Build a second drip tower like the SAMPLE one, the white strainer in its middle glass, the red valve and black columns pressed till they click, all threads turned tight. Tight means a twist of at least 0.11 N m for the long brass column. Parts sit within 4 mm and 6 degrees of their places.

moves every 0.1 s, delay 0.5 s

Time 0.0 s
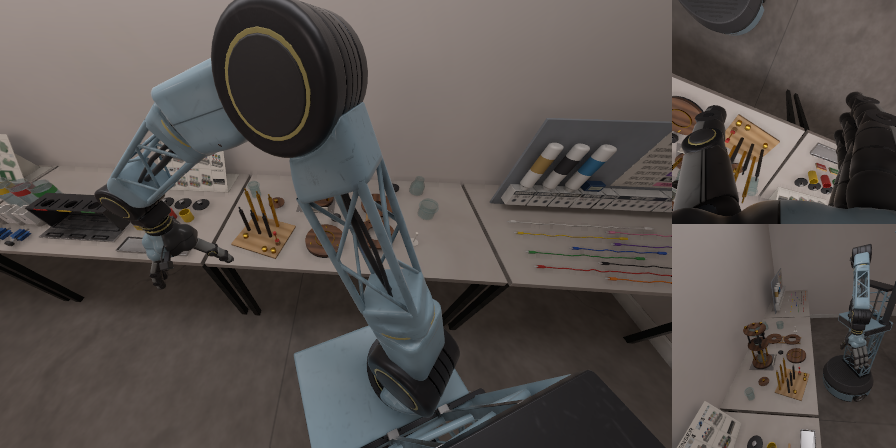C548 R399646337500600500406500467152t500408676i530590678m500590678r470590678e495518311

hold
B500500503
B500500511
B500500523
B500500534
R499500498 B500500544
B500500554
B500500562
B500500568
B500500572
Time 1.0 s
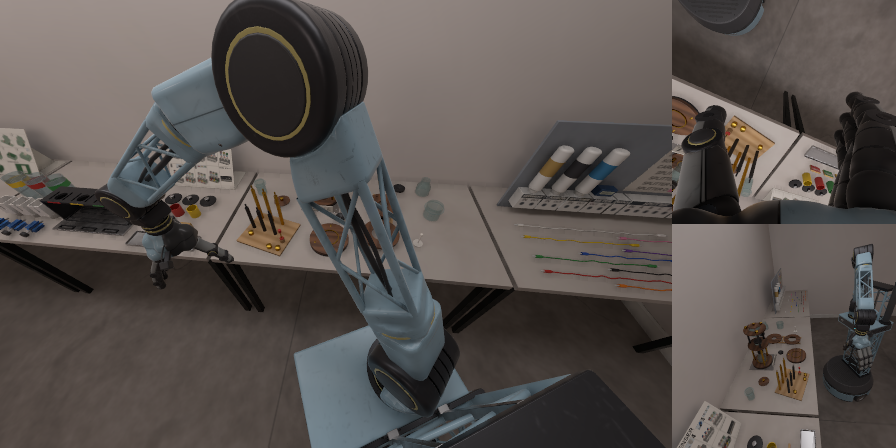C548 R399646337500600500406500467152t500408676i530590678m500590678r470590678e495518312

R500500499 B500500575
B500500576
B500500575
B500500571
B500500567
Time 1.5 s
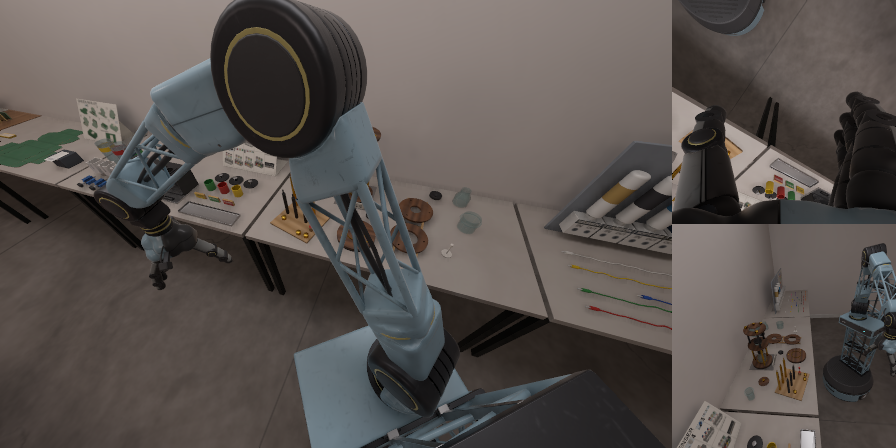C548 R399646336500600500406500467152t500408676i530590678m500590678r470590678e496519312

B500500561
R501499501 B500500553
B500500543
B500500533
R501500501 B500500522
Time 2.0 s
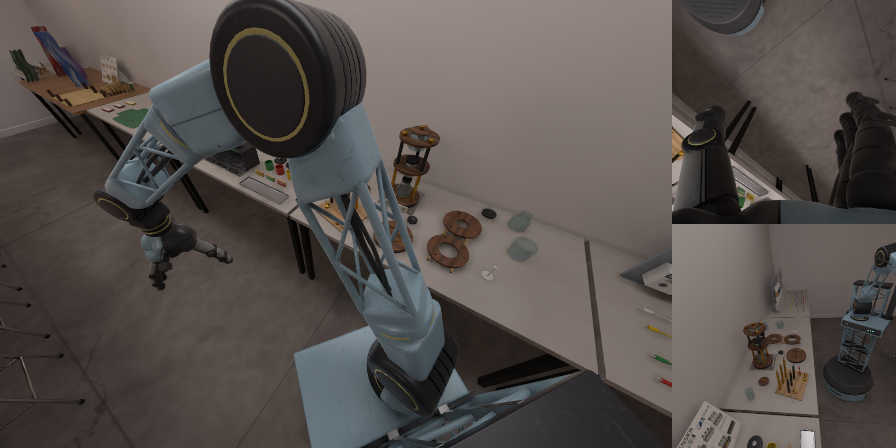C548 R399646336501600500406501467152t500408676i530590678m500590678r470590678e496519312

B500500510
R501500502 B504500497
B512500482
B523499467
R501501503 B533499454
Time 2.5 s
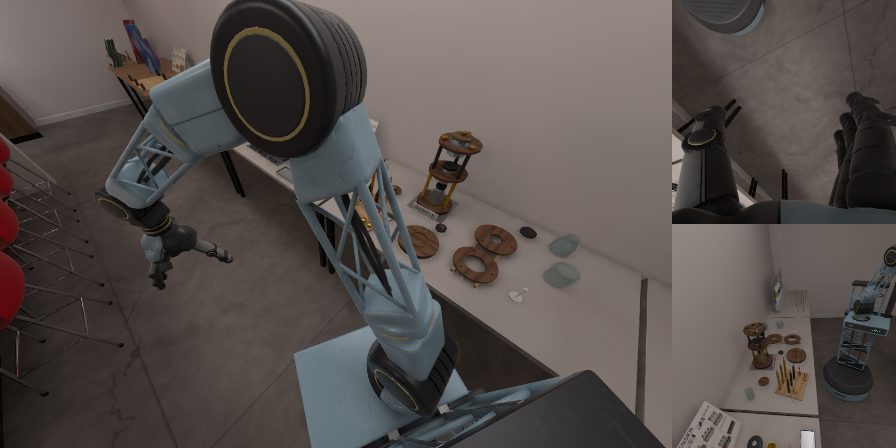C548 R399646336501600500406501467152t500408676i530590678m500590678r470590678e495519311

R501500503 B540498444
B546497436
R501500502 B549497431
R501500502 B551497432
B549497433
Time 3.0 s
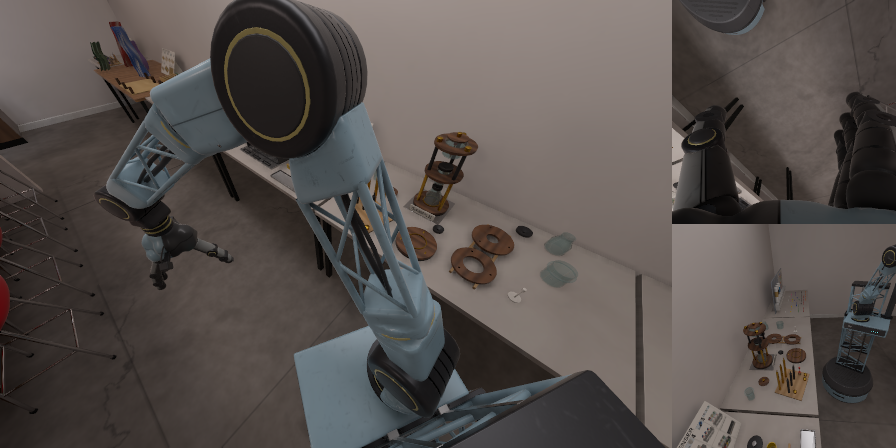C548 R399646337501600500406501467152t500408676i530590678m500590678r470590678e494518309

B545497438
B538498447
B531499459
R500499497 B521499472
B510499485
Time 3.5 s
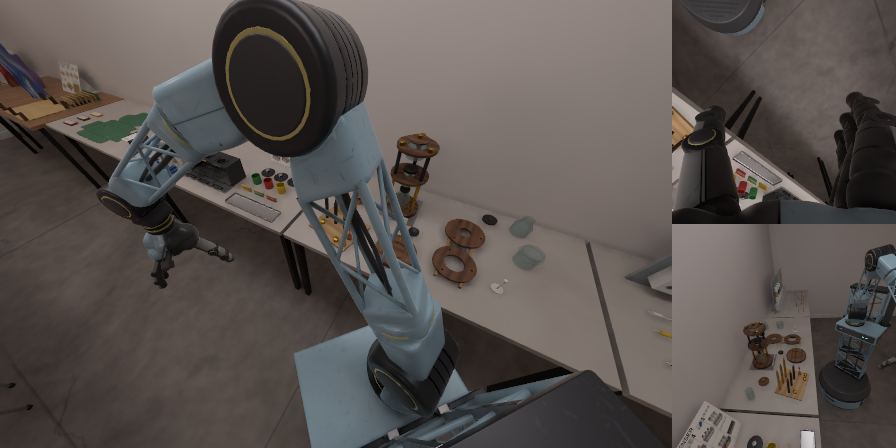C548 R399646337501600500406500467152t500408676i530590678m500590678r470590678e495519307

R500499497
hold
hold
hold
hold
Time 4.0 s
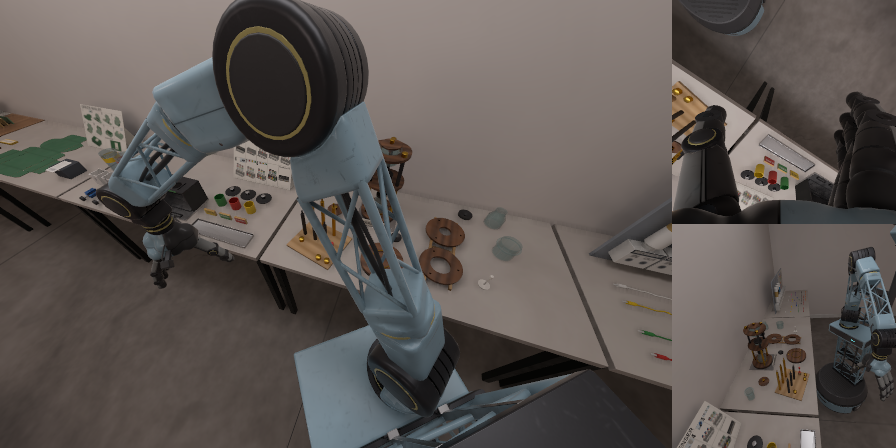C548 R399646337500600499406500467152t500408676i530590678m500590678r470590678e495519310

R500500499
hold
hold
hold
Ri500501499r500501499 B500500500
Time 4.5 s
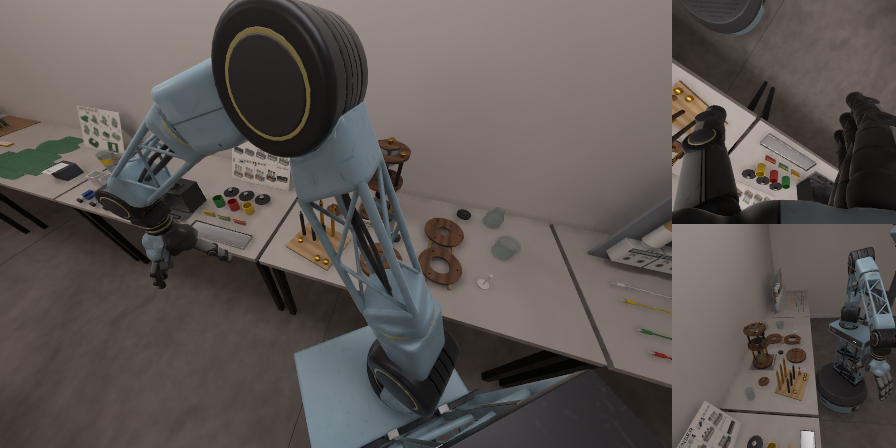C548 R399646337500600500406500467152t500408676i530590678m500590678r470590678e495519311

Ri500509496r500509496
Ri500517491r500517491
Ri500527485r500527485
Ri500521487r500521487
Ri500516489r500516489
Ri500509492r500509492
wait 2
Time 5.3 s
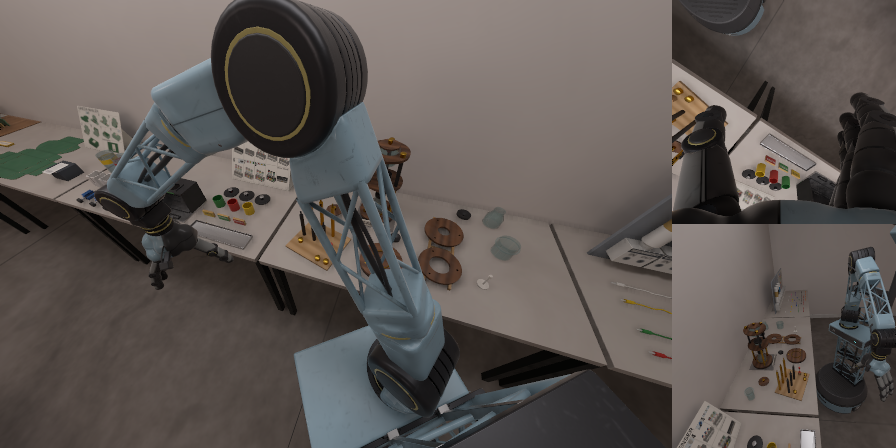C548 R399646337500600500406500467152t500408676i530598675m500590678r470598675e495519311

R506493502
R515486505t500502500m500499500
R531486511500501500500t500505500m500495500
R546492517500502500500t500508500m500492500
R556499521501502499500t500510500m500490500
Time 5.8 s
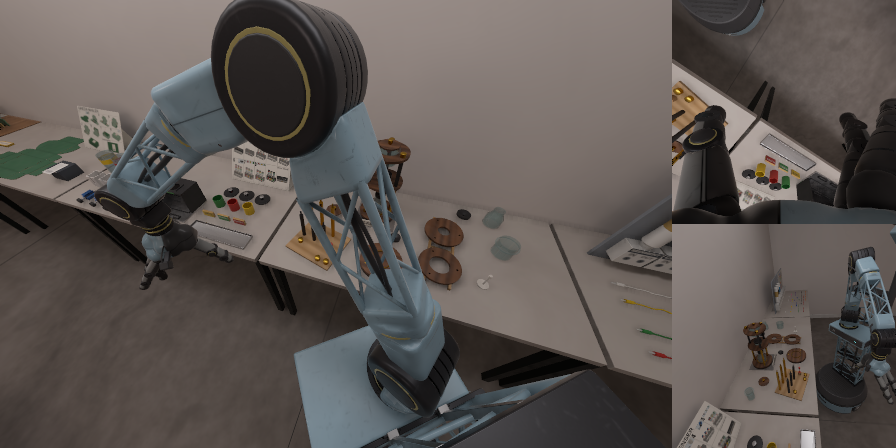C548 R399646337500600500406500467152t500407676i530623658m500590678r470623658e495519311

R562502522501503499500t500510499m500490499
R563505522501504499500t500509499m500490499
R563507523501504499500t500507500m500490500
R563509523501505498500t500506500m500489500
R563509523501506498500t500506500m500489500
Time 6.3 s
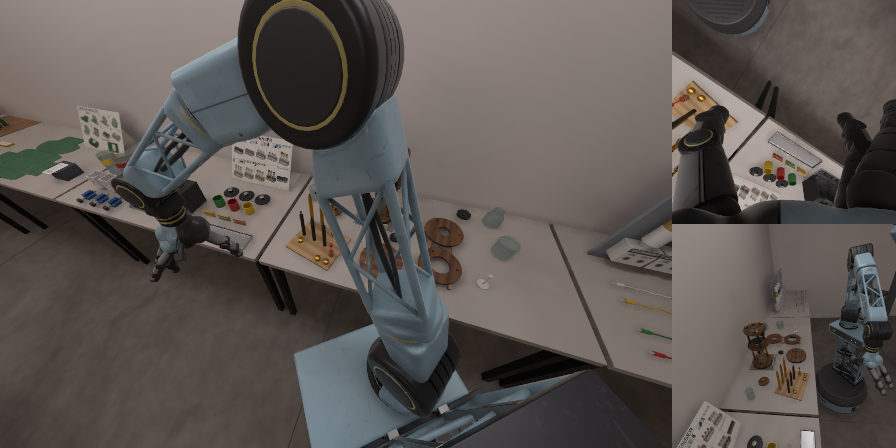C548 R411642341500600500405500468149t500413676i530624657m500585679r470624657e504514308

R563509523502506498500t500507500m500488500
R563509523502505499500t500508499m500489500
R563509522502505499500t500508499m500489500
R563509522502506498500t500508500m500489500
R562509523502506498500t500509500m500495500
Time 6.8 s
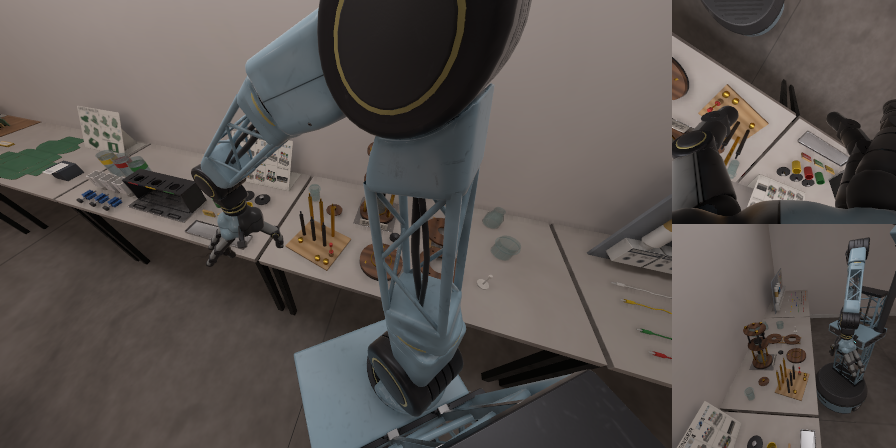C548 R443645353501600502403501474121t500425676i530624657m500569678r470624657e520508300

R563509523502506498500t500509500m500496500
R563509523502506498500t500510500
R563509522502505498500t500510500
R562509523502505499500t500501500i500500501m500494500r500500501
R563509523503506499500t500510499i500496504m500480497r500496504
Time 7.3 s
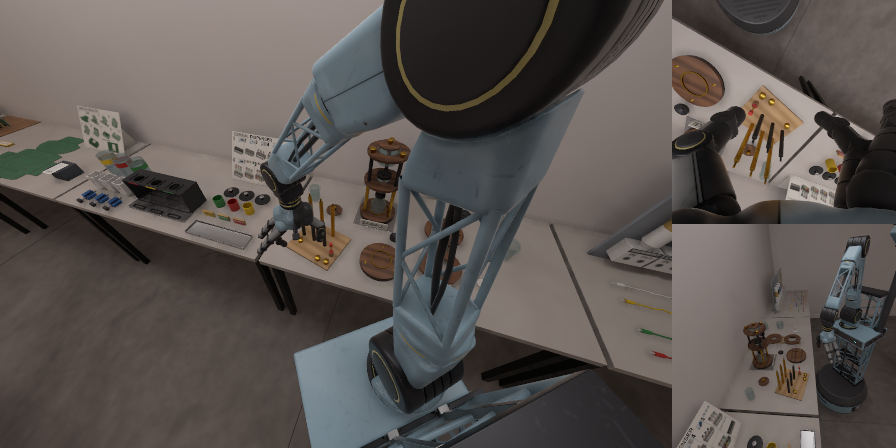C548 R477650365502600505401503485093t500435676i530624657m500552678r470624657e530505294

R563509523503506498500t500502500i500501500m500501500r500501500
R563509523502505498500t500503500i500501499m500506501r500501499
R563509524502505498500
R563509524503506498500m500504500
R563509523503506499500i500503497r500503497
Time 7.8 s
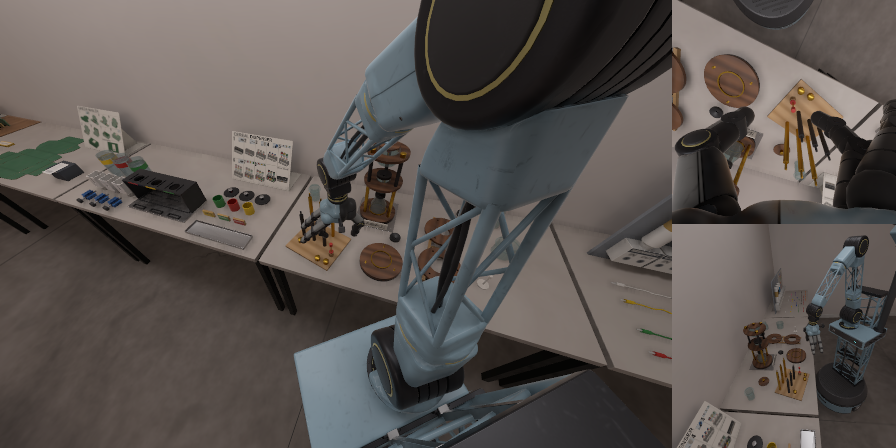C548 R510655377504600507400504495077t500447676i530625657m500547678r470625657e536505295

R563509523502506499500
R563509524502506499500
R563510523503505498500
R563510522503505498500
R563509523503506499500
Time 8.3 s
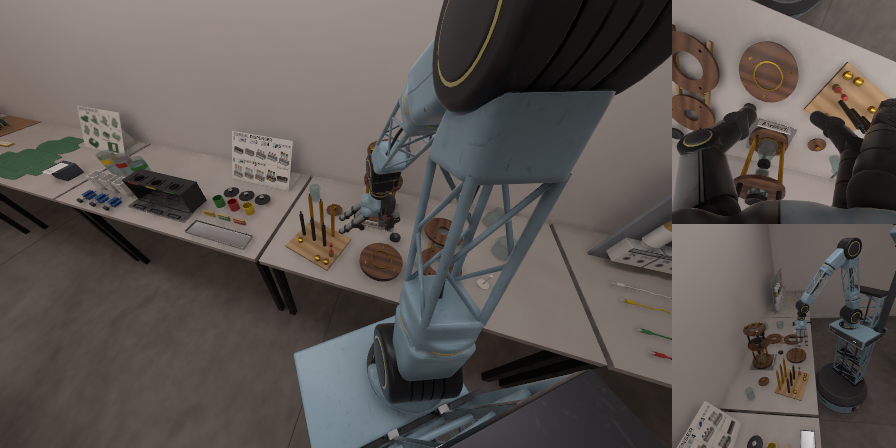C548 R543660389506599510400505505074t500450676i530622659m500547678r470622659e541507304

R563509524503506499500
R563510523502505499500
R562510523502505499500
R562509523503506499500
R562509523503506499500e528519524
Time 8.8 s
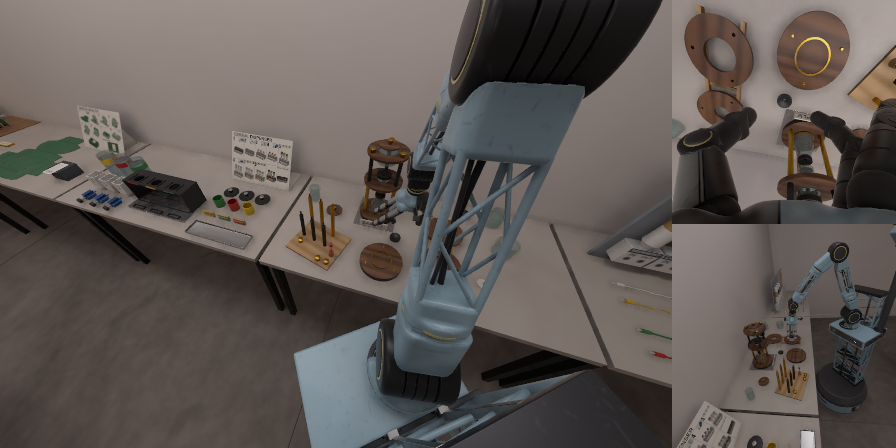C548 R576665402507599513401505515074t500450676i530622659m500547678r470622659e550511318

R562509523503505499500e529521524
R562510524503505499500
R563510523503505499500
R562510522503506500500
R562509523503506500500
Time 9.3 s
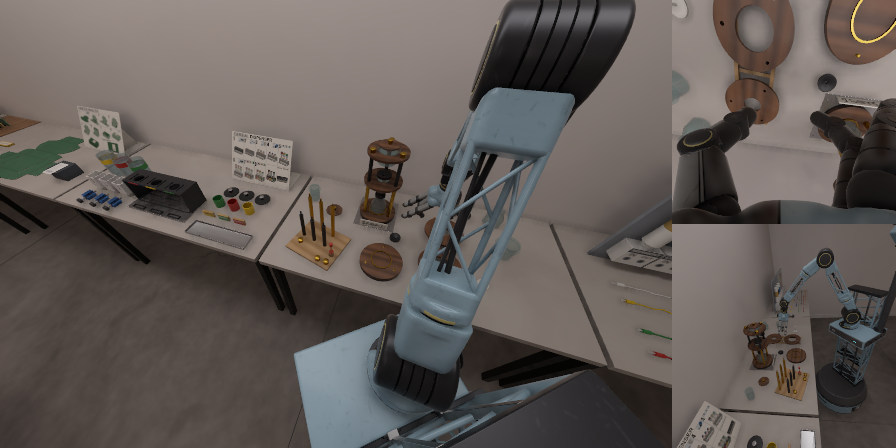C548 R609670414509598515404505526074t500450676i530622659m500547678r470622659e565520331

R562509523503505499500
R562509524503505499500
R561510524503505499500e533535517
R561510524503505500500e532538517
R561511524503505500500
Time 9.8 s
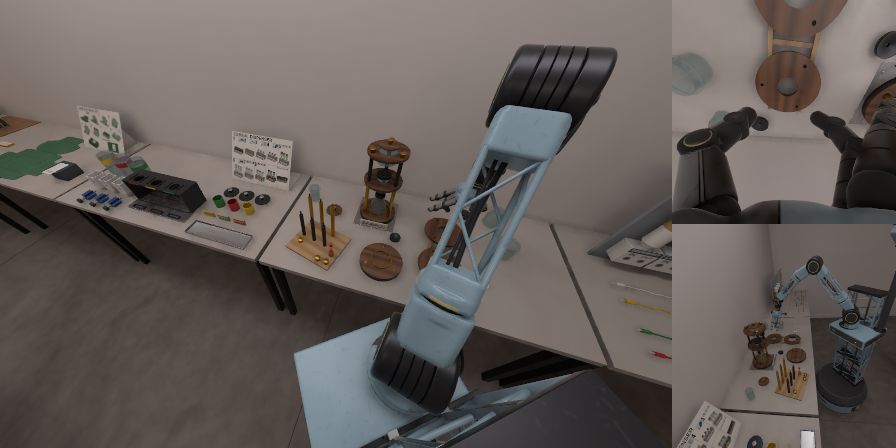C548 R642675426510598518407504535074t500450676i530622659m500547678r470622659e583532343

R561511523503504499500
R558513522503503499500
R554513521503503499500
R548516519
R542518518502501499500
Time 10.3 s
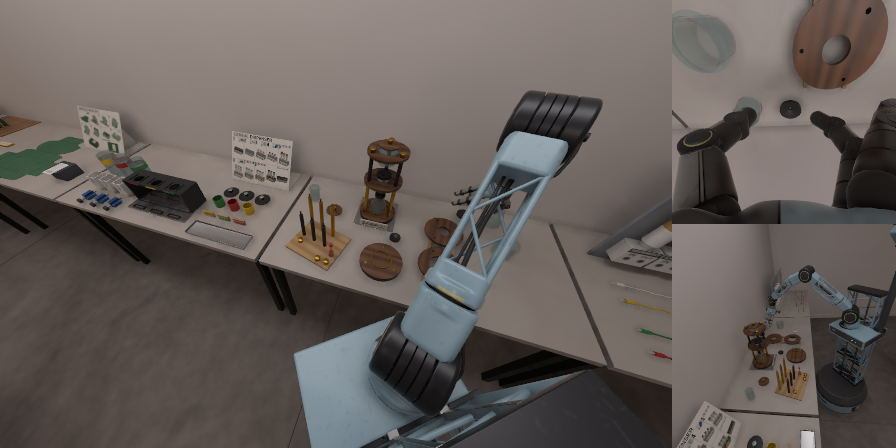C548 R675680438512597520410502544074t500450676i530622659m500547678r470622659e601551353

R531520514501501499500
R517520509
R506515504
R501506501
R500501501
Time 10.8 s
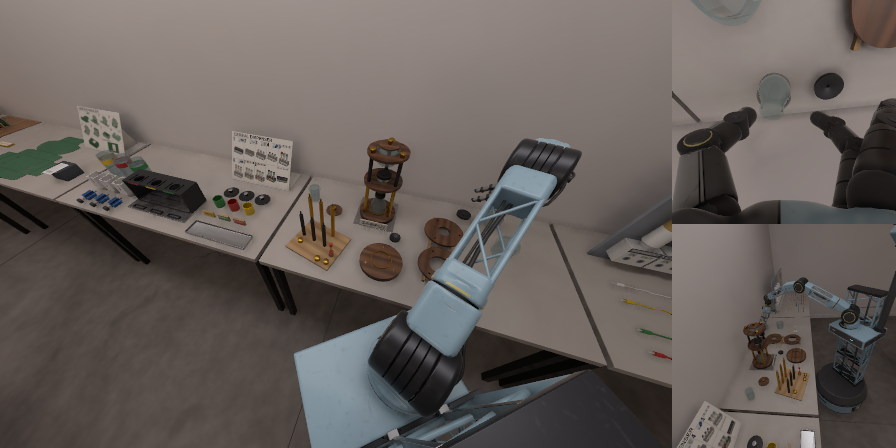C548 R705687449513597522413500550074t500450676i530622659m500547678r470622659e619578359

hold
hold
hold
hold
R499499500
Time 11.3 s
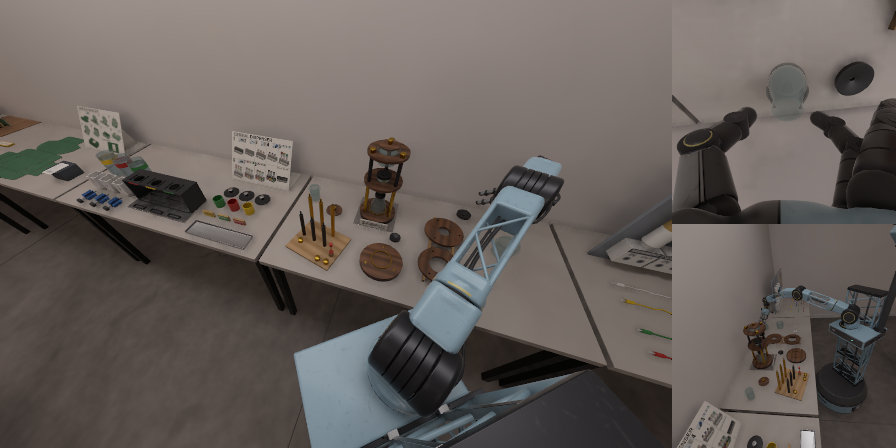C548 R715695453513597522414500551074t500450676i530622659m500547678r470622659e625595361

hold
hold
hold
R501504505501500500500
R502508510t500502500i500503497m500498500r500503497
R502517509t500505500m500495500
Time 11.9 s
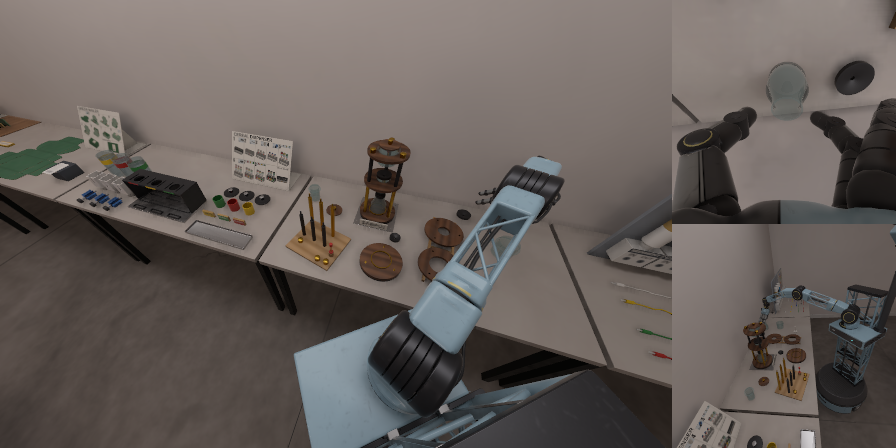C548 R715695453514596523414500551074t500450676i530622659m500547678r470622659e625595361

R501522505
R500521501t500505500i500503497m500495500r500503497
R500515501t500505500m500495500
R500507500500501500500t500505500m500495500
R500502500t500505500m500495500
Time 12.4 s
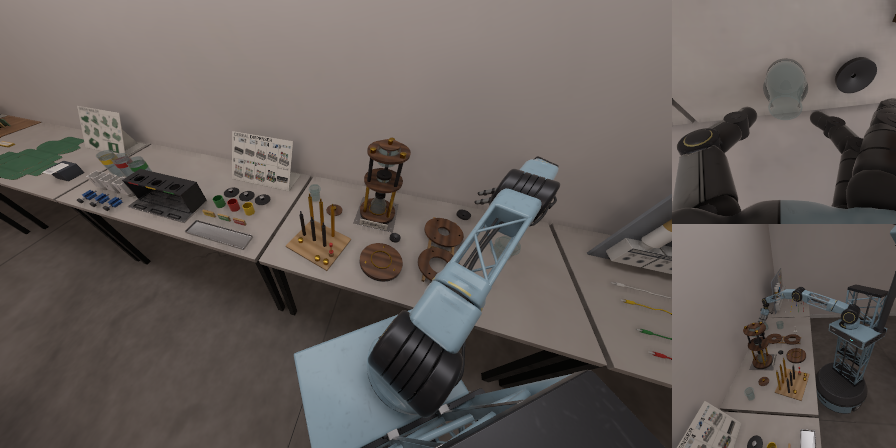C548 R715697456514596524414500551072t500451676i530622659m500547678r470622659e626598362

R500500500500500500500t500505500m500495500
R500500500500499500500t500505500m500495500
Rt500505500m500495500
Rt500501500m500499500
Rt500505499i500502498m500491498r500502498
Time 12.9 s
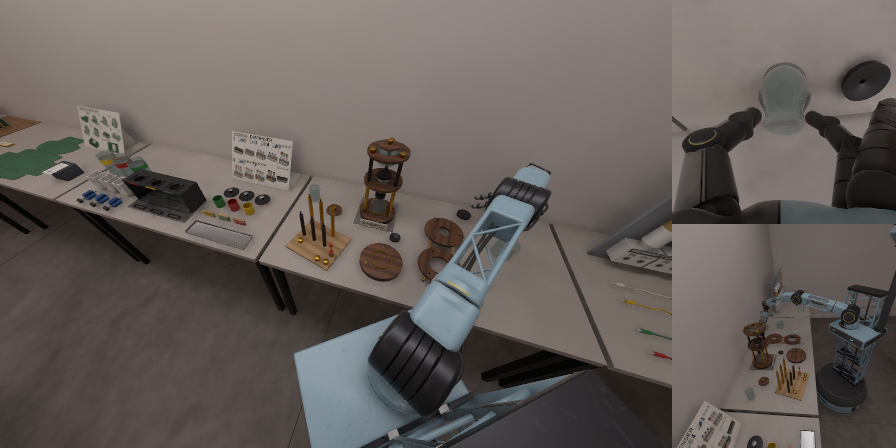C548 R715705457514596523414500551058t500458676i530621660m500539678r470621660e627605363

Rt500510497i500499501m500483495r500499501
Rt500515496i500495504m500476493r500495504
Ri500493506m500478494r500492506
R499497499t500515497i500492506m500477494r500492506
R498489499500501500500i500493505r500492506
R495479498500503501500i500495503r500492505
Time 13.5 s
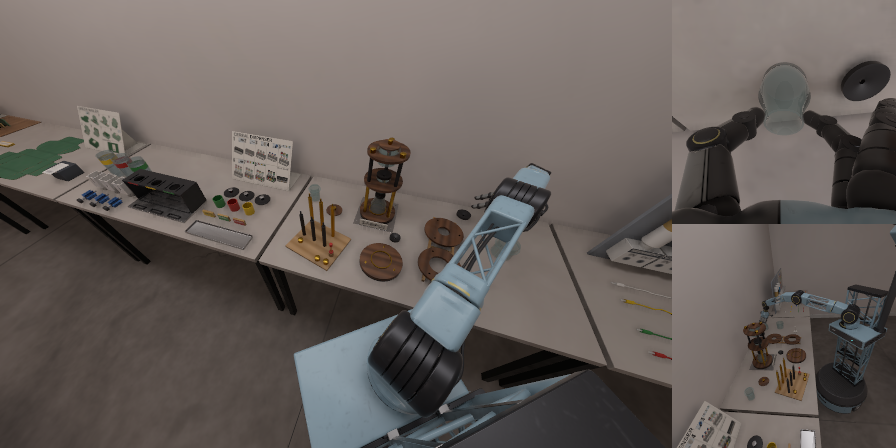C548 R715706457513596523414500551051t500462676i530621660m500536678r470621660e627606363

R483473494500506502500i500499501r500495503e484462502
R472472489500508502500e476447503
R461475486499513503500t500515496i500503498r500496502e469443503
R454481481498519505500e464446503
R446486480498525506500r500495503
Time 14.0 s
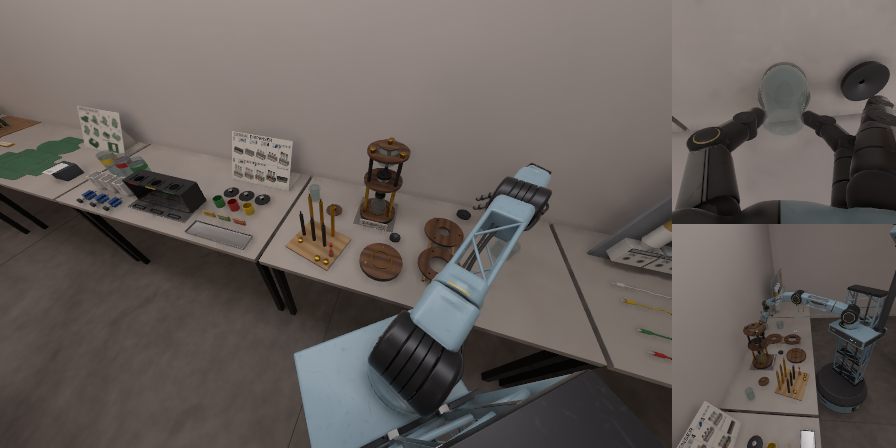C548 R715704457513596523414500551048t500463676i530610669m500534678r470612668e627604363

R440489478497529507500r500495502
R438491477497532507500
R438495476497533506500
R437496477496533506500r500496502
R436496477496533505500
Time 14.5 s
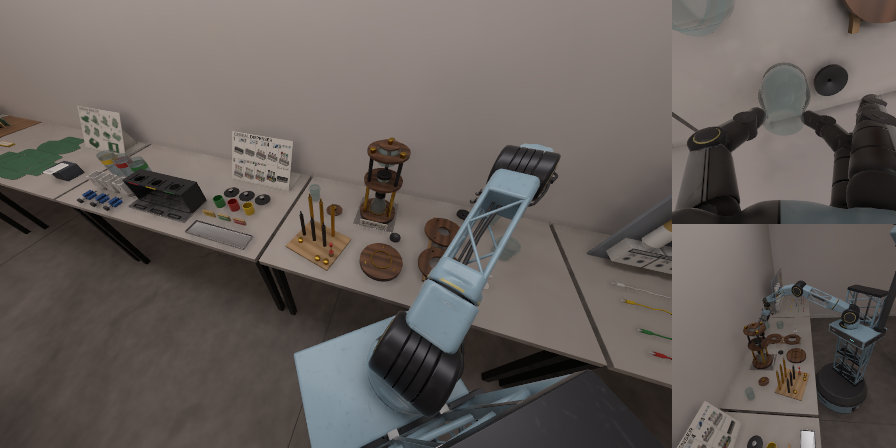C548 R699692451513597520427496568048t500463676i530606672m500534678r470603672e613579364

R437497477496533504500e444481508
R437497477495533503500
R437496478495534503500
R437496477495534502500
R438497477495533501500
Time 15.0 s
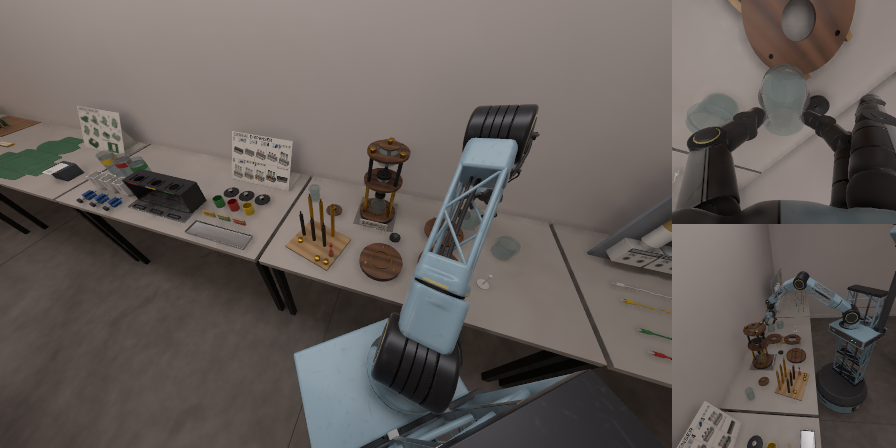C548 R668689438511599510476493597048t500463676i530605672m500534678r470598675e588557366

R438497478495532500500
R440497479495532499500e444495499
R441498479495531498500e444498498
R442498480495530498500e447499495
R443497479495530497500e449500493
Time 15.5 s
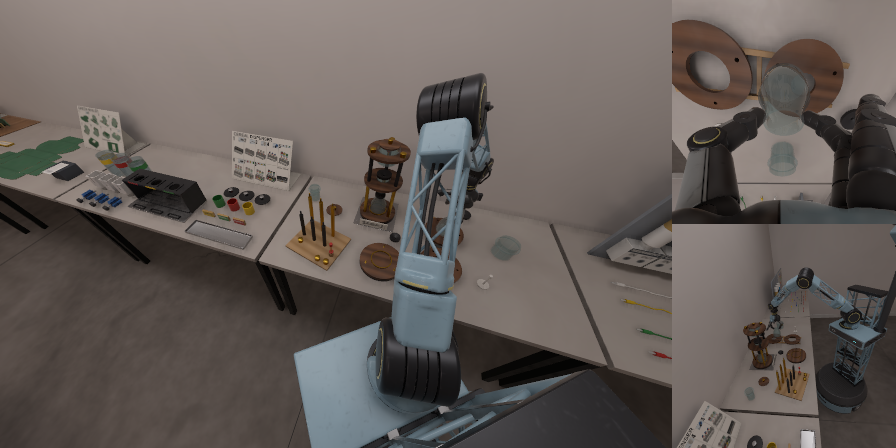C548 R635687425509600498537499593048t500463676i530605672m500534678r470595677e559547367

R443497479495530497500e449501492
R442498480495529496500
R442500480495529495500
R442502479495527495500
R441504478496524496500
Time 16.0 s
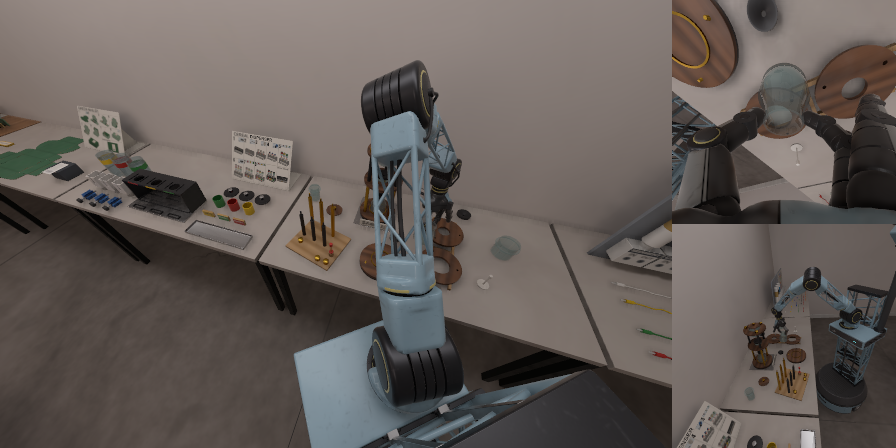C548 R604685412507599486582502558048t500463676i530605672m500534678r470595677e531543365

R448509481496518497500e459508487
R458514485497511498500
R474519492498505499500
R489519497
R499515499
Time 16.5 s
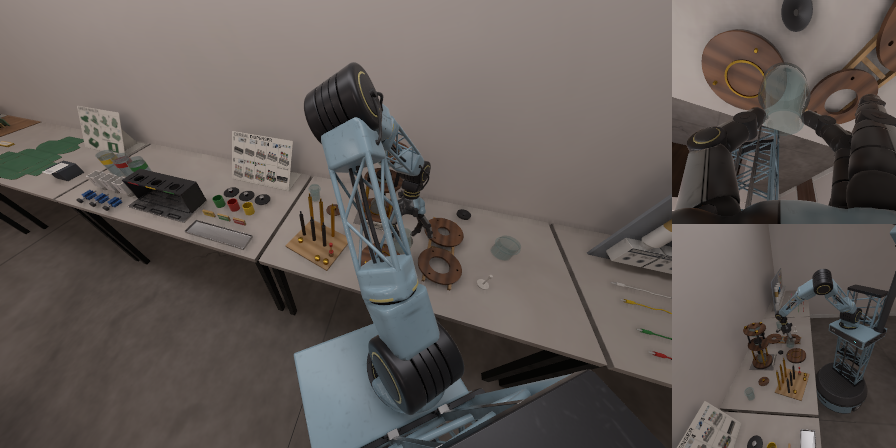C548 R574685400505597476600497507048t500463676i530605672m500534678r470595677e505543358

hold
R500500500500500500500
hold
hold
R500501500
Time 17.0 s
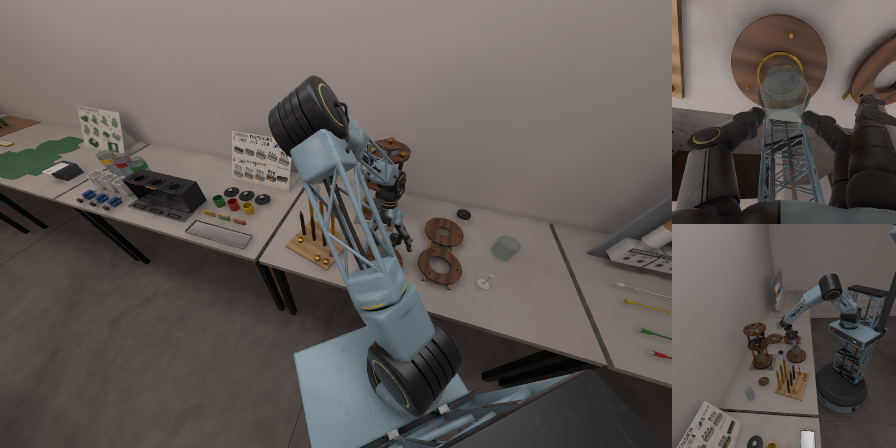C548 R556692394504596472599493489048t500463676i530605672m500534678r470595677e491548355

R499502501501500500500
R498503501
R498504501501500500500
R499504501
R500503501
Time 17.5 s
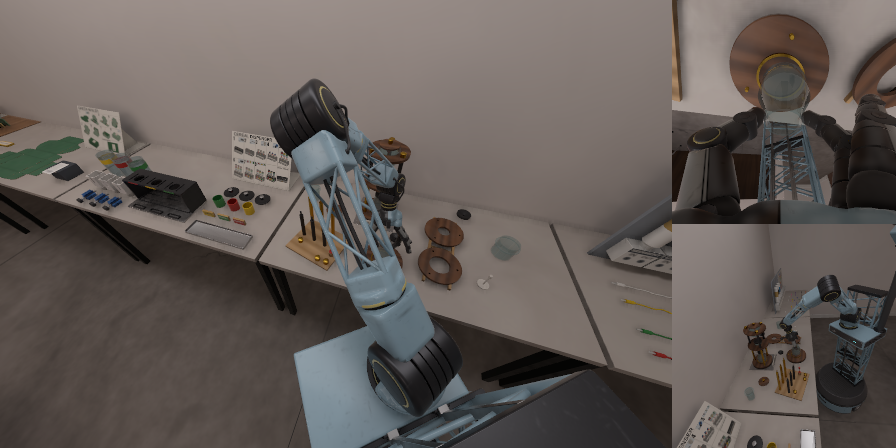C548 R556694393504596471599493489048t500463676i530605672m500534678r470595677e491549356

R500502500
R500503500
R499502500
R497501500
R498501500501500502500
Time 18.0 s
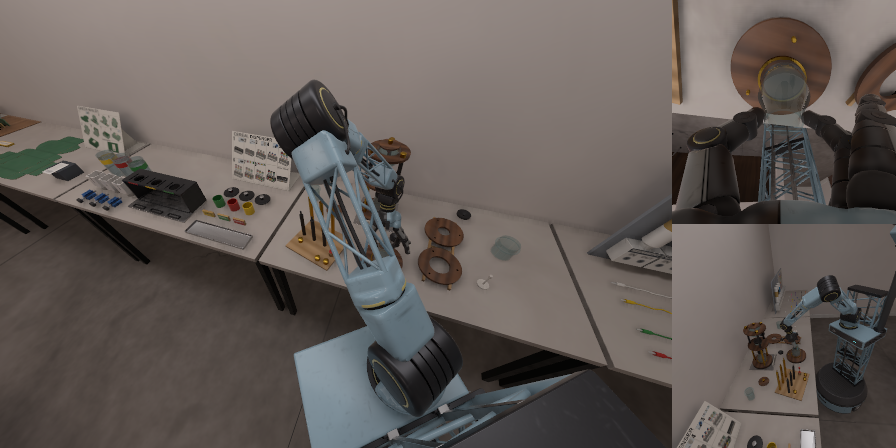C548 R555696394504596472599493489048t500463676i530605672m500534678r470595677e491549357

R502502500501500504500
R506502500501500505500
R505502500501500504500
R503501499500500503500
R501501499
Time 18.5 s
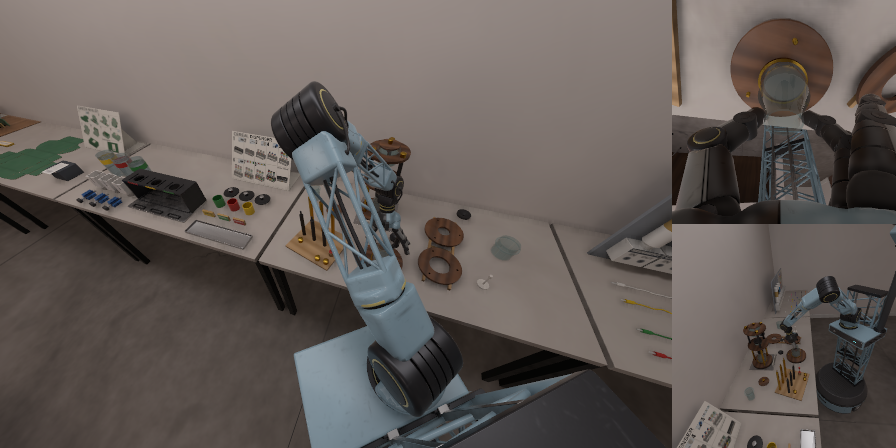C548 R554697394504596472599493489048t500463676i530605672m500534678r470595677e491550357

R501502500
R500502500
R500499500
hold
hold
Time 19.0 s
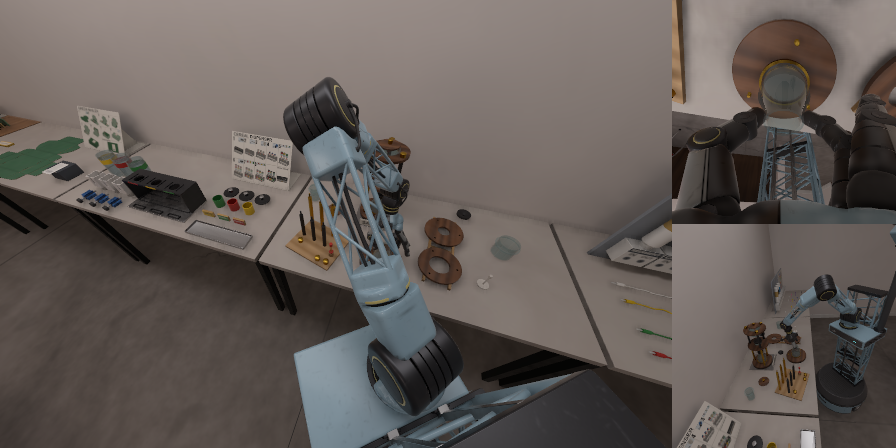C548 R556699394497596474599500489048t500463676i530605672m500534678r470595677e497549360

hold
hold
hold
R500500500t500511498i500502499m500483496
Rt500504499i500501500m500494499
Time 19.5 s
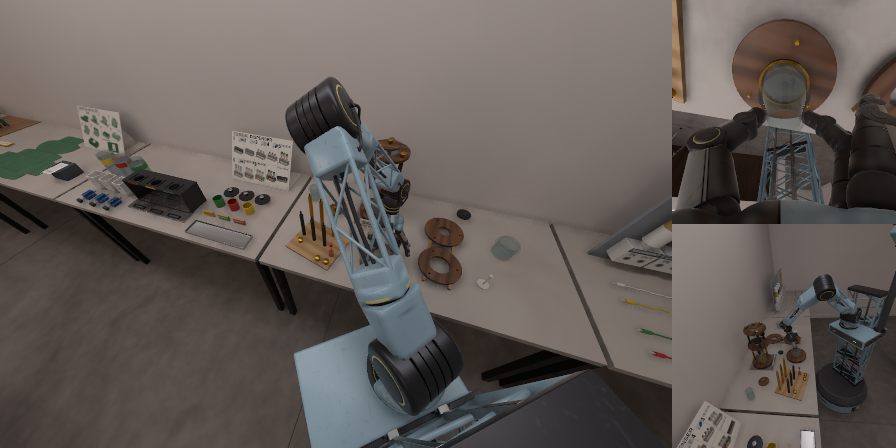C548 R556699394497596473599500489048t500463676i530605672m500534678r470595677e498549360

Rt500499500m500501500
hold
Rt500499500
Rt500499500m500501500
Rt500497500i500502499m500503500r500502499
Rt500493500i500508495m500507500r500511494
R500501500t500492500i500512492m500507500r500517491
Rt500494500i500509493r500520488
Rt500497500i500506495r500516489
R501500499i500510492r500511492
Ri500509493r500508493
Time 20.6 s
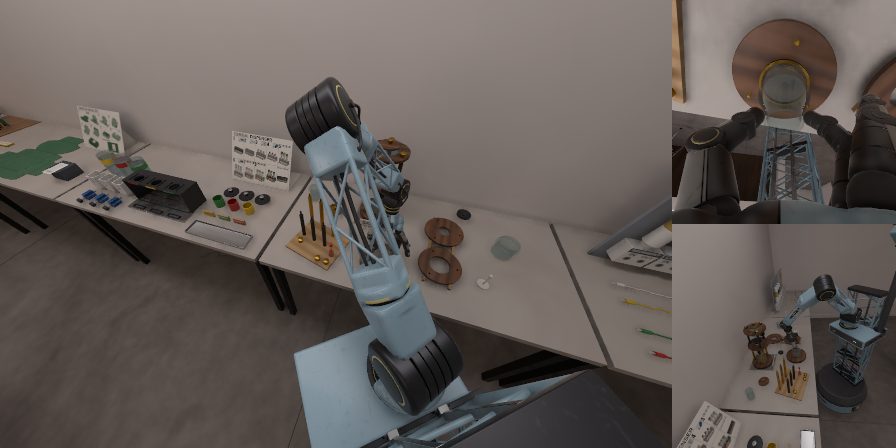C548 R556699394497596473599500489053t500461676i530605672m500537678r470595676e498549360

R500500500i500507494r500505495
R499494500r500504496
R500484500
R502474502501500500500r500505496
R504468505502500500500r500505496
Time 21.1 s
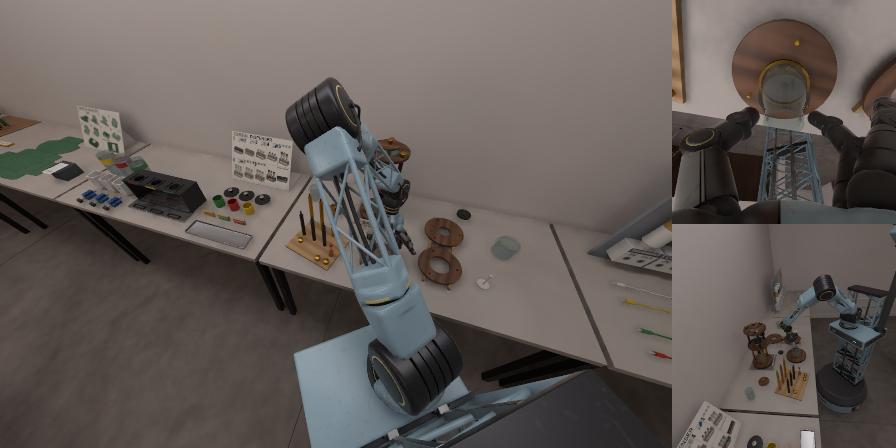C548 R556699394497596473599500489067t500454676i530618663m500544678r470619662e498549360

R509474513504500499500t500496500m500503500
R516488524507500499500
R524506534510500499500m500503500
R529521541513500499500e521512522
R531531543515500499500e525516526
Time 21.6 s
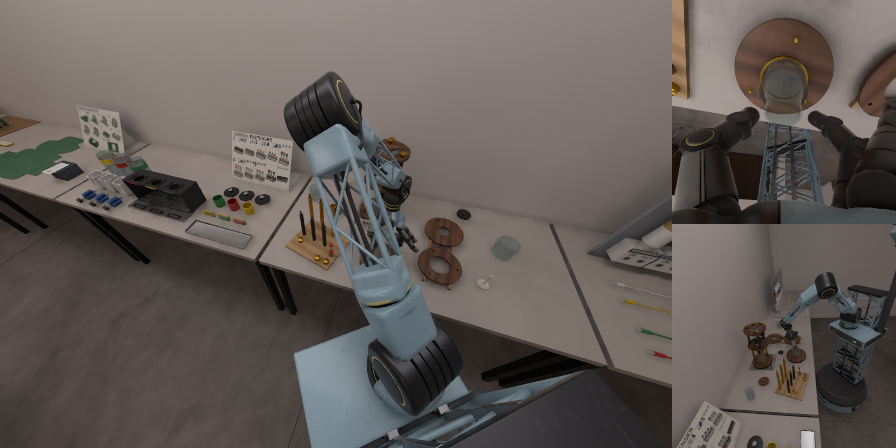C548 R556693394497597474599500489067t500454676i530624657m500544678r470621660e498545357

R531536543516500498500e531516527
R528538538516500498500e535514525
R523538531514501498500
R515534520510501499500
R508528510506500499500
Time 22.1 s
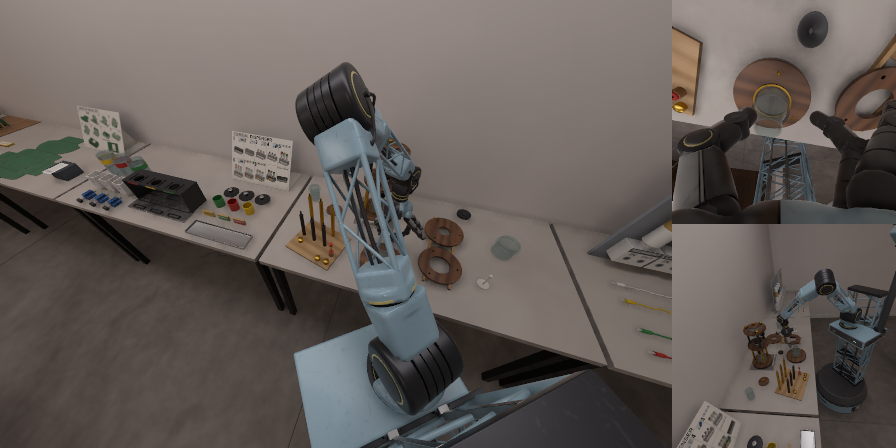C548 R565690408498599488599501489073t500451676i530625657m500547678r470623658e505544358

R503518504
hold
hold
hold
hold
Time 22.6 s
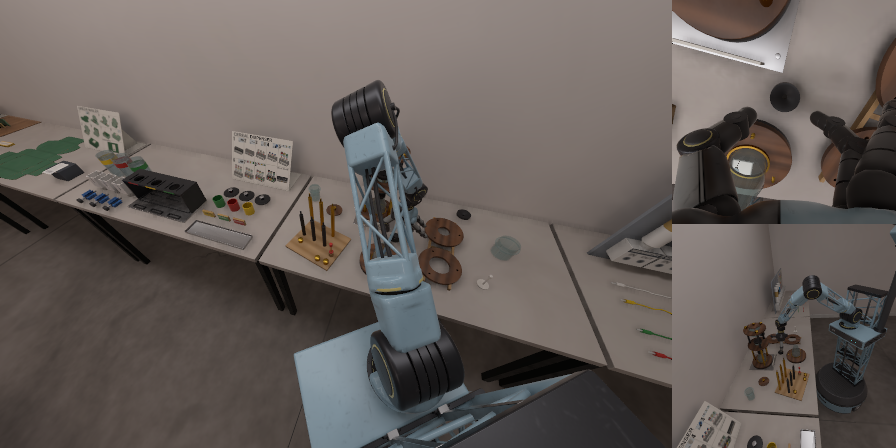C548 R578710427500599510599501488073t500450676i530625657m500547678r470623658e521553372

R498511501t500504500m500497500
R498522502t500505500m500495500
R498525502t500505500
R500520501501501500500t500505500m500495500
R499511500501500500500t500505500m500495500
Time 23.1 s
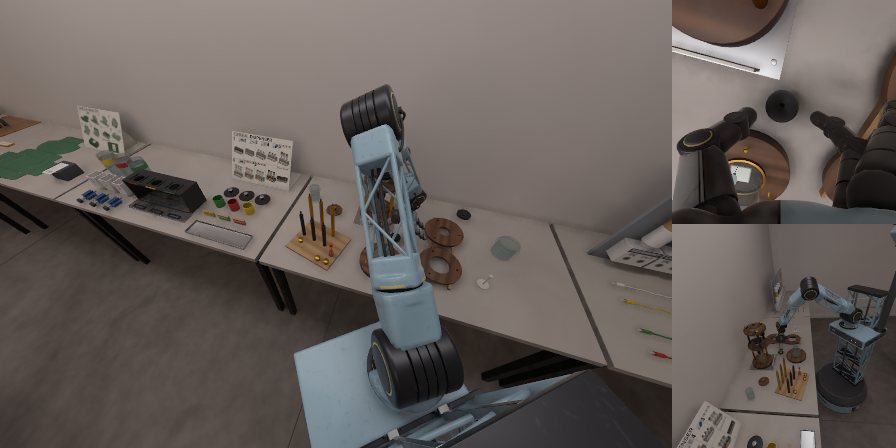C548 R579714428501599513599501489073t500450676i530625657m500547678r470623658e524555374

R500504500t500505500m500495500
Rt500505500m500495500
R500500499t500505500m500495500
Rt500505500m500495500
Rt500502500r500501499
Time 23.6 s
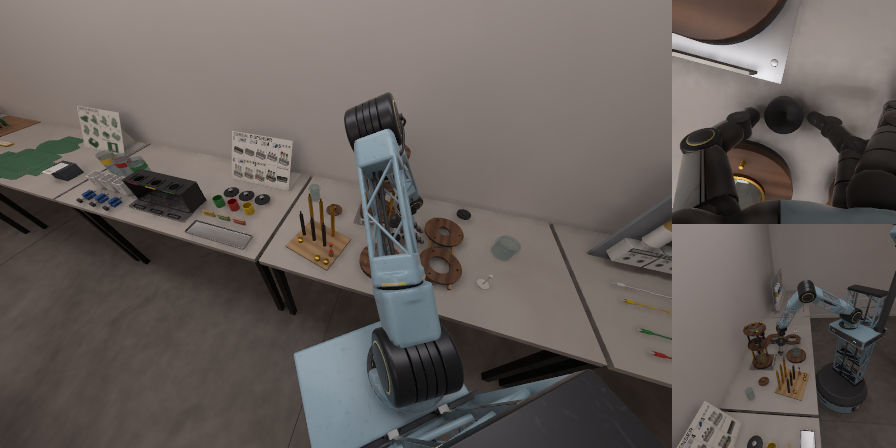C548 R578723429501599513599501489064t500455676i530625657m500542678r470623658e526560378

Rt500507498i500495504m500488497r500498501
Rt500512497i500493506m500480494r500495504
R500498500t500514496i500493506m500477493r500492506
R500489499500499500500t500515497i500492506m500477494r500493505
R500478497500496500500i500492506r500495503
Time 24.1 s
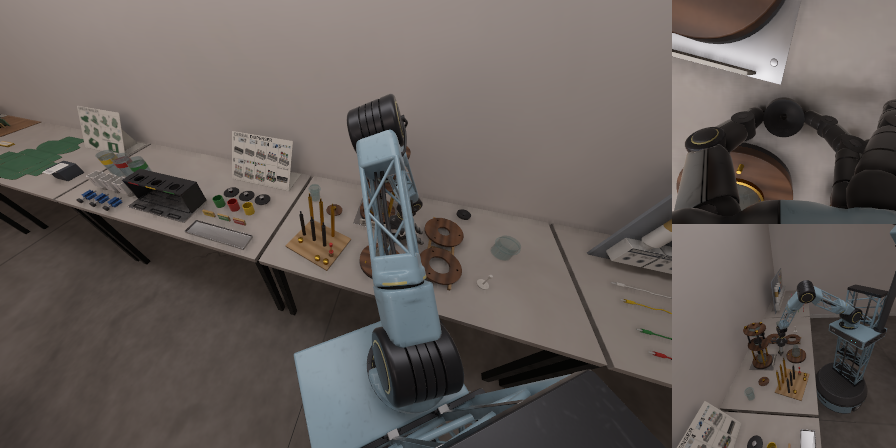C548 R578724429501599514599501489053t500461676i530625657m500537678r470623658e527561378

R501464491501488499500i500492506r500499501e499472479
R502455487502479498500i500492505
R501452487502474497500i500492505r500503498
R499455490501473497500i500493504r500501499
R490461485501472496500i500492504
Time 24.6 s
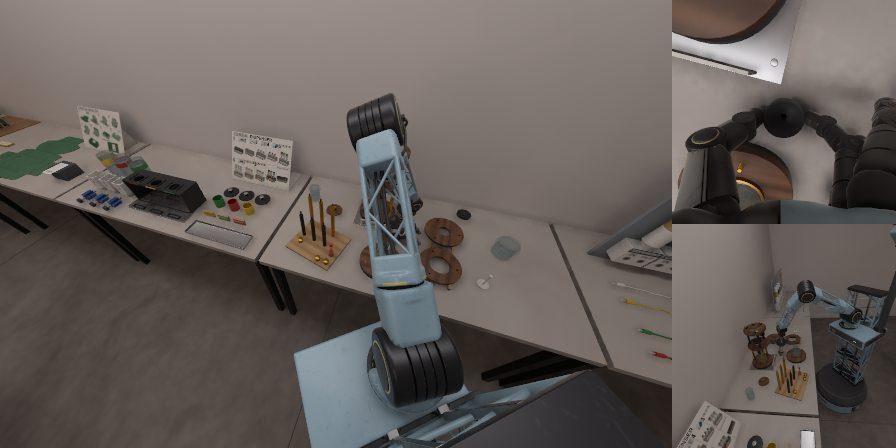C548 R578723429501599514599501489050t500462675i530617664m500535678r470610669e527559377

R481466475502471496500
R474470465503469496500i500494503
R471475459502467495500i500494502
R468479457502466495500
R467483457503467495500
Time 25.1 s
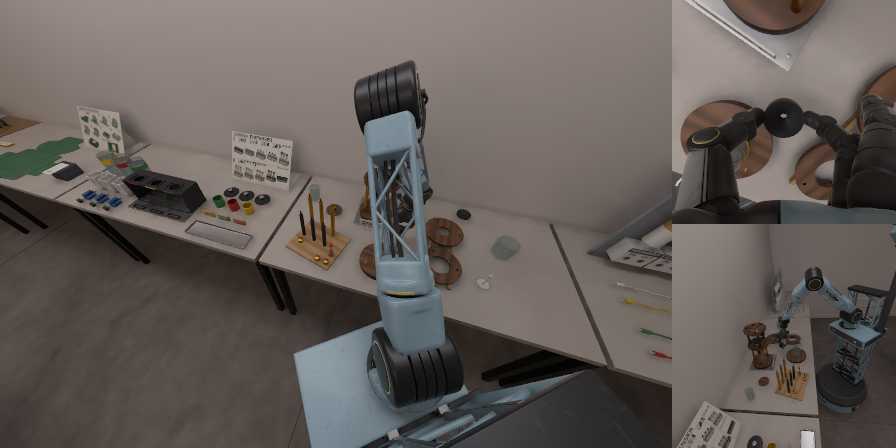C548 R578701424499598517597496526050t500462676i530605671m500535678r470607671e530541363

R473493463502474496500e509482467
R480506472501483497500e508492486
R488516485500492499500
R496519494500497500500
R500514498
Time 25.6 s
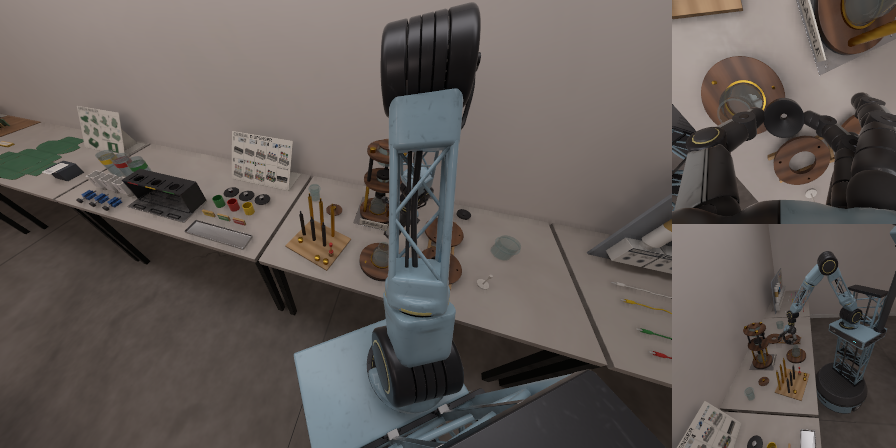C548 R565686405497598522565486574050t500462676i530595676m500535678r470603673e535521338

R500506500
hold
R500500500
hold
R499501500
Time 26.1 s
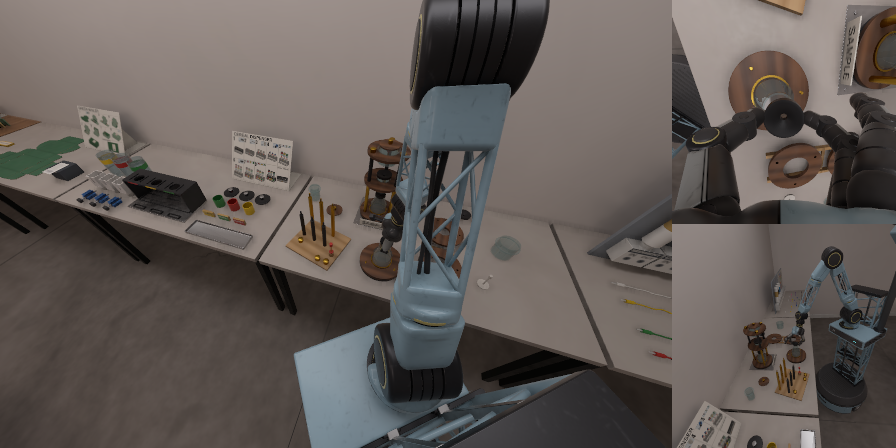C548 R556688393495597524541480589050t500462676i530594676m500535678r470603673e542517331

R498501500499500501500
R498502500
R499503501
R500504500
R500504500
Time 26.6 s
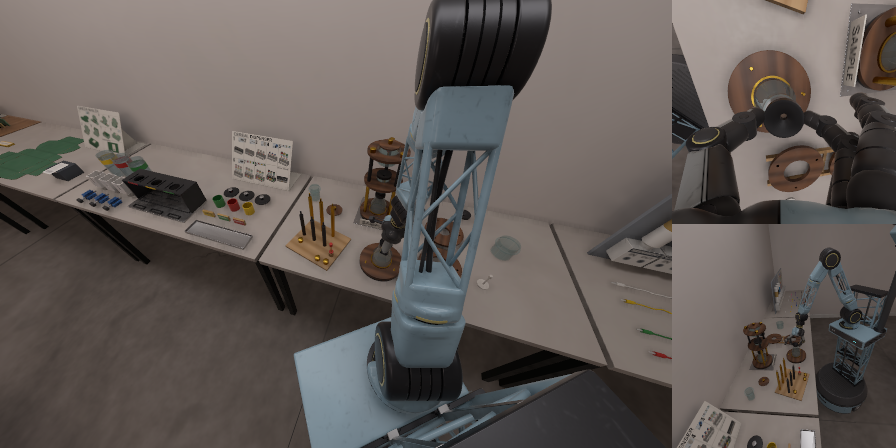C548 R556690393495597524541480589050t500462676i530594676m500535678r470603673e544518332

R499503498
R498501497
R499501499496500502500
R501502502492500504500e479508513
R501503504489500505500
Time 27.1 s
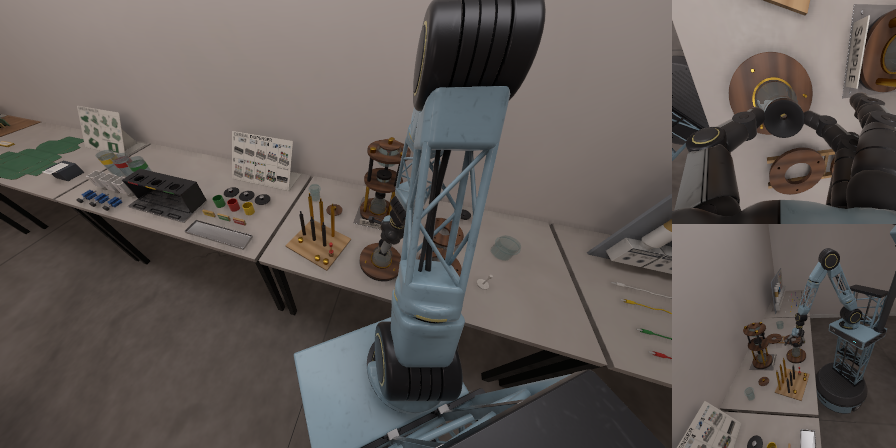C548 R555691393494597523541482589050t500462676i530594676m500535678r470603673e544518334

R503503503489500504500
R502503502492500503500
R501504502496500502500
R501504501
R500503500
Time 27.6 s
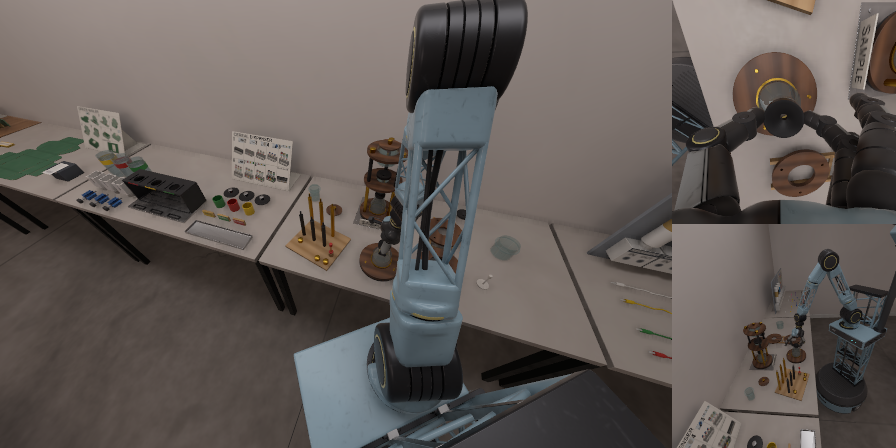C548 R555693393491598518541488590050t500462676i530594676m500535678r470603673e541520337

R500500500
R500500500
hold
hold
hold
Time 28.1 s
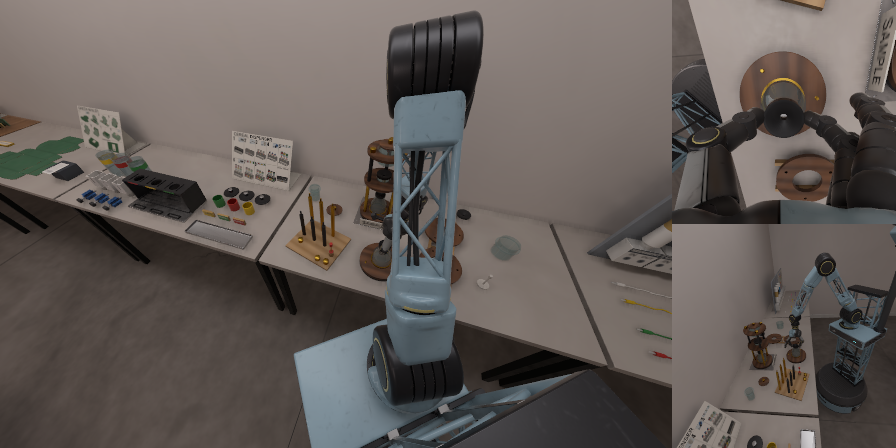C548 R555694394486599506542501591050t500462676i530594676m500535678r470603673e537524343

hold
Rm500478495r500506496
R499500499t500507499m500489498r500502499
Rt500499500m500499500r500501500
R500500500m500500499r500499500
Rt500499500m500500499
Rt500499500m500501500r500498501
Rt500499500i500504498m500501500r500500501
Rt500495500i500507497m500505500r500502499
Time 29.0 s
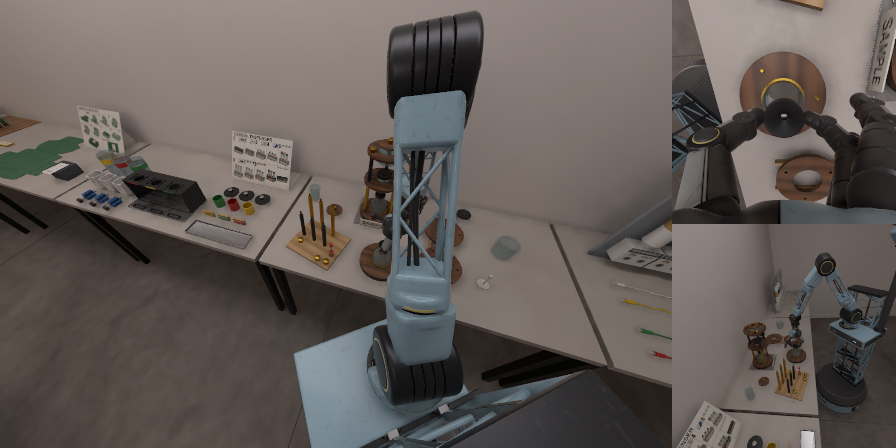C548 R555694393486599506542500591050t500462676i530594676m500535678r470604673e537524343

R500494500t500490500i500515492m500509500r500514491
R500485500t500492500i500521488m500507500r500514490
R497472501500496499500t500496500i500516490r500512491
R493461504500491499500t500499500i500512492r500513490
R484455511501483498500t500504500i500510492m500496500r500512490
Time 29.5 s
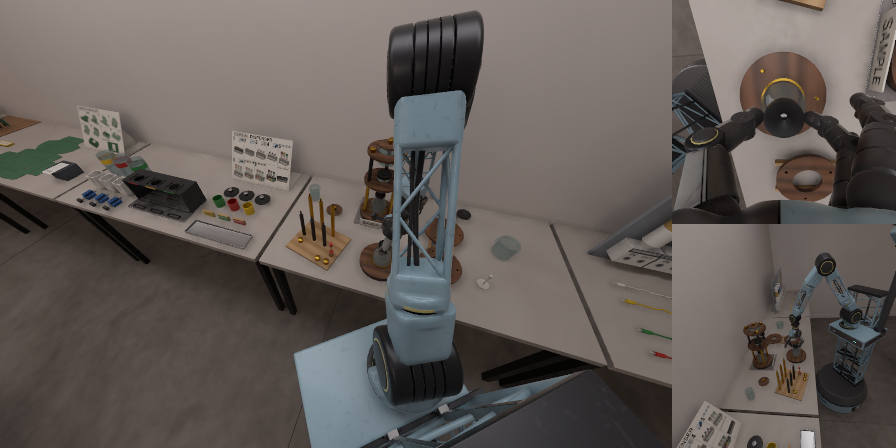C548 R555694393486599506542500591055t500460676i530595676m500538678r470603673e537524343

R474456519502474497500t500508500m500493500
R465463525503467496500t500511500m500489500
R460470528503464496500t500512500m500488500
R458476529502463496500t500512500m500488500
R456481531502463496500t500504499i500499501m500495499r500501499
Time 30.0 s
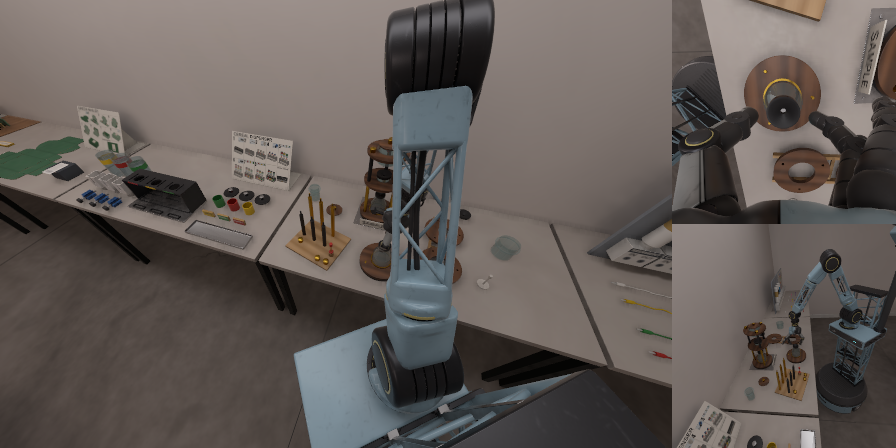C548 R554684394487599506536500593070t500452676i530617663m500545678r470613666e534519334

R455485532502463497500t500501500i500501500m500500501r500502498
R455487531502463497500t500502500m500499500
R455488531502464498500t500502500i500499500m500497500r500502498e486509514
R455489531502464498500t500508498i500496503m500488496r500499500
R455490531502464498500t500502500i500501499m500498500r500503498
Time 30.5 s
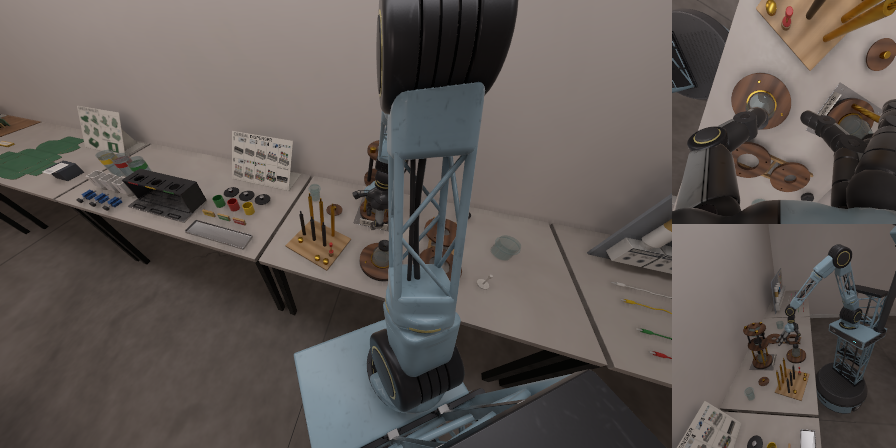C548 R537665406490599504479494597043t500465676i530624657m500532678r470623659e529514324

R455490532501464498500t500503500i500504497m500497500r500503497
R455490532501463498500t500499501m500504502r500503497
R454492532501463498500i500504496m500503501r500505496
R454495532501464498500r500503497
R454498533500465498500
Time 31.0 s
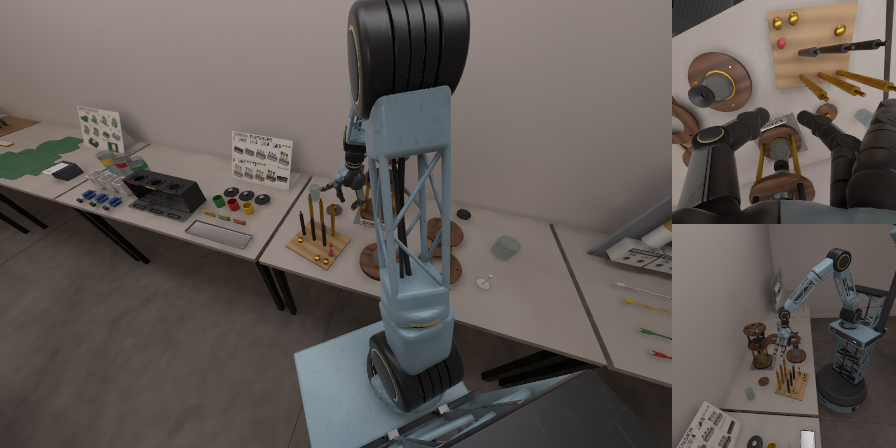C548 R513658423494600502421494562034t500469675i530620661m500526677r470621660e522518330

R456505531500469499500r500505496
R462514527501477499500r500503497
R474519518501486500500
R487520509501493500500r500504496e490514512
R497515503501497500500r500505496e494507505
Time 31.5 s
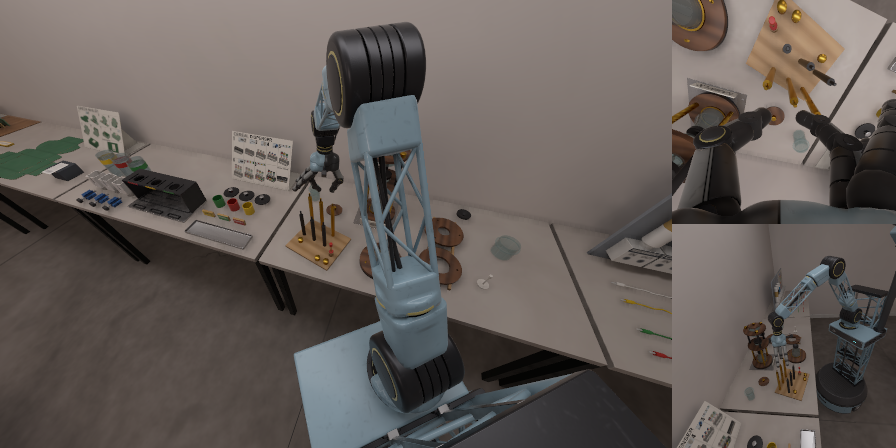C548 R489653440498600500400498498033t500470676i530624657m500527678r470621660e516527343

R500507500e498502501
Rr500505496e501499500
Rr500502498
hold
R500505498
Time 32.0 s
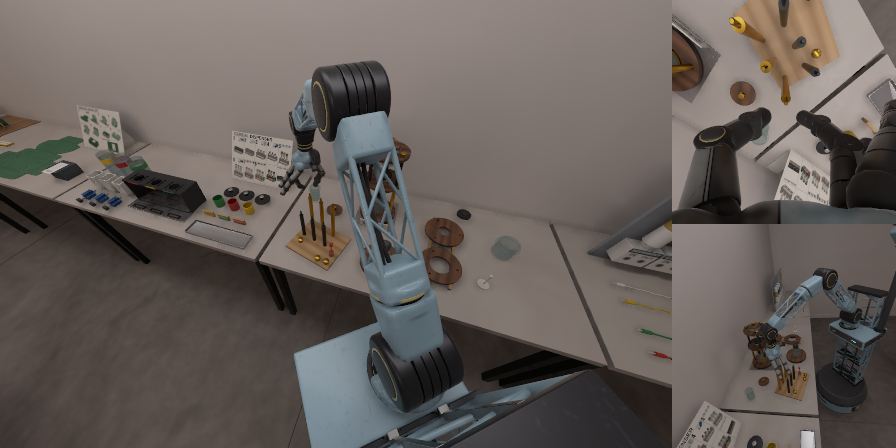C548 R473660451500600499408500461034t500470676i530625657m500527678r470620662e509539355

R500513496r500502498
R500523495
R500531497
R500531499t500503500m500497500r500502498
R500524499t500505500m500495500
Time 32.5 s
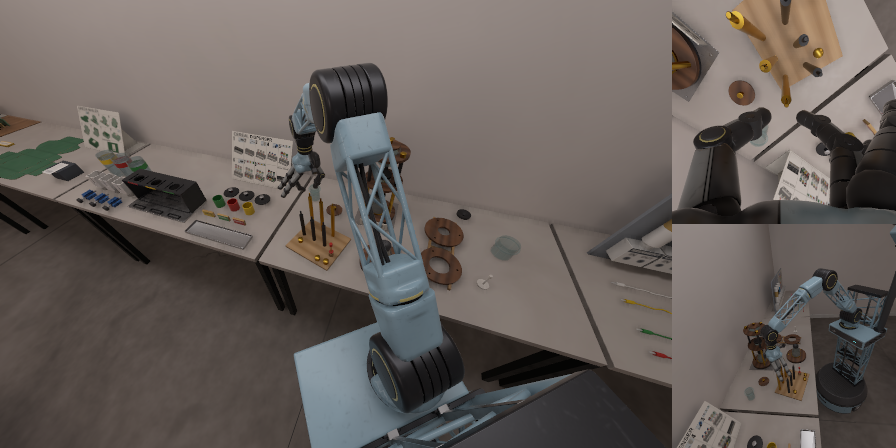C548 R472662451500600500408500460034t500470676i530625657m500527678r470623658e508540356

R500514499500500501500
Rt500505500m500495500
R500501501t500505500m500495500
Rm500495500
Rt500504500m500495500
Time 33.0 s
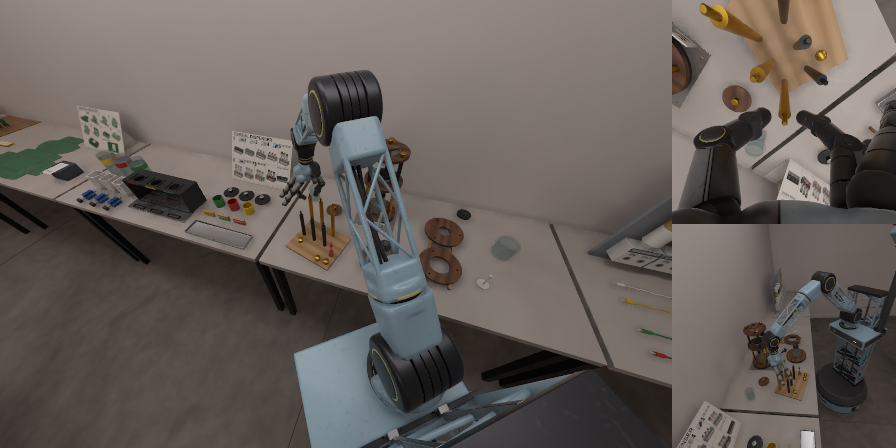C548 R472674450500600499408500460033t500471676i530625657m500527678r470623659e507543359

Rt500504500m500495500
Rt500504499i500499501m500493498r500502498
Rt500514494i500495505m500477490r500499500
Rt500524488i500493506m500463479r500496503
Rt500527486i500493506m500460476r500493505
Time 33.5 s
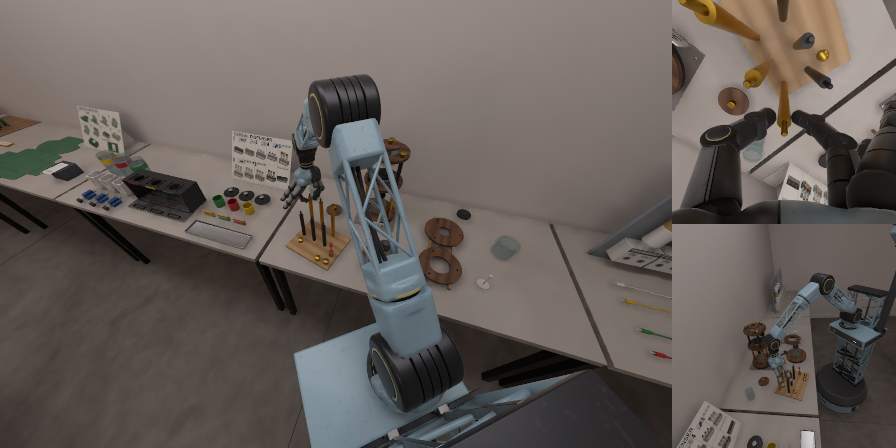C548 R472678450500600499408499460018t500478676i530625657m500519678r470622659e507545361

Rt500528486i500492506m500459476r500494504
Rt500527487i500492506r500496503
Ri500492506r500499500
R501498500i500492505r500501499
Ri500492505
Ri500493504r500503498
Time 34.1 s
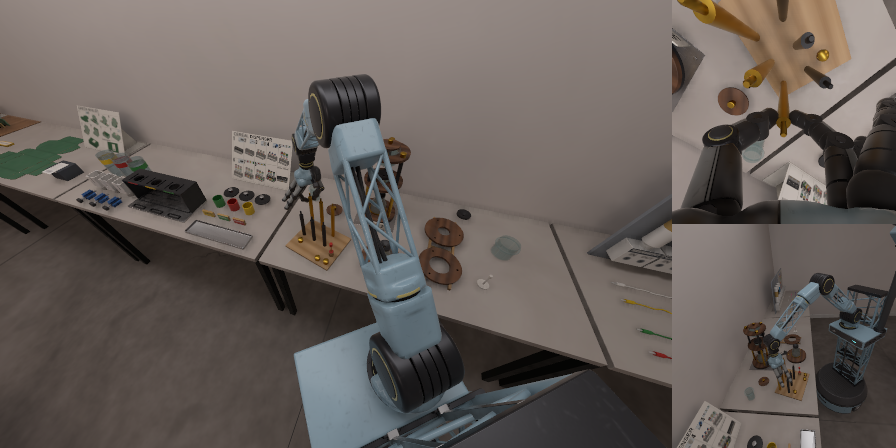C548 R472678450499600499408499460012t500481675i530619662m500516677r470614666e507545361

Ri500493504
hold
R500498500i500495502
R500489500
R500476499i500497501
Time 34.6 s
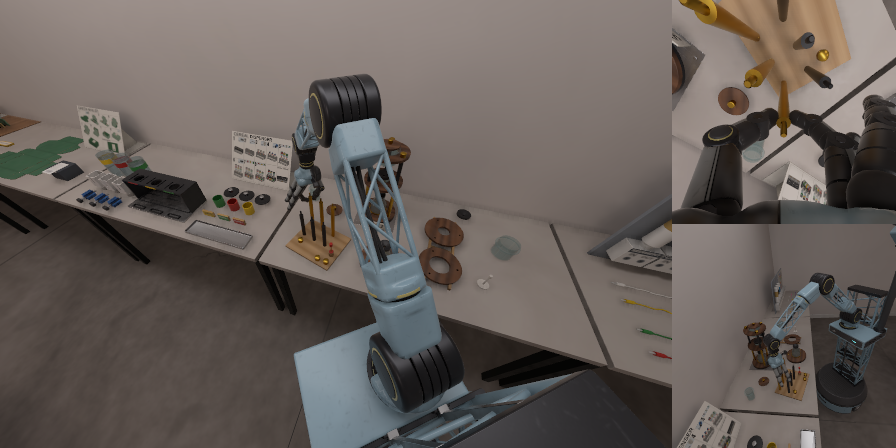C548 R472677450499600499408499460012t500481675i530607670m500516677r470604673e507545361

R500459499500498500500i500496502e502484485
R500447498500496500500
R499438495500494500500
R499435490499492499500
R497436481499491500500
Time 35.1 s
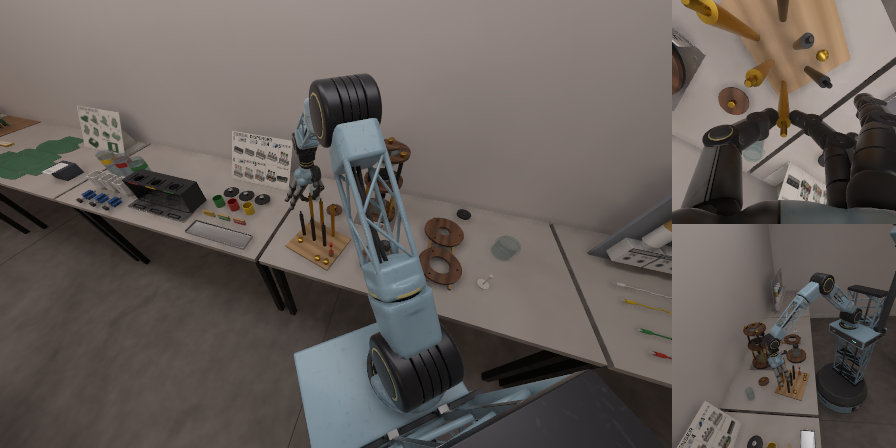C548 R472676450499600499408499460012t500481675i530598675m500516677r470604673e508544360

R495443471499490500500
R494459456499489500500
R492478445499489500500
R494498438499490500500
R500510437499490500500
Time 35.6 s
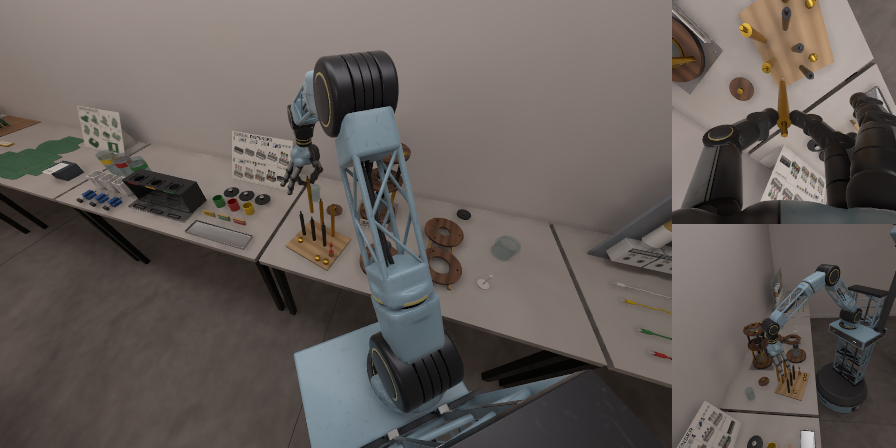C548 R472648448499600500412499453012t500481675i530594677m500516677r470604673e511533350

R517518441498490500500
R534521449498489500500
R548522461499489500500
R556522470499490500500
R561521478499490500500
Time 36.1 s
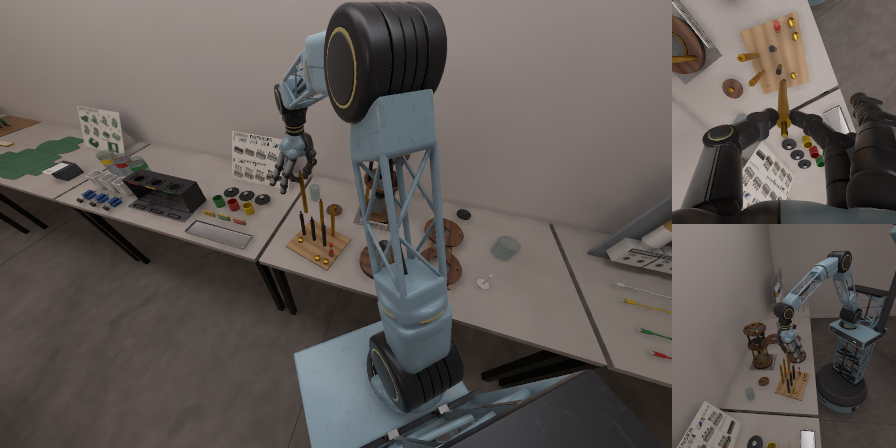C548 R469631424499600500423499437012t500481675i530594677m500516677r470605672e518519329

R563521484499490500500
R563521487499490500500
R563521489499489500500
R562523489499490500500
R560526489499492500500e510502506
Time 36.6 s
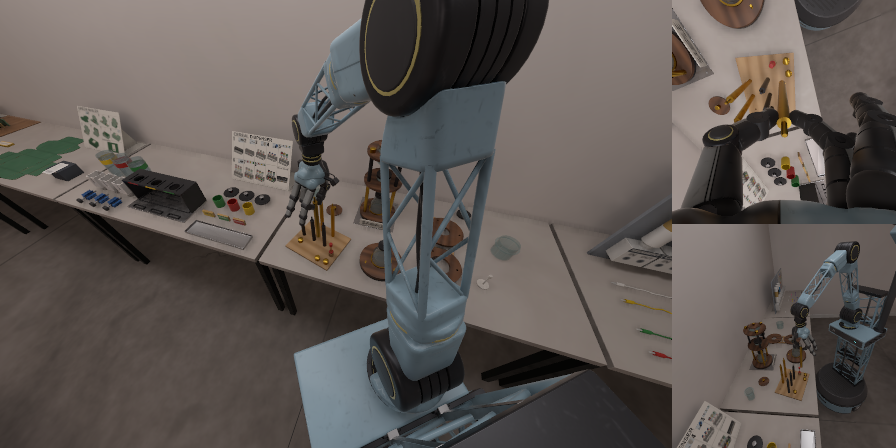C548 R487642400499600499437498423012t500481675i530594677m500516677r470605672e528510313

R551529490500494499500
R538530493500496499500
R521526496500498499500
R508522499
R500512500
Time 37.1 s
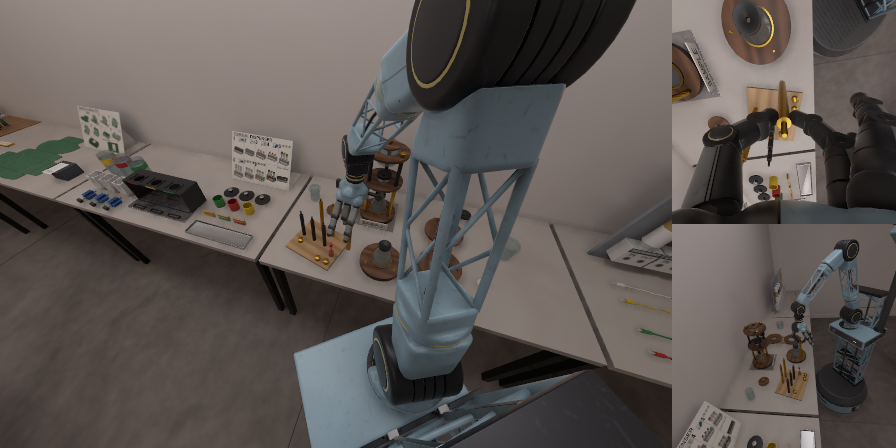C548 R520654392498600497453496412012t500481675i530594677m500516677r470605672e537508310

hold
hold
R501499500
R501500501
R501501501
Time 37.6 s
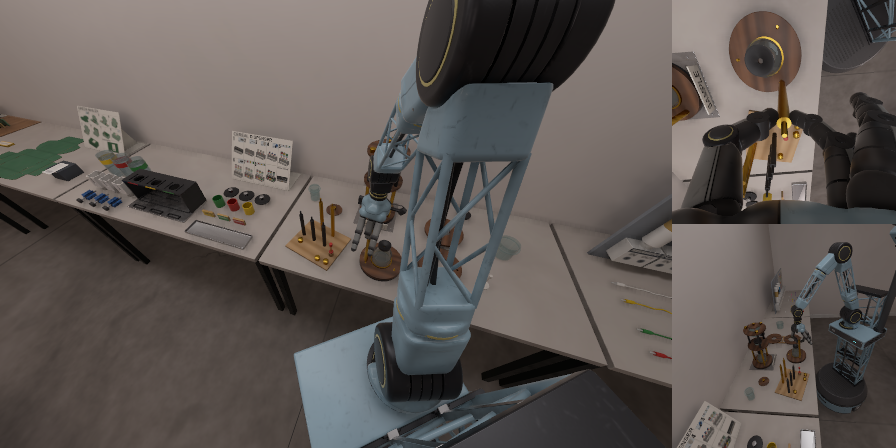C548 R537669389498600496459496409012t500481675i530594677m500516677r470605672e540511318

hold
hold
R500499500
hold
R501499500
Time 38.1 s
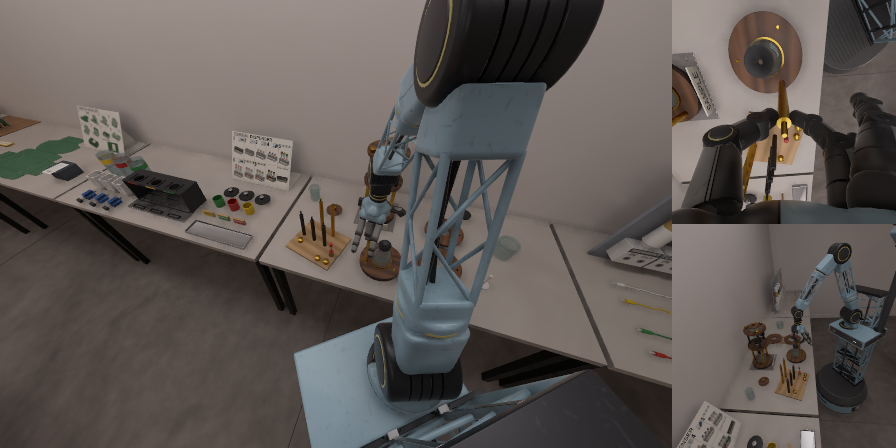C548 R538670389498600496459496409012t500481675i530594677m500516677r470605672e540511319

hold
R501501499
R500504500
R500505500
R500505500
R500504500
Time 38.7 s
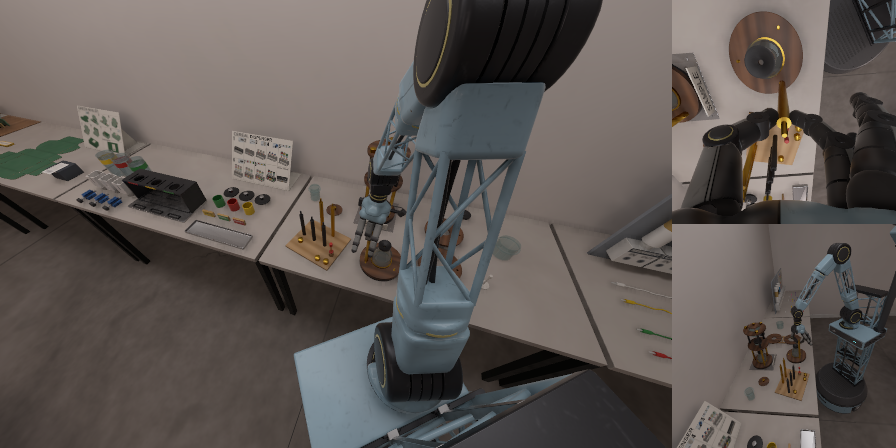C548 R538670390498600496459496409012t500481675i530594677m500516677r470605672e540511319

R500504500
R500504500
R500504500
R500504500
R500499500
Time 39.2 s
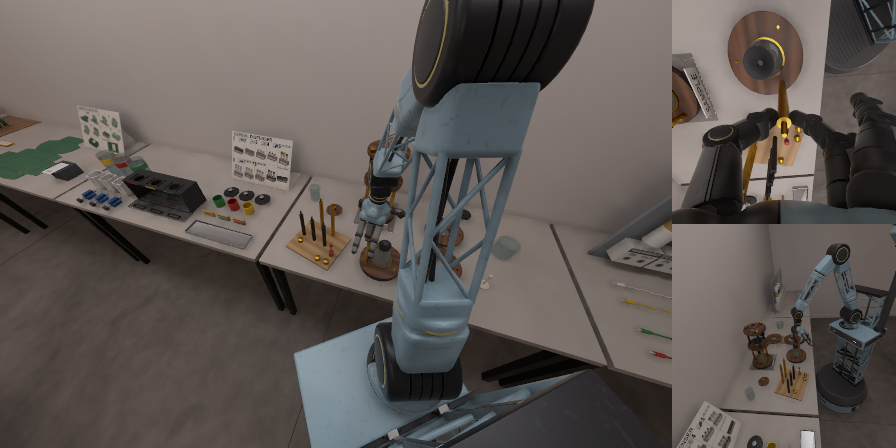C548 R538672389498600496459496409012t500481675i530594677m500516677r470605672e540512321

R501499501
hold
hold
hold
hold
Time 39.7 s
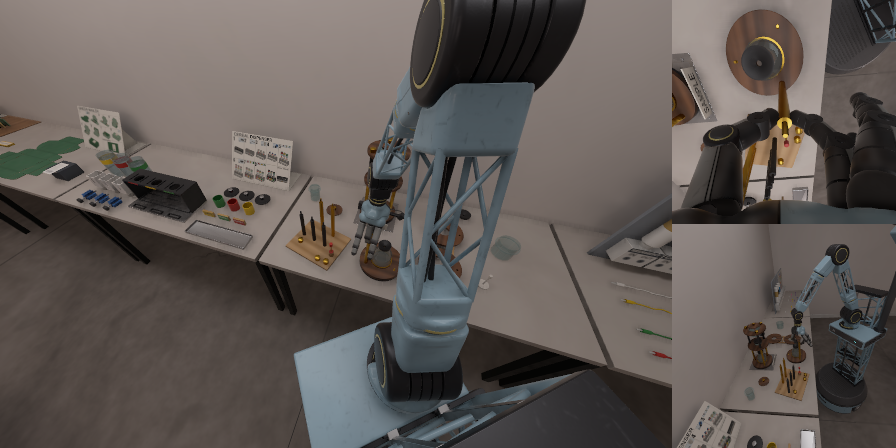C548 R538674389498600496459496409012t500482675i530594677m500517677r470605672e540513322

R501499501501514499500
R500499501501528499500
R500499501501538499500
R500499501501543498500
R500499501501545498500
R500499501501545499500
R500499501501545499500
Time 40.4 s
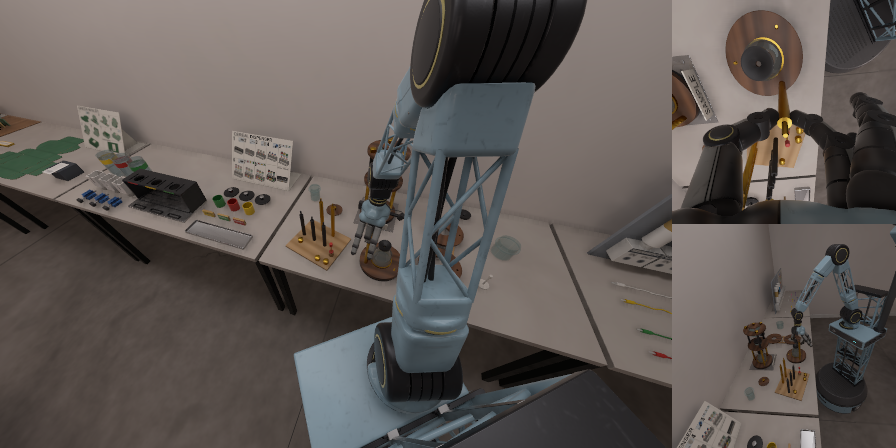C548 R538674389499600497452496412012t500482675i530594677m500517678r470605672e540513322

R500499501501546499500
R500500501501547499500
R501500501500548499500e483502500
R501499501500548499500
R501499501500549499500
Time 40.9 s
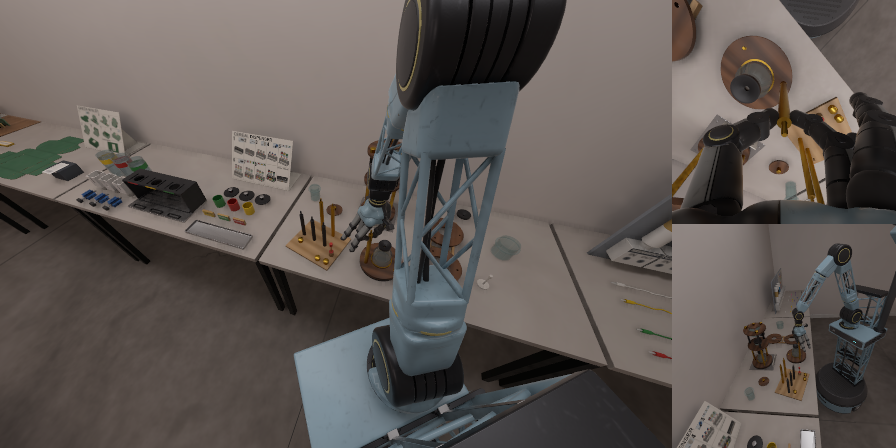C548 R538674389499600498405499470012t500482675i530594677m500517678r470605672e535512321

R501500501500549500500
R501500501500549500500
R501499501500549500500
R501500501500549499500e480504501
R502500501499549499500
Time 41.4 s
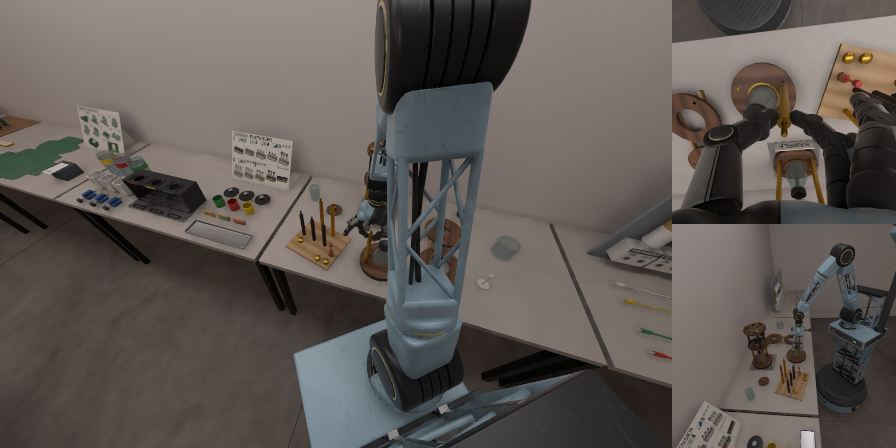C548 R537674389499600499415500552012t500481675i530594677m500516677r470605672e528513320

R501499500499549500500
R502499500500550500500
R502500500500551500500
R501500500500551500500e475507502
R501499500500551500500
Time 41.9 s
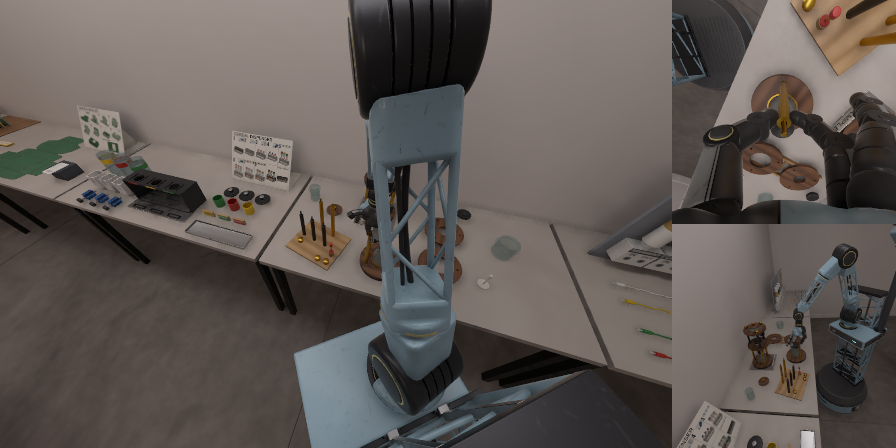C548 R537674389499600500488500599012t500481675i530594677m500516677r470605672e520514320

R501499500499551500500
R501500499499551500500
R501500499500551500500
R501499499500551500500e469514501
R500500499500551500500
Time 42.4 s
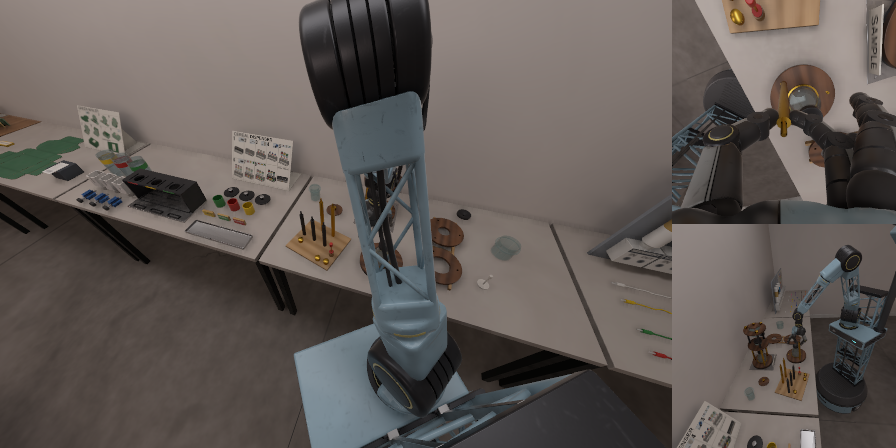C548 R537674389499600500571501570012t500481675i530594677m500516677r470605672e510517320

R500500500500550500500
R500500500500550500500
R500500500500550500500
R500500500500549500500e466523504
R500500500500548501500
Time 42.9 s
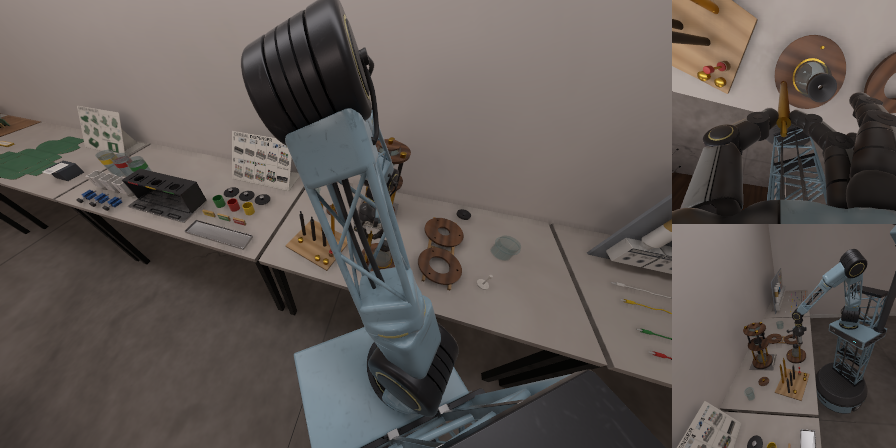C548 R537674389499600499599500483012t500481675i530594677m500516677r470605672e495522321

R500500500500548500500
R500500500500548500500t500522490m500464480
R499500500500543500500t500510496m500484493r500501499e473525503
R500500500501537500500t500499500m500499500r500501500
R500500500501523500500m500501500r500501500
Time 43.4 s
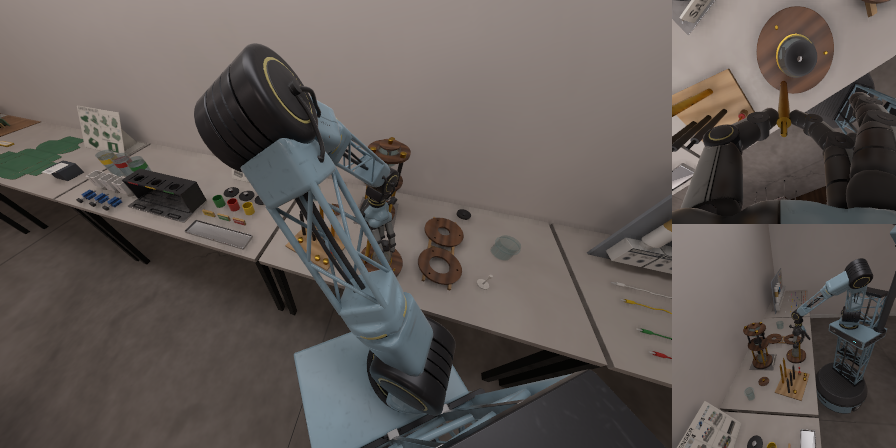C548 R538674389500600499545499411012t500481675i530594677m500516677r470605672e477533323

R500500500500507500500t500499500
R500501501500489500500
R500500501500475500500t500498500i500502499m500501500r500501499
R500500500500463500500t500494500i500509496m500505500r500506496
R500500500500455500500t500494500i500517491m500506499r500507495e525477497
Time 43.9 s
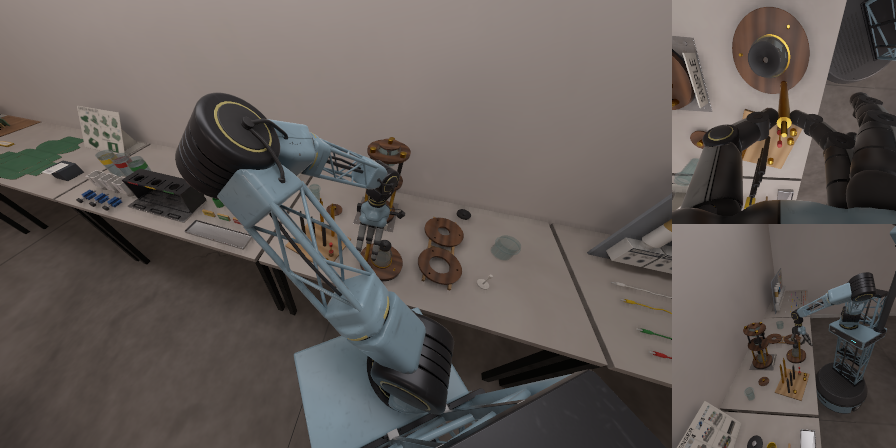C548 R538674389499600499466499406014t500480675i530594677m500518678r470604673e463545325

R501499500500452500500t500496500i500517490r500514490
R500499500500452500500i500515490m500502500r500510493
R500499500500452500500i500513490
R500500500500451500500i500511491m500499501r500510492
R500500500500450500500r500506495e532480496
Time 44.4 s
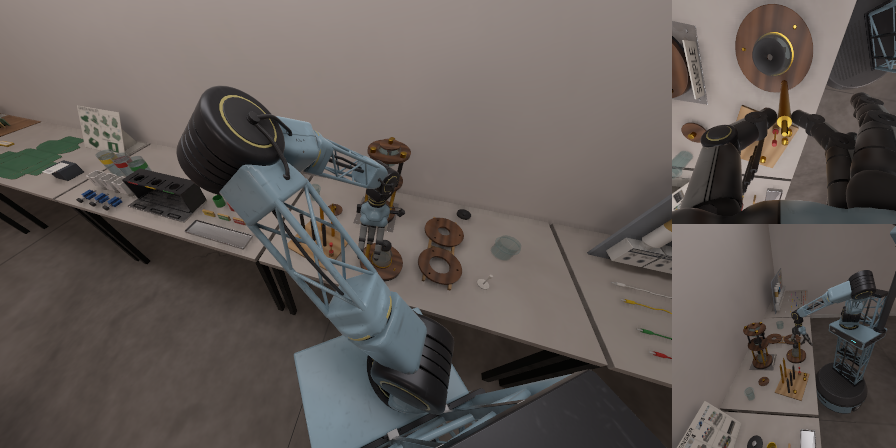C548 R537674389499600499490499401020t500477675i530597676m500521678r470604673e468541324

R500499500500449500500i500504496r500507494
R500499500500449500500i500502498
R501499499500450500500e530485498
R501500500500450500500
R500500500500450500500
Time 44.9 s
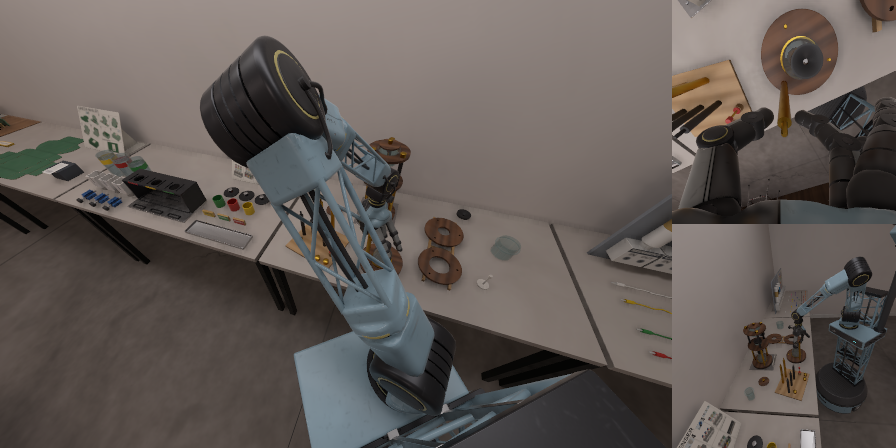C548 R537674389499600499572500430028t500474675i530620661m500525678r470618663e484529322

R500500500500450501500
R500499499500450501500e524492498
R500499500500450500500
R499500500500450500500
R500500500500451500500
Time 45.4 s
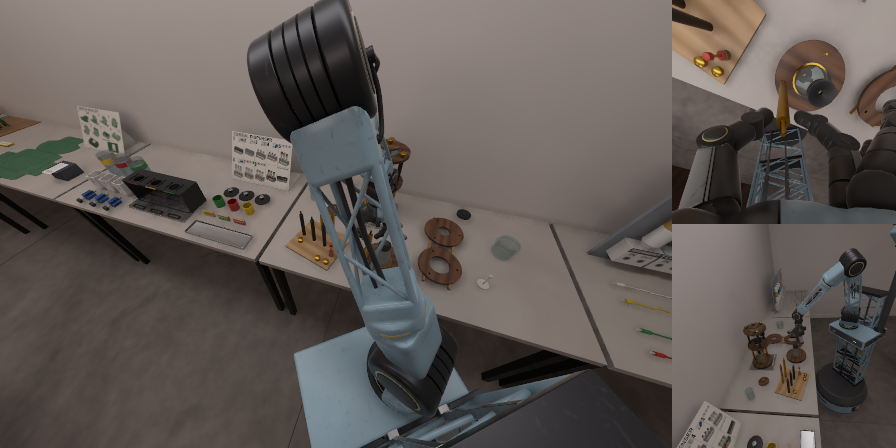C548 R537674389500600499598500517027t500474675i530624657m500524678r470624657e500520321

R501500500500452500500
R500499499500452500500
R500500499500452500500
R501500500500452501500e514498501
R501500500500452500500
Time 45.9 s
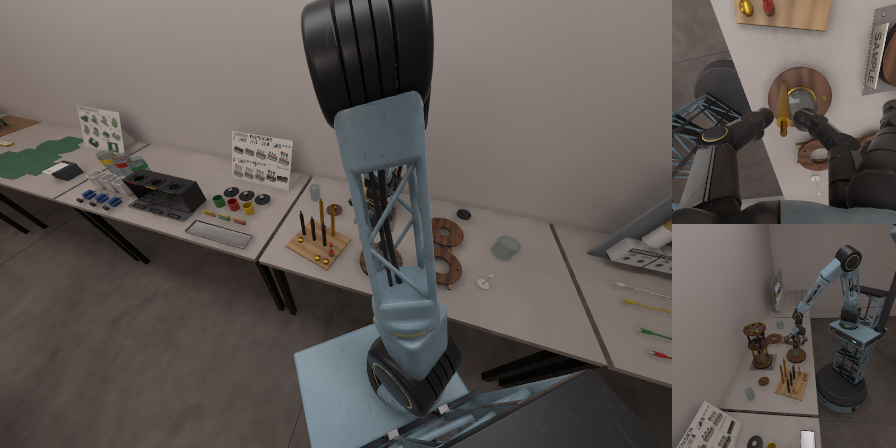C548 R537674389500600499544501590027t500474675i530624657m500524678r470624657e513516321

R500500500500452500500
R500500500500452500500
R501500500500452500500
R500500500500453500500
R500499500500453500500
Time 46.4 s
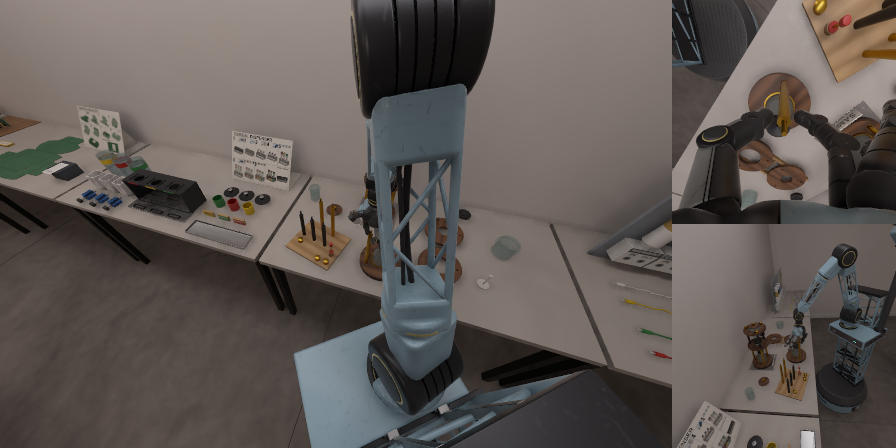C548 R537674389500600500457500590027t500474675i530624657m500524678r470624657e523514320

R500499500500454500500
R500500500500454500500
R500501500499454500500
R501500500499454500500e508500501
R500500500500454500500m500498500
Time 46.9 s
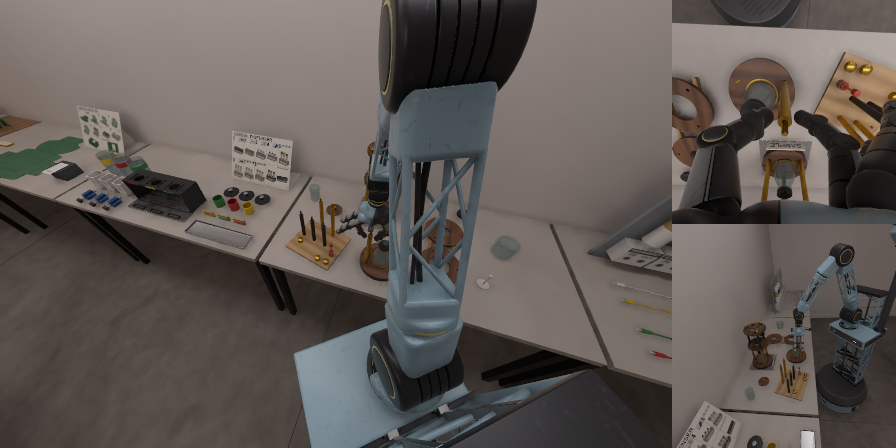C548 R538674389500600500403500524027t500474675i530624657m500524678r470624657e531513320

R499500500500458500500t500504501m500495500
R500500500500464500500m500494500
R501500500500478501500t500504500m500494500
R501500500500491501500t500506500m500494500
R500500500t500506500m500499500
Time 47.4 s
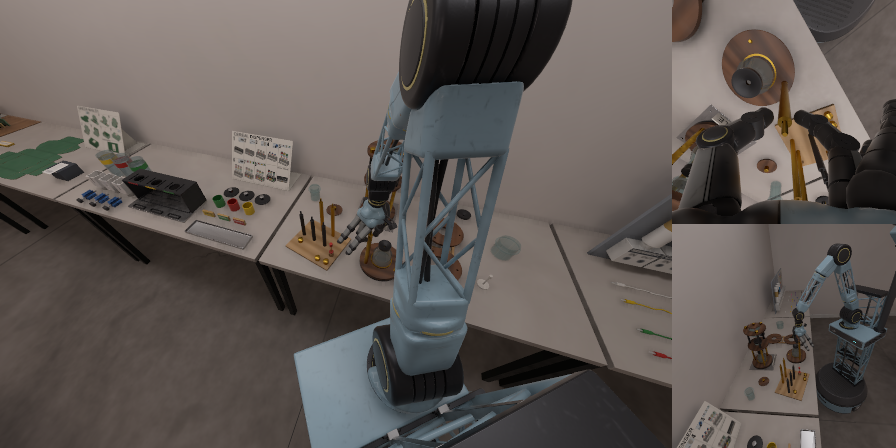C548 R538674389500600499419500441027t500474675i530624657m500524678r470624657e537512321

Rm500500499
Rt500507497i500499502m500485494r500499501
R500500500t500517492i500495504m500468485r500496503
Rt500526486i500493506m500455475r500492507
Rt500527486i500492506m500456474r500492506
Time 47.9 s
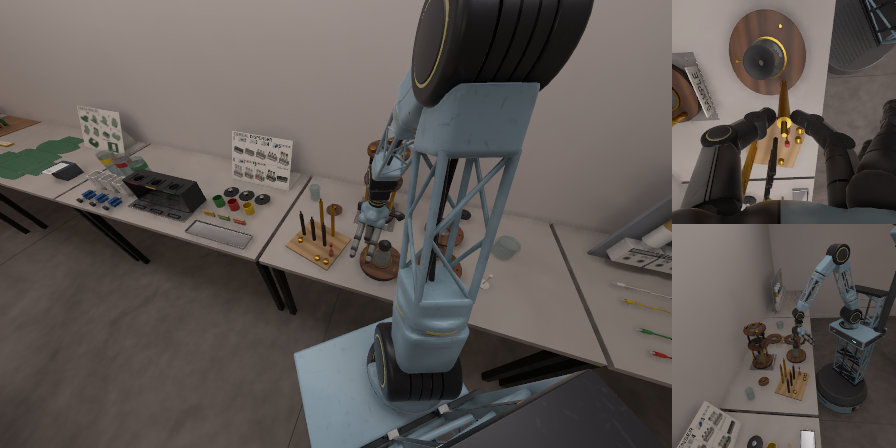C548 R538674389500600499460499408018t500478676i530624657m500519679r470624657e541512321

R500499500500505500500i500492506r500492506
R500499500500518499500i500492506r500492506
R500499500500531499500i500492505r500492505
R499499501501540500500i500492505r500492505
R500499501501545500500i500492505r500492505
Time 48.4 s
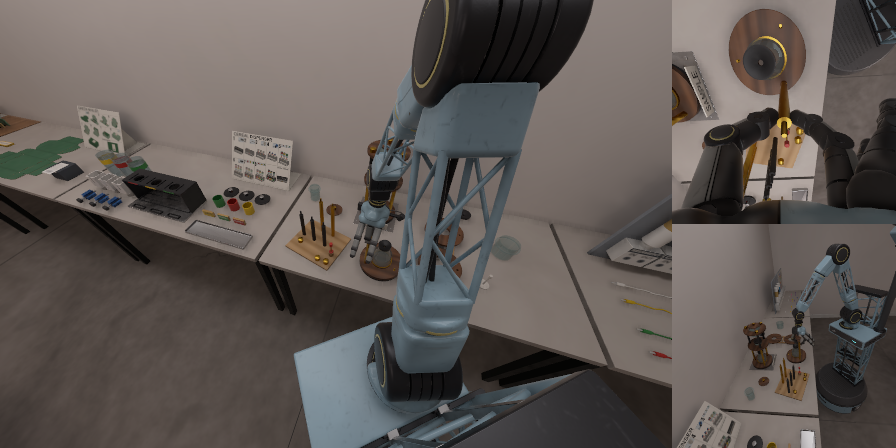C548 R538674389499600499460499408012t500481676i530620660m500517678r470620661e541512321

R500499501500546500500i500492505r500492505
R500499501500547500500i500492505r500493504
R500499501500547499500i500492504m500457475r500496502e484500499
R500499501500546499500
R500499501500546499500r500498500
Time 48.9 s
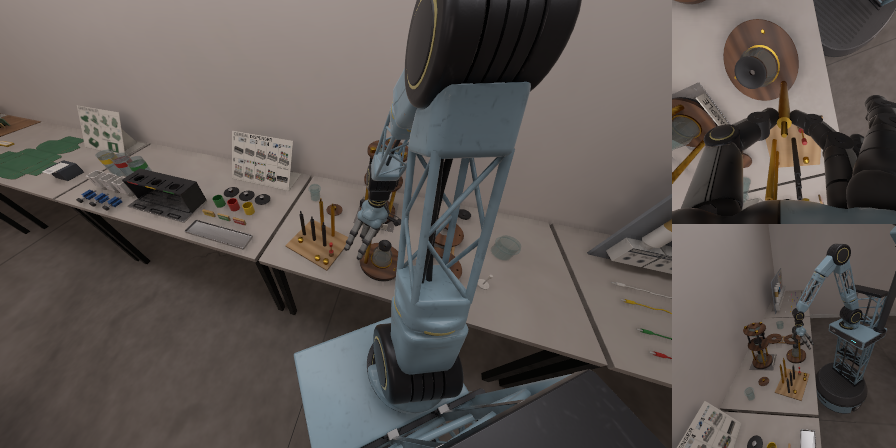C548 R538674389500600499427499432012t500482675i530608669m500517678r470607670e538512321

R500499501500548500500i500498501r500498501
R500499501500549500500r500497501
R501499501500548499500t500527486r500497501
R501499501500548499500e482502499
R501499501500549499500
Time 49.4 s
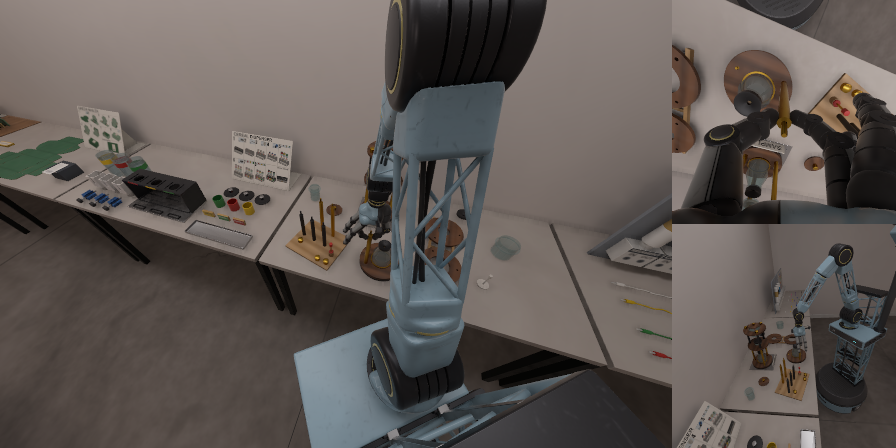C548 R538674389500600499401500511012t500482675i530597675m500517678r470599675e532513321

R501499501500549500500
R501499501500549500500
R501499501500548500500
R501499500500548499500e479505500
R501499500500550499500
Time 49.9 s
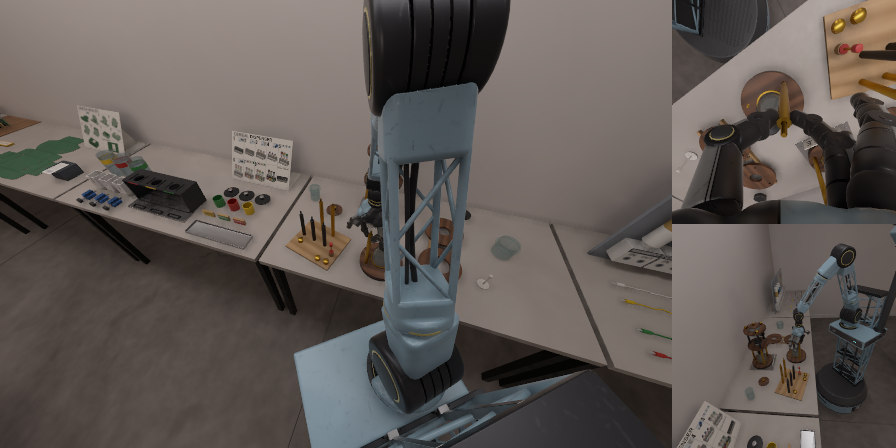C548 R537674389499600499446501584012t500481675i530595676m500517678r470595676e524514321

R501499500500551500500
R501499500500550500500
R501499500500550500500e473509501
R500499500500551500500
R500499500500551500500
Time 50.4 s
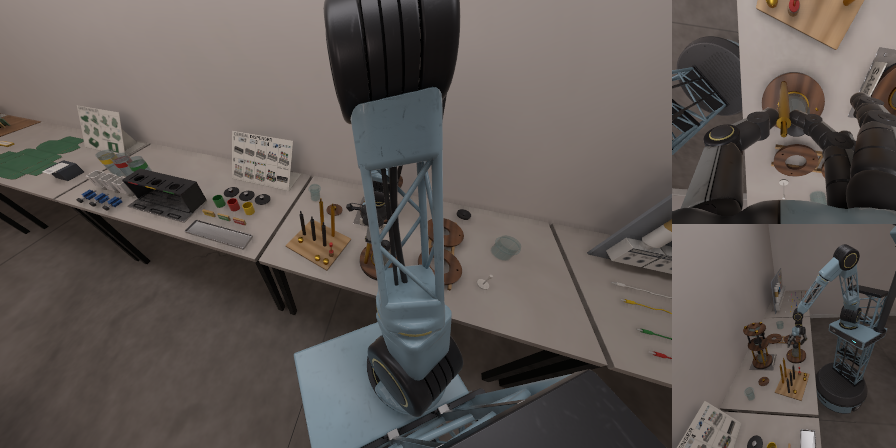C548 R537674389499600499532501595012t500481675i530595676m500516678r470595676e515515321

R500499500500550500500
R500499500500550500500
R500499500500551500500
R500499500500551500500e466519503
R500499500500550500500
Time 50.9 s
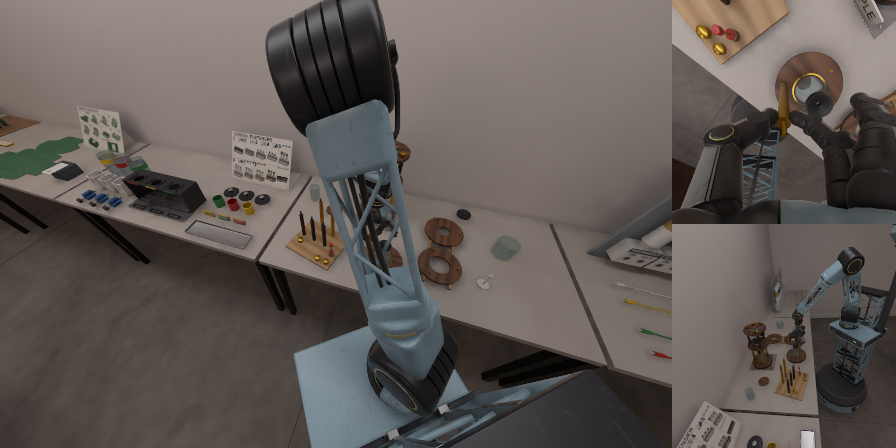C548 R537675389500600500598500521012t500481675i530595676m500516678r470595676e499520321

R499499500500549500500
R500499500500549501500e468523503
R500499500500549500500
R499499500500548500500
R499499500500546500500t500517493m500473488
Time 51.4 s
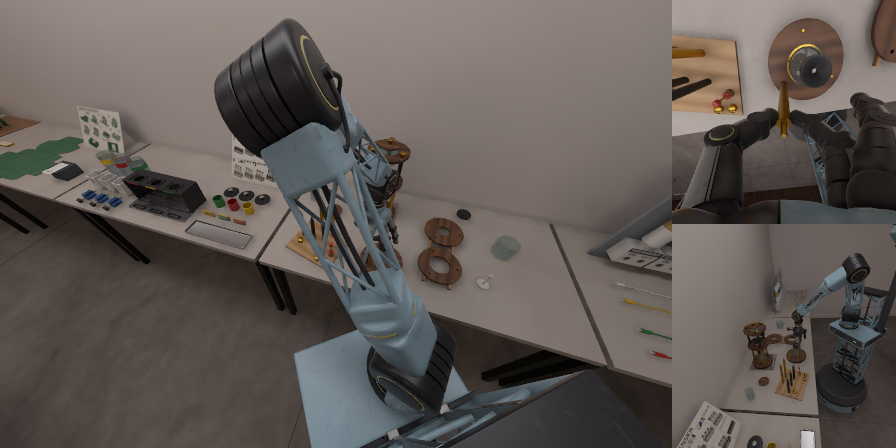C548 R537675389500600499580500440012t500481675i530595676m500516678r470595676e486527322

R499499500501540500500t500503499m500495499
R499499501500530500500t500499500m500500501
R499500501500515500500m500500499
R500500501500499500500t500500499m500500499
R500500499500482500500t500499500e509490498
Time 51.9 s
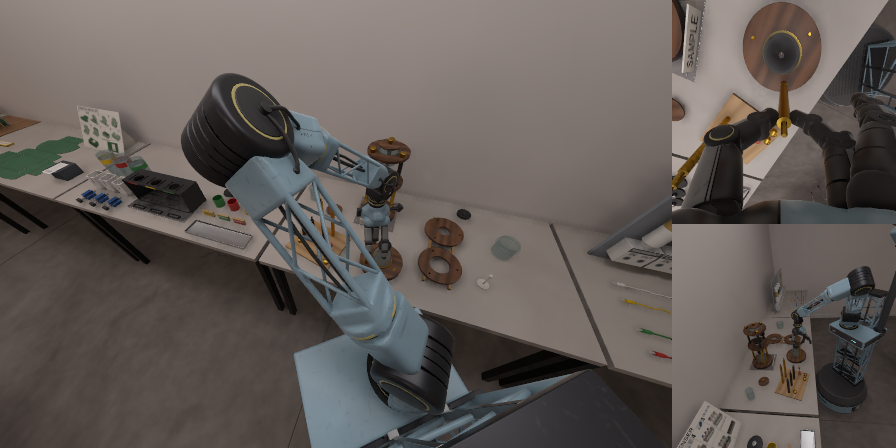C548 R538675389500600499502499400012t500481675i530595676m500516678r470595676e469540324

R501500499500468500500t500496500m500502499
R501500500500458500500t500493500i500513493m500506499r500514493
R501500500500453500500t500493500i500519489m500507499r500517491e527476496
R500500500500452500500t500497500i500520488m500504500r500517490
R500500500500452500500i500516489m500501500r500516489
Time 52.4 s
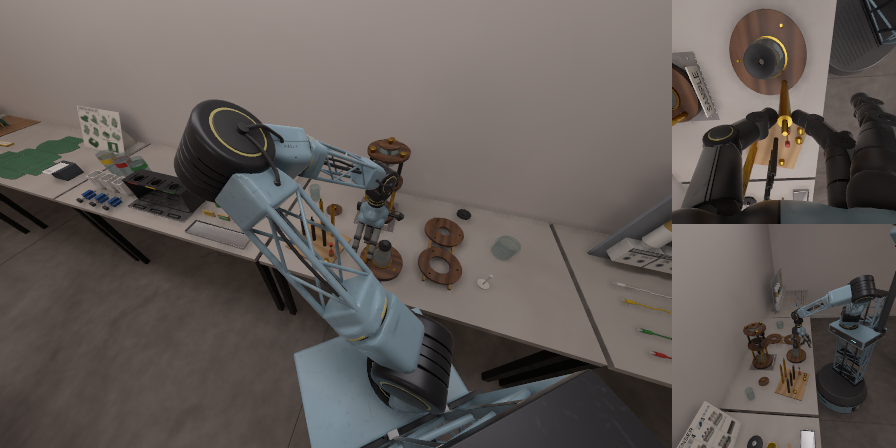C548 R537675389500600499461499408017t500480676i530595676m500520679r470595676e462546325

R500499500500451500500i500512491r500513490
R500499500500450500500r500510492e531479496
R500499500500450500500i500504496
R500500500500450500500i500502498
R501500500500450500500
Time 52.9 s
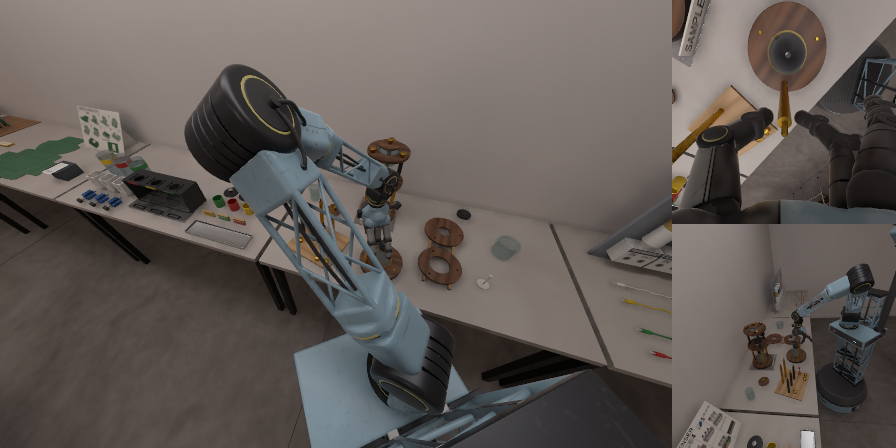C548 R537675389500600499534499406029t500473676i530612667m500525678r470610668e475535323

R500499499500450500500r500501499e529487498
R500499499500450500500
R500500500500449500500
R500500500500449500500
R500499500500450500500
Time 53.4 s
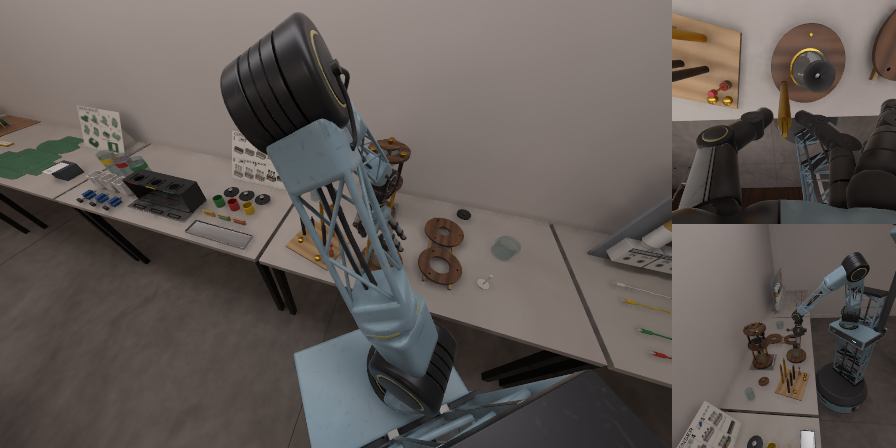C548 R537675389500600499596500471029t500473676i530623658m500525678r470624658e492524322

R500499499499450500500e521494500
R501500500499451500500
R500500500500452501500
R500500500500452501500
R501499500500452500500
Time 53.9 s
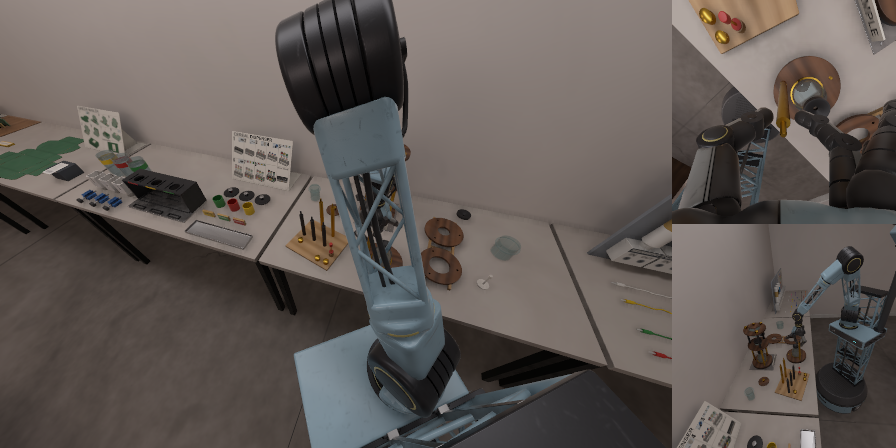C548 R537675389500600500580500560029t500473676i530625657m500525678r470625657e507518321

R500500500500452500500e513498500
R500500500500452500500
R500500500500452500500
R501500500500452500500
R500500500500452500500
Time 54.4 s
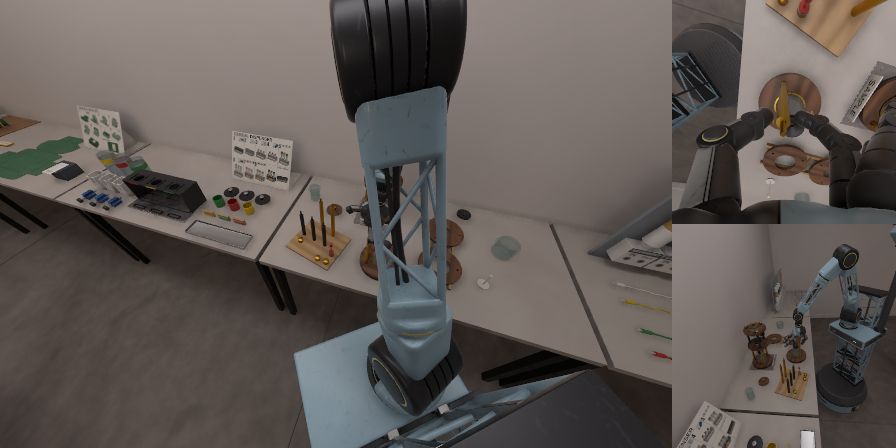C548 R537674389500600499501501600029t500473676i530625657m500525678r470625657e519515321

R500500500500452500500
R500499500499453500500
R500500500499454500500
R500500500500454501500e510499500
R500500500500454501500
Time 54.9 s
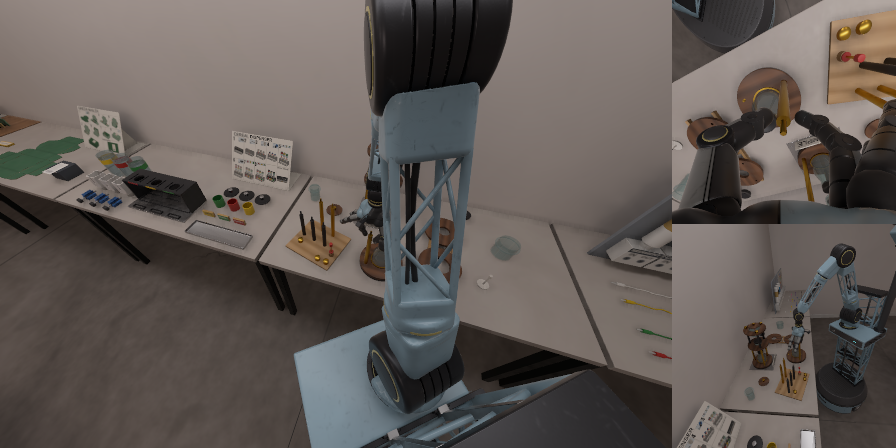C548 R537674389500600500422500563029t500473676i530625657m500525678r470625657e527513321

R500500500500454500500
R501500500500454500500
R500500500500456500500t500503500m500498500
R500500500500461500500t500505500m500496500
R500500500500470500500
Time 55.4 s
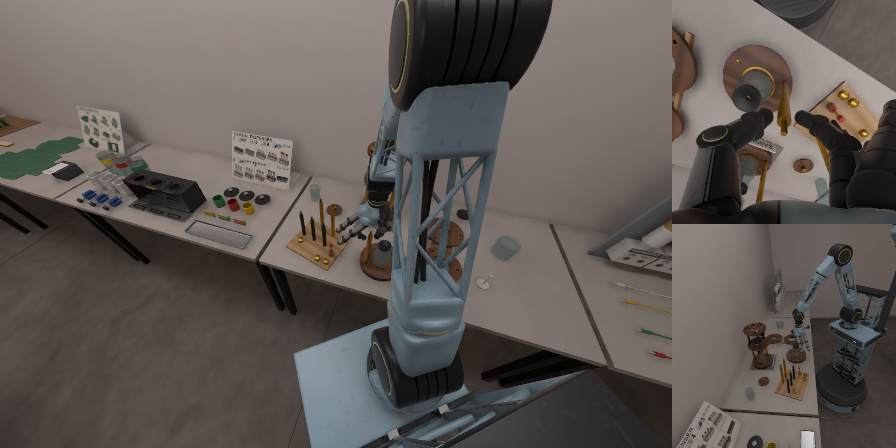C548 R537674389500600499404500472029t500473676i530625657m500525678r470625657e535513321

R500500500500484500500t500505500m500496500
Rt500505500m500496500
Rt500505500m500496500
Rt500505500m500496500
Rt500507497i500498502m500488496r500498502
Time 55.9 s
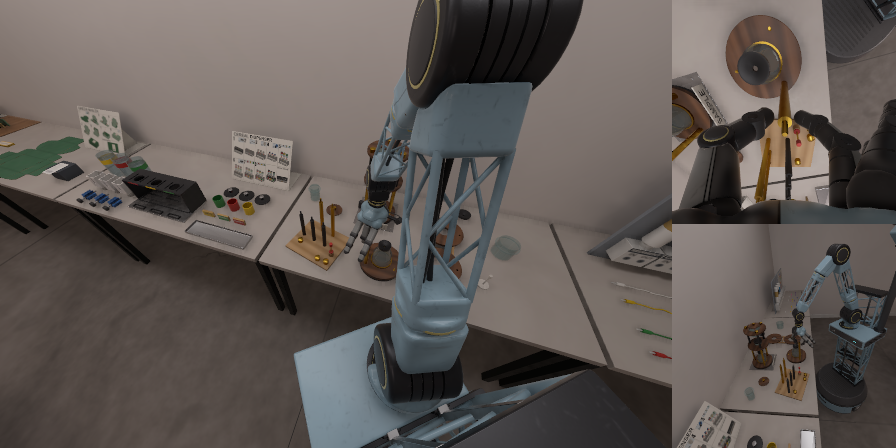C548 R537674389500600499447500415025t500475676i530625657m500523678r470625657e539512321

Rt500517492i500493506m500472487r500493506
Rt500527486m500459477
Ri500492506m500460477r500492506
Rt500527486i500492506m500459477r500492506
Ri500492506r500492506
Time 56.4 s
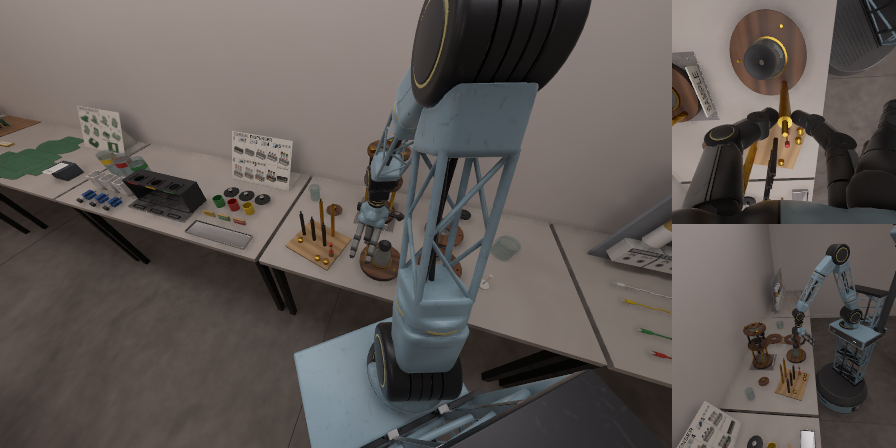C548 R537674389500600499460500408016t500481676i530625657m500520678r470625657e540512321

Ri500492505r500492505
Ri500492505r500492505
Ri500492505r500492505
R500500500500501500500i500492505r500492505
R500500500500511500500i500492504r500492505
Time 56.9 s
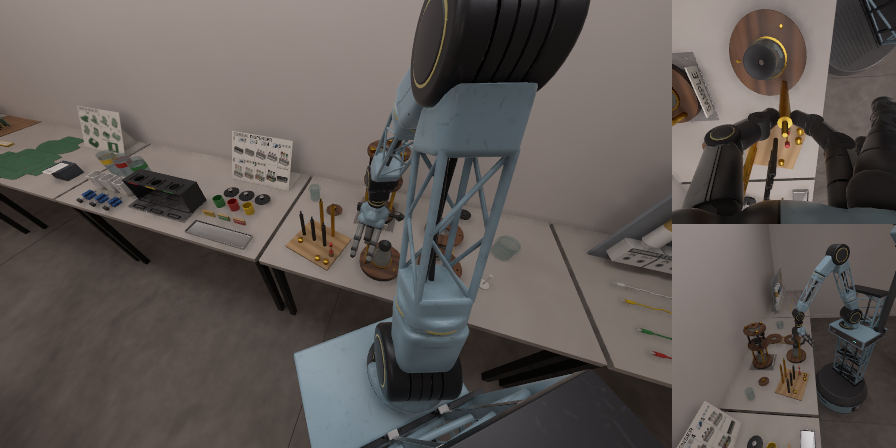C548 R537674389500600499460499409012t500482675i530614665m500518677r470614665e541512321

R500500499500524500500
R500500499501536500500
R499500499501543500500i500496501r500499500
R499500500500546500500e485501499
R500500500500547500500
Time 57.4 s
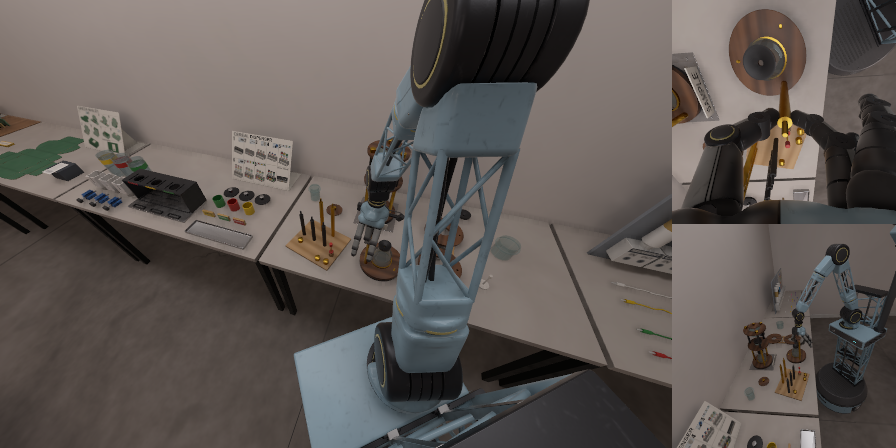C548 R537675389500600499457499409012t500482675i530602673m500518677r470602673e540513322

R499500500500547500500r500498500
R500500500500547500500
R500500500500546500500r500497501
R499500500500547499500
R499500500500548499500
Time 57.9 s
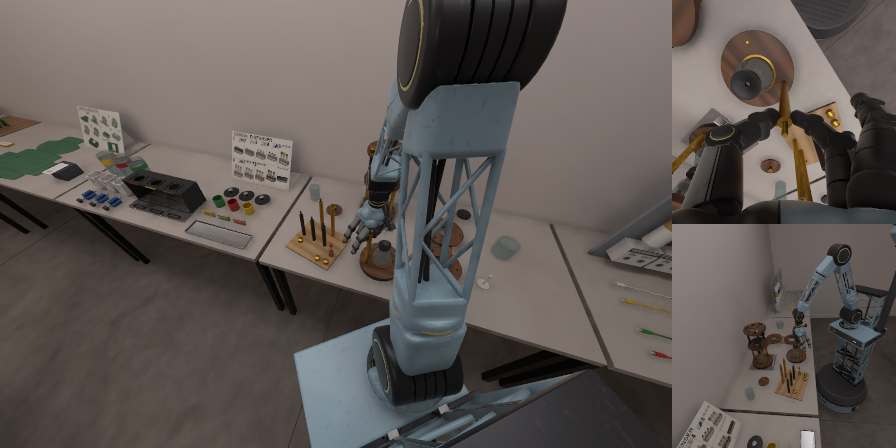C548 R537674389500600499408499460012t500482675i530594676m500517677r470598675e536512321

R499500500500548500500
R500500500500548500500e483502501
R500500500500549500500
R499500501500549500500
R500500501500549500500
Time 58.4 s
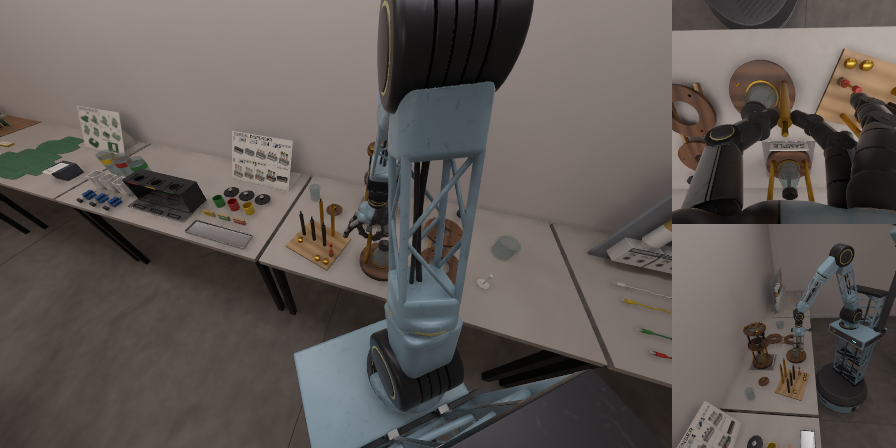C548 R537674389500600500411500545012t500482675i530594676m500517677r470595676e529513321

R500500501499548500500
R500500501500548500500
R500500501500549500500e477506500
R500500500500550500500
R500500501500551500500
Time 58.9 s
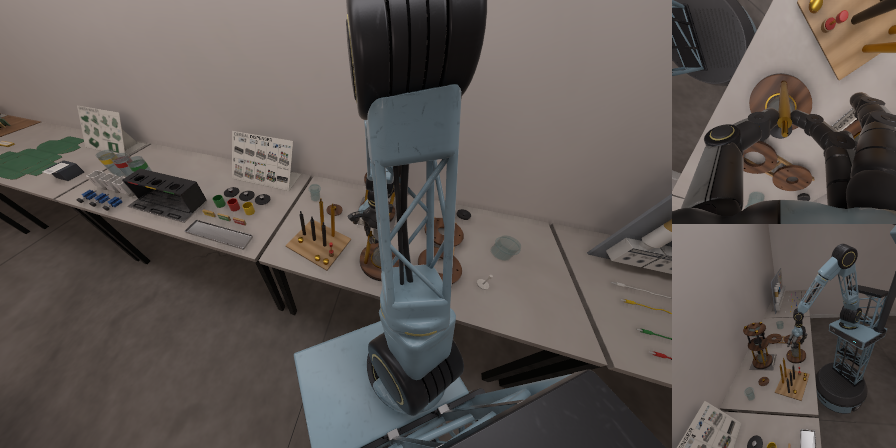C548 R537675389499600500480500598012t500482675i530594676m500517677r470594676e521514321

R500500501500551500500
R500500501499551500500
R501500500499551500500
R501500500500550500500e469512502
R501500500500550500500
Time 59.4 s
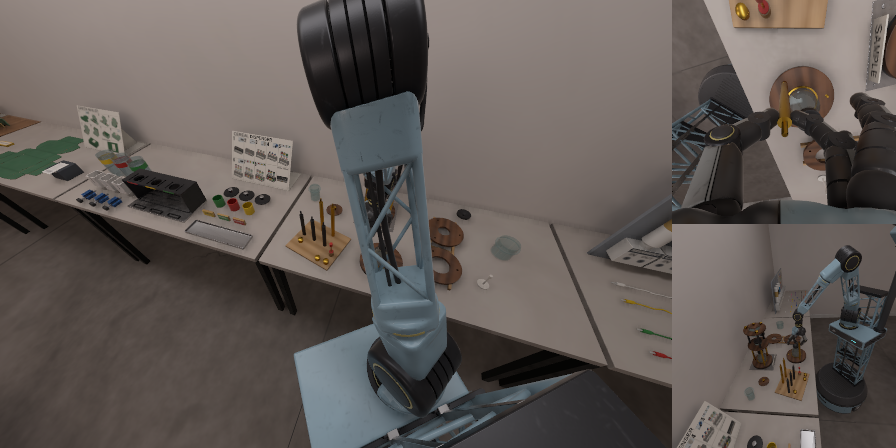C548 R537675389499600500566501575012t500482675i530594676m500517677r470594676e511516321

R500500500500551500500
R501500500500551500500
R500500500500551500500
R500500500500548500500t500516493m500476489
R500500500500541500500t500501499m500497499e472520503
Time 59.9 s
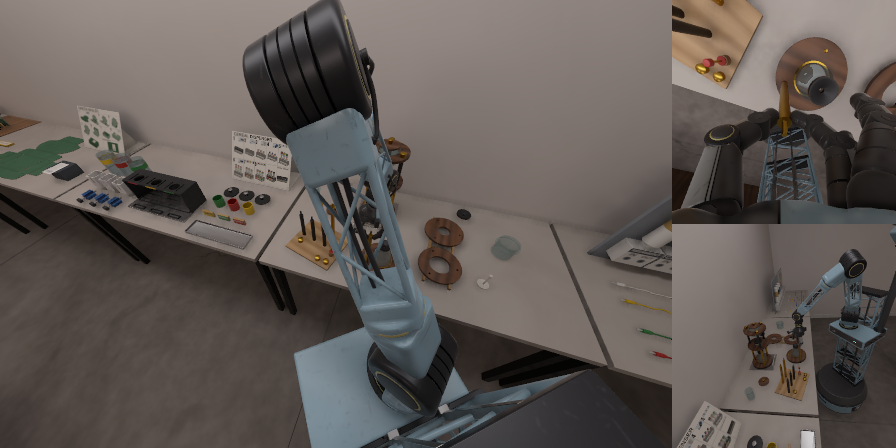C548 R537675389499600500600501491012t500482675i530594676m500517677r470594676e497522322

R500500500500529500500t500499500m500500501
R500500500500513500500m500501500
R500500499500497500500t500499500
R501500499500481500500m500500499
R501500500500468500500t500495500i500504498m500503500r500504498
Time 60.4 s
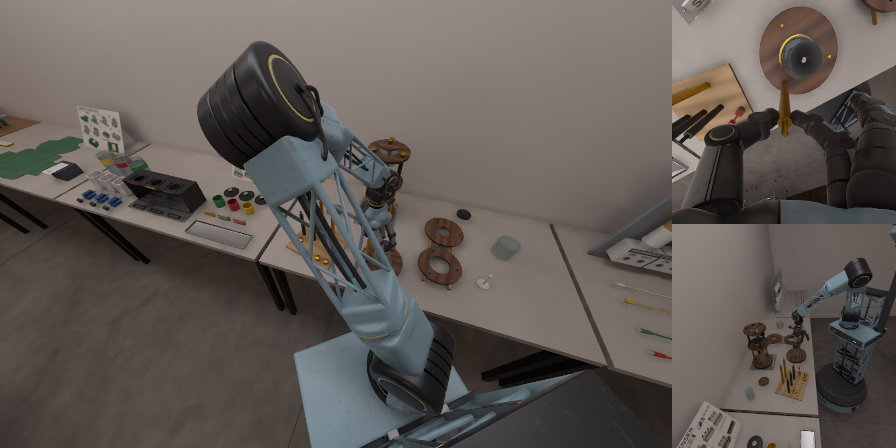C548 R537675389500600500554500416013t500482675i530594676m500518677r470594676e481531323

R501500500500457500500t500493500i500514493m500505500r500515492
R500500500500452500500i500522488r500517491e530482498
R500499500500450500500t500497500i500520488m500502500r500516490
R500499500500450500500t500502500i500518487m500498500r500519487
R500499500500457500500t500504500m500495500
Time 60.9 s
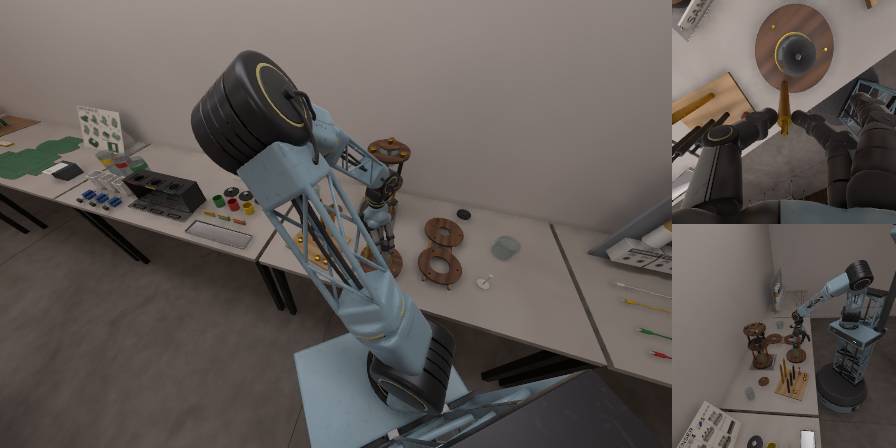C548 R537675389500600499553500415018t500479676i530594676m500520678r470594676e478533323

R500500500500467500500t500504500
R499500500500482500500t500504500m500495500
R500500500500494500500t500504500m500495500
Rt500504500m500501500
Rt500504500m500501500
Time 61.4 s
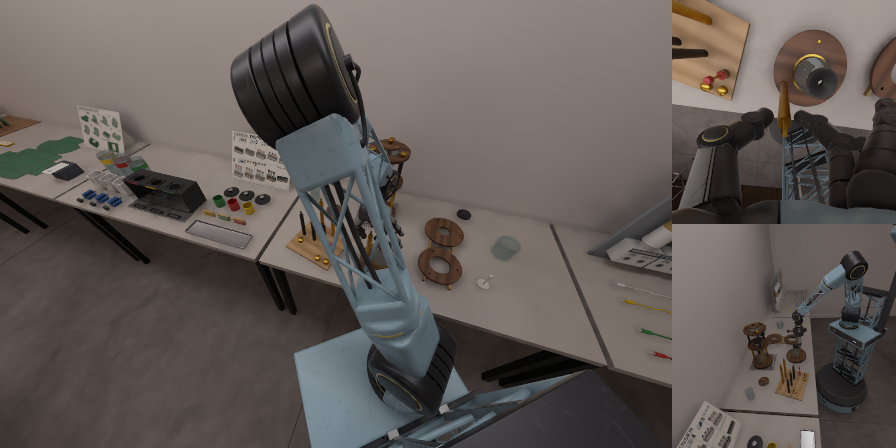C548 R537675389500600500599500488026t500474676i530621660m500523678r470619662e493523322

Rt500505498i500499501m500489496r500499501
Rt500515493i500496504m500472488r500494505
R501500500500503500500t500525488i500492506m500459478r500493506
R500499500500513500500t500526486i500492507m500459476r500492506
R500499499500524500500t500527487i500492506r500492506e484507501
R500499499500529500500i500492506m500460477r500492506
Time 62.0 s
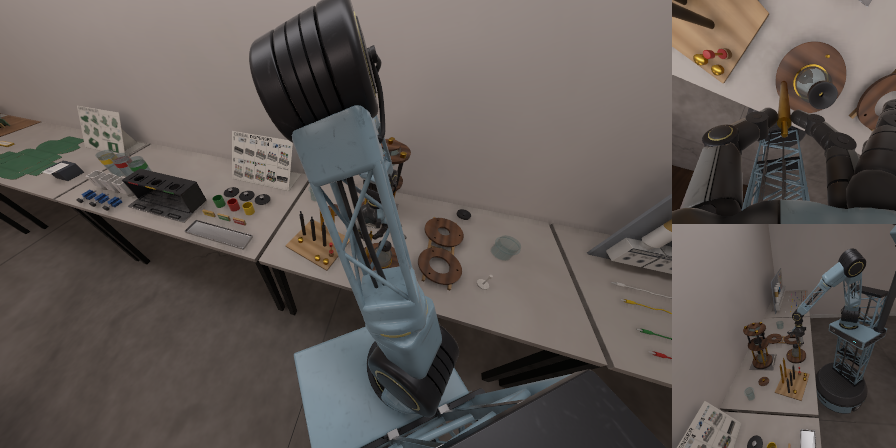C548 R537675389500600500599500511017t500480676i530625657m500520678r470624657e499521321

R500499500500528500500i500492506r500492505
R500499500500525501500i500497502r500492505
R500499500500522501500r500492505
R500499500500521500500r500492505
R500499500500520500500i500499500r500492505
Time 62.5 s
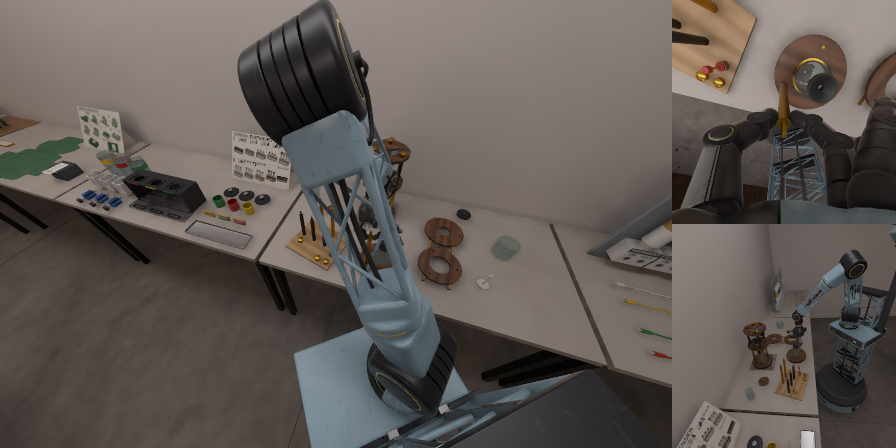C548 R537675389500600500599500487012t500481675i530614666m500516677r470614665e496522322

R500499499500520500500i500498501r500493504e485509500
R500499500500520500500i500497502
R499499500500520500500i500495503
R500499500500521500500
R500499500500521500500i500498501
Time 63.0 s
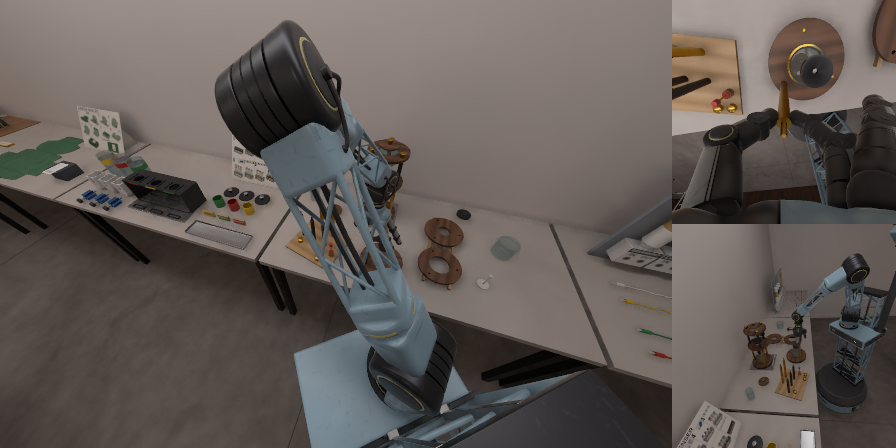C548 R537675389500600499584500446012t500481675i530608670m500516677r470602673e488526323

R499499500500519500500i500499500r500499500
R500500500500494500500
Ri500498501r500499500
Ri500496502r500499500
hold
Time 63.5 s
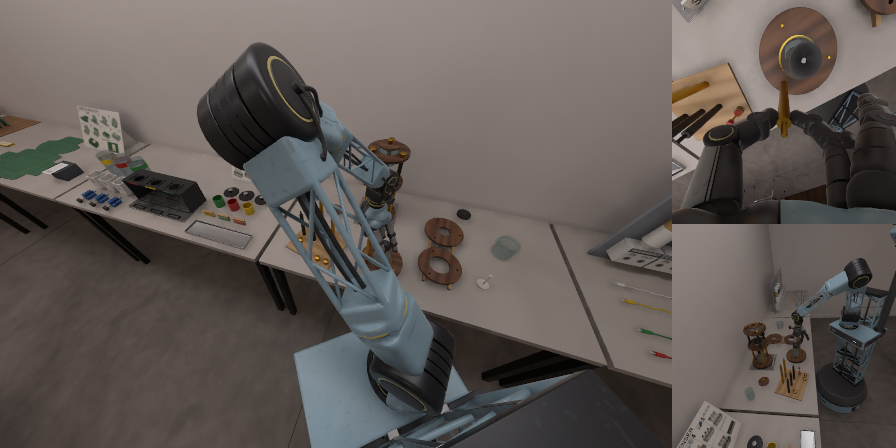C548 R537675389500600499558499419012t500481675i530602673m500516677r470597676e480531323

hold
R500500500500505500500
R500500500500509500500
R500500500500507500500i500498500
hold
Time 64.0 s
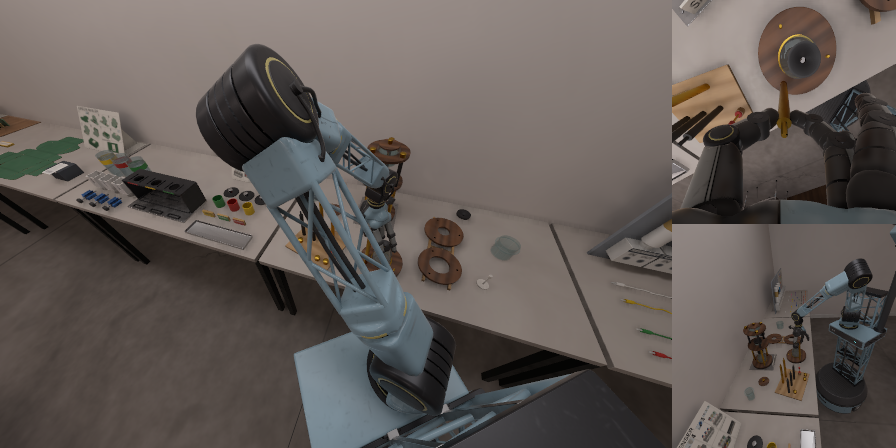C548 R537675389500600499559499419012t500482675i530599675m500517677r470595676e480532323

Ri500498501
hold
Rt500520491m500468484
Rt500507497i500499500m500488496
Rt500499500i500500499m500500501
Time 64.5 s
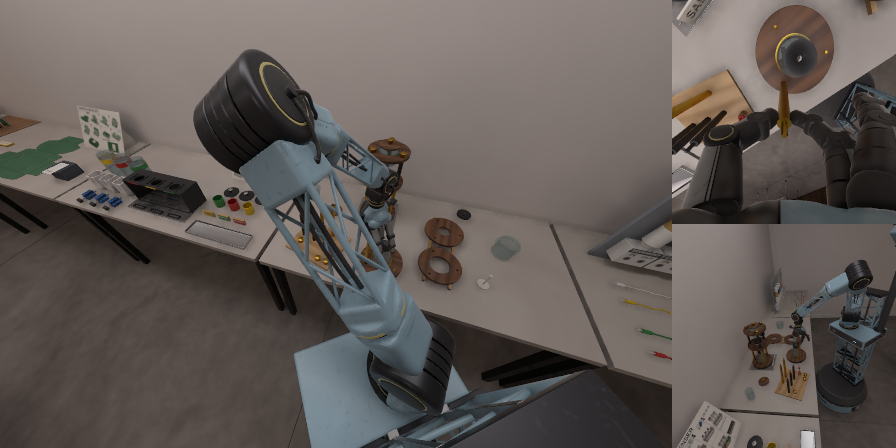C548 R537675389500600499552499414012t500482675i530596676m500517677r470595676e478533323

Rm500501500
R500500500
Rt500499500m500500499
Rt500497500m500502499
Rt500492500i500510495m500507499r500510495
R500496500t500490500i500519490m500509500r500519489
R500487500t500494500i500518490m500506500r500520488
R500476499i500518488m500502501r500518488
R499466499i500512491r500513491
R497463503500497500500i500509493r500508493e502489477
R490468511500491500500r500504496
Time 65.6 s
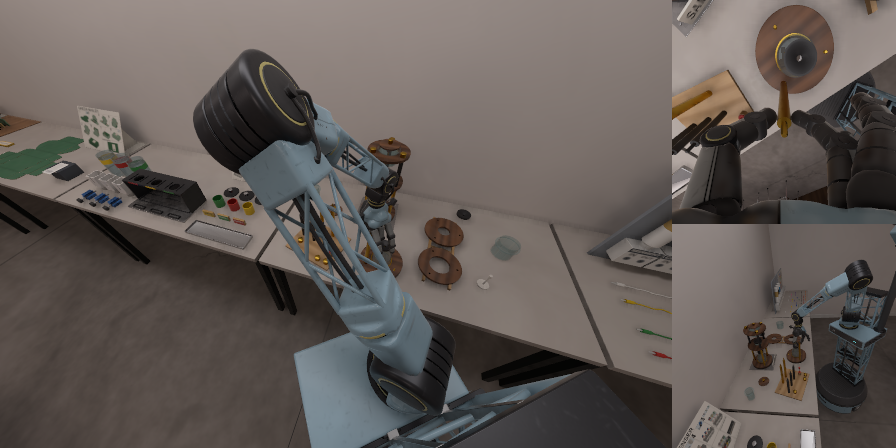C548 R537675389500600499551499414021t500477675i530597675m500521677r470597675e478533323

R483477521500483500500t500499501i500502498m500501500
R475484530499473500500r500502499
R470490534499466500500
R467494537500463501500i500503497
R466497537500463501500
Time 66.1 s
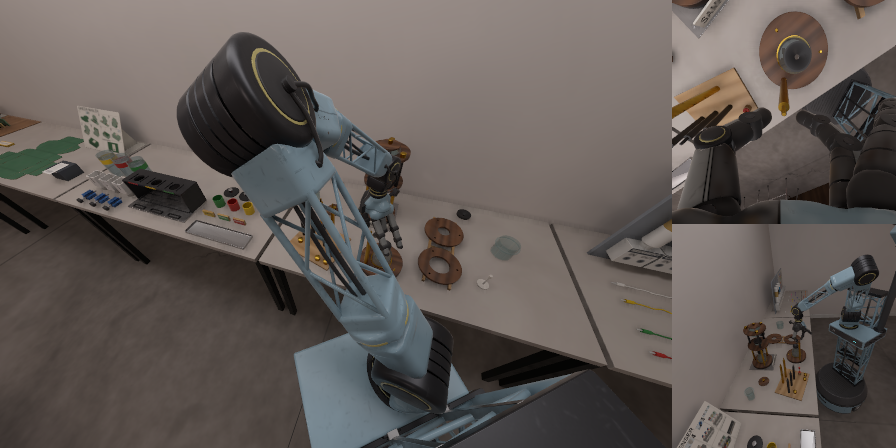C548 R537662390500600499553499415033t500471675i530622659m500527678r470622659e479528314

R467499538501463501500e504506518
R466501538501462501500e502508520
R466502538501462501500e502509522
R468505536501465501500
R471511533501469501500
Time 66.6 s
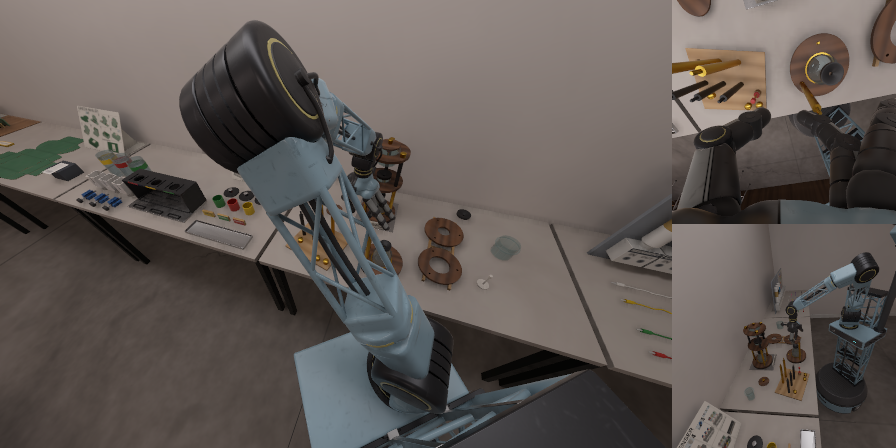C548 R524654404500600499587499451035t500470676i530622660m500528678r470625657e483526315

R476516526501476501500
R486518516501487501500
R495516506501495501500
R499509501
hold
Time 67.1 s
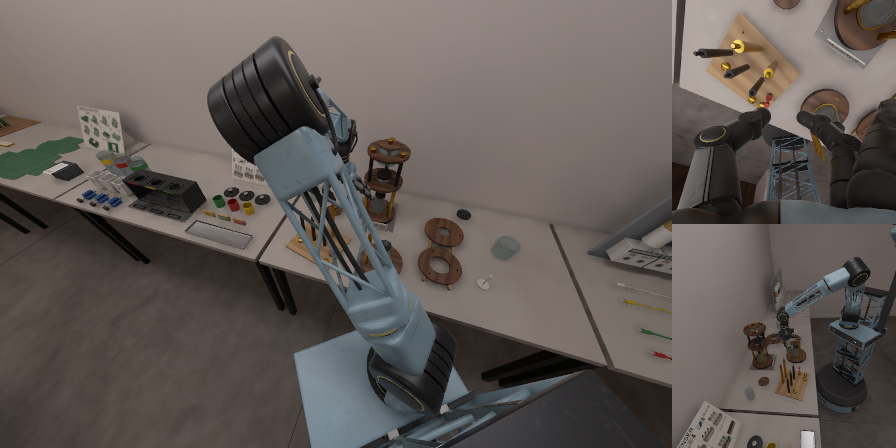C548 R506655424500600499598500517035t500470676i530622659m500528678r470625657e483531326

hold
hold
R500509500
R500519501
R500529501
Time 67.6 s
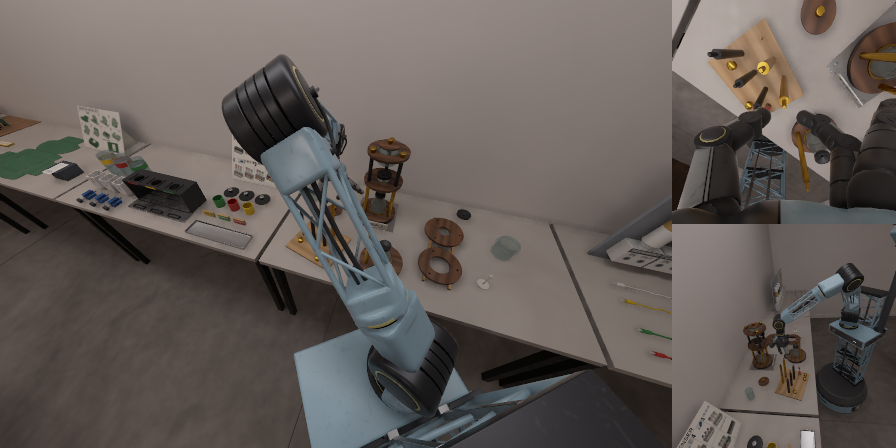C548 R499662432500600499591500540035t500470676i530622659m500528678r470625657e483536334

R501532501t500503500i500503498m500498500e492515514
R500528500t500506500m500494500
R500520500500500500500
R501509499t500506500m500494500
R501502500500501500500t500506500m500494500
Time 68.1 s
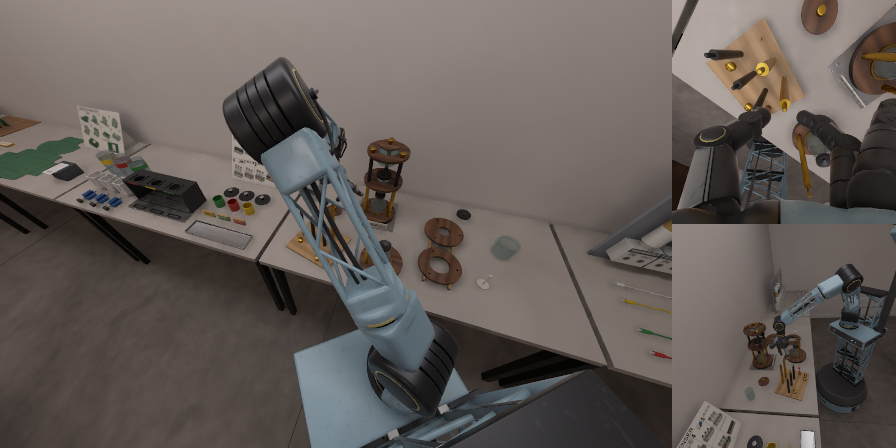C548 R499666432500600500592501540035t500470676i530622659m500528678r470625657e482537335

Rt500506500m500494500
R499500500500499500500t500506500m500494500
Rt500501499m500498499
R500500500500500500500t500511495i500497503m500483492r500498502
Rt500521490i500493506m500467483r500495505
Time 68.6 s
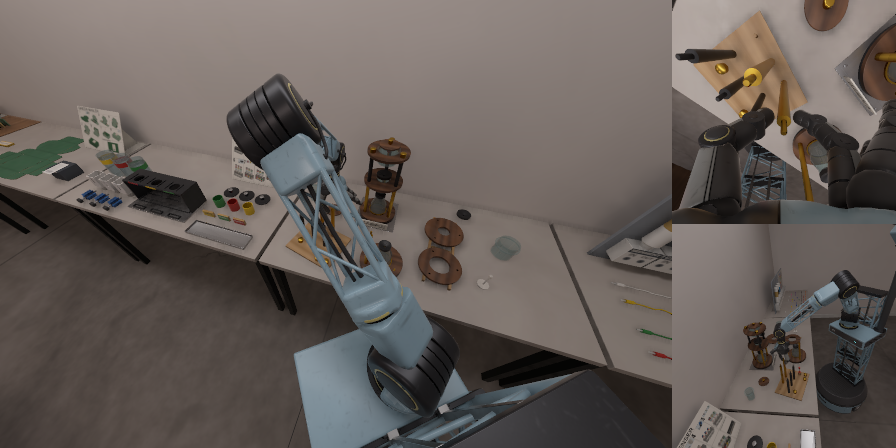C548 R499678432500600499592501540024t500475676i530624657m500522678r470625657e479543340

Rt500529485i500493506m500458475r500491507
Rt500528486i500492506m500459476r500492507
Ri500492506r500492506
R500498500t500527487i500492506r500492506
R500489499i500492505r500492505
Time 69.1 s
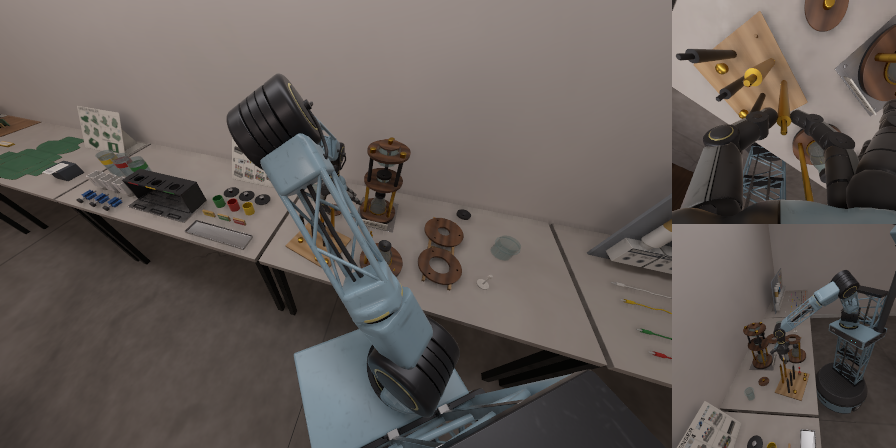C548 R499678432500600499592501540015t500480676i530624657m500518678r470624657e479543341

R501479497500499501500i500492505r500492505
R505474487500496501500i500492505r500493504
R510475474500491500500i500492505r500493504
R514479460500483500500i500492504r500494503
R517483450500476500500e527464462
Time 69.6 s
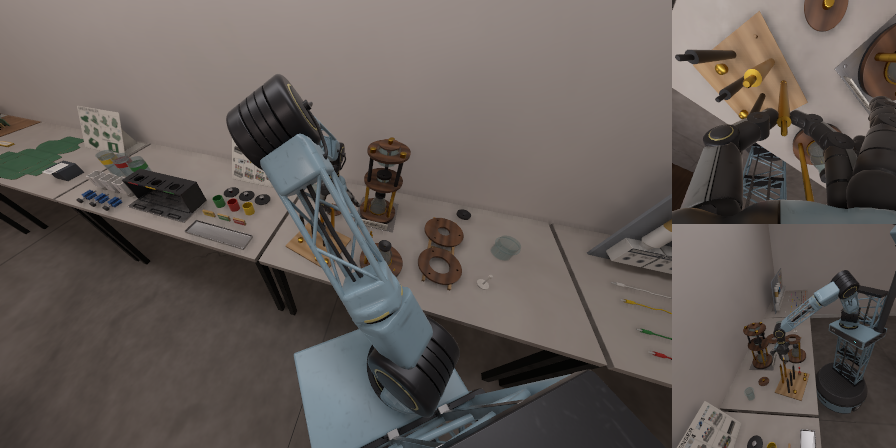C548 R499678432500600499592500540012t500481675i530612667m500517677r470612667e479543340

R520487446500472500500r500496502e528467460
R519489445500470500500i500497501r500496502e532469460
R519491446500470500500e538470462
R521492447500470499500
R522493448500471499500
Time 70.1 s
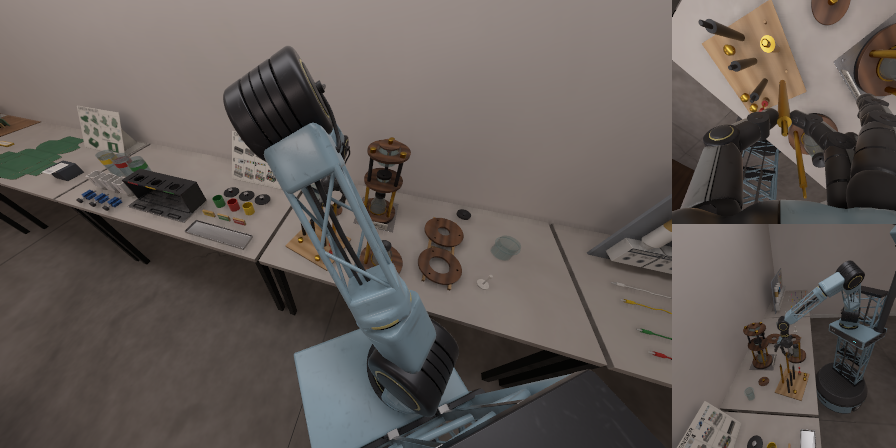C548 R503667422499600500585501552012t500482675i530600674m500517677r470601673e487531330

R525493452499471499500
R530493455499472499500
R539492461500470499500
R550491467500467500500
R554492481500469499500r500498500
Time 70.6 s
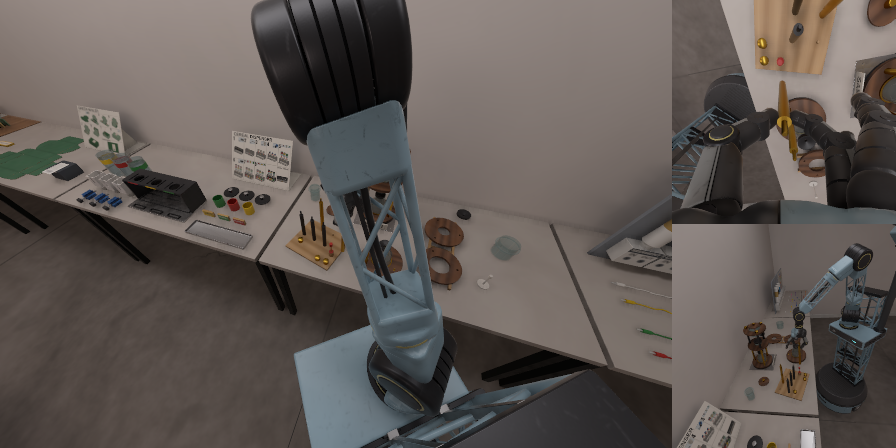C548 R513661394498600501546500589012t500482675i530595676m500517677r470597676e506514308

R550495498500473499500
R545497508500476498500
R543499512500478498500
R541502513500479499500
R539505514500480499500e484506530
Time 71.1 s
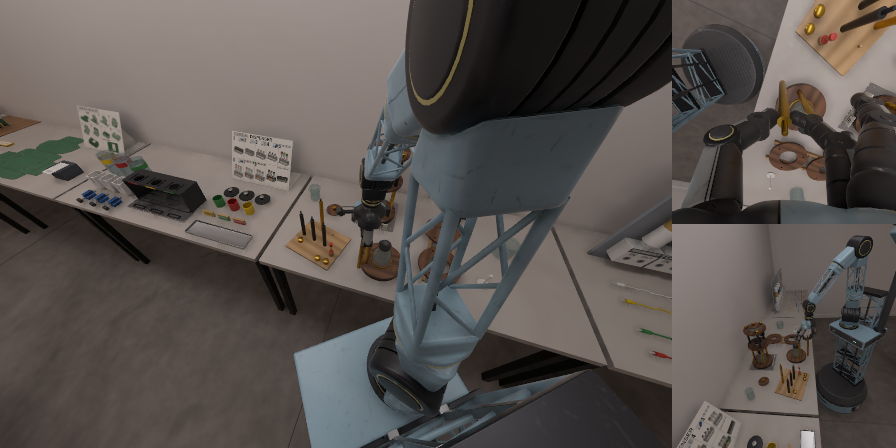C548 R531657372497600502492498600012t500482675i530595676m500517677r470596676e534505291

R536512513500482499500e485508535
R530522510501485499500e487510541
R523529507501489499500
R512527505501494499500
R504520501
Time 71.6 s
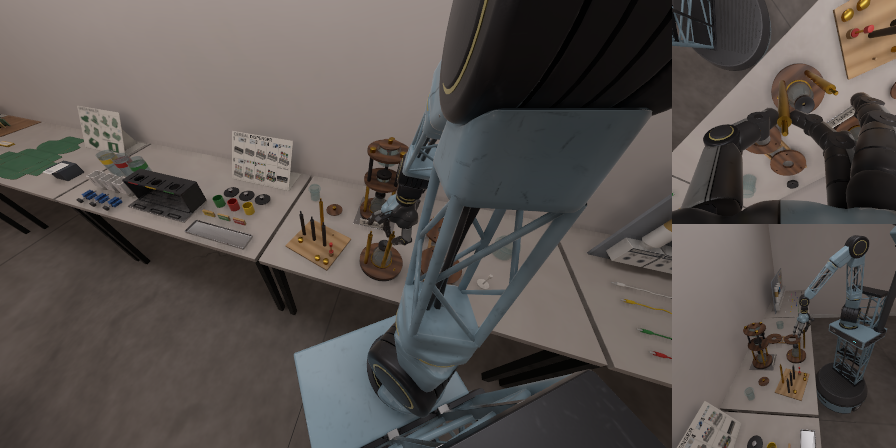C548 R555656374496600502449497586012t500482675i530595676m500517677r470594676e536505295

R500510499
hold
hold
hold
R500500500
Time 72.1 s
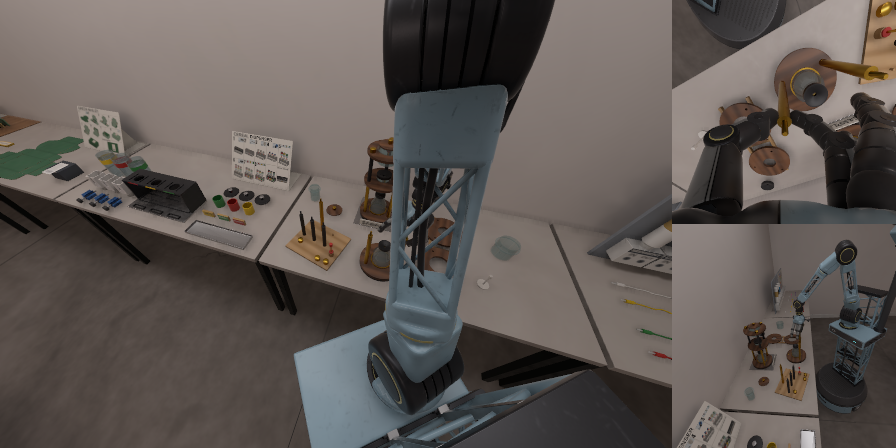C548 R569668379496600501430497571012t500482675i530595676m500517677r470594676e530511315

R500501500
R500502500
R500503499
R500504499
R500504500
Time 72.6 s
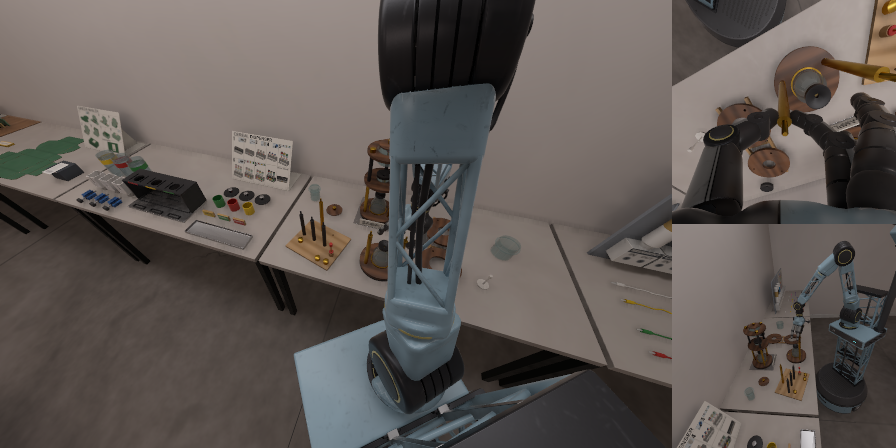C548 R569670379497600502430496571012t500482675i530595676m500517677r470594676e530511317

R500504501
R500504500
R500504500
R500504500
R500500500
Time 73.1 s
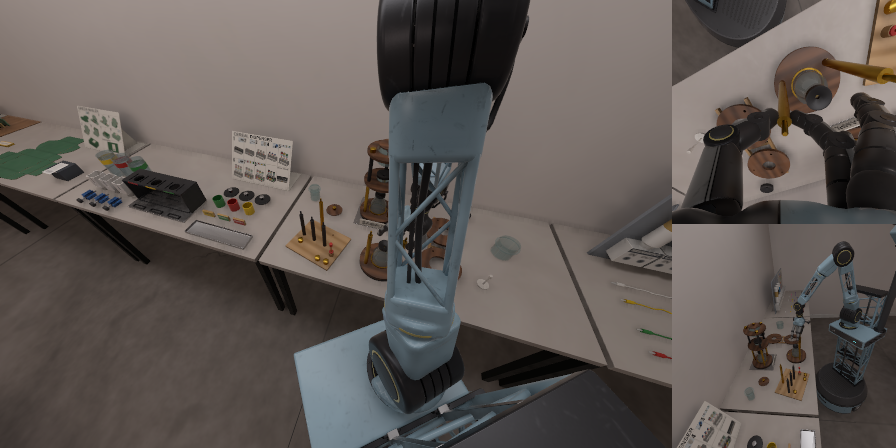C548 R568672379497600502430496571012t500482675i530595676m500517677r470594676e530512319

R500499499
hold
hold
hold
hold
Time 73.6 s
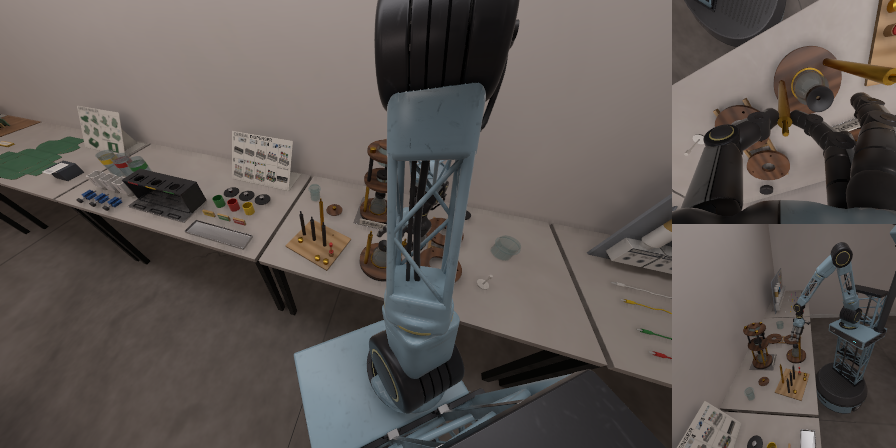C548 R569674379497600502430496571012t500482675i530595676m500517677r470594676e530513321

R500499499500502500500
R500499500499513500500
R500499500498525500500
R499499500498537499500
R499499500498544499500e476507508
R499499500499548499500
R500499501499549499500e470511510
R500499500499550500500
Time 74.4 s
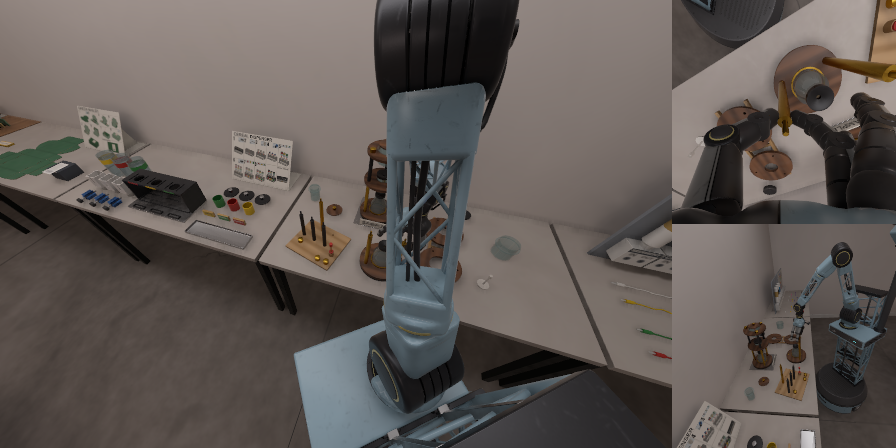C548 R568674379497600502436496576012t500482675i530595676m500517678r470594676e529513321

R500499500499551500500
R500499500499552500500e467516513
R500499500499552500500
R500500500500552500500e465521514
R500499500500552500500
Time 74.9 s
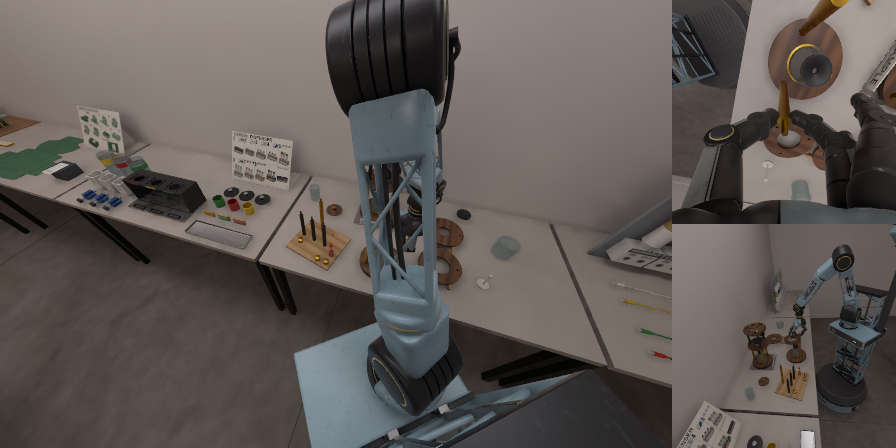C548 R568674379499600500510500600012t500482675i530595676m500517677r470594676e517517325

R500499500500551500500
R500499500500550501500e468526515
R500499500500549501500
R500499500500547500500
R500499500500547500500
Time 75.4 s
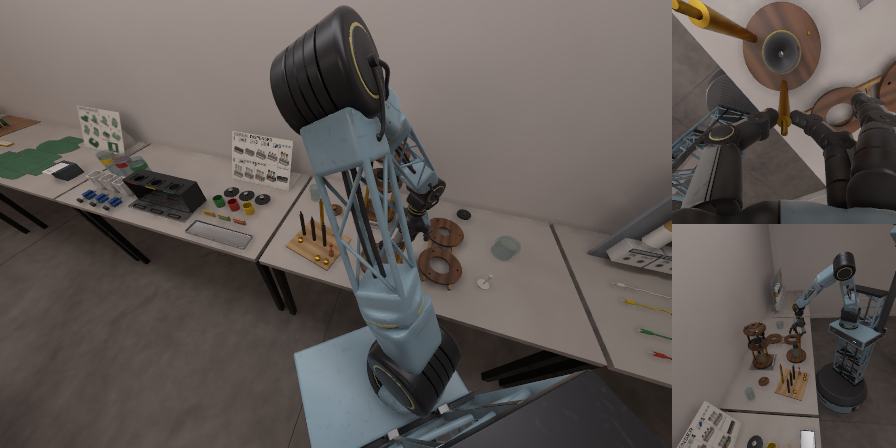C548 R568674379499600500587501549012t500482675i530595676m500517677r470594676e500525332

R500499500500547501500e476528514
R500500500500547501500
R500500500500546500500
R500499499500545500500e481527511
R500499500500545501500
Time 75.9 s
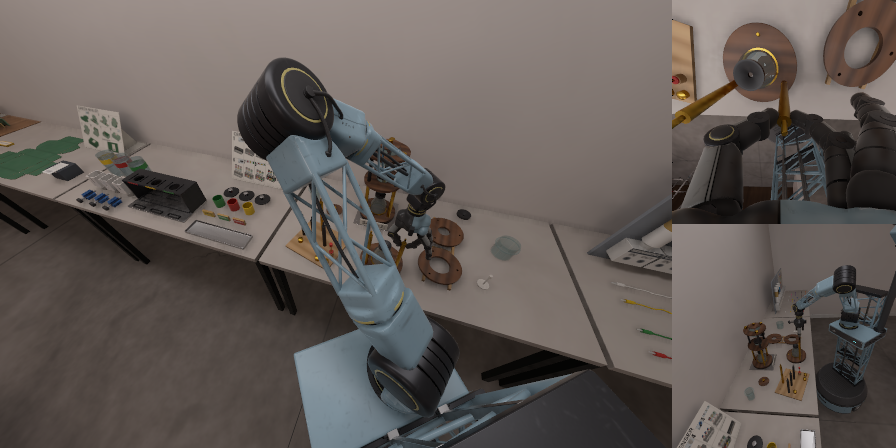C548 R568674379500600500592500460012t500482675i530595676m500517677r470594676e483539339

R500500500500545501500
R500500499500545500500e486527509
R500499500500544500500
R499500500500542500500t500518492m500471486e488525508
R500500499500537500500t500504499m500493498
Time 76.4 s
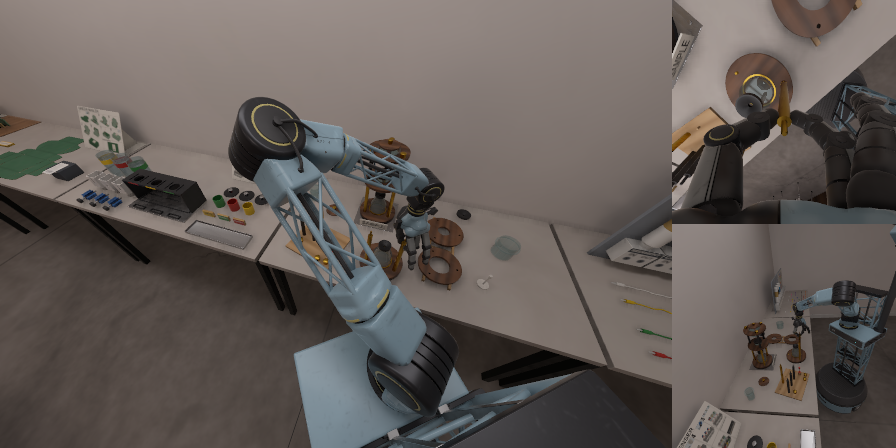C548 R568674379499600499529500404012t500482675i530595676m500517677r470594676e471554345

R500500499500529500500t500499500m500500501
R500500500500516500500m500501500
R500501500500501500500t500500499
R500501500500484500500t500500499m500500499e502494498
R500500499500472500500t500497499i500502499m500503499r500502499
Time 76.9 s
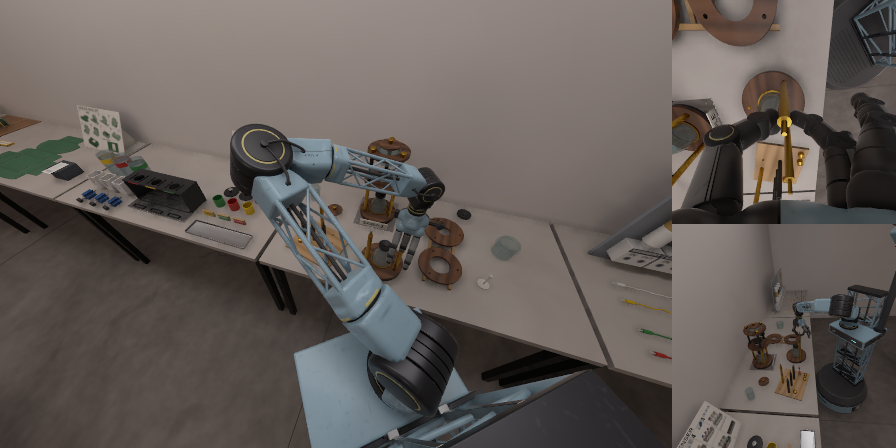C548 R568674379499600499450499413012t500482675i530595676m500517677r470594676e464567351

R500499499500463500500t500495500i500513493m500506500r500513493e509480493
R500499500501458500500t500494500i500517491m500506500r500517491
R500500500501456500500t500496501i500516490m500503501r500521488e513475491
R500500500500455500500i500515489m500501500r500514491
R500500500500455500500i500513490r500512491
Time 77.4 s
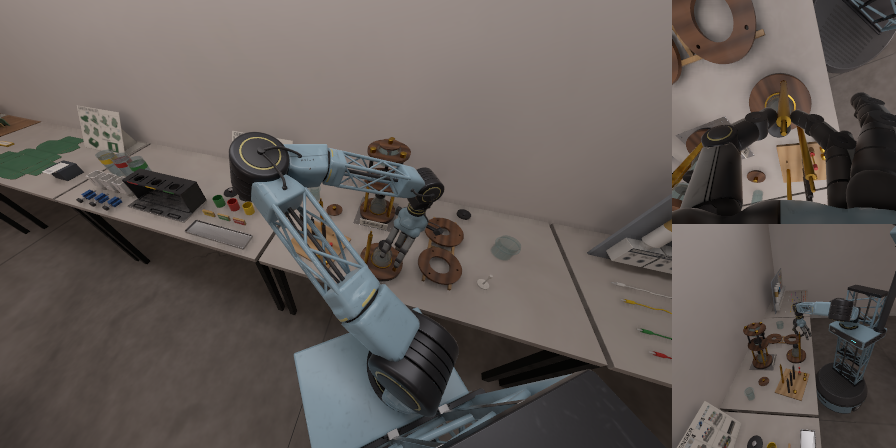C548 R568674379499600499436499424017t500479675i530595676m500519678r470594676e463570351

R500499500500455500500i500509494r500508493e516475490
R500499500500455500500t500501500i500505496
R500500500500454499500i500502498
R500500500500453500500e521473488
R500499500500453500500r500501499
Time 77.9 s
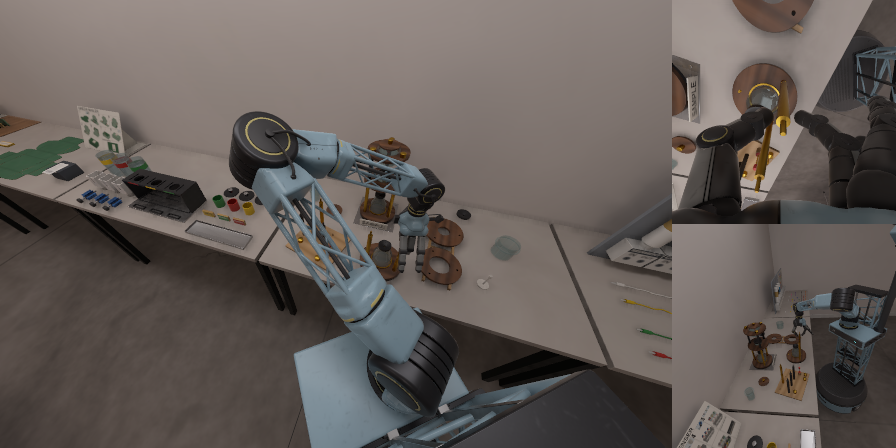C548 R568675379499600499506500400028t500473676i530614665m500525678r470616664e469558347

R500499500500453500500e524474487
R500499499500453500500i500501500
R500500500500452500500e529474486
R500500500501450500500e531475486
R500500500500449500500
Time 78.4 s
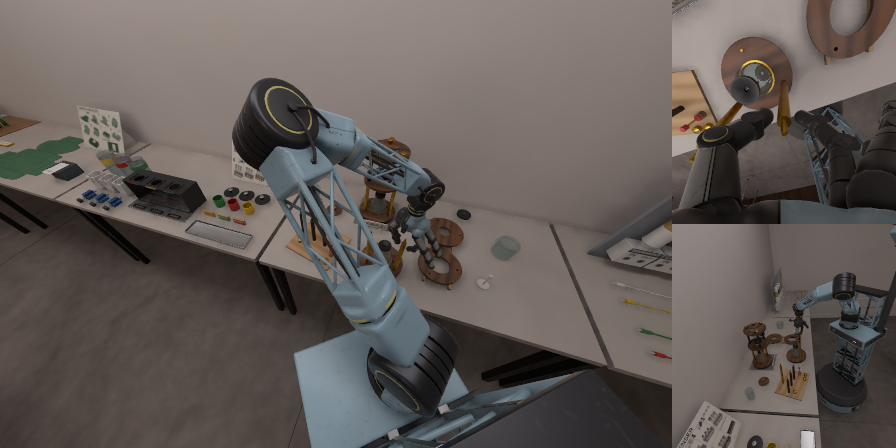C548 R568674379499600499579500439028t500473676i530624658m500524678r470624657e479543341

R500499500500448500500
R500499500500448500500e533480486
R500499499500449500500
R500500500500449500500
R500500500500448500500e529487489
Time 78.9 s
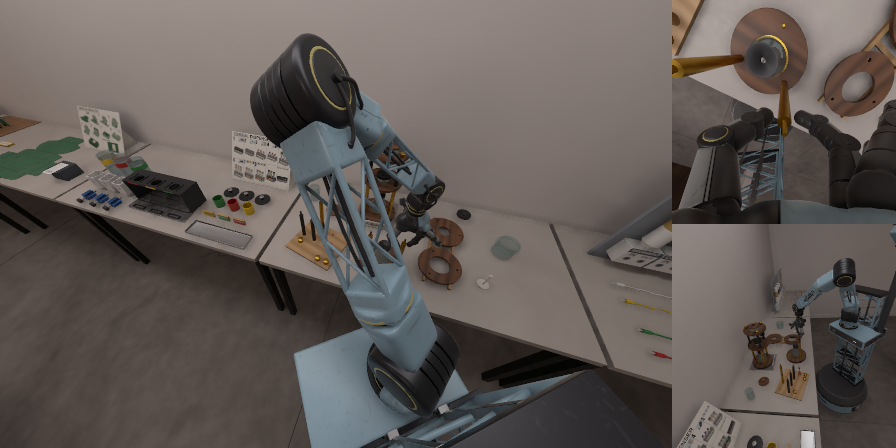C548 R568674379499600499597501525028t500474676i530625657m500524678r470625657e494530334

R501499500500448500500
R499499500500448500500
R500500500500449500500t500501500e524492493
R501500500500455500500t500504500m500496500
R500500500500463500500t500505500
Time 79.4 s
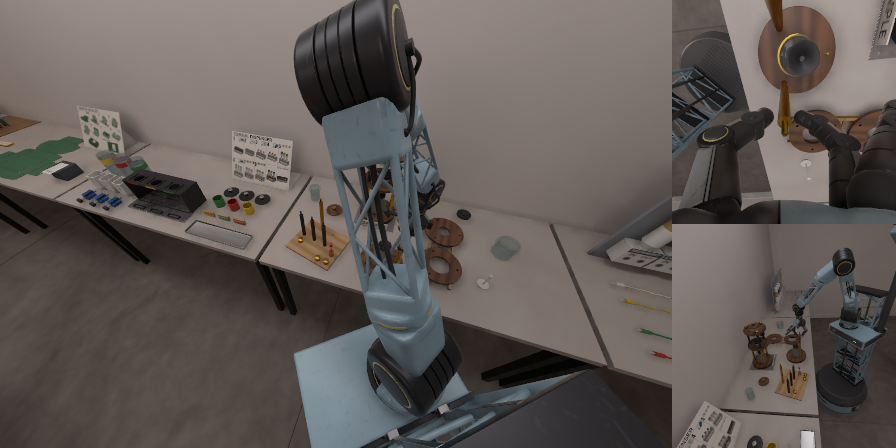C548 R568674379499600499535501594028t500474676i530625657m500524678r470625657e512519327

R500500499500477500500t500505500m500496500
R500500500500491500500t500505500m500496500
R500500500500498500500t500505500m500496500
R500500500t500502500m500495500
Rt500502499m500497499
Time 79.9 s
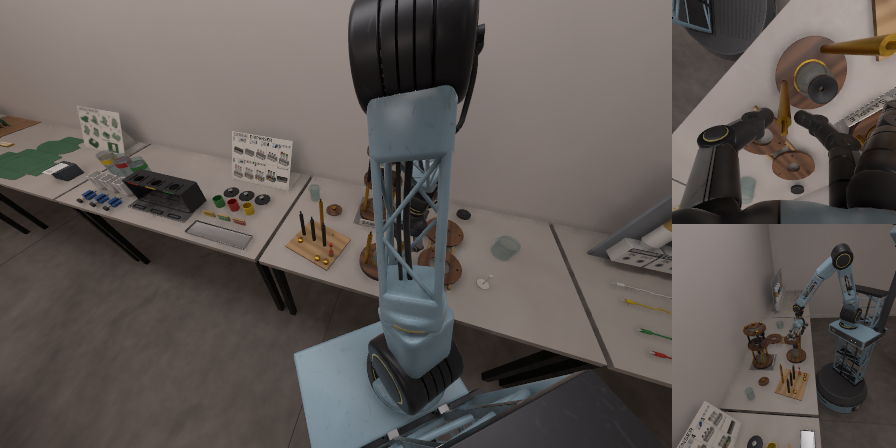C548 R568674379500600499446500584026t500475676i530625657m500524678r470625657e525514323

Rt500513495i500497503m500481492r500497503
Rt500523489i500493506m500466482r500494505
R500500500500510500500t500528485i500493506m500459476r500493506e494502502
R500499500500522500500t500527486i500492506r500492506
R499499500500535500500t500527487i500492506r500492506
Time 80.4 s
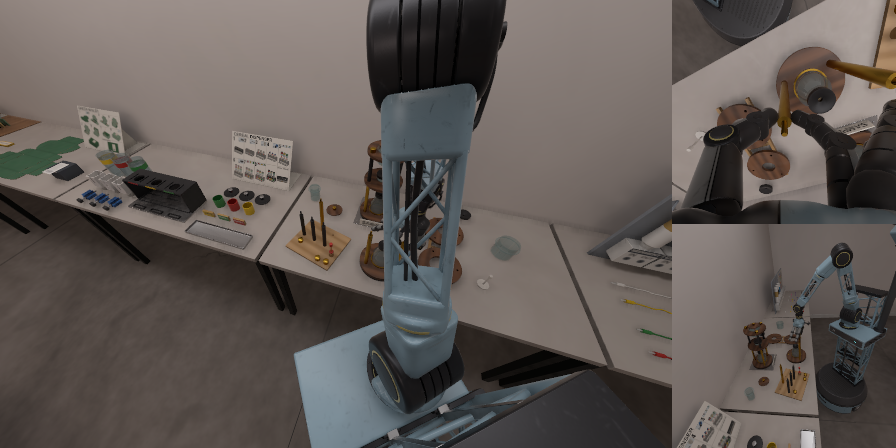C548 R568674379500600499429500570016t500480676i530625657m500519678r470625657e528513322

R500499500500544500500i500492506r500492506e480506506
R500499501500549500500i500492505r500492505
R500499501500551500500i500492505r500492505e473510509
R500499500500552500500i500493504r500492505
R500499500500552500500i500492504r500492505
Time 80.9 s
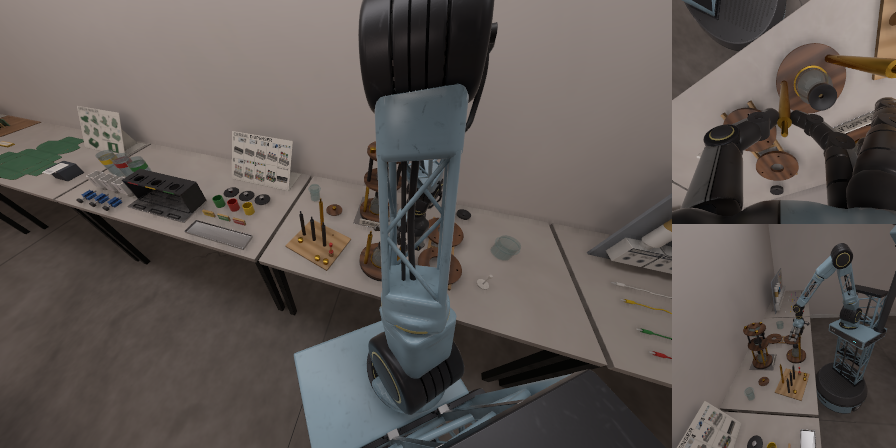C548 R568674379500600499440500580012t500482675i530618663m500517677r470618662e526514322

R500499500500552500500i500493504r500492504e468515512
R500499500500552500500i500494503r500492504
R500499500500552500500i500495502r500494503e465521514
R500499500500552500500
R500499500499551500500i500497501
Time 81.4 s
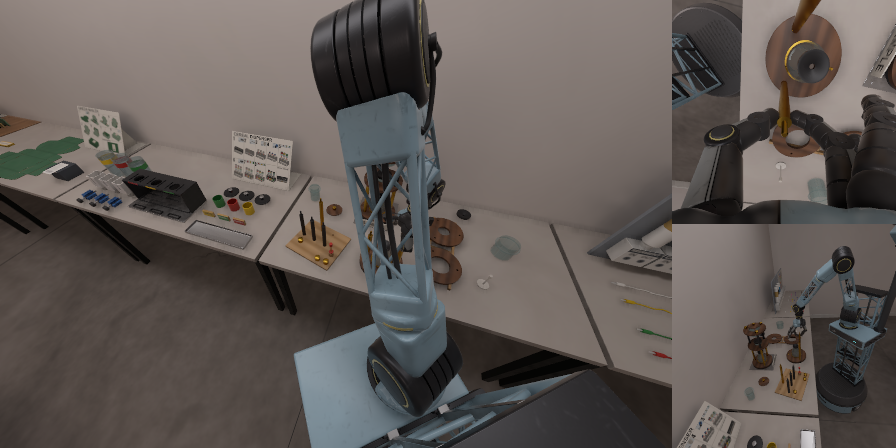C548 R568674379499600500525501597012t500482675i530606671m500517677r470606670e513518327

R500499500500550500500e468526514
R500499500500550500500
R500499499500548500500
R500499499500547501500e475527513
R500499499500547501500
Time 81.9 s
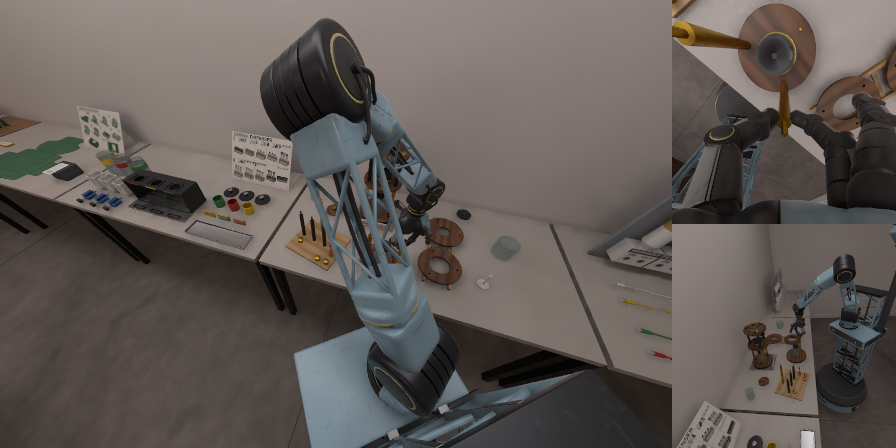C548 R568675379499600500594501534012t500482675i530596676m500517677r470596676e496528333

R500499500500547500500
R500499499500547500500e478528511
R500499499500546500500
R499499499500545500500e483527510
R499499499500545501500
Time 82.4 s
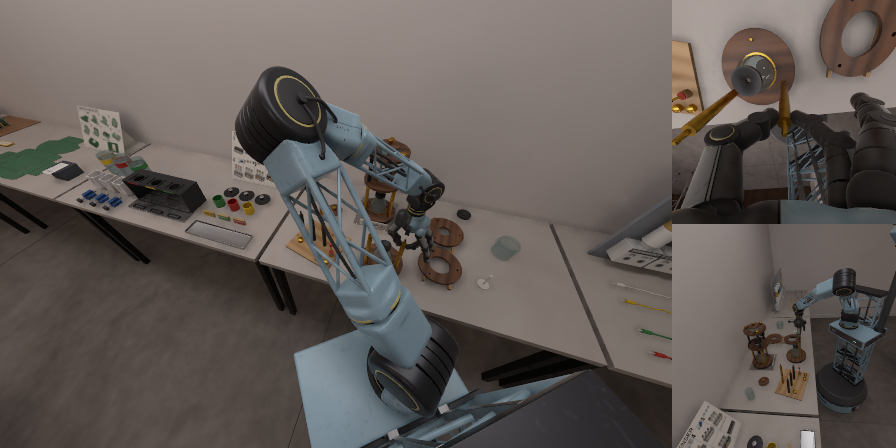C548 R568675379499600500585501447012t500482675i530595676m500517677r470595676e480542341

R499499499500545501500e486526510
R499499499500544500500
R499499499500542500500t500519491m500470485
R499499499500538500500t500506498m500491497e491520507
R499499500500530500500t500499500m500501500
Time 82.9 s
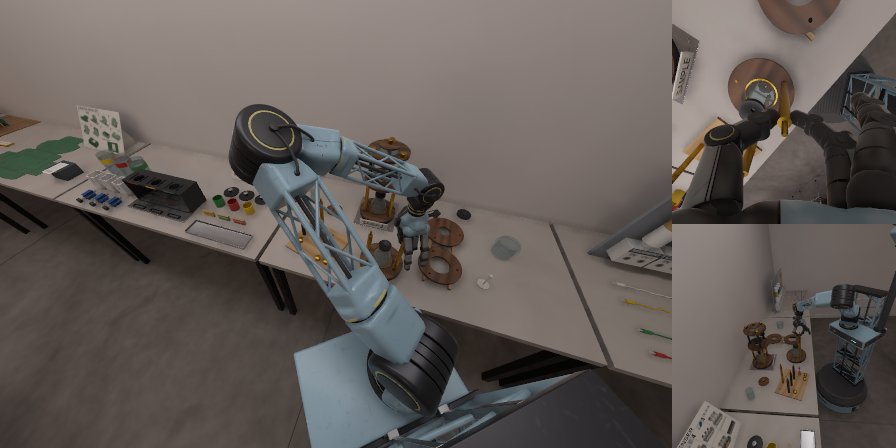C548 R568675379499600500514500401012t500482675i530595676m500517677r470595676e469557347

R499499500500517500500
R499500500500502501500m500501500
R500500500500486501500t500500499e504493498
R500500500500473500500t500498499m500503500
R500499499500463500500t500495500i500511494m500506500r500511494
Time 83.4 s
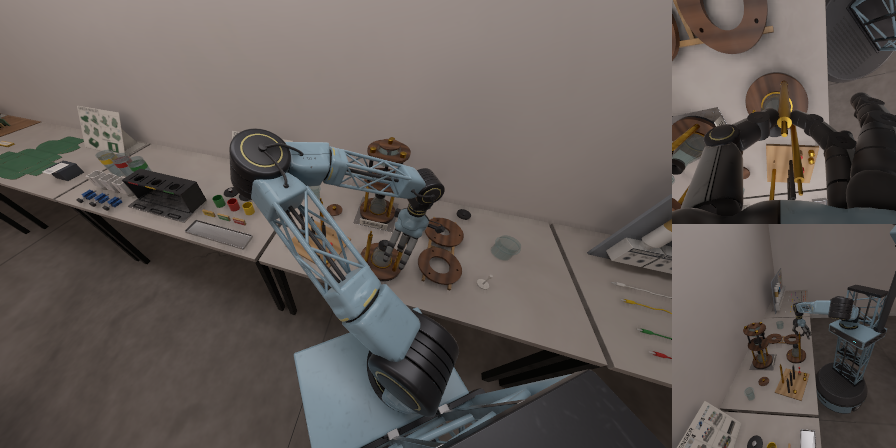C548 R568675379499600500440499420013t500481675i530595676m500517677r470595676e462570351

R500499499500458500500t500494500i500517491r500518490e510477492
R500500500500456500500t500496500i500517490m500503500r500520488
R500500500500456500500t500498500i500516490r500518488
R500500500500455500500i500513490r500513490e514475490
R501499500501455500500i500510492
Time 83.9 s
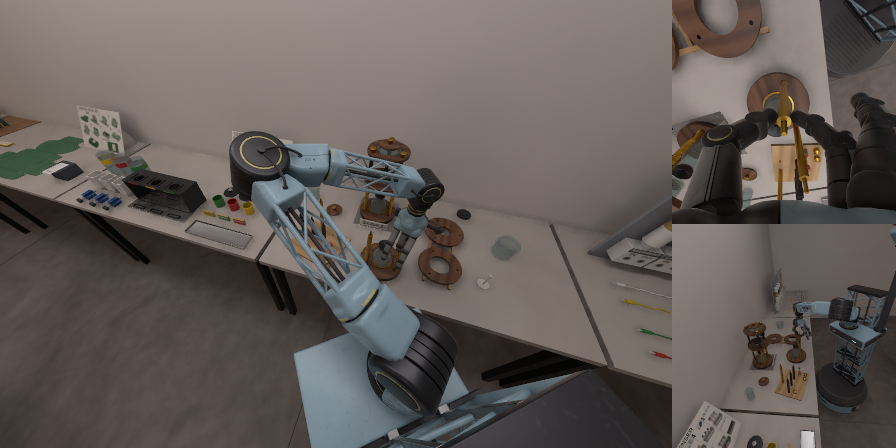C548 R568674379499600500444499417018t500478675i530595676m500520678r470595676e463569351

R500500500500455500500i500505496r500503497e516475490
R500499500500454500500r500504497
R500500500500453499500i500505496e519474488
R500499500501453500500r500503497
R500499500501453500500e524474487
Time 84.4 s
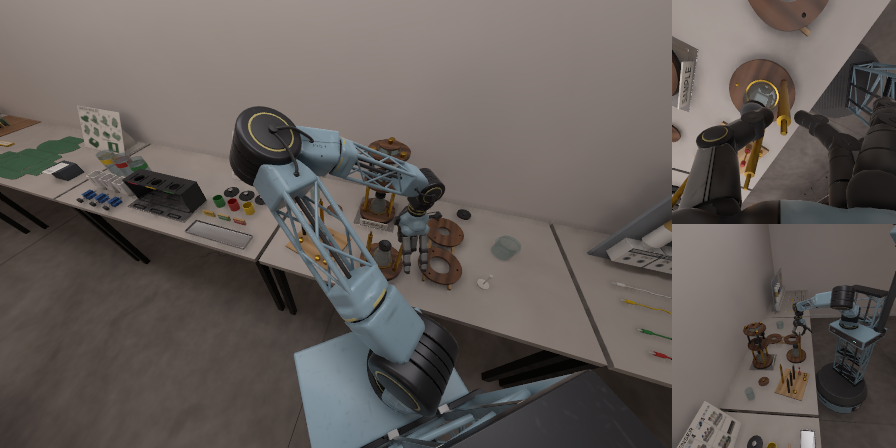C548 R568674379498600499521500402028t500474676i530620662m500524678r470621660e470556347

R501499500500453500500i500501499
R500500499500452499500
R500500500500451500500e530475486
R500499500500450500500
R500499500500450500500e531478487
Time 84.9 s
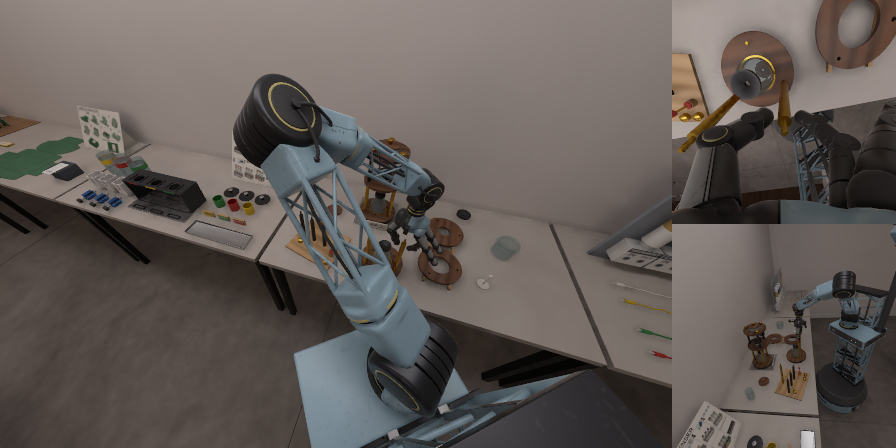C548 R568675379499600499588501452028t500473676i530624658m500524678r470624657e481541340

R500499500500450500500
R501500500500449500500
R501500500500448500500e531484488
R500499499500448500500
R499500499500448500500
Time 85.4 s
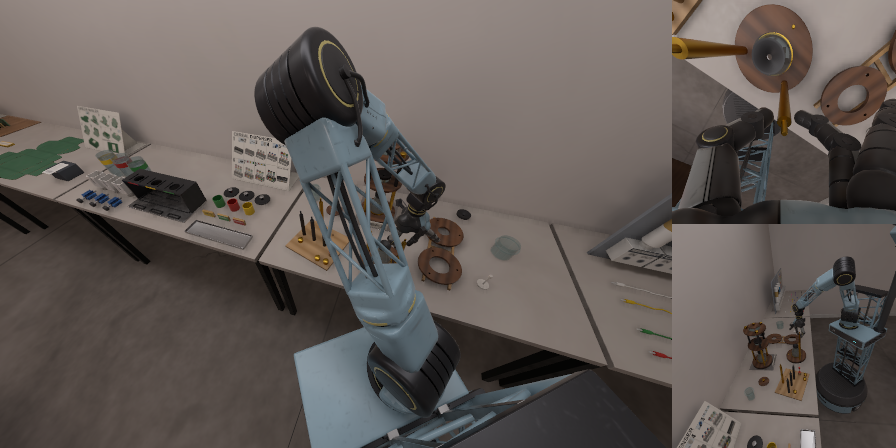C548 R568674379499600499592501540028t500473676i530623659m500524678r470625657e497528333

R500500500500449500500e526490491
R501500500500449500500
R500499500500453500500t500503500m500497500e520493493
R500499500500461500500t500504500m500496500
R500500500500474501500t500504500m500496500
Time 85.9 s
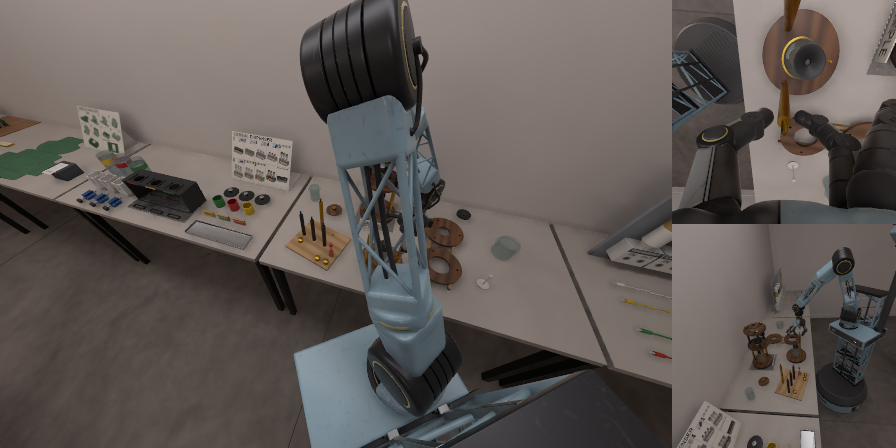C548 R568674379499600499520501598028t500473676i530623659m500524678r470625657e513518327

R500500500500488500500t500504500m500496500
R500500500500497500500t500504500m500496500
Rt500504500m500496500
Rt500499500m500496500
Rt500505498i500501499m500493497r500499501
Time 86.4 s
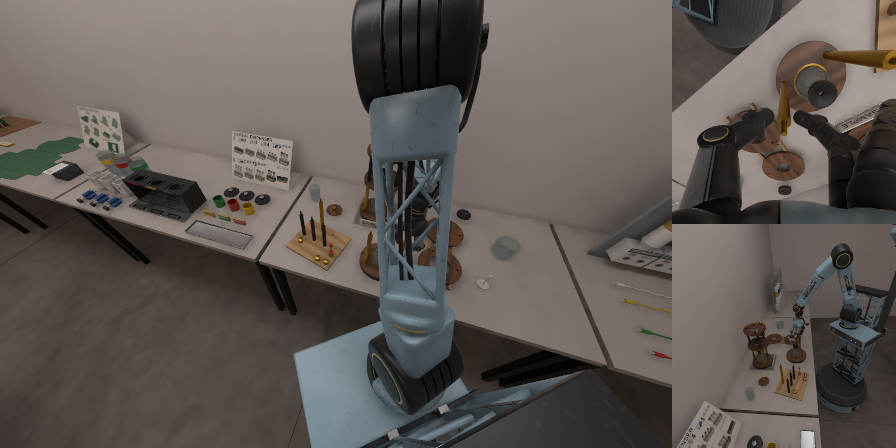C548 R568674379500600499437500578024t500475676i530623659m500522678r470625657e525514323

R500500500t500515494i500498502m500477490r500494505
R500500500500507500500t500526488i500494505m500463480r500493506
R501500500500519500500t500528487i500491507m500461477r500492506
R501499500500533500500i500491507m500460477r500492506e485505504
R500499500500544500500t500527487i500494504r500492506
R500499501500550500500i500497502r500492505
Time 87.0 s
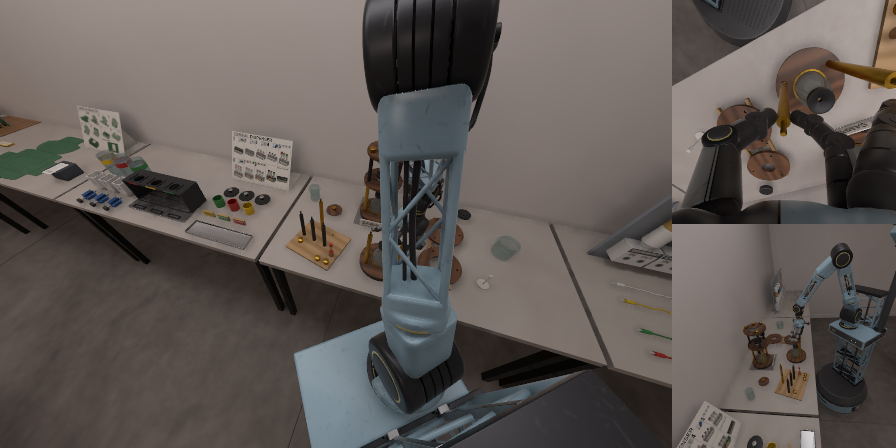C548 R568674379499600499429500570016t500479676i530623659m500518678r470624657e527514322

R501499500500552500500r500492505e472510510
R501499500500553500500r500492505
R501499500500553499500r500492505
R501499500499552500500i500502498r500492505e468516512
R500499500499552500500r500493504
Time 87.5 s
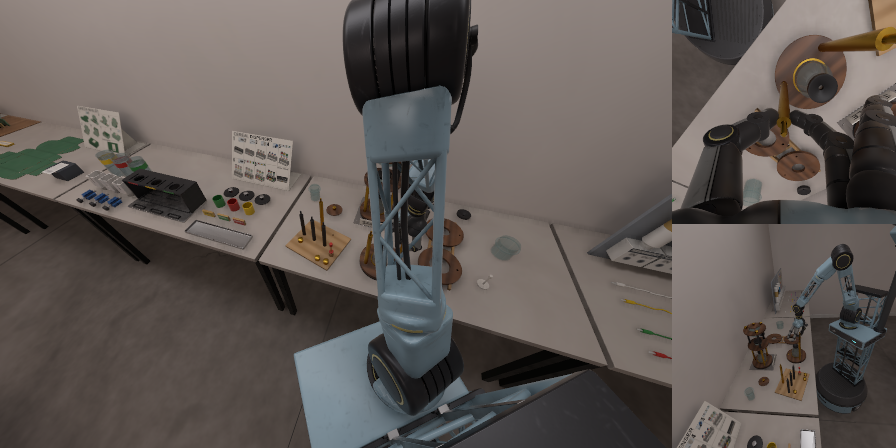C548 R568674379499600499466500594012t500481675i530609669m500516677r470613666e522515324

R500499499500551500500e466520513
R500499499500550500500
R500499499500550500500
R500499499500550500500e468526514
R500499499500549500500
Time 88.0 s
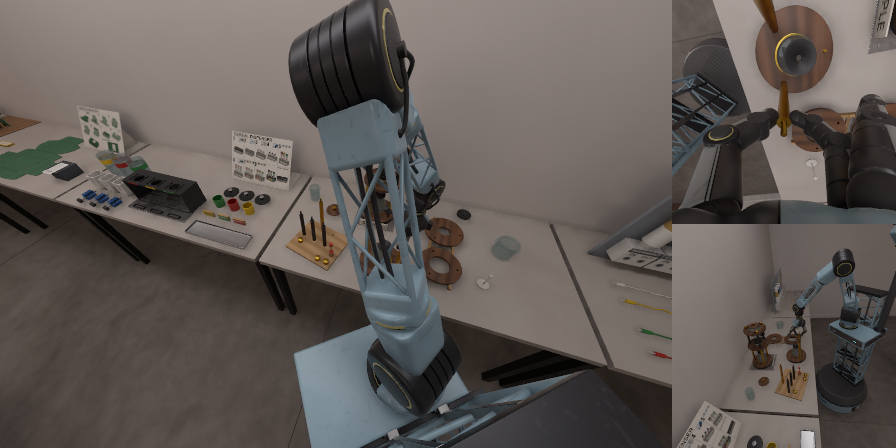C548 R568674379499600500558501581012t500481675i530605672m500516677r470601673e506522330

R500499499499548500500
R500499499499548501500e474528513
R499499499500547501500
R499499499500547500500e477528512
R500500499500546500500
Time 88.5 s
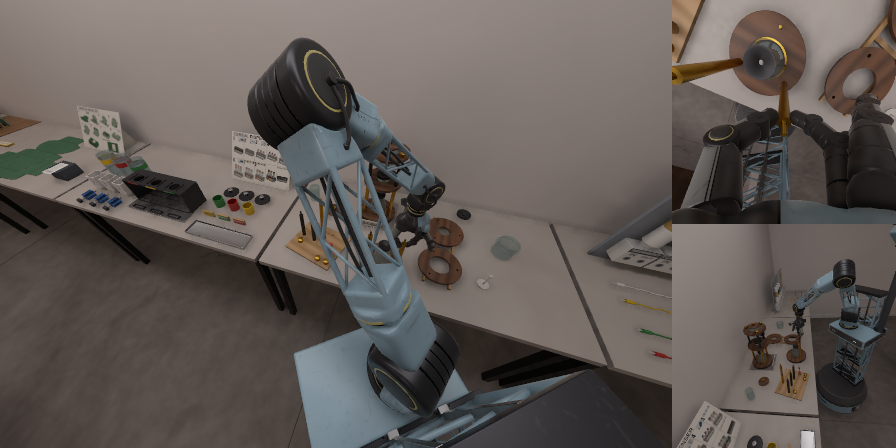C548 R568675379499600500600501500012t500481675i530602674m500516677r470597676e489534336

R499500499500546500500e481528512
R499499499500545501500
R499500500500545501500e485527510
R499500500500545500500
R499499500500544500500e486526508
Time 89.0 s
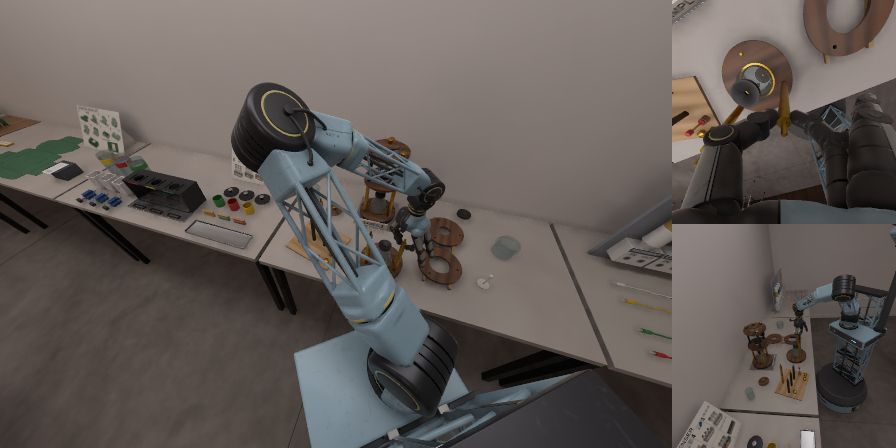C548 R568675379499600500563500423012t500481675i530602674m500517677r470597676e475548343

R499500500500543501500t500521490i500506497m500466482
R499500500500539501500t500508497i500502499m500486495
R499500500500533500500t500499500i500499500m500500501e492518506
R499500500500520500500m500501500
R499500501500505500500i500498501
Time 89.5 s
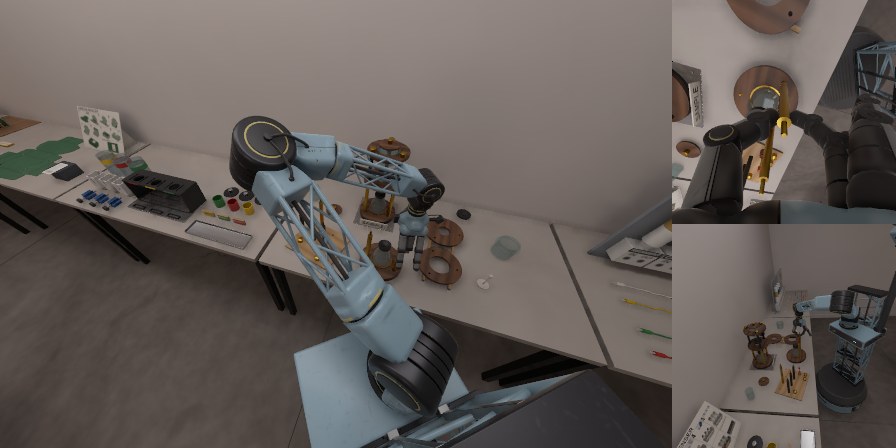C548 R569675379499600499484499401012t500482675i530602674m500517677r470597676e466563349

R500500500500488500500t500500499m500500499
R500500500500475500500t500498500i500505498m500502500r500505497e504487495
R500500500500465500500t500495500i500508495m500505500r500511494
R500500499500459500500t500494500i500513491m500506500r500516490e511479493
R500500499500457500500t500496500i500508495m500504500r500516489
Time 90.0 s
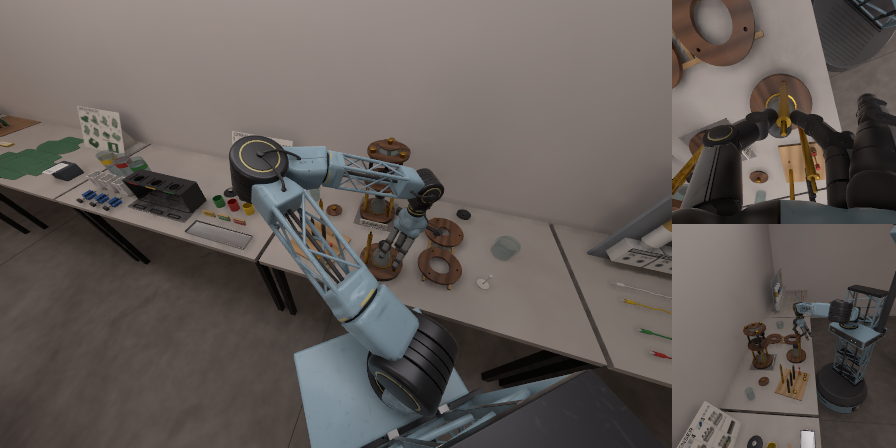C548 R569675379499600499429499430016t500479675i530602674m500518678r470597676e462573352

R500499500500456500500i500513490r500515489
R500499500500455500500r500512491e514474490
R501500500500455500500i500509492r500508494
R500500500500455500500i500506495e516475490
R500499500501455500500i500504496r500501499
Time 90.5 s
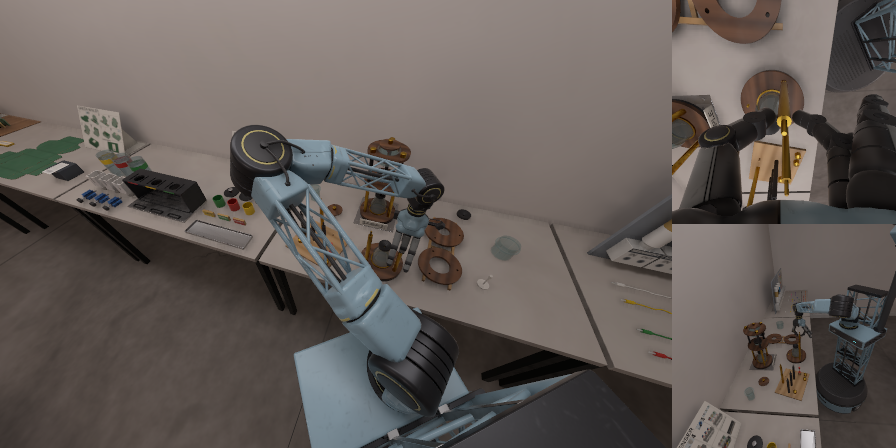C548 R568675379499600499469499405024t500475675i530608670m500523678r470607670e465566350

R500499500501455500500e518474488
R500499500500455500500
R500500500500454499500i500504496r500502498
R500500500500452500500i500505496e525473487
R500499499500451500500
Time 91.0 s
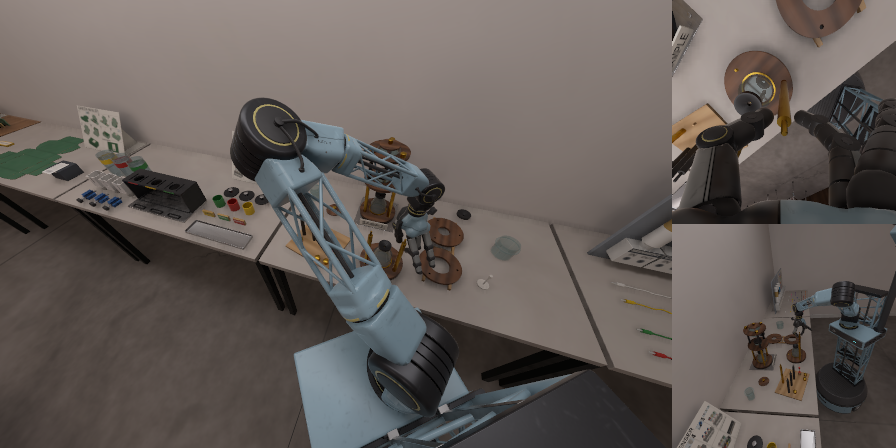C548 R568675379499600499549500413028t500473675i530622659m500524678r470624658e473552345

R500500500500451500500i500504496
R500500500500451500500i500501499e529477487
R500499500500451500500
R500499500500450500500e531479486
R500499499500449500500
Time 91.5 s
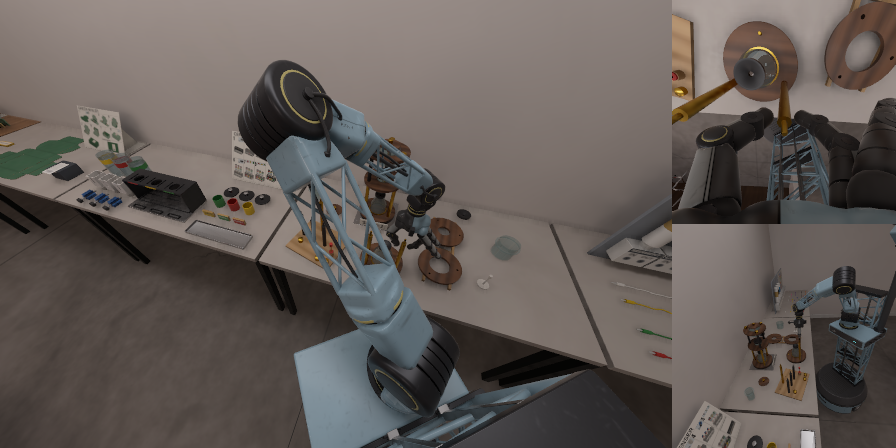C548 R568675379499600499598501481028t500473675i530621660m500524678r470623659e485537339

R500500500500448500500e531483488
R500500500500448500500
R500500500500448500500e529487490
R501499500500449500500
R500499500500449500500e525490491
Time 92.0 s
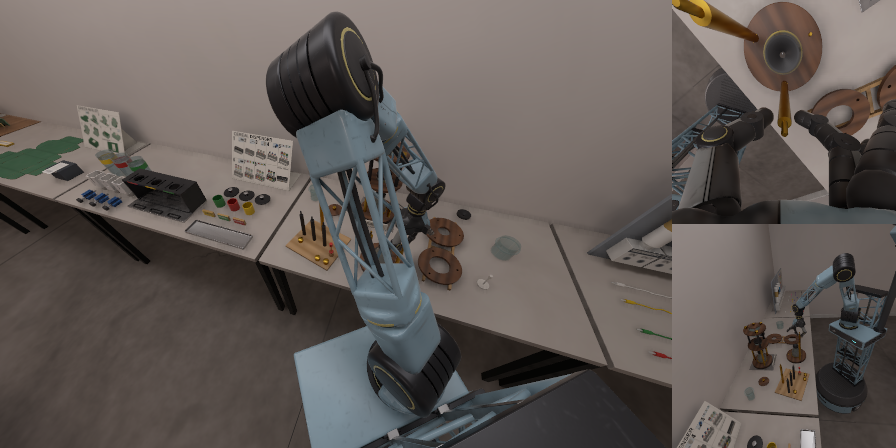C548 R568674379499600499575501567028t500473675i530625657m500524678r470623659e502525331

R500500500500451500500t500501500m500498500r500502498
R500500500500458500500t500504500m500495500
R500500500500469500500
R500499500500484501500t500504500m500495500
R500500500t500504500m500495500
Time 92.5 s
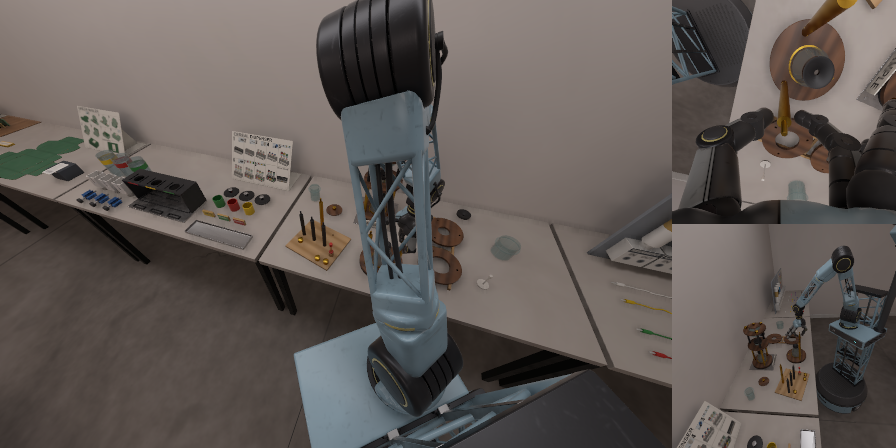C548 R568674379499600499488501599028t500473675i530625657m500524678r470623659e518517326

R500500500500500500500m500495500e497501500
Rt500504501m500499500e496501500
Rt500505498i500498501m500489496r500502498
Rt500516493i500495504m500473487r500499501
R500500500500504500500t500525487i500493506m500459476r500495504
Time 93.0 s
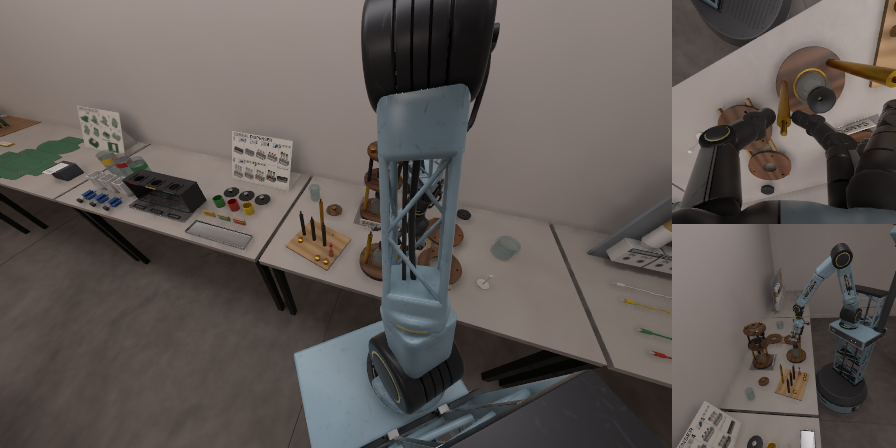C548 R568674379499600499429500571020t500477675i530625657m500520678r470622660e527514323

R500500500500516500500t500526487i500492506m500459476r500492506
R500500500500530500500t500526487i500492506m500458476r500492506
R500499500500541500500i500492506m500459476r500492506e480506506
R500499499500548500500i500492505r500492505
R500499499500551500500i500492505r500493504
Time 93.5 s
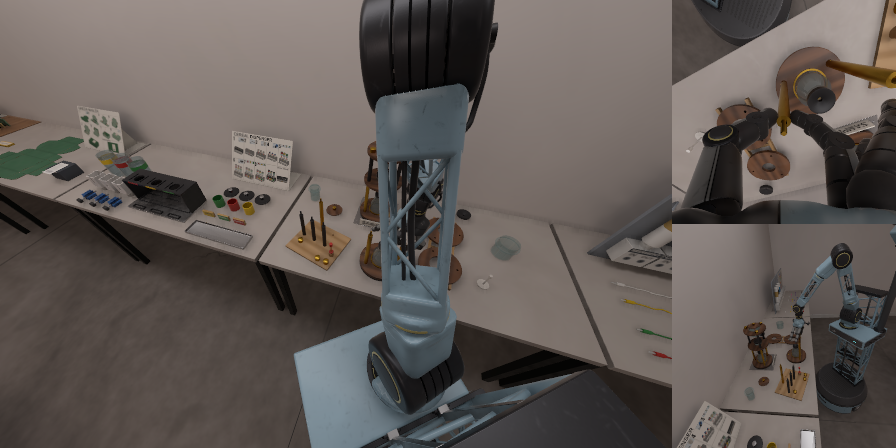C548 R568674379499600499429500570014t500480675i530622659m500517678r470621661e526514323

R500499499500552500500i500492505e472511510
R500499500499552500500i500492505r500494503
R499499500499553500500i500492505r500493504
R500499499500553500500e466518512
R500499499500552500500i500496502r500495502
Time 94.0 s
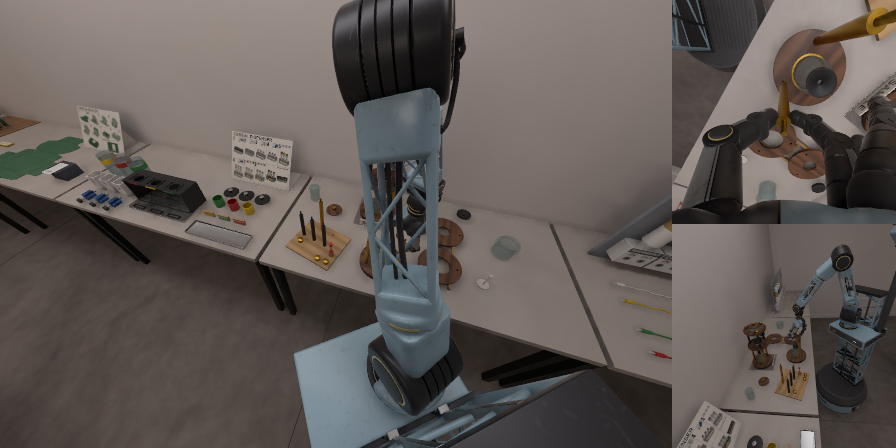C548 R568675379499600500479500598012t500481675i530611668m500516677r470610669e519516325

R499499500499551500500
R500499500499551500500e466525513
R500499500500550500500i500499500r500498501
R499499500500549500500e469527513
R500500499500548500500
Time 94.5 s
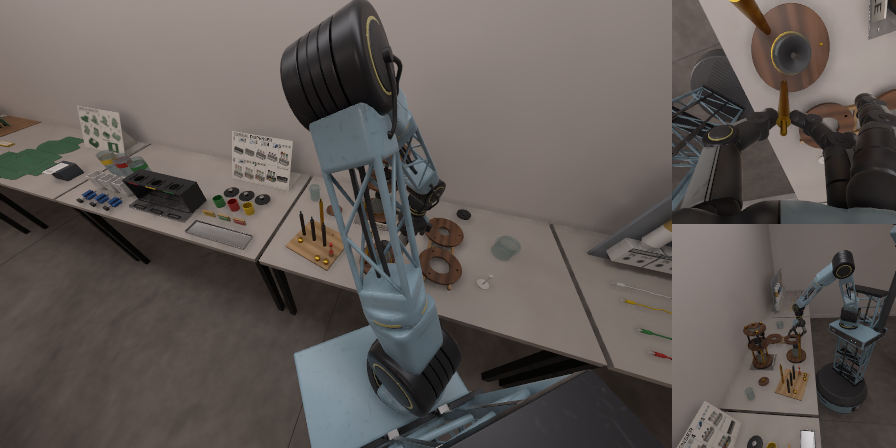C548 R568675379499600500569501572012t500481675i530599675m500516677r470600674e503524331

R499500500500547500500i500498500e473528514
R499499500500547501500
R500499500500547501500e478528513
R500500500500547500500
R499500500500546500500
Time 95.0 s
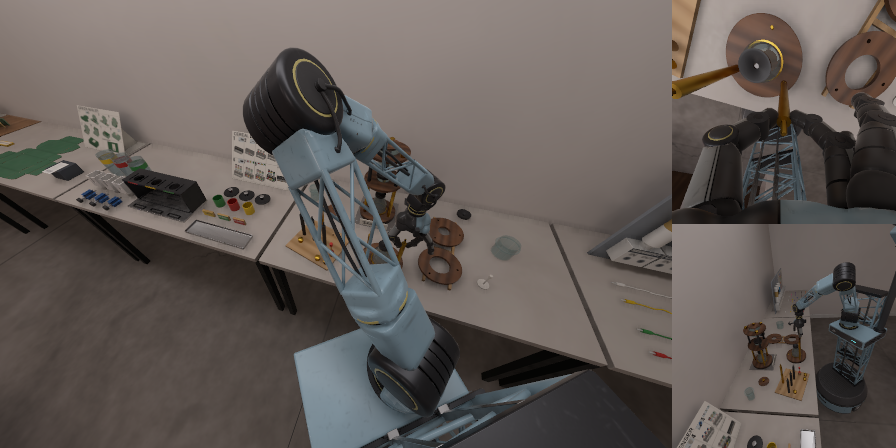C548 R568675379499600500599501486012t500481675i530596676m500516677r470596676e486537338

R500499500500545500500t500525488m500460477e484526510
R500499500500542501500t500512495m500480491
R499500500500536500500t500501500m500500501e488521508
R500500500500524500500t500499500m500501500
R500500500500510500500
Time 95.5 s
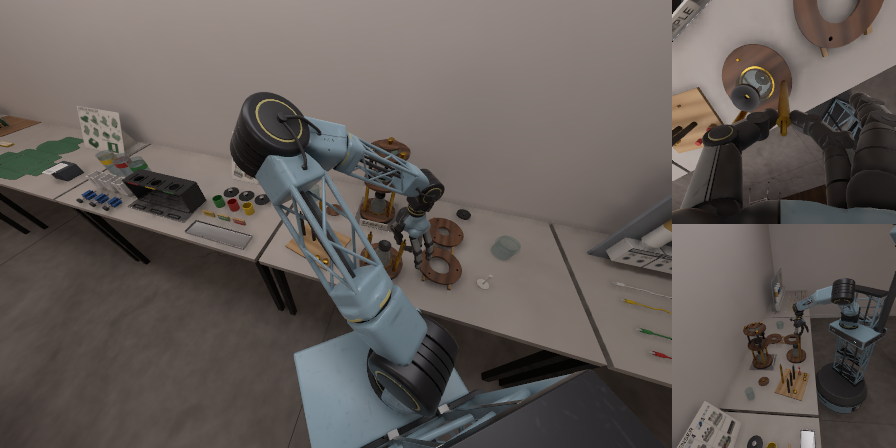C548 R568675379499600499553500415012t500481675i530594676m500516677r470595676e473552345

R500500499500495501500t500499499m500500499
R500500499500481500500t500498500i500504498m500501500r500504498e506490496
R500500500500469500500t500495500i500507497m500505500r500507497
R500500500500461500500t500494501i500515492m500506500r500517491e513478491
R501499500501457500500i500521488m500504500r500518489
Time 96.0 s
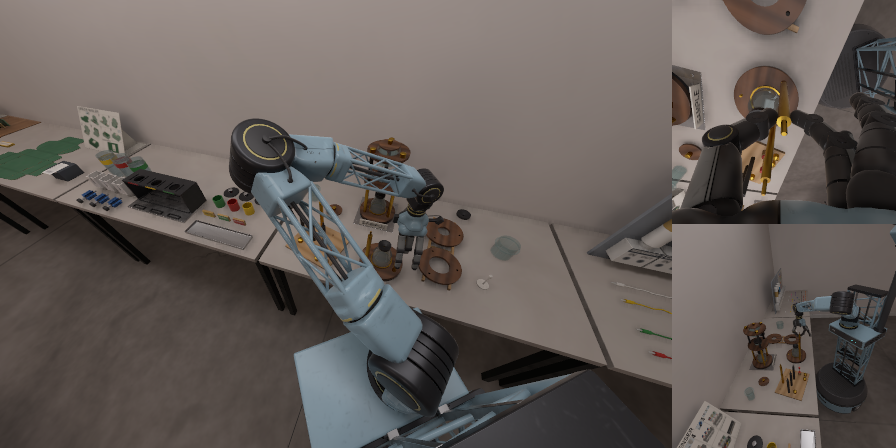C548 R568675379499600499487499401016t500480675i530594676m500518679r470595676e466563349

R500499499500455500500t500498501i500519488r500515490e517474489
R500499500500454500500i500515490r500512491
R500500500500453500500i500508493r500510492e520475489
R501500500500457500500t500504500i500506495m500496500r500507494
R500499500500465500500t500506500i500503497m500495500
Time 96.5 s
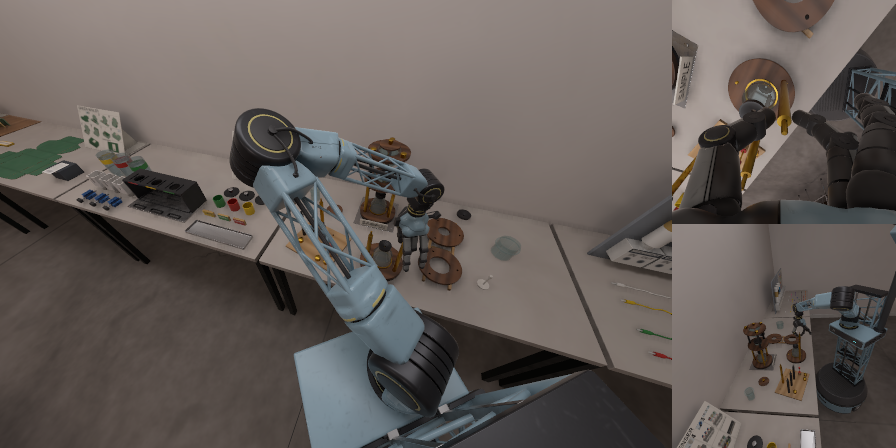C548 R568675379499600499525499403024t500475675i530601673m500523678r470603673e470557347

R500499500500477500500m500495500
R500499500500489500500t500506500m500495500
Rt500506500m500495500
Rt500501500m500499500
Rt500510496i500497503m500483493r500499500
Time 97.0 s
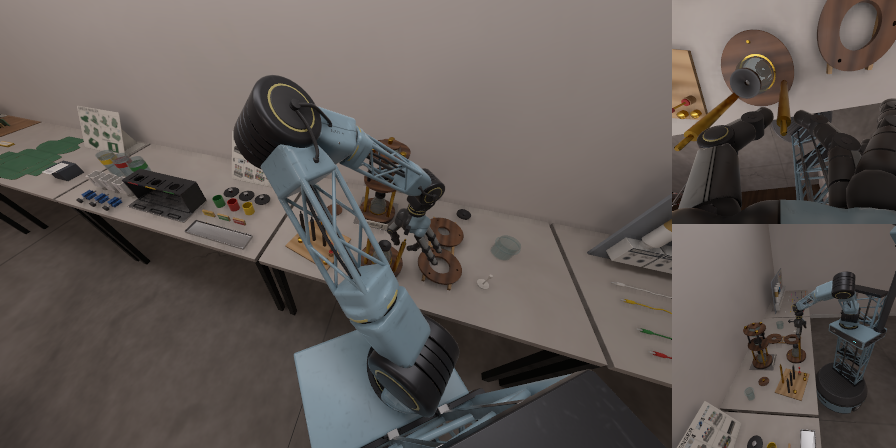C548 R568675379499600499589501454027t500474676i530623658m500524678r470623659e480543341

Rt500520490i500495505m500468483r500496503
Rt500528485i500493506m500458475r500493506
R500500500500507500500i500492506r500493505e494505503
R500500500501518500500t500527486i500492506m500458476r500495504
R500499500500526500500i500492506r500495503e484516507
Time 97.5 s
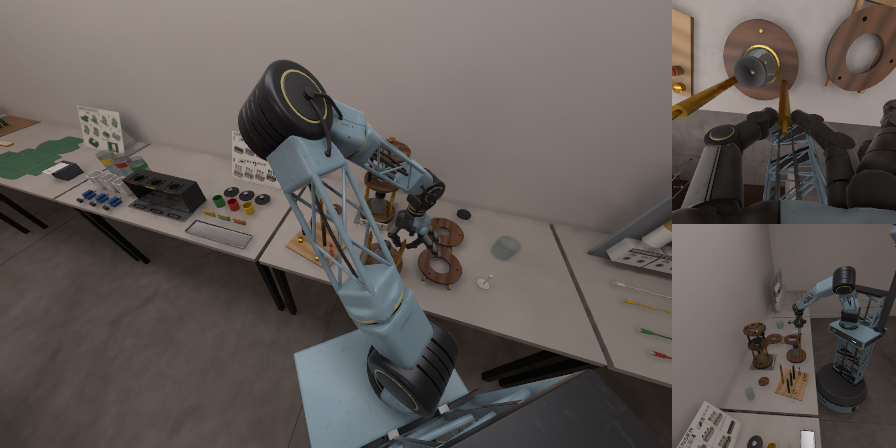C548 R568674379499600499597501475016t500480677i530624657m500519679r470623658e484538339

R501499500500529500500i500492505r500494504
R500500500500528500500i500492505
R500499500500524500500i500492505r500494504
R501499500500521500500i500492505e490513506
R500500500500521500500i500492504
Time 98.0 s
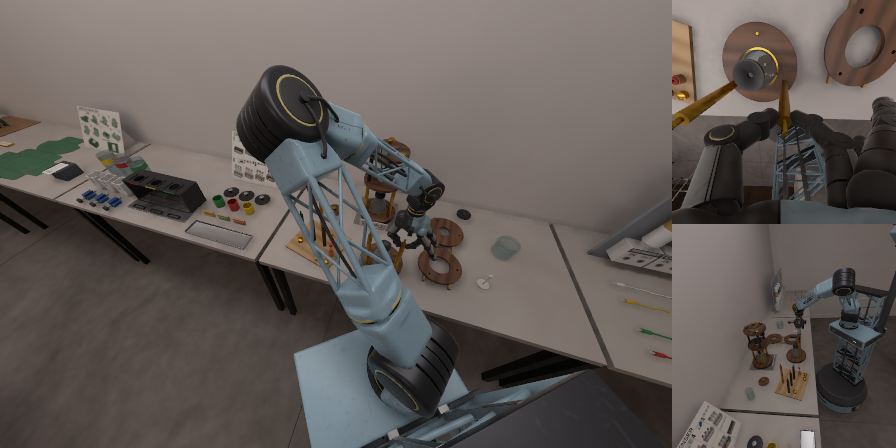C548 R568675379499600499593501463012t500482675i530615664m500517677r470612667e482541340

R500499500501521500500r500499500
R501499499501520501500
R501500499500520501500i500496502e492513506
R500500500500521500500t500527487r500497501
R500499500500518500500i500497501r500496502
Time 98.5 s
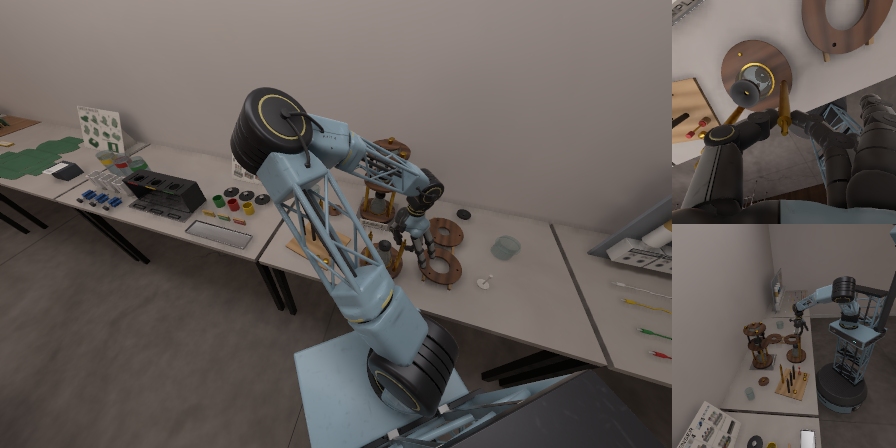C548 R568675379499600499566500425012t500482675i530603672m500517677r470604672e475549344

R500500500500512500500r500495502
R501500500500496500500r500495502
hold
Rr500497501
hold
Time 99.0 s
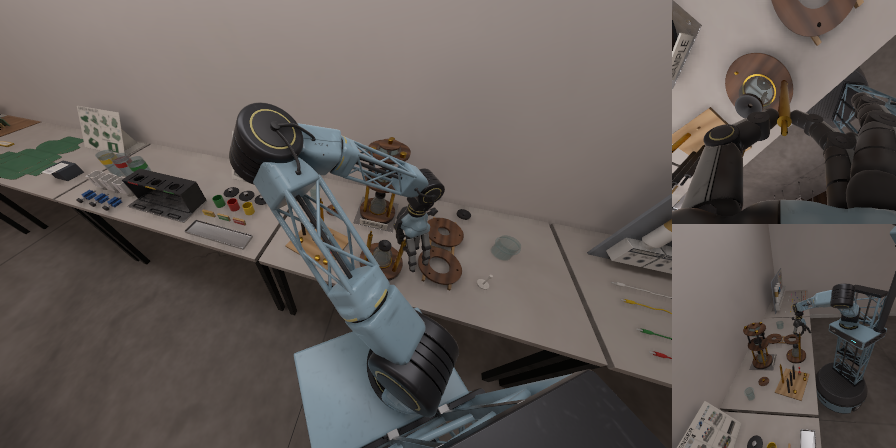C548 R568675379499600500533500406012t500482675i530596676m500517677r470602673e470556346

hold
R500500500500506500500
R500500500500510500500
R500500500500508500500
hold
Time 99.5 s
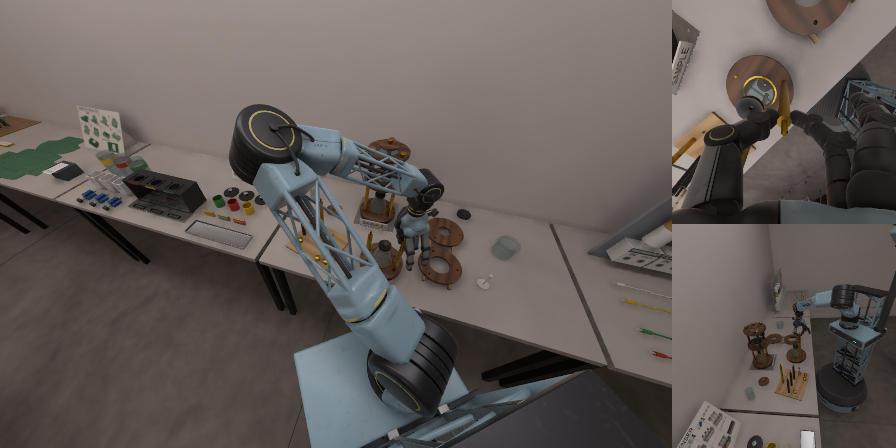C548 R568675379499600499531500405012t500482675i530594676m500517677r470596676e470556346

hold
Rt500521491m500468484
Rt500507498m500488496
R500500500500500500500t500499500m500500501
Rm500501500
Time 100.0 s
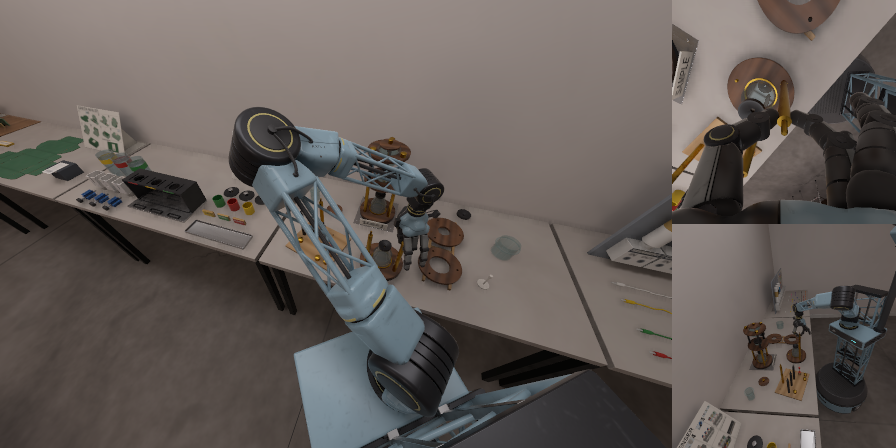C548 R568675379499600499522499402012t500482675i530594676m500517677r470595676e469557347

Rt500500499
Rt500500499m500500499
Rt500497499m500502499
R501496499t500493500i500510495m500506500r500510495e498501499
R501485499t500490500i500517491m500509500r500517491e497496494
R500474500t500493501i500517491m500506501r500517491e497491487
R499466500i500516489m500503500r500516489e497487483
R496465503500497500500i500514490r500514490e495488481
R487471510500491500500i500511491r500511491e493489480
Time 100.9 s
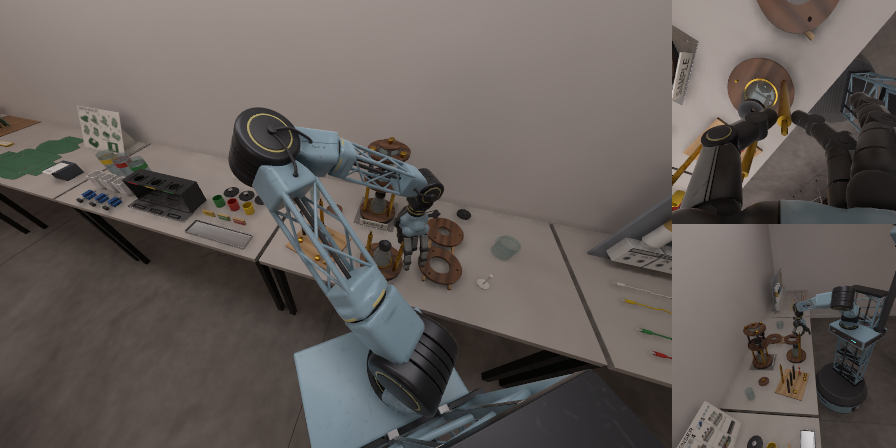C548 R568675379499600499522499402019t500478675i530594676m500520678r470595676e469557347

R478480517500483500500i500507494e492490478
R470486524500472500500r500502498e495487476
R466491526500464500500r500505496e499484476
R466494525500461500500r500505496e503482478
R467496524500460501500e507482481
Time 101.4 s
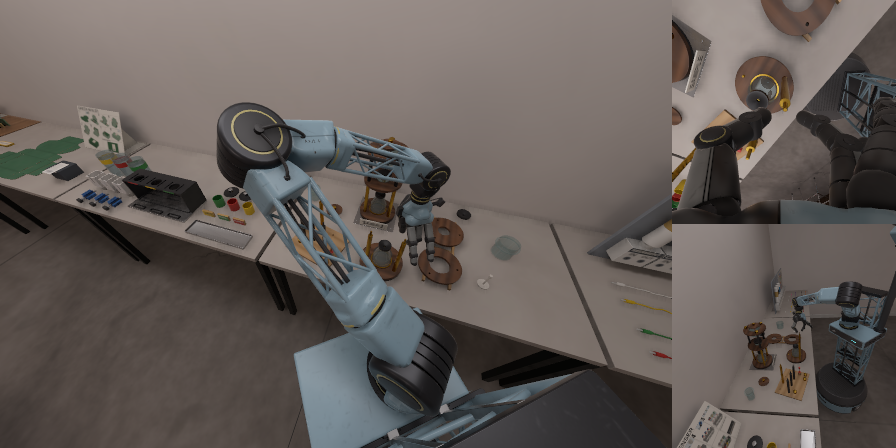C548 R567660380500600500525500403033t500471676i530620661m500527678r470620661e467553340

R469497524500460501500
R469498524500460500500
R468499524501460500500
R468499524501460501500e512486493
R469499524500461501500
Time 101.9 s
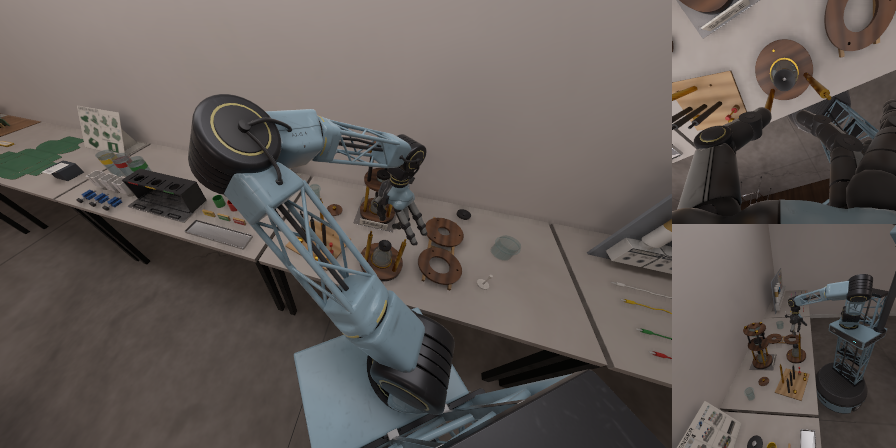C548 R551654392500600499574499433034t500470676i530624657m500527678r470625657e465546328

R468500524500461501500
R468500524500460500500
R469499524501460500500e511493502
R468500524501460501500e509496504
R468500524500461501500
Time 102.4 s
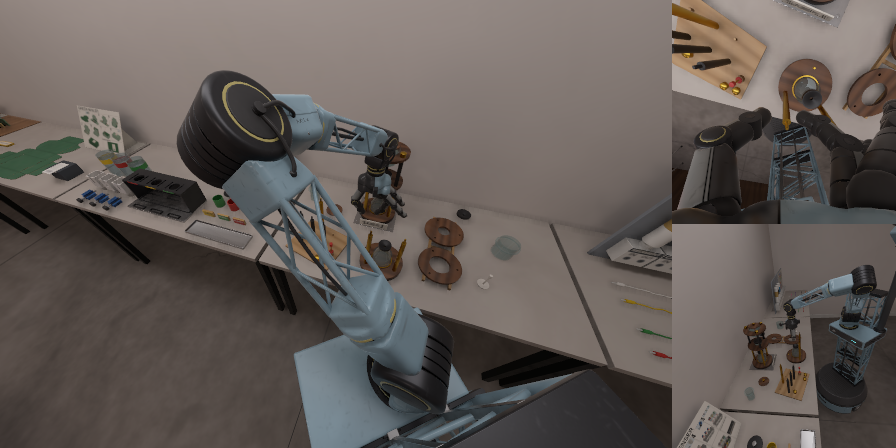C548 R534653405500600499600500501034t500470676i530624657m500527678r470623658e470538321

R469500524500461501500
R469501524501460501500
R469501523501460501500e507501510
R468502524501460500500e503504512
R467504525501460500500e503506515
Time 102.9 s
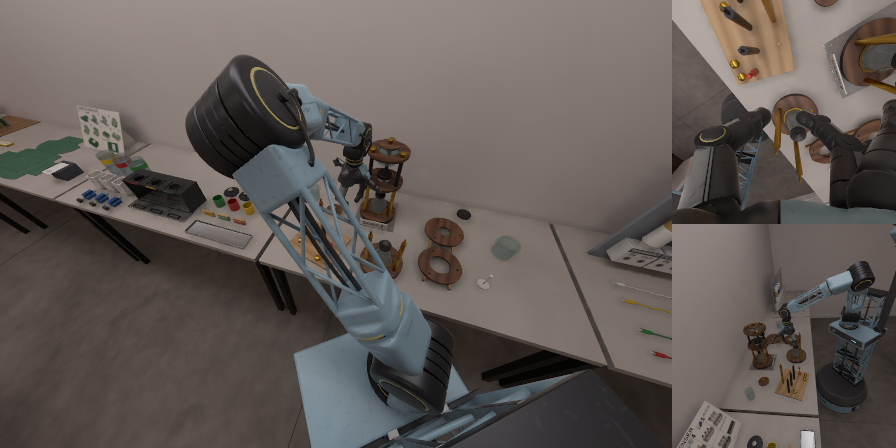C548 R517653417500600499572501569034t500470676i530624657m500527678r470623658e476534322

R467506525500463501500e503508517
R467510525500468501500
R471514522501475500500
R482517514501485500500
R492515506501494501500
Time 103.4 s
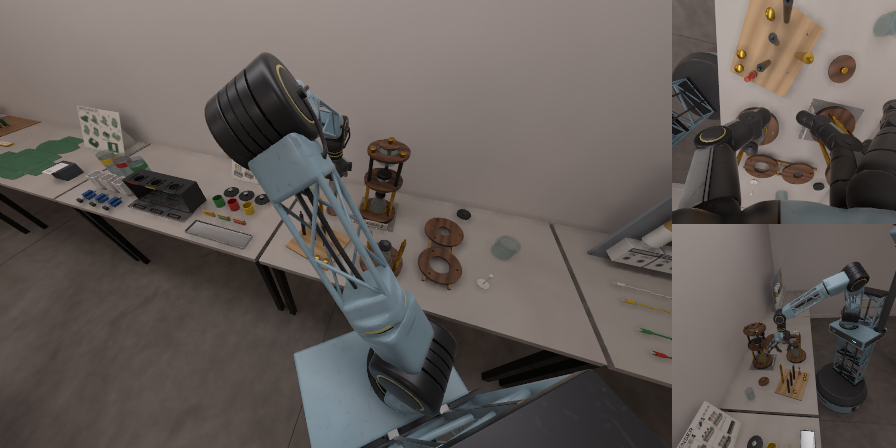C548 R500654430500600499506501600034t500470676i530624657m500527678r470623658e480534328

R499509502
R500503500500500501500
hold
R500500500
R500503500
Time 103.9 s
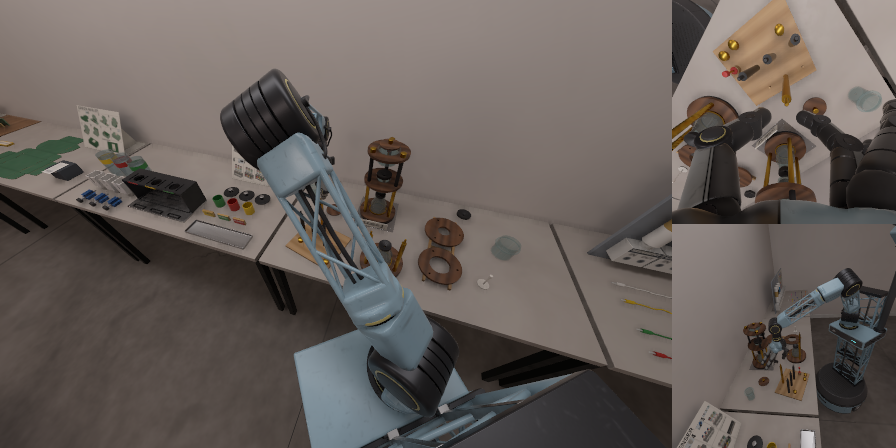C548 R486661440500600499461501592034t500470676i530624657m500527678r470623658e479540337

R499512500
R499522500
R499530500e492514509
R500531500t500503500m500498500e491514509
R500526500t500505500m500496500
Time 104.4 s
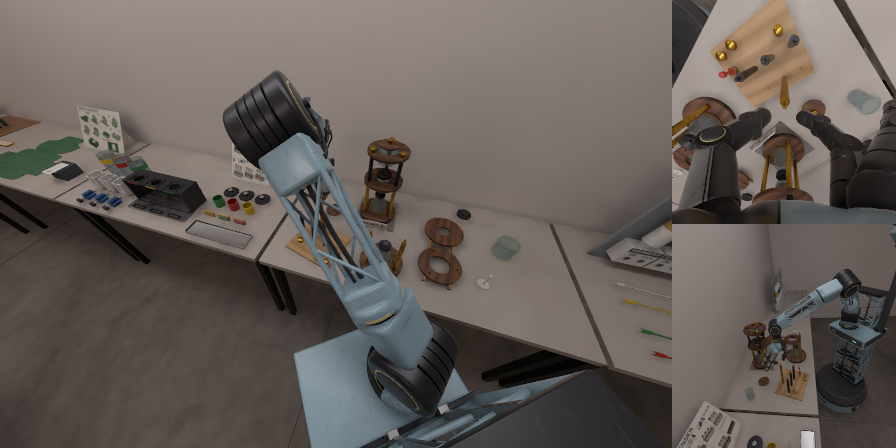C548 R486662441499600499460500592034t500470676i530624657m500527678r470623658e479541338

R501516501t500505500m500496500
R501507500t500505500m500496500
Rt500505500m500496500
Rt500505500m500496500
Rt500505500m500496500
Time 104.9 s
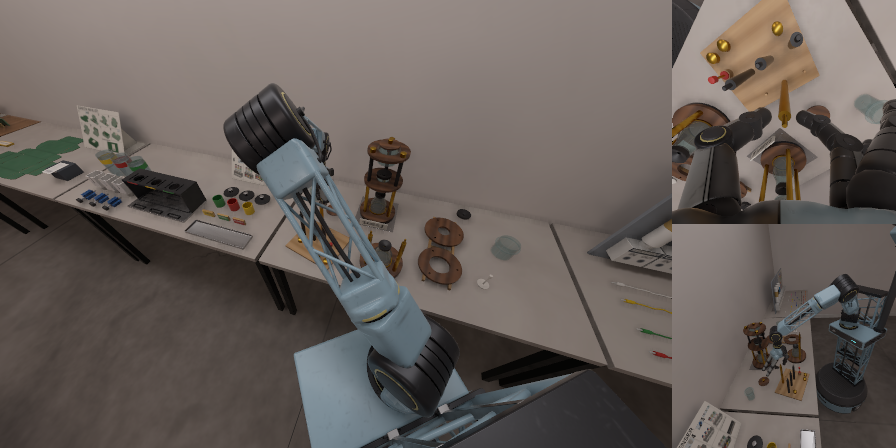C548 R486675441500600499461501592032t500471676i530624657m500526678r470623658e476546342

Rt500505500m500496500
Rt500501500m500499500
Rt500508497i500498502m500487495r500500499
Rt500518491i500495504m500471486r500497503
Rt500528485i500493506m500459476r500493506
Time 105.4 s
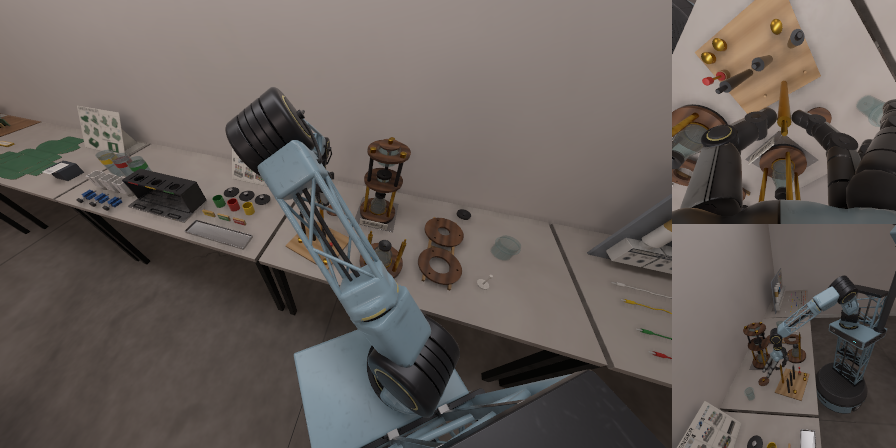C548 R486678441499600499461500592017t500480676i530624657m500520678r470623658e476548344

Rt500527486i500492506m500460477r500492506
R500496500i500492506r500491506
R500487500i500492506r500493505
R504478501500498500500i500492505r500492505
R514472503500494500500i500492505r500492505
R527474508500489500500i500492505r500493504
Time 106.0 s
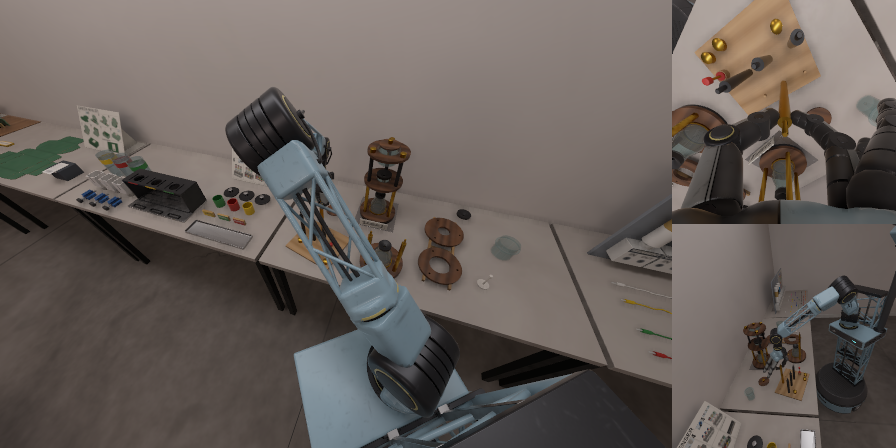C548 R486678441499600499461500592012t500482675i530619661m500518677r470618663e476548344

R542481513500482500500i500492505r500494503e526491511
R553488513499475500500i500492504r500495503e532492516
R560493506499472501500i500492504r500495503e538489514
R561494495500471501500e540483506
R559494483501471501500e540478497
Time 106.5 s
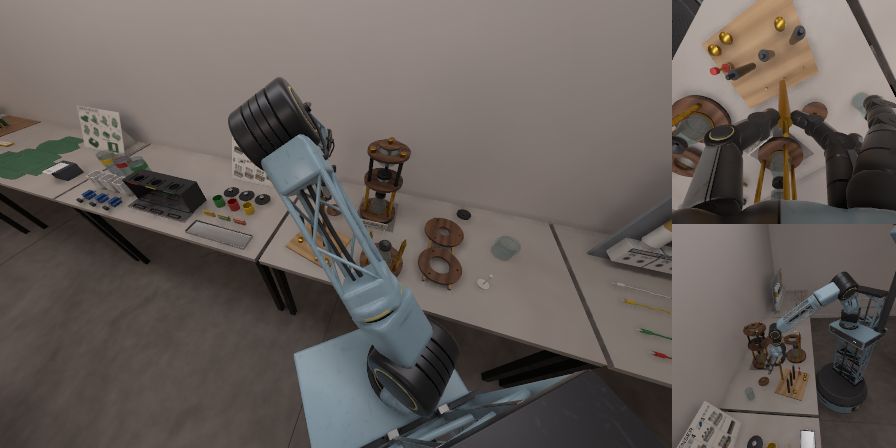C548 R489669442499600500455500589012t500483675i530607670m500518677r470605672e479544342

R555493474501470500500e539475489
R553494466500470500500e538475484
R550494462500470500500e537475481
R548495461500470501500e536477480
R547497461500471501500
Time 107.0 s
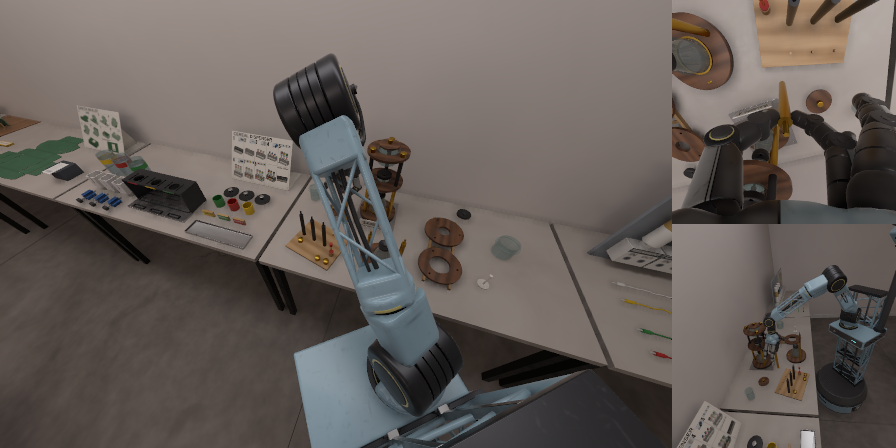C548 R518664444498600499419499559012t500483675i530596675m500518677r470598675e496538347

R546501461500473500500
R541505465500477500500
R532512472500484500500
R521517482500491500500
R510519492
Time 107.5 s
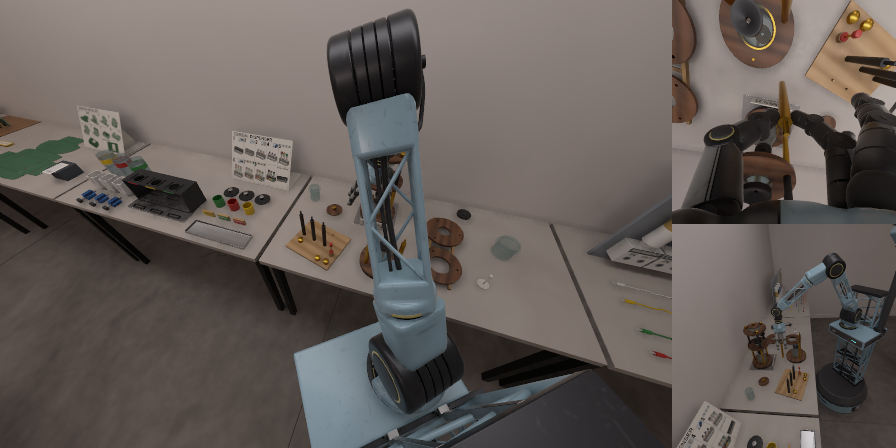C548 R545661426496600499400496507012t500483675i530596676m500518677r470598676e517524339

R503516498499499499500e497506511
R500509500e496504507
R499502500500500500500e498501502
hold
hold
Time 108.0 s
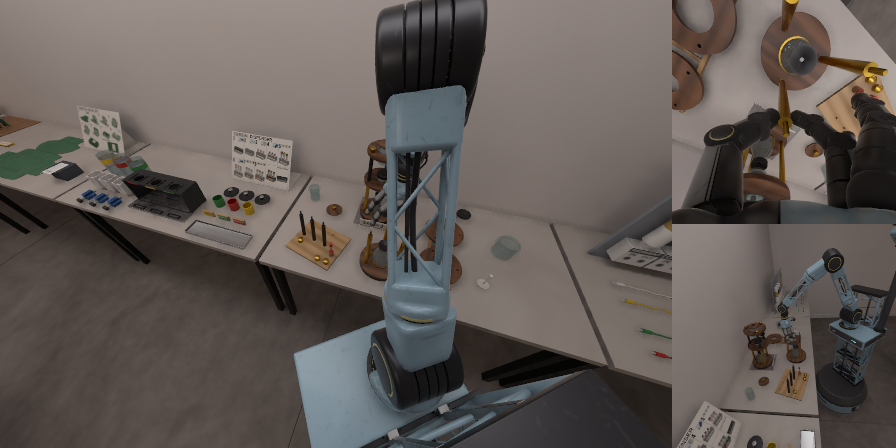C548 R562667411496600499403496476012t500483675i530596676m500518677r470598676e531519334

R500500500
R500501499
R500502499
R500504500
R500504500
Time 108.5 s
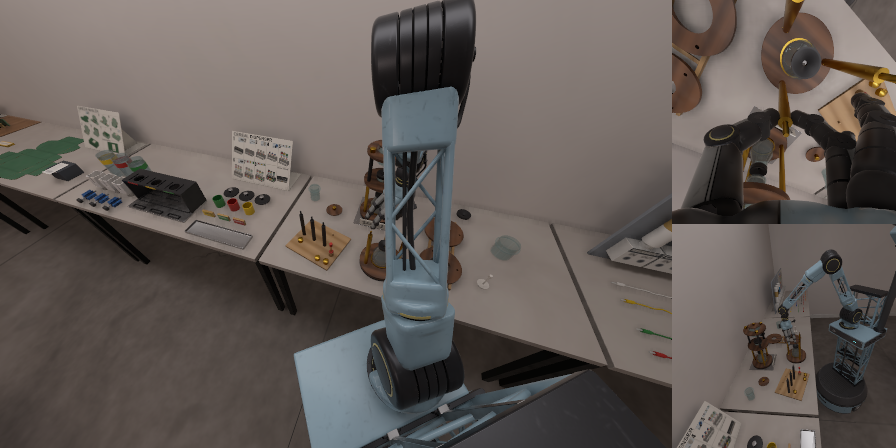C548 R562670411496600499403496475012t500483675i530596676m500518677r470598676e530520337

R500504500
R500504500
R501504500
R501504500
R500504499
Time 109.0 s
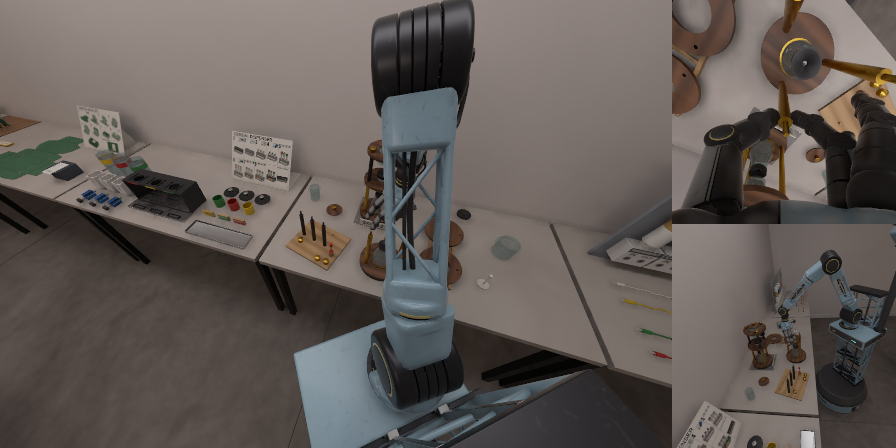C548 R562671411496600499403496475012t500483675i530596676m500518677r470598676e531521337

R500499500
hold
R500500499
hold
hold
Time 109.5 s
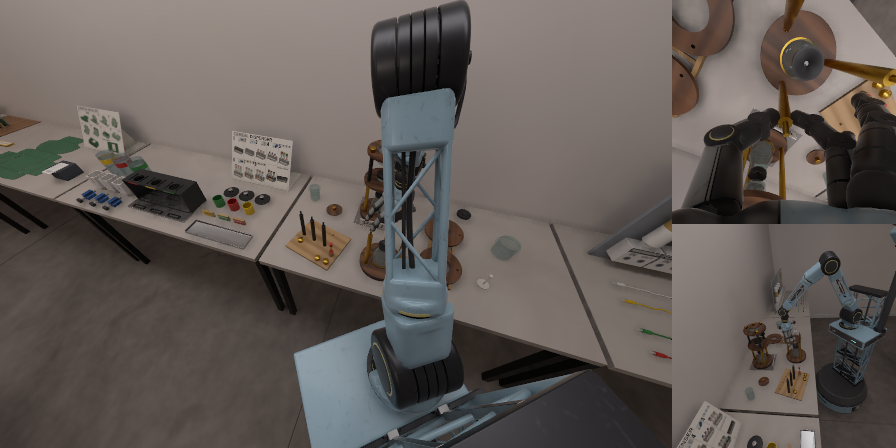C548 R562674411496600499403496475012t500483674i530596676m500518677r470598676e531522339

hold
R500500499500502500500
R500500499500512499500
R499500500500525499500
R499500500499537498500
R499500500499544498500e476506504
R499500500500548498500
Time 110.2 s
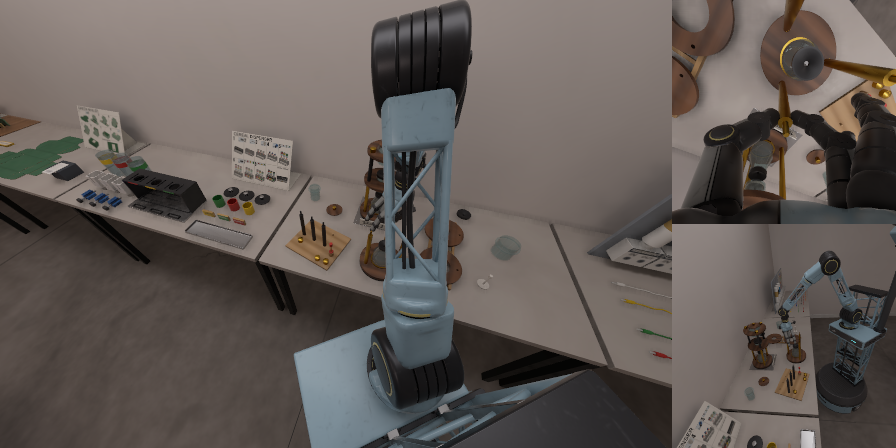C548 R562674411496600499403496475012t500483674i530596676m500518677r470598676e531522339

R499500500500549498500
R500500501500549499500e473510505
R500500501500549499500
R500500501500549500500
R500500501499549500500e473513508
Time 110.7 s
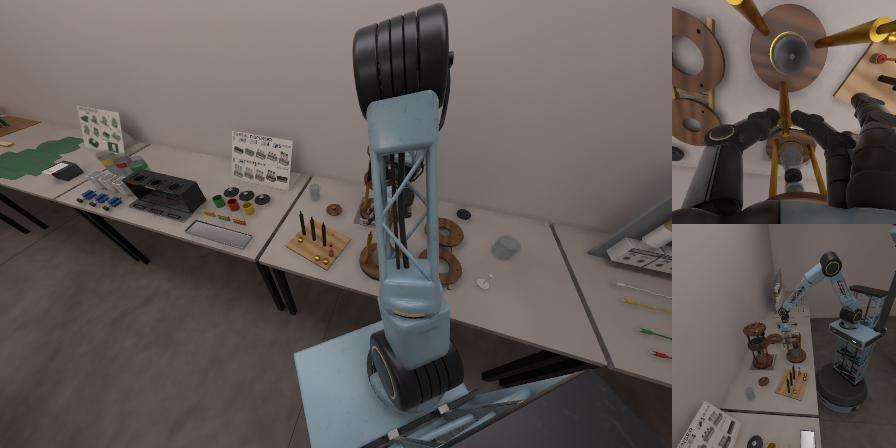C548 R562674411498600499403498525012t500483675i530596676m500518677r470598676e524523340

R500500501499549500500
R500500501500549499500e471517508
R501500500500549500500
R501500501500549500500e472519508
R501500501499549500500
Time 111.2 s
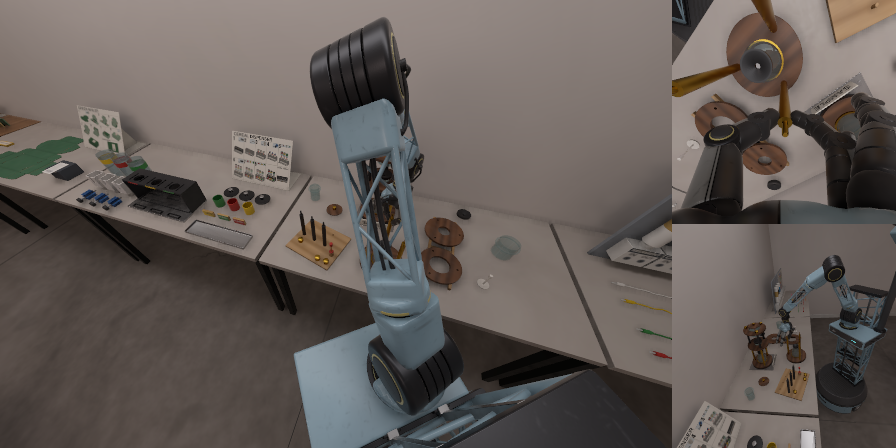C548 R562674411499600500460500592012t500483675i530596676m500518677r470598676e512527342

R501500500499548500500
R501500500500547500500e475522508
R501500500500547500500
R501500500500547500500
R501500500500547501500e479523509
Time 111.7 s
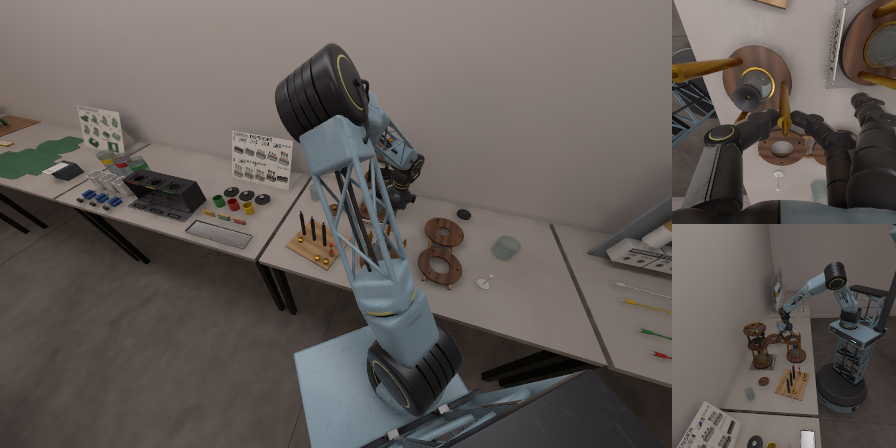C548 R561674411499600500548500588012t500482675i530596676m500517677r470598676e497536345

R501500499500547501500
R501500499499546500500e481525509
R501500499499545500500
R501501499500542500500t500515494i500499500m500476490e485522507
R501501499500537500500t500501500i500499500m500497500
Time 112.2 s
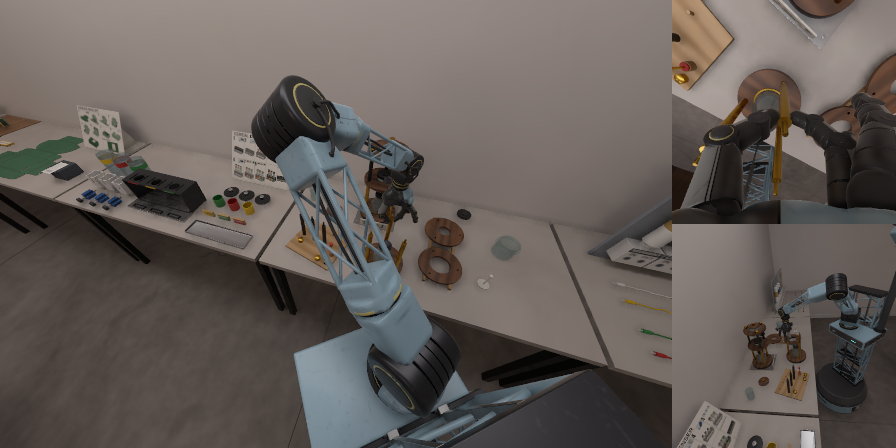C548 R562674411500600500598500518012t500482675i530596676m500517677r470598676e484547349

R501501499500527501500t500499500i500501500m500501500
Ri500501500
R500501499500497500500t500500499m500500499e500501500
R500501499500482500500m500501500e503495498
R500501499500470500500t500497499m500504500
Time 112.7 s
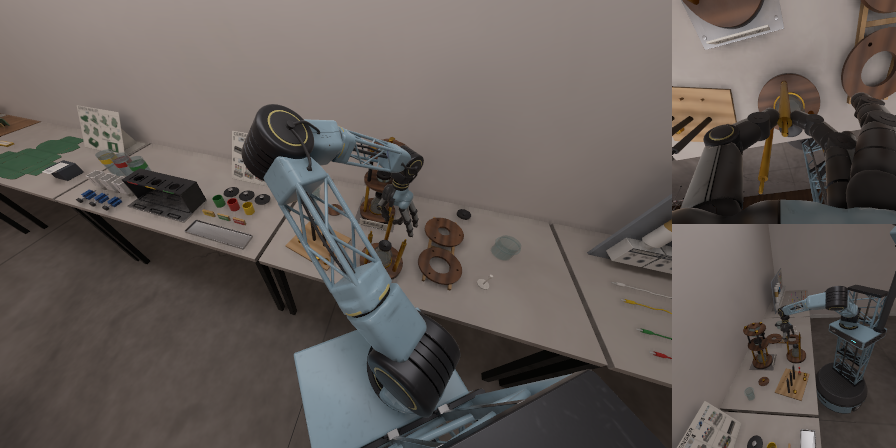C548 R562674411500600500579500439012t500482675i530595676m500517677r470598676e474559353

R501500500500461500500
R500499500500456500500t500497500m500502500e516477493
R500499500500454500500
R500500500500453500500i500508496r500508496e518478493
R500499500500453500500t500498501i500517490m500501501r500515491
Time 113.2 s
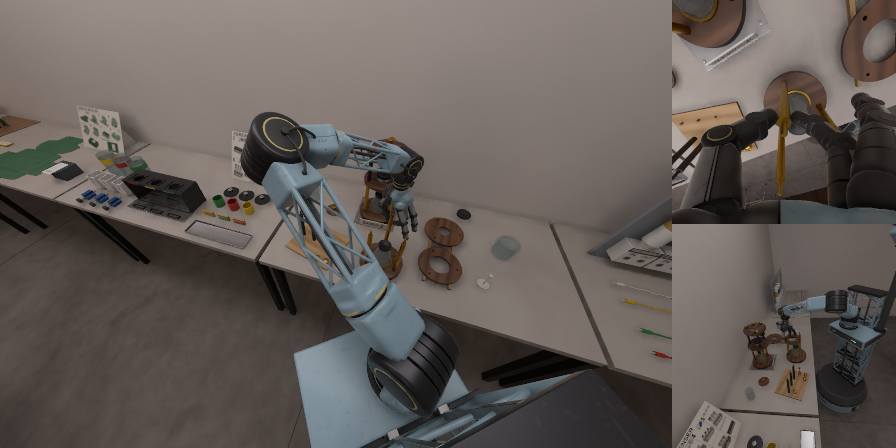C548 R562674411499600500571500429017t500479675i530596676m500520677r470598676e473561354

R500499500500453500500i500519489r500514491
R500499500500453500500t500498501i500518488r500511492e522479493
R501500500500453500500i500513490m500501500r500511491
R499500500500453500500i500508493r500511491e522481493
R500499500500452500500t500499500i500505496r500509493
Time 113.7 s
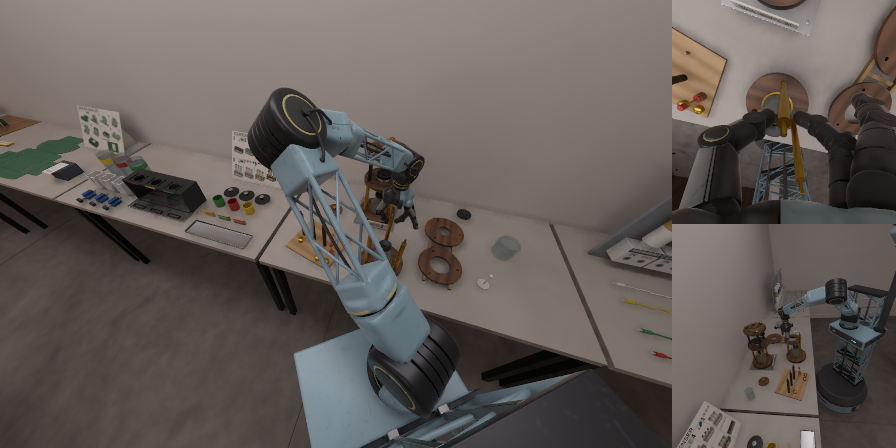C548 R562674411499600499600501501023t500476675i530597675m500523677r470600675e482550351

R500499499500451500500e525482492
R501499500500451500500
R500500500500452500500e525485493
R500499500500452500500
R500500500500451500500e524487494
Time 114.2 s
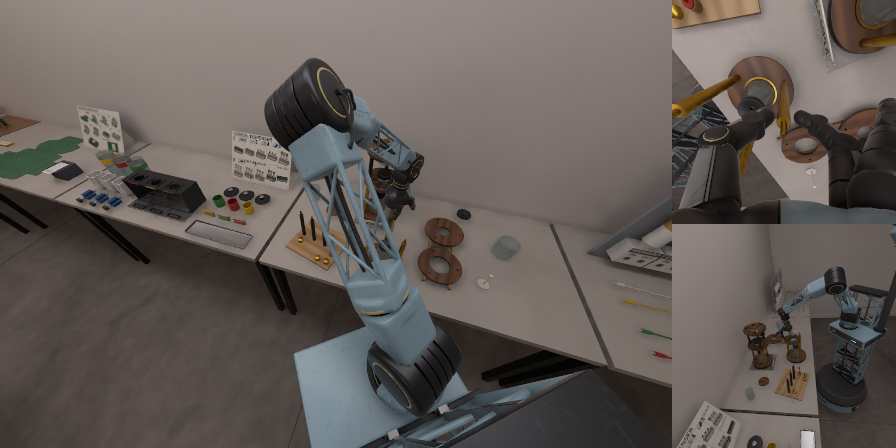C548 R562674411499600499563501578026t500475676i530622660m500524678r470619661e494539347

R501499500500451500500
R500500500500451500500e523489494
R500500500500451500500
R500500499500451500500i500500499e522492495
R500499500500451501500
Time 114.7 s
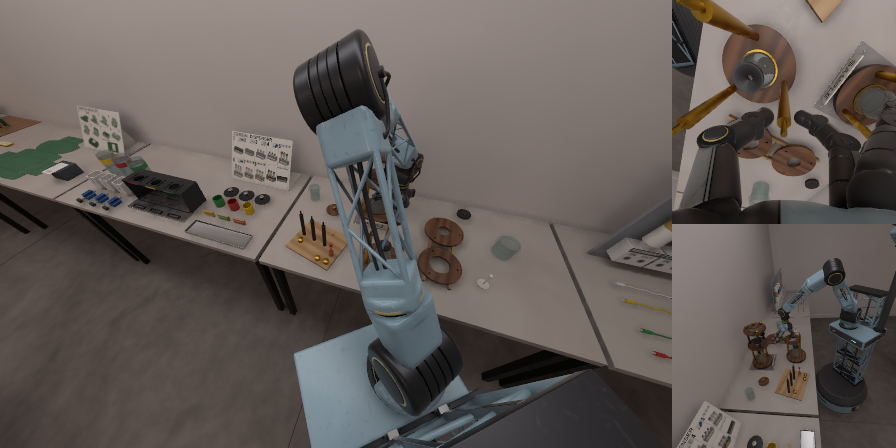C548 R561674411499600499478501597027t500474676i530624657m500524678r470625657e508530343

R500499500500452501500t500501500i500501499m500499500
R500500500500458500500t500504500m500495500e517495496
R500500500500467500500
R499500500500480500500t500504500m500495500
Rt500504500m500495500
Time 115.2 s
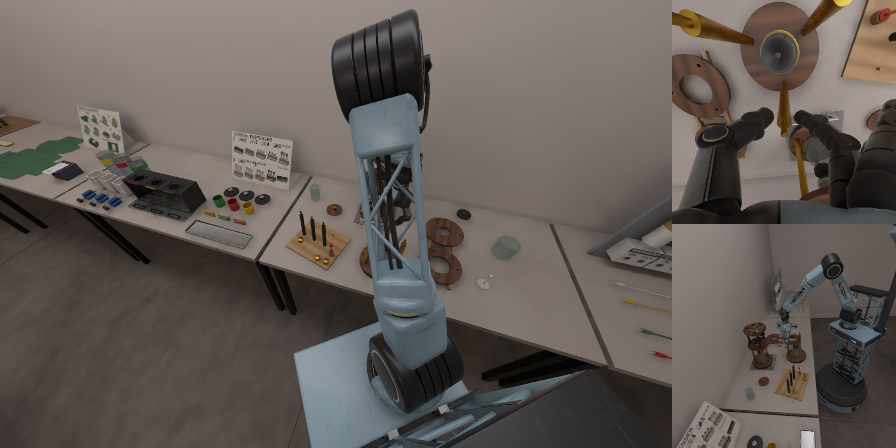C548 R562674411500600499409500541027t500474676i530624658m500524678r470625657e520524340

R501500500500499500500t500504500m500495500
R500500500t500504500m500500499
Rt500508497i500497502m500486494r500499501
Rt500518492i500493506m500470486r500495504
R500500500500502500500t500527486i500493506m500457475r500492507
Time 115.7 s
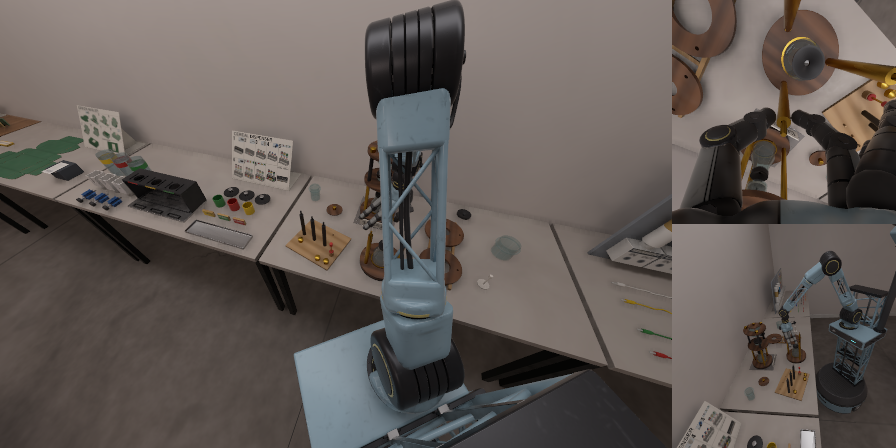C548 R562674411500600499403499475019t500477676i530625656m500520678r470625657e529522338

R500499500500512500500i500492506m500459476r500492507
R500499500500524500500i500492506r500492506
R500499500500536500500t500526487i500492506r500492506e483504503
R500499500500545500500i500492505r500493505
R500499500500549500500i500492505r500492505
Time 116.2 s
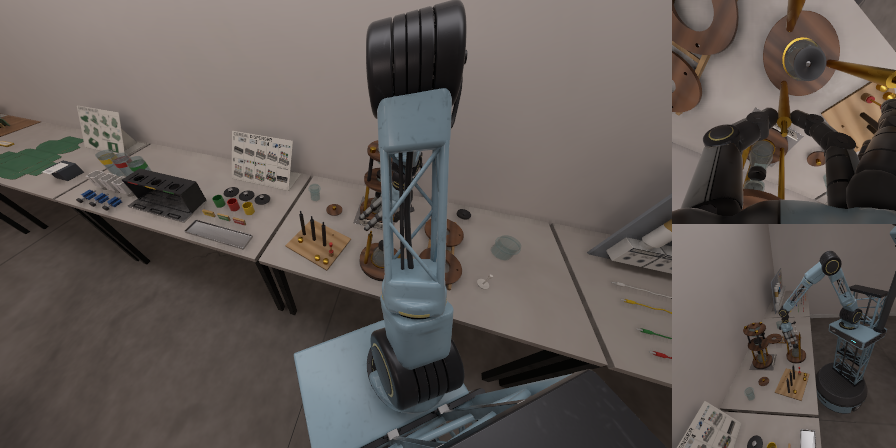C548 R561674411500600499403499474013t500481675i530622659m500517677r470623659e529522339

R500499500500549500500i500492505r500495503e476507504
R500499500500549499500i500492505r500496502
R500499500500549499500i500492504r500496502
R500499500500549500500i500494503m500459477r500495502e474511505
R500499500500549500500i500496502r500495503
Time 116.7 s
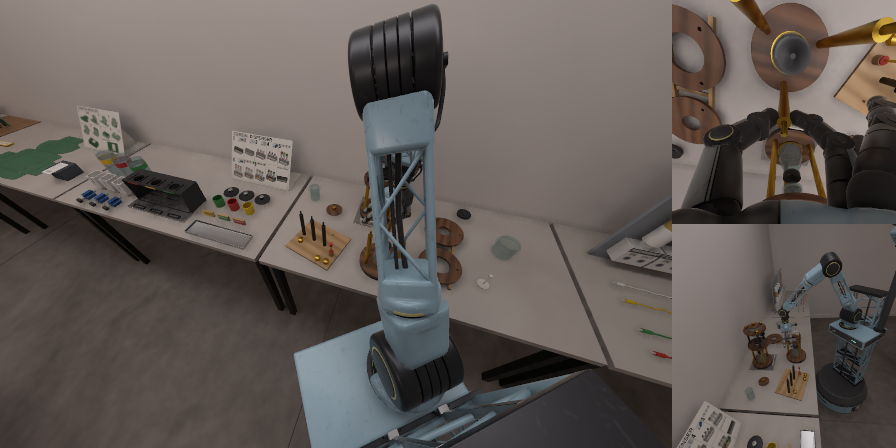C548 R562674411499600499403499524012t500481675i530610668m500517677r470611668e523524340

R500499500500549500500i500496502r500495502
R500499500500549500500i500497501r500495502e473515507
R500500500499549500500
R500500500499549500500r500497501
R500499500500549500500e473519507
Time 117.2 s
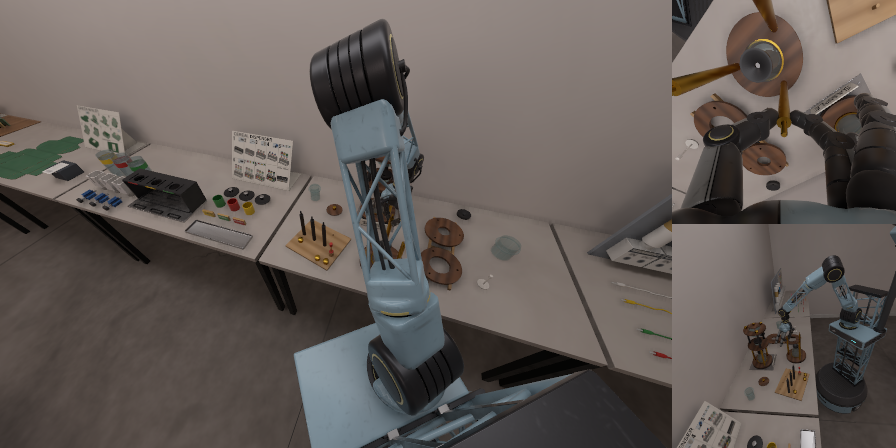C548 R561674411499600500460500591012t500481675i530598675m500517677r470602673e510528342

R500499500500548500500
R500500500500547500500e474522507
R500500500500547500500
R500499500499547500500
R500500500499546500500e479523508
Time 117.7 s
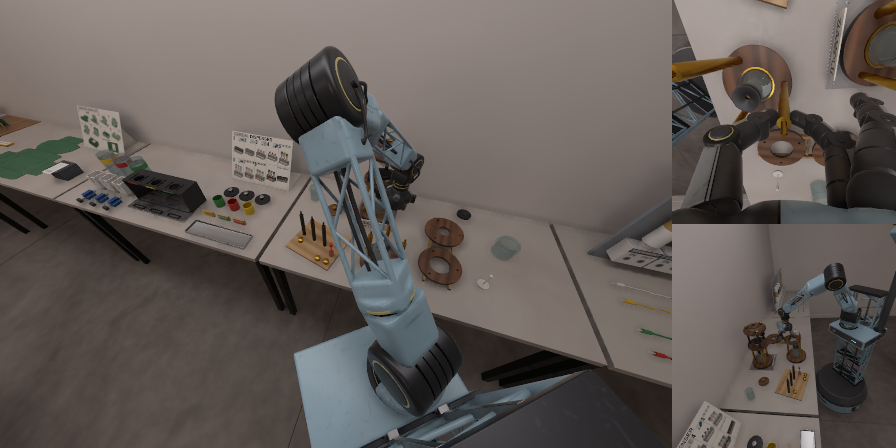C548 R562675411499600499548501588012t500481675i530594676m500516677r470596676e497536346

R500500500500546500500
R500500500500545500500e481523507
R500500500500545501500
R500500500500543501500t500516493m500474488e484522507
R500500500500537500500t500503499m500495499
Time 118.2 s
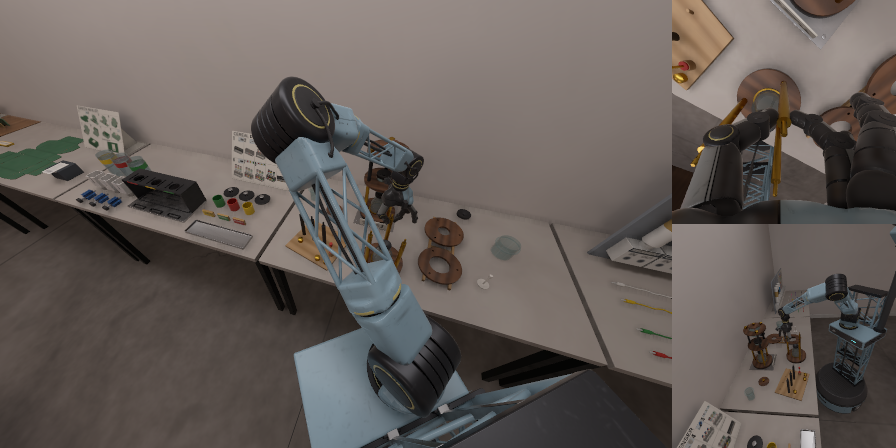C548 R562674411499600500598501519012t500481675i530595676m500516677r470595676e484547350

R500500500500528500500t500499500m500501500
R500500500500514500500
R500500500500499500500t500499500
R500500500500483500500m500500499e505493498
R500500499500471501500t500496500m500503500
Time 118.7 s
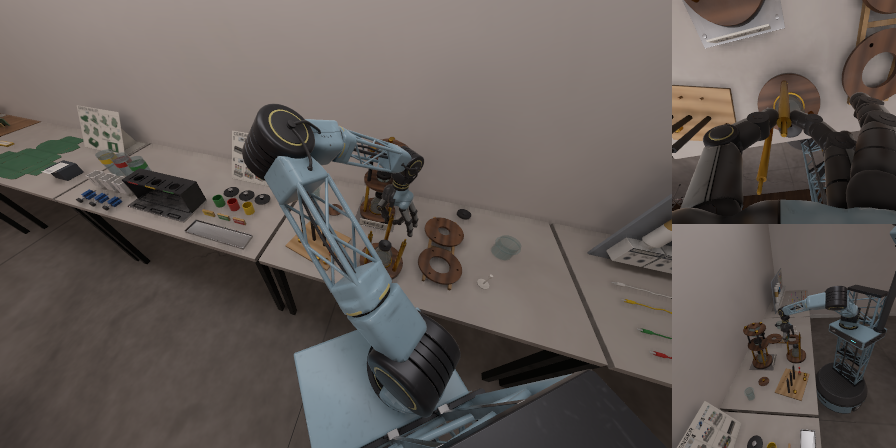C548 R562674411499600499580500440012t500481675i530595676m500517677r470595676e474559353

R501500500500461500500t500494500i500514493m500505500r500513493e513481495
R501499500500457500500t500494500i500517491m500506500r500520489
R500500500500455500500t500497500i500517490m500503500r500520488e516478494
R500500500500455500500i500516489r500517488
R500499500500455500500i500514490r500511491e519478493
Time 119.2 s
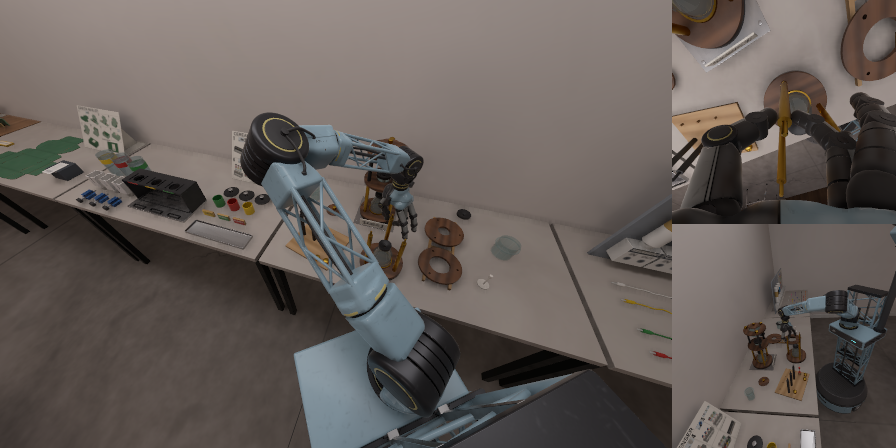C548 R562674411499600499570500428017t500479675i530595676m500519678r470595676e472562354

R500499500500454500500i500510492r500508494
R500499500500453500500e522479492
R500500500500453500500i500503498r500502498
R500500499500453500500i500504496e523481493
R500499499500452500500i500503497r500501499
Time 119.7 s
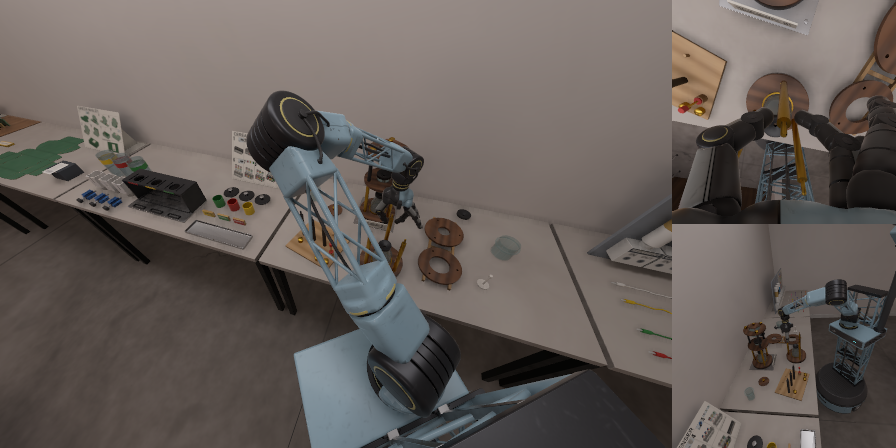C548 R562675411499600499600501498028t500474676i530614665m500525678r470616664e481551351

R500499500500451500500r500503497e525482493
R501499500500451500500r500503497
R500500500500451500500r500504496e525484494
R500500500500451500500
R500500500500452500500r500505496e524487494
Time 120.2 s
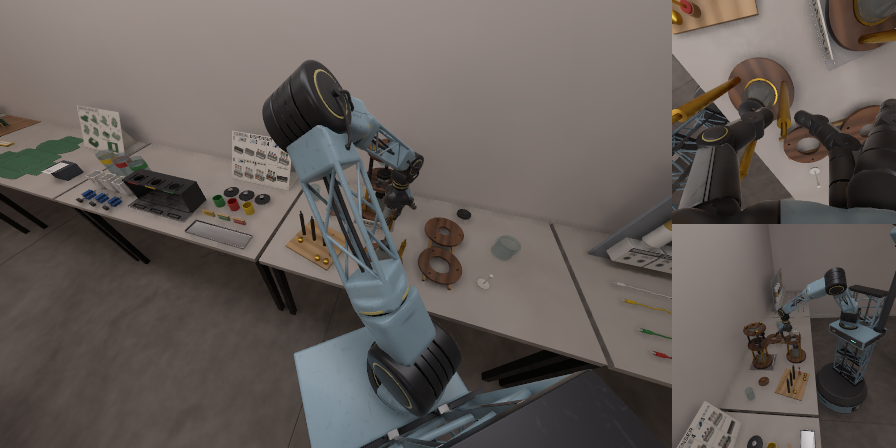C548 R562675411499600499566501575028t500474676i530623658m500525678r470622660e493539347

R501499500500452500500
R500499499500451500500e524489494
R500499500500451500500r500501499
R500500500500451500500
R501500500500451500500e522493495
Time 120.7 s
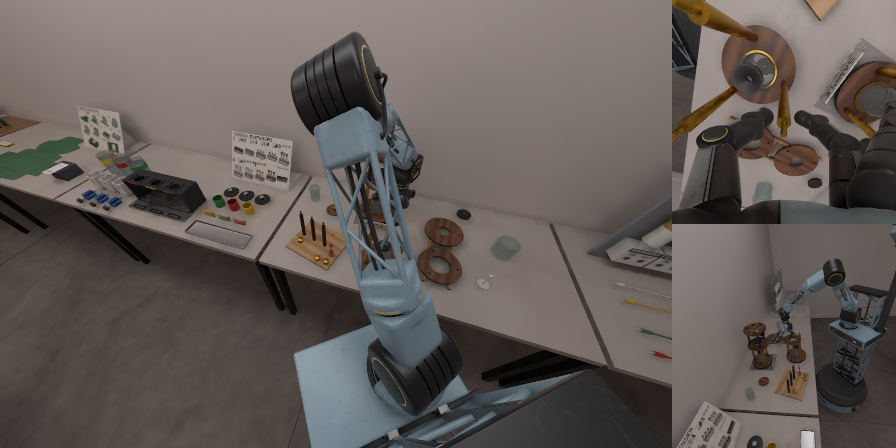C548 R561675411499600499481501598028t500474676i530625656m500525678r470621660e507530344

R500499500500452500500
R499500500500457500500t500503500m500496500
R500500500500464501500t500504500e515496497
R501500500500477501500t500504500m500496500
R500500500500490500500t500504500m500496500
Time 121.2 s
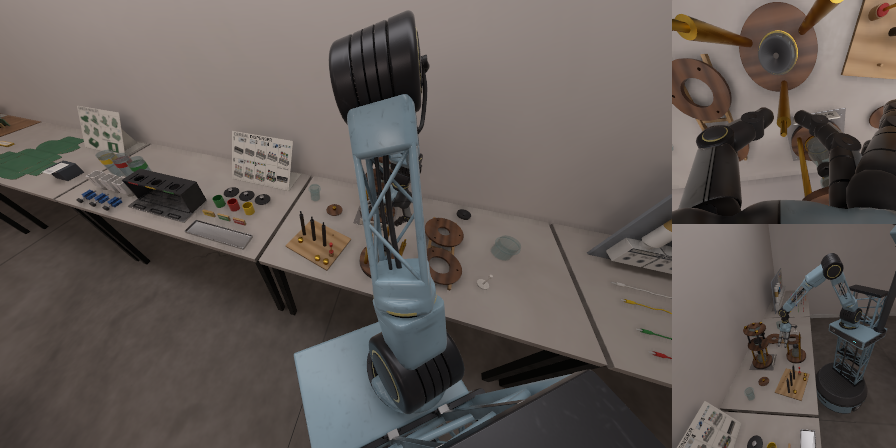C548 R562674411500600499411500545028t500474676i530625656m500525678r470625657e520525341

Rt500504500m500496500
Rt500504500m500496500
Rt500501500m500501500
Rt500506498i500498502m500488496r500498502
R500500500500501500500t500517493i500493506m500472487r500495504
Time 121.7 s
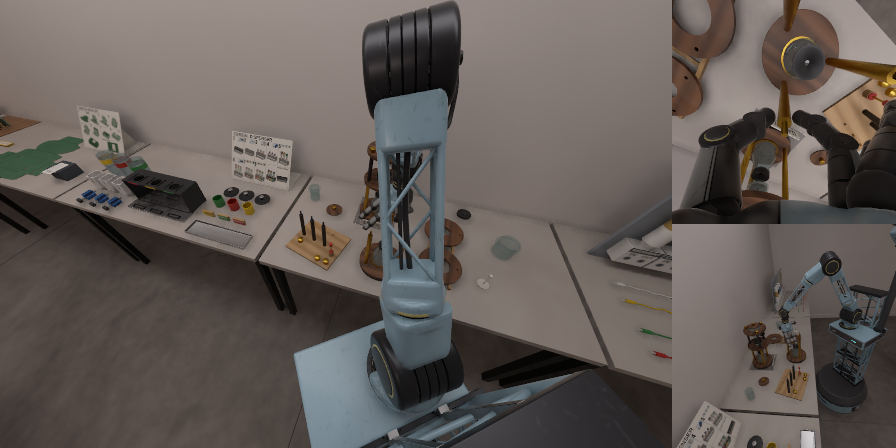C548 R562674411499600500403499475021t500477675i530625656m500521678r470625657e528522339

R500500500500510500500t500526487i500493506m500459477r500493506
R500499500500522500500t500526487i500492506m500460477r500493506
R500499500500534500500t500527487i500492506m500459477r500492506
R500499500500543500500i500492506r500492506e480505504
R500499500500548500500i500492505r500492506
R500499500500550500500i500492505r500492505
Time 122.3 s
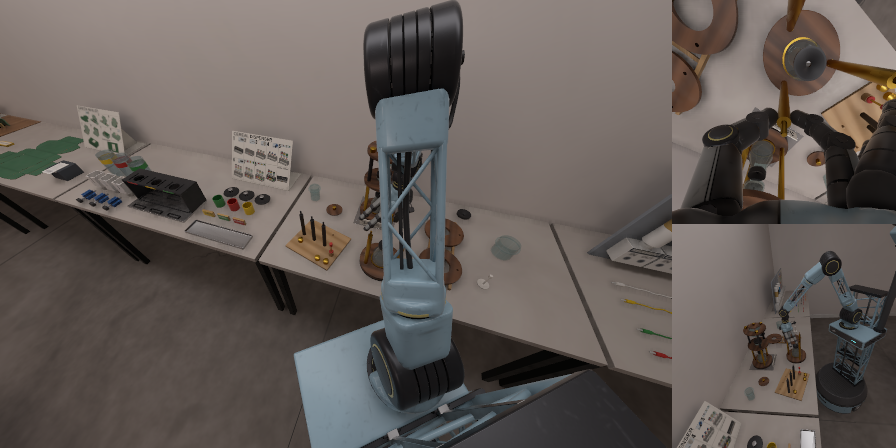C548 R561674411500600499403499474014t500480675i530623658m500517678r470623659e528522339

R500499500500550500500i500492505e475509505
R500499500500549499500i500492505r500497502
R499499500500549499500i500492505m500459476r500496502
R500499500500549500500e475512506
R500500500500549500500
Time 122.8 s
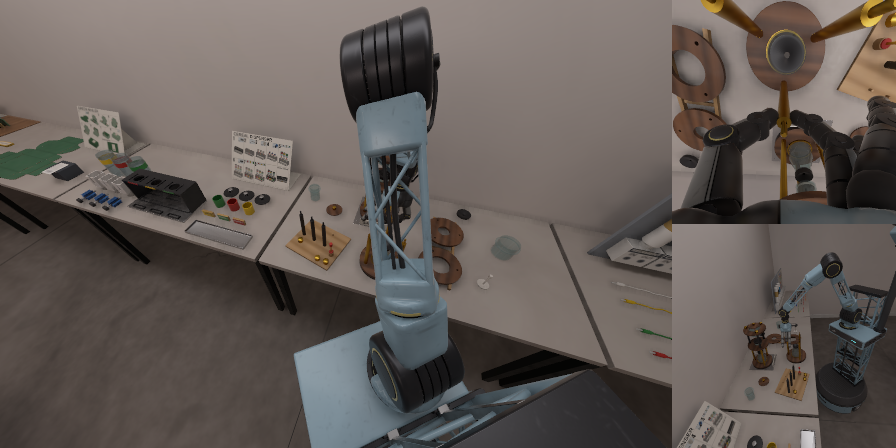C548 R561674411499600500407499537012t500481675i530611668m500516677r470612668e521524340

R500499500499549500500r500497502e473516507
R500499500500549500500r500496502
R500500500500549500500e473518507
R500500500500549500500r500499500
R500499500500548500500r500499500e473521508
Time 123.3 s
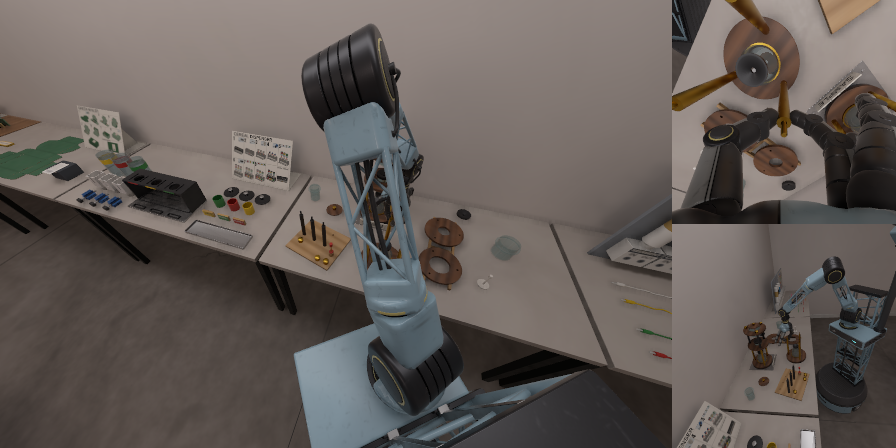C548 R561675411499600500474500596012t500481675i530599675m500516677r470603673e508530343

R500499500500547500500r500498501
R500500500500547500500
R500500500500547501500r500497501e478523508
R500500500500546501500
R500500500499546500500
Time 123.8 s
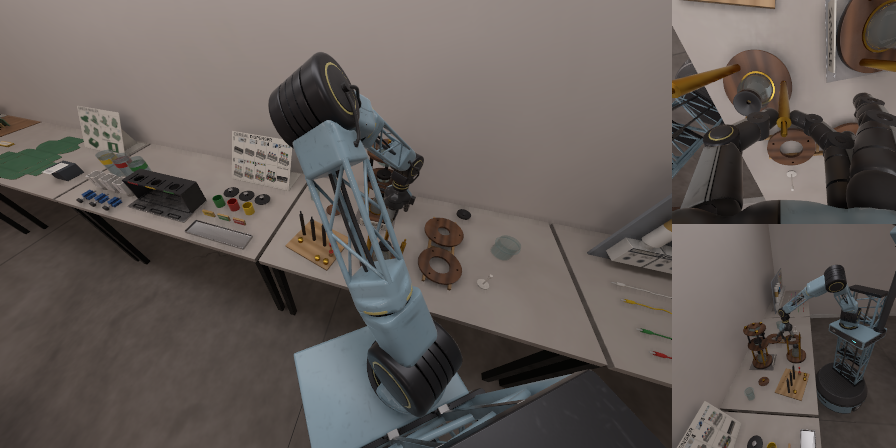C548 R562675411499600500560501580012t500481675i530598675m500516677r470598675e494538347

R500500500500545500500e481523507
R500500500500545500500
R500499500500543500500t500519491m500470485e484523507
R500500500500539501500t500506498m500491497
R500500500500531500500t500499500m500500501
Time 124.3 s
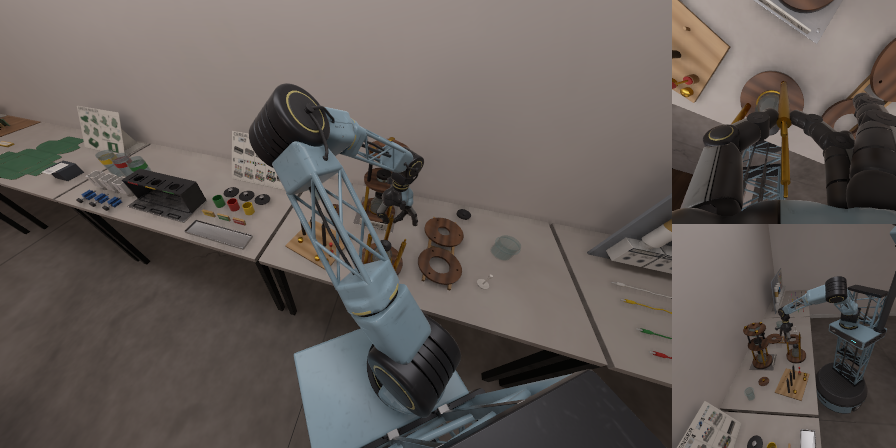C548 R562675411499600500600501505012t500481675i530598675m500516677r470595676e481550350

R500500500500517500500m500500499
R500500500500502500500t500499500m500500499
R500500500500486501500m500500499e504494499
R500500500500473500500t500497500m500502500
R500500500500463500500t500494500i500510494m500505500r500511494
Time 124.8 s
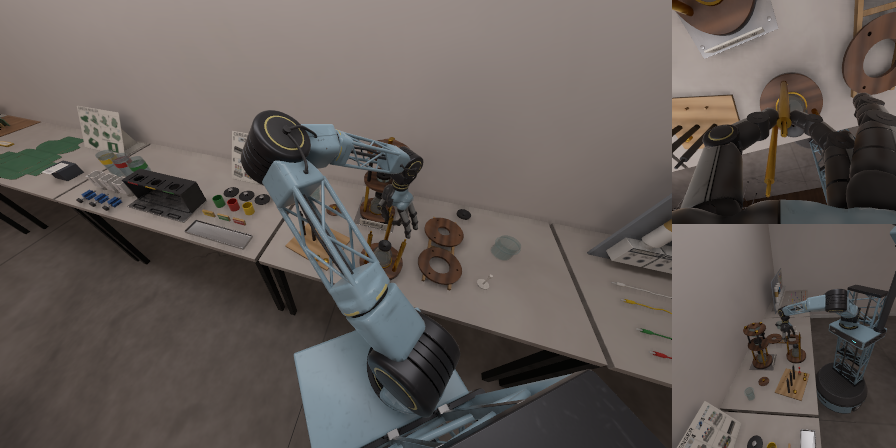C548 R562675411499600499573500432013t500481675i530598675m500517678r470595676e472562354

R501500500500457500500i500515491m500505500r500519489e515479494
R501499500500455500500t500497500i500516490r500520488
R499499500500455500500i500514490m500501500r500518488e517478493
R500499499500455500500i500512491r500513491
R501500499500454500500i500509492e520479493
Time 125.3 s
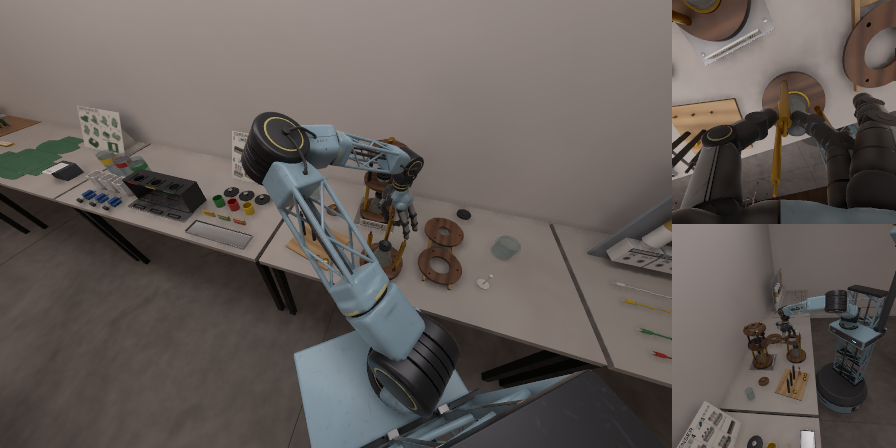C548 R562675411499600499576500435018t500479675i530598675m500520678r470595676e473561354

R500500500500453500500i500506495r500504496
R499500500500453500500e522480493
R500499500500453500500
R501499500500453500500e524481493
R501499500500452500500
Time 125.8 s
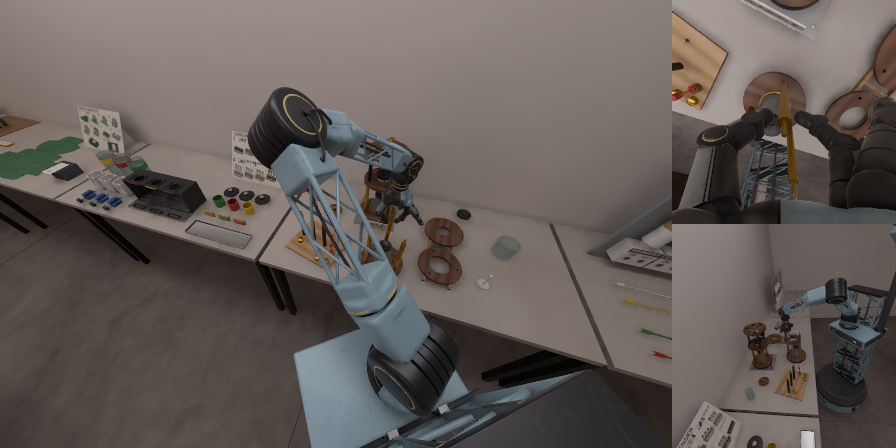C548 R562675411499600499599501511027t500474676i530618662m500525678r470620661e482549351

R500500500500451500500r500501500e525482493
R499500500500451500500
R500500500500451500500e525485494
R500499500500451500500
R500499500500451500500e524488494
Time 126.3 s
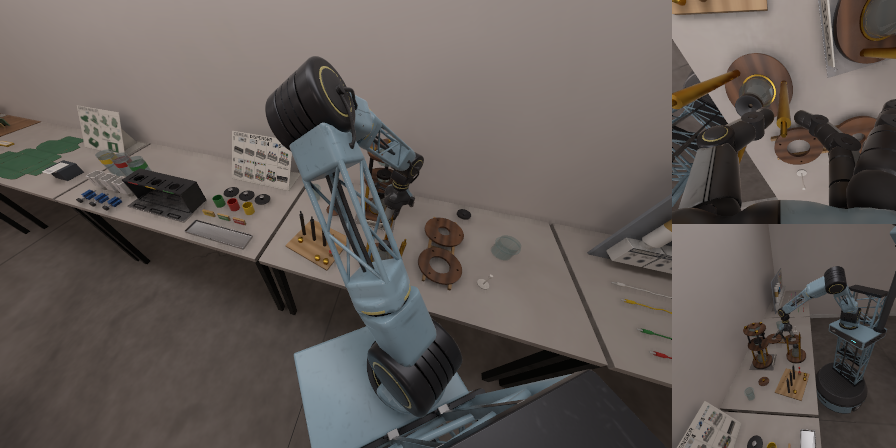C548 R562675411499600499555501584027t500474676i530625657m500524678r470624657e495538347

R500499500500451500500
R500500500500451500500
R501500500500452500500e523491495
R501500500500452500500
R500499500500451500500
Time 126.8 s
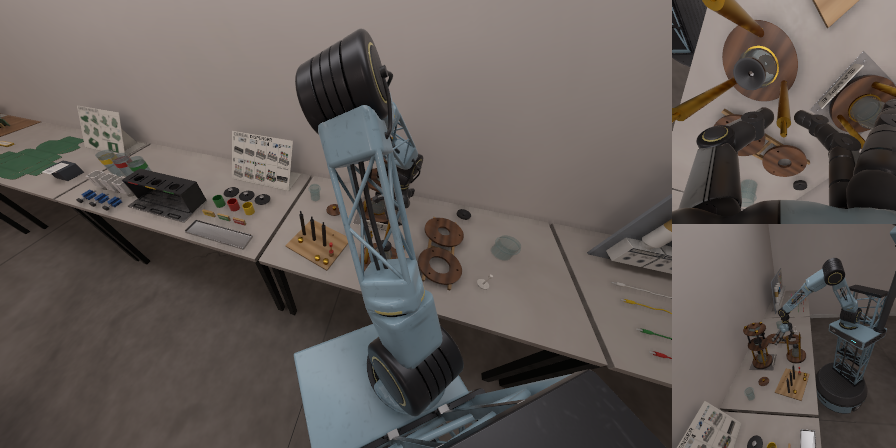C548 R561675411500600499467500594027t500474676i530624657m500524678r470625657e509529343

R500499499500455500500t500503500m500497500e519494496
R500500500500462500500t500504500m500496500
R499500500500474500500m500496500
R500500500500488500500t500504500m500496500
Rt500504500m500496500
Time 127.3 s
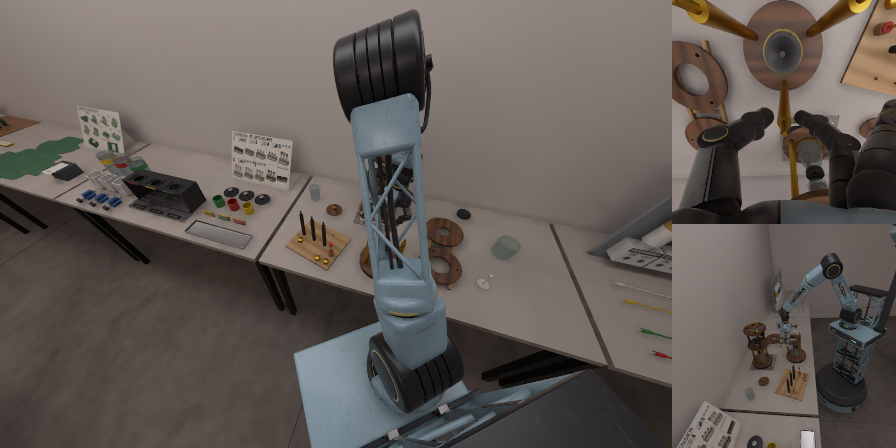C548 R561675411500600499405500532027t500474676i530624657m500524678r470625657e521524340

Rt500504500m500496500
Rt500499500m500499500
Rt500510496i500498501m500485494r500498502
Rt500520491i500495504m500469485r500494505
R500500500500507500500t500528486i500493506m500460476r500491508
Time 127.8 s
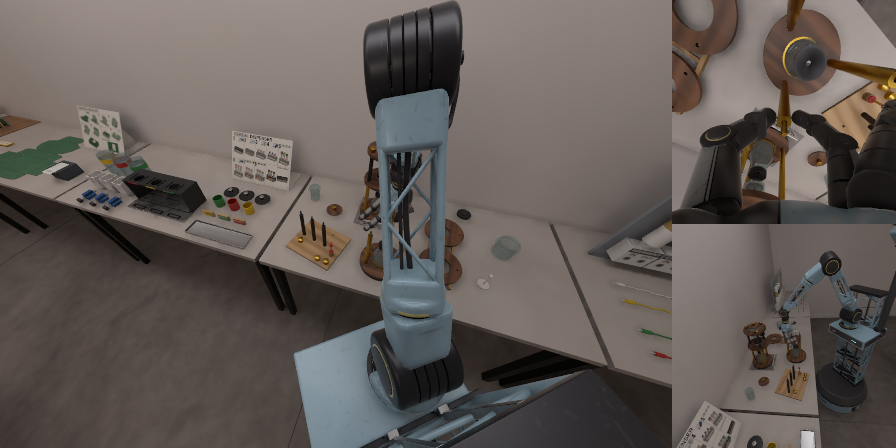C548 R561674411500600500404500474019t500478675i530624657m500520678r470625657e528522339

R501499500500519501500i500492506m500461477r500492507
R500499500500532500500t500527487i500492506m500460477r500492506e485504503
R500499500500542500500i500492506r500492506
R500499500500548500500i500492505r500494504e477507504
R500499499500549500500i500492505
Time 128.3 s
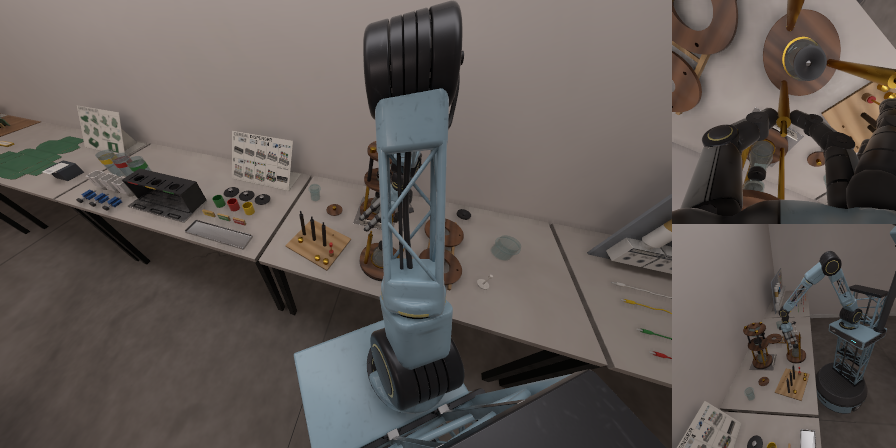C548 R561675411500600500403500475013t500481675i530621660m500517677r470621660e528522339

R500499499500549500500i500492505
R500499500500549500500i500492505r500502499e474510506
R500499500499549500500i500492504
R499499500499549500500
R500499500500550500500e473514505
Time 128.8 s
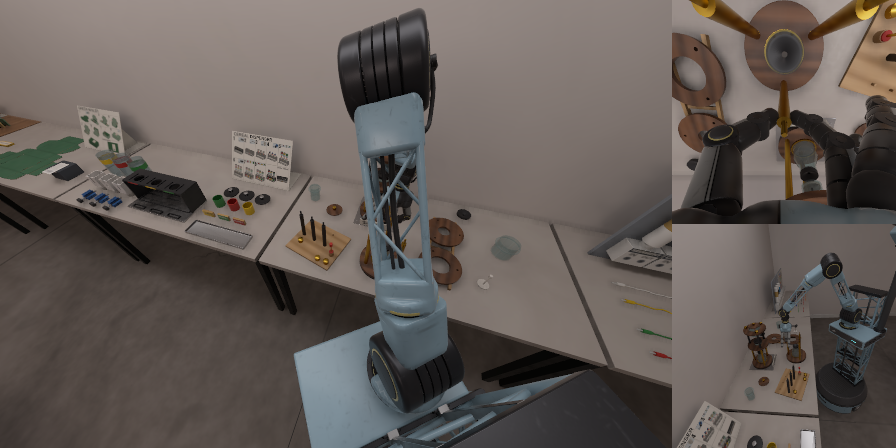C548 R561675411499600500410499543012t500481675i530609669m500517677r470607671e521524341

R500500500500549499500i500497501
R499499500500549499500
R500500500500549500500e474517507
R500500500500549501500
R499499500499548500500e474521508
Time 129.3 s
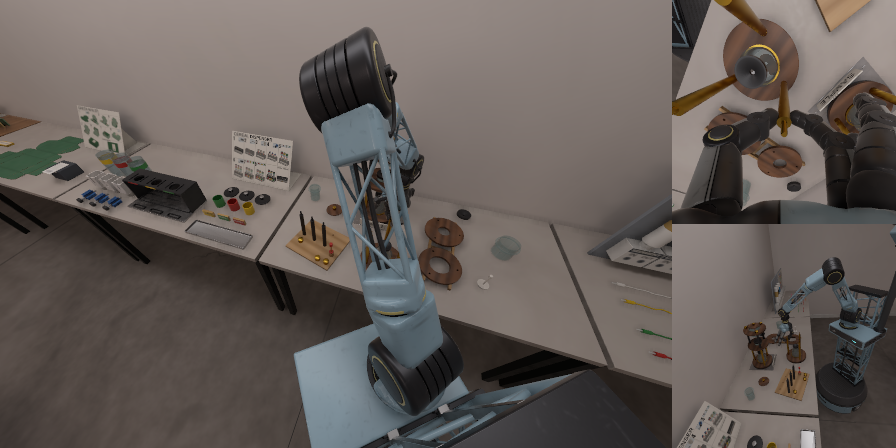C548 R562675411499600499479500598012t500481675i530598675m500517677r470606671e508530344

R500499500499548500500
R500500500500547500500e475522508
R500500500500547500500
R500500500500546500500e478523507
R500500500500546500500
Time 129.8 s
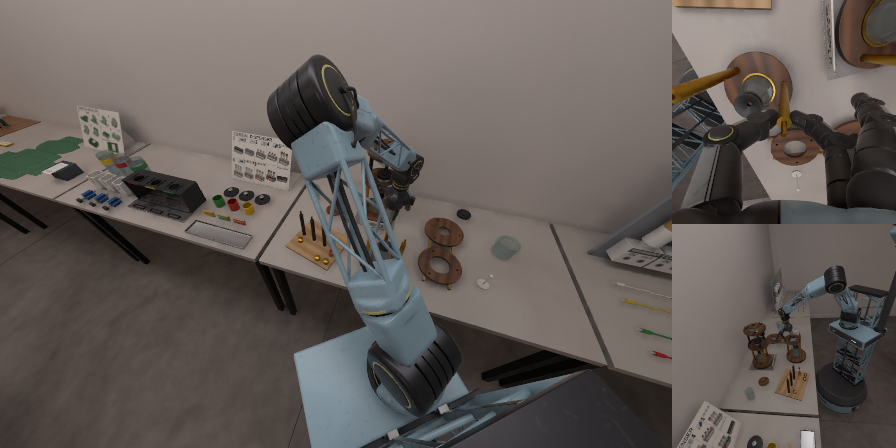C548 R562675411499600500564501576012t500481675i530595676m500517677r470607671e494538347

R500500500500545500500e481523507
R500500500500545500500
R500500500500544500500t500521490m500467483e484523507
R500500500500540501500t500508497m500486495r500501500
R500500500500533500500t500499500m500499500
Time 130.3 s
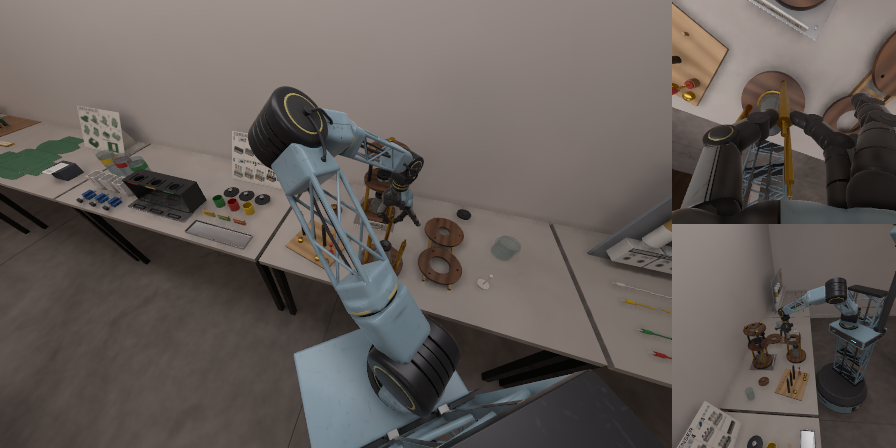C548 R562675411499600499600501500012t500481675i530595676m500517677r470607671e481550351

R501500500500520500500m500500499e494510503
R500500500500505500500m500501500r500500501
R500500500500489500500t500500499r500498501
R500500500500475500500t500498500m500501500r500499501e508488497
R500500500500465501500t500496500m500503500
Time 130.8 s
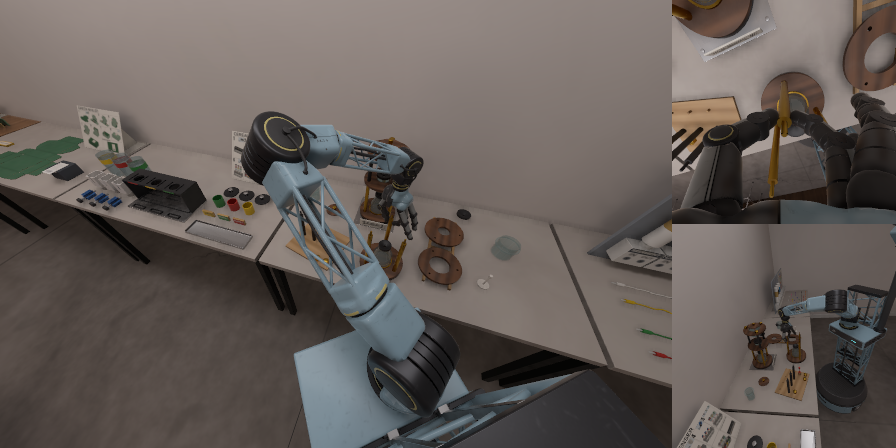C548 R562675411499600499570500429013t500481675i530595676m500517677r470607671e472562354

R501500500500458500500t500496500m500503499e515480495
R501499500500455500500t500498500
R500499499500454500500t500499500i500514493m500502500r500511492e517478493
R500499500500454500500t500499501i500517491
R500500500500453500500t500498501i500517490r500516488e520478493
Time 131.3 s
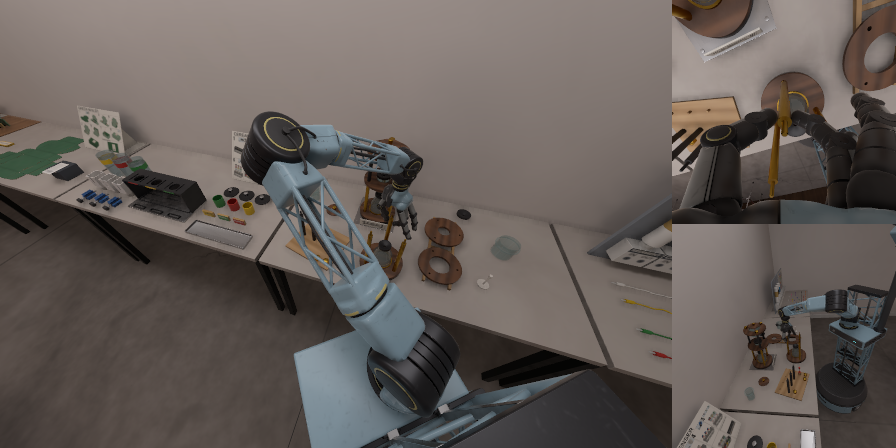C548 R562675411499600499579500439018t500478675i530595676m500520678r470602674e472562354

R500500500500453500500i500515489m500501501
R500500500500454500500i500513490e522479493
R500499500500454500500i500510492r500505495
R500499500500452500500r500504496e523481493
R500499499500452500500r500504496
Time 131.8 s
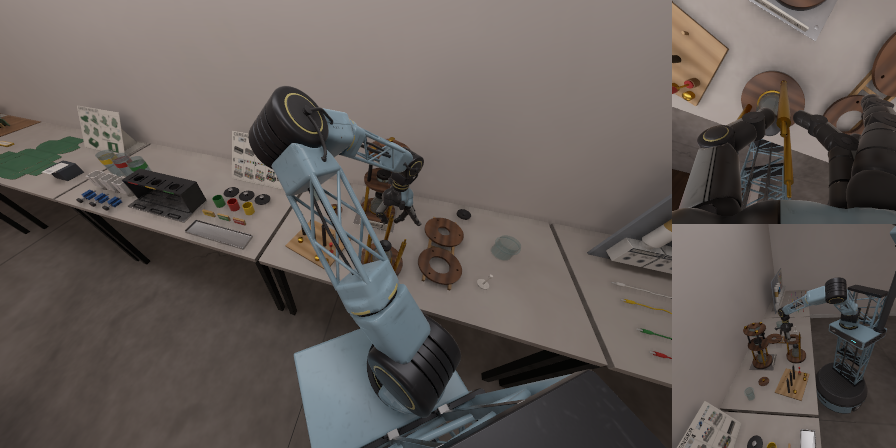C548 R562675411499600499598501518025t500475675i530609669m500523677r470610669e482550351

R500500499500452500500i500501499r500505496e525483493
R500499500500451500500
R501499500500451500500r500504496e526485494
R500499500500452500500t500501500m500499500
R500500500500457500500t500504500m500496500r500501499
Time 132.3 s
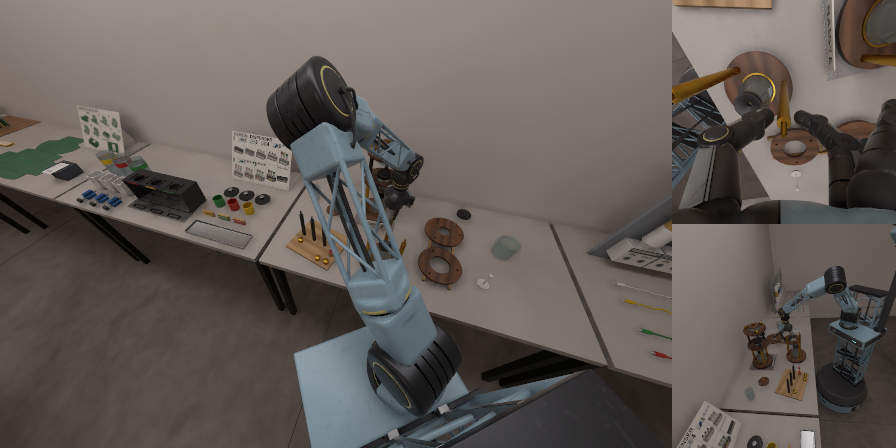C548 R562675411499600499549501587027t500474676i530624658m500524678r470620661e494539347

R500500500500464500500t500505500m500495500e517492496
R500500500500477500500t500505500m500495500
R500500500500490500500t500505500m500495500
Rt500505500m500495500
Rt500502500m500496499
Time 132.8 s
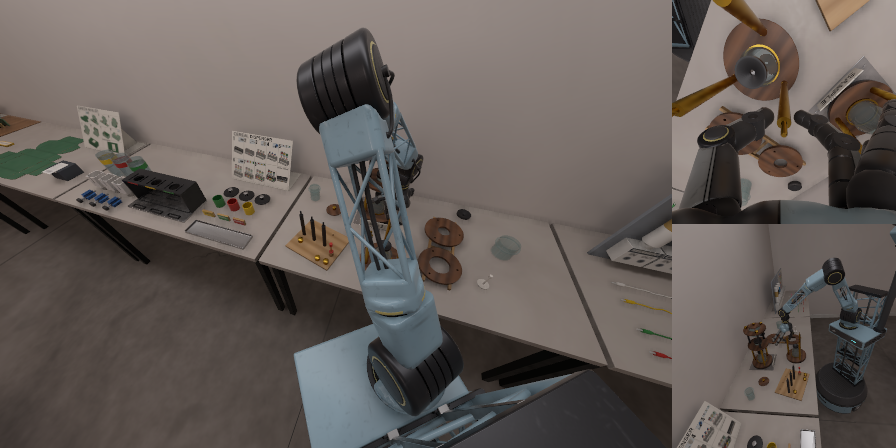C548 R561675411499600499463500593026t500474676i530624657m500524678r470624657e508530343

Rt500512495i500496504m500480491r500495504
Rt500522489i500493506m500465481r500493506
R500500500500501500500t500528485i500493506m500458475r500493506
R500499500500509500500i500492506m500459476r500492506
R500499500500520500500i500492506m500458476r500492506
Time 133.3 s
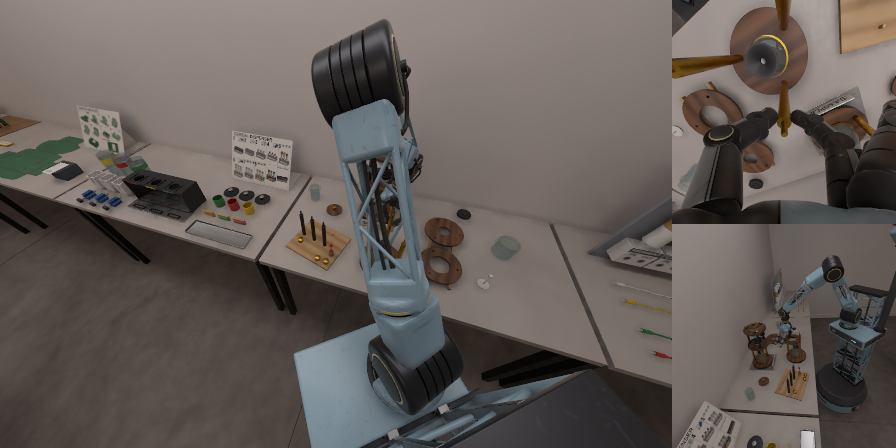C548 R562675411500600499438500578016t500480676i530625657m500519679r470625657e513527342

R500499500500532500500i500492506r500492506e483508504
R500499500500541500500t500527487i500492505r500492505
R499499501500546500500i500492505r500492505e474514506
R500499500500547500500i500493504r500492505
R500499500500547500500i500493504r500492505
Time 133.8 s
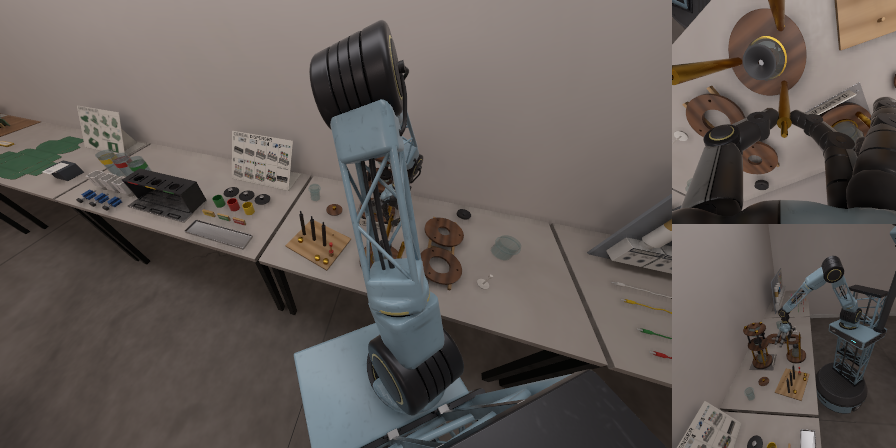C548 R561675411499600499445500584012t500482675i530616664m500517677r470616664e512528343

R500499500500547500500e474518507
R500499500500542500500i500495502m500459476
R500499500500534500500
R500499500500527500500i500497501
R500499500499522500500i500496502e487511505
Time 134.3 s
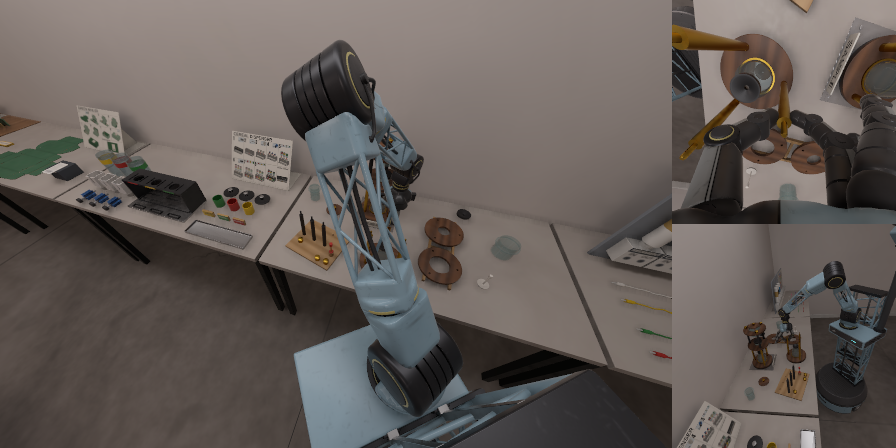C548 R562675411499600500520500598012t500482675i530604672m500517678r470604672e501534345

R500499500499520500500
R500499500500520500500
R500499500500520500500e490510503
R500499500500520500500
R500499500500517500500
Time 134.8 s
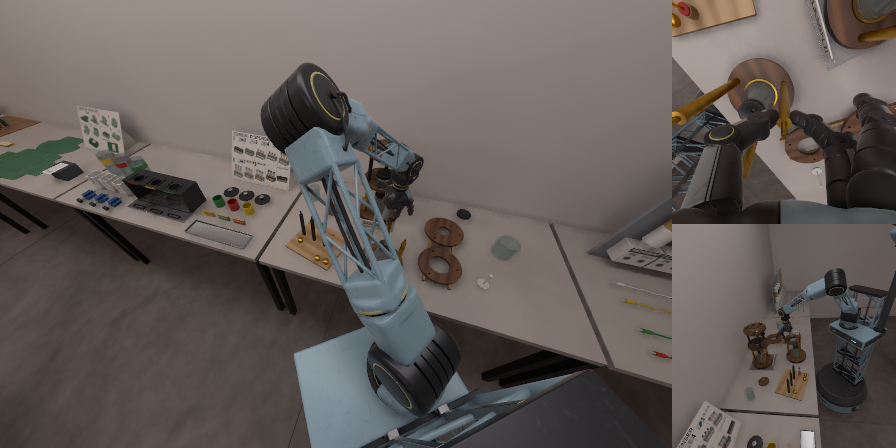C548 R561675411499600500576501565012t500482675i530598675m500517677r470599675e491541348

R500500500500498500500
R500500500
hold
hold
hold
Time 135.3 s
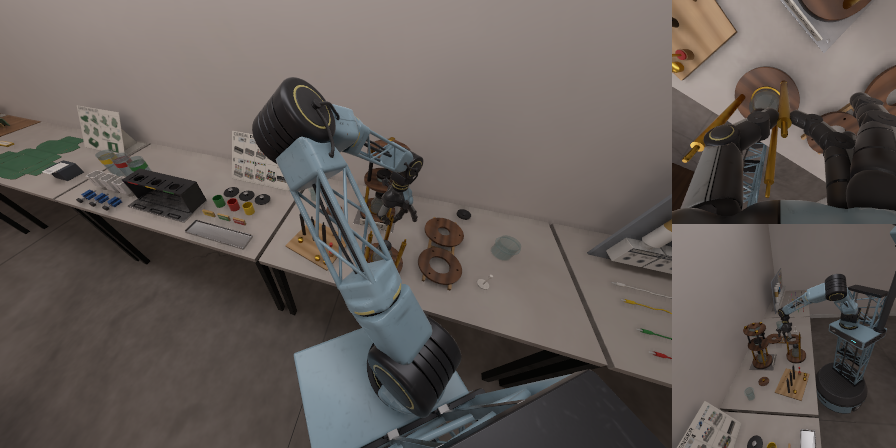C548 R562675411500600499594501533012t500482675i530595677m500517677r470599675e485547350

R500500500500506500500
R500500500500510500500
R500500500500507500500
hold
hold
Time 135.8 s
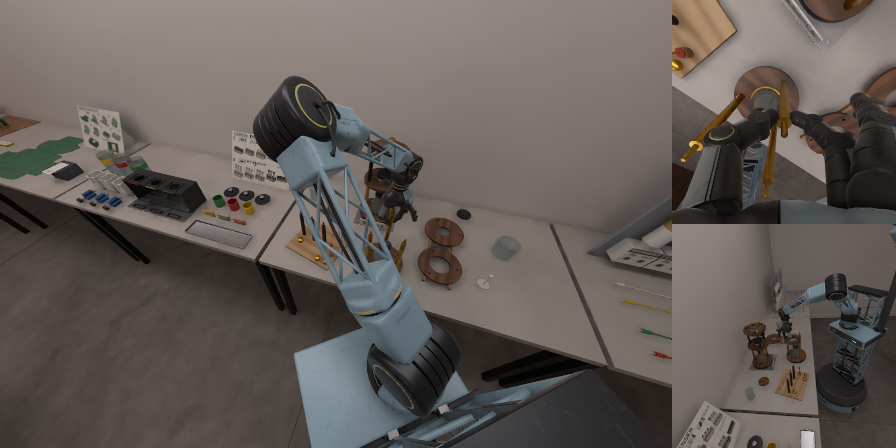C548 R562675411500600499593501538012t500482675i530595677m500517677r470599675e485546350

Rt500521491m500468484
Rt500507497m500488496
Rt500499500m500500501
R500500500m500501500
hold
Rt500499500m500500499
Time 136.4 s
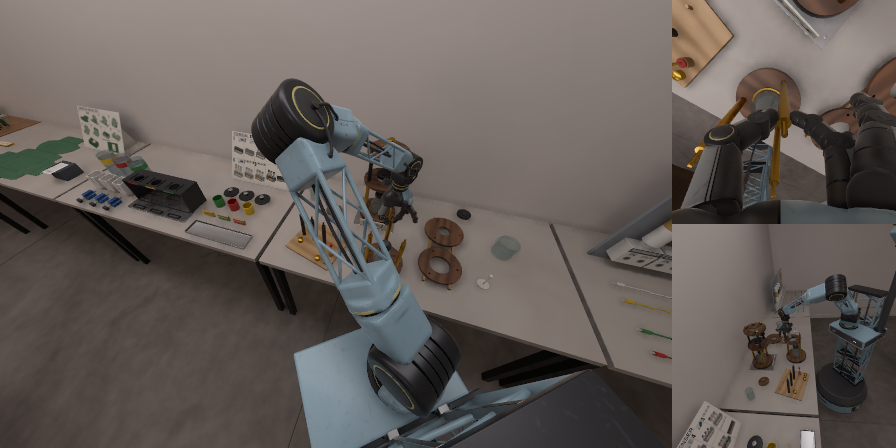C548 R562675411500600499596500530013t500481675i530595677m500517678r470599675e484547350

Rt500497499m500502499
R500495500t500493500i500510495m500506500r500508495e498501499
R500485500t500490500i500517491m500509500r500514491e498496494
R500472500t500493500i500519489m500506500r500515490e499489487
R501460500500498500500t500497500i500516489r500516489e501484482
R507459503500494500500t500498500i500512490m500502500r500513490e508483486
R519468507499488500500t500495500i500510492m500505500e519486498
R532482513499480501500t500492500i500507494m500508500r500504497e530490511
R540495516499471501500t500489500m500510500r500504496e539494519
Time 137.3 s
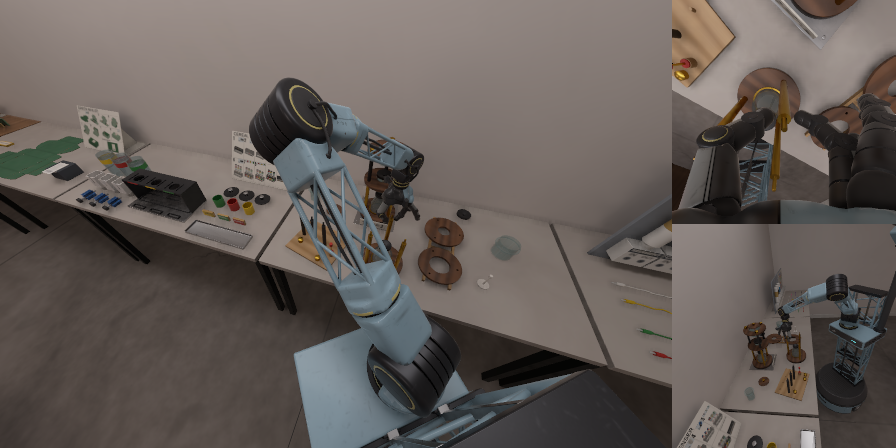C548 R562671411500600499596500529030t500472675i530606671m500526678r470608669e484546349

R544503517500465500500t500488500m500511500r500503497e544496522
R544509517500462500500t500488500i500501499m500512500e545498522
R543512518501461500500t500488500m500512500e546501522
R543513517501460500500t500488500m500511500e545503521
R542514517501460500500e544505520
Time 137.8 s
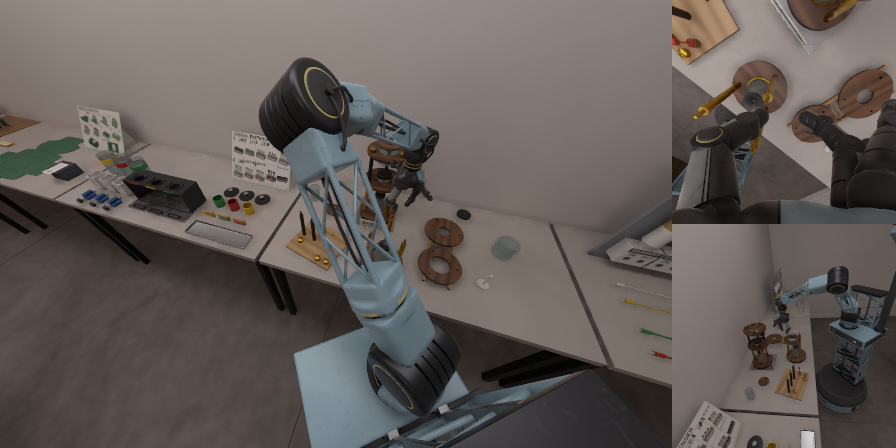C548 R571656415499600499587501550044t500466675i530623658m500533678r470622659e491539345

R541517517501461500500e544508519
R540520516501461500500e543510518
R539523515501461500500e542512517
R537526514501461500500e541514517
R534531513501460500500e540516516
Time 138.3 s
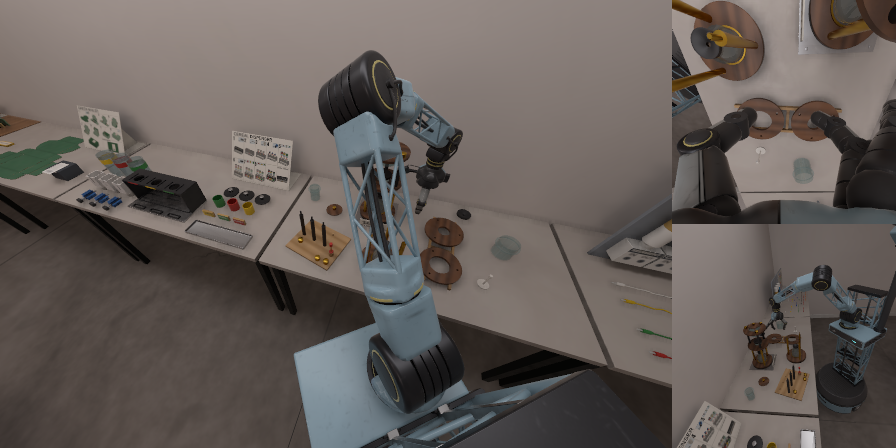C548 R594661425499600499532502595077t500449676i530624657m500549678r470624657e514539357

R529534512501460500500e539517514
R526538510501461500500e537518513
R521541509502461500500e535519512
R517545507502461500500
R513546505501463500500
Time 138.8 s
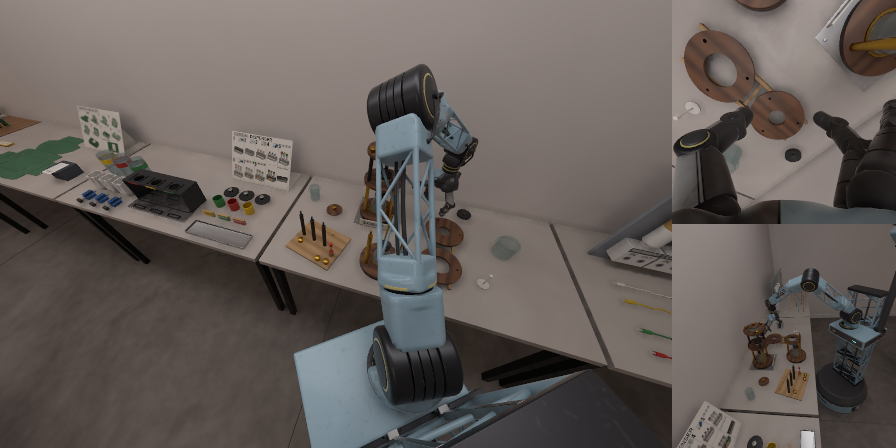C548 R614673433499600498460501592083t500446676i530624657m500552678r470624657e537545368

R509548503501468500500
R505545502501476500500
R502534500501486500500e512517508
R499521500501494500500
R499510500
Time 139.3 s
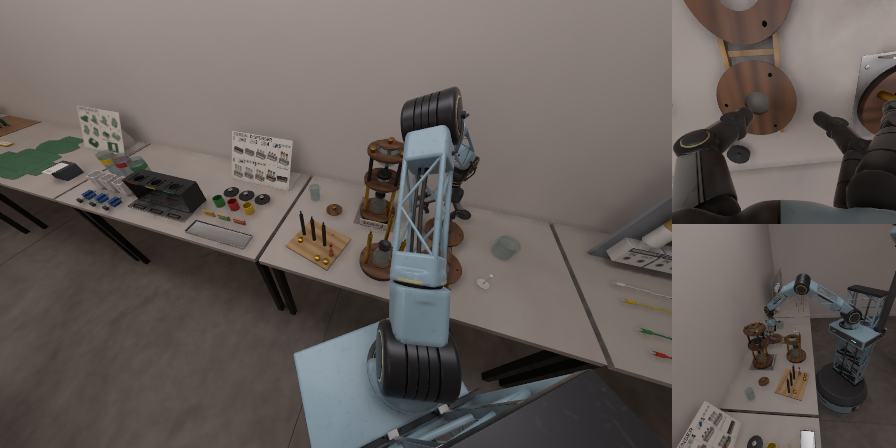C548 R626694438498600499409499542083t500446676i530624657m500552678r470624657e557556375

hold
hold
hold
hold
R499510501
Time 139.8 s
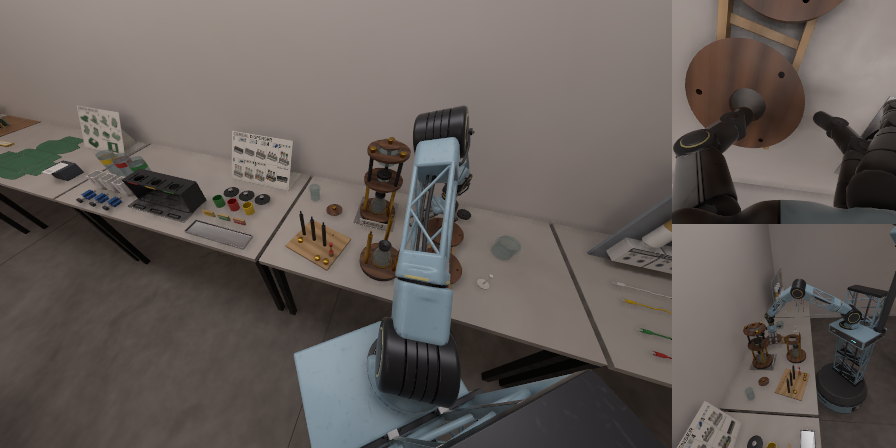C548 R628712439498600499401498511083t500446676i530624657m500552678r470624657e567566380

R498520502500500499500t500502500m500498500
R498525502t500505500m500495500
R499520501
R500511500501500500500t500505500m500495500
Rt500505500m500495500
Rt500505500m500495500
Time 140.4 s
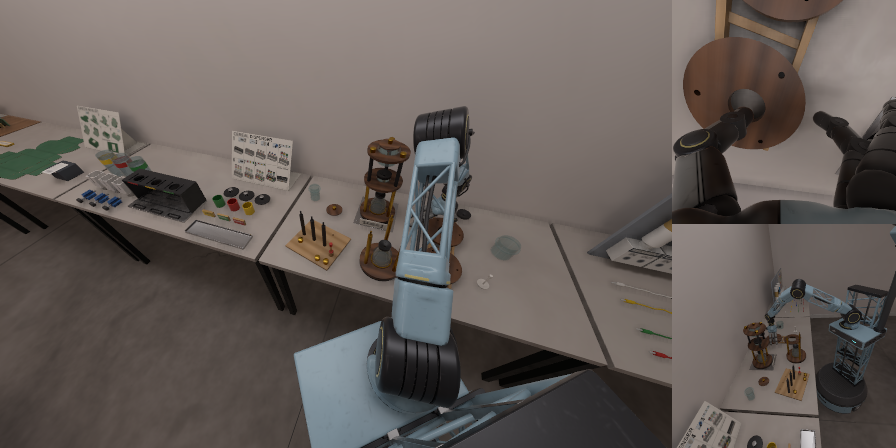C548 R628714439498600499401498512083t500446676i530624657m500552678r470624657e568567380

R499499500500499500500t500505500m500495500
R500500500t500505500m500495500
R500500500500500500500t500505500m500495500
Rt500500501m500500501
Rt500510499i500497503m500483497r500497502
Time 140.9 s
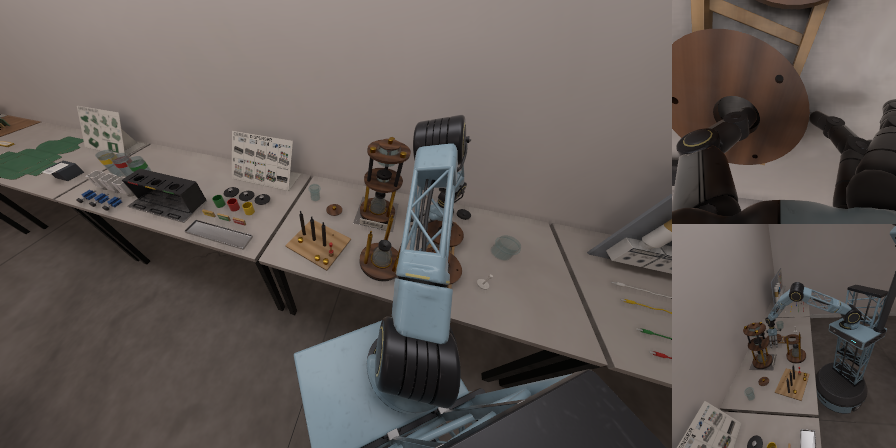C548 R627722440499600500401499512071t500451676i530624657m500546678r470624657e569572383

Rt500522495i500494505m500466490r500493506
Rt500531491i500493506m500454482r500492506
R500498500i500492506m500456483r500492506
R500489500t500532491i500492506m500454483r500492506
R500477500i500492506r500492505e493487495
R499462499i500492505r500492505e489477490
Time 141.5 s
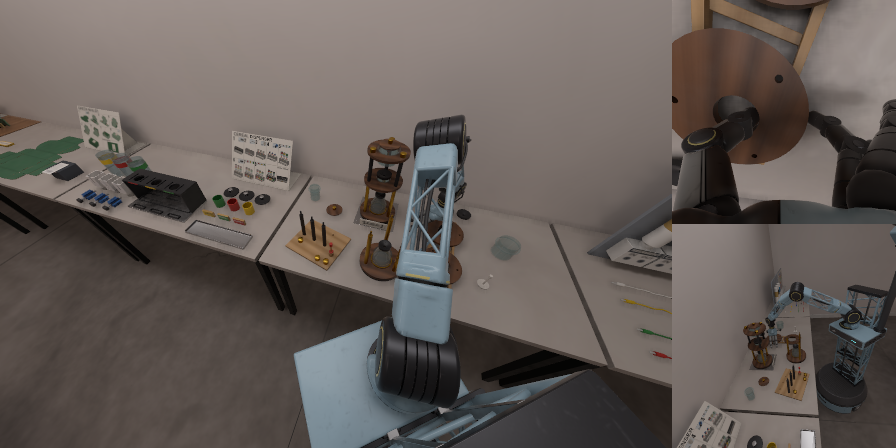C548 R627722440499600500401499511062t500456676i530624657m500541678r470623658e569572382

R497450499t500531491i500492505r500492505e486470485
R493441496i500492505r500492505e483464481
R488437494i500492505r500492504e479461477
R479438492i500492504r500491504e475460474
R472442488e473460472
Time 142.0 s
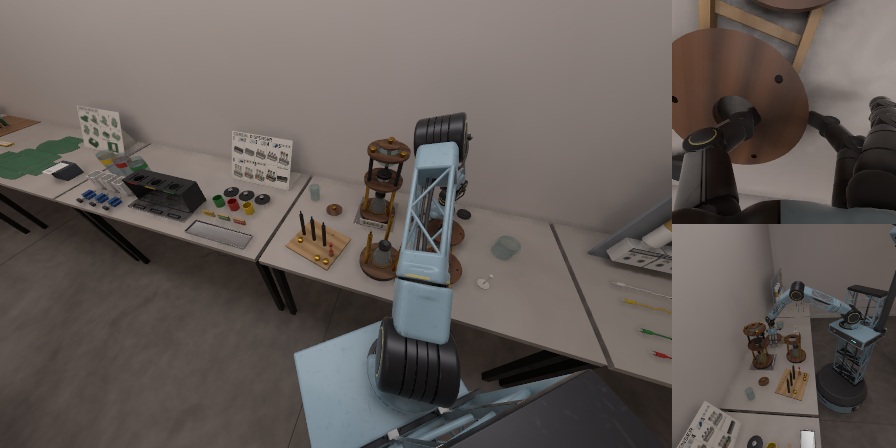C548 R627718439499600500401499511058t500458676i530613666m500539678r470612667e568569381

R464447485i500496502r500496503e470461469
R458452482499501500500i500496501e467463467
R452460479499505500500
R448466478499508500500
R444473476499510500500
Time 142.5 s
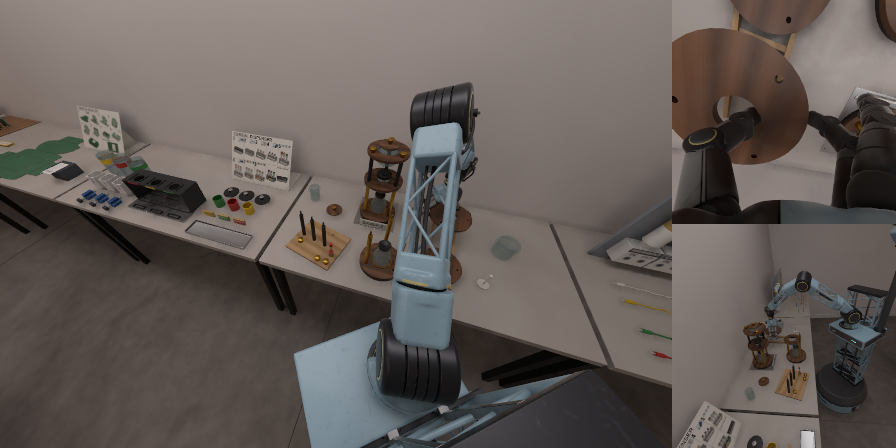C548 R622688437499600500401499511058t500458676i530600674m500539678r470599674e559550370

R442477475499511500500
R441480475498511500500e467478464
R441482475498511500500e469480464
R441485475499512500500e474482462
R442487475499512500500
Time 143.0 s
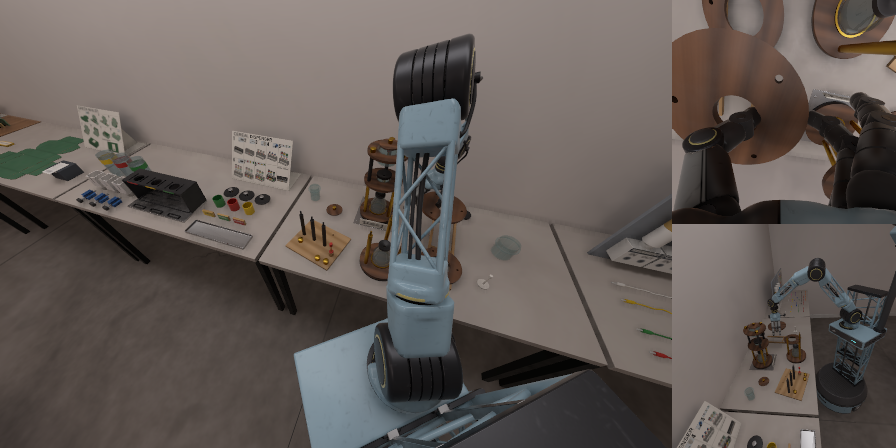C548 R600665427499600501402499517058t500458676i530594676m500539678r470595677e543530352

R443491475499511500500
R443496476499510500500
R453507479499508500500
R466517485499505500500
R483523493
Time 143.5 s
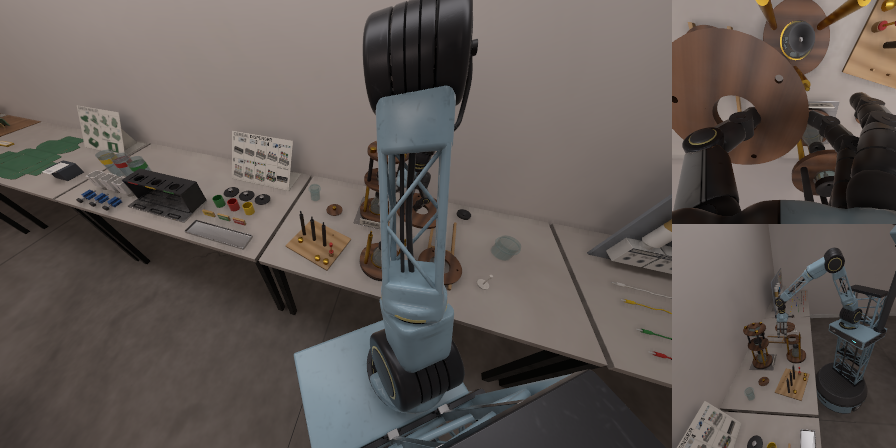C548 R570655414499600500407499537058t500458676i530594676m500539678r470595677e527518331

R494521498499501501500e490507514
R499513499
R500504500500500500500
hold
hold
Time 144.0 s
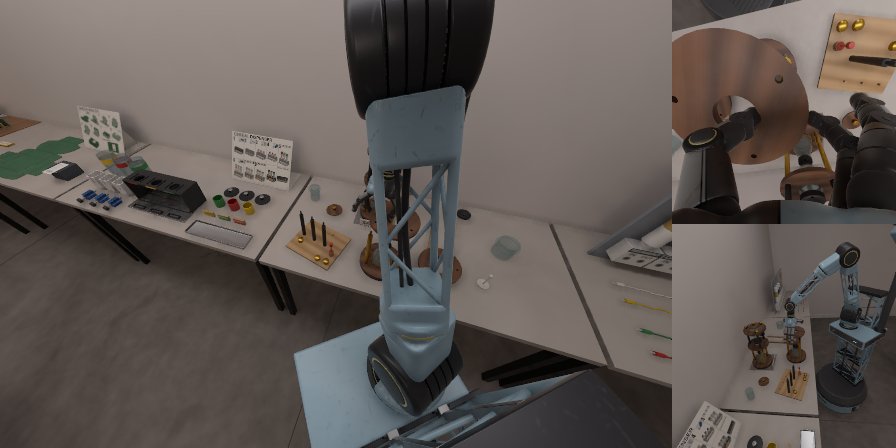C548 R544656402500600500415500552058t500458676i530594676m500539678r470595677e521513317

hold
R500500500
R500501499499499499500
R500503500
R500504500
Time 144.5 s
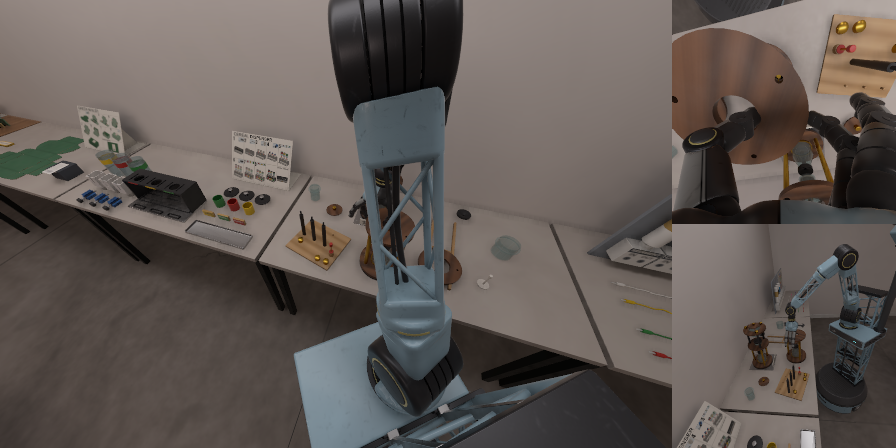C548 R542662402499600500415500553058t500458676i530594676m500539678r470595677e518515321

R500504500500500500500
R500505500
R500505500
R500505500
R501504499
R501505499
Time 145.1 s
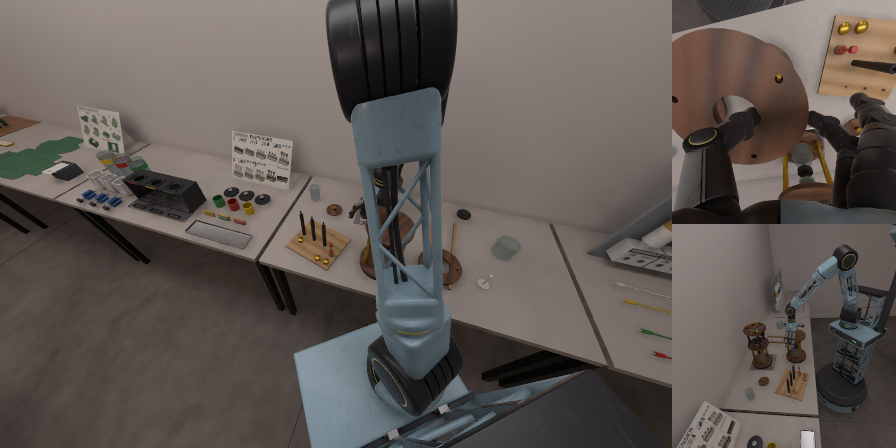C548 R542664402500600499415500552058t500458676i530594676m500539678r470595677e517515322

R500505500
R500505500
R500505500
R500505500
R500504500
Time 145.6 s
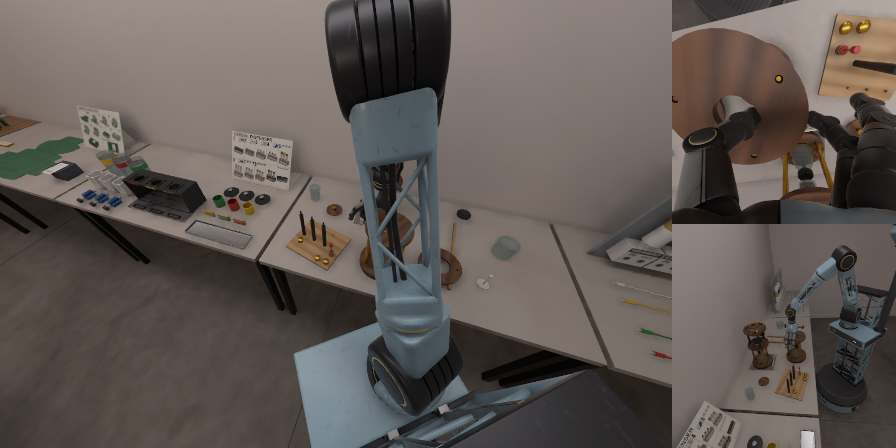C548 R542667402500600499415500552058t500458676i530594676m500539678r470595677e517516324

R500503500
R500499500
hold
hold
hold
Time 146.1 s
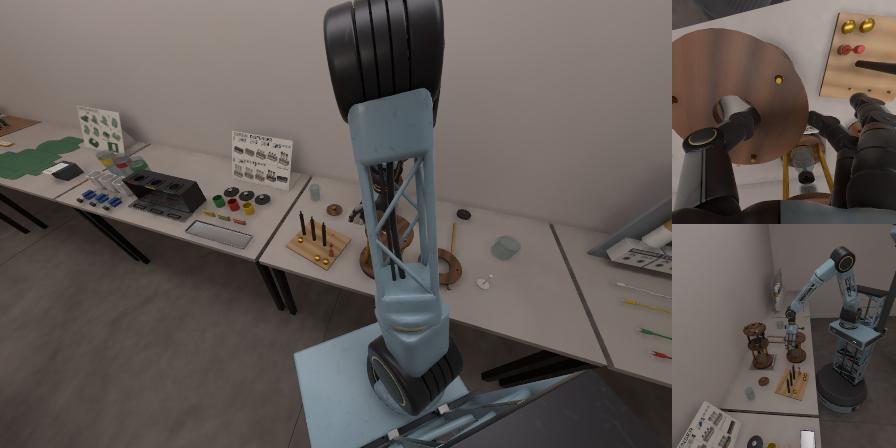C548 R542670402500600499415500552058t500458676i530594676m500539678r470595677e517517326

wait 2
R500500499t500528492m500458485
R500500499500499500500t500513498m500480496
Rt500499500m500500501
hold
R500501500t500499500m500500499
Rm500500499
Rt500499500i500504498m500501499r500504498
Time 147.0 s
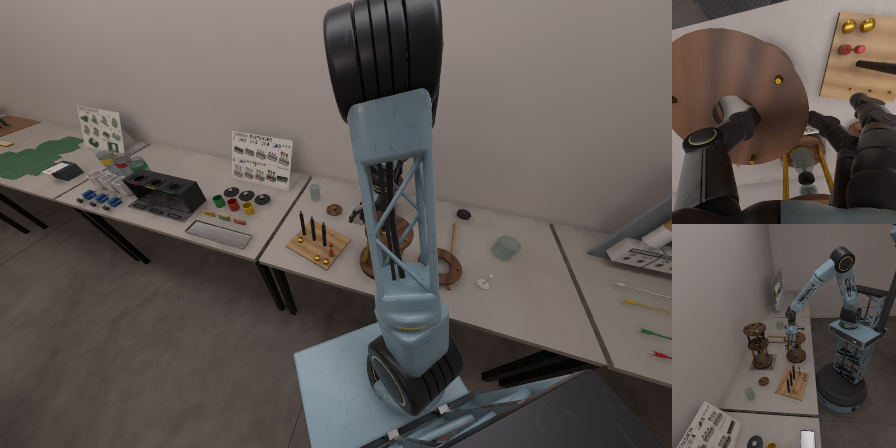C548 R542670402500600499415500552058t500458676i530594676m500539678r470595677e517518327

Rt500495500i500509496m500505500r500508496
Rt500490500i500519490m500510500r500516491
Ri500517491m500508500r500516490
Rt500495500i500518488m500504500r500515490
R500497500t500499500i500513491r500514490
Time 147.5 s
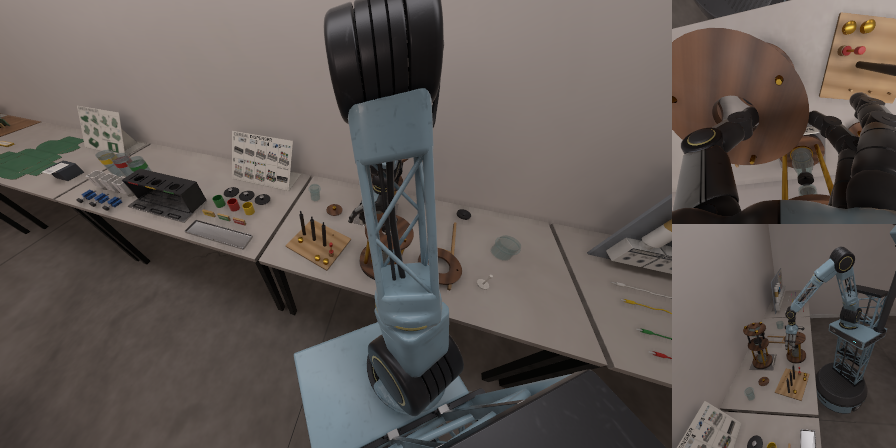C548 R542670401500600499414500551063t500456676i530594676m500542678r470595677e517518327

R500487500i500509493r500511491
R499477502i500505496
R494472509i500502498
R487474519500499500500t500502500i500501499m500498500r500502498
R477484535501497500500t500503500m500496500r500501500
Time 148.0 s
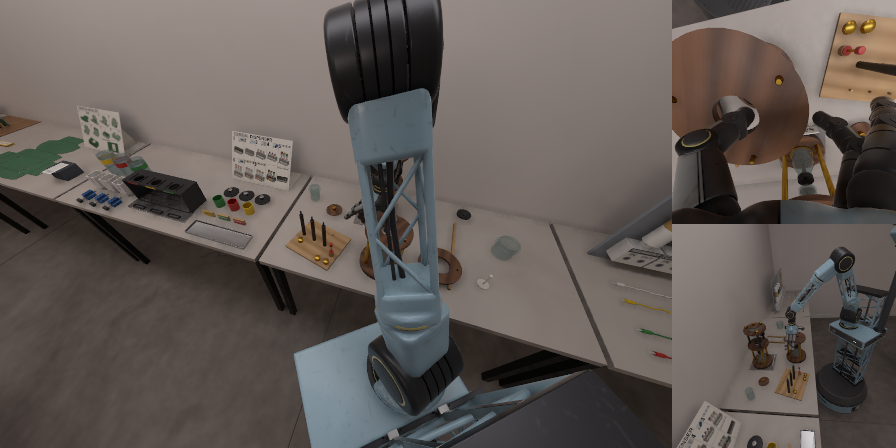C548 R542670401500600499414500551080t500447676i530617663m500550678r470615665e517518327

R469495547501495500500t500508499i500496503m500487499r500496504e479516524
R464506554501494499500t500502500i500500499m500497500r500501500
R461512556502493499500i500501499m500502500
R463515555503493500500
R464517555503493501500i500502499e480530536
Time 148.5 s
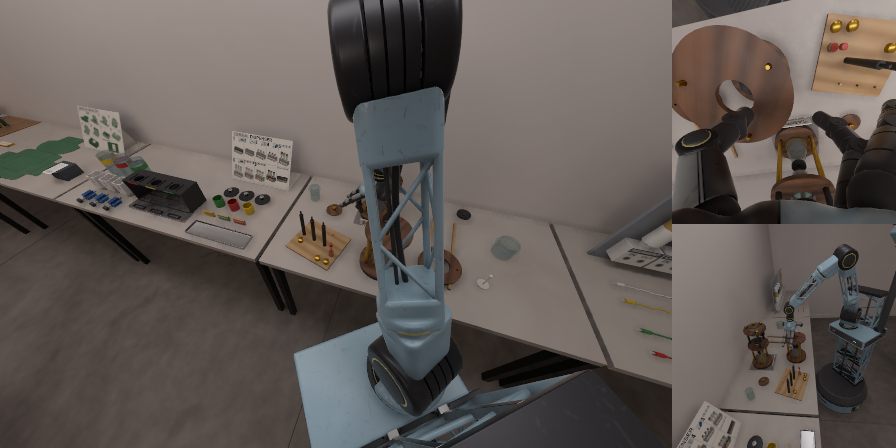C548 R539658407499600500414500550079t500448676i530624658m500550678r470624657e518515321

R464519555503493500500t500499500
R463519555503493500500
R463518555504493500500
R464518555504493500500e486539534
R464519555503493500500e486542534
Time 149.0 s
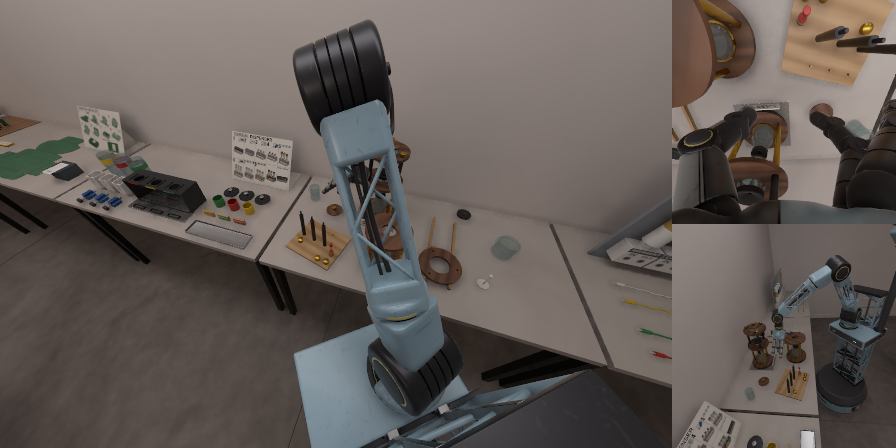C548 R520663435501600502408500540073t500451676i530625657m500547678r470623658e506527338

R464519555503493500500e488546534
R464520555504493500500e491549534
R465520553504493500500e494552533
R468520549503494500500e498552530
R472519544503495501500e499553528
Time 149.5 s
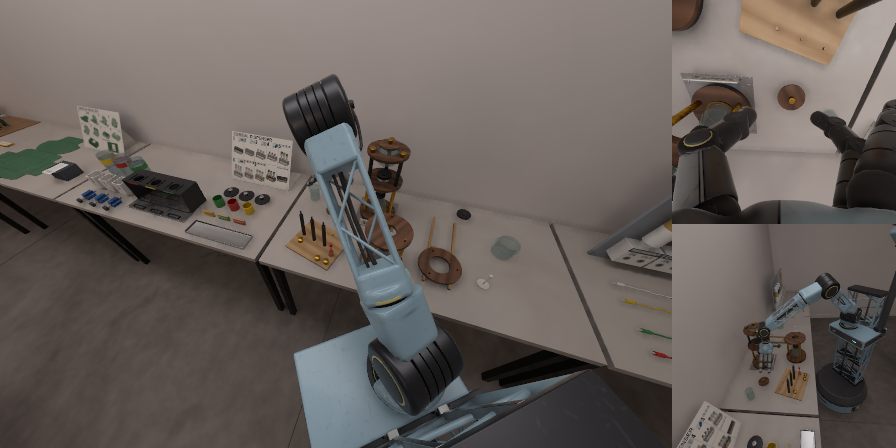C548 R500672465501600505404500528074t500450676i530625657m500547678r470623658e497546357

R476519539503496501500e505551526
R479520533503497500500e511548525
R483520529502497500500
R488520522
R493521513
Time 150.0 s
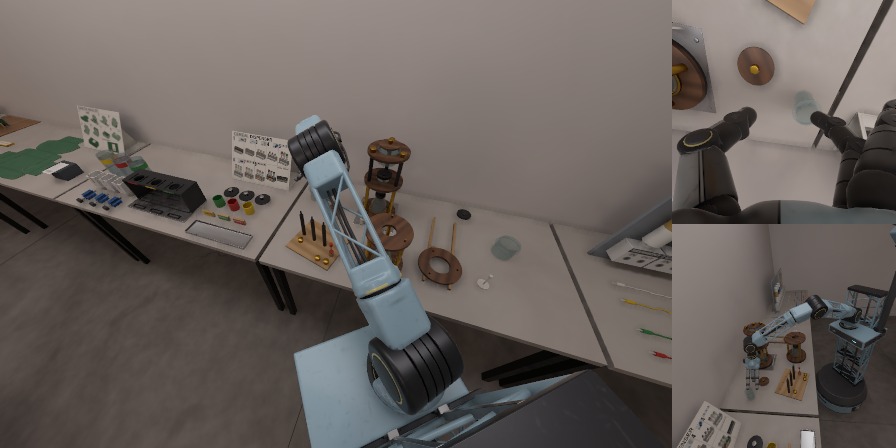C548 R482682492502600508401500517074t500450676i530625657m500547678r470623658e492574375

R497514506
R500506502
hold
hold
hold
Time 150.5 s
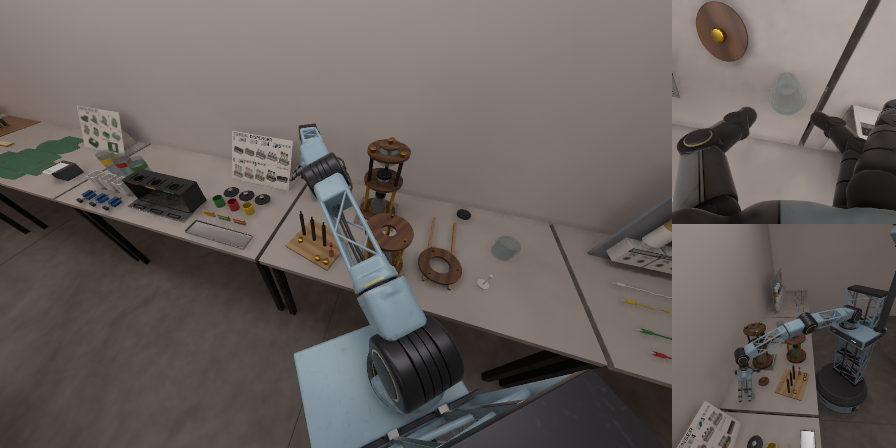C548 R472693506502599510401501512074t500450676i530625657m500548678r470623658e496602388

hold
R500510500
R499521500t500502500m500498500
R499525501t500505500m500495500
R499520501
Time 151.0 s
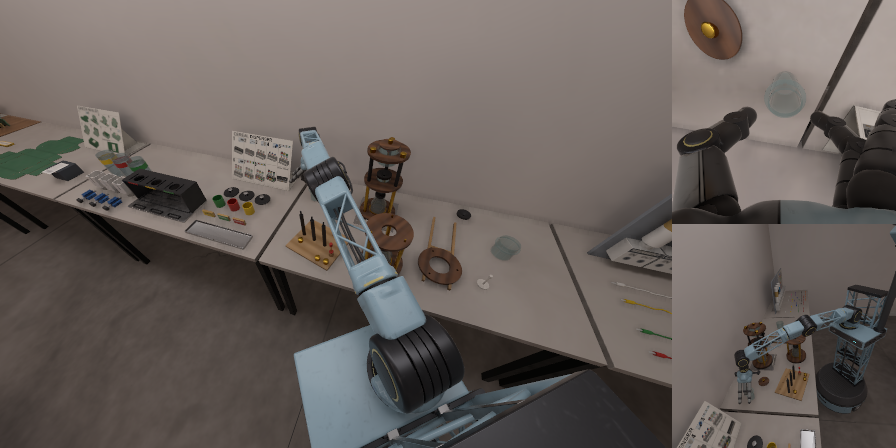C548 R472695507501599511401500512074t500450676i530625657m500548678r470623658e497607389

R500511500t500505500m500495500
Rt500505500m500495500
Rt500505500m500495500
R500500499501499500500t500505500m500495500
Rt500505500m500495500
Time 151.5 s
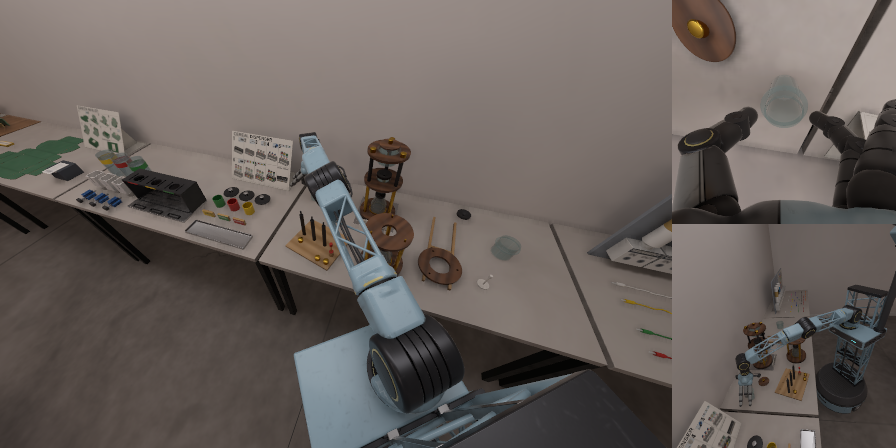C548 R472703508501599511401500512069t500453676i530625657m500545678r470623658e497611390

R500500500500500500500t500505500m500495500
Rt500501500m500499500
R501500500t500506499i500498502m500491498r500499500
Rt500511498i500494505m500482496r500496503
Rt500515496i500491508m500477494r500492506
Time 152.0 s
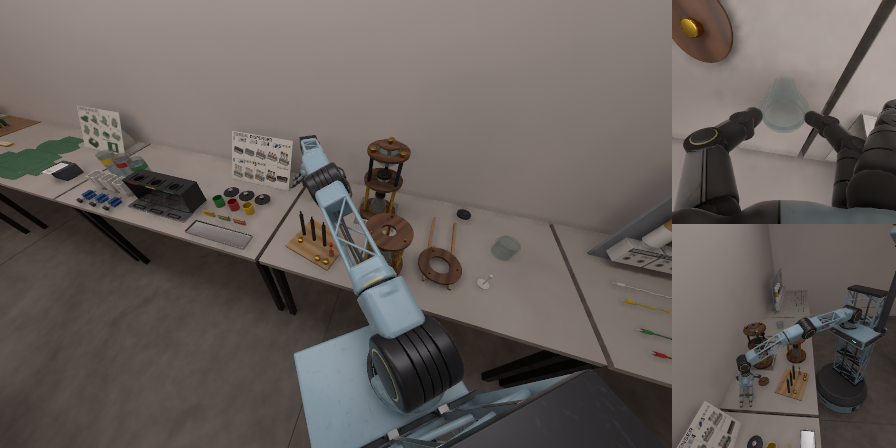C548 R472705508501599512401500512056t500459676i530625657m500538678r470623658e497612390

R500498500i500492507r500493505
R500489500500502500500t500515496i500492506m500476494r500495503
R501477499500505501500i500492506r500499501
R502463495500511502500t500514497i500494504r500501499
R504455490499519503500m500475493
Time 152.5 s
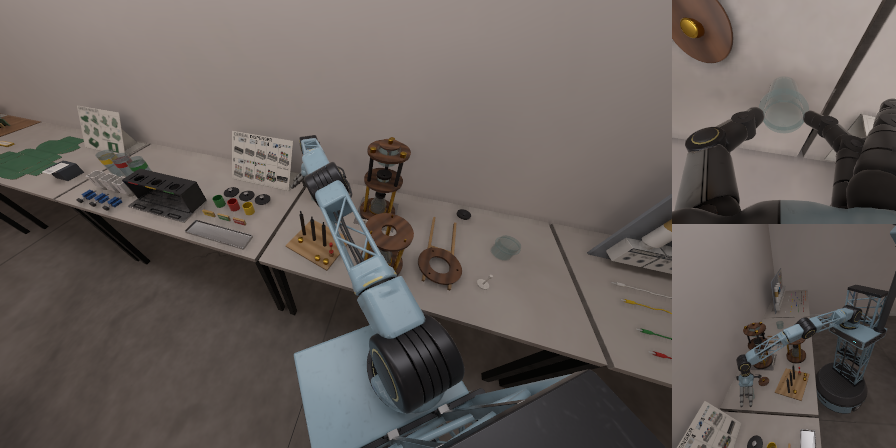C548 R472705508501599512401500512053t500461676i530621660m500537678r470617664e497612390

R506452483499528504500
R509456477499535505500i500502499r500497502e489447479
R510462473498538505500r500494503e488451476
R511469472498538505500e489457477
R512474472497538505500
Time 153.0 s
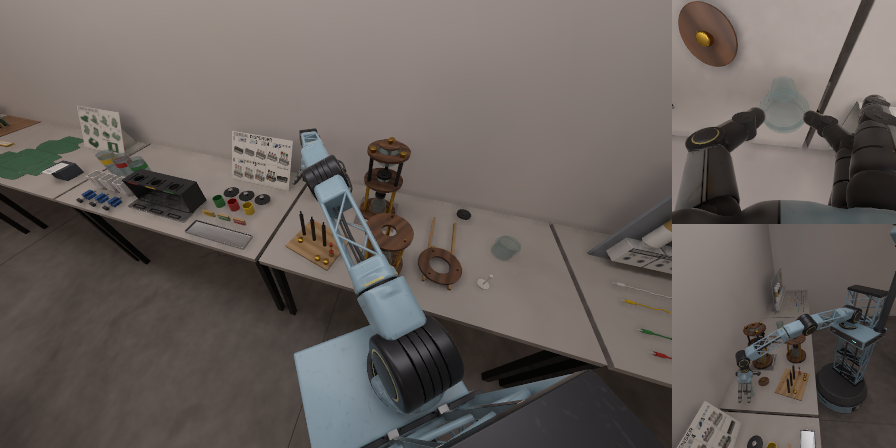C548 R472694506500599512403498524052t500462675i530607671m500537678r470607671e496605388

R512477469497538505500r500496502
R512479467497538504500r500495502
R513482466497538504500
R514484466497538504500r500496502e489472474
R515486465496538504500e489475474
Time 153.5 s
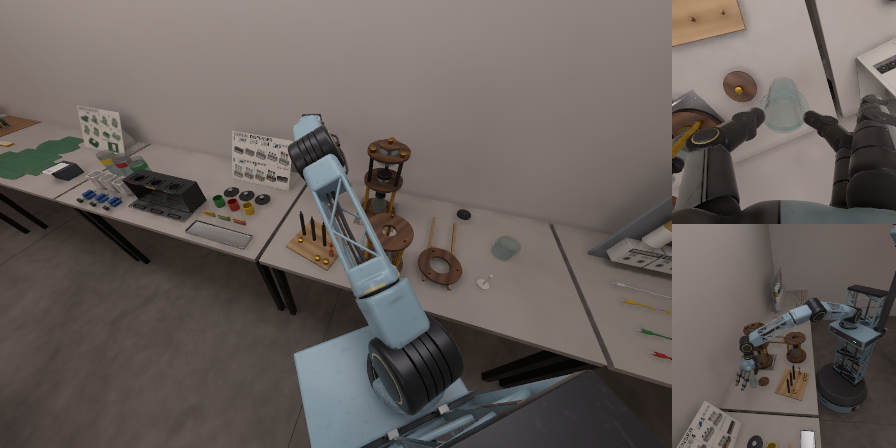C548 R477675493498599510438491578052t500462675i530606671m500537678r470602673e491578377

R514486465496538504500e490477474
R515487465496538503500
R516487465496538503500
R516487466495538503500
R518486467495538503500
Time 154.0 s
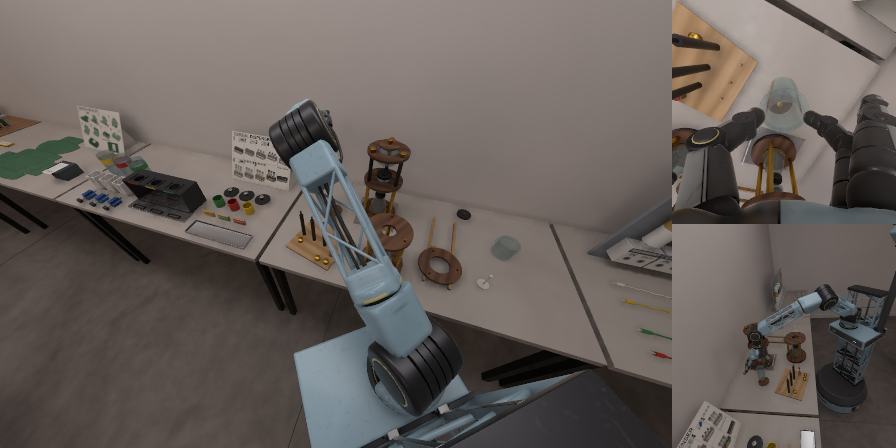C548 R484665476495600508505493600052t500462675i530607671m500537678r470596676e487559363

R519487468495538503500e494485477
R520487468495538503500e493487478
R521487468495537502500e494488479
R523486469495537502500e496488480
R524487470495538502500e496490482
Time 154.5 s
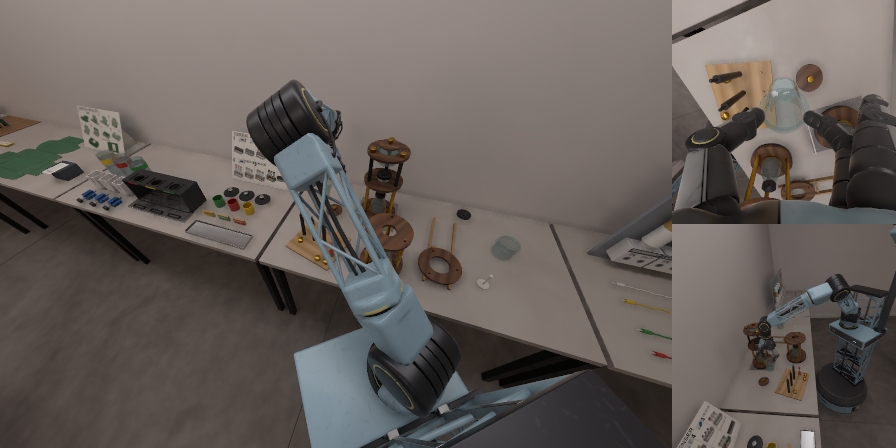C548 R492658457493600505569501572052t500462675i530607671m500537678r470595676e483547349

R524487472494538502500e496492484
R525487472494538502500e497493486
R527487473494538501500e497495487
R527486474494537501500e496496489
R528487475493537501500e495498492
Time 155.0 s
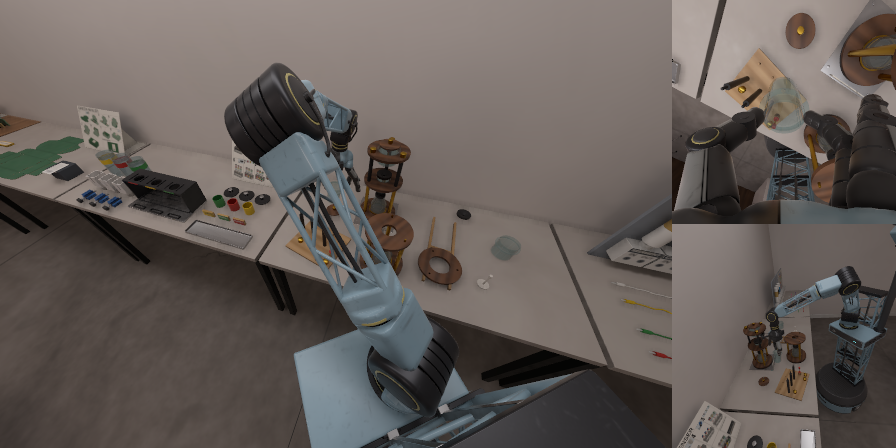C548 R504651440490599503599510510052t500462675i530607671m500537678r470595676e481539337

R529487476493538501500e495500495
R530487476493538501500e495502497
R530487477493537501500e495503499
R531488478493537500500
R532488478492537500500
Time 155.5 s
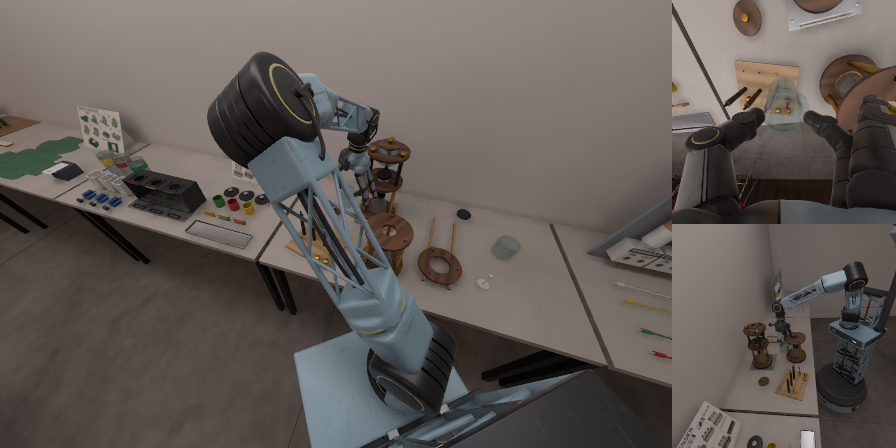C548 R517645425488599501581511442052t500462675i530607671m500537678r470595676e480534328

R533489476492538500500
R535490475492538500500e495510510
R538493473492536500500e496511514
R539498472493533500500
R534509475494525500500
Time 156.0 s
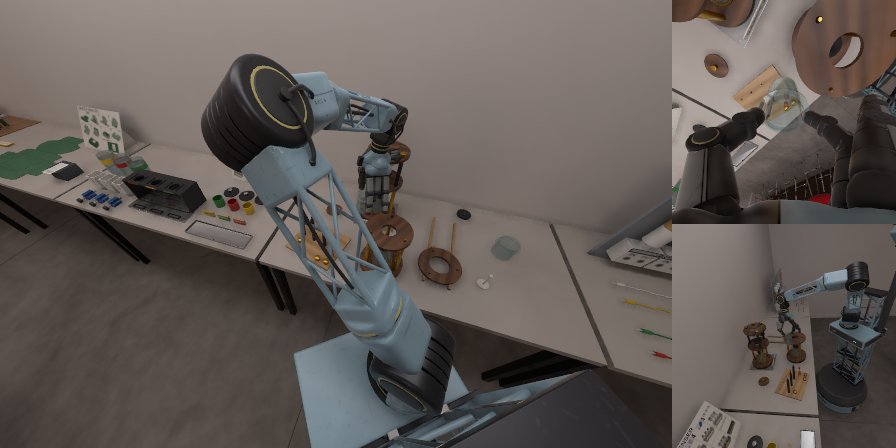C548 R533638413485599498523502403052t500462675i530607671m500537678r470595676e477534326

R526518481496515499500
R515523490497507499500
R505520497499503499500
R501512500
hold
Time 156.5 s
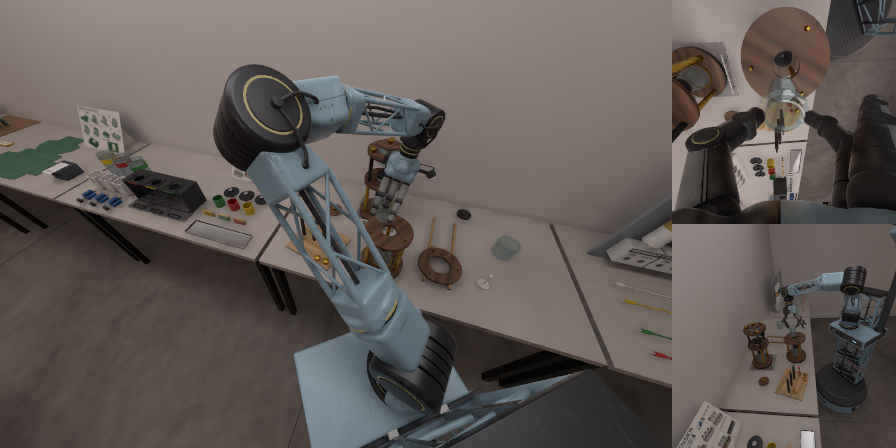C548 R552635399482598496459489410052t500462675i530607671m500537678r470595676e476538331

hold
hold
R500500500499500500500
R500502500
R500504500
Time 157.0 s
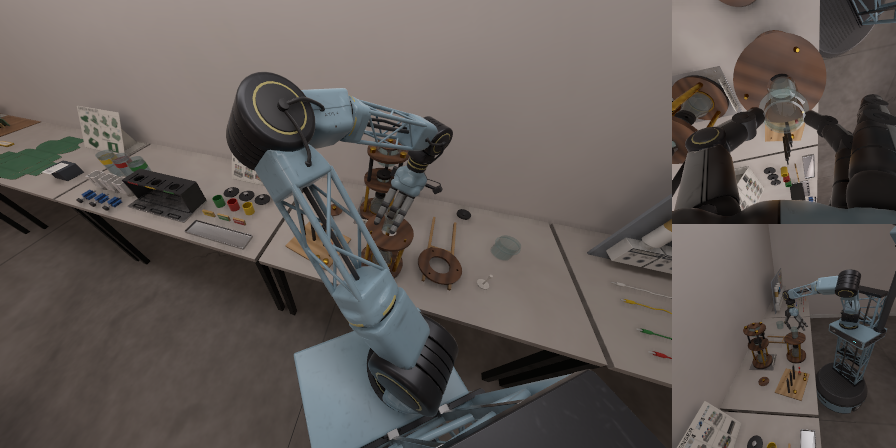C548 R557644395482598496449487415052t500462675i530607671m500537678r470595676e477542337

R500504500
R501503501
R502502503
R502501502501500499500
R500501499502500499500
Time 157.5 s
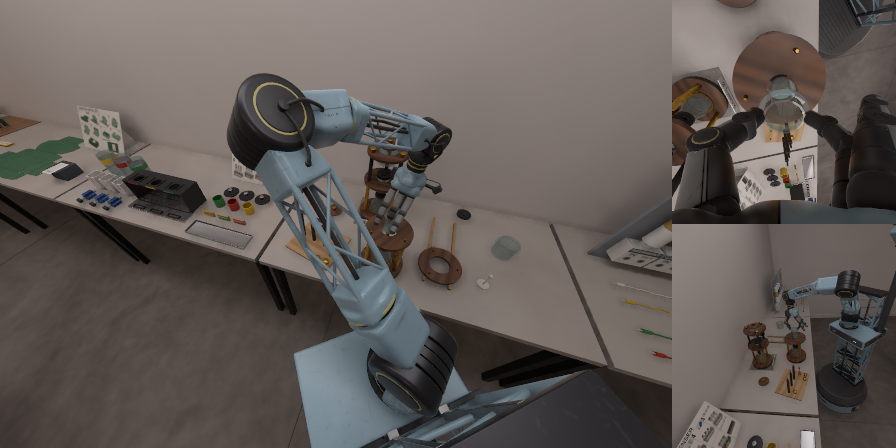C548 R557645395483598495449486415052t500462675i530607671m500537678r470595676e477542337

R498501497503500498500
R498501496504500498500
R497500497503500498500
R498500497503500498500
R498502497502500498500
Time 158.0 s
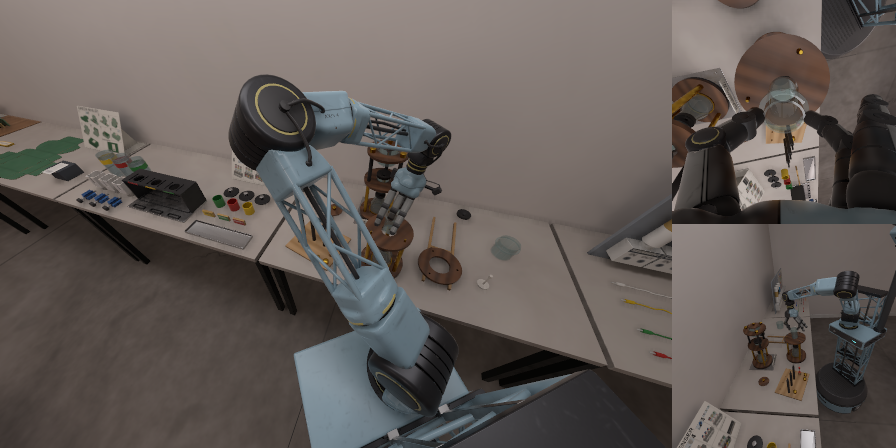C548 R558646395483598495449487415052t500462675i530607671m500537678r470595676e477543338

R499502497502500499500
R499502498502500499500
R500502499
hold
R500501500
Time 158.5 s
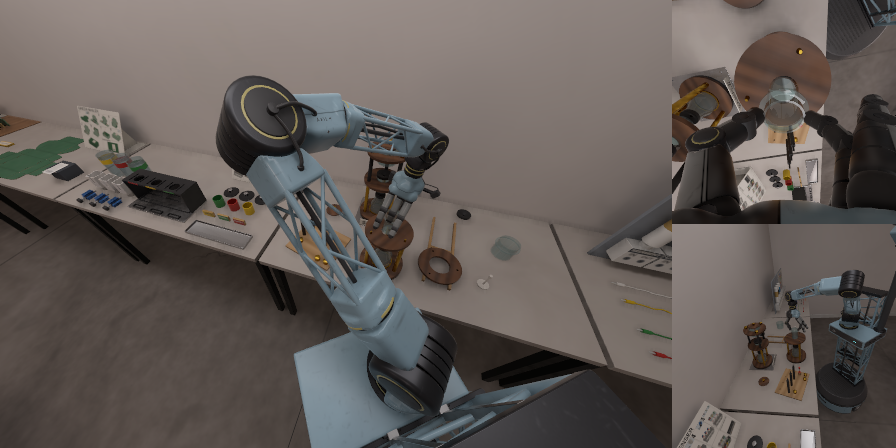C548 R557647394486599501449494414052t500462675i530607671m500537678r470595676e474542334

hold
hold
hold
R500507500
R500514500e498507508
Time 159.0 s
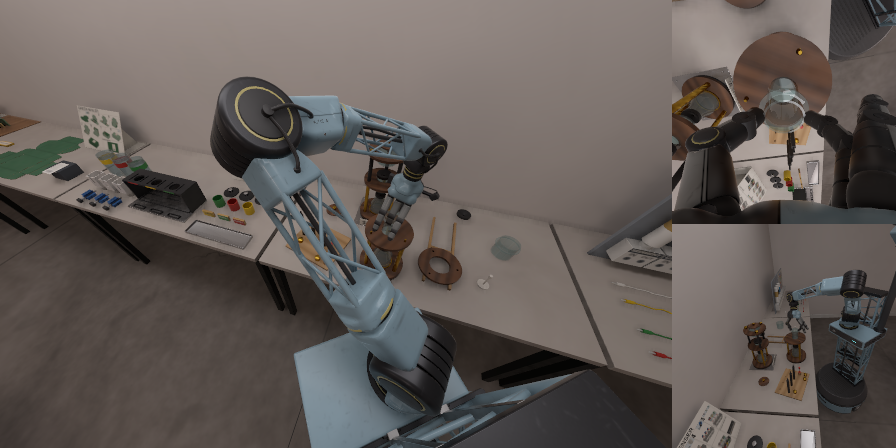C548 R556648393488599503449496414052t500462675i530607671m500537678r470595676e473542332

R500519500
R500521500
R501523499
R501522500
R500519500
R500515500
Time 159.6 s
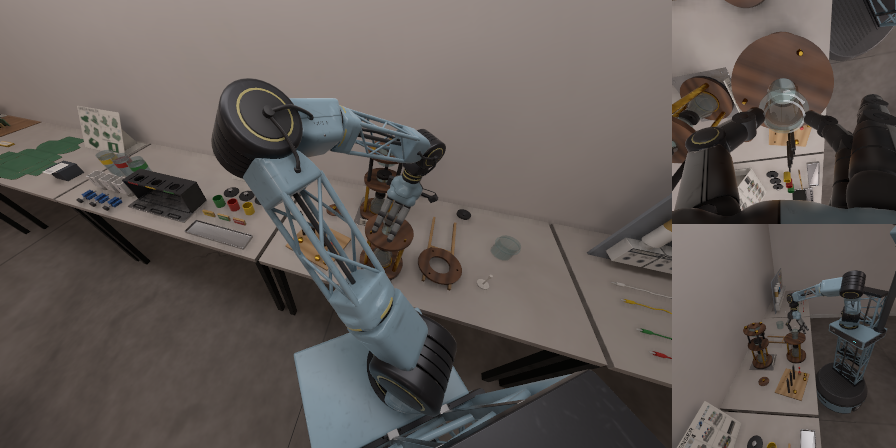C548 R556651393488599503449496414052t500462675i530607671m500537678r470595676e472543334

R500508499
R500502500
hold
hold
R500500500t500507499i500501500m500487497
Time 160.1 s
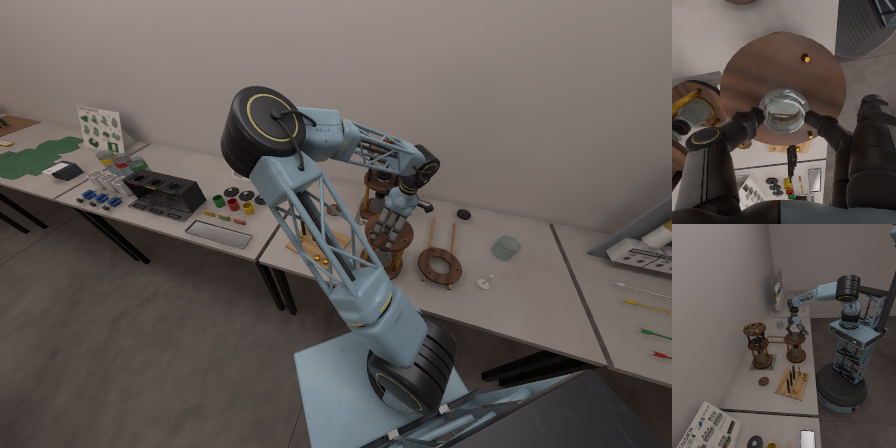C548 R556663393488599503449496414052t500462675i530607671m500537678r470595676e473547339

Rt500499500m500499500
R500500500500499500500m500501500
Ri500500501m500501500
Rt500499500i500498501m500501500
Ri500499501m500501500
Rt500495500i500501500m500505500r500502499
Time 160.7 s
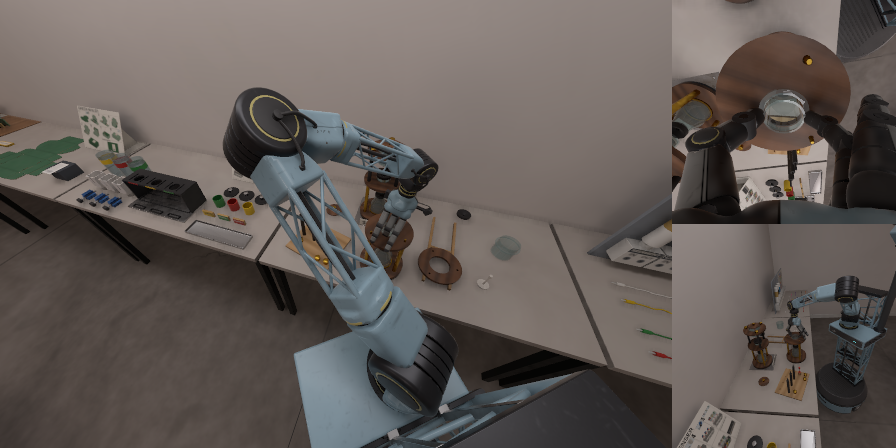C548 R556665393488599503449496414052t500462675i530607671m500537678r470595676e473548340

R500496500t500490500i500511492m500508500r500515492
R500487500t500489500i500509494r500522487
R503478499t500494500i500514490r500522486e500493491
R510475496500497500500t500498500i500511492e505490493
R522479494501492499500t500504501i500513489m500496500r500509492e515487498
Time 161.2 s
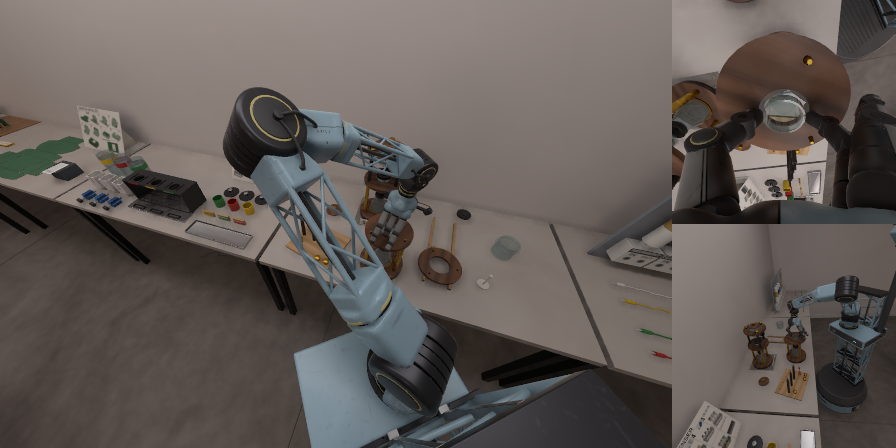C548 R556665393488599503450496414056t500460675i530604673m500539678r470595676e473547340

R538489491501484499500t500508501m500493500e529484507
R549500488502477498500t500510500m500490500e541482514
R553509487502473498500t500512500i500502498m500489500e547483517
R552513486502471497500t500512500m500488500e548485517
R550515486502470497500t500512500m500488500e547489516
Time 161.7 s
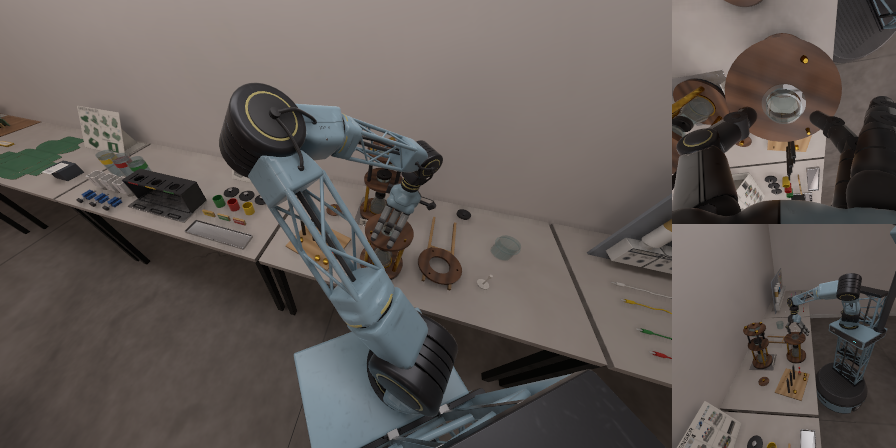C548 R558657393488599503451497413073t500451676i530616664m500547678r470619662e474544337

R547517487502470497500t500503499m500496499e546491515
R546518487502471497500t500508498i500496504m500489497r500502498e545494515
R545517488502472497500t500503500i500501500m500497500r500504496e544496514
R544517488502473497500t500501500i500500499m500498500e543499513
R544518488502473497500t500499501m500502501
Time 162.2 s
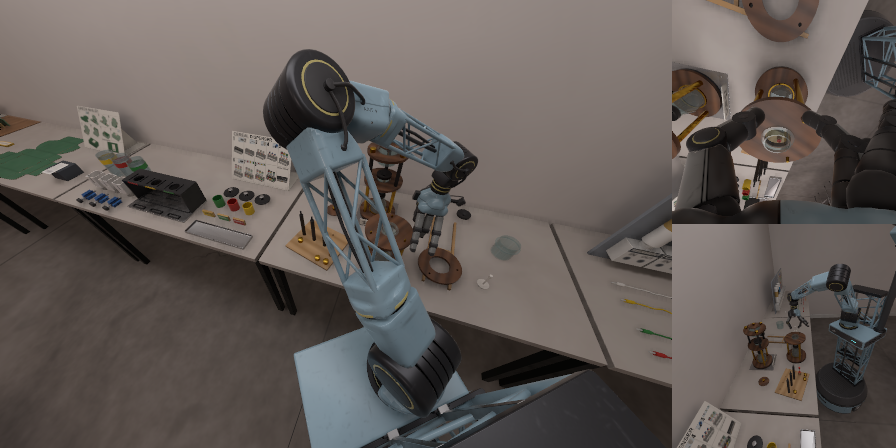C548 R582658387489599502491501400048t500463676i530624657m500534678r470620661e495536344

R544518488501473497500m500501500
R544518488501473497500t500505499i500502498m500492498r500504497
R544517488501473497500t500502500i500505496m500500501r500505495
R545517488501473498500t500504499i500505496m500496499r500504496
R545518488501472498500t500500501m500504501r500503497e544509508
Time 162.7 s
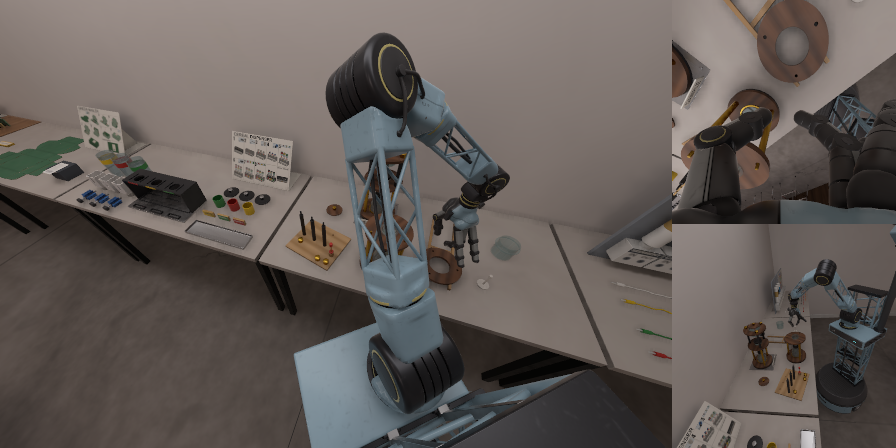C548 R606667380492600502543505410030t500471675i530624658m500524678r470619662e520533352

R545520488501472498500i500503497e544510507
R544521488501472497500e545511505
R546522487501472497500e547512503
R546524488500472498500
R543526489500477498500
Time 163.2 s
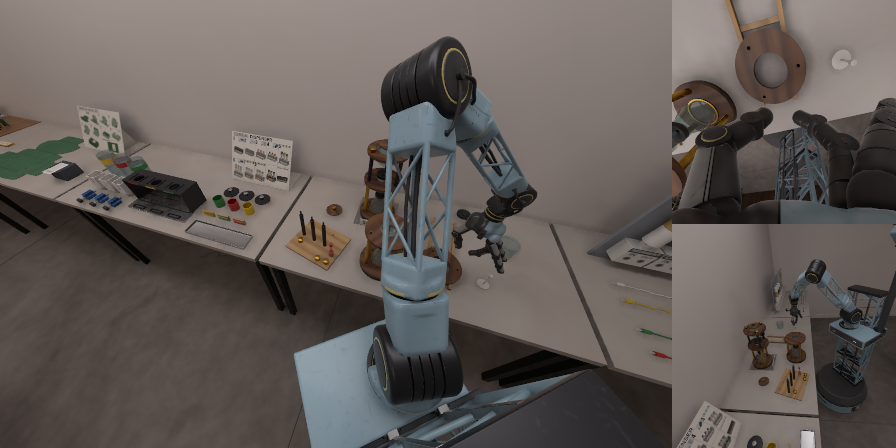C548 R629676374495600501582505443026t500473675i530622660m500522678r470623659e545535357

R536528490501483498500
R523525493501490498500
R511521497500496499500
R503512500500499499500
hold
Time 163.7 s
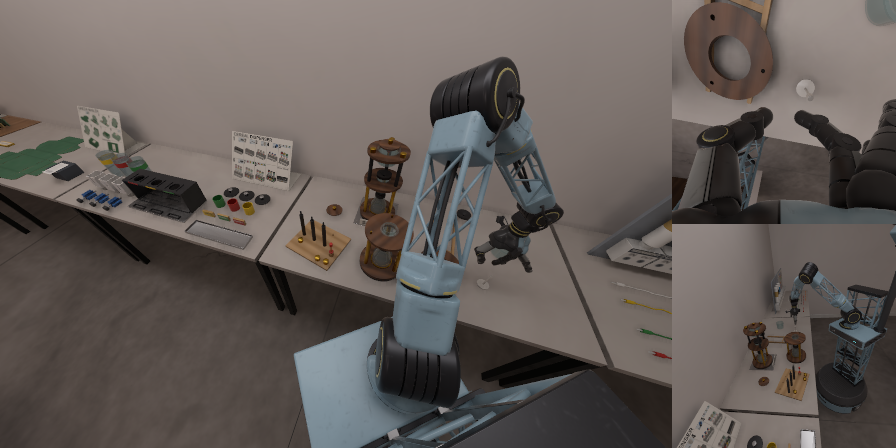C548 R654688368497600500600503492029t500473676i530624657m500525678r470624657e570542360

hold
hold
R499511502
R499522502t500503499m500499500
R499525502t500506499m500496500
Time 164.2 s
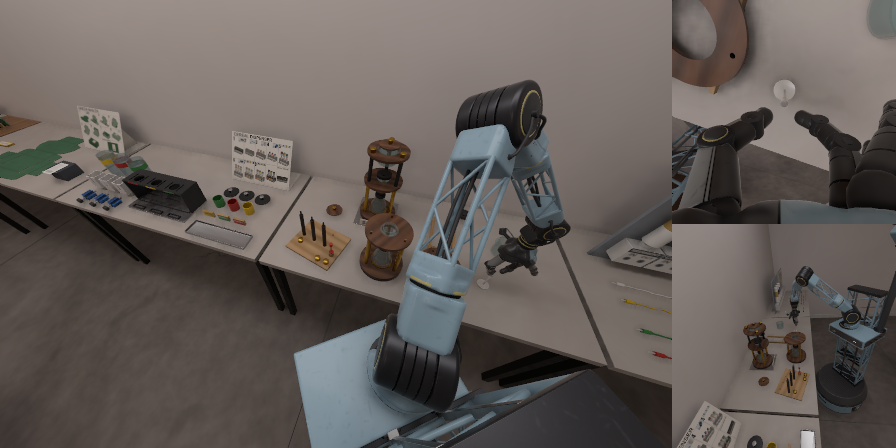C548 R665699365499600500600501510029t500473676i530625657m500525678r470624657e584549361

R500520501e508513506
R500511500t500505500m500496500e504508504
Rt500504500m500496500e502503502
Rt500504500m500496500
R499500499t500504500m500496500
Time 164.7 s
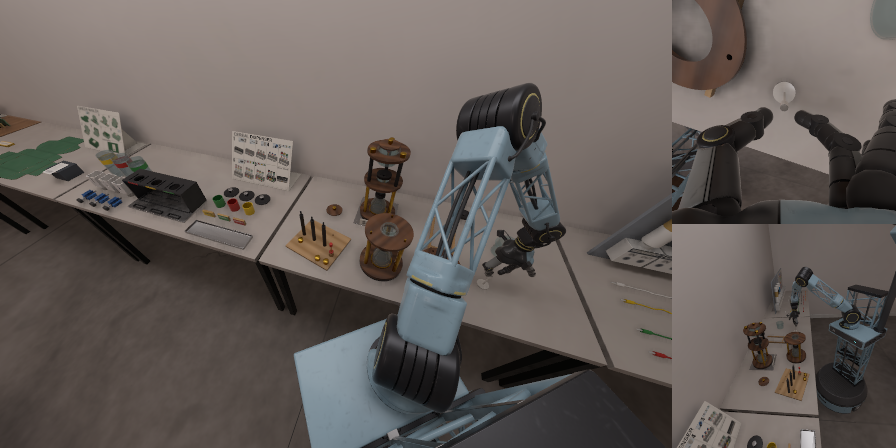C548 R665704366499600500600501509029t500473676i530625657m500525678r470624657e585551363

Rt500504500m500496500
Rt500504500m500496500
Rt500501500m500498500
Rt500504498i500497503m500493497r500497503
Rt500507497i500493506m500487495r500493506
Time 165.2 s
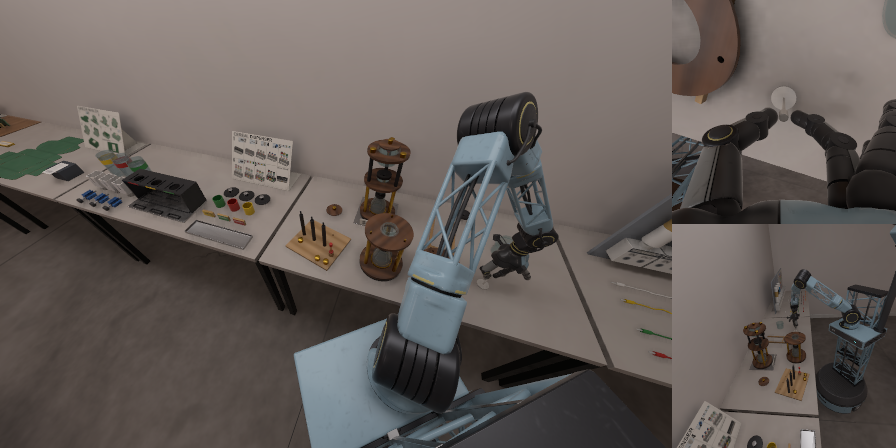C548 R665709366499600500600501509016t500480676i530625657m500519678r470624657e587555365

Rt500509496m500486494r500493506
R500498500i500492506m500486494r500492506
R500489500500499500500t500509497i500492506r500492506
R499478501500498500500i500492506r500492506
R494464502501494500500i500492505r500492505
R489454503501489501500i500492505r500492505
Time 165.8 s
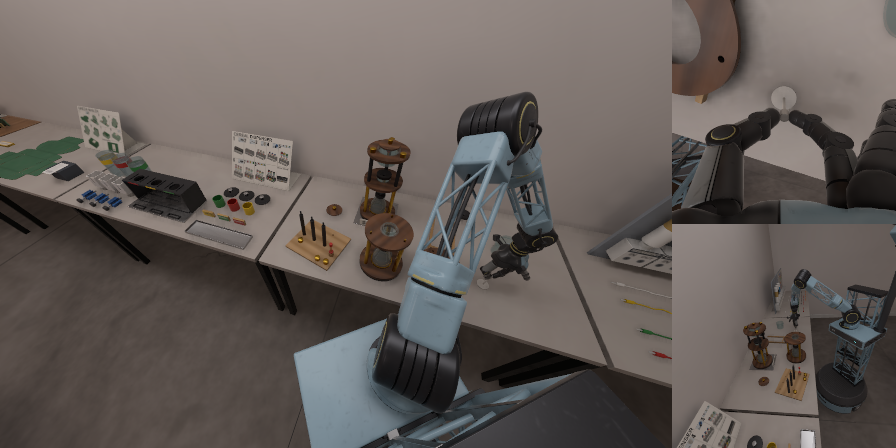C548 R664709366499600500600501509010t500483675i530622659m500516678r470622659e587555365

R480448504501483501500i500492505r500492505
R470447507501478501500i500492505r500492505e465460471
R461450509501475500500e461460467
R455454510501473500500e462462463
R451460512502472501500e465465461
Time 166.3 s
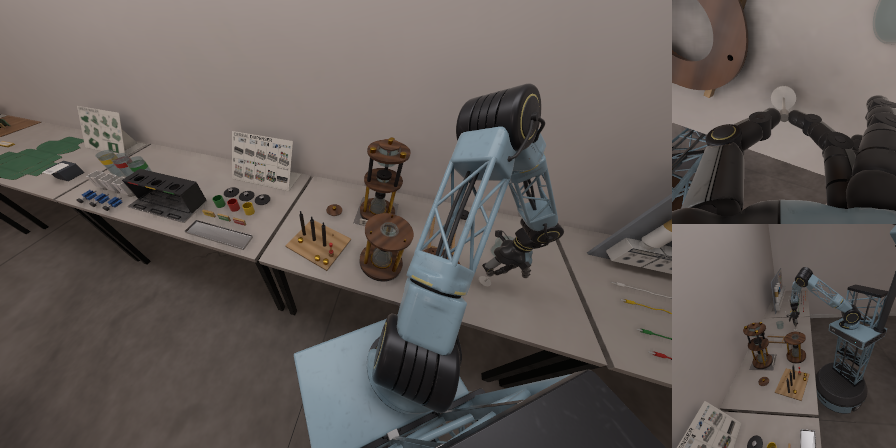C548 R663701366499600501599501514009t500484675i530610668m500515678r470610668e583549361

R447464513502472501500
R444468514502473500500
R443470514502473500500
R443472514501472500500
R443473515501472500500
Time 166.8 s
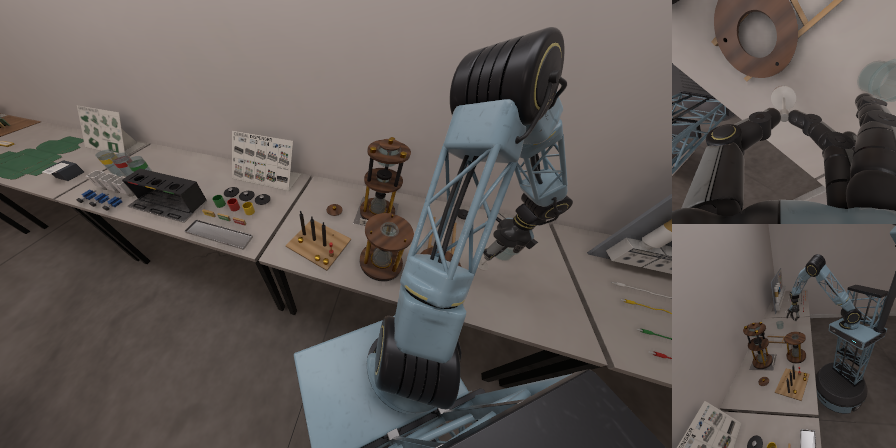C548 R647674370499600503586499551009t500484675i530600674m500515678r470600675e566527344

R442473515502472500500
R442473514503473500500
R443473514503473499500
R442473514502473499500
R441475514502472499500
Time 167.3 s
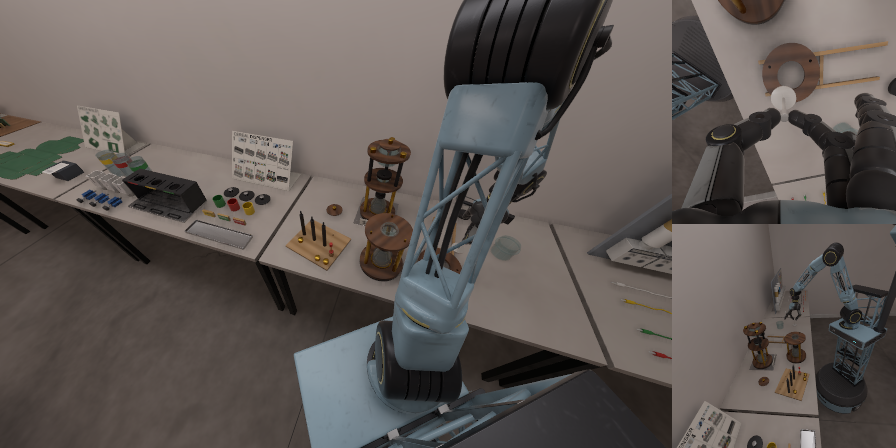C548 R619657377498600507550495586009t500484675i530600675m500515678r470600675e550512320

R442477514503473499500
R443482515503476499500
R446489514502481499500
R457502511501487500500
R470514508501493500500
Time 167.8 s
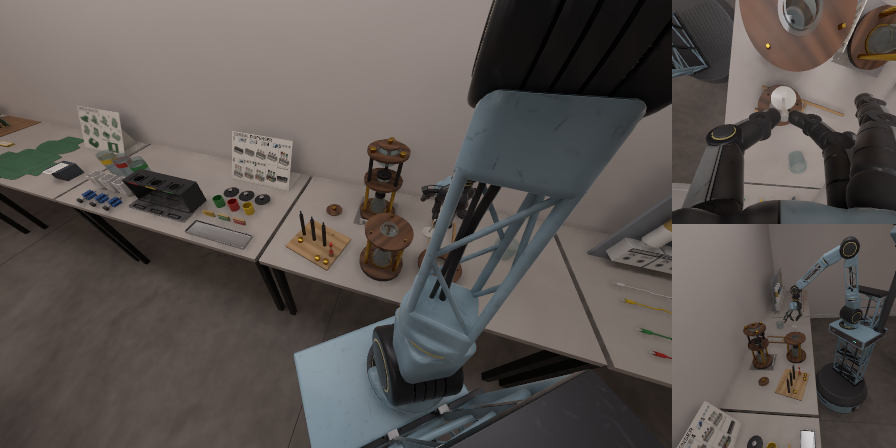C548 R588643384496599510502490600009t500484675i530600675m500515678r470600675e545505297

R485520504501497501500
R495519501
R500512500
R500504500500500500500
hold
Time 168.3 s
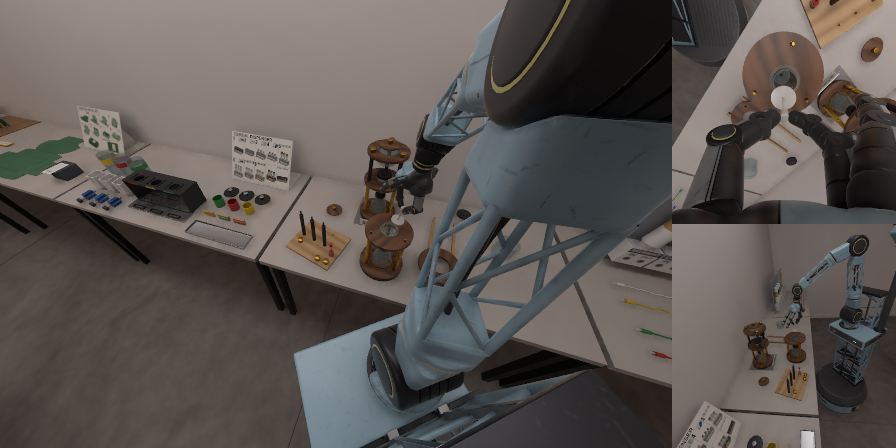C548 R560636391495599512463487592009t500484675i530600675m500515678r470600675e543504288

hold
R501500500
R501502500
R502503499499500501500
R501503499
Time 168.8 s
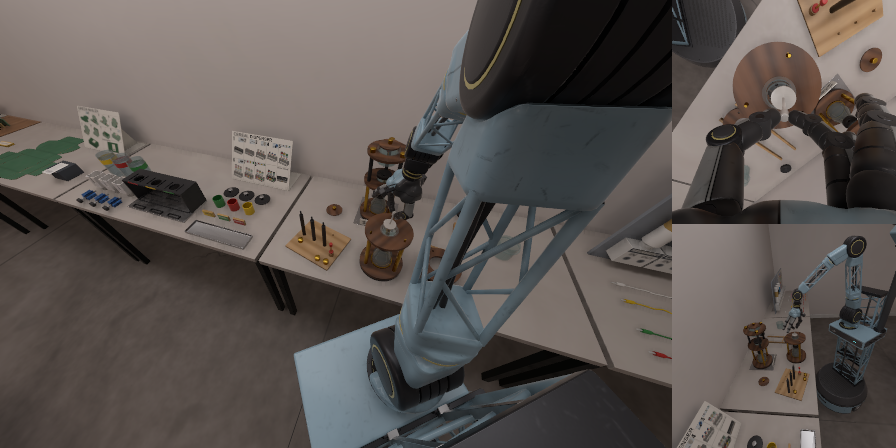C548 R556643392494599512461487591009t500484675i530600675m500515678r470599675e541505294

R501503500
R500503500
R500503500
R500502498500500499500
R501501497
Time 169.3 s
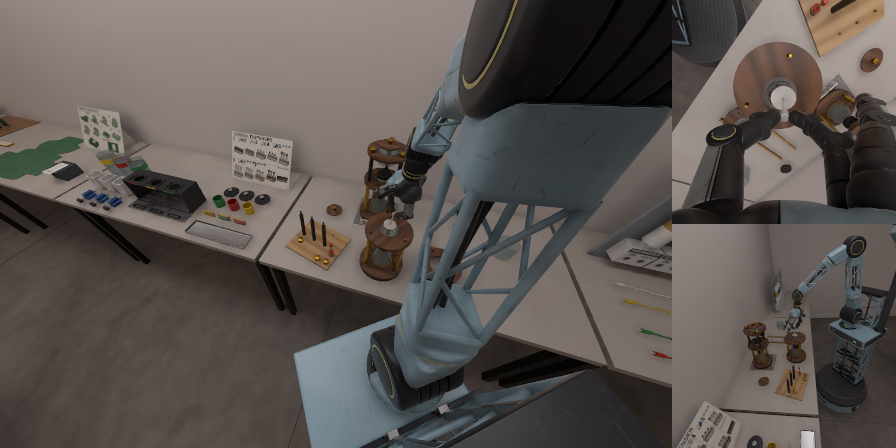C548 R557644392494599512461487591009t500484675i530600675m500515678r470599675e541505294

R500500499498500499500
R500501502497500499500
R499502504496500499500
R498501503496500498500
R498502503496500498500
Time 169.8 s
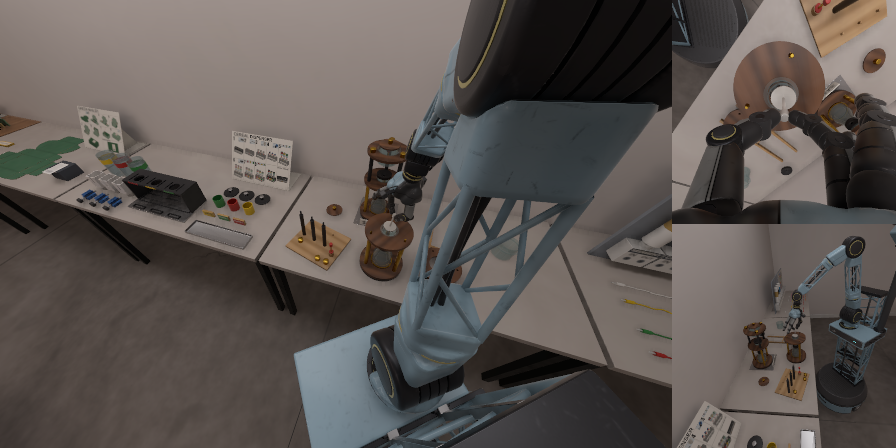C548 R557645391494599511460487591009t500484675i530600675m500515678r470599675e541505295

R498503505496500498500
R499503503497500499500
R500503501
hold
R500501500
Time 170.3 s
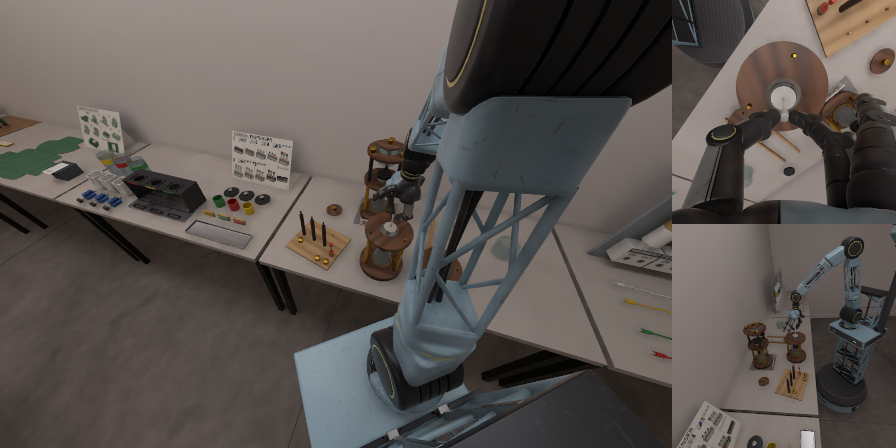C548 R557646392496600506460493592009t500484675i530600675m500515678r470599675e539506299

hold
hold
R500508500
R500517500
R500524500
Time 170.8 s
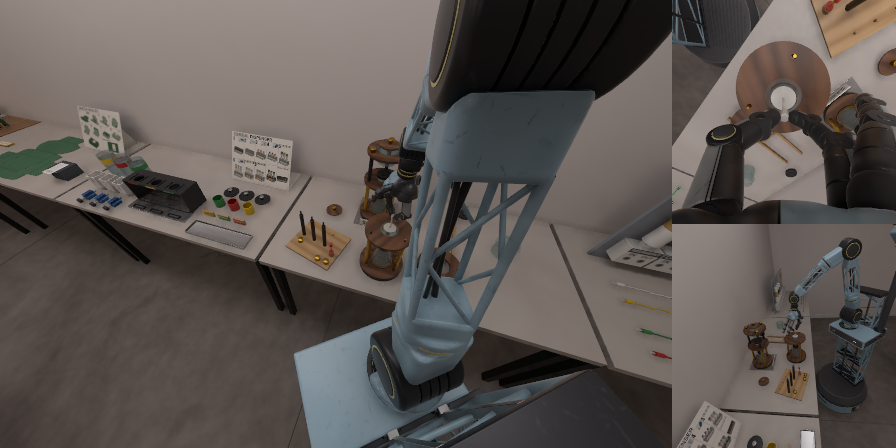C548 R556647393498600502460497592009t500484675i530600675m500515678r470599675e538507303

R501525500
R500522499
R500518500
R500511500
hold
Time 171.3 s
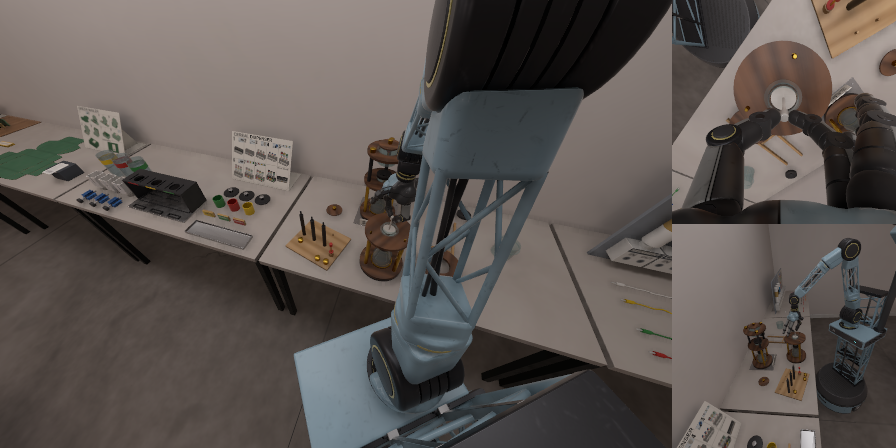C548 R556652393498600502460497592009t500484675i530600675m500515678r470599675e537508308

hold
hold
R500499500t500504498m500493497
Rt500500501m500499500
R500499500t500499500m500501500
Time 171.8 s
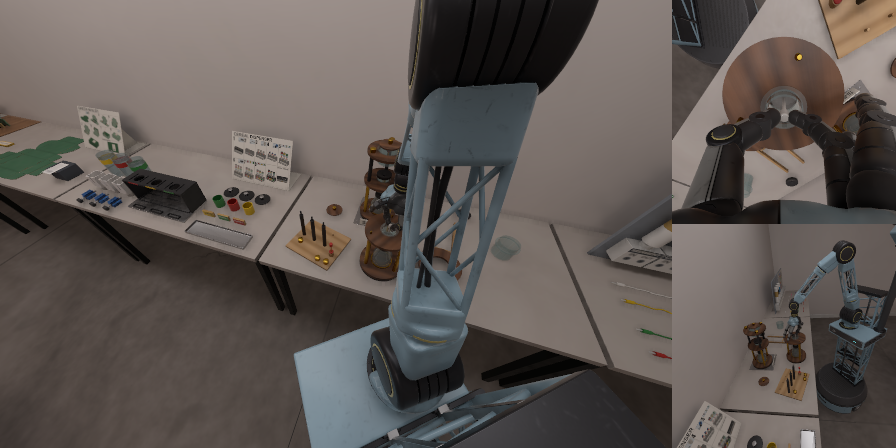C548 R556662393498600502460498592009t500484675i530600675m500515678r470599675e536510314

Rt500499500
Rt500499499m500501499
hold
Rt500497500m500503500
Rt500496500i500505497r500505497
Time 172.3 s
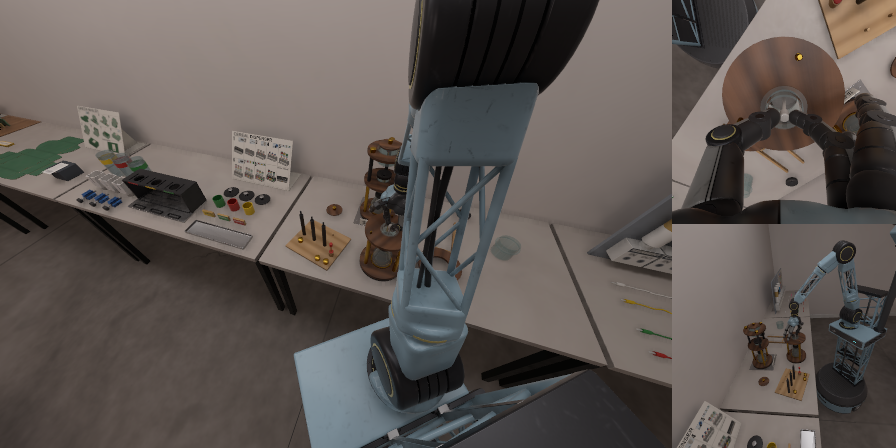C548 R556661393498600502460497592011t500483676i530600675m500517678r470599675e536510314

Ri500514491r500514491
R501497500i500514491m500501500r500514491
R504488502
R512483507500498500500t500496500i500507495m500503500r500507495
R525486514500497499500t500493500i500508494m500506500r500508494
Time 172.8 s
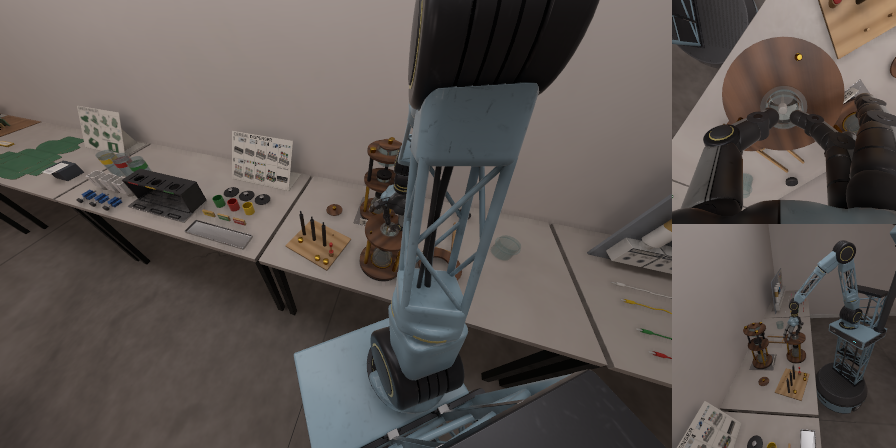C548 R556661393498600502460497592015t500481675i530600675m500519677r470600675e536510314

R538495523500496499500t500490500i500508493m500509500r500508493
R547506529500493499500t500489500i500507494m500511500r500507494e506513535
R552513531501491499500t500488500m500512500r500505496e510517542
R553518532502490499500t500488500m500512500e516519543
R553520531502490499500t500487500i500502499m500512500r500501499e521521542
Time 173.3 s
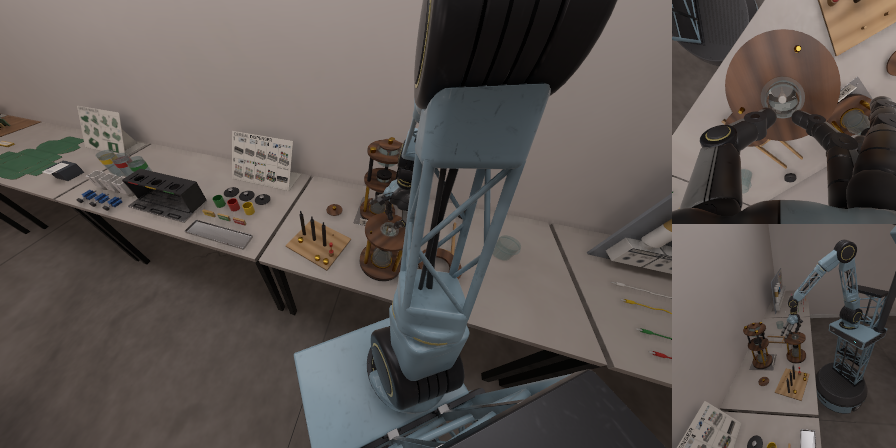C548 R560656395498600502458497591022t500477675i530615665m500521678r470615665e537509312

R553522530502490498500t500487500m500512500
R552523531503489498500t500487500m500512500
R552523531503489498500t500488500m500512500r500504496
R552523530503490498500t500489500m500510500r500503497
R551524531502490498500i500502498
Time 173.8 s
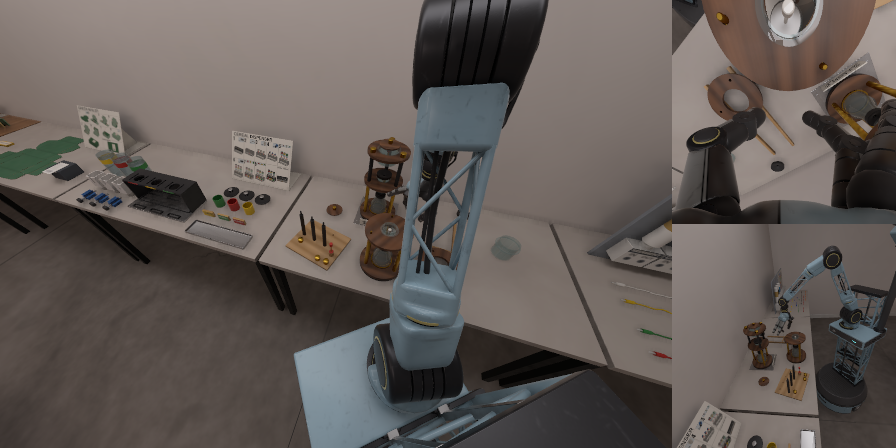C548 R585661411499600503446497584053t500461676i530624658m500538678r470625657e542516330

R551523531502489498500r500503497
R552523531503489498500t500498500r500503497e534533527
R552523531503489498500
R551523531503490498500r500503497
R551523531503490497500r500503497
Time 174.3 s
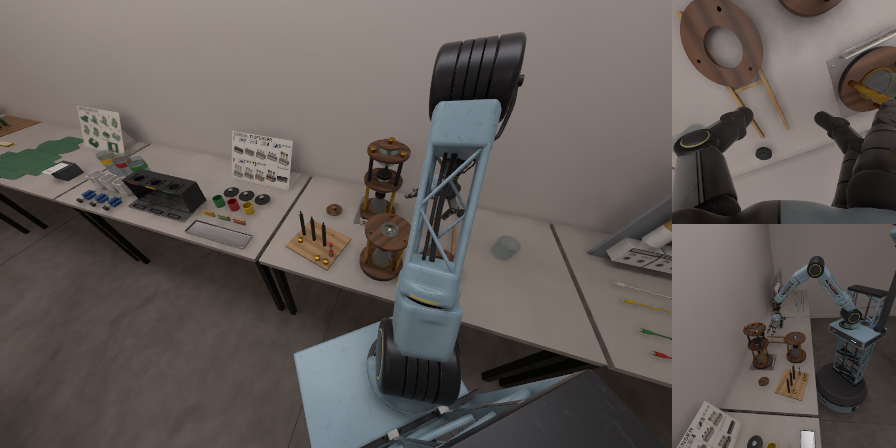C548 R612673427500600506431496572087t500444676i530623659m500554678r470621661e557530350

R552523531503489497500r500503497
R551523531502489497500r500503497
R551524531502490498500r500503497
R549525531503490498500r500504496
R546526529503491497500e539553507
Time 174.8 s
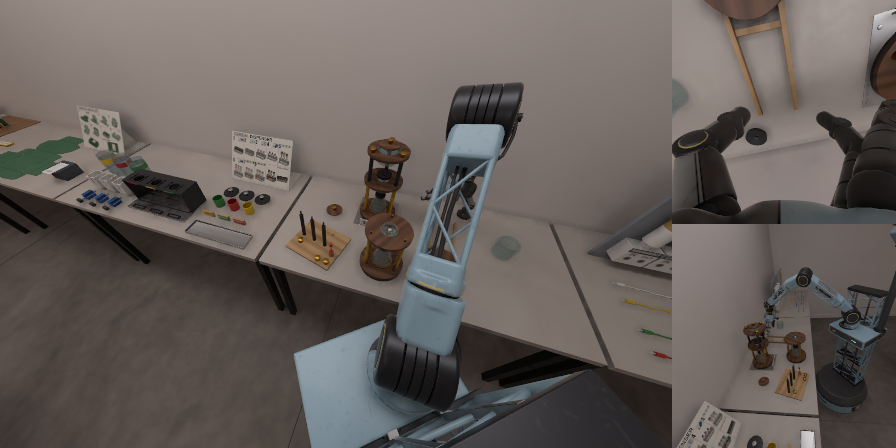C548 R640686444501600508418496557091t500442676i530623659m500556678r470618662e577549364

R543526526502492497500r500506495e541556502
R538526523502494498500e535557500
R532526519502496499500
R520524514r500505496
R510521508r500505496
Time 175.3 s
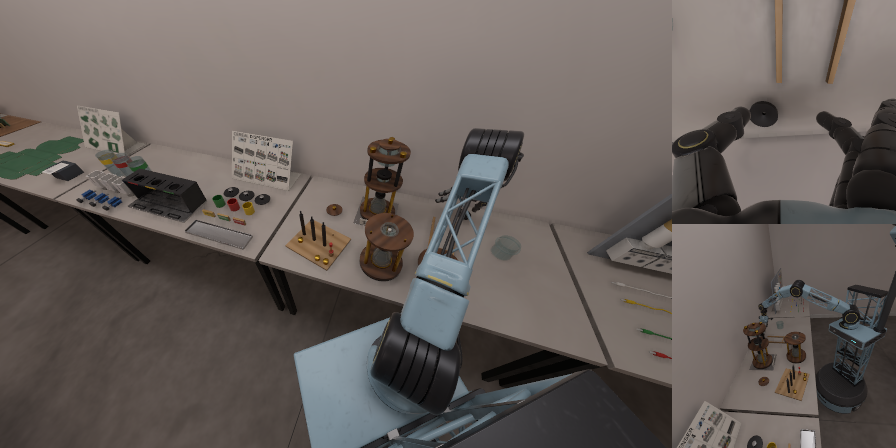C548 R667698460502599511408498540091t500441676i530623659m500556678r470615665e597574373

R503512504r500505496
Rr500504496
R499499501501500499500r500503497
R499500500
hold
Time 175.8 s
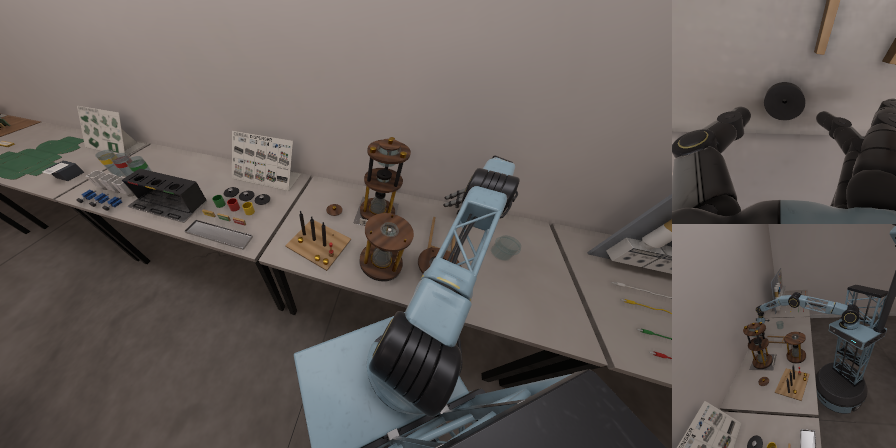C548 R683712469503599512405499532091t500441676i530623659m500556678r470619662e613605374

Rt500501500i500502498m500499500
R499508502t500504500m500495500
R497518504
R497525504t500505500m500495500
R499522502t500505500m500495500
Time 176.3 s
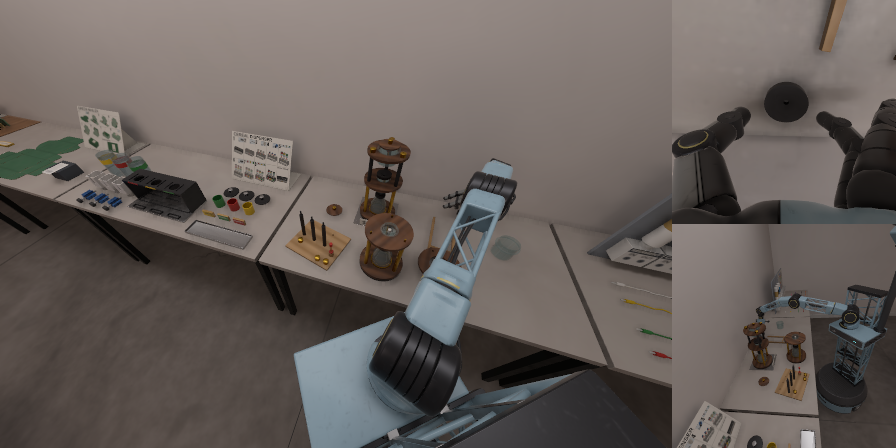C548 R684714470504599513405499532091t500441676i530623659m500556678r470624657e614608375

R500513500t500505500m500495500
Rt500505500m500495500
R500500500t500505500m500495500
R500499499500499500500t500505500m500495500
R500500500t500505500m500495500
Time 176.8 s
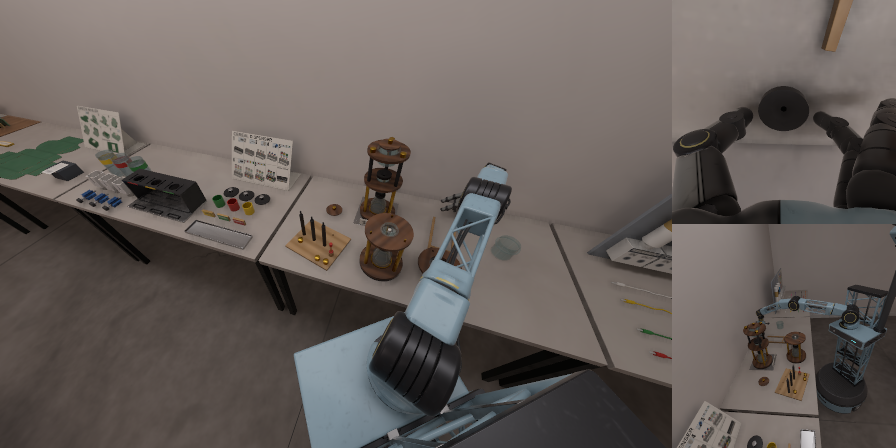C548 R683721471504599513405499532082t500445676i530622660m500551678r470624657e614614375

R500500500500500500500i500502498m500494500r500499501
Rt500509499i500499501m500485498r500493505
Rt500514498i500495504m500477496r500493506
Rt500515498i500492506m500477495r500492506
Rt500517497i500491507m500476495r500492506
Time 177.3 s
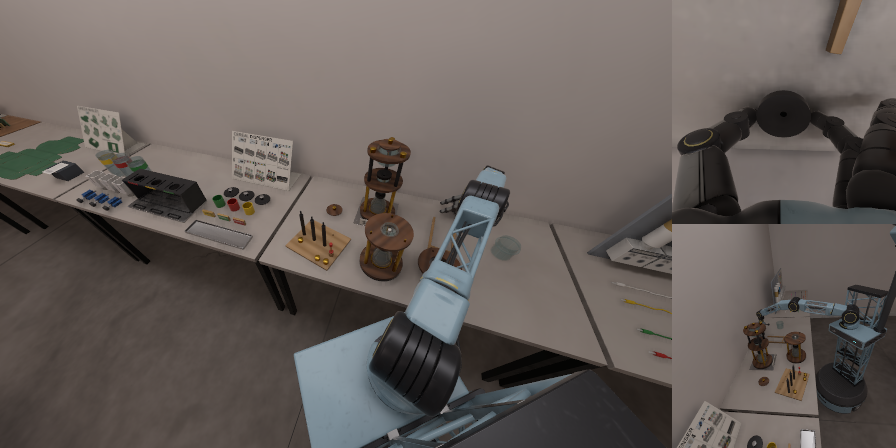C548 R683724471504599513405499532071t500451676i530622660m500545678r470624657e614616376

R500499500i500492506r500492506
R499491500i500492505r500492505
R499480499500499500500i500496503r500492505
R495464497500498500500i500497502r500492505
R490454494499496500500i500496502r500492505
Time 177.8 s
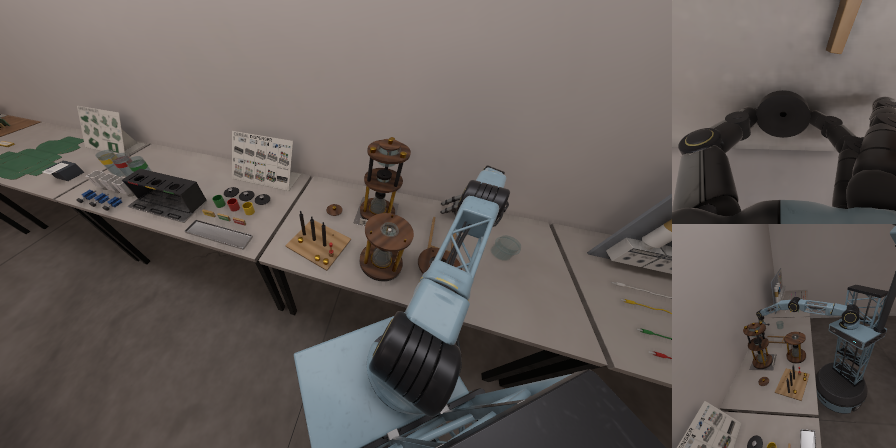C548 R683724471504599513405499532067t500452676i530615665m500543678r470617663e614617376

R483450490499494501500i500499500r500492504
R477454485498493501500i500499500r500493504
R472458482498492502500i500496502r500494503
R466461480498490502500
R461464476498489502500i500494503
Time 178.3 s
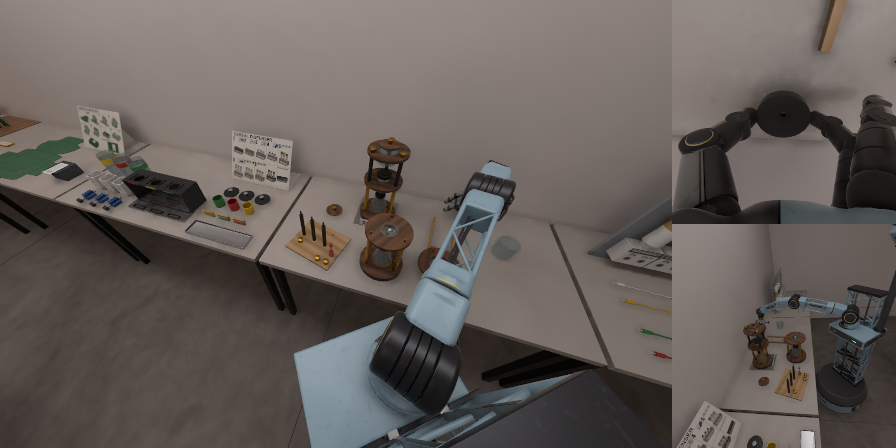C548 R681714470503599513405499530067t500453676i530607671m500543678r470604671e613609375

R455468472497488502500e478445481
R451470470497488503500i500496502e476448479
R448474469498487503500
R447476468498487503500i500497501
R447477467498487503500
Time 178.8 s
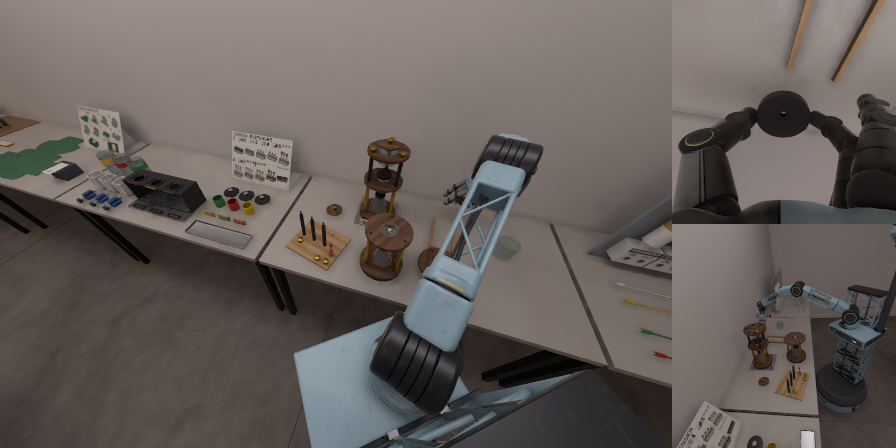C548 R667691462500599512401498515067t500453676i530601673m500543678r470595676e607578369

R446477467498487503500
R446478467498488503500i500499500
R446477467498488504500
R447478467498487504500
R447478467498487503500
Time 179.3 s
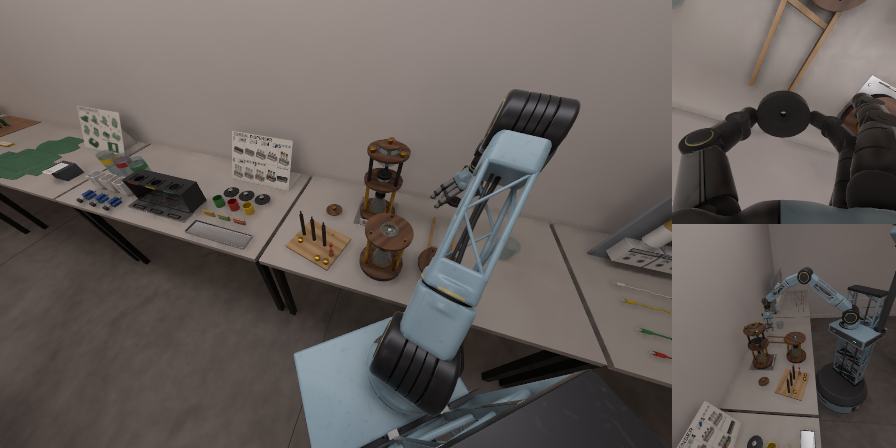C548 R638676444494599509401495489067t500453676i530596676m500543678r470595676e592545353

R446477468499487503500e475473471
R446477468499487504500e475475470
R447478467499487504500
R447479467499487504500
R445480467499487504500
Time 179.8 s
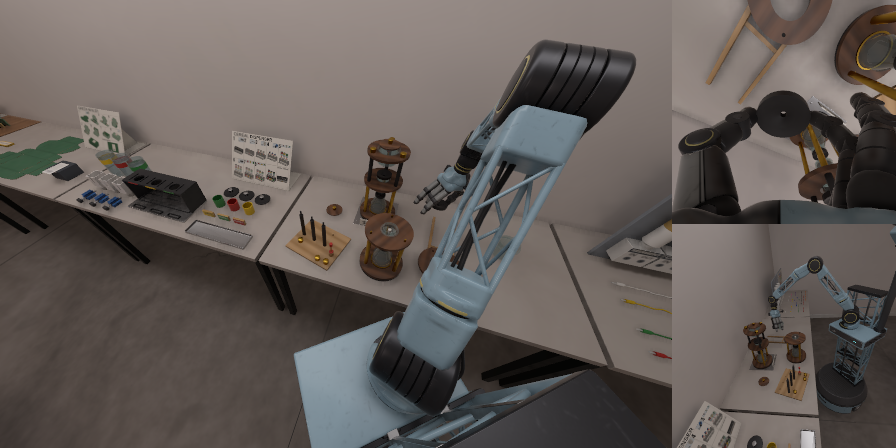C548 R609664426489599506406491467067t500453676i530595676m500543678r470595676e581527337

R445482467499488504500
R446486468500490504500
R448493469500491503500
R458505475499493502500
R470516482499496502500
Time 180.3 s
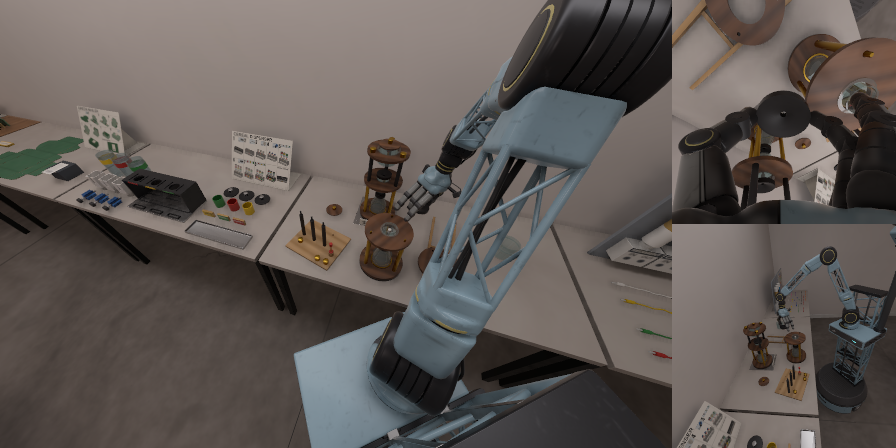C548 R584653410484599503416487448067t500453676i530595676m500543678r470595676e570516323

R485522491
R495520497
R499512500
hold
hold
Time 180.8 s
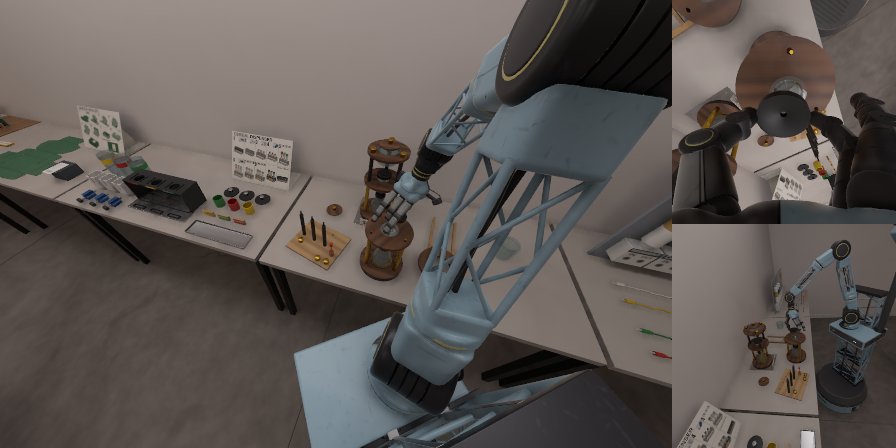C548 R559651395480598500426485435067t500453676i530595676m500543678r470595676e559509308

hold
R500500500
R500502500
R500504499
R500505500
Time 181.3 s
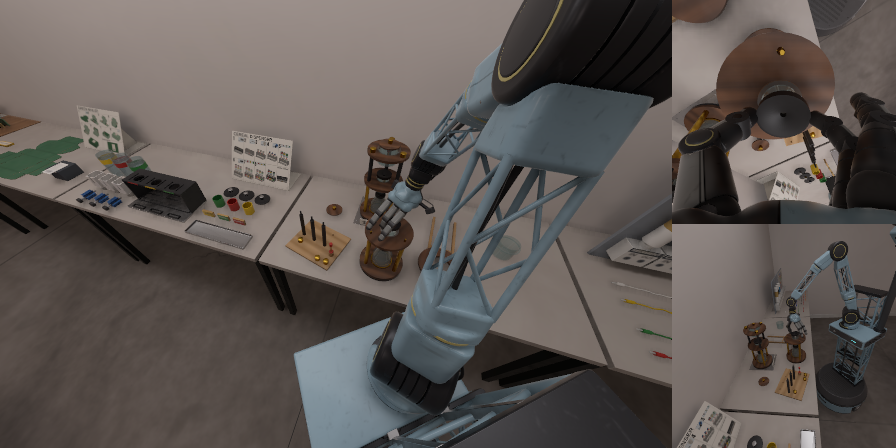C548 R556658393479598499426483435067t500453676i530595676m500543678r470595676e559510311

R500505500499500500500
R501503501
R502502502501500499500
R501502500504500496500
R498502498506500493500
R497503497507500492500
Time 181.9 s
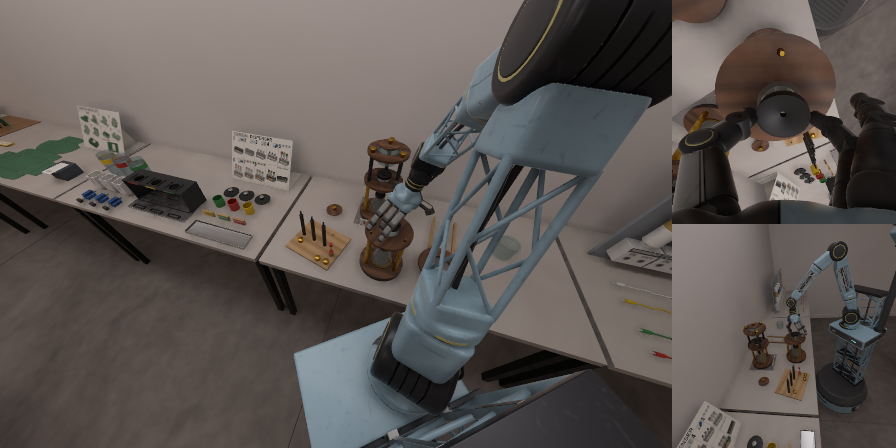C548 R556659393479598499426483435067t500453676i530595676m500543678r470595676e560510312

R497503498506500493500
R498503498
R499503499
R500503500
R500503500
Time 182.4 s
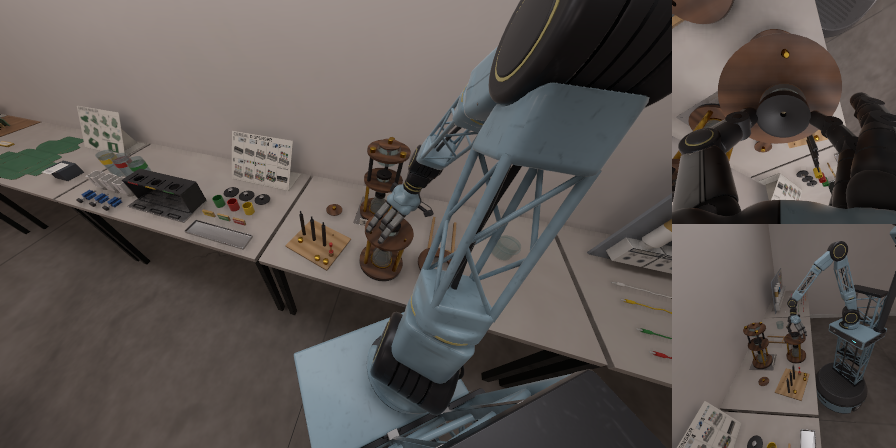C548 R556661393484599503426490434067t500453676i530595676m500543678r470595676e558510311

R500500500
R500499500500500500500
R500500500
hold
hold
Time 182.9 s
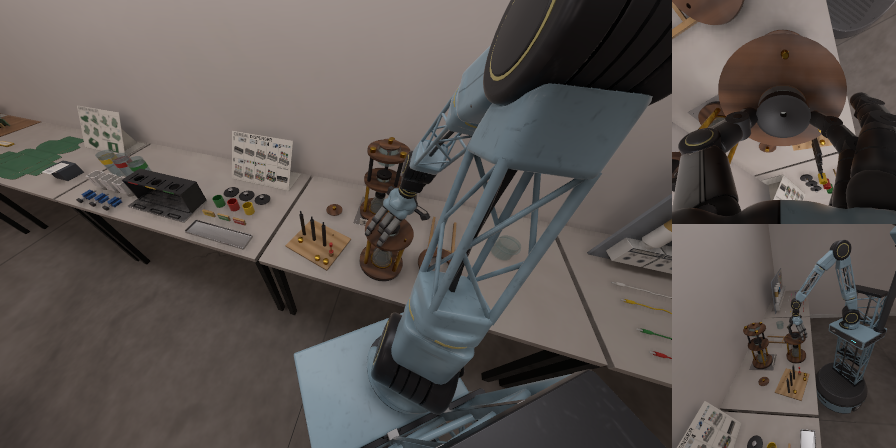C548 R556662393490599509425498434067t500453675i530595676m500543678r470595676e555509309

hold
Rt500509499m500485497
R500500500500499500500t500502500m500497500
Rt500499500m500501500
hold
Rt500499500
Rt500499500m500501500
Rt500496500m500503500
R500496500t500492500i500513493m500508500r500513493
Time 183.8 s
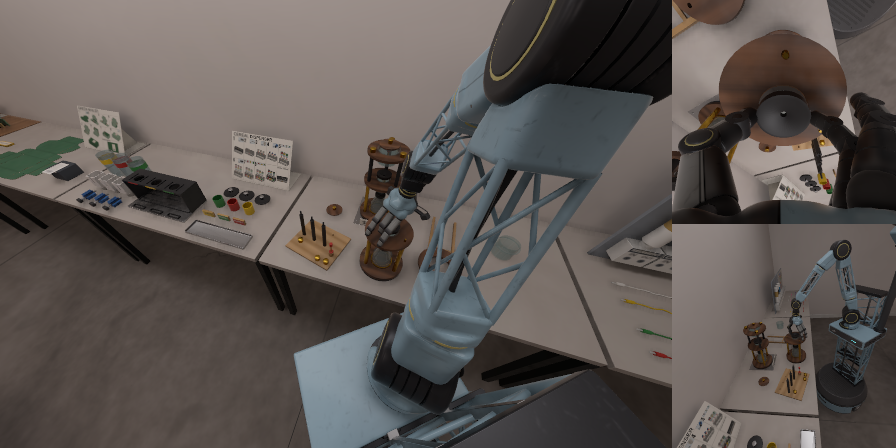C548 R556662393490599509426498433069t500452676i530595676m500545678r470595676e555509309

R500488500t500484500i500530481m500509500r500530480
R497480501t500488500m500506500
R491478503t500496500
R482482506t500504500m500498500r500506495
R468490512499500499500t500509500m500494500
R456497516498500498500t500511500m500491500
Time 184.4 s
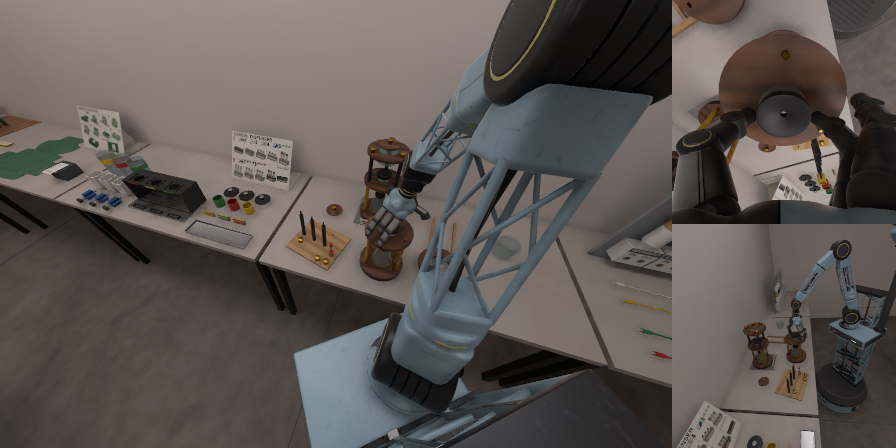C548 R556662393490599509426498433077t500449675i530597675m500549678r470597675e555509308

R446503520498500497500t500511500m500489500
R442506521498500498500t500510500m500488500
R441509521498500498500t500511500m500488500
R442511520498500498500t500511500m500488500
R443513520498500498500t500512500m500488500
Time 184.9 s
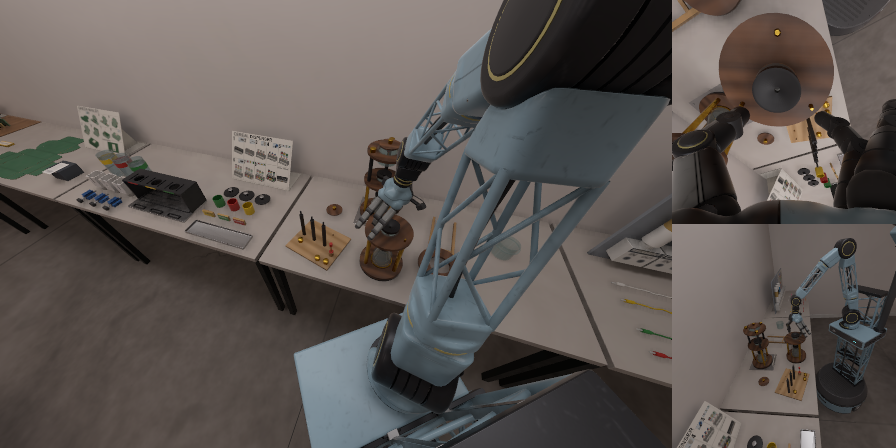C548 R548652396491599508426499433088t500442676i530624657m500552678r470625657e551507304

R444516520498500498500t500512500m500494500
R445521520498500498500t500503500m500498500
R450525518498500498500t500505499i500498502m500491498r500497502
R461529514t500502500i500500499m500498500r500499500
R474530509500500499500r500501500
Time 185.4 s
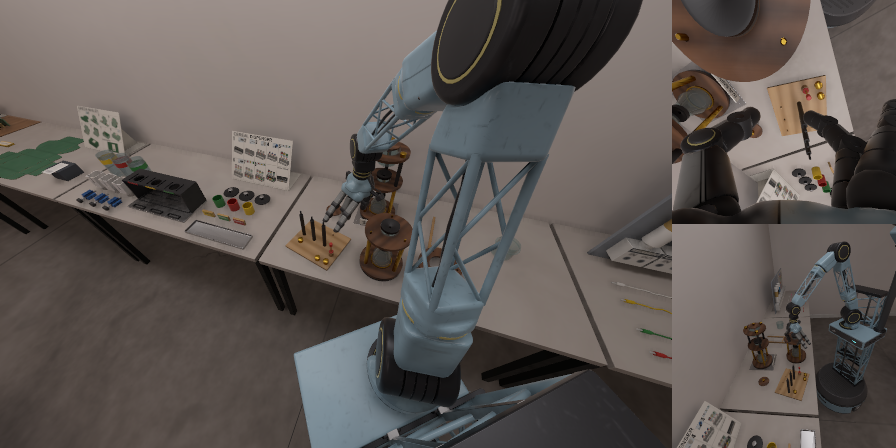C548 R519656406496600504425499433056t500457676i530624657m500536678r470625657e545511319

R488526504t500506499i500499501m500494498r500499501
R496518501t500501500i500503497m500502500r500501499
Rm500501500
R501502500t500501500i500504496m500504501
Ri500505496
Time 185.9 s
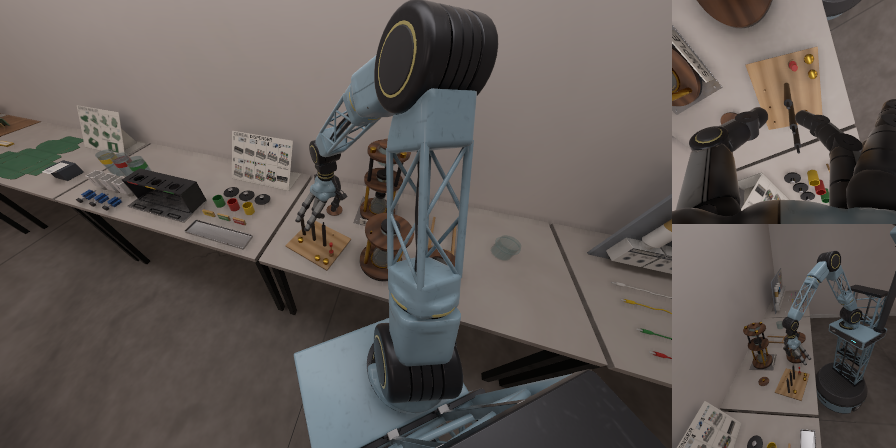C548 R492667415500600500425500434035t500466676i530624658m500525677r470623658e534522339

hold
R500502500
R500511500i500501499
R501521500
R501530501
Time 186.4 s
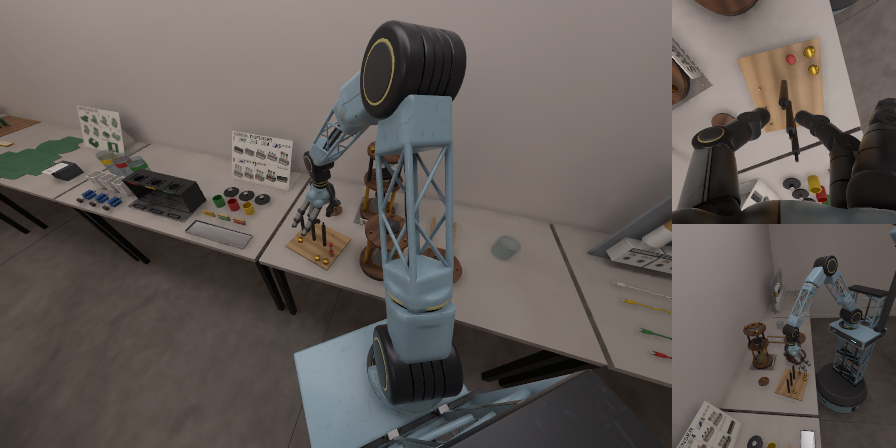C548 R489676416501600500425500434034t500469676i530621661m500526678r470624657e531526345

R500531500t500502500m500498500
R500525500t500504500m500496500
R500516500
Rt500504500m500496500
Rt500504500m500496500
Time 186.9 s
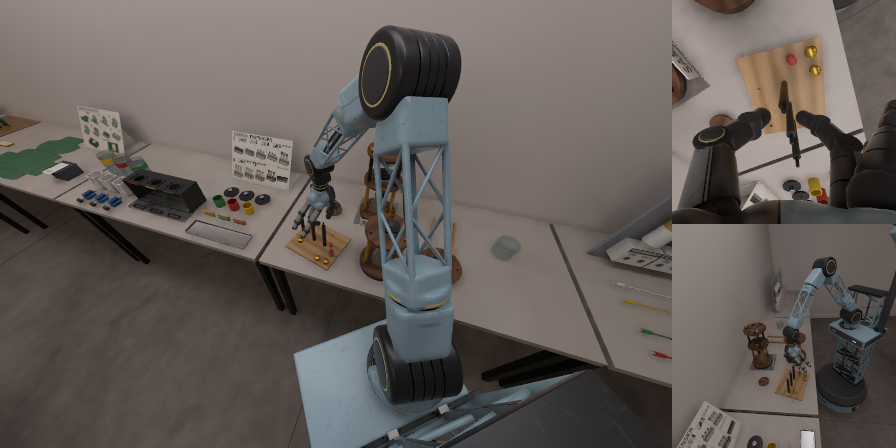C548 R489680417500600500425500434034t500470675i530625656m500527678r470624657e530528348

Rt500504500m500496500
Rt500504500m500496500
Rt500504500m500496500
Rt500504500m500496500
Rt500499500m500500501
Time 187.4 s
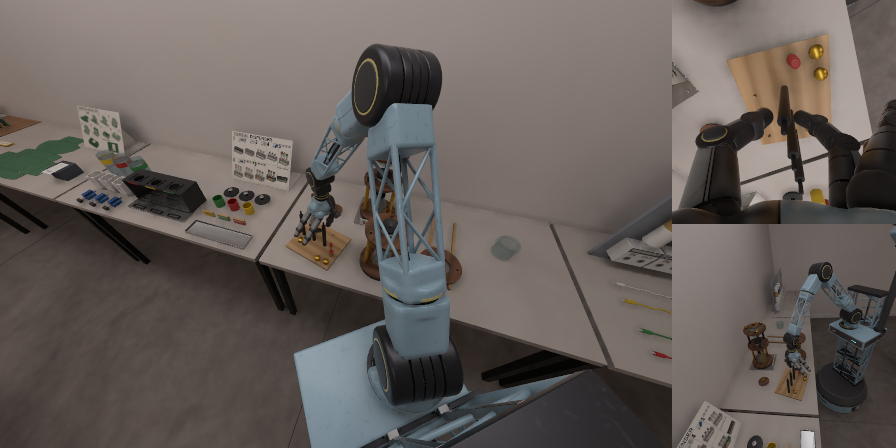C548 R489691417500600500425500434026t500474675i530625657m500523678r470624657e528533354

Rt500507497i500497503m500487495r500499501
Rt500518493i500494505m500471486r500497503
Rt500528487i500493506m500459476r500494505
R500496500i500493506m500461477r500492506
R500487500t500527487i500492506m500460477r500492506
R501475500i500492506r500492506
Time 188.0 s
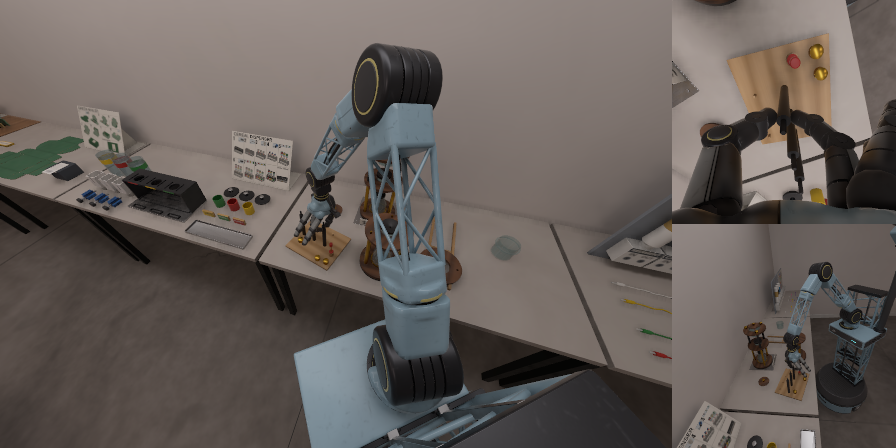C548 R489691417500600500425500434017t500478676i530625657m500519678r470624657e528533354

R503462499i500492506m500460476r500492505
R506451500499500500500i500492505r500492505
R511443499r500492505
R518441499i500497502r500494504
R525442498499500501500i500496502r500494504
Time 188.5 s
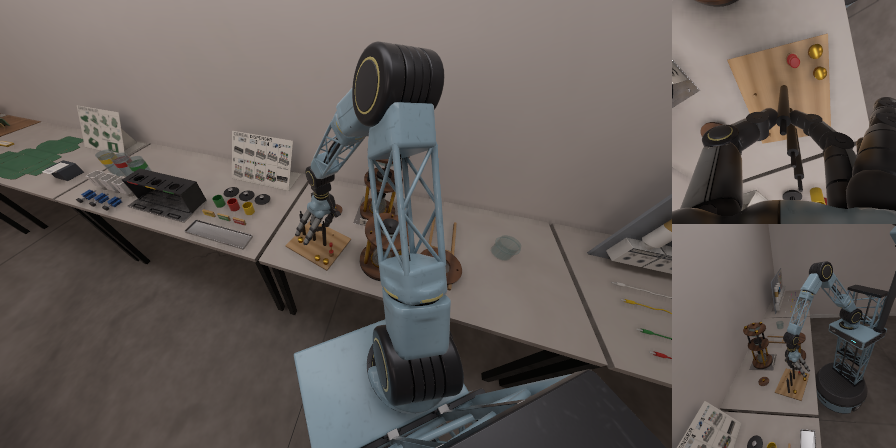C548 R489689417500600500425500434012t500481675i530616664m500516677r470616663e528532353

R532446498r500493504
R539451498i500497501r500493504
R545456497i500497501r500493504
R550460496i500496502
R554465496499500500500i500495502
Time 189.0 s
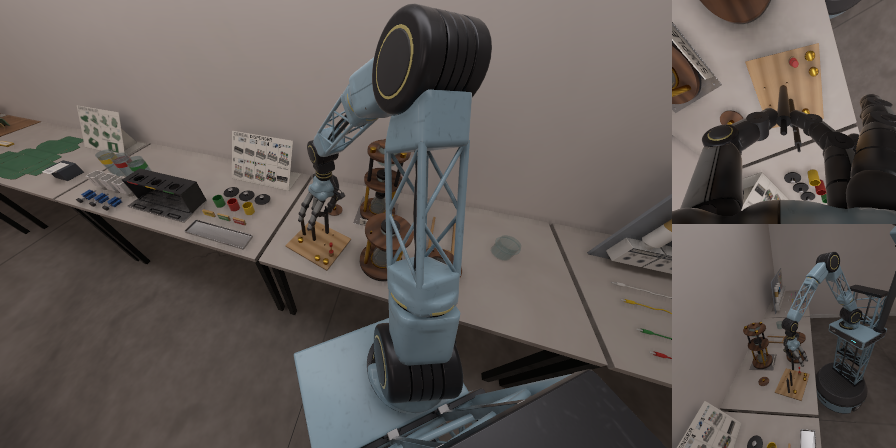C548 R493663416500600500425500434012t500481675i530606671m500516677r470605670e535521338

R556470497i500495502
R557473497
R559475496499500500500
R559479495
R557485496
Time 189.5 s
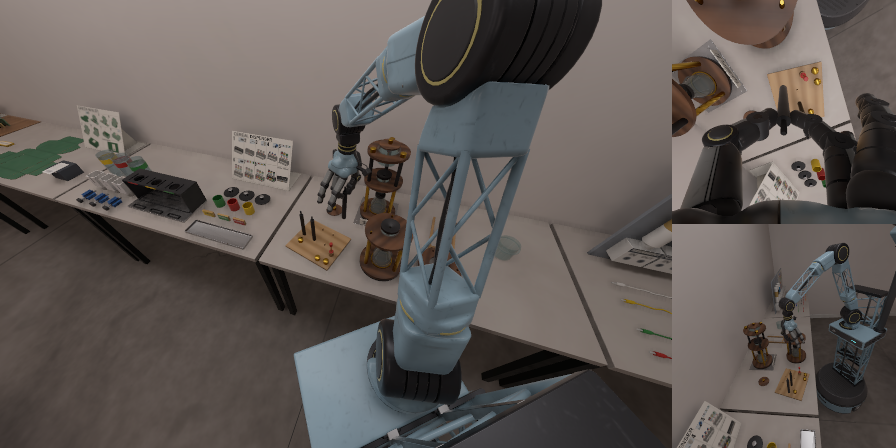C548 R514638415499600500425499434012t500481675i530600674m500516677r470596676e544512319

R551494496
R538507498
R524517498
R510521500
R503517500
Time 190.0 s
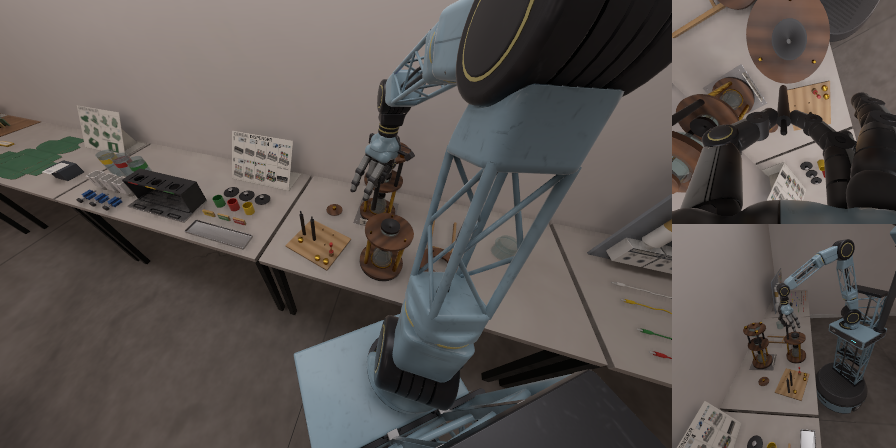C548 R544624413498600499426498433012t500481675i530595676m500516677r470595676e549508308

R500509500
hold
hold
hold
R500500500
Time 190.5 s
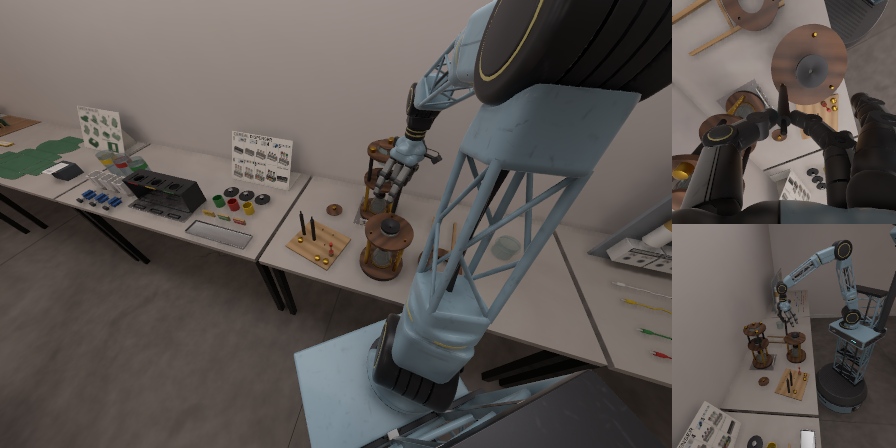C548 R562628412498600498425497433012t500481675i530595676m500516677r470595676e553509309

R500501500
R500502500
R500504500
R500505500
R500505500
R500504500
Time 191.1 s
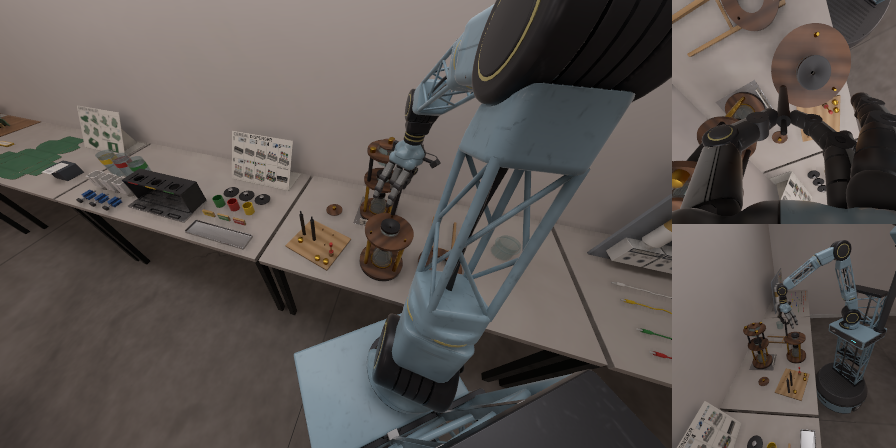C548 R562630412498600498425498433012t500481675i530595676m500516677r470595676e553509310

R500504500
R500505500
R500505500
R500504500
R500503500
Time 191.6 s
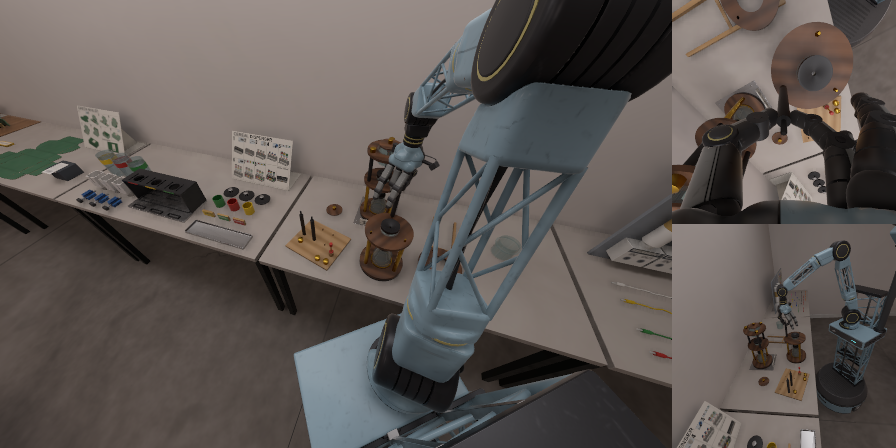C548 R562633412499600498425498433012t500481675i530595676m500516677r470595676e554509311

R500500500
hold
R500500500
hold
hold
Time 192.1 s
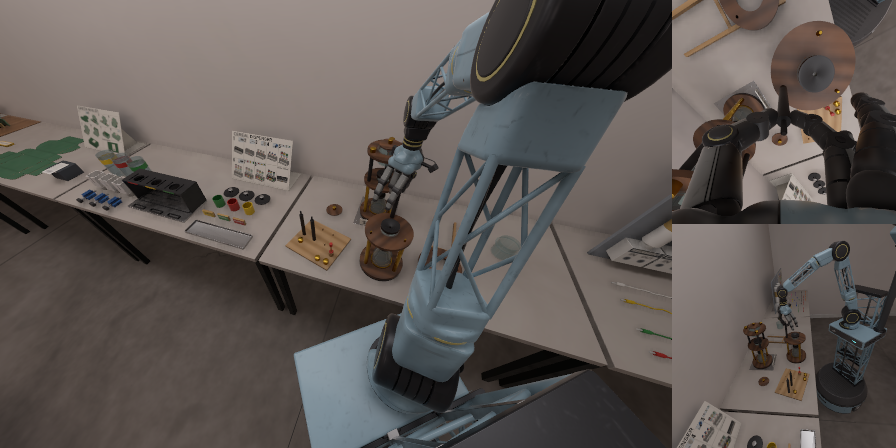C548 R562635412499600498425498433012t500481675i530595676m500516677r470595676e554510312

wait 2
R500503500
R500505500
R500507500
R500509500
R500510500499500500500
R500511500
R500500501500500500500
R500500500
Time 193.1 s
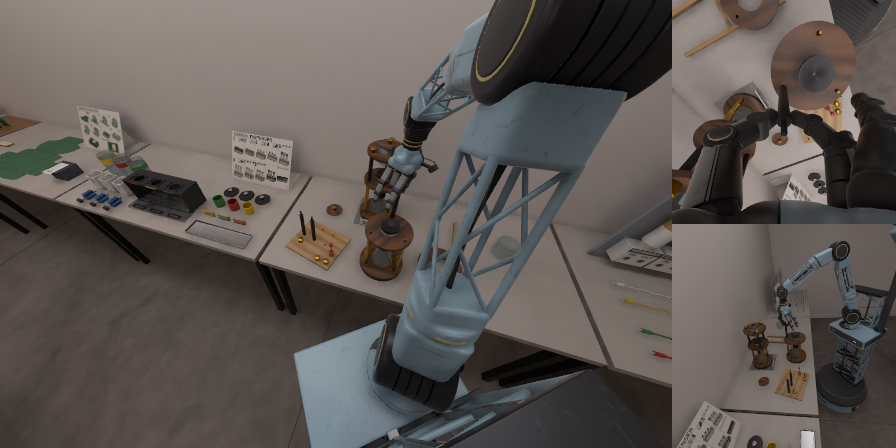C548 R562635412499600499425498433012t500481674i530595676m500516677r470595676e554510313

hold
hold
hold
hold
hold
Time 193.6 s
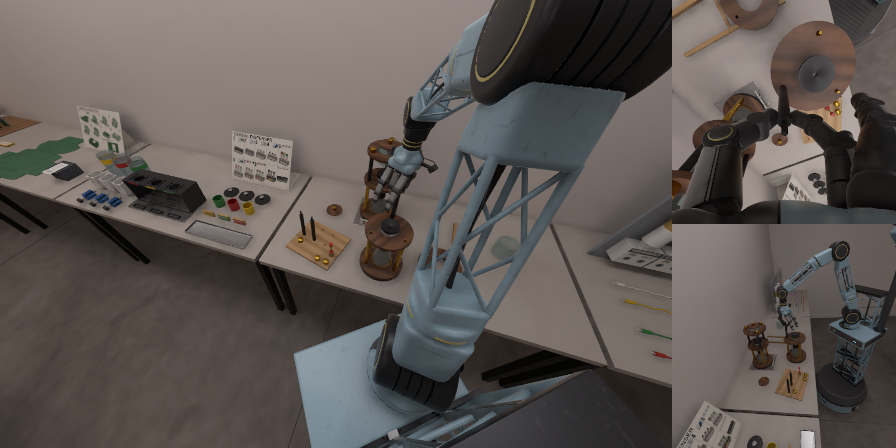C548 R562635412499600498425498433012t500482674i530595676m500517677r470595676e554510313

R500499500
R500497500
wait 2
R500498500500500500500t500520491i500499500m500468484
R500499500t500507498i500499500m500488496
Rt500499500i500501500m500499500
Ri500501500m500501500
Rt500499499
Rm500500499
Rt500498499m500502499
R500494500t500493500i500509495m500507499r500510495
R500483500t500491501i500517491m500509500r500517491
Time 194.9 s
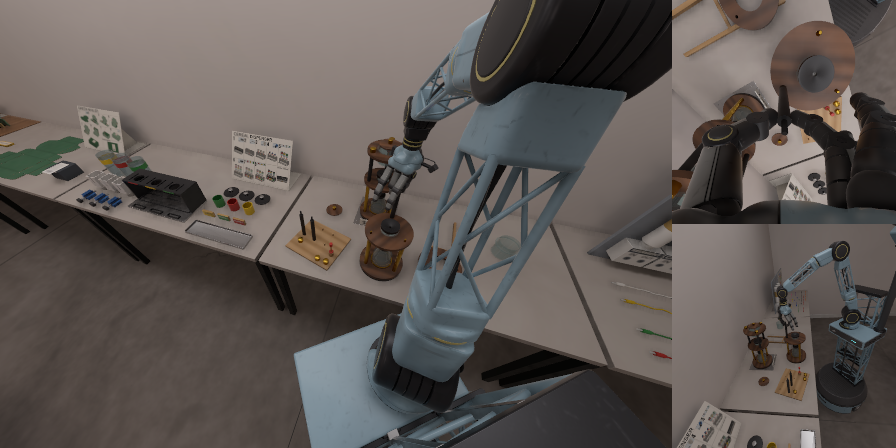C548 R562635412498600498425498433014t500480675i530595676m500518678r470595676e554510312

R500471499t500494502i500517490m500506501r500521487
R500462499i500516489r500519487
R493463502t500498501i500513490
R481474505499499500500t500499500i500510492r500508493
R466491508i500506495r500504496
R453507511i500503497
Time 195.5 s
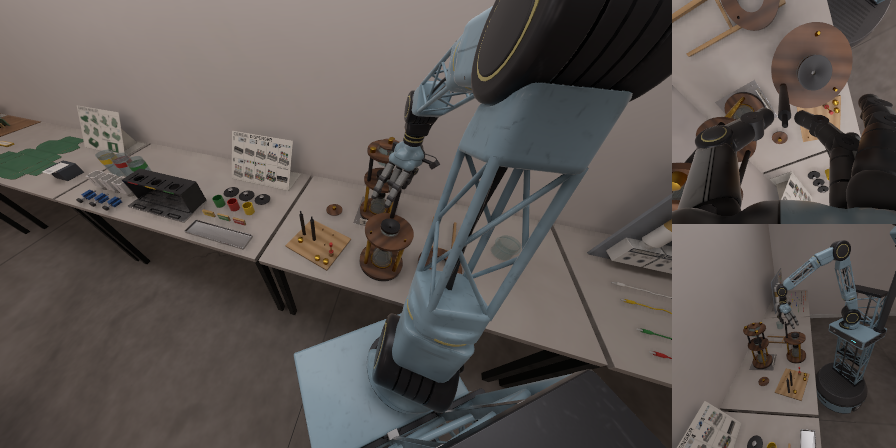C548 R562630412498600498425498433030t500473675i530607670m500526677r470607671e553509311

R445519513500499500500r500502498
R441526513500498500500
R440530513501498500500
R442531513501498500500i500501500
R442532513501498501500
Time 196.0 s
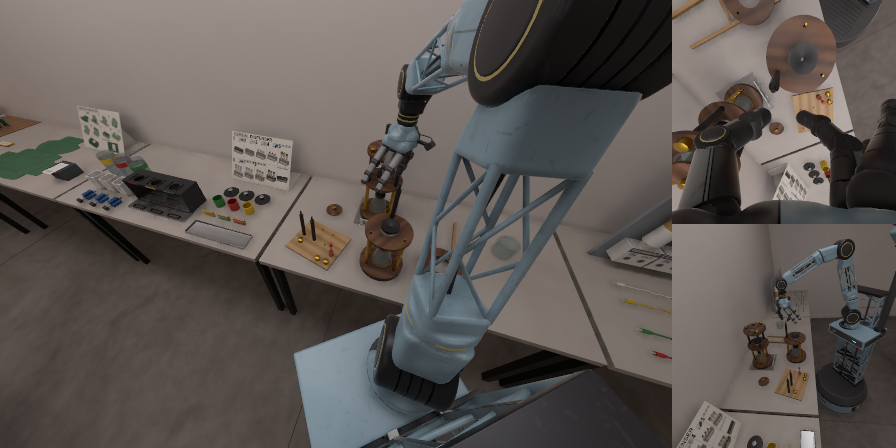C548 R552618414499600498426498433034t500470676i530623658m500527678r470623658e550508307

R442533513501498501500
R443534512501498500500
R443533512501498500500
R443533513501498500500
R443534513501498501500
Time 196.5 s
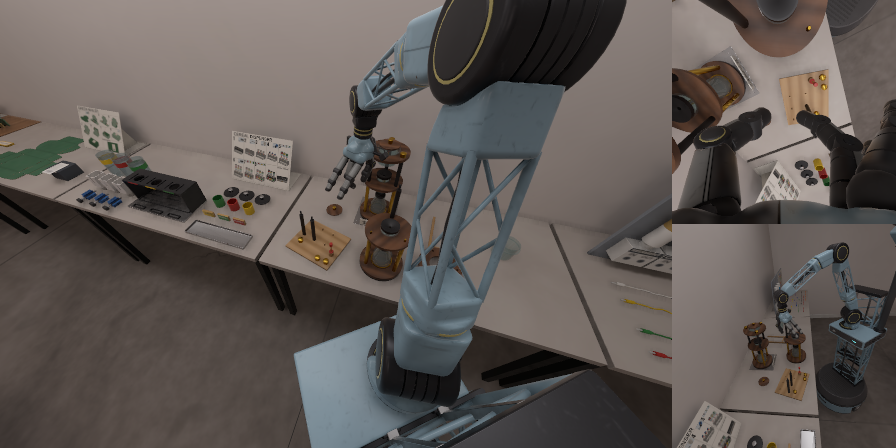C548 R521632421500600498428498431034t500470676i530625656m500527678r470624657e546512320

R444535512501498501500
R445537512501498501500
R449538511501498500500
R457537510
R470533507501499501500
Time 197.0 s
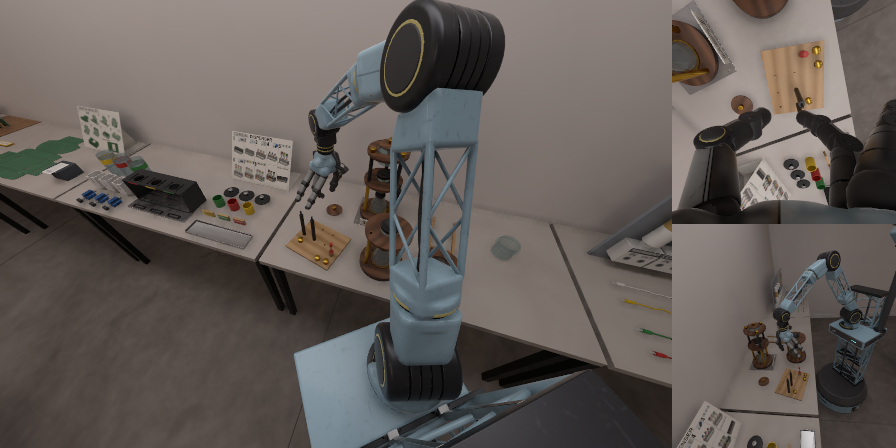C548 R491650427500600498430499428034t500470676i530625657m500527678r470624657e537521338

R484526504
R495517502
hold
hold
hold
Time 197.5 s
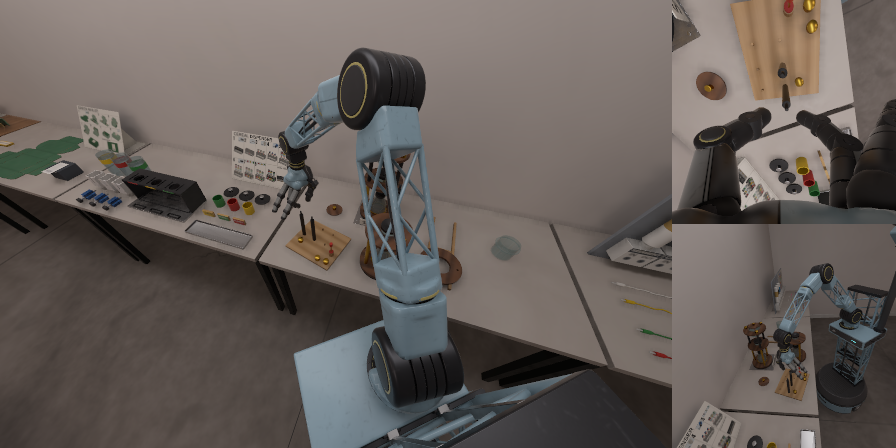C548 R465669433501600498432499427034t500470676i530625657m500527678r470624657e522535355

hold
R500510502
R500520503
R500530503500500499500
R500532501t500501500m500498500
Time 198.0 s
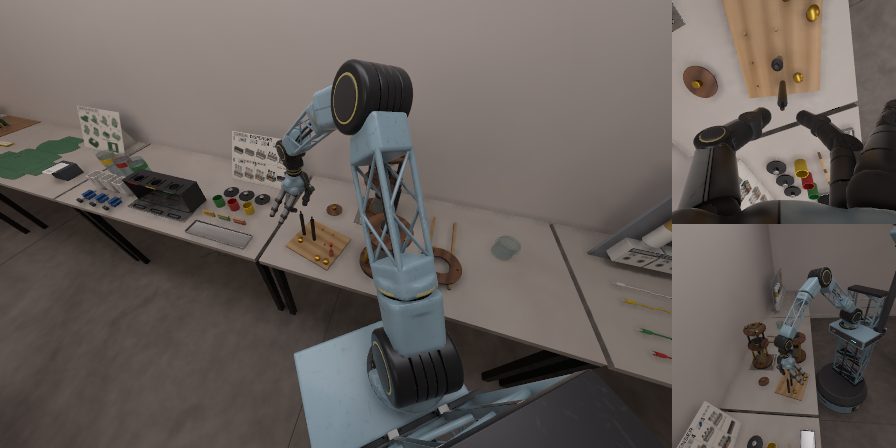C548 R462675433500600499432499426034t500470676i530625657m500527678r470624657e519539359

R499528499t500505500m500495500
R500520500
R500510500t500505500m500495500
Rt500505500m500495500
Rt500505500m500495500
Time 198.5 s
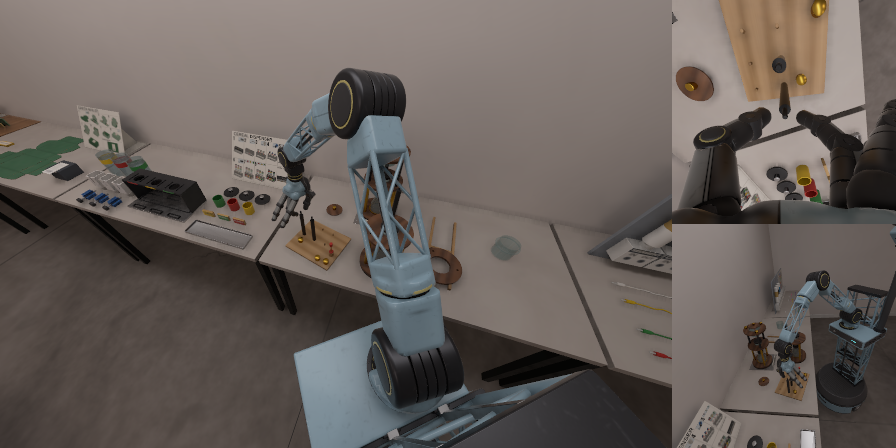C548 R462684434500600499432499426034t500470676i530625657m500527678r470624657e518543362

Rt500504500m500495500
Rt500504500m500495500
Rt500501500m500499500
Rt500510496i500498502m500483493r500497503
Rt500521491i500494505m500468484r500494505
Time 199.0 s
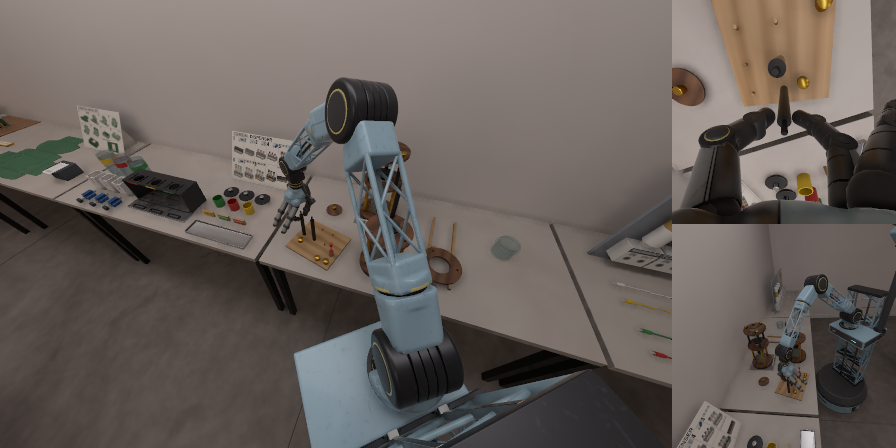C548 R462691434500600499433499426021t500477676i530625657m500520678r470624657e516547366

Rt500528486i500491507m500459475r500493506
Ri500492507m500461476r500492506
R500498500t500528486i500492506m500459476r500492506
R501489500t500527487i500492506r500492506
R501477500i500492505r500492505
R501462499i500492505r500492505
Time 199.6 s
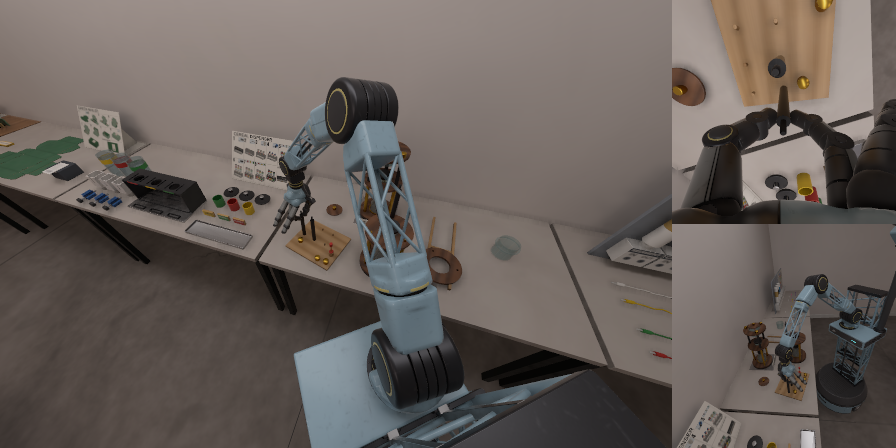C548 R462691434500600499432499426013t500480675i530623659m500516678r470622659e516547366

R500450497i500493504r500492505
R501441494i500493504r500492505
R504437490i500494503r500492504
R508438482i500495503r500494503
R511443473499500501500i500496502r500495502
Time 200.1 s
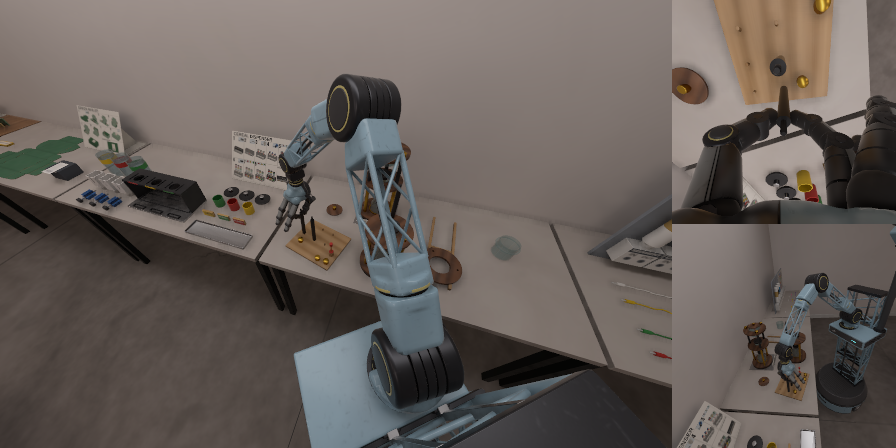C548 R462687434500600499432499426012t500481675i530610669m500516677r470610668e517545364

R517456460
R525469452
R534476452i500498501r500498501
R544478457
R552479465
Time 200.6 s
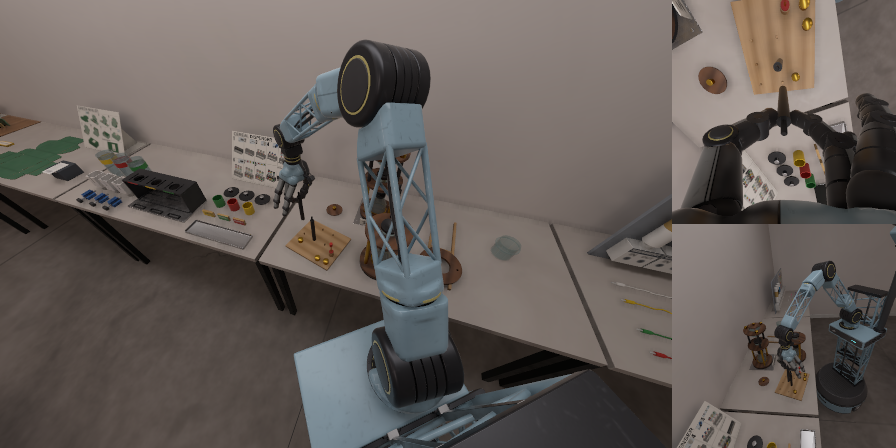C548 R464657430500600500433500426012t500481675i530600674m500516677r470598675e523530349

R556480472498500500500
R559480478
R561480482
R562480484
R563482486
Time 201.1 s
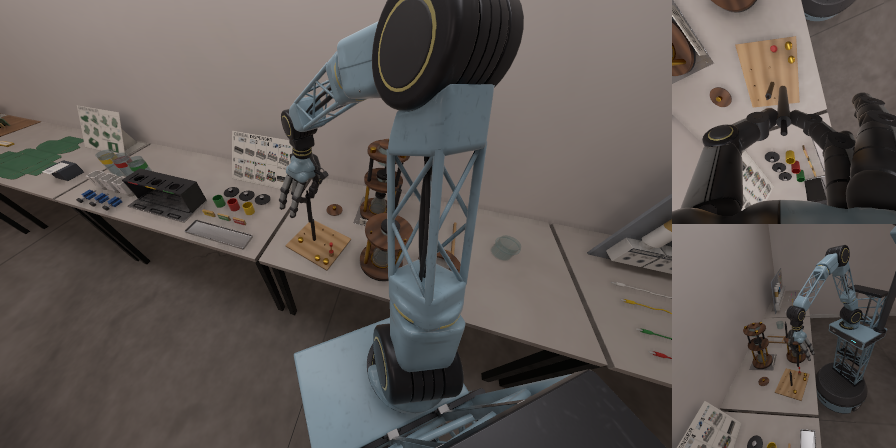C548 R479640408499600500433499426012t500481675i530597676m500516677r470595676e534513323

R562485487499500500500
R559490487
R547499489
R534508492
R519515497499500499500
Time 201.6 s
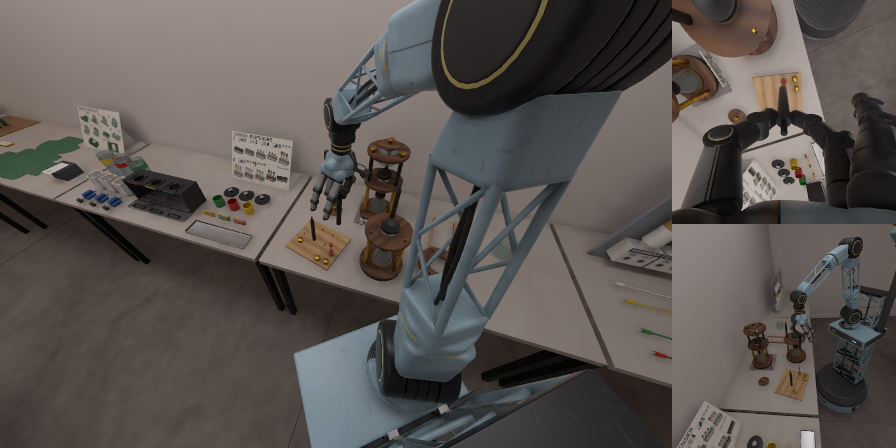C548 R509629396499600499433498426012t500481675i530596676m500516677r470594676e541506299

R507517499
R501512500
hold
hold
hold
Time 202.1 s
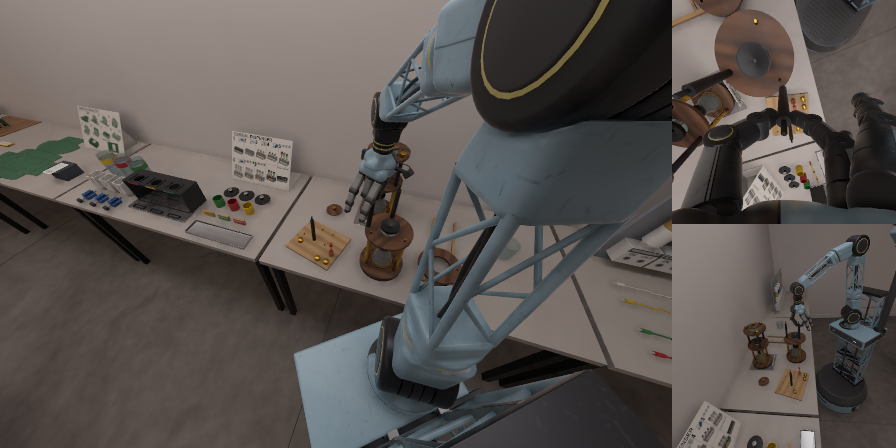C548 R536626390498600498433497426012t500481675i530596676m500516677r470594676e542504289

hold
R501501500
R501503500
R501504500
R500504500
R500504500
R500505500
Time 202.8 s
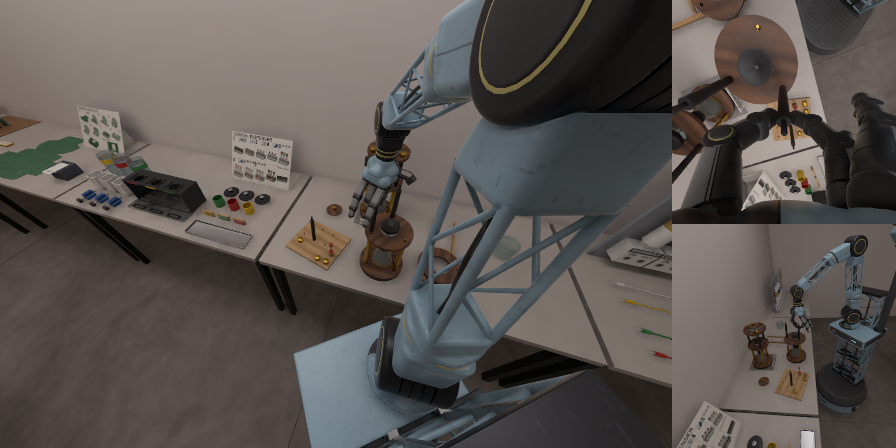C548 R537631389498600498433497426012t500481675i530596676m500516677r470594676e543504291

R500505500
R500504500
R500504500
R500505500
R500504500
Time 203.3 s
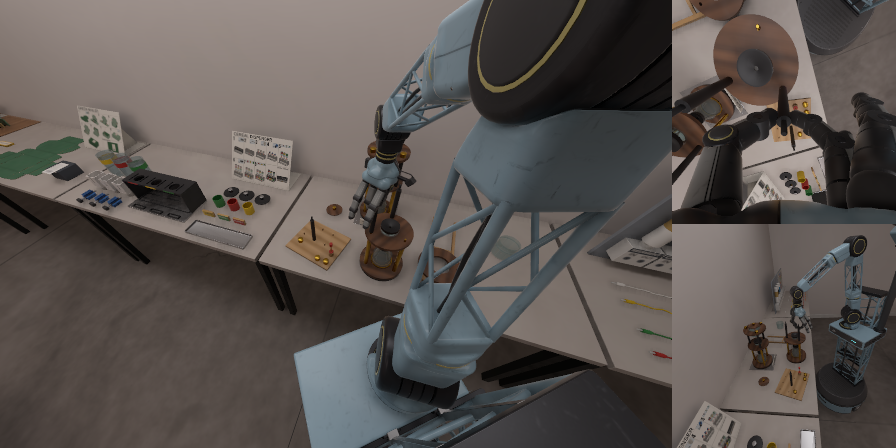C548 R538633390498600498433497426012t500481675i530596676m500516677r470594676e543504292

R500500500
hold
R500500500
hold
hold
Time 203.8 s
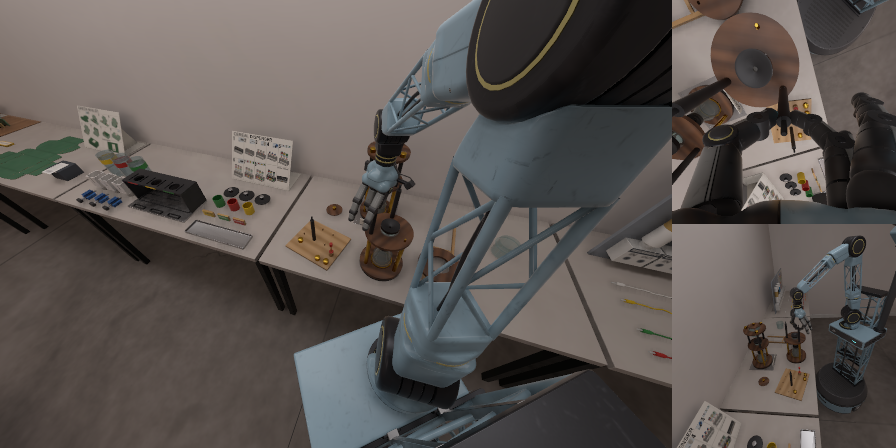C548 R538635390498600498433497426012t500481675i530596676m500516677r470594676e544505294

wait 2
R500502500
R500505500
R500506500
R500508499
R500510499
R500511500
R500500501
hold
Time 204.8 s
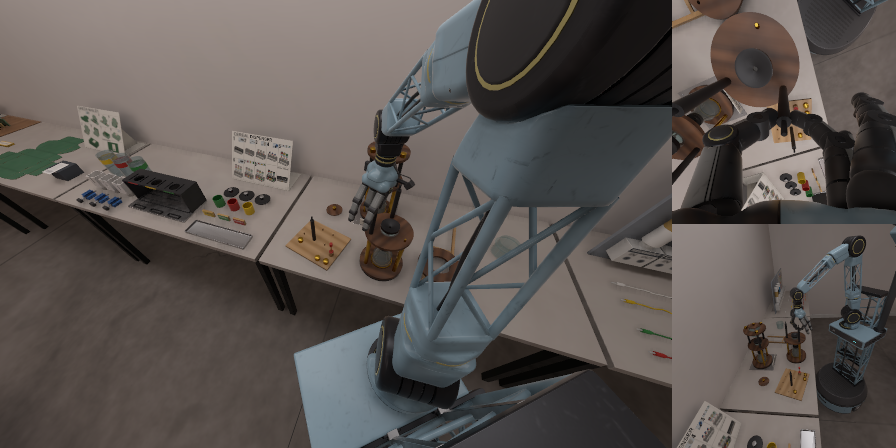C548 R538635390498600498433497426012t500481675i530596676m500516677r470594676e544505294

R501501500
hold
hold
hold
R501499500
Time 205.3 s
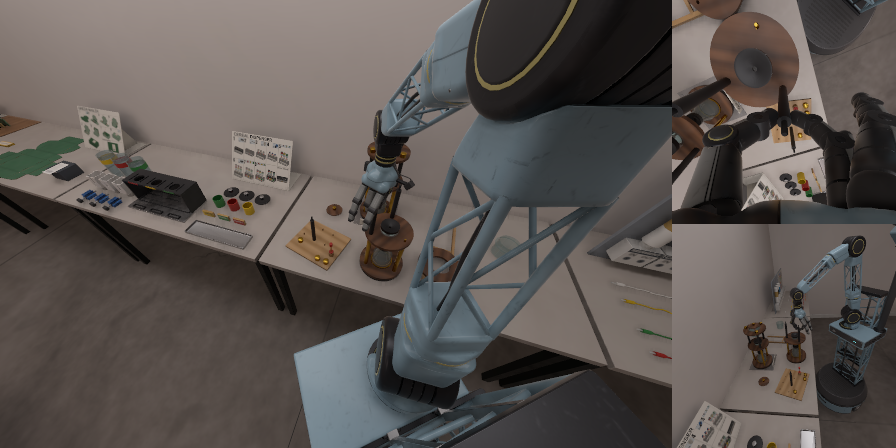C548 R537635390498600498433497426012t500481675i530596676m500516677r470594676e544505294

R501497500
hold
R501497500
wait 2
R501498500t500514494m500478490
Rt500501500m500499500
Rt500499500m500501500
hold
R500500500t500499499m500499499
Rm500499499
Rt500495500i500502499m500503499r500502499
R500494500t500490501i500515492m500509500r500515492
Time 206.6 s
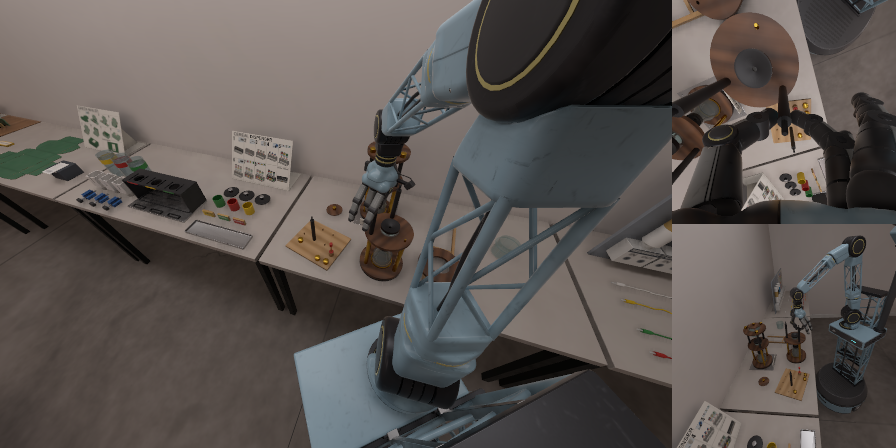C548 R538635389498600498433497426015t500480675i530596676m500518678r470594676e544505293

R500485500t500491501i500520487m500510500r500520489
R500475500t500495501i500519487m500506501r500520488
R500467500i500514489m500501500r500516489
R497470502i500510492r500511491
R491480505i500506495
R482495511i500504497r500504497
R473509516
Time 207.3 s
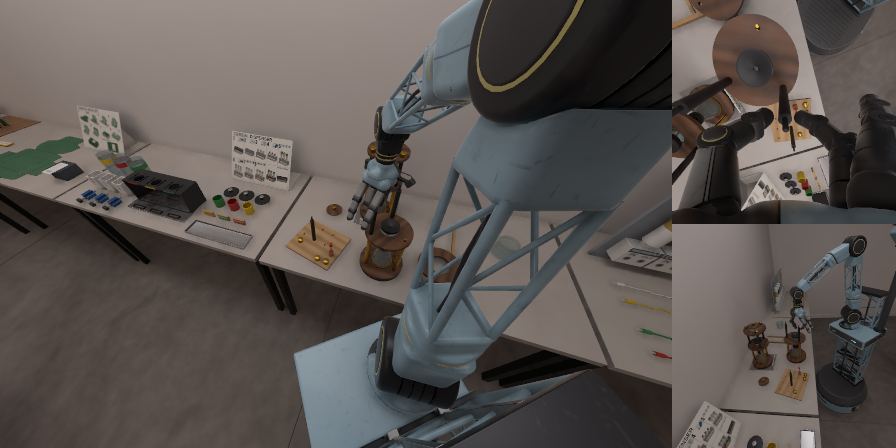C548 R538632389498600498433497426031t500472675i530608670m500526678r470606670e543504292

R465521521
R459529524
R456533526501500500500r500502498
R455536526
R455537525501500500500
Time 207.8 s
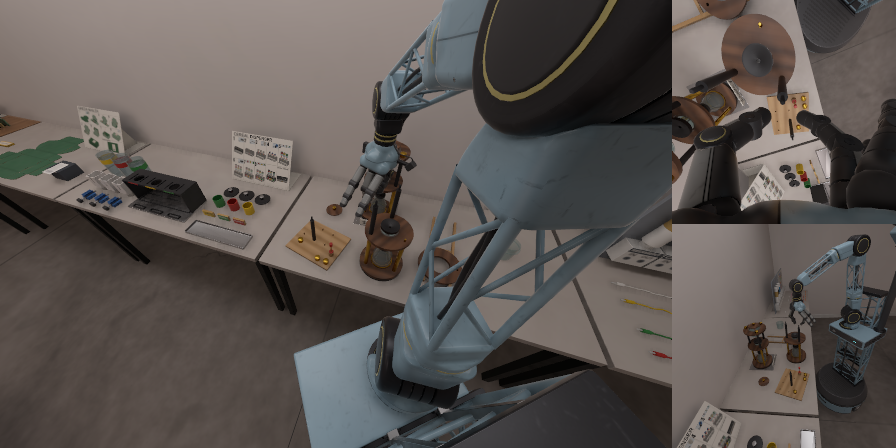C548 R534620392498600498433497426034t500470676i530624658m500528678r470624658e542504288

R455538525
R456538525502500500500
R457539525
R458540524
R459541524501500500500
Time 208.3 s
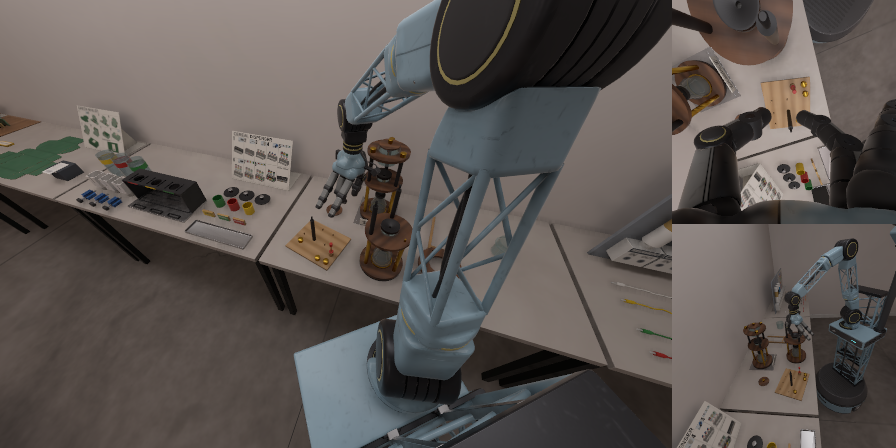C548 R513635404499600497433498426034t500470676i530625657m500528678r470623659e542508310

R463540521
R469538517502500500500
R480533512
R490525506
R497516503
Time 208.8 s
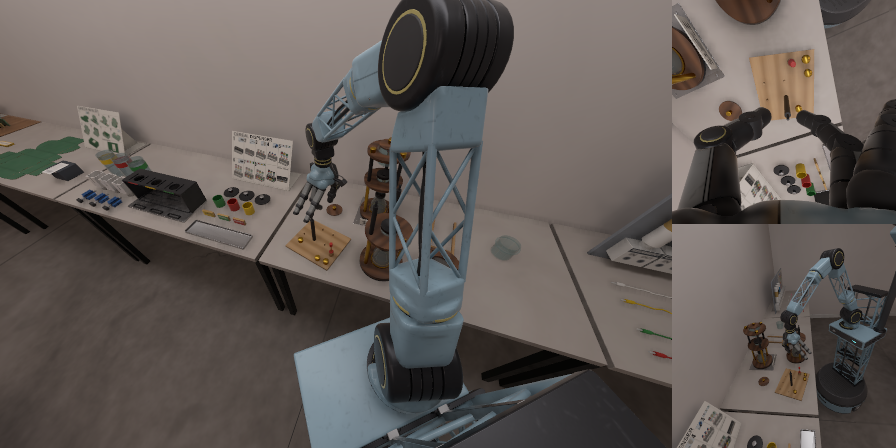C548 R490655417500600498433499426034t500470676i530625657m500528678r470623659e534519335

hold
R500501500
hold
hold
R500509501
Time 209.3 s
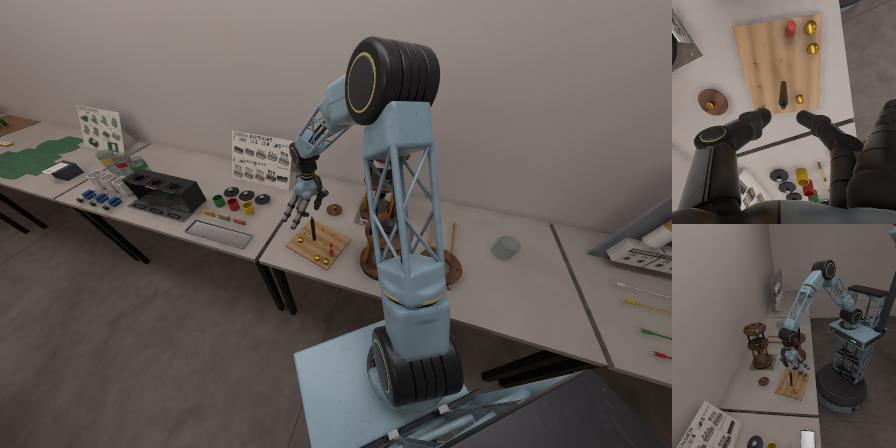C548 R476674425501600499432500426034t500470676i530625657m500528678r470623659e525531351

R500519501
R499529501
R499532501t500502500m500499500r500502498
R500528500t500505500m500495500
R500519500t500505500
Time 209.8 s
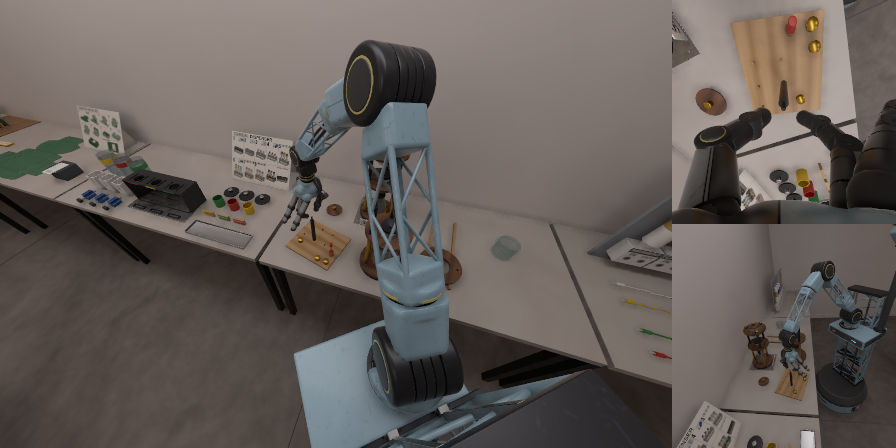C548 R476675425500600500433500426034t500470676i530625657m500528678r470623659e524532352

R500509499t500505500m500495500
Rt500505500m500495500
Rt500505500m500495500
R501499500500499500500t500505500m500495500
Rt500505500m500495500
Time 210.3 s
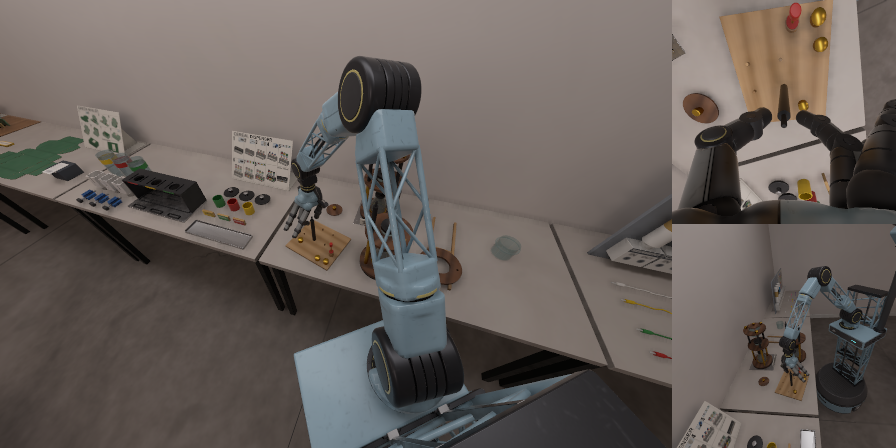C548 R475689425500600499432500426031t500472676i530625657m500526678r470622659e522538359

R500500500500500500500t500504499m500493498
Rt500514494i500497503m500477490r500499500
Rt500524488i500493506m500463479r500496503
Rt500527486i500491508m500459476r500493506
Rt500528486i500492506m500459476r500494505
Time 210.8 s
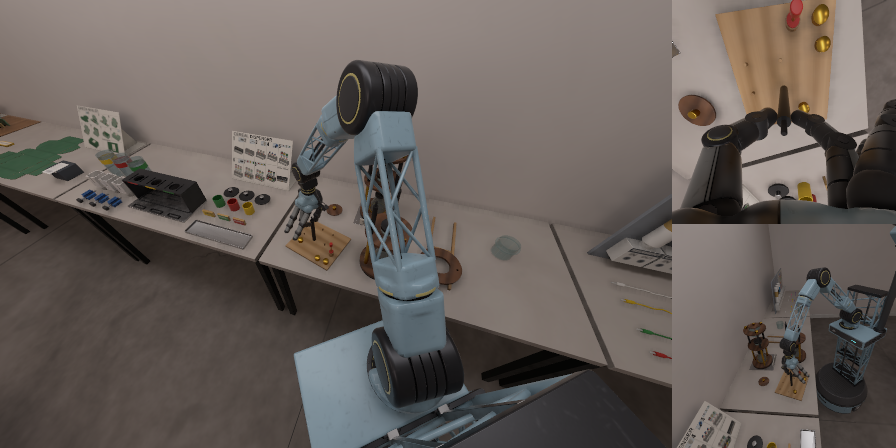C548 R475691425500600500433500426017t500479676i530625657m500519678r470622660e521539360

R500498500i500492506r500495503
R500488500i500493505r500496503
R501475500i500497502r500498501
R502460500
R503448501
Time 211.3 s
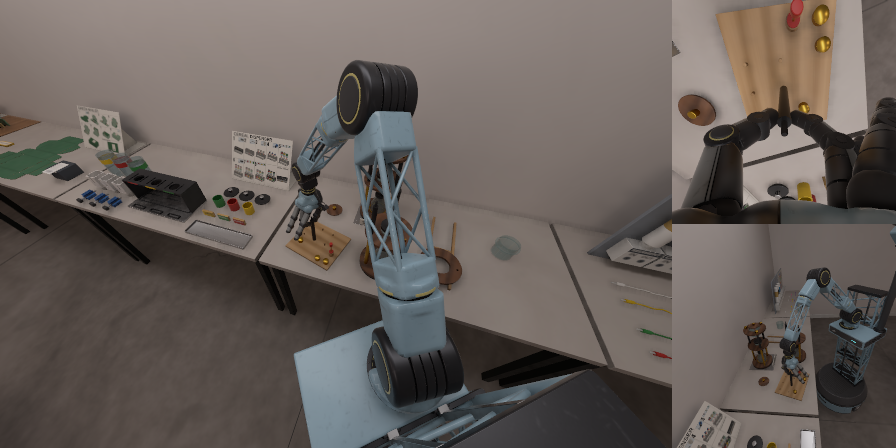C548 R475691425500600500433500426012t500482675i530618663m500517677r470614666e521539360

R507439502t500527487r500496502
R513435502r500494503
R523437502
R534442504499500500500r500494503
R547454504r500494503
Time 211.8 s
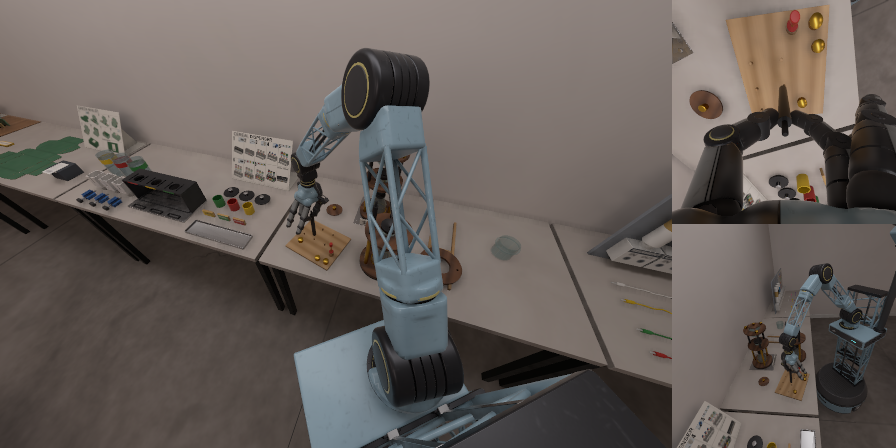C548 R476679425500600500433500426012t500482675i530605672m500517677r470608670e524535355

R557466503
R561473496498501501500r500495502
R561474487
R559474477
R556474471
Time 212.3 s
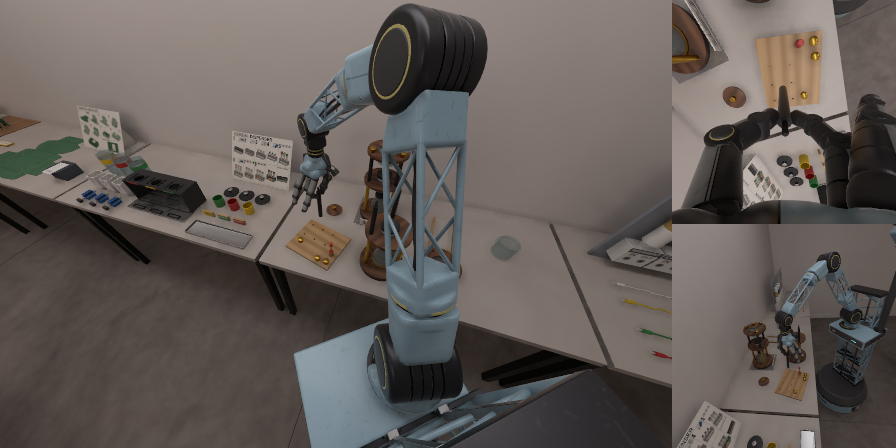C548 R487647427500600500433500426012t500482675i530605672m500517677r470601673e533522340

R553474466
R552474463
R550475460
R549476459
R549478457
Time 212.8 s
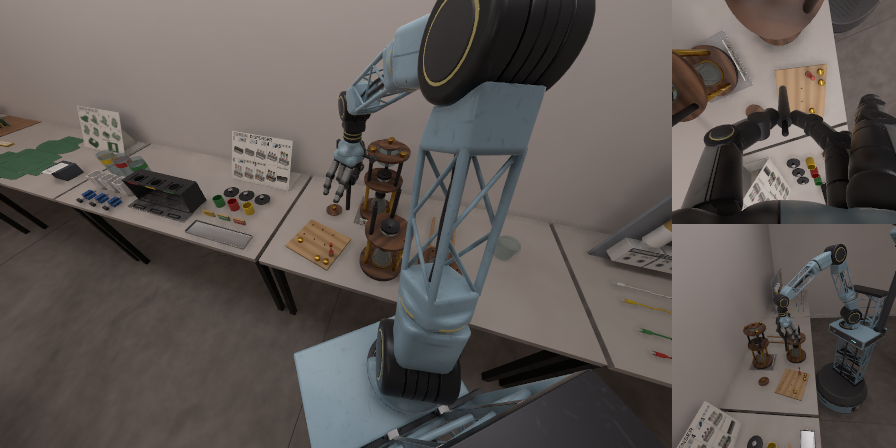C548 R518633421499600499433498426012t500482675i530605672m500517677r470595676e545513324

R549482456498500500500
R548492457
R545504460
R534520470
R522532481
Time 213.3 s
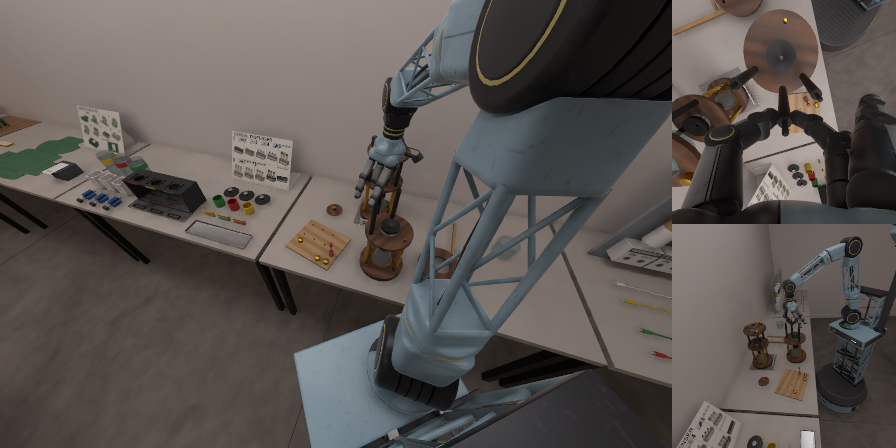C548 R545620400499600499433498426012t500482675i530605672m500517677r470595676e546505298

R510533492
R504525497
R500513499
hold
hold
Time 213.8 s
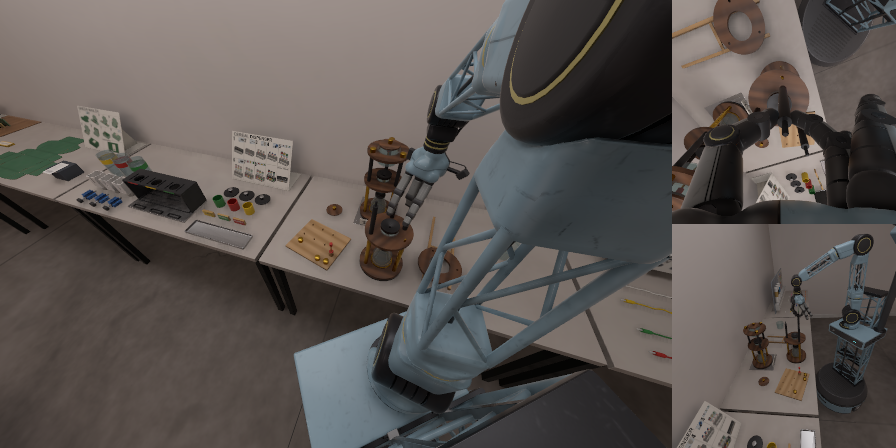C548 R567622381498600498433497426012t500482675i530605672m500517677r470595676e543503282

hold
R500500500
R501501501
R501503500
R500504500
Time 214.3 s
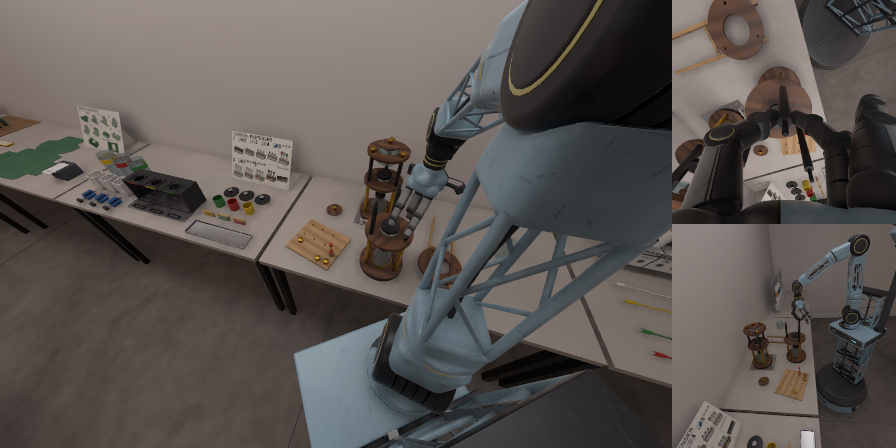C548 R569631379498600497432497426012t500482675i530605672m500517677r470595676e545504285

R500505500
R500504500
R500505500
R500505500
R500505500
R500504500
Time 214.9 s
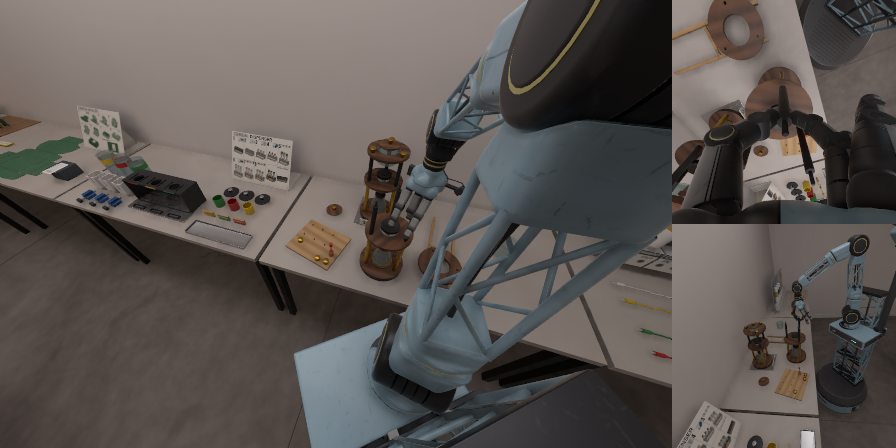C548 R569632380498600497432497426012t500482675i530605672m500517677r470595676e545504285

R500504500
R500504500
R500500500
hold
hold
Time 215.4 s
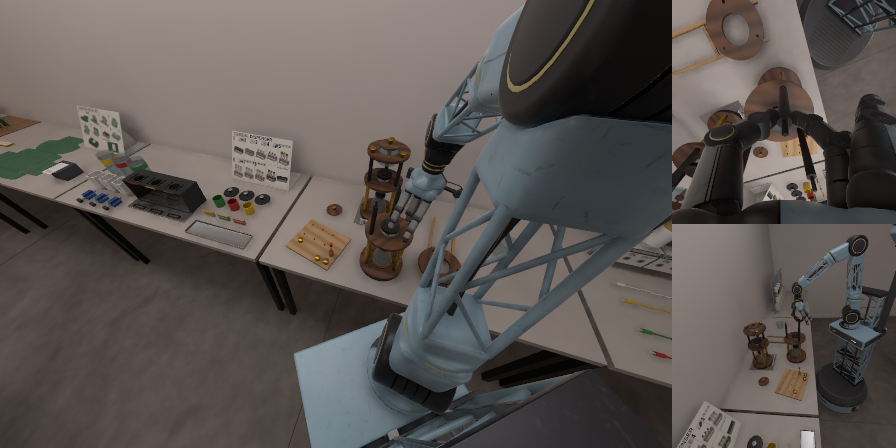C548 R569635380498600497433497426012t500482675i530605672m500517677r470595676e546504287

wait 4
R500503499
R500505499
R500507500
R500509500
R500510500
R500512500
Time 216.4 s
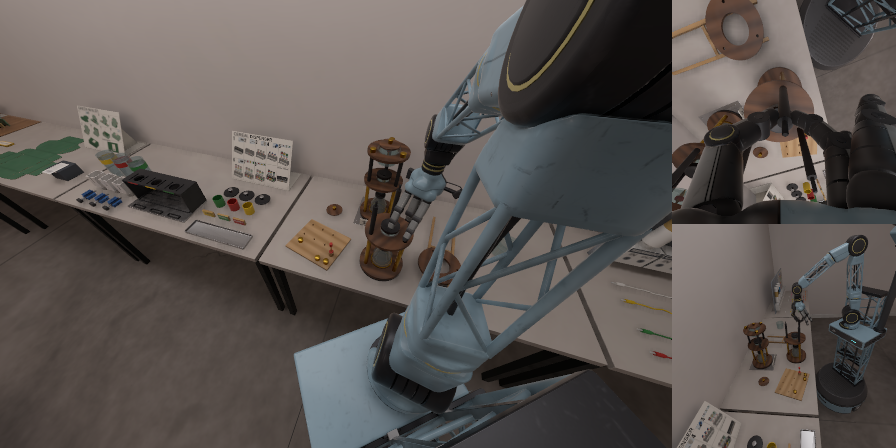C548 R569635380498600497432497426012t500482675i530605672m500517677r470595676e546504287

R500500500
hold
hold
hold
hold
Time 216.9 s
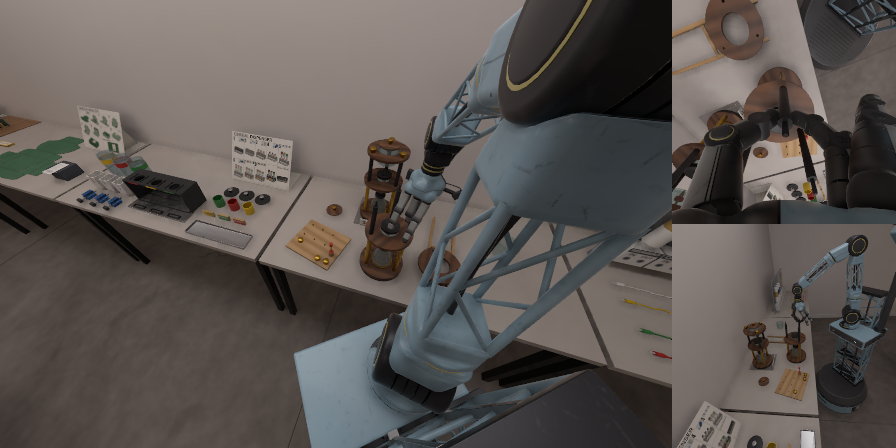C548 R569636380498600498433497426011t500483674i530605672m500517677r470595676e546504288

hold
R500499500
R500497500
R500497500
R500497500
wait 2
R500498500t500514494i500501499m500477490
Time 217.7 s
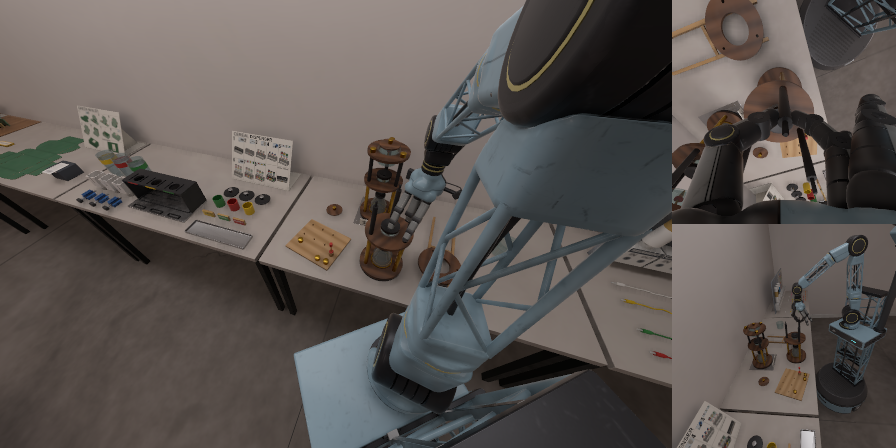C548 R569635380498600497433497426012t500482675i530605672m500517677r470595676e546504287

R500498500500499500500t500500499i500501500m500499500
Rt500499500i500501500m500501500
R500499500
Rt500500499m500500499
Rt500499500i500501499m500500499r500502499
Rt500495500i500503498m500504499r500504498
R500496500t500490501i500512492m500508500r500515492
R500486500i500511492r500520488
R500475500t500495501i500515488m500504501r500519488
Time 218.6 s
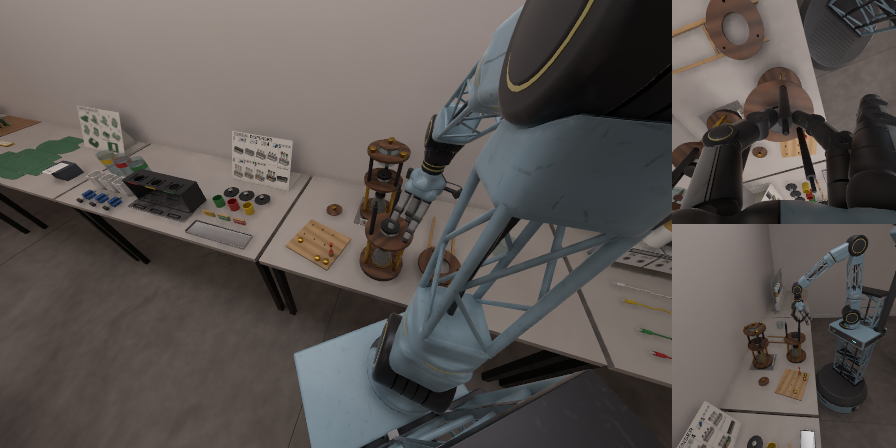C548 R569635380498600497433497426017t500480675i530605672m500520678r470595676e546504287

R500465500t500498500r500514490
R505463502500502500500t500497500i500509493m500502500r500510492
R516470507500504500500t500493500m500505500
R530480514500509500500t500490500m500509500r500504497
R545490521499516500500t500489500i500505496m500511500
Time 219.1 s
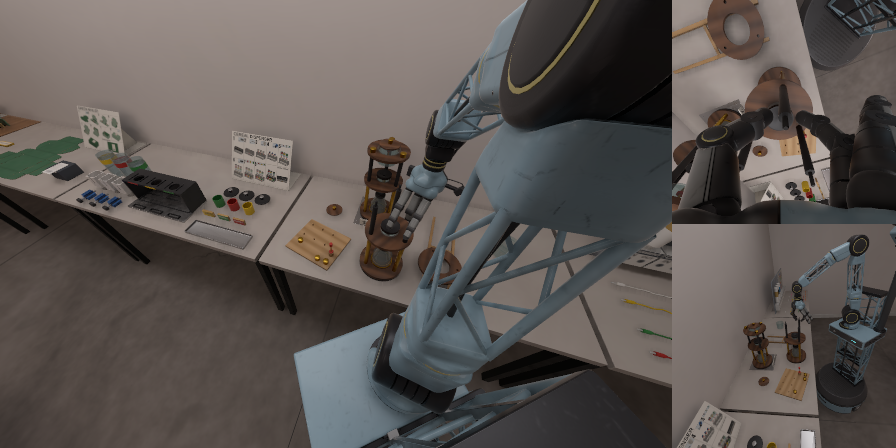C548 R569631380498600497433497426032t500472676i530611668m500527678r470611667e545504286

R554498526499523499500t500488500i500505496m500512500
R559506528500527499500i500505496
R556516526500529499500i500505495
R550530523500530499500
R542544520501531498500
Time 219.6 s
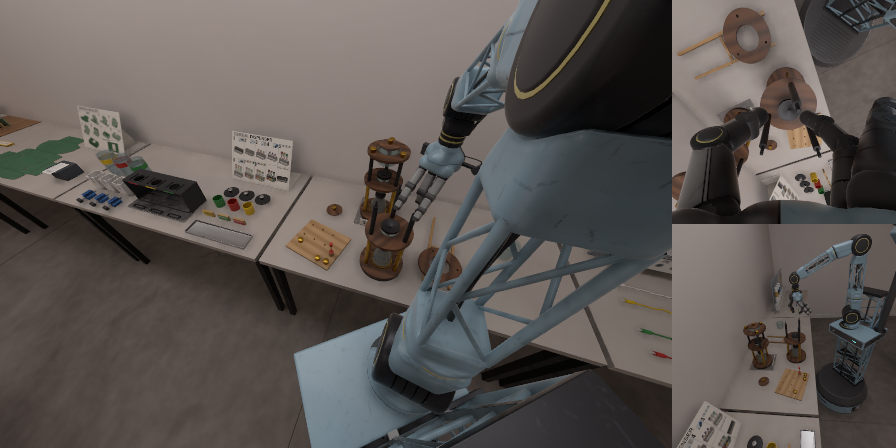C548 R577616384498600498426497432046t500464676i530617663m500534678r470625657e544503282

R531555515501531498500
R520561509501530498500
R512565506501530498500
R507567503501530498500
R502567501501530499500
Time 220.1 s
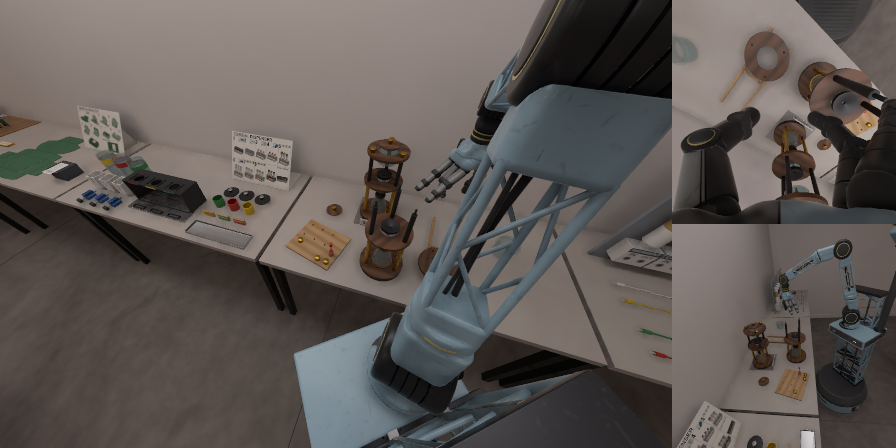C548 R605624397498600497403497477066t500455676i530624657m500544678r470625657e557508303

R500567500501530499500
R499566500501530499500
R498567499501530499500
R498567499501529499500
R498565499501526499500
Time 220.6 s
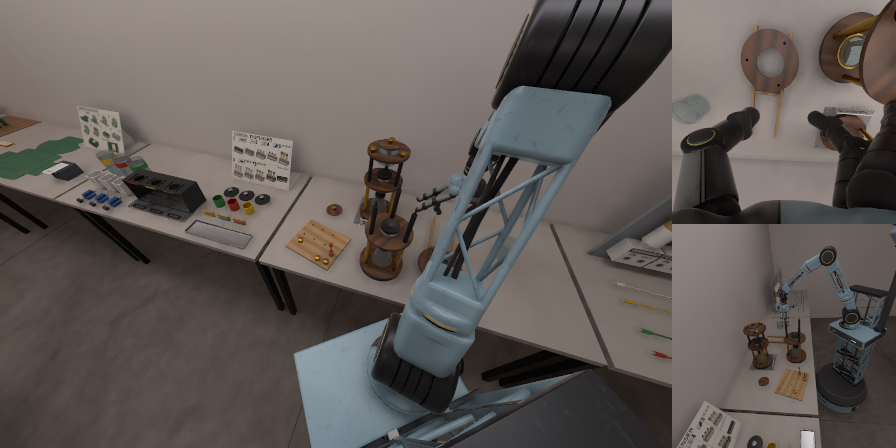C548 R614657401499600498406499533066t500454676i530625656m500544678r470625657e567516323

R499558500501520499500
R499548499501513499500
R499535499501506499500
R499522499501502499500
R499510500501501500500
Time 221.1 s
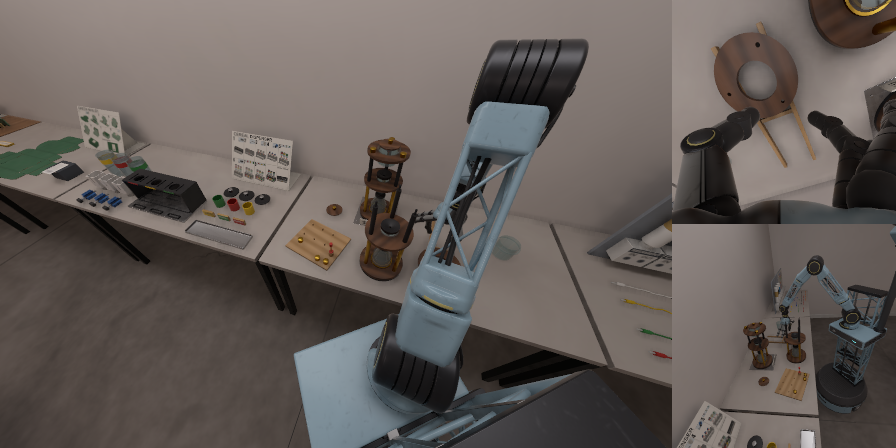C548 R614692402499600499436500577066t500454676i530625656m500544678r470625657e573529345

R499502500
hold
hold
R498511502
R497521503t500502500m500498500
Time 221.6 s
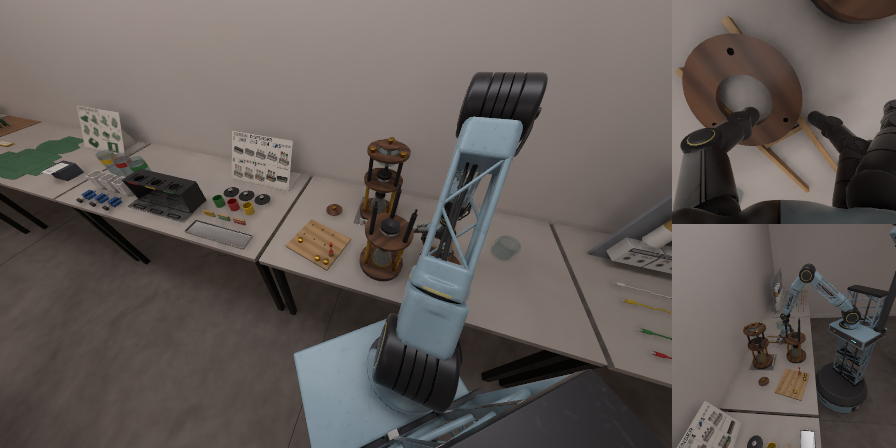C548 R614712401500600499451501587066t500454676i530625656m500544678r470625657e577542358

R498525503t500505500m500495500
R499520501
R499512499t500505500m500495500
R500504500t500505500m500495500
Rt500505500m500495500
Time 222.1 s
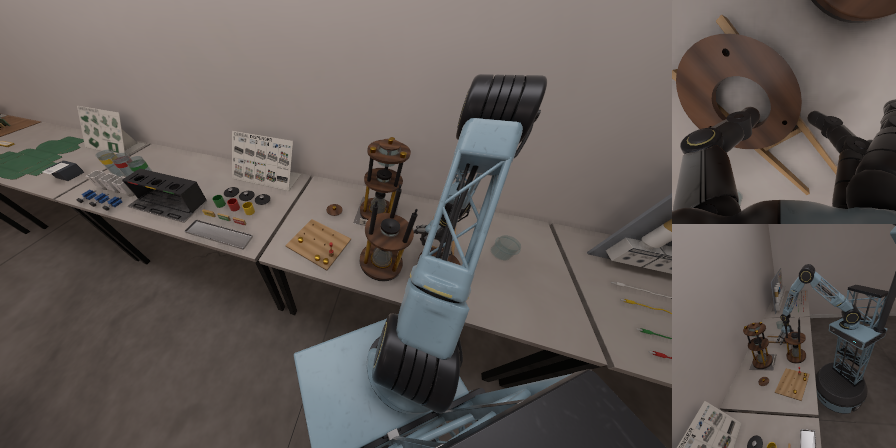C548 R613715402499600500451500587066t500454676i530625656m500544678r470625657e579543359

Rt500505500m500495500
Rt500506500m500495500
Rt500506500m500495500
Rt500501500m500495500
Rt500511497i500497503m500484495r500498501
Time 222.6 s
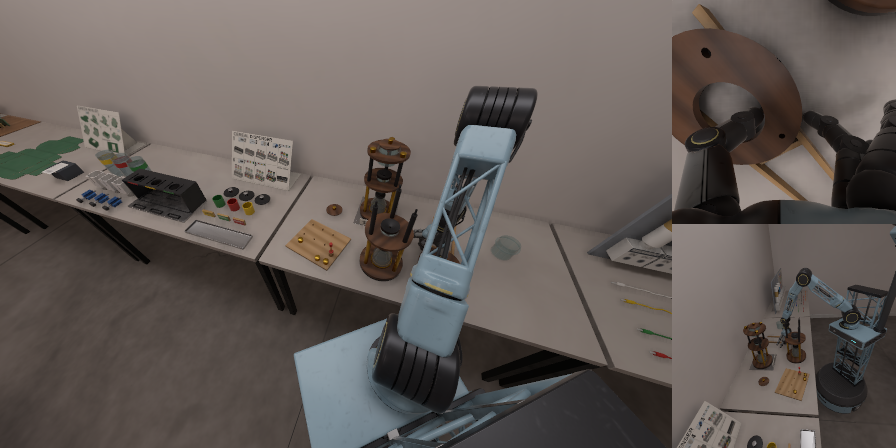C548 R613722403499600500451500587053t500460676i530625656m500537678r470625657e581549363

Rt500522493i500494505m500468488r500495504
Rt500531488i500493506m500456479r500493506
R500498500i500492506m500457481r500492506
R500489500500499500500i500492506m500456480r500492506
R500478500500498500500t500530489i500492506r500492506
R500463499500496500500i500492505r500492505
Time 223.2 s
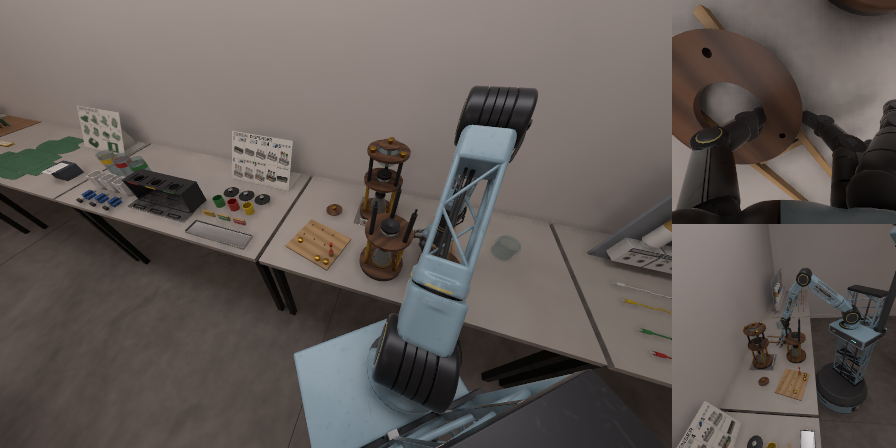C548 R613722403499600500451500587043t500465676i530624658m500532678r470623659e581549363

R500451500500493500500i500492505r500492505
R500441500500489499500i500492505r500492505
R500437500499485500500i500492505r500492505
R500435500499483500500i500492504r500492504e482467464
R501434501499481500500i500492504r500495502
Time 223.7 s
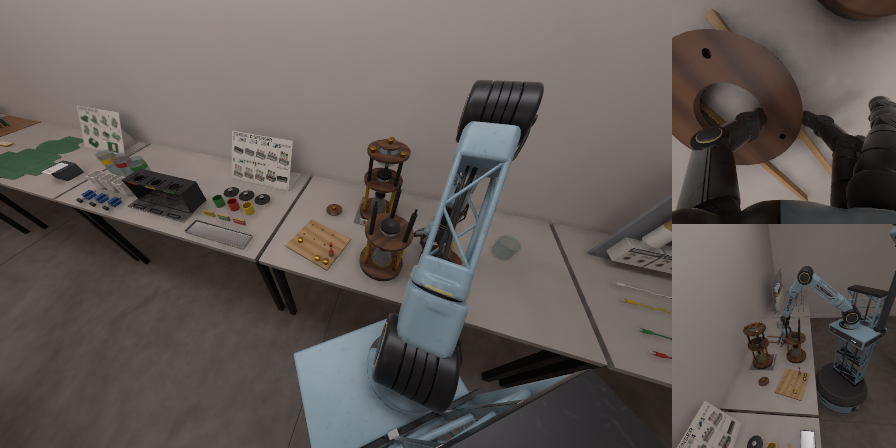C548 R613716402499600500449500586041t500466675i530612667m500531677r470612667e580546361

R500434501499480500500
R500434500499480500500i500496502r500496501
R500435500499480500500
R499435501499480500500
R498434501499480500500
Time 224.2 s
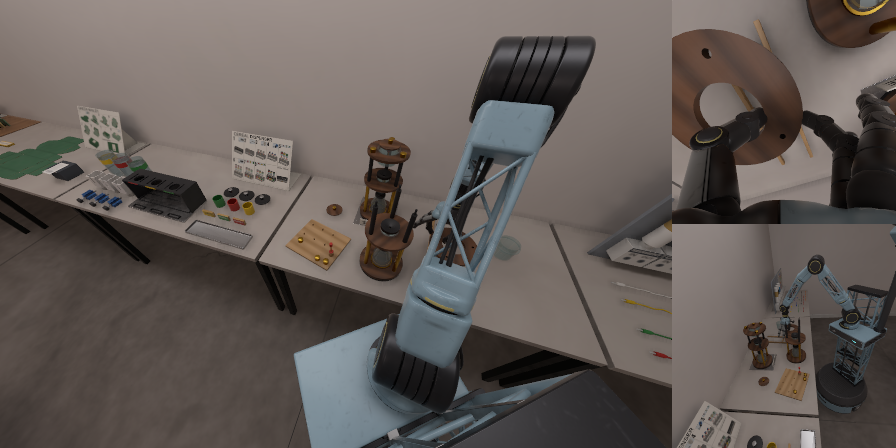C548 R613685402499600501430499571041t500466676i530600674m500531677r470599675e573529343

R496434499499480500500
R489435497499480500500
R481438496499479500500
R471444494499479500500
R461451491500480500500
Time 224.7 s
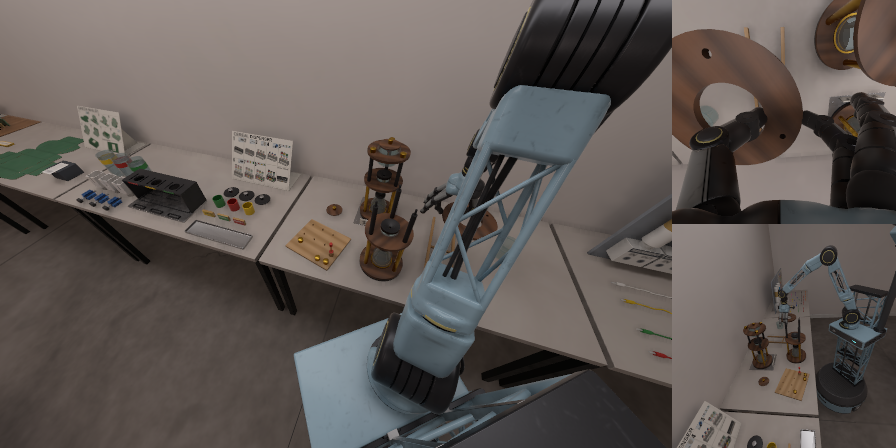C548 R613650402500600500409499541041t500466675i530595676m500531677r470594676e566516323

R450463488500480500500
R443475486499480500500
R439488485499480500500
R437497485499480500500
R436502484499480500500
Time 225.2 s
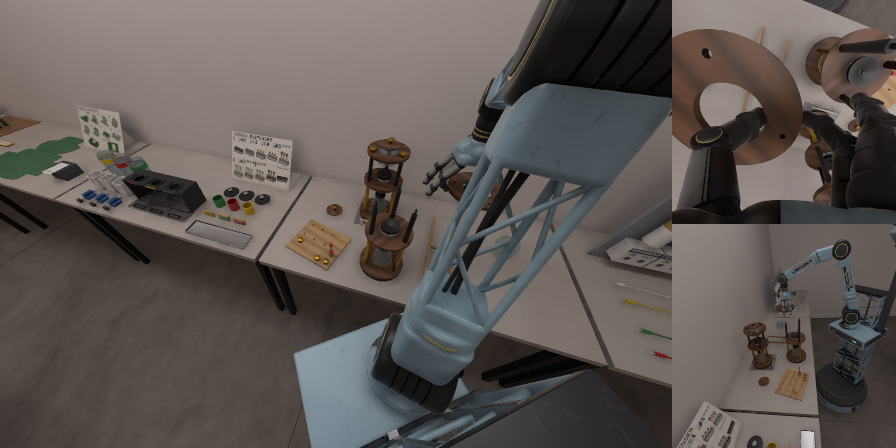C548 R603619400500600500400500504041t500466675i530595676m500531677r470594676e557508305

R437504485500481500500
R438508485500483500500
R441511485500485501500
R452516488499490501500
R466520491500494501500
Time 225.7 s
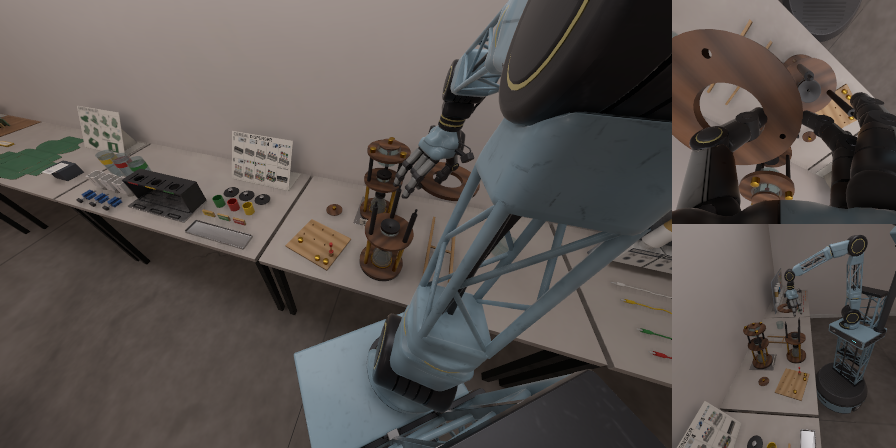C548 R573611392500600500405500468041t500466675i530595676m500531677r470594676e546504288

R482521496
R493519498
R499511500
R500504500500500500500
R500499500
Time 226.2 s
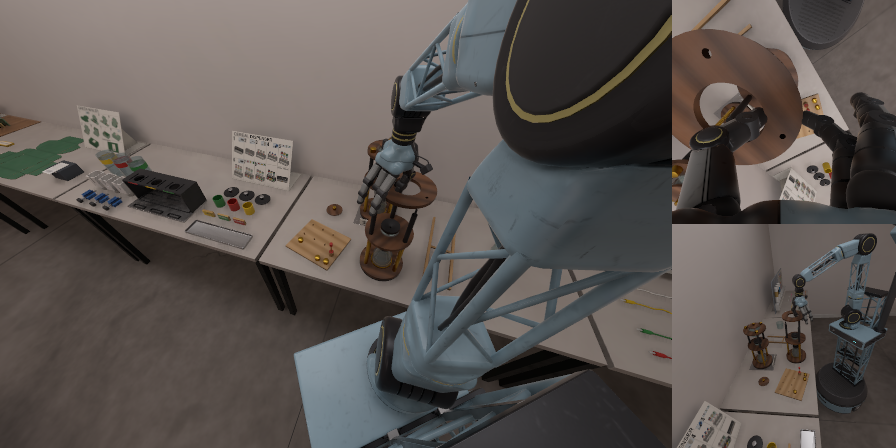C548 R545617384501600499417501445041t500466675i530595676m500531677r470594676e541503278

hold
hold
hold
hold
R501501500
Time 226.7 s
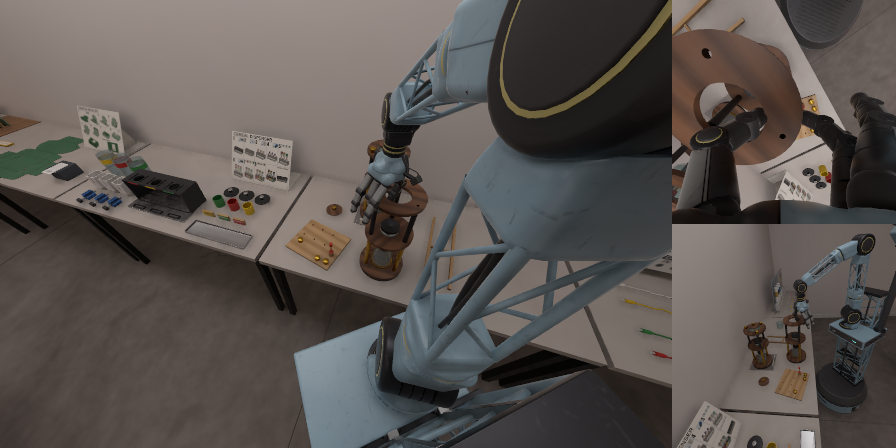C548 R541623383500600500418500443041t500466675i530595676m500531677r470594676e541503280

R501502500500501500500
R501504500
R500505500
R500505500
R500505500
R500505500
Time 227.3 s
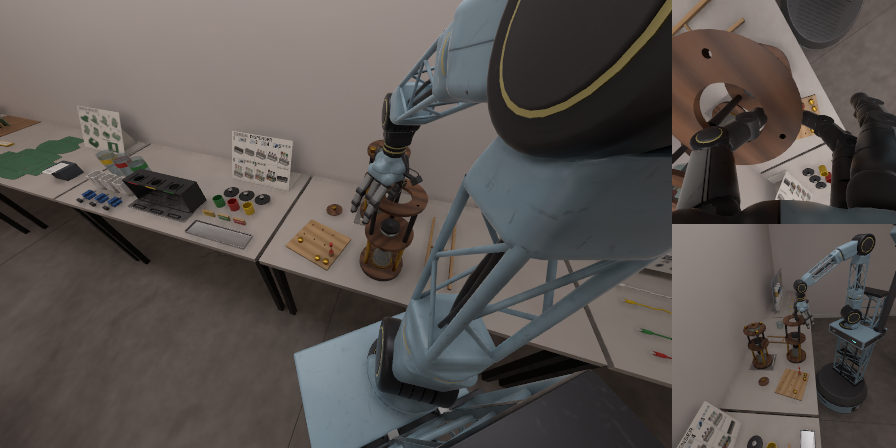C548 R541624383500600500417500444041t500466675i530595676m500531677r470594676e541503280

R500505500
R500505499
R500505499
R500505500
R500505501
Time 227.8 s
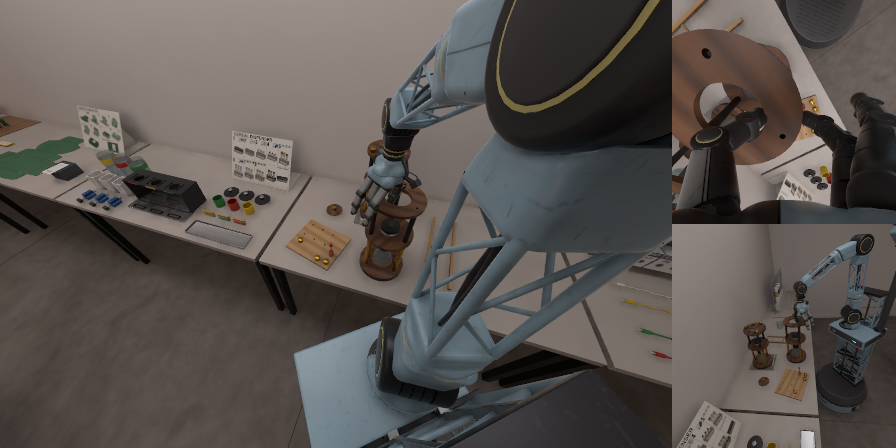C548 R541627383500600499417499444041t500466675i530595676m500531677r470594676e541503282

R500505500
R500504500
R500503500501500499500
R500499500500500500500
R500499500500500500500
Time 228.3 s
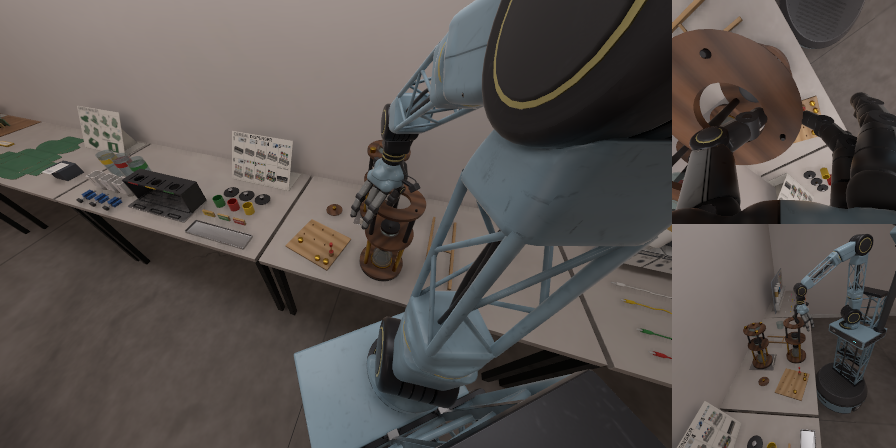C548 R541630383500600499417499444041t500466675i530595676m500531677r470594676e542504283

hold
hold
hold
hold
Rt500526491m500462484
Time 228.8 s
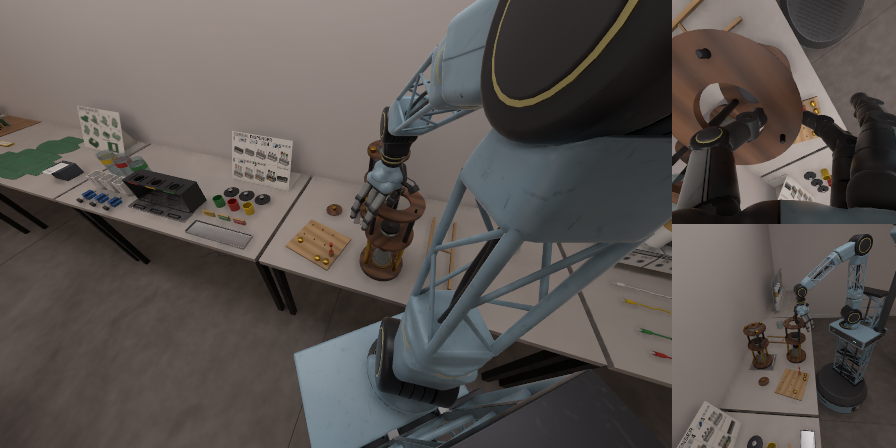C548 R541631383500600499417500444041t500467675i530595676m500531677r470594676e542504284

R500500499t500511497m500483495
R500500499500499500500t500499500m500500501
R500500500m500501500
hold
R500501500t500500499
Rt500498500i500504498m500501500r500504498
Rt500494500i500510495m500505500r500510495
Rt500489500i500519490m500510500r500516492
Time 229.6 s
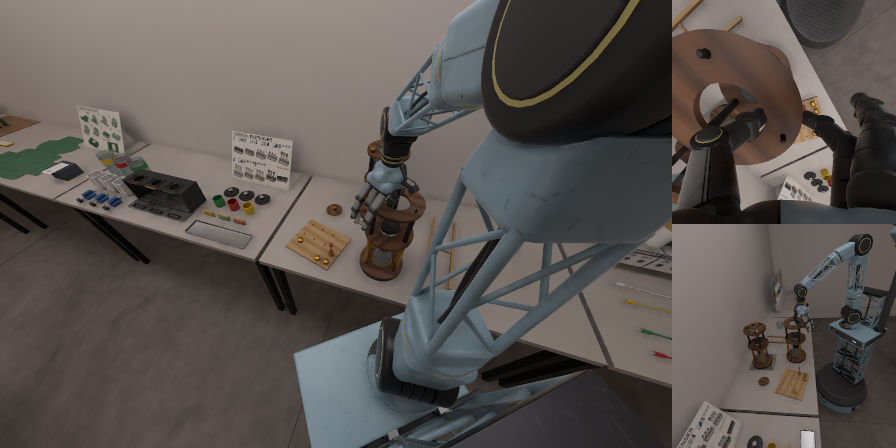C548 R541631383500600500417500444043t500466676i530595676m500532678r470594676e542504284

Rt500491500i500519488m500508500r500521488
Rt500495500i500515490r500515490
R500497500i500506495m500501500r500513490
R500488500i500505496r500508493
R501476499i500505496r500506495
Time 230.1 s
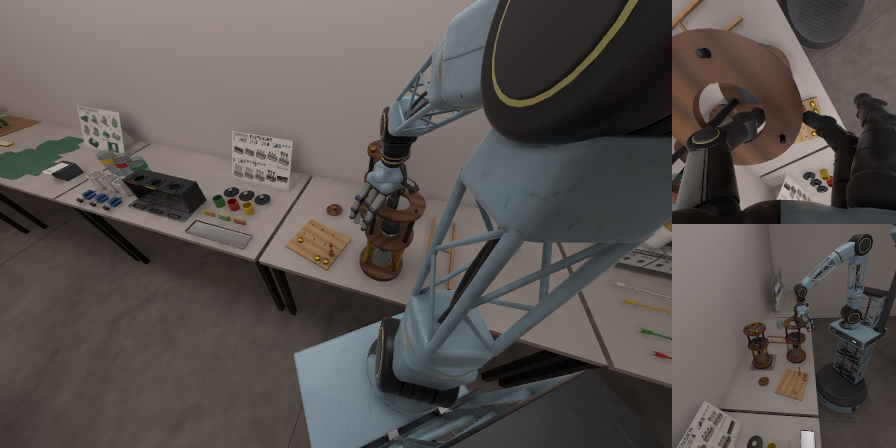C548 R541631383500600500418500443052t500462675i530601673m500536678r470600673e542504284

R506464496500501500500
R514459492t500498500i500505496m500503500r500502499
R529468483500502500500t500494500i500505495m500506500
R542484474499502500500t500491500m500509500
R551501469499503500500t500489500i500504496m500511500
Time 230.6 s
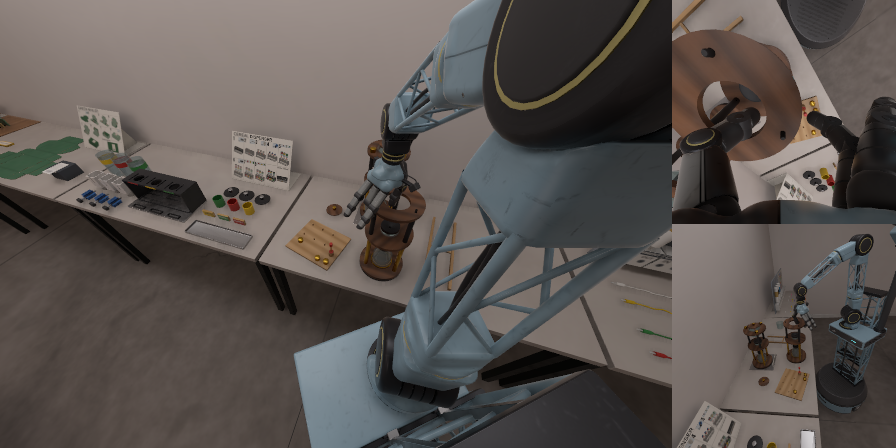C548 R541628383500600500418500443064t500455675i530617664m500542678r470622659e542503283

R555513467499504499500t500488500i500503497m500512500
R557521468499504499500t500488500i500503497m500512500
R557525470500504499500t500489500m500510500
R558528477500505499500i500503497
R559529483499505499500i500503497
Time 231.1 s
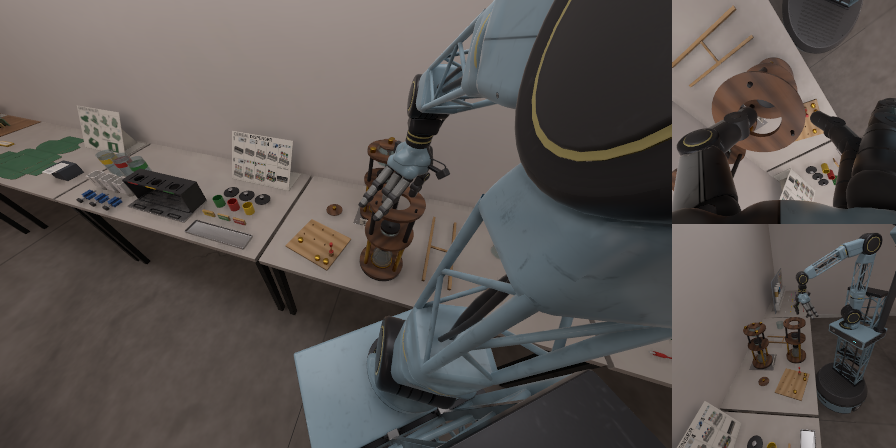C548 R555613375500600500416500446076t500449676i530620661m500549678r470625657e540503270

R561530491499504499500i500503497
R561531498500504499500i500503497
R561531505500505499500i500503497
R560531512500505499500
R559532517500504498500i500505496
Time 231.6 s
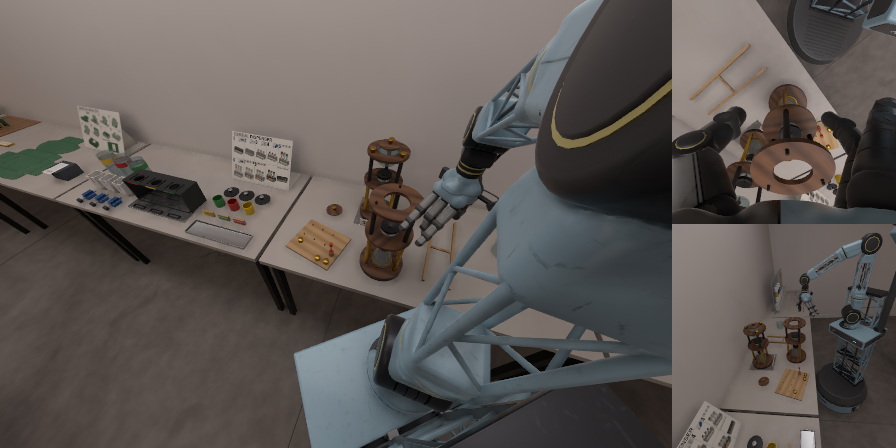C548 R585625361499600500412499452105t500435676i530619662m500564678r470625657e540503267

R558531521500504498500i500506495e538514552
R557531524500504498500
R557531527501505499500i500505496
R556531528501505499500i500505496
R556530528501504499500i500505496
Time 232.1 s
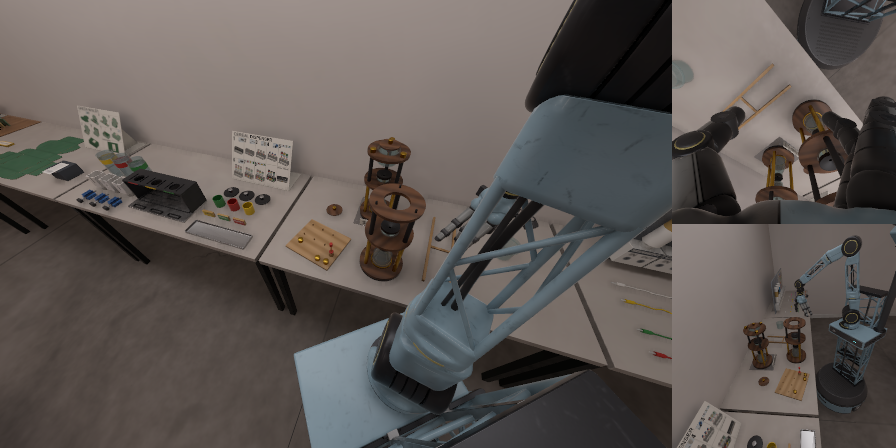C548 R616641363498600500409498459107t500434676i530615665m500564678r470625657e553505290

R556530527500504498500i500503497
R556531528501504498500
R555531528501504499500
R555531527501504499500
R555532528501504499500e538543531
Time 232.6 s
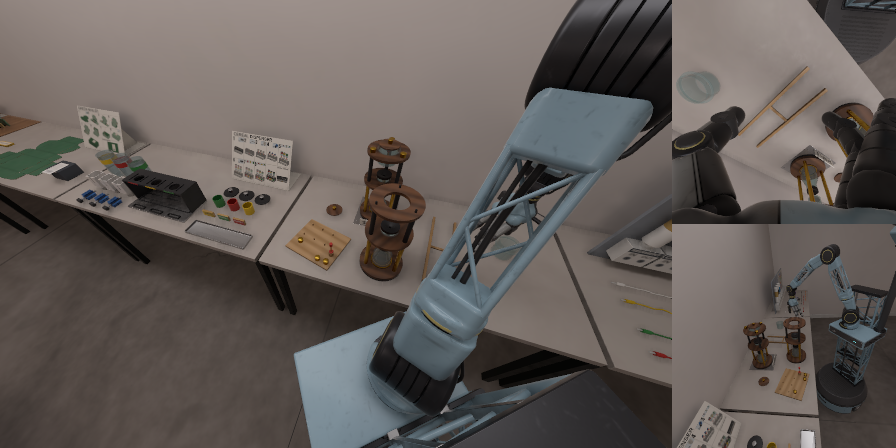C548 R645656376498600499406498467107t500434676i530622660m500564678r470625657e574515316

R554533528501504499500
R554534528501504498500e545549518
R552536526501504498500e551549505
R546536522
R536535518502502499500
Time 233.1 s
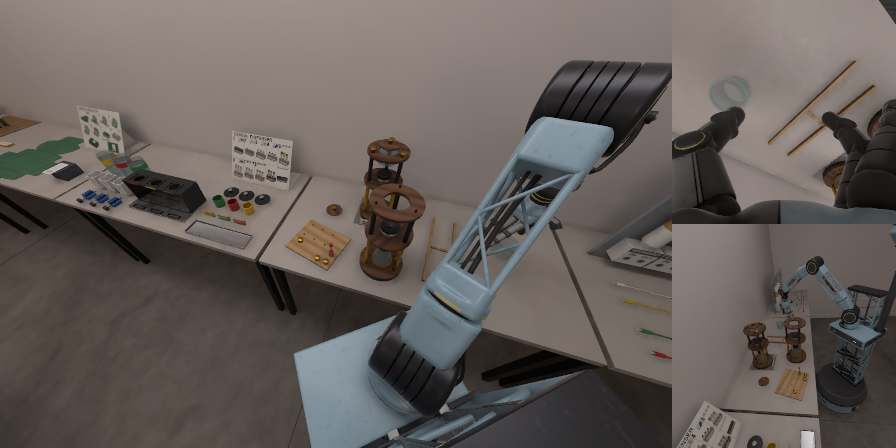C548 R674672391498600499404498474107t500434676i530624657m500564678r470625657e596534336

R521530512
R510522505
R503512502
hold
hold
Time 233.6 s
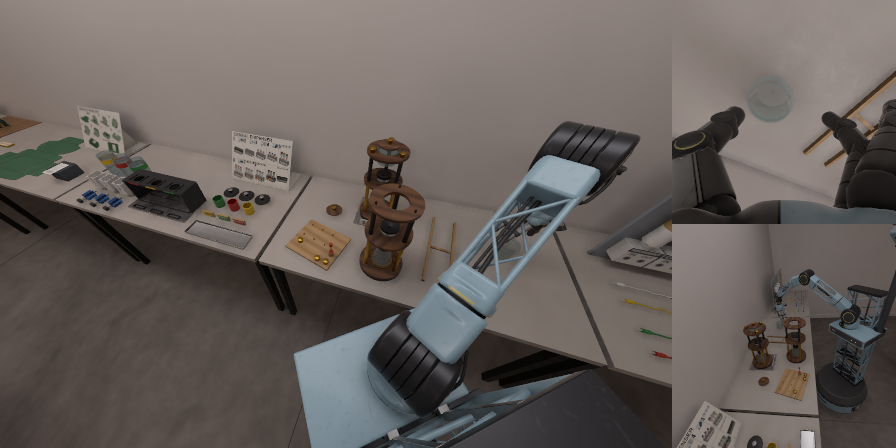C548 R700689404499600499402498479107t500434676i530624657m500564678r470625657e619560345

hold
R500510503t500502500m500498500
R500521506t500505500m500495500
R500526505
R500521502m500495500
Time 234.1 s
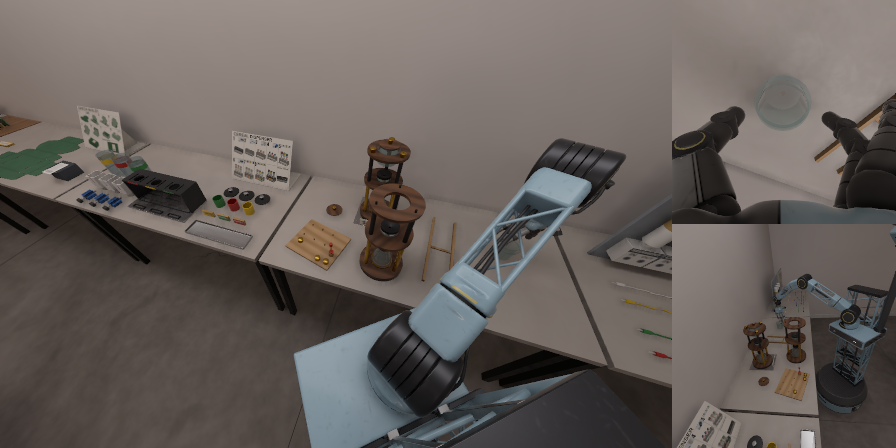C548 R705697406499600500402499480107t500434676i530624657m500564678r470625657e625570347

R500511500t500503500m500495500
Rm500495500
Rt500503500m500495500
R500499500500499500500t500503500m500495500
Rt500504500m500495500
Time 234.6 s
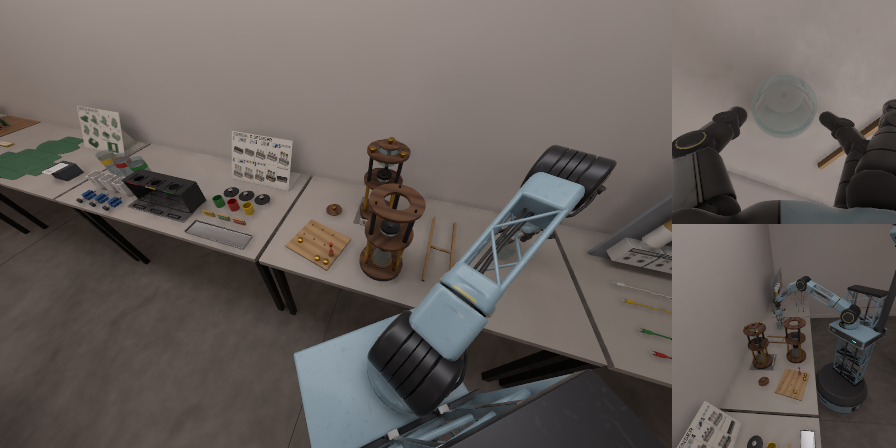C548 R705705408499600500402499480099t500438676i530624657m500560678r470625657e626574349

R500500500500500500500m500501500
Rt500504500m500502500
Rt500502501m500494500
Rt500507500i500495505m500484499r500497503
Rt500513499i500493506m500476497r500493506
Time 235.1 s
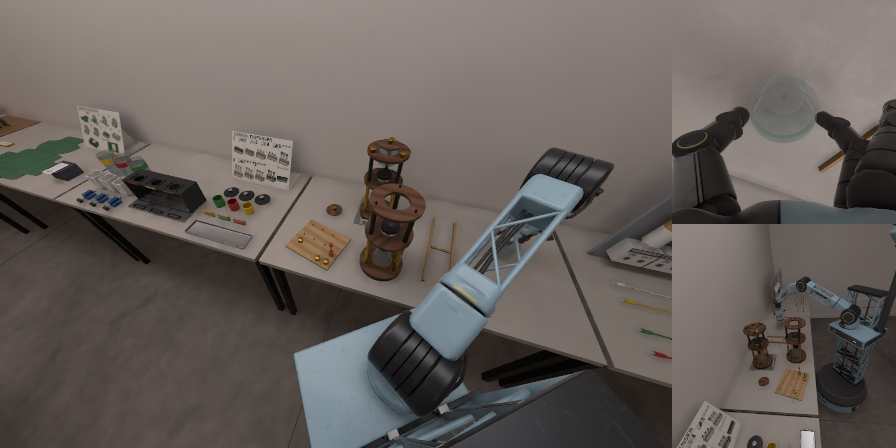C548 R705707408500600500402500480090t500441676i530624657m500554678r470625657e627576349

R500498500t500515499i500493506m500476497r500492507
R500489500t500517499i500492506m500475497r500492506
R499476500i500492506r500492506
R498460500500499500500i500492506r500492506
R497447500499498500500i500492505r500492505
R492439499499497501500i500492505r500493504
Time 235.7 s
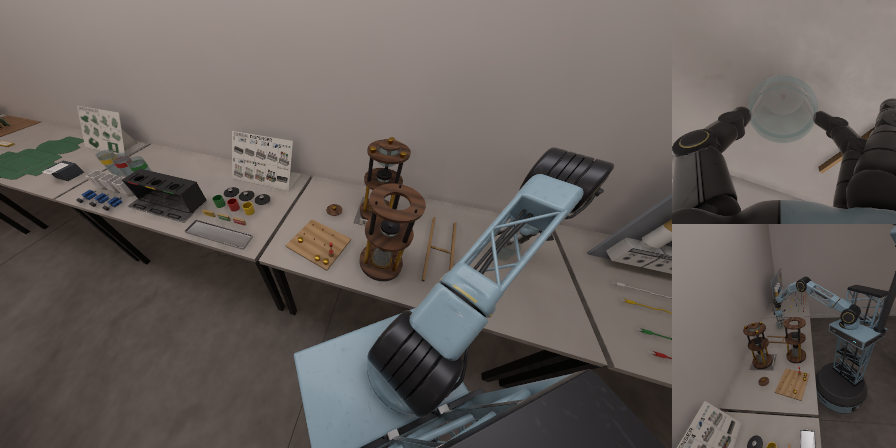C548 R705707408500600500402500480085t500443676i530621660m500551678r470622659e627576349

R486436498499495501500e480464490
R480436498499494501500i500493504r500494503e475462489
R473438498499494501500r500493504
R466442497499494501500
R459446496499493501500i500497501r500495502
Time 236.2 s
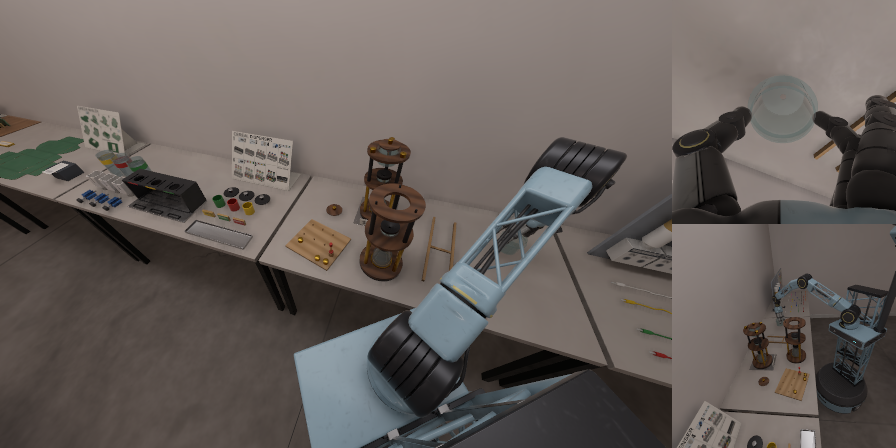C548 R704692408500600500402500479084t500443676i530609669m500551678r470610669e624568347

R452451497499493501500
R448456496499493502500
R445461495498493502500i500497501r500498501
R442465495498493502500
R439468496499494502500
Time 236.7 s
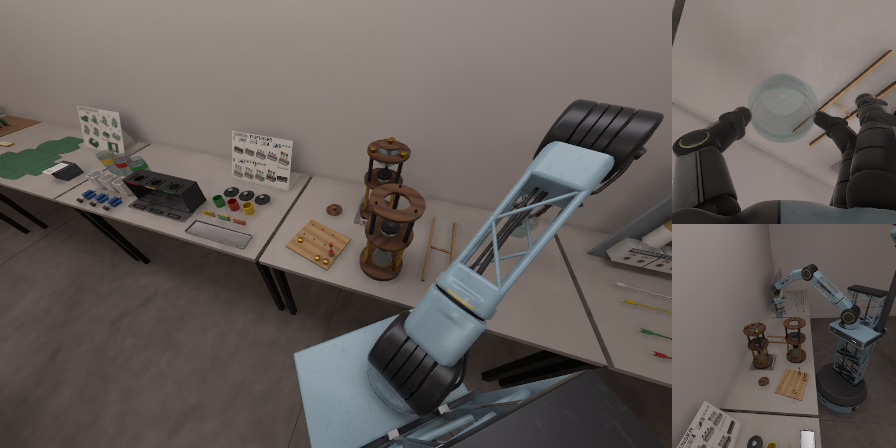C548 R693660407499600499405499469084t500443676i530600674m500551678r470600674e611547339

R439469495499494501500
R440470494499493501500
R439470495499493502500
R439469495498494502500
R439469495498494502500
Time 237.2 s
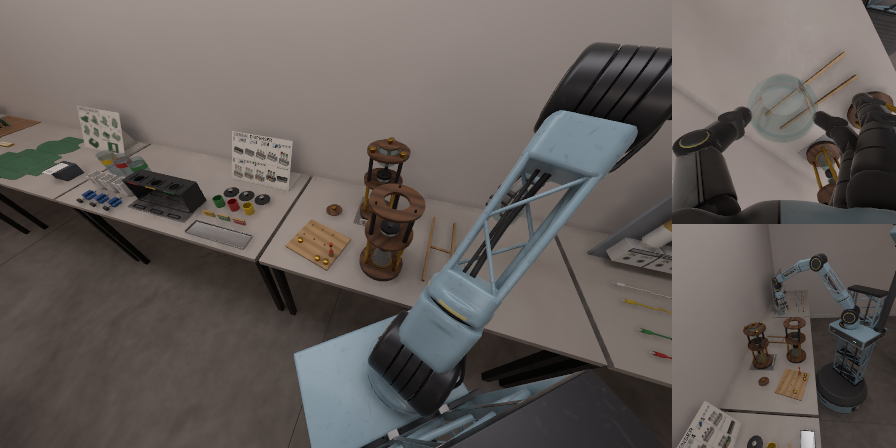C548 R665638404498600498410497457084t500444676i530596676m500551678r470596676e592527329

R438470496499493502500
R439470495499493502500
R439469495499493502500
R439469495499493502500
R439470496499493502500
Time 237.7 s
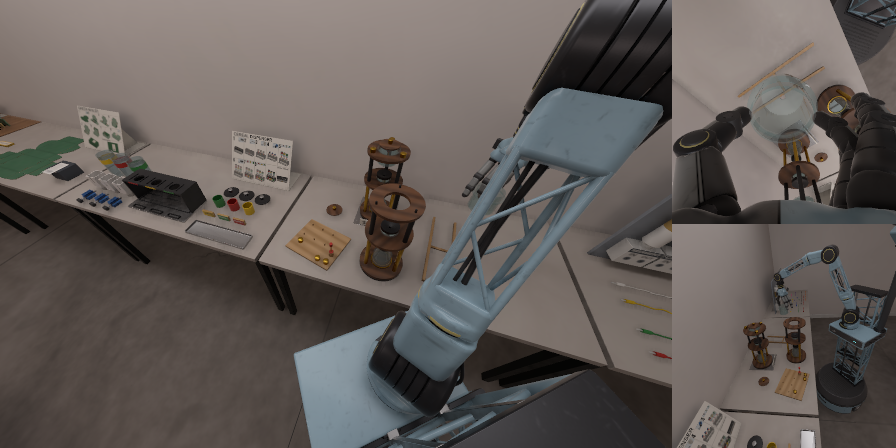C548 R634622401498600497415496447084t500444676i530596676m500551678r470595676e572514315

R439471495499494502500
R438474495499494502500
R437478495499494502500
R438487496499494502500
R442498496499495502500
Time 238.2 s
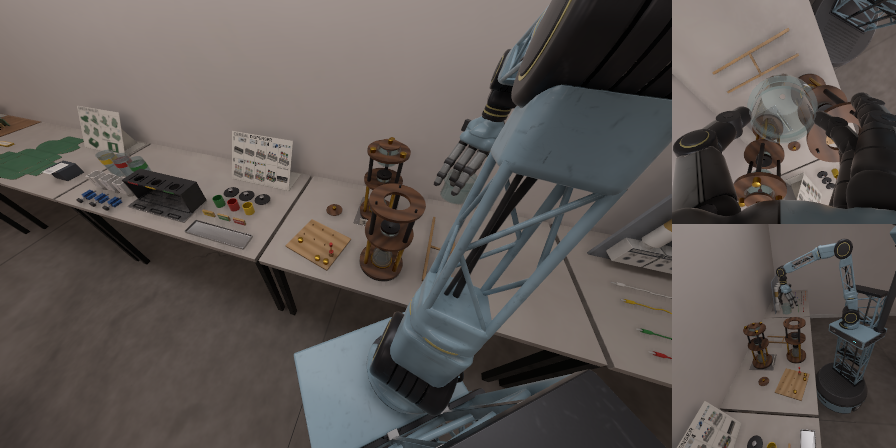C548 R602606398497600495423495437084t500444676i530596676m500551678r470595676e557507301

R456516497
R472528498500498501500
R487530499
R496524500
R500513499
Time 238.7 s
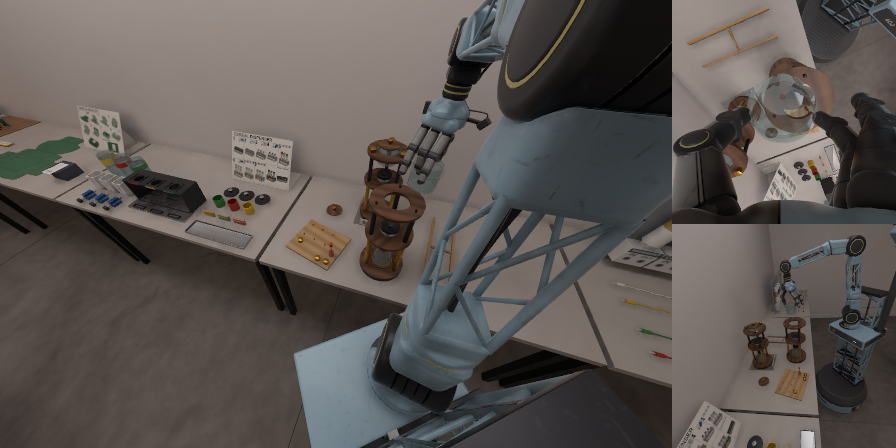C548 R570594395496600494430493429084t500444676i530596676m500551678r470595676e547504289

hold
hold
hold
R500500500
R500501500
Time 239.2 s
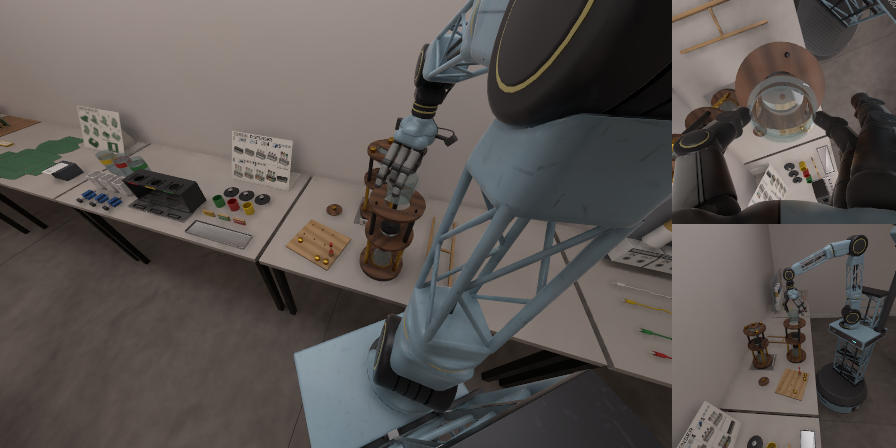C548 R556606394495600493433492426084t500444676i530596676m500551678r470595676e545504289

R499502500
R499503499
R500504499499500501500
R501502501
R502501503501500500500
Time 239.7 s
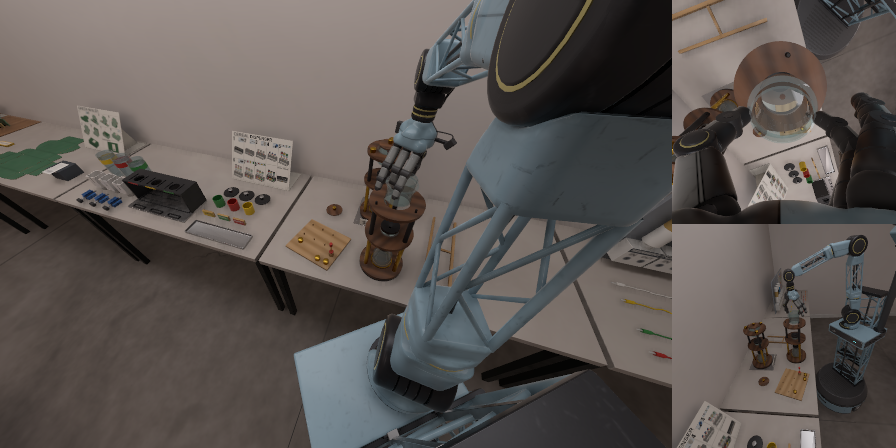C548 R556607394495600494433492426084t500444676i530596676m500551678r470595676e545504289

R500501501502500498500
R498502497503500497500
R497503496503500497500
R497503497503500497500
R498502498
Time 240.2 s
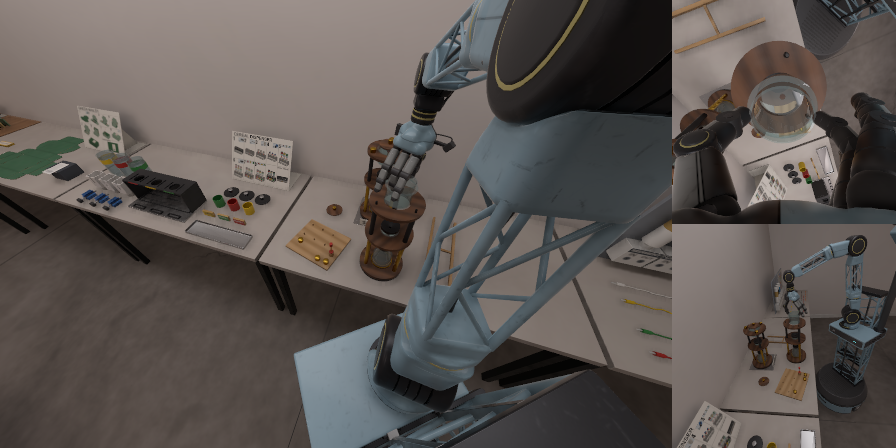C548 R556609394494600493433491426084t500444676i530596676m500551678r470595676e546504290

R499502499
hold
R501501500
hold
hold
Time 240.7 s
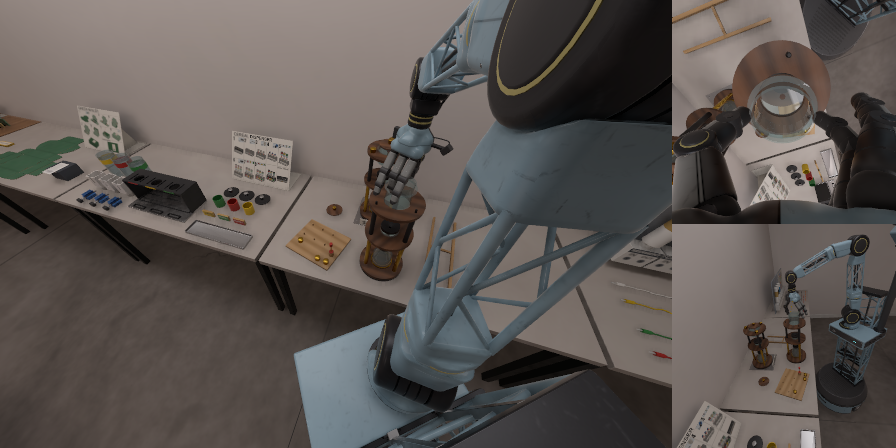C548 R555610393499600498433498426084t500444676i530596676m500551678r470595676e544504286

R500507500
R500516500
R500522500
R500523500
R500521499
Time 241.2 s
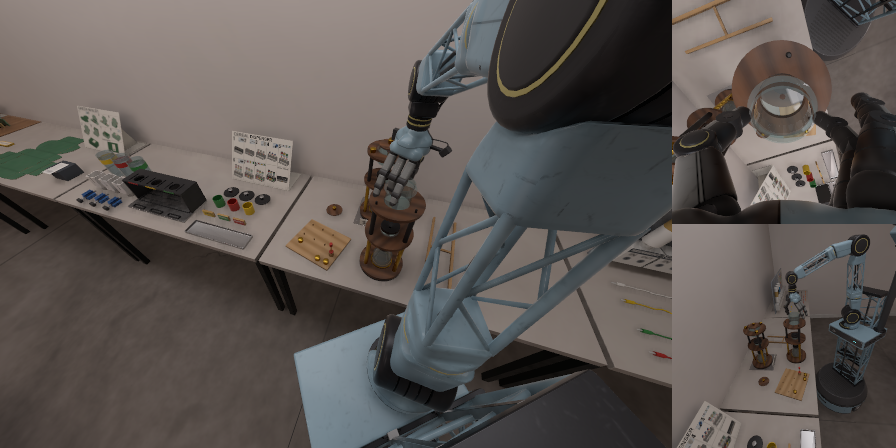C548 R556611393499600498433498426084t500444676i530596676m500551678r470595676e544504286

R500517500
R500510500
hold
hold
hold
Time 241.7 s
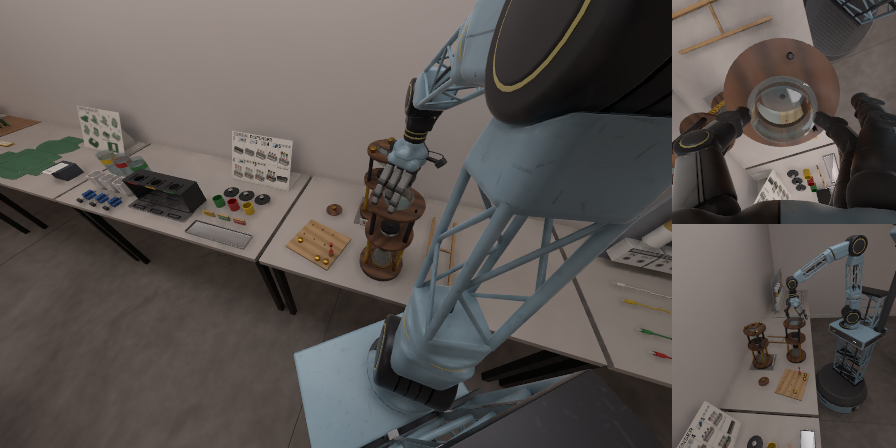C548 R556621393499600498433497426084t500444676i530596676m500551678r470595676e545504290

R500500501t500512500m500481498
Rt500504500m500494500
Rt500499500m500501500
hold
Rt500499500
Rt500499500m500501500
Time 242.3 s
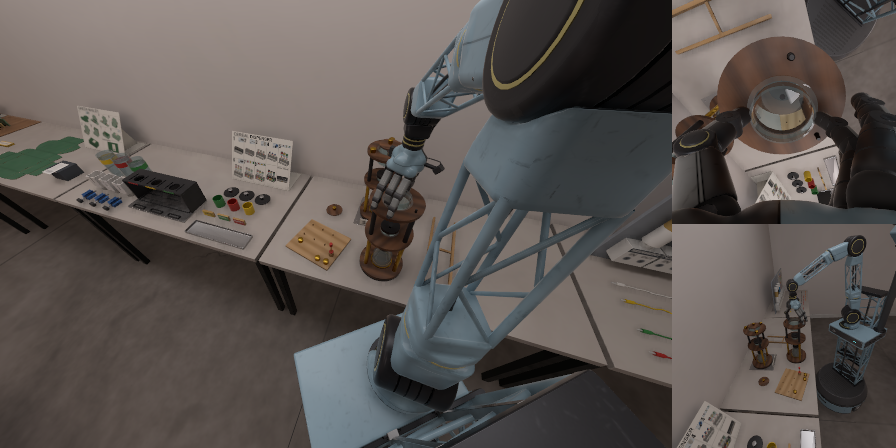C548 R556624393499600498433498426084t500443676i530596676m500551678r470595676e546504291

R500499500t500498501
R500490500t500498501m500501500
R499481500
R492476500t500501500
R482478502500499500500t500488499i500529481m500499500r500530481
R466484506t500491499m500495500
R453491507500499500500t500496499m500492500
R443498509t500503500m500489500
R439503509500499500500t500505500m500488500
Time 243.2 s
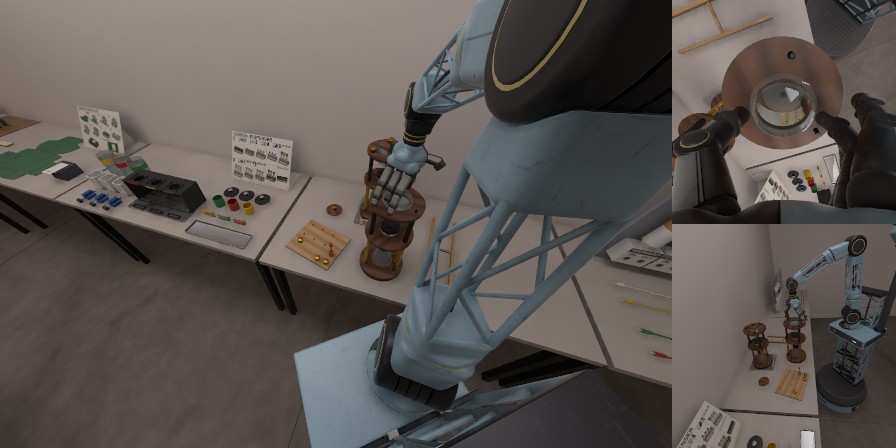C548 R555620393499600498433498426091t500440677i530596676m500554678r470595676e545504290

R438510510500498500500t500508500m500488500
R440516510501498500500t500510500m500488500
R446527508501498501500t500512500m500488500
R453538506500498501500t500512500m500494500
R464549505500498501500t500511500m500494500
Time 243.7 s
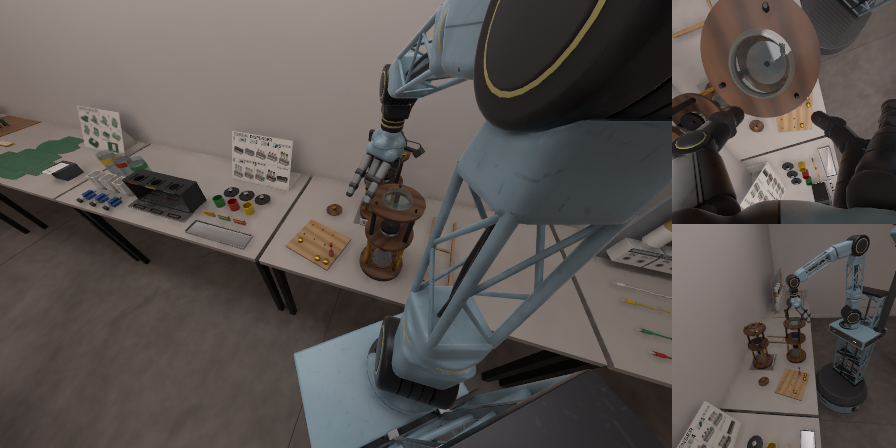C548 R536613396499600498434498425091t500433676i530624658m500547678r470624658e543504289

R473557505501498501500t500511500
R483561503501498500500t500511500
R489562501501498500500t500512500e500514539
R495563501501498501500t500512500
R500564500501498501500t500513500
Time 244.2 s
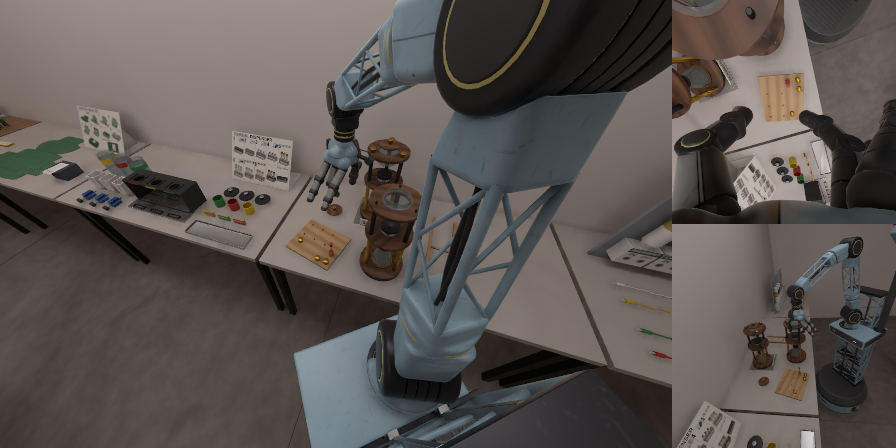C548 R507624400500600498436499423061t500446676i530624657m500530678r470624657e540506303

R501564499t500502499i500500501m500496499r500499500
R501563500501499500500t500505498i500495504m500489497r500496504
R502557500501499500500t500503500i500499500m500501500r500501499
R502549500t500504499m500498499r500501500
R502536499501499500500t500503500i500503497m500506501r500501499
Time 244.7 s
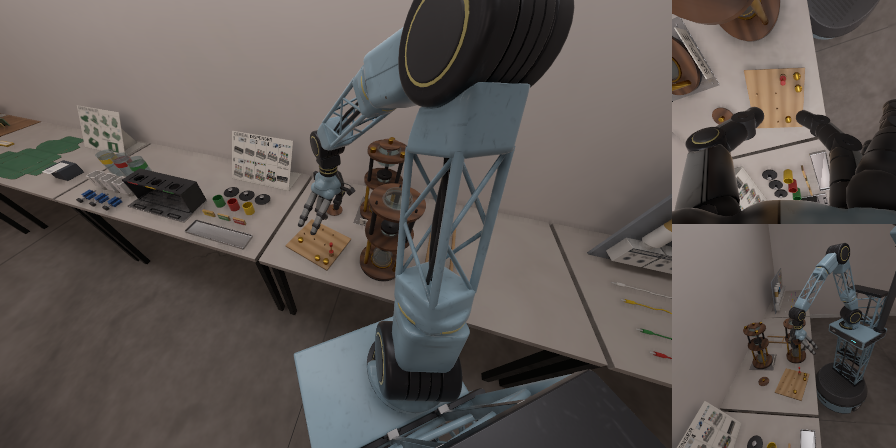C548 R497656402501600499439499421042t500462676i530624657m500527678r470624657e539513324

R502524499i500506495r500502498
R502511500t500501501
R501504499
Ri500503497
hold
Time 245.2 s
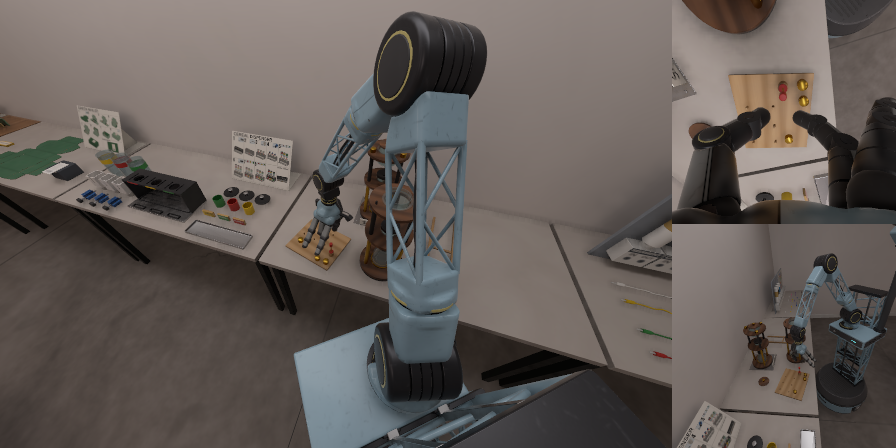C548 R497686402501600499440499420030t500470676i530619662m500523677r470623659e535525344

R501501501i500501499
R501511502i500503497
R500520502t500502500i500503497m500499501
R500524501t500506500m500496501
R500520500m500495500
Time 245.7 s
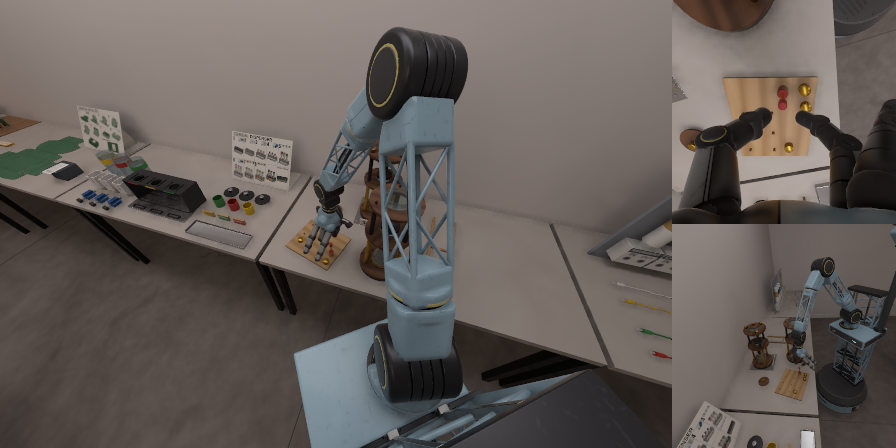C548 R497693401501600499441500419032t500471676i530624658m500526678r470625657e533528349

R501511500t500506500m500494500
Rt500506500m500494500
Rt500506500m500494500
Rt500506500m500494500
Rt500506500m500494500
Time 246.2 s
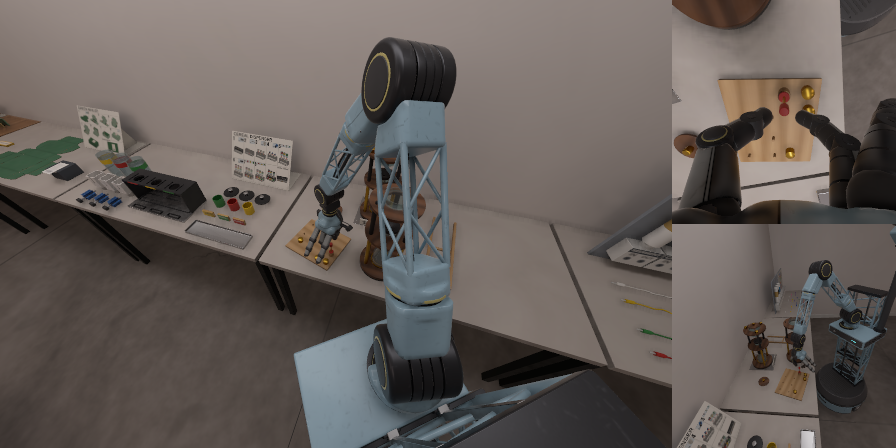C548 R497700402501600499441500419029t500473676i530622660m500525678r470625657e532532353

Rt500505498i500503497m500492497r500499501
Rt500515493i500500499m500475488r500495505
Rt500525487i500497503m500461477r500493506
Rt500527485i500494505m500458474r500493506
Rt500528485i500494505m500458474r500491507
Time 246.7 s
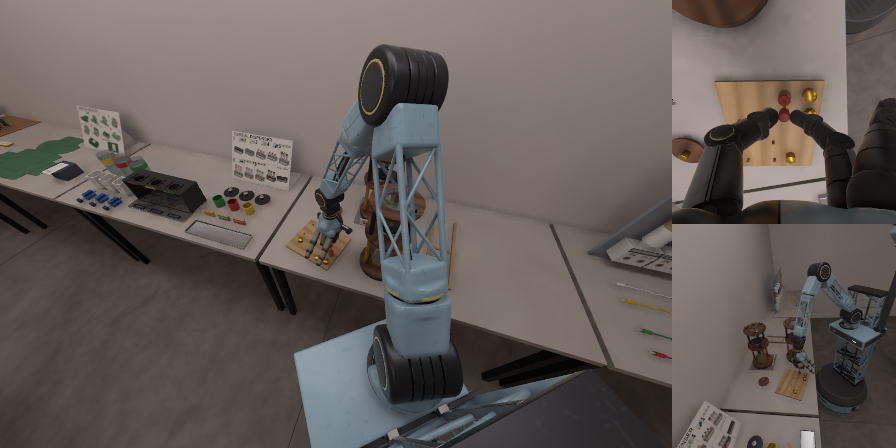C548 R498702402501600500441500420013t500481676i530621660m500517679r470625657e531534355

R500498500t500527486i500493505r500493505
R500489500i500494504
R500476500i500496503r500498501
R500460500i500495503
R500448500
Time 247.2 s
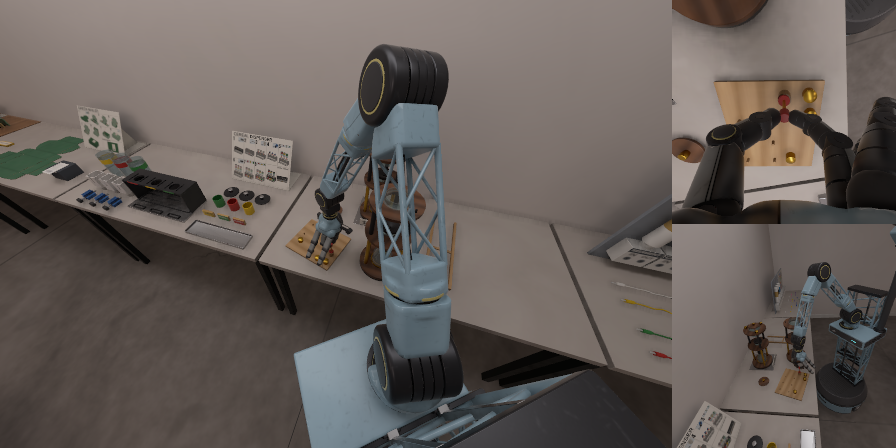C548 R498703402500600500441500419008t500484675i530617664m500515678r470617664e531534355

R500439500i500498501r500503498e512471459
R500434500499500501500i500497501e511472455
R500432499i500496502
R502432500
R505432500i500495503
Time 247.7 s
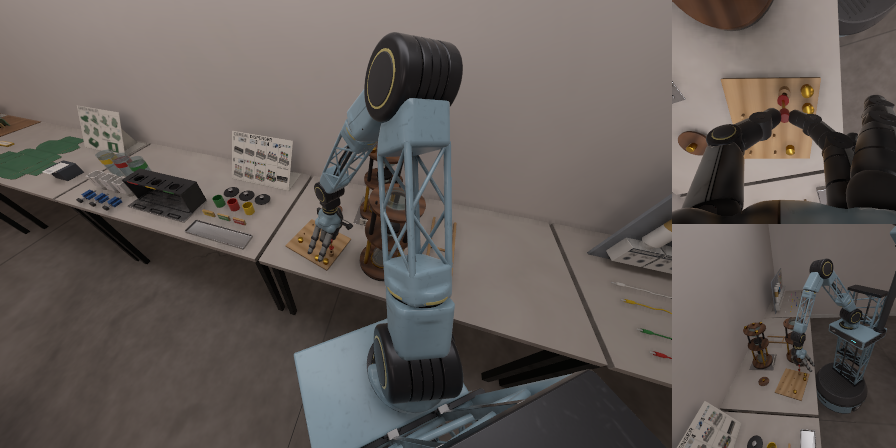C548 R497693402500600500441500420008t500484675i530609670m500516678r470605672e534528349

R508432499
R514433498498500500500
R520435497
R528439496
R535442495
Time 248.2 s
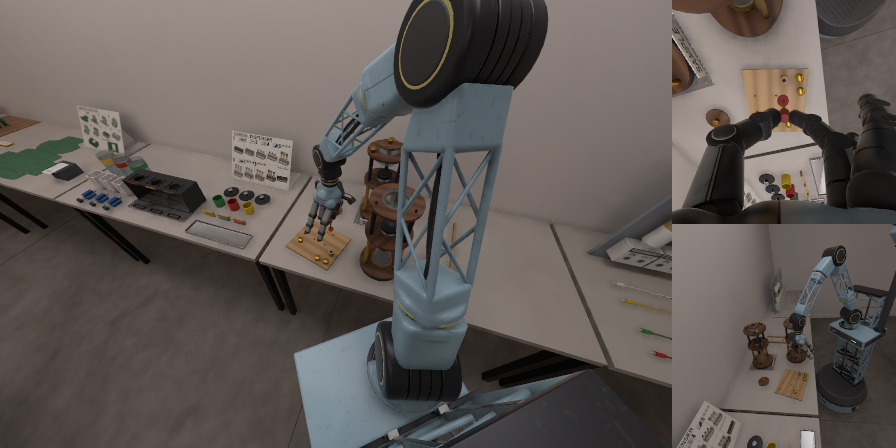C548 R498659402500600500441500419008t500484675i530602673m500516678r470604673e539514325

R543447494499500501500
R549453493
R554459492498500500500
R557464491
R559469492
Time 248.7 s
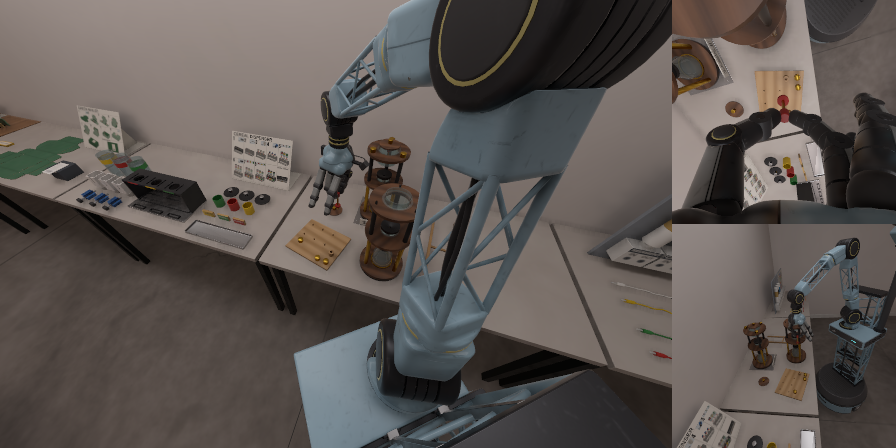C548 R507625401500600499441499419008t500484675i530598675m500516678r470604673e541506303

R559475491
R552489492499501500500
R541505494
R524525497
R511540499
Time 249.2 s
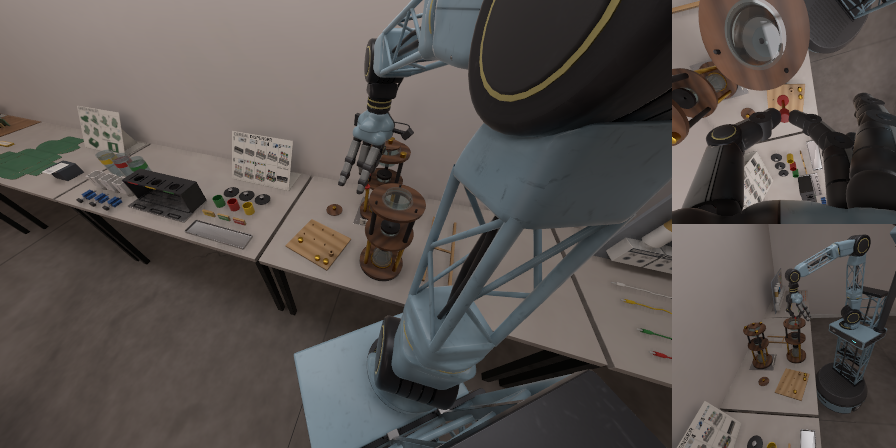C548 R532600397498600498441497419008t500484675i530598675m500516678r470604673e542504287

R502549500
R500549500
R500540500
R500527500
R500513499
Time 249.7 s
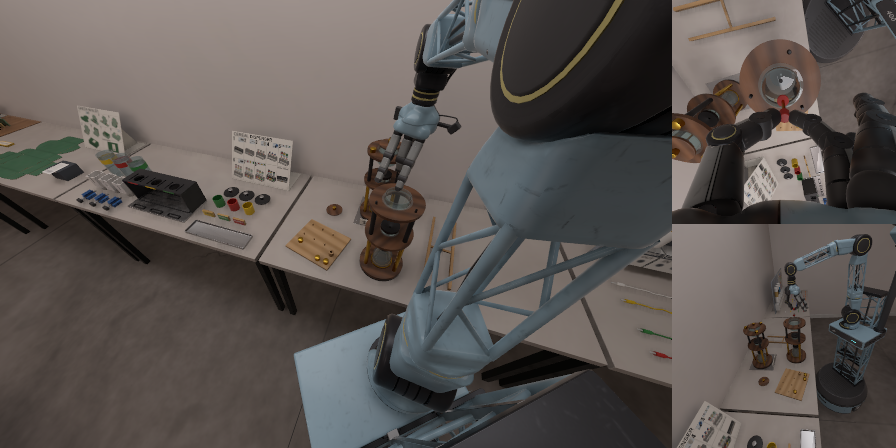C548 R555598394497600497440496420008t500484675i530598675m500516678r470604673e543504284

hold
hold
hold
hold
R501501500
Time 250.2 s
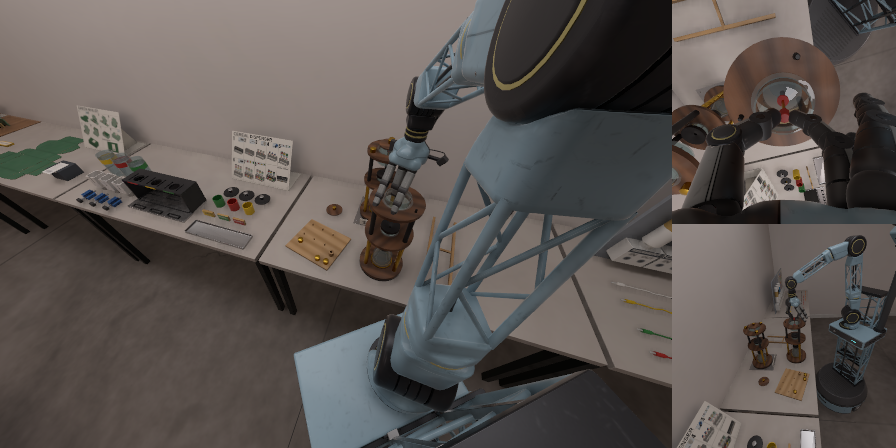C548 R556620393498600497440496420008t500484675i530598675m500516678r470604673e546504291

R501502500
R501504500
R500505500
R500505500
R500505500
hold
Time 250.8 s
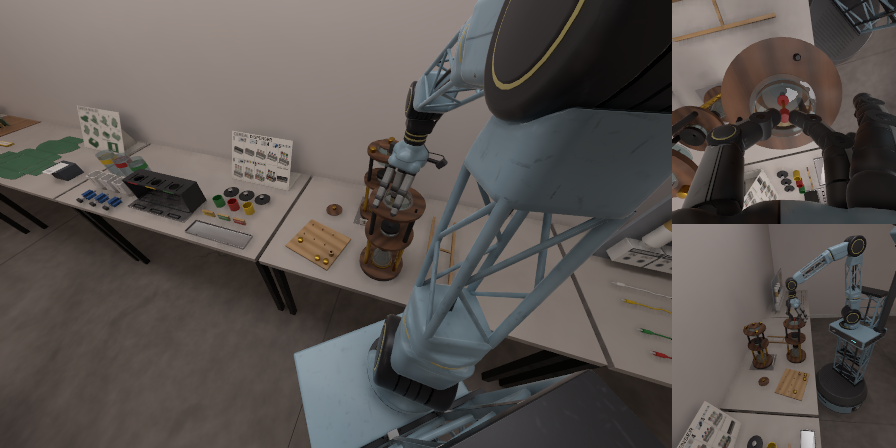C548 R556621393498600497440496420008t500484675i530598675m500516678r470604673e546504291

hold
R500500500
hold
Rt500520491m500466482r500503498
Rt500507497m500488495r500501499
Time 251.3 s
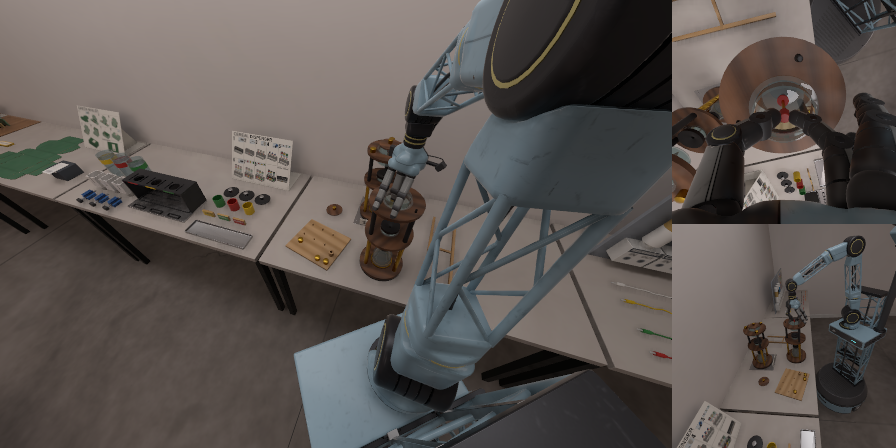C548 R556624393498600497440496420008t500484675i530598675m500516678r470604673e546505292

Rt500499500m500500501r500501500
Rm500501500
R500500500500499500500t500499500r500502499
Rm500500499
R500500500500500500500t500497500i500502499m500502499r500501500
Rt500496499m500503499r500501499
hold
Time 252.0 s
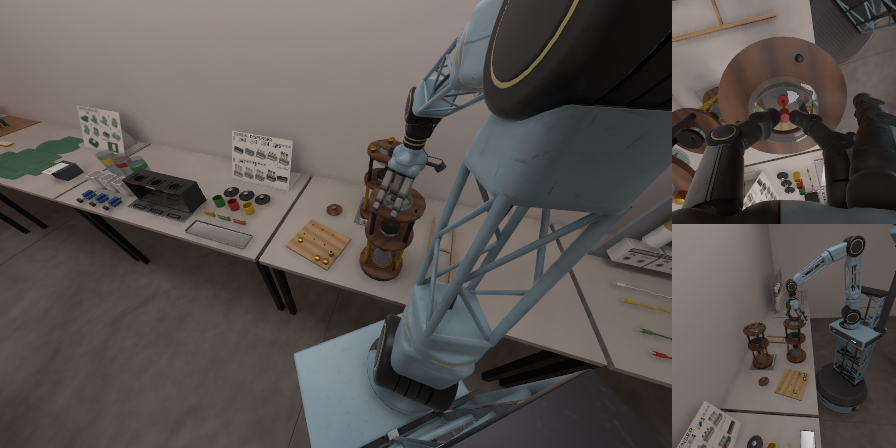C548 R556624393498600497440496420011t500483675i530598675m500517678r470603674e546505293

Rt500497500i500510494r500508494
Ri500514491r500515489
Rt500499501i500514491r500514490
R500498500501500499500i500514490r500517487
R500496500i500512491r500515488
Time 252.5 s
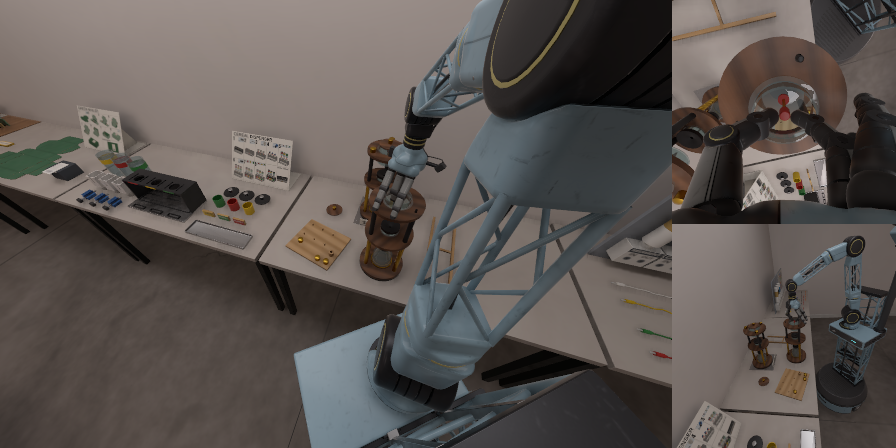C548 R556624393498600497441496419016t500480675i530599675m500520678r470604673e546505293

R500495500502500498500i500509493r500511491
R500496500t500501500i500505495m500499500r500509492
R500497500501501499500t500505500m500496500
R500499500
R500500500500500500500t500505500m500496500
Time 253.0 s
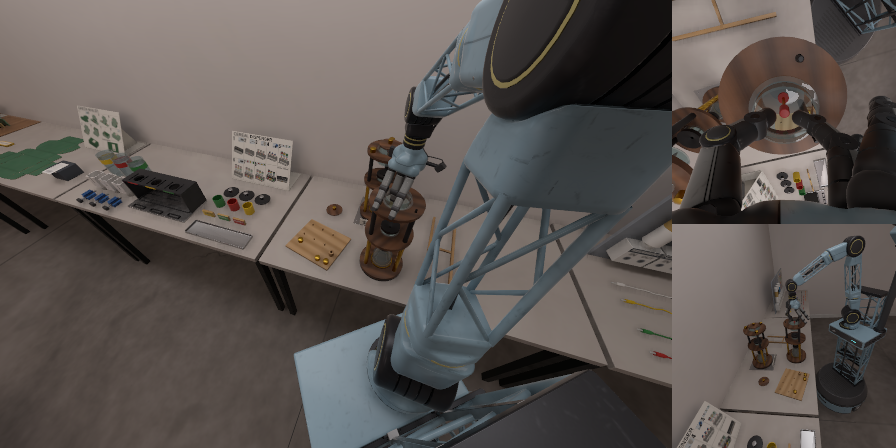C548 R556624393498600497441497419021t500477676i530616665m500521678r470611668e546505292

R500500500500499500500t500505500m500496500
Rt500505500m500496500
Rt500505500m500496500
R500502500t500505500m500496500
R500504500t500505500m500496500
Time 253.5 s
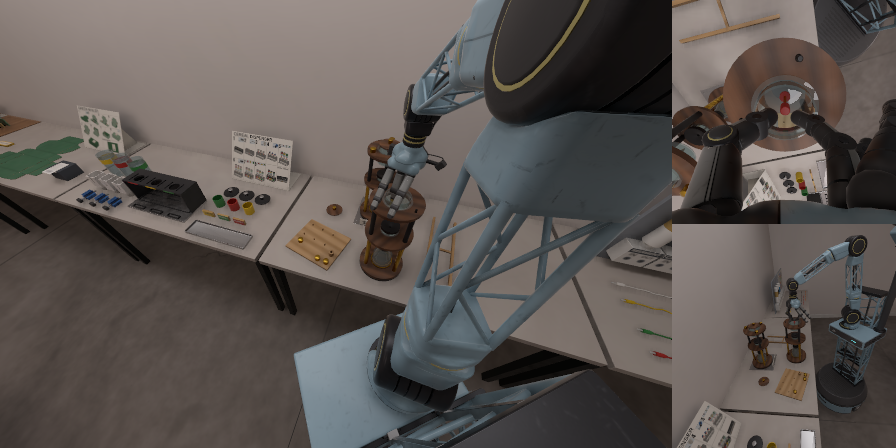C548 R556622394500600500440500420015t500480676i530624657m500519678r470620661e545504290

R500505500t500504500m500496500
R500505500t500503500m500496500
R500505500t500501500m500498500
R500505500t500508497i500498502m500488495r500503497
R500507500t500518491i500495505m500473486r500499500
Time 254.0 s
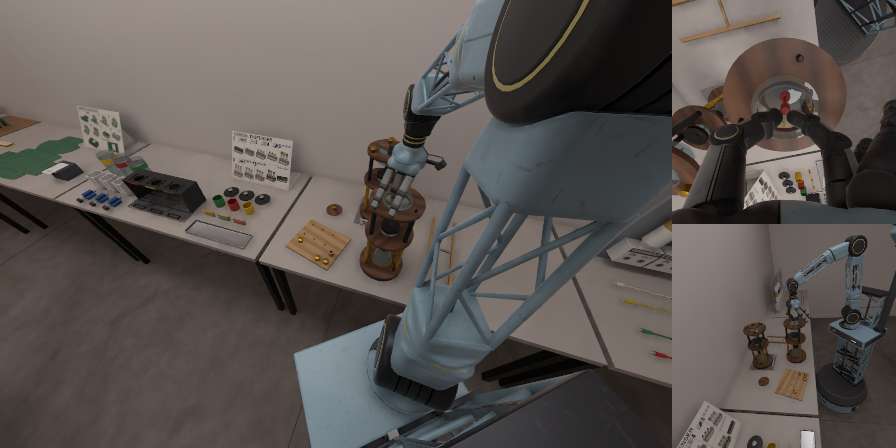C548 R556623394500600500441500419003t500487676i530625657m500513678r470620661e545504290

R500509500t500528484i500493506m500461475r500496503
R500510500t500527484i500492506m500460474r500494505
R500511500i500492506r500495503
R501500501i500492506r500497502
Ri500492505r500497502
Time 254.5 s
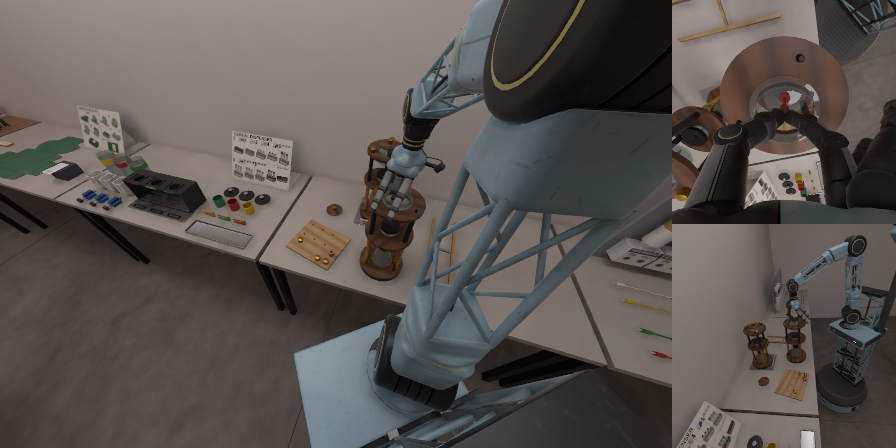C548 R556624394500600500441500419000t500490676i530624657m500510677r470620661e545504291

Ri500492505r500493504
Ri500492505r500494504
Ri500492505m500461475
Ri500492505r500496502
R500496499i500494503r500498501
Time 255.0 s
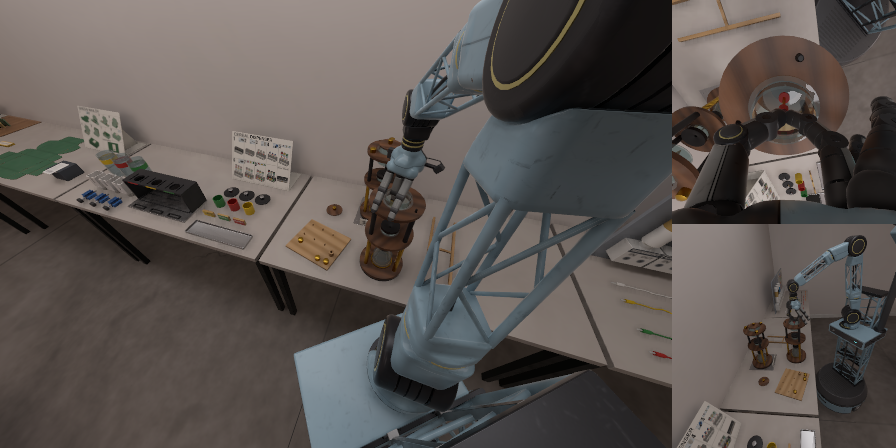C548 R556625394500600500441500419000t500492674i530614666m500509677r470610668e545504291

R500485499
R497474501t500522487i500500499m500464477r500502499
R490468504t500506495i500511494m500483490r500510494
R478475510t500486500i500523486m500508499r500518487
R464490517t500479501i500522485m500520501r500515489
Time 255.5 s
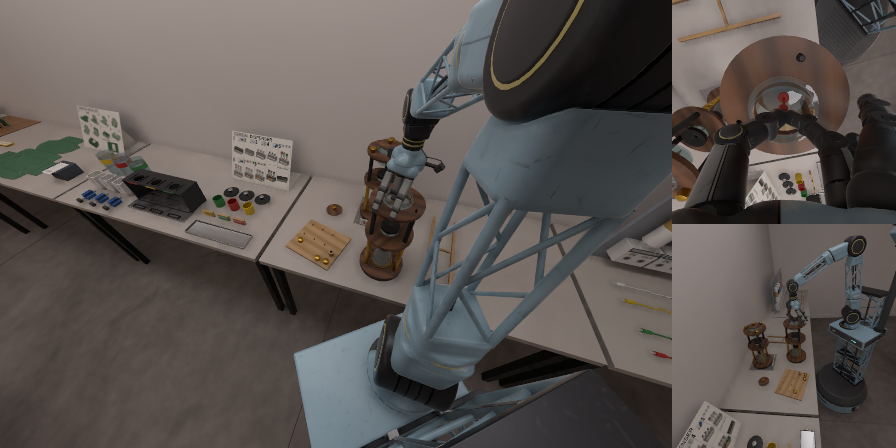C548 R556625394500600500441500419000t500492674i530601674m500509677r470604673e545504291

R454508524t500480502i500513490
R449522529i500505496r500506495
R451529535i500503497r500505496
R457531541i500505496r500505496
R463532547i500505496r500505496
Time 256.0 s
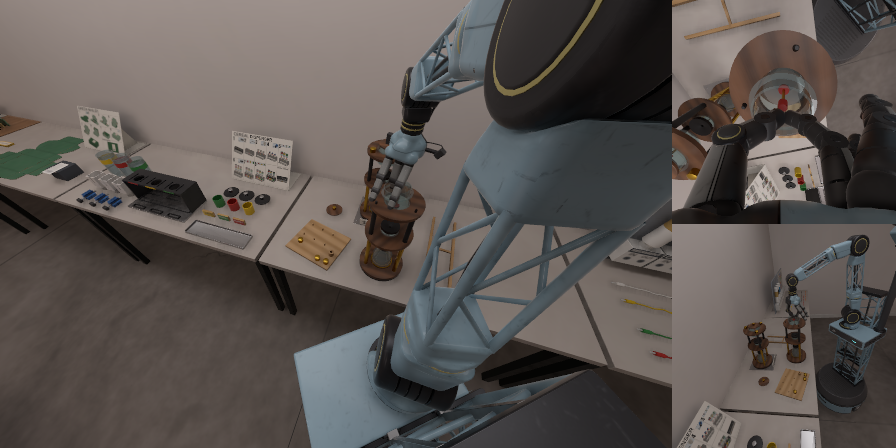C548 R552613396500600500441500419000t500489674i530609669m500508676r470612667e544504288

R469532552i500505496r500504496
R473532554i500504496
R477532556
R480533557i500502498
R482533557
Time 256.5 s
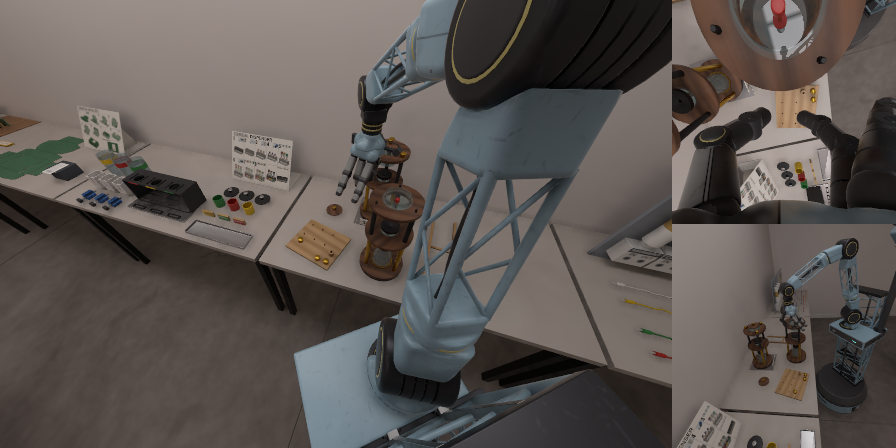C548 R527623412501600499441500419035t500470676i530618663m500528678r470621661e545508308

R484535556i500503497
R485539554i500505496
R486544551
R487550546i500504497
R489554539i500501499
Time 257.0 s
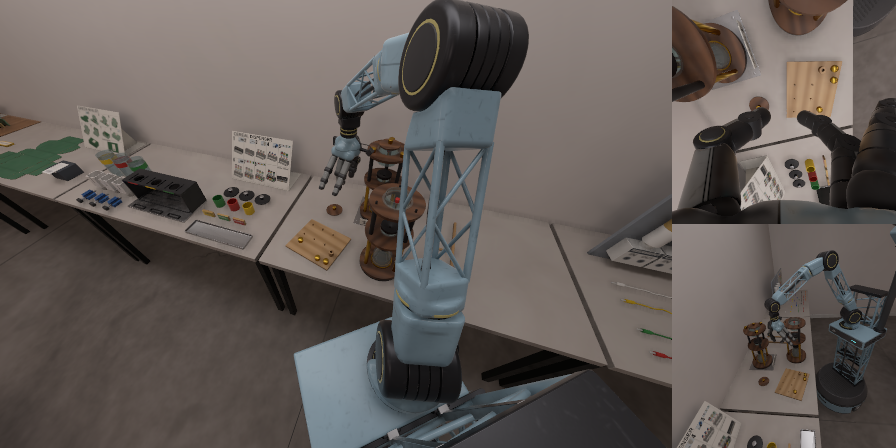C548 R513640440501600498441499419036t500469676i530621660m500528678r470624657e543522341

R491559532
R494563526
R496566519i500502498
R498564512
R499558506
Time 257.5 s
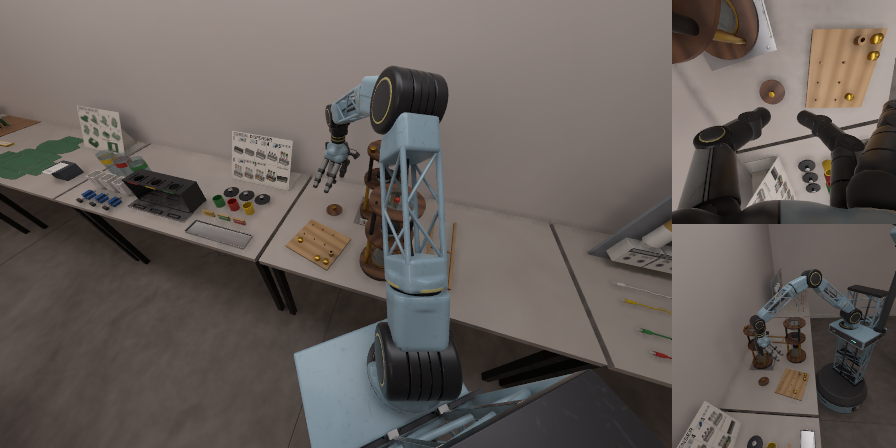C548 R504661467500600498441499420036t500469676i530625657m500528678r470625657e537546368

R501548503
R502535501
R502522500
R501509500
hold
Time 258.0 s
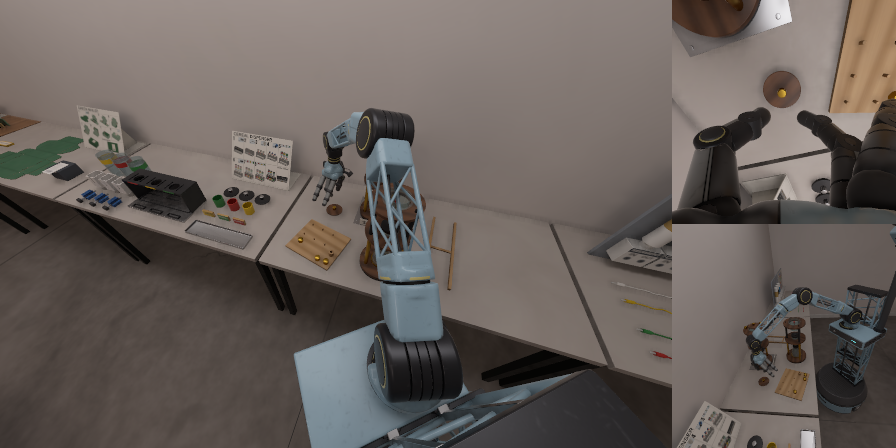C548 R500694479500600498441499420036t500469676i530623659m500528678r470625657e533570384

hold
hold
R500511500
R500521500t500502500i500502498m500499501
R500525500t500505500m500496501
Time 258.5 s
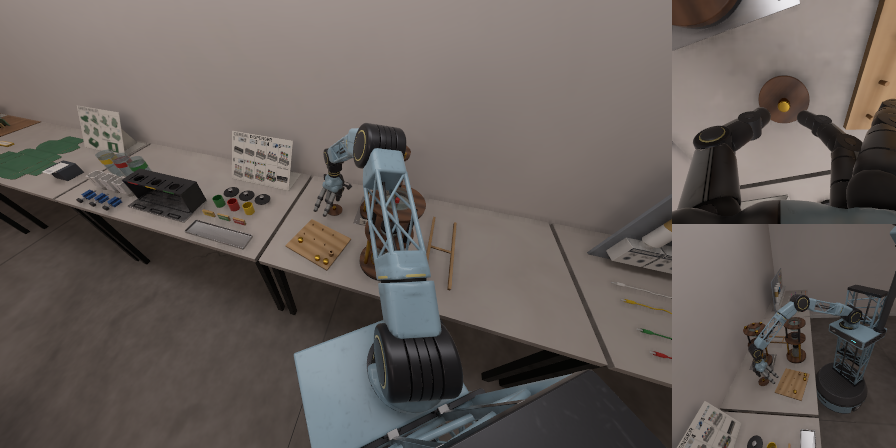C548 R500710480500600499441499420036t500469676i530623659m500528678r470625657e532579389

R500520500t500505500
R500512499t500505500m500494500
Rt500505500m500494500
Rt500505500m500494500
Rt500505500m500494500
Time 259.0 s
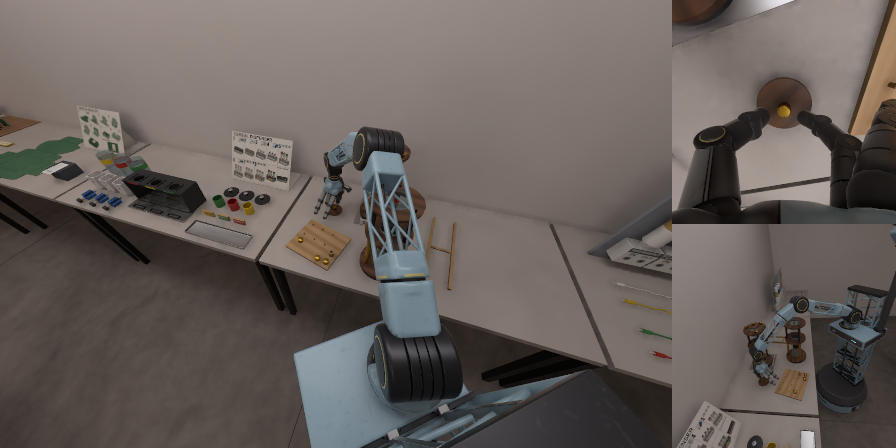C548 R501716480500600499441499420035t500470676i530623659m500528678r470625657e532582390

Rt500505500m500494499
Rt500503499i500502498m500493498r500499501
Rt500510496i500499501m500483493r500495505
Rt500517493i500495504m500473487r500493506
Rt500519492i500492506m500471486r500493506
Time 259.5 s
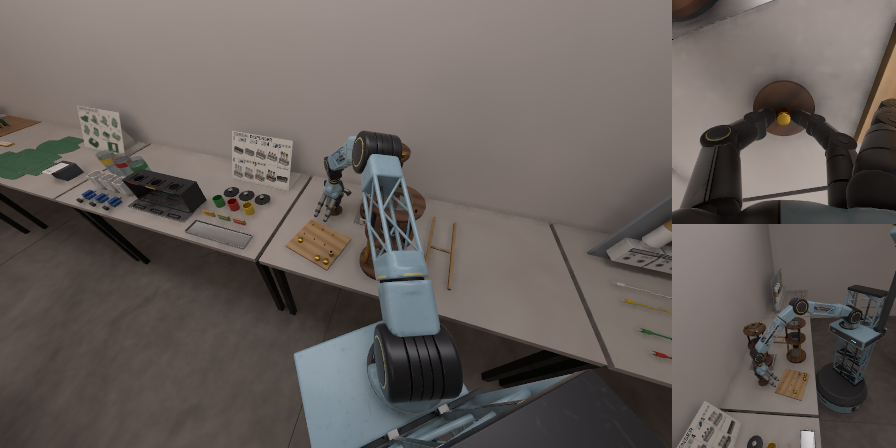C548 R500720481500600500441500420020t500477676i530622659m500520679r470625657e532585391

Rt500519492i500491507m500470486r500492506
R500498500i500492506r500492506
R500489500i500492505r500492506
R500477500r500492505
R500462500i500495503r500492505
R500452500i500493504r500493504
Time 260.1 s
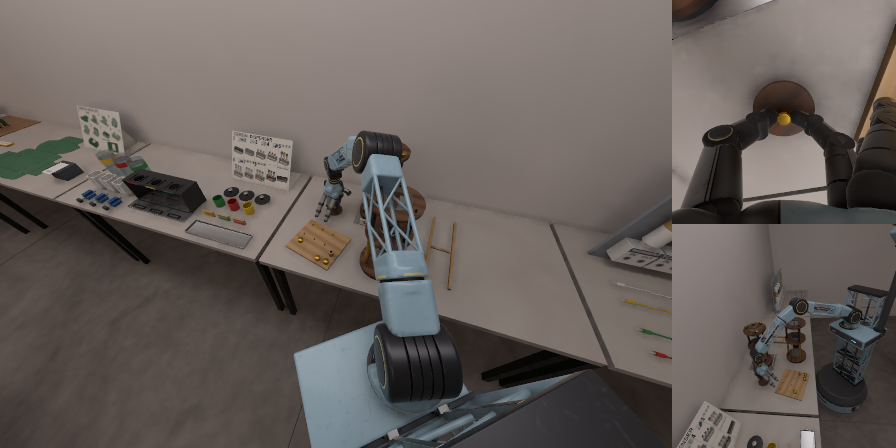C548 R500720481500600500441500420015t500480676i530616665m500518678r470618663e532585391

R500442500499500501500i500493504r500493504
R500437500
R500434500498500501500
R499434500i500498501m500471486r500497501
R500435500498500501500
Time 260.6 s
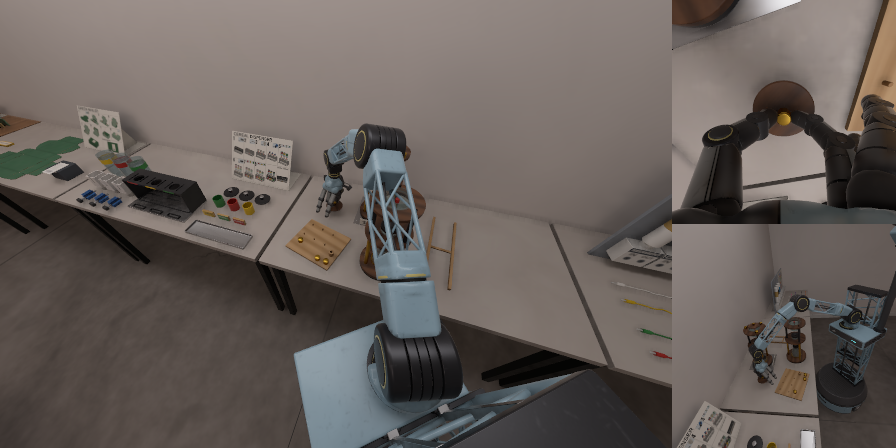C548 R500709480500600500441500419015t500480675i530606671m500518678r470606671e532580389

R501435499i500498501r500497501
R503435496498500501500r500496501
R506436491
R510438485498500501500e504471478
R514441478e506468474
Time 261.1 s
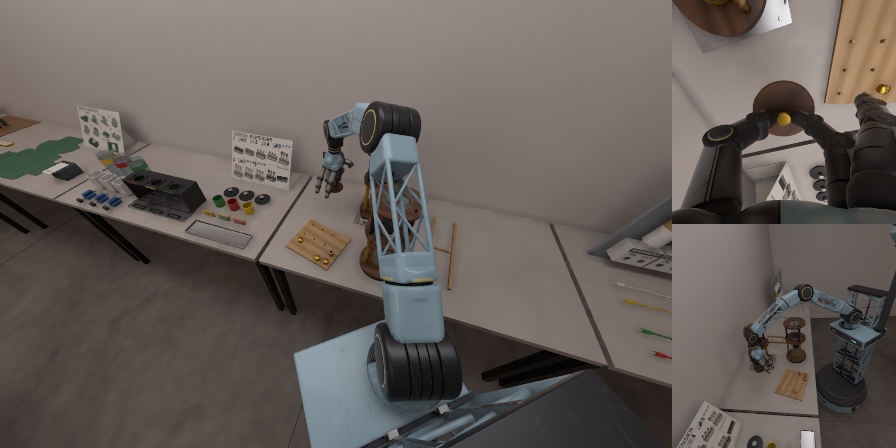C548 R500675480499600498441498419015t500480675i530599675m500518678r470599675e535563381

R518446471498500501500e512465469
R523451464
R528459458498500501500
R530466453
R532474450497500501500
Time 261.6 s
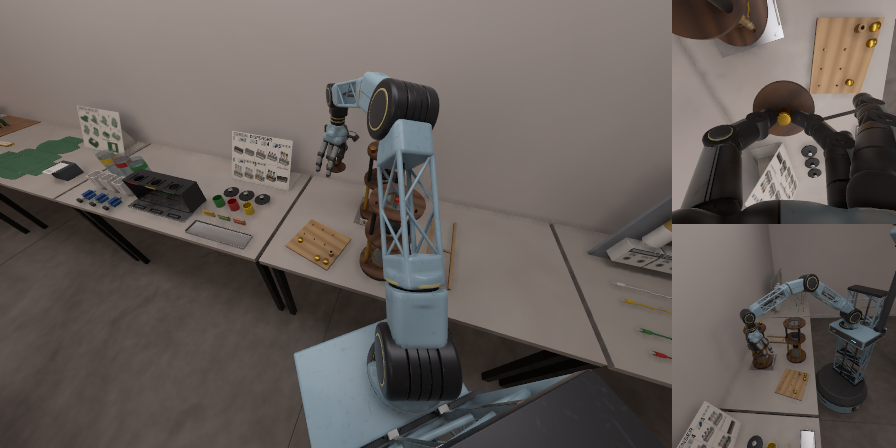C548 R504642475497600496441495419015t500480675i530598675m500518678r470594676e538550371

R534479447
R535483446
R534484446498500501500
R534485446497500501500
R535487446
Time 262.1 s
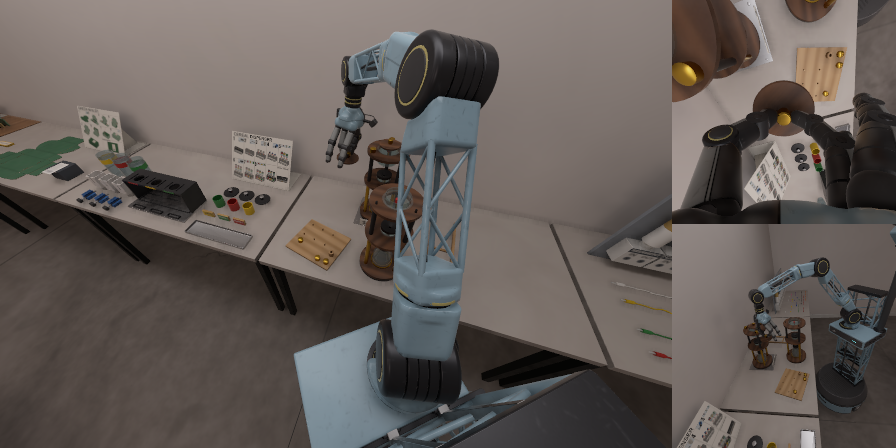C548 R517620454495600495441493420015t500480675i530598675m500518678r470594676e545529351

R535487446497500500500
R534488445
R534492447498500501500
R532496450498500501500
R526503460
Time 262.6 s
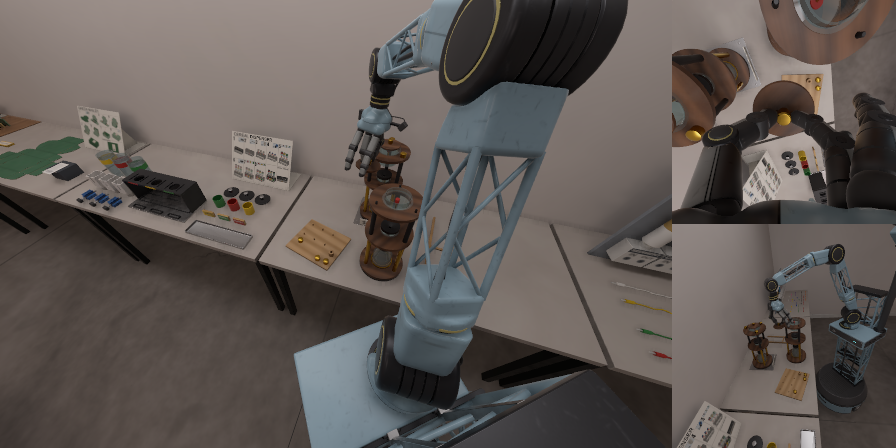C548 R535611426494600493441490420015t500480675i530598675m500518678r470594676e551514323

R519510471
R510516485
R504517495
R501511500
hold
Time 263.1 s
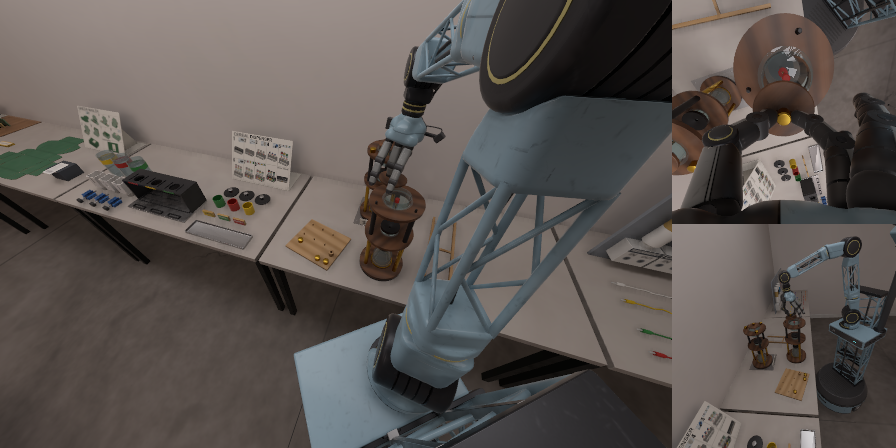C548 R552607399492599491441488420015t500480675i530598675m500518678r470594676e548505297

R500500499
hold
hold
R500502500
R500504500
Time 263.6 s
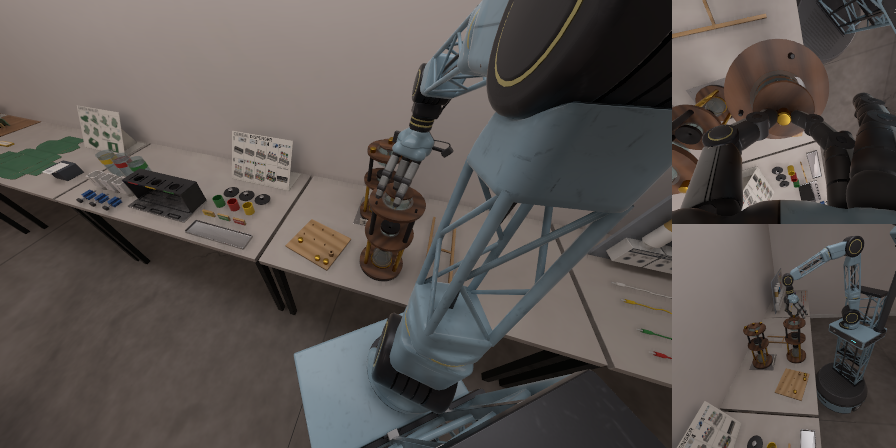C548 R556614393493599490441488420015t500480675i530598675m500518678r470594676e547505293

R500505501500500499500
R501505501
R502503502
R502502502
R501502501503500498500
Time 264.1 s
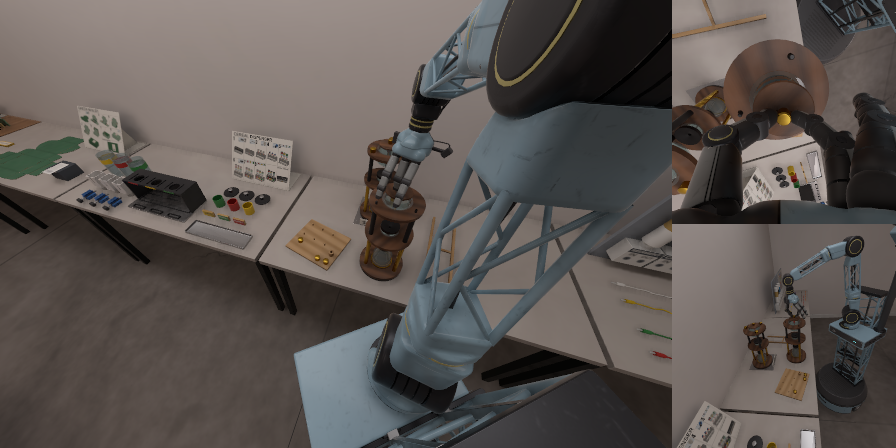C548 R556614393493599490441488420015t500480675i530598675m500518678r470594676e547505293

R499502498505500496500
R497502496506500496500
R498503497505500496500
R499503499
R499503500501500499500
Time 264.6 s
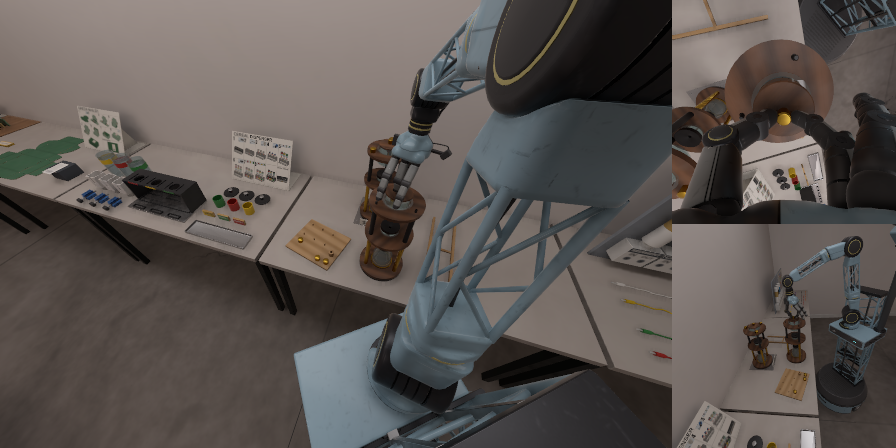C548 R557616394494599490441488420015t500480675i530598675m500518678r470594676e548505295

R500503500
R500500500
hold
hold
hold
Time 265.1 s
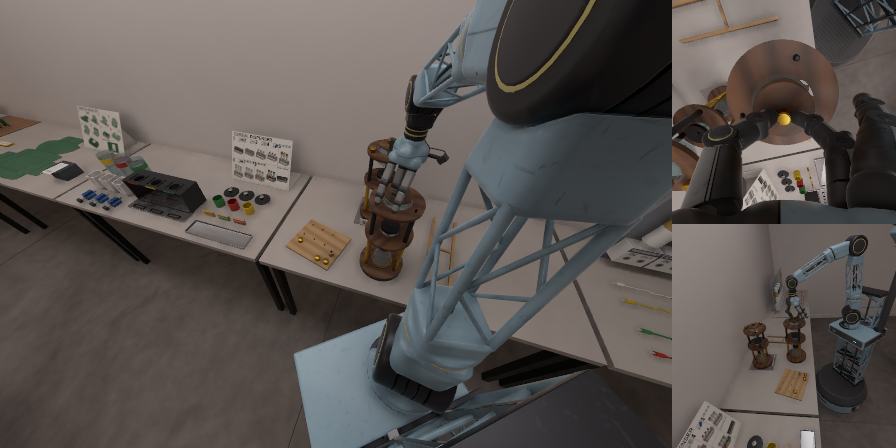C548 R556618393500600498441498420015t500480675i530598675m500518678r470594676e545504289

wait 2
Rt500517493i500499500m500474488
Rt500508498m500488496
Rt500499500i500501500m500499500
Ri500501500m500501500
hold
Rt500499500
Rt500498500i500501499m500501500r500502499
Rt500494500i500506497m500506500r500507497
R500500500t500490500i500515491m500510499r500515492
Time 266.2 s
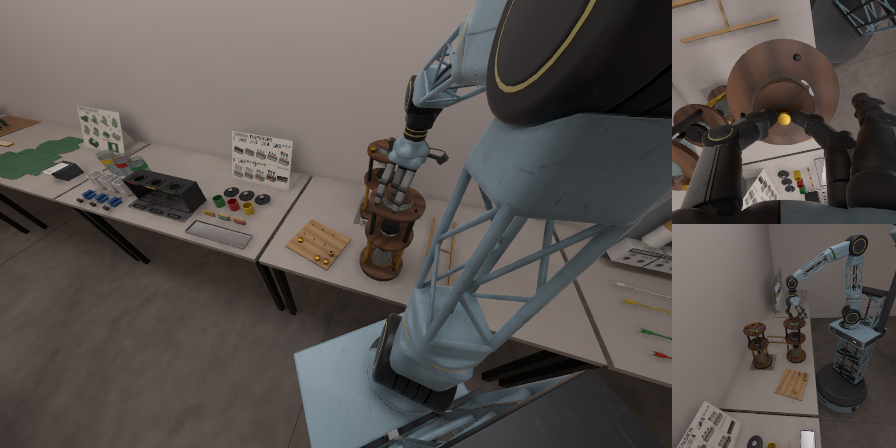C548 R556618394500600498441498419018t500479676i530598675m500519679r470594676e545504289

Rt500489500i500516490m500507500r500522487
Rt500490500i500513491m500503500r500519488
R500499500t500494500i500512491r500515489
R500491500t500501500i500510492r500509493
R500480500t500504500i500507494
R493474500500499500500
R483474500t500500501i500503497m500503500r500501499
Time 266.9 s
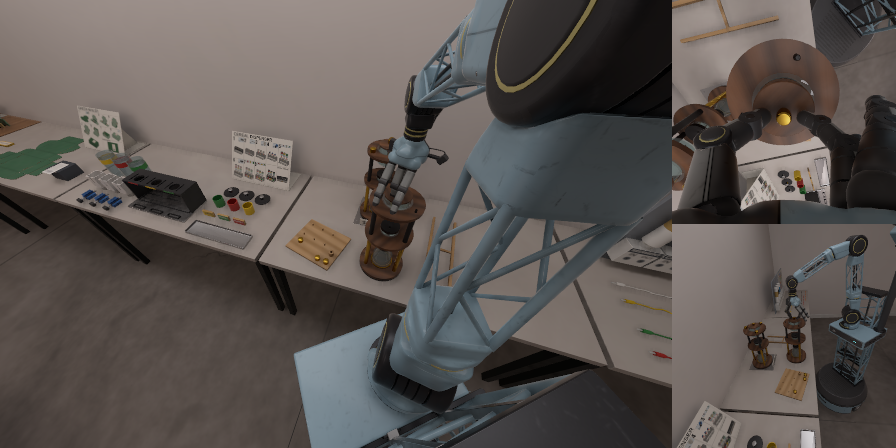C548 R556618393500600498441498419036t500469676i530612667m500528678r470612666e545504289

R466486501500499500500t500497500m500504500
R451500502500498500500t500497500
R441513502500496500500i500504496
R438520503500495500500
R438525502500496501500
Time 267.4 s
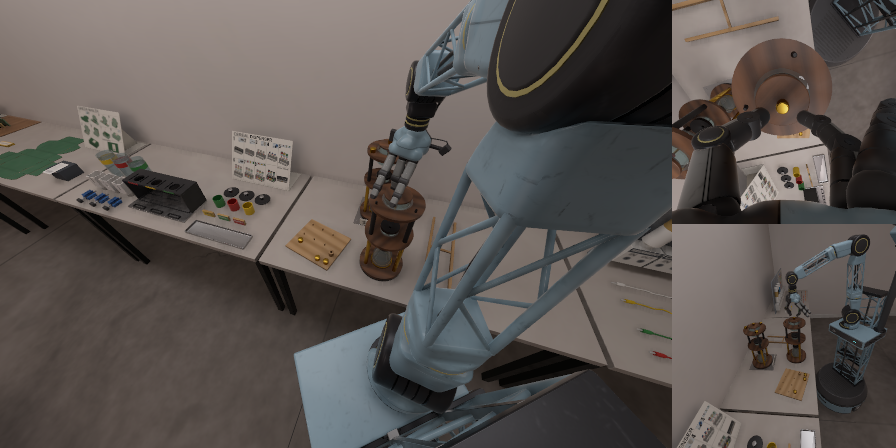C548 R554610394500600498441499419036t500469676i530621660m500528678r470624657e544504287

R438529502500496501500i500505496
R440533502501495501500
R442536502501495501500i500503497
R448542502501495501500
R453549502500495501500
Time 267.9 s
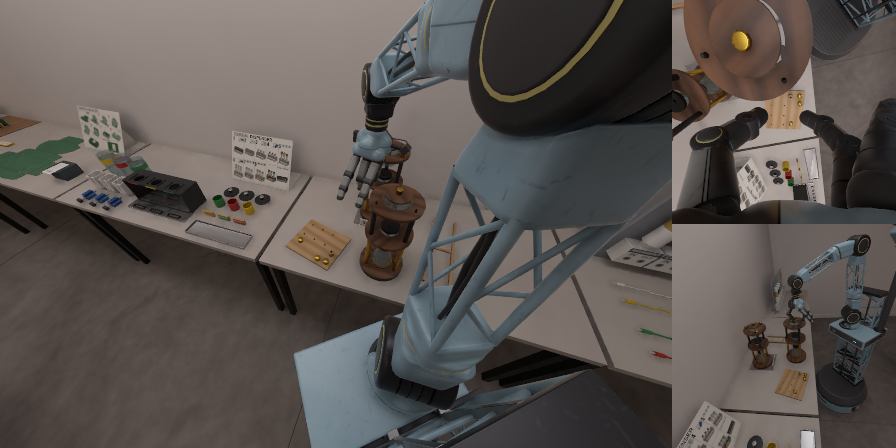C548 R527613394501600498446499416043t500466676i530622660m500532678r470625657e542504288

R460555501500495501500
R466559501501495501500
R475562501501495501500e494518547
R482565501501495501500
R490568501501496501500
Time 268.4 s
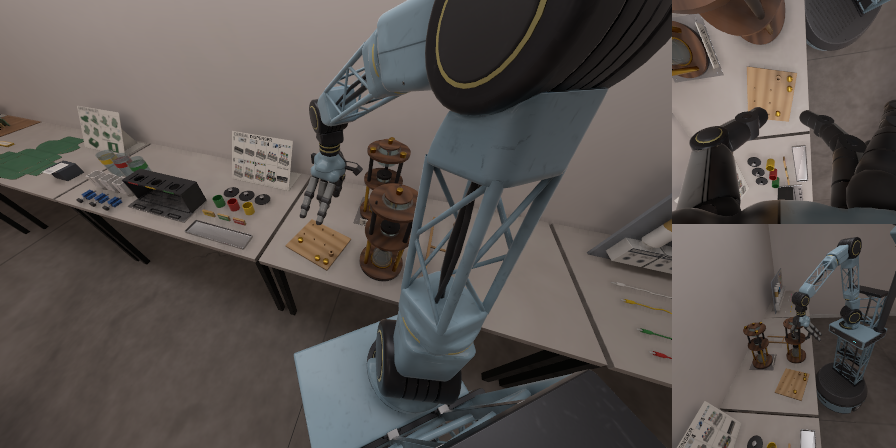C548 R497633395501600499453499412043t500466676i530625656m500532678r470625657e540507303

R494568500501496501500
R498569499501495501500
R501568500501495501500
R502563500
R502557500501498500500
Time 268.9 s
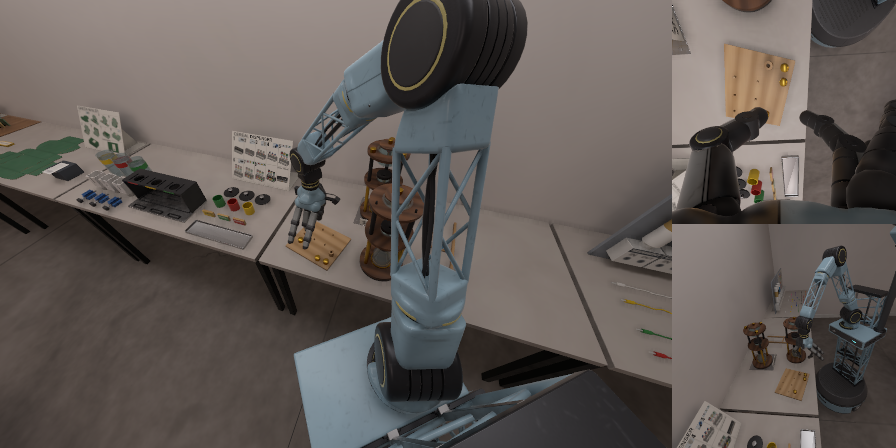C548 R482665395501600498461499408043t500466676i530625656m500532678r470625657e535516328

R502544500501498500500
R501530500
R502516500
hold
hold
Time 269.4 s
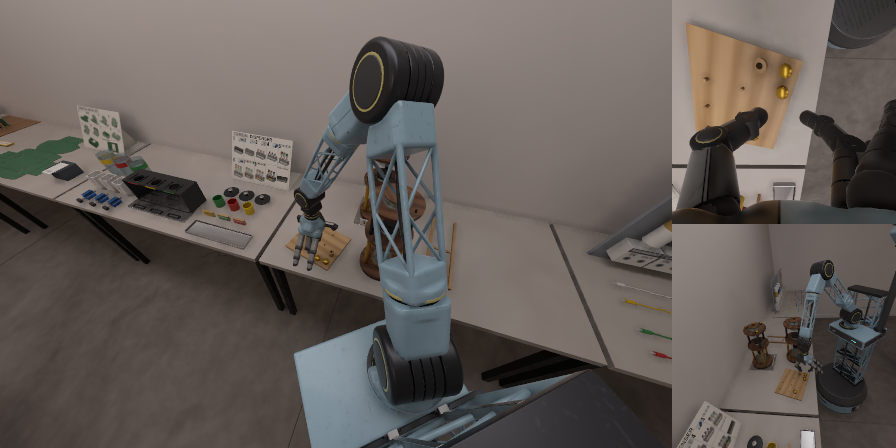C548 R481699395500600499467499406043t500466676i530625656m500532678r470625657e527531352

hold
R500511501
R500522502t500502500m500498500
R500525501t500505500m500495500
R500520501m500495500
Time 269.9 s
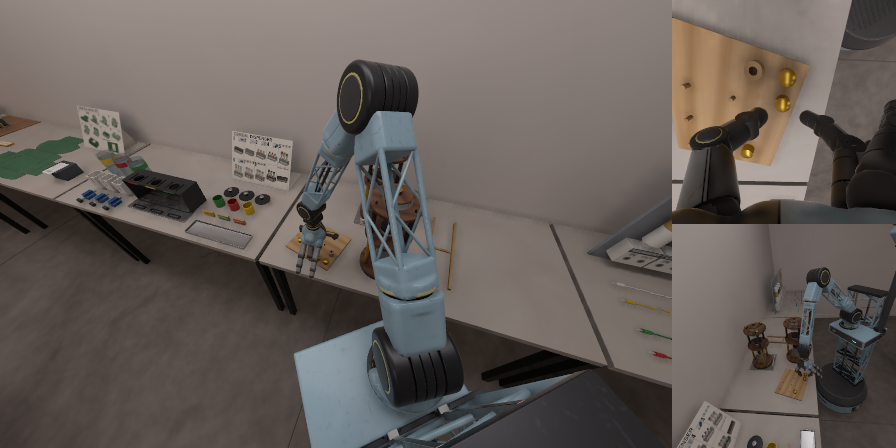C548 R481710395500600499469499405043t500466676i530625656m500532678r470625657e522540360

R501511500t500505500m500495500
Rt500505500m500495500
Rt500505500m500495500
Rt500505500m500495500
Rt500505500m500495500
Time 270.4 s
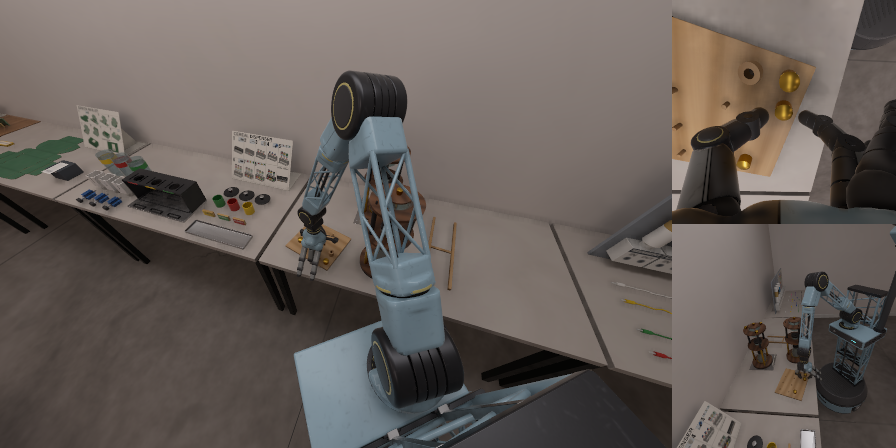C548 R481718396500600499469499405038t500468676i530625656m500529678r470625657e519544364

Rt500505500m500499500
Rt500503499i500498502m500493498r500499501
Rt500507497i500493506m500486495r500493506
Rt500510496i500493506m500480492
Ri500492506m500482493r500492506
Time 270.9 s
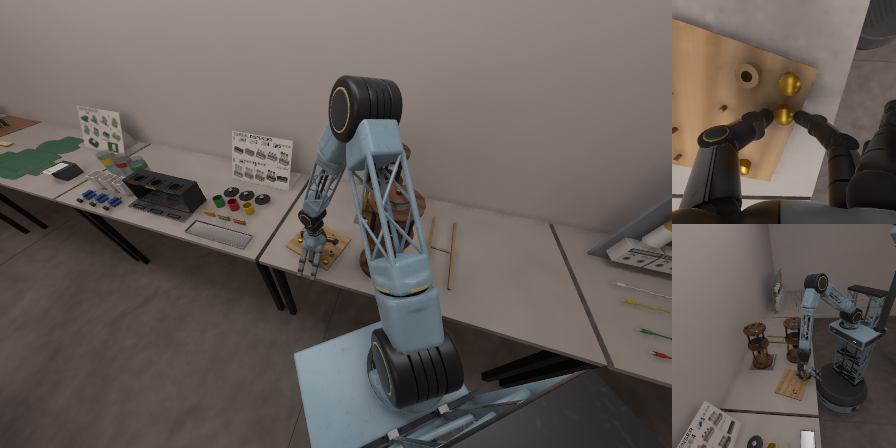C548 R481720396500600499469500405024t500475676i530625656m500523679r470625657e517546365

R500498500t500512496i500492506m500482493r500492506
R500490500i500492506r500492506
R500478500i500492505r500492505
R500463500500501500500i500492505r500492505
R501452500500503500500i500492505r500492505e518469472
R500443500500504500500i500492505r500492505
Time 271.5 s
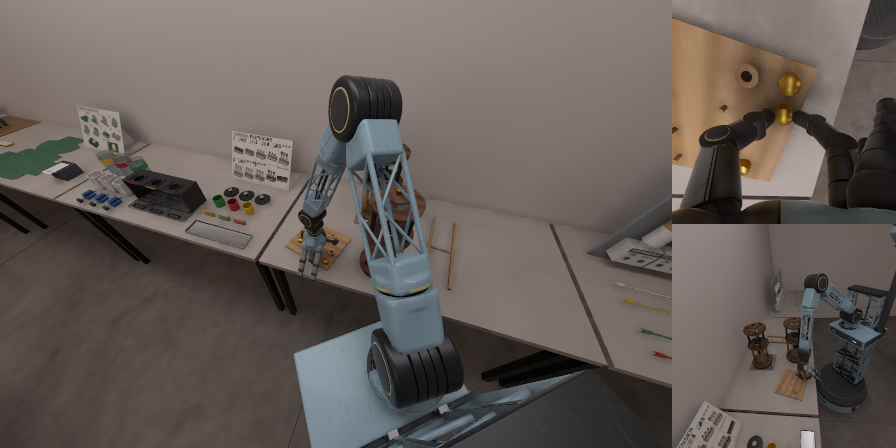C548 R481720396500600499469500405021t500476676i530618662m500521678r470618662e517546365

R500437499500505500500i500492505r500492505
R501435499499506500500
R502435499499506500500
R504435498499506500500
R507436496499506500500
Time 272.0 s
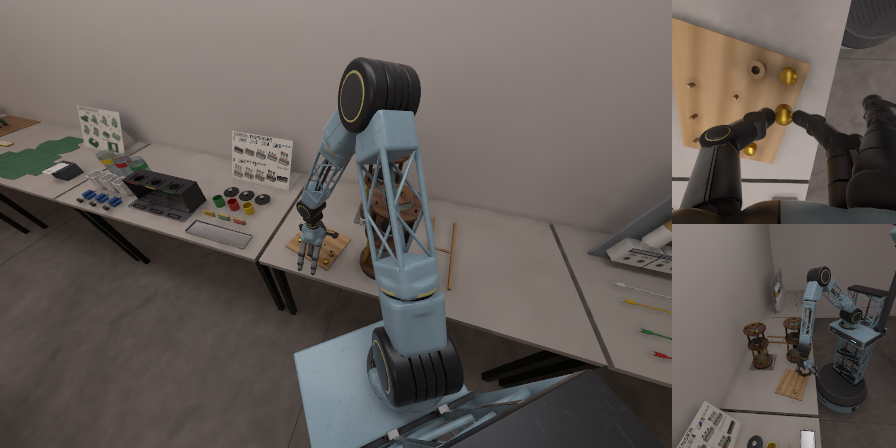C548 R481706396500600500467500406021t500476676i530606670m500521678r470606671e523537357

R512437492499507500500
R516439489499507500500
R524443484499506500500
R531448479499506500500
R539457473499507500500
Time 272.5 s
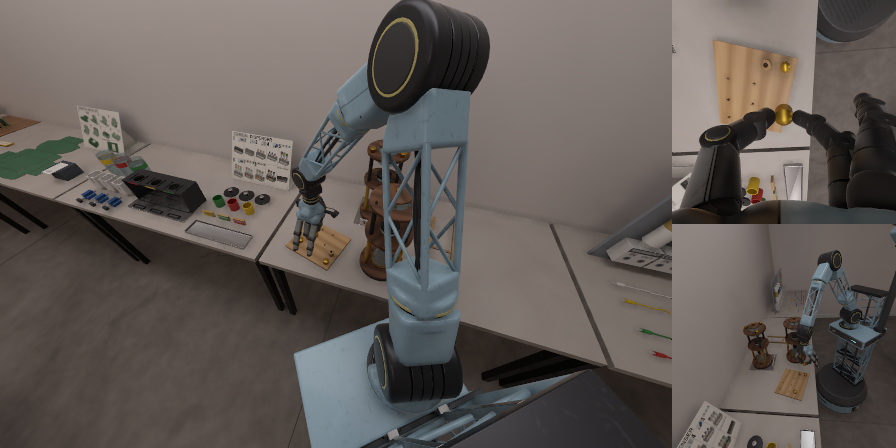C548 R482672395500600500458500409021t500476676i530598675m500521678r470598675e534519335

R544465469499507500500
R550471470499507500500
R553474473498507500500
R556475479498506499500
R558475485499506499500
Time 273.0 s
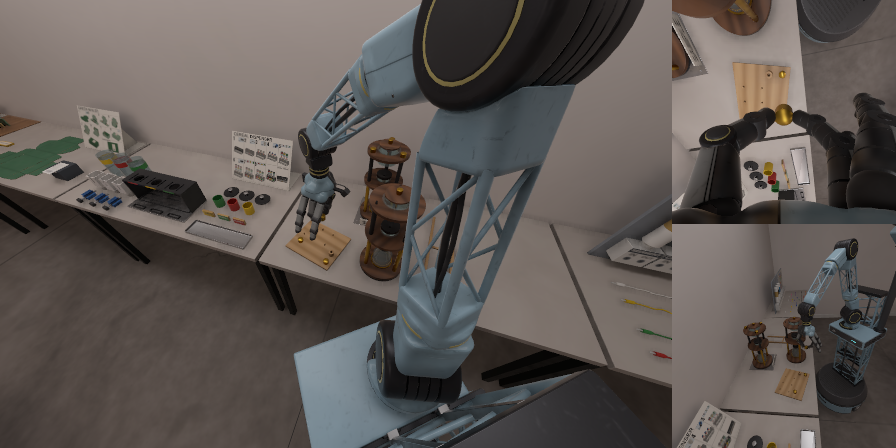C548 R492642388500600500447500415021t500476676i530598675m500521678r470598675e539507305

R560475493499507499500
R561475500499507499500
R561476507499506499500
R561478511499506499500
R560484513499506499500
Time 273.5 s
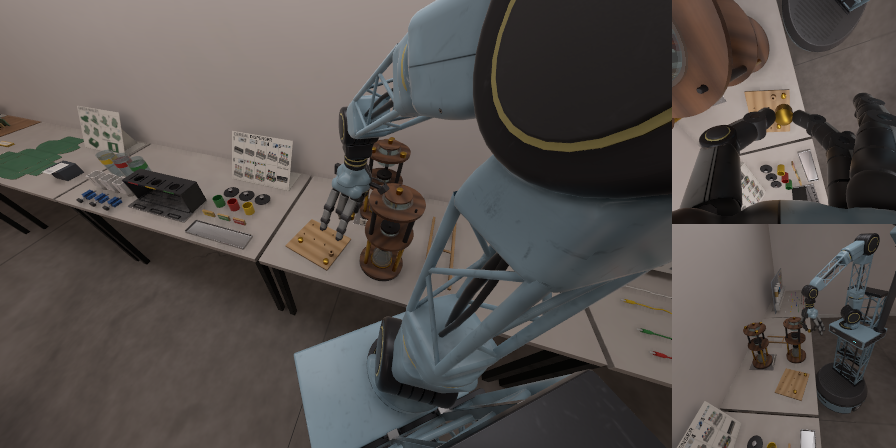C548 R518626374499600500437499422021t500476676i530598675m500521678r470598675e537503274

R556493513499505499500
R544508511499503499500
R529520507500502499500
R515525504
R505521501
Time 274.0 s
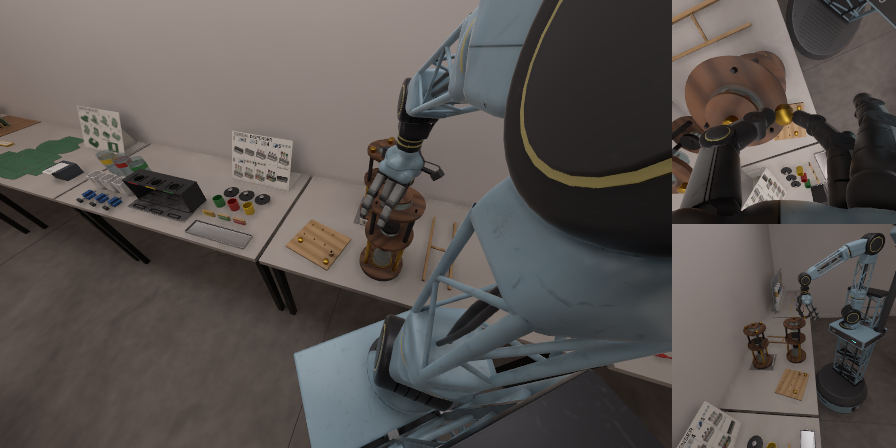C548 R549613374498600499429498430021t500476676i530598675m500521678r470598675e537503268

R501512500
R500504500500500499500
hold
hold
hold
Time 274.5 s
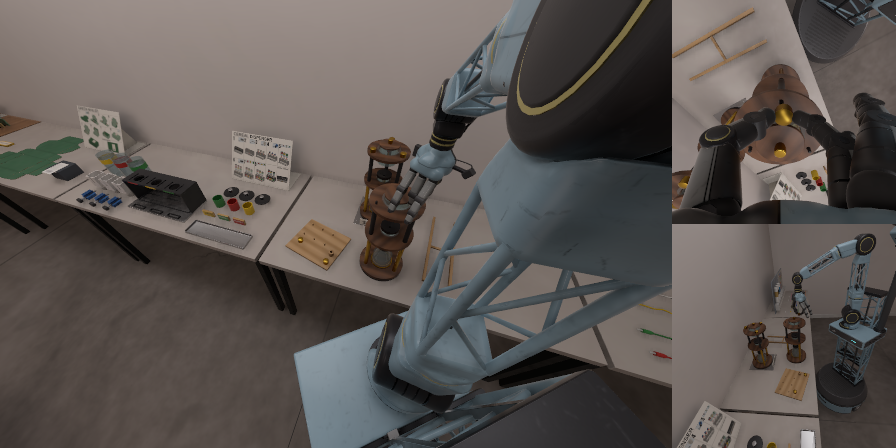C548 R568618379498600498425497434021t500476676i530598675m500521678r470598675e542503278

R501501500
R501502500
R501504500
R500504500
R500504500
R500504500
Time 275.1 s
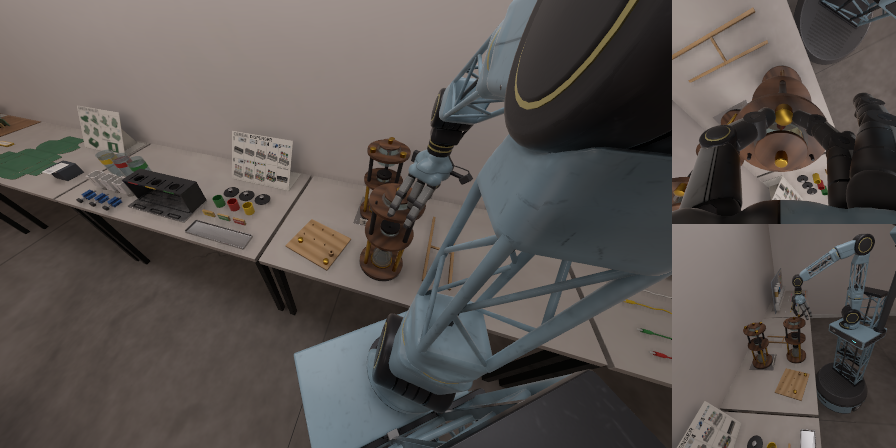C548 R568621379499600498425498434021t500476676i530598675m500521678r470598675e543503279

R500505500
R500505500
R500504500
R501504500
R500504500
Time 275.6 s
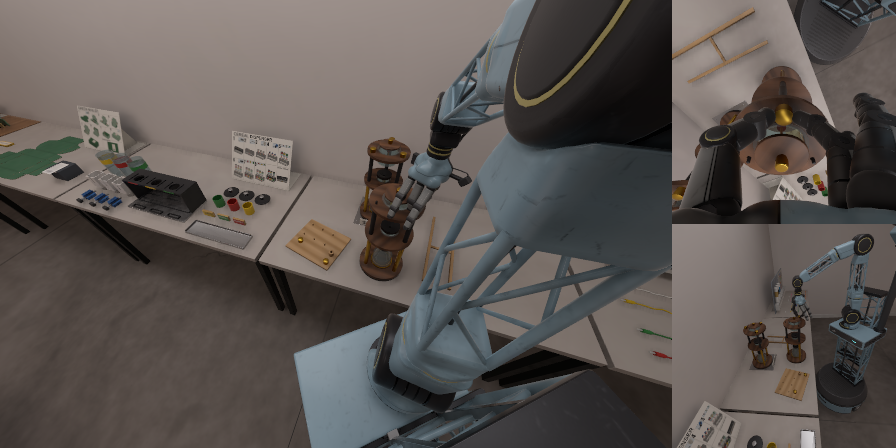C548 R569623379499600498425498434021t500476676i530598675m500521678r470598675e543503280

R500504500
R500499500
hold
R500500500
hold
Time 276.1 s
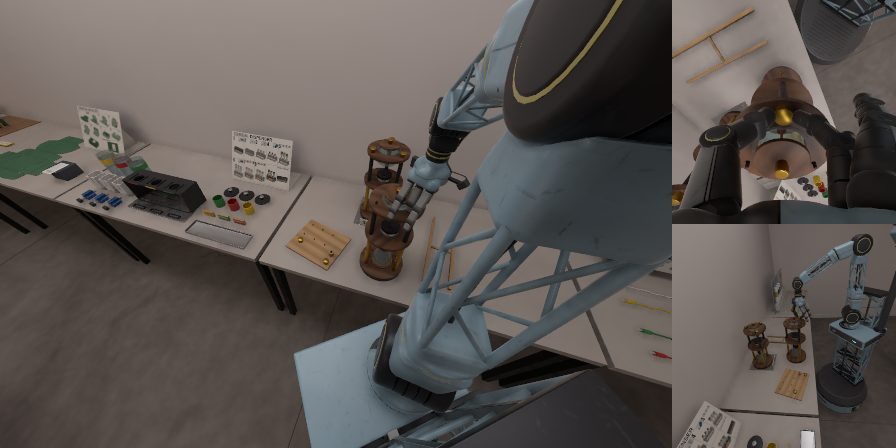C548 R569625379499600498425498434021t500477676i530598675m500521678r470598675e543503281

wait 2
Rt500506498m500490497
Rt500501500m500499500
Rt500499500m500501500
hold
Rt500499500
Rt500499500m500501500
Rt500495500m500504500
Rt500491500i500513492m500509500r500513492
Ri500516490r500516490
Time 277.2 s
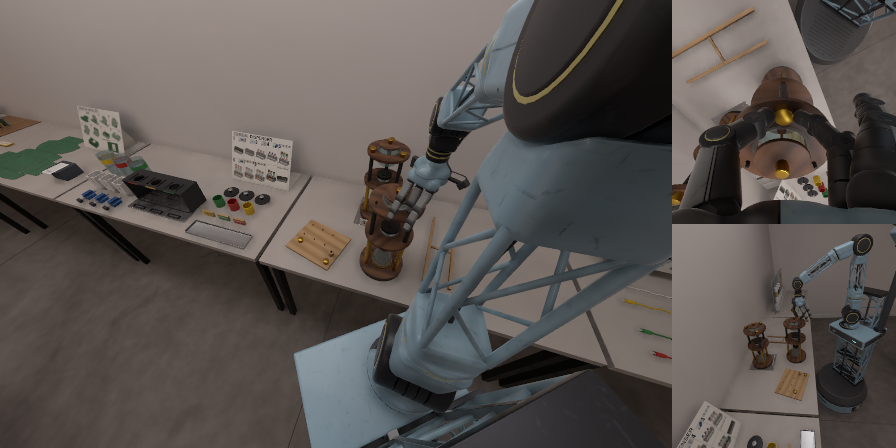C548 R569625379499600498425498434025t500475676i530598675m500523678r470598675e543503281

Rt500496500i500516490m500505500r500516490
Ri500515489m500501500r500515489
R500493500i500511491r500511491
R500483500i500508493r500508493
R497469500
R493457501500502500500
R482457503500505500500t500499500m500501500r500501499
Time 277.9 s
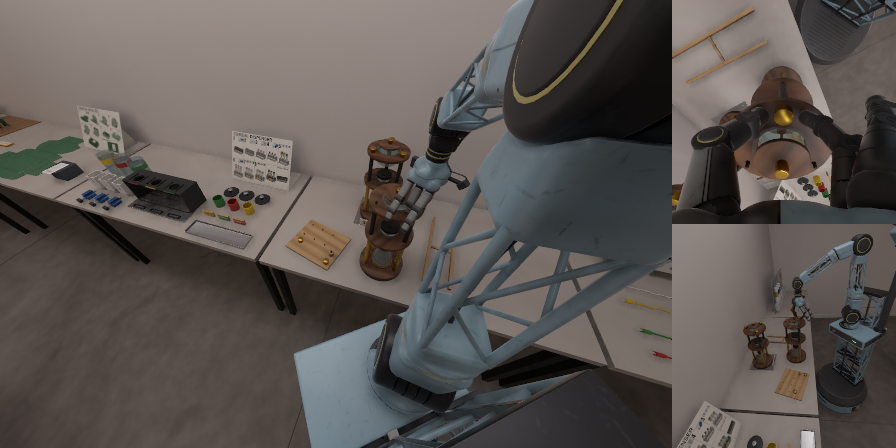C548 R569625379499600498425498434041t500467676i530612667m500531678r470612667e543503281

R467466505500507500500r500501499
R452484507499509500500
R441501509499512500500
R438517510500514500500
R439525510500514500500
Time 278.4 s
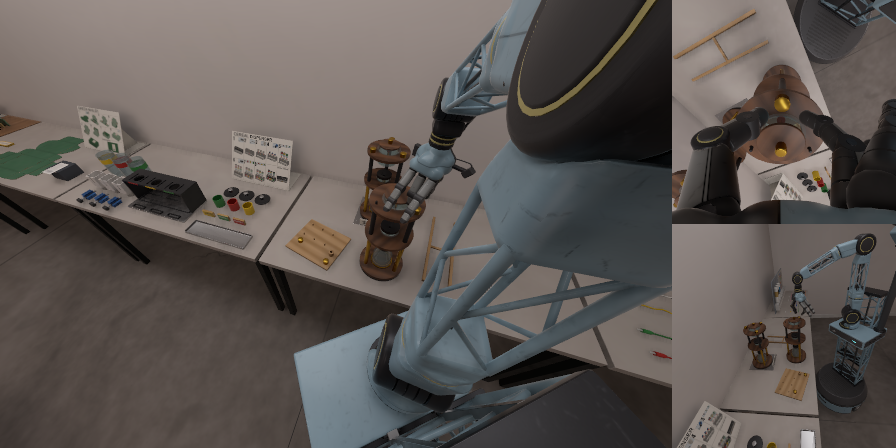C548 R567613379499600499425499434041t500467676i530624658m500531678r470624658e541503276

R441530509500513501500
R442534509500513501500
R444538508500514501500
R447542508501514501500
R452546507501514501500
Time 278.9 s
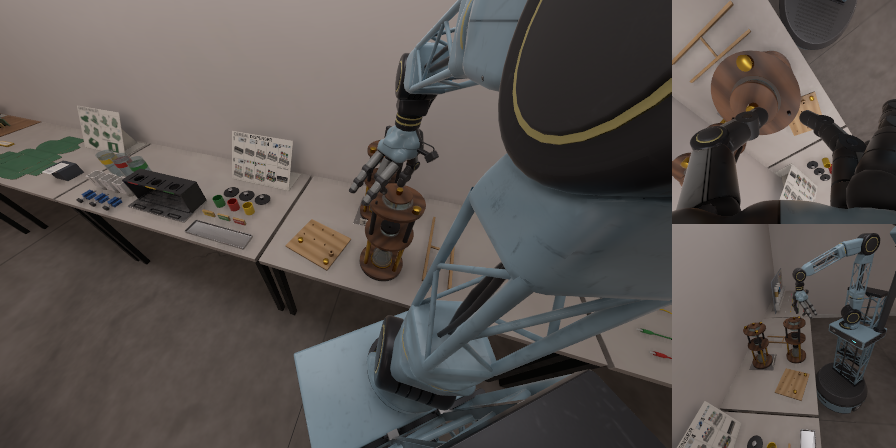C548 R543607383500600499413500450043t500466676i530624657m500532678r470624657e539503274

R457551506501513501500
R463556506501513501500
R469559505501514501500e497513550
R476562503501514501500
R482565502501514501500
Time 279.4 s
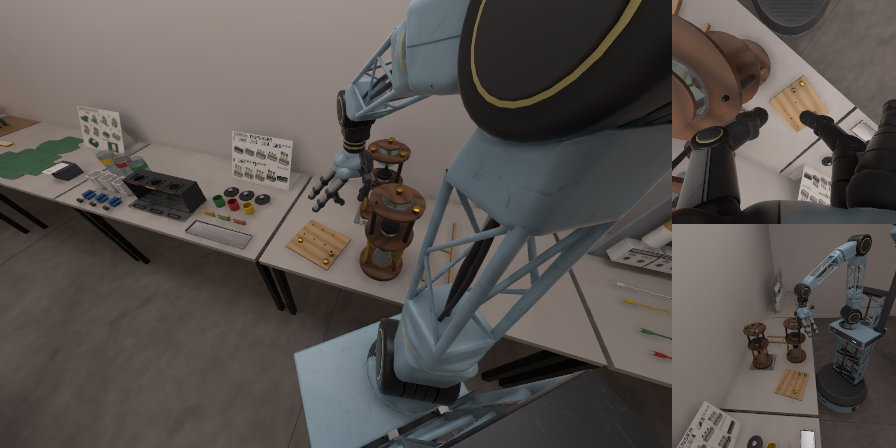C548 R513625387501600499403500474043t500466676i530624657m500532678r470624657e540504289

R488567501501513501500
R494567501501513501500
R499567500501513501500
R500567499501513501500
R500564499501510500500
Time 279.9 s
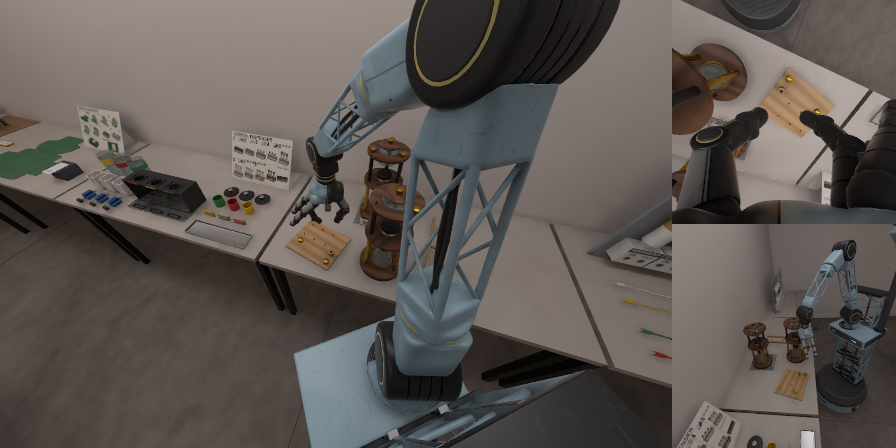C548 R495654390501600499400501499043t500466676i530624657m500532678r470625657e538510315

R501557499501507500500
R501545499501504500500
R501532499
R501519499501501500500
hold
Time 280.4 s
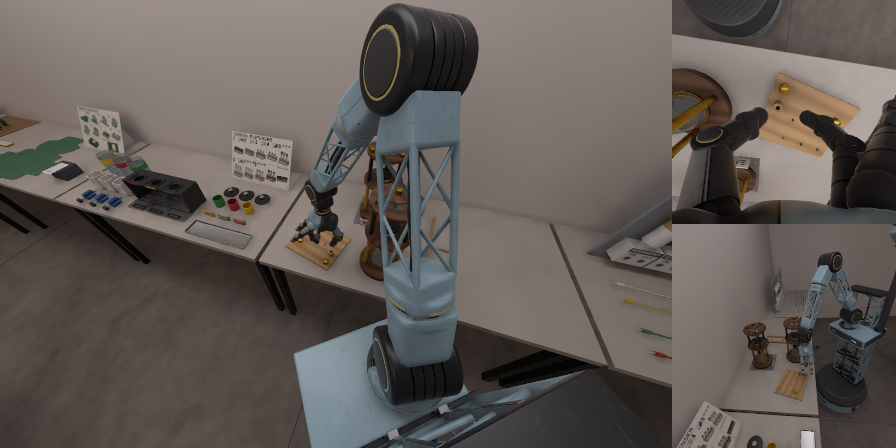C548 R491689391500600499403500524043t500466676i530624657m500532678r470625657e528523341

R501501500
hold
hold
R500507501
R501518502t500501500m500499500
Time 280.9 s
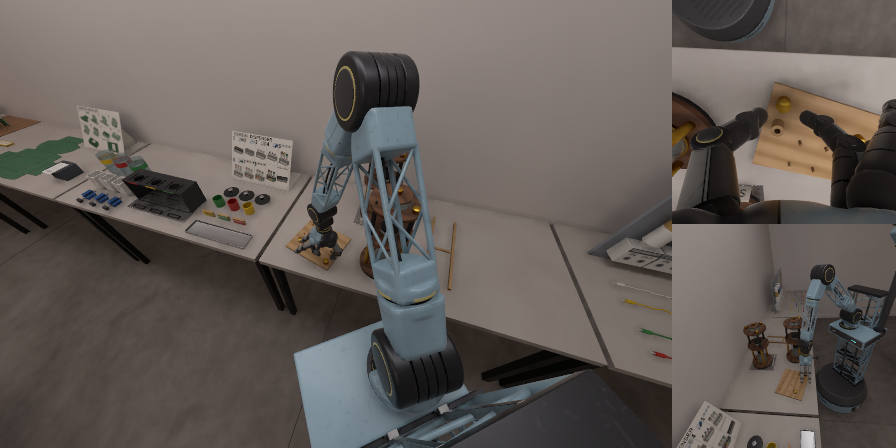C548 R491710390500600499405501532043t500466676i530624657m500532678r470624657e519535354

R501524502t500504500m500496500
R500523501t500505500m500494500
R500515500t500505500
Rt500505500m500494500
Rt500505500m500494500
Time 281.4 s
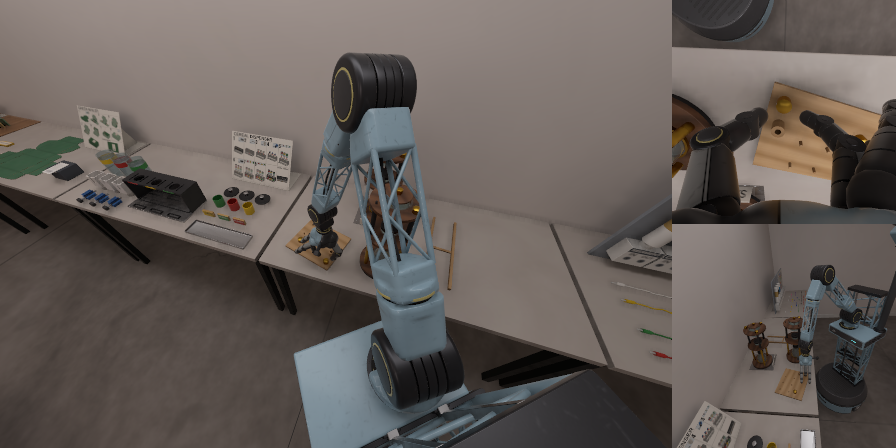C548 R491711391500600499405500532043t500466676i530624657m500532678r470625657e518536356

Rt500505500m500494500
Rt500505500m500494500
Rt500501500m500499500
Rt500504498i500498501m500492497r500498502
Rt500509497i500493506m500486494r500494505
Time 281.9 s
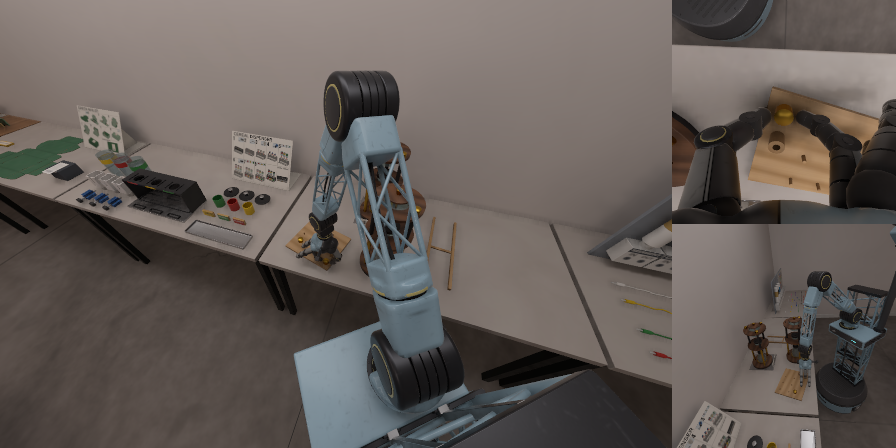C548 R492721391500600499405501532031t500471676i530624657m500526678r470625657e515543361

Rt500512496i500492506m500481493r500493506
Ri500492506m500483493r500492506
Rt500512496i500492506m500483494r500492506
R500493500i500492505r500492506
R500483500i500492505r500492505
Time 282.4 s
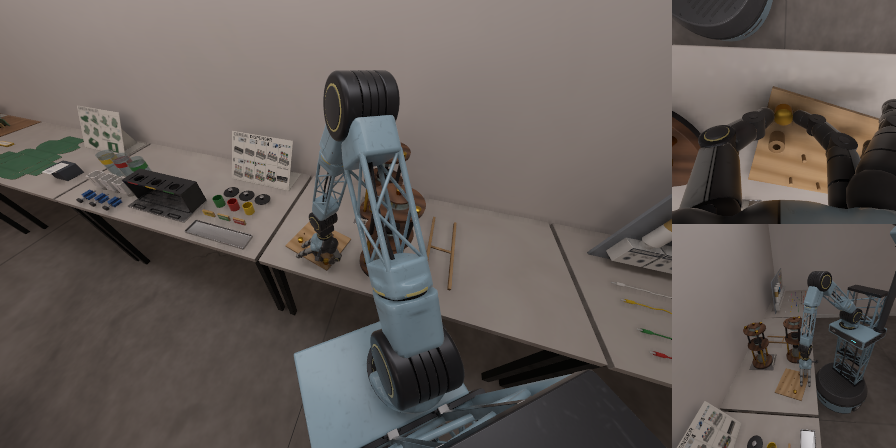C548 R491720391500600499405500532023t500475676i530623658m500521678r470624658e515542361

R500469500i500492505r500492505
R500457500i500492505r500492505
R500446500i500492504r500492505
R501439500i500492504r500492504
R501435500500500501500i500493504r500492504
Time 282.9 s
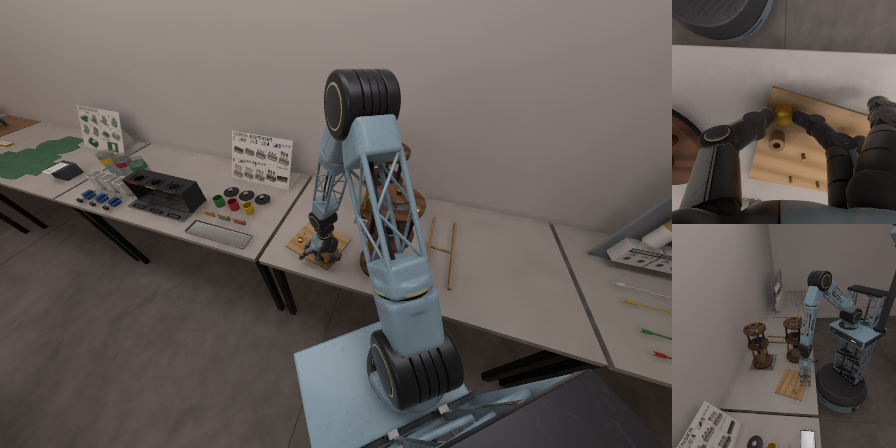C548 R492719391500600499405501532021t500476676i530610668m500520678r470612667e515542360

R500435500
R500435500
R500435500
R503435501
R507435502
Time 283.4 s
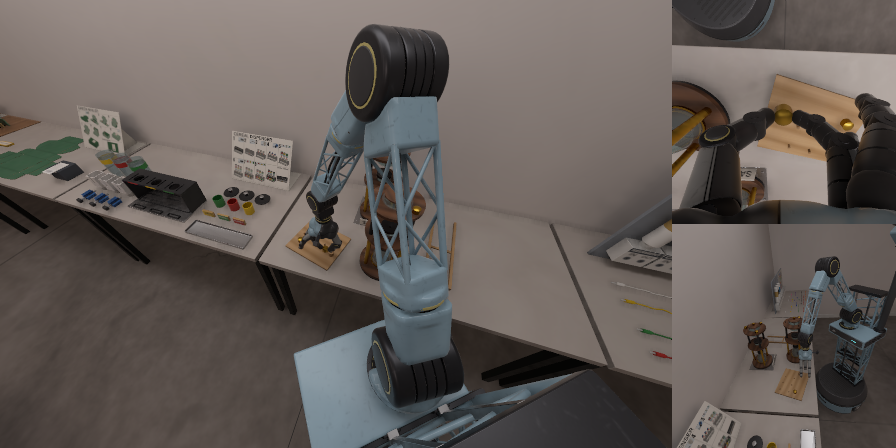C548 R492693391500600500405500532021t500476676i530599674m500520678r470600674e525526345

R513437504
R519438506
R527442508
R535447510
R543454513
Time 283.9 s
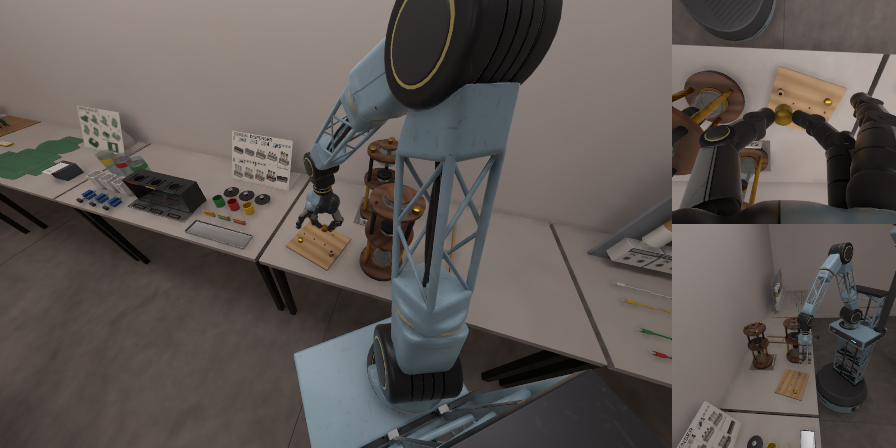C548 R493658391499600501405499532021t500476676i530595676m500520678r470596676e534512319

R549460515
R555468516
R559475517
R561481518
R561484518500500500500
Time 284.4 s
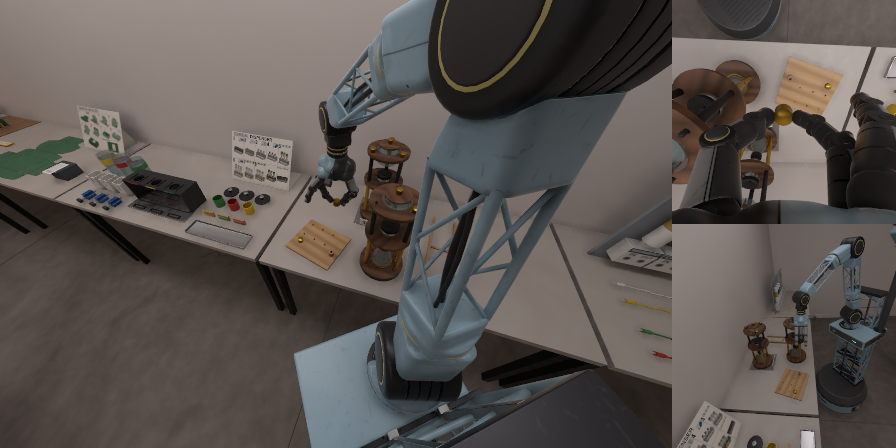C548 R506628395499600501405499531021t500476676i530595676m500520678r470596676e539506299

R561489517
R560494516
R551505515
R538517511
R522523506
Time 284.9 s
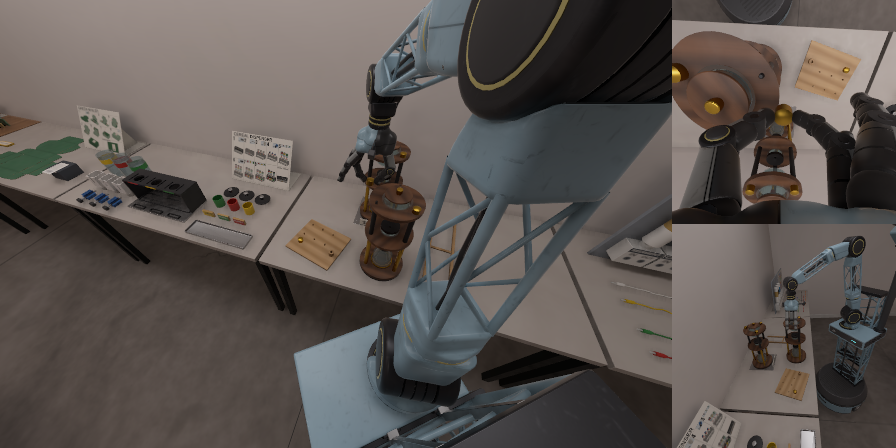C548 R535613404499600500405499531021t500476676i530595676m500520678r470596676e543505295

R508522502
R500515500
R499507500
hold
hold
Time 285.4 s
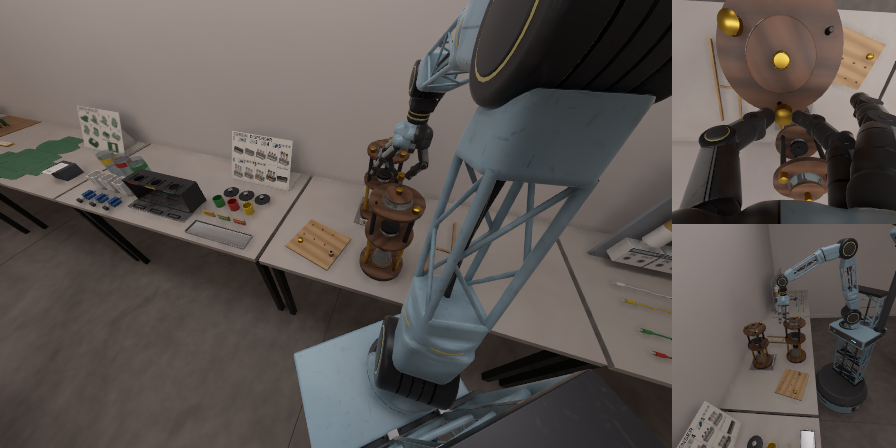C548 R561616411498600500405498531021t500476676i530595676m500520678r470596676e548507303

hold
R499500500
R498501500
hold
hold
hold
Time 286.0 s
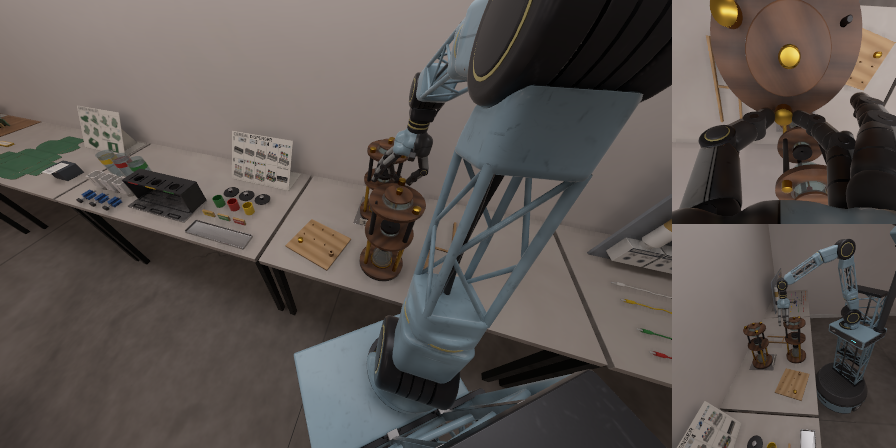C548 R562621411499600500405499531021t500476676i530595676m500520678r470596676e549507306

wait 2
R500500500
R500502500
R500504500
R500505500
R500504500
R500504500
R500505499
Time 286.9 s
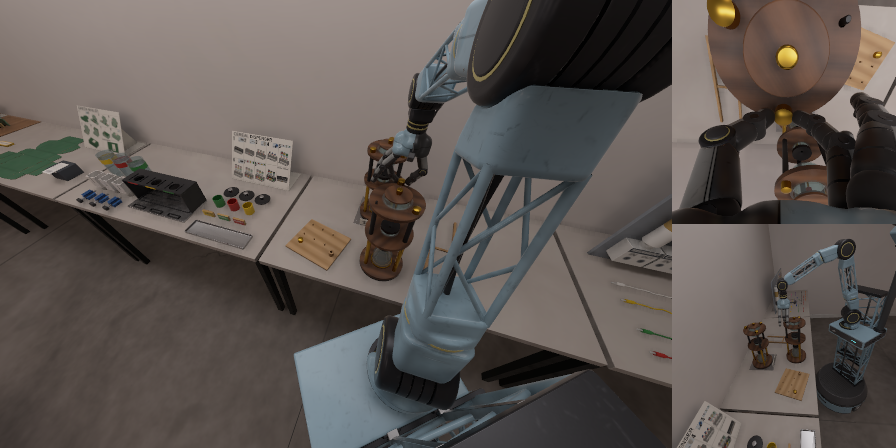C548 R561621412499600500405499531021t500476676i530595676m500520678r470596676e549507306

R501505499
R501504500
R500503501
R500504500
R500499500
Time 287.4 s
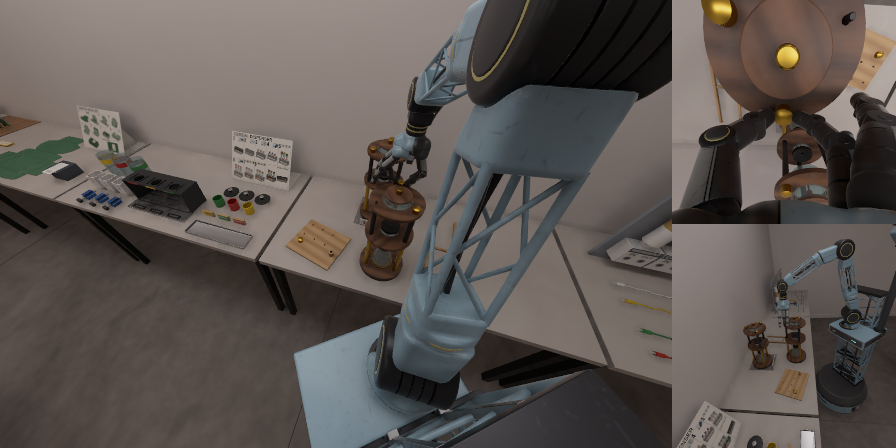C548 R561624412499600500405499531021t500476676i530595676m500520678r470596676e550508307

R500499500
hold
hold
hold
hold
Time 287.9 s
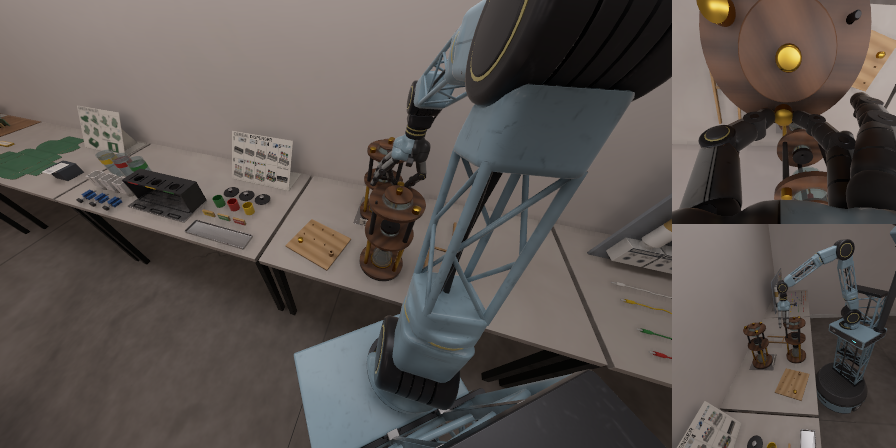C548 R562625412499600500405499531021t500476675i530595676m500521678r470596676e550508308

Rt500506498m500490497
Rt500501500m500499500
Rt500499500m500501500
hold
Rt500499500
Rt500499500m500501500
Rt500495500m500504500
Rt500490500i500514492m500510500r500514492
Rt500492500i500517491m500508500r500519489
Rt500496500i500517490m500505500r500522486
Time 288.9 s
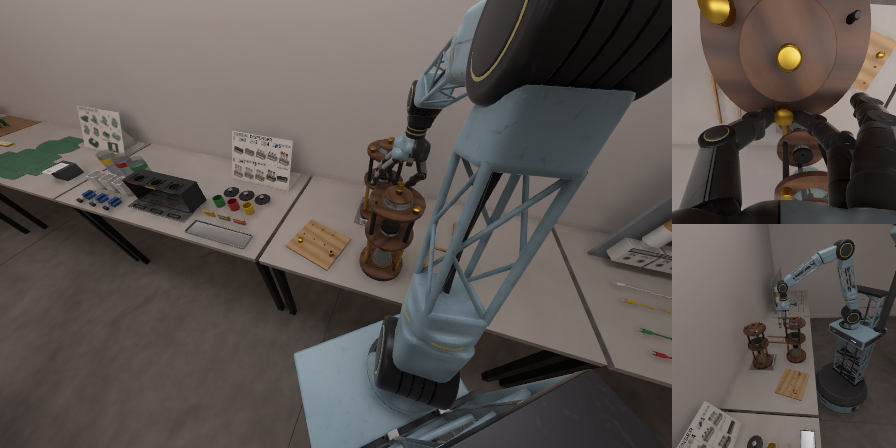C548 R562625411499600500405499531025t500474676i530595676m500523678r470596676e550508307

R500499500i500516489r500516489
R500491500i500512491r500511492
R500480500i500510492r500506495
R496471503
R490469508r500501499
R479481517499501500500t500499500r500504497
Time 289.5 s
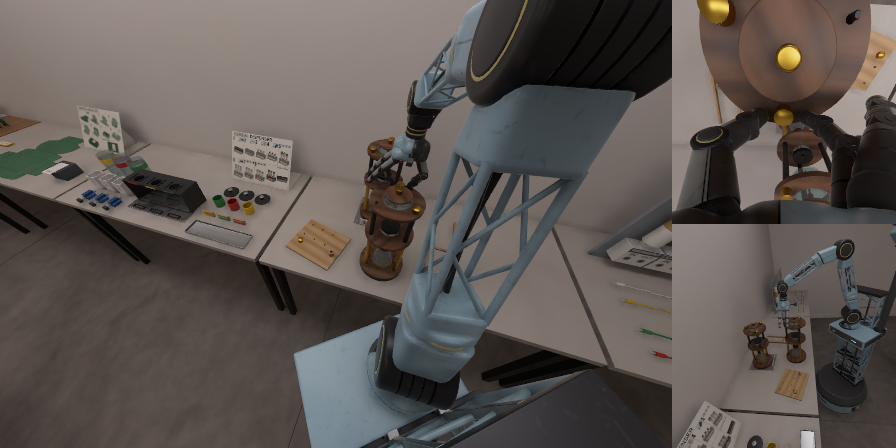C548 R562625411499600500405499531042t500466676i530612667m500531679r470616664e550508307

R468498526499502500500i500501499
R459516532500503500500r500502498
R454527533500503500500
R449533526500504500500
R445535520501504500500
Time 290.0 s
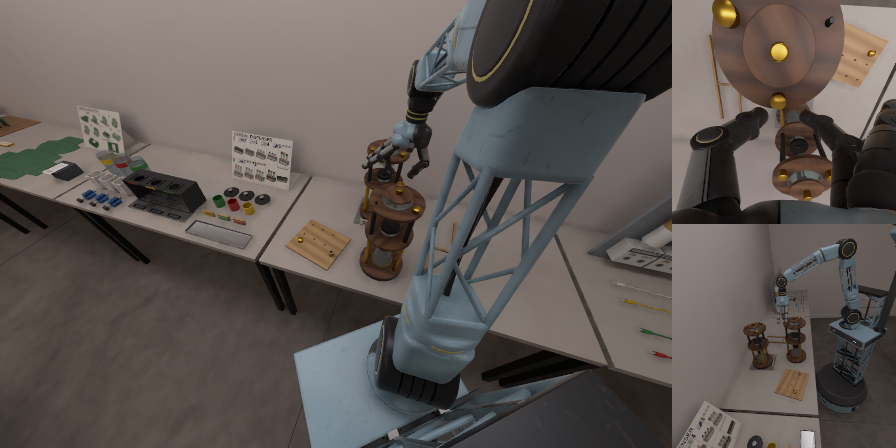C548 R559613414499600501405499532042t500466676i530624658m500531679r470622660e549507305

R443536511501504500500i500502498
R443536505501504500500
R443536500501504500500
R443536497501504501500
R443535494501504501500
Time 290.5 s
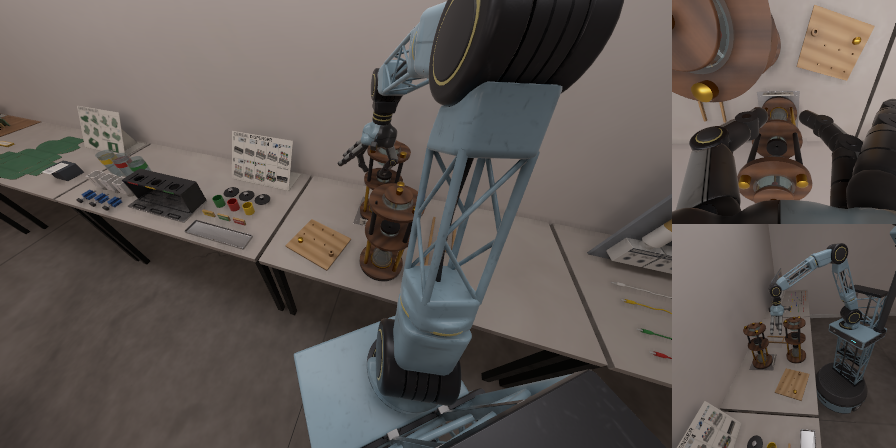C548 R535624428499600499407500537043t500466676i530623658m500531679r470625657e546512320

R443535492500504500500
R443537491500504500500
R445539491500505501500
R450542492501505501500
R453546492501504500500
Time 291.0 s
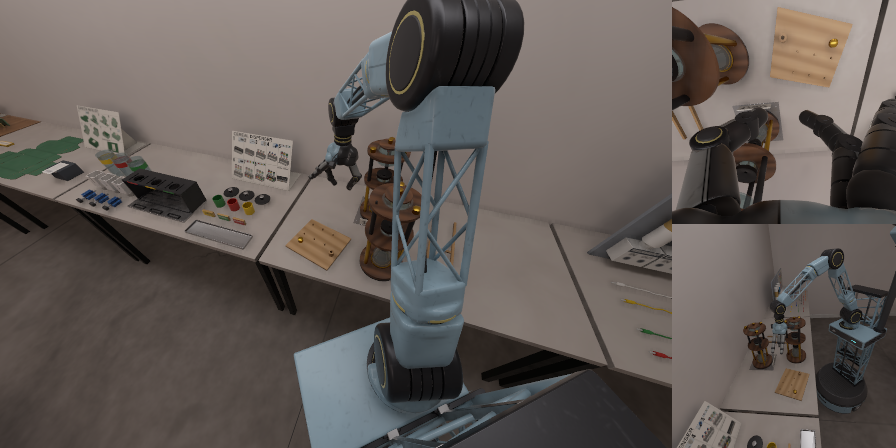C548 R506643430500600500410500545043t500466676i530623659m500531679r470625657e537518333

R457551493500504500500
R463555494500504500500
R471559495501504501500
R476562496501503501500
R484559497501503501500
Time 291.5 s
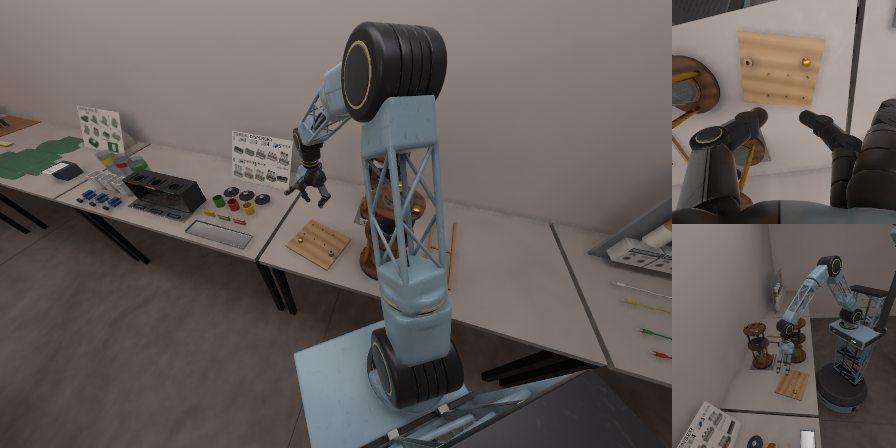C548 R477663426500600500415500552043t500466676i530623659m500531679r470625657e523525343

R492554499
R497541499
R500529501
R501515501
R501506500500501500500
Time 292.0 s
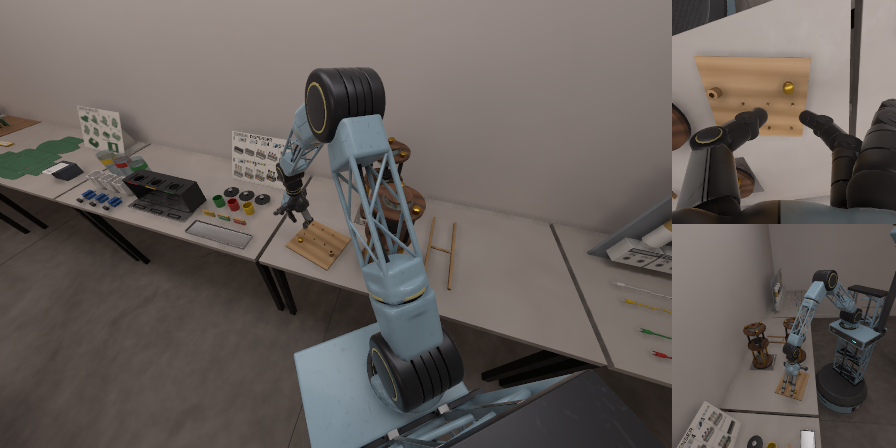C548 R460694423501600499418501558043t500465676i530623659m500531679r470625657e507540356

hold
hold
R500510501
R500521501t500502500i500502498m500497500
R499525501t500505500m500494500
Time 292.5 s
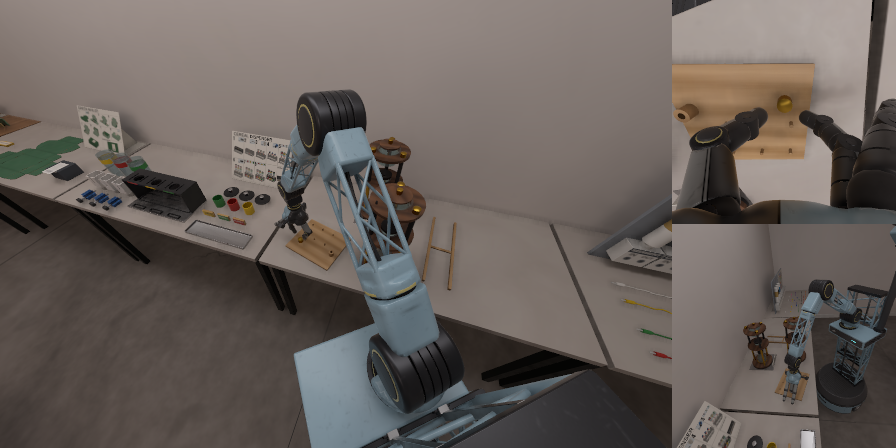C548 R459710422500600499419500559043t500465676i530623659m500531679r470625657e501551364

R499520501
R500511500t500505500m500494500
Rt500505500m500494500
R500500500t500505500m500494500
R500500500501499500500t500505500m500494499
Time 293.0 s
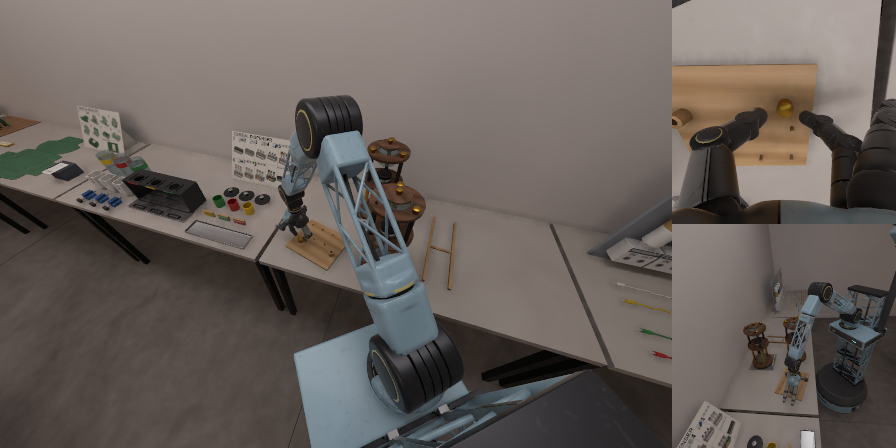C548 R459716423500600499420501560041t500466676i530622659m500530679r470625657e500554366

R500500500t500505500m500494499
R500500500500500500500t500502499m500495498
Rt500506498i500499500m500489496r500495504
Rt500510496i500496503m500482493r500493506
Rt500511496i500493506m500482493r500493506
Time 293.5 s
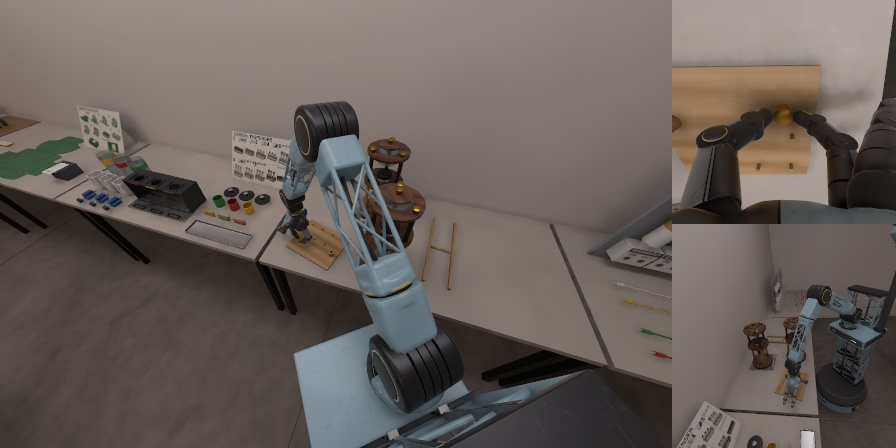C548 R458720423500600499420500560025t500473676i530622660m500522679r470625657e498558368

Rt500512496i500494505m500482493r500492506
R500498500i500495503r500492506
R500489499i500496503r500492506
R501477499500501500500i500498501r500492505
R504462498500503500500i500501499r500492505
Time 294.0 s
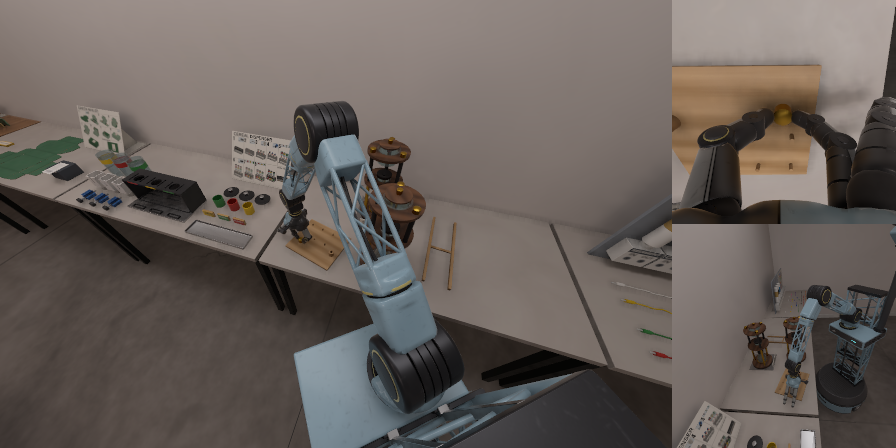C548 R458720423500600500419500559022t500475676i530616665m500519678r470620661e498558368

R508452496500505500500r500492505
R514444494500507500500i500497502r500492504
R521440492500509500500i500495503
R527441490499510500500
R531443487499511500500r500495502
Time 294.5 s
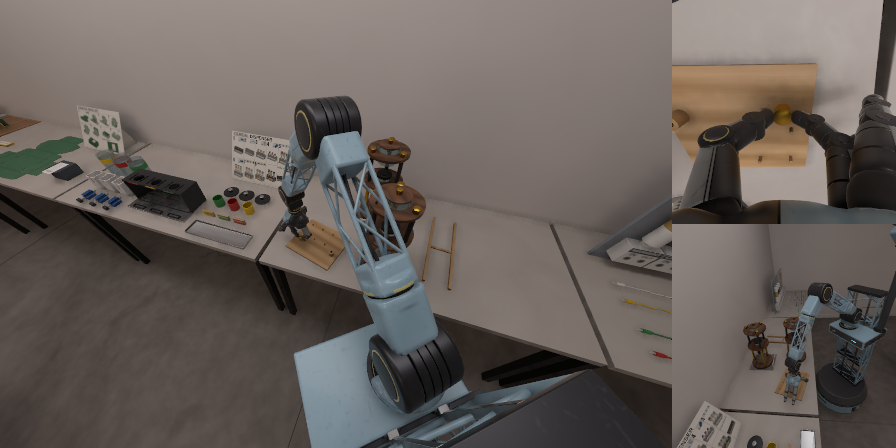C548 R459714423500600500420500560021t500475675i530608670m500520678r470608670e499555366

R534446485499511500500
R537447484499511500500i500498501
R541450484499511499500
R542452483499511499500
R543453482499511499500i500498501
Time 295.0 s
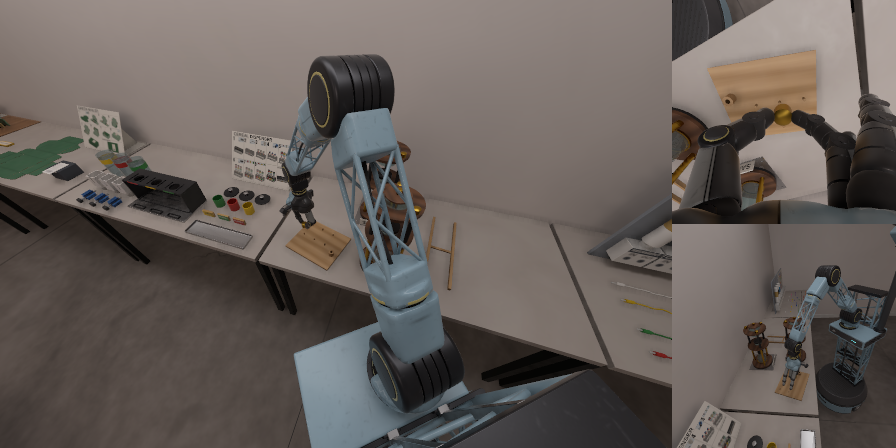C548 R469685419500600501430499571021t500475675i530604673m500520678r470598675e509535351

R543453481499511500500
R544453482499511500500
R544453482499511499500
R544453482499511499500i500498501
R544454481499511500500
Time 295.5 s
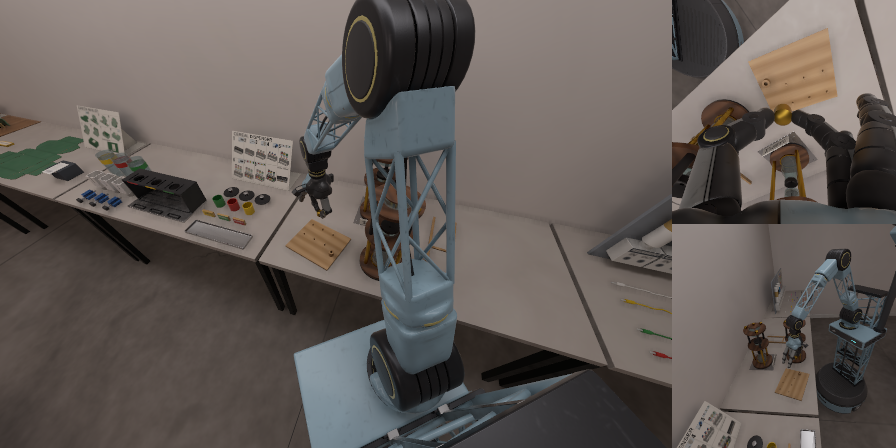C548 R489658410499600501445499584021t500475675i530602674m500520678r470595676e523518329

R545455481499511500500
R545457481499511499500
R543463482499509499500
R540472484499507499500
R532489488499504499500
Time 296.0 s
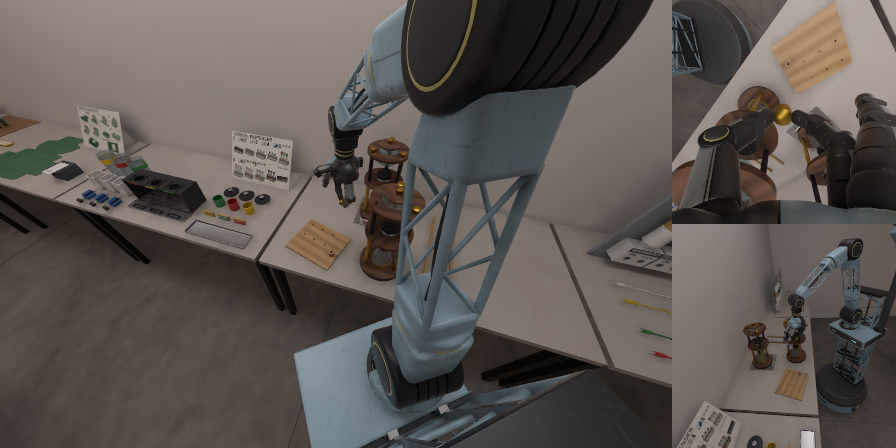C548 R511633400499600502463498593021t500475675i530600675m500520678r470595676e535507305

R523505492499502499500
R512516496
R504518499
R501512499
R500504500
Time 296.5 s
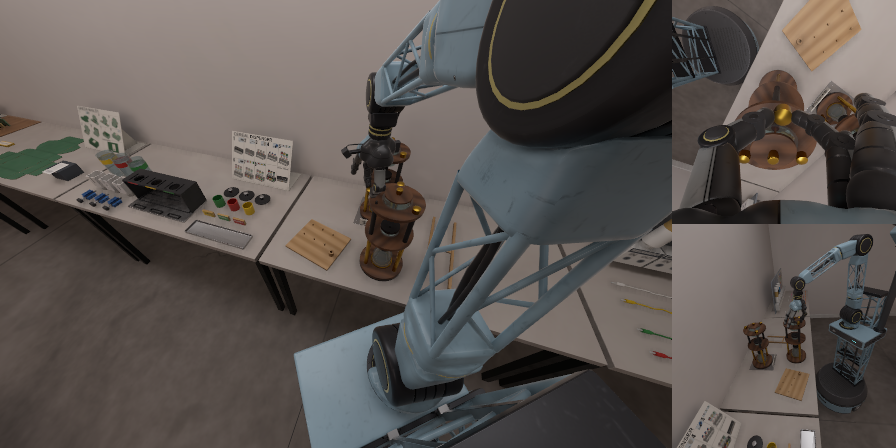C548 R533615391499600502479498598021t500475675i530599675m500520678r470595676e541504284

hold
hold
hold
R500500501
hold
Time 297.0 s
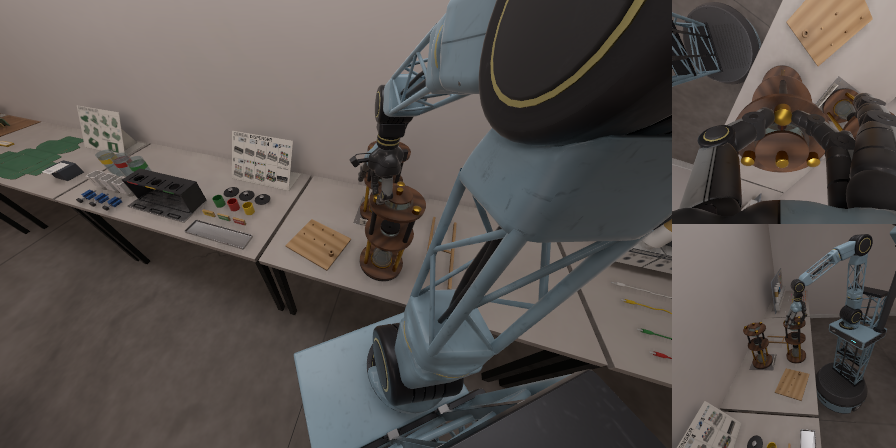C548 R538621389500600501479499598021t500475675i530599675m500520678r470595676e542504284

R500501501
R500502500
R500503500
R500505500
R500506500
R500506500
R500505500
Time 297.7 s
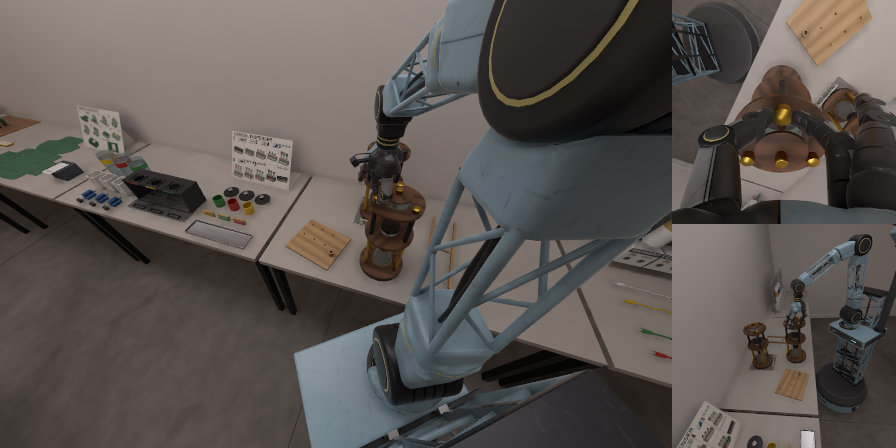C548 R537621390500600501479499598021t500475675i530599675m500520678r470595676e542504285

R500505500
R500505500
R500504500
R500500500
hold
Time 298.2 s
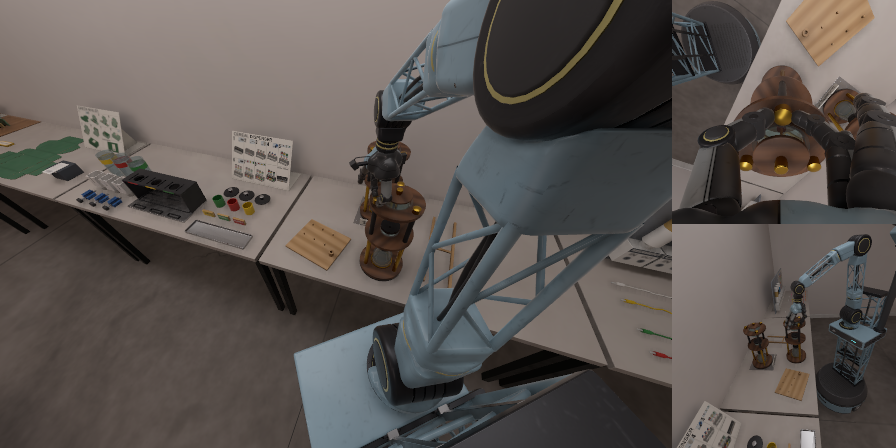C548 R537624390500600501480499598021t500475675i530599675m500520678r470595676e542504286

R500500500
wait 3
Rt500509497i500499500m500486495
Rt500503499m500495498
Rt500499500i500501500m500501500
Ri500501500
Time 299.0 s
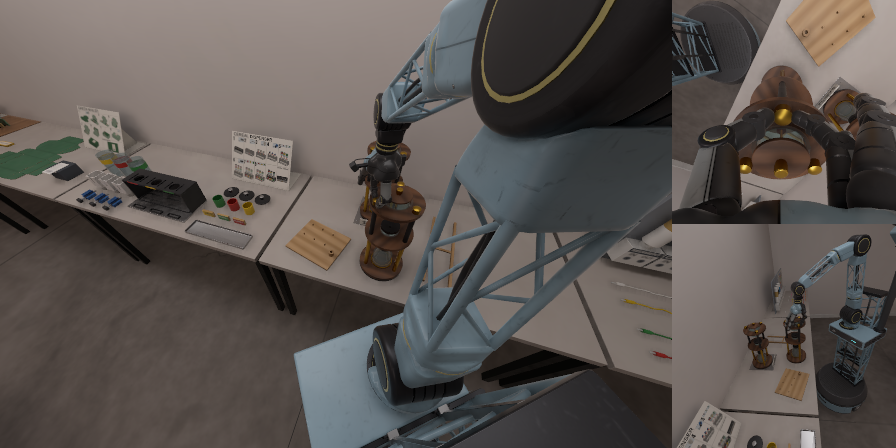C548 R537625390500600501480499598022t500475675i530598675m500520678r470595676e541504287

Rt500499500
Rt500499500m500501500
Rt500497500m500502500
Rt500493500i500507496m500508500r500509496
Rt500491500i500514492m500509500r500517491
Rt500494500i500518488r500517490
R500496500t500498500i500516488r500516489
R500488500t500501500i500510492r500514489
R498481498i500508493r500511492
R494479497r500507494
R486481493t500497500i500504497m500503500
R475483488t500493500m500507500
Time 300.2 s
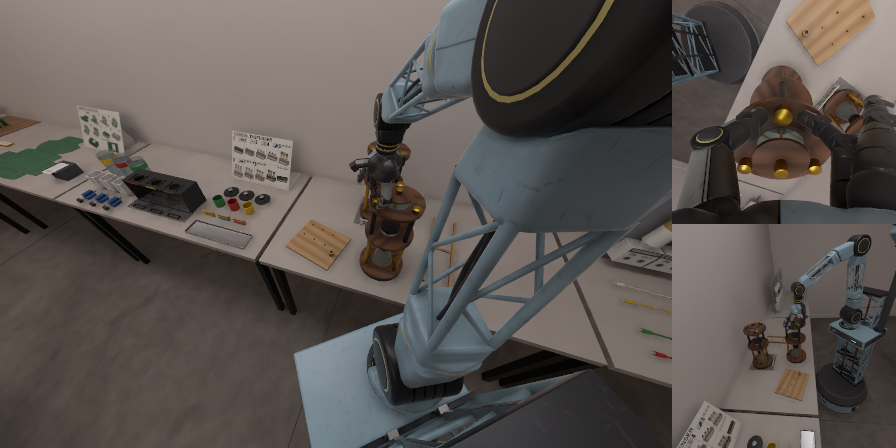C548 R537625390500600501480499598041t500466676i530611668m500530678r470609669e541504287

R465485483t500491500m500509500r500505496
R457485479499500500500r500505496
R455487478
R459490480
R467495484
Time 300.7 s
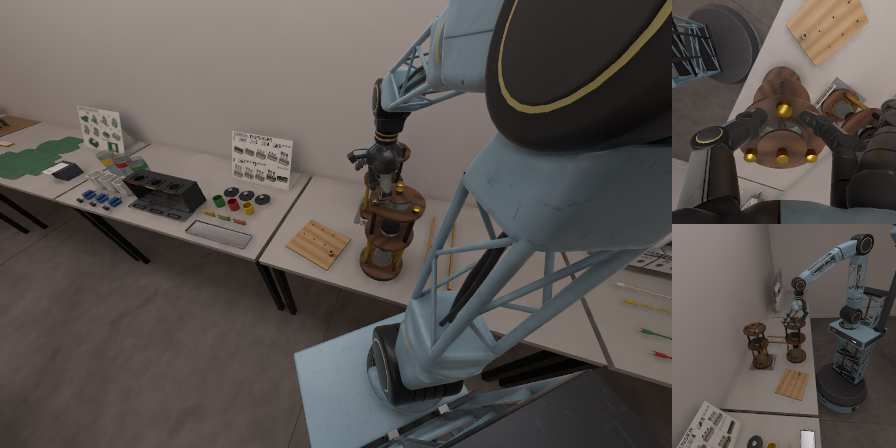C548 R535617388500600501480499598042t500466676i530624658m500532678r470622660e542503281

R477501490
R487504495499500501500
R494503498
hold
hold
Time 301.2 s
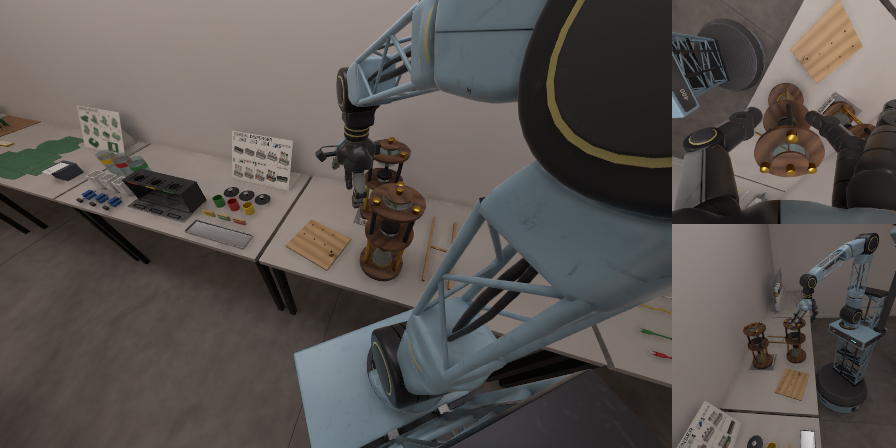C548 R514610378501600501480499598059t500458676i530625657m500540678r470624658e542503272

R501500500
hold
hold
hold
hold
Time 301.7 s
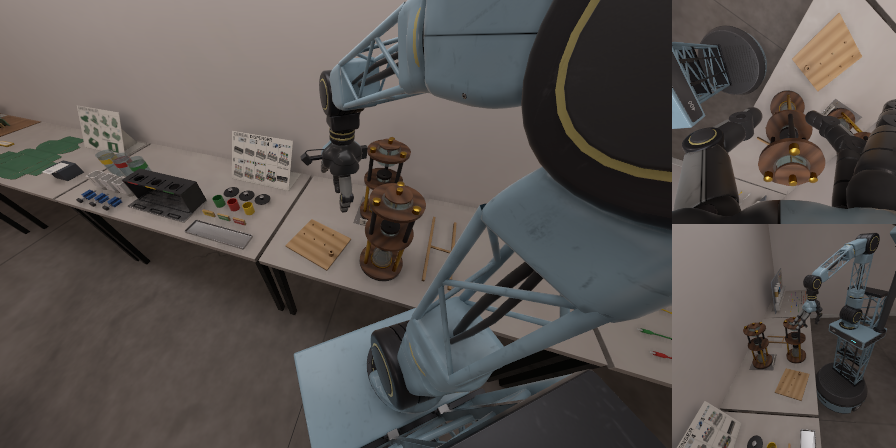C548 R507610375500600500480500598060t500458676i530625657m500540678r470624657e542503272

hold
hold
hold
hold
hold
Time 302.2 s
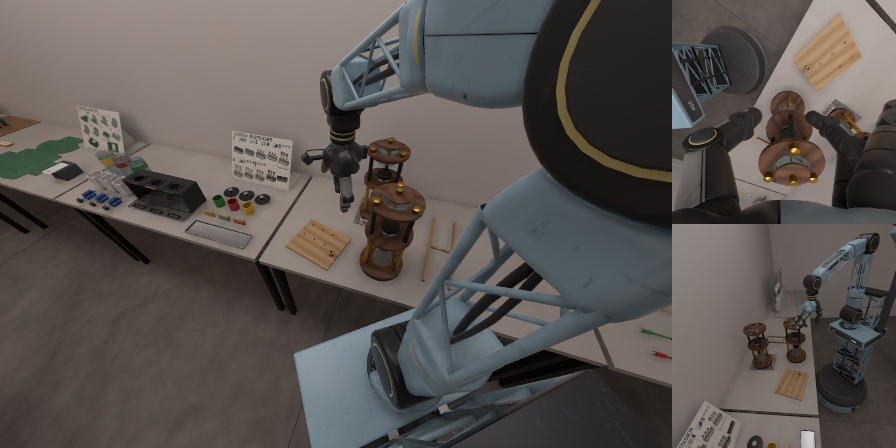C548 R507610375500600500480500598060t500458676i530625657m500540678r470624657e542503272

hold
hold
hold
hold
hold
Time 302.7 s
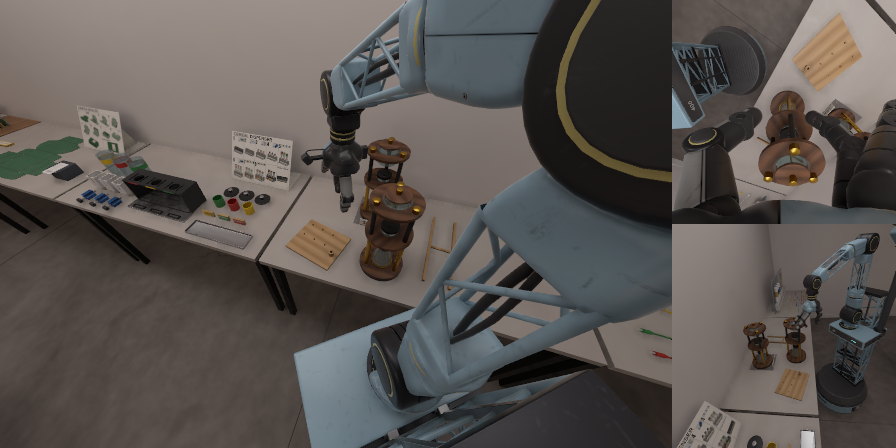C548 R507610375500600500480500598060t500458676i530625657m500540678r470624657e542503272

done
